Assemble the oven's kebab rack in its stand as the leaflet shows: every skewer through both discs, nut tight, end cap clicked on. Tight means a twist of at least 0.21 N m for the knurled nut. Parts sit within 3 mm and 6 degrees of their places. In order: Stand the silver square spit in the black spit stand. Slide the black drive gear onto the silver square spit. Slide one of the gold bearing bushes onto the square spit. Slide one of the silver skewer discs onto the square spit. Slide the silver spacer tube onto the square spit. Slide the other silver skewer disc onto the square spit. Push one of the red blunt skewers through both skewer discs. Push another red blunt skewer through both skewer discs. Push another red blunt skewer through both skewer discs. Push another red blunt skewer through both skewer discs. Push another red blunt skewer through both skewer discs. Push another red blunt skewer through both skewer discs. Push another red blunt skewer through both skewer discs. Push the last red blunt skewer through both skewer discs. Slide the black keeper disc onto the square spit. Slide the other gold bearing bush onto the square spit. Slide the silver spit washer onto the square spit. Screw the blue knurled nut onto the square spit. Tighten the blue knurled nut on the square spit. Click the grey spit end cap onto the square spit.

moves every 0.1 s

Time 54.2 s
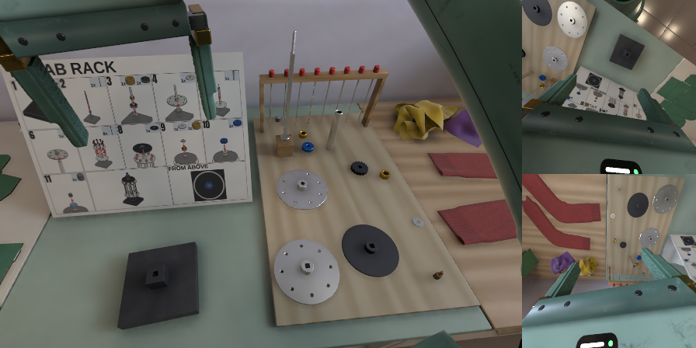C549 R580519328500600500406500467110e520496303 L467538298500600500406500465110e408490258 E480549

R500499499 L500499499
R500497499 L500497499
R501490498e502492498 L500490498e502488495
R501481497501500500500e503484496 L501481498501500500500e505478492
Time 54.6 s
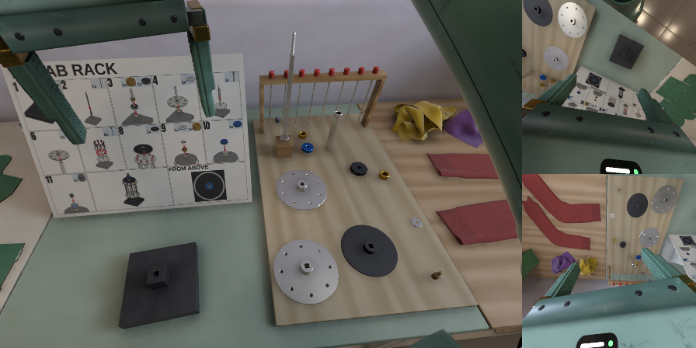C549 R579518329500600500406500467110e520497303 L467537299500600500406500465110e408491258 E480549

R501474496e504478493 L502474497e506473490
R501473497e505476492 L501473498e506477493
R500476500e505478493 L500475500e505480495
R499480501e504481495 L500479501e505478494
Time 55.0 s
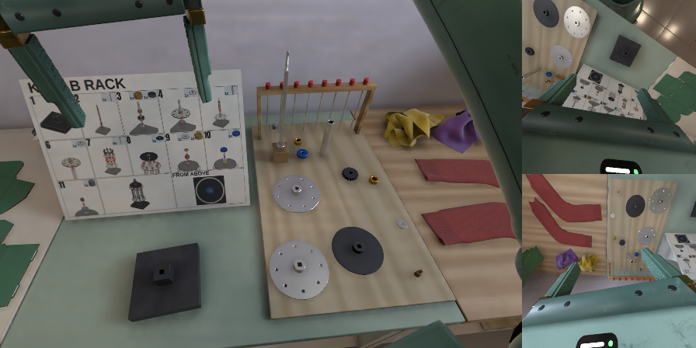C549 R578516332500600501406500466110e520495304 L466536302500600501406500465110e409488259 E480549

R500480501e503481496 L500480500e505478494
R500479500e504480496 L500479499e505479495
R500481500e503482496 L500481500e505479495
R499487501499500500500e501487499 L499488501e503483497
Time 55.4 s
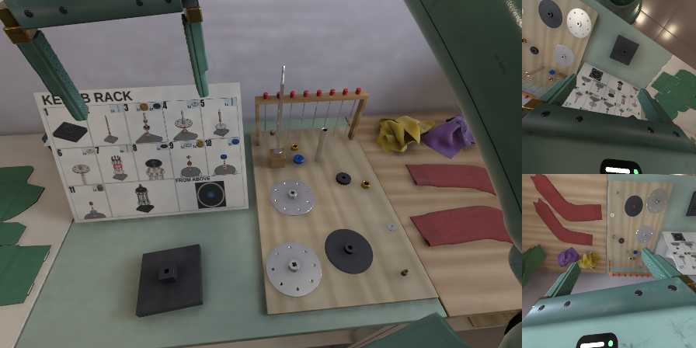C549 R577518336500600501406500467110e520497306 L464537307500600501406500465110e410489260 E480549

L499495502499500500500e501491500
R500499501
hold
R500499500
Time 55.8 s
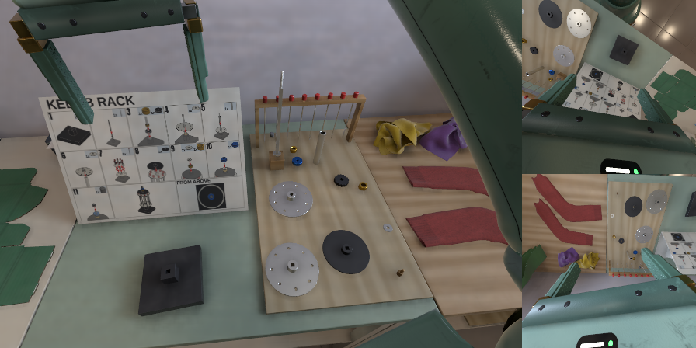C549 R576520338500600500406500467110e520499307 L463539308500600500406500465110e410490261 E480549

hold
B500500501
B498498506
B495495516
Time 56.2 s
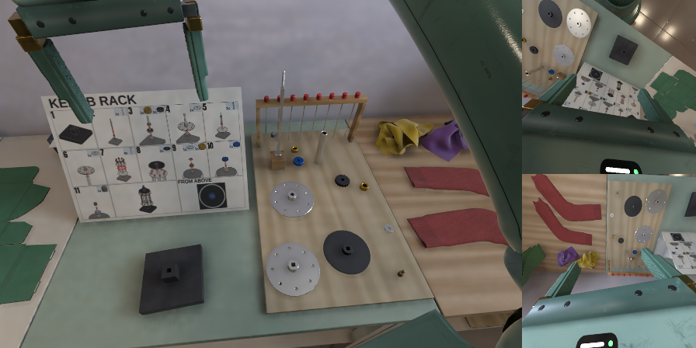C549 R576519338500600500406500467110e520498307 L464539308500600500406500465110e410489261 E480549

B491491527
L501499498 B487487537
B484483547
B482480557
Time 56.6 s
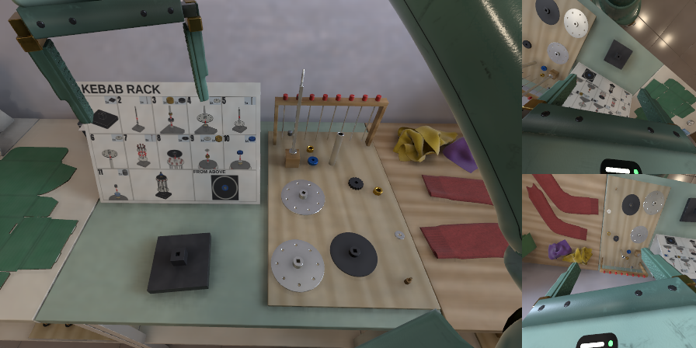C549 R576519338500600500406500467110e521498308 L464539308500600500406500465110e409489264 E480549

B480478565
B478476571
B476474576
B475472579
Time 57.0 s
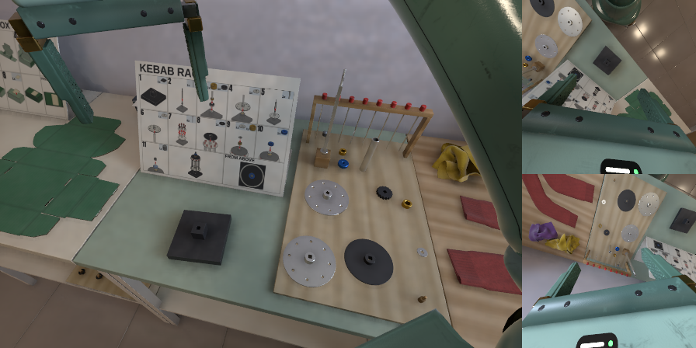C549 R576519338500600500406500467110e521498308 L464539308500600500406500465110e410489265 E480549

B474471582
B475471581
B475472580
B476473578
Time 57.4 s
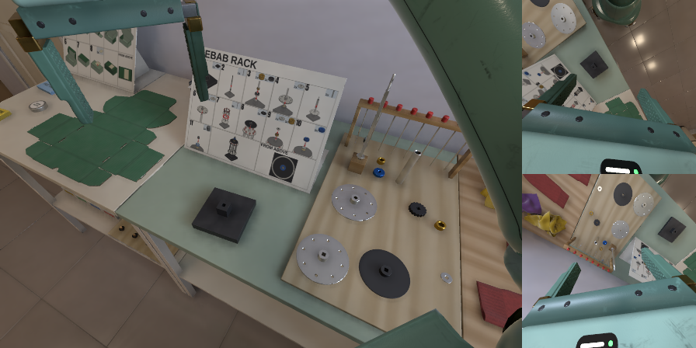C549 R576519338500600500406500467110e521498308 L464539308500600500406500465110e409489264 E480549

B477474574
B478476568
B480479560
B484483551
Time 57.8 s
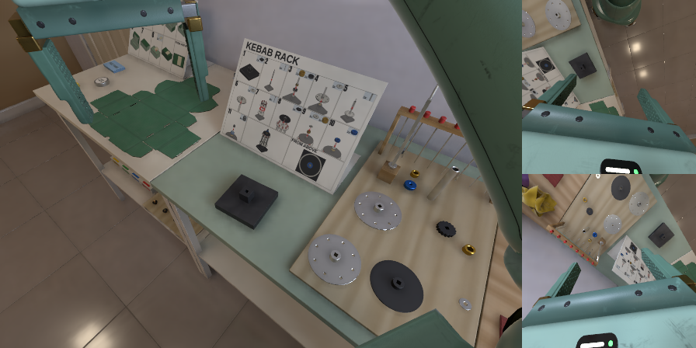C549 R576519338500600500406500467110e520498308 L464539308500600500406500465110e409489264 E480549

B487486543
B489489533
B492492522
hold
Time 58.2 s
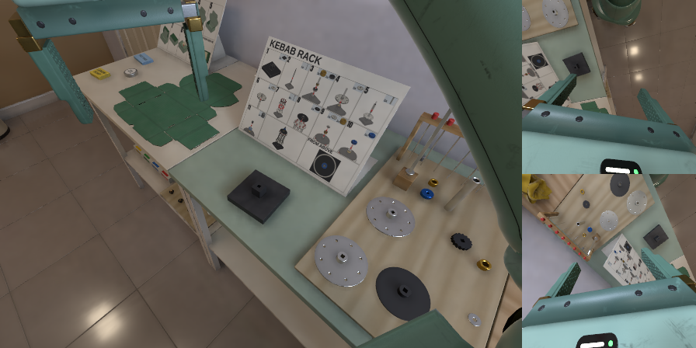C549 R576519338500600500406500467110e520499308 L464539308500600500406500465110e409489262 E480549

hold
hold
hold
hold
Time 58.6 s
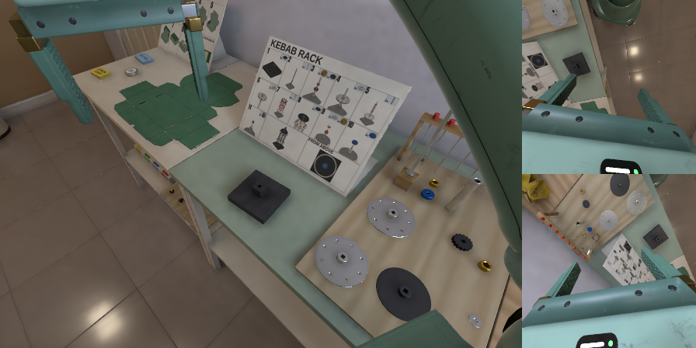C549 R576519338500600500406500467110e520498307 L464539308500600500406500465110e410489261 E480549

R503505502503498502460 L493495494503499499500
R505511506506496504460e503501502 L483491489506497499500
R507518510509494506460e505501503 L470486481510495498500
R510522512512493507460e508503506 L462481475512494497500
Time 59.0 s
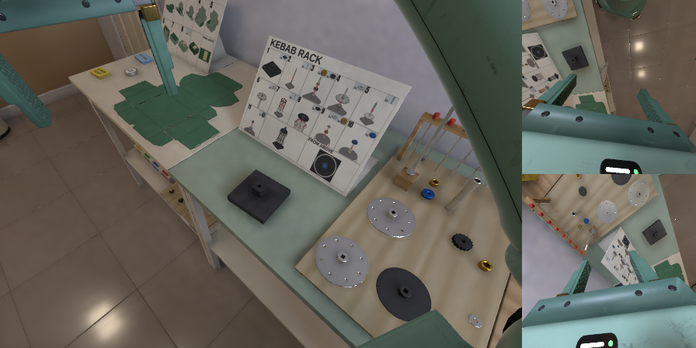C549 R579525341493599510408497460070e521499308 L455535302502599511408506461110e401488253 E480549

R512526514513492508460 L458478472514494497500
R512527515514491509500 L457478472514494497500
R513528516514491509500 L456477473514494497500
R512528516515491509500 L456477473514493497500
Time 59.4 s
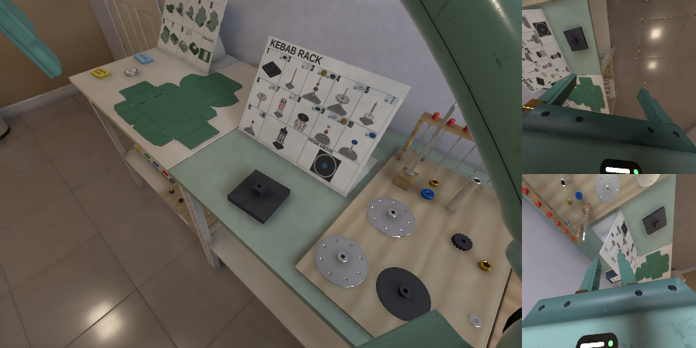C549 R584537348478594527415495448030e527502313 L437525291505595532412520456110e382490231 E480549

R512527515515491509500 L456477472514493497500
R512527515515491509500 L455476471514493497500
R512527515515491509500 L455476471514493497500e476532453
R512526515514491509500 L455476472514493497500e480536458
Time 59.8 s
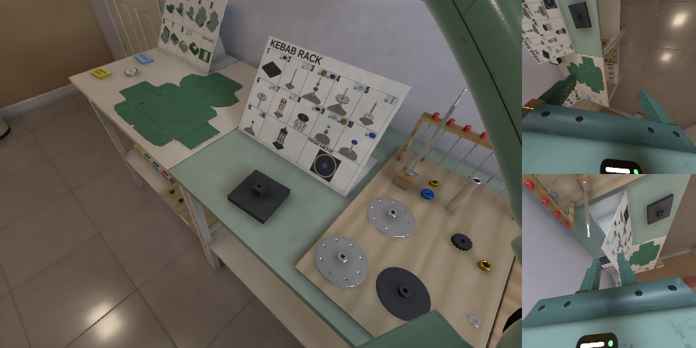C549 R589548354461582542423496436030e537505318 L418516279506585552418534453110e370501209 E480549

R511523513513492508500 L455476472514493497500e484538462
R510520511512493507500 L455476471514493498500e488538465
R507514508509495505500 L455476471514493497500e493535468
R504508505506497503500 L455476471514493497500e496533472
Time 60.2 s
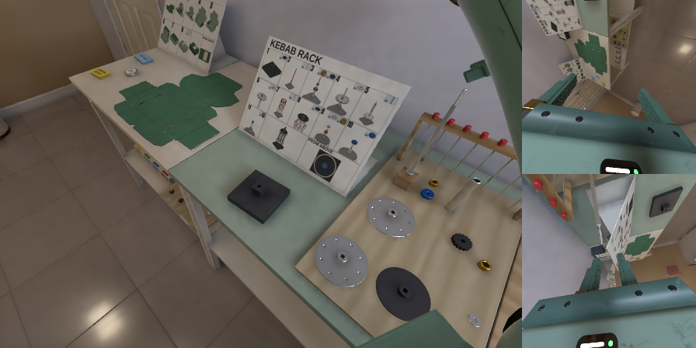C549 R592556359450572549430500429030e548507320 L399506267504572569425548454110e364517194 E480549

R502504502 L454476471514493497500e499530473
L454476472514493497500e501526476
R501500500500500500500 L458477473513493497500
L463480476511494498500
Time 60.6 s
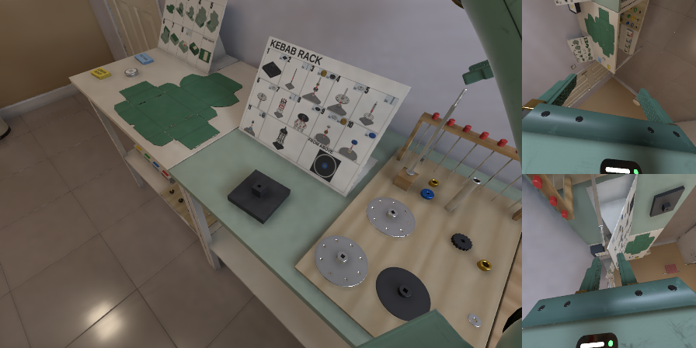C549 R593557359449571549430500428030e550507320 L384498257500559581431559458110e365529184 E480549

R500500500 L473485483508496499500
L482490489506497499500
L491495495
L497498498
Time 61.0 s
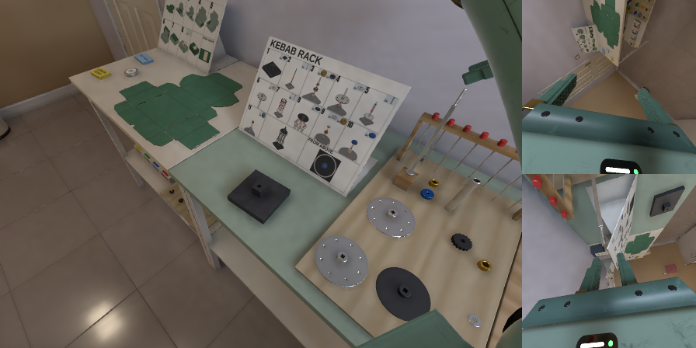C549 R592557359449571549430500428030e550507320 L375494251498551586434564460110e366532181 E480549

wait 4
L500499499
hold
hold
hold
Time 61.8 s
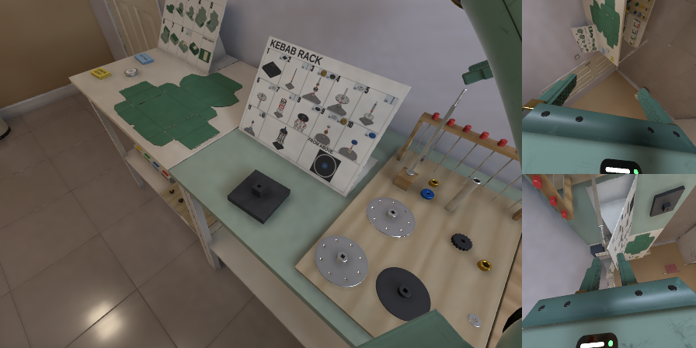C549 R592557359449571549430500428030e549507320 L375493251497551586434563460110e365532181 E480549

R502507501
R502516502
R502523502
R501527501
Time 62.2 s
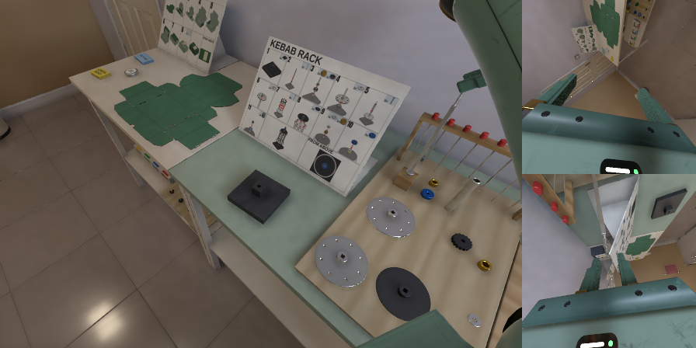C549 R593561360449571549430500428030e550511322 L375493251497551586434563460110e365532181 E480549

R501529499500500500500
R501528499
R501521499
R500514499
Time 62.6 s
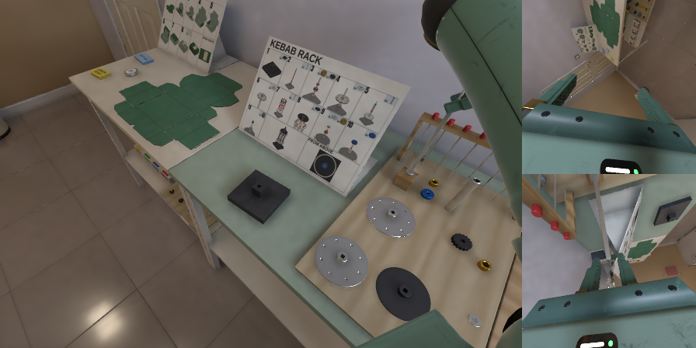C549 R593574360449571549430500428030e551519324 L375493251497551586434563460110e365532181 E480549

R500507499
hold
R500500500
R500499500500500500470
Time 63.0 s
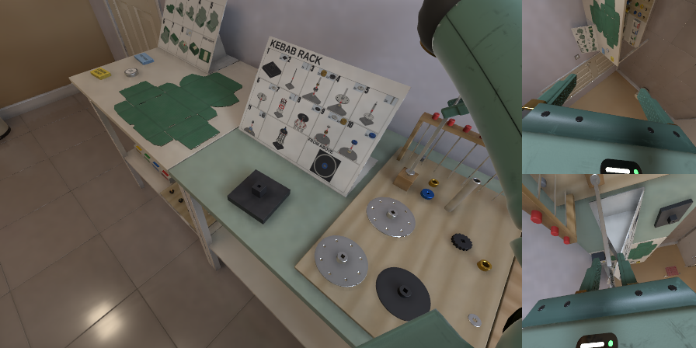C549 R593576360449571549430500428030e551521324 L375493251497551586434563460110e365532181 E480549

hold
hold
hold
R500498500
R500489500
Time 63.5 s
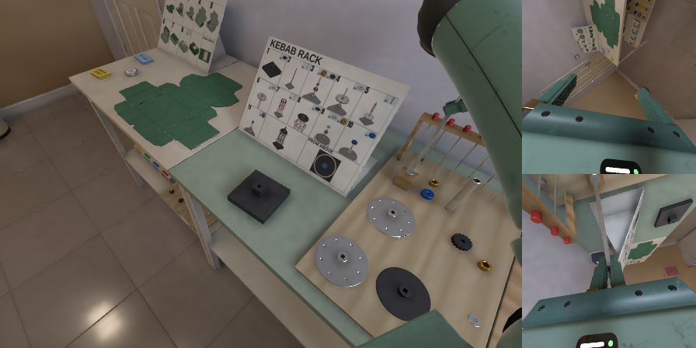C549 R593575360449571549430500428007e551521324 L375493251497551586434563460110e365532181 E480549

R500478500
R500464499
R500456499
R498460497500499500500
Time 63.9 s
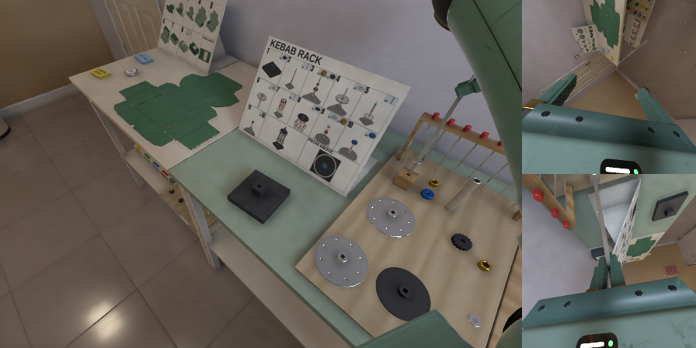C549 R593565360449571549430500428007e550511322 L375493251497551586434563460110e365532181 E480549

R494469495501498500500
R487479490501493500500
R480485484500488500500
R472490477500484501500
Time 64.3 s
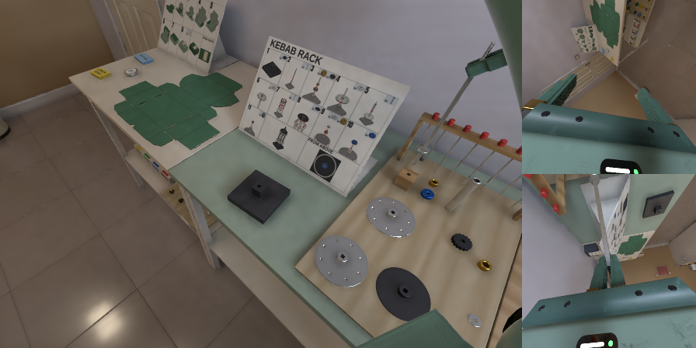C549 R589553357446571546435500424007e548501317 L375493251497551586434563460110e365532180 E480549

R467493472500481500500
R464495470500480500500
R464495471500480500500
R464496474500480500500
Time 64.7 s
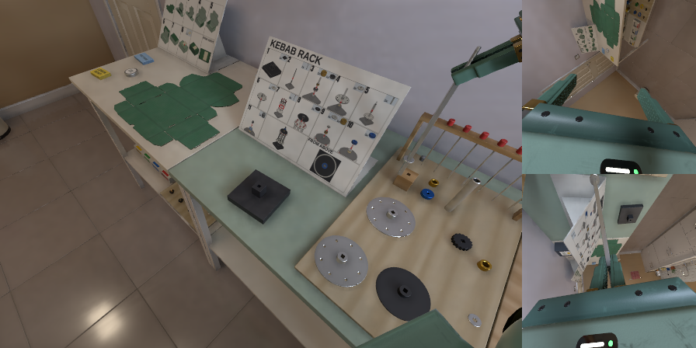C549 R573550344435571529460500408007e543490309 L375493251497551586434563460110e365532181 E480549

R464497478500480500500
R463499482499480500500
R462501486499480500500
R461502491500480501500
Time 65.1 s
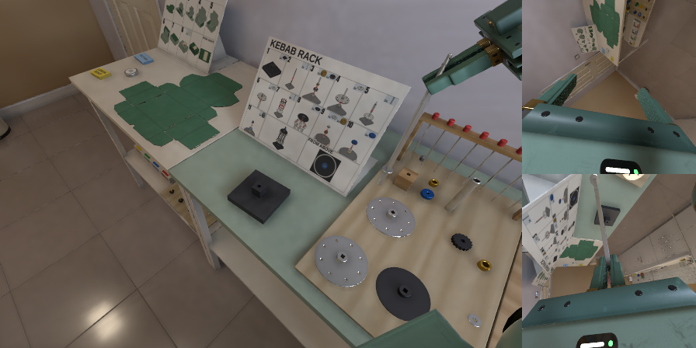C549 R560550337431571511484500401007e535485303 L375493251497551586434563460110e365532181 E480549

R461503495500480501500
R461505499500481500500
R460506503500481500500
R459507506500481500500
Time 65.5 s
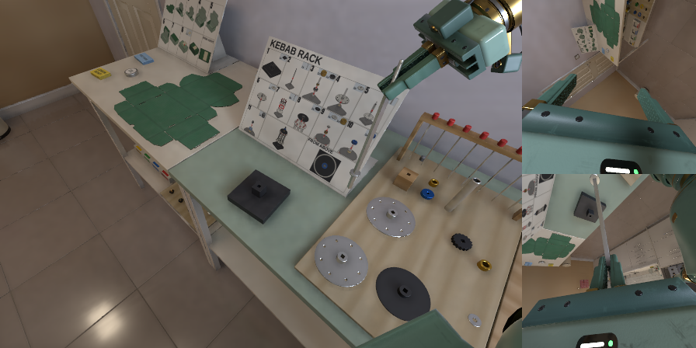C549 R541552336430571489516500401007e527485301 L375493251497551586434563460110e365532181 E480549

R459508508500481501500
R460508508500481501500
R462508507500481500500
R461507508501481500500
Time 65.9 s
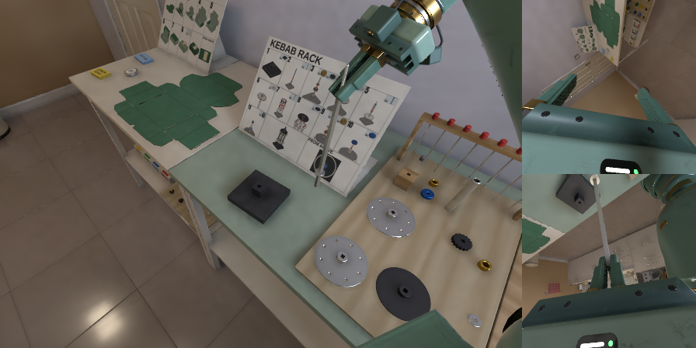C549 R526555339435571472540499408007e520490301 L375493251497552586434563460110e365532181 E480549

R461507508501481501500
R462507508500482501500
R462508508500482500500
R465507508500483500500
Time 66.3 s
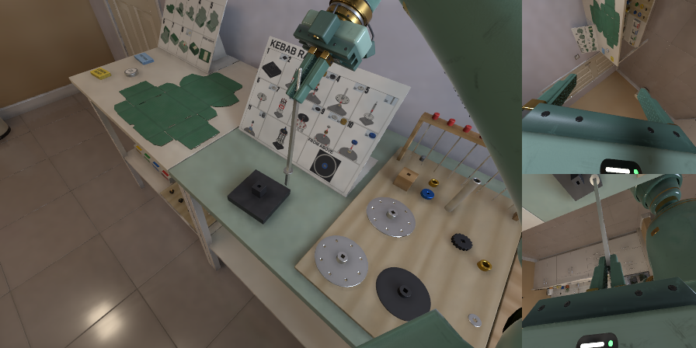C549 R510558343446571455564500423007e516496304 L375493251497551586434563460110e365532181 E480549

R470505507500485501500
R480503505500490501500
R488502503501494501500
R494501501
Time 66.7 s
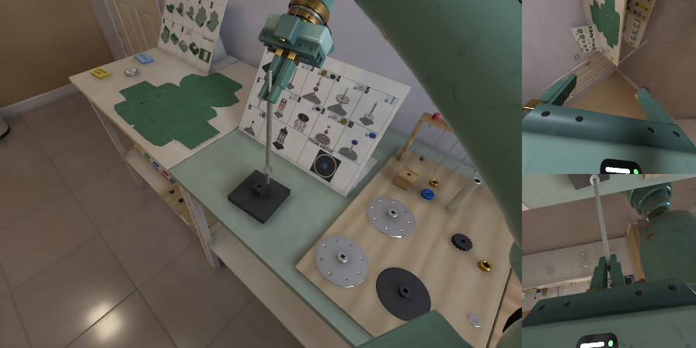C549 R499561345456571445578500437007e515502307 L375493251497552586434563460110e366532180 E480549

R498500500500499500500
hold
hold
hold
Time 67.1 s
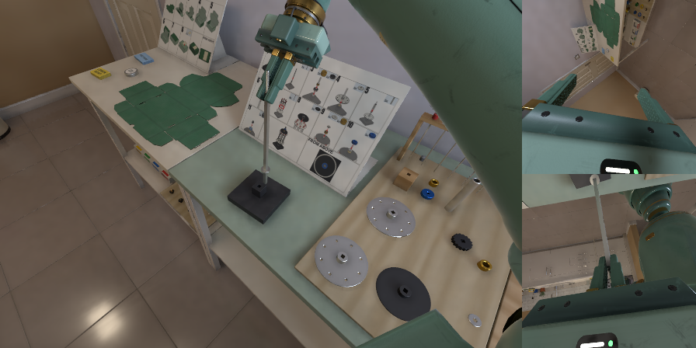C549 R498561346456571444579500438007e515502307 L375493251497551586434563460110e365532181 E480549

hold
R500499500
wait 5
R501499499
hold
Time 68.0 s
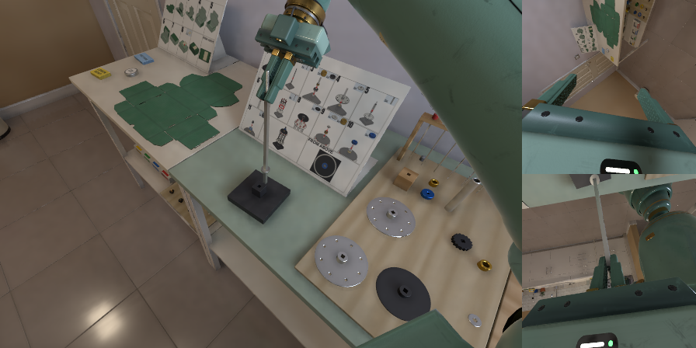C549 R498561346456571445579500438007e515502307 L375493251497551586434563460110e366532181 E480549

hold
hold
R494503502499500500500
R488508505
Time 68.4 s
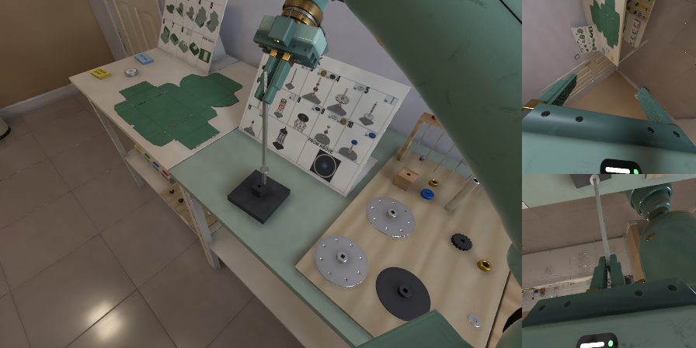C549 R497561346456571444579500438007e515503307 L375493251497551586434563460110e365532181 E480549

R490510504499501501500
R495510502
R499511500
R500514500
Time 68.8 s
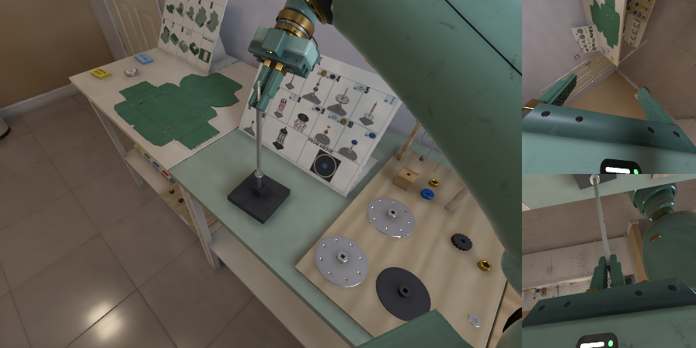C549 R494566348455570444578500437007e514507309 L375493251497551586434563460110e365532181 E480549

R500519500
R500521500
R500519499
R500514499
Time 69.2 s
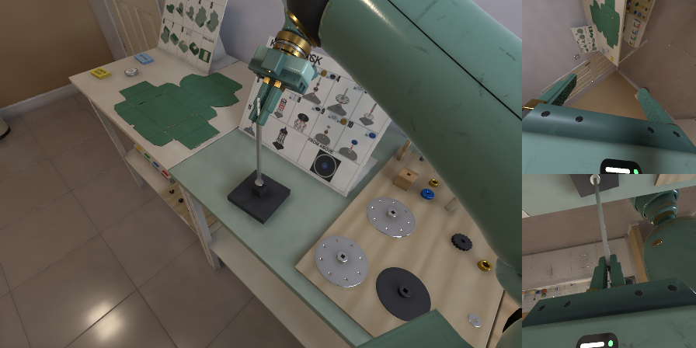C549 R494575348455570444578500437007e512512310 L375493251497551586434563460110e365532181 E480549

R501508499
R500503500
hold
hold
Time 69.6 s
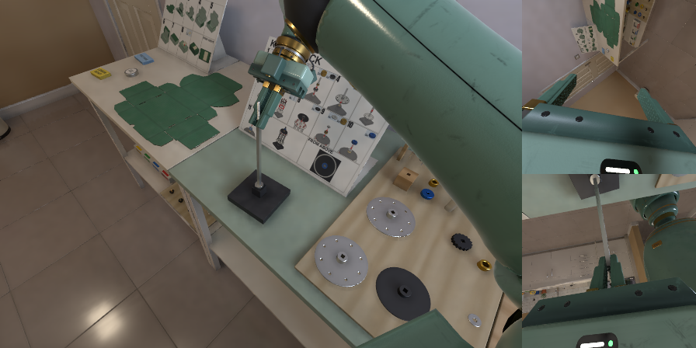C549 R494576348456570444578500438007e512514311 L375493251497551586434563460110e365532181 E480549

R501500499500500500523
hold
hold
R500499500
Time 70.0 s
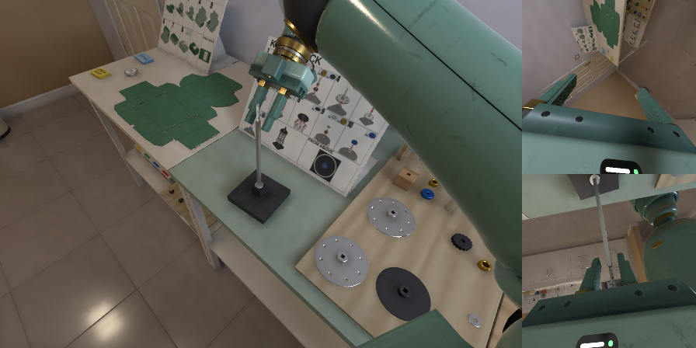C549 R494577347456570444578500438030e512514310 L375493251497551586434563460110e365532181 E480549

R501498501
R505492506
R510486511
R517483514500501500500
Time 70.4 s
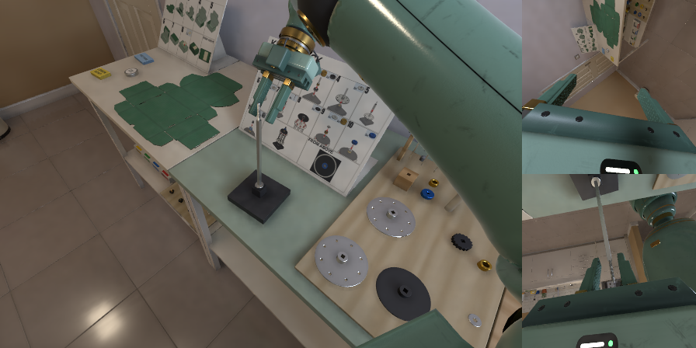C549 R497573351456570444578499438030e515513312 L375493251497551586434563460110e366532181 E480549

R524485511500503500500
R533497501500508500500
R540510491500511500524
R544518484500513500500
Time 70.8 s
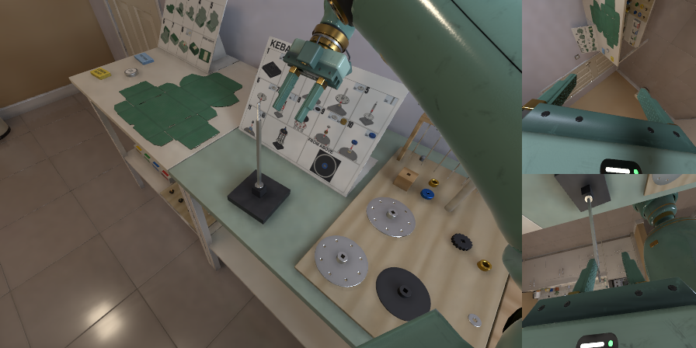C549 R509572351450570449571500430045e520509313 L375493251497551586434563460110e366532181 E480549

R547521482500514500500e509492501
R548521482500514499500
R549521482500514499500
R549522482500514499500
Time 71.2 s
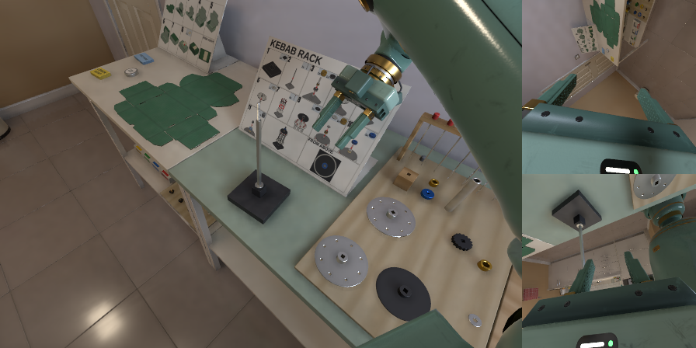C549 R528581343440570460555500417054e525507314 L375493251497551586434563460110e365532181 E480549

R549522482500514499500
R549522482500514499500
R549522482500514499500
R548522482500514499500
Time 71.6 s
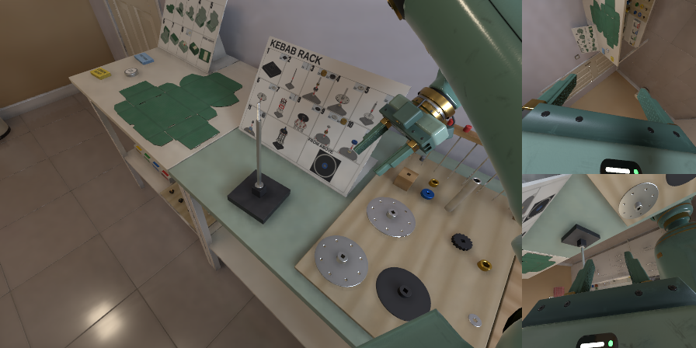C549 R551592335433570475534500406054e535510319 L375493251497551586434563460110e365532181 E480549

R548521483500514500500
R549521483500514500500
R549521483500514499500
R549522482500515499500
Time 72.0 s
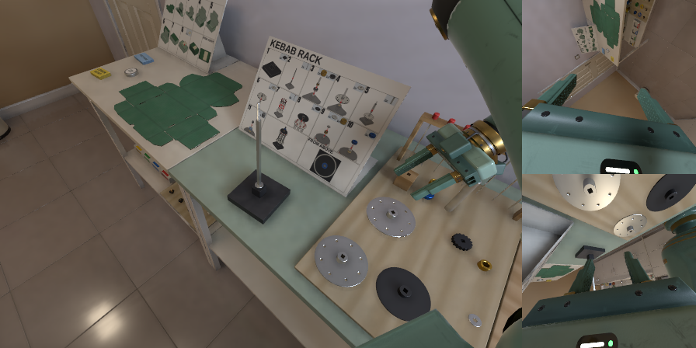C549 R572601328429570490514499401054e552516323 L375493251497551586434563460110e365532181 E480549

R548521482500515499500
R549521482500514499500
R550521483501514499500
R550522483501515499500
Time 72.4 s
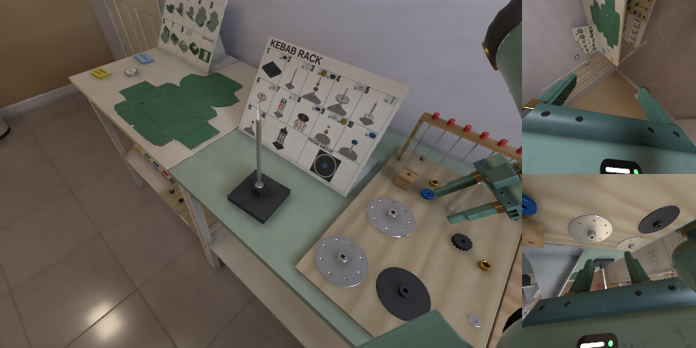C549 R590609321429570503495500400054e572525323 L375493251497551586434563460110e365532181 E480549

R548522483500514499500
R541522486500512499500
R532522489500510500500
R519520494500506500500
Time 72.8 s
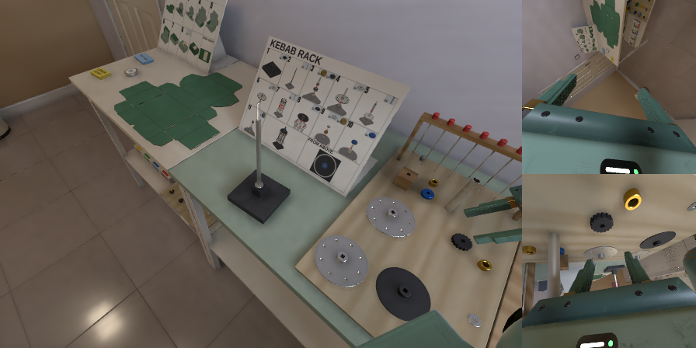C549 R607618315431570516478500403054e589535317 L375493251497551586434563460110e365532181 E480549

R508515498
R501509500
R499504500
hold
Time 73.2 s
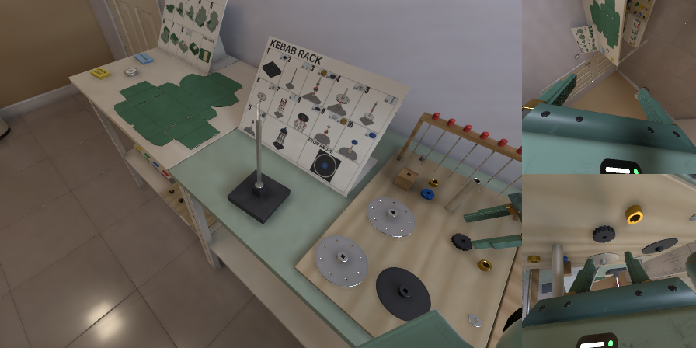C549 R609623314431570517476500403054e592539316 L375493251497551586434563460110e365532181 E480549

hold
hold
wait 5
R500505500
R500511500
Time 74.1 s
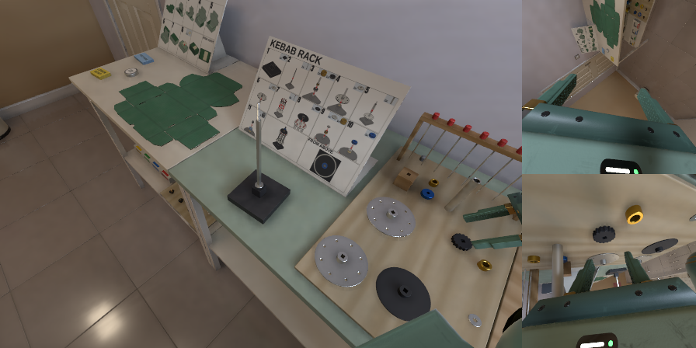C549 R609623315431571517476500403054e591539316 L375493251497551586434563460110e365532181 E480549

R501514500
R501514500
R500513500
R500512500
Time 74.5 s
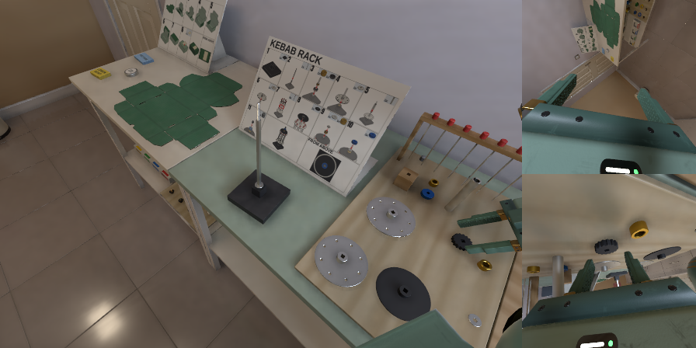C549 R609629315431570517476499403054e592544315 L375493251497551586434563460110e365532181 E480549

R500510500
R500508499
R500505500
hold
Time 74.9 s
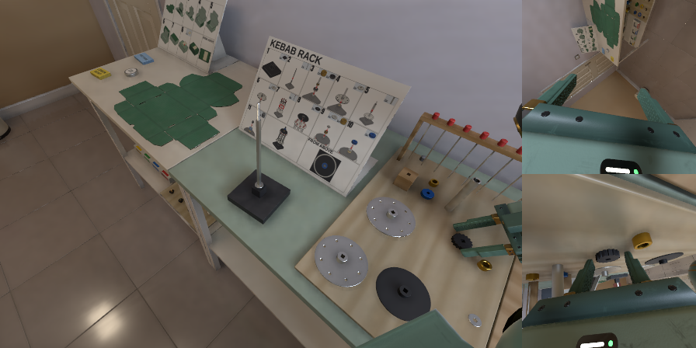C549 R609633314431570517476500403054e593547314 L375493251497551586434563460110e365532181 E480549

hold
R500499500501501500460
R500499500501500500460
R500500499500500500462
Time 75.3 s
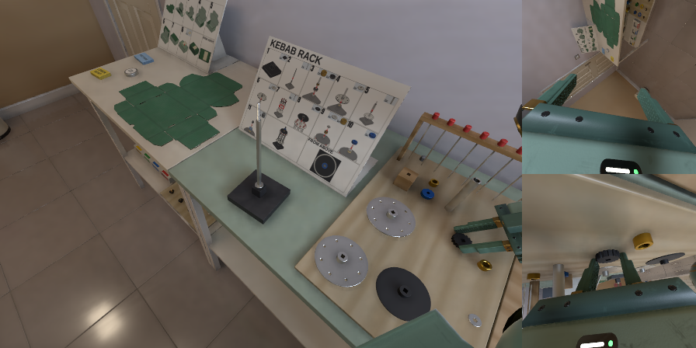C549 R609633315431570518475500403038e593547314 L375493251497551586434563460110e365532181 E480549

hold
hold
hold
R500491500
R500482500
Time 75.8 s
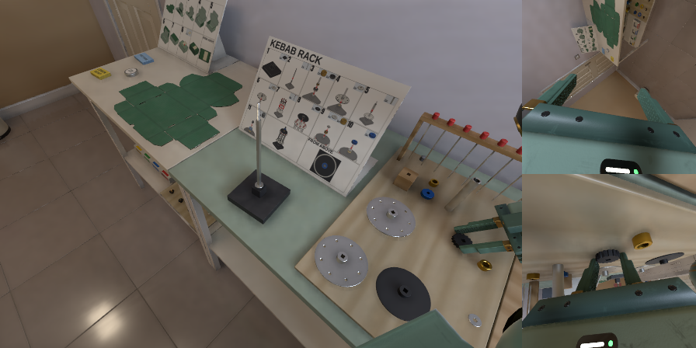C549 R609632315431571518475500403038e593546315 L375493251497551586434563460110e365532181 E480549

R499476500
R498474500
R494473501500499500500
R488473503500497500500
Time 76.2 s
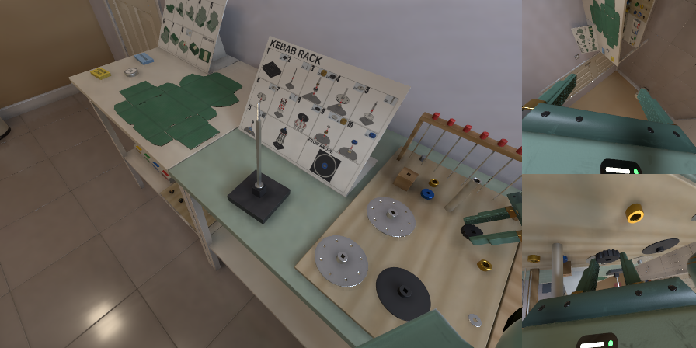C549 R608621315432571518475500403038e590537317 L375493251497551586434563460110e365532181 E480549

R475473507500493501500
R464472509500489501500
R456472511500487501500
R453473512500487500500
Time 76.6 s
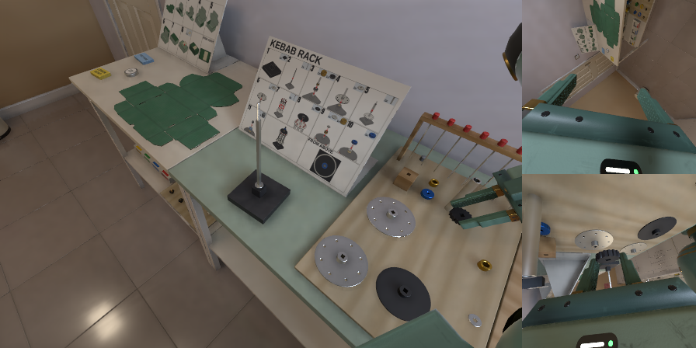C549 R597611318431571510486501401038e577526322 L375493251497551586434563460110e365532181 E480549

R452474512499487501500
R453473512499487501500
R453473512500488501500
R453473512500488501500
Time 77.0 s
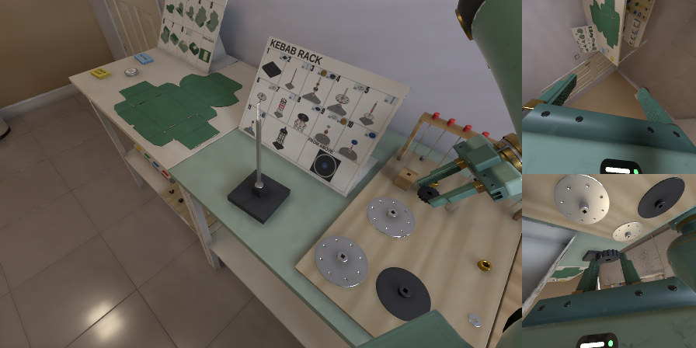C549 R575599324430571496506500400038e557515323 L375493251497552586434563460110e365532181 E480549

R452474512500487501500
R452474512500487500500
R453474512500487500500
R454474512499488501500
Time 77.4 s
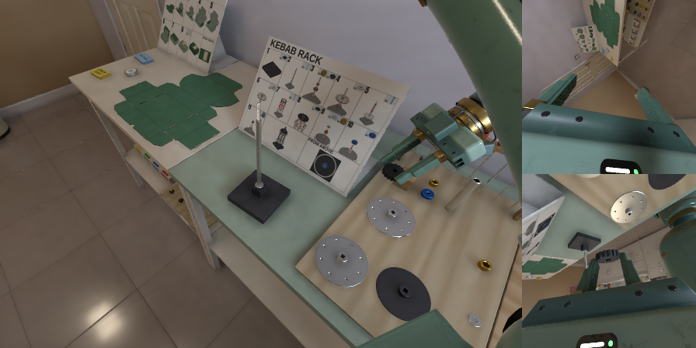C549 R555588329432572483524500403038e538506318 L375493251497552586434563460110e365532181 E480549

R454473512499488501500
R455473512500488501500
R454474512500488501500
R454474512500488501500
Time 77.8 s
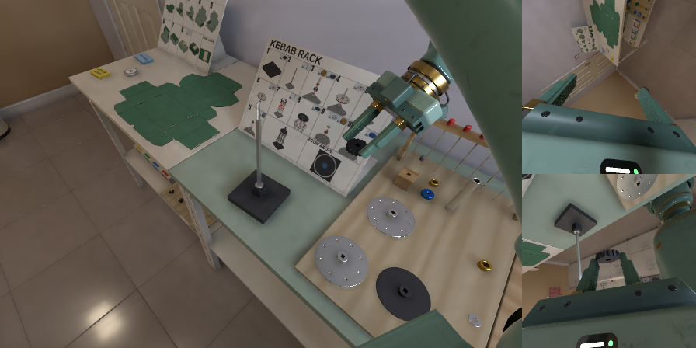C549 R539578334435571473539500408038e524500310 L375493251497551586434563460110e365532181 E480549

R454474512500488501500
R455473512500488501500
R455473512500488500500
R455473513500488500500
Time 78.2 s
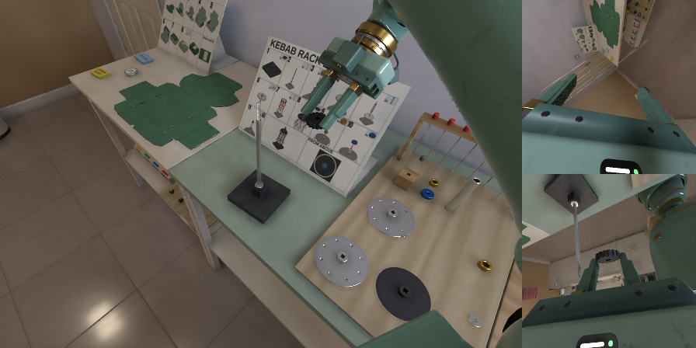C549 R517566340443571460557500418038e516497304 L375493251497551586434563460110e365532181 E480549

R456475512500488501500
R459477511500489501500
R467483509500491501500
R475491507500493501500
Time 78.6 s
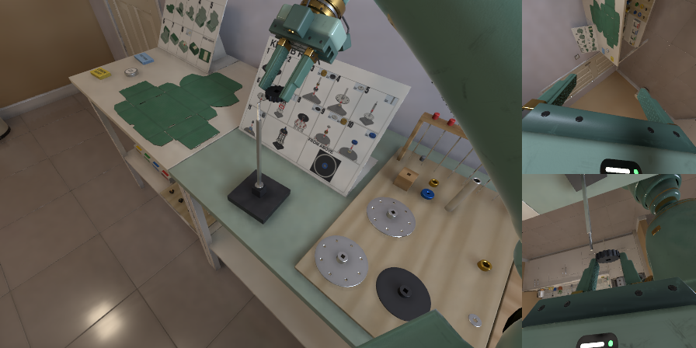C549 R500556344450571451570499428038e514497303 L375493251497551586434563460110e366532181 E480549

R485502505
R494509502500499501500
R499508501
hold
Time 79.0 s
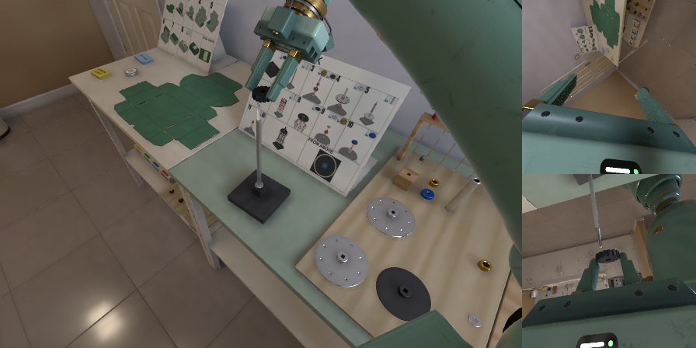C549 R495558346451571449572500431038e513500304 L375493251497551586434563460110e365532181 E480549

hold
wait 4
R500500499
hold
R496504501
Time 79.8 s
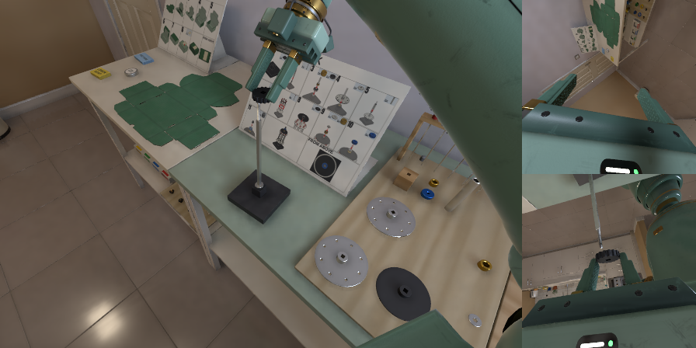C549 R495559346451571449572500431038e513501305 L375493251497551586434563460110e365532181 E480549

R493508503500501500500
R494510503
R498511502
R500515500
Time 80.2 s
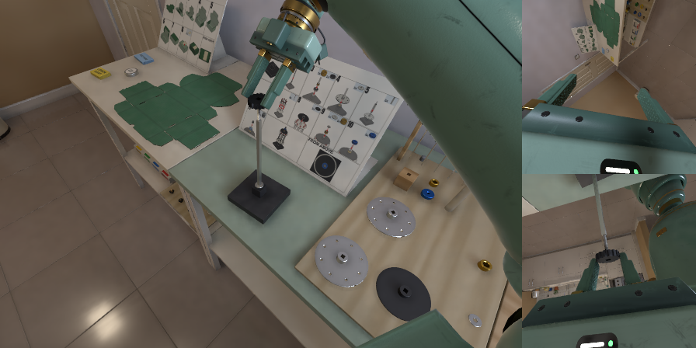C549 R493562347451571449572500430038e512504306 L375493251497551586434563460110e366532181 E480549

R500520499
R500520500
R500520500
R501520500
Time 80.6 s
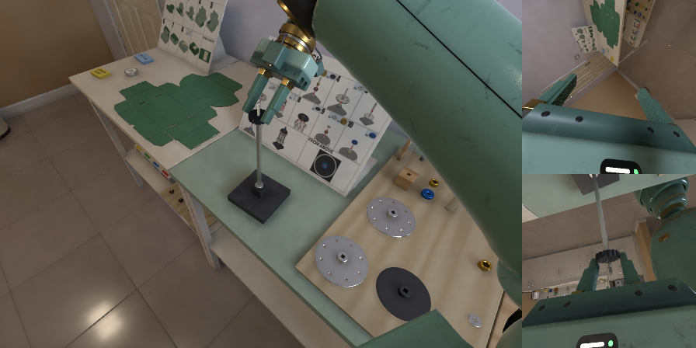C549 R493571347451571449572500430038e510509307 L375493251497551586434563460110e366532181 E480549

R501523499
R501533499
R500545499
R500553500
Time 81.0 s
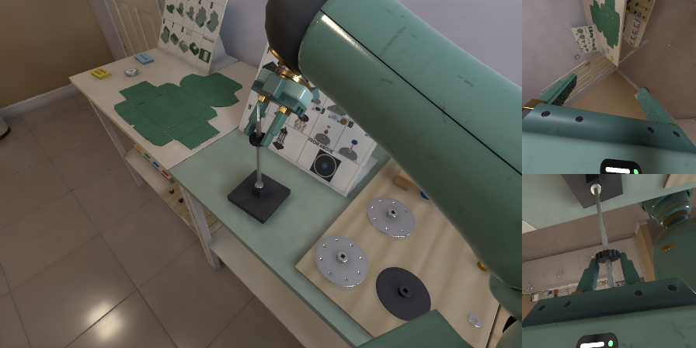C549 R493588347451571449572500430038e508518309 L375493251497551586434563460110e366532181 E480549

R500556500
R500555500e502537508
R500555500e505537507
R501549500e506534505
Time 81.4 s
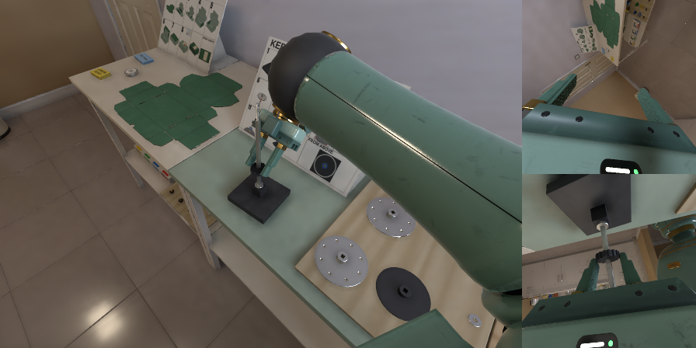C549 R493611347451571449572499431038e509534313 L375493251497551586434563460110e365532181 E480549

R501540499e506529504
R500527500
R500518500
R500508499
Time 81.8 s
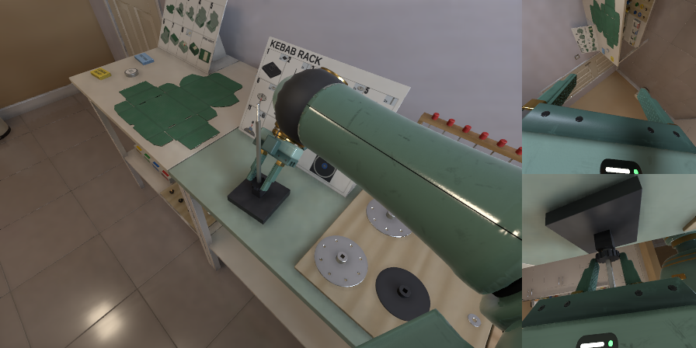C549 R493622347451571449572500430038e512544314 L375494251497551586434563460110e365532180 E480549

R500502499
hold
hold
R500500500
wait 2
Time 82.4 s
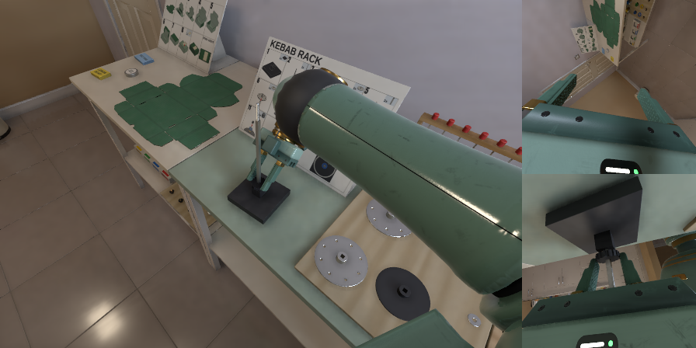C549 R493622347451571449572500430038e512544314 L375494251497551586434563460110e365532181 E480549

hold
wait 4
R500500500500500500516
hold
hold
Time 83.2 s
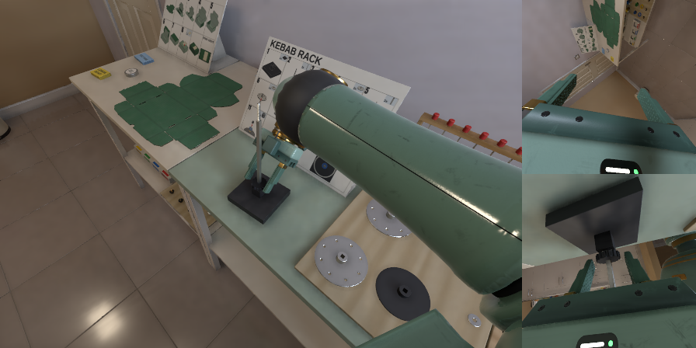C549 R493622347451571449572500430054e512545314 L375494251497551586434563460110e366532180 E480549

hold
R502497501
R506492505
R511485509
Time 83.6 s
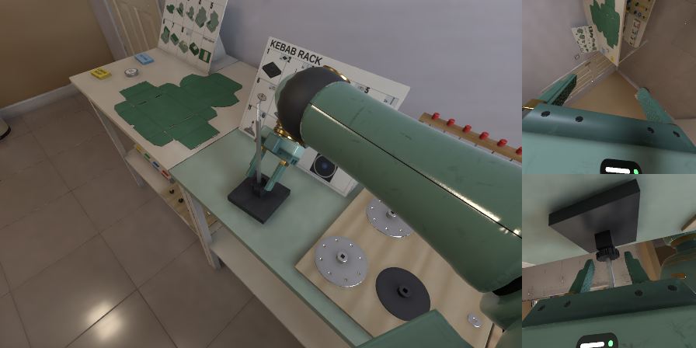C549 R495620349451571449572500430054e512544315 L375494251497551586434563460110e366532181 E480549

R519478510
R527475505500502500500
R535477491500504500500
R539481476500505500480
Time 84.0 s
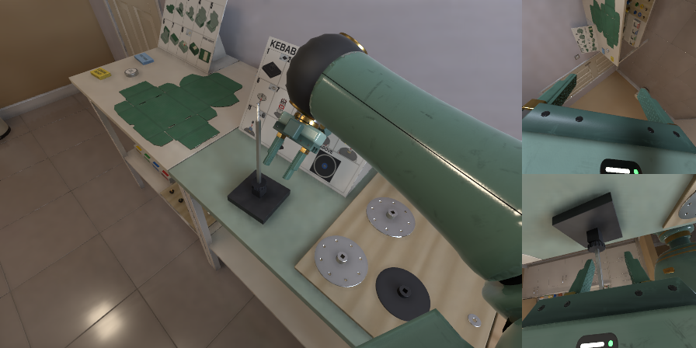C549 R507611348449571452569500427048e515536316 L375494251497551586434563460110e365532180 E480549

R541482468500505500500
R543483466499506500500
R544486467499506500500
R545489469499505500500
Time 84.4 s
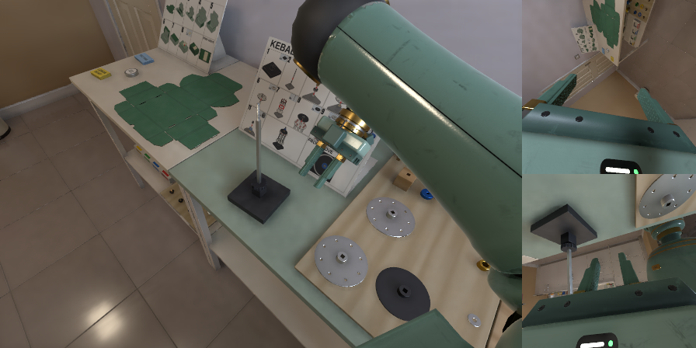C549 R525604334444571457561501421034e515523315 L375494251497551586434563460110e366532180 E480549

R548493471499505500500
R549496473499506500500
R551501474500506499500
R551505476500506499500
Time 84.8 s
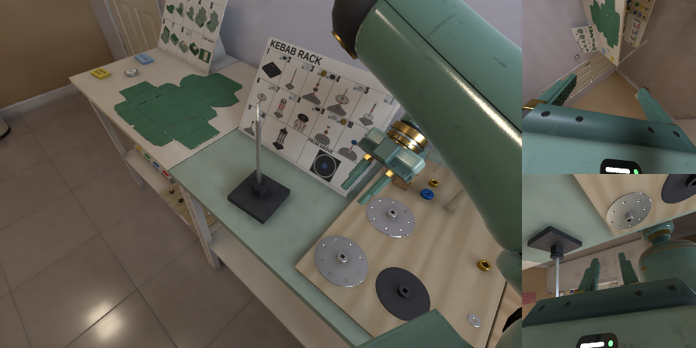C549 R545603323441571463554501416034e525519319 L375494251497551586434563460110e365532180 E480549

R551510479499506500500
R552513481499506500500
R552514482500506499500e549512511
R552515483500506499500
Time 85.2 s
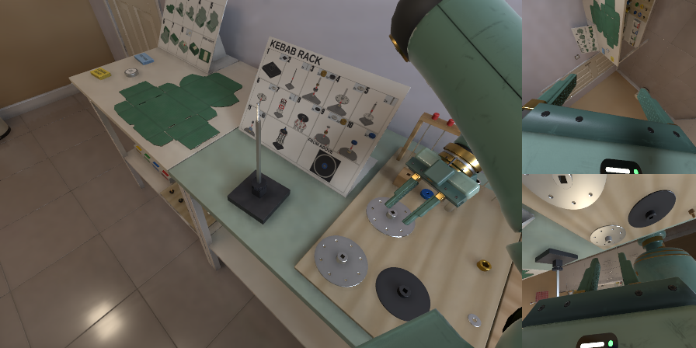C549 R566609315437571468546501411034e544522324 L375494251497551586434563460110e365532180 E480549

R551515484500506499500
R551515483500506499500
R551515484500506500500
R552515483500506500500
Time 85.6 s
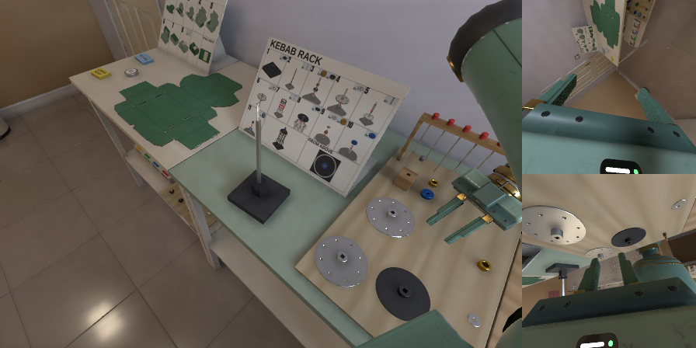C549 R588615308434570473538500407034e565530325 L375494251498551586434563460110e366532180 E480549

R552515483500506499500
R550515484500506499500
R545513485500505499500
R538511488501505499500
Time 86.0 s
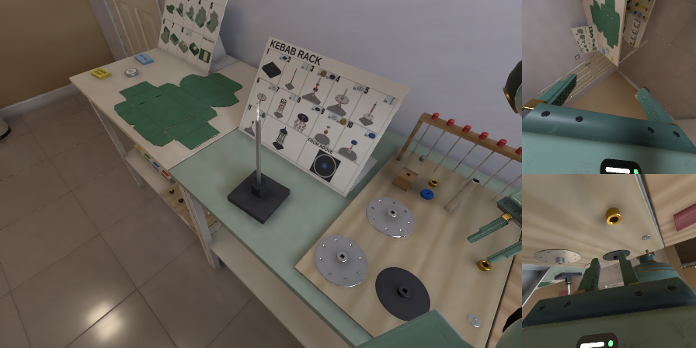C549 R608621302432570478530500405034e585538319 L375494251497551586434563460110e365532180 E480549

R527508492
R517505495500502499500
R508502498
R503501499500501500500
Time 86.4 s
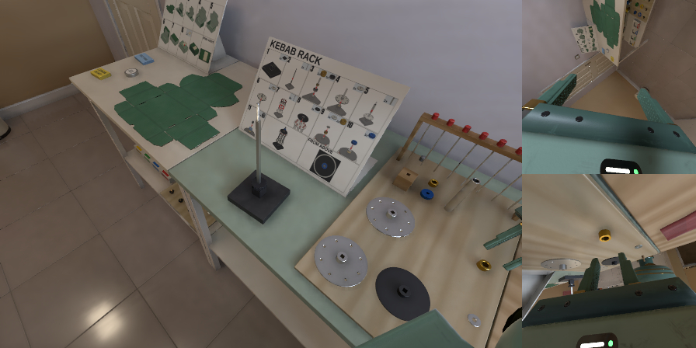C549 R614623300432571480528500404034e593541315 L375494251497551586434563460110e365532180 E480549

hold
hold
hold
R500501500
R500508500
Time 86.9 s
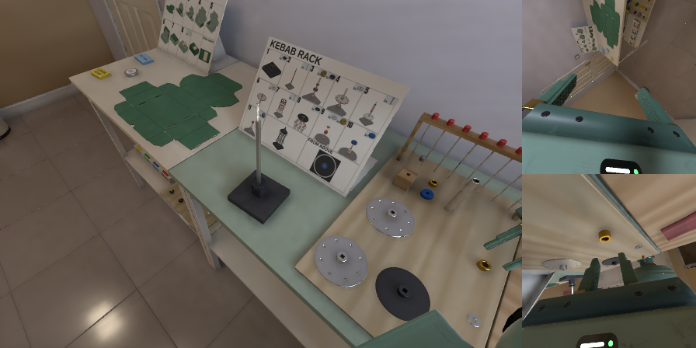C549 R614623300432571481527500404034e594541315 L375494251497551586434563460110e365532180 E480549

R500516500
R500518500
R500516500
R500513500
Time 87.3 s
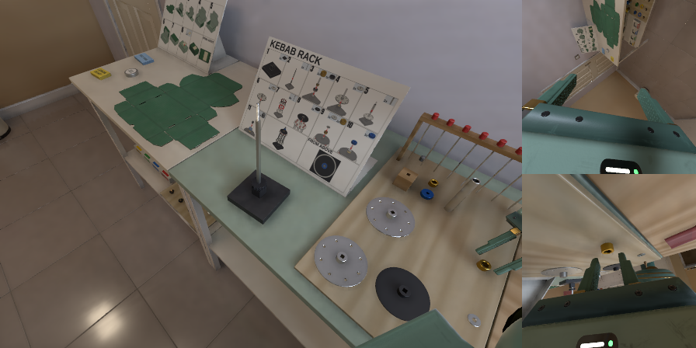C549 R614630300432570481527500404034e595547313 L375494251497551586434563460110e365532180 E480549

R500510500
R500506499
hold
hold
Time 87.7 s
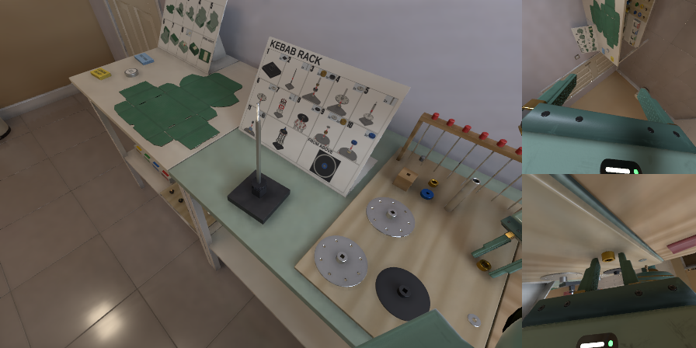C549 R614633300432571481527500404034e595549313 L375494251497551586434563460110e365532180 E480549

R500499500500500500466
hold
hold
hold
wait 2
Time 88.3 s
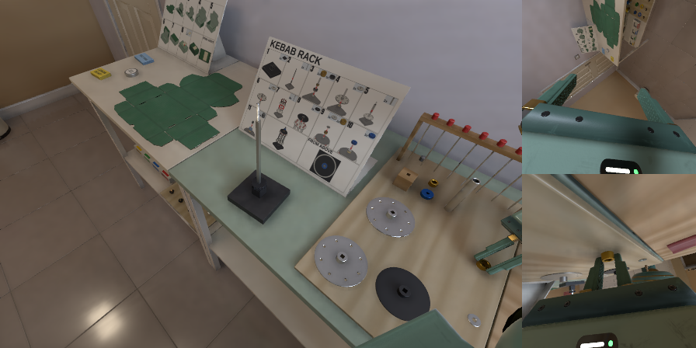C549 R614633300432571481527500404021e595549313 L375494251497551586434563460110e365532180 E480549

R499489500
R496478502
R485468506500498500500
R473464510500496500500
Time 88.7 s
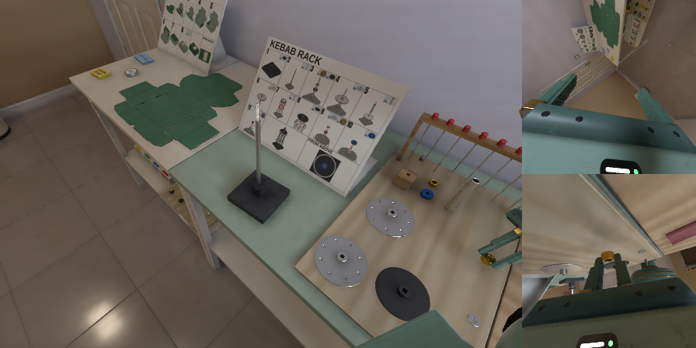C549 R611625301432571481528500404021e591542316 L375494251497551586434563460110e365532181 E480549

R462466515500495500500
R455469517500495501500
R452472518499495501500
R453473518499495501500
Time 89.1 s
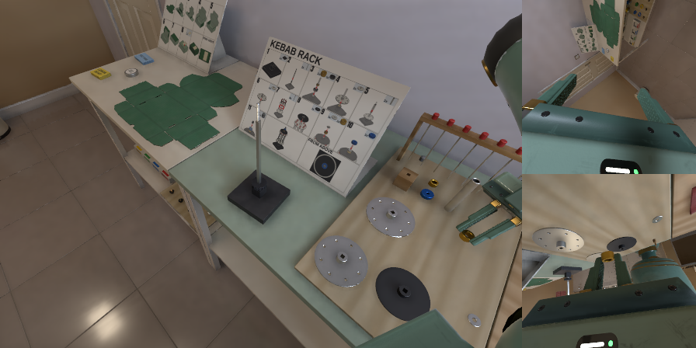C549 R597613307434572477533500406021e573528323 L375494251497552586434563460110e365532180 E480549

R453473518500495501500
R453472518500495501500
R452472518499495501500
R452473518499495501500
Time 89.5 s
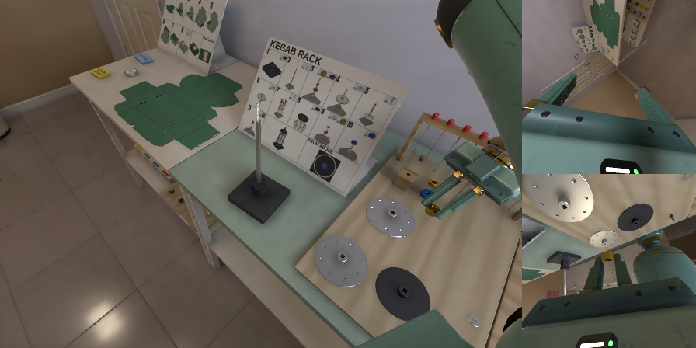C549 R575601315436572472541500409021e553517324 L375494251497552586434563460110e365532181 E480549

R452473518500495501500
R453473518500495501500
R452473518500495501500
R452473518499495501500
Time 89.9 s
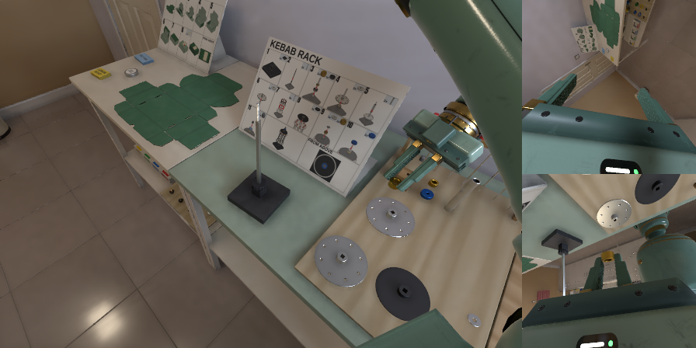C549 R558591322438572468546500411021e534508318 L375494251497551586434563460110e365532180 E480549

R453473518499495501500
R453473518500495501500
R453472518500496501500
R452472518500496501500
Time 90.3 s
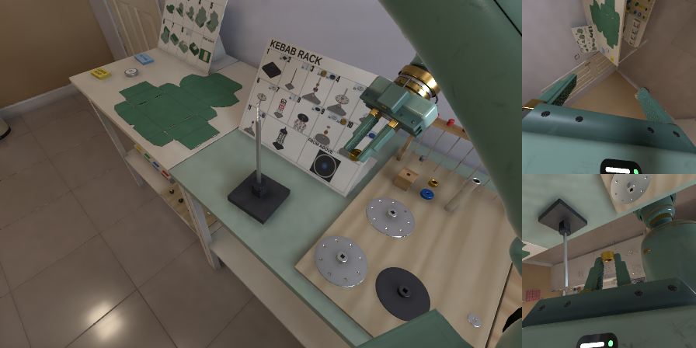C549 R538579330441571463553500415021e521502310 L375494251497552586434563460110e365532180 E480549

R452472519500495501500
R452473519500495501500
R453473518500496501500
R453473518500496501500
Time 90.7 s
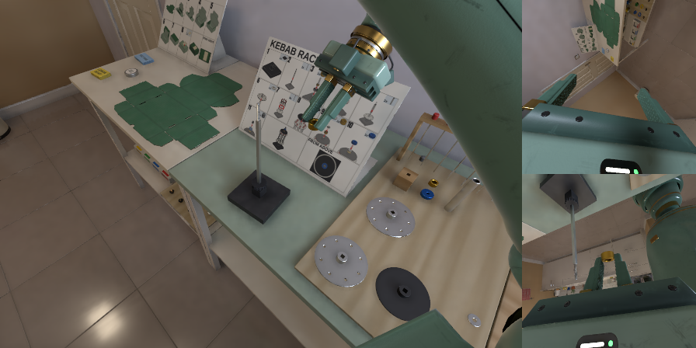C549 R516567339444571458559500419021e513499304 L375494251497551586434563460110e366532180 E480549

R454473518500495501500
R456476516500495501500
R462481514500497501500
R471489511500498501500
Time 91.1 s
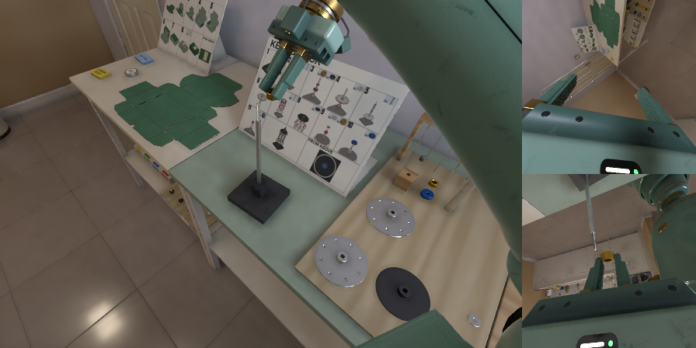C549 R498557346447571455564499424021e511500302 L375494251497551586434563460110e366532180 E480549

R483500506
R493508503
R498509501
hold
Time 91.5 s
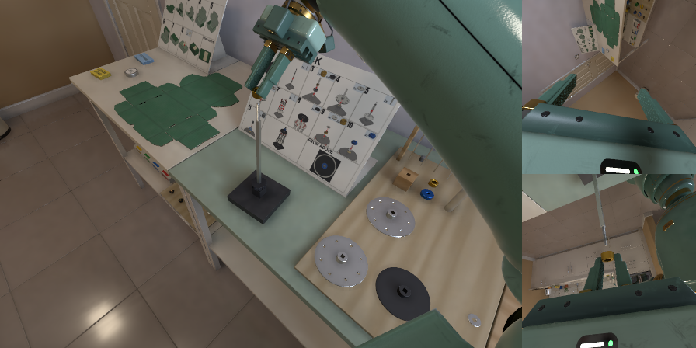C549 R493558348446571454565500424021e509503303 L375494251497551586434563460110e366532180 E480549

hold
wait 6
R501500500
hold
hold
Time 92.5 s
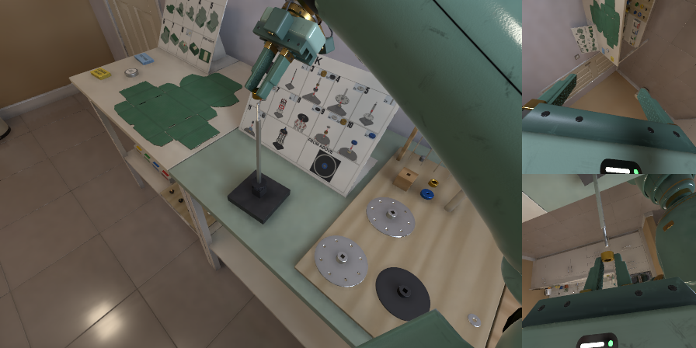C549 R493559348446571454565500424021e509504304 L375494251497551586434563460110e366532180 E480549

hold
R500504498
R500509498
R500512499
R501513500
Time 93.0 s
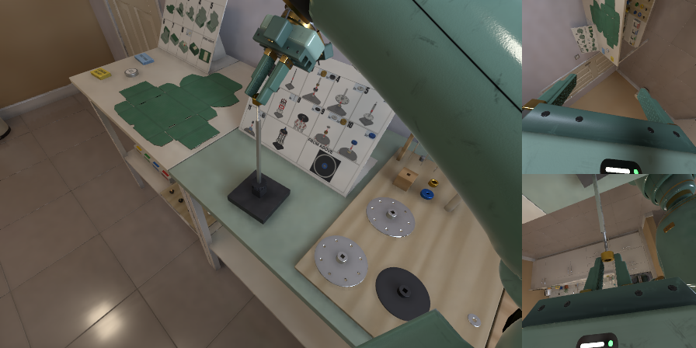C549 R493561347446571454565500424021e508505304 L375494251497551586434563460110e366532181 E480549

R501521500
R500532499
R500544499
R500553500
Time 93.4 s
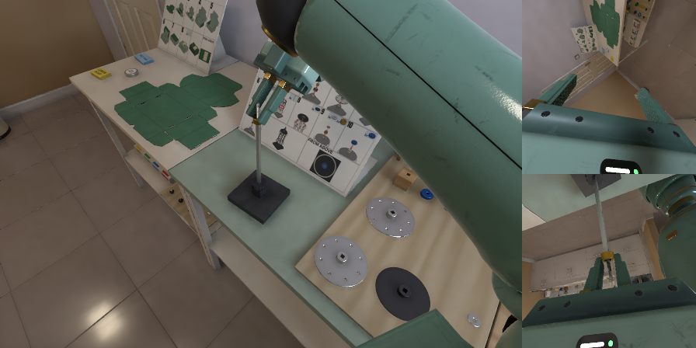C549 R493575347446571454565500424021e506514306 L375494251497551586434563460110e366532181 E480549

R500557500
R500558499
R501557499
R501556500
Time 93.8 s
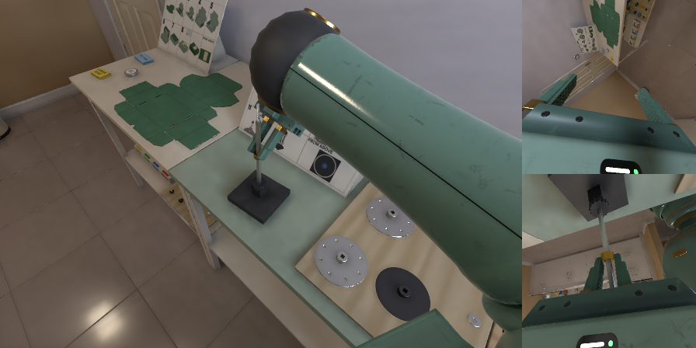C549 R493599347447571453565500424021e505530309 L375494251497551586434563460110e366532180 E480549

R501550500
R500541500
R500529500501500500500
R500519500
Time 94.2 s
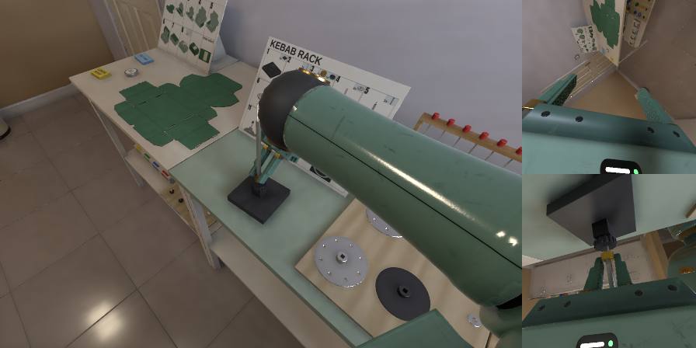C549 R493617347447571454566500425021e507544311 L375494251497551586434563460110e365532180 E480549

R500508500
hold
hold
hold
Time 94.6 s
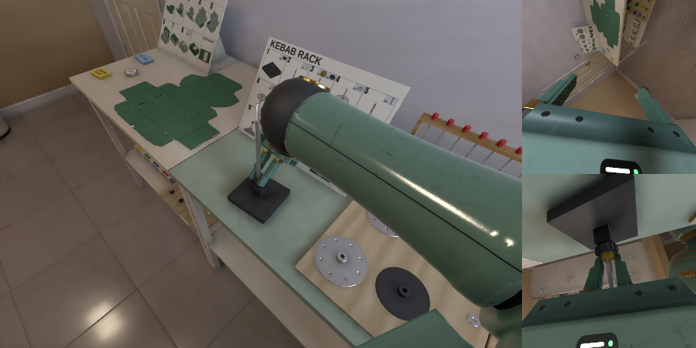C549 R493619348447571454565500424021e507545311 L375494251497551586434563460110e366532181 E480549

R500500500
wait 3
R500500500500500500514
hold
hold
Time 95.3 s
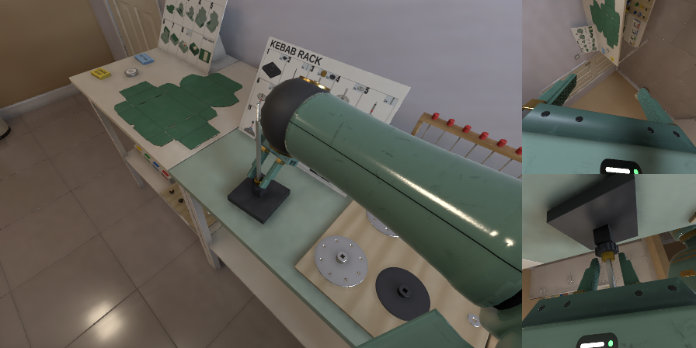C549 R493619348447571454565500424035e507545311 L375494251497551586434563460110e366532180 E480549

hold
R503497501
R509492506
R514487509
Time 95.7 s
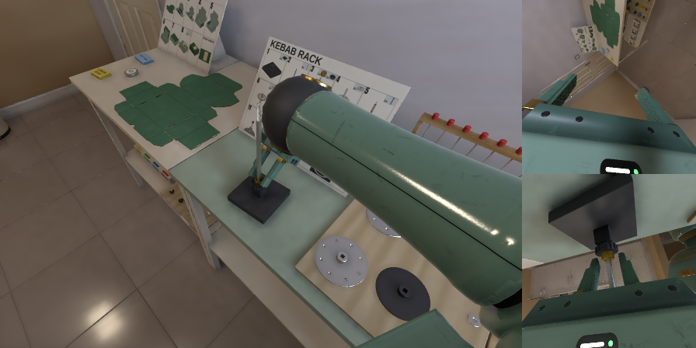C549 R495618349447571454565500424035e508545312 L375494251497551586434563460110e366532181 E480549

R518484508500502501500
R524486500500505501500
R531488487500510501500
R537491477499515502504
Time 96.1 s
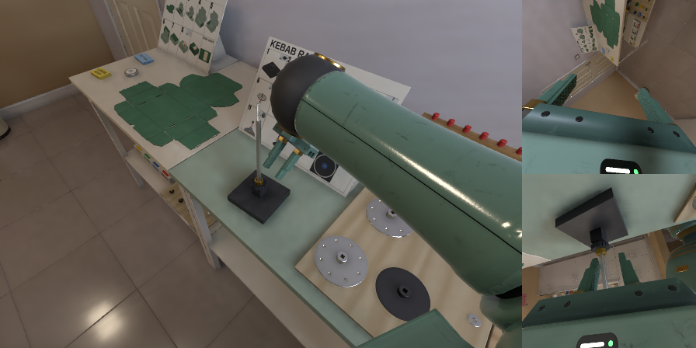C549 R503613349444571457561501421035e510539313 L375494251497551586434563460110e365532180 E480549

R542493473499517502500
R545496474499518502500
R548500478499518502497
R551504483498518503500
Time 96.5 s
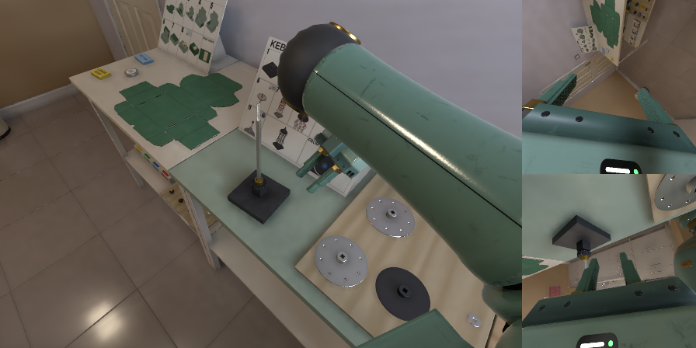C549 R523610338431568475536502407036e513532315 L375494251497551586434563460110e366532181 E480549

R553508489498518503500
R555511493499518502500
R554513496499518502500
R554513497499518502500
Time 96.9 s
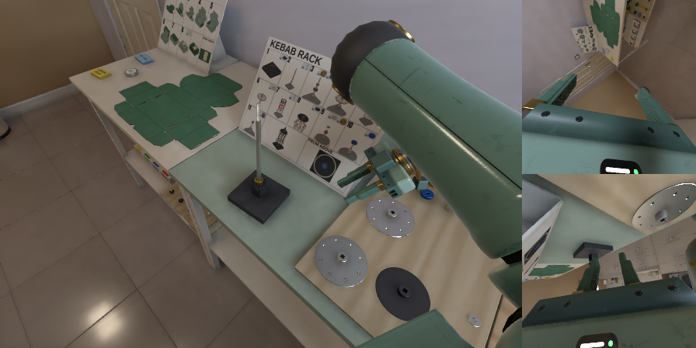C549 R543614335425565491513502401036e531535323 L375494251497551586434563460110e365532180 E480549

R554514497499518502500
R553513497500517502500
R548512497500515501500
R539509498500513501500
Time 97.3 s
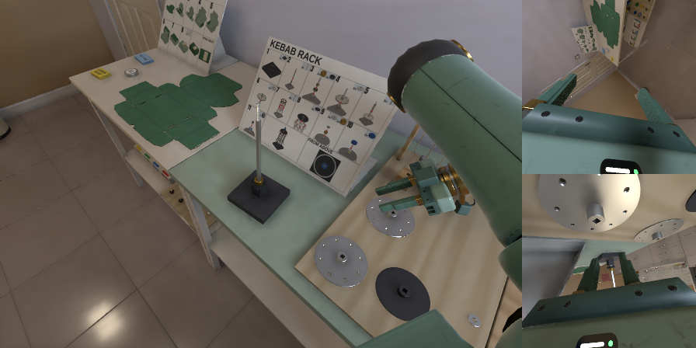C549 R567620333423562512486501401036e552541326 L375494251497551586434563460110e365532180 E480549

R527506499500510501500
R516504499500506500500
R507502499
hold
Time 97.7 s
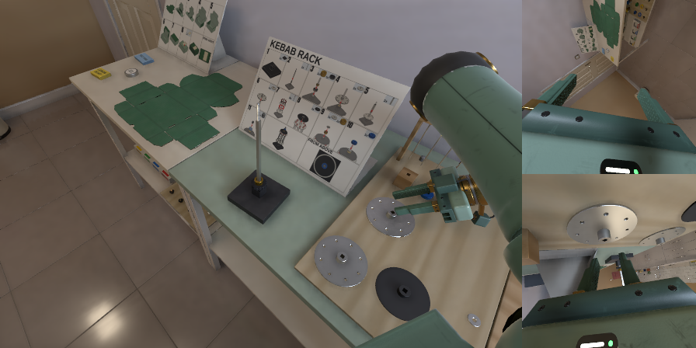C549 R575622333424562519476500403036e560544326 L375494251497551586434563460110e365532180 E480549

hold
hold
hold
R501508500
R501516500
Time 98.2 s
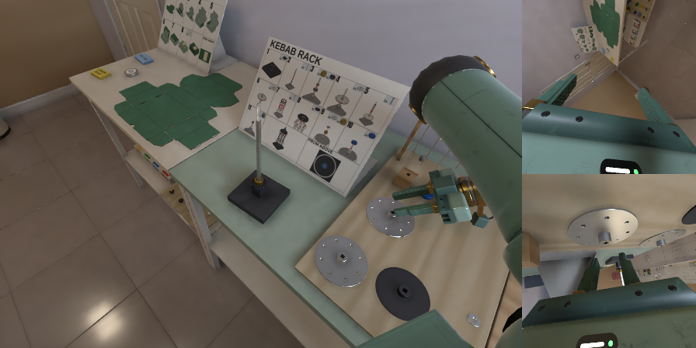C549 R575623333424562519476500403036e560545326 L375494251497551586434563460110e366532181 E480549

R501518500
R501515500
R500512499
R500510499
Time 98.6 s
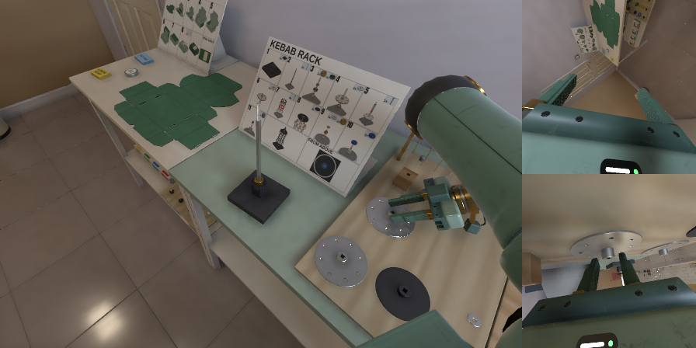C549 R576630333424562519476500403036e561552325 L375494251497551586434563460110e365532180 E480549

hold
R500502500
hold
R500500500500500500464
R500499500
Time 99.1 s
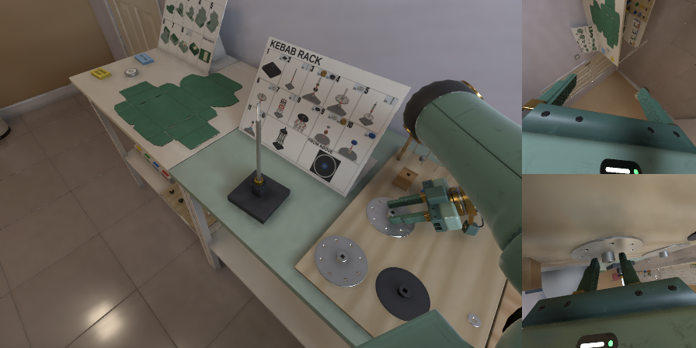C549 R576632333424562519476500403027e561553324 L375494251497551586434563460110e365532181 E480549

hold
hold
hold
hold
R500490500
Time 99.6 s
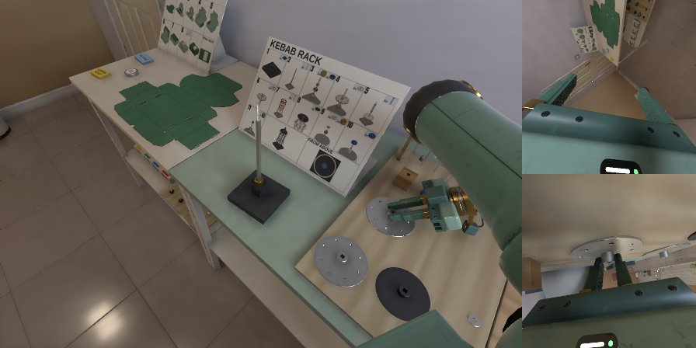C549 R575632333424562519476500403021e560553324 L375494251497551586434563460110e365532180 E480549

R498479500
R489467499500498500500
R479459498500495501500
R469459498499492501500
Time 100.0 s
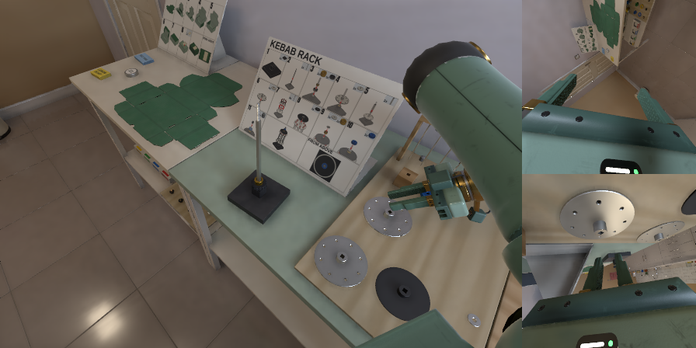C549 R571620333423562517478501402022e556541326 L375494251497551586434563460110e365532181 E480549

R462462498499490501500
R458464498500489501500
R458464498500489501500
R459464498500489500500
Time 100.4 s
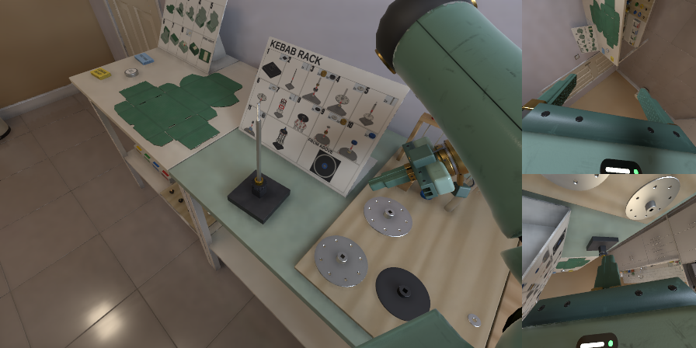C549 R553602332422562505494500400000e541526324 L375494251497551586434563460110e366532180 E480549

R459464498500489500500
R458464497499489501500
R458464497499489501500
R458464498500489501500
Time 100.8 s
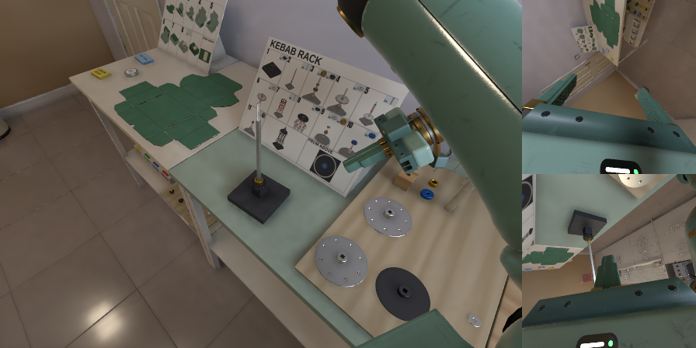C549 R535587331422562493509500400000e524512317 L375494251497552586434563460110e365532180 E480549

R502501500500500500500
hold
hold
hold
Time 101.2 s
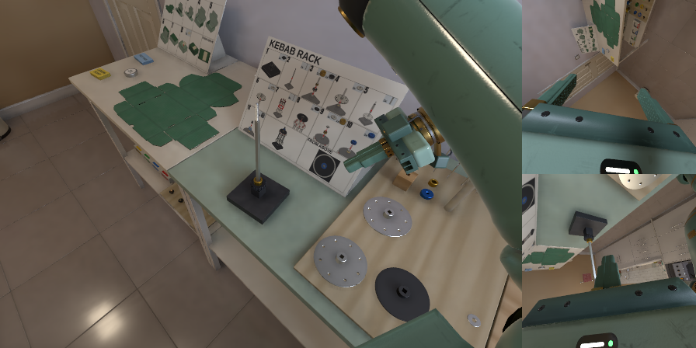C549 R537589331422562494508500400000e524512316 L375493251497552586434563460110e365532180 E480549

hold
R506506498500498499536
R516514499500495499500
R526523500501491498500
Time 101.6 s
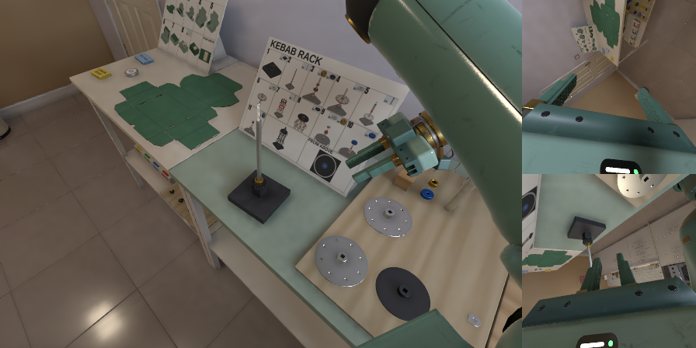C549 R542593331423563490513500401036e527515318 L375494251497551586434563460110e365532180 E480549

R532529500501488497500
R536534499501486497500
R539536499501486496500
R539536499502486496500
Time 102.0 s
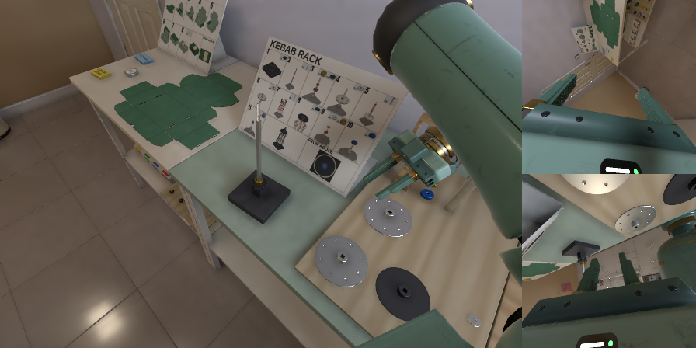C549 R557608331429566476532500405036e540526324 L375494251497551586434563460110e365532180 E480549

R538535499502486496500
R535531499501487496500
R529526499501489497500
R521519499501493498500
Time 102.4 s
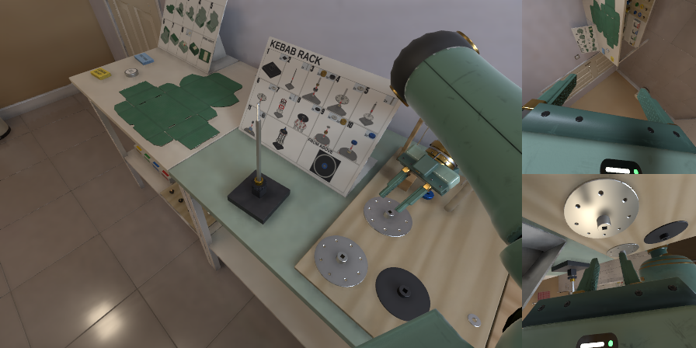C549 R571620330437569465549500413036e550538326 L375494251497551586434563460110e365532180 E480549

R513512499501496498500
R506506500501498498500
R502502500501499499500
R501500500
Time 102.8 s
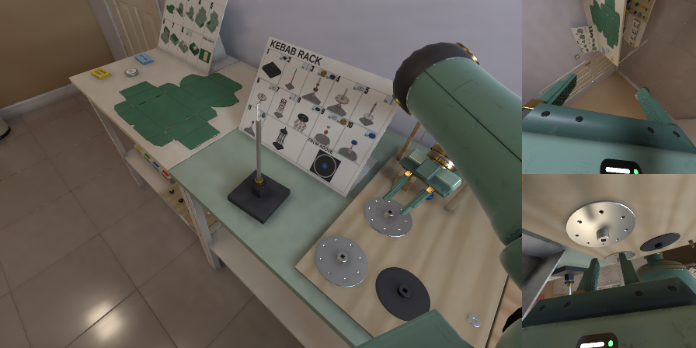C549 R573622330439571464551500414036e553542326 L375494251497551586434563460110e366532180 E480549

hold
hold
hold
R501508502
R502516503
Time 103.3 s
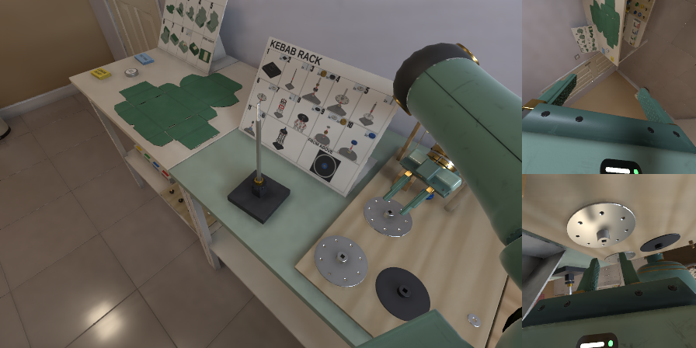C549 R573623331439571464551500414036e553543326 L375494251497551586434563460110e366532181 E480549

R502518502
R501515501
R500512500
R500510500
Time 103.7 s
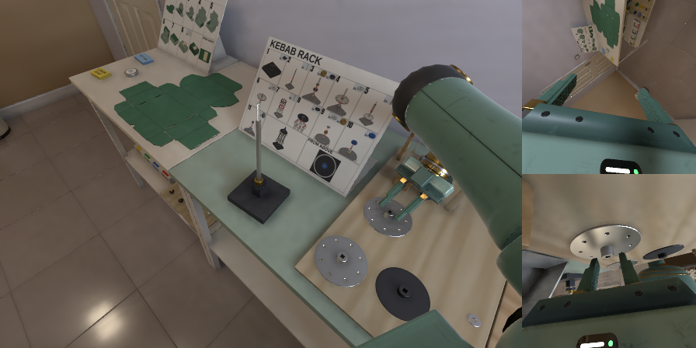C549 R574630332439571464551500414036e555549325 L375494251497551586434563460110e365532180 E480549

R500506500
hold
hold
R500500500500500500464
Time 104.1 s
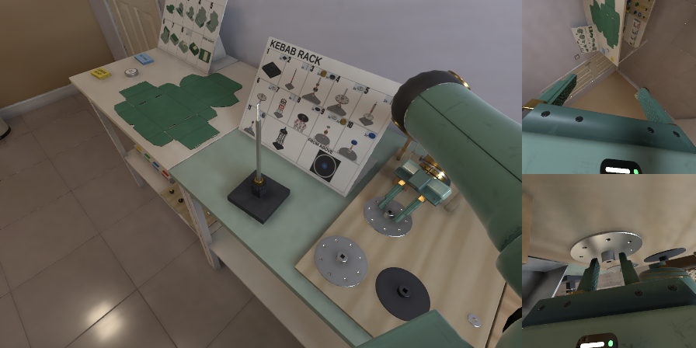C549 R574632332439571464551500414036e555550325 L375494251497551586434563460110e365532180 E480549

R500500500
hold
hold
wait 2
R499490500
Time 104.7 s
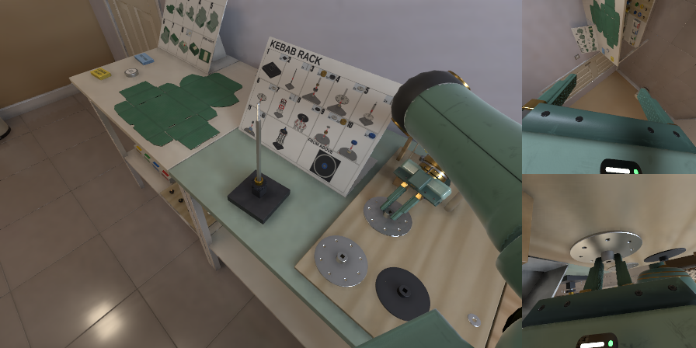C549 R574632332439571464551500414021e555550325 L375494251497551586434563460110e365532181 E480549

R497478500
R489465501500497500500
R480457502500494500500
R471455503500492500500
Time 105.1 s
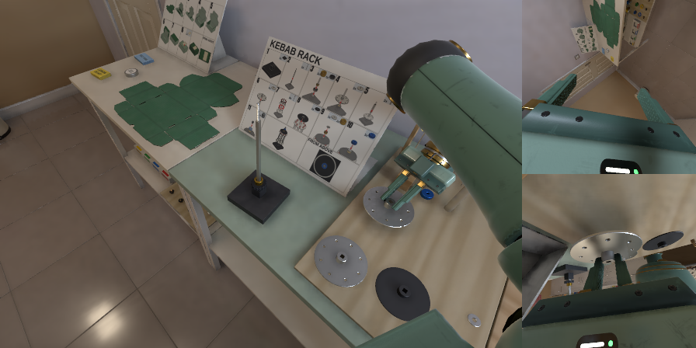C549 R569619332441571462554500416021e548539326 L375494251497551586434563460110e365532180 E480549

R465457503500490501500
R461458503499489501500
R461459504499490500500
R461459504499490500500
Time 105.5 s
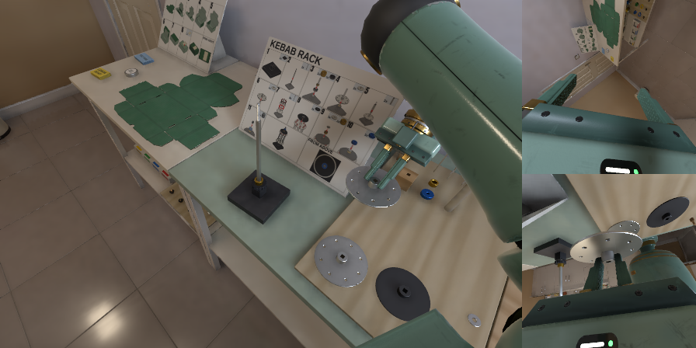C549 R554602334447571454565500424021e534524323 L375494251497552586434563460110e365532180 E480549

R461459504500490501500
R461459504500490501500
R461459504499490500500
R461459504499489500500
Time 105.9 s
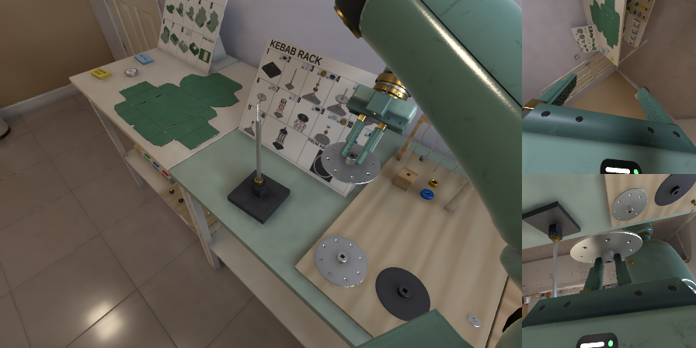C549 R538585335454571447576500434021e523511315 L375494251497552586434563460110e365532180 E480549

R461459504500489501500
R461459504500490501500
R462460504500491500500
R466463504499491500500
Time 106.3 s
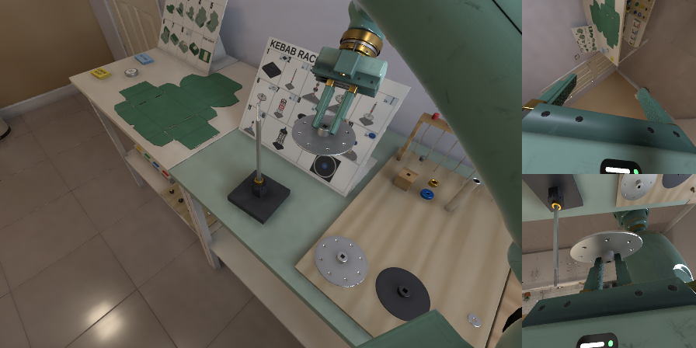C549 R522569337463571441584500446021e517502308 L375494251497551586434563460110e365532180 E480549

R470468503499492501500
R479477502500495501500
R487485501500497501500
R493491501
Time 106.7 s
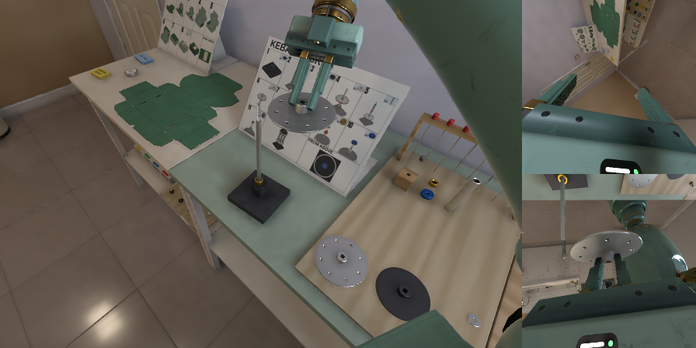C549 R513559338468571438589500454021e517497305 L375494251497551586434563460110e366532180 E480549

R498496500500499500500
R500499500
hold
hold
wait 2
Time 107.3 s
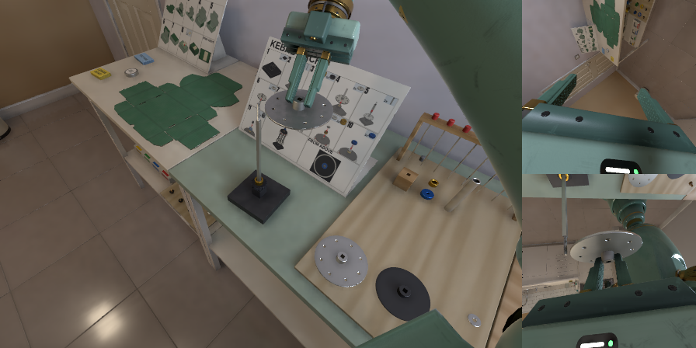C549 R511558338468571437589500455021e517497305 L375494251497551586434563460110e365532180 E480549

R492500503
R482500508
R472501513
R466501516
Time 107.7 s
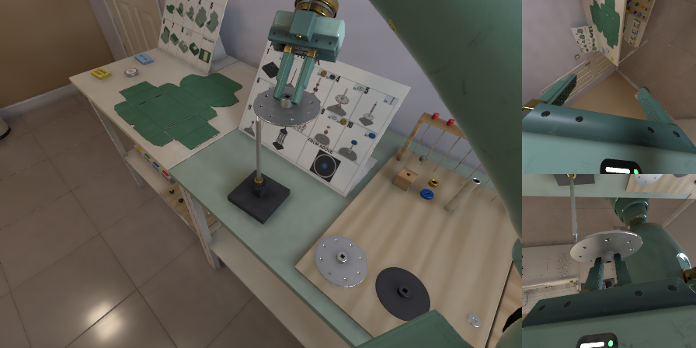C549 R505558342469571437589499455021e516501307 L375494251497551586434563460110e366532180 E480549

R469501514
R476501511500501501500
R486504506
R495508503
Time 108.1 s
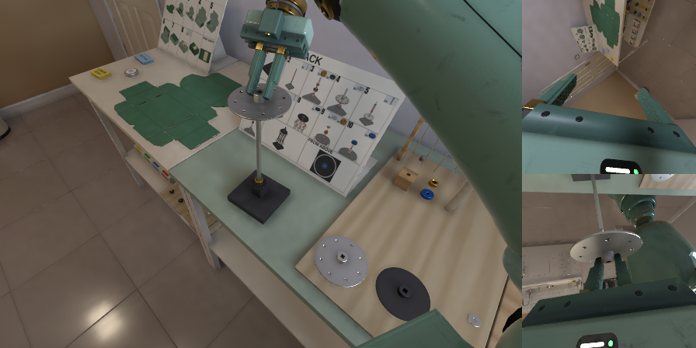C549 R494560347468571437589500455021e516508310 L375494251497551586434563460110e366532180 E480549

R499512501
R500515500
R500518499
R500520499
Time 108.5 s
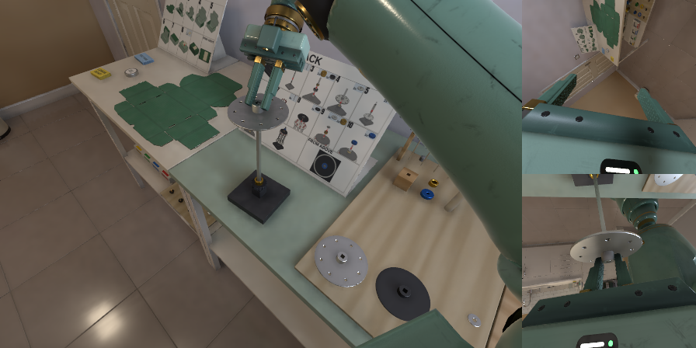C549 R494566347468571437589500454021e514512311 L375494251497551586434563460110e366532180 E480549

R500519499
R501519499
R501526499
R501537500
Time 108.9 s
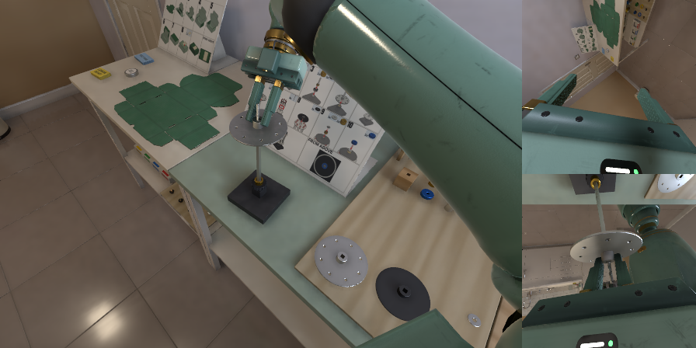C549 R494576347468571437589500454021e512518312 L375494251497551586434563460110e366532181 E480549

R500546500
R500551499
R500553499
R500551499
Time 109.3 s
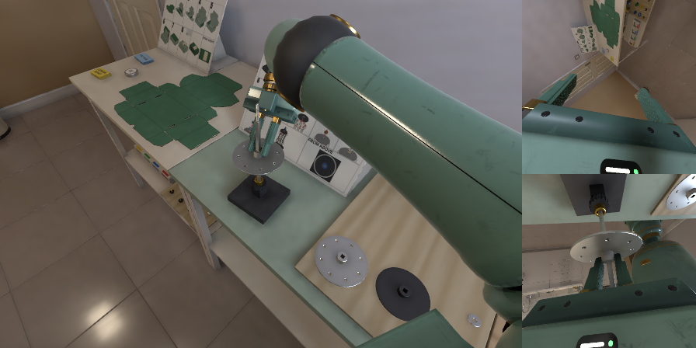C549 R494597347468571437589500455021e511533314 L375494251497552586434563460110e366532180 E480549

R501544499
R500536499
R500525499500500501500
R500515499
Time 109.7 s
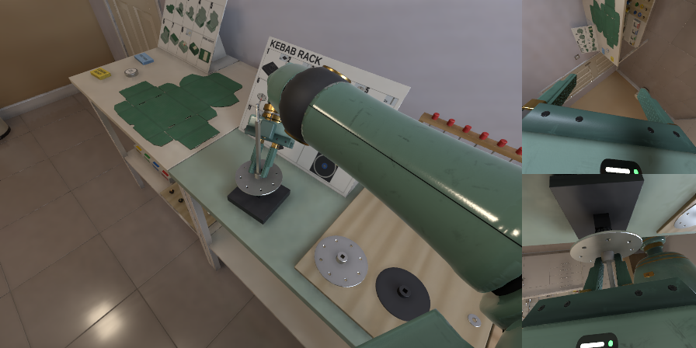C549 R494613347468571437589500455021e513545315 L375494251497552586434563460110e365532180 E480549

R500507499
hold
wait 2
R500499500
hold
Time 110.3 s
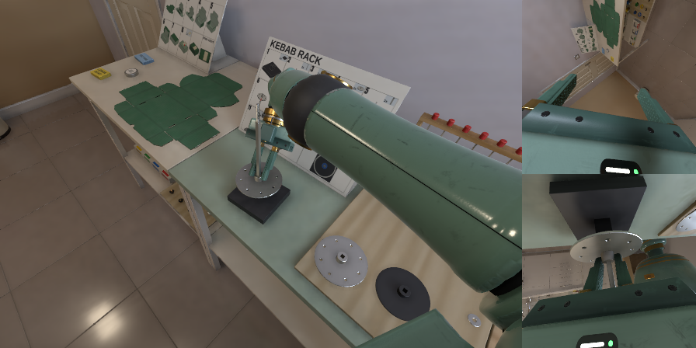C549 R494615347468571437589500455021e514547316 L375494251497551586434563460110e365532180 E480549

hold
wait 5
R500499500500500500515
hold
hold
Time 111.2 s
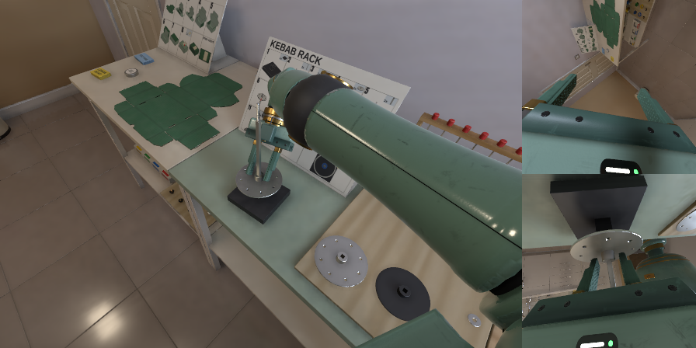C549 R494615347468571437589500455036e514547316 L375494251497551586434563460110e366532180 E480549

R503497503
R506491510
R509484514500502500500
R512478514500503500500
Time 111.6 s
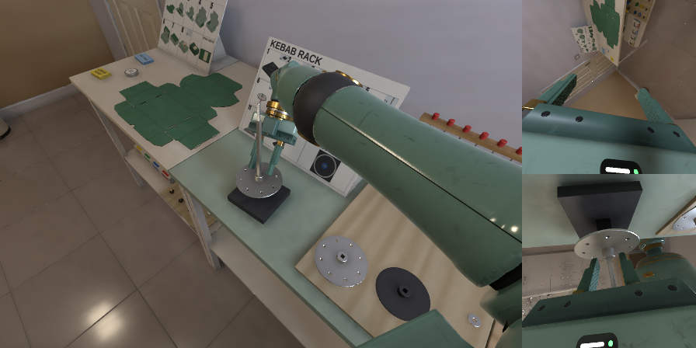C549 R496611351467571437589500454036e518546318 L375494251497551586434563460110e366532180 E480549

R515471510500508500500
R518463503500514500503
R521459498500517500500
R523458496500518500495
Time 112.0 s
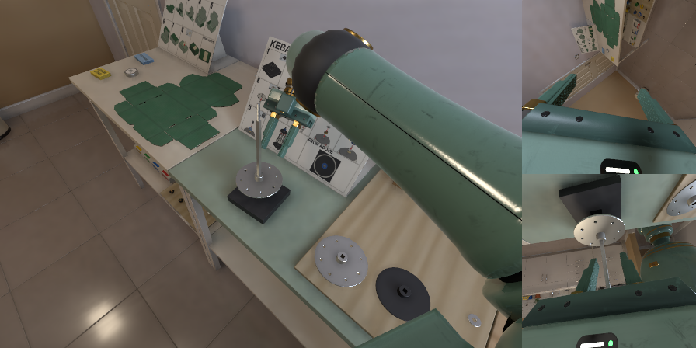C549 R504597353457571444579500439039e516533317 L375494251497551586434563460110e366532180 E480549

R525462496500519500500
R528467496499519499500
R531475496499519499500
R535483496499519500500
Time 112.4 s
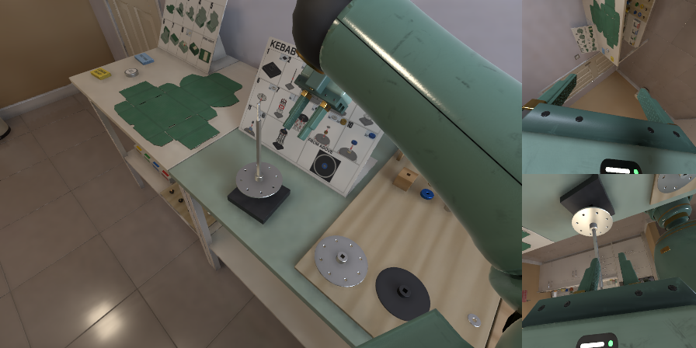C549 R515583351443571459559500419034e515519314 L375494251497551586434563460110e366532180 E480549

R539492495500518500500
R543499495500518500500
R545505494499519500500
R546509494499519500500
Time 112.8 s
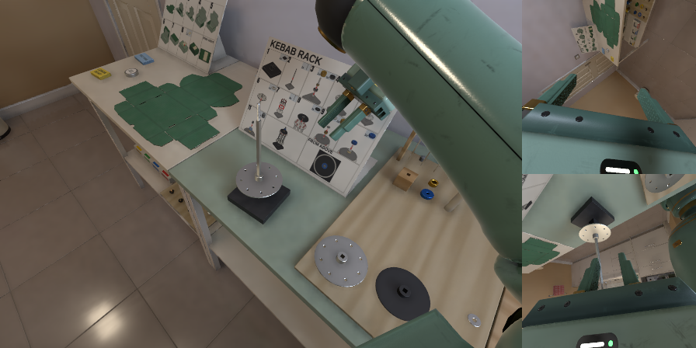C549 R530582350434571474538501407034e521515316 L375494251497551586434563460110e366532180 E480549

R548511494500519499500
R548511494500519499500
R548511494500519500500
R548511494500519500500
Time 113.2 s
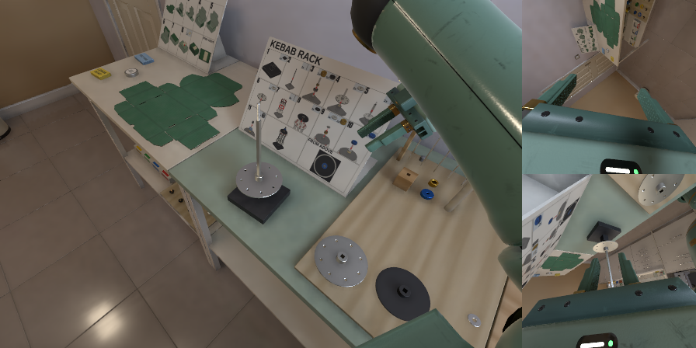C549 R552587347429570495507500400034e532518321 L375494251497551586434563460110e366532180 E480549

R549511494500519500500
R549511494500519499500
R549511494500519499500
R549511494500519500500
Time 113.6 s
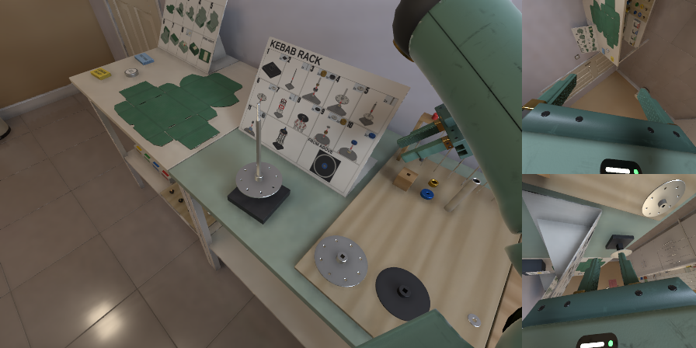C549 R573592344431571515479500402034e546522325 L375494251497551586434563460110e365532180 E480549

R549511493500519500500
R550511493500520500500
R549510494500519499500
R549511494500519499500
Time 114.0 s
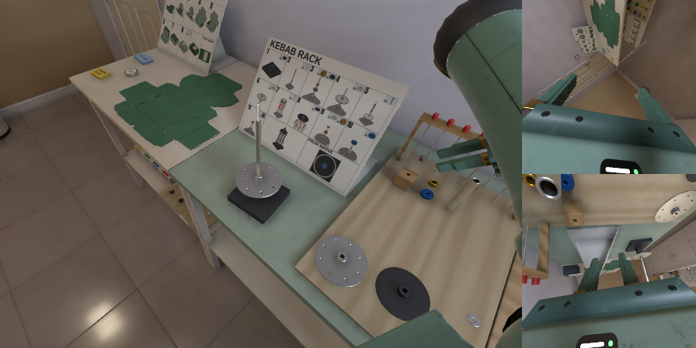C549 R593596341437571533453500412034e561529325 L375494251497551586434563460110e365532180 E480549

R547510494500518500500
R542509495500516500500e529513495
R533507496500513499500e522506495
R521504497500509499500
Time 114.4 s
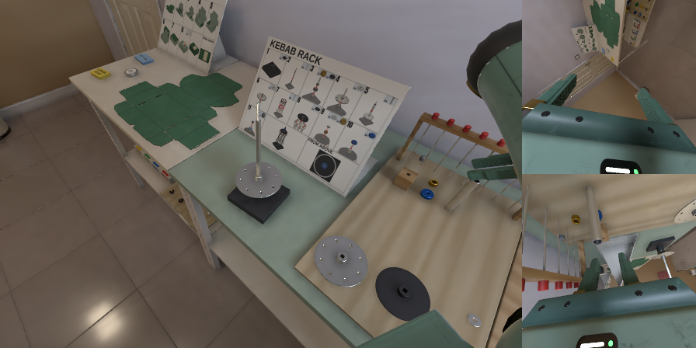C549 R611600339447571547434500425034e574534323 L375493251497551586434563460110e365532181 E480549

R511502499500505500500
R505501500
hold
hold
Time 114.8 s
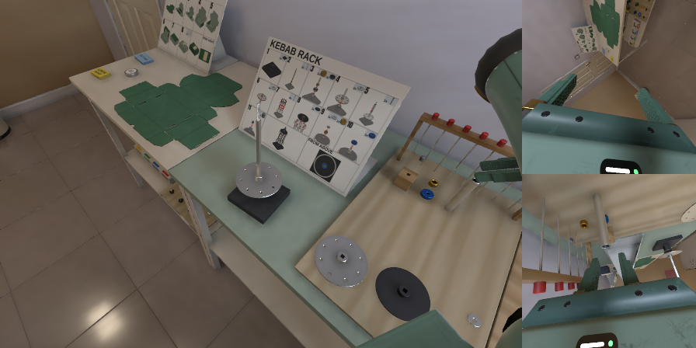C549 R614601339449571549430499428034e576535323 L375494251497551586434563460110e365532180 E480549

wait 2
R500501499
R501506499
R502511499
R501514499
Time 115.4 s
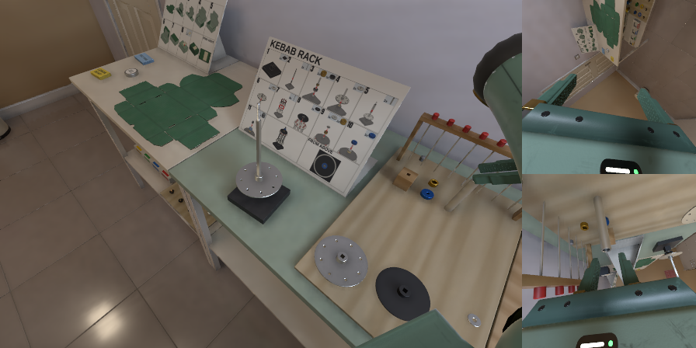C549 R615603339449571549430500428034e577537323 L375494251497551586434563460110e365532181 E480549

R501515499
R500513500
R500511500
R500506499
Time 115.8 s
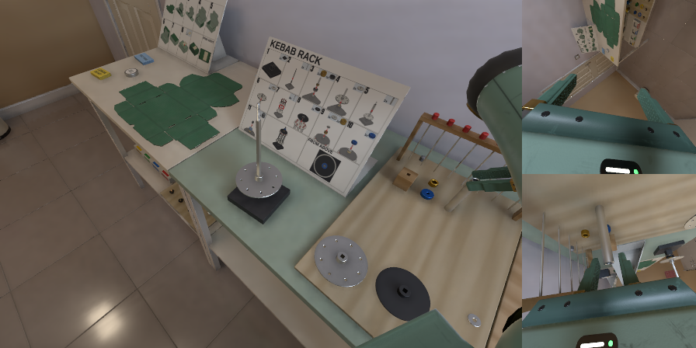C549 R615609339449571549430500428034e577542322 L375494251497551586434563460110e365532181 E480549

R500502499
hold
R500500500500501499466
hold
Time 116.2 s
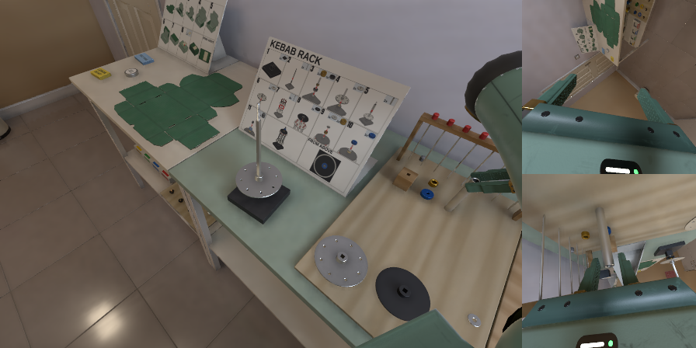C549 R615610339450571549430500429019e577543322 L375494251497551586434563460110e365532181 E480549

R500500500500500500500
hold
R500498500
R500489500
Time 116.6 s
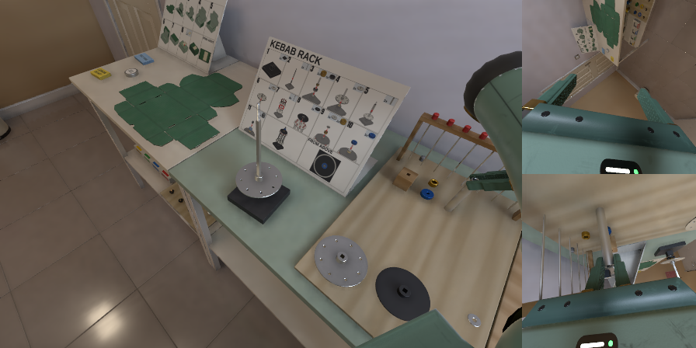C549 R615609339449571549430500428017e576542322 L375494251497551586434563460110e365532181 E480549

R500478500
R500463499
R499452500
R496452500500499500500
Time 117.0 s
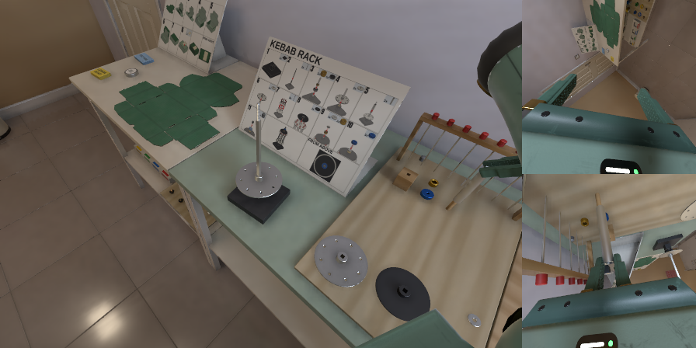C549 R615596339450571549430500429018e575531323 L375494251497551586434563460110e365532180 E480549

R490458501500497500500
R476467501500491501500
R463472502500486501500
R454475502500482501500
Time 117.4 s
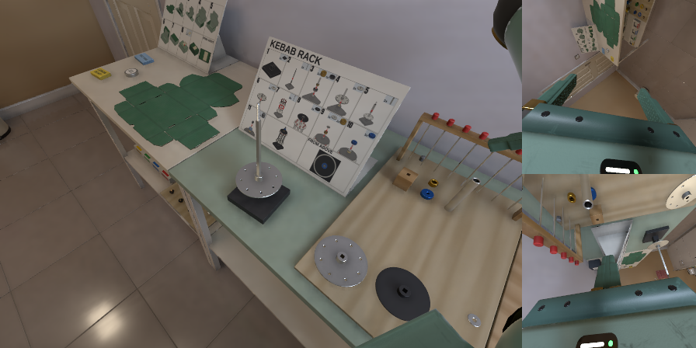C549 R605581339445571544438500422000e568516322 L375494251497551586434563460110e365532181 E480549

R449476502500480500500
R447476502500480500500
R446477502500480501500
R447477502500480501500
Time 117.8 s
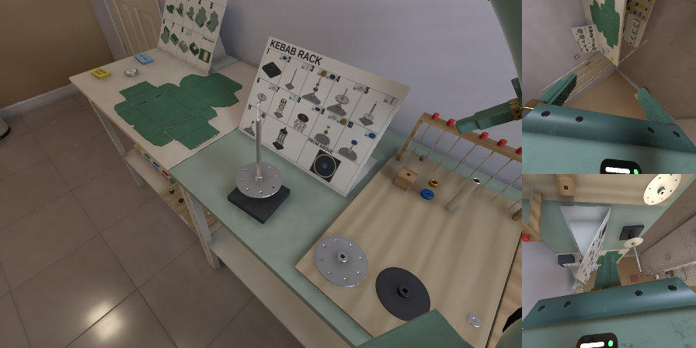C549 R584571340435571527462500408000e553504319 L375494251497551586434563460110e366532181 E480549

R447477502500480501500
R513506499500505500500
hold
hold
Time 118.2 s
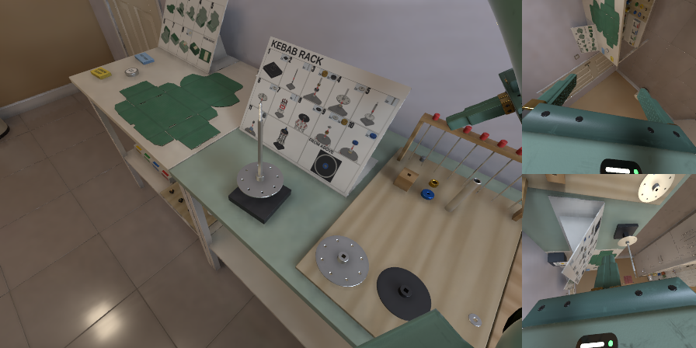C549 R582570340435571526464500407000e552503318 L375494251498551586434563460110e366532181 E480549

hold
hold
R505504499500502500534
R517512499500505500500
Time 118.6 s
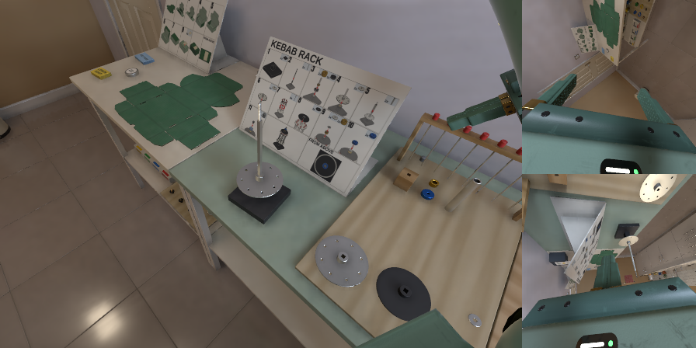C549 R583571340435571526463501407013e553504319 L375494251497551586434564460110e366532181 E480549

R527520499500509500500
R533525499500512500500
R537529498500514500500
R540531498500515500500
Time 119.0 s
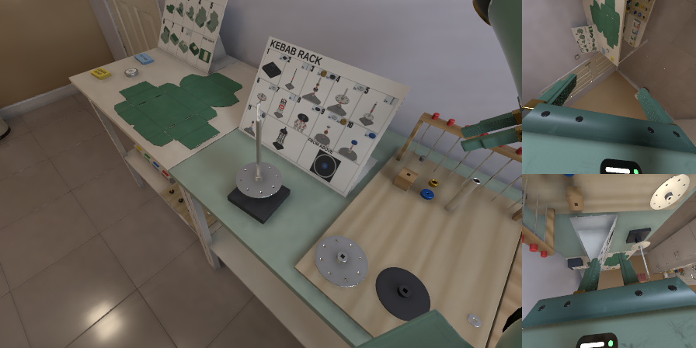C549 R593579340438571534451500413034e562513322 L375494251497551586434563460110e366532180 E480549

R541532498500515500500
R539531498500514500500
R531529498500512500500
R523526498501509499500
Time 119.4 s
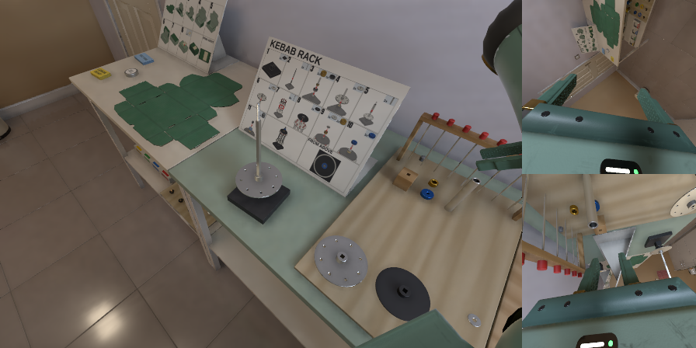C549 R610594339447571546434499425034e573527323 L375494251497551586434563460110e365532180 E480549

R513521499501505499500
R505514499
R501508499500501500500
R500503500
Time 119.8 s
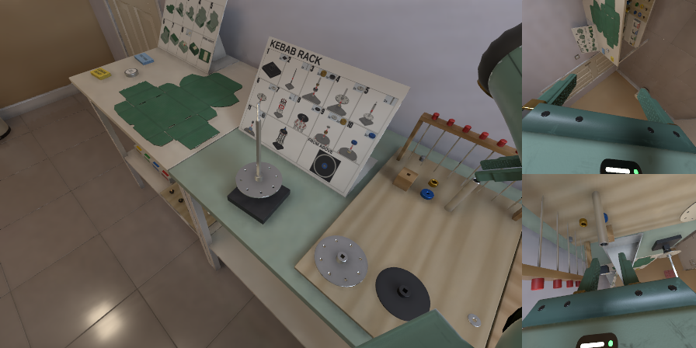C549 R614600338449570549431500428034e576534323 L375494251497551586434563460110e365532180 E480549

hold
hold
hold
R501506500
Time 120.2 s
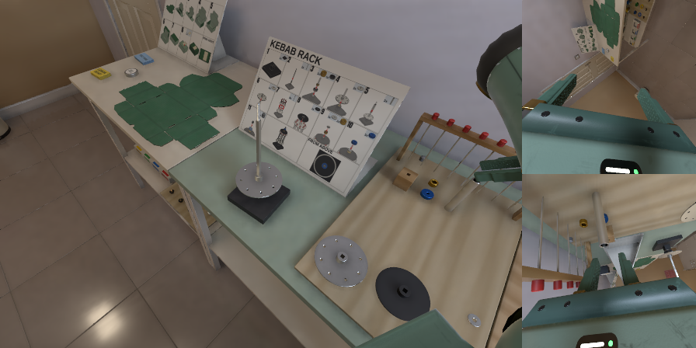C549 R614600339449571549430500428034e576534323 L375494251497551586434563460110e365532180 E480549

R503512500
R503515500
R502516500
R500514500
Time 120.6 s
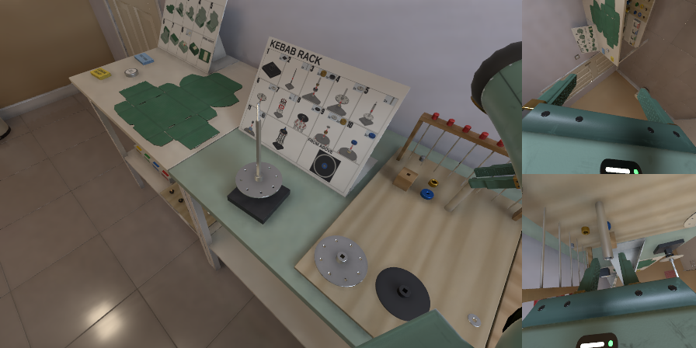C549 R615607339449571549431500428034e577539322 L375494251497551586434563460110e365532180 E480549

R500512499
R500507499
hold
hold
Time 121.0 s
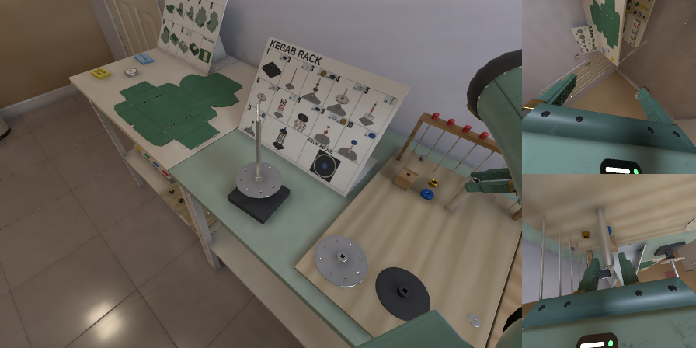C549 R615610339449571549430500428034e577542322 L375494251497551586434563460110e365532180 E480549

R500499500500500500466
hold
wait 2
R501498499
R501490499
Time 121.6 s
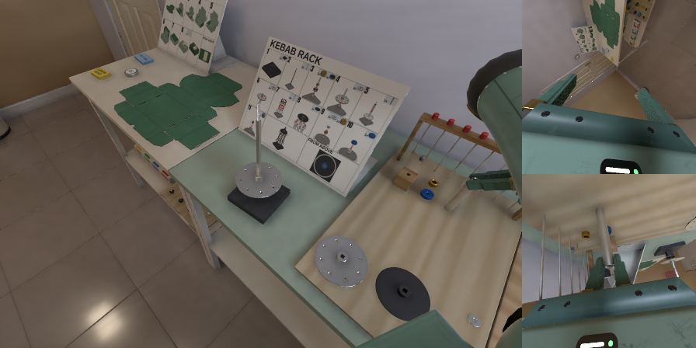C549 R615609339449571549430500428017e577542322 L375494251497551586434563460110e365532180 E480549

R500478500
R500463500
R499452500500500499500
R495452500500499499500
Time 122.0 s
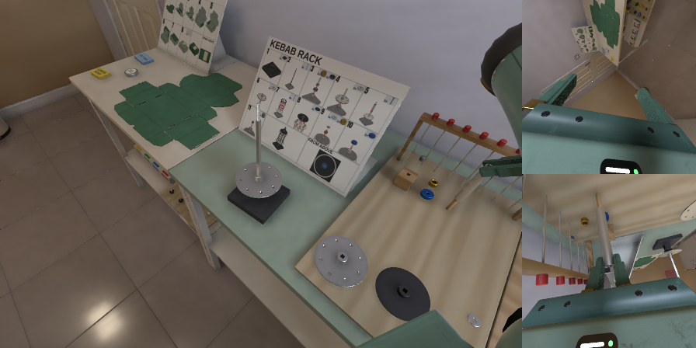C549 R615596339450571549430500428017e576531322 L375494251497551586434563460110e365532180 E480549

R489457501500497500500
R476466502500491501500
R463472502500486501500
R453474502500482501500
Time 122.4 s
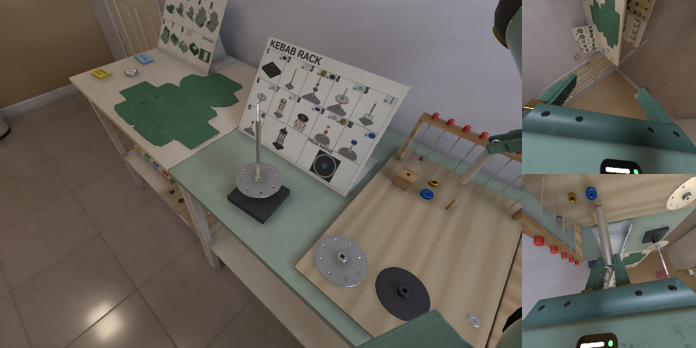C549 R605581339445571544438500421017e568516322 L375494251497551586434563460110e365532180 E480549

R449475502500481500500
R447476501500480500500
R446476501500480501500
R447477501500480501500
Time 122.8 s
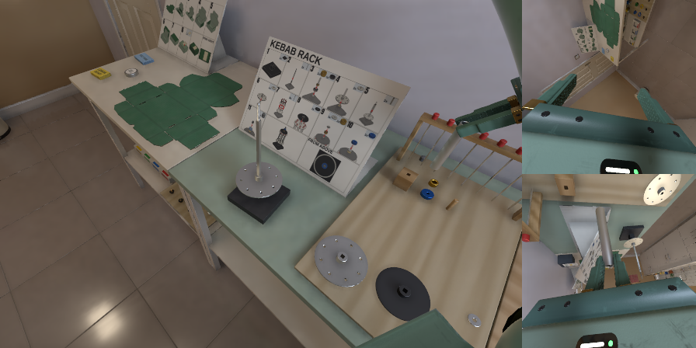C549 R584571340435571527462500408017e553504319 L375494251497552586434563460110e365532180 E480549

R447477502500480500500
R446476502500480500500
R446476501499480501500
R447476501499480501500
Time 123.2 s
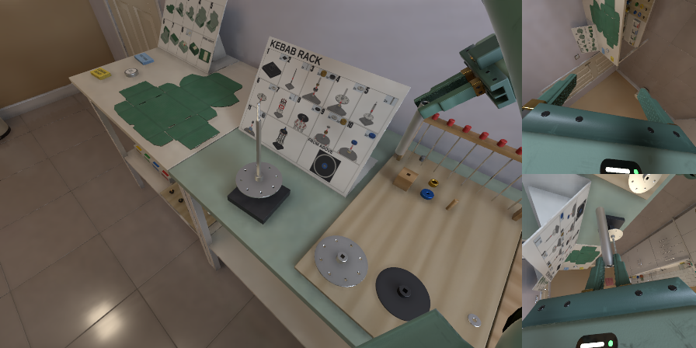C549 R562561341430571508489500401017e537495312 L375494251497552586434563460110e366532180 E480549

R448476501500480501500
R448476502500480501500
R448476502500481500500
R448476501500481500500
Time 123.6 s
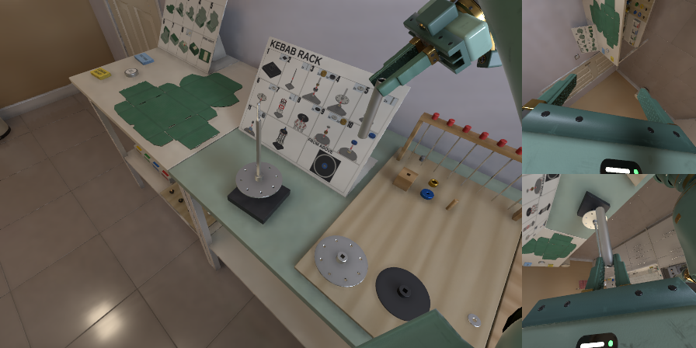C549 R543553342430571490514499401017e526490304 L375494251497551586434563460110e365532181 E480549

R449477501500481501500
R449476501500481501500
R449476502500481501500
R449479502500481501500
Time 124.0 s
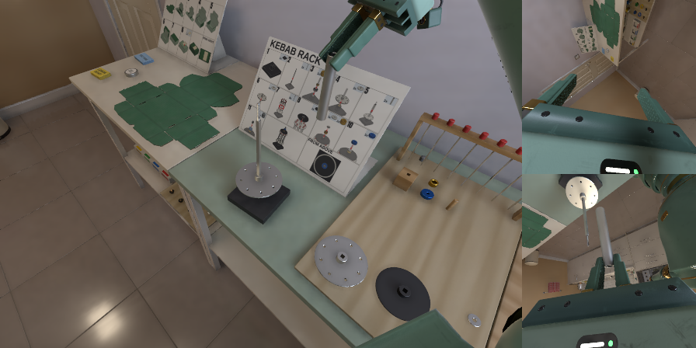C549 R519542343437571469544499410017e520487298 L375494251497551586434563460110e365532181 E480549

R450482502500482501500
R452487503500488501500
R457492503e489506498
R468496502e491505498
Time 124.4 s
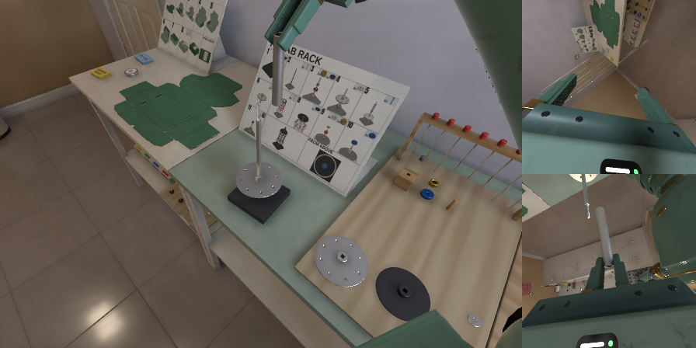C549 R499536344443571458559499419017e516488297 L375494251497552586434563460110e366532180 E480549

R480498501e494503499
R489499501e498501500
Re501499500
hold
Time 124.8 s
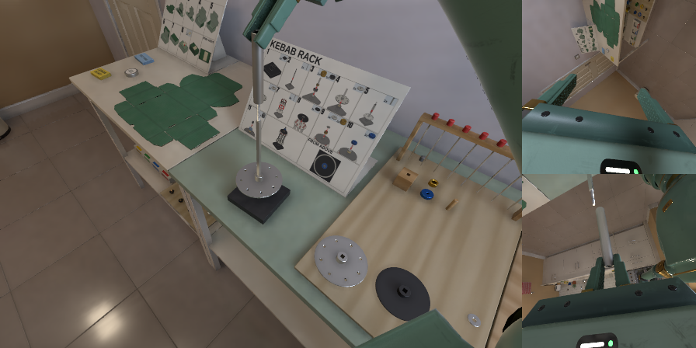C549 R493536345443571459559500419017e515489296 L375494251497551586434563460110e366532180 E480549

hold
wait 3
R500502505
R500505509499500500500
R501508508
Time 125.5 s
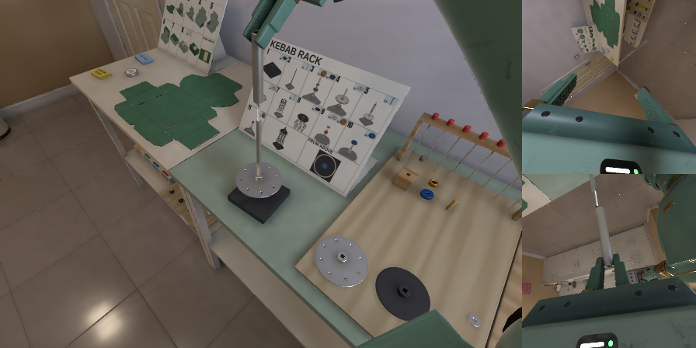C549 R493537346443571458559500419017e515491299 L375494251497551586434563460110e366532181 E480549

R501509503
R500513500
R499520499
R500534499
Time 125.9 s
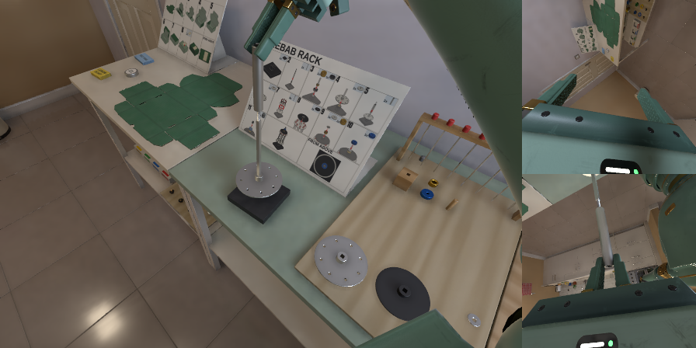C549 R493543348443570458558499419017e514494300 L375494251497551586434563460110e366532181 E480549

R501546500
R501551500
R501553499
R500554499
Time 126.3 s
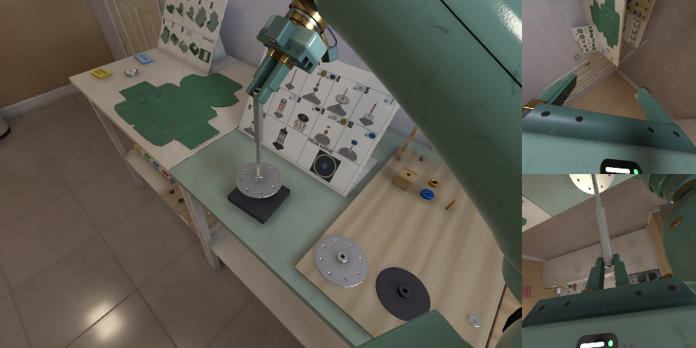C549 R493561348443570458559499419017e508505303 L375494251497552586434563460110e366532180 E480549

R500552499
R501546499
R501538499
R501525499
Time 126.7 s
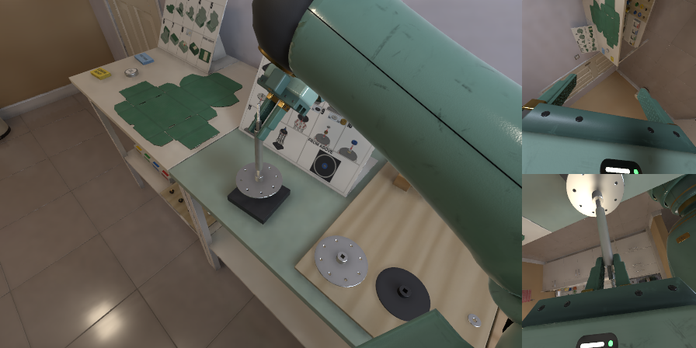C549 R494584348443570458559499419017e505517307 L375494251497552586434563460110e366532180 E480549

R500516499
R500507499500500500500
hold
hold
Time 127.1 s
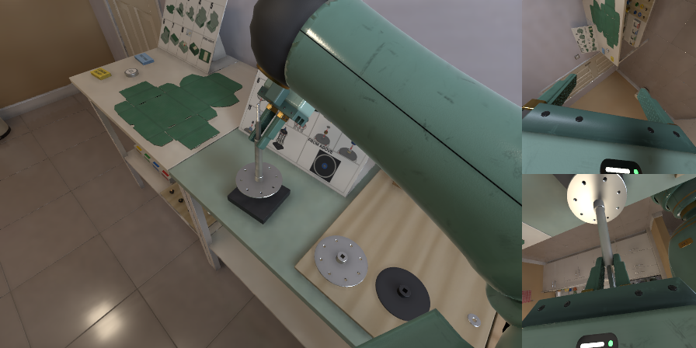C549 R493588348443571458559500419017e505520307 L375494251497551586434563460110e366532181 E480549

hold
R500499500500500500500
hold
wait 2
R501500500500500500517
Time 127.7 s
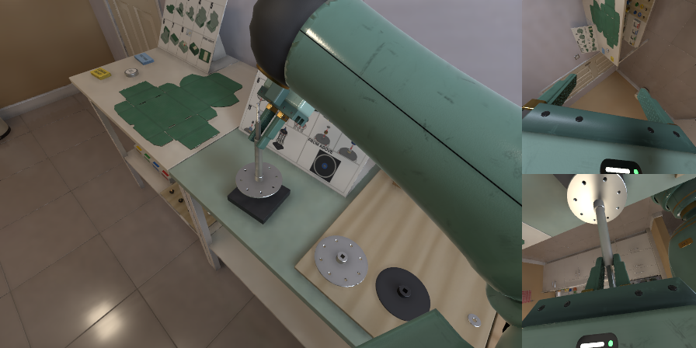C549 R493588348443571458559500419017e505520307 L375494251497551586434563460110e366532180 E480549

hold
hold
R500499499
R502496501
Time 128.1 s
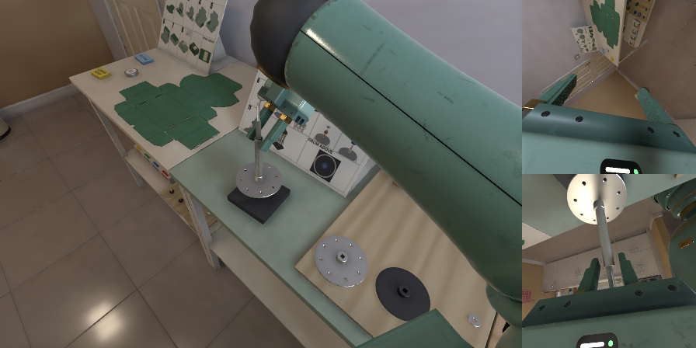C549 R494588348443571458559500419034e505520307 L375494251497551586434563460110e366532180 E480549

R508490505
R515486508
R520485507
R524491500500499499500
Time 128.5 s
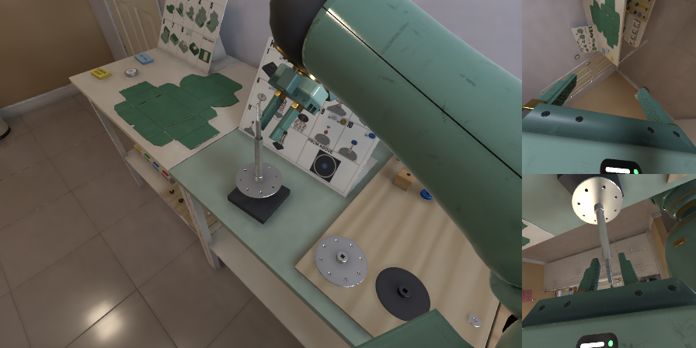C549 R499583350443571458559500419034e509517310 L375494251497551586434563460110e365532180 E480549

R525506486501498498500
R526521473502496498505
R528529465503496497500
R530532461503496497497
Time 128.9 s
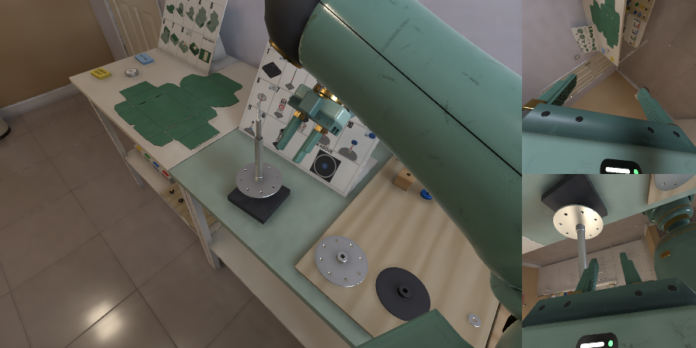C549 R510590341446573458562500421039e508516308 L375494251497551586434563460110e366532180 E480549

R531533460503496497500
R531534461502495496500
R531534461502495496500
R530534461503495496500
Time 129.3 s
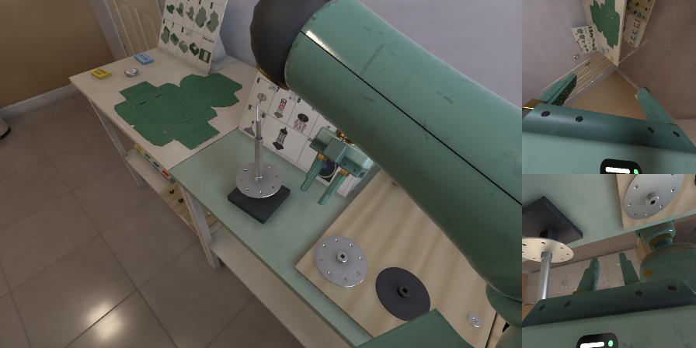C549 R522604325452577458566500425036e505520308 L375494251497551586434563460110e366532180 E480549

R531534460503496497500
R530532462502496497500
R527529465502496497500e502519505
R522524472502497497500e502518504
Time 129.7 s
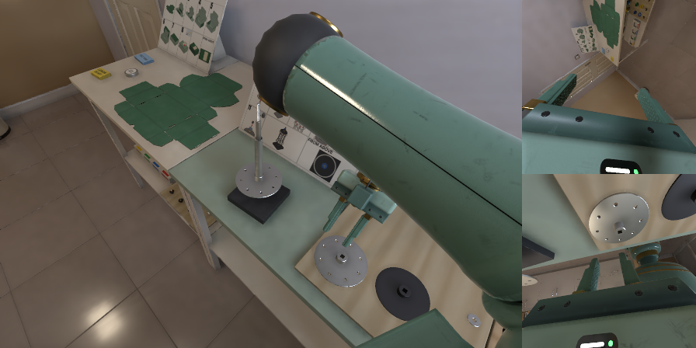C549 R535619307458581458571500429036e505529310 L375494251497551586434563460110e365532180 E480549

R515516480502498497500e503513503
R510510488e502509502
R504504495
R502501498
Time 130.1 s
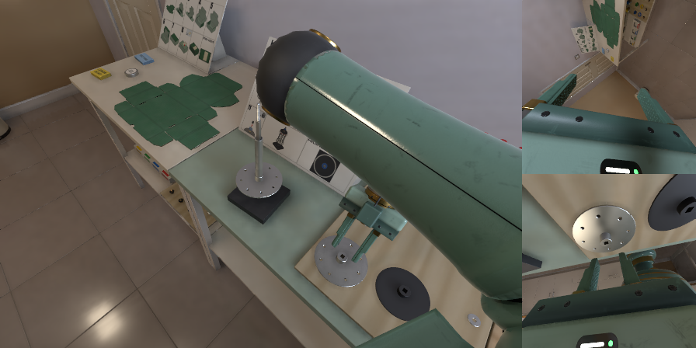C549 R539623303460582459572500430036e506533311 L375494251497551586434563460110e365532180 E480549

hold
hold
hold
R500509500
R499517500
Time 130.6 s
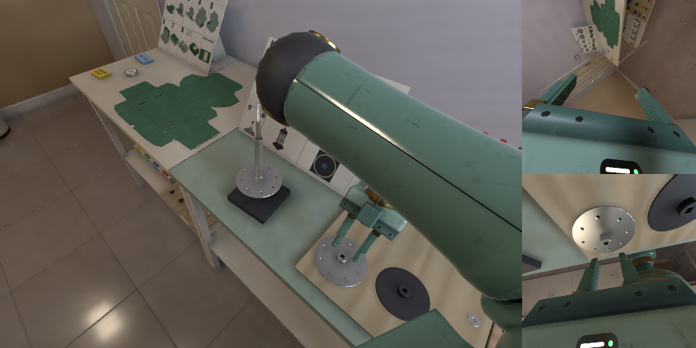C549 R539624303460582459572500430036e506534311 L375494251497551586434563460110e366532181 E480549

R499518500
R500515500
R500512499
R500510500
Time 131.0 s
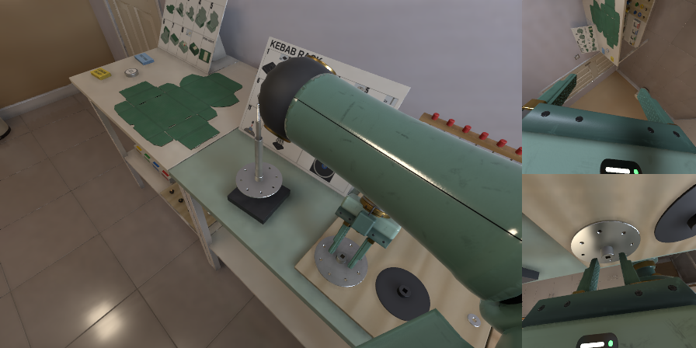C549 R539631303460582459572500430036e506540311 L375494251497551586434563460110e366532180 E480549

R500506500
hold
hold
R501499500500500500464
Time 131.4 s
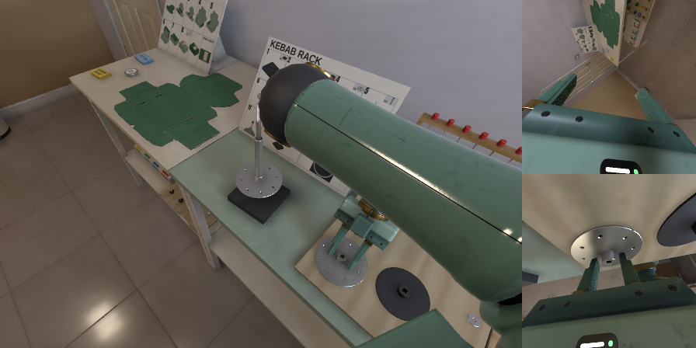C549 R539632303460582459572500430036e507541311 L375494251497551586434563460110e366532180 E480549

hold
hold
hold
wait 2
R500490500
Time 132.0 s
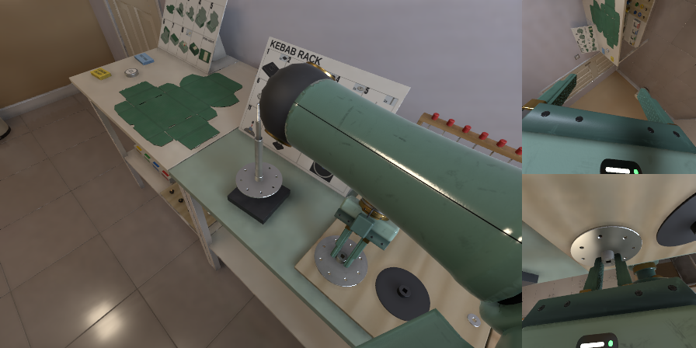C549 R539632303460582459572500430021e507541311 L375494251497551586434563460110e366532180 E480549

R499478502
R495464506500499500500
R490455511
R484452517500498501500e494457489
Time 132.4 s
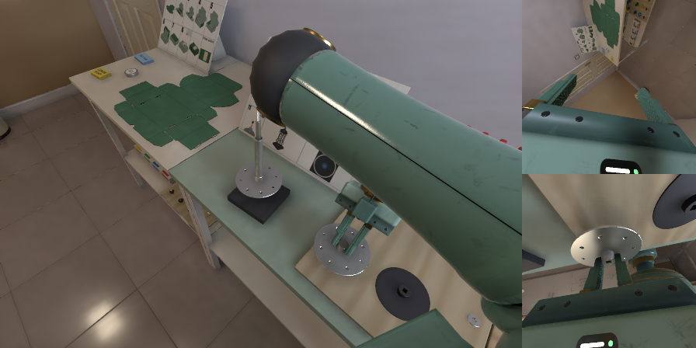C549 R537619306461582459572500431021e504530309 L375494251497551586434563460110e365532180 E480549

R481453520499498501500e500450489
R479453523499498500500e504449487
R479452523500498500500e506452485
R479453523500498501500e506458484
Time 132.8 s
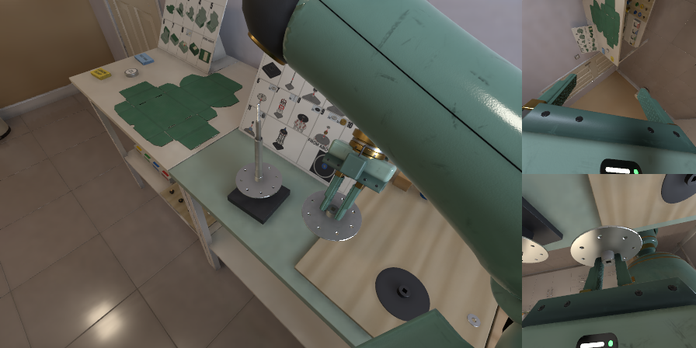C549 R528600315462582457574499433021e504510303 L375494251497551586434563460110e365532180 E480549

R478453523500498501500e507465485
R478454523500498501500e507471486
R479453523500498500500e506476487
R479453523500498500500e507479489
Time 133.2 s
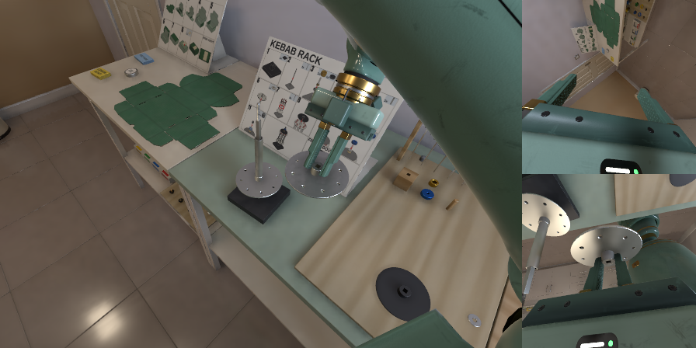C549 R519580324464582456576499435021e506497296 L375494251497551586434563460110e365532180 E480549

R479454522500498501500
R481458520
R484465517500499501500
R489474512
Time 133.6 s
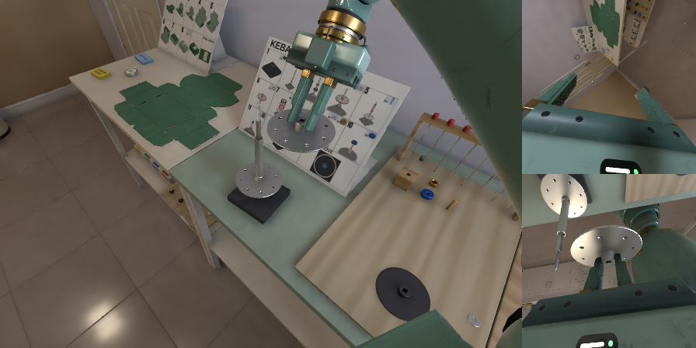C549 R511563333464582455578500437021e509491294 L375494251497551586434563460110e366532180 E480549

R493483508500499500500
R497492504
R498496501
hold
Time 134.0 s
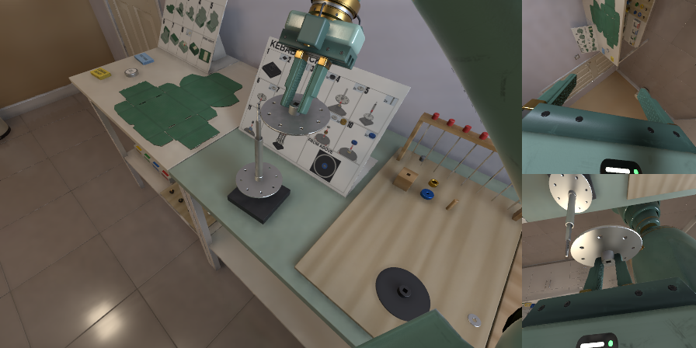C549 R509559335465582455578500438021e510490294 L375494251497551586434563460110e366532180 E480549

hold
hold
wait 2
R493500505
R485500512
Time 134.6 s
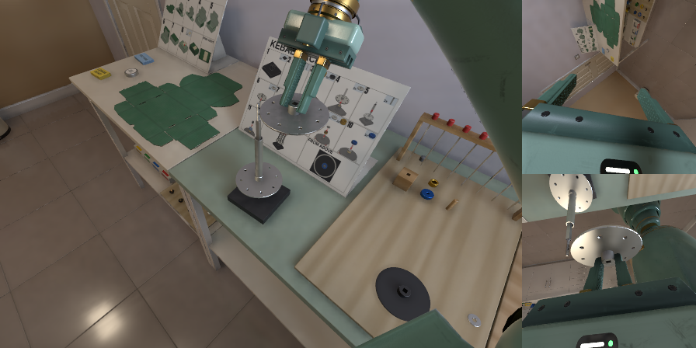C549 R508559336465582455578500438021e510491294 L375494251497551586434563460110e365532181 E480549

R475501519
R470502522
R472502520
R479502516500501501500
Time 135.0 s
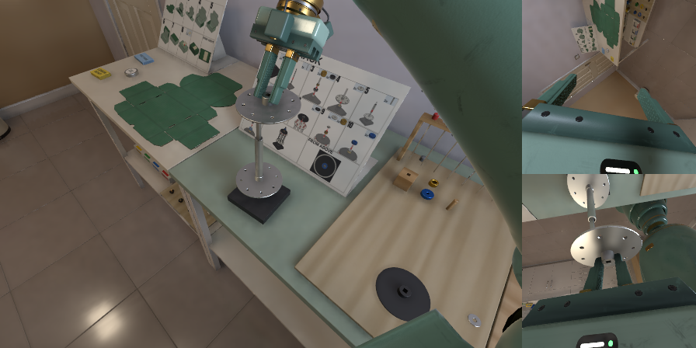C549 R497560344466582455579499438021e509497299 L375494251497552586434563460110e366532180 E480549

R488504509
R495507504
R499510501
R500514500
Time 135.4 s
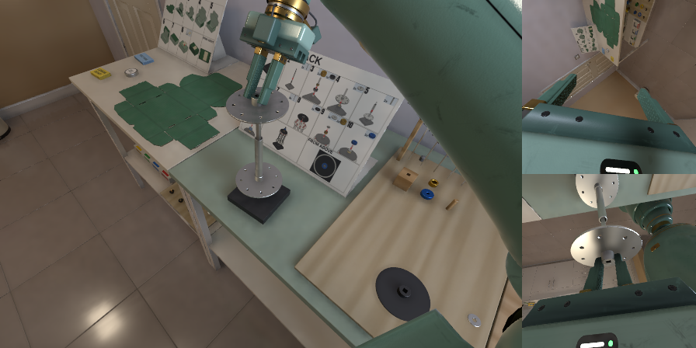C549 R493562347465582455578500438021e509501301 L375494251497551586434563460110e365532180 E480549

R501518499
R501521499
R501519499
R500517500
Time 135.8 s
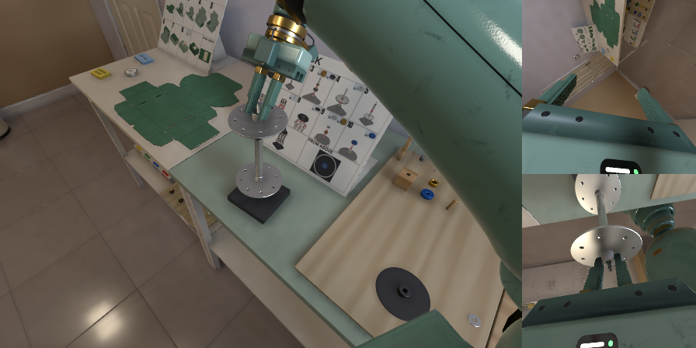C549 R494571347465582455578500438021e507505303 L375494251497552586434563460110e366532180 E480549

R500519500
R500524499
R500521499
R501514499
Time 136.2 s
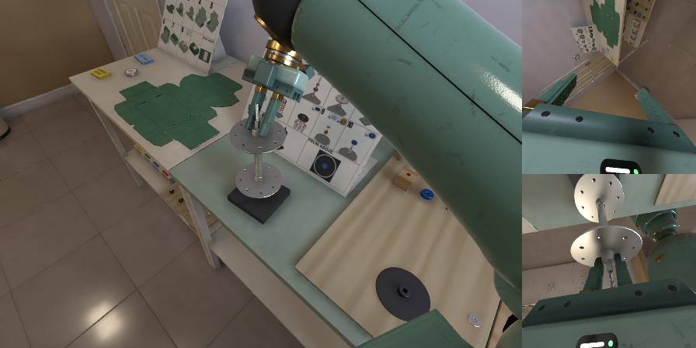C549 R493581347465582455578500438021e505511304 L375494251497552586434563460110e366532180 E480549

R501506500
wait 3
R500499500
hold
hold
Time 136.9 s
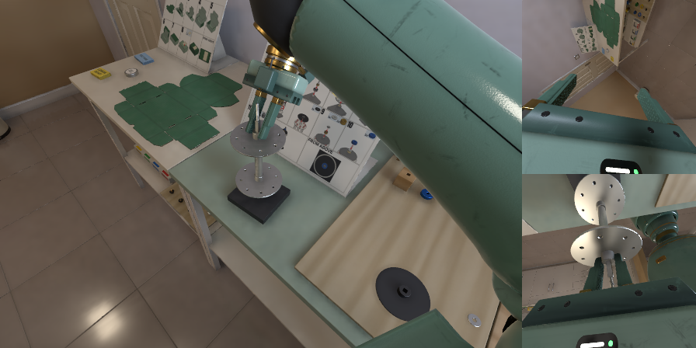C549 R493582347465582455578500438021e505512304 L375494251497551586434563460110e366532180 E480549

hold
R501500500500500500515
hold
hold
hold
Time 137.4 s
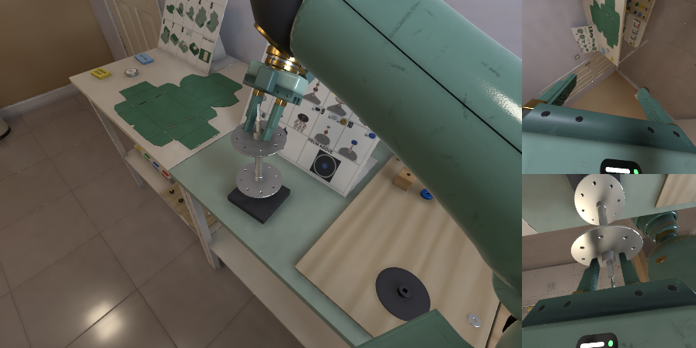C549 R494582347465582455578499438036e505512305 L375494251497551586434563460110e366532180 E480549

hold
R504495504
R509489509
R515486512500501500500
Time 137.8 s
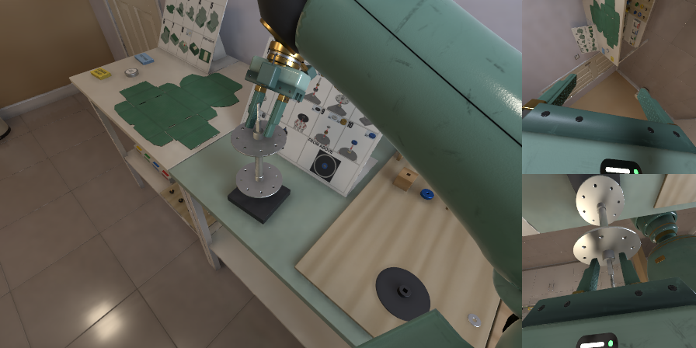C549 R495580349465582455578499438036e507511306 L375494251497551586434563460110e366532181 E480549

R520487512500503501500
R531493506500508500500
R542498500500514500490
R549502496500517500500
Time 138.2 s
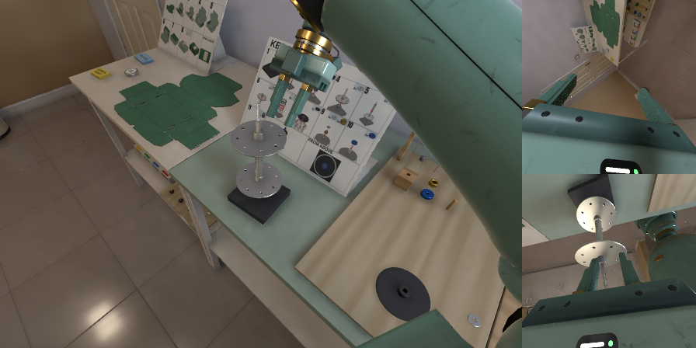C549 R508577352459582459570500429036e513508308 L375494251497551586434563460110e366532180 E480549

R552503495500518500500
R554504495500519500500
R554503496500519499500
R553504496500518499500
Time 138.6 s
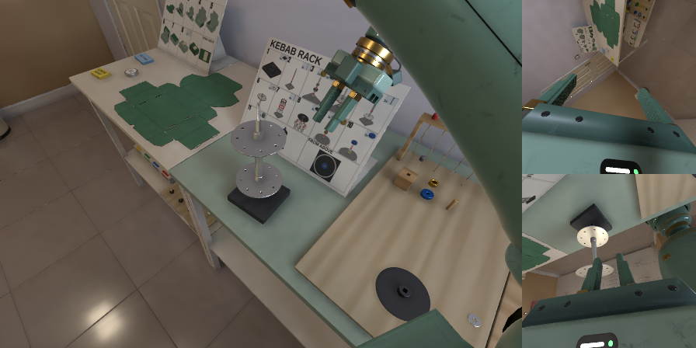C549 R530578350449582472548500412026e520504311 L375494251497551586434563460110e365532180 E480549

R553504497500518499500e528496511
R553504500500519500500
R552503504500519500500
R550504508500518499500
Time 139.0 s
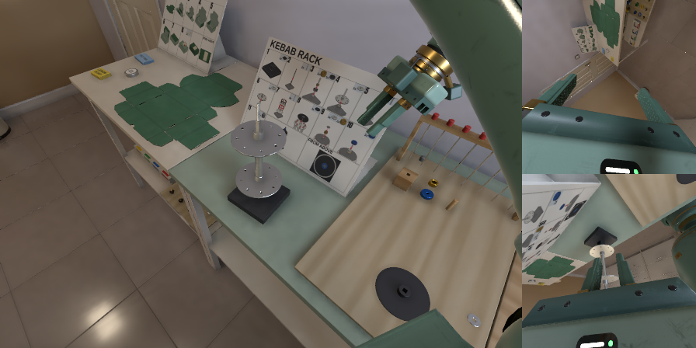C549 R552580350444582487523500403026e532504316 L375494251497551586434563460110e365532180 E480549

R549504512500519499500
R548503517500519500500
R548503520500519500500
R547504525500519500500
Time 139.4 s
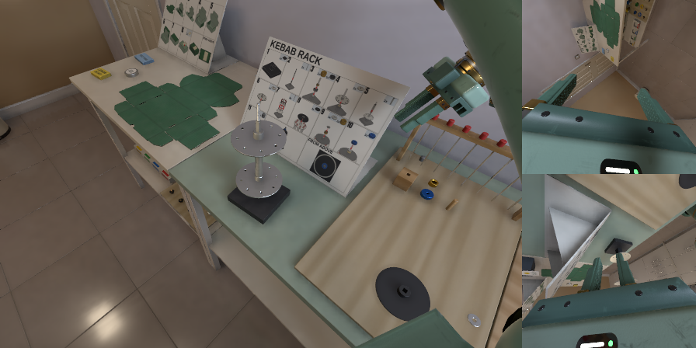C549 R572582356442582502496500400026e547509321 L375494251497551586434563460110e365532180 E480549

R546504529500519499500
R544504533500519499500
R543503535501519500500e536525504
R539503534501518500500
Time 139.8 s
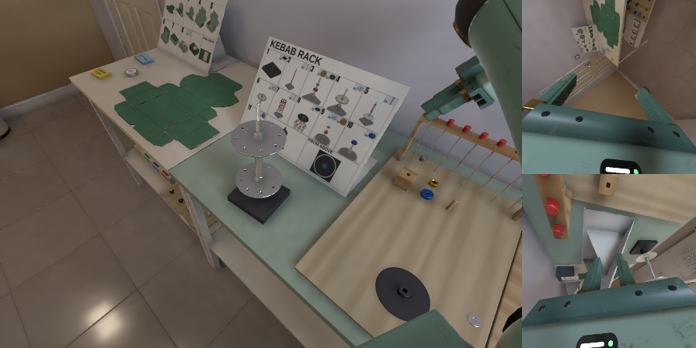C549 R591584369445582517469499405026e562519323 L375494251497551586434563460110e366532180 E480549

R535503531501516500500
R525502524501512500500
R516501516501508500500
R508500509501505499500
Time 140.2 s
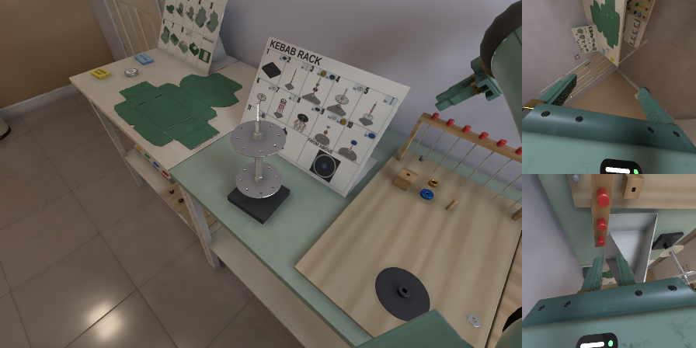C549 R603585379449582526453499412026e573527323 L375494251497551586434563460110e365532180 E480549

hold
hold
hold
hold
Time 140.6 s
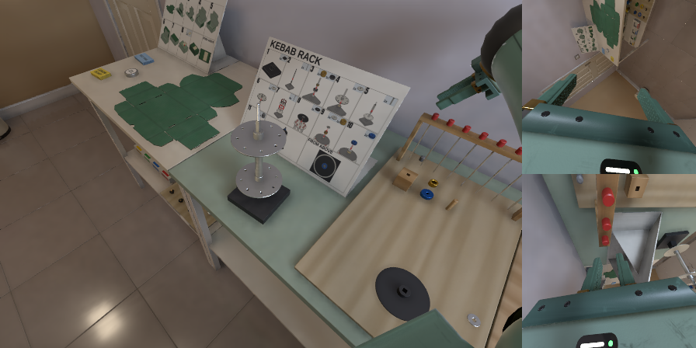C549 R604585380450582528451499413026e573528323 L375494251497551586434563460110e366532180 E480549

hold
R502509499
R503518498
R503520498501500501500
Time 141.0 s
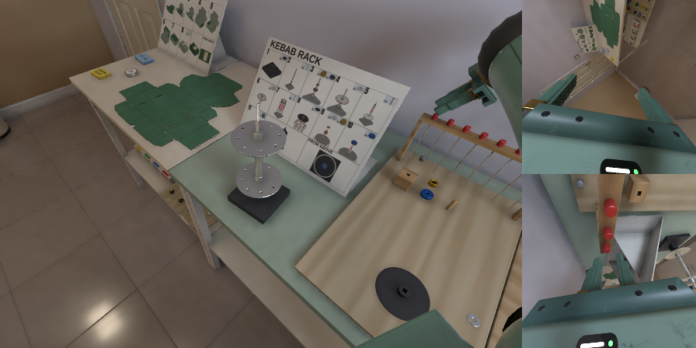C549 R604590380450582528451500413026e574530323 L375494251497551586434563460110e365532180 E480549

R501516500
R500509500500500500500
hold
hold
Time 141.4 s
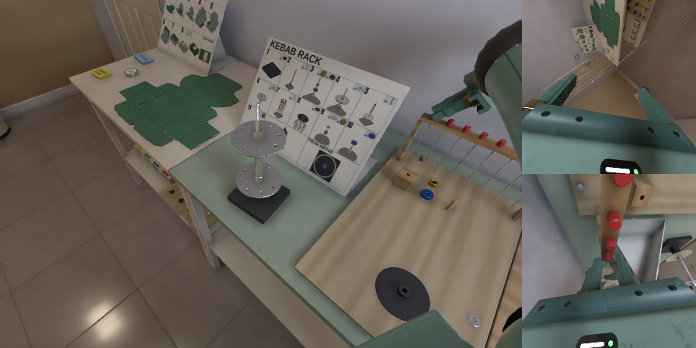C549 R605593380450582528451500413026e575533323 L375494251497551586434563460110e366532180 E480549

R500499499500500500474
hold
hold
hold
R500498500
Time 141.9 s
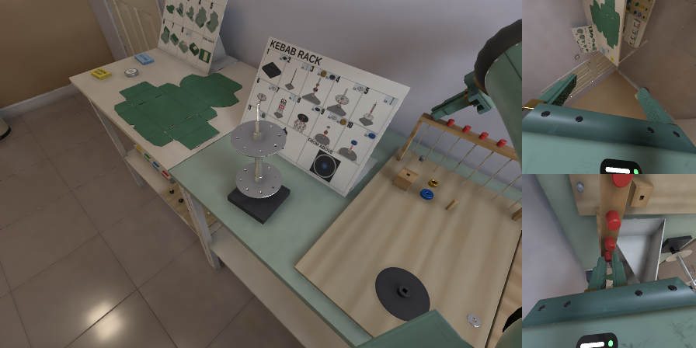C549 R605593380450582528451500413011e575533323 L375494251497551586434563460110e365532180 E480549

R500490500
R500479500
R500464500
R500452500
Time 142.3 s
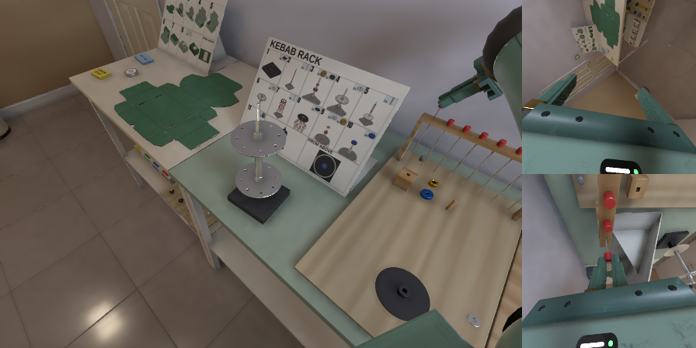C549 R605582380450582528451500413011e574528323 L375494251497551586434563460110e365532180 E480549

R500446499
R500444499
R500444500
R500444500
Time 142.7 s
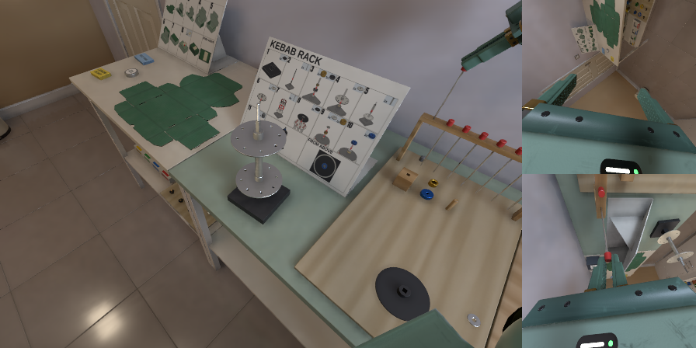C549 R605561380450582528451500413011e575516320 L375494251497551586434563460110e366532180 E480549

R497448499500499500500
R493451498500497500500
R483454496500491500500
R473458493500485500500
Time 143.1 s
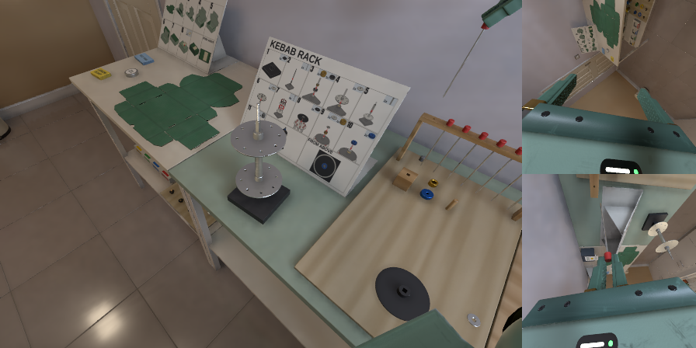C549 R601541379449582525456500410011e578507316 L375494251497551586434563460110e365532180 E480549

R465462491501482501500
R460469490500481501500
R455479489500481500500e480478495
R452490488500481500500
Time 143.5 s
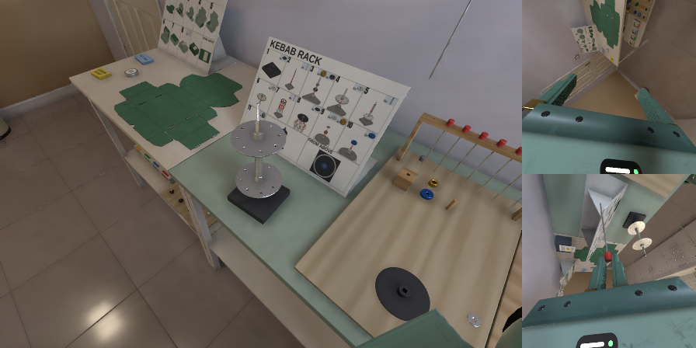C549 R583527375443582510484501401011e573499313 L375494251497552586434563460110e365532180 E480549

R448499487500480500500
R447505487499480500500
R447508487499480500500
R447509487499481500500
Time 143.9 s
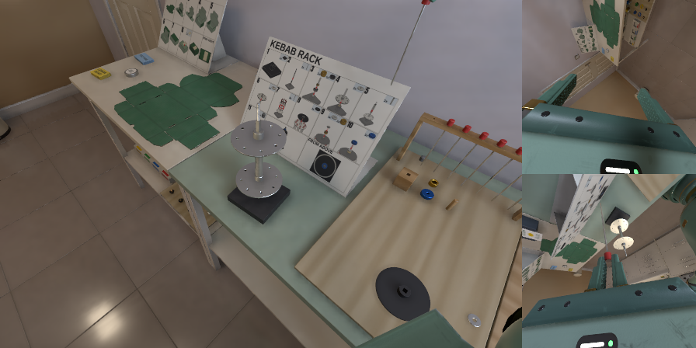C549 R561529369443582493513500401011e557492311 L375494251497552586434563460110e365532180 E480549

R447509487500481500500
R447508487500481500500
R448508487500481500500
R448508488500481500500
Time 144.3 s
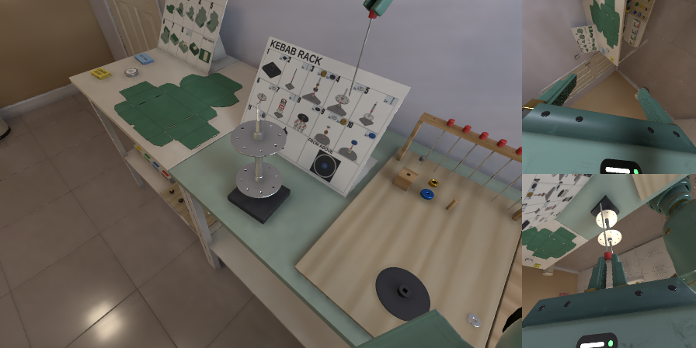C549 R538533364447582478539500408011e542490309 L375494251497552586434563460110e365532181 E480549

R448508488500481500500
R449507488499481500500
R449507487499481501500
R451507488500482501500
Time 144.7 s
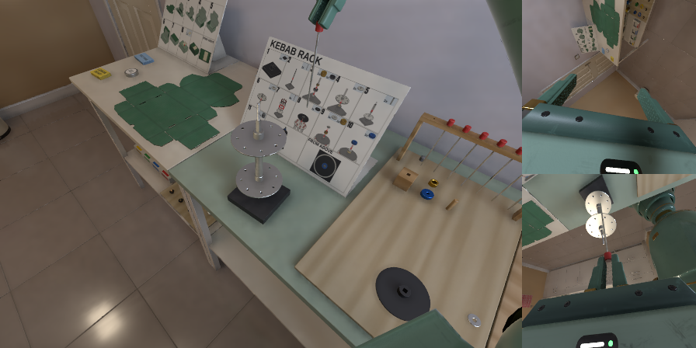C549 R519535360454582465560500420011e531492308 L375494251497552586434563460110e366532180 E480549

R455507489500483500500
R461506491500486500500
R472504493500490501500
R483502496500493501500
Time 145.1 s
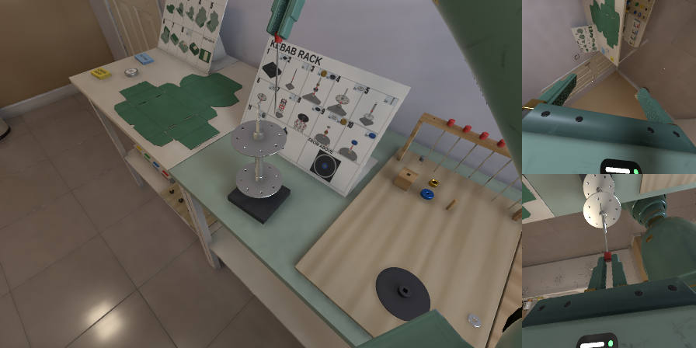C549 R503538356463582456576500435011e525496308 L375494251497552586434563460110e366532180 E480549

R493500498
R497500499
hold
hold
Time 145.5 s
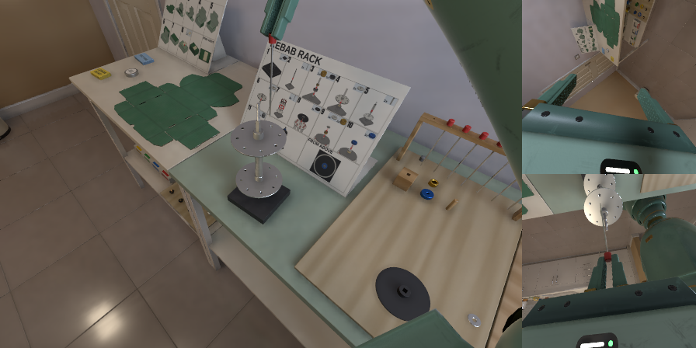C549 R500538356464582455578500437011e524497308 L375494251497551586434563460110e366532180 E480549

hold
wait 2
R502507500
R502515501
R502516501
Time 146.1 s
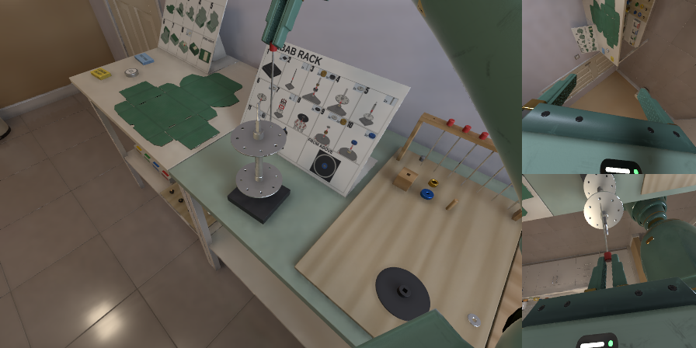C549 R501542356464582455578500437011e523498308 L375494251497551586434563460110e366532181 E480549

R501513500
R500511499
R500514499
R500524500
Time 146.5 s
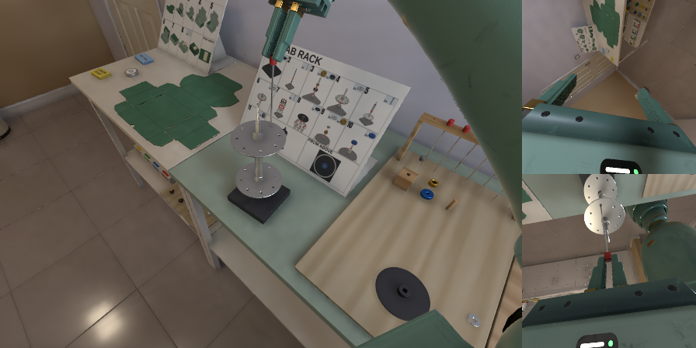C549 R501547356464582455578500437011e520500308 L375494251497551586434563460110e366532181 E480549

R500536500
R501545500e489517503
R500550499
R500547499
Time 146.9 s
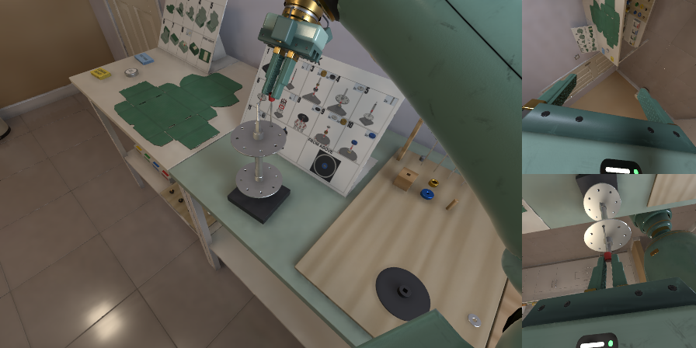C549 R501565356464582455578500437011e516507310 L375494251497552586434563460110e366532181 E480549

R501540500
R501530500
R500521500
R500515500
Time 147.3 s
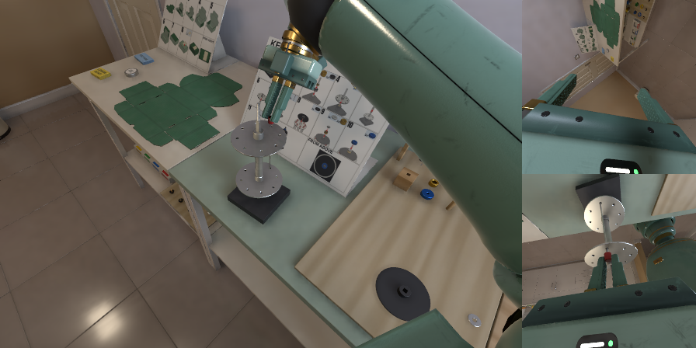C549 R501580356464582455578500437011e513514311 L375494251497551586434563460110e365532181 E480549

R500512499
hold
R501502499
hold
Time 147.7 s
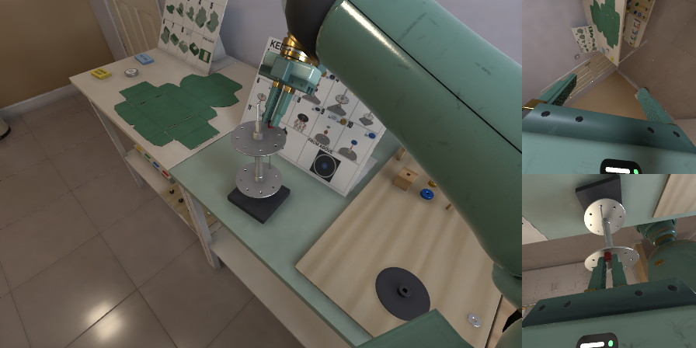C549 R501582356464582456577500437011e513516312 L375494251497551586434563460110e365532181 E480549

hold
R500500500
hold
hold
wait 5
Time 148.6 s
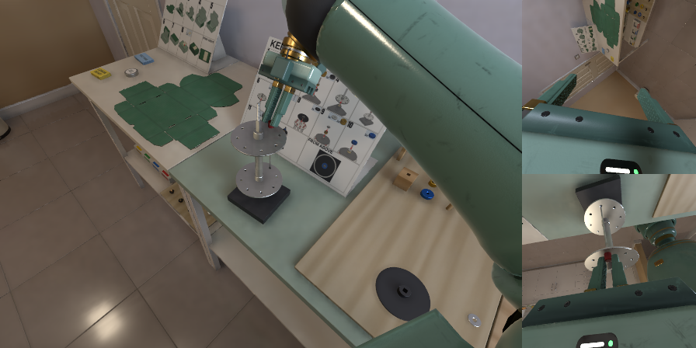C549 R501582356464582456577500437011e513516312 L375494251497551586434563460110e365532181 E480549

R500500500500500500515
hold
hold
R504495503
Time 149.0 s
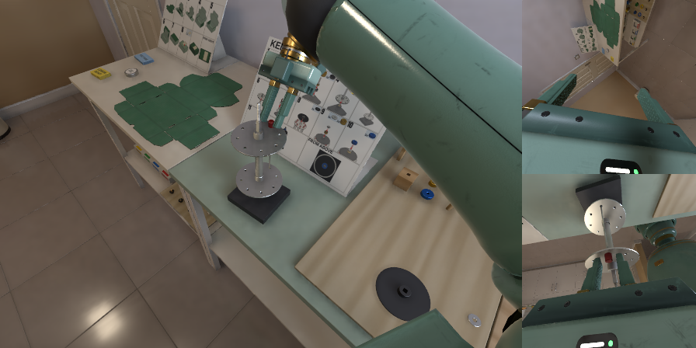C549 R501582356464582455577500437026e513516312 L375494251497551586434563460110e366532180 E480549

R508490508
R512486510
R515485507499501499500
R520483494495505498500
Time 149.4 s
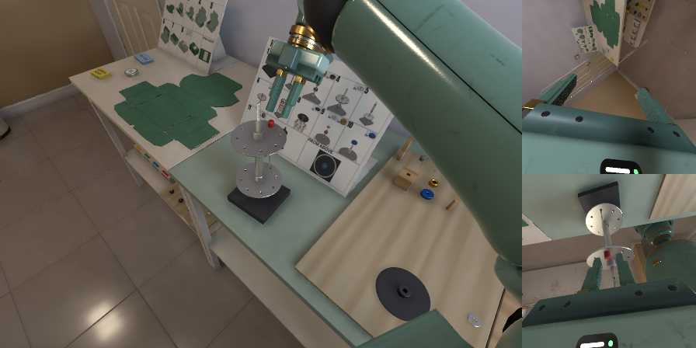C549 R504578359464582455577500437026e517515314 L375494251497551586434563460110e365532180 E480549

R524483477491508496500
R527483464489511494500
R529483458488512493500
R531483456487512493500
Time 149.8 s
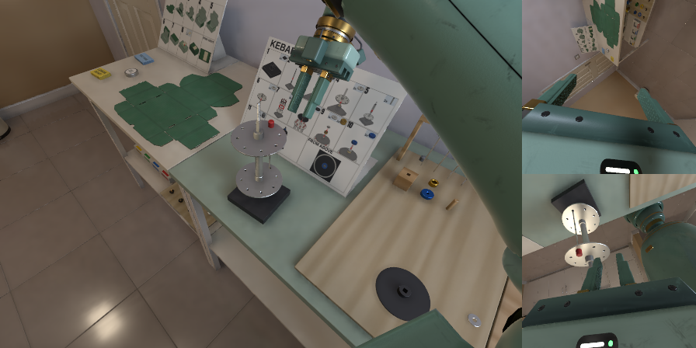C549 R516570347462578450566485426026e516505309 L375494251497551586434563460110e366532181 E480549

R532482455486512493500
R532482455485512492500
R532482456486512492500
R531482457486512493500
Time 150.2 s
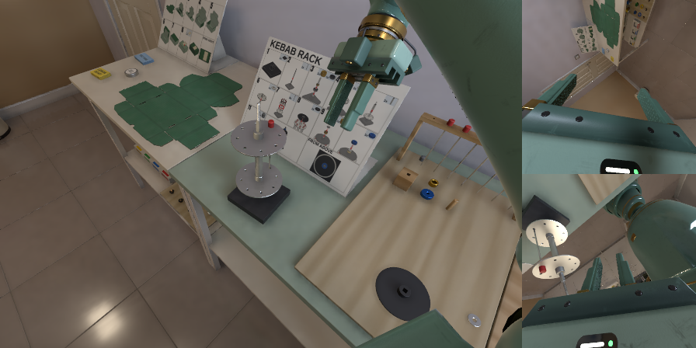C549 R527564331460572443552467421026e517495303 L375494251497551586434563460110e365532181 E480549

R531481456486512493500
R532482456486512493500
R532482456486512493500
R531482457486512493500e517482492
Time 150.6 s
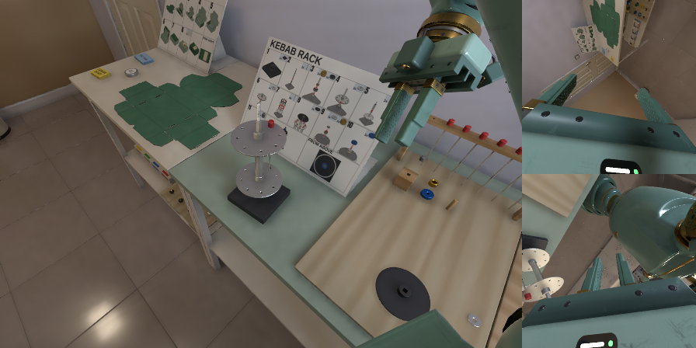C549 R542556311454564438530445422026e521487299 L375494251497551586434563460110e365532181 E480549

R531481456486512493500e518482492
R532481456486512492500e518485493
R532482456486512492500
R531483457486512493500
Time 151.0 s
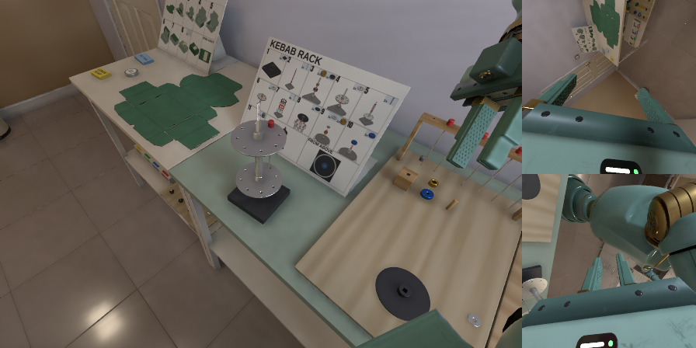C549 R554548293449556435510429430026e529480296 L375494251497551586434563460110e365532181 E480549

R531482457486512493500
R529483459487512493500
R526484463488510494500
R520488471490508496500
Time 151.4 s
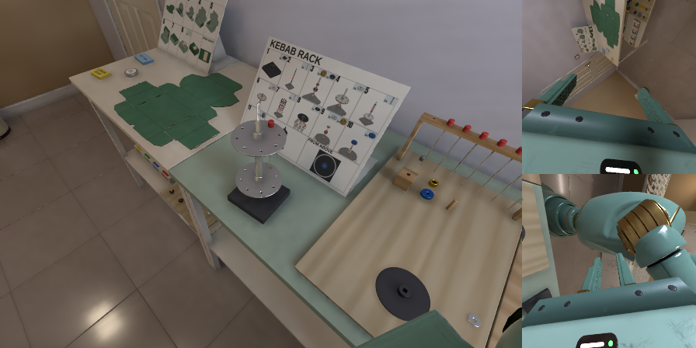C549 R566541276442550436492418444026e537477295 L375493251497551586434563460110e365532181 E480549

R514492480493505497500e514496499
R508495489496502498500e508497499
R504497495
hold
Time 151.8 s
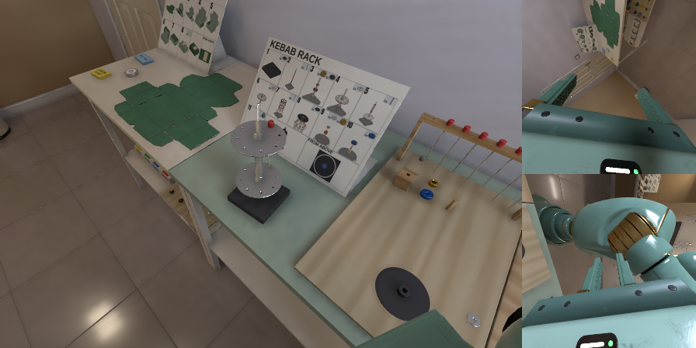C549 R570539270440547435487415450026e541476295 L375494251497551586434563460110e365532180 E480549

hold
hold
R500500499500501500500
R502501498498502499500
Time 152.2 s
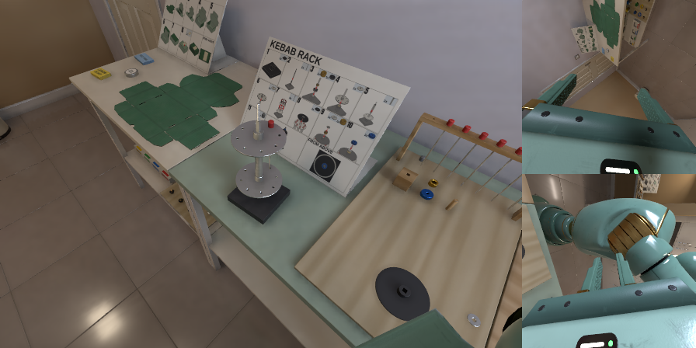C549 R570539270440547435487414450026e541476295 L375494251497551586434563460110e365532180 E480549

R505502495496503499500
R509502492493504498500e509511514
R512502489490506497500e512517520
R514502486488509496500e516522524
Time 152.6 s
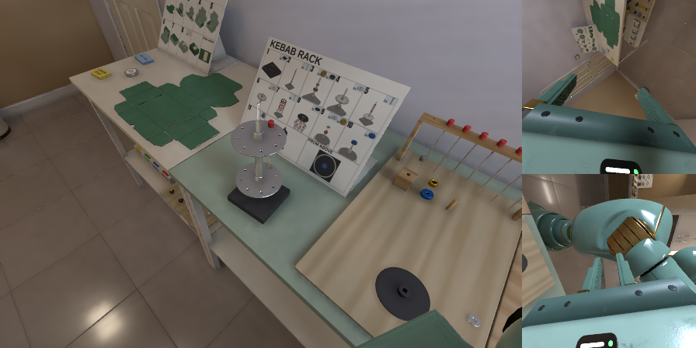C549 R572540268438544435483411457026e545480301 L375494251497551586434563460110e365532181 E480549

R516501481485511495500e521526527
R517499476481512494500e525532529
R517495472478513493500e529539530
R516489469476514491500e532545528
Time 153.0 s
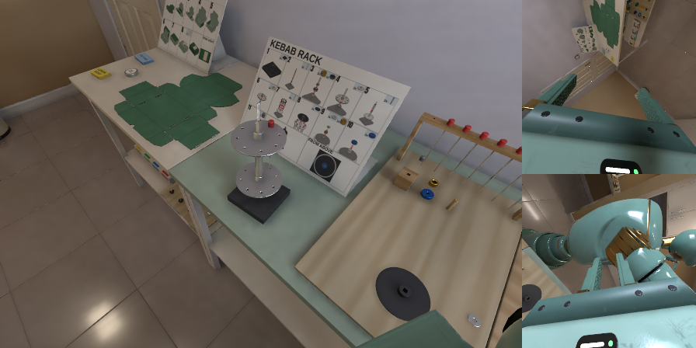C549 R580539258428531438469406488026e556493312 L375493251497551586434563460110e365532181 E480549

R513482467473516489500e536548524
R508474467470517488500e540554519
R503465469468518487500e544557512
R496458475466519485500e546557504
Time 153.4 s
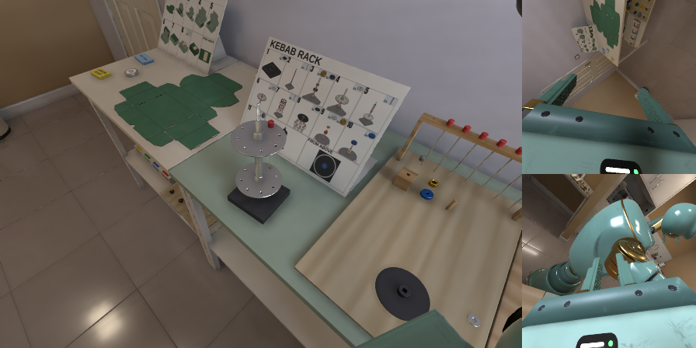C549 R583531246419522445457414529026e572515320 L375494251497551586434563460110e365532181 E480549

R487452483464519484500e546555496
R479447493462520483500e549554487
R471446505461521482500e550547478
R464450519461521481500e548538471
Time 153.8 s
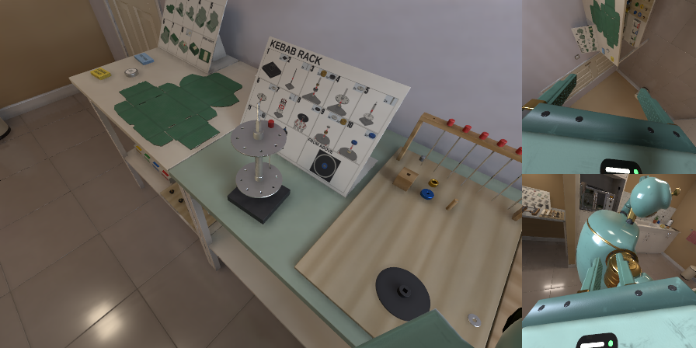C549 R575508241409519463458461582026e593536315 L375494251497551586434563460110e365532181 E480549

R459458533462521481500e545529466
R456467546462522480500e543520462
R456480554463522480500e539510460
R457494560465522479500e534502462
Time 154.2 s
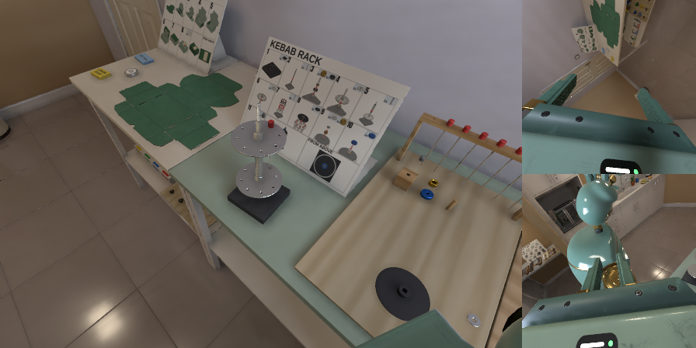C549 R557495259408531478484521596026e611544300 L375494251497551586434563460110e365532180 E480549

R461508563467521479500e529493463
R466521563469520479500e525487464
R473531559472520479500e520481468
R481538551475518480500e513478476
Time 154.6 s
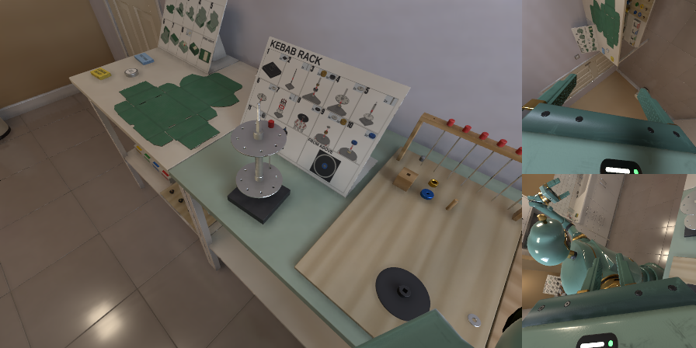C549 R543503284415551484522560577026e622539285 L375494251497551586434563460110e365532180 E480549

R488542544478516481500
R493543538481514482500
R497541530484512484500
R501536522486510486500
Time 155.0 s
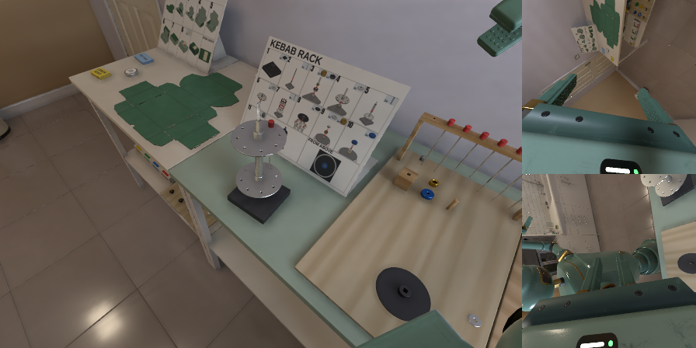C549 R540520300428567482552570550026e625529277 L375493251497551586434563460110e365532181 E480549

R503530516489508488500
R503523511493506491500
R502515507496504494500
R502508503498502497500
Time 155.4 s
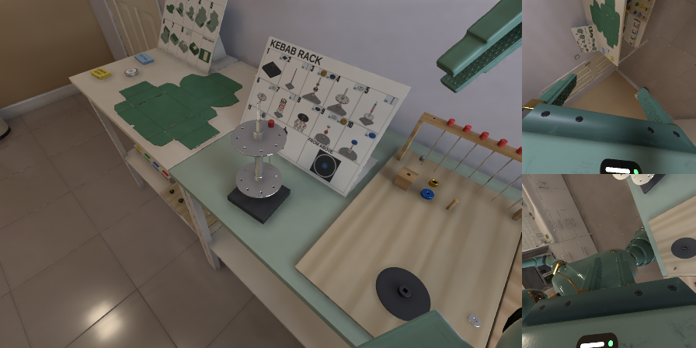C549 R541530305435574479565567536026e625524275 L375493251497551586434563460110e365532181 E480549

hold
hold
hold
Re499502503
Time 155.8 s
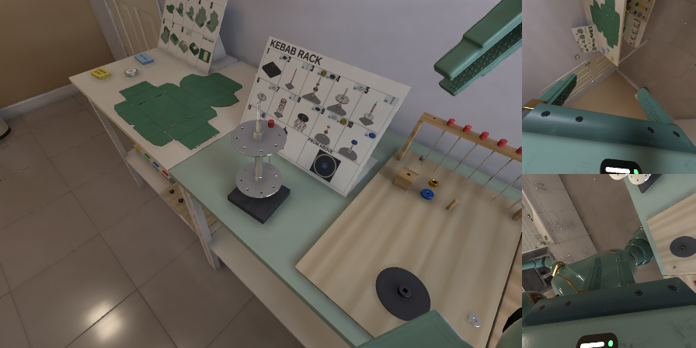C549 R541531306436574480566567535026e625524275 L375493251497551586434563460110e365532181 E480549

Re498509508
Re498514510
Re498511508
Re498507506
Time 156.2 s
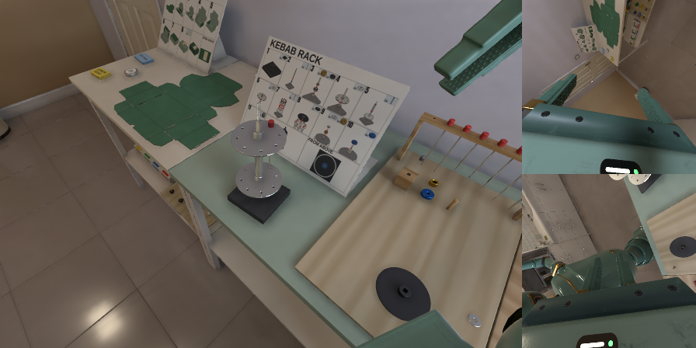C549 R541531306436574480566567535026e624528278 L375493251497552586434563460110e365532180 E480549

hold
Re499504504
hold
hold
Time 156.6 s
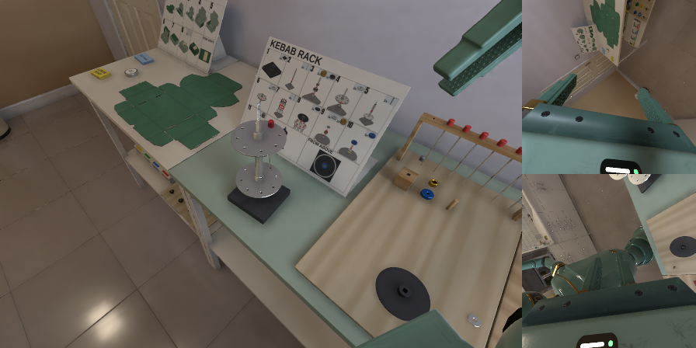C549 R541531306436574479566567535026e624530280 L375494251497551586434563460110e365532181 E480549

Re500501502
hold
hold
R501499500500501500500e500501501
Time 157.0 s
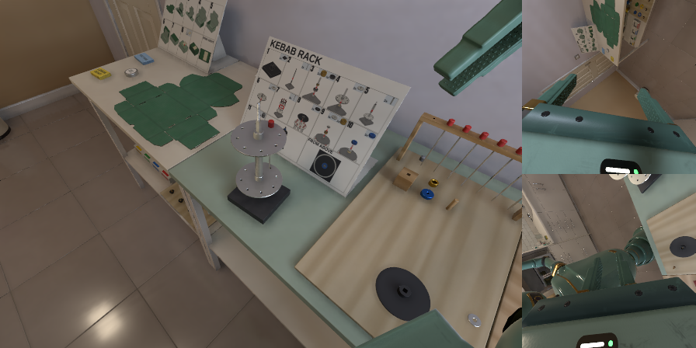C549 R541531306436574480566566535026e624530280 L375494251497551586434563460110e365532181 E480549

Re500501501
R500500500e500501501
Re500500501
Re500500501
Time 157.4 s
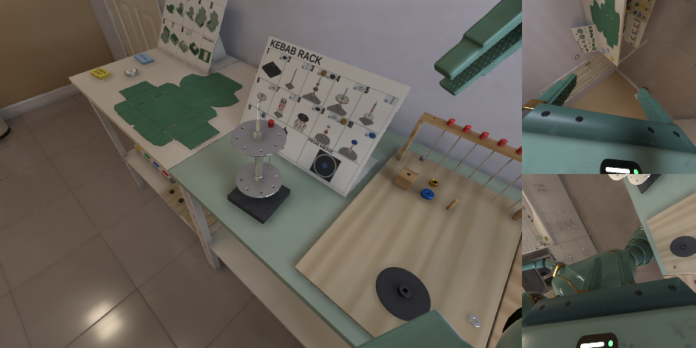C549 R541531306436574480566566535026e624531280 L375493251497551586434563460110e365532181 E480549

Re499500502
Re500501501
Re500501501
Re500500501
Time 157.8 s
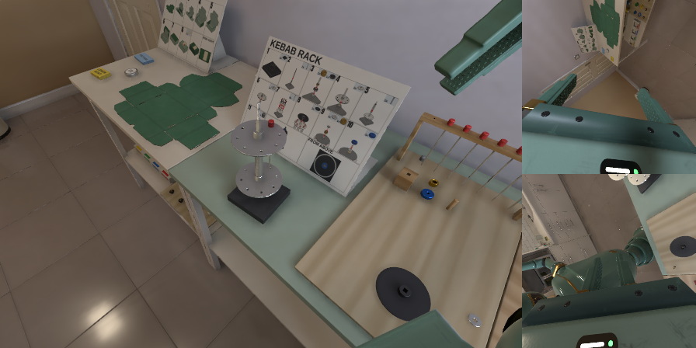C549 R541531306436574480566566535026e624531280 L375493251497551586434563460110e365532181 E480549

Re499500502
Re500500501
Re499500502
Re499500502
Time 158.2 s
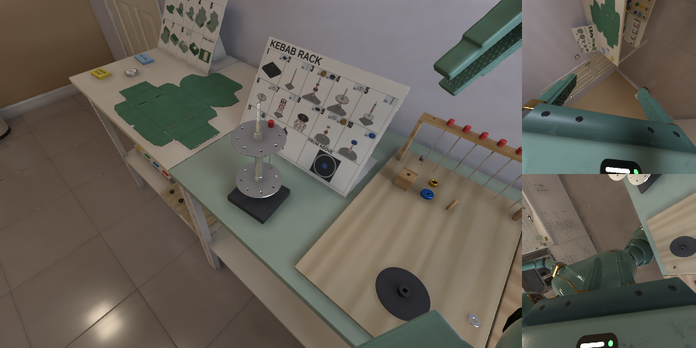C549 R541531306436574480566566535026e624531281 L375494251497551586434563460110e365532181 E480549

Re500501501
hold
B501501498
B504502490
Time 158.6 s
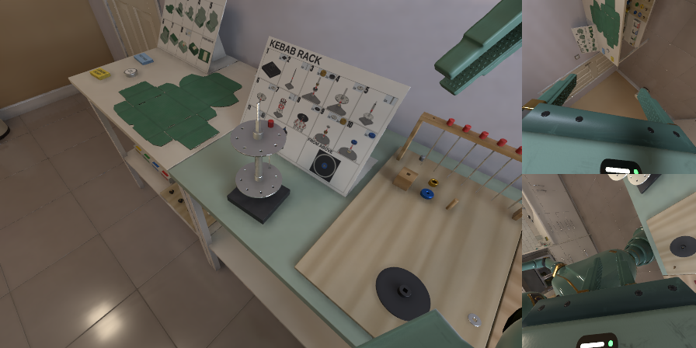C549 R541531306436574480566567535026e623531281 L375493251497551586434563460110e366532180 E480549

B509505480
B515507469
B520509459
B524511450
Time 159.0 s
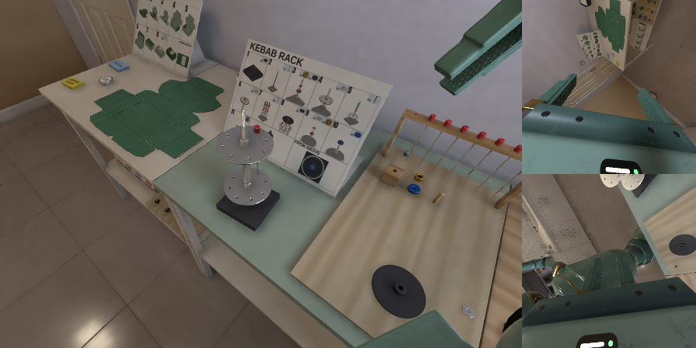C549 R541531306436574480566567535026e623531282 L375493251497551586434563460110e367532177 E480549

B527513442
B530515436
B533516432
B535516429
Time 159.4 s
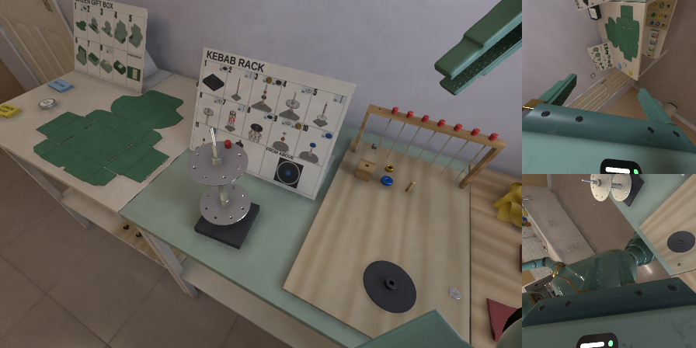C549 R541531306436574480566566535026e623531283 L375493251497551586434563460110e368532176 E480549

B535515427
B535515427
B533515430
B531515434
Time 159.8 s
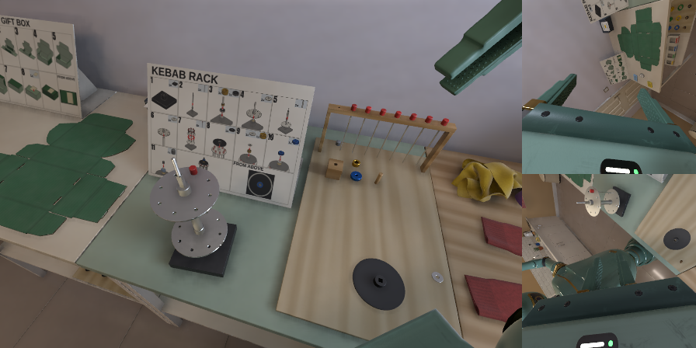C549 R541531306436574480566567535026e623531283 L375493251497552586434563460110e368532176 E480549

B528514441
B525512448
B522510455
B517508465
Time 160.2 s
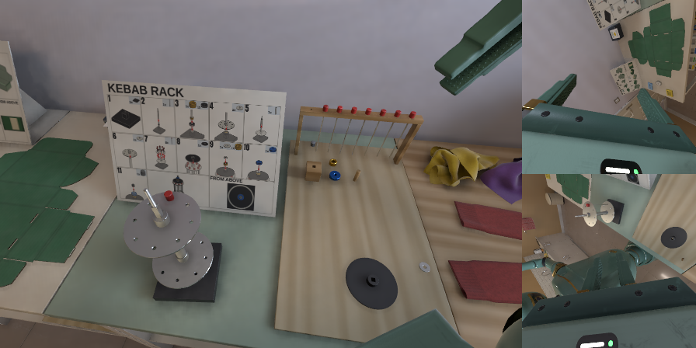C549 R541531306436574480566567535026e623531281 L375493251497552586434563460110e367532178 E480549

B511506476
B506503487
hold
hold
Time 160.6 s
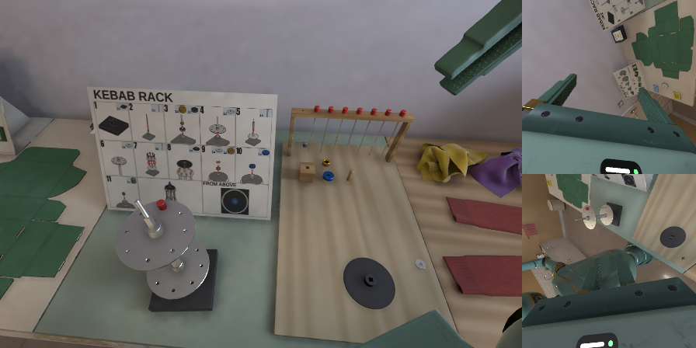C549 R541531306436574480566567535026e624531281 L375493251497551586434563460110e366532181 E480549

hold
hold
E500501
E497512
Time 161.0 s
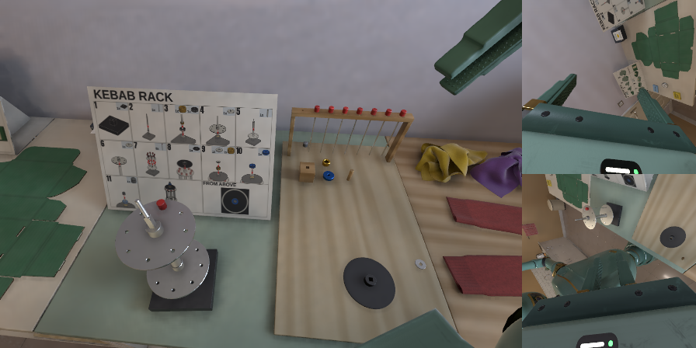C549 R541531306436574480566567535026e624531281 L375493251497551586434563460110e366532181 E480549

E493526
E491533
E493526
hold
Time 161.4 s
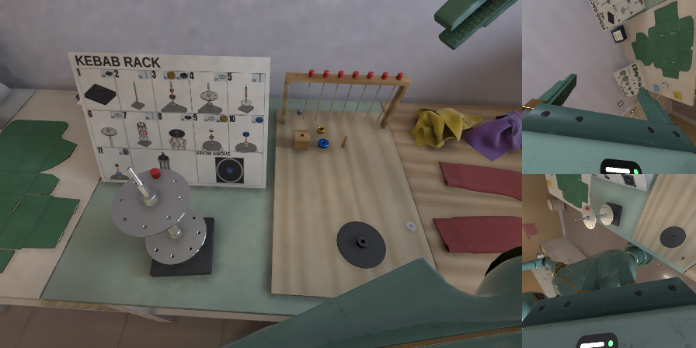C556 R538528309437574478565567537026e622529286 L374491249495551586435563458110e367530179 E478555

hold
hold
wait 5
R502500502499502500500
R503500504498503500500
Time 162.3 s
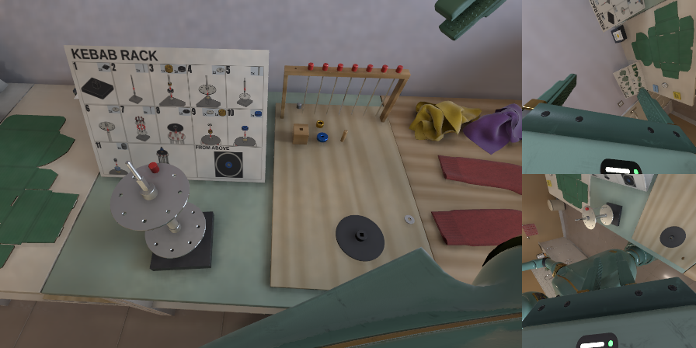C557 R538528309436574478565567536026e622529287 L374491249495551586435563458110e367529178 E478556

R504501505498505500500
R505502507497507500500
R507502509496508501500
R508503510494509501500
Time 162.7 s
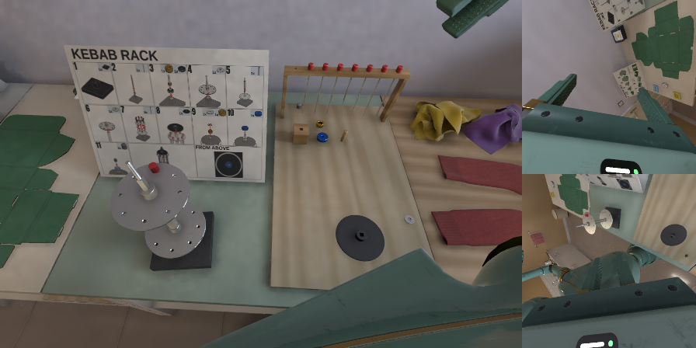C557 R540529312435573480568568528026e623531286 L374491249495551586435563458110e367529178 E478556

R508504511493510501500
R508505513493511501500e502509497
R508506514492511501500e500515501 Le499501501
R507507515491511502500e498517502
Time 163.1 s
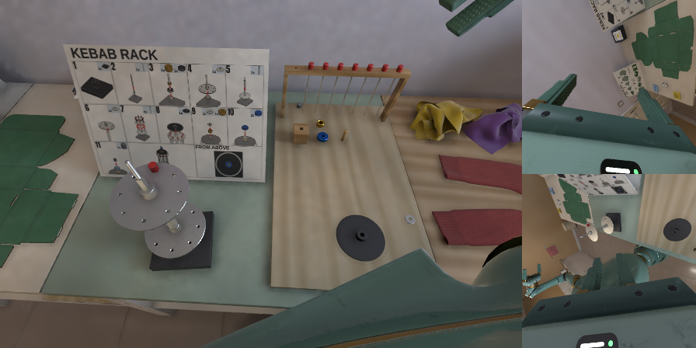C557 R544530317430570483569571509026e623534284 L374490249494551586435563458110e367529179 E478556

R506508517489512502500e497519504
R505511517488512502500e497518504
R502512516488511501500e495517507
R499513516487510501500e492517511
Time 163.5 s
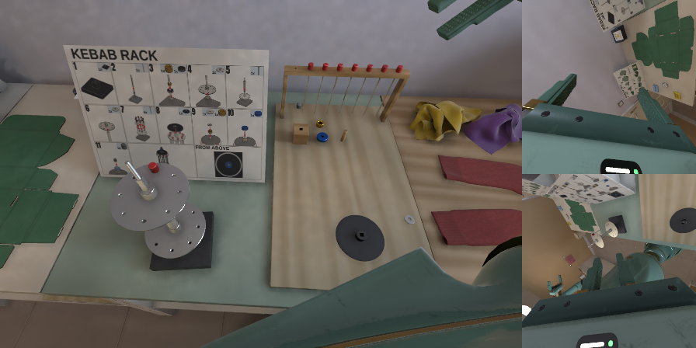C557 R546535325426565484567573485026e622542287 L374490249495551586435563458110e367529178 E478556

R495513516487509501500e491517512
R491513516487508500500e489514515
R488513515487507498500e487512518
R484512515487505497500e485510520
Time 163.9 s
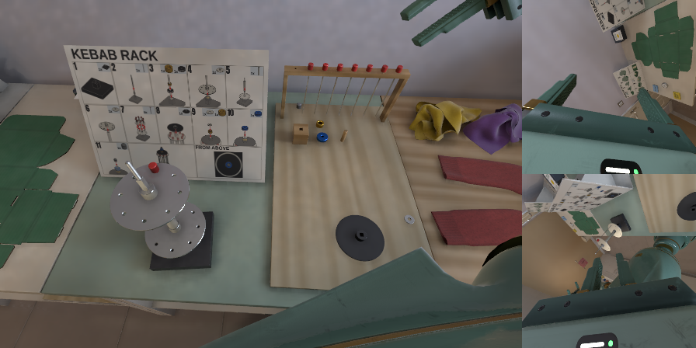C557 R543540331424562481564569466026e617549293 L374491249494551586435563458110e367529178 E478556

R481511514488505496500
R478510513489504495500
R477509512490504493500e482499523
R476508511491504492500e482493522
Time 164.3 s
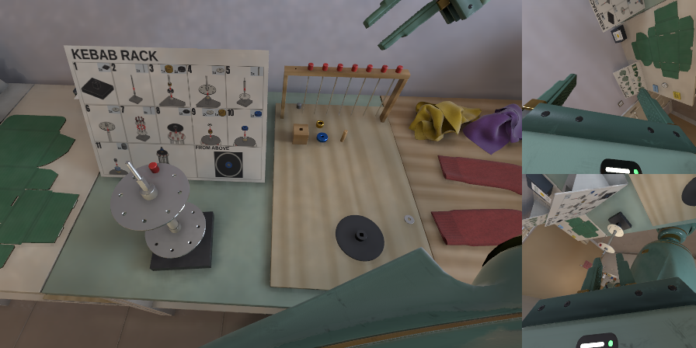C557 R535545337426563475566557451026e609550303 L374491249494551586435563458110e367529178 E478556

R476506510492504490500e482490521
R477504509493504489500e481487521
R479504509495505488500e482485519
R481503509497505488500e484482516
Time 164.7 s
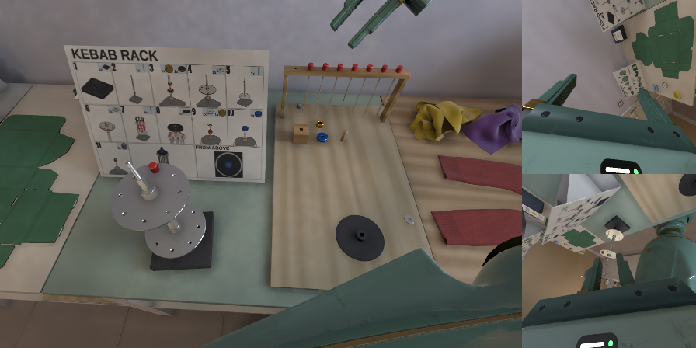C557 R525547341435570471570540441026e602545312 L374491249494551586435563458110e367529178 E478556

R484501508498505488500e484480515
R487500508499506487500e485479513
R489500508500506488500e487479510
R492499507501506489500e490479507
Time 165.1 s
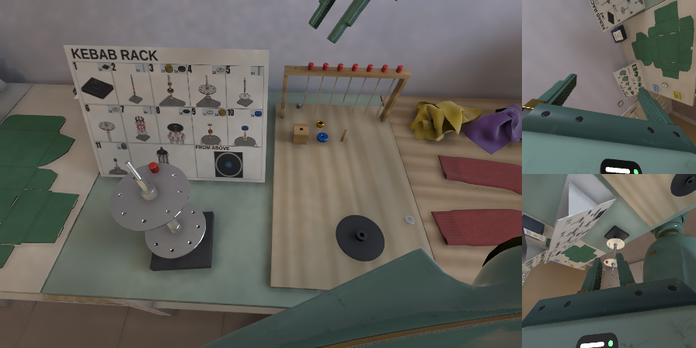C557 R518548345448582474571524434026e595536317 L374491249494551586435563458110e367529178 E478556

R495498508501507489500e490480506
R497497507502506490500e492482504
R498497506502505492500e493484503
R499498506502505493500e493487503
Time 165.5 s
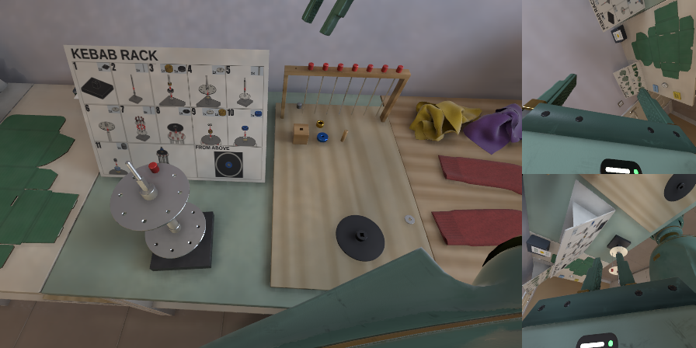C557 R517547348459589480568515428026e592528319 L374491249494551586435563458110e367529178 E478556

R500498505502504494500e496489501
R500498503501503496500e498493500
R500498502501502498500
hold
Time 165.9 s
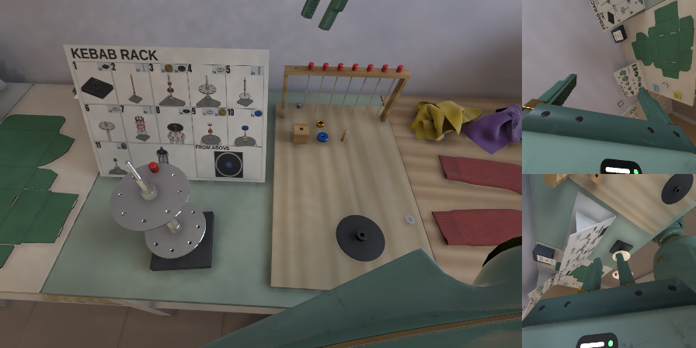C557 R516547350463591483565512425026e590525320 L374490249494551586435563458110e367529178 E478556

hold
R502507507501502498500
R505515517501503495500
R508525528502505492500
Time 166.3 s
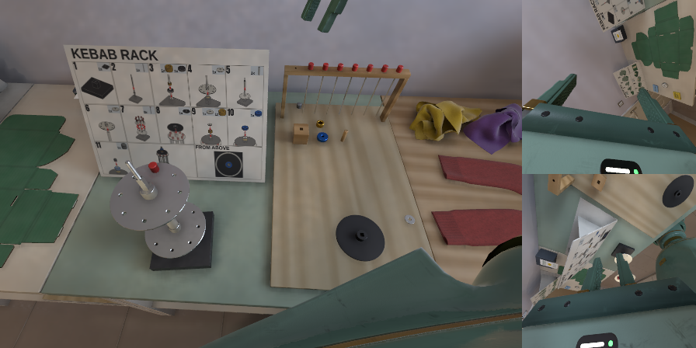C557 R517550353466593485563511423026e589525320 L374490249495551586435563458110e367529178 E478556

R510533537503507489500
R511538541504508488500
R511539543505508488500
R512539543505508488500
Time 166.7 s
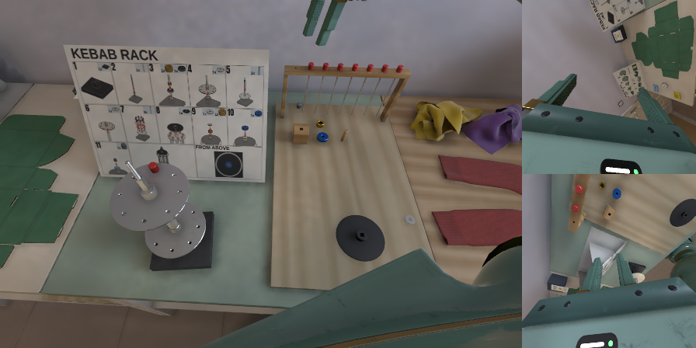C557 R522564370480598492556505418026e582527324 L374490249494551586435563458110e367529178 E478556

R512539543504508488500
R511536539504508488500
R510530534504507490500
R507522524504505492500
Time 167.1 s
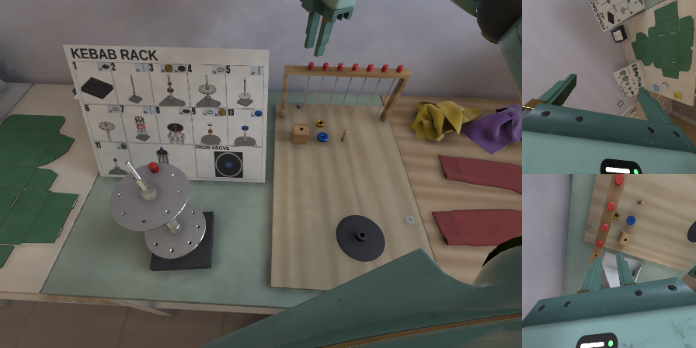C557 R526578384494600497548500413026e570530328 L374490249494552586435563458110e367529178 E478556

R505514516503503495500
R502506508
R501502503
hold
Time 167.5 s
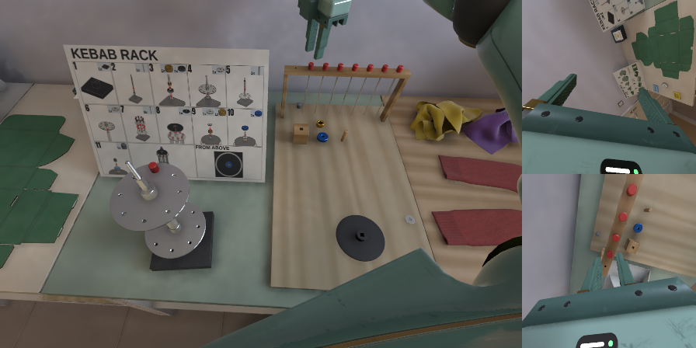C557 R528583391500600500545500411026e565531329 L374490249495551586435563458110e367529178 E478556

hold
hold
R499505499
R498511498
R498516498
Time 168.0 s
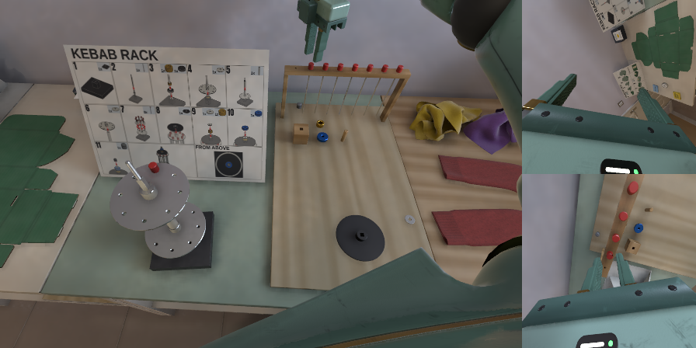C557 R527585390500600500545500411026e565533329 L374490249495551586435563458110e367529178 E478556

R499518498
R500515499
R500510499
hold
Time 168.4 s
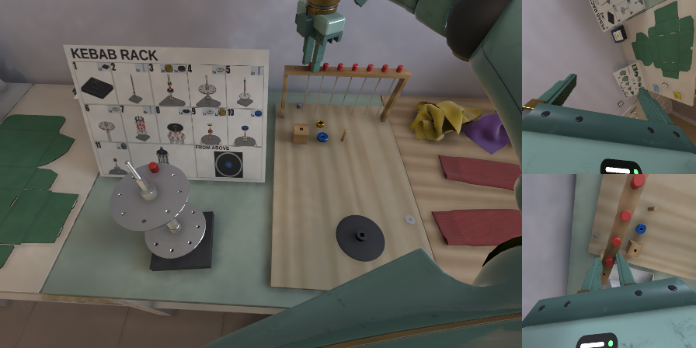C557 R527592390500600500545500411026e566536329 L374490249495551586435563458110e367529178 E478556

R500501500
hold
R500500500500500499474
hold
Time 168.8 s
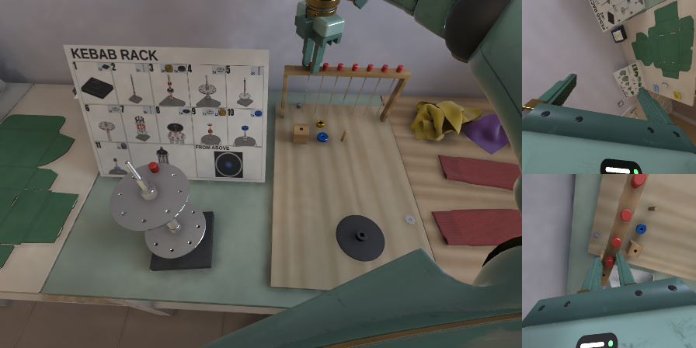C557 R527592390500600500545500411021e565536329 L374490249495551586435563458110e367529178 E478556

R500500500500500500500
hold
R501494499
R500484499
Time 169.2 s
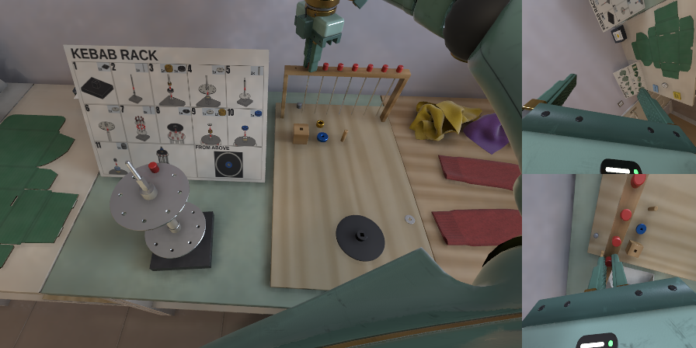C557 R527591390500600500545500411011e565536329 L374490249495551586435563458110e367529178 E478556

R500469500
R500455500
R500445500
R500442499
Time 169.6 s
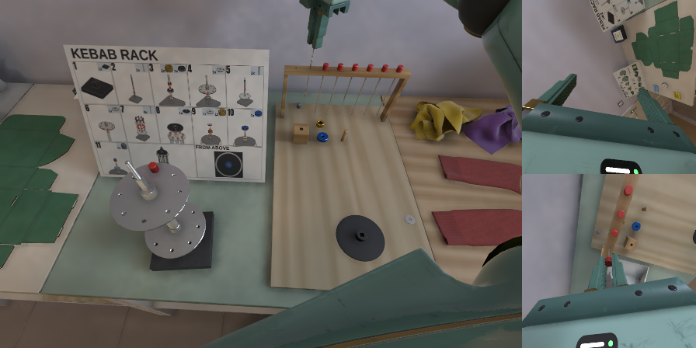C557 R527574390500600500545500411011e564526329 L374490249494551586435563458110e367529178 E478556

R499442499
R499442500
R497446496500499500500
R493455488500498500500
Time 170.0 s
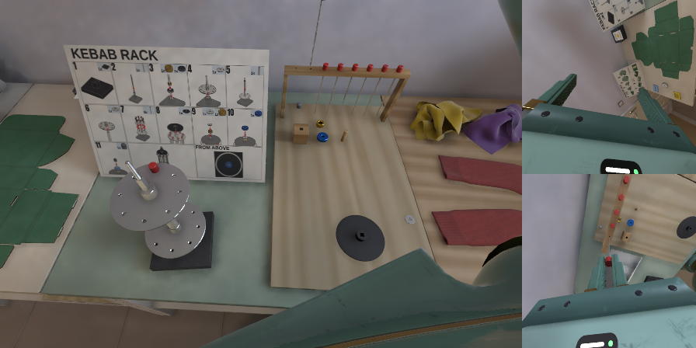C557 R526553390500600500545500411011e558513327 L374490249494551586435563458110e367529178 E478556

R485468477500494500500
R476483464500490500500
R470493455499488500500
R468497452499488500500
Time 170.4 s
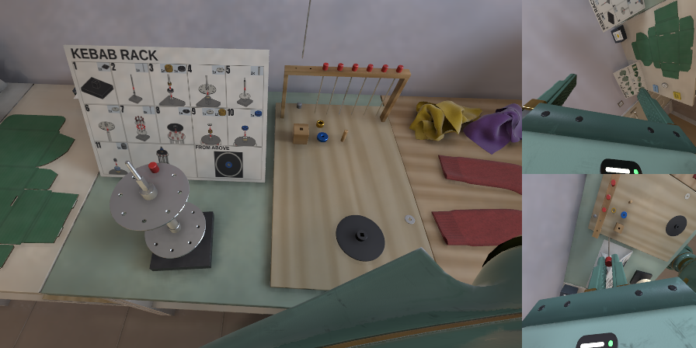C557 R517542376500600501556500417011e563507324 L374490249495551586435563458110e367529178 E478556

R468498451499487500500
R467498450499487500500
R467498450499487501500
R467498451499487501500
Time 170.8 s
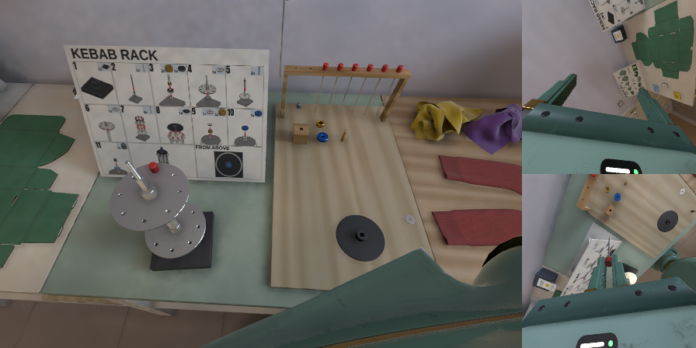C557 R503541356501600501570500429011e564507324 L374490249495551586435563458110e367529178 E478556

R468498451499487500500
R467497451499487500500
R467497451499488501500
R466498450499488501500
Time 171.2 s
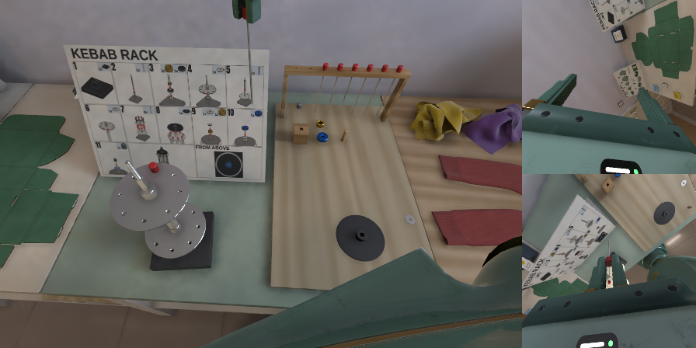C557 R490540336501600501582500443011e558506324 L374490249495552586435563458110e367529178 E478556

R467498450499487500500
R467498451499487500500e466502500
R467497451499487501500
R467498451499487501500
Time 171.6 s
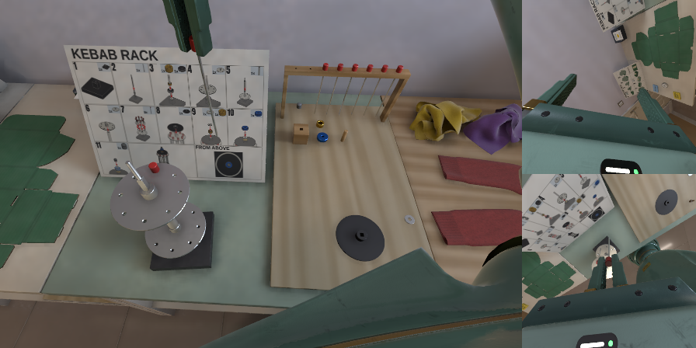C557 R476539316501600500591499459011e544506324 L374491249495551586435563458110e367529178 E478556

R467498451499487501500
R467498451499487501500
R468498453500490501500
R471499457500495500500
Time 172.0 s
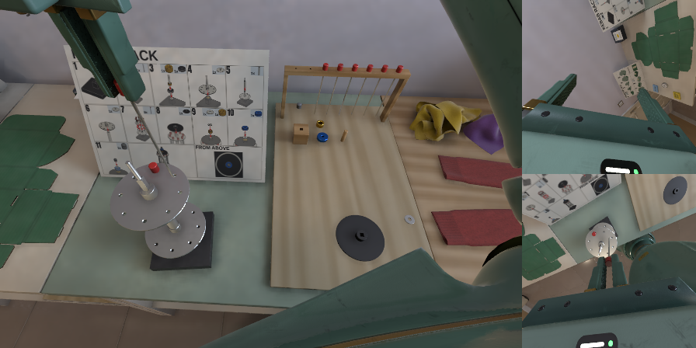C557 R464538298501600500597500474011e527504319 L374491249494552586435563458110e367529178 E478556

R478499466499498500500
R485499477
R492500487
R496500494
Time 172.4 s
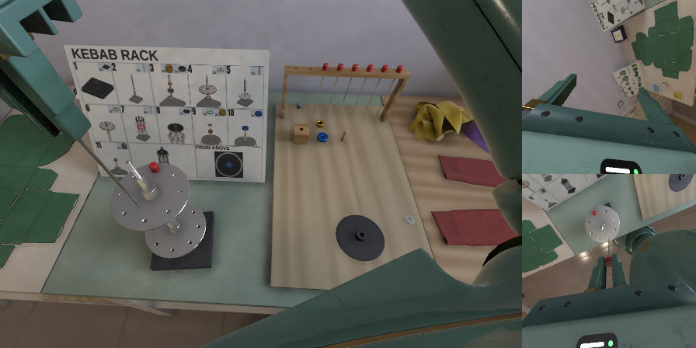C557 R455538285501600500597499477011e517503315 L374491249494551586435563458110e367529178 E478556

hold
hold
hold
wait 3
R501507499500500501500
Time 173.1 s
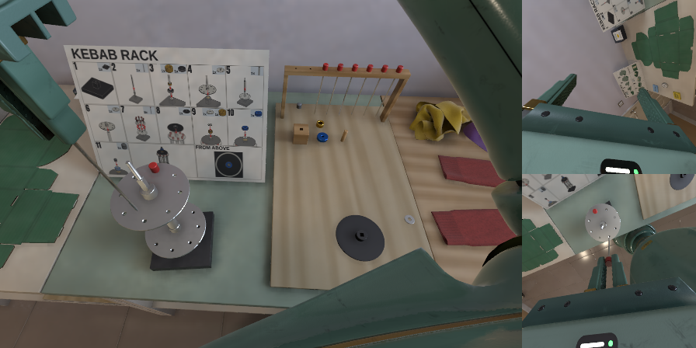C557 R455538285501600500597499477011e517504314 L374491249495551586435563458110e367529178 E478556

R502513498500500502500
R502514498
R501512499
R501512499
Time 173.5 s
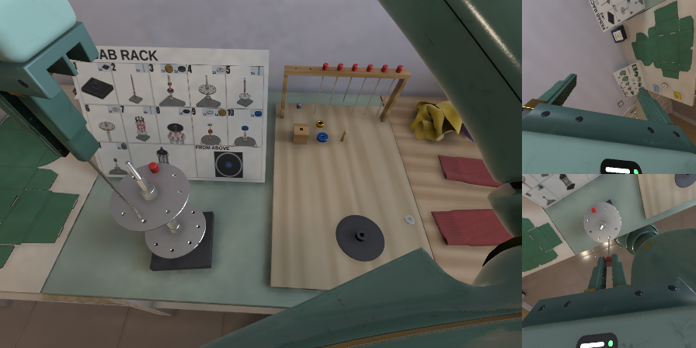C557 R455543284499600500597501477011e517508317 L374491249495551586435563458110e367529178 E478556

R501514500
R500525500
R500537500
R501547500e499535509
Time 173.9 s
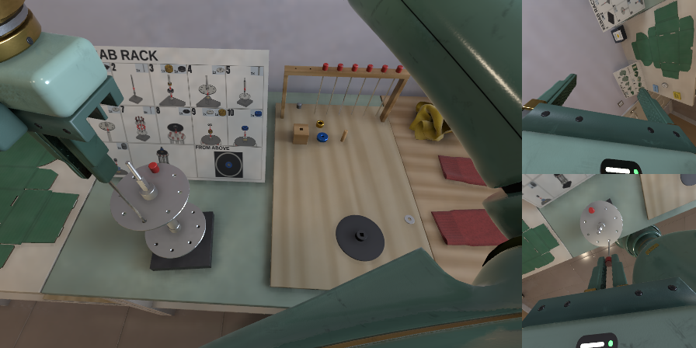C557 R455554284499600500597501477011e517515319 L374491249495551586435563458110e367529178 E478556

R501549500e499540508
R500545499e499534505
R500539499
R500529500
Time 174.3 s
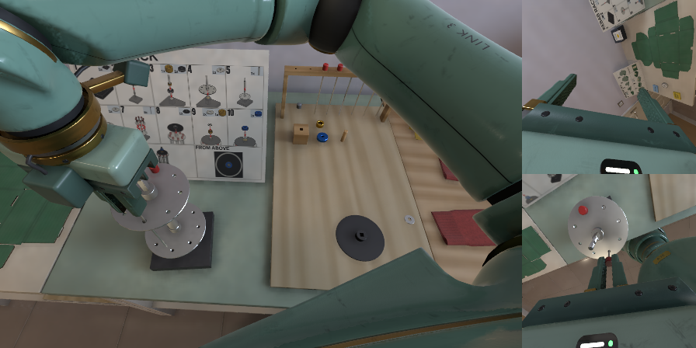C557 R455571284499600499597501477011e517529321 L374491249495552586435563458110e367529178 E478556

R501520500
R501515500
R500512500
R500506500
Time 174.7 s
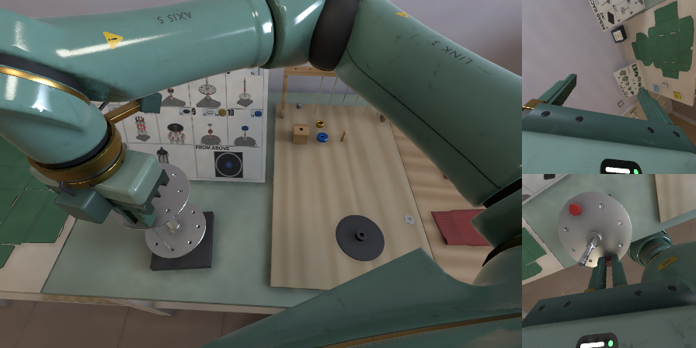C557 R455581284499600500597501477011e517534322 L374491249495551586435563458110e367529178 E478556

R500502500
hold
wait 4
R500499501
hold
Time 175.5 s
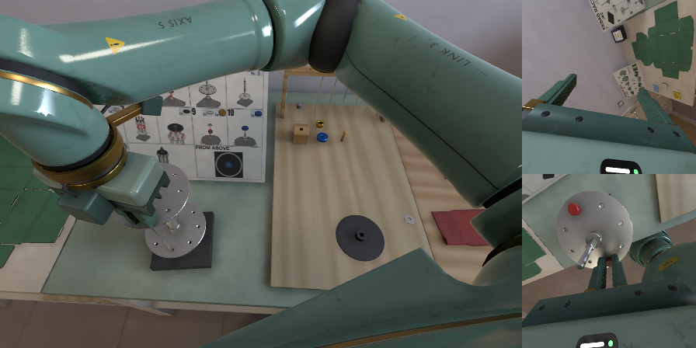C557 R455581284499600499597501477011e517535322 L374491249495551586435563458110e367529178 E478556

hold
hold
R501500500500500500515
hold
hold
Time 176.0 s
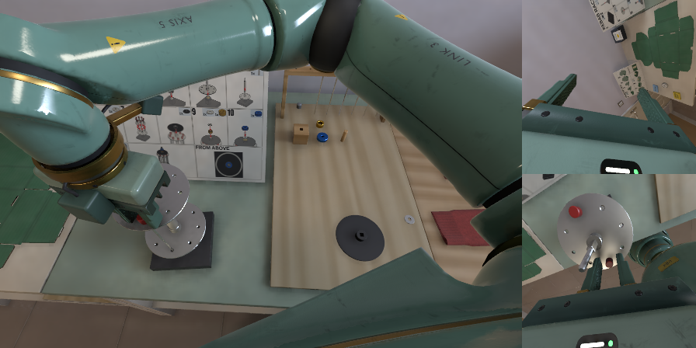C557 R455581285499600499597501477026e517535322 L374491249495551586435563458110e367529178 E478556

hold
R500494499
R500485500
R502478500
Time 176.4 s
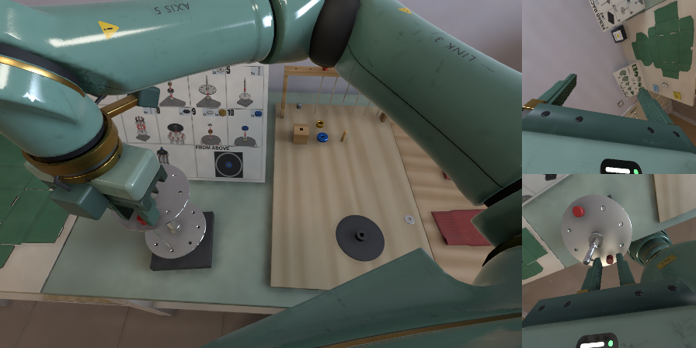C557 R455577285499600499597501477026e517533322 L374491249495551586435563458110e367529178 E478556

R505476502500501500500
R512480505500503500500
R522489511500508500500
R533498517500512500500
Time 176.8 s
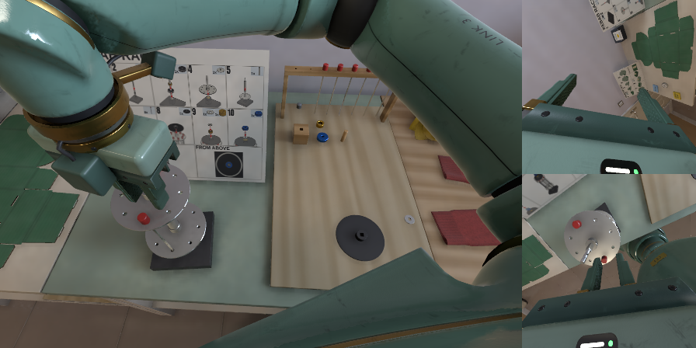C557 R460571287499600500596501472026e522528324 L374491249495551586435563458110e367529178 E478556

R542503524500515500500
R544504530500516500500
R540505536500516499500
R536505541500516499500
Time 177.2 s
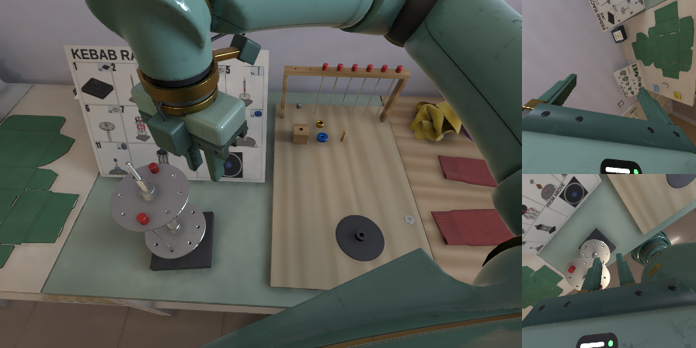C557 R479573301498600500586501449026e542531329 L374491249495551586435563458110e367529178 E478556

R532506544500516499500
R530506545500516499500
R530505546500517499500
R530505547500517499500
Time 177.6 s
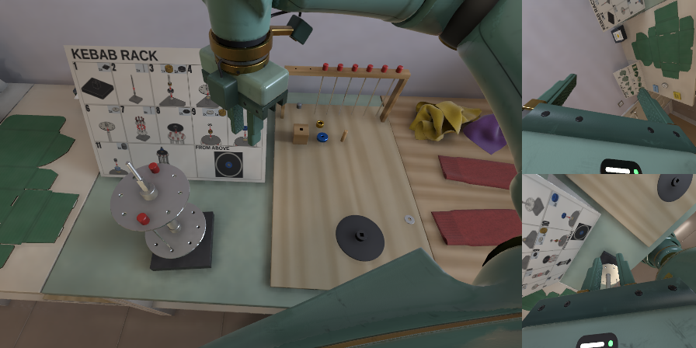C557 R492575320499600499571501430026e561532330 L374491249495551586435563458110e367529178 E478556

R530506547500516499500
R530506547501516499500
R530505546501516500500
R529505545501516500500
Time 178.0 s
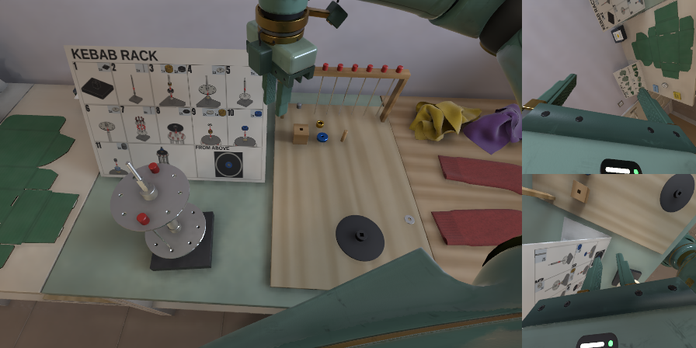C557 R502577337499600500556500417026e574533327 L374491249495551586435563458110e367529178 E478556

R529505546500516499500
R529505546500516499500
R530505547501516499500
R530505547501516499500
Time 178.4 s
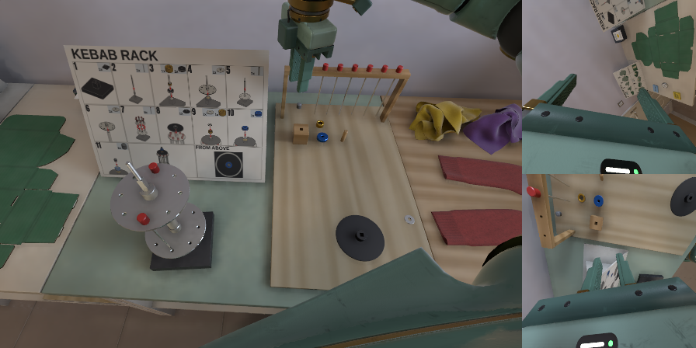C557 R516580359500600499532499405026e579534325 L374491249495551586435563458110e367529178 E478556

R530505546501516500500
R529505546501516500500
R529506546501517499500
R527505543501515499500
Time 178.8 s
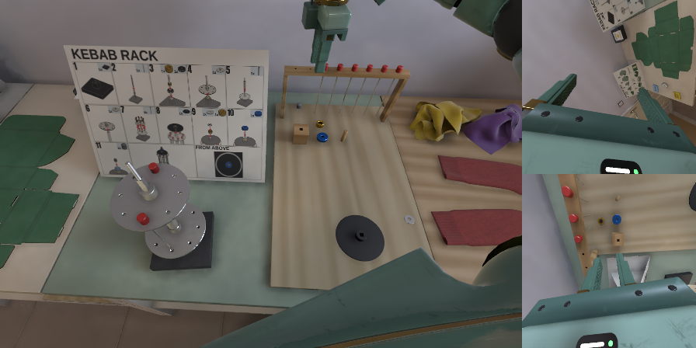C557 R529582378500600499509499400026e579534325 L374491249494551586435563458110e367529178 E478556

R524504539501514500500
R519503531501511500500
R512502520501507499500
R506501512501504499500
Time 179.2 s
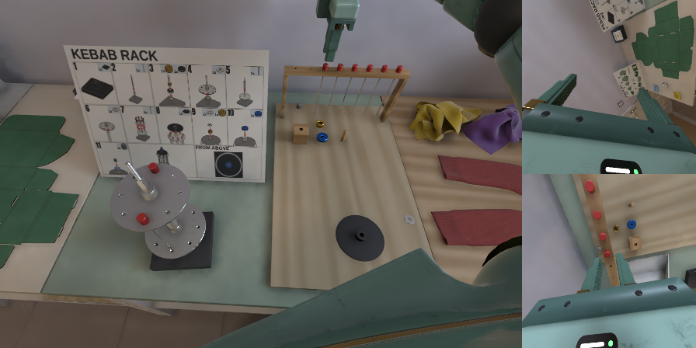C557 R536583389500600499495499400026e573534327 L374491249494551586435563458110e367529178 E478556

R502500505
hold
R500499500
hold
hold
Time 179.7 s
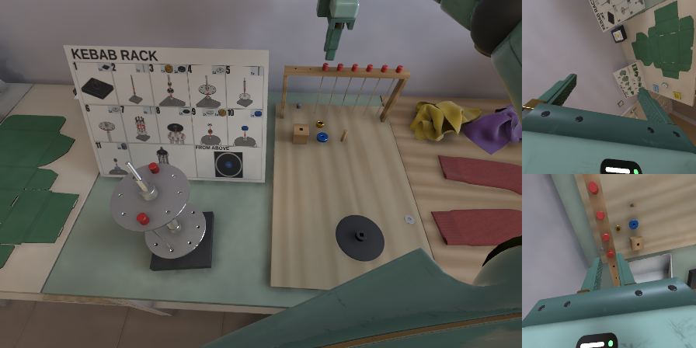C557 R536583390500600500494500400026e572534327 L374491249495551586435563458110e367529178 E478556

hold
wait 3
R501500499
hold
hold
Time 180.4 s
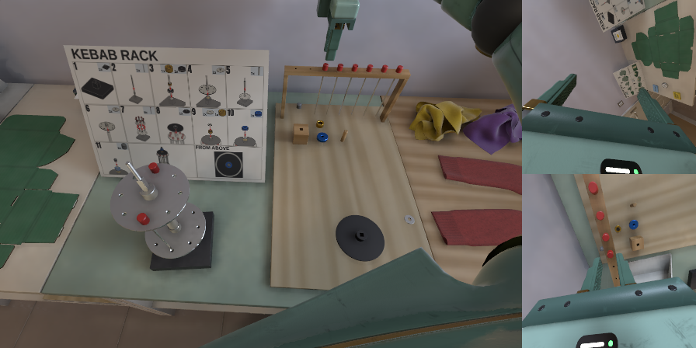C557 R536583390500600500494500400026e572534327 L374491249495551586435563458110e367529178 E478556

hold
R499505499
R498510498
R498516498
R499518498
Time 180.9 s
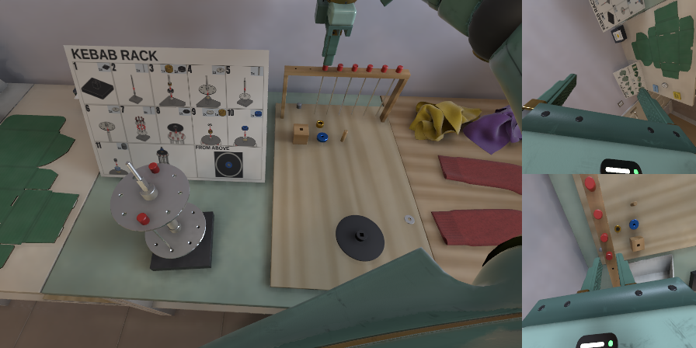C557 R536587389500600500494500400026e572536327 L374491249495551586435563458110e367529178 E478556

R499515499
R500510499
R500505500
hold
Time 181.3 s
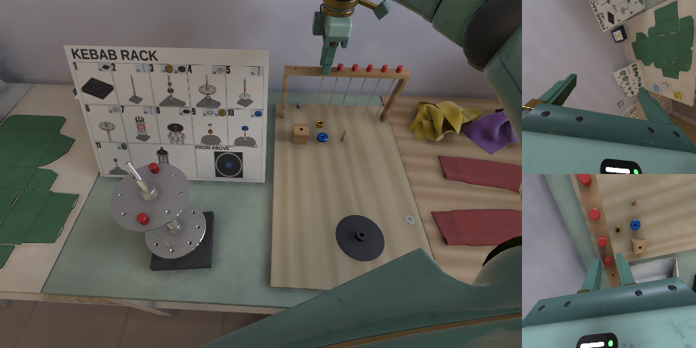C557 R536592389500600500494500400026e573539327 L374491249495551586435563458110e367529178 E478556

hold
R500499499500500500474
hold
hold
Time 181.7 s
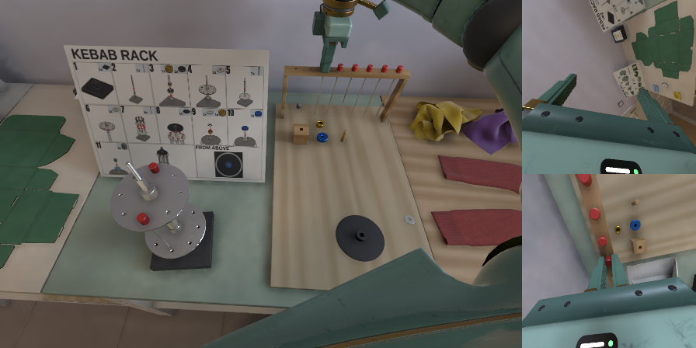C557 R535592389500600500494500400011e572538327 L374491249495551586435563458110e367529178 E478556

R501500500
R501498500
R501490500
R500478500
R500463500
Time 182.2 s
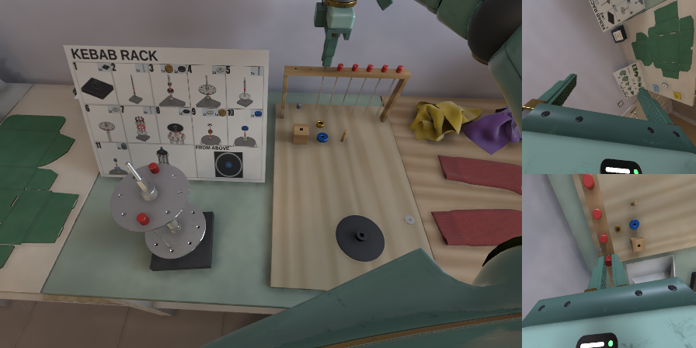C557 R536586389500600500494500400011e573536327 L374491249495551586435563458110e367529178 E478556

R500452499
R500445499
R500443500
R499443500
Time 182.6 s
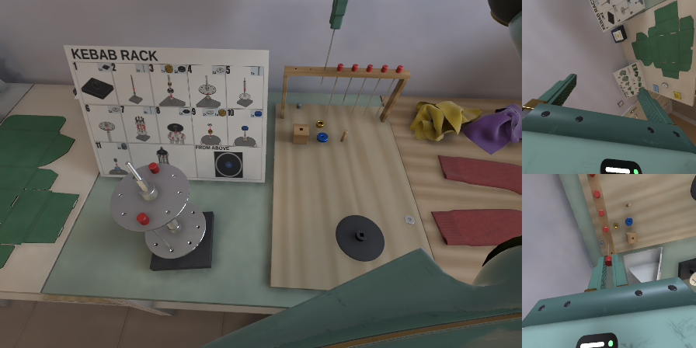C557 R536563389500600500494500400011e570524327 L374491249494551586435563458110e367529178 E478556

R499445498
R495450495
R490457489500499500500
R479471478500497500500
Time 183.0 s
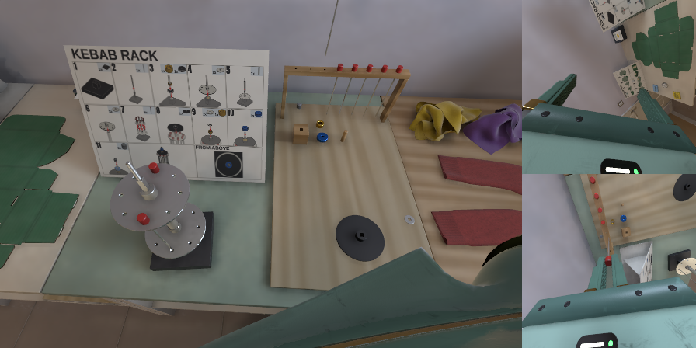C557 R532544386500600500495500400011e565512325 L374491249494551586435563458110e367529178 E478556

R469483468500495500500
R464491462500495500500
R462493460500495500500
R461495459499494500500e497502501
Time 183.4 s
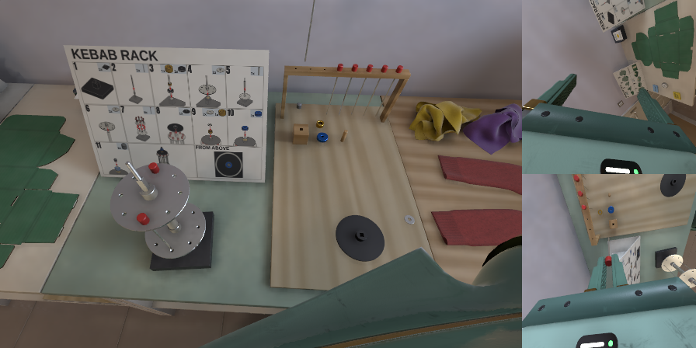C557 R517540371501600501503501400011e567509324 L374491249495551586435563458110e367529178 E478556

R461495458499494501500e492502503
R461494459499495501500e488503503
R460494459499495501500e483501503
R460495459499495500500e479498502
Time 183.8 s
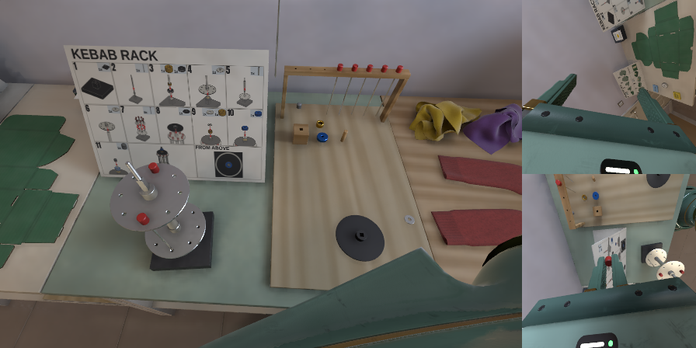C557 R501537354500600501510501401011e563510325 L374491249495551586435563458110e367529178 E478556

R461494459499495500500e478491499
R461494458499494500500
R461494459499494501500
R461494459499495501500
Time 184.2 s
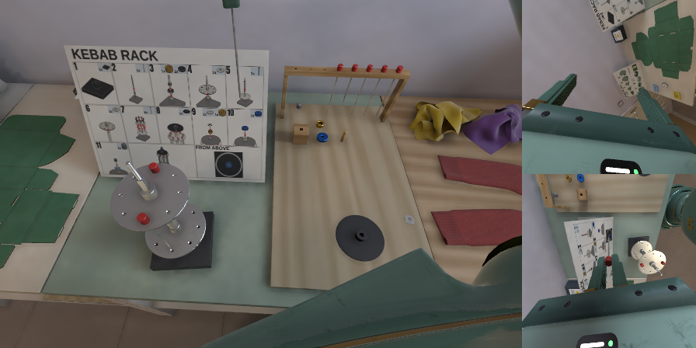C557 R486535339501600500517500402011e552507325 L374491249494551586435563458110e367529178 E478556

R461494460500495501500
R461494460500495500500
R461495459500494500500
R461496459499494501500
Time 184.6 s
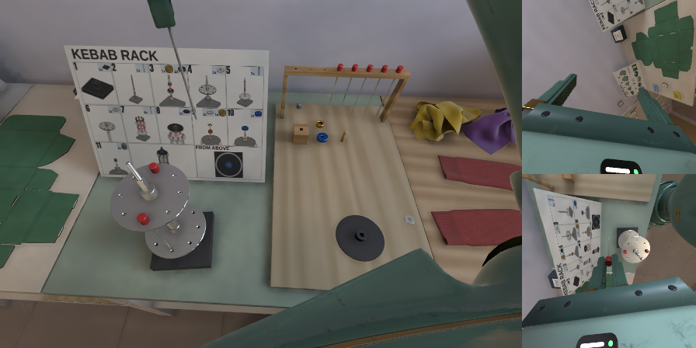C557 R470533322501600501525500403011e537504322 L374491249494552586435563458110e367529178 E478556

R461499459499495501500
R461503460500495501500
R463506461500495501500
R466509464500495501500
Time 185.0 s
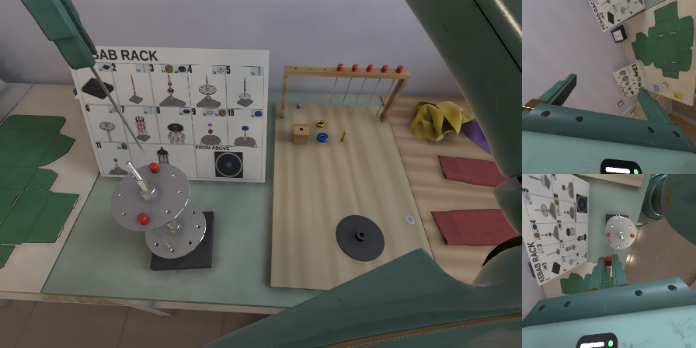C557 R452534303500600500533500406011e520504316 L374491249494552586435563458110e367529178 E478556

R471510469500496501500
R479508479500497501500
R487505487e485506493
R495503494500499500500e491506497
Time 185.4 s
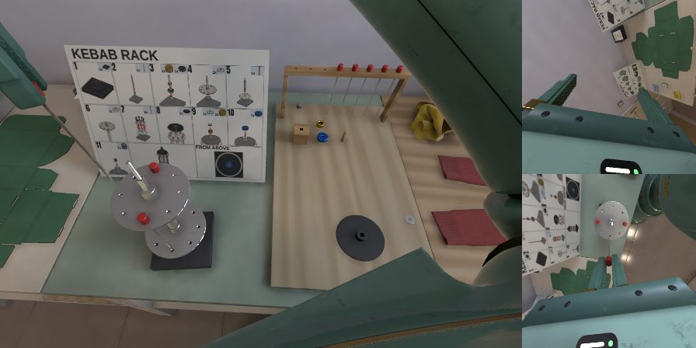C557 R444537295500600500536500407011e510506312 L374491249494551586435563458110e367529178 E478556

R498501497e496502498
hold
hold
hold
hold
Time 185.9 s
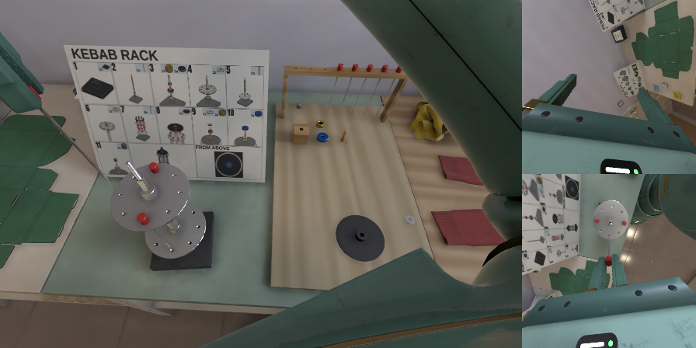C557 R443537295500600500537500407011e509507311 L374491249495551586435563458110e367529178 E478556

hold
R501500500
hold
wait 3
R500507499499500501500
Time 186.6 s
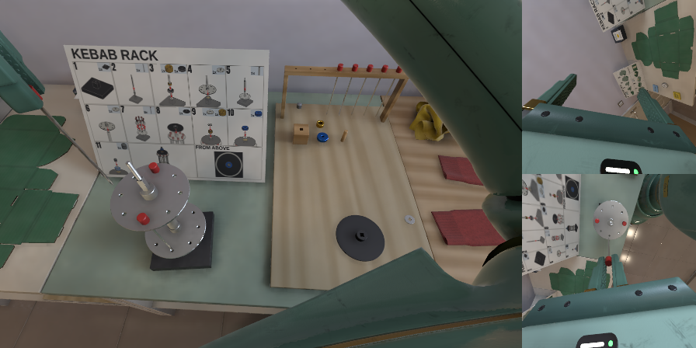C557 R443538295500600500537500407011e509507311 L374491249495551586435563458110e367529178 E478556

R501514499
R501515500
R501512499
R500511499
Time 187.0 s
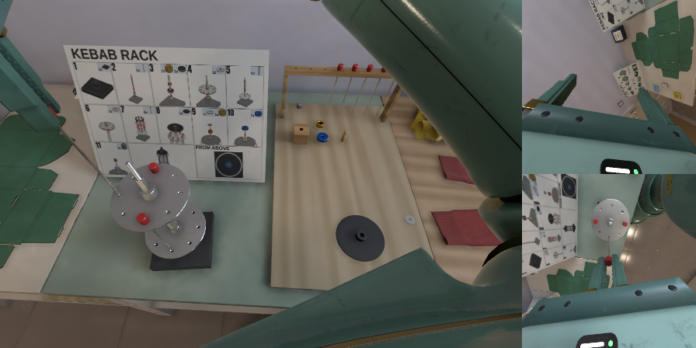C557 R443543295499600499537500407011e509512313 L374491249495552586435563458110e367529178 E478556

R500514499
R500525500
R501536500
R501546500
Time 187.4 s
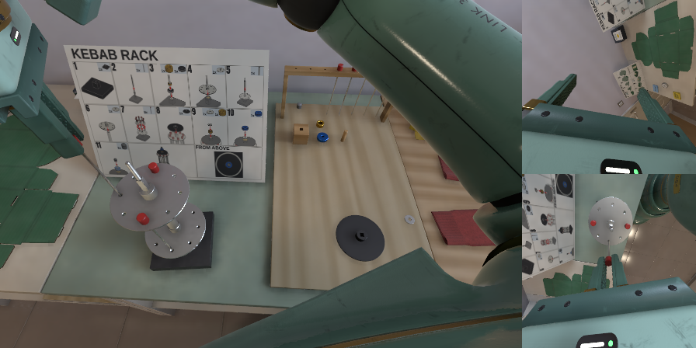C557 R443556295499600499537500407011e510519316 L374491249495551586435563458110e367529178 E478556

R500550500
R500547500
R500539500e502532503
R501529499
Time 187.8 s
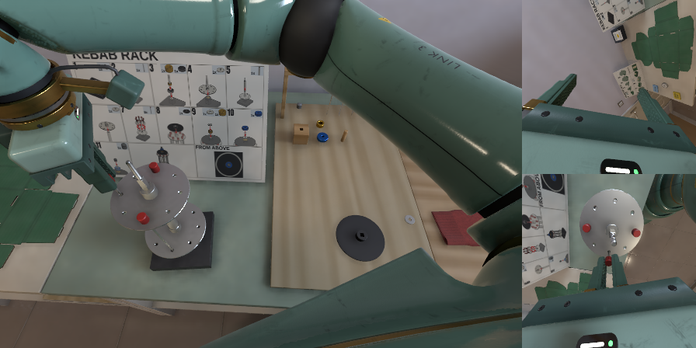C557 R443575295499600499537499407011e510534318 L374491249495552586435563458110e367529178 E478556

R501520499
R500515500
R500512500
R500507500
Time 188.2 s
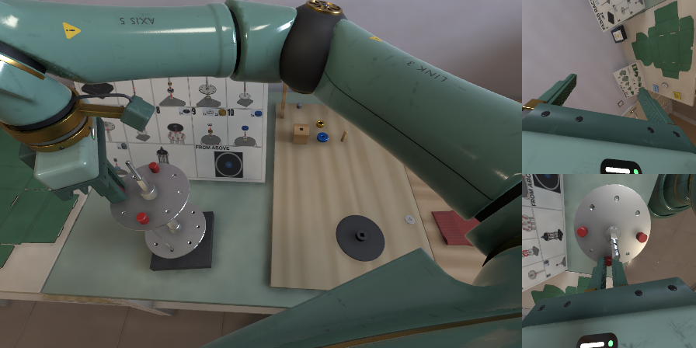C557 R443581295499600499537500407011e511539318 L374491249495551586435563458110e367529178 E478556

hold
hold
hold
R501499500500500500515
hold
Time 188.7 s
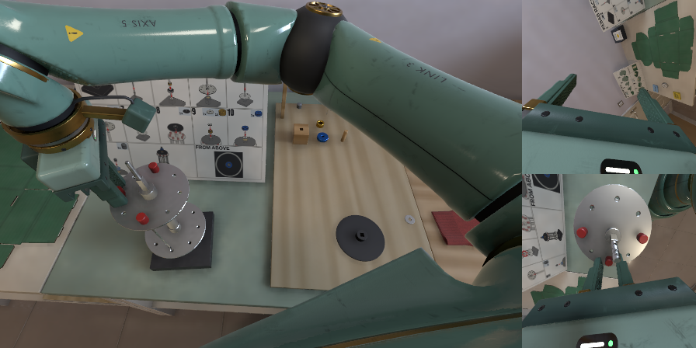C557 R443581295499600499537500407023e511540318 L374491249495551586435563458110e367529178 E478556

hold
hold
R500494499
R500485499
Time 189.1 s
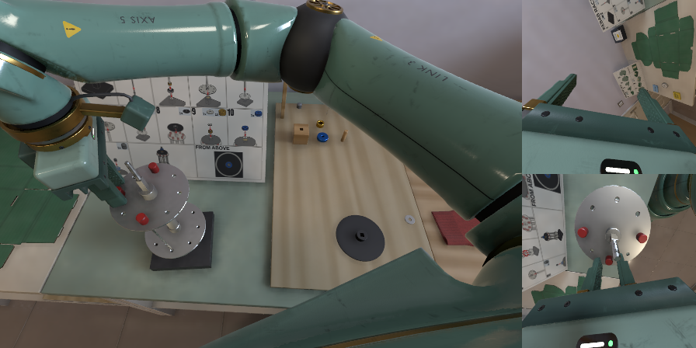C557 R443580295499600499537500407026e511539318 L374491249495551586435563458110e367529178 E478556

R502475503
R504468508500501500500
R509469520500504500500
R514478535500508500500
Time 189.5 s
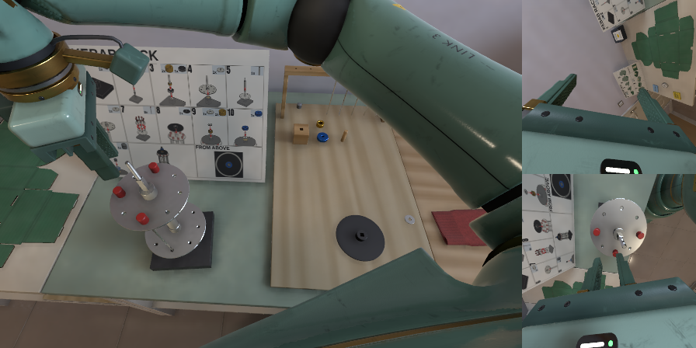C557 R446567301499600500534500406026e513531319 L374491249495551586435563458110e367529178 E478556

R520487544500510500500
R526492547500511500500
R531497545500511500500
R536501541500511500500
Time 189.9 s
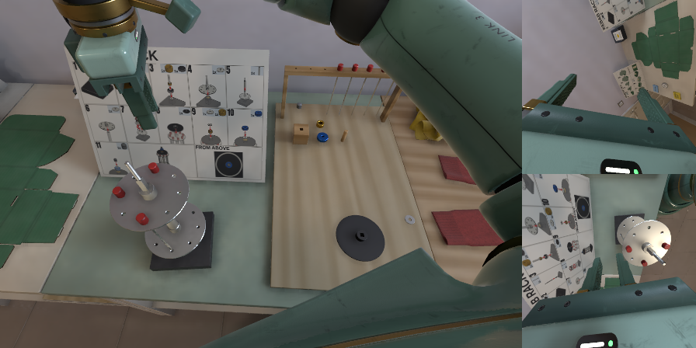C557 R455565317499600499520499402026e526528325 L374491249495551586435563458110e367529178 E478556

R540505537501511499500
R543508534501511499500
R543509534500511499500
R543509534500510500500
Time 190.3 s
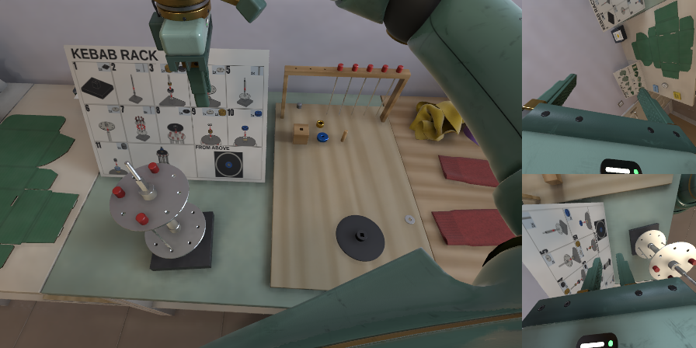C557 R475568334499600500502500400026e543530329 L374491249495551586435563458110e367529178 E478556

R543509534500510500500
R544509533500511499500
R543509533500511499500e535508498
R543509534500511499500
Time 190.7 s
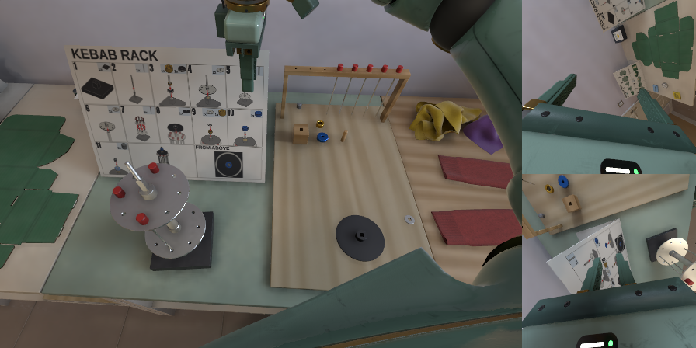C557 R493572349499600499487499401026e559534330 L374491249495551586435563458110e367529178 E478556

R543509533500510499500
R543509534501510499500
R543509534501511500500
R543509533500511500500
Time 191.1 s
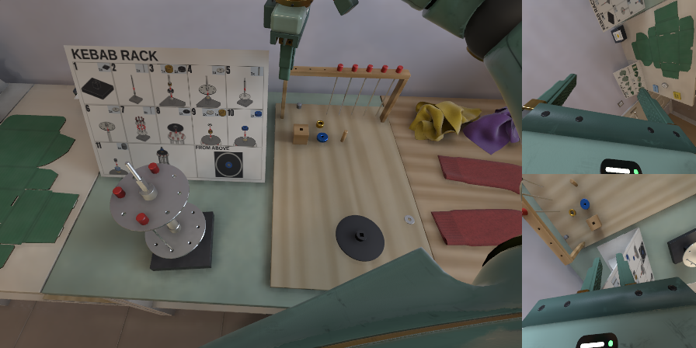C557 R511576363499600500471499404026e571535328 L374491249495551586435563458110e367529178 E478556

R543508533500511500500
R543508534501511499500
R543509534501511499500
R543509533500510500500
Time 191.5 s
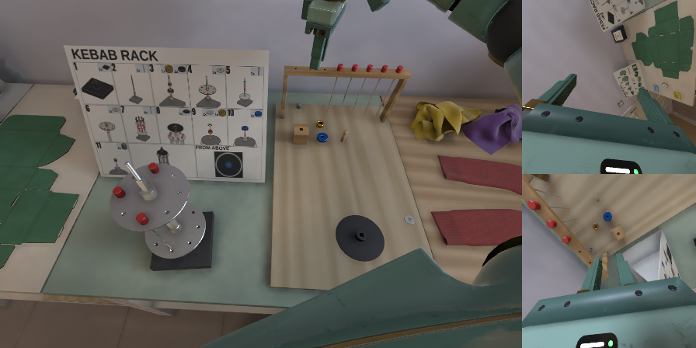C557 R529580377500600500457499410026e578536326 L374491249495551586435563458110e367529178 E478556

R541509531500510500500
R537508528501509499500
R528506522501507499500
R518503515501505500500
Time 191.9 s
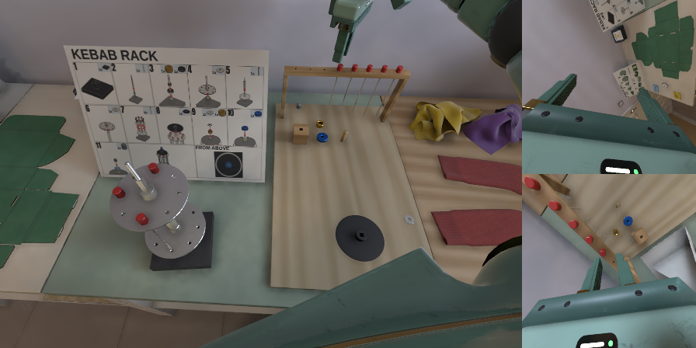C557 R543583388500600499447499416026e579537325 L374491249495551586435563458110e367529178 E478556

R510501508
R504500504
hold
hold
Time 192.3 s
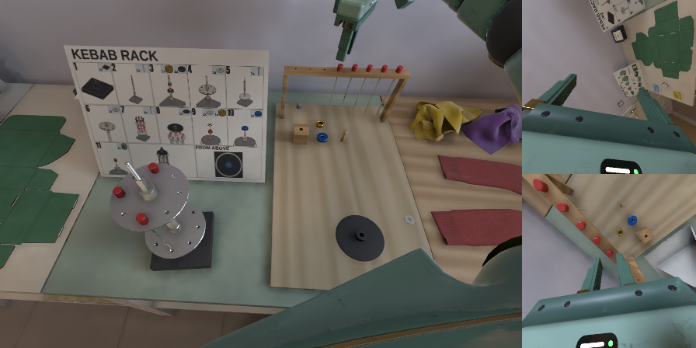C557 R545584389499600500445500416026e578537326 L374491249495551586435563458110e367529178 E478556

hold
hold
R500509499
R499519499500501499500
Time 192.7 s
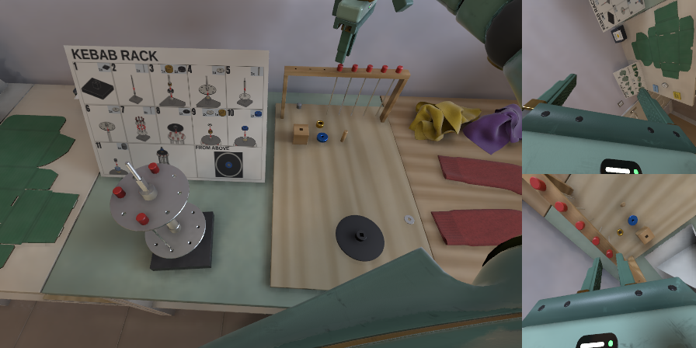C557 R545586389500600500445500416026e578537326 L374491249495551586435563458110e367529178 E478556

R499522499
R499517499500500500500
R500509499
hold
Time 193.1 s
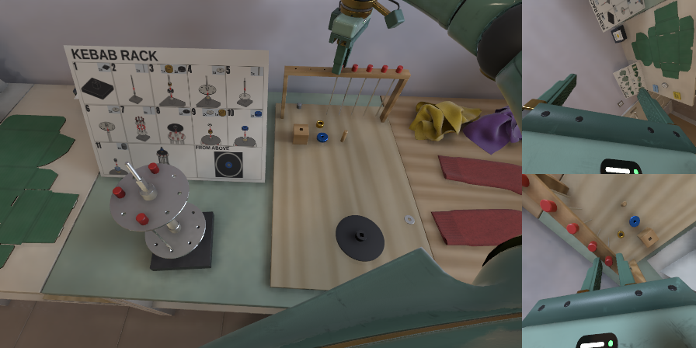C557 R545592389500600500445500417026e578541325 L374491249495551586435563458110e367529178 E478556

hold
R500500500500500500474
hold
hold
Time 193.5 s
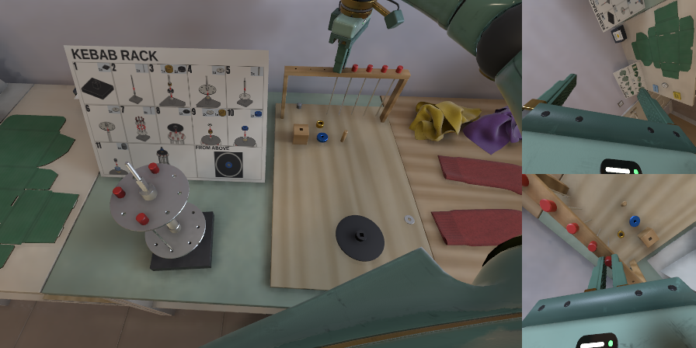C557 R545592389500600500445500416011e578541325 L374491249495551586435563458110e367529178 E478556

hold
R500498499
R500489499
R500478500
R500463500
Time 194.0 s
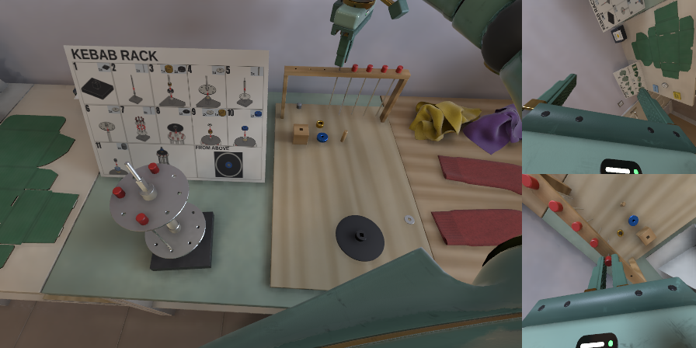C557 R544586389500600500445500417011e578539325 L374491249495551586435563458110e367529178 E478556

R500451499
R500444499
R500444500
R500443500
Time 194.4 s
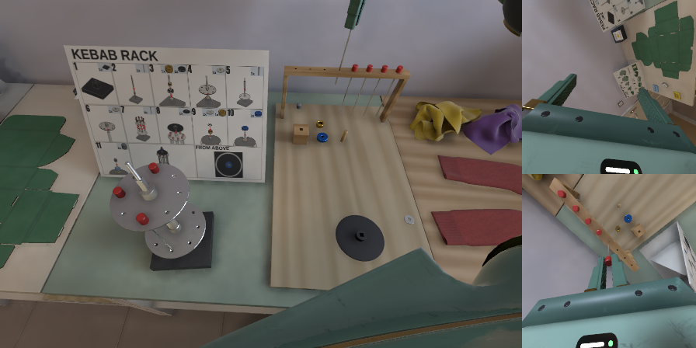C557 R545563389500600500445500417011e576527326 L374491249494551586435563458110e367529178 E478556

R499444499
R496450494500499500500
R490459488500497500500
R480473476500494499500
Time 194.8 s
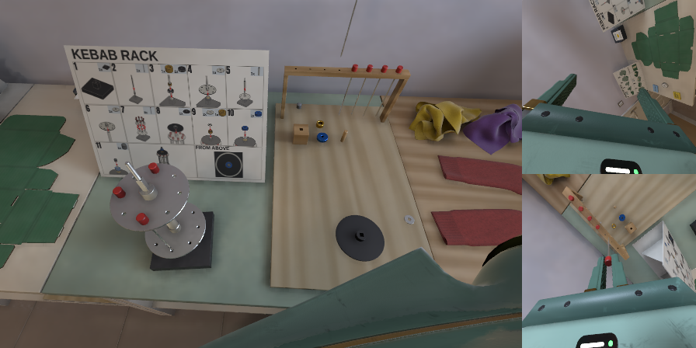C557 R541544386500600500447500415011e571514325 L374491249494551586435563458110e367529178 E478556

R471486466500490499500e513489492
R467495459500488500500e515495494
R464497456499488501500e510498496
R463498455499489501500
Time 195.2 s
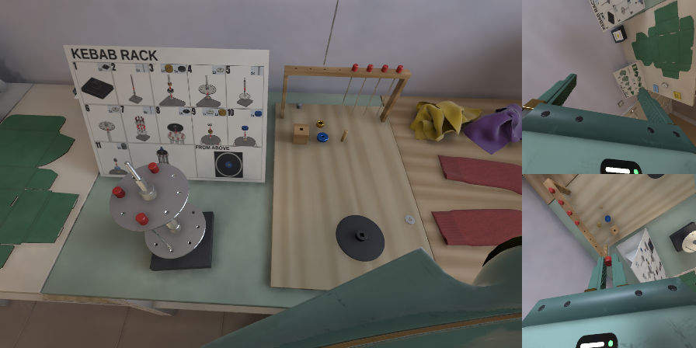C557 R527541369501600501462501407011e576511322 L374491249495551586435563458110e367529178 E478556

R463498455499489501500
R463498456499488501500
R463498456499488500500
R463498456498488500500
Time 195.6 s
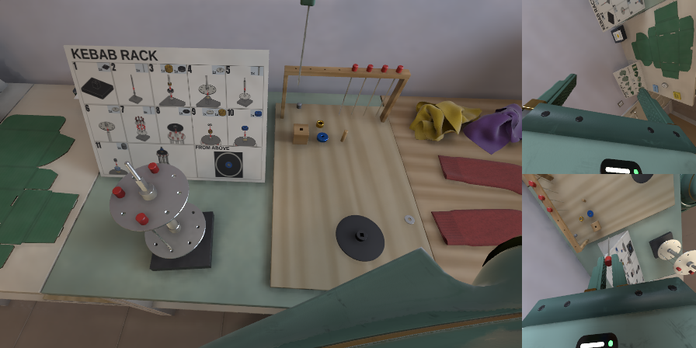C557 R512540351501600501478501402011e574511323 L374491249495552586435563458110e367529178 E478556

R463498456499488500500
R463498456499488501500
R463497456499488501500
R463497455499488501500
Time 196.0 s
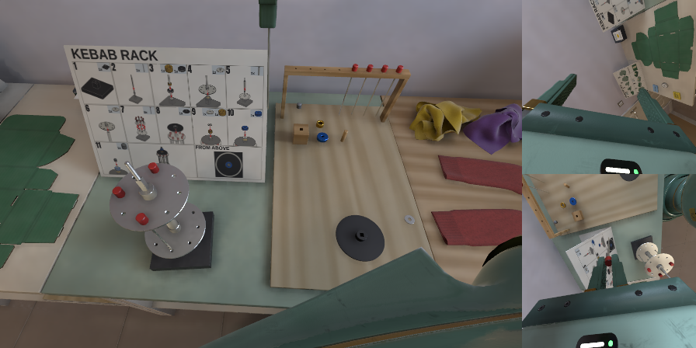C557 R496539333501600501495501400011e565510325 L374491249494552586435563458110e367529178 E478556

R463498455499489501500
R463498455499489501500
R462498456499488501500
R462498456500488500500
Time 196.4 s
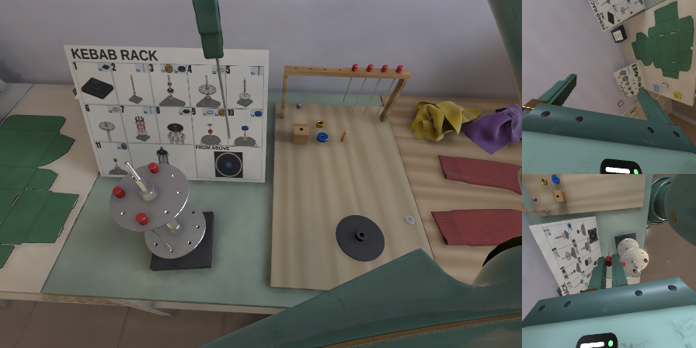C557 R481538314501600500512500401011e549509326 L374491249494552586435563458110e367529178 E478556

R463497456499488500500
R467497459499489501500
R471498465499491501500
R479499475499493501500
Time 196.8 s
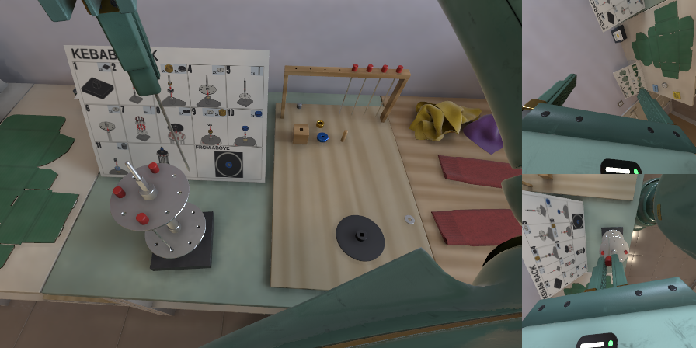C557 R468538299501600500526500403011e533507323 L374491249494551586435563458110e367529178 E478556

R487499484500495501500
R494499492500498501500
R498499497
hold
hold
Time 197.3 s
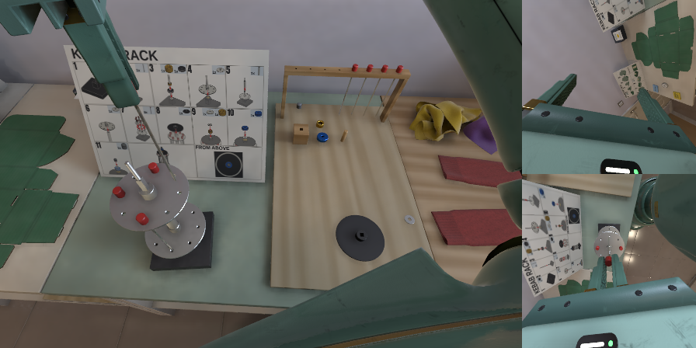C557 R465537296500600500529500404011e528507321 L374491249495551586435563458110e367529178 E478556

hold
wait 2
R500508498500500501500
R500515498
R501516498499500501500e499517507
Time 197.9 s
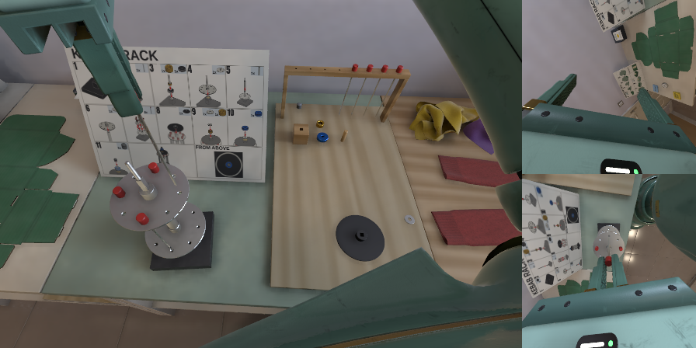C557 R465540296499600500529500404011e528510322 L374491249495551586435563458110e367529178 E478556

R501513499e500516505
R501513499
R500514500
R500523500
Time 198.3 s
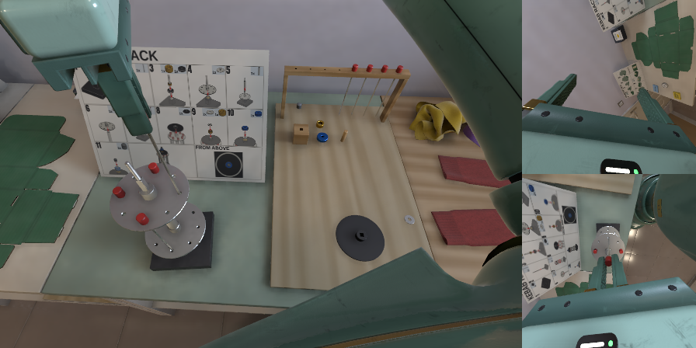C557 R465547295499600499529500404011e528516324 L374491249495551586435563458110e367529178 E478556

R500535500
R500546500
R501550499
R501547499
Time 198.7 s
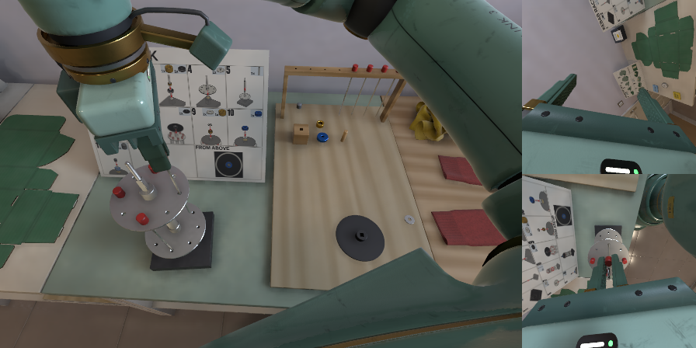C557 R465565295499600499529499404011e528529326 L374491249495552586435563458110e367529178 E478556

R500540500
R500530500
R501521500
R501515500
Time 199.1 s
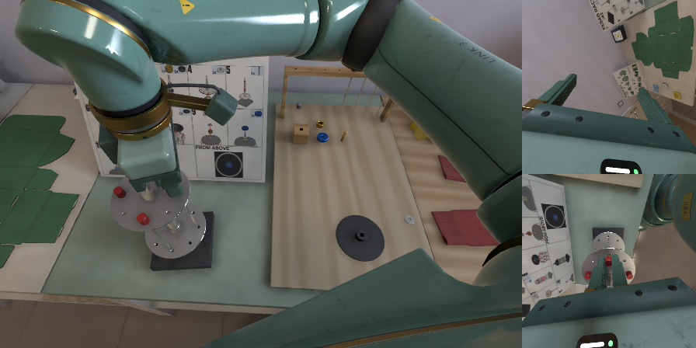C557 R465578295499600499529499404011e529538327 L374491249495551586435563458110e367529178 E478556

R501512499
R500506499
hold
R500500500
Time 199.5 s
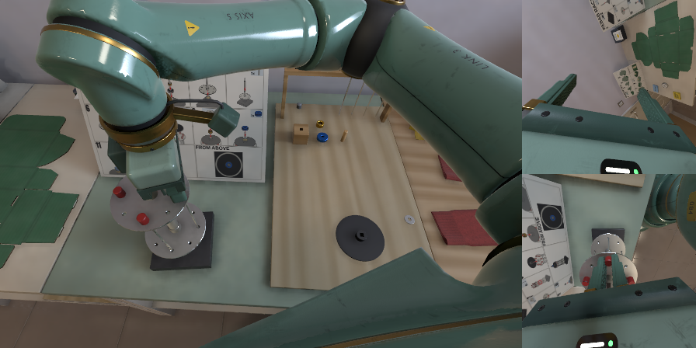C557 R465581295499600499529500404011e530540327 L374491249495551586435563458110e367529178 E478556

hold
hold
hold
R500500500500500500515
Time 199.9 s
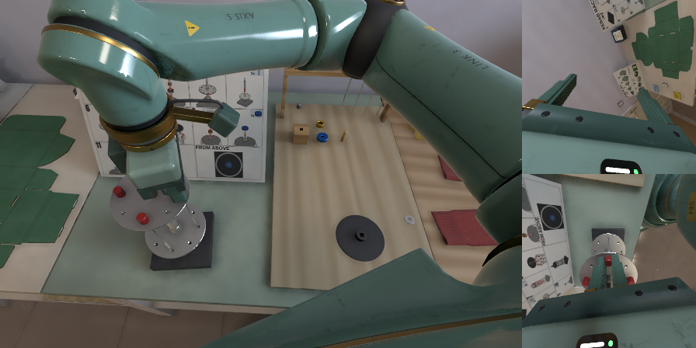C557 R465582295499600499529499404011e530540327 L374491249495551586435563458110e367529178 E478556

hold
hold
hold
R504496501
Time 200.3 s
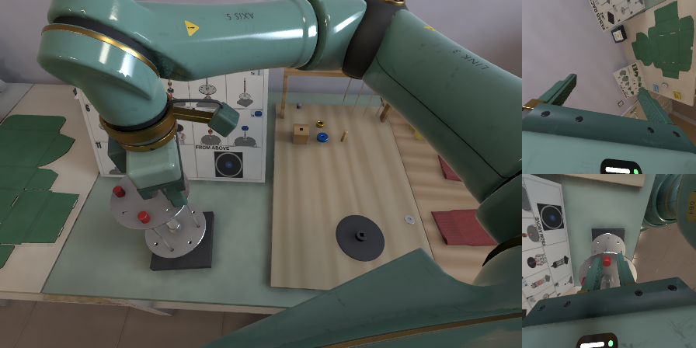C557 R465582295499600499529499404026e530540327 L374491249495551586435563458110e367529178 E478556

R511490503
R520486509501501501500
R529486518501503501500
R535491527500505501500
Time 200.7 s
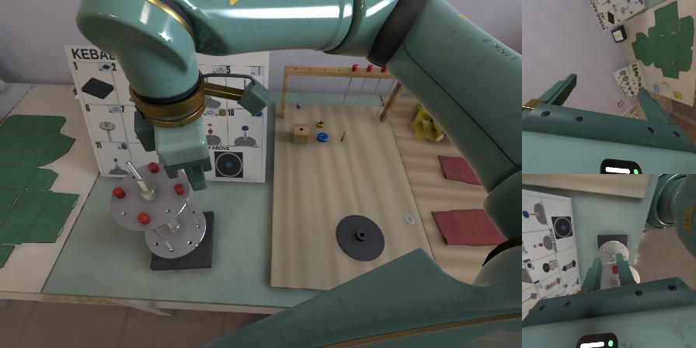C557 R475576301498600500526501403026e538537329 L374491249495551586435563458110e367529178 E478556

R537497535499506502500
R537502540500507503500
R536503541500508503500
R536503541500508503500
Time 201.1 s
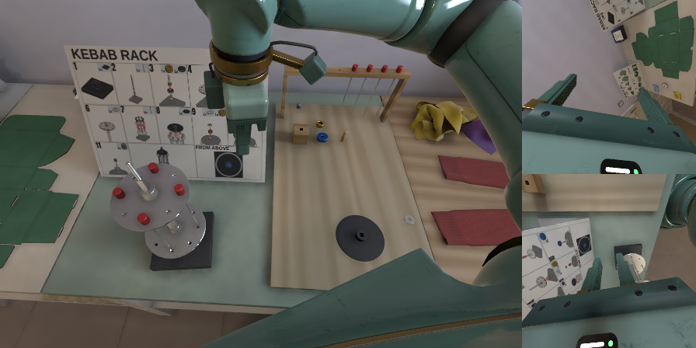C557 R488577315493600500517501401026e560539330 L374491249495551586435563458110e367529178 E478556

R537503541500508503500
R537504541501508502500
R537503541501508502500
R536503541501508503500
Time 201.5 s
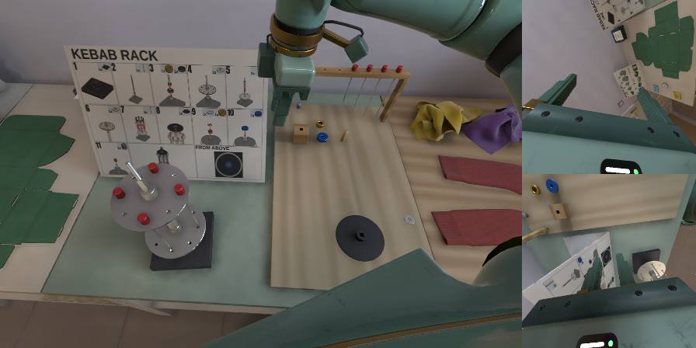C557 R505578335489599501504502400026e579540325 L374491249495551586435563458110e367529178 E478556

R536503542500508503500
R536503541500508503500
R537503541501508503500
R537503541501508503500
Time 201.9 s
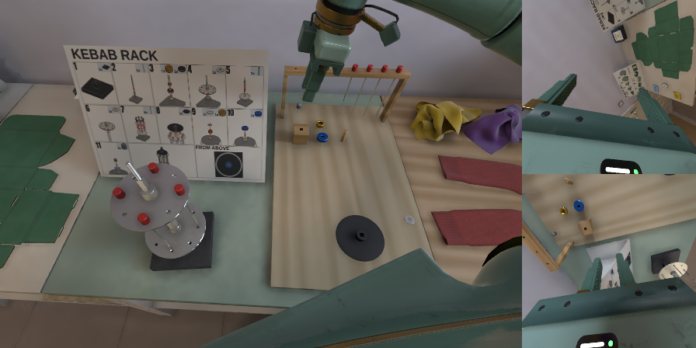C557 R521580352484599502493501400026e592540319 L374491249495551586435563458110e367529178 E478556

R537503541501508503500
R536503541501508503500
R536503542501508503500
R536503542500508503500
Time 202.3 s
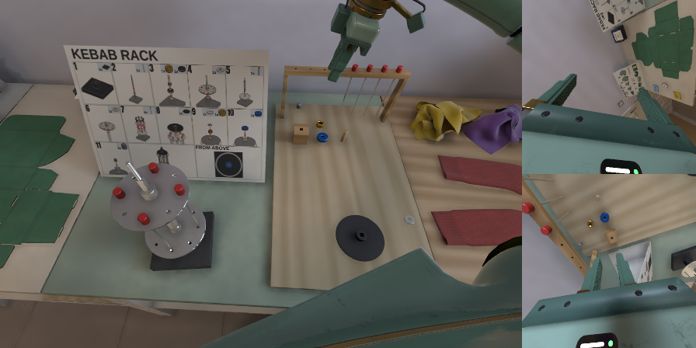C557 R536581370479598505481501402026e597540316 L374491249495551586435563458110e367529178 E478556

R536503541500508503500
R533503538501508503500
R530503534501507502500
R523502527501505501500
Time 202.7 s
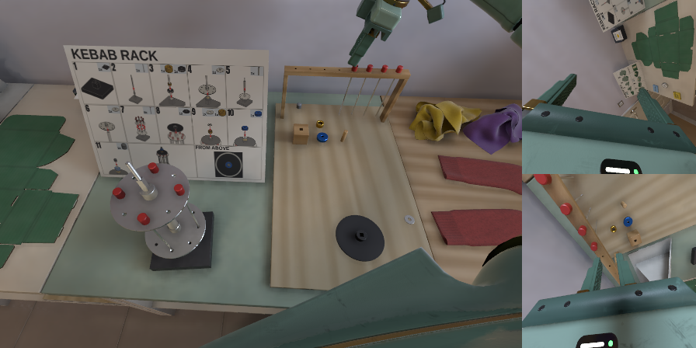C557 R550583385476597507471499404026e595540317 L374491249495551586435563458110e367529178 E478556

R515501518501504501500
R507500510
R503500505
hold
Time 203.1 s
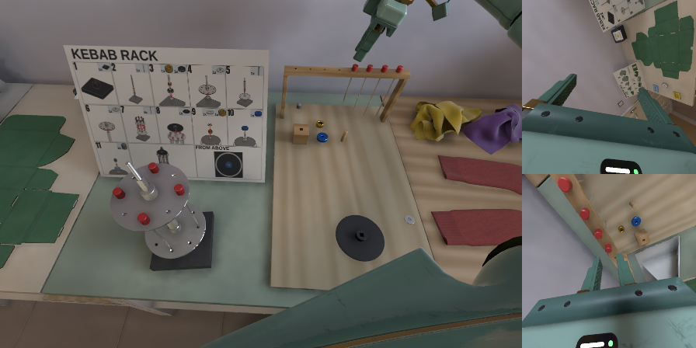C557 R553583389475597508469500405026e593540318 L374491249495551586435563458110e367529178 E478556

hold
hold
R500499500
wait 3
R499509499
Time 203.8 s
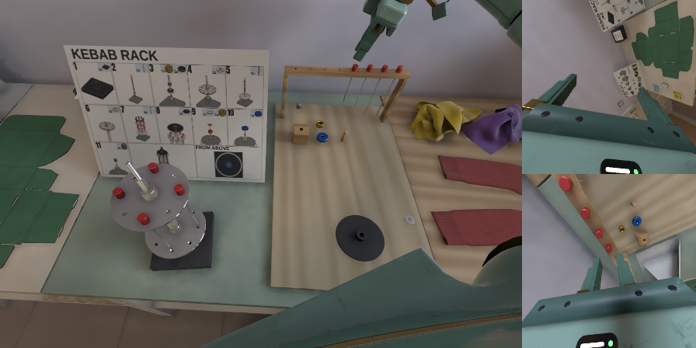C557 R553583389476597508469500405026e593540318 L374491249495551586435563458110e367529178 E478556

R498518499
R498521499
R499517499
R500509499
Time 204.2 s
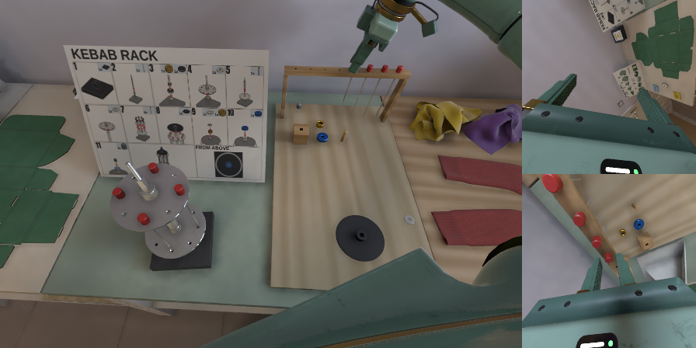C557 R552591389476597508469500405026e593543318 L374491249495552586435563458110e367529178 E478556

hold
hold
R500500499500500500474
hold
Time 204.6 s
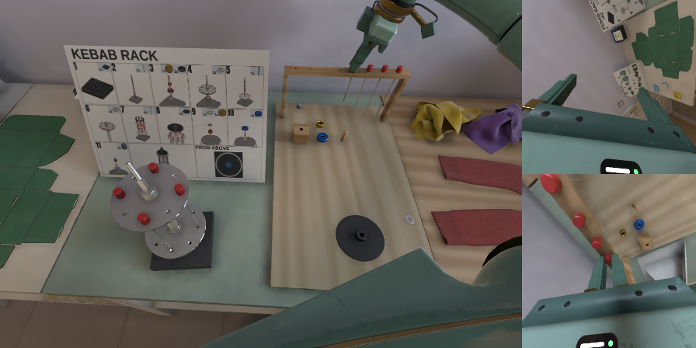C557 R552591389476597508469500405011e593544318 L374491249495551586435563458110e367529178 E478556

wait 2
R500498500
R500489500
R500477500
R500461500
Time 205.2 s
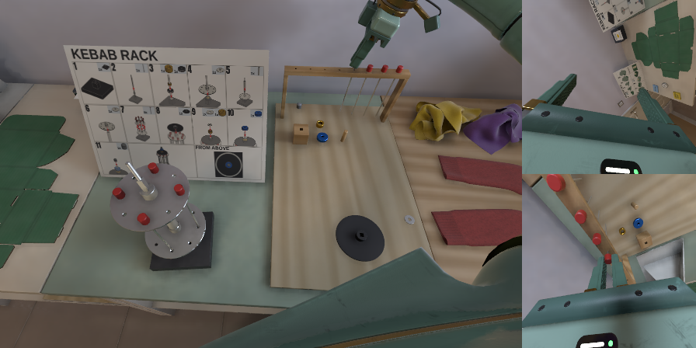C557 R552588389476597508469500405011e593542318 L374491249495552586435563458110e367529178 E478556

R500450500
R500443500
R500442500
R500442499
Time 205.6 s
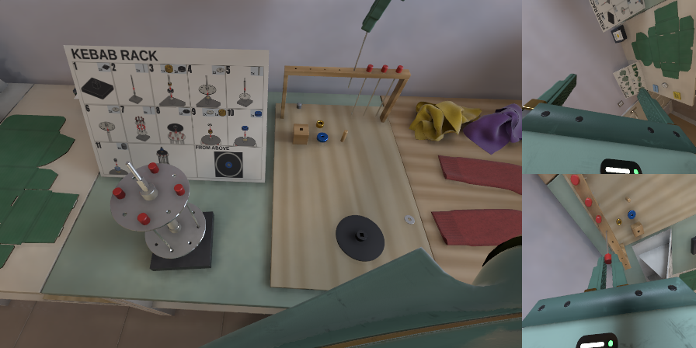C557 R553564389475597508469500405011e591531320 L374491249494551586435563458110e367529178 E478556

R499444499
R494450496500499500500
R487461490500496500500
R475475480500491500500
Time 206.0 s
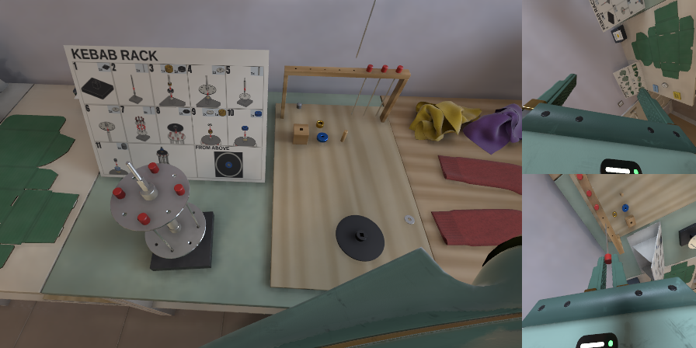C557 R550544387475597508471500404011e586520321 L374491249494551586435563458110e367529178 E478556

R464486470500486500500
R457492465500484500500
R455493463499483500500
R454494462499483501500
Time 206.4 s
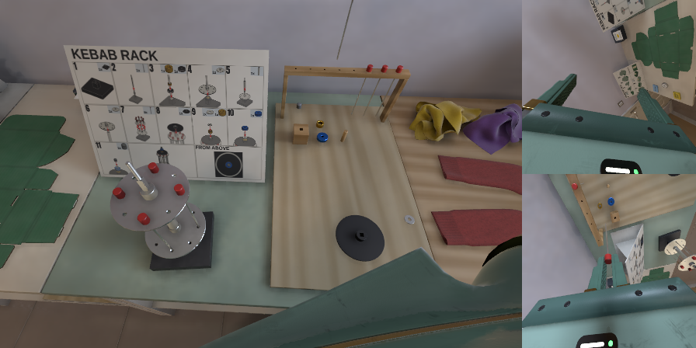C557 R533539374475597503492501400011e586519321 L374491249495551586435563458110e367529178 E478556

R454494462499482501500
R454494462499482501500
R453494462499483501500
R454495462500483500500
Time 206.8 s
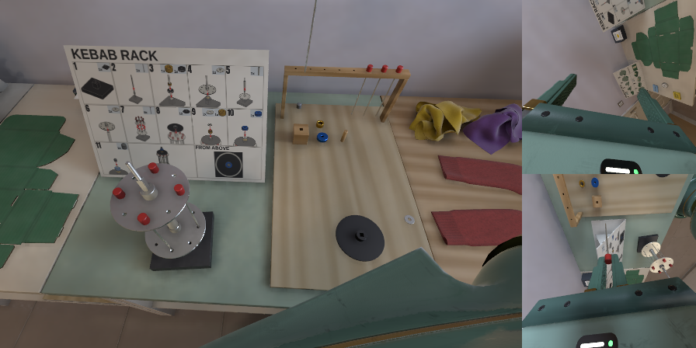C557 R517537360475597497514500401011e579518323 L374491249494552586435563458110e367529178 E478556

R455494462500483500500
R455494462499483501500
R454494462499483501500
R454494462499483501500
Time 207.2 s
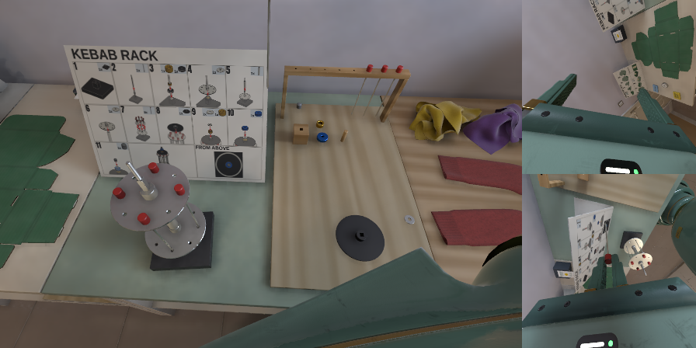C557 R498535344476597490538500407011e567516326 L374491249494551586435563458110e367529178 E478556

R454494462500483500500
R455494463500483501500
R456494463500483501500
R456496463500483501500
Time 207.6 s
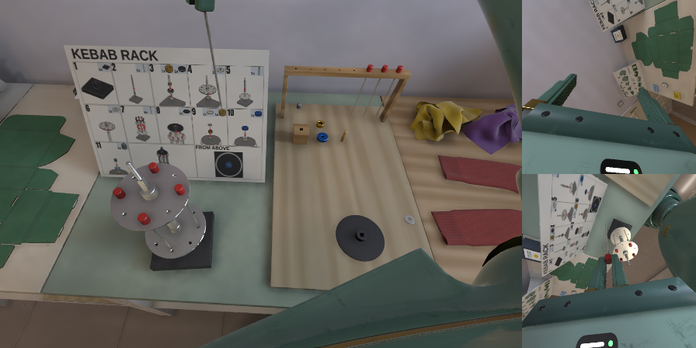C557 R478532329480597485559500420011e550513327 L374491249494552586435563458110e367529178 E478556

R456499463500483501500e454498495
R455503463499483501500e453501492
R456506464499484500500e453501489
R460509467500485500500
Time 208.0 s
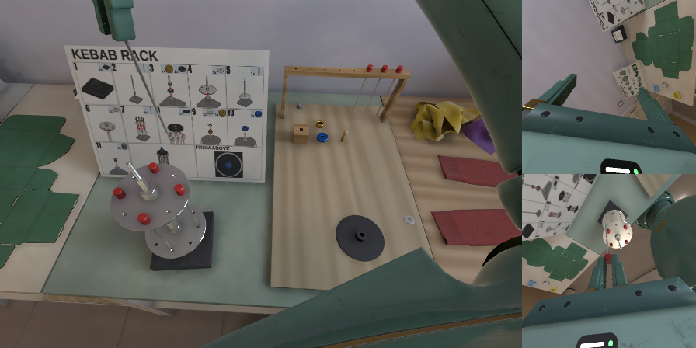C557 R457533312485597479579499439011e530512323 L374491249494552586435563458110e367529178 E478556

R466510471500487501500
R476508479500490501500
R485506487500494501500
R493503494500497501500
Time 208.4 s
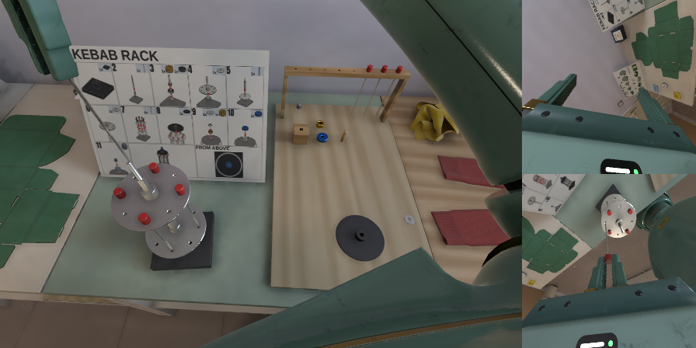C557 R446537302488597477588499452011e519513319 L374491249494552586435563458110e367529178 E478556

R498501498
hold
hold
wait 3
R501507499
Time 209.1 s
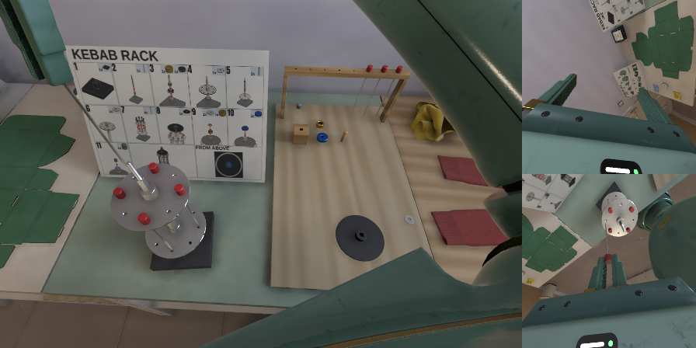C557 R445537302488597477588500453011e518513319 L374491249495551586435563458110e367529178 E478556

R501515498500500501500
R501516499
R501512500
R501511500
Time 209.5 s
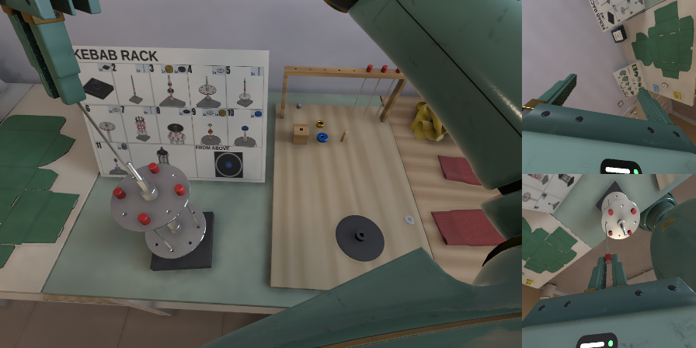C557 R446542302487596477588501453011e519518321 L374491249495552586435563458110e367529178 E478556

R501514499
R500524500
R500536500
R500546500
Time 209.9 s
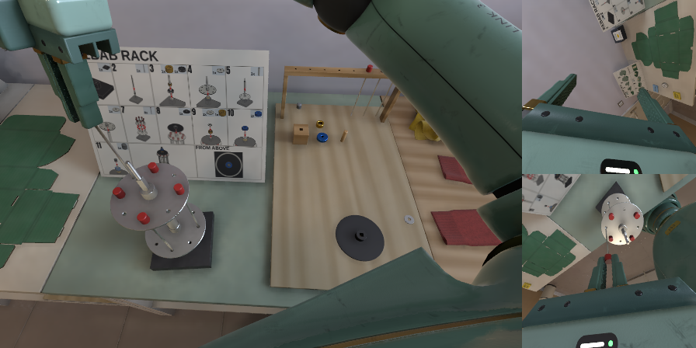C557 R446553302487596477588500453011e520525323 L374491249495551586435563458110e367529178 E478556

R501550500
R501547500
R501540499500500500500e503530501
R500529499
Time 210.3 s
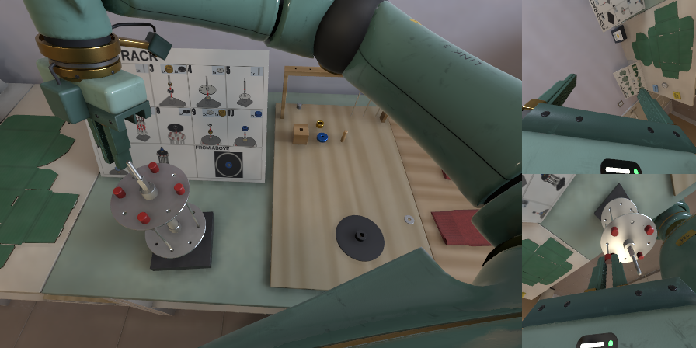C557 R446571302487596477588500453011e522538324 L374491249495552586435563458110e367529178 E478556

R500522500
R500515500
R501512500
R501507500
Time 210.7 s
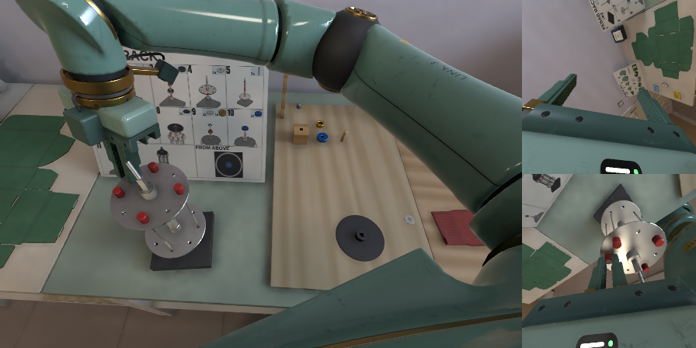C557 R446580301487596477588500453011e522544324 L374491249495551586435563458110e367529178 E478556

hold
hold
R500500499500500500515
hold
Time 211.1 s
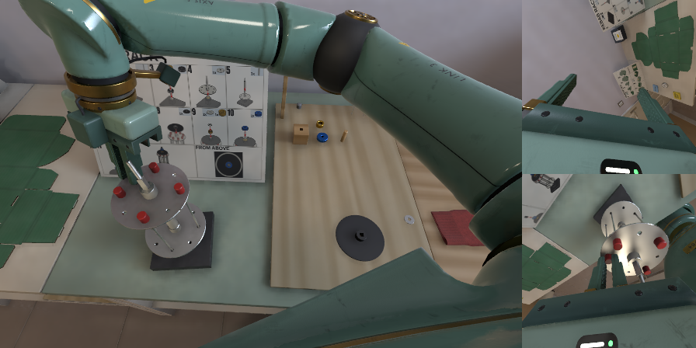C557 R446581302487596477588500453011e523544324 L374491249495551586435563458110e367529178 E478556

hold
hold
R501498501
R504493507
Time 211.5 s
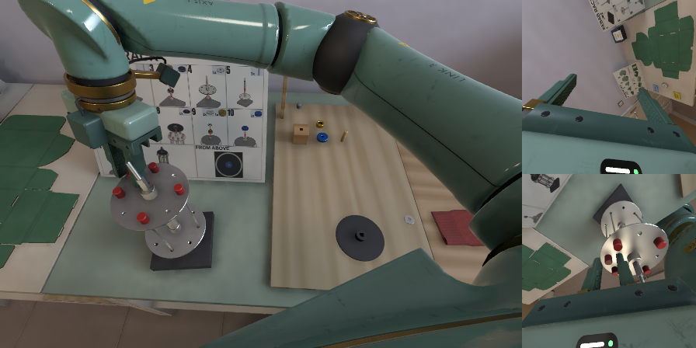C557 R446581302487596477588500453026e523544324 L374491249495551586435563458110e367529178 E478556

R509487514500501500500
R519485523500504501500
R529488530499508501500
R538494532499511501500
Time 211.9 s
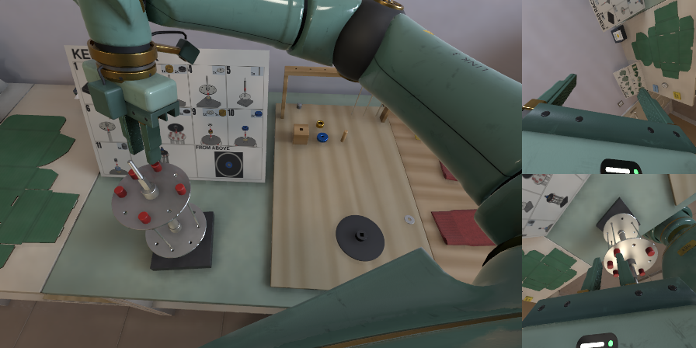C557 R451576309485596477586501449026e531541327 L374491249495551586435563458110e367529178 E478556

R544500532499514501500
R546503532499516501500
R546503532499517502500
R546503533499517502500
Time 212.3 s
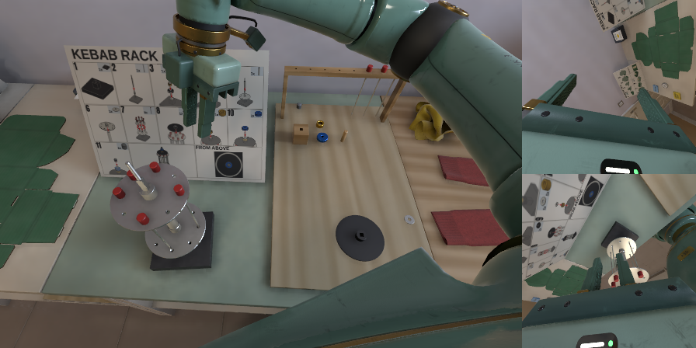C557 R472576324477595480571503430026e553544330 L374491249495551586435563458110e367529178 E478556

R546503533499516501500
R546503533499516501500
R545503532499516501500
R545504533499516501500
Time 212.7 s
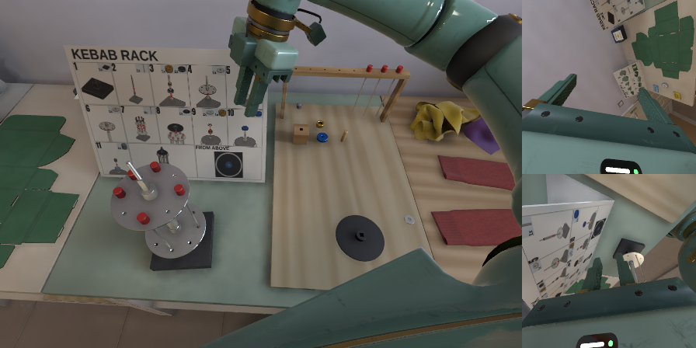C557 R491577338470594485553503415026e573546326 L374491249495551586435563458110e367529178 E478556

R546504533500516501500
R546503533500516502500
R546503533499516502500
R546503533499517501500
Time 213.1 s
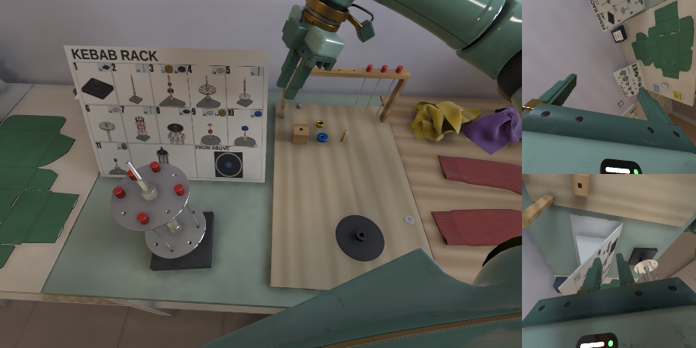C557 R510579352465593491531503405026e589547320 L374491249495551586435563458110e367529178 E478556

R546503533500517501500
R546503532500516502500
R546503533499516502500
R546503533499516501500
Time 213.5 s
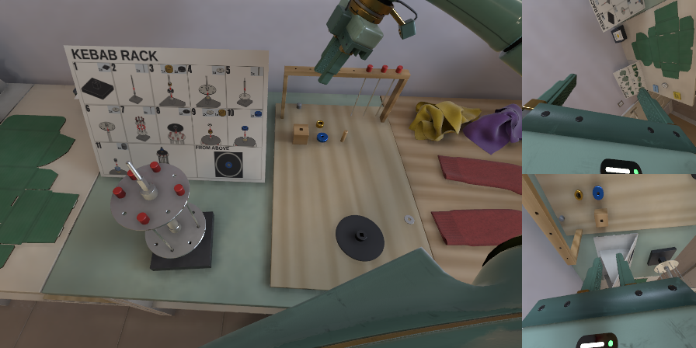C557 R529580366461592499508502400026e598546314 L374491249495551586435563458110e367529178 E478556

R546503533499517501500
R546503533500517502500
R545503533500516502500
R541503530500514501500
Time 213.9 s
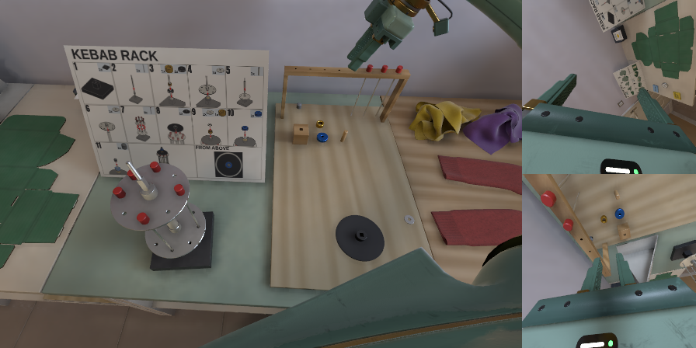C557 R546581378459591506486501401026e602545311 L374491249495551586435563458110e367529178 E478556

R536502526500513501500
R526502518500510500500
R516501512500506500500
R507500506500503500500
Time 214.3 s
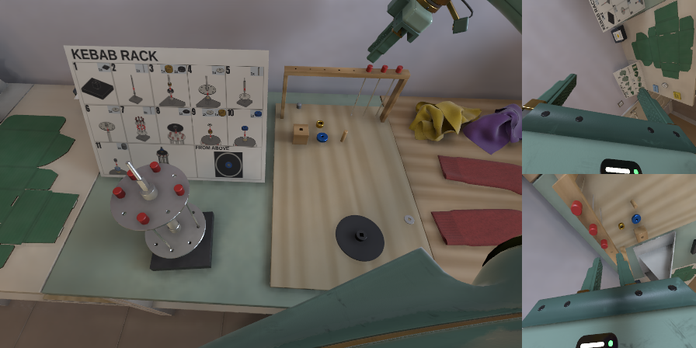C557 R561583388459591513470500405026e601545312 L374491249495551586435563458110e367529178 E478556

R502499502
hold
hold
R500500500
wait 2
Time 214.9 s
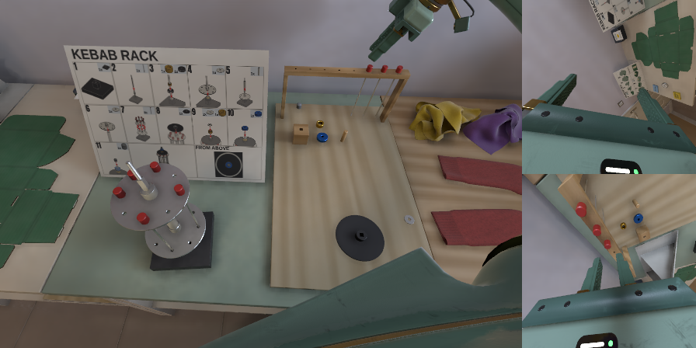C557 R561583389460591513469500405026e601545312 L374491249495551586435563458110e367529178 E478556

hold
R501509499
R501518498
R500520498
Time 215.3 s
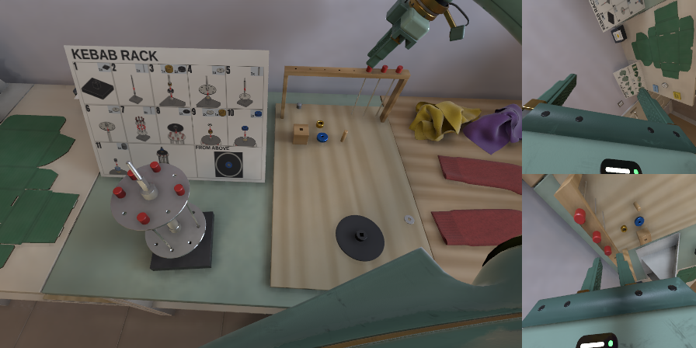C557 R562586389460591513469500405026e601546312 L374491249495551586435563458110e367529178 E478556

R500516499
R500509500
hold
hold
R500499499501500500474
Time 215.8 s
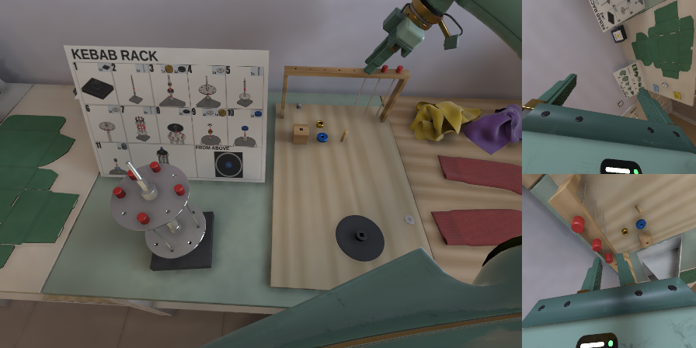C557 R561591388460591513469500405026e601548311 L374491249495551586435563458110e367529178 E478556

hold
R500500500500500500500
R500500500
R500498500
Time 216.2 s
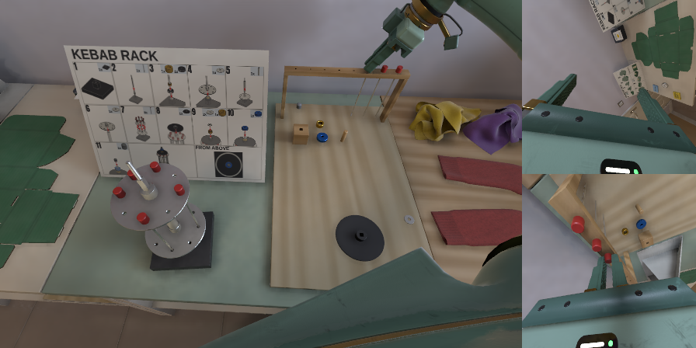C557 R561591388460590513469500405011e601548311 L374491249495551586435563458110e367529178 E478556

R500490500
R500479499
R500464499
R500452500
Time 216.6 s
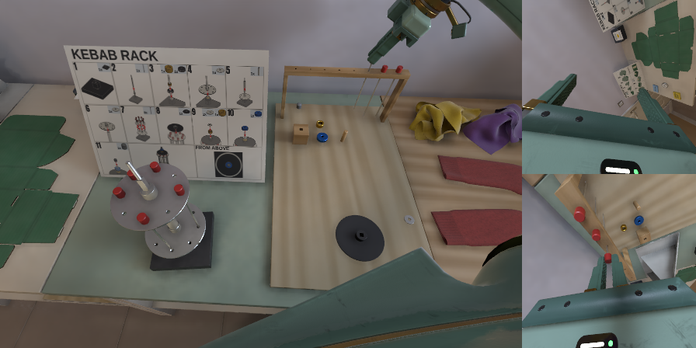C557 R561583388460590514469500405011e601545312 L374491249494551586435563458110e367529178 E478556

R500446500
R500445500
R500444500
R499445499
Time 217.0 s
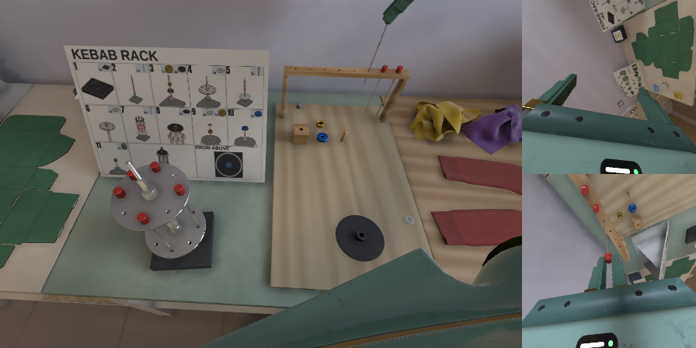C557 R562560388459590514469500405011e599535315 L374491249494551586435563458110e367529178 E478556

R496449496
R491456491500498499500
R480469480500495500500
R469481469500492500500
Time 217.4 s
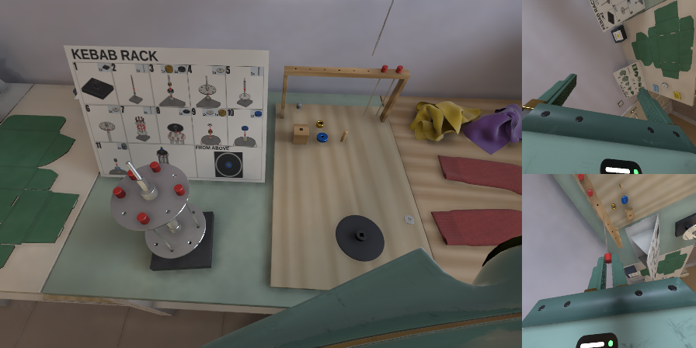C557 R557541384460591513471501404011e596526316 L374491249494551586435563458110e367529178 E478556

R464490462500490500500
R461493460499489500500
R461493460499490501500
R460493459499490501500
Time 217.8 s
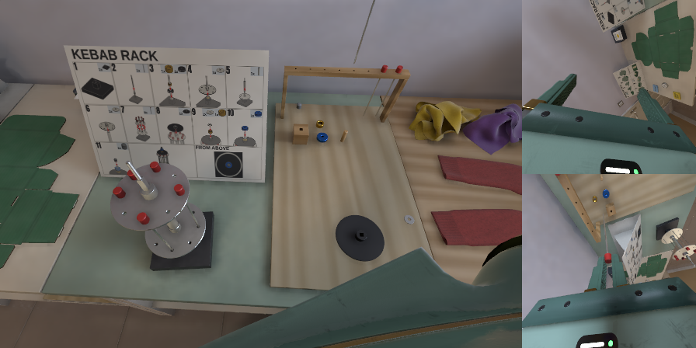C557 R541538368459591507485501401011e598528315 L374491249495552586435563458110e367529178 E478556

R461493459499490501500
R461493459499489501500
R460494460499489500500
R460494460499490500500
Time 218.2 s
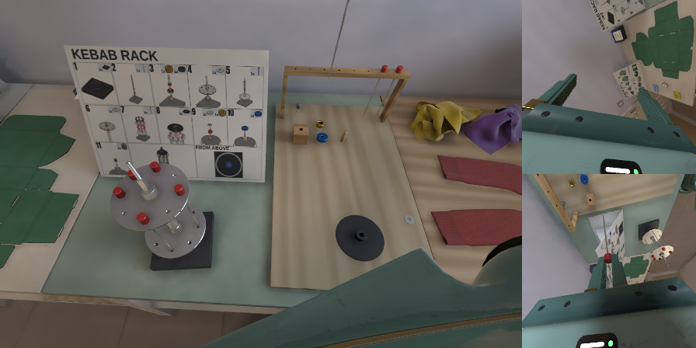C557 R525535352458591501500501400011e594529317 L374491249494552586435563458110e367529178 E478556

R460494459499490501500
R460495459499490501500e475505514
R460497459500490501500
R460498459500489501500
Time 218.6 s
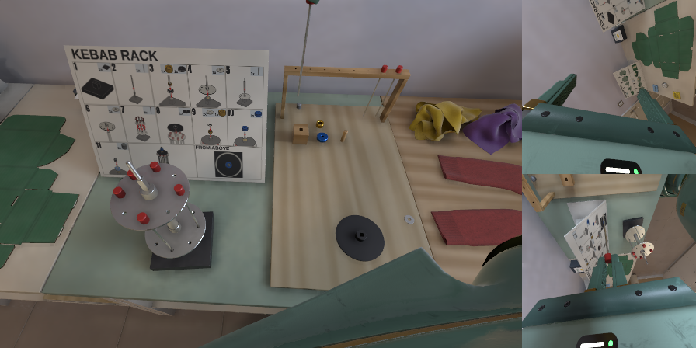C557 R510533337458591496512500401011e584529323 L374491249494552586435563458110e367529178 E478556

R461498459499489501500
R460499459499490500500
R460501459499490500500
R460502459499490501500
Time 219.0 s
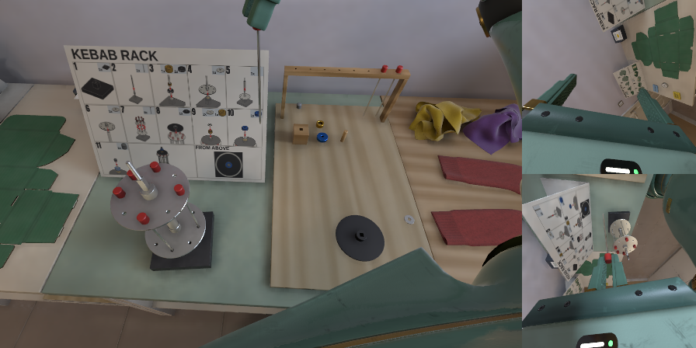C557 R494533320460591490526500403011e569529328 L374491249494552586435563458110e367529178 E478556

R461504459499490501500
R461504460500490501500
R461505459500490501500
R461505459499490501500
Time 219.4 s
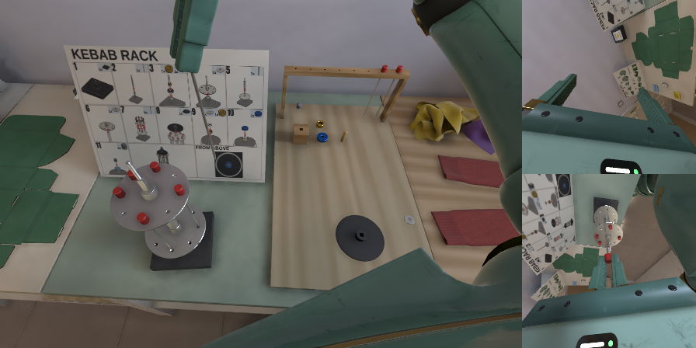C557 R475535302462591483541501409011e550529330 L374491249494552586435563458110e367529178 E478556

R465505463499491501500
R470504469500492501500e460504494
R479503478500494501500e470504494
R486502485e482502496
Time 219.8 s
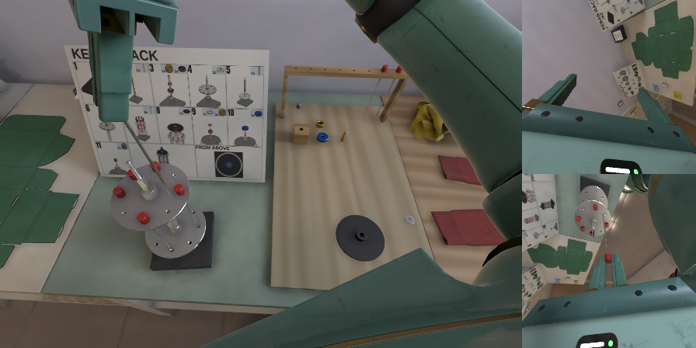C557 R464536289464591479551500414011e534530328 L374491249494552586435563458110e367529178 E478556

R493500493
R498499497499499500500
hold
R500500500500500500500
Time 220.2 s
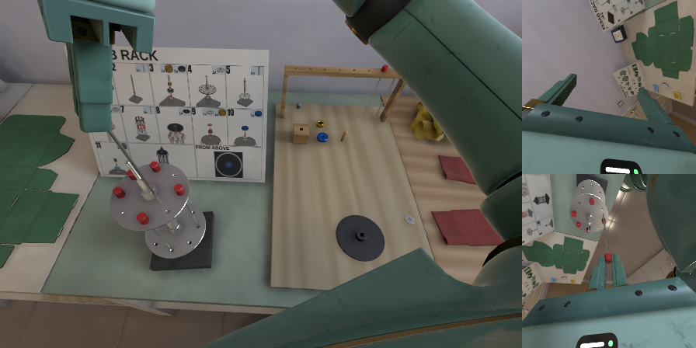C557 R461536287464591478553500415011e531529327 L374491249495551586435563458110e367529178 E478556

R500500500
hold
hold
R501508500500500501500
R501515501
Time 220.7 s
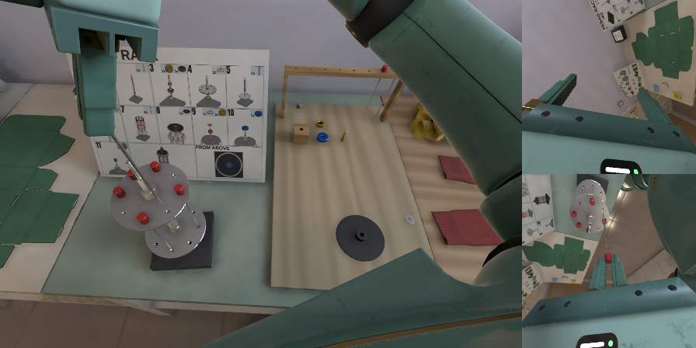C557 R461539287463590478553500415011e532531327 L374491249495551586435563458110e367529178 E478556

R501516501499500501500
R501513501
R500512500
R500514500
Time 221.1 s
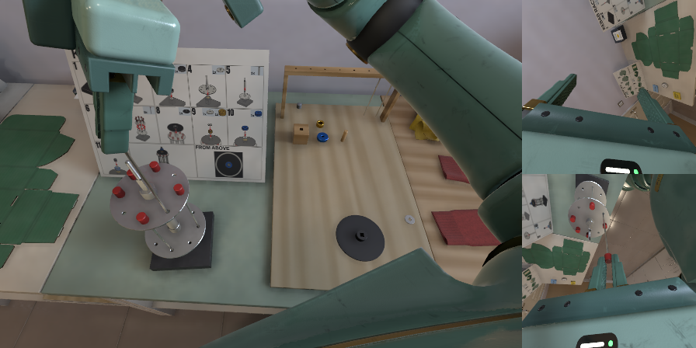C557 R461544287463590477553500415011e533536328 L374491249495551586435563458110e367529178 E478556

R500524500
R501535500
R501546500
R500550500
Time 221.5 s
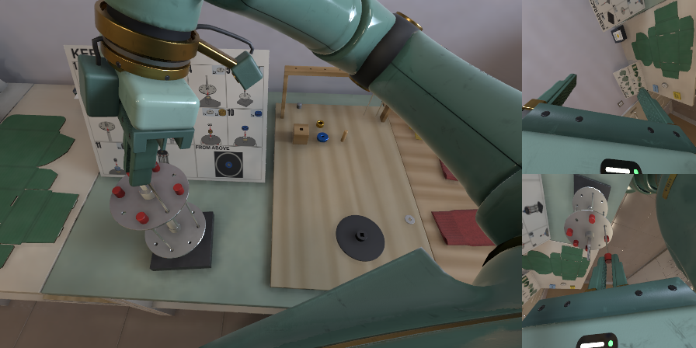C557 R461561287463590477553500415011e536546328 L374491249495552586435563458110e367529178 E478556

R500547500
R501540500
R501530500
R500521500
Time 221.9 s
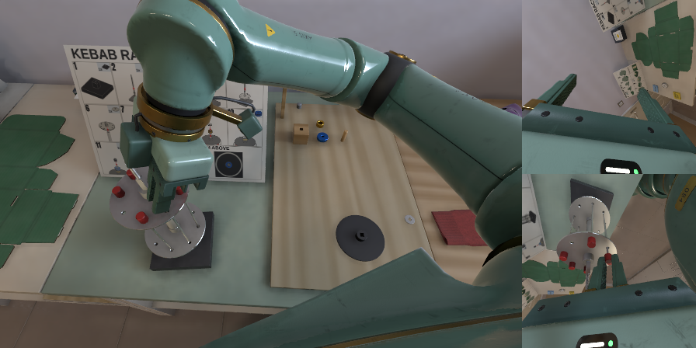C557 R461576287463590477553500415011e541558326 L374491249495551586435563458110e367529178 E478556

R500515500
R500512499
R501507500
hold
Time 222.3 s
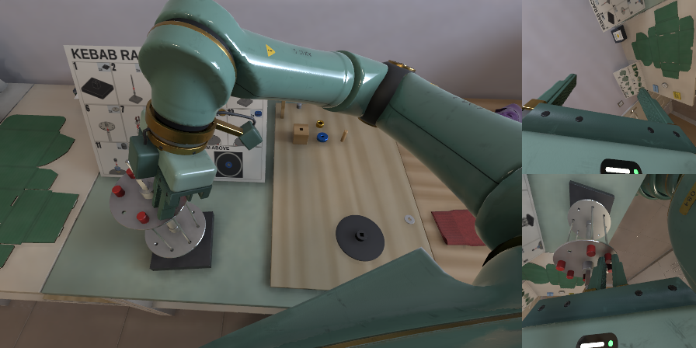C557 R461580287463590477553500415011e542561325 L374491249495551586435563458110e367529178 E478556

R500502500
hold
R500500500500500500500
hold
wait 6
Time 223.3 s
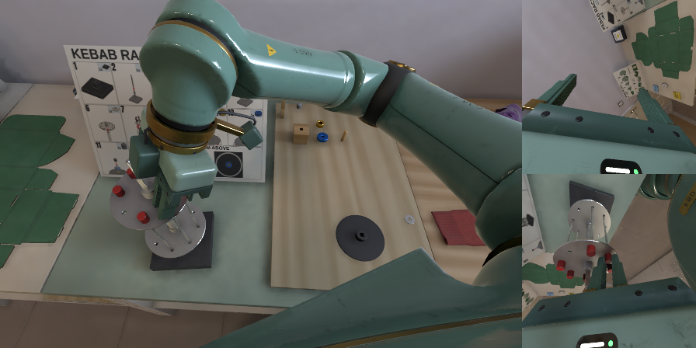C557 R461580287463590477553500415011e542561325 L374491249495551586435563458110e367529178 E478556

R500500500500500500515
hold
hold
R504496502
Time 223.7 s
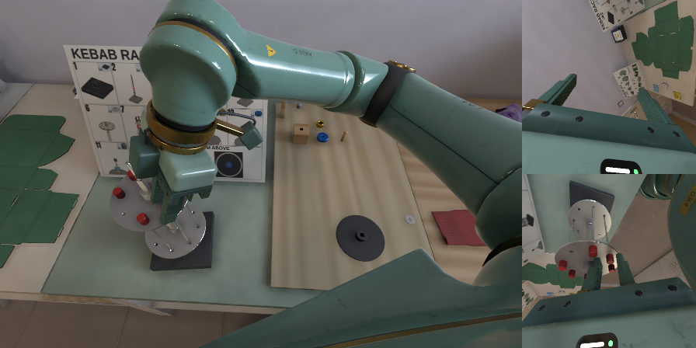C557 R461580287463590477553500415026e542561325 L374491249495551586435563458110e367529178 E478556

R511490506
R521487515501501499500
R531488525501503498500
R539492533501505496500
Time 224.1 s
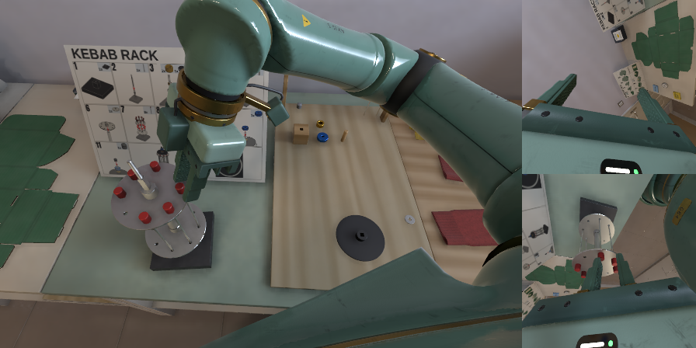C557 R471575295464591479550500414026e551557327 L374491249495551586435563458110e367529178 E478556

R542498537501506495500
R543502539501507495500
R543504540501507494500
R543504540501507494500
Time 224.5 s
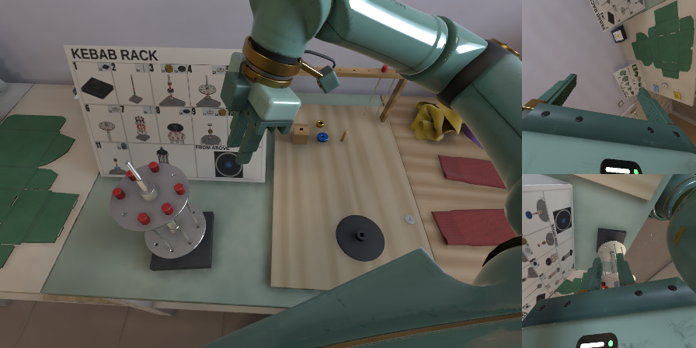C557 R489576311469593483541498409026e571553326 L374491249495551586435563458110e367529178 E478556

R543504540502507494500
R543504540502507494500
R543504540502507494500
R543504540501507494500
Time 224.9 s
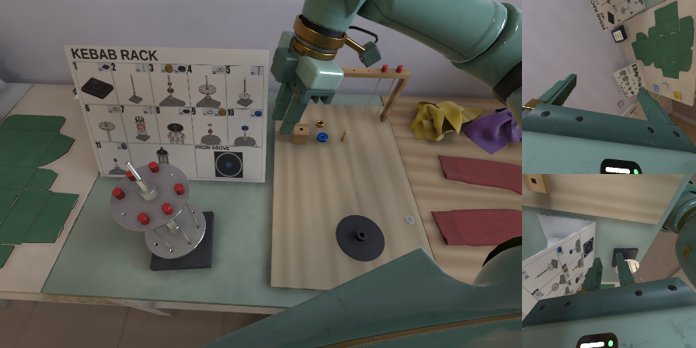C557 R507578328474596488532497405026e586548321 L374491249495551586435563458110e367529178 E478556

R543504540501507494500
R543504540502507494500
R544503540502508494500
R544503540502508494500
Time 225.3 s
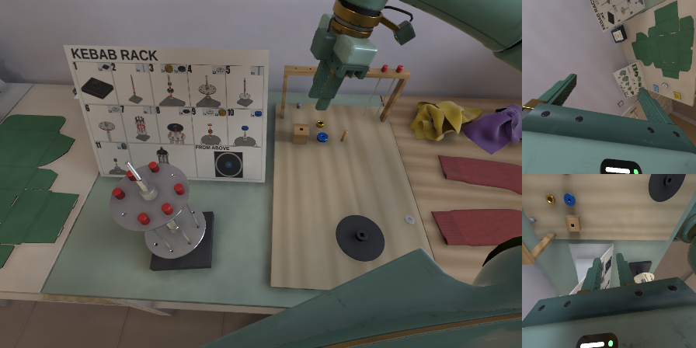C557 R525579345481598492521496402026e596544316 L374491249495551586435563458110e367529178 E478556

R543504540502507494500
R542504539502507494500
R543504539502507495500
R543503539502507495500
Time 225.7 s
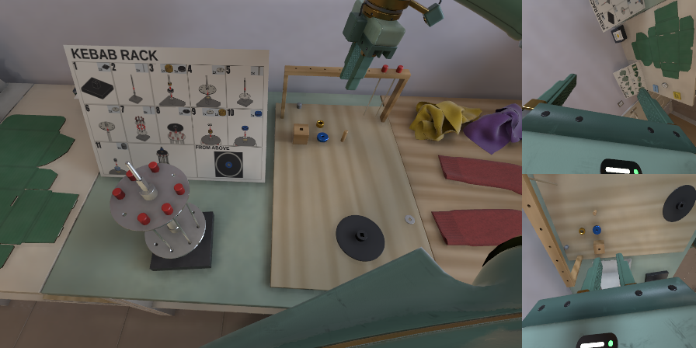C557 R543581361487599495511497401026e600541314 L374491249495551586435563458110e367529178 E478556

R543504539502507494500
R543503540502507494500
R543503540502507494500
R541503537502507494500
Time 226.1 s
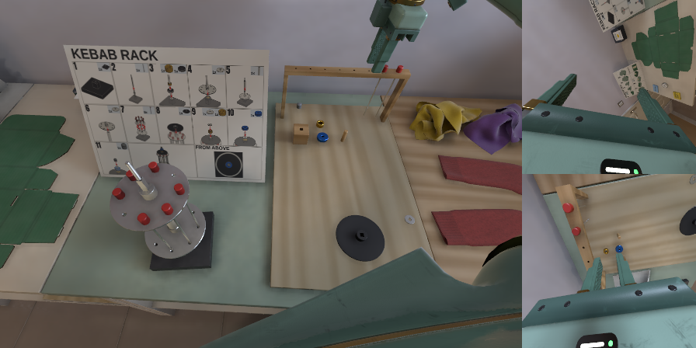C557 R559582375493600497502498400026e598538315 L374491249495551586435563458110e367529178 E478556

R536503533502506494500
R527502526502505495500
R518501518502503497500
R510501510501502498500
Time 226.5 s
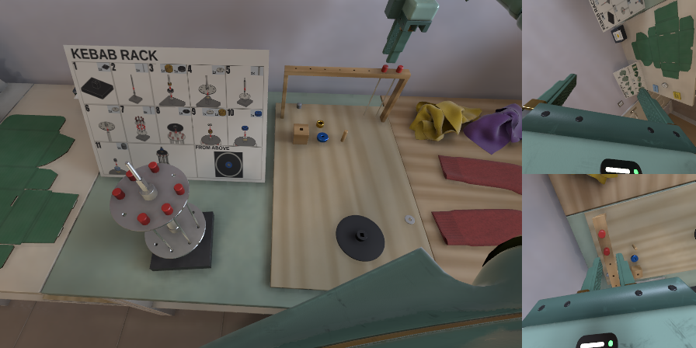C557 R571583387499600499495499400026e593537318 L374491249494551586435563458110e367529178 E478556

R505500505
R502500502501500499500
R500500500
hold
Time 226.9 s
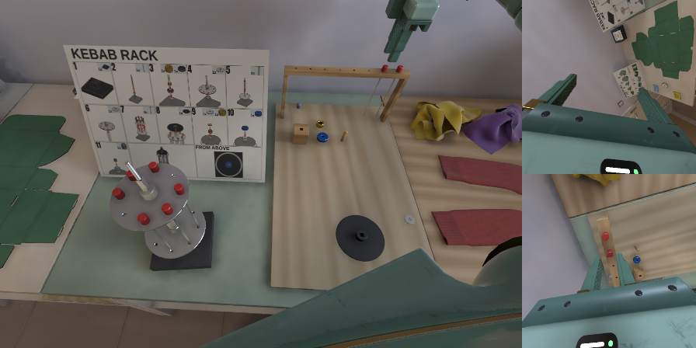C557 R572583388500600500494500400026e592537319 L374491249495551586435563458110e367529178 E478556

hold
R500501500
R500509499
R499517497
R500519498
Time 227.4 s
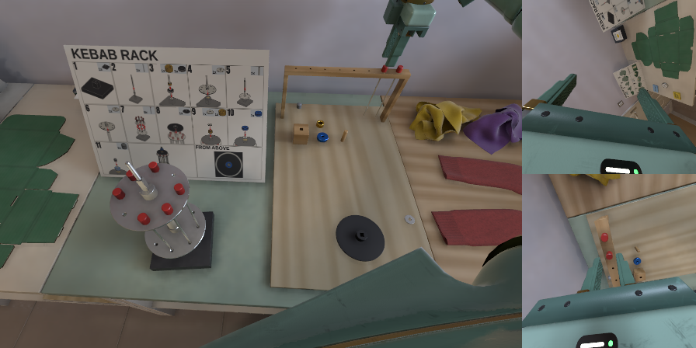C557 R572586388500600500494500400026e593539318 L374491249495551586435563458110e367529178 E478556

R500516499
R500509500
R500503499
hold
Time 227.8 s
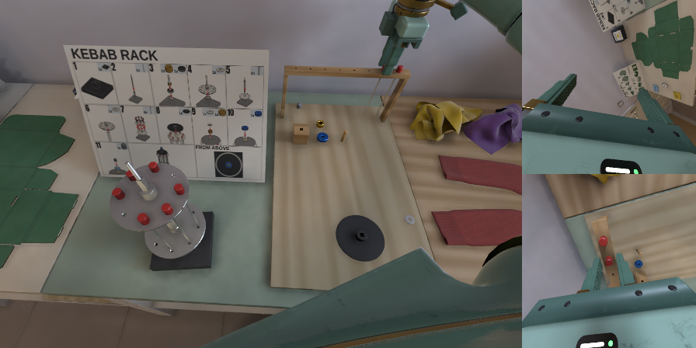C557 R572591387500600500494500400026e593541318 L374491249495551586435563458110e367529178 E478556

R500500500500500500474
R500499500
hold
hold
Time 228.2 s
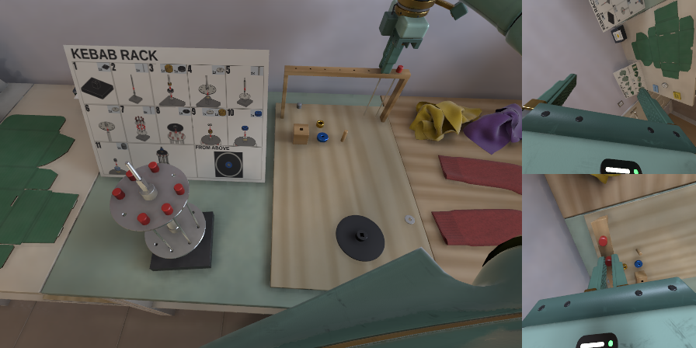C557 R572591387500600500494500400011e593541318 L374491249495551586435563458110e367529178 E478556

R500498500
R500490500
R500479500
R501464499
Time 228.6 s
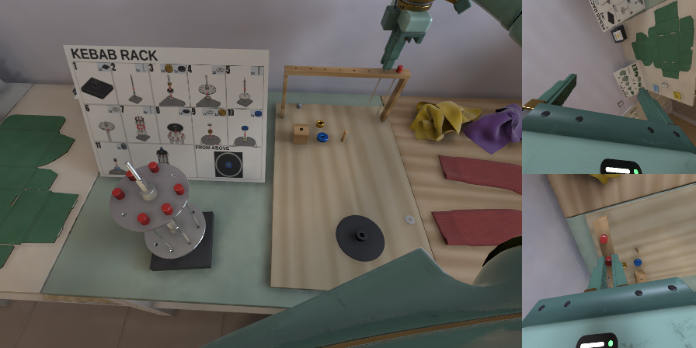C557 R572587387500600500495500400011e593539318 L374491249494552586435563458110e367529178 E478556

R501452499
R500446499
R499444500
R499444500
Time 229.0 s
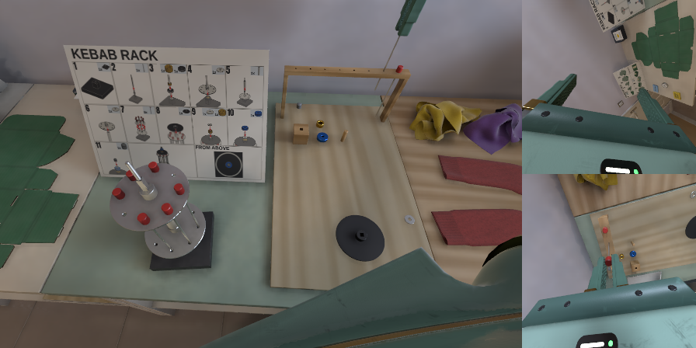C557 R572566387500600500494500400011e591528319 L374491249494551586435563458110e367529178 E478556

R499444499e485460501 Le499500500
R496449496500499500500e487461498
R491456491500498500500e492468494
R479471480500493500500
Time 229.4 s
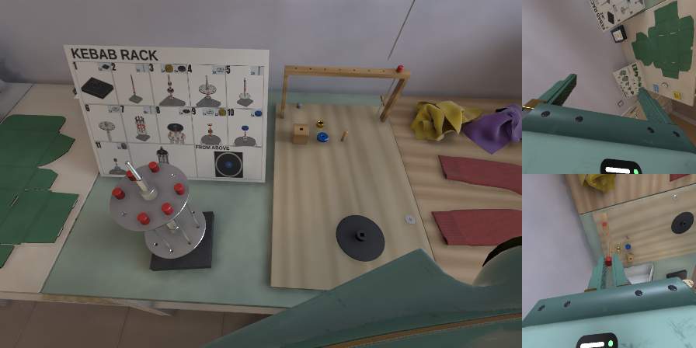C557 R570545385500600500496500400011e586513319 L374491249494551586435563458110e367529178 E478556

R468485470500488500500
R462494464500486500500
R460496462499486500500
R459497461499486501500
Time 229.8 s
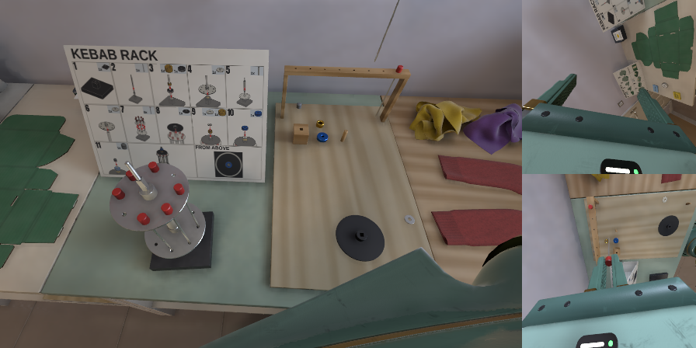C557 R555540372501600501514501401011e592512315 L374491249495552586435563458110e367529178 E478556

R459496461499486501500
R459497461499486501500
R459497461499486500500
R458497461499486500500
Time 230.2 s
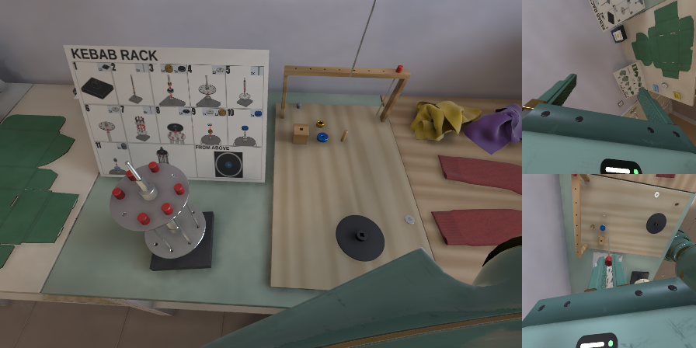C557 R538539356501600501533501406011e591512315 L374491249495552586435563458110e367529178 E478556

R457497461499486501500
R458497461499486501500
R459497461499486501500
R459497461499486501500
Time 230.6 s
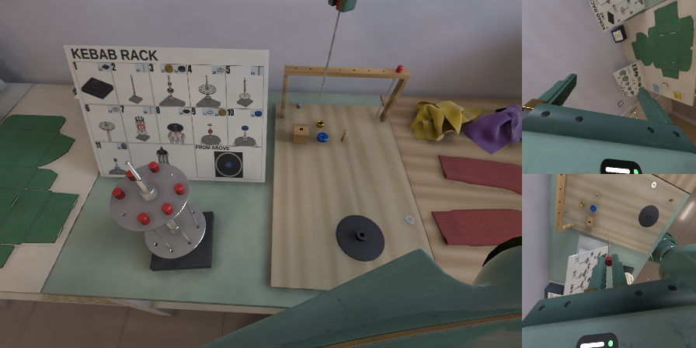C557 R523538342501600501549500413011e584510319 L374491249494552586435563458110e367529178 E478556

R458497461499486501500
R458497461500486501500
R458496461500486501500
R458497461499486501500
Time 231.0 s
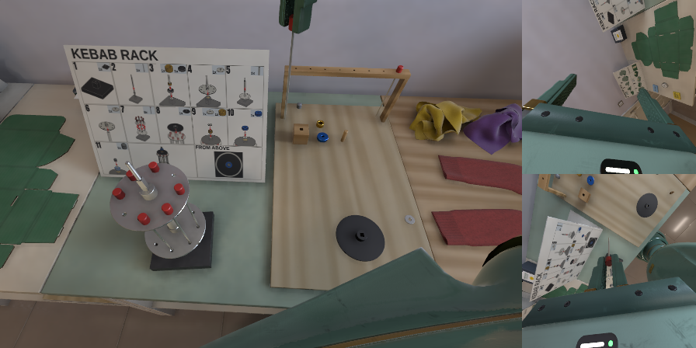C557 R506536326500600501566500425011e570509323 L374491249494552586435563458110e367529178 E478556

R458497461499486501500
R459497461499486501500
R458496460499486501500
R457497461499486501500
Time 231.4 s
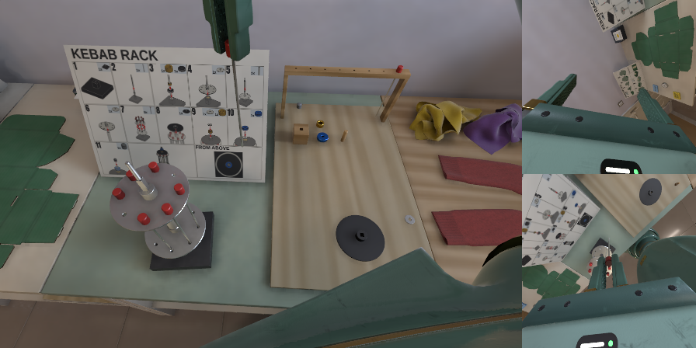C557 R486535308501600500581500441011e551506325 L374491249494552586435563458110e367529178 E478556

R456497463500486501500
R454497467500486501500e449496489
R451496470499485501500e448497485
R449496475499486501500
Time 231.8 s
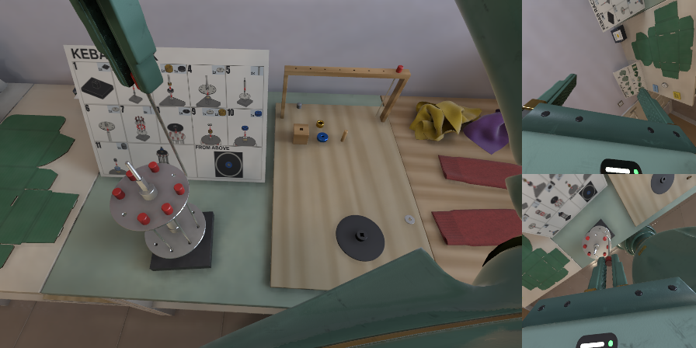C557 R467534294501600500591499459011e529503320 L374491249494552586435563458110e367529178 E478556

R449497480500487502500
R455501485500488502500
R464505489499490502500
R479509494499494502500
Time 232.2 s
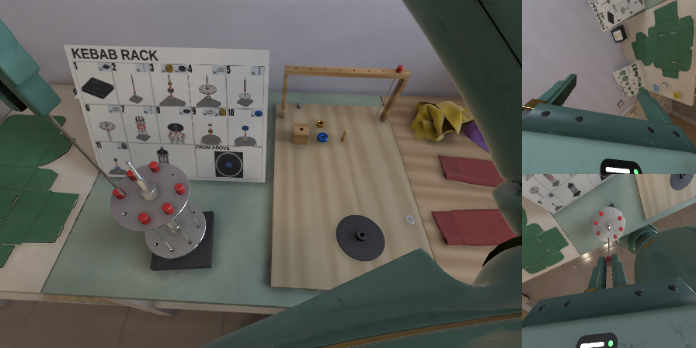C557 R451533288501600501596499474011e514501311 L374491249494551586435563458110e367529179 E478556

R491512497
R497509499
R499504500500500500500
hold
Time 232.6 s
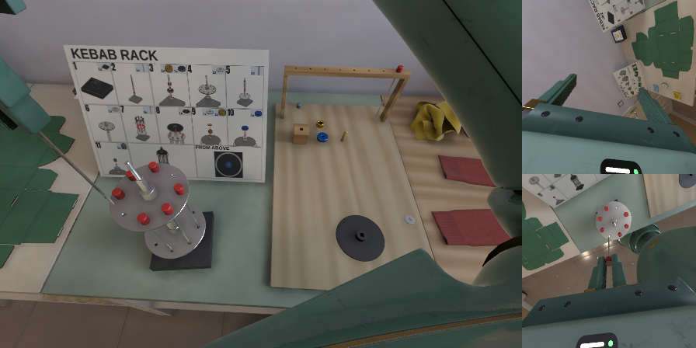C557 R446537287500600500597500477011e511504311 L374491249495551586435563458110e367529178 E478556

hold
hold
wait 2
R502507499
R503514498499500501500
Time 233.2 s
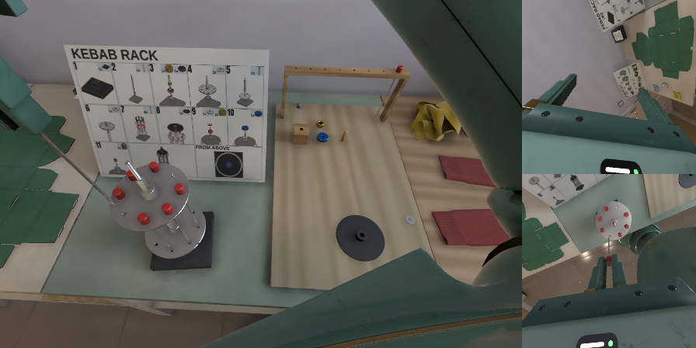C557 R446538287500600500597500477011e511504311 L374491249495551586435563458110e367529178 E478556

R503515499
R502512500499500500500
R501511499
R500514499
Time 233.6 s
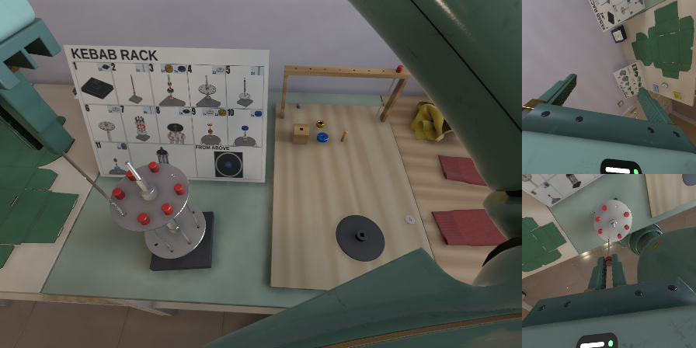C557 R447544287500600499597500477011e512509314 L374491249495551586435563458110e367529178 E478556

R500525499
R501536500
R500546500e498536509
R500550500
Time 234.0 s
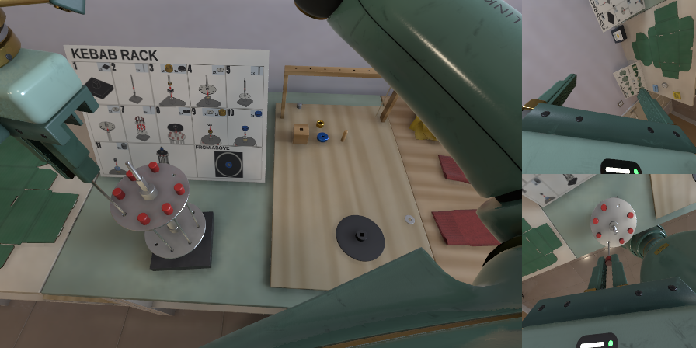C557 R447556287500600499597500477011e512519317 L374491249495551586435563458110e367529178 E478556

R500546499
R501538500
R501529500
R501521500
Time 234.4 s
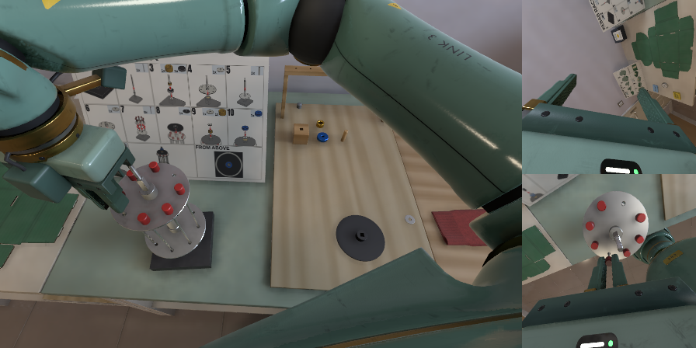C557 R447576287500600499597500477011e512531319 L374490249495551586435563458110e367529178 E478556

R500515499
R500512499
hold
R501502500
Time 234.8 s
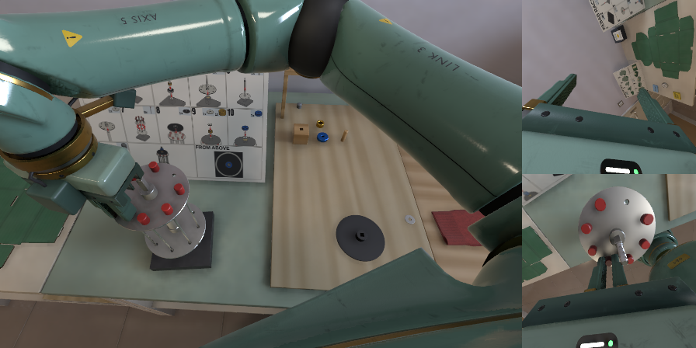C557 R447581287500600499597500477011e512534319 L374491249495551586435563458110e367529178 E478556

hold
hold
R500500500500500500515
hold
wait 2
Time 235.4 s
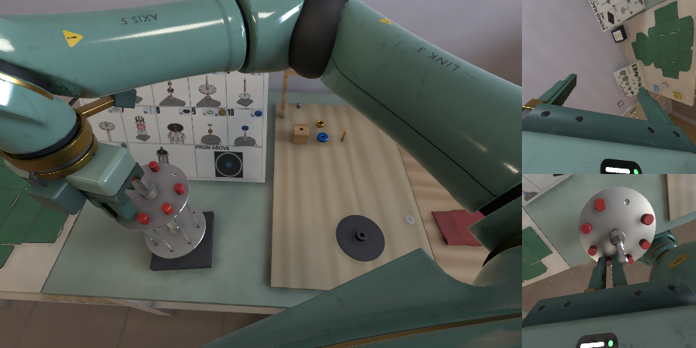C557 R447581287500600499597500477011e512535319 L374491249495551586435563458110e367529178 E478556

hold
hold
hold
hold
R501498500
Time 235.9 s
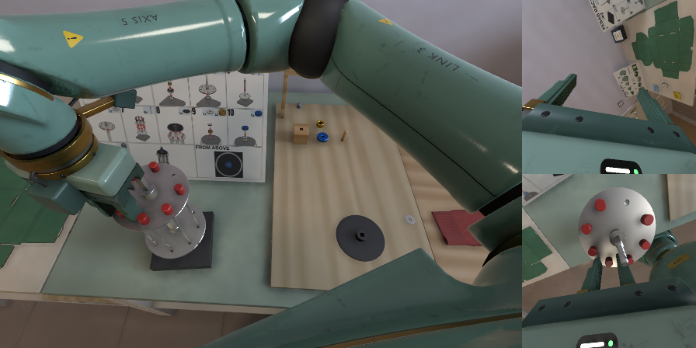C557 R447581287500600499597500477026e512535319 L374491249495551586435563458110e367529178 E478556

R501489500
R502479500
R507474499500502500500
R517475498500504500500
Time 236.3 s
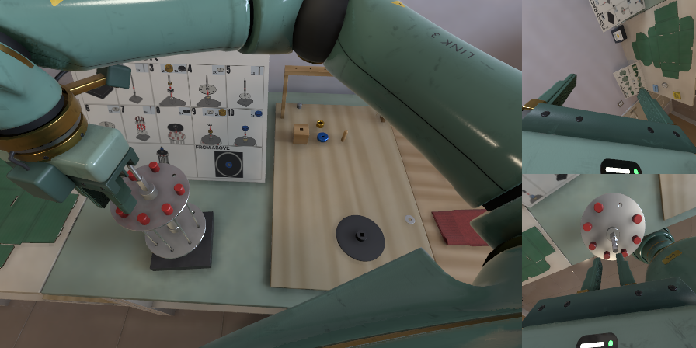C557 R449573287499600499597500475026e513530319 L374491249495551586435563458110e367529178 E478556

R533485497500507500500
R548496497500511500500
R556503498500513499500e540514518
R558504502500514499500e543516516
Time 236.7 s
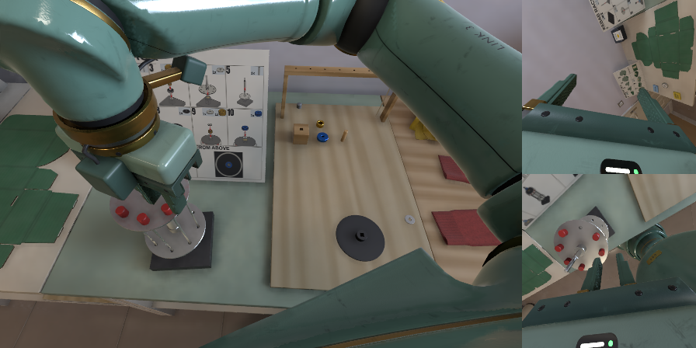C557 R469571286499600499592501461026e525531325 L374491249495551586435563458110e367529178 E478556

R556504510500514499500
R555505519499514499500
R551505529499514499500
R547505535500514498500
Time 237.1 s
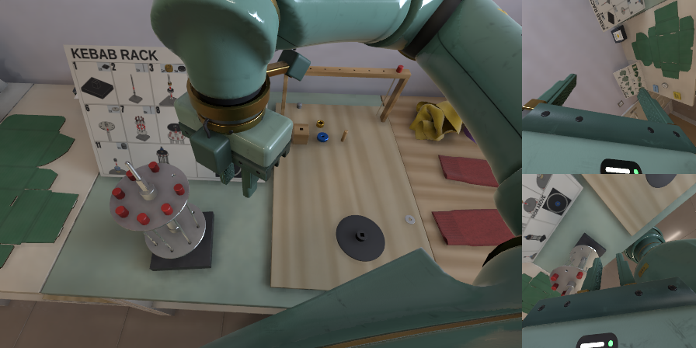C557 R491573295498600499582501443026e549536330 L374490249495551586435563458110e367529178 E478556

R543505539500514498500
R541505541500513499500
R541504543500513499500
R542504543501513499500
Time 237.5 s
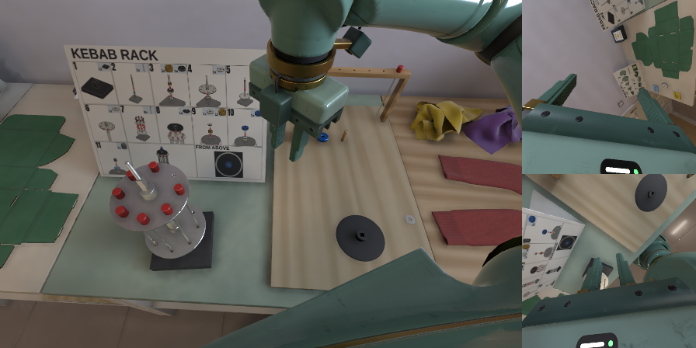C557 R508575312499600499570500428026e575536327 L374490249495551586435563458110e367529178 E478556

R542505543501514499500
R541505542501513499500
R541505543500513499500
R541505543500513500500
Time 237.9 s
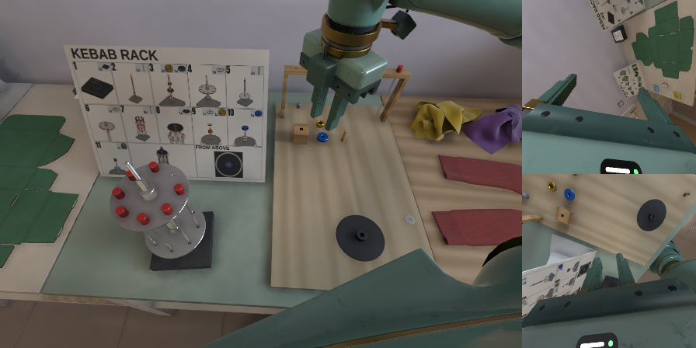C557 R525576329499600499555499416026e593536318 L374490249495551586435563458110e367529178 E478556

R541505543501514500500
R542505543501514499500
R542505543501513499500
R541505542501513499500
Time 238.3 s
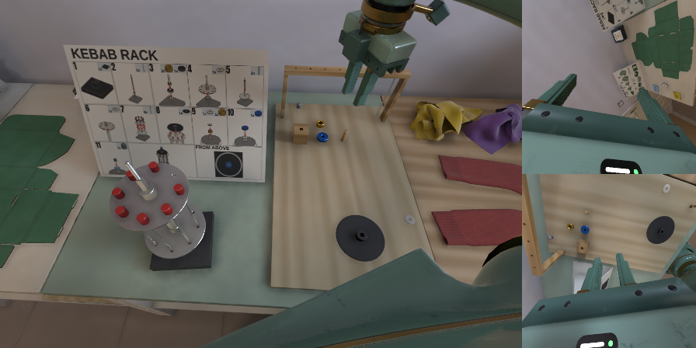C557 R542578347499600499537500407026e603536311 L374490249495551586435563458110e367529178 E478556

R542505542500513499500
R541505542501513499500
R542505543501514499500
R542505543501514499500
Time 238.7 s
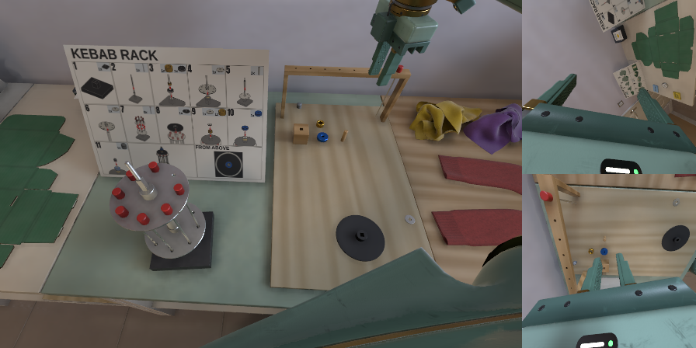C557 R559580364499600499519499402026e605536310 L374490249495551586435563458110e367529178 E478556

R542505543501513499500
R541505542501513499500
R538504539501512499500
R533504534501511499500
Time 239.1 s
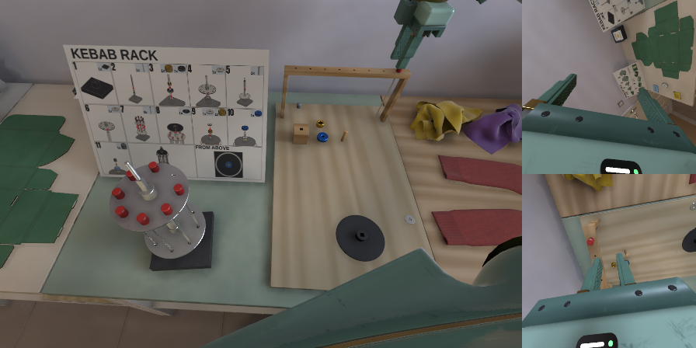C557 R575582381499600499501499400026e600536313 L374490249495551586435563458110e367529178 E478556

R524503524501508499500
R516502516501505499500
R508501508
R504500503
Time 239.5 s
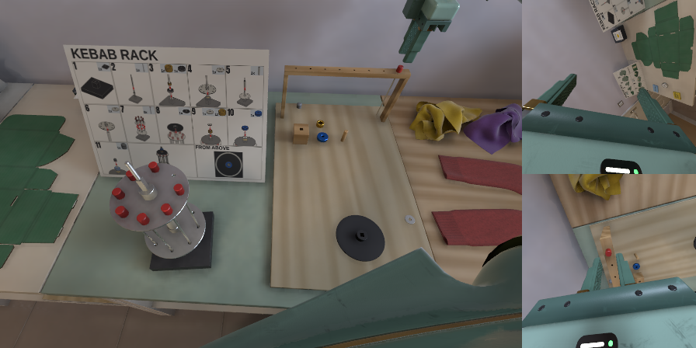C557 R581583387500600500495500400026e596535317 L374490249495551586435563458110e367529178 E478556

hold
hold
hold
R500505500
R500511500
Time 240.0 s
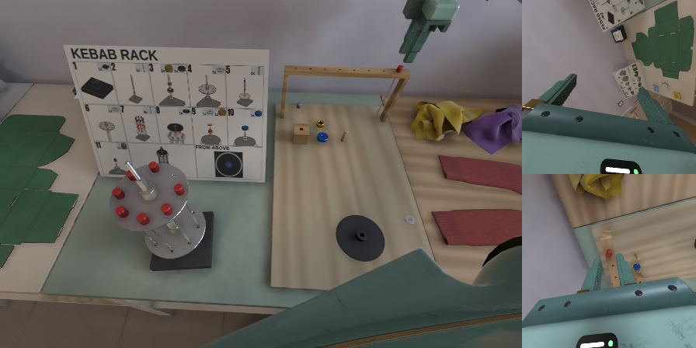C557 R581584387500600500495500400026e596536317 L374490249495551586435563458110e367529178 E478556

R500516500
R500518500
R500515500
R500510500
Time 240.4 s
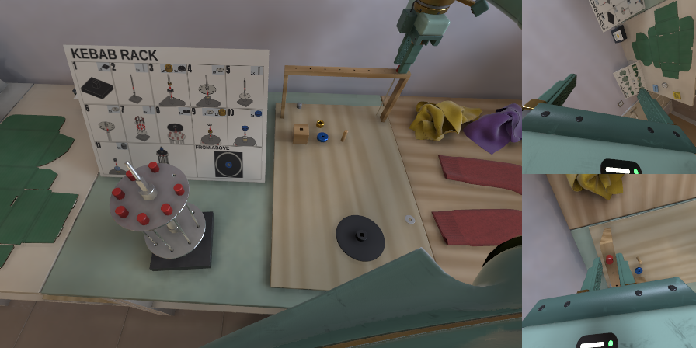C557 R581591387500600500495500400026e596539316 L374490249495551586435563458110e367529178 E478556

R500505500
hold
hold
R500499499500501500474
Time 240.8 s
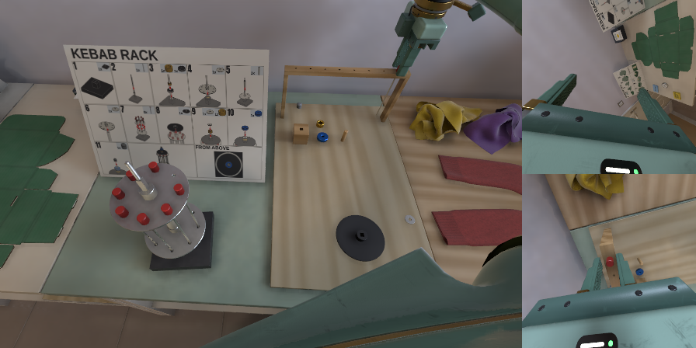C557 R581592387500600500495500400026e596539316 L374490249495551586435563458110e367529178 E478556

hold
hold
hold
R500498500
R500489500
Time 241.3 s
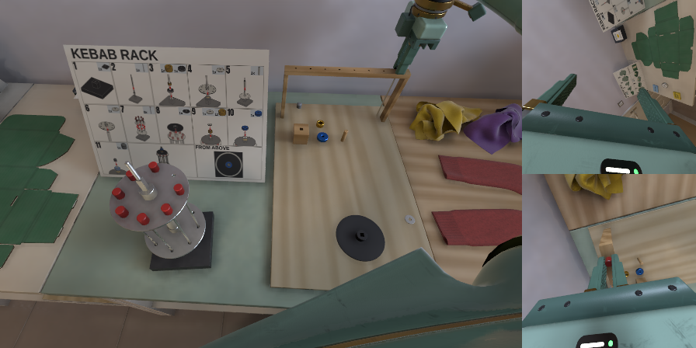C557 R581592387500600500494500400011e596539316 L374490249495551586435563458110e367529178 E478556

R500478500
R500463500
R500451500
R500445500
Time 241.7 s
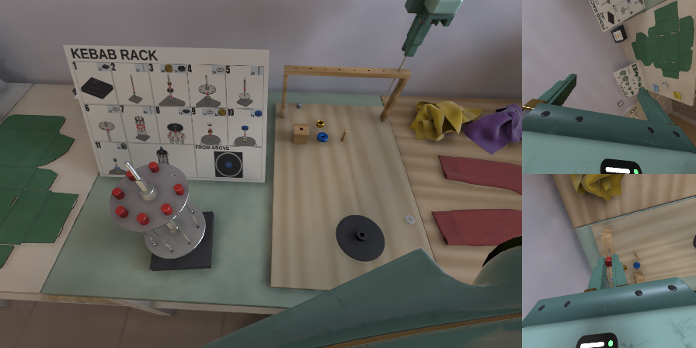C557 R581578387500600500494500400011e595533317 L374490249494551586435563458110e367529178 E478556

R500443500
R500443499
R499444499500499500500e484464502
R495451497e485463500
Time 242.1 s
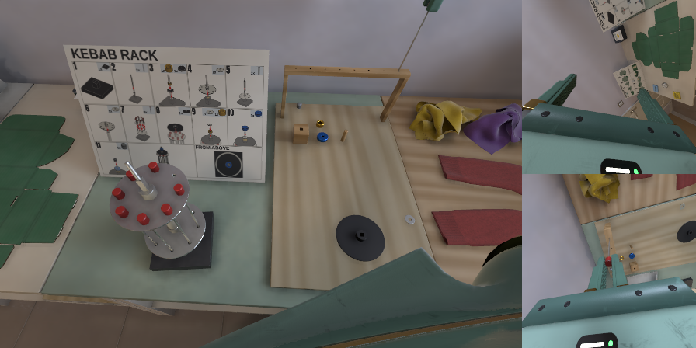C557 R581555387500600500494500400011e590520318 L374491249495551586435563458110e367529178 E478556

R490459492500497500500
R478473483500493500500
R465486476500488500500e513491489
R458495469500485500500
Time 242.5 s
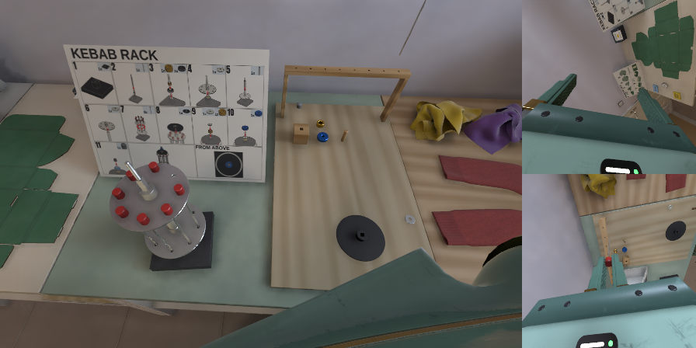C557 R572542381500600501504501400011e591511315 L374490249495552586435563458110e367529178 E478556

R454497466499484501500
R453498466499484501500
R452498467499484501500
R453498467499484501500
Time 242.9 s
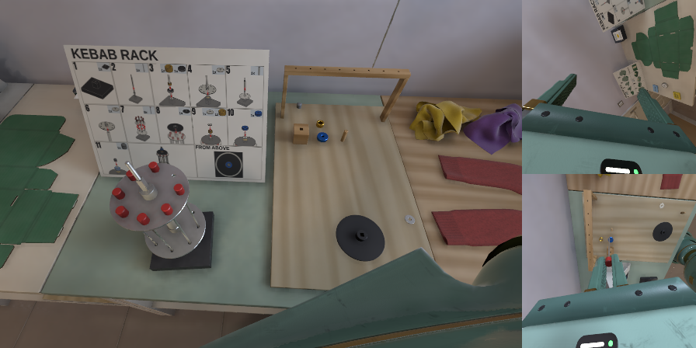C557 R552541367500600501527501404011e594511313 L374491249495552586435563458110e367529178 E478556

R453498466499484501500
R453498466499484500500
R452498466499484500500
R452498466499484501500
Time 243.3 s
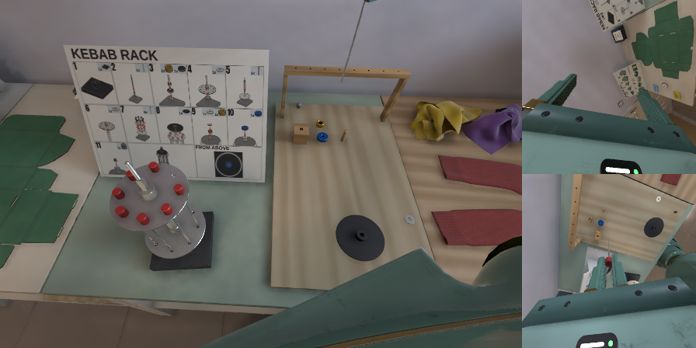C557 R535540355501600500546500411011e589510316 L374490249494552586435563458110e367529178 E478556

R452499467500484501500
R453499467500484501500
R453498467499484501500
R453498466499484501500
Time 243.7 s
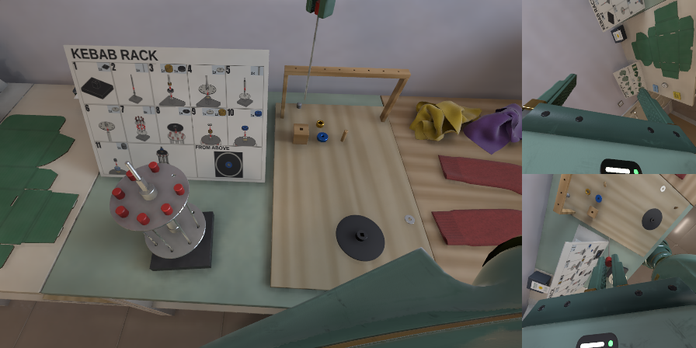C557 R513539340501600500567500426011e578509321 L374491249494552586435563458110e367529178 E478556

R452498466500484501500
R452498466500484501500
R452498466499484501500
R452498466499484501500
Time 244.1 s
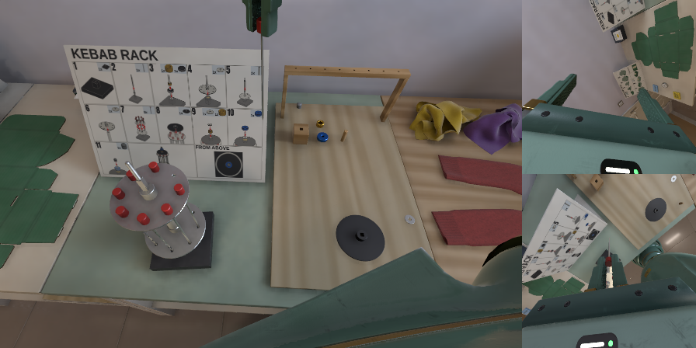C557 R494539326501600501582500443011e562506324 L374491249494552586435563458110e367529178 E478556

R452498466499484501500
R453498466499484501500
R453498466500484501500
R457498470500486502500
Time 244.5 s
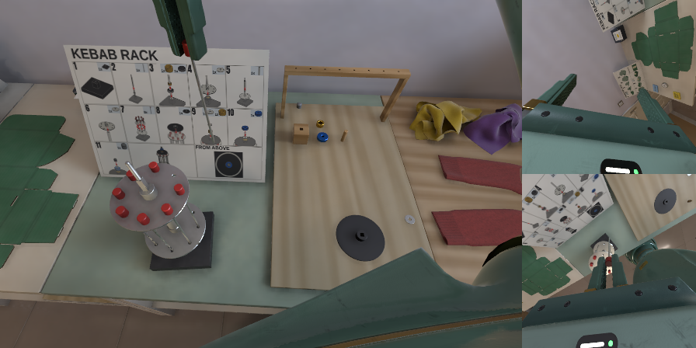C557 R474538312501600501593499463011e542504323 L374491249494552586435563458110e367529178 E478556

R462499473499488502500
R473499480499491501500
R483499488500494501500e481504496
R491499494500497501500e490505499
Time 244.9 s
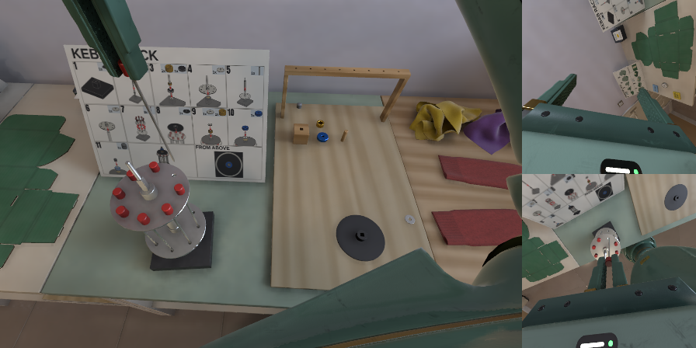C557 R463537304501600501597500476011e530503320 L374491249494551586435563458110e367529178 E478556

Re496503500
R499500499
R500500499
hold
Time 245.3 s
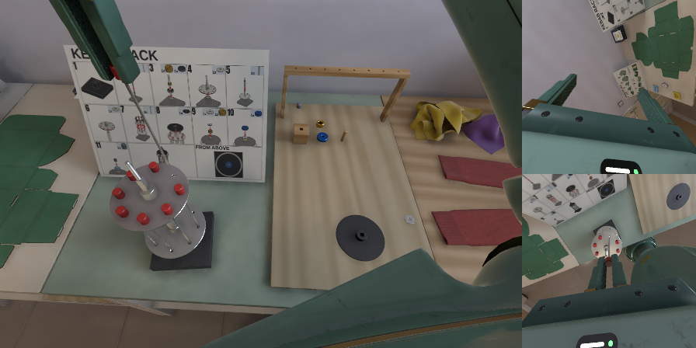C557 R461537304500600500597500477011e528504320 L374491249495551586435563458110e367529178 E478556

hold
hold
R501507499499500501500
R502515499
R502517499
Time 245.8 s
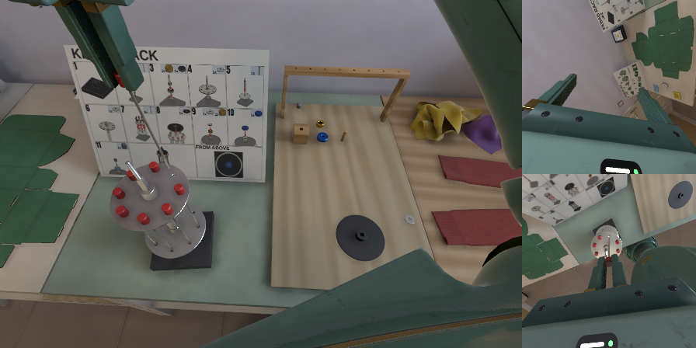C557 R462540303499600500597501477011e529506321 L374491249495551586435563458110e367529178 E478556

R501513499
R500511499
R500513499
R501524500
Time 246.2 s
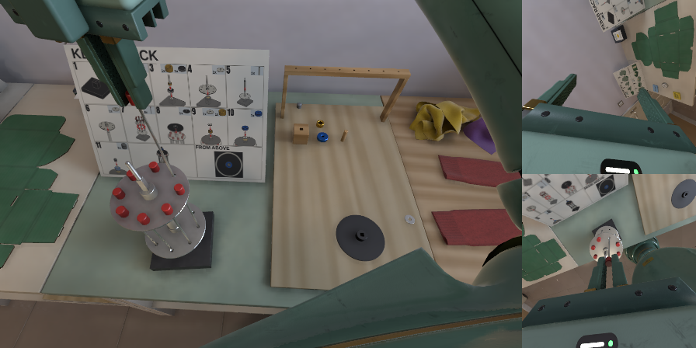C557 R462545303499600500597501477011e529510323 L374491249495551586435563458110e367529178 E478556

R501536500
R500546500
R500550500
R500547500
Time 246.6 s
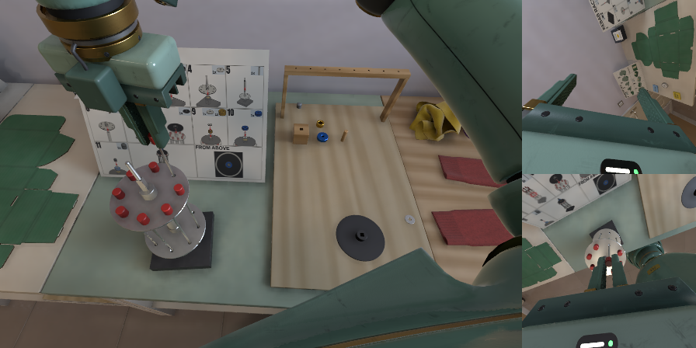C557 R462564303499600499597500477011e530522326 L374491249495552586435563458110e367529178 E478556

R501541500
R501529499
R500521499
R500515499
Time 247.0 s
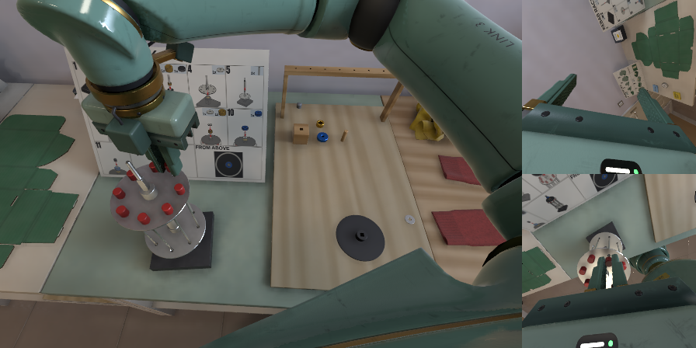C557 R462578303499600499597501477011e530531327 L374491249495551586435563458110e367529178 E478556

R500512500
R500507500
hold
hold
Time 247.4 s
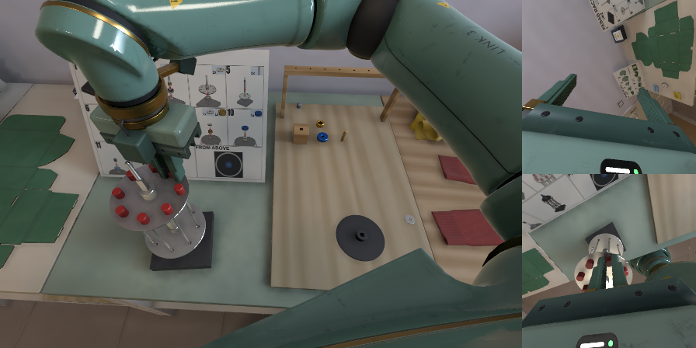C557 R462581303499600499597501477011e530533327 L374491249495551586435563458110e367529178 E478556

R501500500500500500515
hold
hold
R500499499
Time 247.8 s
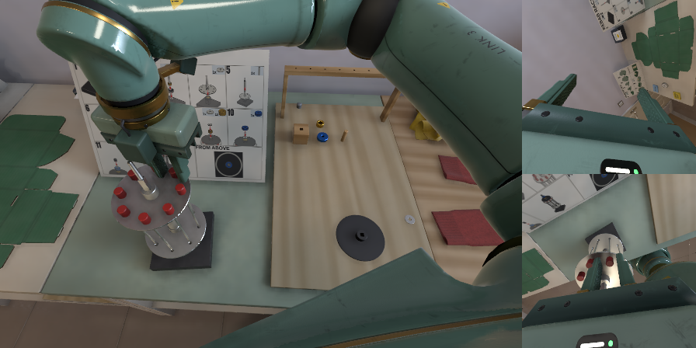C557 R462581303499600499597500477026e530533327 L374491249495551586435563458110e367529178 E478556

R500498500
R502493507
R505488514
R510488516499499500500
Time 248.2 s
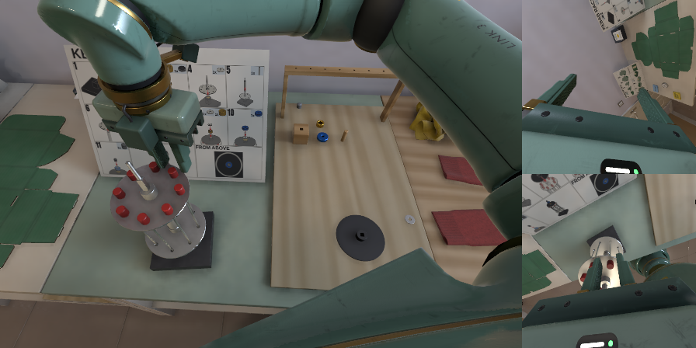C557 R463578307499600499597500477026e532532327 L374491249495551586435563458110e367529178 E478556

R516493513497497500500
R527505505495494500500
R538517497493491499510
R547524492491490499500
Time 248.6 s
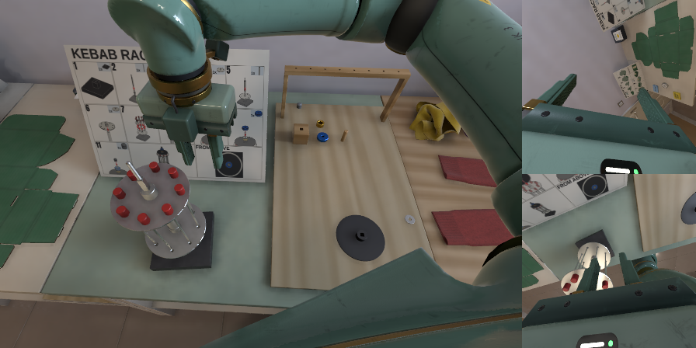C557 R473581309500600492599499485036e543534330 L374491249495551586435563458110e367529178 E478556

R550525491490489498500
R551526490490489498500
R550526490490488498500
R551527490489488498500
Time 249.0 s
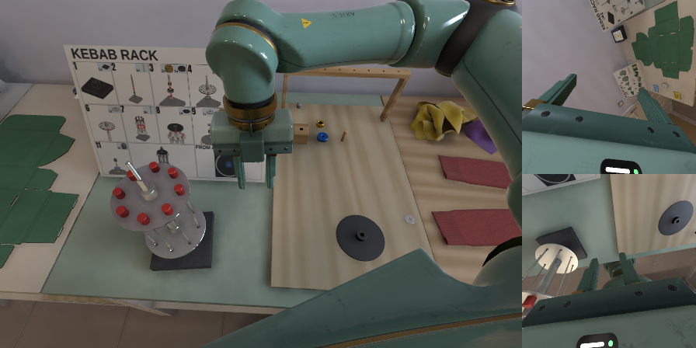C557 R497593304505597477600496504036e563541329 L374491249495551586435563458110e367529178 E478556

R551527491489489498500
R551526491490489498500
R551525491490488498500
R551525491490488498500
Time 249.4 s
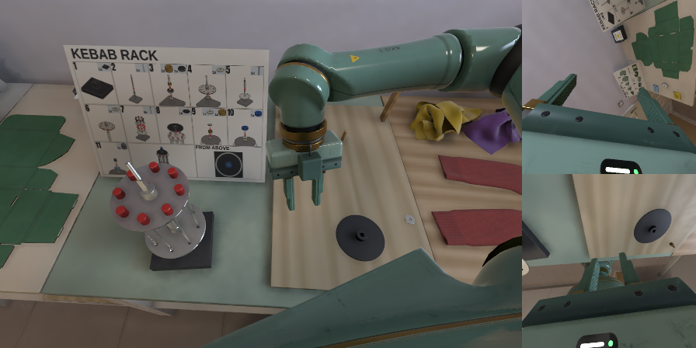C557 R516603301511593465598496519036e582546323 L374491249495551586435563458110e367529178 E478556

R551526491490489498500
R552526491490489498500
R551525491490489498500
R546522492491489498500
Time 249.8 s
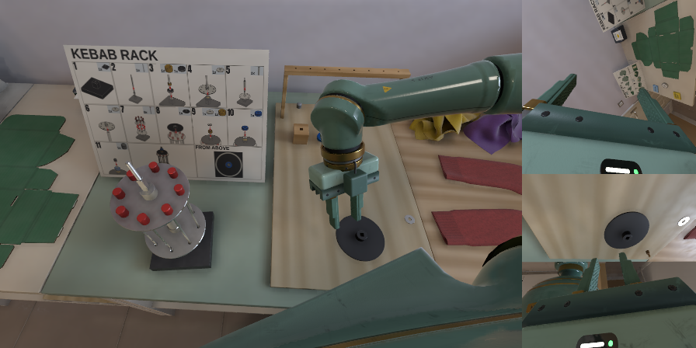C557 R540615296520586453593499537036e596547315 L374490249495551586435563458110e367529178 E478556

R539519494493491498500
R528514496495494499500
R519509498497496499500
R509504499498497499500
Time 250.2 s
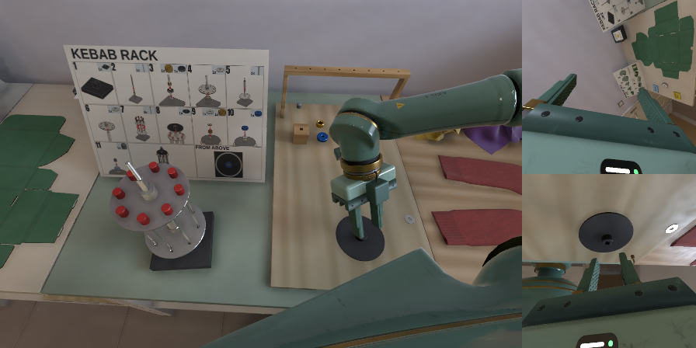C557 R550620295525582449589500545036e602547311 L374490249495551586435563458110e367529178 E478556

R503501499
R501500500500500500500
hold
hold
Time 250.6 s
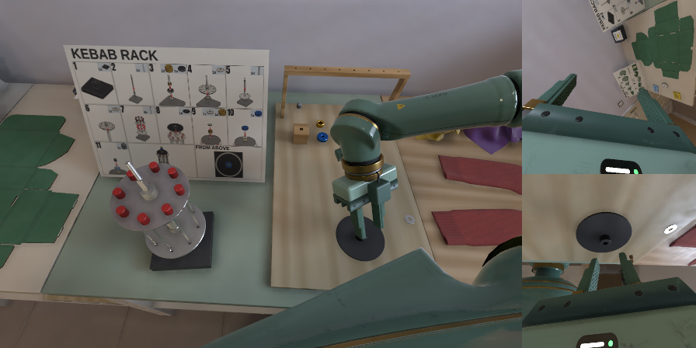C557 R551620295526582448589500545036e602547311 L374491249495551586435563458110e367529178 E478556

hold
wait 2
R499507498
R498515497
R499517498
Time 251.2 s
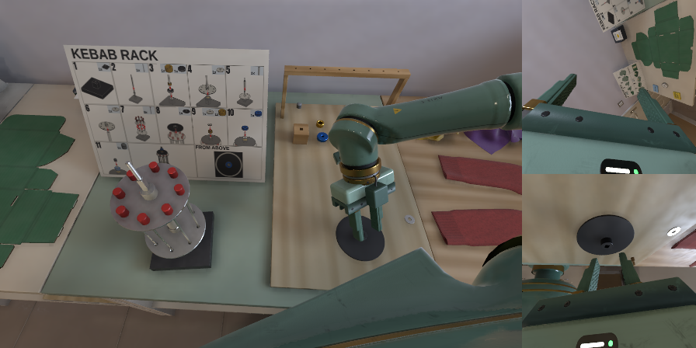C557 R550623294526582448589500545036e601549311 L374491249495551586435563458110e367529178 E478556

R500515499
R500512500
R500509500
R500505500
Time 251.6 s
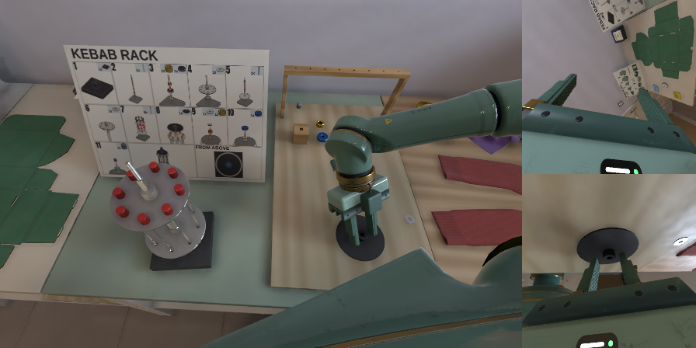C557 R550628294526582448589500545036e600551312 L374491249495551586435563458110e367529178 E478556

hold
hold
R500499499501500500464
hold
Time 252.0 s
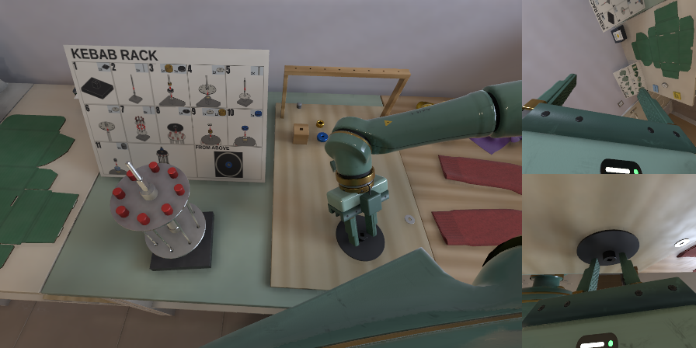C557 R550629294526582449589500545034e600552312 L374491249495551586435563458110e367529178 E478556

R500500500500500500500
hold
hold
hold
R500490500
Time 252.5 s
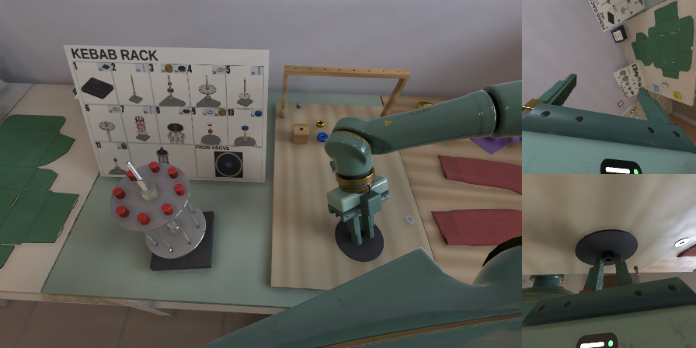C557 R550629294526582449589500545021e600552312 L374491249495551586435563458110e367529178 E478556

R497479500
R487466500
R476459500500499500500
R466459500499498500500
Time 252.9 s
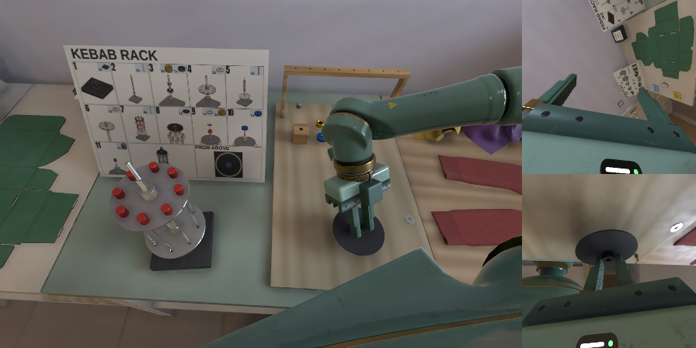C557 R545617294526582450589500546021e598548314 L374490249494551586435563458110e367529178 E478556

R460462500499498500500
R456464501499498500500
R456465501500498500500
R456465500
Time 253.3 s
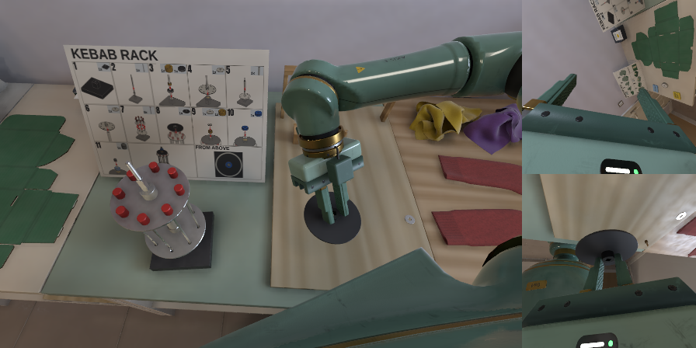C557 R530603295527582450588500548021e583545323 L374491249494552586435563458110e367529178 E478556

R457465500500499500500
R457465500499498500500
R456465500
R456465500500498500500
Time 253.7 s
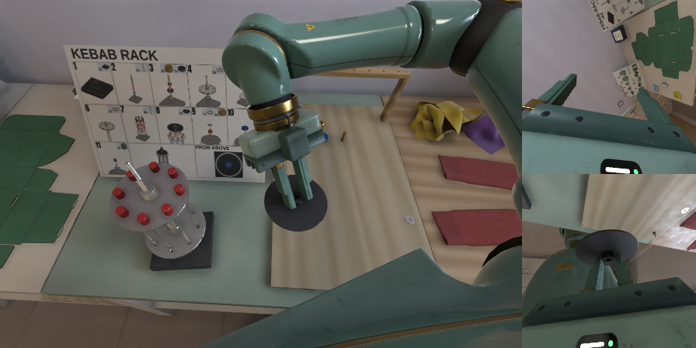C557 R509587295529582450586500551021e565540329 L374491249494552586435563458110e367529178 E478556

R457465501500498500500
R457465501500498501500
R457465500500498501500
R457465500
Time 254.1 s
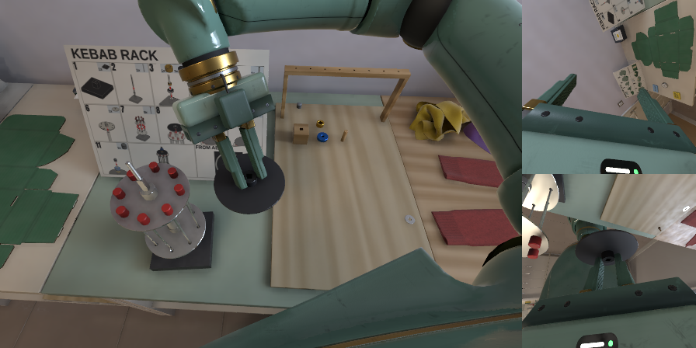C557 R493574296530582451585500553021e546531330 L374491249494552586435563458110e367529178 E478556

R457465500500499500500
R461468500500498500500
R467473500
R477481501500499501500
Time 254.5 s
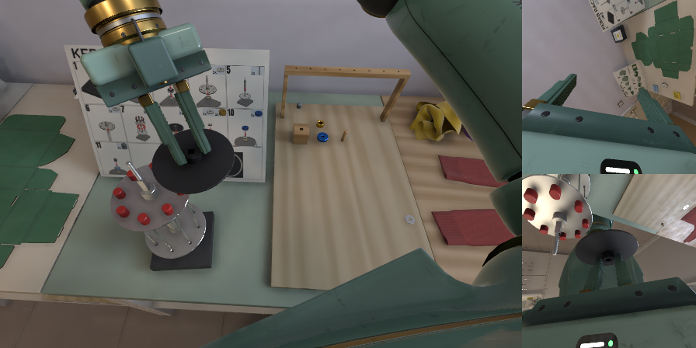C557 R474559296532582452583499555021e528520325 L374491249494552586435563458110e367529178 E478556

R485488501
R493494501
hold
R500499500
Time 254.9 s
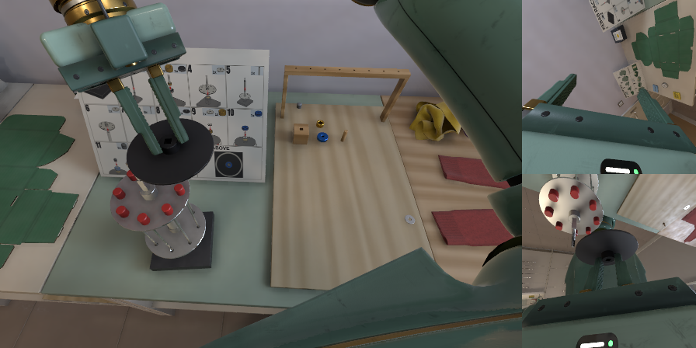C557 R470556296532582452583500556021e524517323 L374491249495551586435563458110e367529178 E478556

hold
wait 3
R492500498
R483500496
R474501493
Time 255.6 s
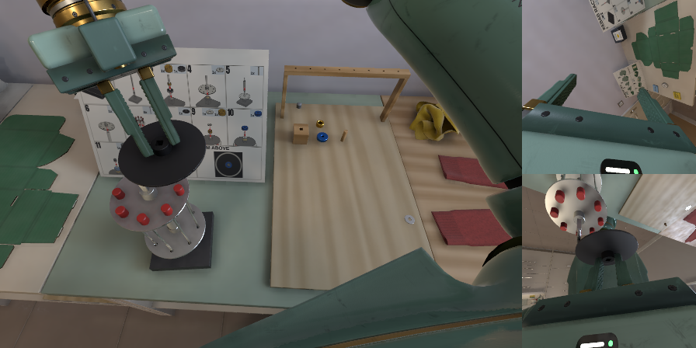C557 R466556295532582452583500556021e520517321 L374490249494552586435563458110e367529178 E478556

R471502493
R476503494
R485504496
R494506498
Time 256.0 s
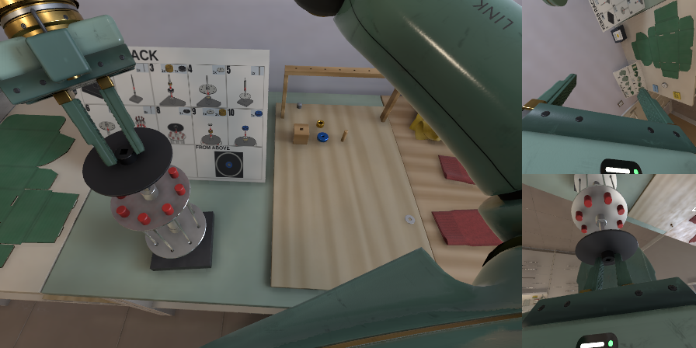C557 R456557293532582452583500556021e511517316 L374491249494551586435563458110e367529178 E478556

R499509500
R500515500
R500520500
R500520500
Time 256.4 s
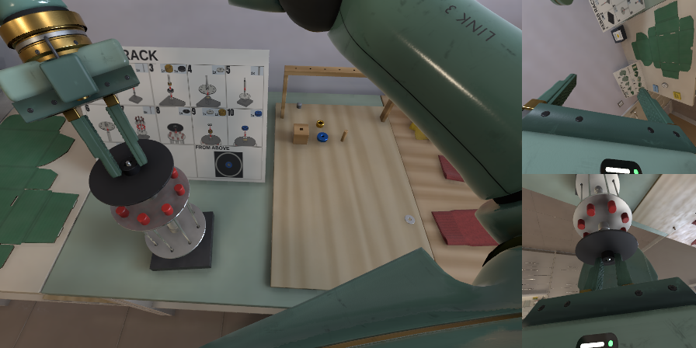C557 R456564293532582452583500556021e511521317 L374491249495551586435563458110e367529178 E478556

R501517500
R501516499
R501516499
R500514500
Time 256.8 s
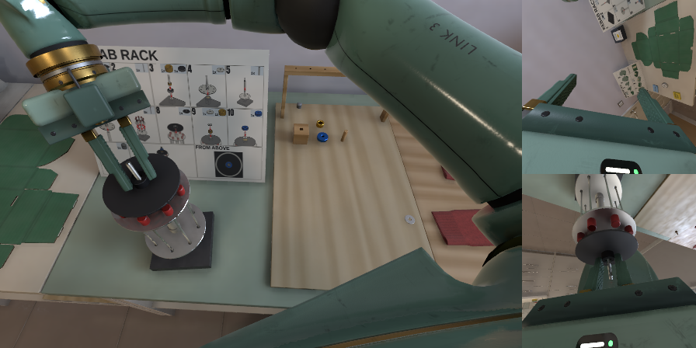C557 R456571293532582452583500556021e511526318 L374491249495551586435563458110e367529178 E478556

R500511500
R500506500
hold
hold
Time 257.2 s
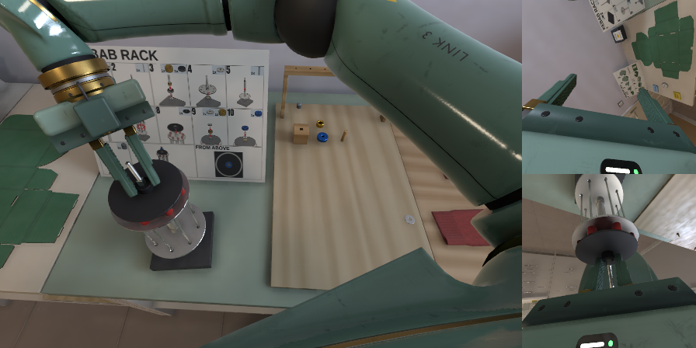C557 R456574293532582452583500556021e510528318 L374491249495551586435563458110e367529178 E478556

R501501499500500500515
hold
hold
R500499500
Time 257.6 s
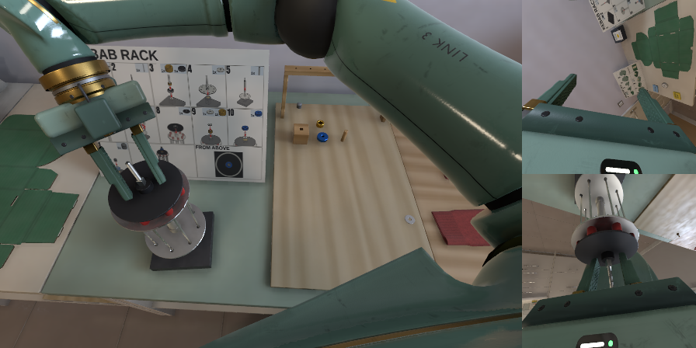C557 R456575293532582452583500556036e511528318 L374491249495551586435563458110e367529178 E478556

R498495503
R494489508
R491482515
R488476520
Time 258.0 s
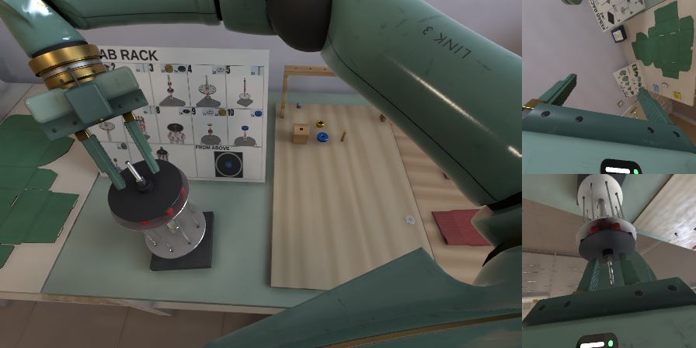C557 R454571297532582452583500556036e508524316 L374491249494551586435563458110e367529178 E478556

R491477522500498500500
R498483519500496501500
R510493519500492501503
R524501522501488501500
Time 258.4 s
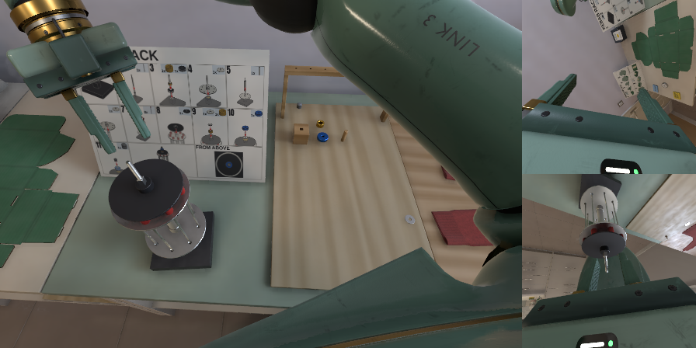C557 R453564305534582454580501560039e504517311 L374491249495551586435563458110e367529178 E478556

R534505525501484502495
R539507525500482502500
R541509526500481502500
R541509526500481502500
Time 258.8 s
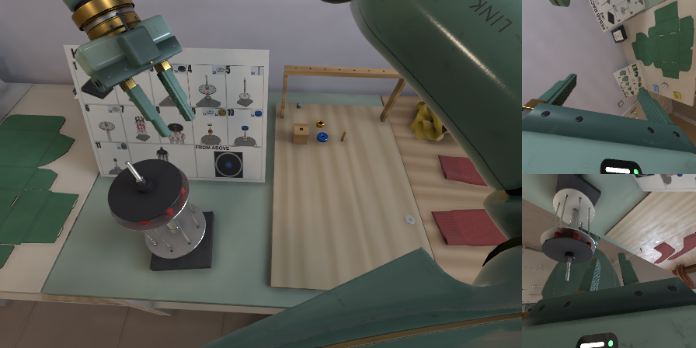C557 R468567316542583464562503578034e515513317 L374491249495551586435563458110e367529178 E478556

R541509527500481502500e530495515
R541509527501481502500
R541510526501481501500
R540509526501481501500
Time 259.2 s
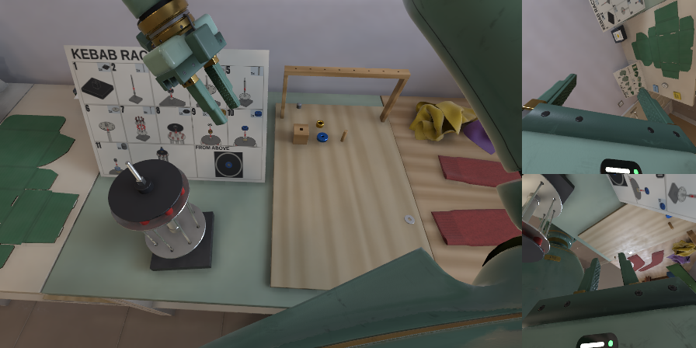C557 R485571327548585476539504592034e528511322 L374491249495551586435563458110e367529178 E478556

R540509527500481502500
R540509527500481502500
R540509527500481502500
R539509527500481502500
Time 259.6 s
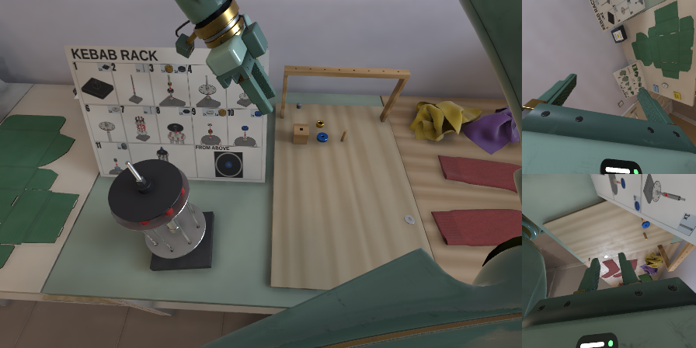C557 R500575337550586488515505599034e542509325 L374491249495551586435563458110e367529178 E478556

R539509527501481502500
R538511526501481501500
R535513526500482501500
R532515526500482502500
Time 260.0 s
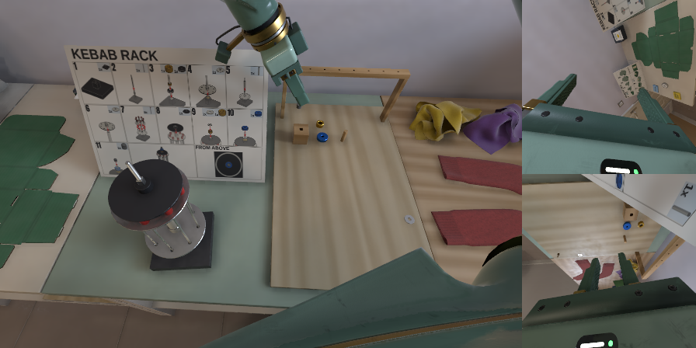C557 R518580350549587504484505599034e556509325 L374491249495551586435563458110e367529178 E478556

R529518525501481502500
R527522524501481502500
R523525524500481502500
R520528524500481502500
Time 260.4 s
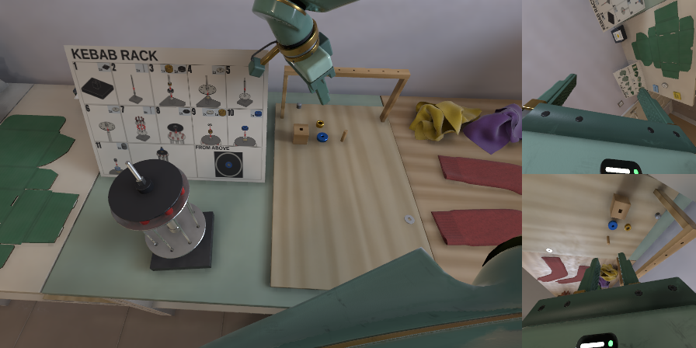C557 R528588359544589515461504592034e567513325 L374491249495551586435563458110e367529178 E478556

R516531523501481502500e519522501
R514535522501482502500
R511538522500482502500
R508540522500481502500
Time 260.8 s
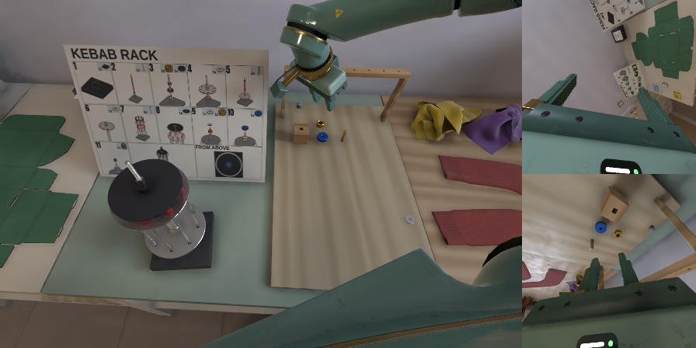C557 R535604370535590527435503576034e574522326 L374490249495551586435563458110e367529178 E478556

R506539520501482502500
R505536518501484502500
R503528514500487502500
R502518509500491502500
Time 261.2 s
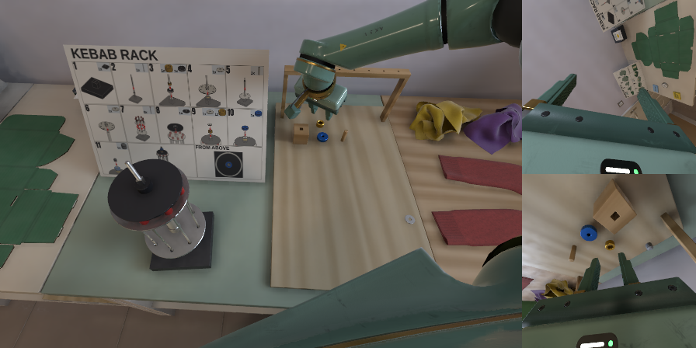C557 R537617376527590533420501560034e576531326 L374490249495551586435563458110e367529178 E478556

R501509505501495501500
R500504502
R500502500
hold
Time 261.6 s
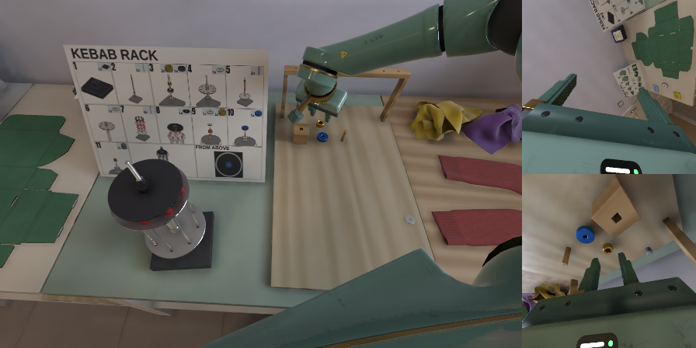C557 R538621378523590535416500555034e576533326 L374490249495551586435563458110e367529178 E478556

hold
hold
R503508502
R505515505
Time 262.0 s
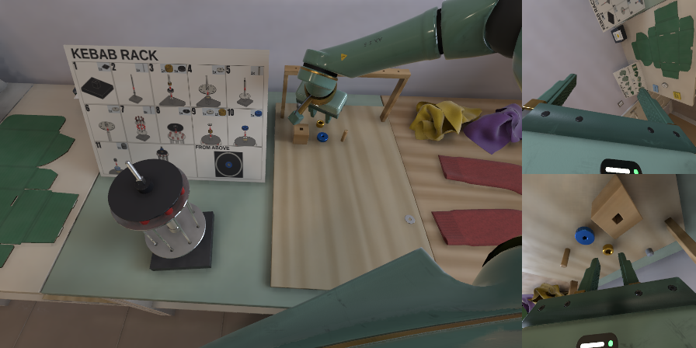C557 R539624379523590535416500555034e576533326 L374490249495551586435563458110e367529178 E478556

R506517506
R504515505500500501500
R503512504
R502509503
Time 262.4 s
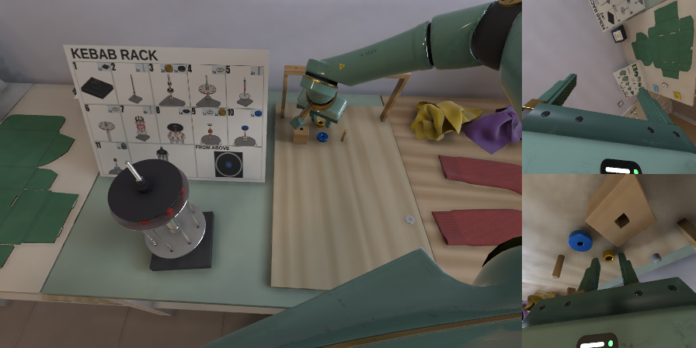C557 R540630381523591535416500555034e575538327 L374490249495551586435563458110e367529178 E478556

R502505502
hold
hold
R500499499500500500466
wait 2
R500500500
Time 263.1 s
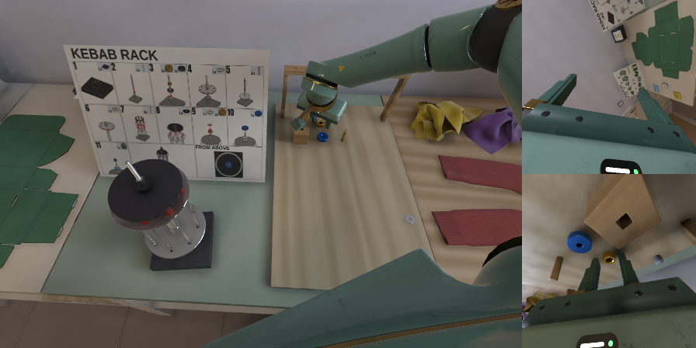C557 R540631382523591535416500555034e575539327 L374490249495551586435563458110e367529178 E478556

hold
hold
hold
hold
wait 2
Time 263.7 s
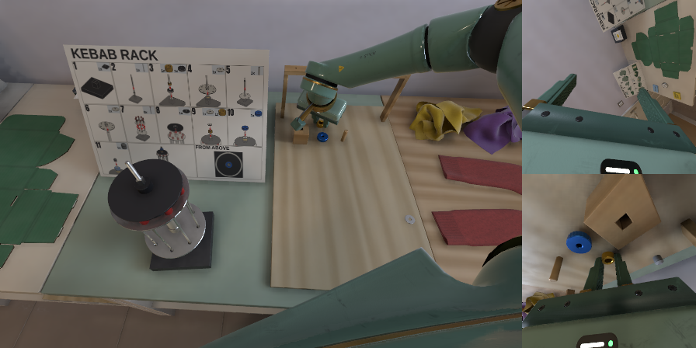C557 R540631382523591535416500555021e575539327 L374490249495551586435563458110e367529178 E478556

R498491496
R495480491
R493469482500504500500
R492462474500508500500
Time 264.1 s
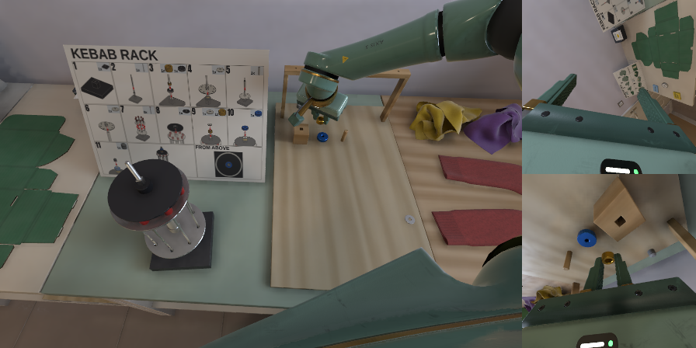C557 R538621376524591535418499558021e577534326 L374490249495551586435563458110e367529178 E478556

R492460467500513499500
R491461462499517499500
R486463460499519500500
R480465461499520500500
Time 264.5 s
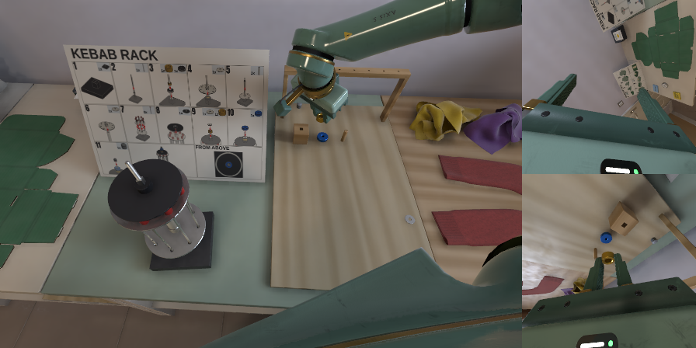C557 R533605361531591529434499575021e578524325 L374490249495551586435563458110e367529178 E478556

R474468464499519499500
R468470465499519499500
R464472467499519500500
R462472468499519500500
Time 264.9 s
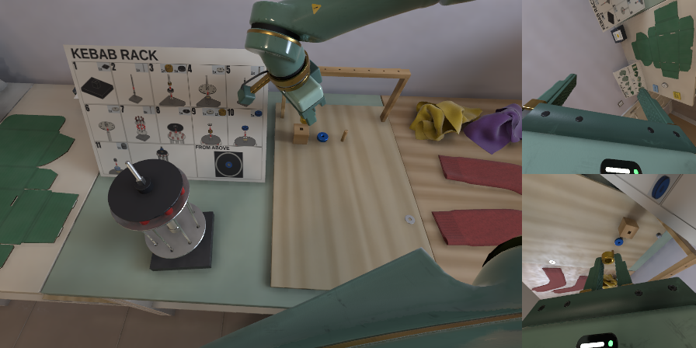C557 R522594349537591520453499588021e567517326 L374490249494552586435563458110e367529178 E478556

R461472467499519500500
R462473468499518500500
R462473468500518500500
R462473468500518500500
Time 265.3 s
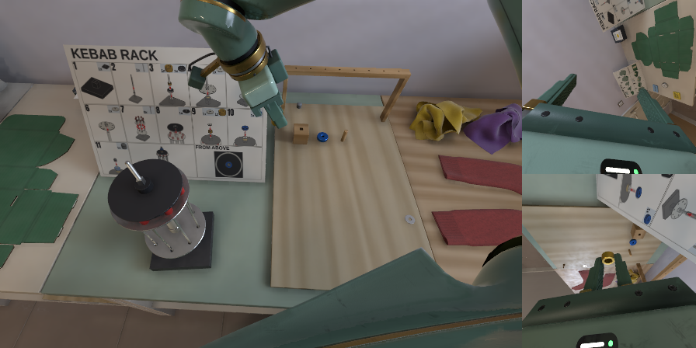C557 R503582334541591508482499598021e552512327 L374490249494552586435563458110e367529178 E478556

R462473468499518500500
R462473467499518500500
R462473468499518500500
R461473468500518500500
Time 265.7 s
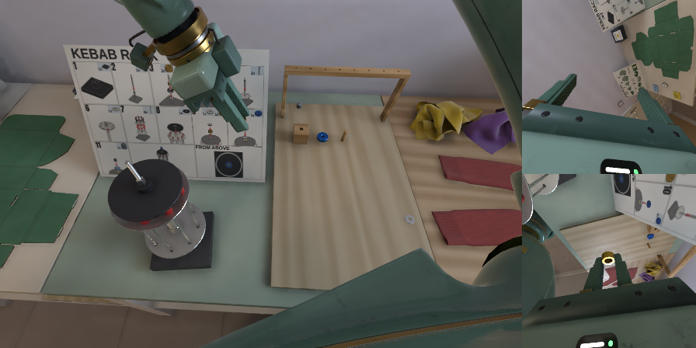C557 R487570321542591497508500600021e537508324 L374490249494552586435563458110e367529178 E478556

R462473468500518500500
R462474468500518501500
R462476468500518501500
R462479467499516500500
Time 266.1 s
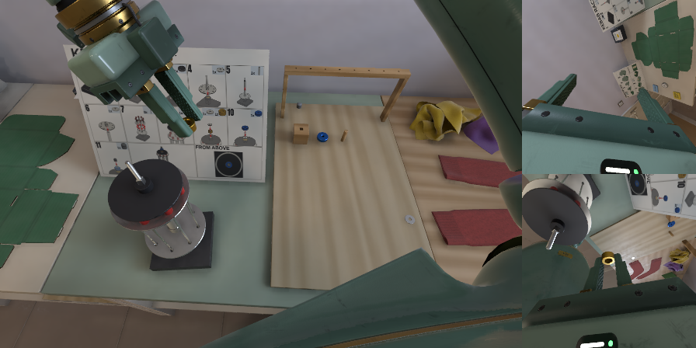C557 R473561309540591487531500595021e523505318 L374490249494552586435563458110e367529178 E478556

R464485468499510500500
R470492472e471504485
R479496479500501501500
R488499487
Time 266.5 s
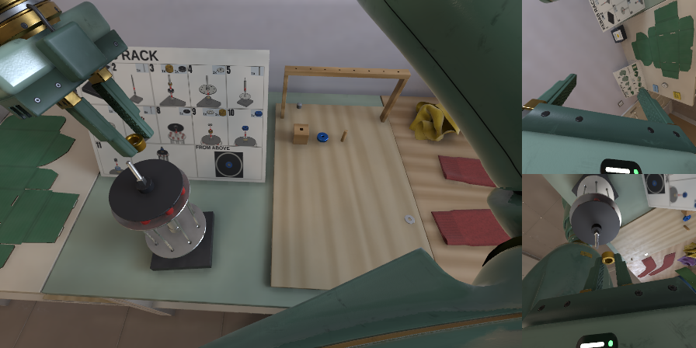C557 R459556297539591483539500592021e511506312 L374491249495551586435563458110e367529178 E478556

R494500494
R498500497
hold
hold
hold
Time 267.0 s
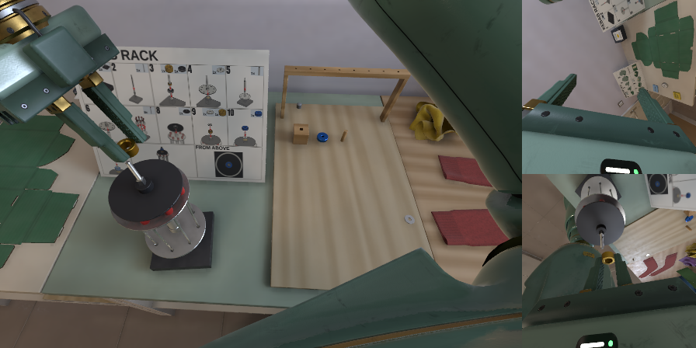C557 R458557296538591483539500592021e509507311 L374491249495551586435563458110e367529178 E478556

hold
hold
R497503497
R494507495
R495509496
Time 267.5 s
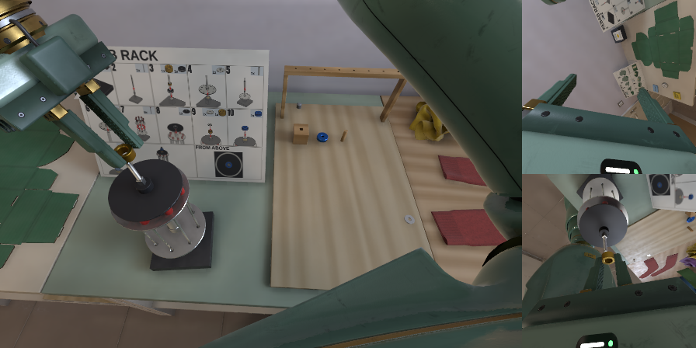C557 R456558295539591483539500592021e508508310 L374491249495551586435563458110e367529178 E478556

R497510498
R500512499
R501515500
R501521500
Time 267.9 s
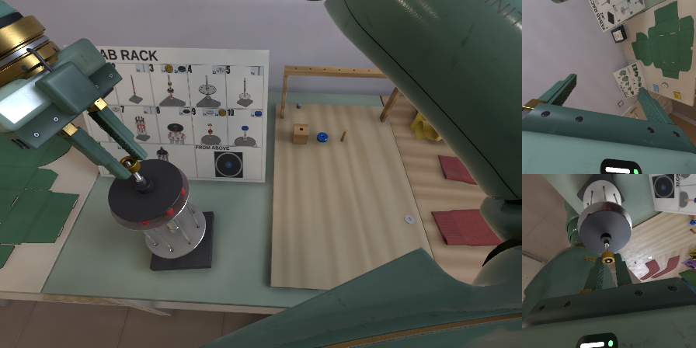C557 R456563294538591483539500592021e507511311 L374491249495551586435563458110e367529178 E478556

R500525500
R500522500
R500514500
R500507500
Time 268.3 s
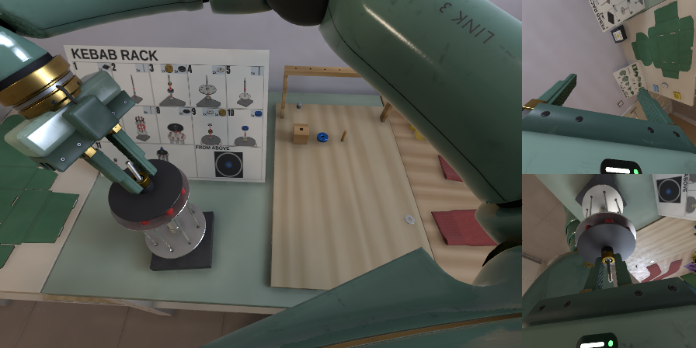C557 R456572295538591483539500592021e506517313 L374491249495552586435563458110e367529178 E478556

hold
hold
hold
R500500500
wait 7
R500500500500500500514
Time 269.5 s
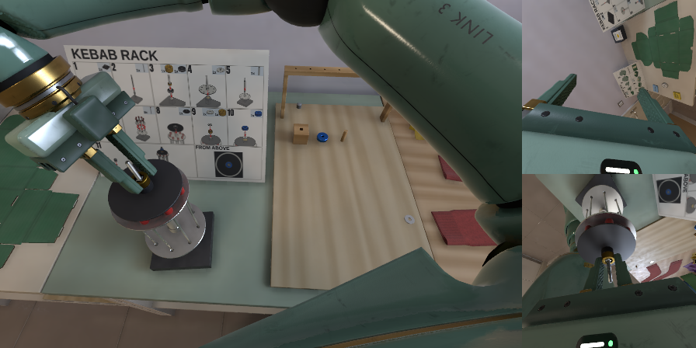C557 R456572295538591483539500592021e506517313 L374491249495551586435563458110e367529178 E478556

hold
hold
hold
R501497499
R501489499
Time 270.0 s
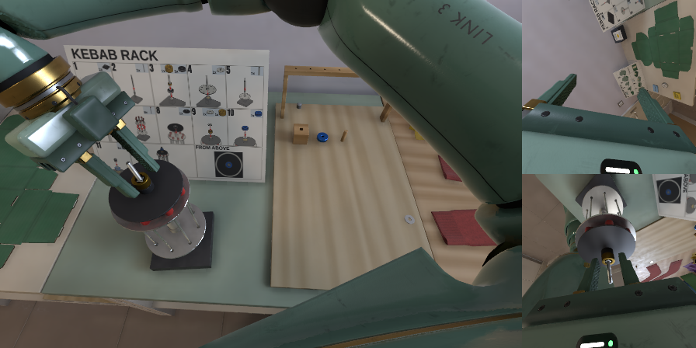C557 R456572295539591483539500592035e506517313 L374491249495551586435563458110e367529178 E478556

R502480499
R504477498
R509481496500502500500
R520493491500506500500
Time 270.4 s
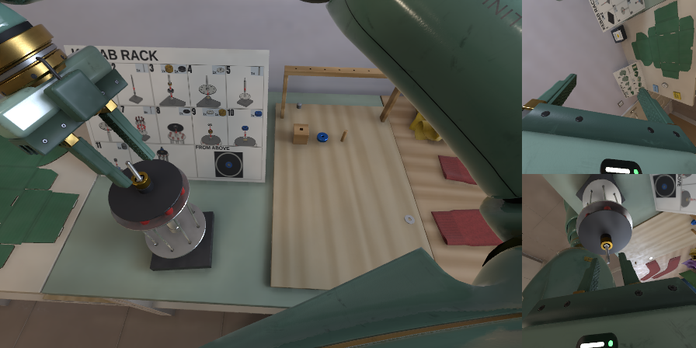C557 R458564294538591483540500592035e508512313 L374491249495551586435563458110e367529178 E478556

R532507487500510500503
R542517486500512499500
R548521487500514499496
R551523491499514499500
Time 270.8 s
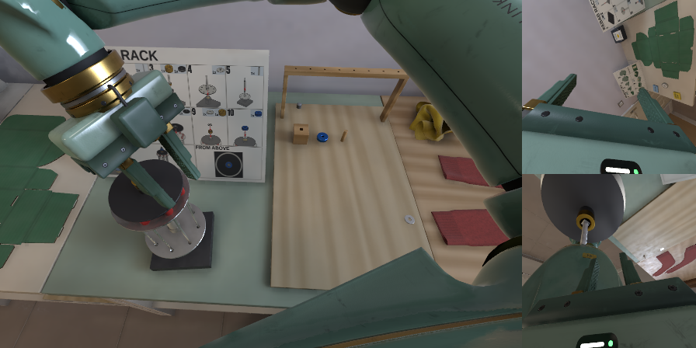C557 R474570288535591478555500584036e523520323 L374491249495551586435563458110e367529178 E478556

R551524498499514500500e552535521
R551524504499514500500
R551524507500514499500
R551525508500514499500
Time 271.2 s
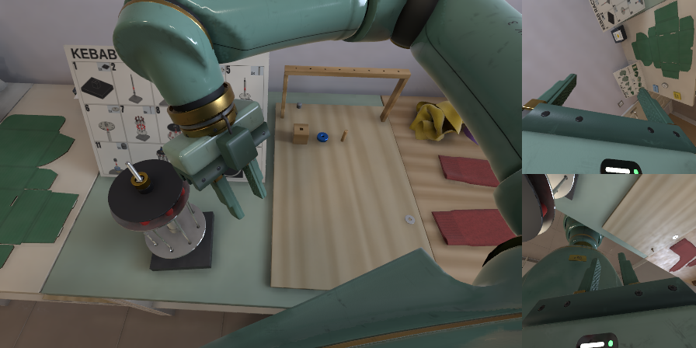C557 R495579289529591470571501571033e547533330 L374490249495551586435563458110e367529178 E478556

R550525508500514499500
R550525509500514499500
R550524509500514499500
R551524509500514499500
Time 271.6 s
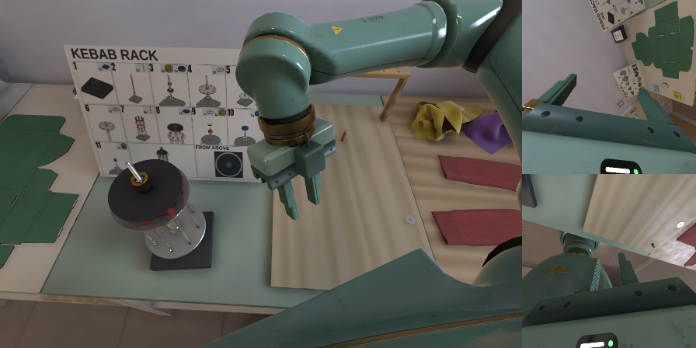C557 R513589292523591466582500557033e574540327 L374490249495551586435563458110e367529178 E478556

R551524509500514499500
R550524509500514499500
R550524509500514499500
R550524508500513500500
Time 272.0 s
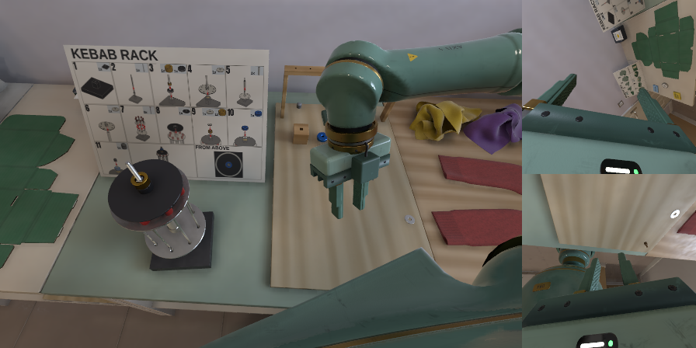C557 R534599296516591461592500539033e600542313 L374490249495551586435563458110e367529178 E478556

R551525509501513500500
R550524509501514499500
R549524509500514499500
R549524510500513499500
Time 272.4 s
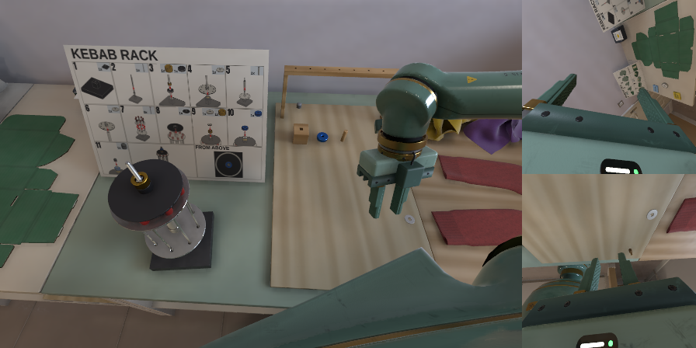C557 R557611300507590458599500516033e617540295 L374490249495551586435563458110e367529178 E478556

R549523510501513500500
R545521509501512500500
R538518507501510499500
R527513505500508499500
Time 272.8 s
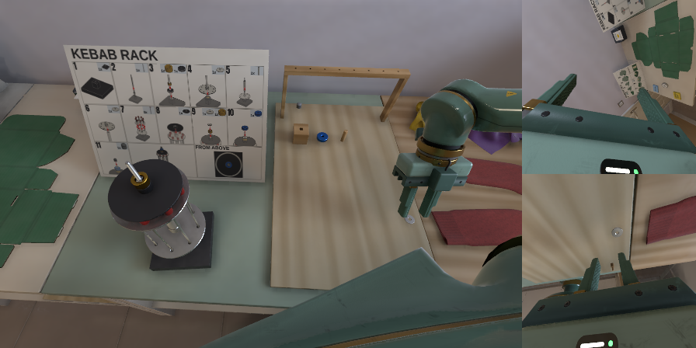C557 R576620303499591457600500499033e624537283 L374490249495551586435563458110e367529178 E478556

R517508504500505499500
R508503502
R503501500501501500500
R501500500
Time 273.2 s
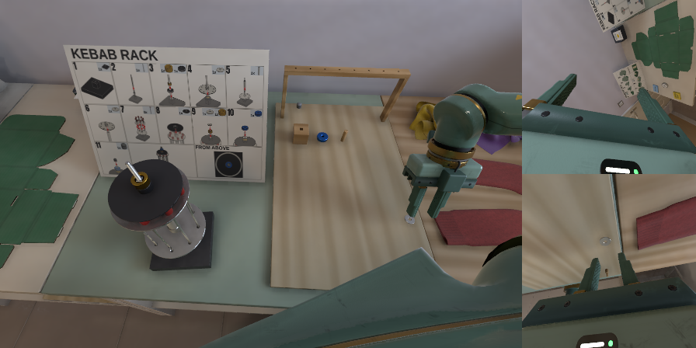C557 R580622304498590457600500495033e624536281 L374490249495551586435563458110e367529178 E478556

hold
hold
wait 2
R499500500
hold
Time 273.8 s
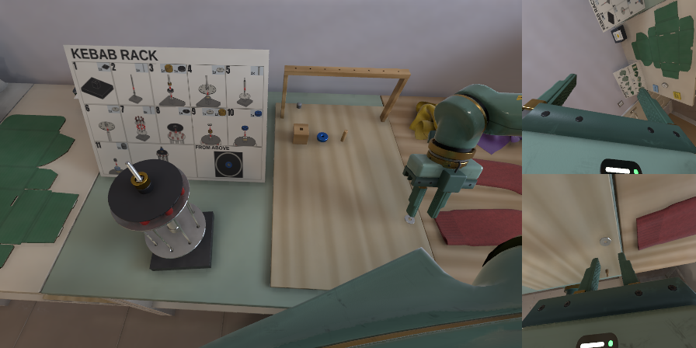C557 R580622304497591458600500494033e625536281 L374490249495551586435563458110e367529178 E478556

hold
R500501500
R499506499
R498512499
R498518499500499500500
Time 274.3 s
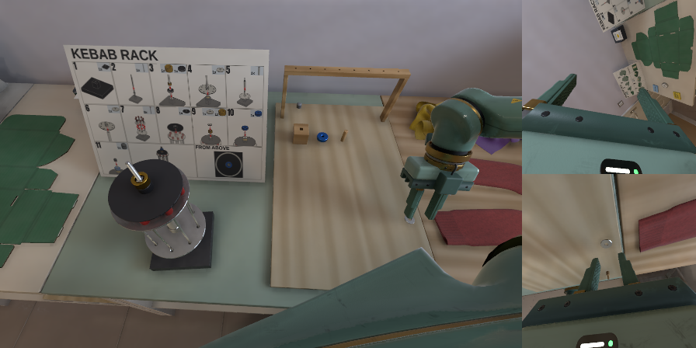C557 R580625304497591458600500494033e624537283 L374490249495551586435563458110e367529178 E478556

R498520499
R499515499
R500510499
hold
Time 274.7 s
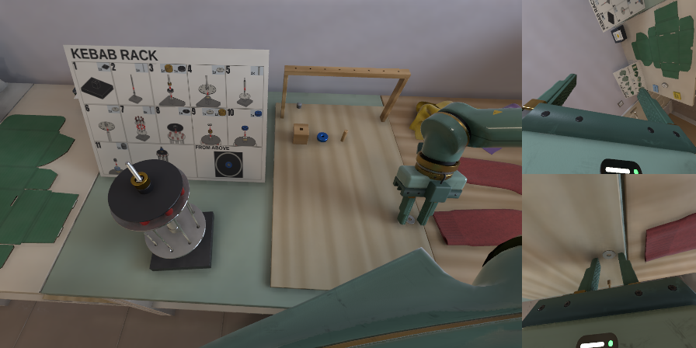C557 R579631304498591458600500495033e622539286 L374490249495551586435563458110e367529178 E478556

hold
hold
hold
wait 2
R501501500500500500467
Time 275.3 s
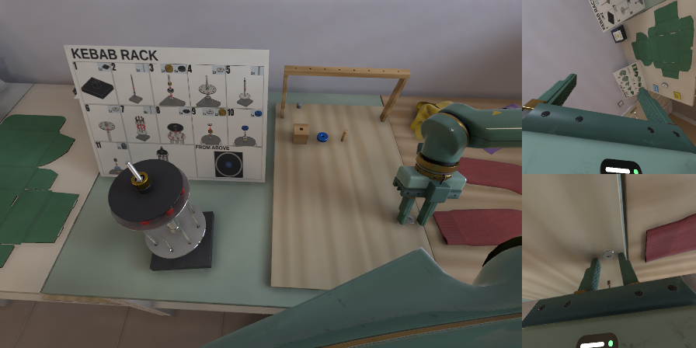C557 R580631304498591458600500495033e622539286 L374491249495551586435563458110e367529178 E478556

hold
hold
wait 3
R499491500
R496480500
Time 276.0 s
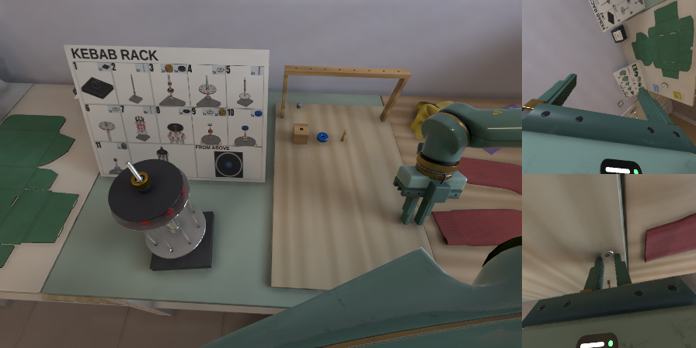C557 R579630304498591458600500495020e623539285 L374490249495551586435563458110e367529178 E478556

R485469498500497500500
R472464497500494500500
R461466496499492500500
R454471495499491500500
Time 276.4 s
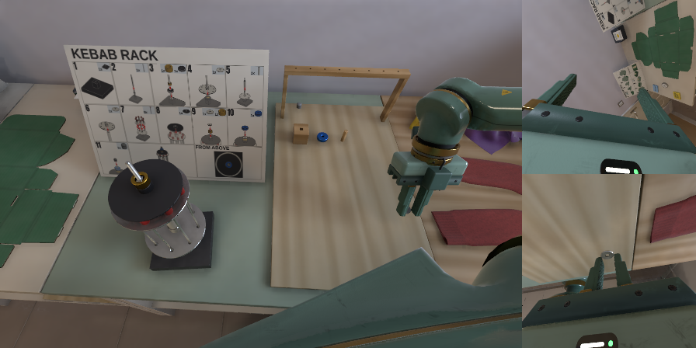C557 R569617303501591458600500502020e622538287 L374490249494551586435563458110e367529179 E478556

R451474495499490500500
R450474495500489500500e475507538
R450473495499490500500e469504541
R451473495499490501500e464500541
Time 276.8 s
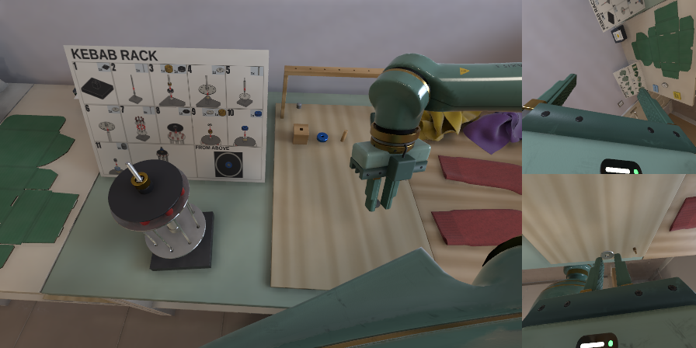C557 R549606301508591459599499517020e612541302 L374491249494551586435563458110e367529178 E478556

R452474495499490501500e460501539
R452474495500490501500e455501537
R451474494500490501500e451498535
R451474494500490500500
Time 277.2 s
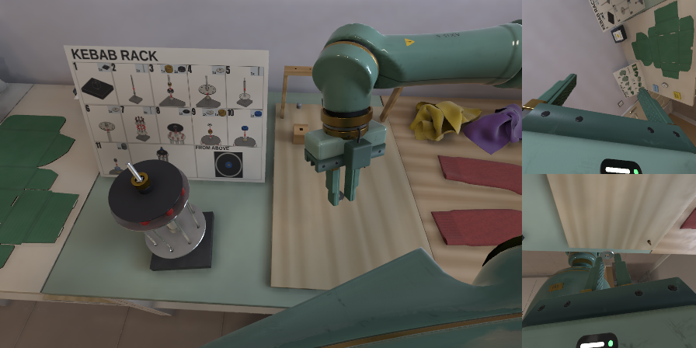C557 R528595299513591460595500531020e593541318 L374491249494551586435563458110e367529178 E478556

R450474495499490500500
R451474495499490501500
R452474495500491501500
R452473495500490501500
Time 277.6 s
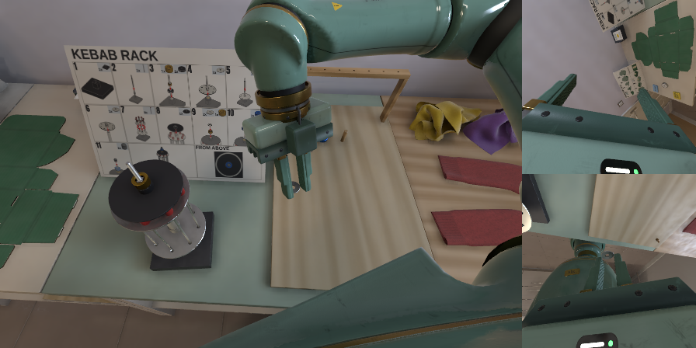C557 R508584297519591462589500545020e568537328 L374491249494552586435563458110e367529178 E478556

R452474495500490501500
R452474495500490500500
R452474495500490500500
R451474495500490501500
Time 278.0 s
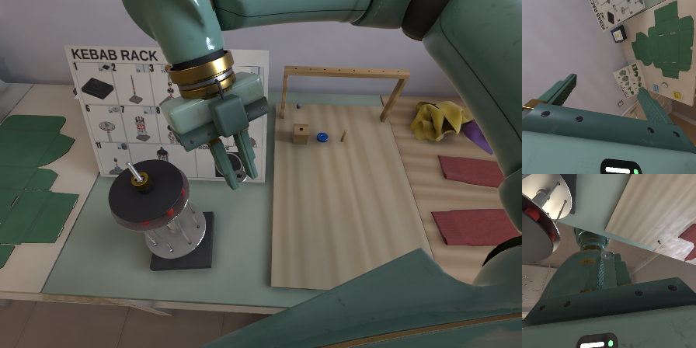C557 R487573296525590466581499558020e544528329 L374491249494552586435563458110e367529178 E478556

R452475496500491501500
R453475496500491501500
R456476496500491501500
R462480497500492501500
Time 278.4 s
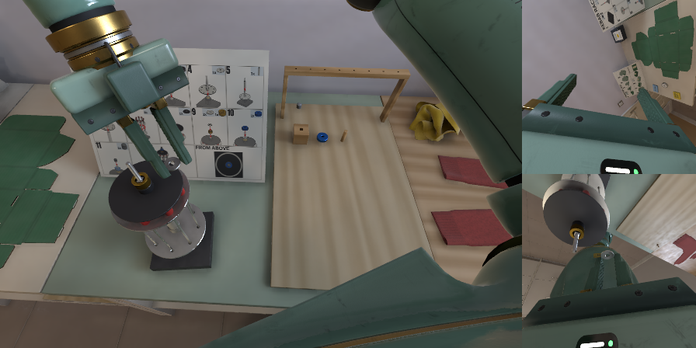C557 R467562294530590469573500569020e522517322 L374491249494552586435563458110e367529178 E478556

R473486499500494501500
R484492500
R493496500501499501500
R498498501
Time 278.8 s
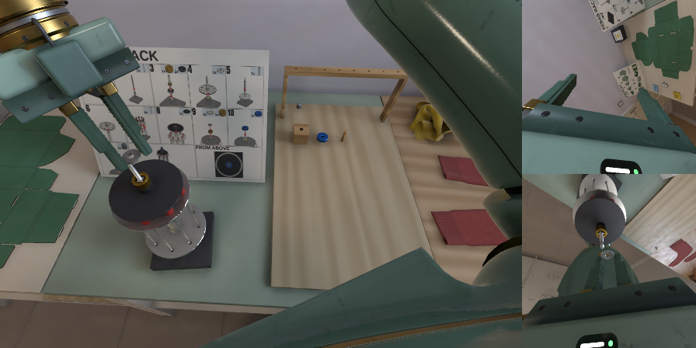C557 R459558293531591471569500573020e514512316 L374491249494552586435563458110e367529178 E478556

hold
hold
hold
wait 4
R496502499
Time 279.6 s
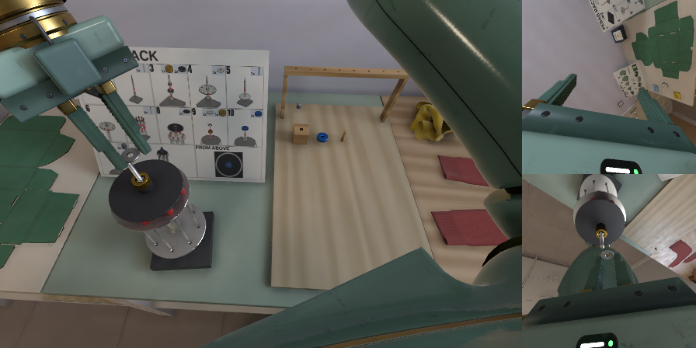C557 R459558293531591471569500573020e514512316 L374491249495551586435563458110e367529178 E478556

R493505498
R494508498
R498509499
R500510500
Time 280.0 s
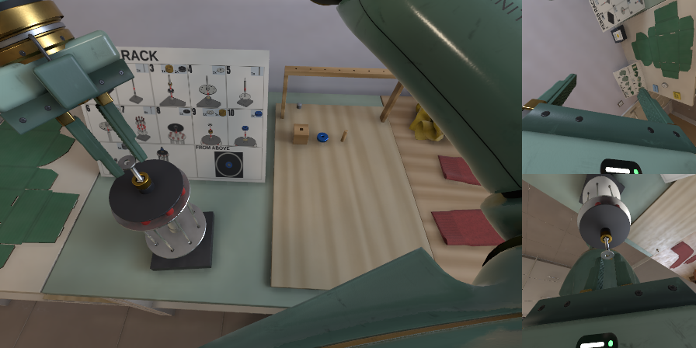C557 R457561293531591471568500573020e512514315 L374491249495551586435563458110e367529178 E478556

R501512500
R500516500
R500517500
R501515500
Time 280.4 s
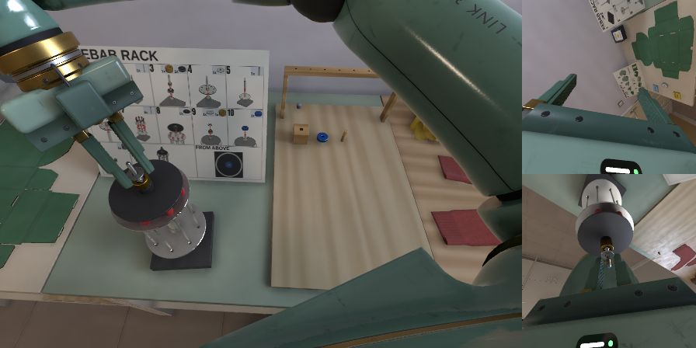C557 R457568293531591471568500573020e512518317 L374491249495551586435563458110e367529178 E478556

R501511500
R500506499
hold
hold
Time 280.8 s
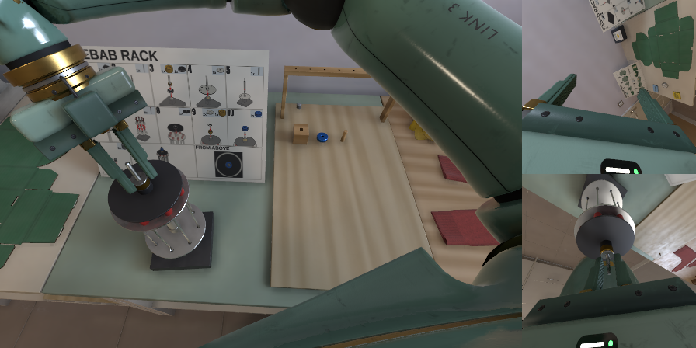C557 R457570293531591471568500573020e511520317 L374491249495551586435563458110e367529178 E478556

hold
R501500500500500500514
R501500500500500500513
hold
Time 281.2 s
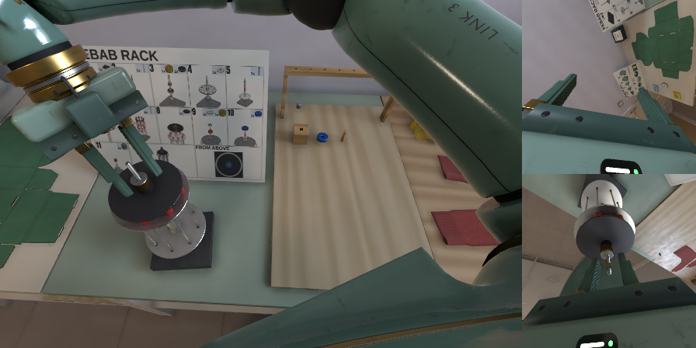C557 R457570293531591471568500573033e512520317 L374491249495551586435563458110e367529178 E478556

R500500500
R500494500
R500484500
R502477500
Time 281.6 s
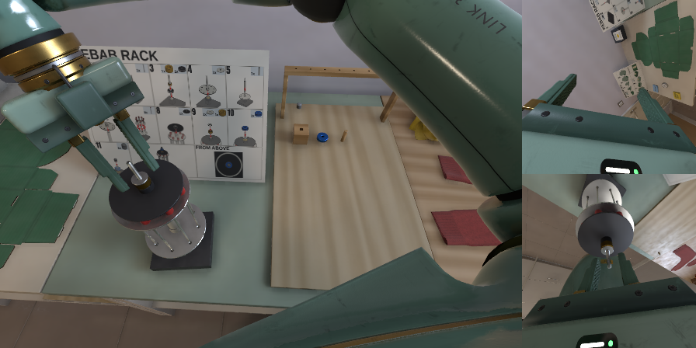C557 R457566293531591471569500573033e512518317 L374491249495551586435563458110e367529178 E478556

R505475500500499500500
R513481502500496501500e512491504
R524489505500491503500e522495511
R536497509500487504509
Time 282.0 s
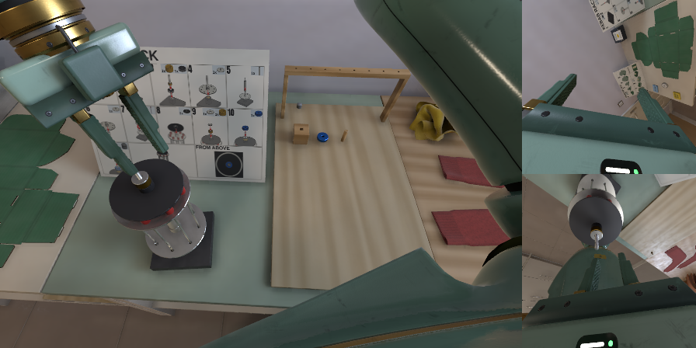C557 R464559294530592474562502579033e517513318 L374491249495551586435563458110e367529178 E478556

R545503514500484505500
R546511520500482505500
R542518527499481505500
R537523533500481506500
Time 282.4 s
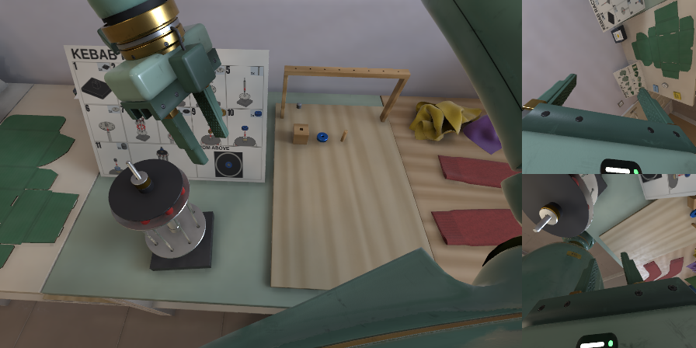C557 R482565304528594481539506592042e535513325 L374491249495551586435563458110e367529178 E478556

R535526537500482506500
R534527538500482506500
R534527537500481506500
R533527536501481506500
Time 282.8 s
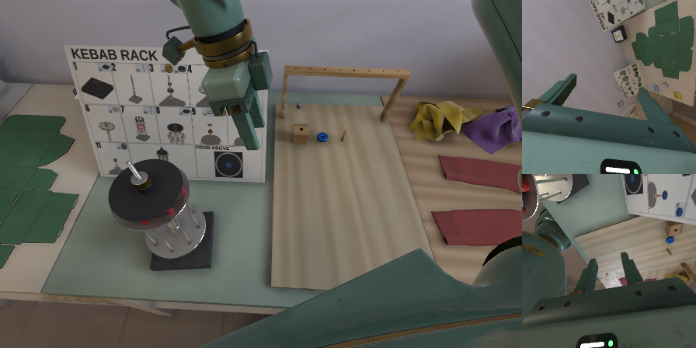C557 R496577319523596488512509599042e553517328 L374491249495551586435563458110e367529178 E478556

R533527537501482505500
R532527537501482505500
R532527537501482506500
R533527537500482506500
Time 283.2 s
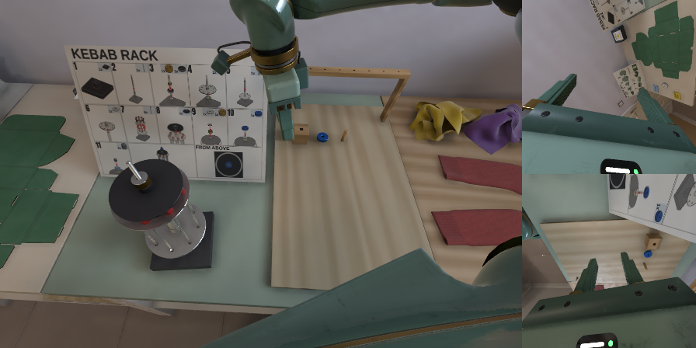C557 R508587333518598494489509599042e569521327 L374491249495551586435563458110e367529178 E478556

R533527537500481506500
R533527536501481506500
R533528536501482506500
R533527537501482506500
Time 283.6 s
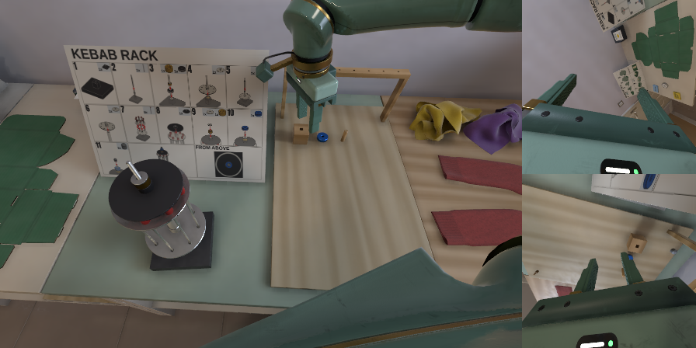C557 R524600350510599498459506591042e581527324 L374491249495551586435563458110e367529178 E478556

R532527536501482506500
R530526534501482506500
R527527530500483506500
R521527524500487505500
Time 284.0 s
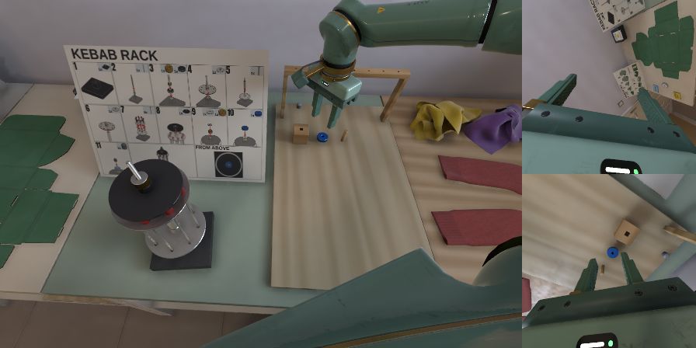C557 R536612364502600499437502577042e588533321 L374491249495551586435563458110e367529178 E478556

R513527515501492503500
R507525508
R502520503
R500513501
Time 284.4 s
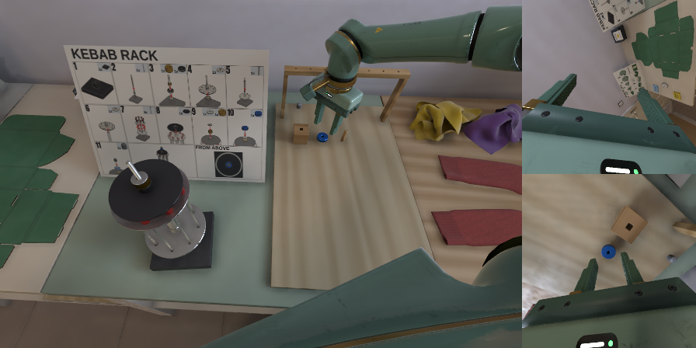C557 R539621367500600500433500574042e588539321 L374491249495551586435563458110e367529178 E478556

hold
R500501500
hold
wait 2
R500508498
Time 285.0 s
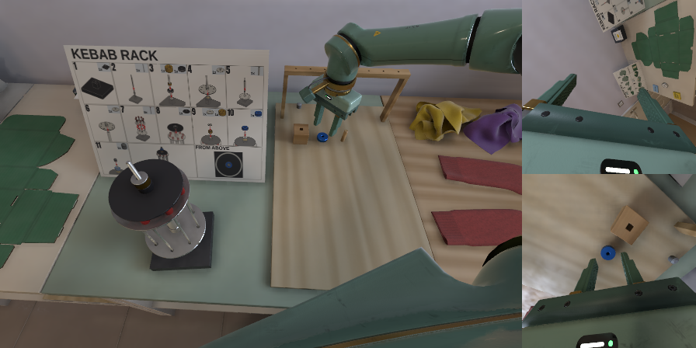C557 R539622367500600500433500574042e587539322 L374491249495551586435563458110e367529178 E478556

R500515497
R500516498
R500513499
R500511499
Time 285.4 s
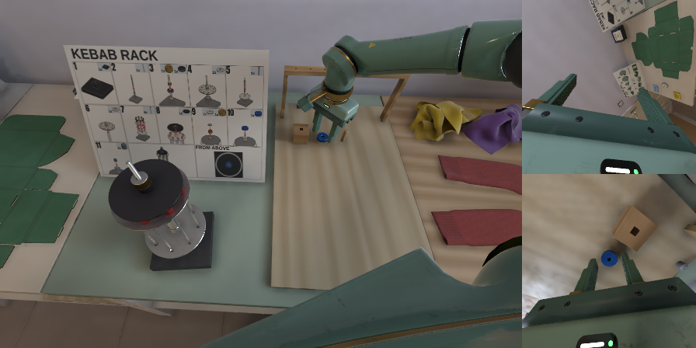C557 R539628367500600500433500574042e586542322 L374491249495551586435563458110e367529178 E478556

R500510499
R500506500
hold
hold
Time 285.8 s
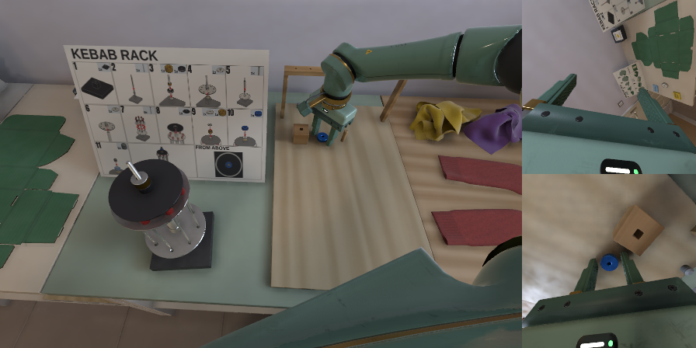C557 R539631367500600500433500574042e585544322 L374491249495551586435563458110e367529178 E478556

R500499499500500500460
R500499500500500500460
R500500500500500500467
hold
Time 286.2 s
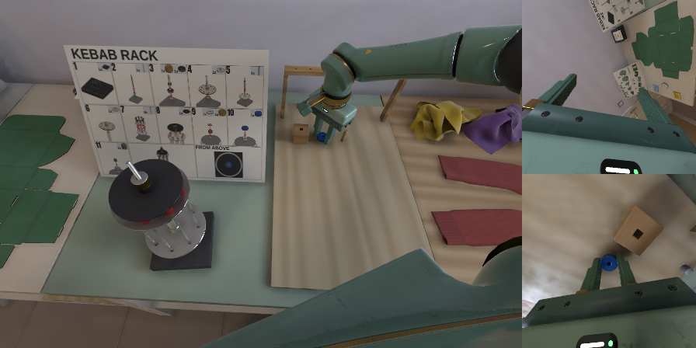C557 R539631367500600500433500574028e585544322 L374491249495551586435563458110e367529178 E478556

hold
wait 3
R500490499
R500479498
R499471494500497500500
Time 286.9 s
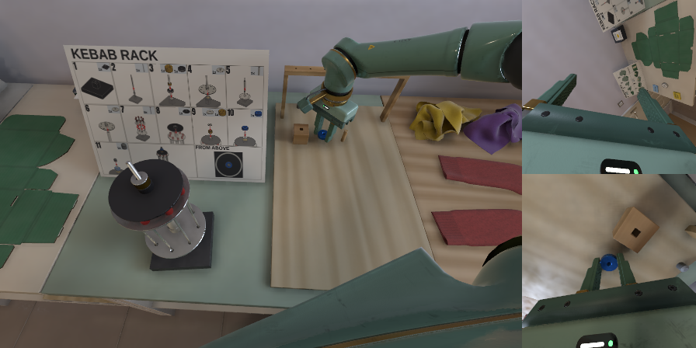C557 R538629366500600500433500574028e587542322 L374491249495552586435563458110e367529178 E478556

R497467487500494500500
R494464478500489500500
R491462470499484500500
R486463466499482500500
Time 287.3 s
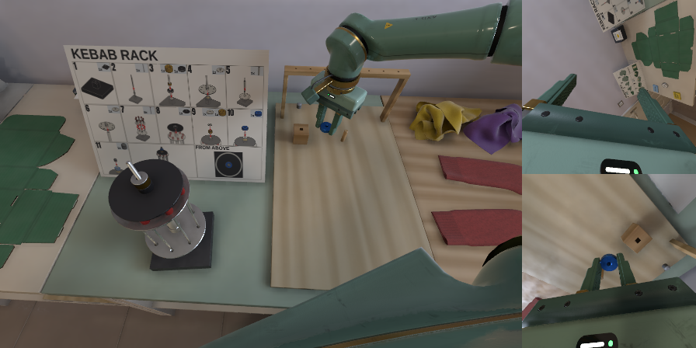C557 R536613358500600501423499563028e593534319 L374491249495551586435563458110e367529178 E478556

R480465466499481499500
R473468469499481499500
R467470471499481500500
R463471472499481500500
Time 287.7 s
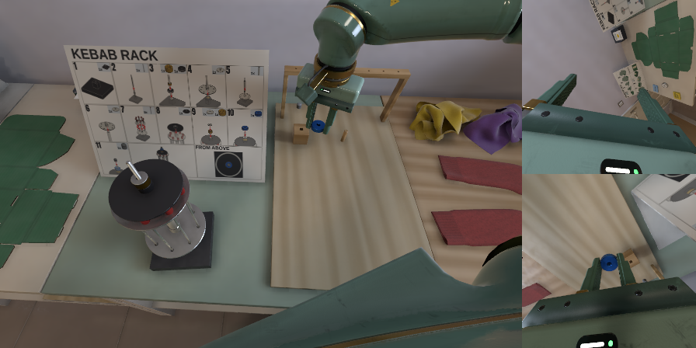C557 R525599345500600500409500540028e591528319 L374491249494551586435563458110e367529178 E478556

R460472473499481500500
R460473474499482500500
R460473475500482500500
R460472474500482500500
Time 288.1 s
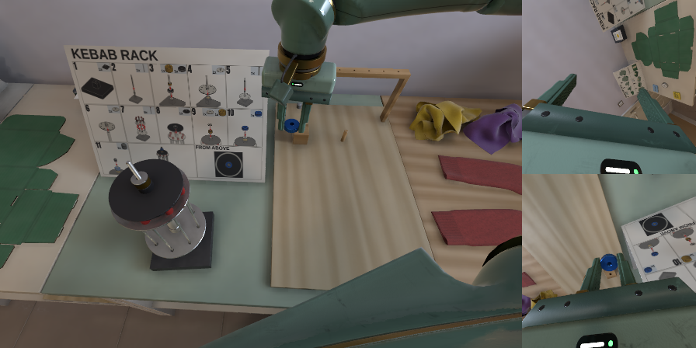C557 R509587334500600500401500515028e579521324 L374491249494552586435563458110e367529178 E478556

R460472474499481501500
R460473475499481501500
R460473475500481500500
R461472474500482500500
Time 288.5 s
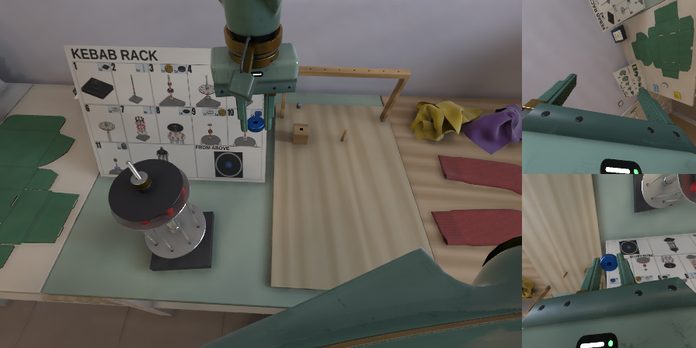C557 R492576324501600500401501487028e563514326 L374491249494552586435563458110e367529178 E478556

R460472474499482501500
R460472474499481501500
R460473475500481501500
R461476474500482500500
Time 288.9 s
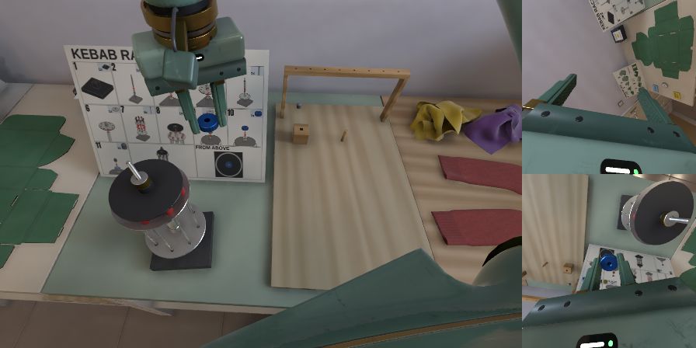C557 R475564313500600500408500460028e546506324 L374491249494552586435563458110e367529178 E478556

R461480473500484500500
R463486473500490501500
R469492475
R478496482
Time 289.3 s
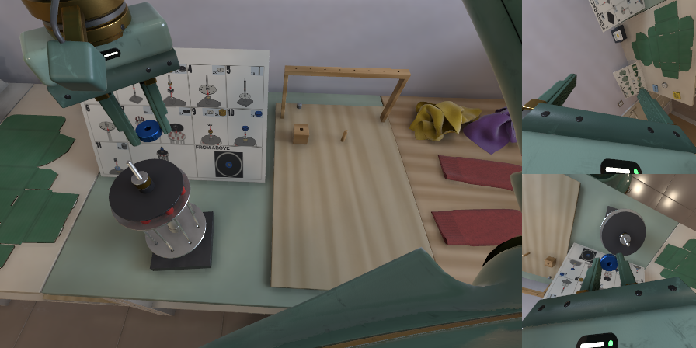C557 R460558302501600500415500447028e530502319 L374491249494551586435563458110e367529178 E478556

R486498489
R493499495
R498500498
hold
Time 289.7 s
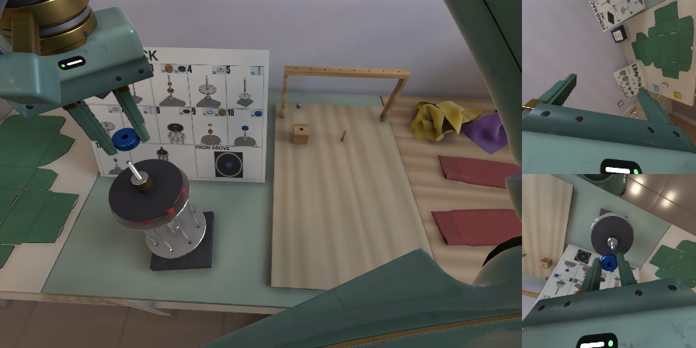C557 R456558299500600500415500447028e525502317 L374491249495551586435563458110e367529178 E478556

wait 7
R501499499
hold
hold
hold
R499502494
R499504488
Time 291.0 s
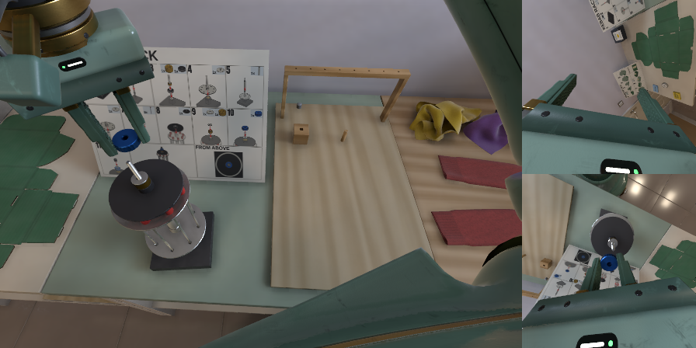C557 R456558298500600500415500447028e525502317 L374491249495551586435563458110e367529178 E478556

R499505488
R499506492
R500508496
R501510499
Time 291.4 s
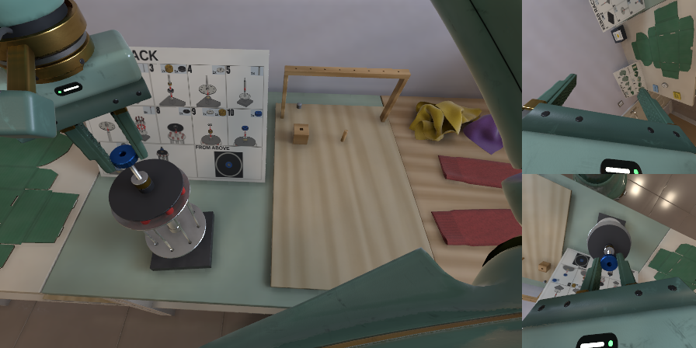C557 R455560295500600500415500447028e524503318 L374491249495551586435563458110e367529178 E478556

R500514500
R500516500
R501516499
R501512499
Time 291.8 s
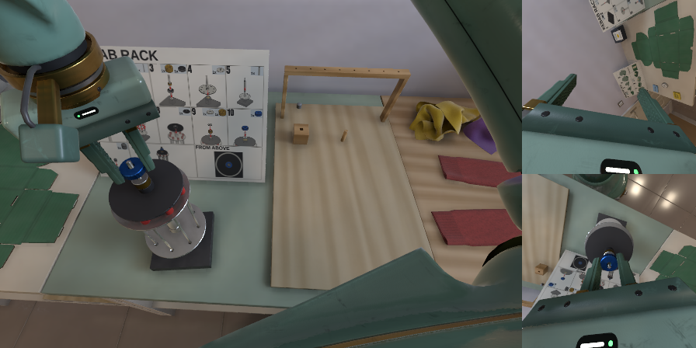C557 R455567295500600500415500447028e523507319 L374491249495551586435563458110e367529178 E478556

hold
R500501500
hold
hold
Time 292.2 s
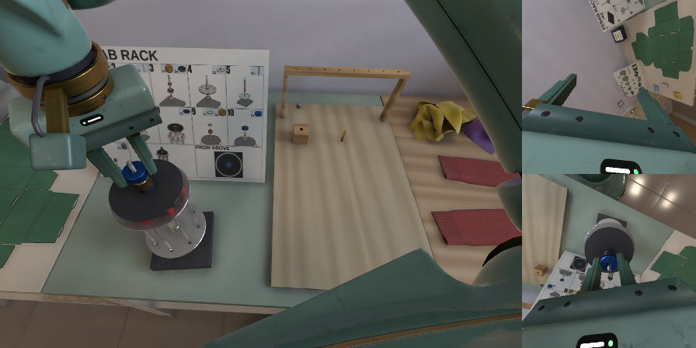C557 R455568295500600500415500447028e523507319 L374491249495551586435563458110e367529178 E478556

R500501500500522500500
R501501500500545500500
R501501500500555499500
R501501500500556499500
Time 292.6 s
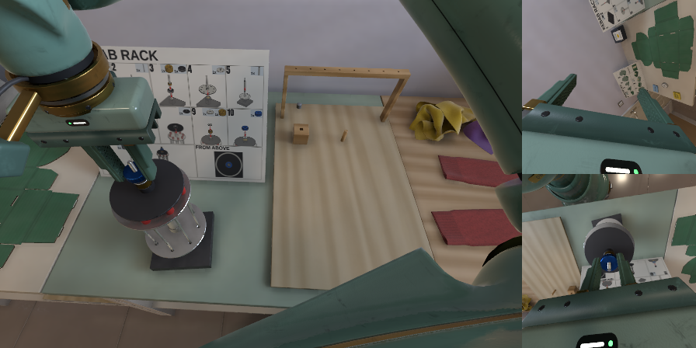C557 R455568295500600500400500505028e523508320 L374491249495551586435563458110e367529178 E478556

R501501500500556499500
R501501500500556499500
R501501500500557499500
R501501499500556499500e499510504
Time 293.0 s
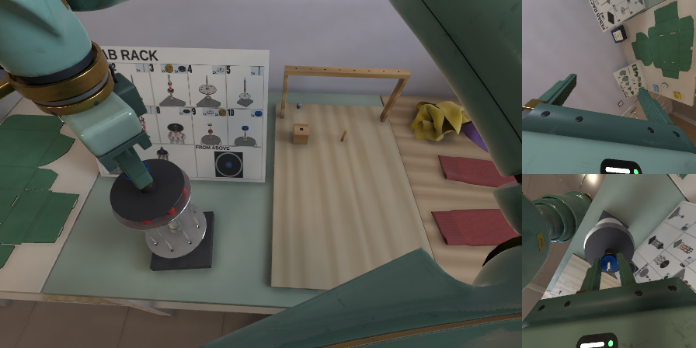C557 R455568295500600500428500569028e523510320 L374491249495551586435563458110e367529178 E478556

R501501499499556499500
R502501499499557499500
R502501499499557499500
R502501499499556499500
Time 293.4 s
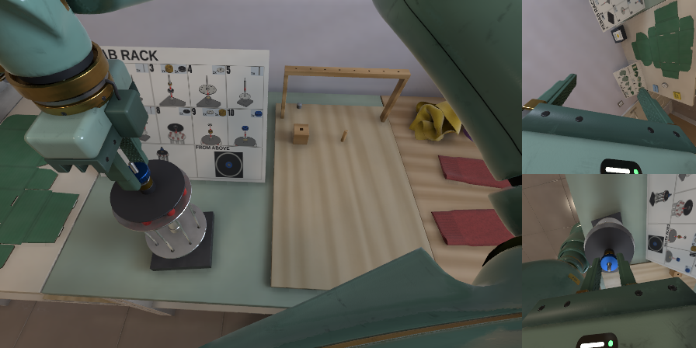C557 R455568295499600500500500600028e522514321 L374491249495551586435563458110e367529178 E478556

R502501499500557499500
R502501499500557499500
R502501499499556499500
R501501499499556499500e497514502
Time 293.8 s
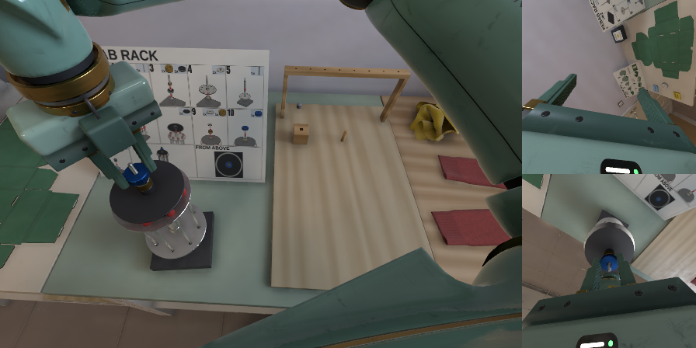C557 R455568295499600500579500561028e522517322 L374491249495551586435563458110e367529178 E478556

R501501499499557499500
R501501499500557499500
R501501499500556499500
R501501499500556499500
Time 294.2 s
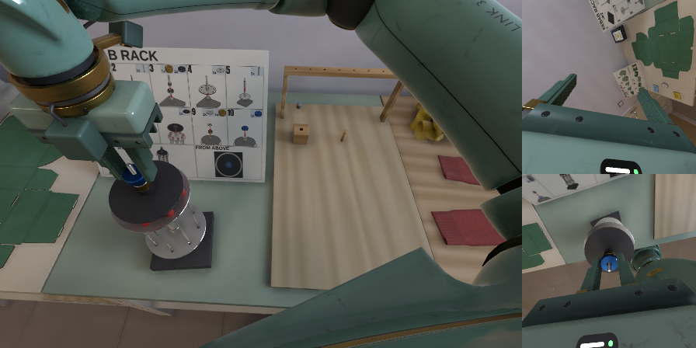C557 R455569295499600500599501484028e521523323 L374491249495551586435563458110e367529178 E478556

R501501499499557499500
R501501499499557499500e495516500
R501501499499557499500
R501501499499556499500
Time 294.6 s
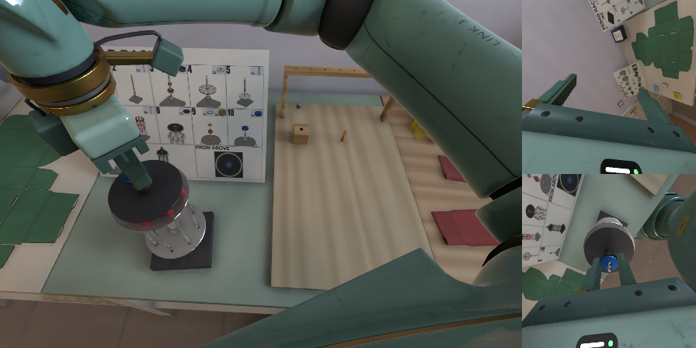C557 R455569295499600500556501417028e520528323 L374491249495551586435563458110e367529178 E478556

R501501499499557499500
R501501499499552499514
R501501499499534499511
R501501499499514499500
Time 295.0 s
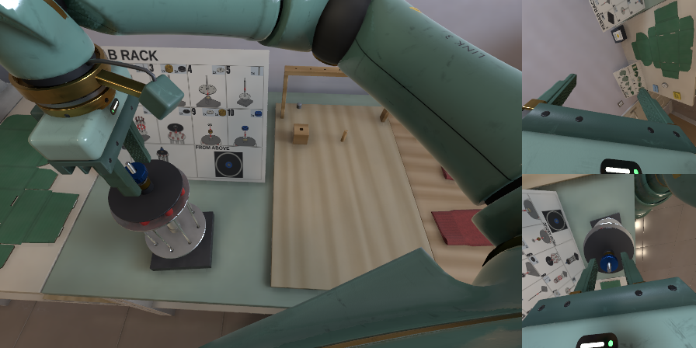C557 R455569295500600500501500400042e519533323 L374491249495551586435563458110e367529178 E478556

hold
R500500500500496500500
R500499500500477500500
R500499500500457500500
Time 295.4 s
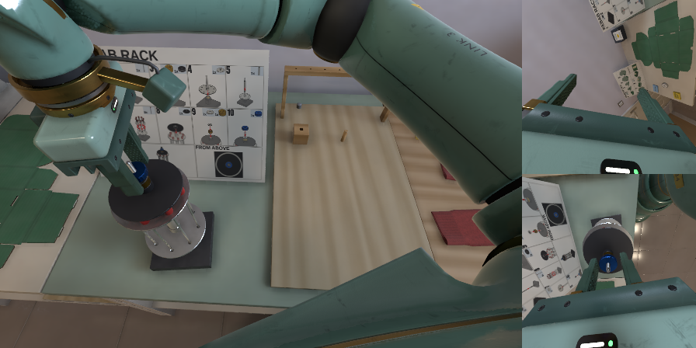C557 R455569295500600500520500402039e519532323 L374491249495551586435563458110e367529178 E478556

R501499500500446501500e503489501
R501500500500444501500
R501500500500444501500
R500499500500444500500
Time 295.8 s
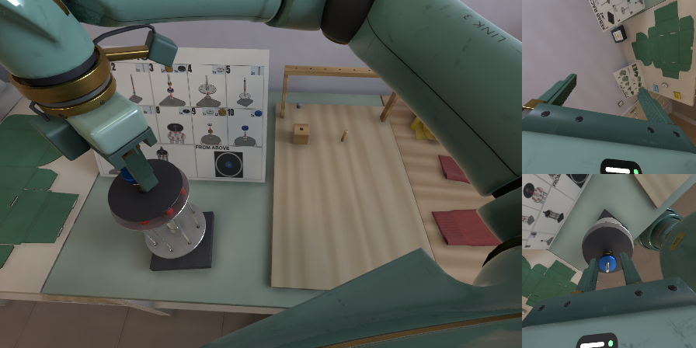C557 R455569295500600500579500439039e521527323 L374490249495552586435563458110e367529178 E478556

R500499499500444500500
R500499499500444501500
R500500500500444501500
R500500500500444501500
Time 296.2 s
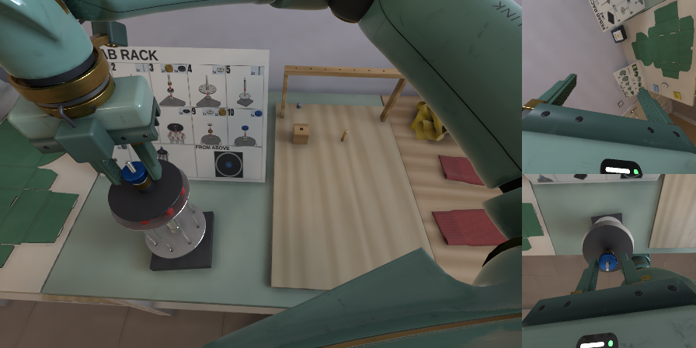C557 R455569295500600500599500516039e521521322 L374490249495551586435563458110e367529178 E478556

R500499500500444501500e502492499
R501499499500444501500
R501499500500444501500
R500500500500444501500
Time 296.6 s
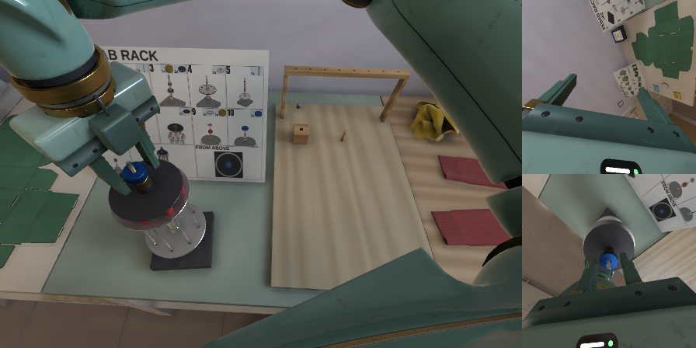C557 R455569295500600499547501588039e522517322 L374491249495551586435563458110e367529178 E478556

R500499500500444501500
R500499500501444500500
R501499500501444500500
R500500499500444500500
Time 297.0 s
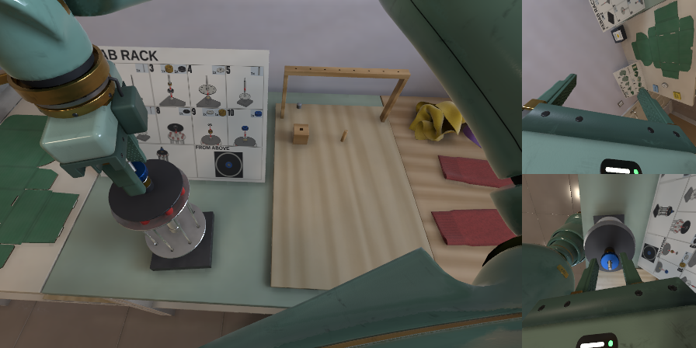C557 R455569295500600500477500597039e522512321 L374491249495551586435563458110e367529178 E478556

R500500500500445501500e500497499
R500500500500445501500
R501499500500444500500
R501499500500444500500
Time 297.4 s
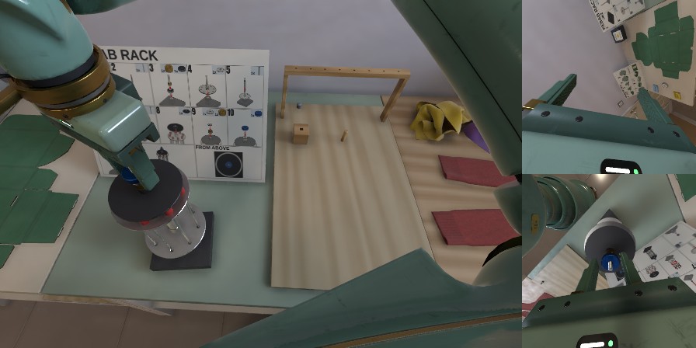C557 R455569295500600500413500550039e523510320 L374491249495552586435563458110e367529178 E478556

R500499499500444500500
R500500499500444500500
R500500500500444500500
R501500500500444500500
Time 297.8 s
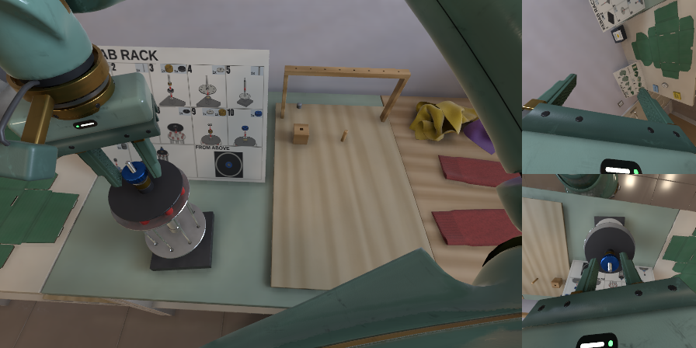C557 R455569295500600500408500461039e523507319 L374491249495551586435563458110e367529178 E478556

R501499500500445500500
R500499500500449500500
R500499500500466500500
hold
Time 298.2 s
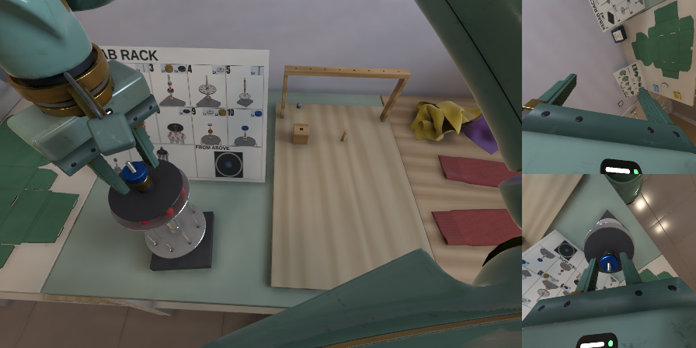C557 R455569295500600500446500416039e523505318 L374491249495551586435563458110e367529178 E478556

R501500499500498500500
hold
R500500500500500500461
hold
hold
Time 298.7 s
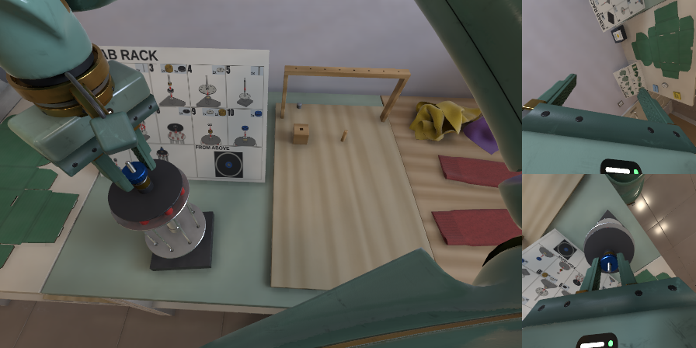C557 R455569295500600500446500416029e523505318 L374491249495551586435563458110e367529178 E478556

hold
R501500499500504500500
R501500499500523500500
R500500500500544500500e500507503
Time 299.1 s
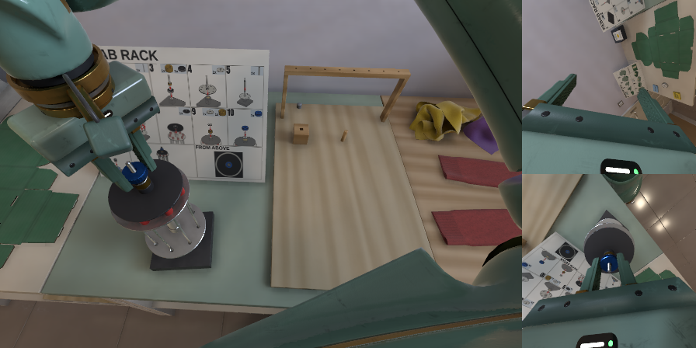C557 R455569294500600500435500424029e523505318 L374491249495551586435563458110e367529178 E478556

R500500500500554500500
R500500500500556500500
R501500500500556499500
R501500500500556499500
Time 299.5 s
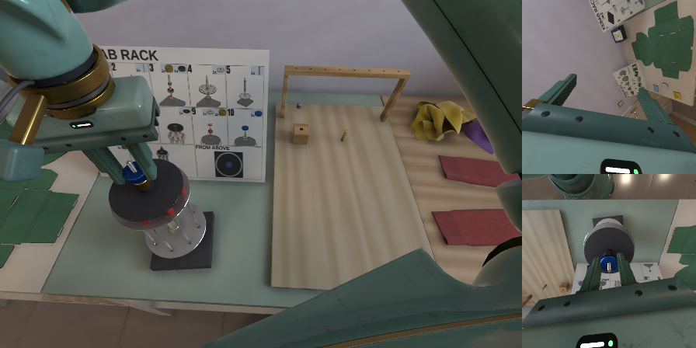C557 R455569295500600500400500493029e523508319 L374491249495551586435563458110e367529178 E478556

R501500500500557499500
R501500500500557499500
R501500500500556499500
R501500500499556499500e499510504
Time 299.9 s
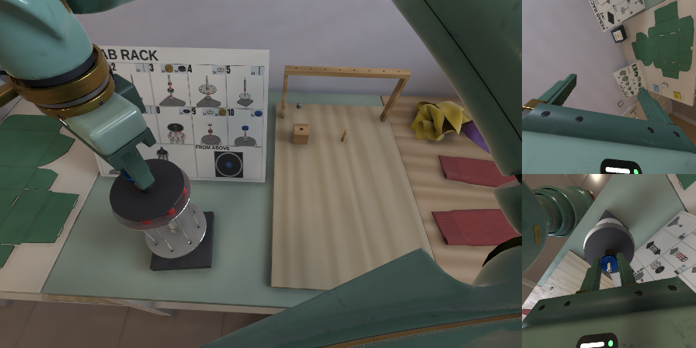C557 R455569295500600500421500561029e523510320 L374491249495551586435563458110e367529178 E478556

R502500499499557499500
R502500499500556499500
R502500499500556499500
R501500499499556499500
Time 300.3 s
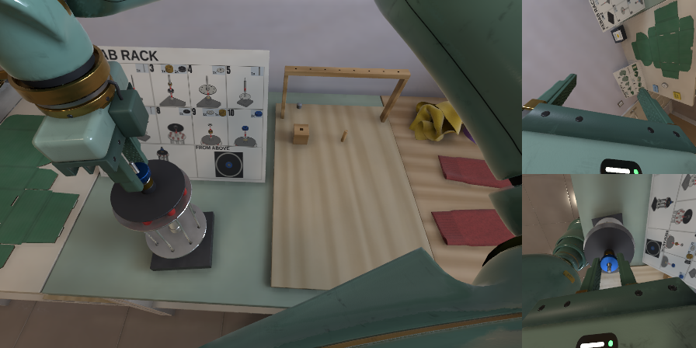C557 R455569295500600500501500600029e522514321 L374491249495551586435563458110e367529178 E478556

R502500499499556500500
R502500499500557500500
R501500499500557499500e498511502
R501500499499556499500
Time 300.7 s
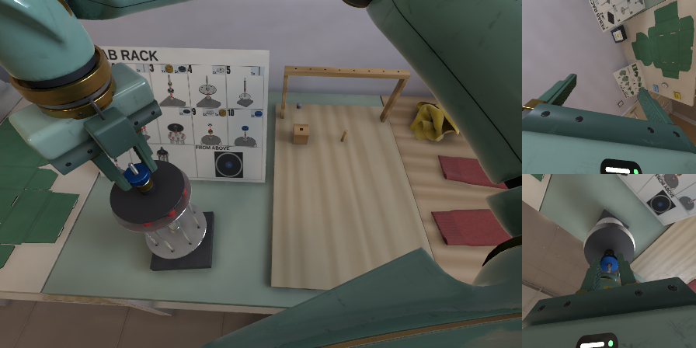C557 R455569295500600500574500567029e522517322 L374491249495552586435563458110e367529178 E478556

R501500499499555499500
R501500499500556499500
R501500499500556499500e497513501
R501500499500556499500
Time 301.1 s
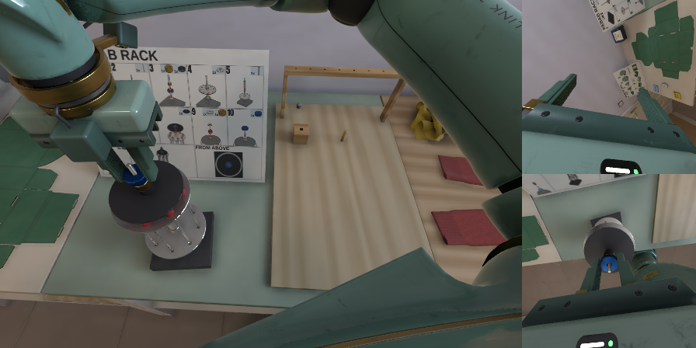C557 R455569295500600500600500493029e521522323 L374491249495551586435563458110e367529178 E478556

R501500499500557499500
R501500499500557499500
R500500499499557499500
R500500499499556499500
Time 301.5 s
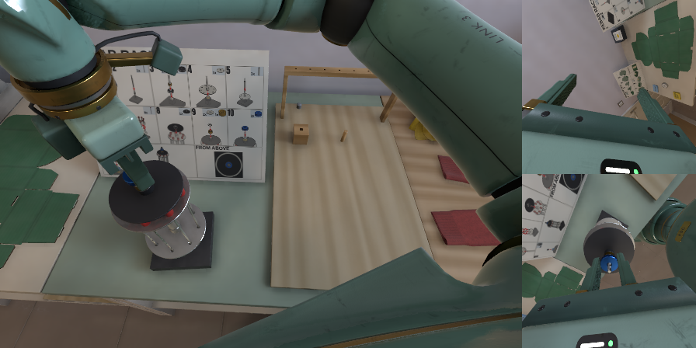C557 R455569295500600500562500421029e520528323 L374491249495551586435563458110e367529178 E478556

R501500499499556499500e497517500
R501500499499552500515
R501500499499533500510
R500500499499513499500
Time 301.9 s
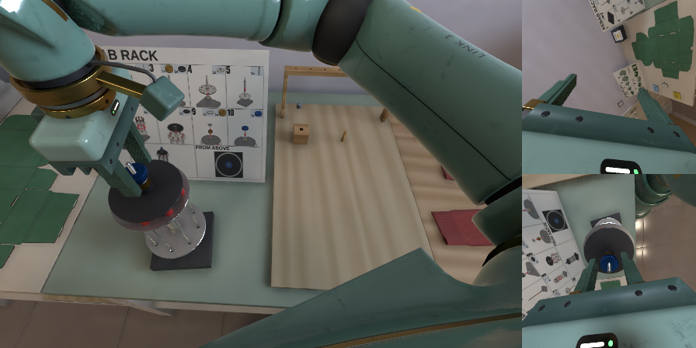C557 R455569295500600500498500400041e519533323 L374491249495552586435563458110e367529178 E478556

hold
R500500500500496500500
R501499500500476501500
R501499500500455501500
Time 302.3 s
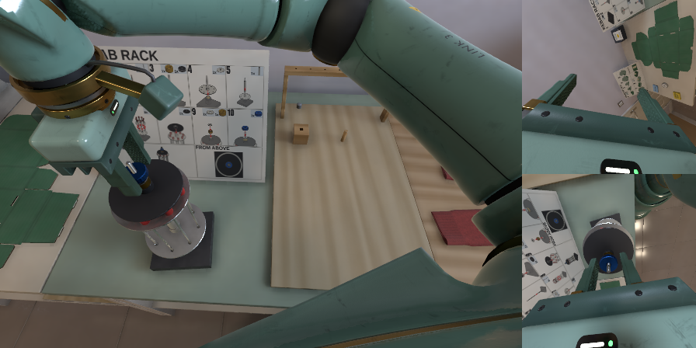C557 R455569295500600500509500400039e519532323 L374491249495551586435563458110e367529178 E478556

R501499500500445500500
R500500500500444500500
R500500500500443501500
R500499500500443501500
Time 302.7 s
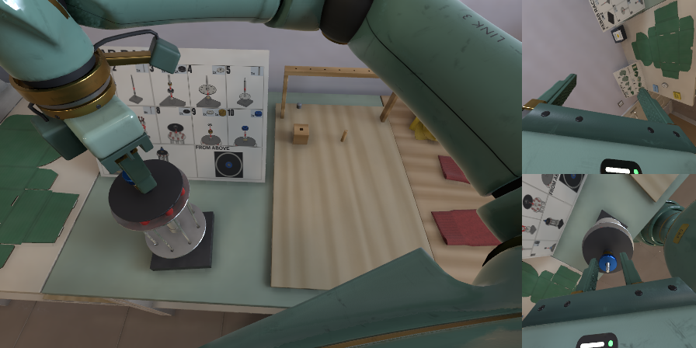C557 R455569295500600500579500438039e521526323 L374491249495551586435563458110e367529178 E478556

R501499499500443501500e501490499
R500499499500443500500
R500500500500444500500
R500500500500443501500
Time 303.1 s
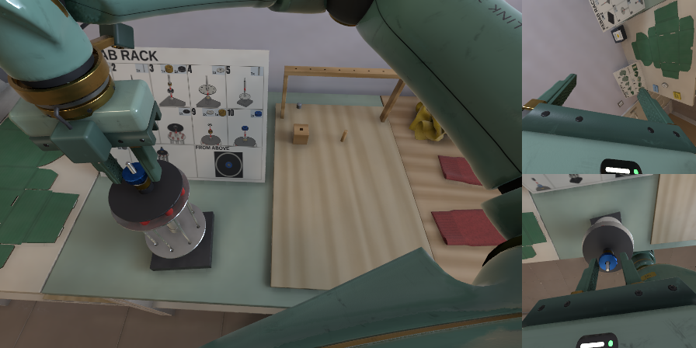C557 R455569295501600500599499516039e521521322 L374491249495551586435563458110e367529178 E478556

R501499500500443501500
R501499500500443501500
R500499500500443501500
R500499500500443501500
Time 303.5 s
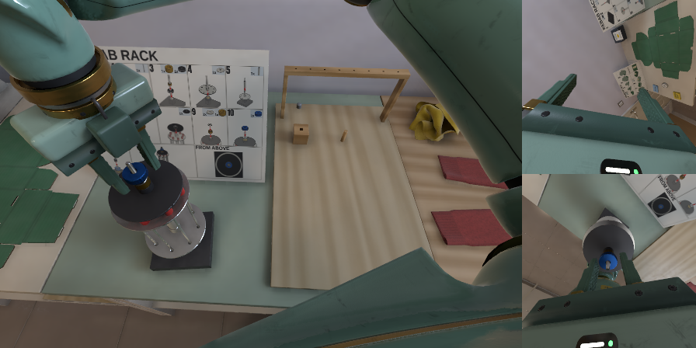C557 R455569295500600500562500578039e522516322 L374491249495551586435563458110e367529178 E478556

R500499500500444501500e501495499
R500500500500443500500
R500500500500443500500
R500499499500443501500
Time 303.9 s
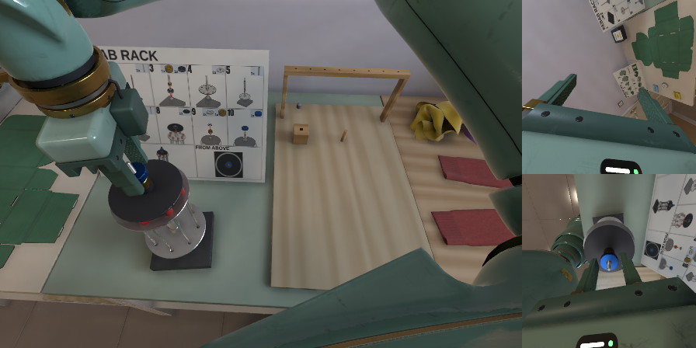C557 R455569295500600500475500597039e522513321 L374491249495551586435563458110e367529178 E478556

R501499499500443501500
R501500500500443500500
R500500500500443500500
R500499500500443501500
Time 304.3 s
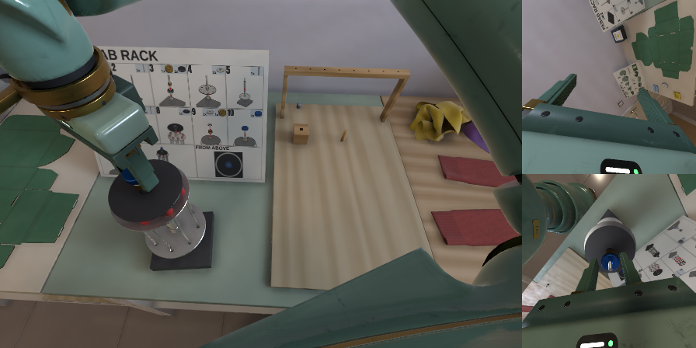C557 R455569295500600500417500556039e522509320 L374491249495551586435563458110e367529178 E478556

R501499499500443501500
R501499500500443500500
R500500500500443500500
R500500500500443500500
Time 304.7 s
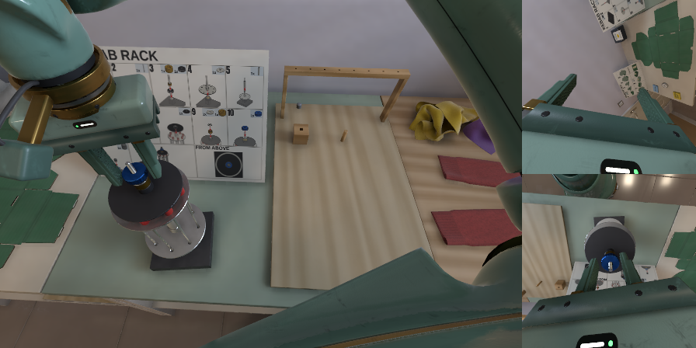C557 R455569295500600500403500476039e523507319 L374491249495551586435563458110e367529178 E478556

R500500499500443500500e499499499
R500499500500447501500
R500499500500467501500
R501499500500487500500
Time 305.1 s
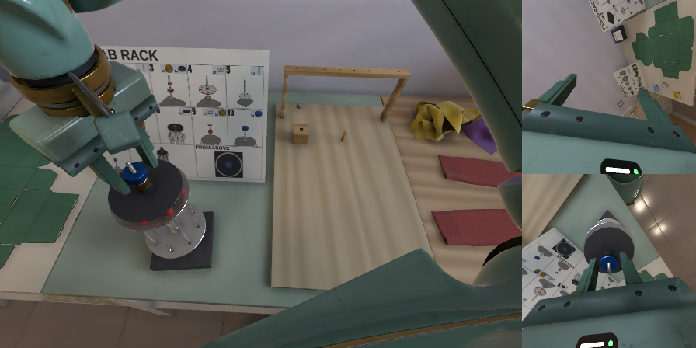C557 R455569295500600499450499413039e523506318 L374491249495551586435563458110e367529178 E478556

hold
hold
R500500500500500500461
hold
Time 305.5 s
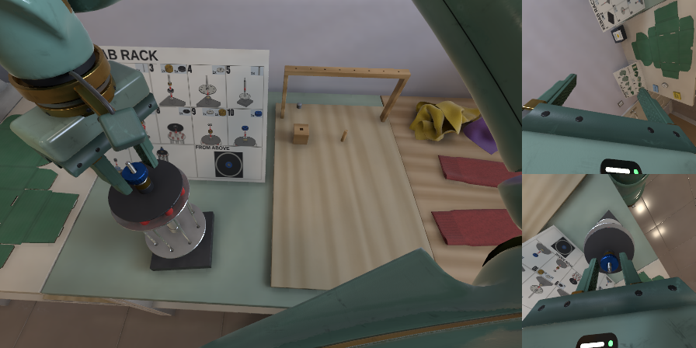C557 R455569295500600499452499412029e523506318 L374491249495551586435563458110e367529178 E478556

hold
hold
R500500499501504500500
R500500499501523500500
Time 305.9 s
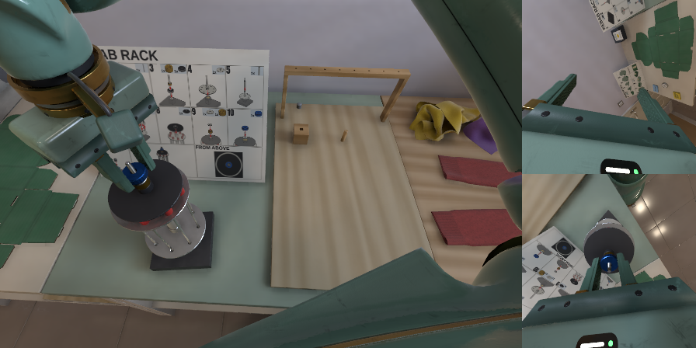C557 R455569294500600500447500415029e523506318 L374491249495551586435563458110e367529178 E478556

R501500500500544500500
R501500501500555500500
R501500500500557499500
R501500500500557499500
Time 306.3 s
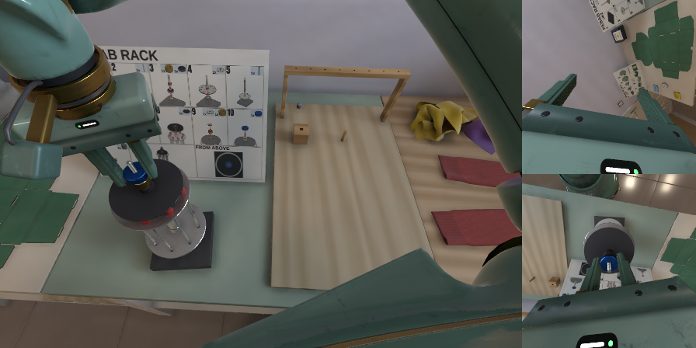C557 R455569295500600500405499468029e523507319 L374491249495551586435563458110e367529178 E478556

R501500500500557499500
R501500500500558499500e499509503
R501500500500557499500
R501500500500556499500
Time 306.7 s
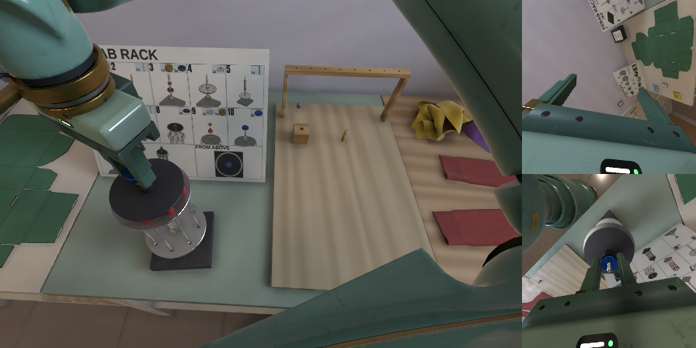C557 R455569294499600500418499557029e523510320 L374490249495552586435563458110e367529178 E478556

R501500499499557499500
R501500499499557499500
R502500499499557499500
R502500499499557499500
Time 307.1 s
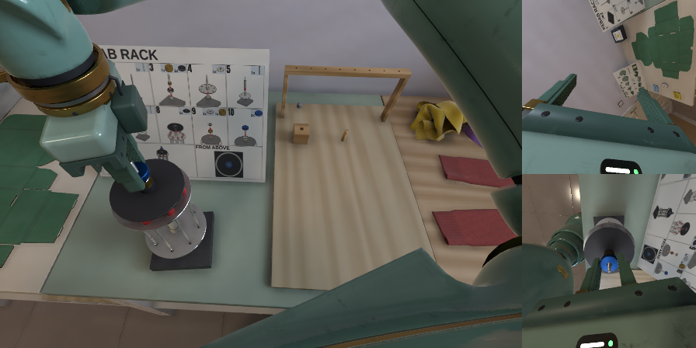C557 R455569295499600500486500599029e523512321 L374490249495551586435563458110e367529178 E478556

R502500499499557499500
R501500499499557499500
R502500499499557499500e497512502
R502500499500557499500
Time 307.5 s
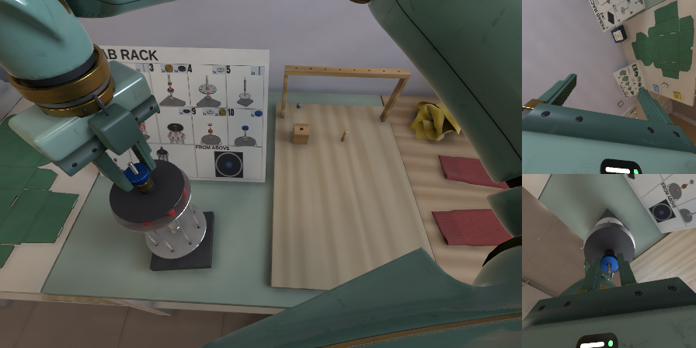C557 R455569295500600500564500577029e522516322 L374491249495551586435563458110e367529178 E478556

R501500499500557499500
R501500499500557499500
R501500499500558499500
R501500499500558499500
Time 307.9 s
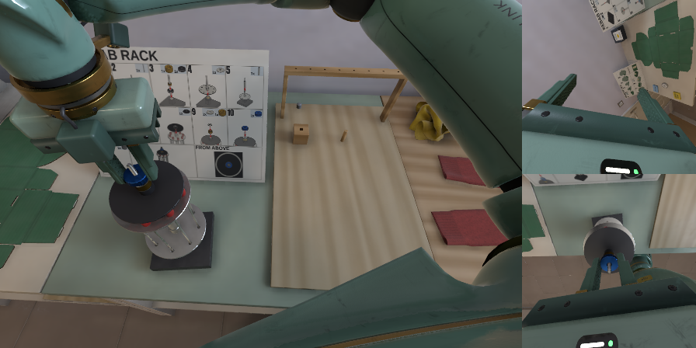C557 R455569295500600500600500504029e522520322 L374491249495552586435563458110e367529178 E478556

R501500499500557499500e497513501
R501500499500557499500
R501500499499557499500
R500500499499556499500
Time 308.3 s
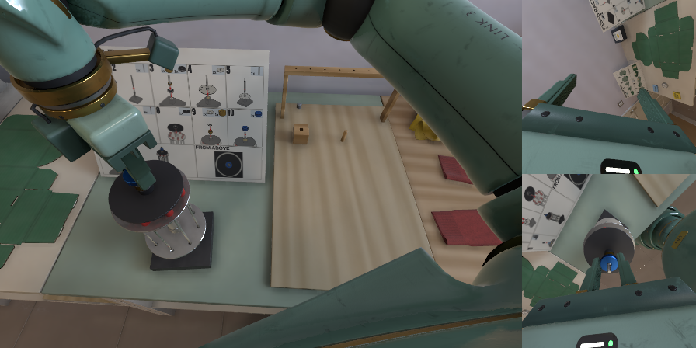C557 R455569295500600500571500429029e521526323 L374491249495551586435563458110e367529178 E478556

R500500499499557499500
R501500499499558499500
R501500499499553500515e497517500
R501500499499533500510
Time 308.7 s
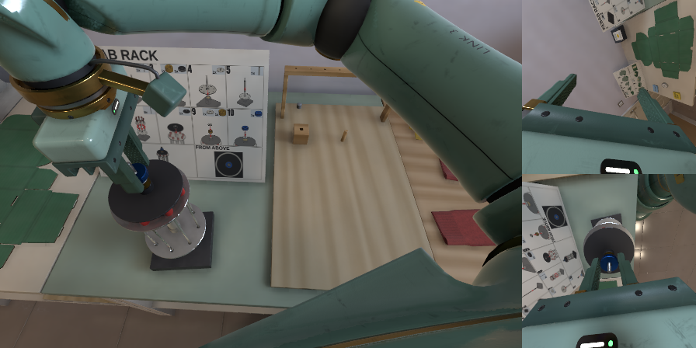C557 R455569295500600500507500400031e520531323 L374491249495552586435563458110e367529178 E478556

R500500499499513499500
R500500500
R500500500500496500500
R501500500500477501500
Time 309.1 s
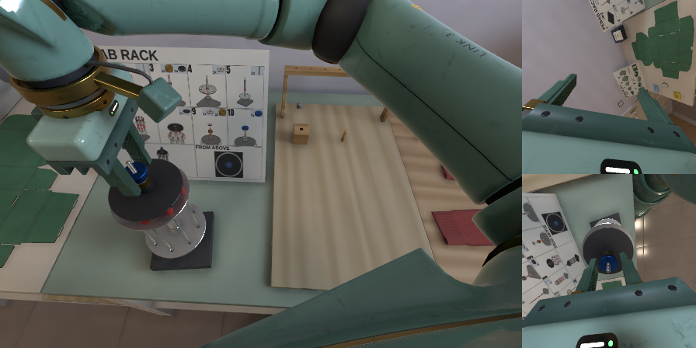C557 R455569295500600500501500400039e519532323 L374491249495551586435563458110e367529178 E478556

R501499500500456501500
R501499500500446500500
R500499500500444500500
R500500499500444501500
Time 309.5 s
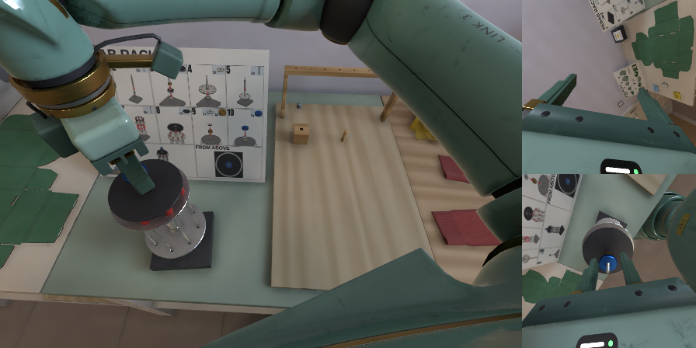C557 R455569295500600500563499422039e520527323 L374491249495551586435563458110e367529178 E478556

R500500499500444501500
R500499500500443501500
R500499500500443500500e502490499
R501499500500444500500
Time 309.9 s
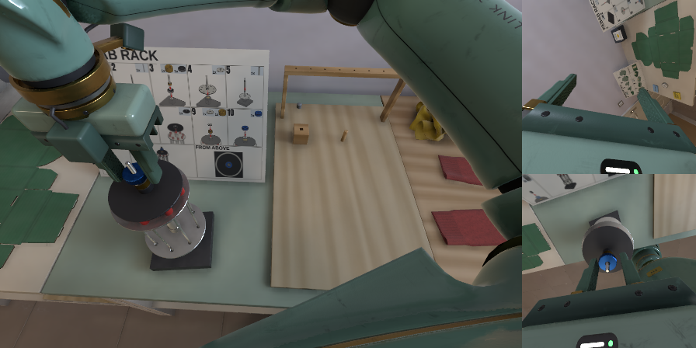C557 R455569295501600499600499503039e521521323 L374491249495551586435563458110e367529178 E478556

R500499500500444501500
R500499500500444501500
R500500499500444501500
R501500499500444501500
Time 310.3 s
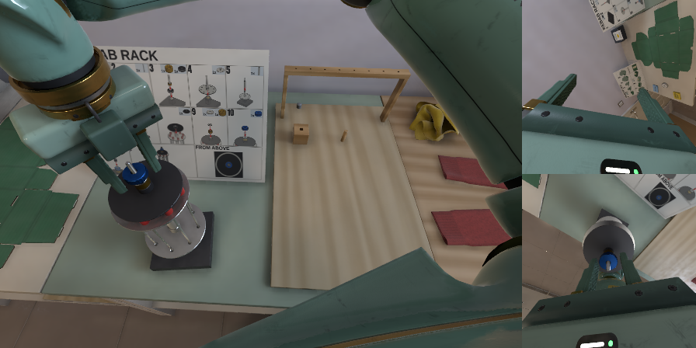C557 R455570295500600500566500575039e522517322 L374491249495551586435563458110e367529178 E478556

R501499500500444501500
R500499500500443501500
R500499500500444500500
R500500500500444500500e500495498
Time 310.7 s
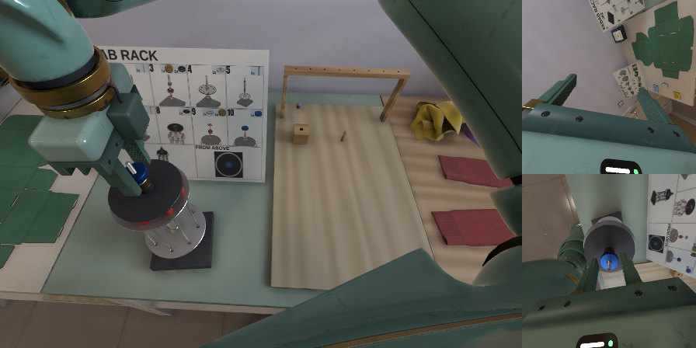C557 R455569295500600500490500599039e522513321 L374491249495551586435563458110e367529178 E478556

R500500500500444501500
R501500500500444501500
R501499500500444500500
R500499499500444500500
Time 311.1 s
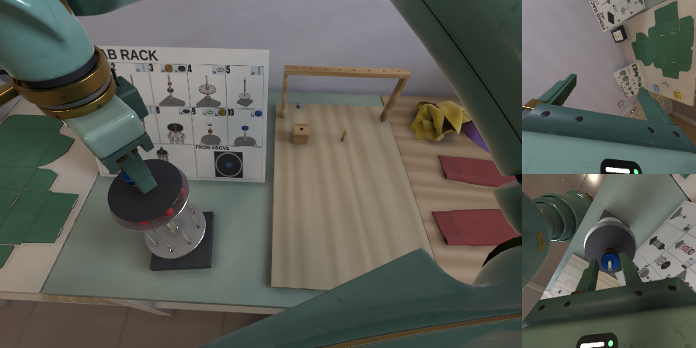C557 R455569295500600500427500569039e523510320 L374490249495551586435563458110e367529178 E478556

R500499499500444501500
R500500500500444501500
R501500500500444500500
R500499500500444500500
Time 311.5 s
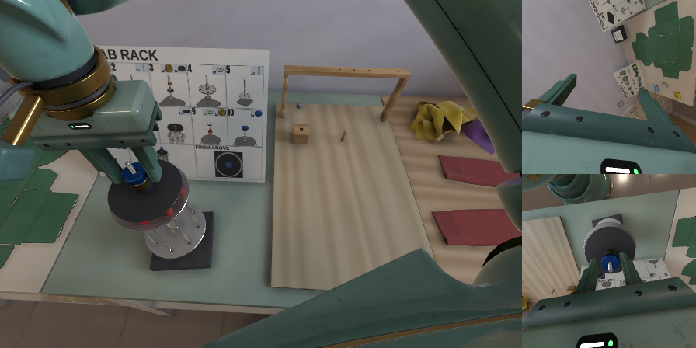C557 R455569294500600500401500484039e523507319 L374490249495551586435563458110e367529178 E478556

R500499500500444500500
R500499499500443500500
R501500499500448501500
R501500500500466501500
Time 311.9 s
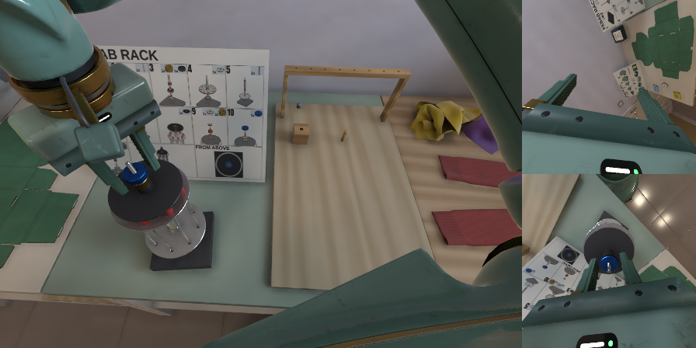C557 R455569294500600499440499420039e523505318 L374490249495551586435563458110e367529178 E478556

hold
hold
hold
R500500499500500500461
hold
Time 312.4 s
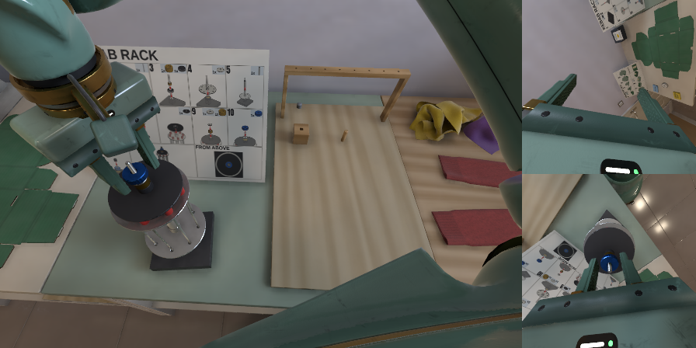C557 R455569295500600500444499417030e523505318 L374490249495551586435563458110e367529178 E478556

hold
hold
R501499500500504500500
R501499500500523499500e498504501
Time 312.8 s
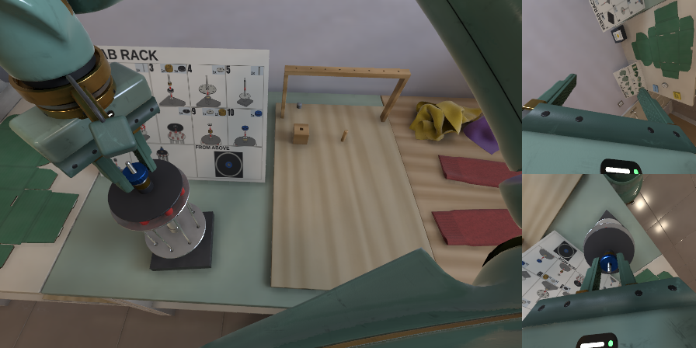C557 R455569294500600500443500418028e523505318 L374490249495551586435563458110e367529178 E478556

R500500500500543499500
R500500500500554500500
R500500500500556500500
R501500500500556500500
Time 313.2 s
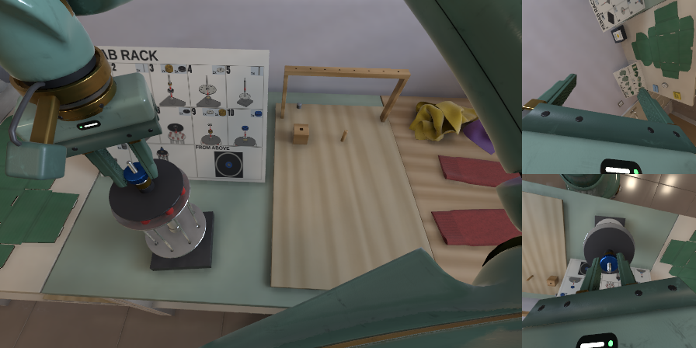C557 R455569295500600499403500475028e523508319 L374491249495551586435563458110e367529178 E478556

R501500500500556499500
R501500500500556499500
R501500500500556499500
R501500500500556499500e499509503
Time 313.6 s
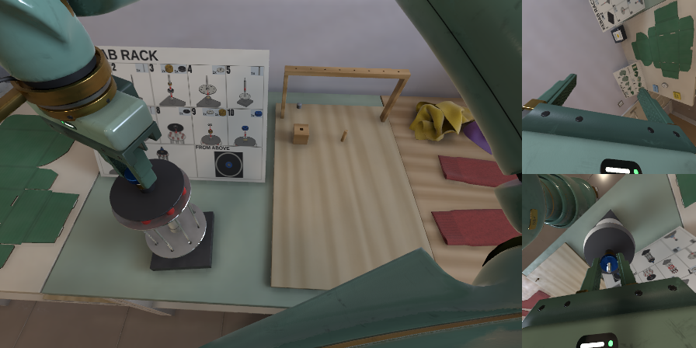C557 R455570295500600500415500553028e523509320 L374491249495551586435563458110e367529178 E478556

R501499499500556499500
R501499499500556499500
R501500499500556500500
R502500499500556500500
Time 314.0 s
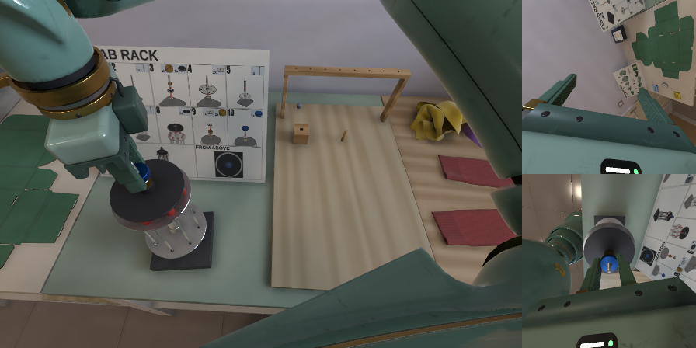C557 R455569295500600500471500596028e523512321 L374491249495552586435563458110e367529178 E478556

R502500499499556500500
R501500500499555499500
R501500499499556499500
R501500499500556499500e498511502
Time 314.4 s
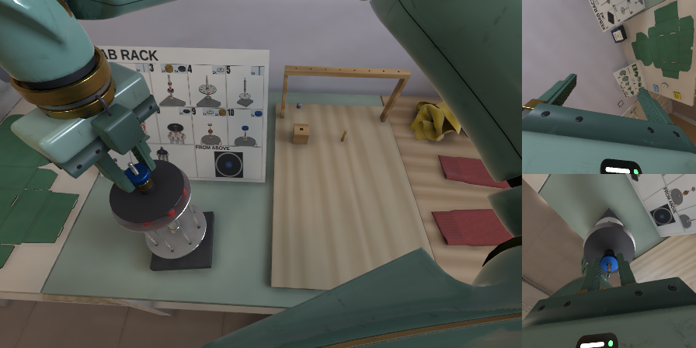C557 R455569295500600500559500581028e522515321 L374491249495551586435563458110e367529178 E478556

R501500499500556500500
R501500499500556500500
R501500499500556499500
R501500499499555499500
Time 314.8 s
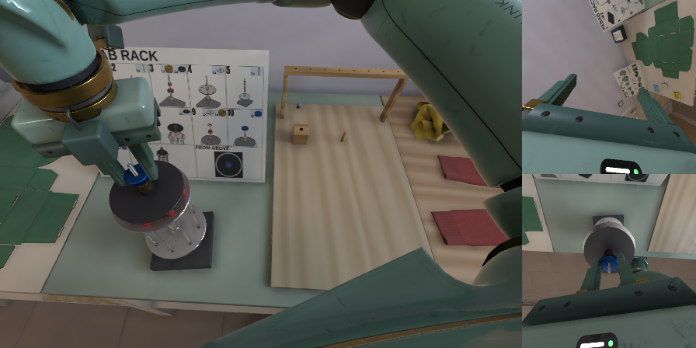C557 R455570295500600500599500513028e522520322 L374491249495551586435563458110e367529178 E478556

R500500499499556499500
R501500499500556499500
R501500499500556499500e497515501
R501500499500556499500
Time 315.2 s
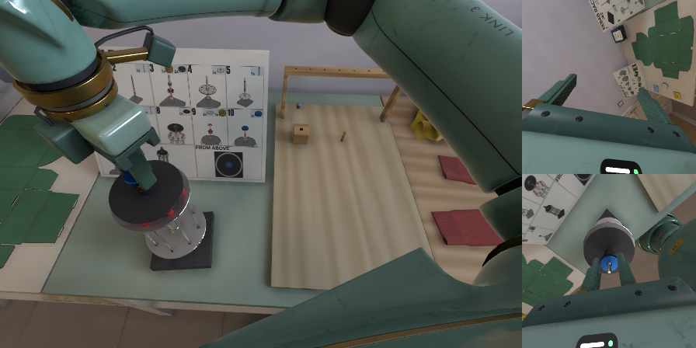C557 R455570295499600500577501437028e521525323 L374491249495552586435563458110e367529178 E478556

R500500499499556499500
R500500500499555499500
R501500500499552499514
R501500499499533500511
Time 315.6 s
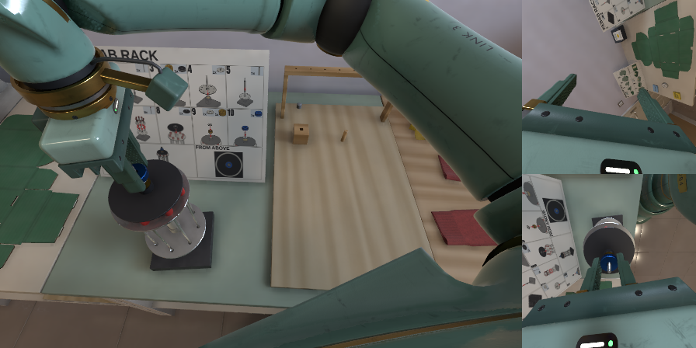C557 R455570295500600500517500402028e520531323 L374491249495551586435563458110e367529178 E478556

R501500499500513500500
hold
R500499500500496500500
R500499500499476500500
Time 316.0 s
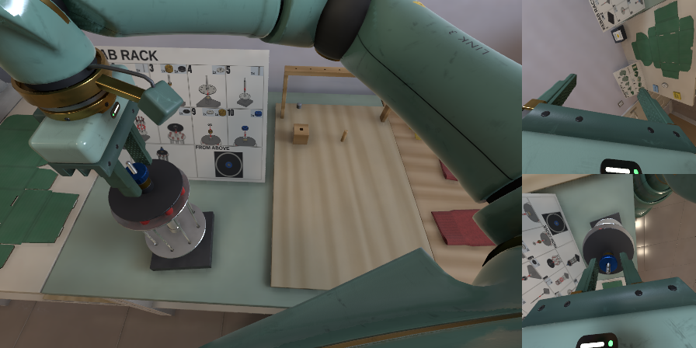C557 R455570295500600500499500400039e520531323 L374491249495551586435563458110e367529178 E478556

R500500500500456500500
R501500500500445500500
R501499499500443500500
R500499500500444501500e503490500
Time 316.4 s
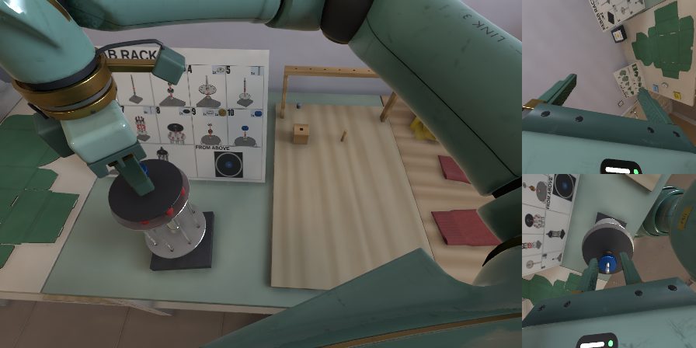C557 R455570295501600500557499418039e521526323 L374491249495551586435563458110e367529178 E478556

R500499500500443501500
R501500500500443500500
R500499499500444500500
R500499499500444501500
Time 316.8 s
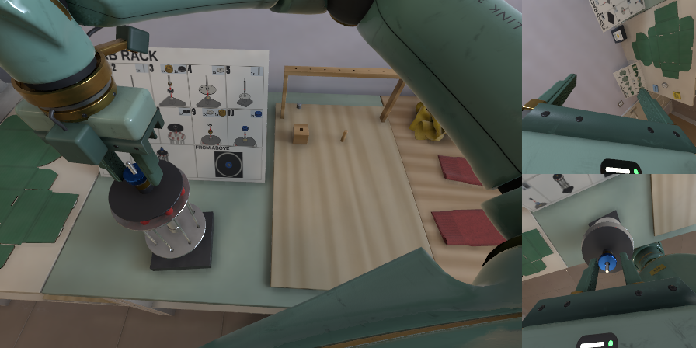C557 R455570295501600500600499497039e521521322 L374491249495551586435563458110e367529178 E478556

R500499500500444501500
R501500500500443501500
R500500500500443501500
R500499500500443501500e502493499
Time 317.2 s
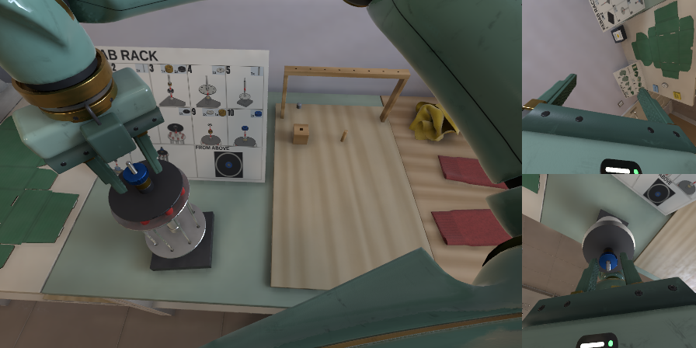C557 R455570295500600500570500571039e522516322 L374491249495551586435563458110e367529178 E478556

R500499500500443500500
R501500500500444500500
R500500500500443501500
R501499499500443501500
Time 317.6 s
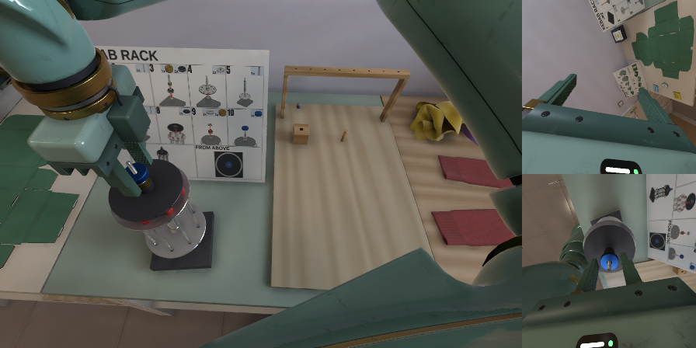C557 R455570295500600500495500600039e522513321 L374491249495551586435563458110e367529178 E478556

R501499499500443500500
R500499500500444500500
R500499500500443501500
R500500500500444501500e501496499
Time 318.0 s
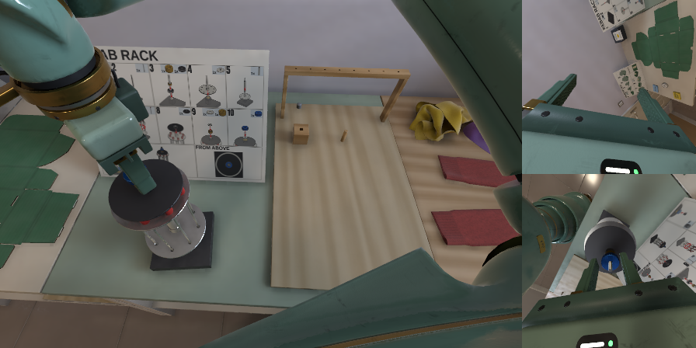C557 R455570295500600500430500571039e523509320 L374491249495551586435563458110e367529178 E478556

R501500500500443500500
R500500500500443500500
R500499499500443500500
R500499499500443501500
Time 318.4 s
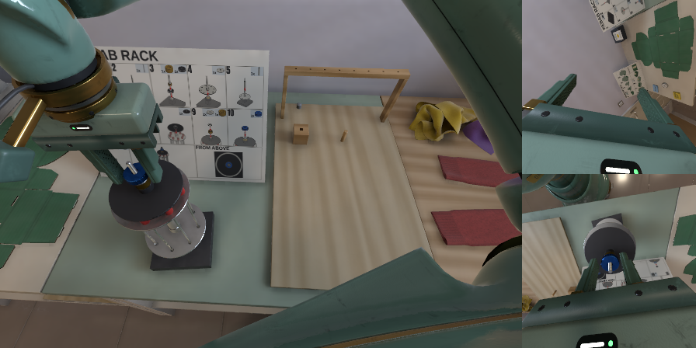C557 R455570295500600500401500486039e523507319 L374491249495551586435563458110e367529178 E478556

R500499500500444501500
R501500500500443500500
R501500500500447500500
R500500500500467500500
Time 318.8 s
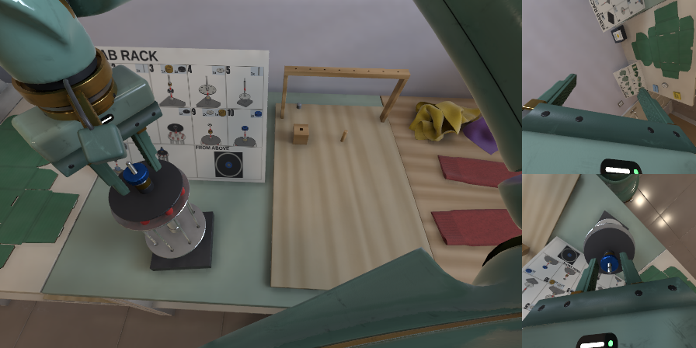C557 R455570295500600499442500418039e523505318 L374491249495551586435563458110e367529178 E478556

R500499500500488500500
hold
hold
R500500499500500500493
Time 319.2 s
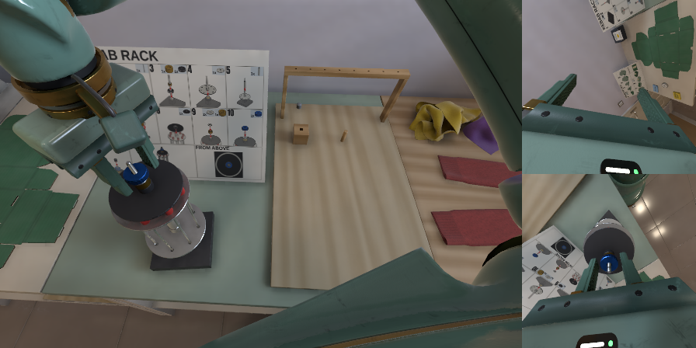C557 R455570295500600499451500413039e523505318 L374491249495551586435563458110e367529178 E478556

hold
hold
R501500500500500500493
hold
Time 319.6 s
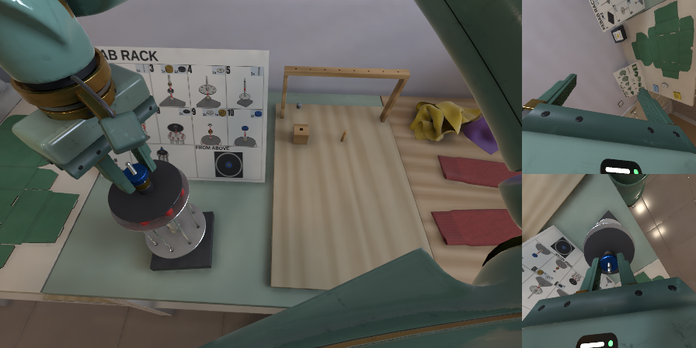C557 R455570295500600499452500413029e523505318 L374491249495551586435563458110e367529178 E478556

R501500500500500500493
hold
R500500500500500500493
R500500500501504500500
R500500500501523500500e501504502
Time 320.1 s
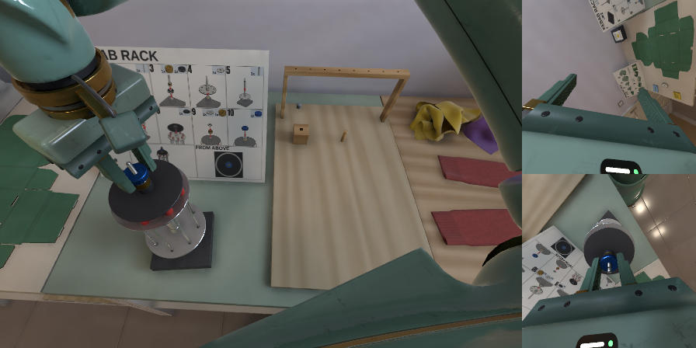C557 R455570295500600500450500414028e523505318 L374491249495551586435563458110e367529178 E478556

R500500500500544500500
R501500500500554500500
R501500500500556500500
R501500499500557499500
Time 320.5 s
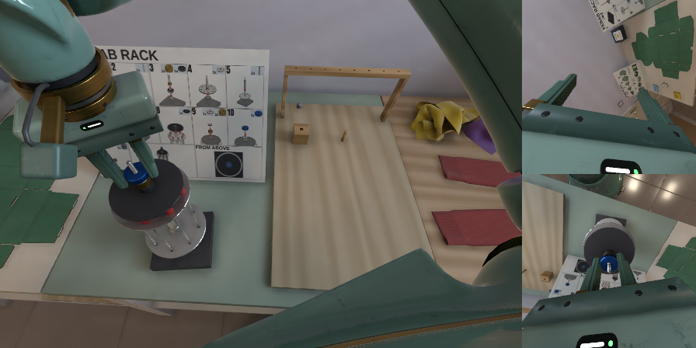C557 R455570295500600500410500457028e523507319 L374491249495551586435563458110e367529178 E478556

R500500500499558499500
R500500500500557500500
R501500500500556500500
R501500500500556500500e500508503
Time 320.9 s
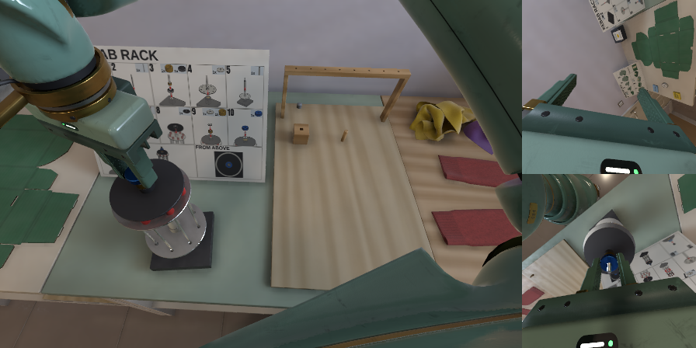C557 R455570295500600500412500548028e523508319 L374491249495551586435563458110e367529178 E478556

R501500500500556499500
R501500500499557499500
R501500499500557500500
R502500499500557500500
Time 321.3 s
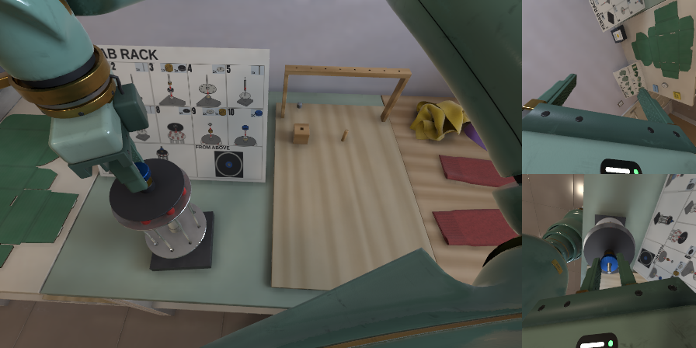C557 R455569295500600500475500597028e523511320 L374490249495551586435563458110e367529179 E478556

R501500499500557499500
R501500499499557499500e499512503
R501500499500557500500
R502500499500557500500
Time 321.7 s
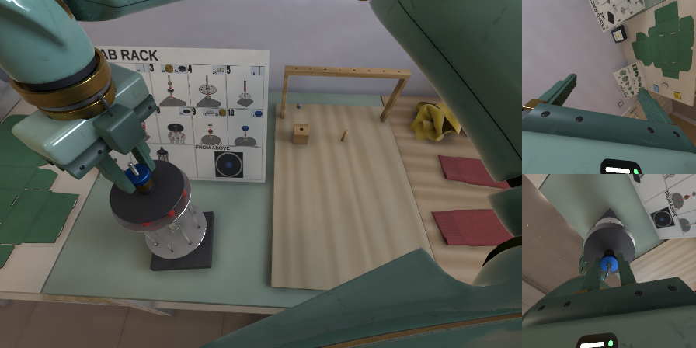C557 R455570295500600500554500584028e522516321 L374491249495551586435563458110e367529178 E478556

R502500499499554499500
R501500499499542499500
R501500499500529499500
R501499499500489500500
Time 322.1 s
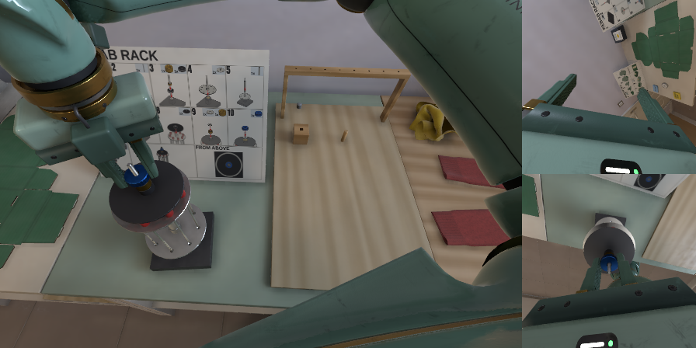C557 R455570295500600500593500537028e522518322 L374491249495552586435563458110e367529178 E478556

hold
hold
hold
hold
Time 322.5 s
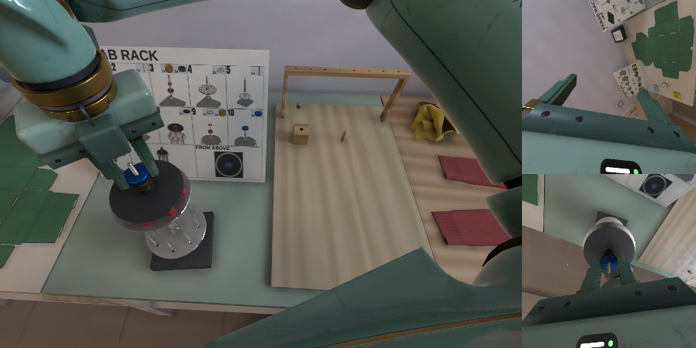C557 R455570295500600500585500553028e522517322 L374491249495551586435563458110e367529178 E478556

R501500499500504500500
R501500499500509500500
R501500500500511500500
R500500500500512500500
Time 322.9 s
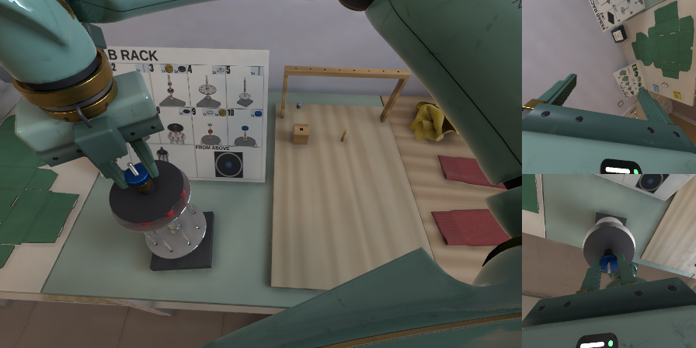C557 R455570295500600500590500543028e522518322 L374491249495551586435563458110e367529178 E478556

R500500500500513500500
R501500499500513500500
R501500499500513500500
R501499499500512500500
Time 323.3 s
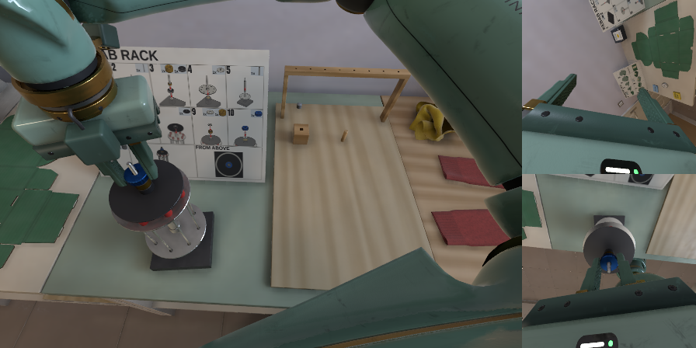C557 R455570295499600500596501527028e522518322 L374491249495551586435563458110e367529178 E478556

R501499499500508500500
hold
hold
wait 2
R501499499500497500500
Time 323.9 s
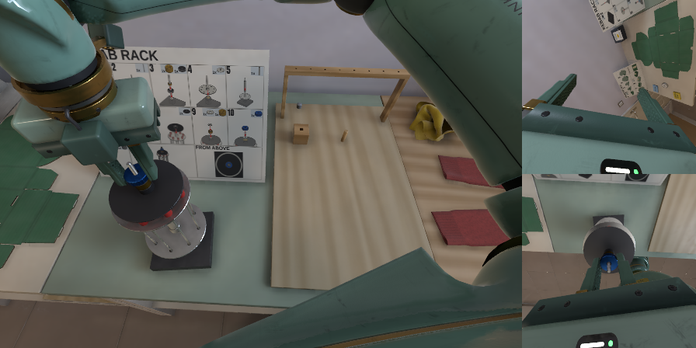C557 R455570295499600500597501523028e522519322 L374491249495551586435563458110e367529178 E478556

R501499499500494500500
R501499499500495500500
R501499500500498500515
R501499500500499500514
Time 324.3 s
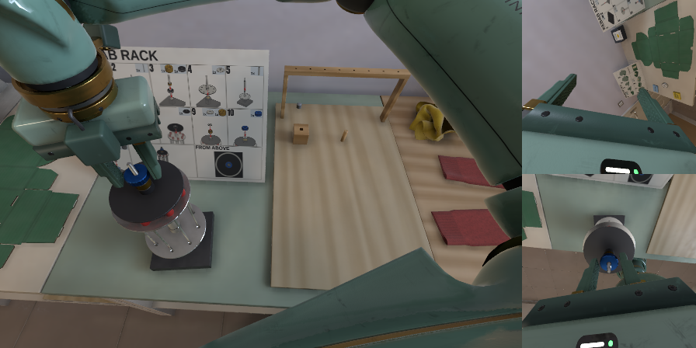C557 R455570295499600500596501528043e522518322 L374491249495551586435563458110e367529178 E478556

hold
hold
R500498500
R500490500
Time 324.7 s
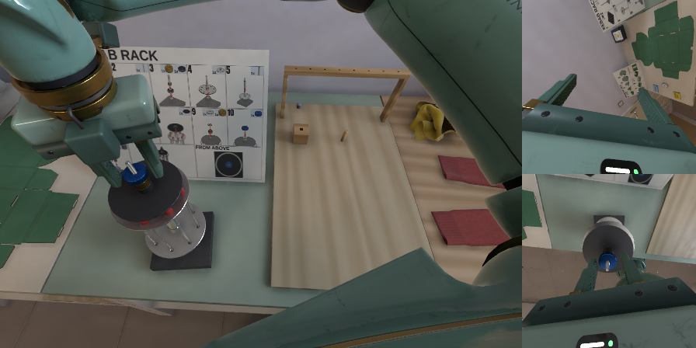C557 R455569295499600500596501529042e522518322 L374491249495551586435563458110e367529178 E478556

R501480499
R503474499
R505474499500501500500
R509482499499505502500
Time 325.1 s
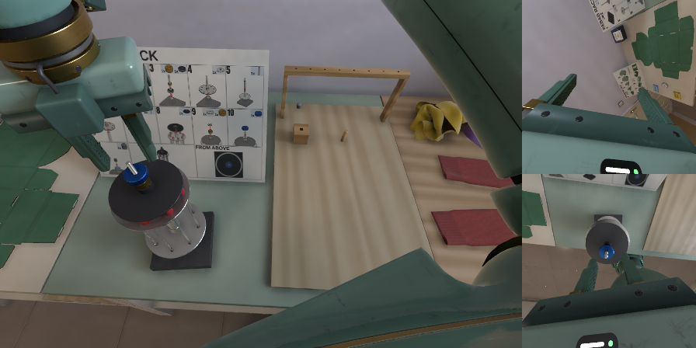C557 R456559294499600500596501527042e523512321 L374491249495551586435563458110e367529178 E478556

R515490499498510504493
R523497498497514506500
R529501497497516507500e533519515
R531502497497517508493
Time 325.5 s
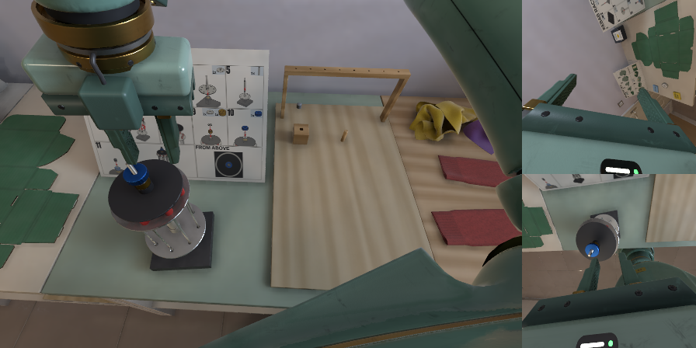C557 R465558294491600498599510510035e534516326 L374491249495551586435563458110e367529178 E478556

R531503498496518508500
R529504501496518507500
R528506504496517507500
R525508508497517507500
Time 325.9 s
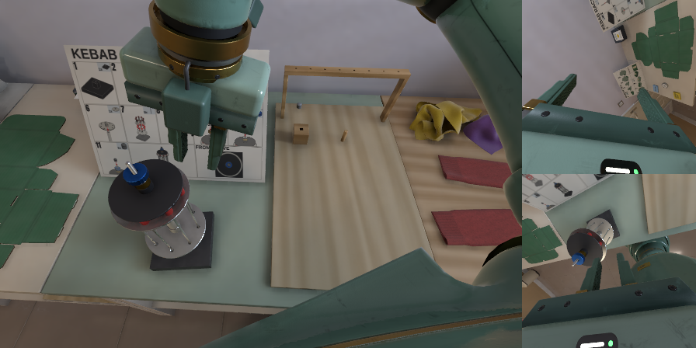C557 R478560294476597497595523481028e550524329 L374491249495551586435563458110e367529178 E478556

R523510512497518507500
R520511516496518507503
R518512518496517508500
R515514522497517508496
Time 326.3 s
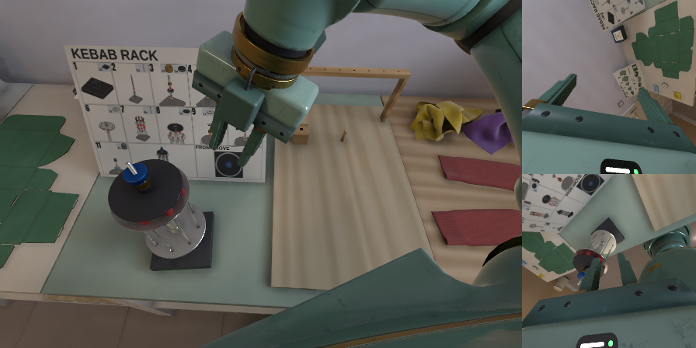C557 R486565301465594500584532456031e567534329 L374491249495551586435563458110e367529178 E478556

R514516524497518507500
R514517526497518507500
R514517526497518508500
R514516526497517508500
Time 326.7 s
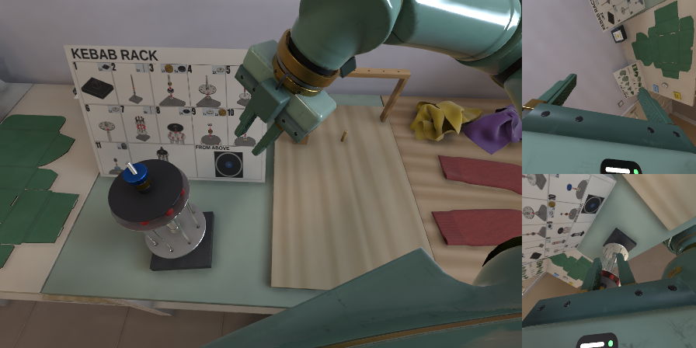C557 R492572312455589506565537434027e583543323 L374491249495551586435563458110e367529178 E478556

R514516526497517508500
R513516527498518508500
R514516526497518507500
R514516527497518508500
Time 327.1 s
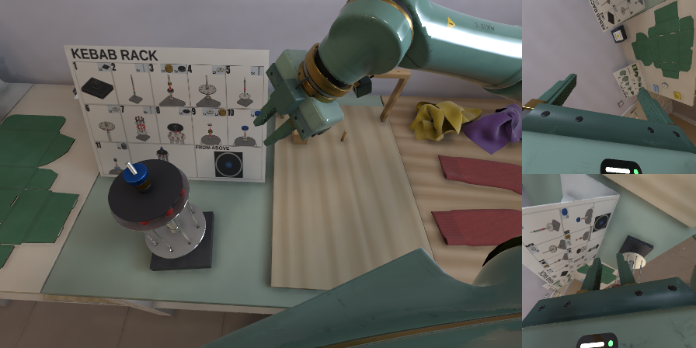C557 R498579323448584514542540419027e595549316 L374491249495551586435563458110e367529178 E478556

R514516527497518508500
R515517527497518508500
R515516527498517508500
R515516527498518508500
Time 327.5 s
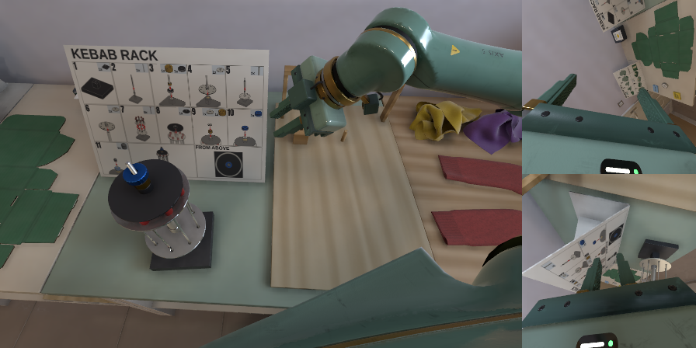C557 R504586335443578525515540409027e604552307 L374491249495551586435563458110e367529178 E478556

R514516527497518508500
R515516526497518508500
R515516527497518508500
R515516527497518508500
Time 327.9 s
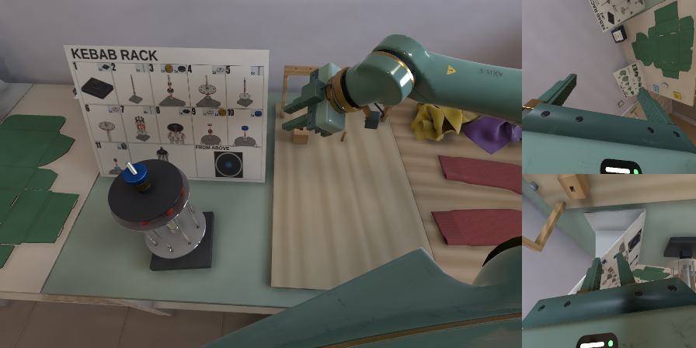C557 R510593346442573536486535407027e609554302 L374491249495551586435563458110e367529178 E478556

R515516527497517507500
R516516527497517507500e504502494
R516517526497518508500e503507493
R515516526498518508500e499525489
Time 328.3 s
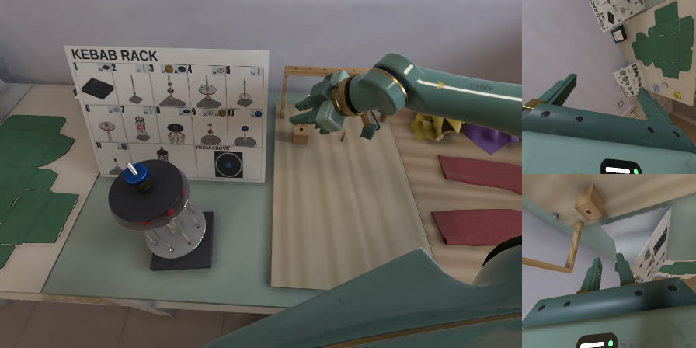C557 R516600358445569547460528413027e611556299 L374491249495551586435563458110e367529178 E478556

R515517526498518508500e494540485
R517517527497518508500e490545482
R518517527497519508500e486544482
R517517526497519508500e482542483
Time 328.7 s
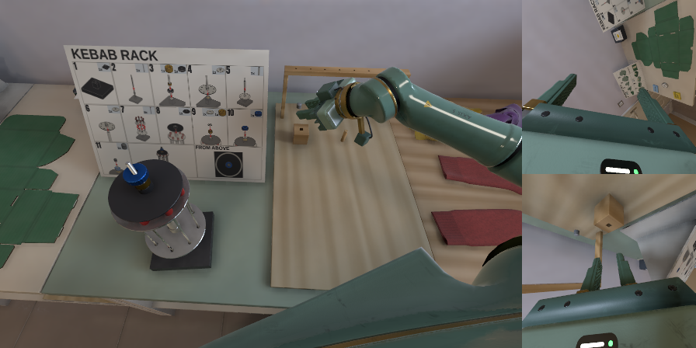C557 R523607369451565558436518426027e607573293 L374491249495551586435563458110e367529178 E478556

R517518526497518507500e478540485
R517518527497518507500e475537487
R517517526497518508500e472535489
R514516524497517507500e470530491
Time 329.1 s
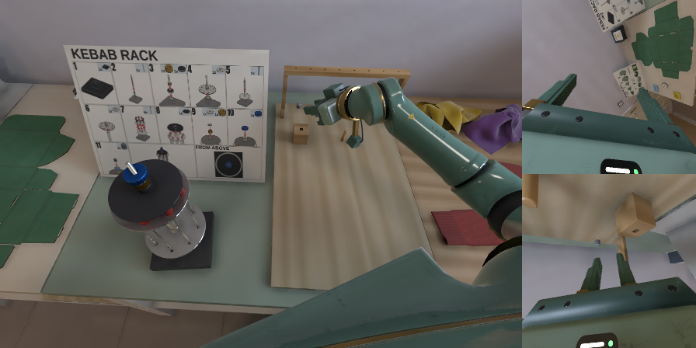C557 R529613379458563566420508441027e597588287 L374491249495552586435563458110e367529178 E478556

R512516523497515506500e470525495
R506516522498511505500e474516501
R500516520499507503500e480509507
R496512516e485504508
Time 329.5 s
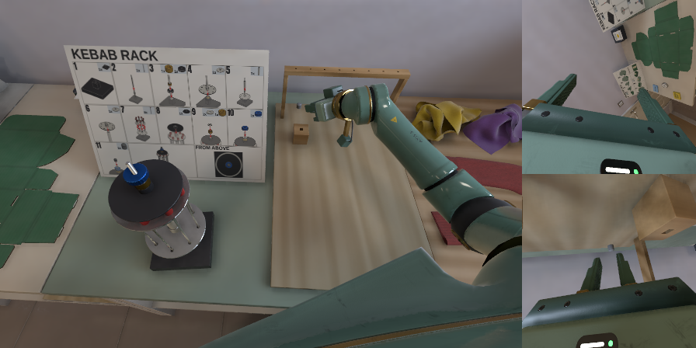C557 R532621389465562570410499456027e587595287 L374491249495552586435563458110e367529178 E478556

R494509512e488502508
R495505506e493501505
R498502502e497500502
hold
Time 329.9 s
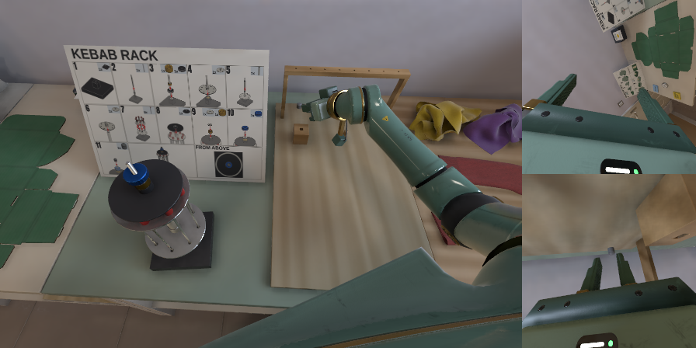C557 R531623392465562570410500456027e584596289 L374491249495551586435563458110e367529178 E478556

R500499500
hold
hold
R497502505e491503502
R493504509501498500500e483506504
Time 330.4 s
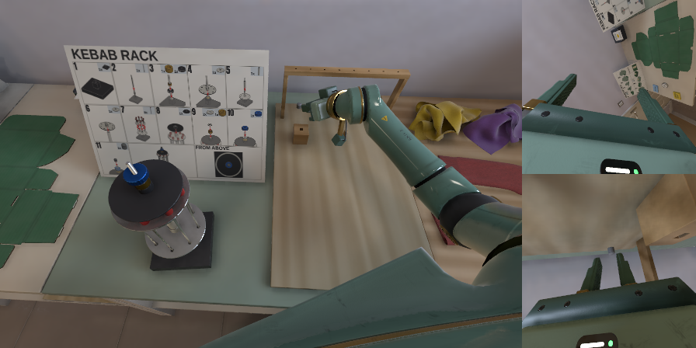C557 R530624393465562570410500456027e582596290 L374491249495551586435563458110e367529178 E478556

R491505512e479507505
R491506512500498500500e479505506
R493506510e483502506
R494506508
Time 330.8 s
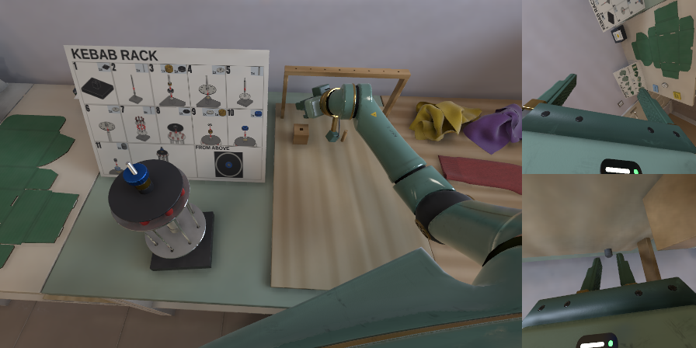C557 R527626397463562570412500453027e574598292 L374491249495551586435563458110e367529178 E478556

R495506508
R496507508
R496506507
R497506505
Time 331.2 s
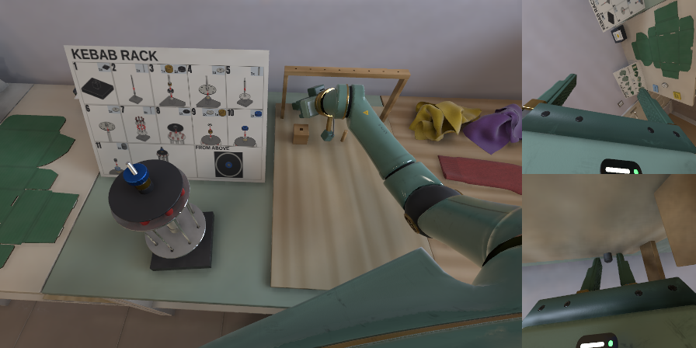C557 R525629401463562569412500453027e570598295 L374491249495551586435563458110e367529178 E478556

R499503503
hold
hold
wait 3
R501500500500500500494
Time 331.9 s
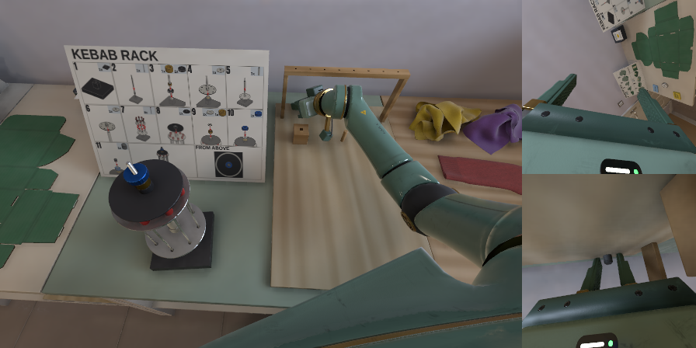C557 R524630402463561570412500453027e570597296 L374491249495551586435563458110e367529178 E478556

hold
R501500500500500500494
hold
R500500500500500500494
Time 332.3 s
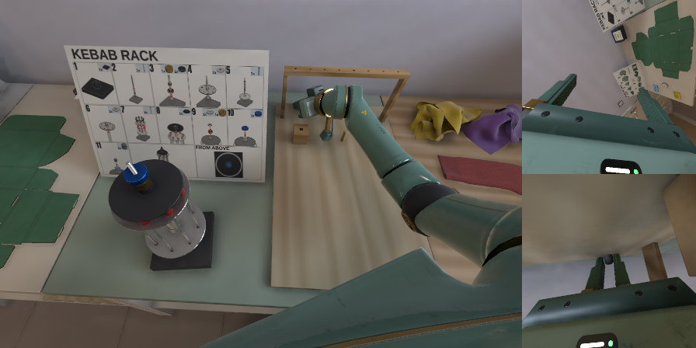C557 R525630402463561570412500453014e570597295 L374491249495551586435563458110e367529178 E478556

hold
R500500500500500500495
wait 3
R502495494500499500500
R505489487
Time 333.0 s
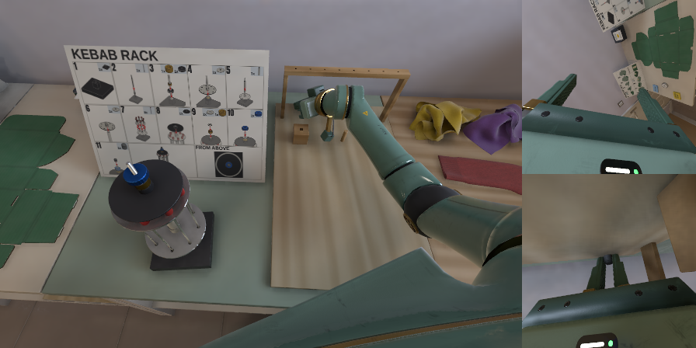C557 R525629401463562570412500453014e571598295 L374491249495551586435563458110e367529178 E478556

R507484482500499500500
R507483480
R507482478500498500500
R508481477500497500500
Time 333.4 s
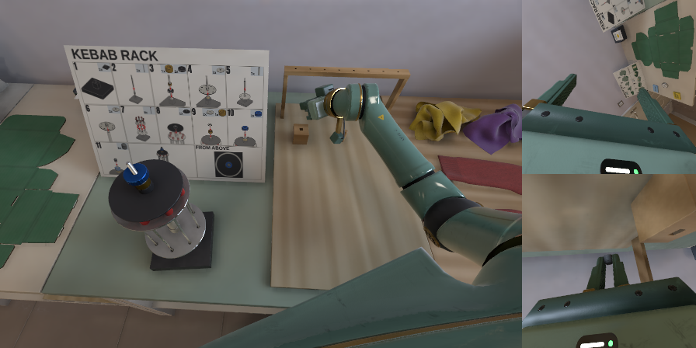C557 R528622391462562569413501451014e578599289 L374491249495551586435563458110e367529178 E478556

R508480474500496501500
R508480472500495501500e529493487
R507485475500493500500e527491489
R505492478500491500500
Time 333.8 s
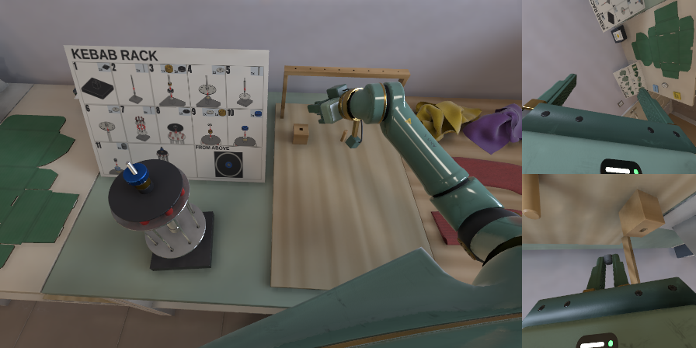C557 R531615381456561566417501444014e589596283 L374491249495551586435563458110e367529178 E478556

R504499477500488500500
R505505474500485500500
R506508472500483500500
R505508472500482501500
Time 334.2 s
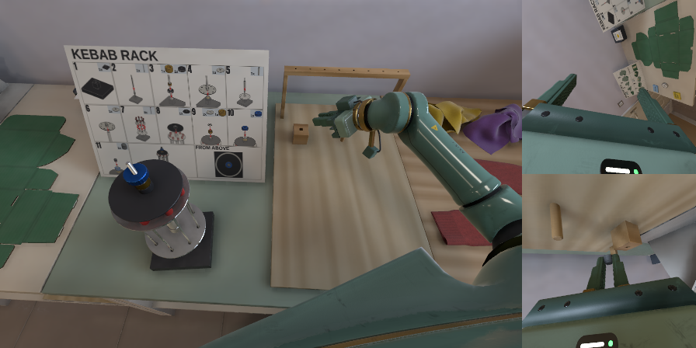C557 R533617370443562555431501428014e598593277 L374491249495551586435563458110e367529178 E478556

R505508472500483501500
R505508472499483500500
R505508472500483500500
R505508474500484500500
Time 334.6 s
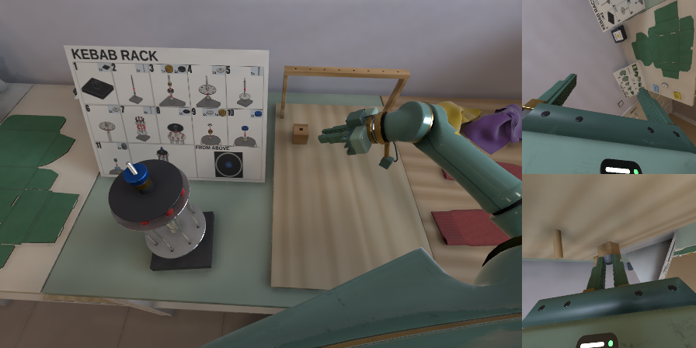C557 R535621358432562539450501413014e606588273 L374491249495551586435563458110e367529178 E478556

R504510480500488500500
R503511487500491500500
R502513492
R501514496499498500500
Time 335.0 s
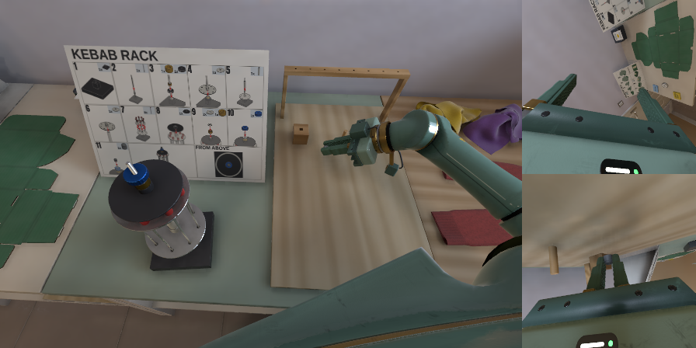C557 R536626353428562532460501408014e608586270 L374491249495551586435563458110e367529178 E478556

R500515498
R500513499500500500500
R500508500
hold
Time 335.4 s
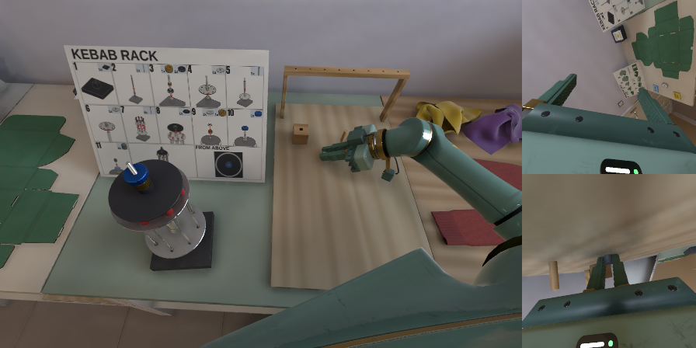C557 R536630353428562531460500408014e606588270 L374491249495551586435563458110e367529178 E478556

hold
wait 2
R500501500500500500515
R500501500500500500513
hold
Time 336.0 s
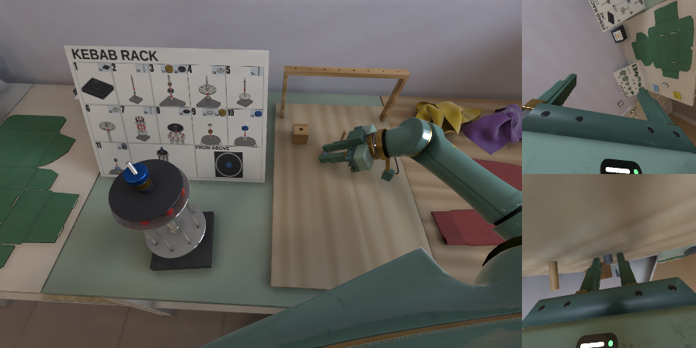C557 R536630353428562531460500408027e606588270 L374491249495551586435563458110e367529178 E478556

hold
R501500499
R506495497
R512490495
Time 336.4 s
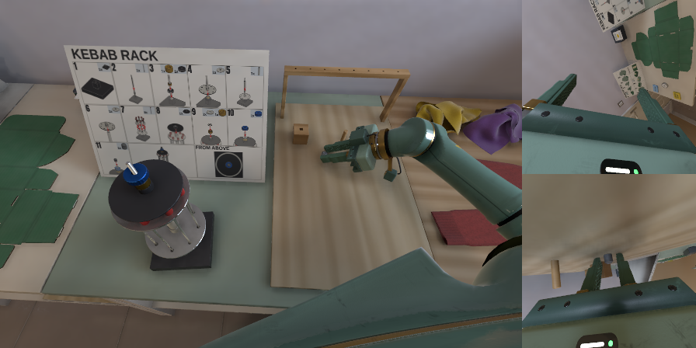C557 R538629352428562531460500408027e607588269 L374491249495551586435563458110e367529178 E478556

R515486494
R513487494500500499500
R507490497498499496500
R500494500496498492500
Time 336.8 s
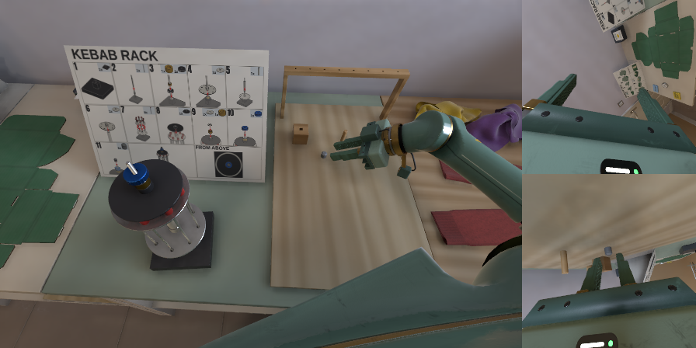C557 R542624350430565530461500408027e611583268 L374491249495551586435563458110e367529178 E478556

R494495502495497488500
R491496503494497485500
R491496504494497483500
R492496504494497483500
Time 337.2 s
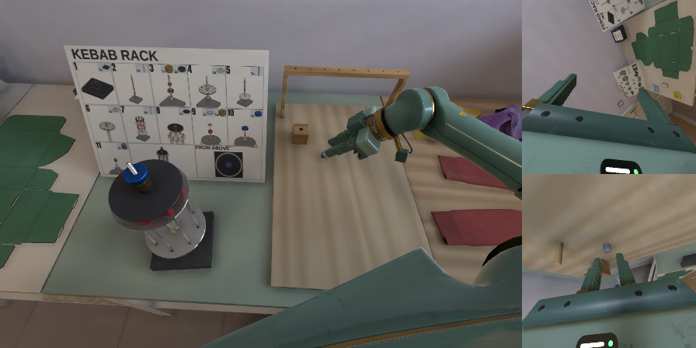C557 R538623351445581521465501406027e612576280 L374491249494551586435563458110e367529178 E478556

R493496503495497485500
R494496502495497488500
R495497502496498491500
R497498501498499494500
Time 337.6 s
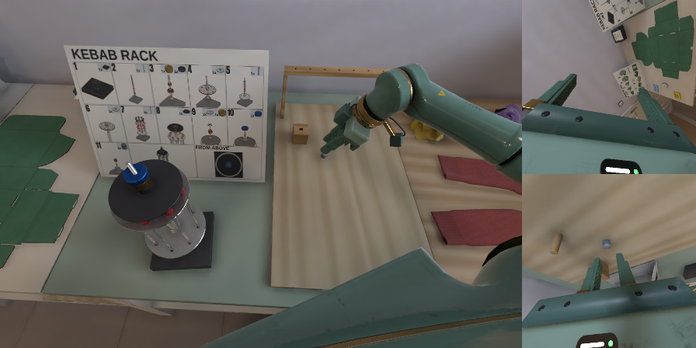C557 R536622352458590515468500405027e608573291 L374491249494551586435563458110e367529178 E478556

hold
R500499500
hold
hold
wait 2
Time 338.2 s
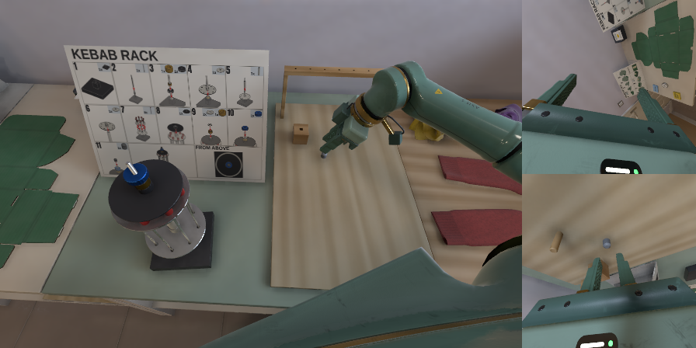C557 R536622353460591514468501405027e607573292 L374491249495551586435563458110e367529178 E478556

R500506499
R500513499499499500500
R500515500
R500512500
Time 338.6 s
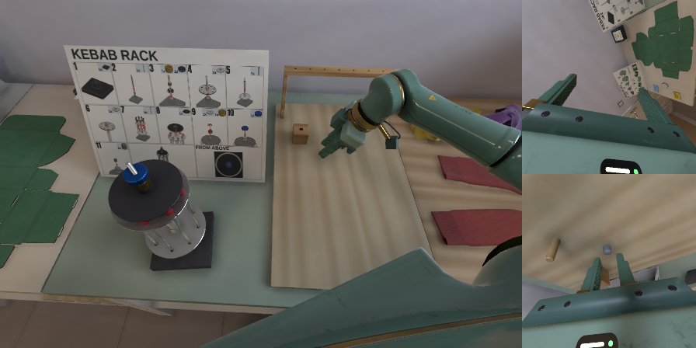C557 R536627353460591513469500405027e606575292 L374491249495551586435563458110e367529178 E478556

R500511499
R500510500
R500509500
R500508500
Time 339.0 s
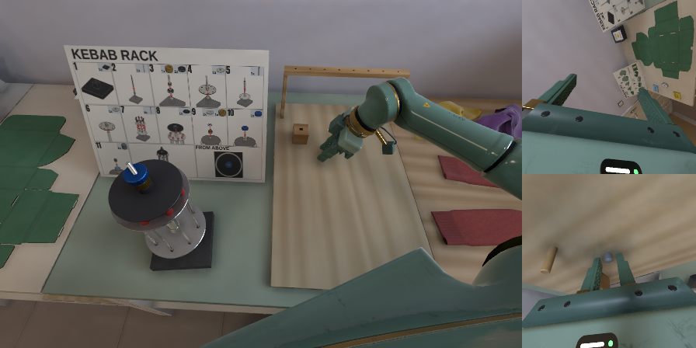C557 R536631353460591513469500405027e605577291 L374491249495551586435563458110e367529178 E478556

R500505499
hold
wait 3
R501501499
R501501499500500500473
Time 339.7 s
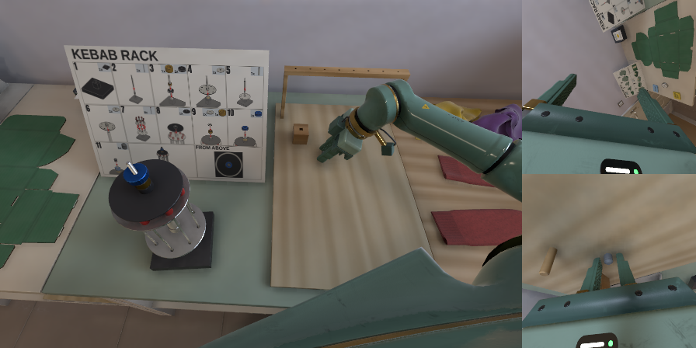C557 R536631353460591513469500405027e605577291 L374491249495551586435563458110e367529178 E478556

hold
R501501499
hold
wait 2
R499491499
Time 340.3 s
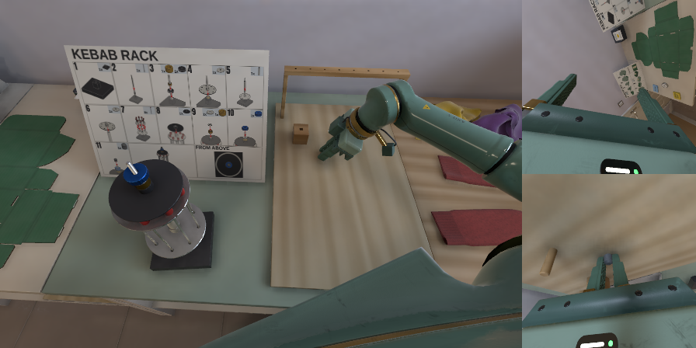C557 R536631353460590514469500405014e606577290 L374491249495551586435563458110e367529178 E478556

R496479498
R487466493500496500500
R477459485500492500500
R468459479499489500500
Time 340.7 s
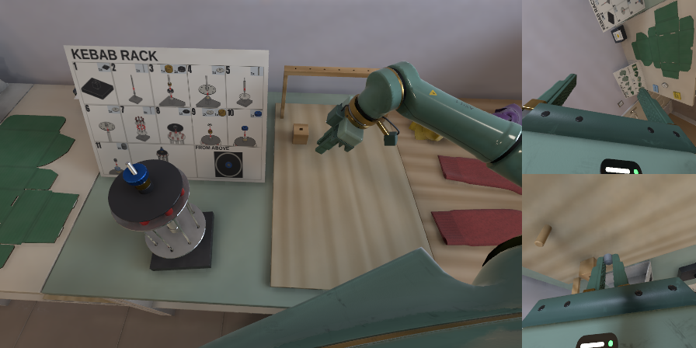C557 R531619349459591512474501403014e606573294 L374491249494551586435563458110e367529178 E478556

R463463475499487500500
R460464473499486500500
R459464472500486501500
R459465473500486501500
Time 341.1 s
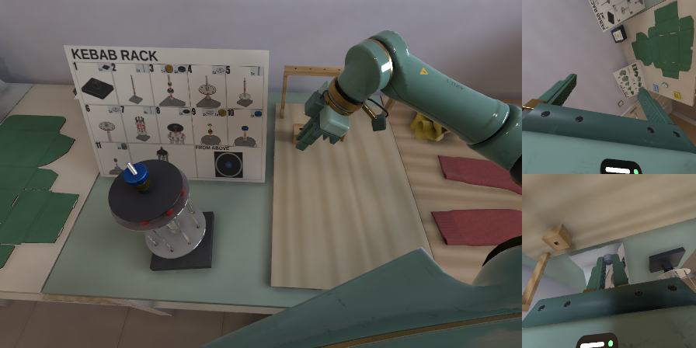C557 R515604339458591504492500400014e599572302 L374491249494551586435563458110e367529178 E478556

R459465473499486500500
R459464473499486500500
R460465473500486501500
R460464472500486501500
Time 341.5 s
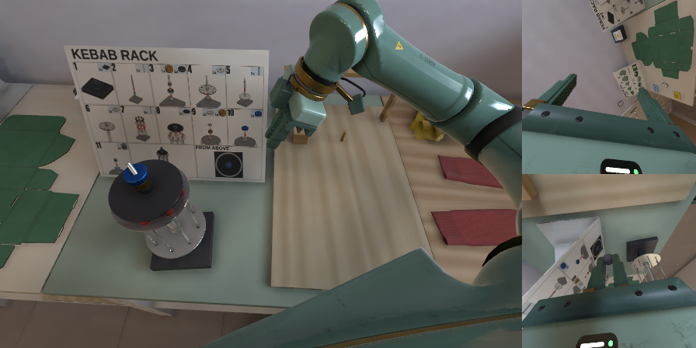C557 R500591329458591496510500400014e585569314 L374491249494552586435563458110e367529178 E478556

R460464473499486500500
R461465474499486500500
R461465473500486501500
R461465473500487501500
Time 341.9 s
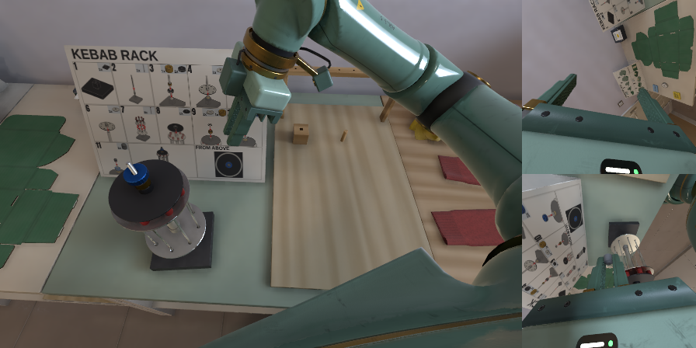C557 R482575316461591487532500405014e565562324 L374491249494552586435563458110e367529178 E478556

R461466473500487501500
R460467472500486501500
R460470472500487501500
R461478473499491500500
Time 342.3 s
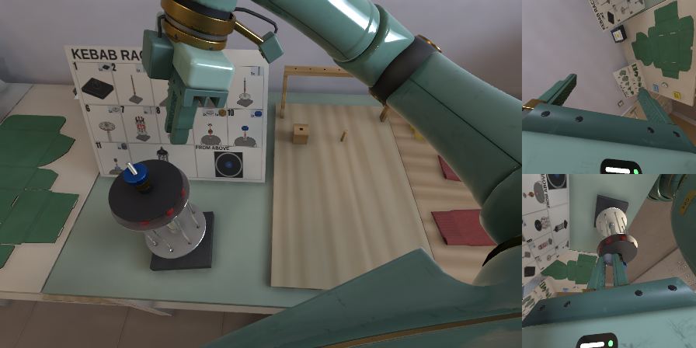C557 R465561305464591479550500413014e544552328 L374491249494552586435563458110e367529178 E478556

R463487476
R472494482
R483498489
R492499495
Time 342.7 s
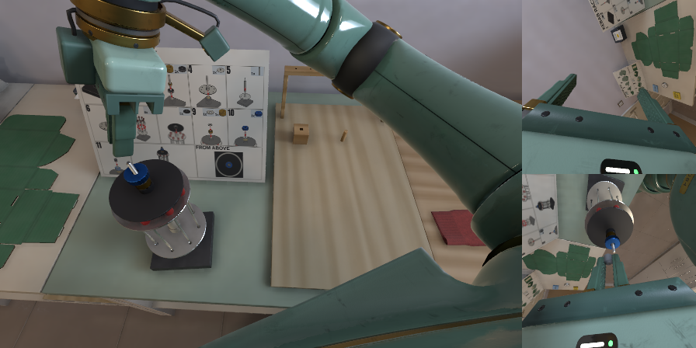C557 R453558297465591477553499415014e530548326 L374491249494551586435563458110e367529178 E478556

R497500498500500501500
hold
hold
hold
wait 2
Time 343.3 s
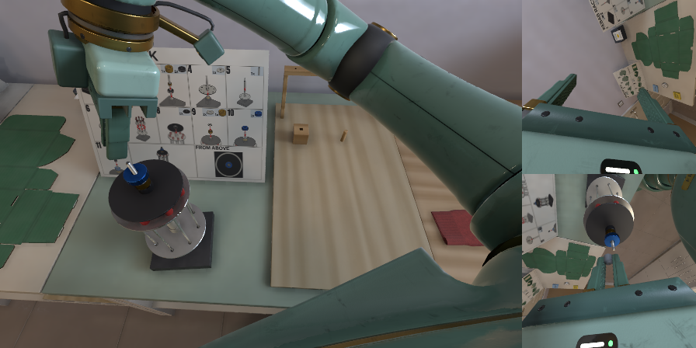C557 R452558297464591477553500415014e529548326 L374491249495551586435563458110e367529178 E478556

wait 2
R503501496
R505504492
R505506493
R503507496
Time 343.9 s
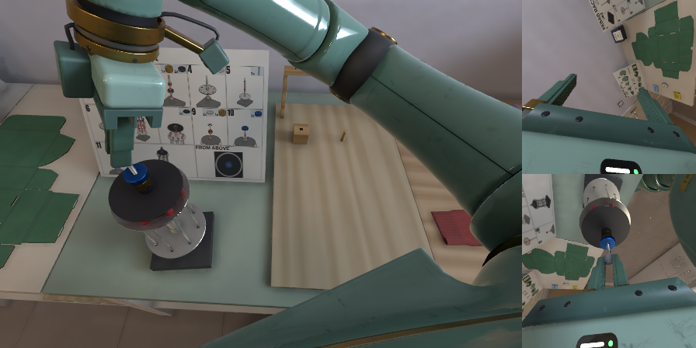C557 R453559294464591478553500415014e530550325 L374491249495551586435563458110e367529178 E478556

R501508498
R500508499e500509498
R500507500
R500506500
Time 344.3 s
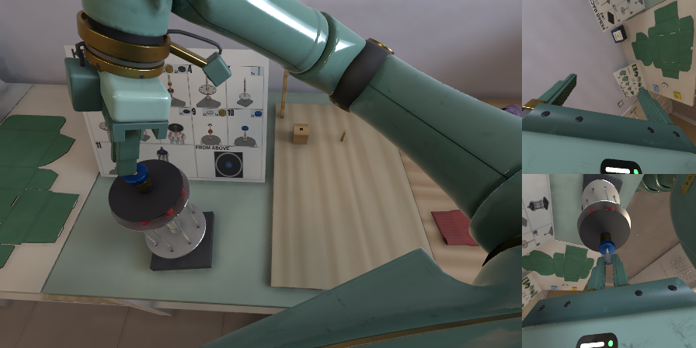C557 R453563294464591477553500415014e530553325 L374491249495551586435563458110e367529178 E478556

R501506500
R501507500
R500507500
hold
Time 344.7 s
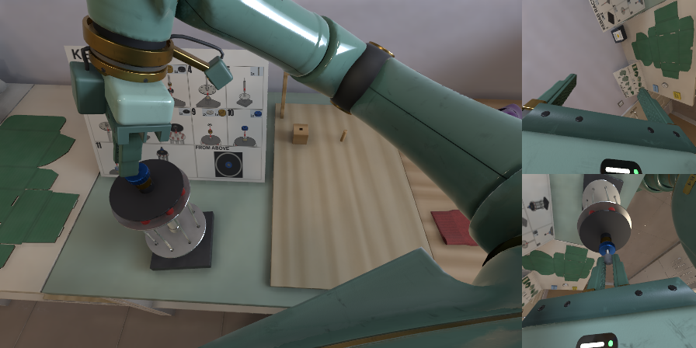C557 R453563294463590478553500415014e531554325 L374491249495551586435563458110e367529178 E478556

hold
R500502500
R500499499
R499498499
hold
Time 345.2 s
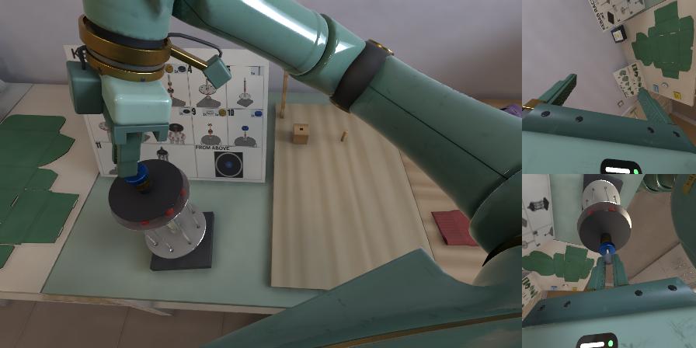C557 R453563294464591478553500415014e530553325 L374491249495552586435563458110e367529178 E478556

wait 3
R500500500
hold
R501500499
hold
R501500500500500500514
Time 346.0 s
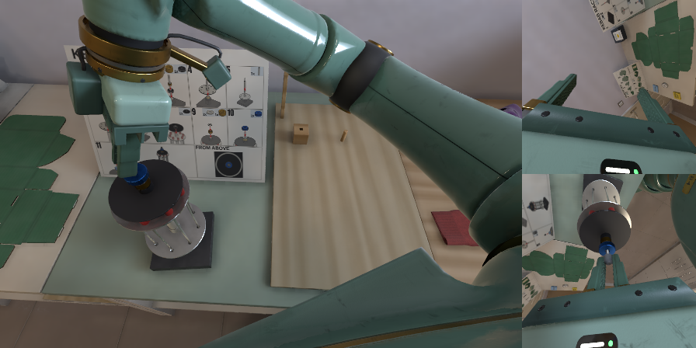C557 R453563294464591478553500415015e530553325 L374491249495551586435563458110e367529178 E478556

R500500500500500500513
hold
hold
R503496501
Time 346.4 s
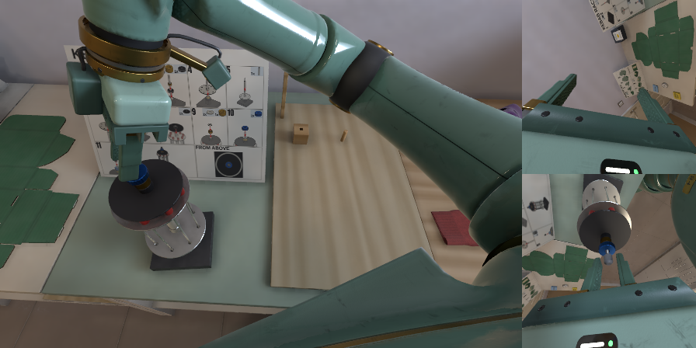C557 R453563294464591478553500415027e530553325 L374491249495551586435563458110e367529178 E478556

R509490505
R519483509
R532478510
R542475509
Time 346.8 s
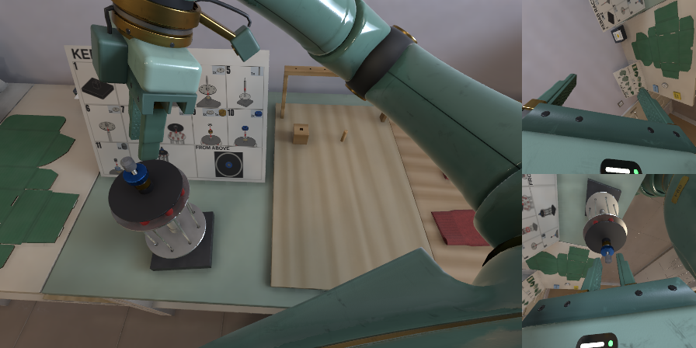C557 R463556297464591478553500415027e536550327 L374491249495551586435563458110e367529178 E478556

R549476506
R549479503
R545482501
R537485501
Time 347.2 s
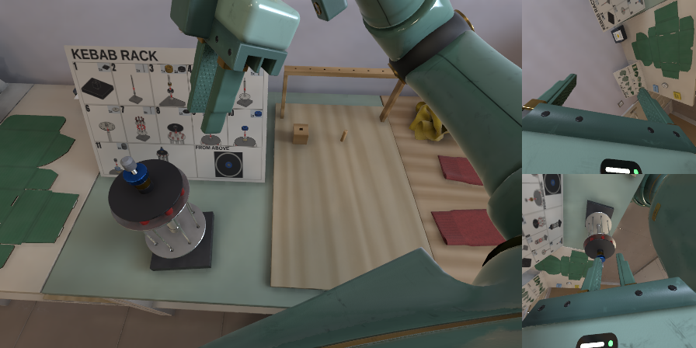C557 R482547299463590478552501415027e552546329 L374491249495551586435563458110e367529178 E478556

R527490501
R517494500
hold
hold
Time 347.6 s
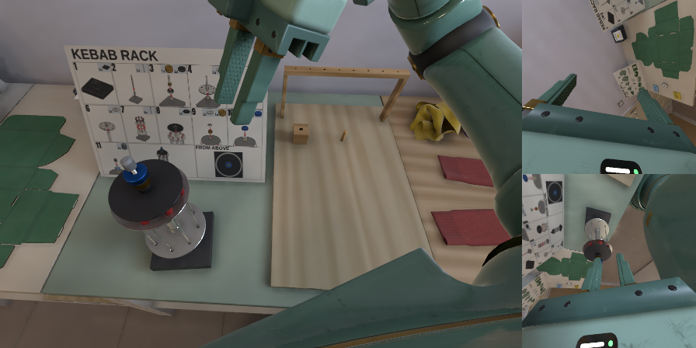C557 R488545299464591478553500415027e558544329 L374491249495551586435563458110e367529178 E478556

hold
hold
hold
hold
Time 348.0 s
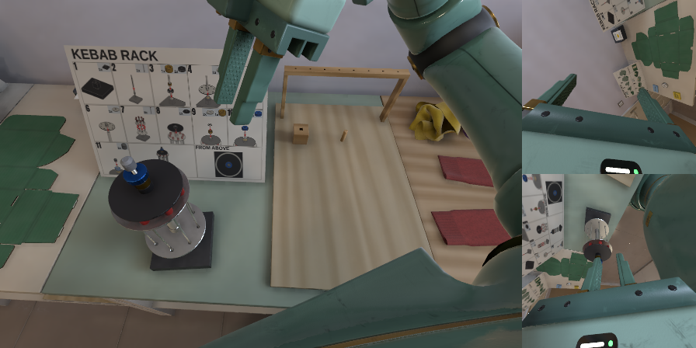C557 R488545299464591478553500415027e558544329 L374491249495551586435563458110e367529178 E478556

hold
hold
hold
hold
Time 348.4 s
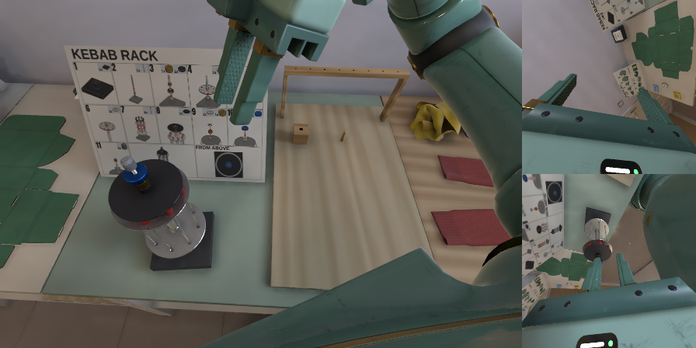C557 R488545299464591478553500415027e558544329 L374491249495551586435563458110e367529178 E478556

done
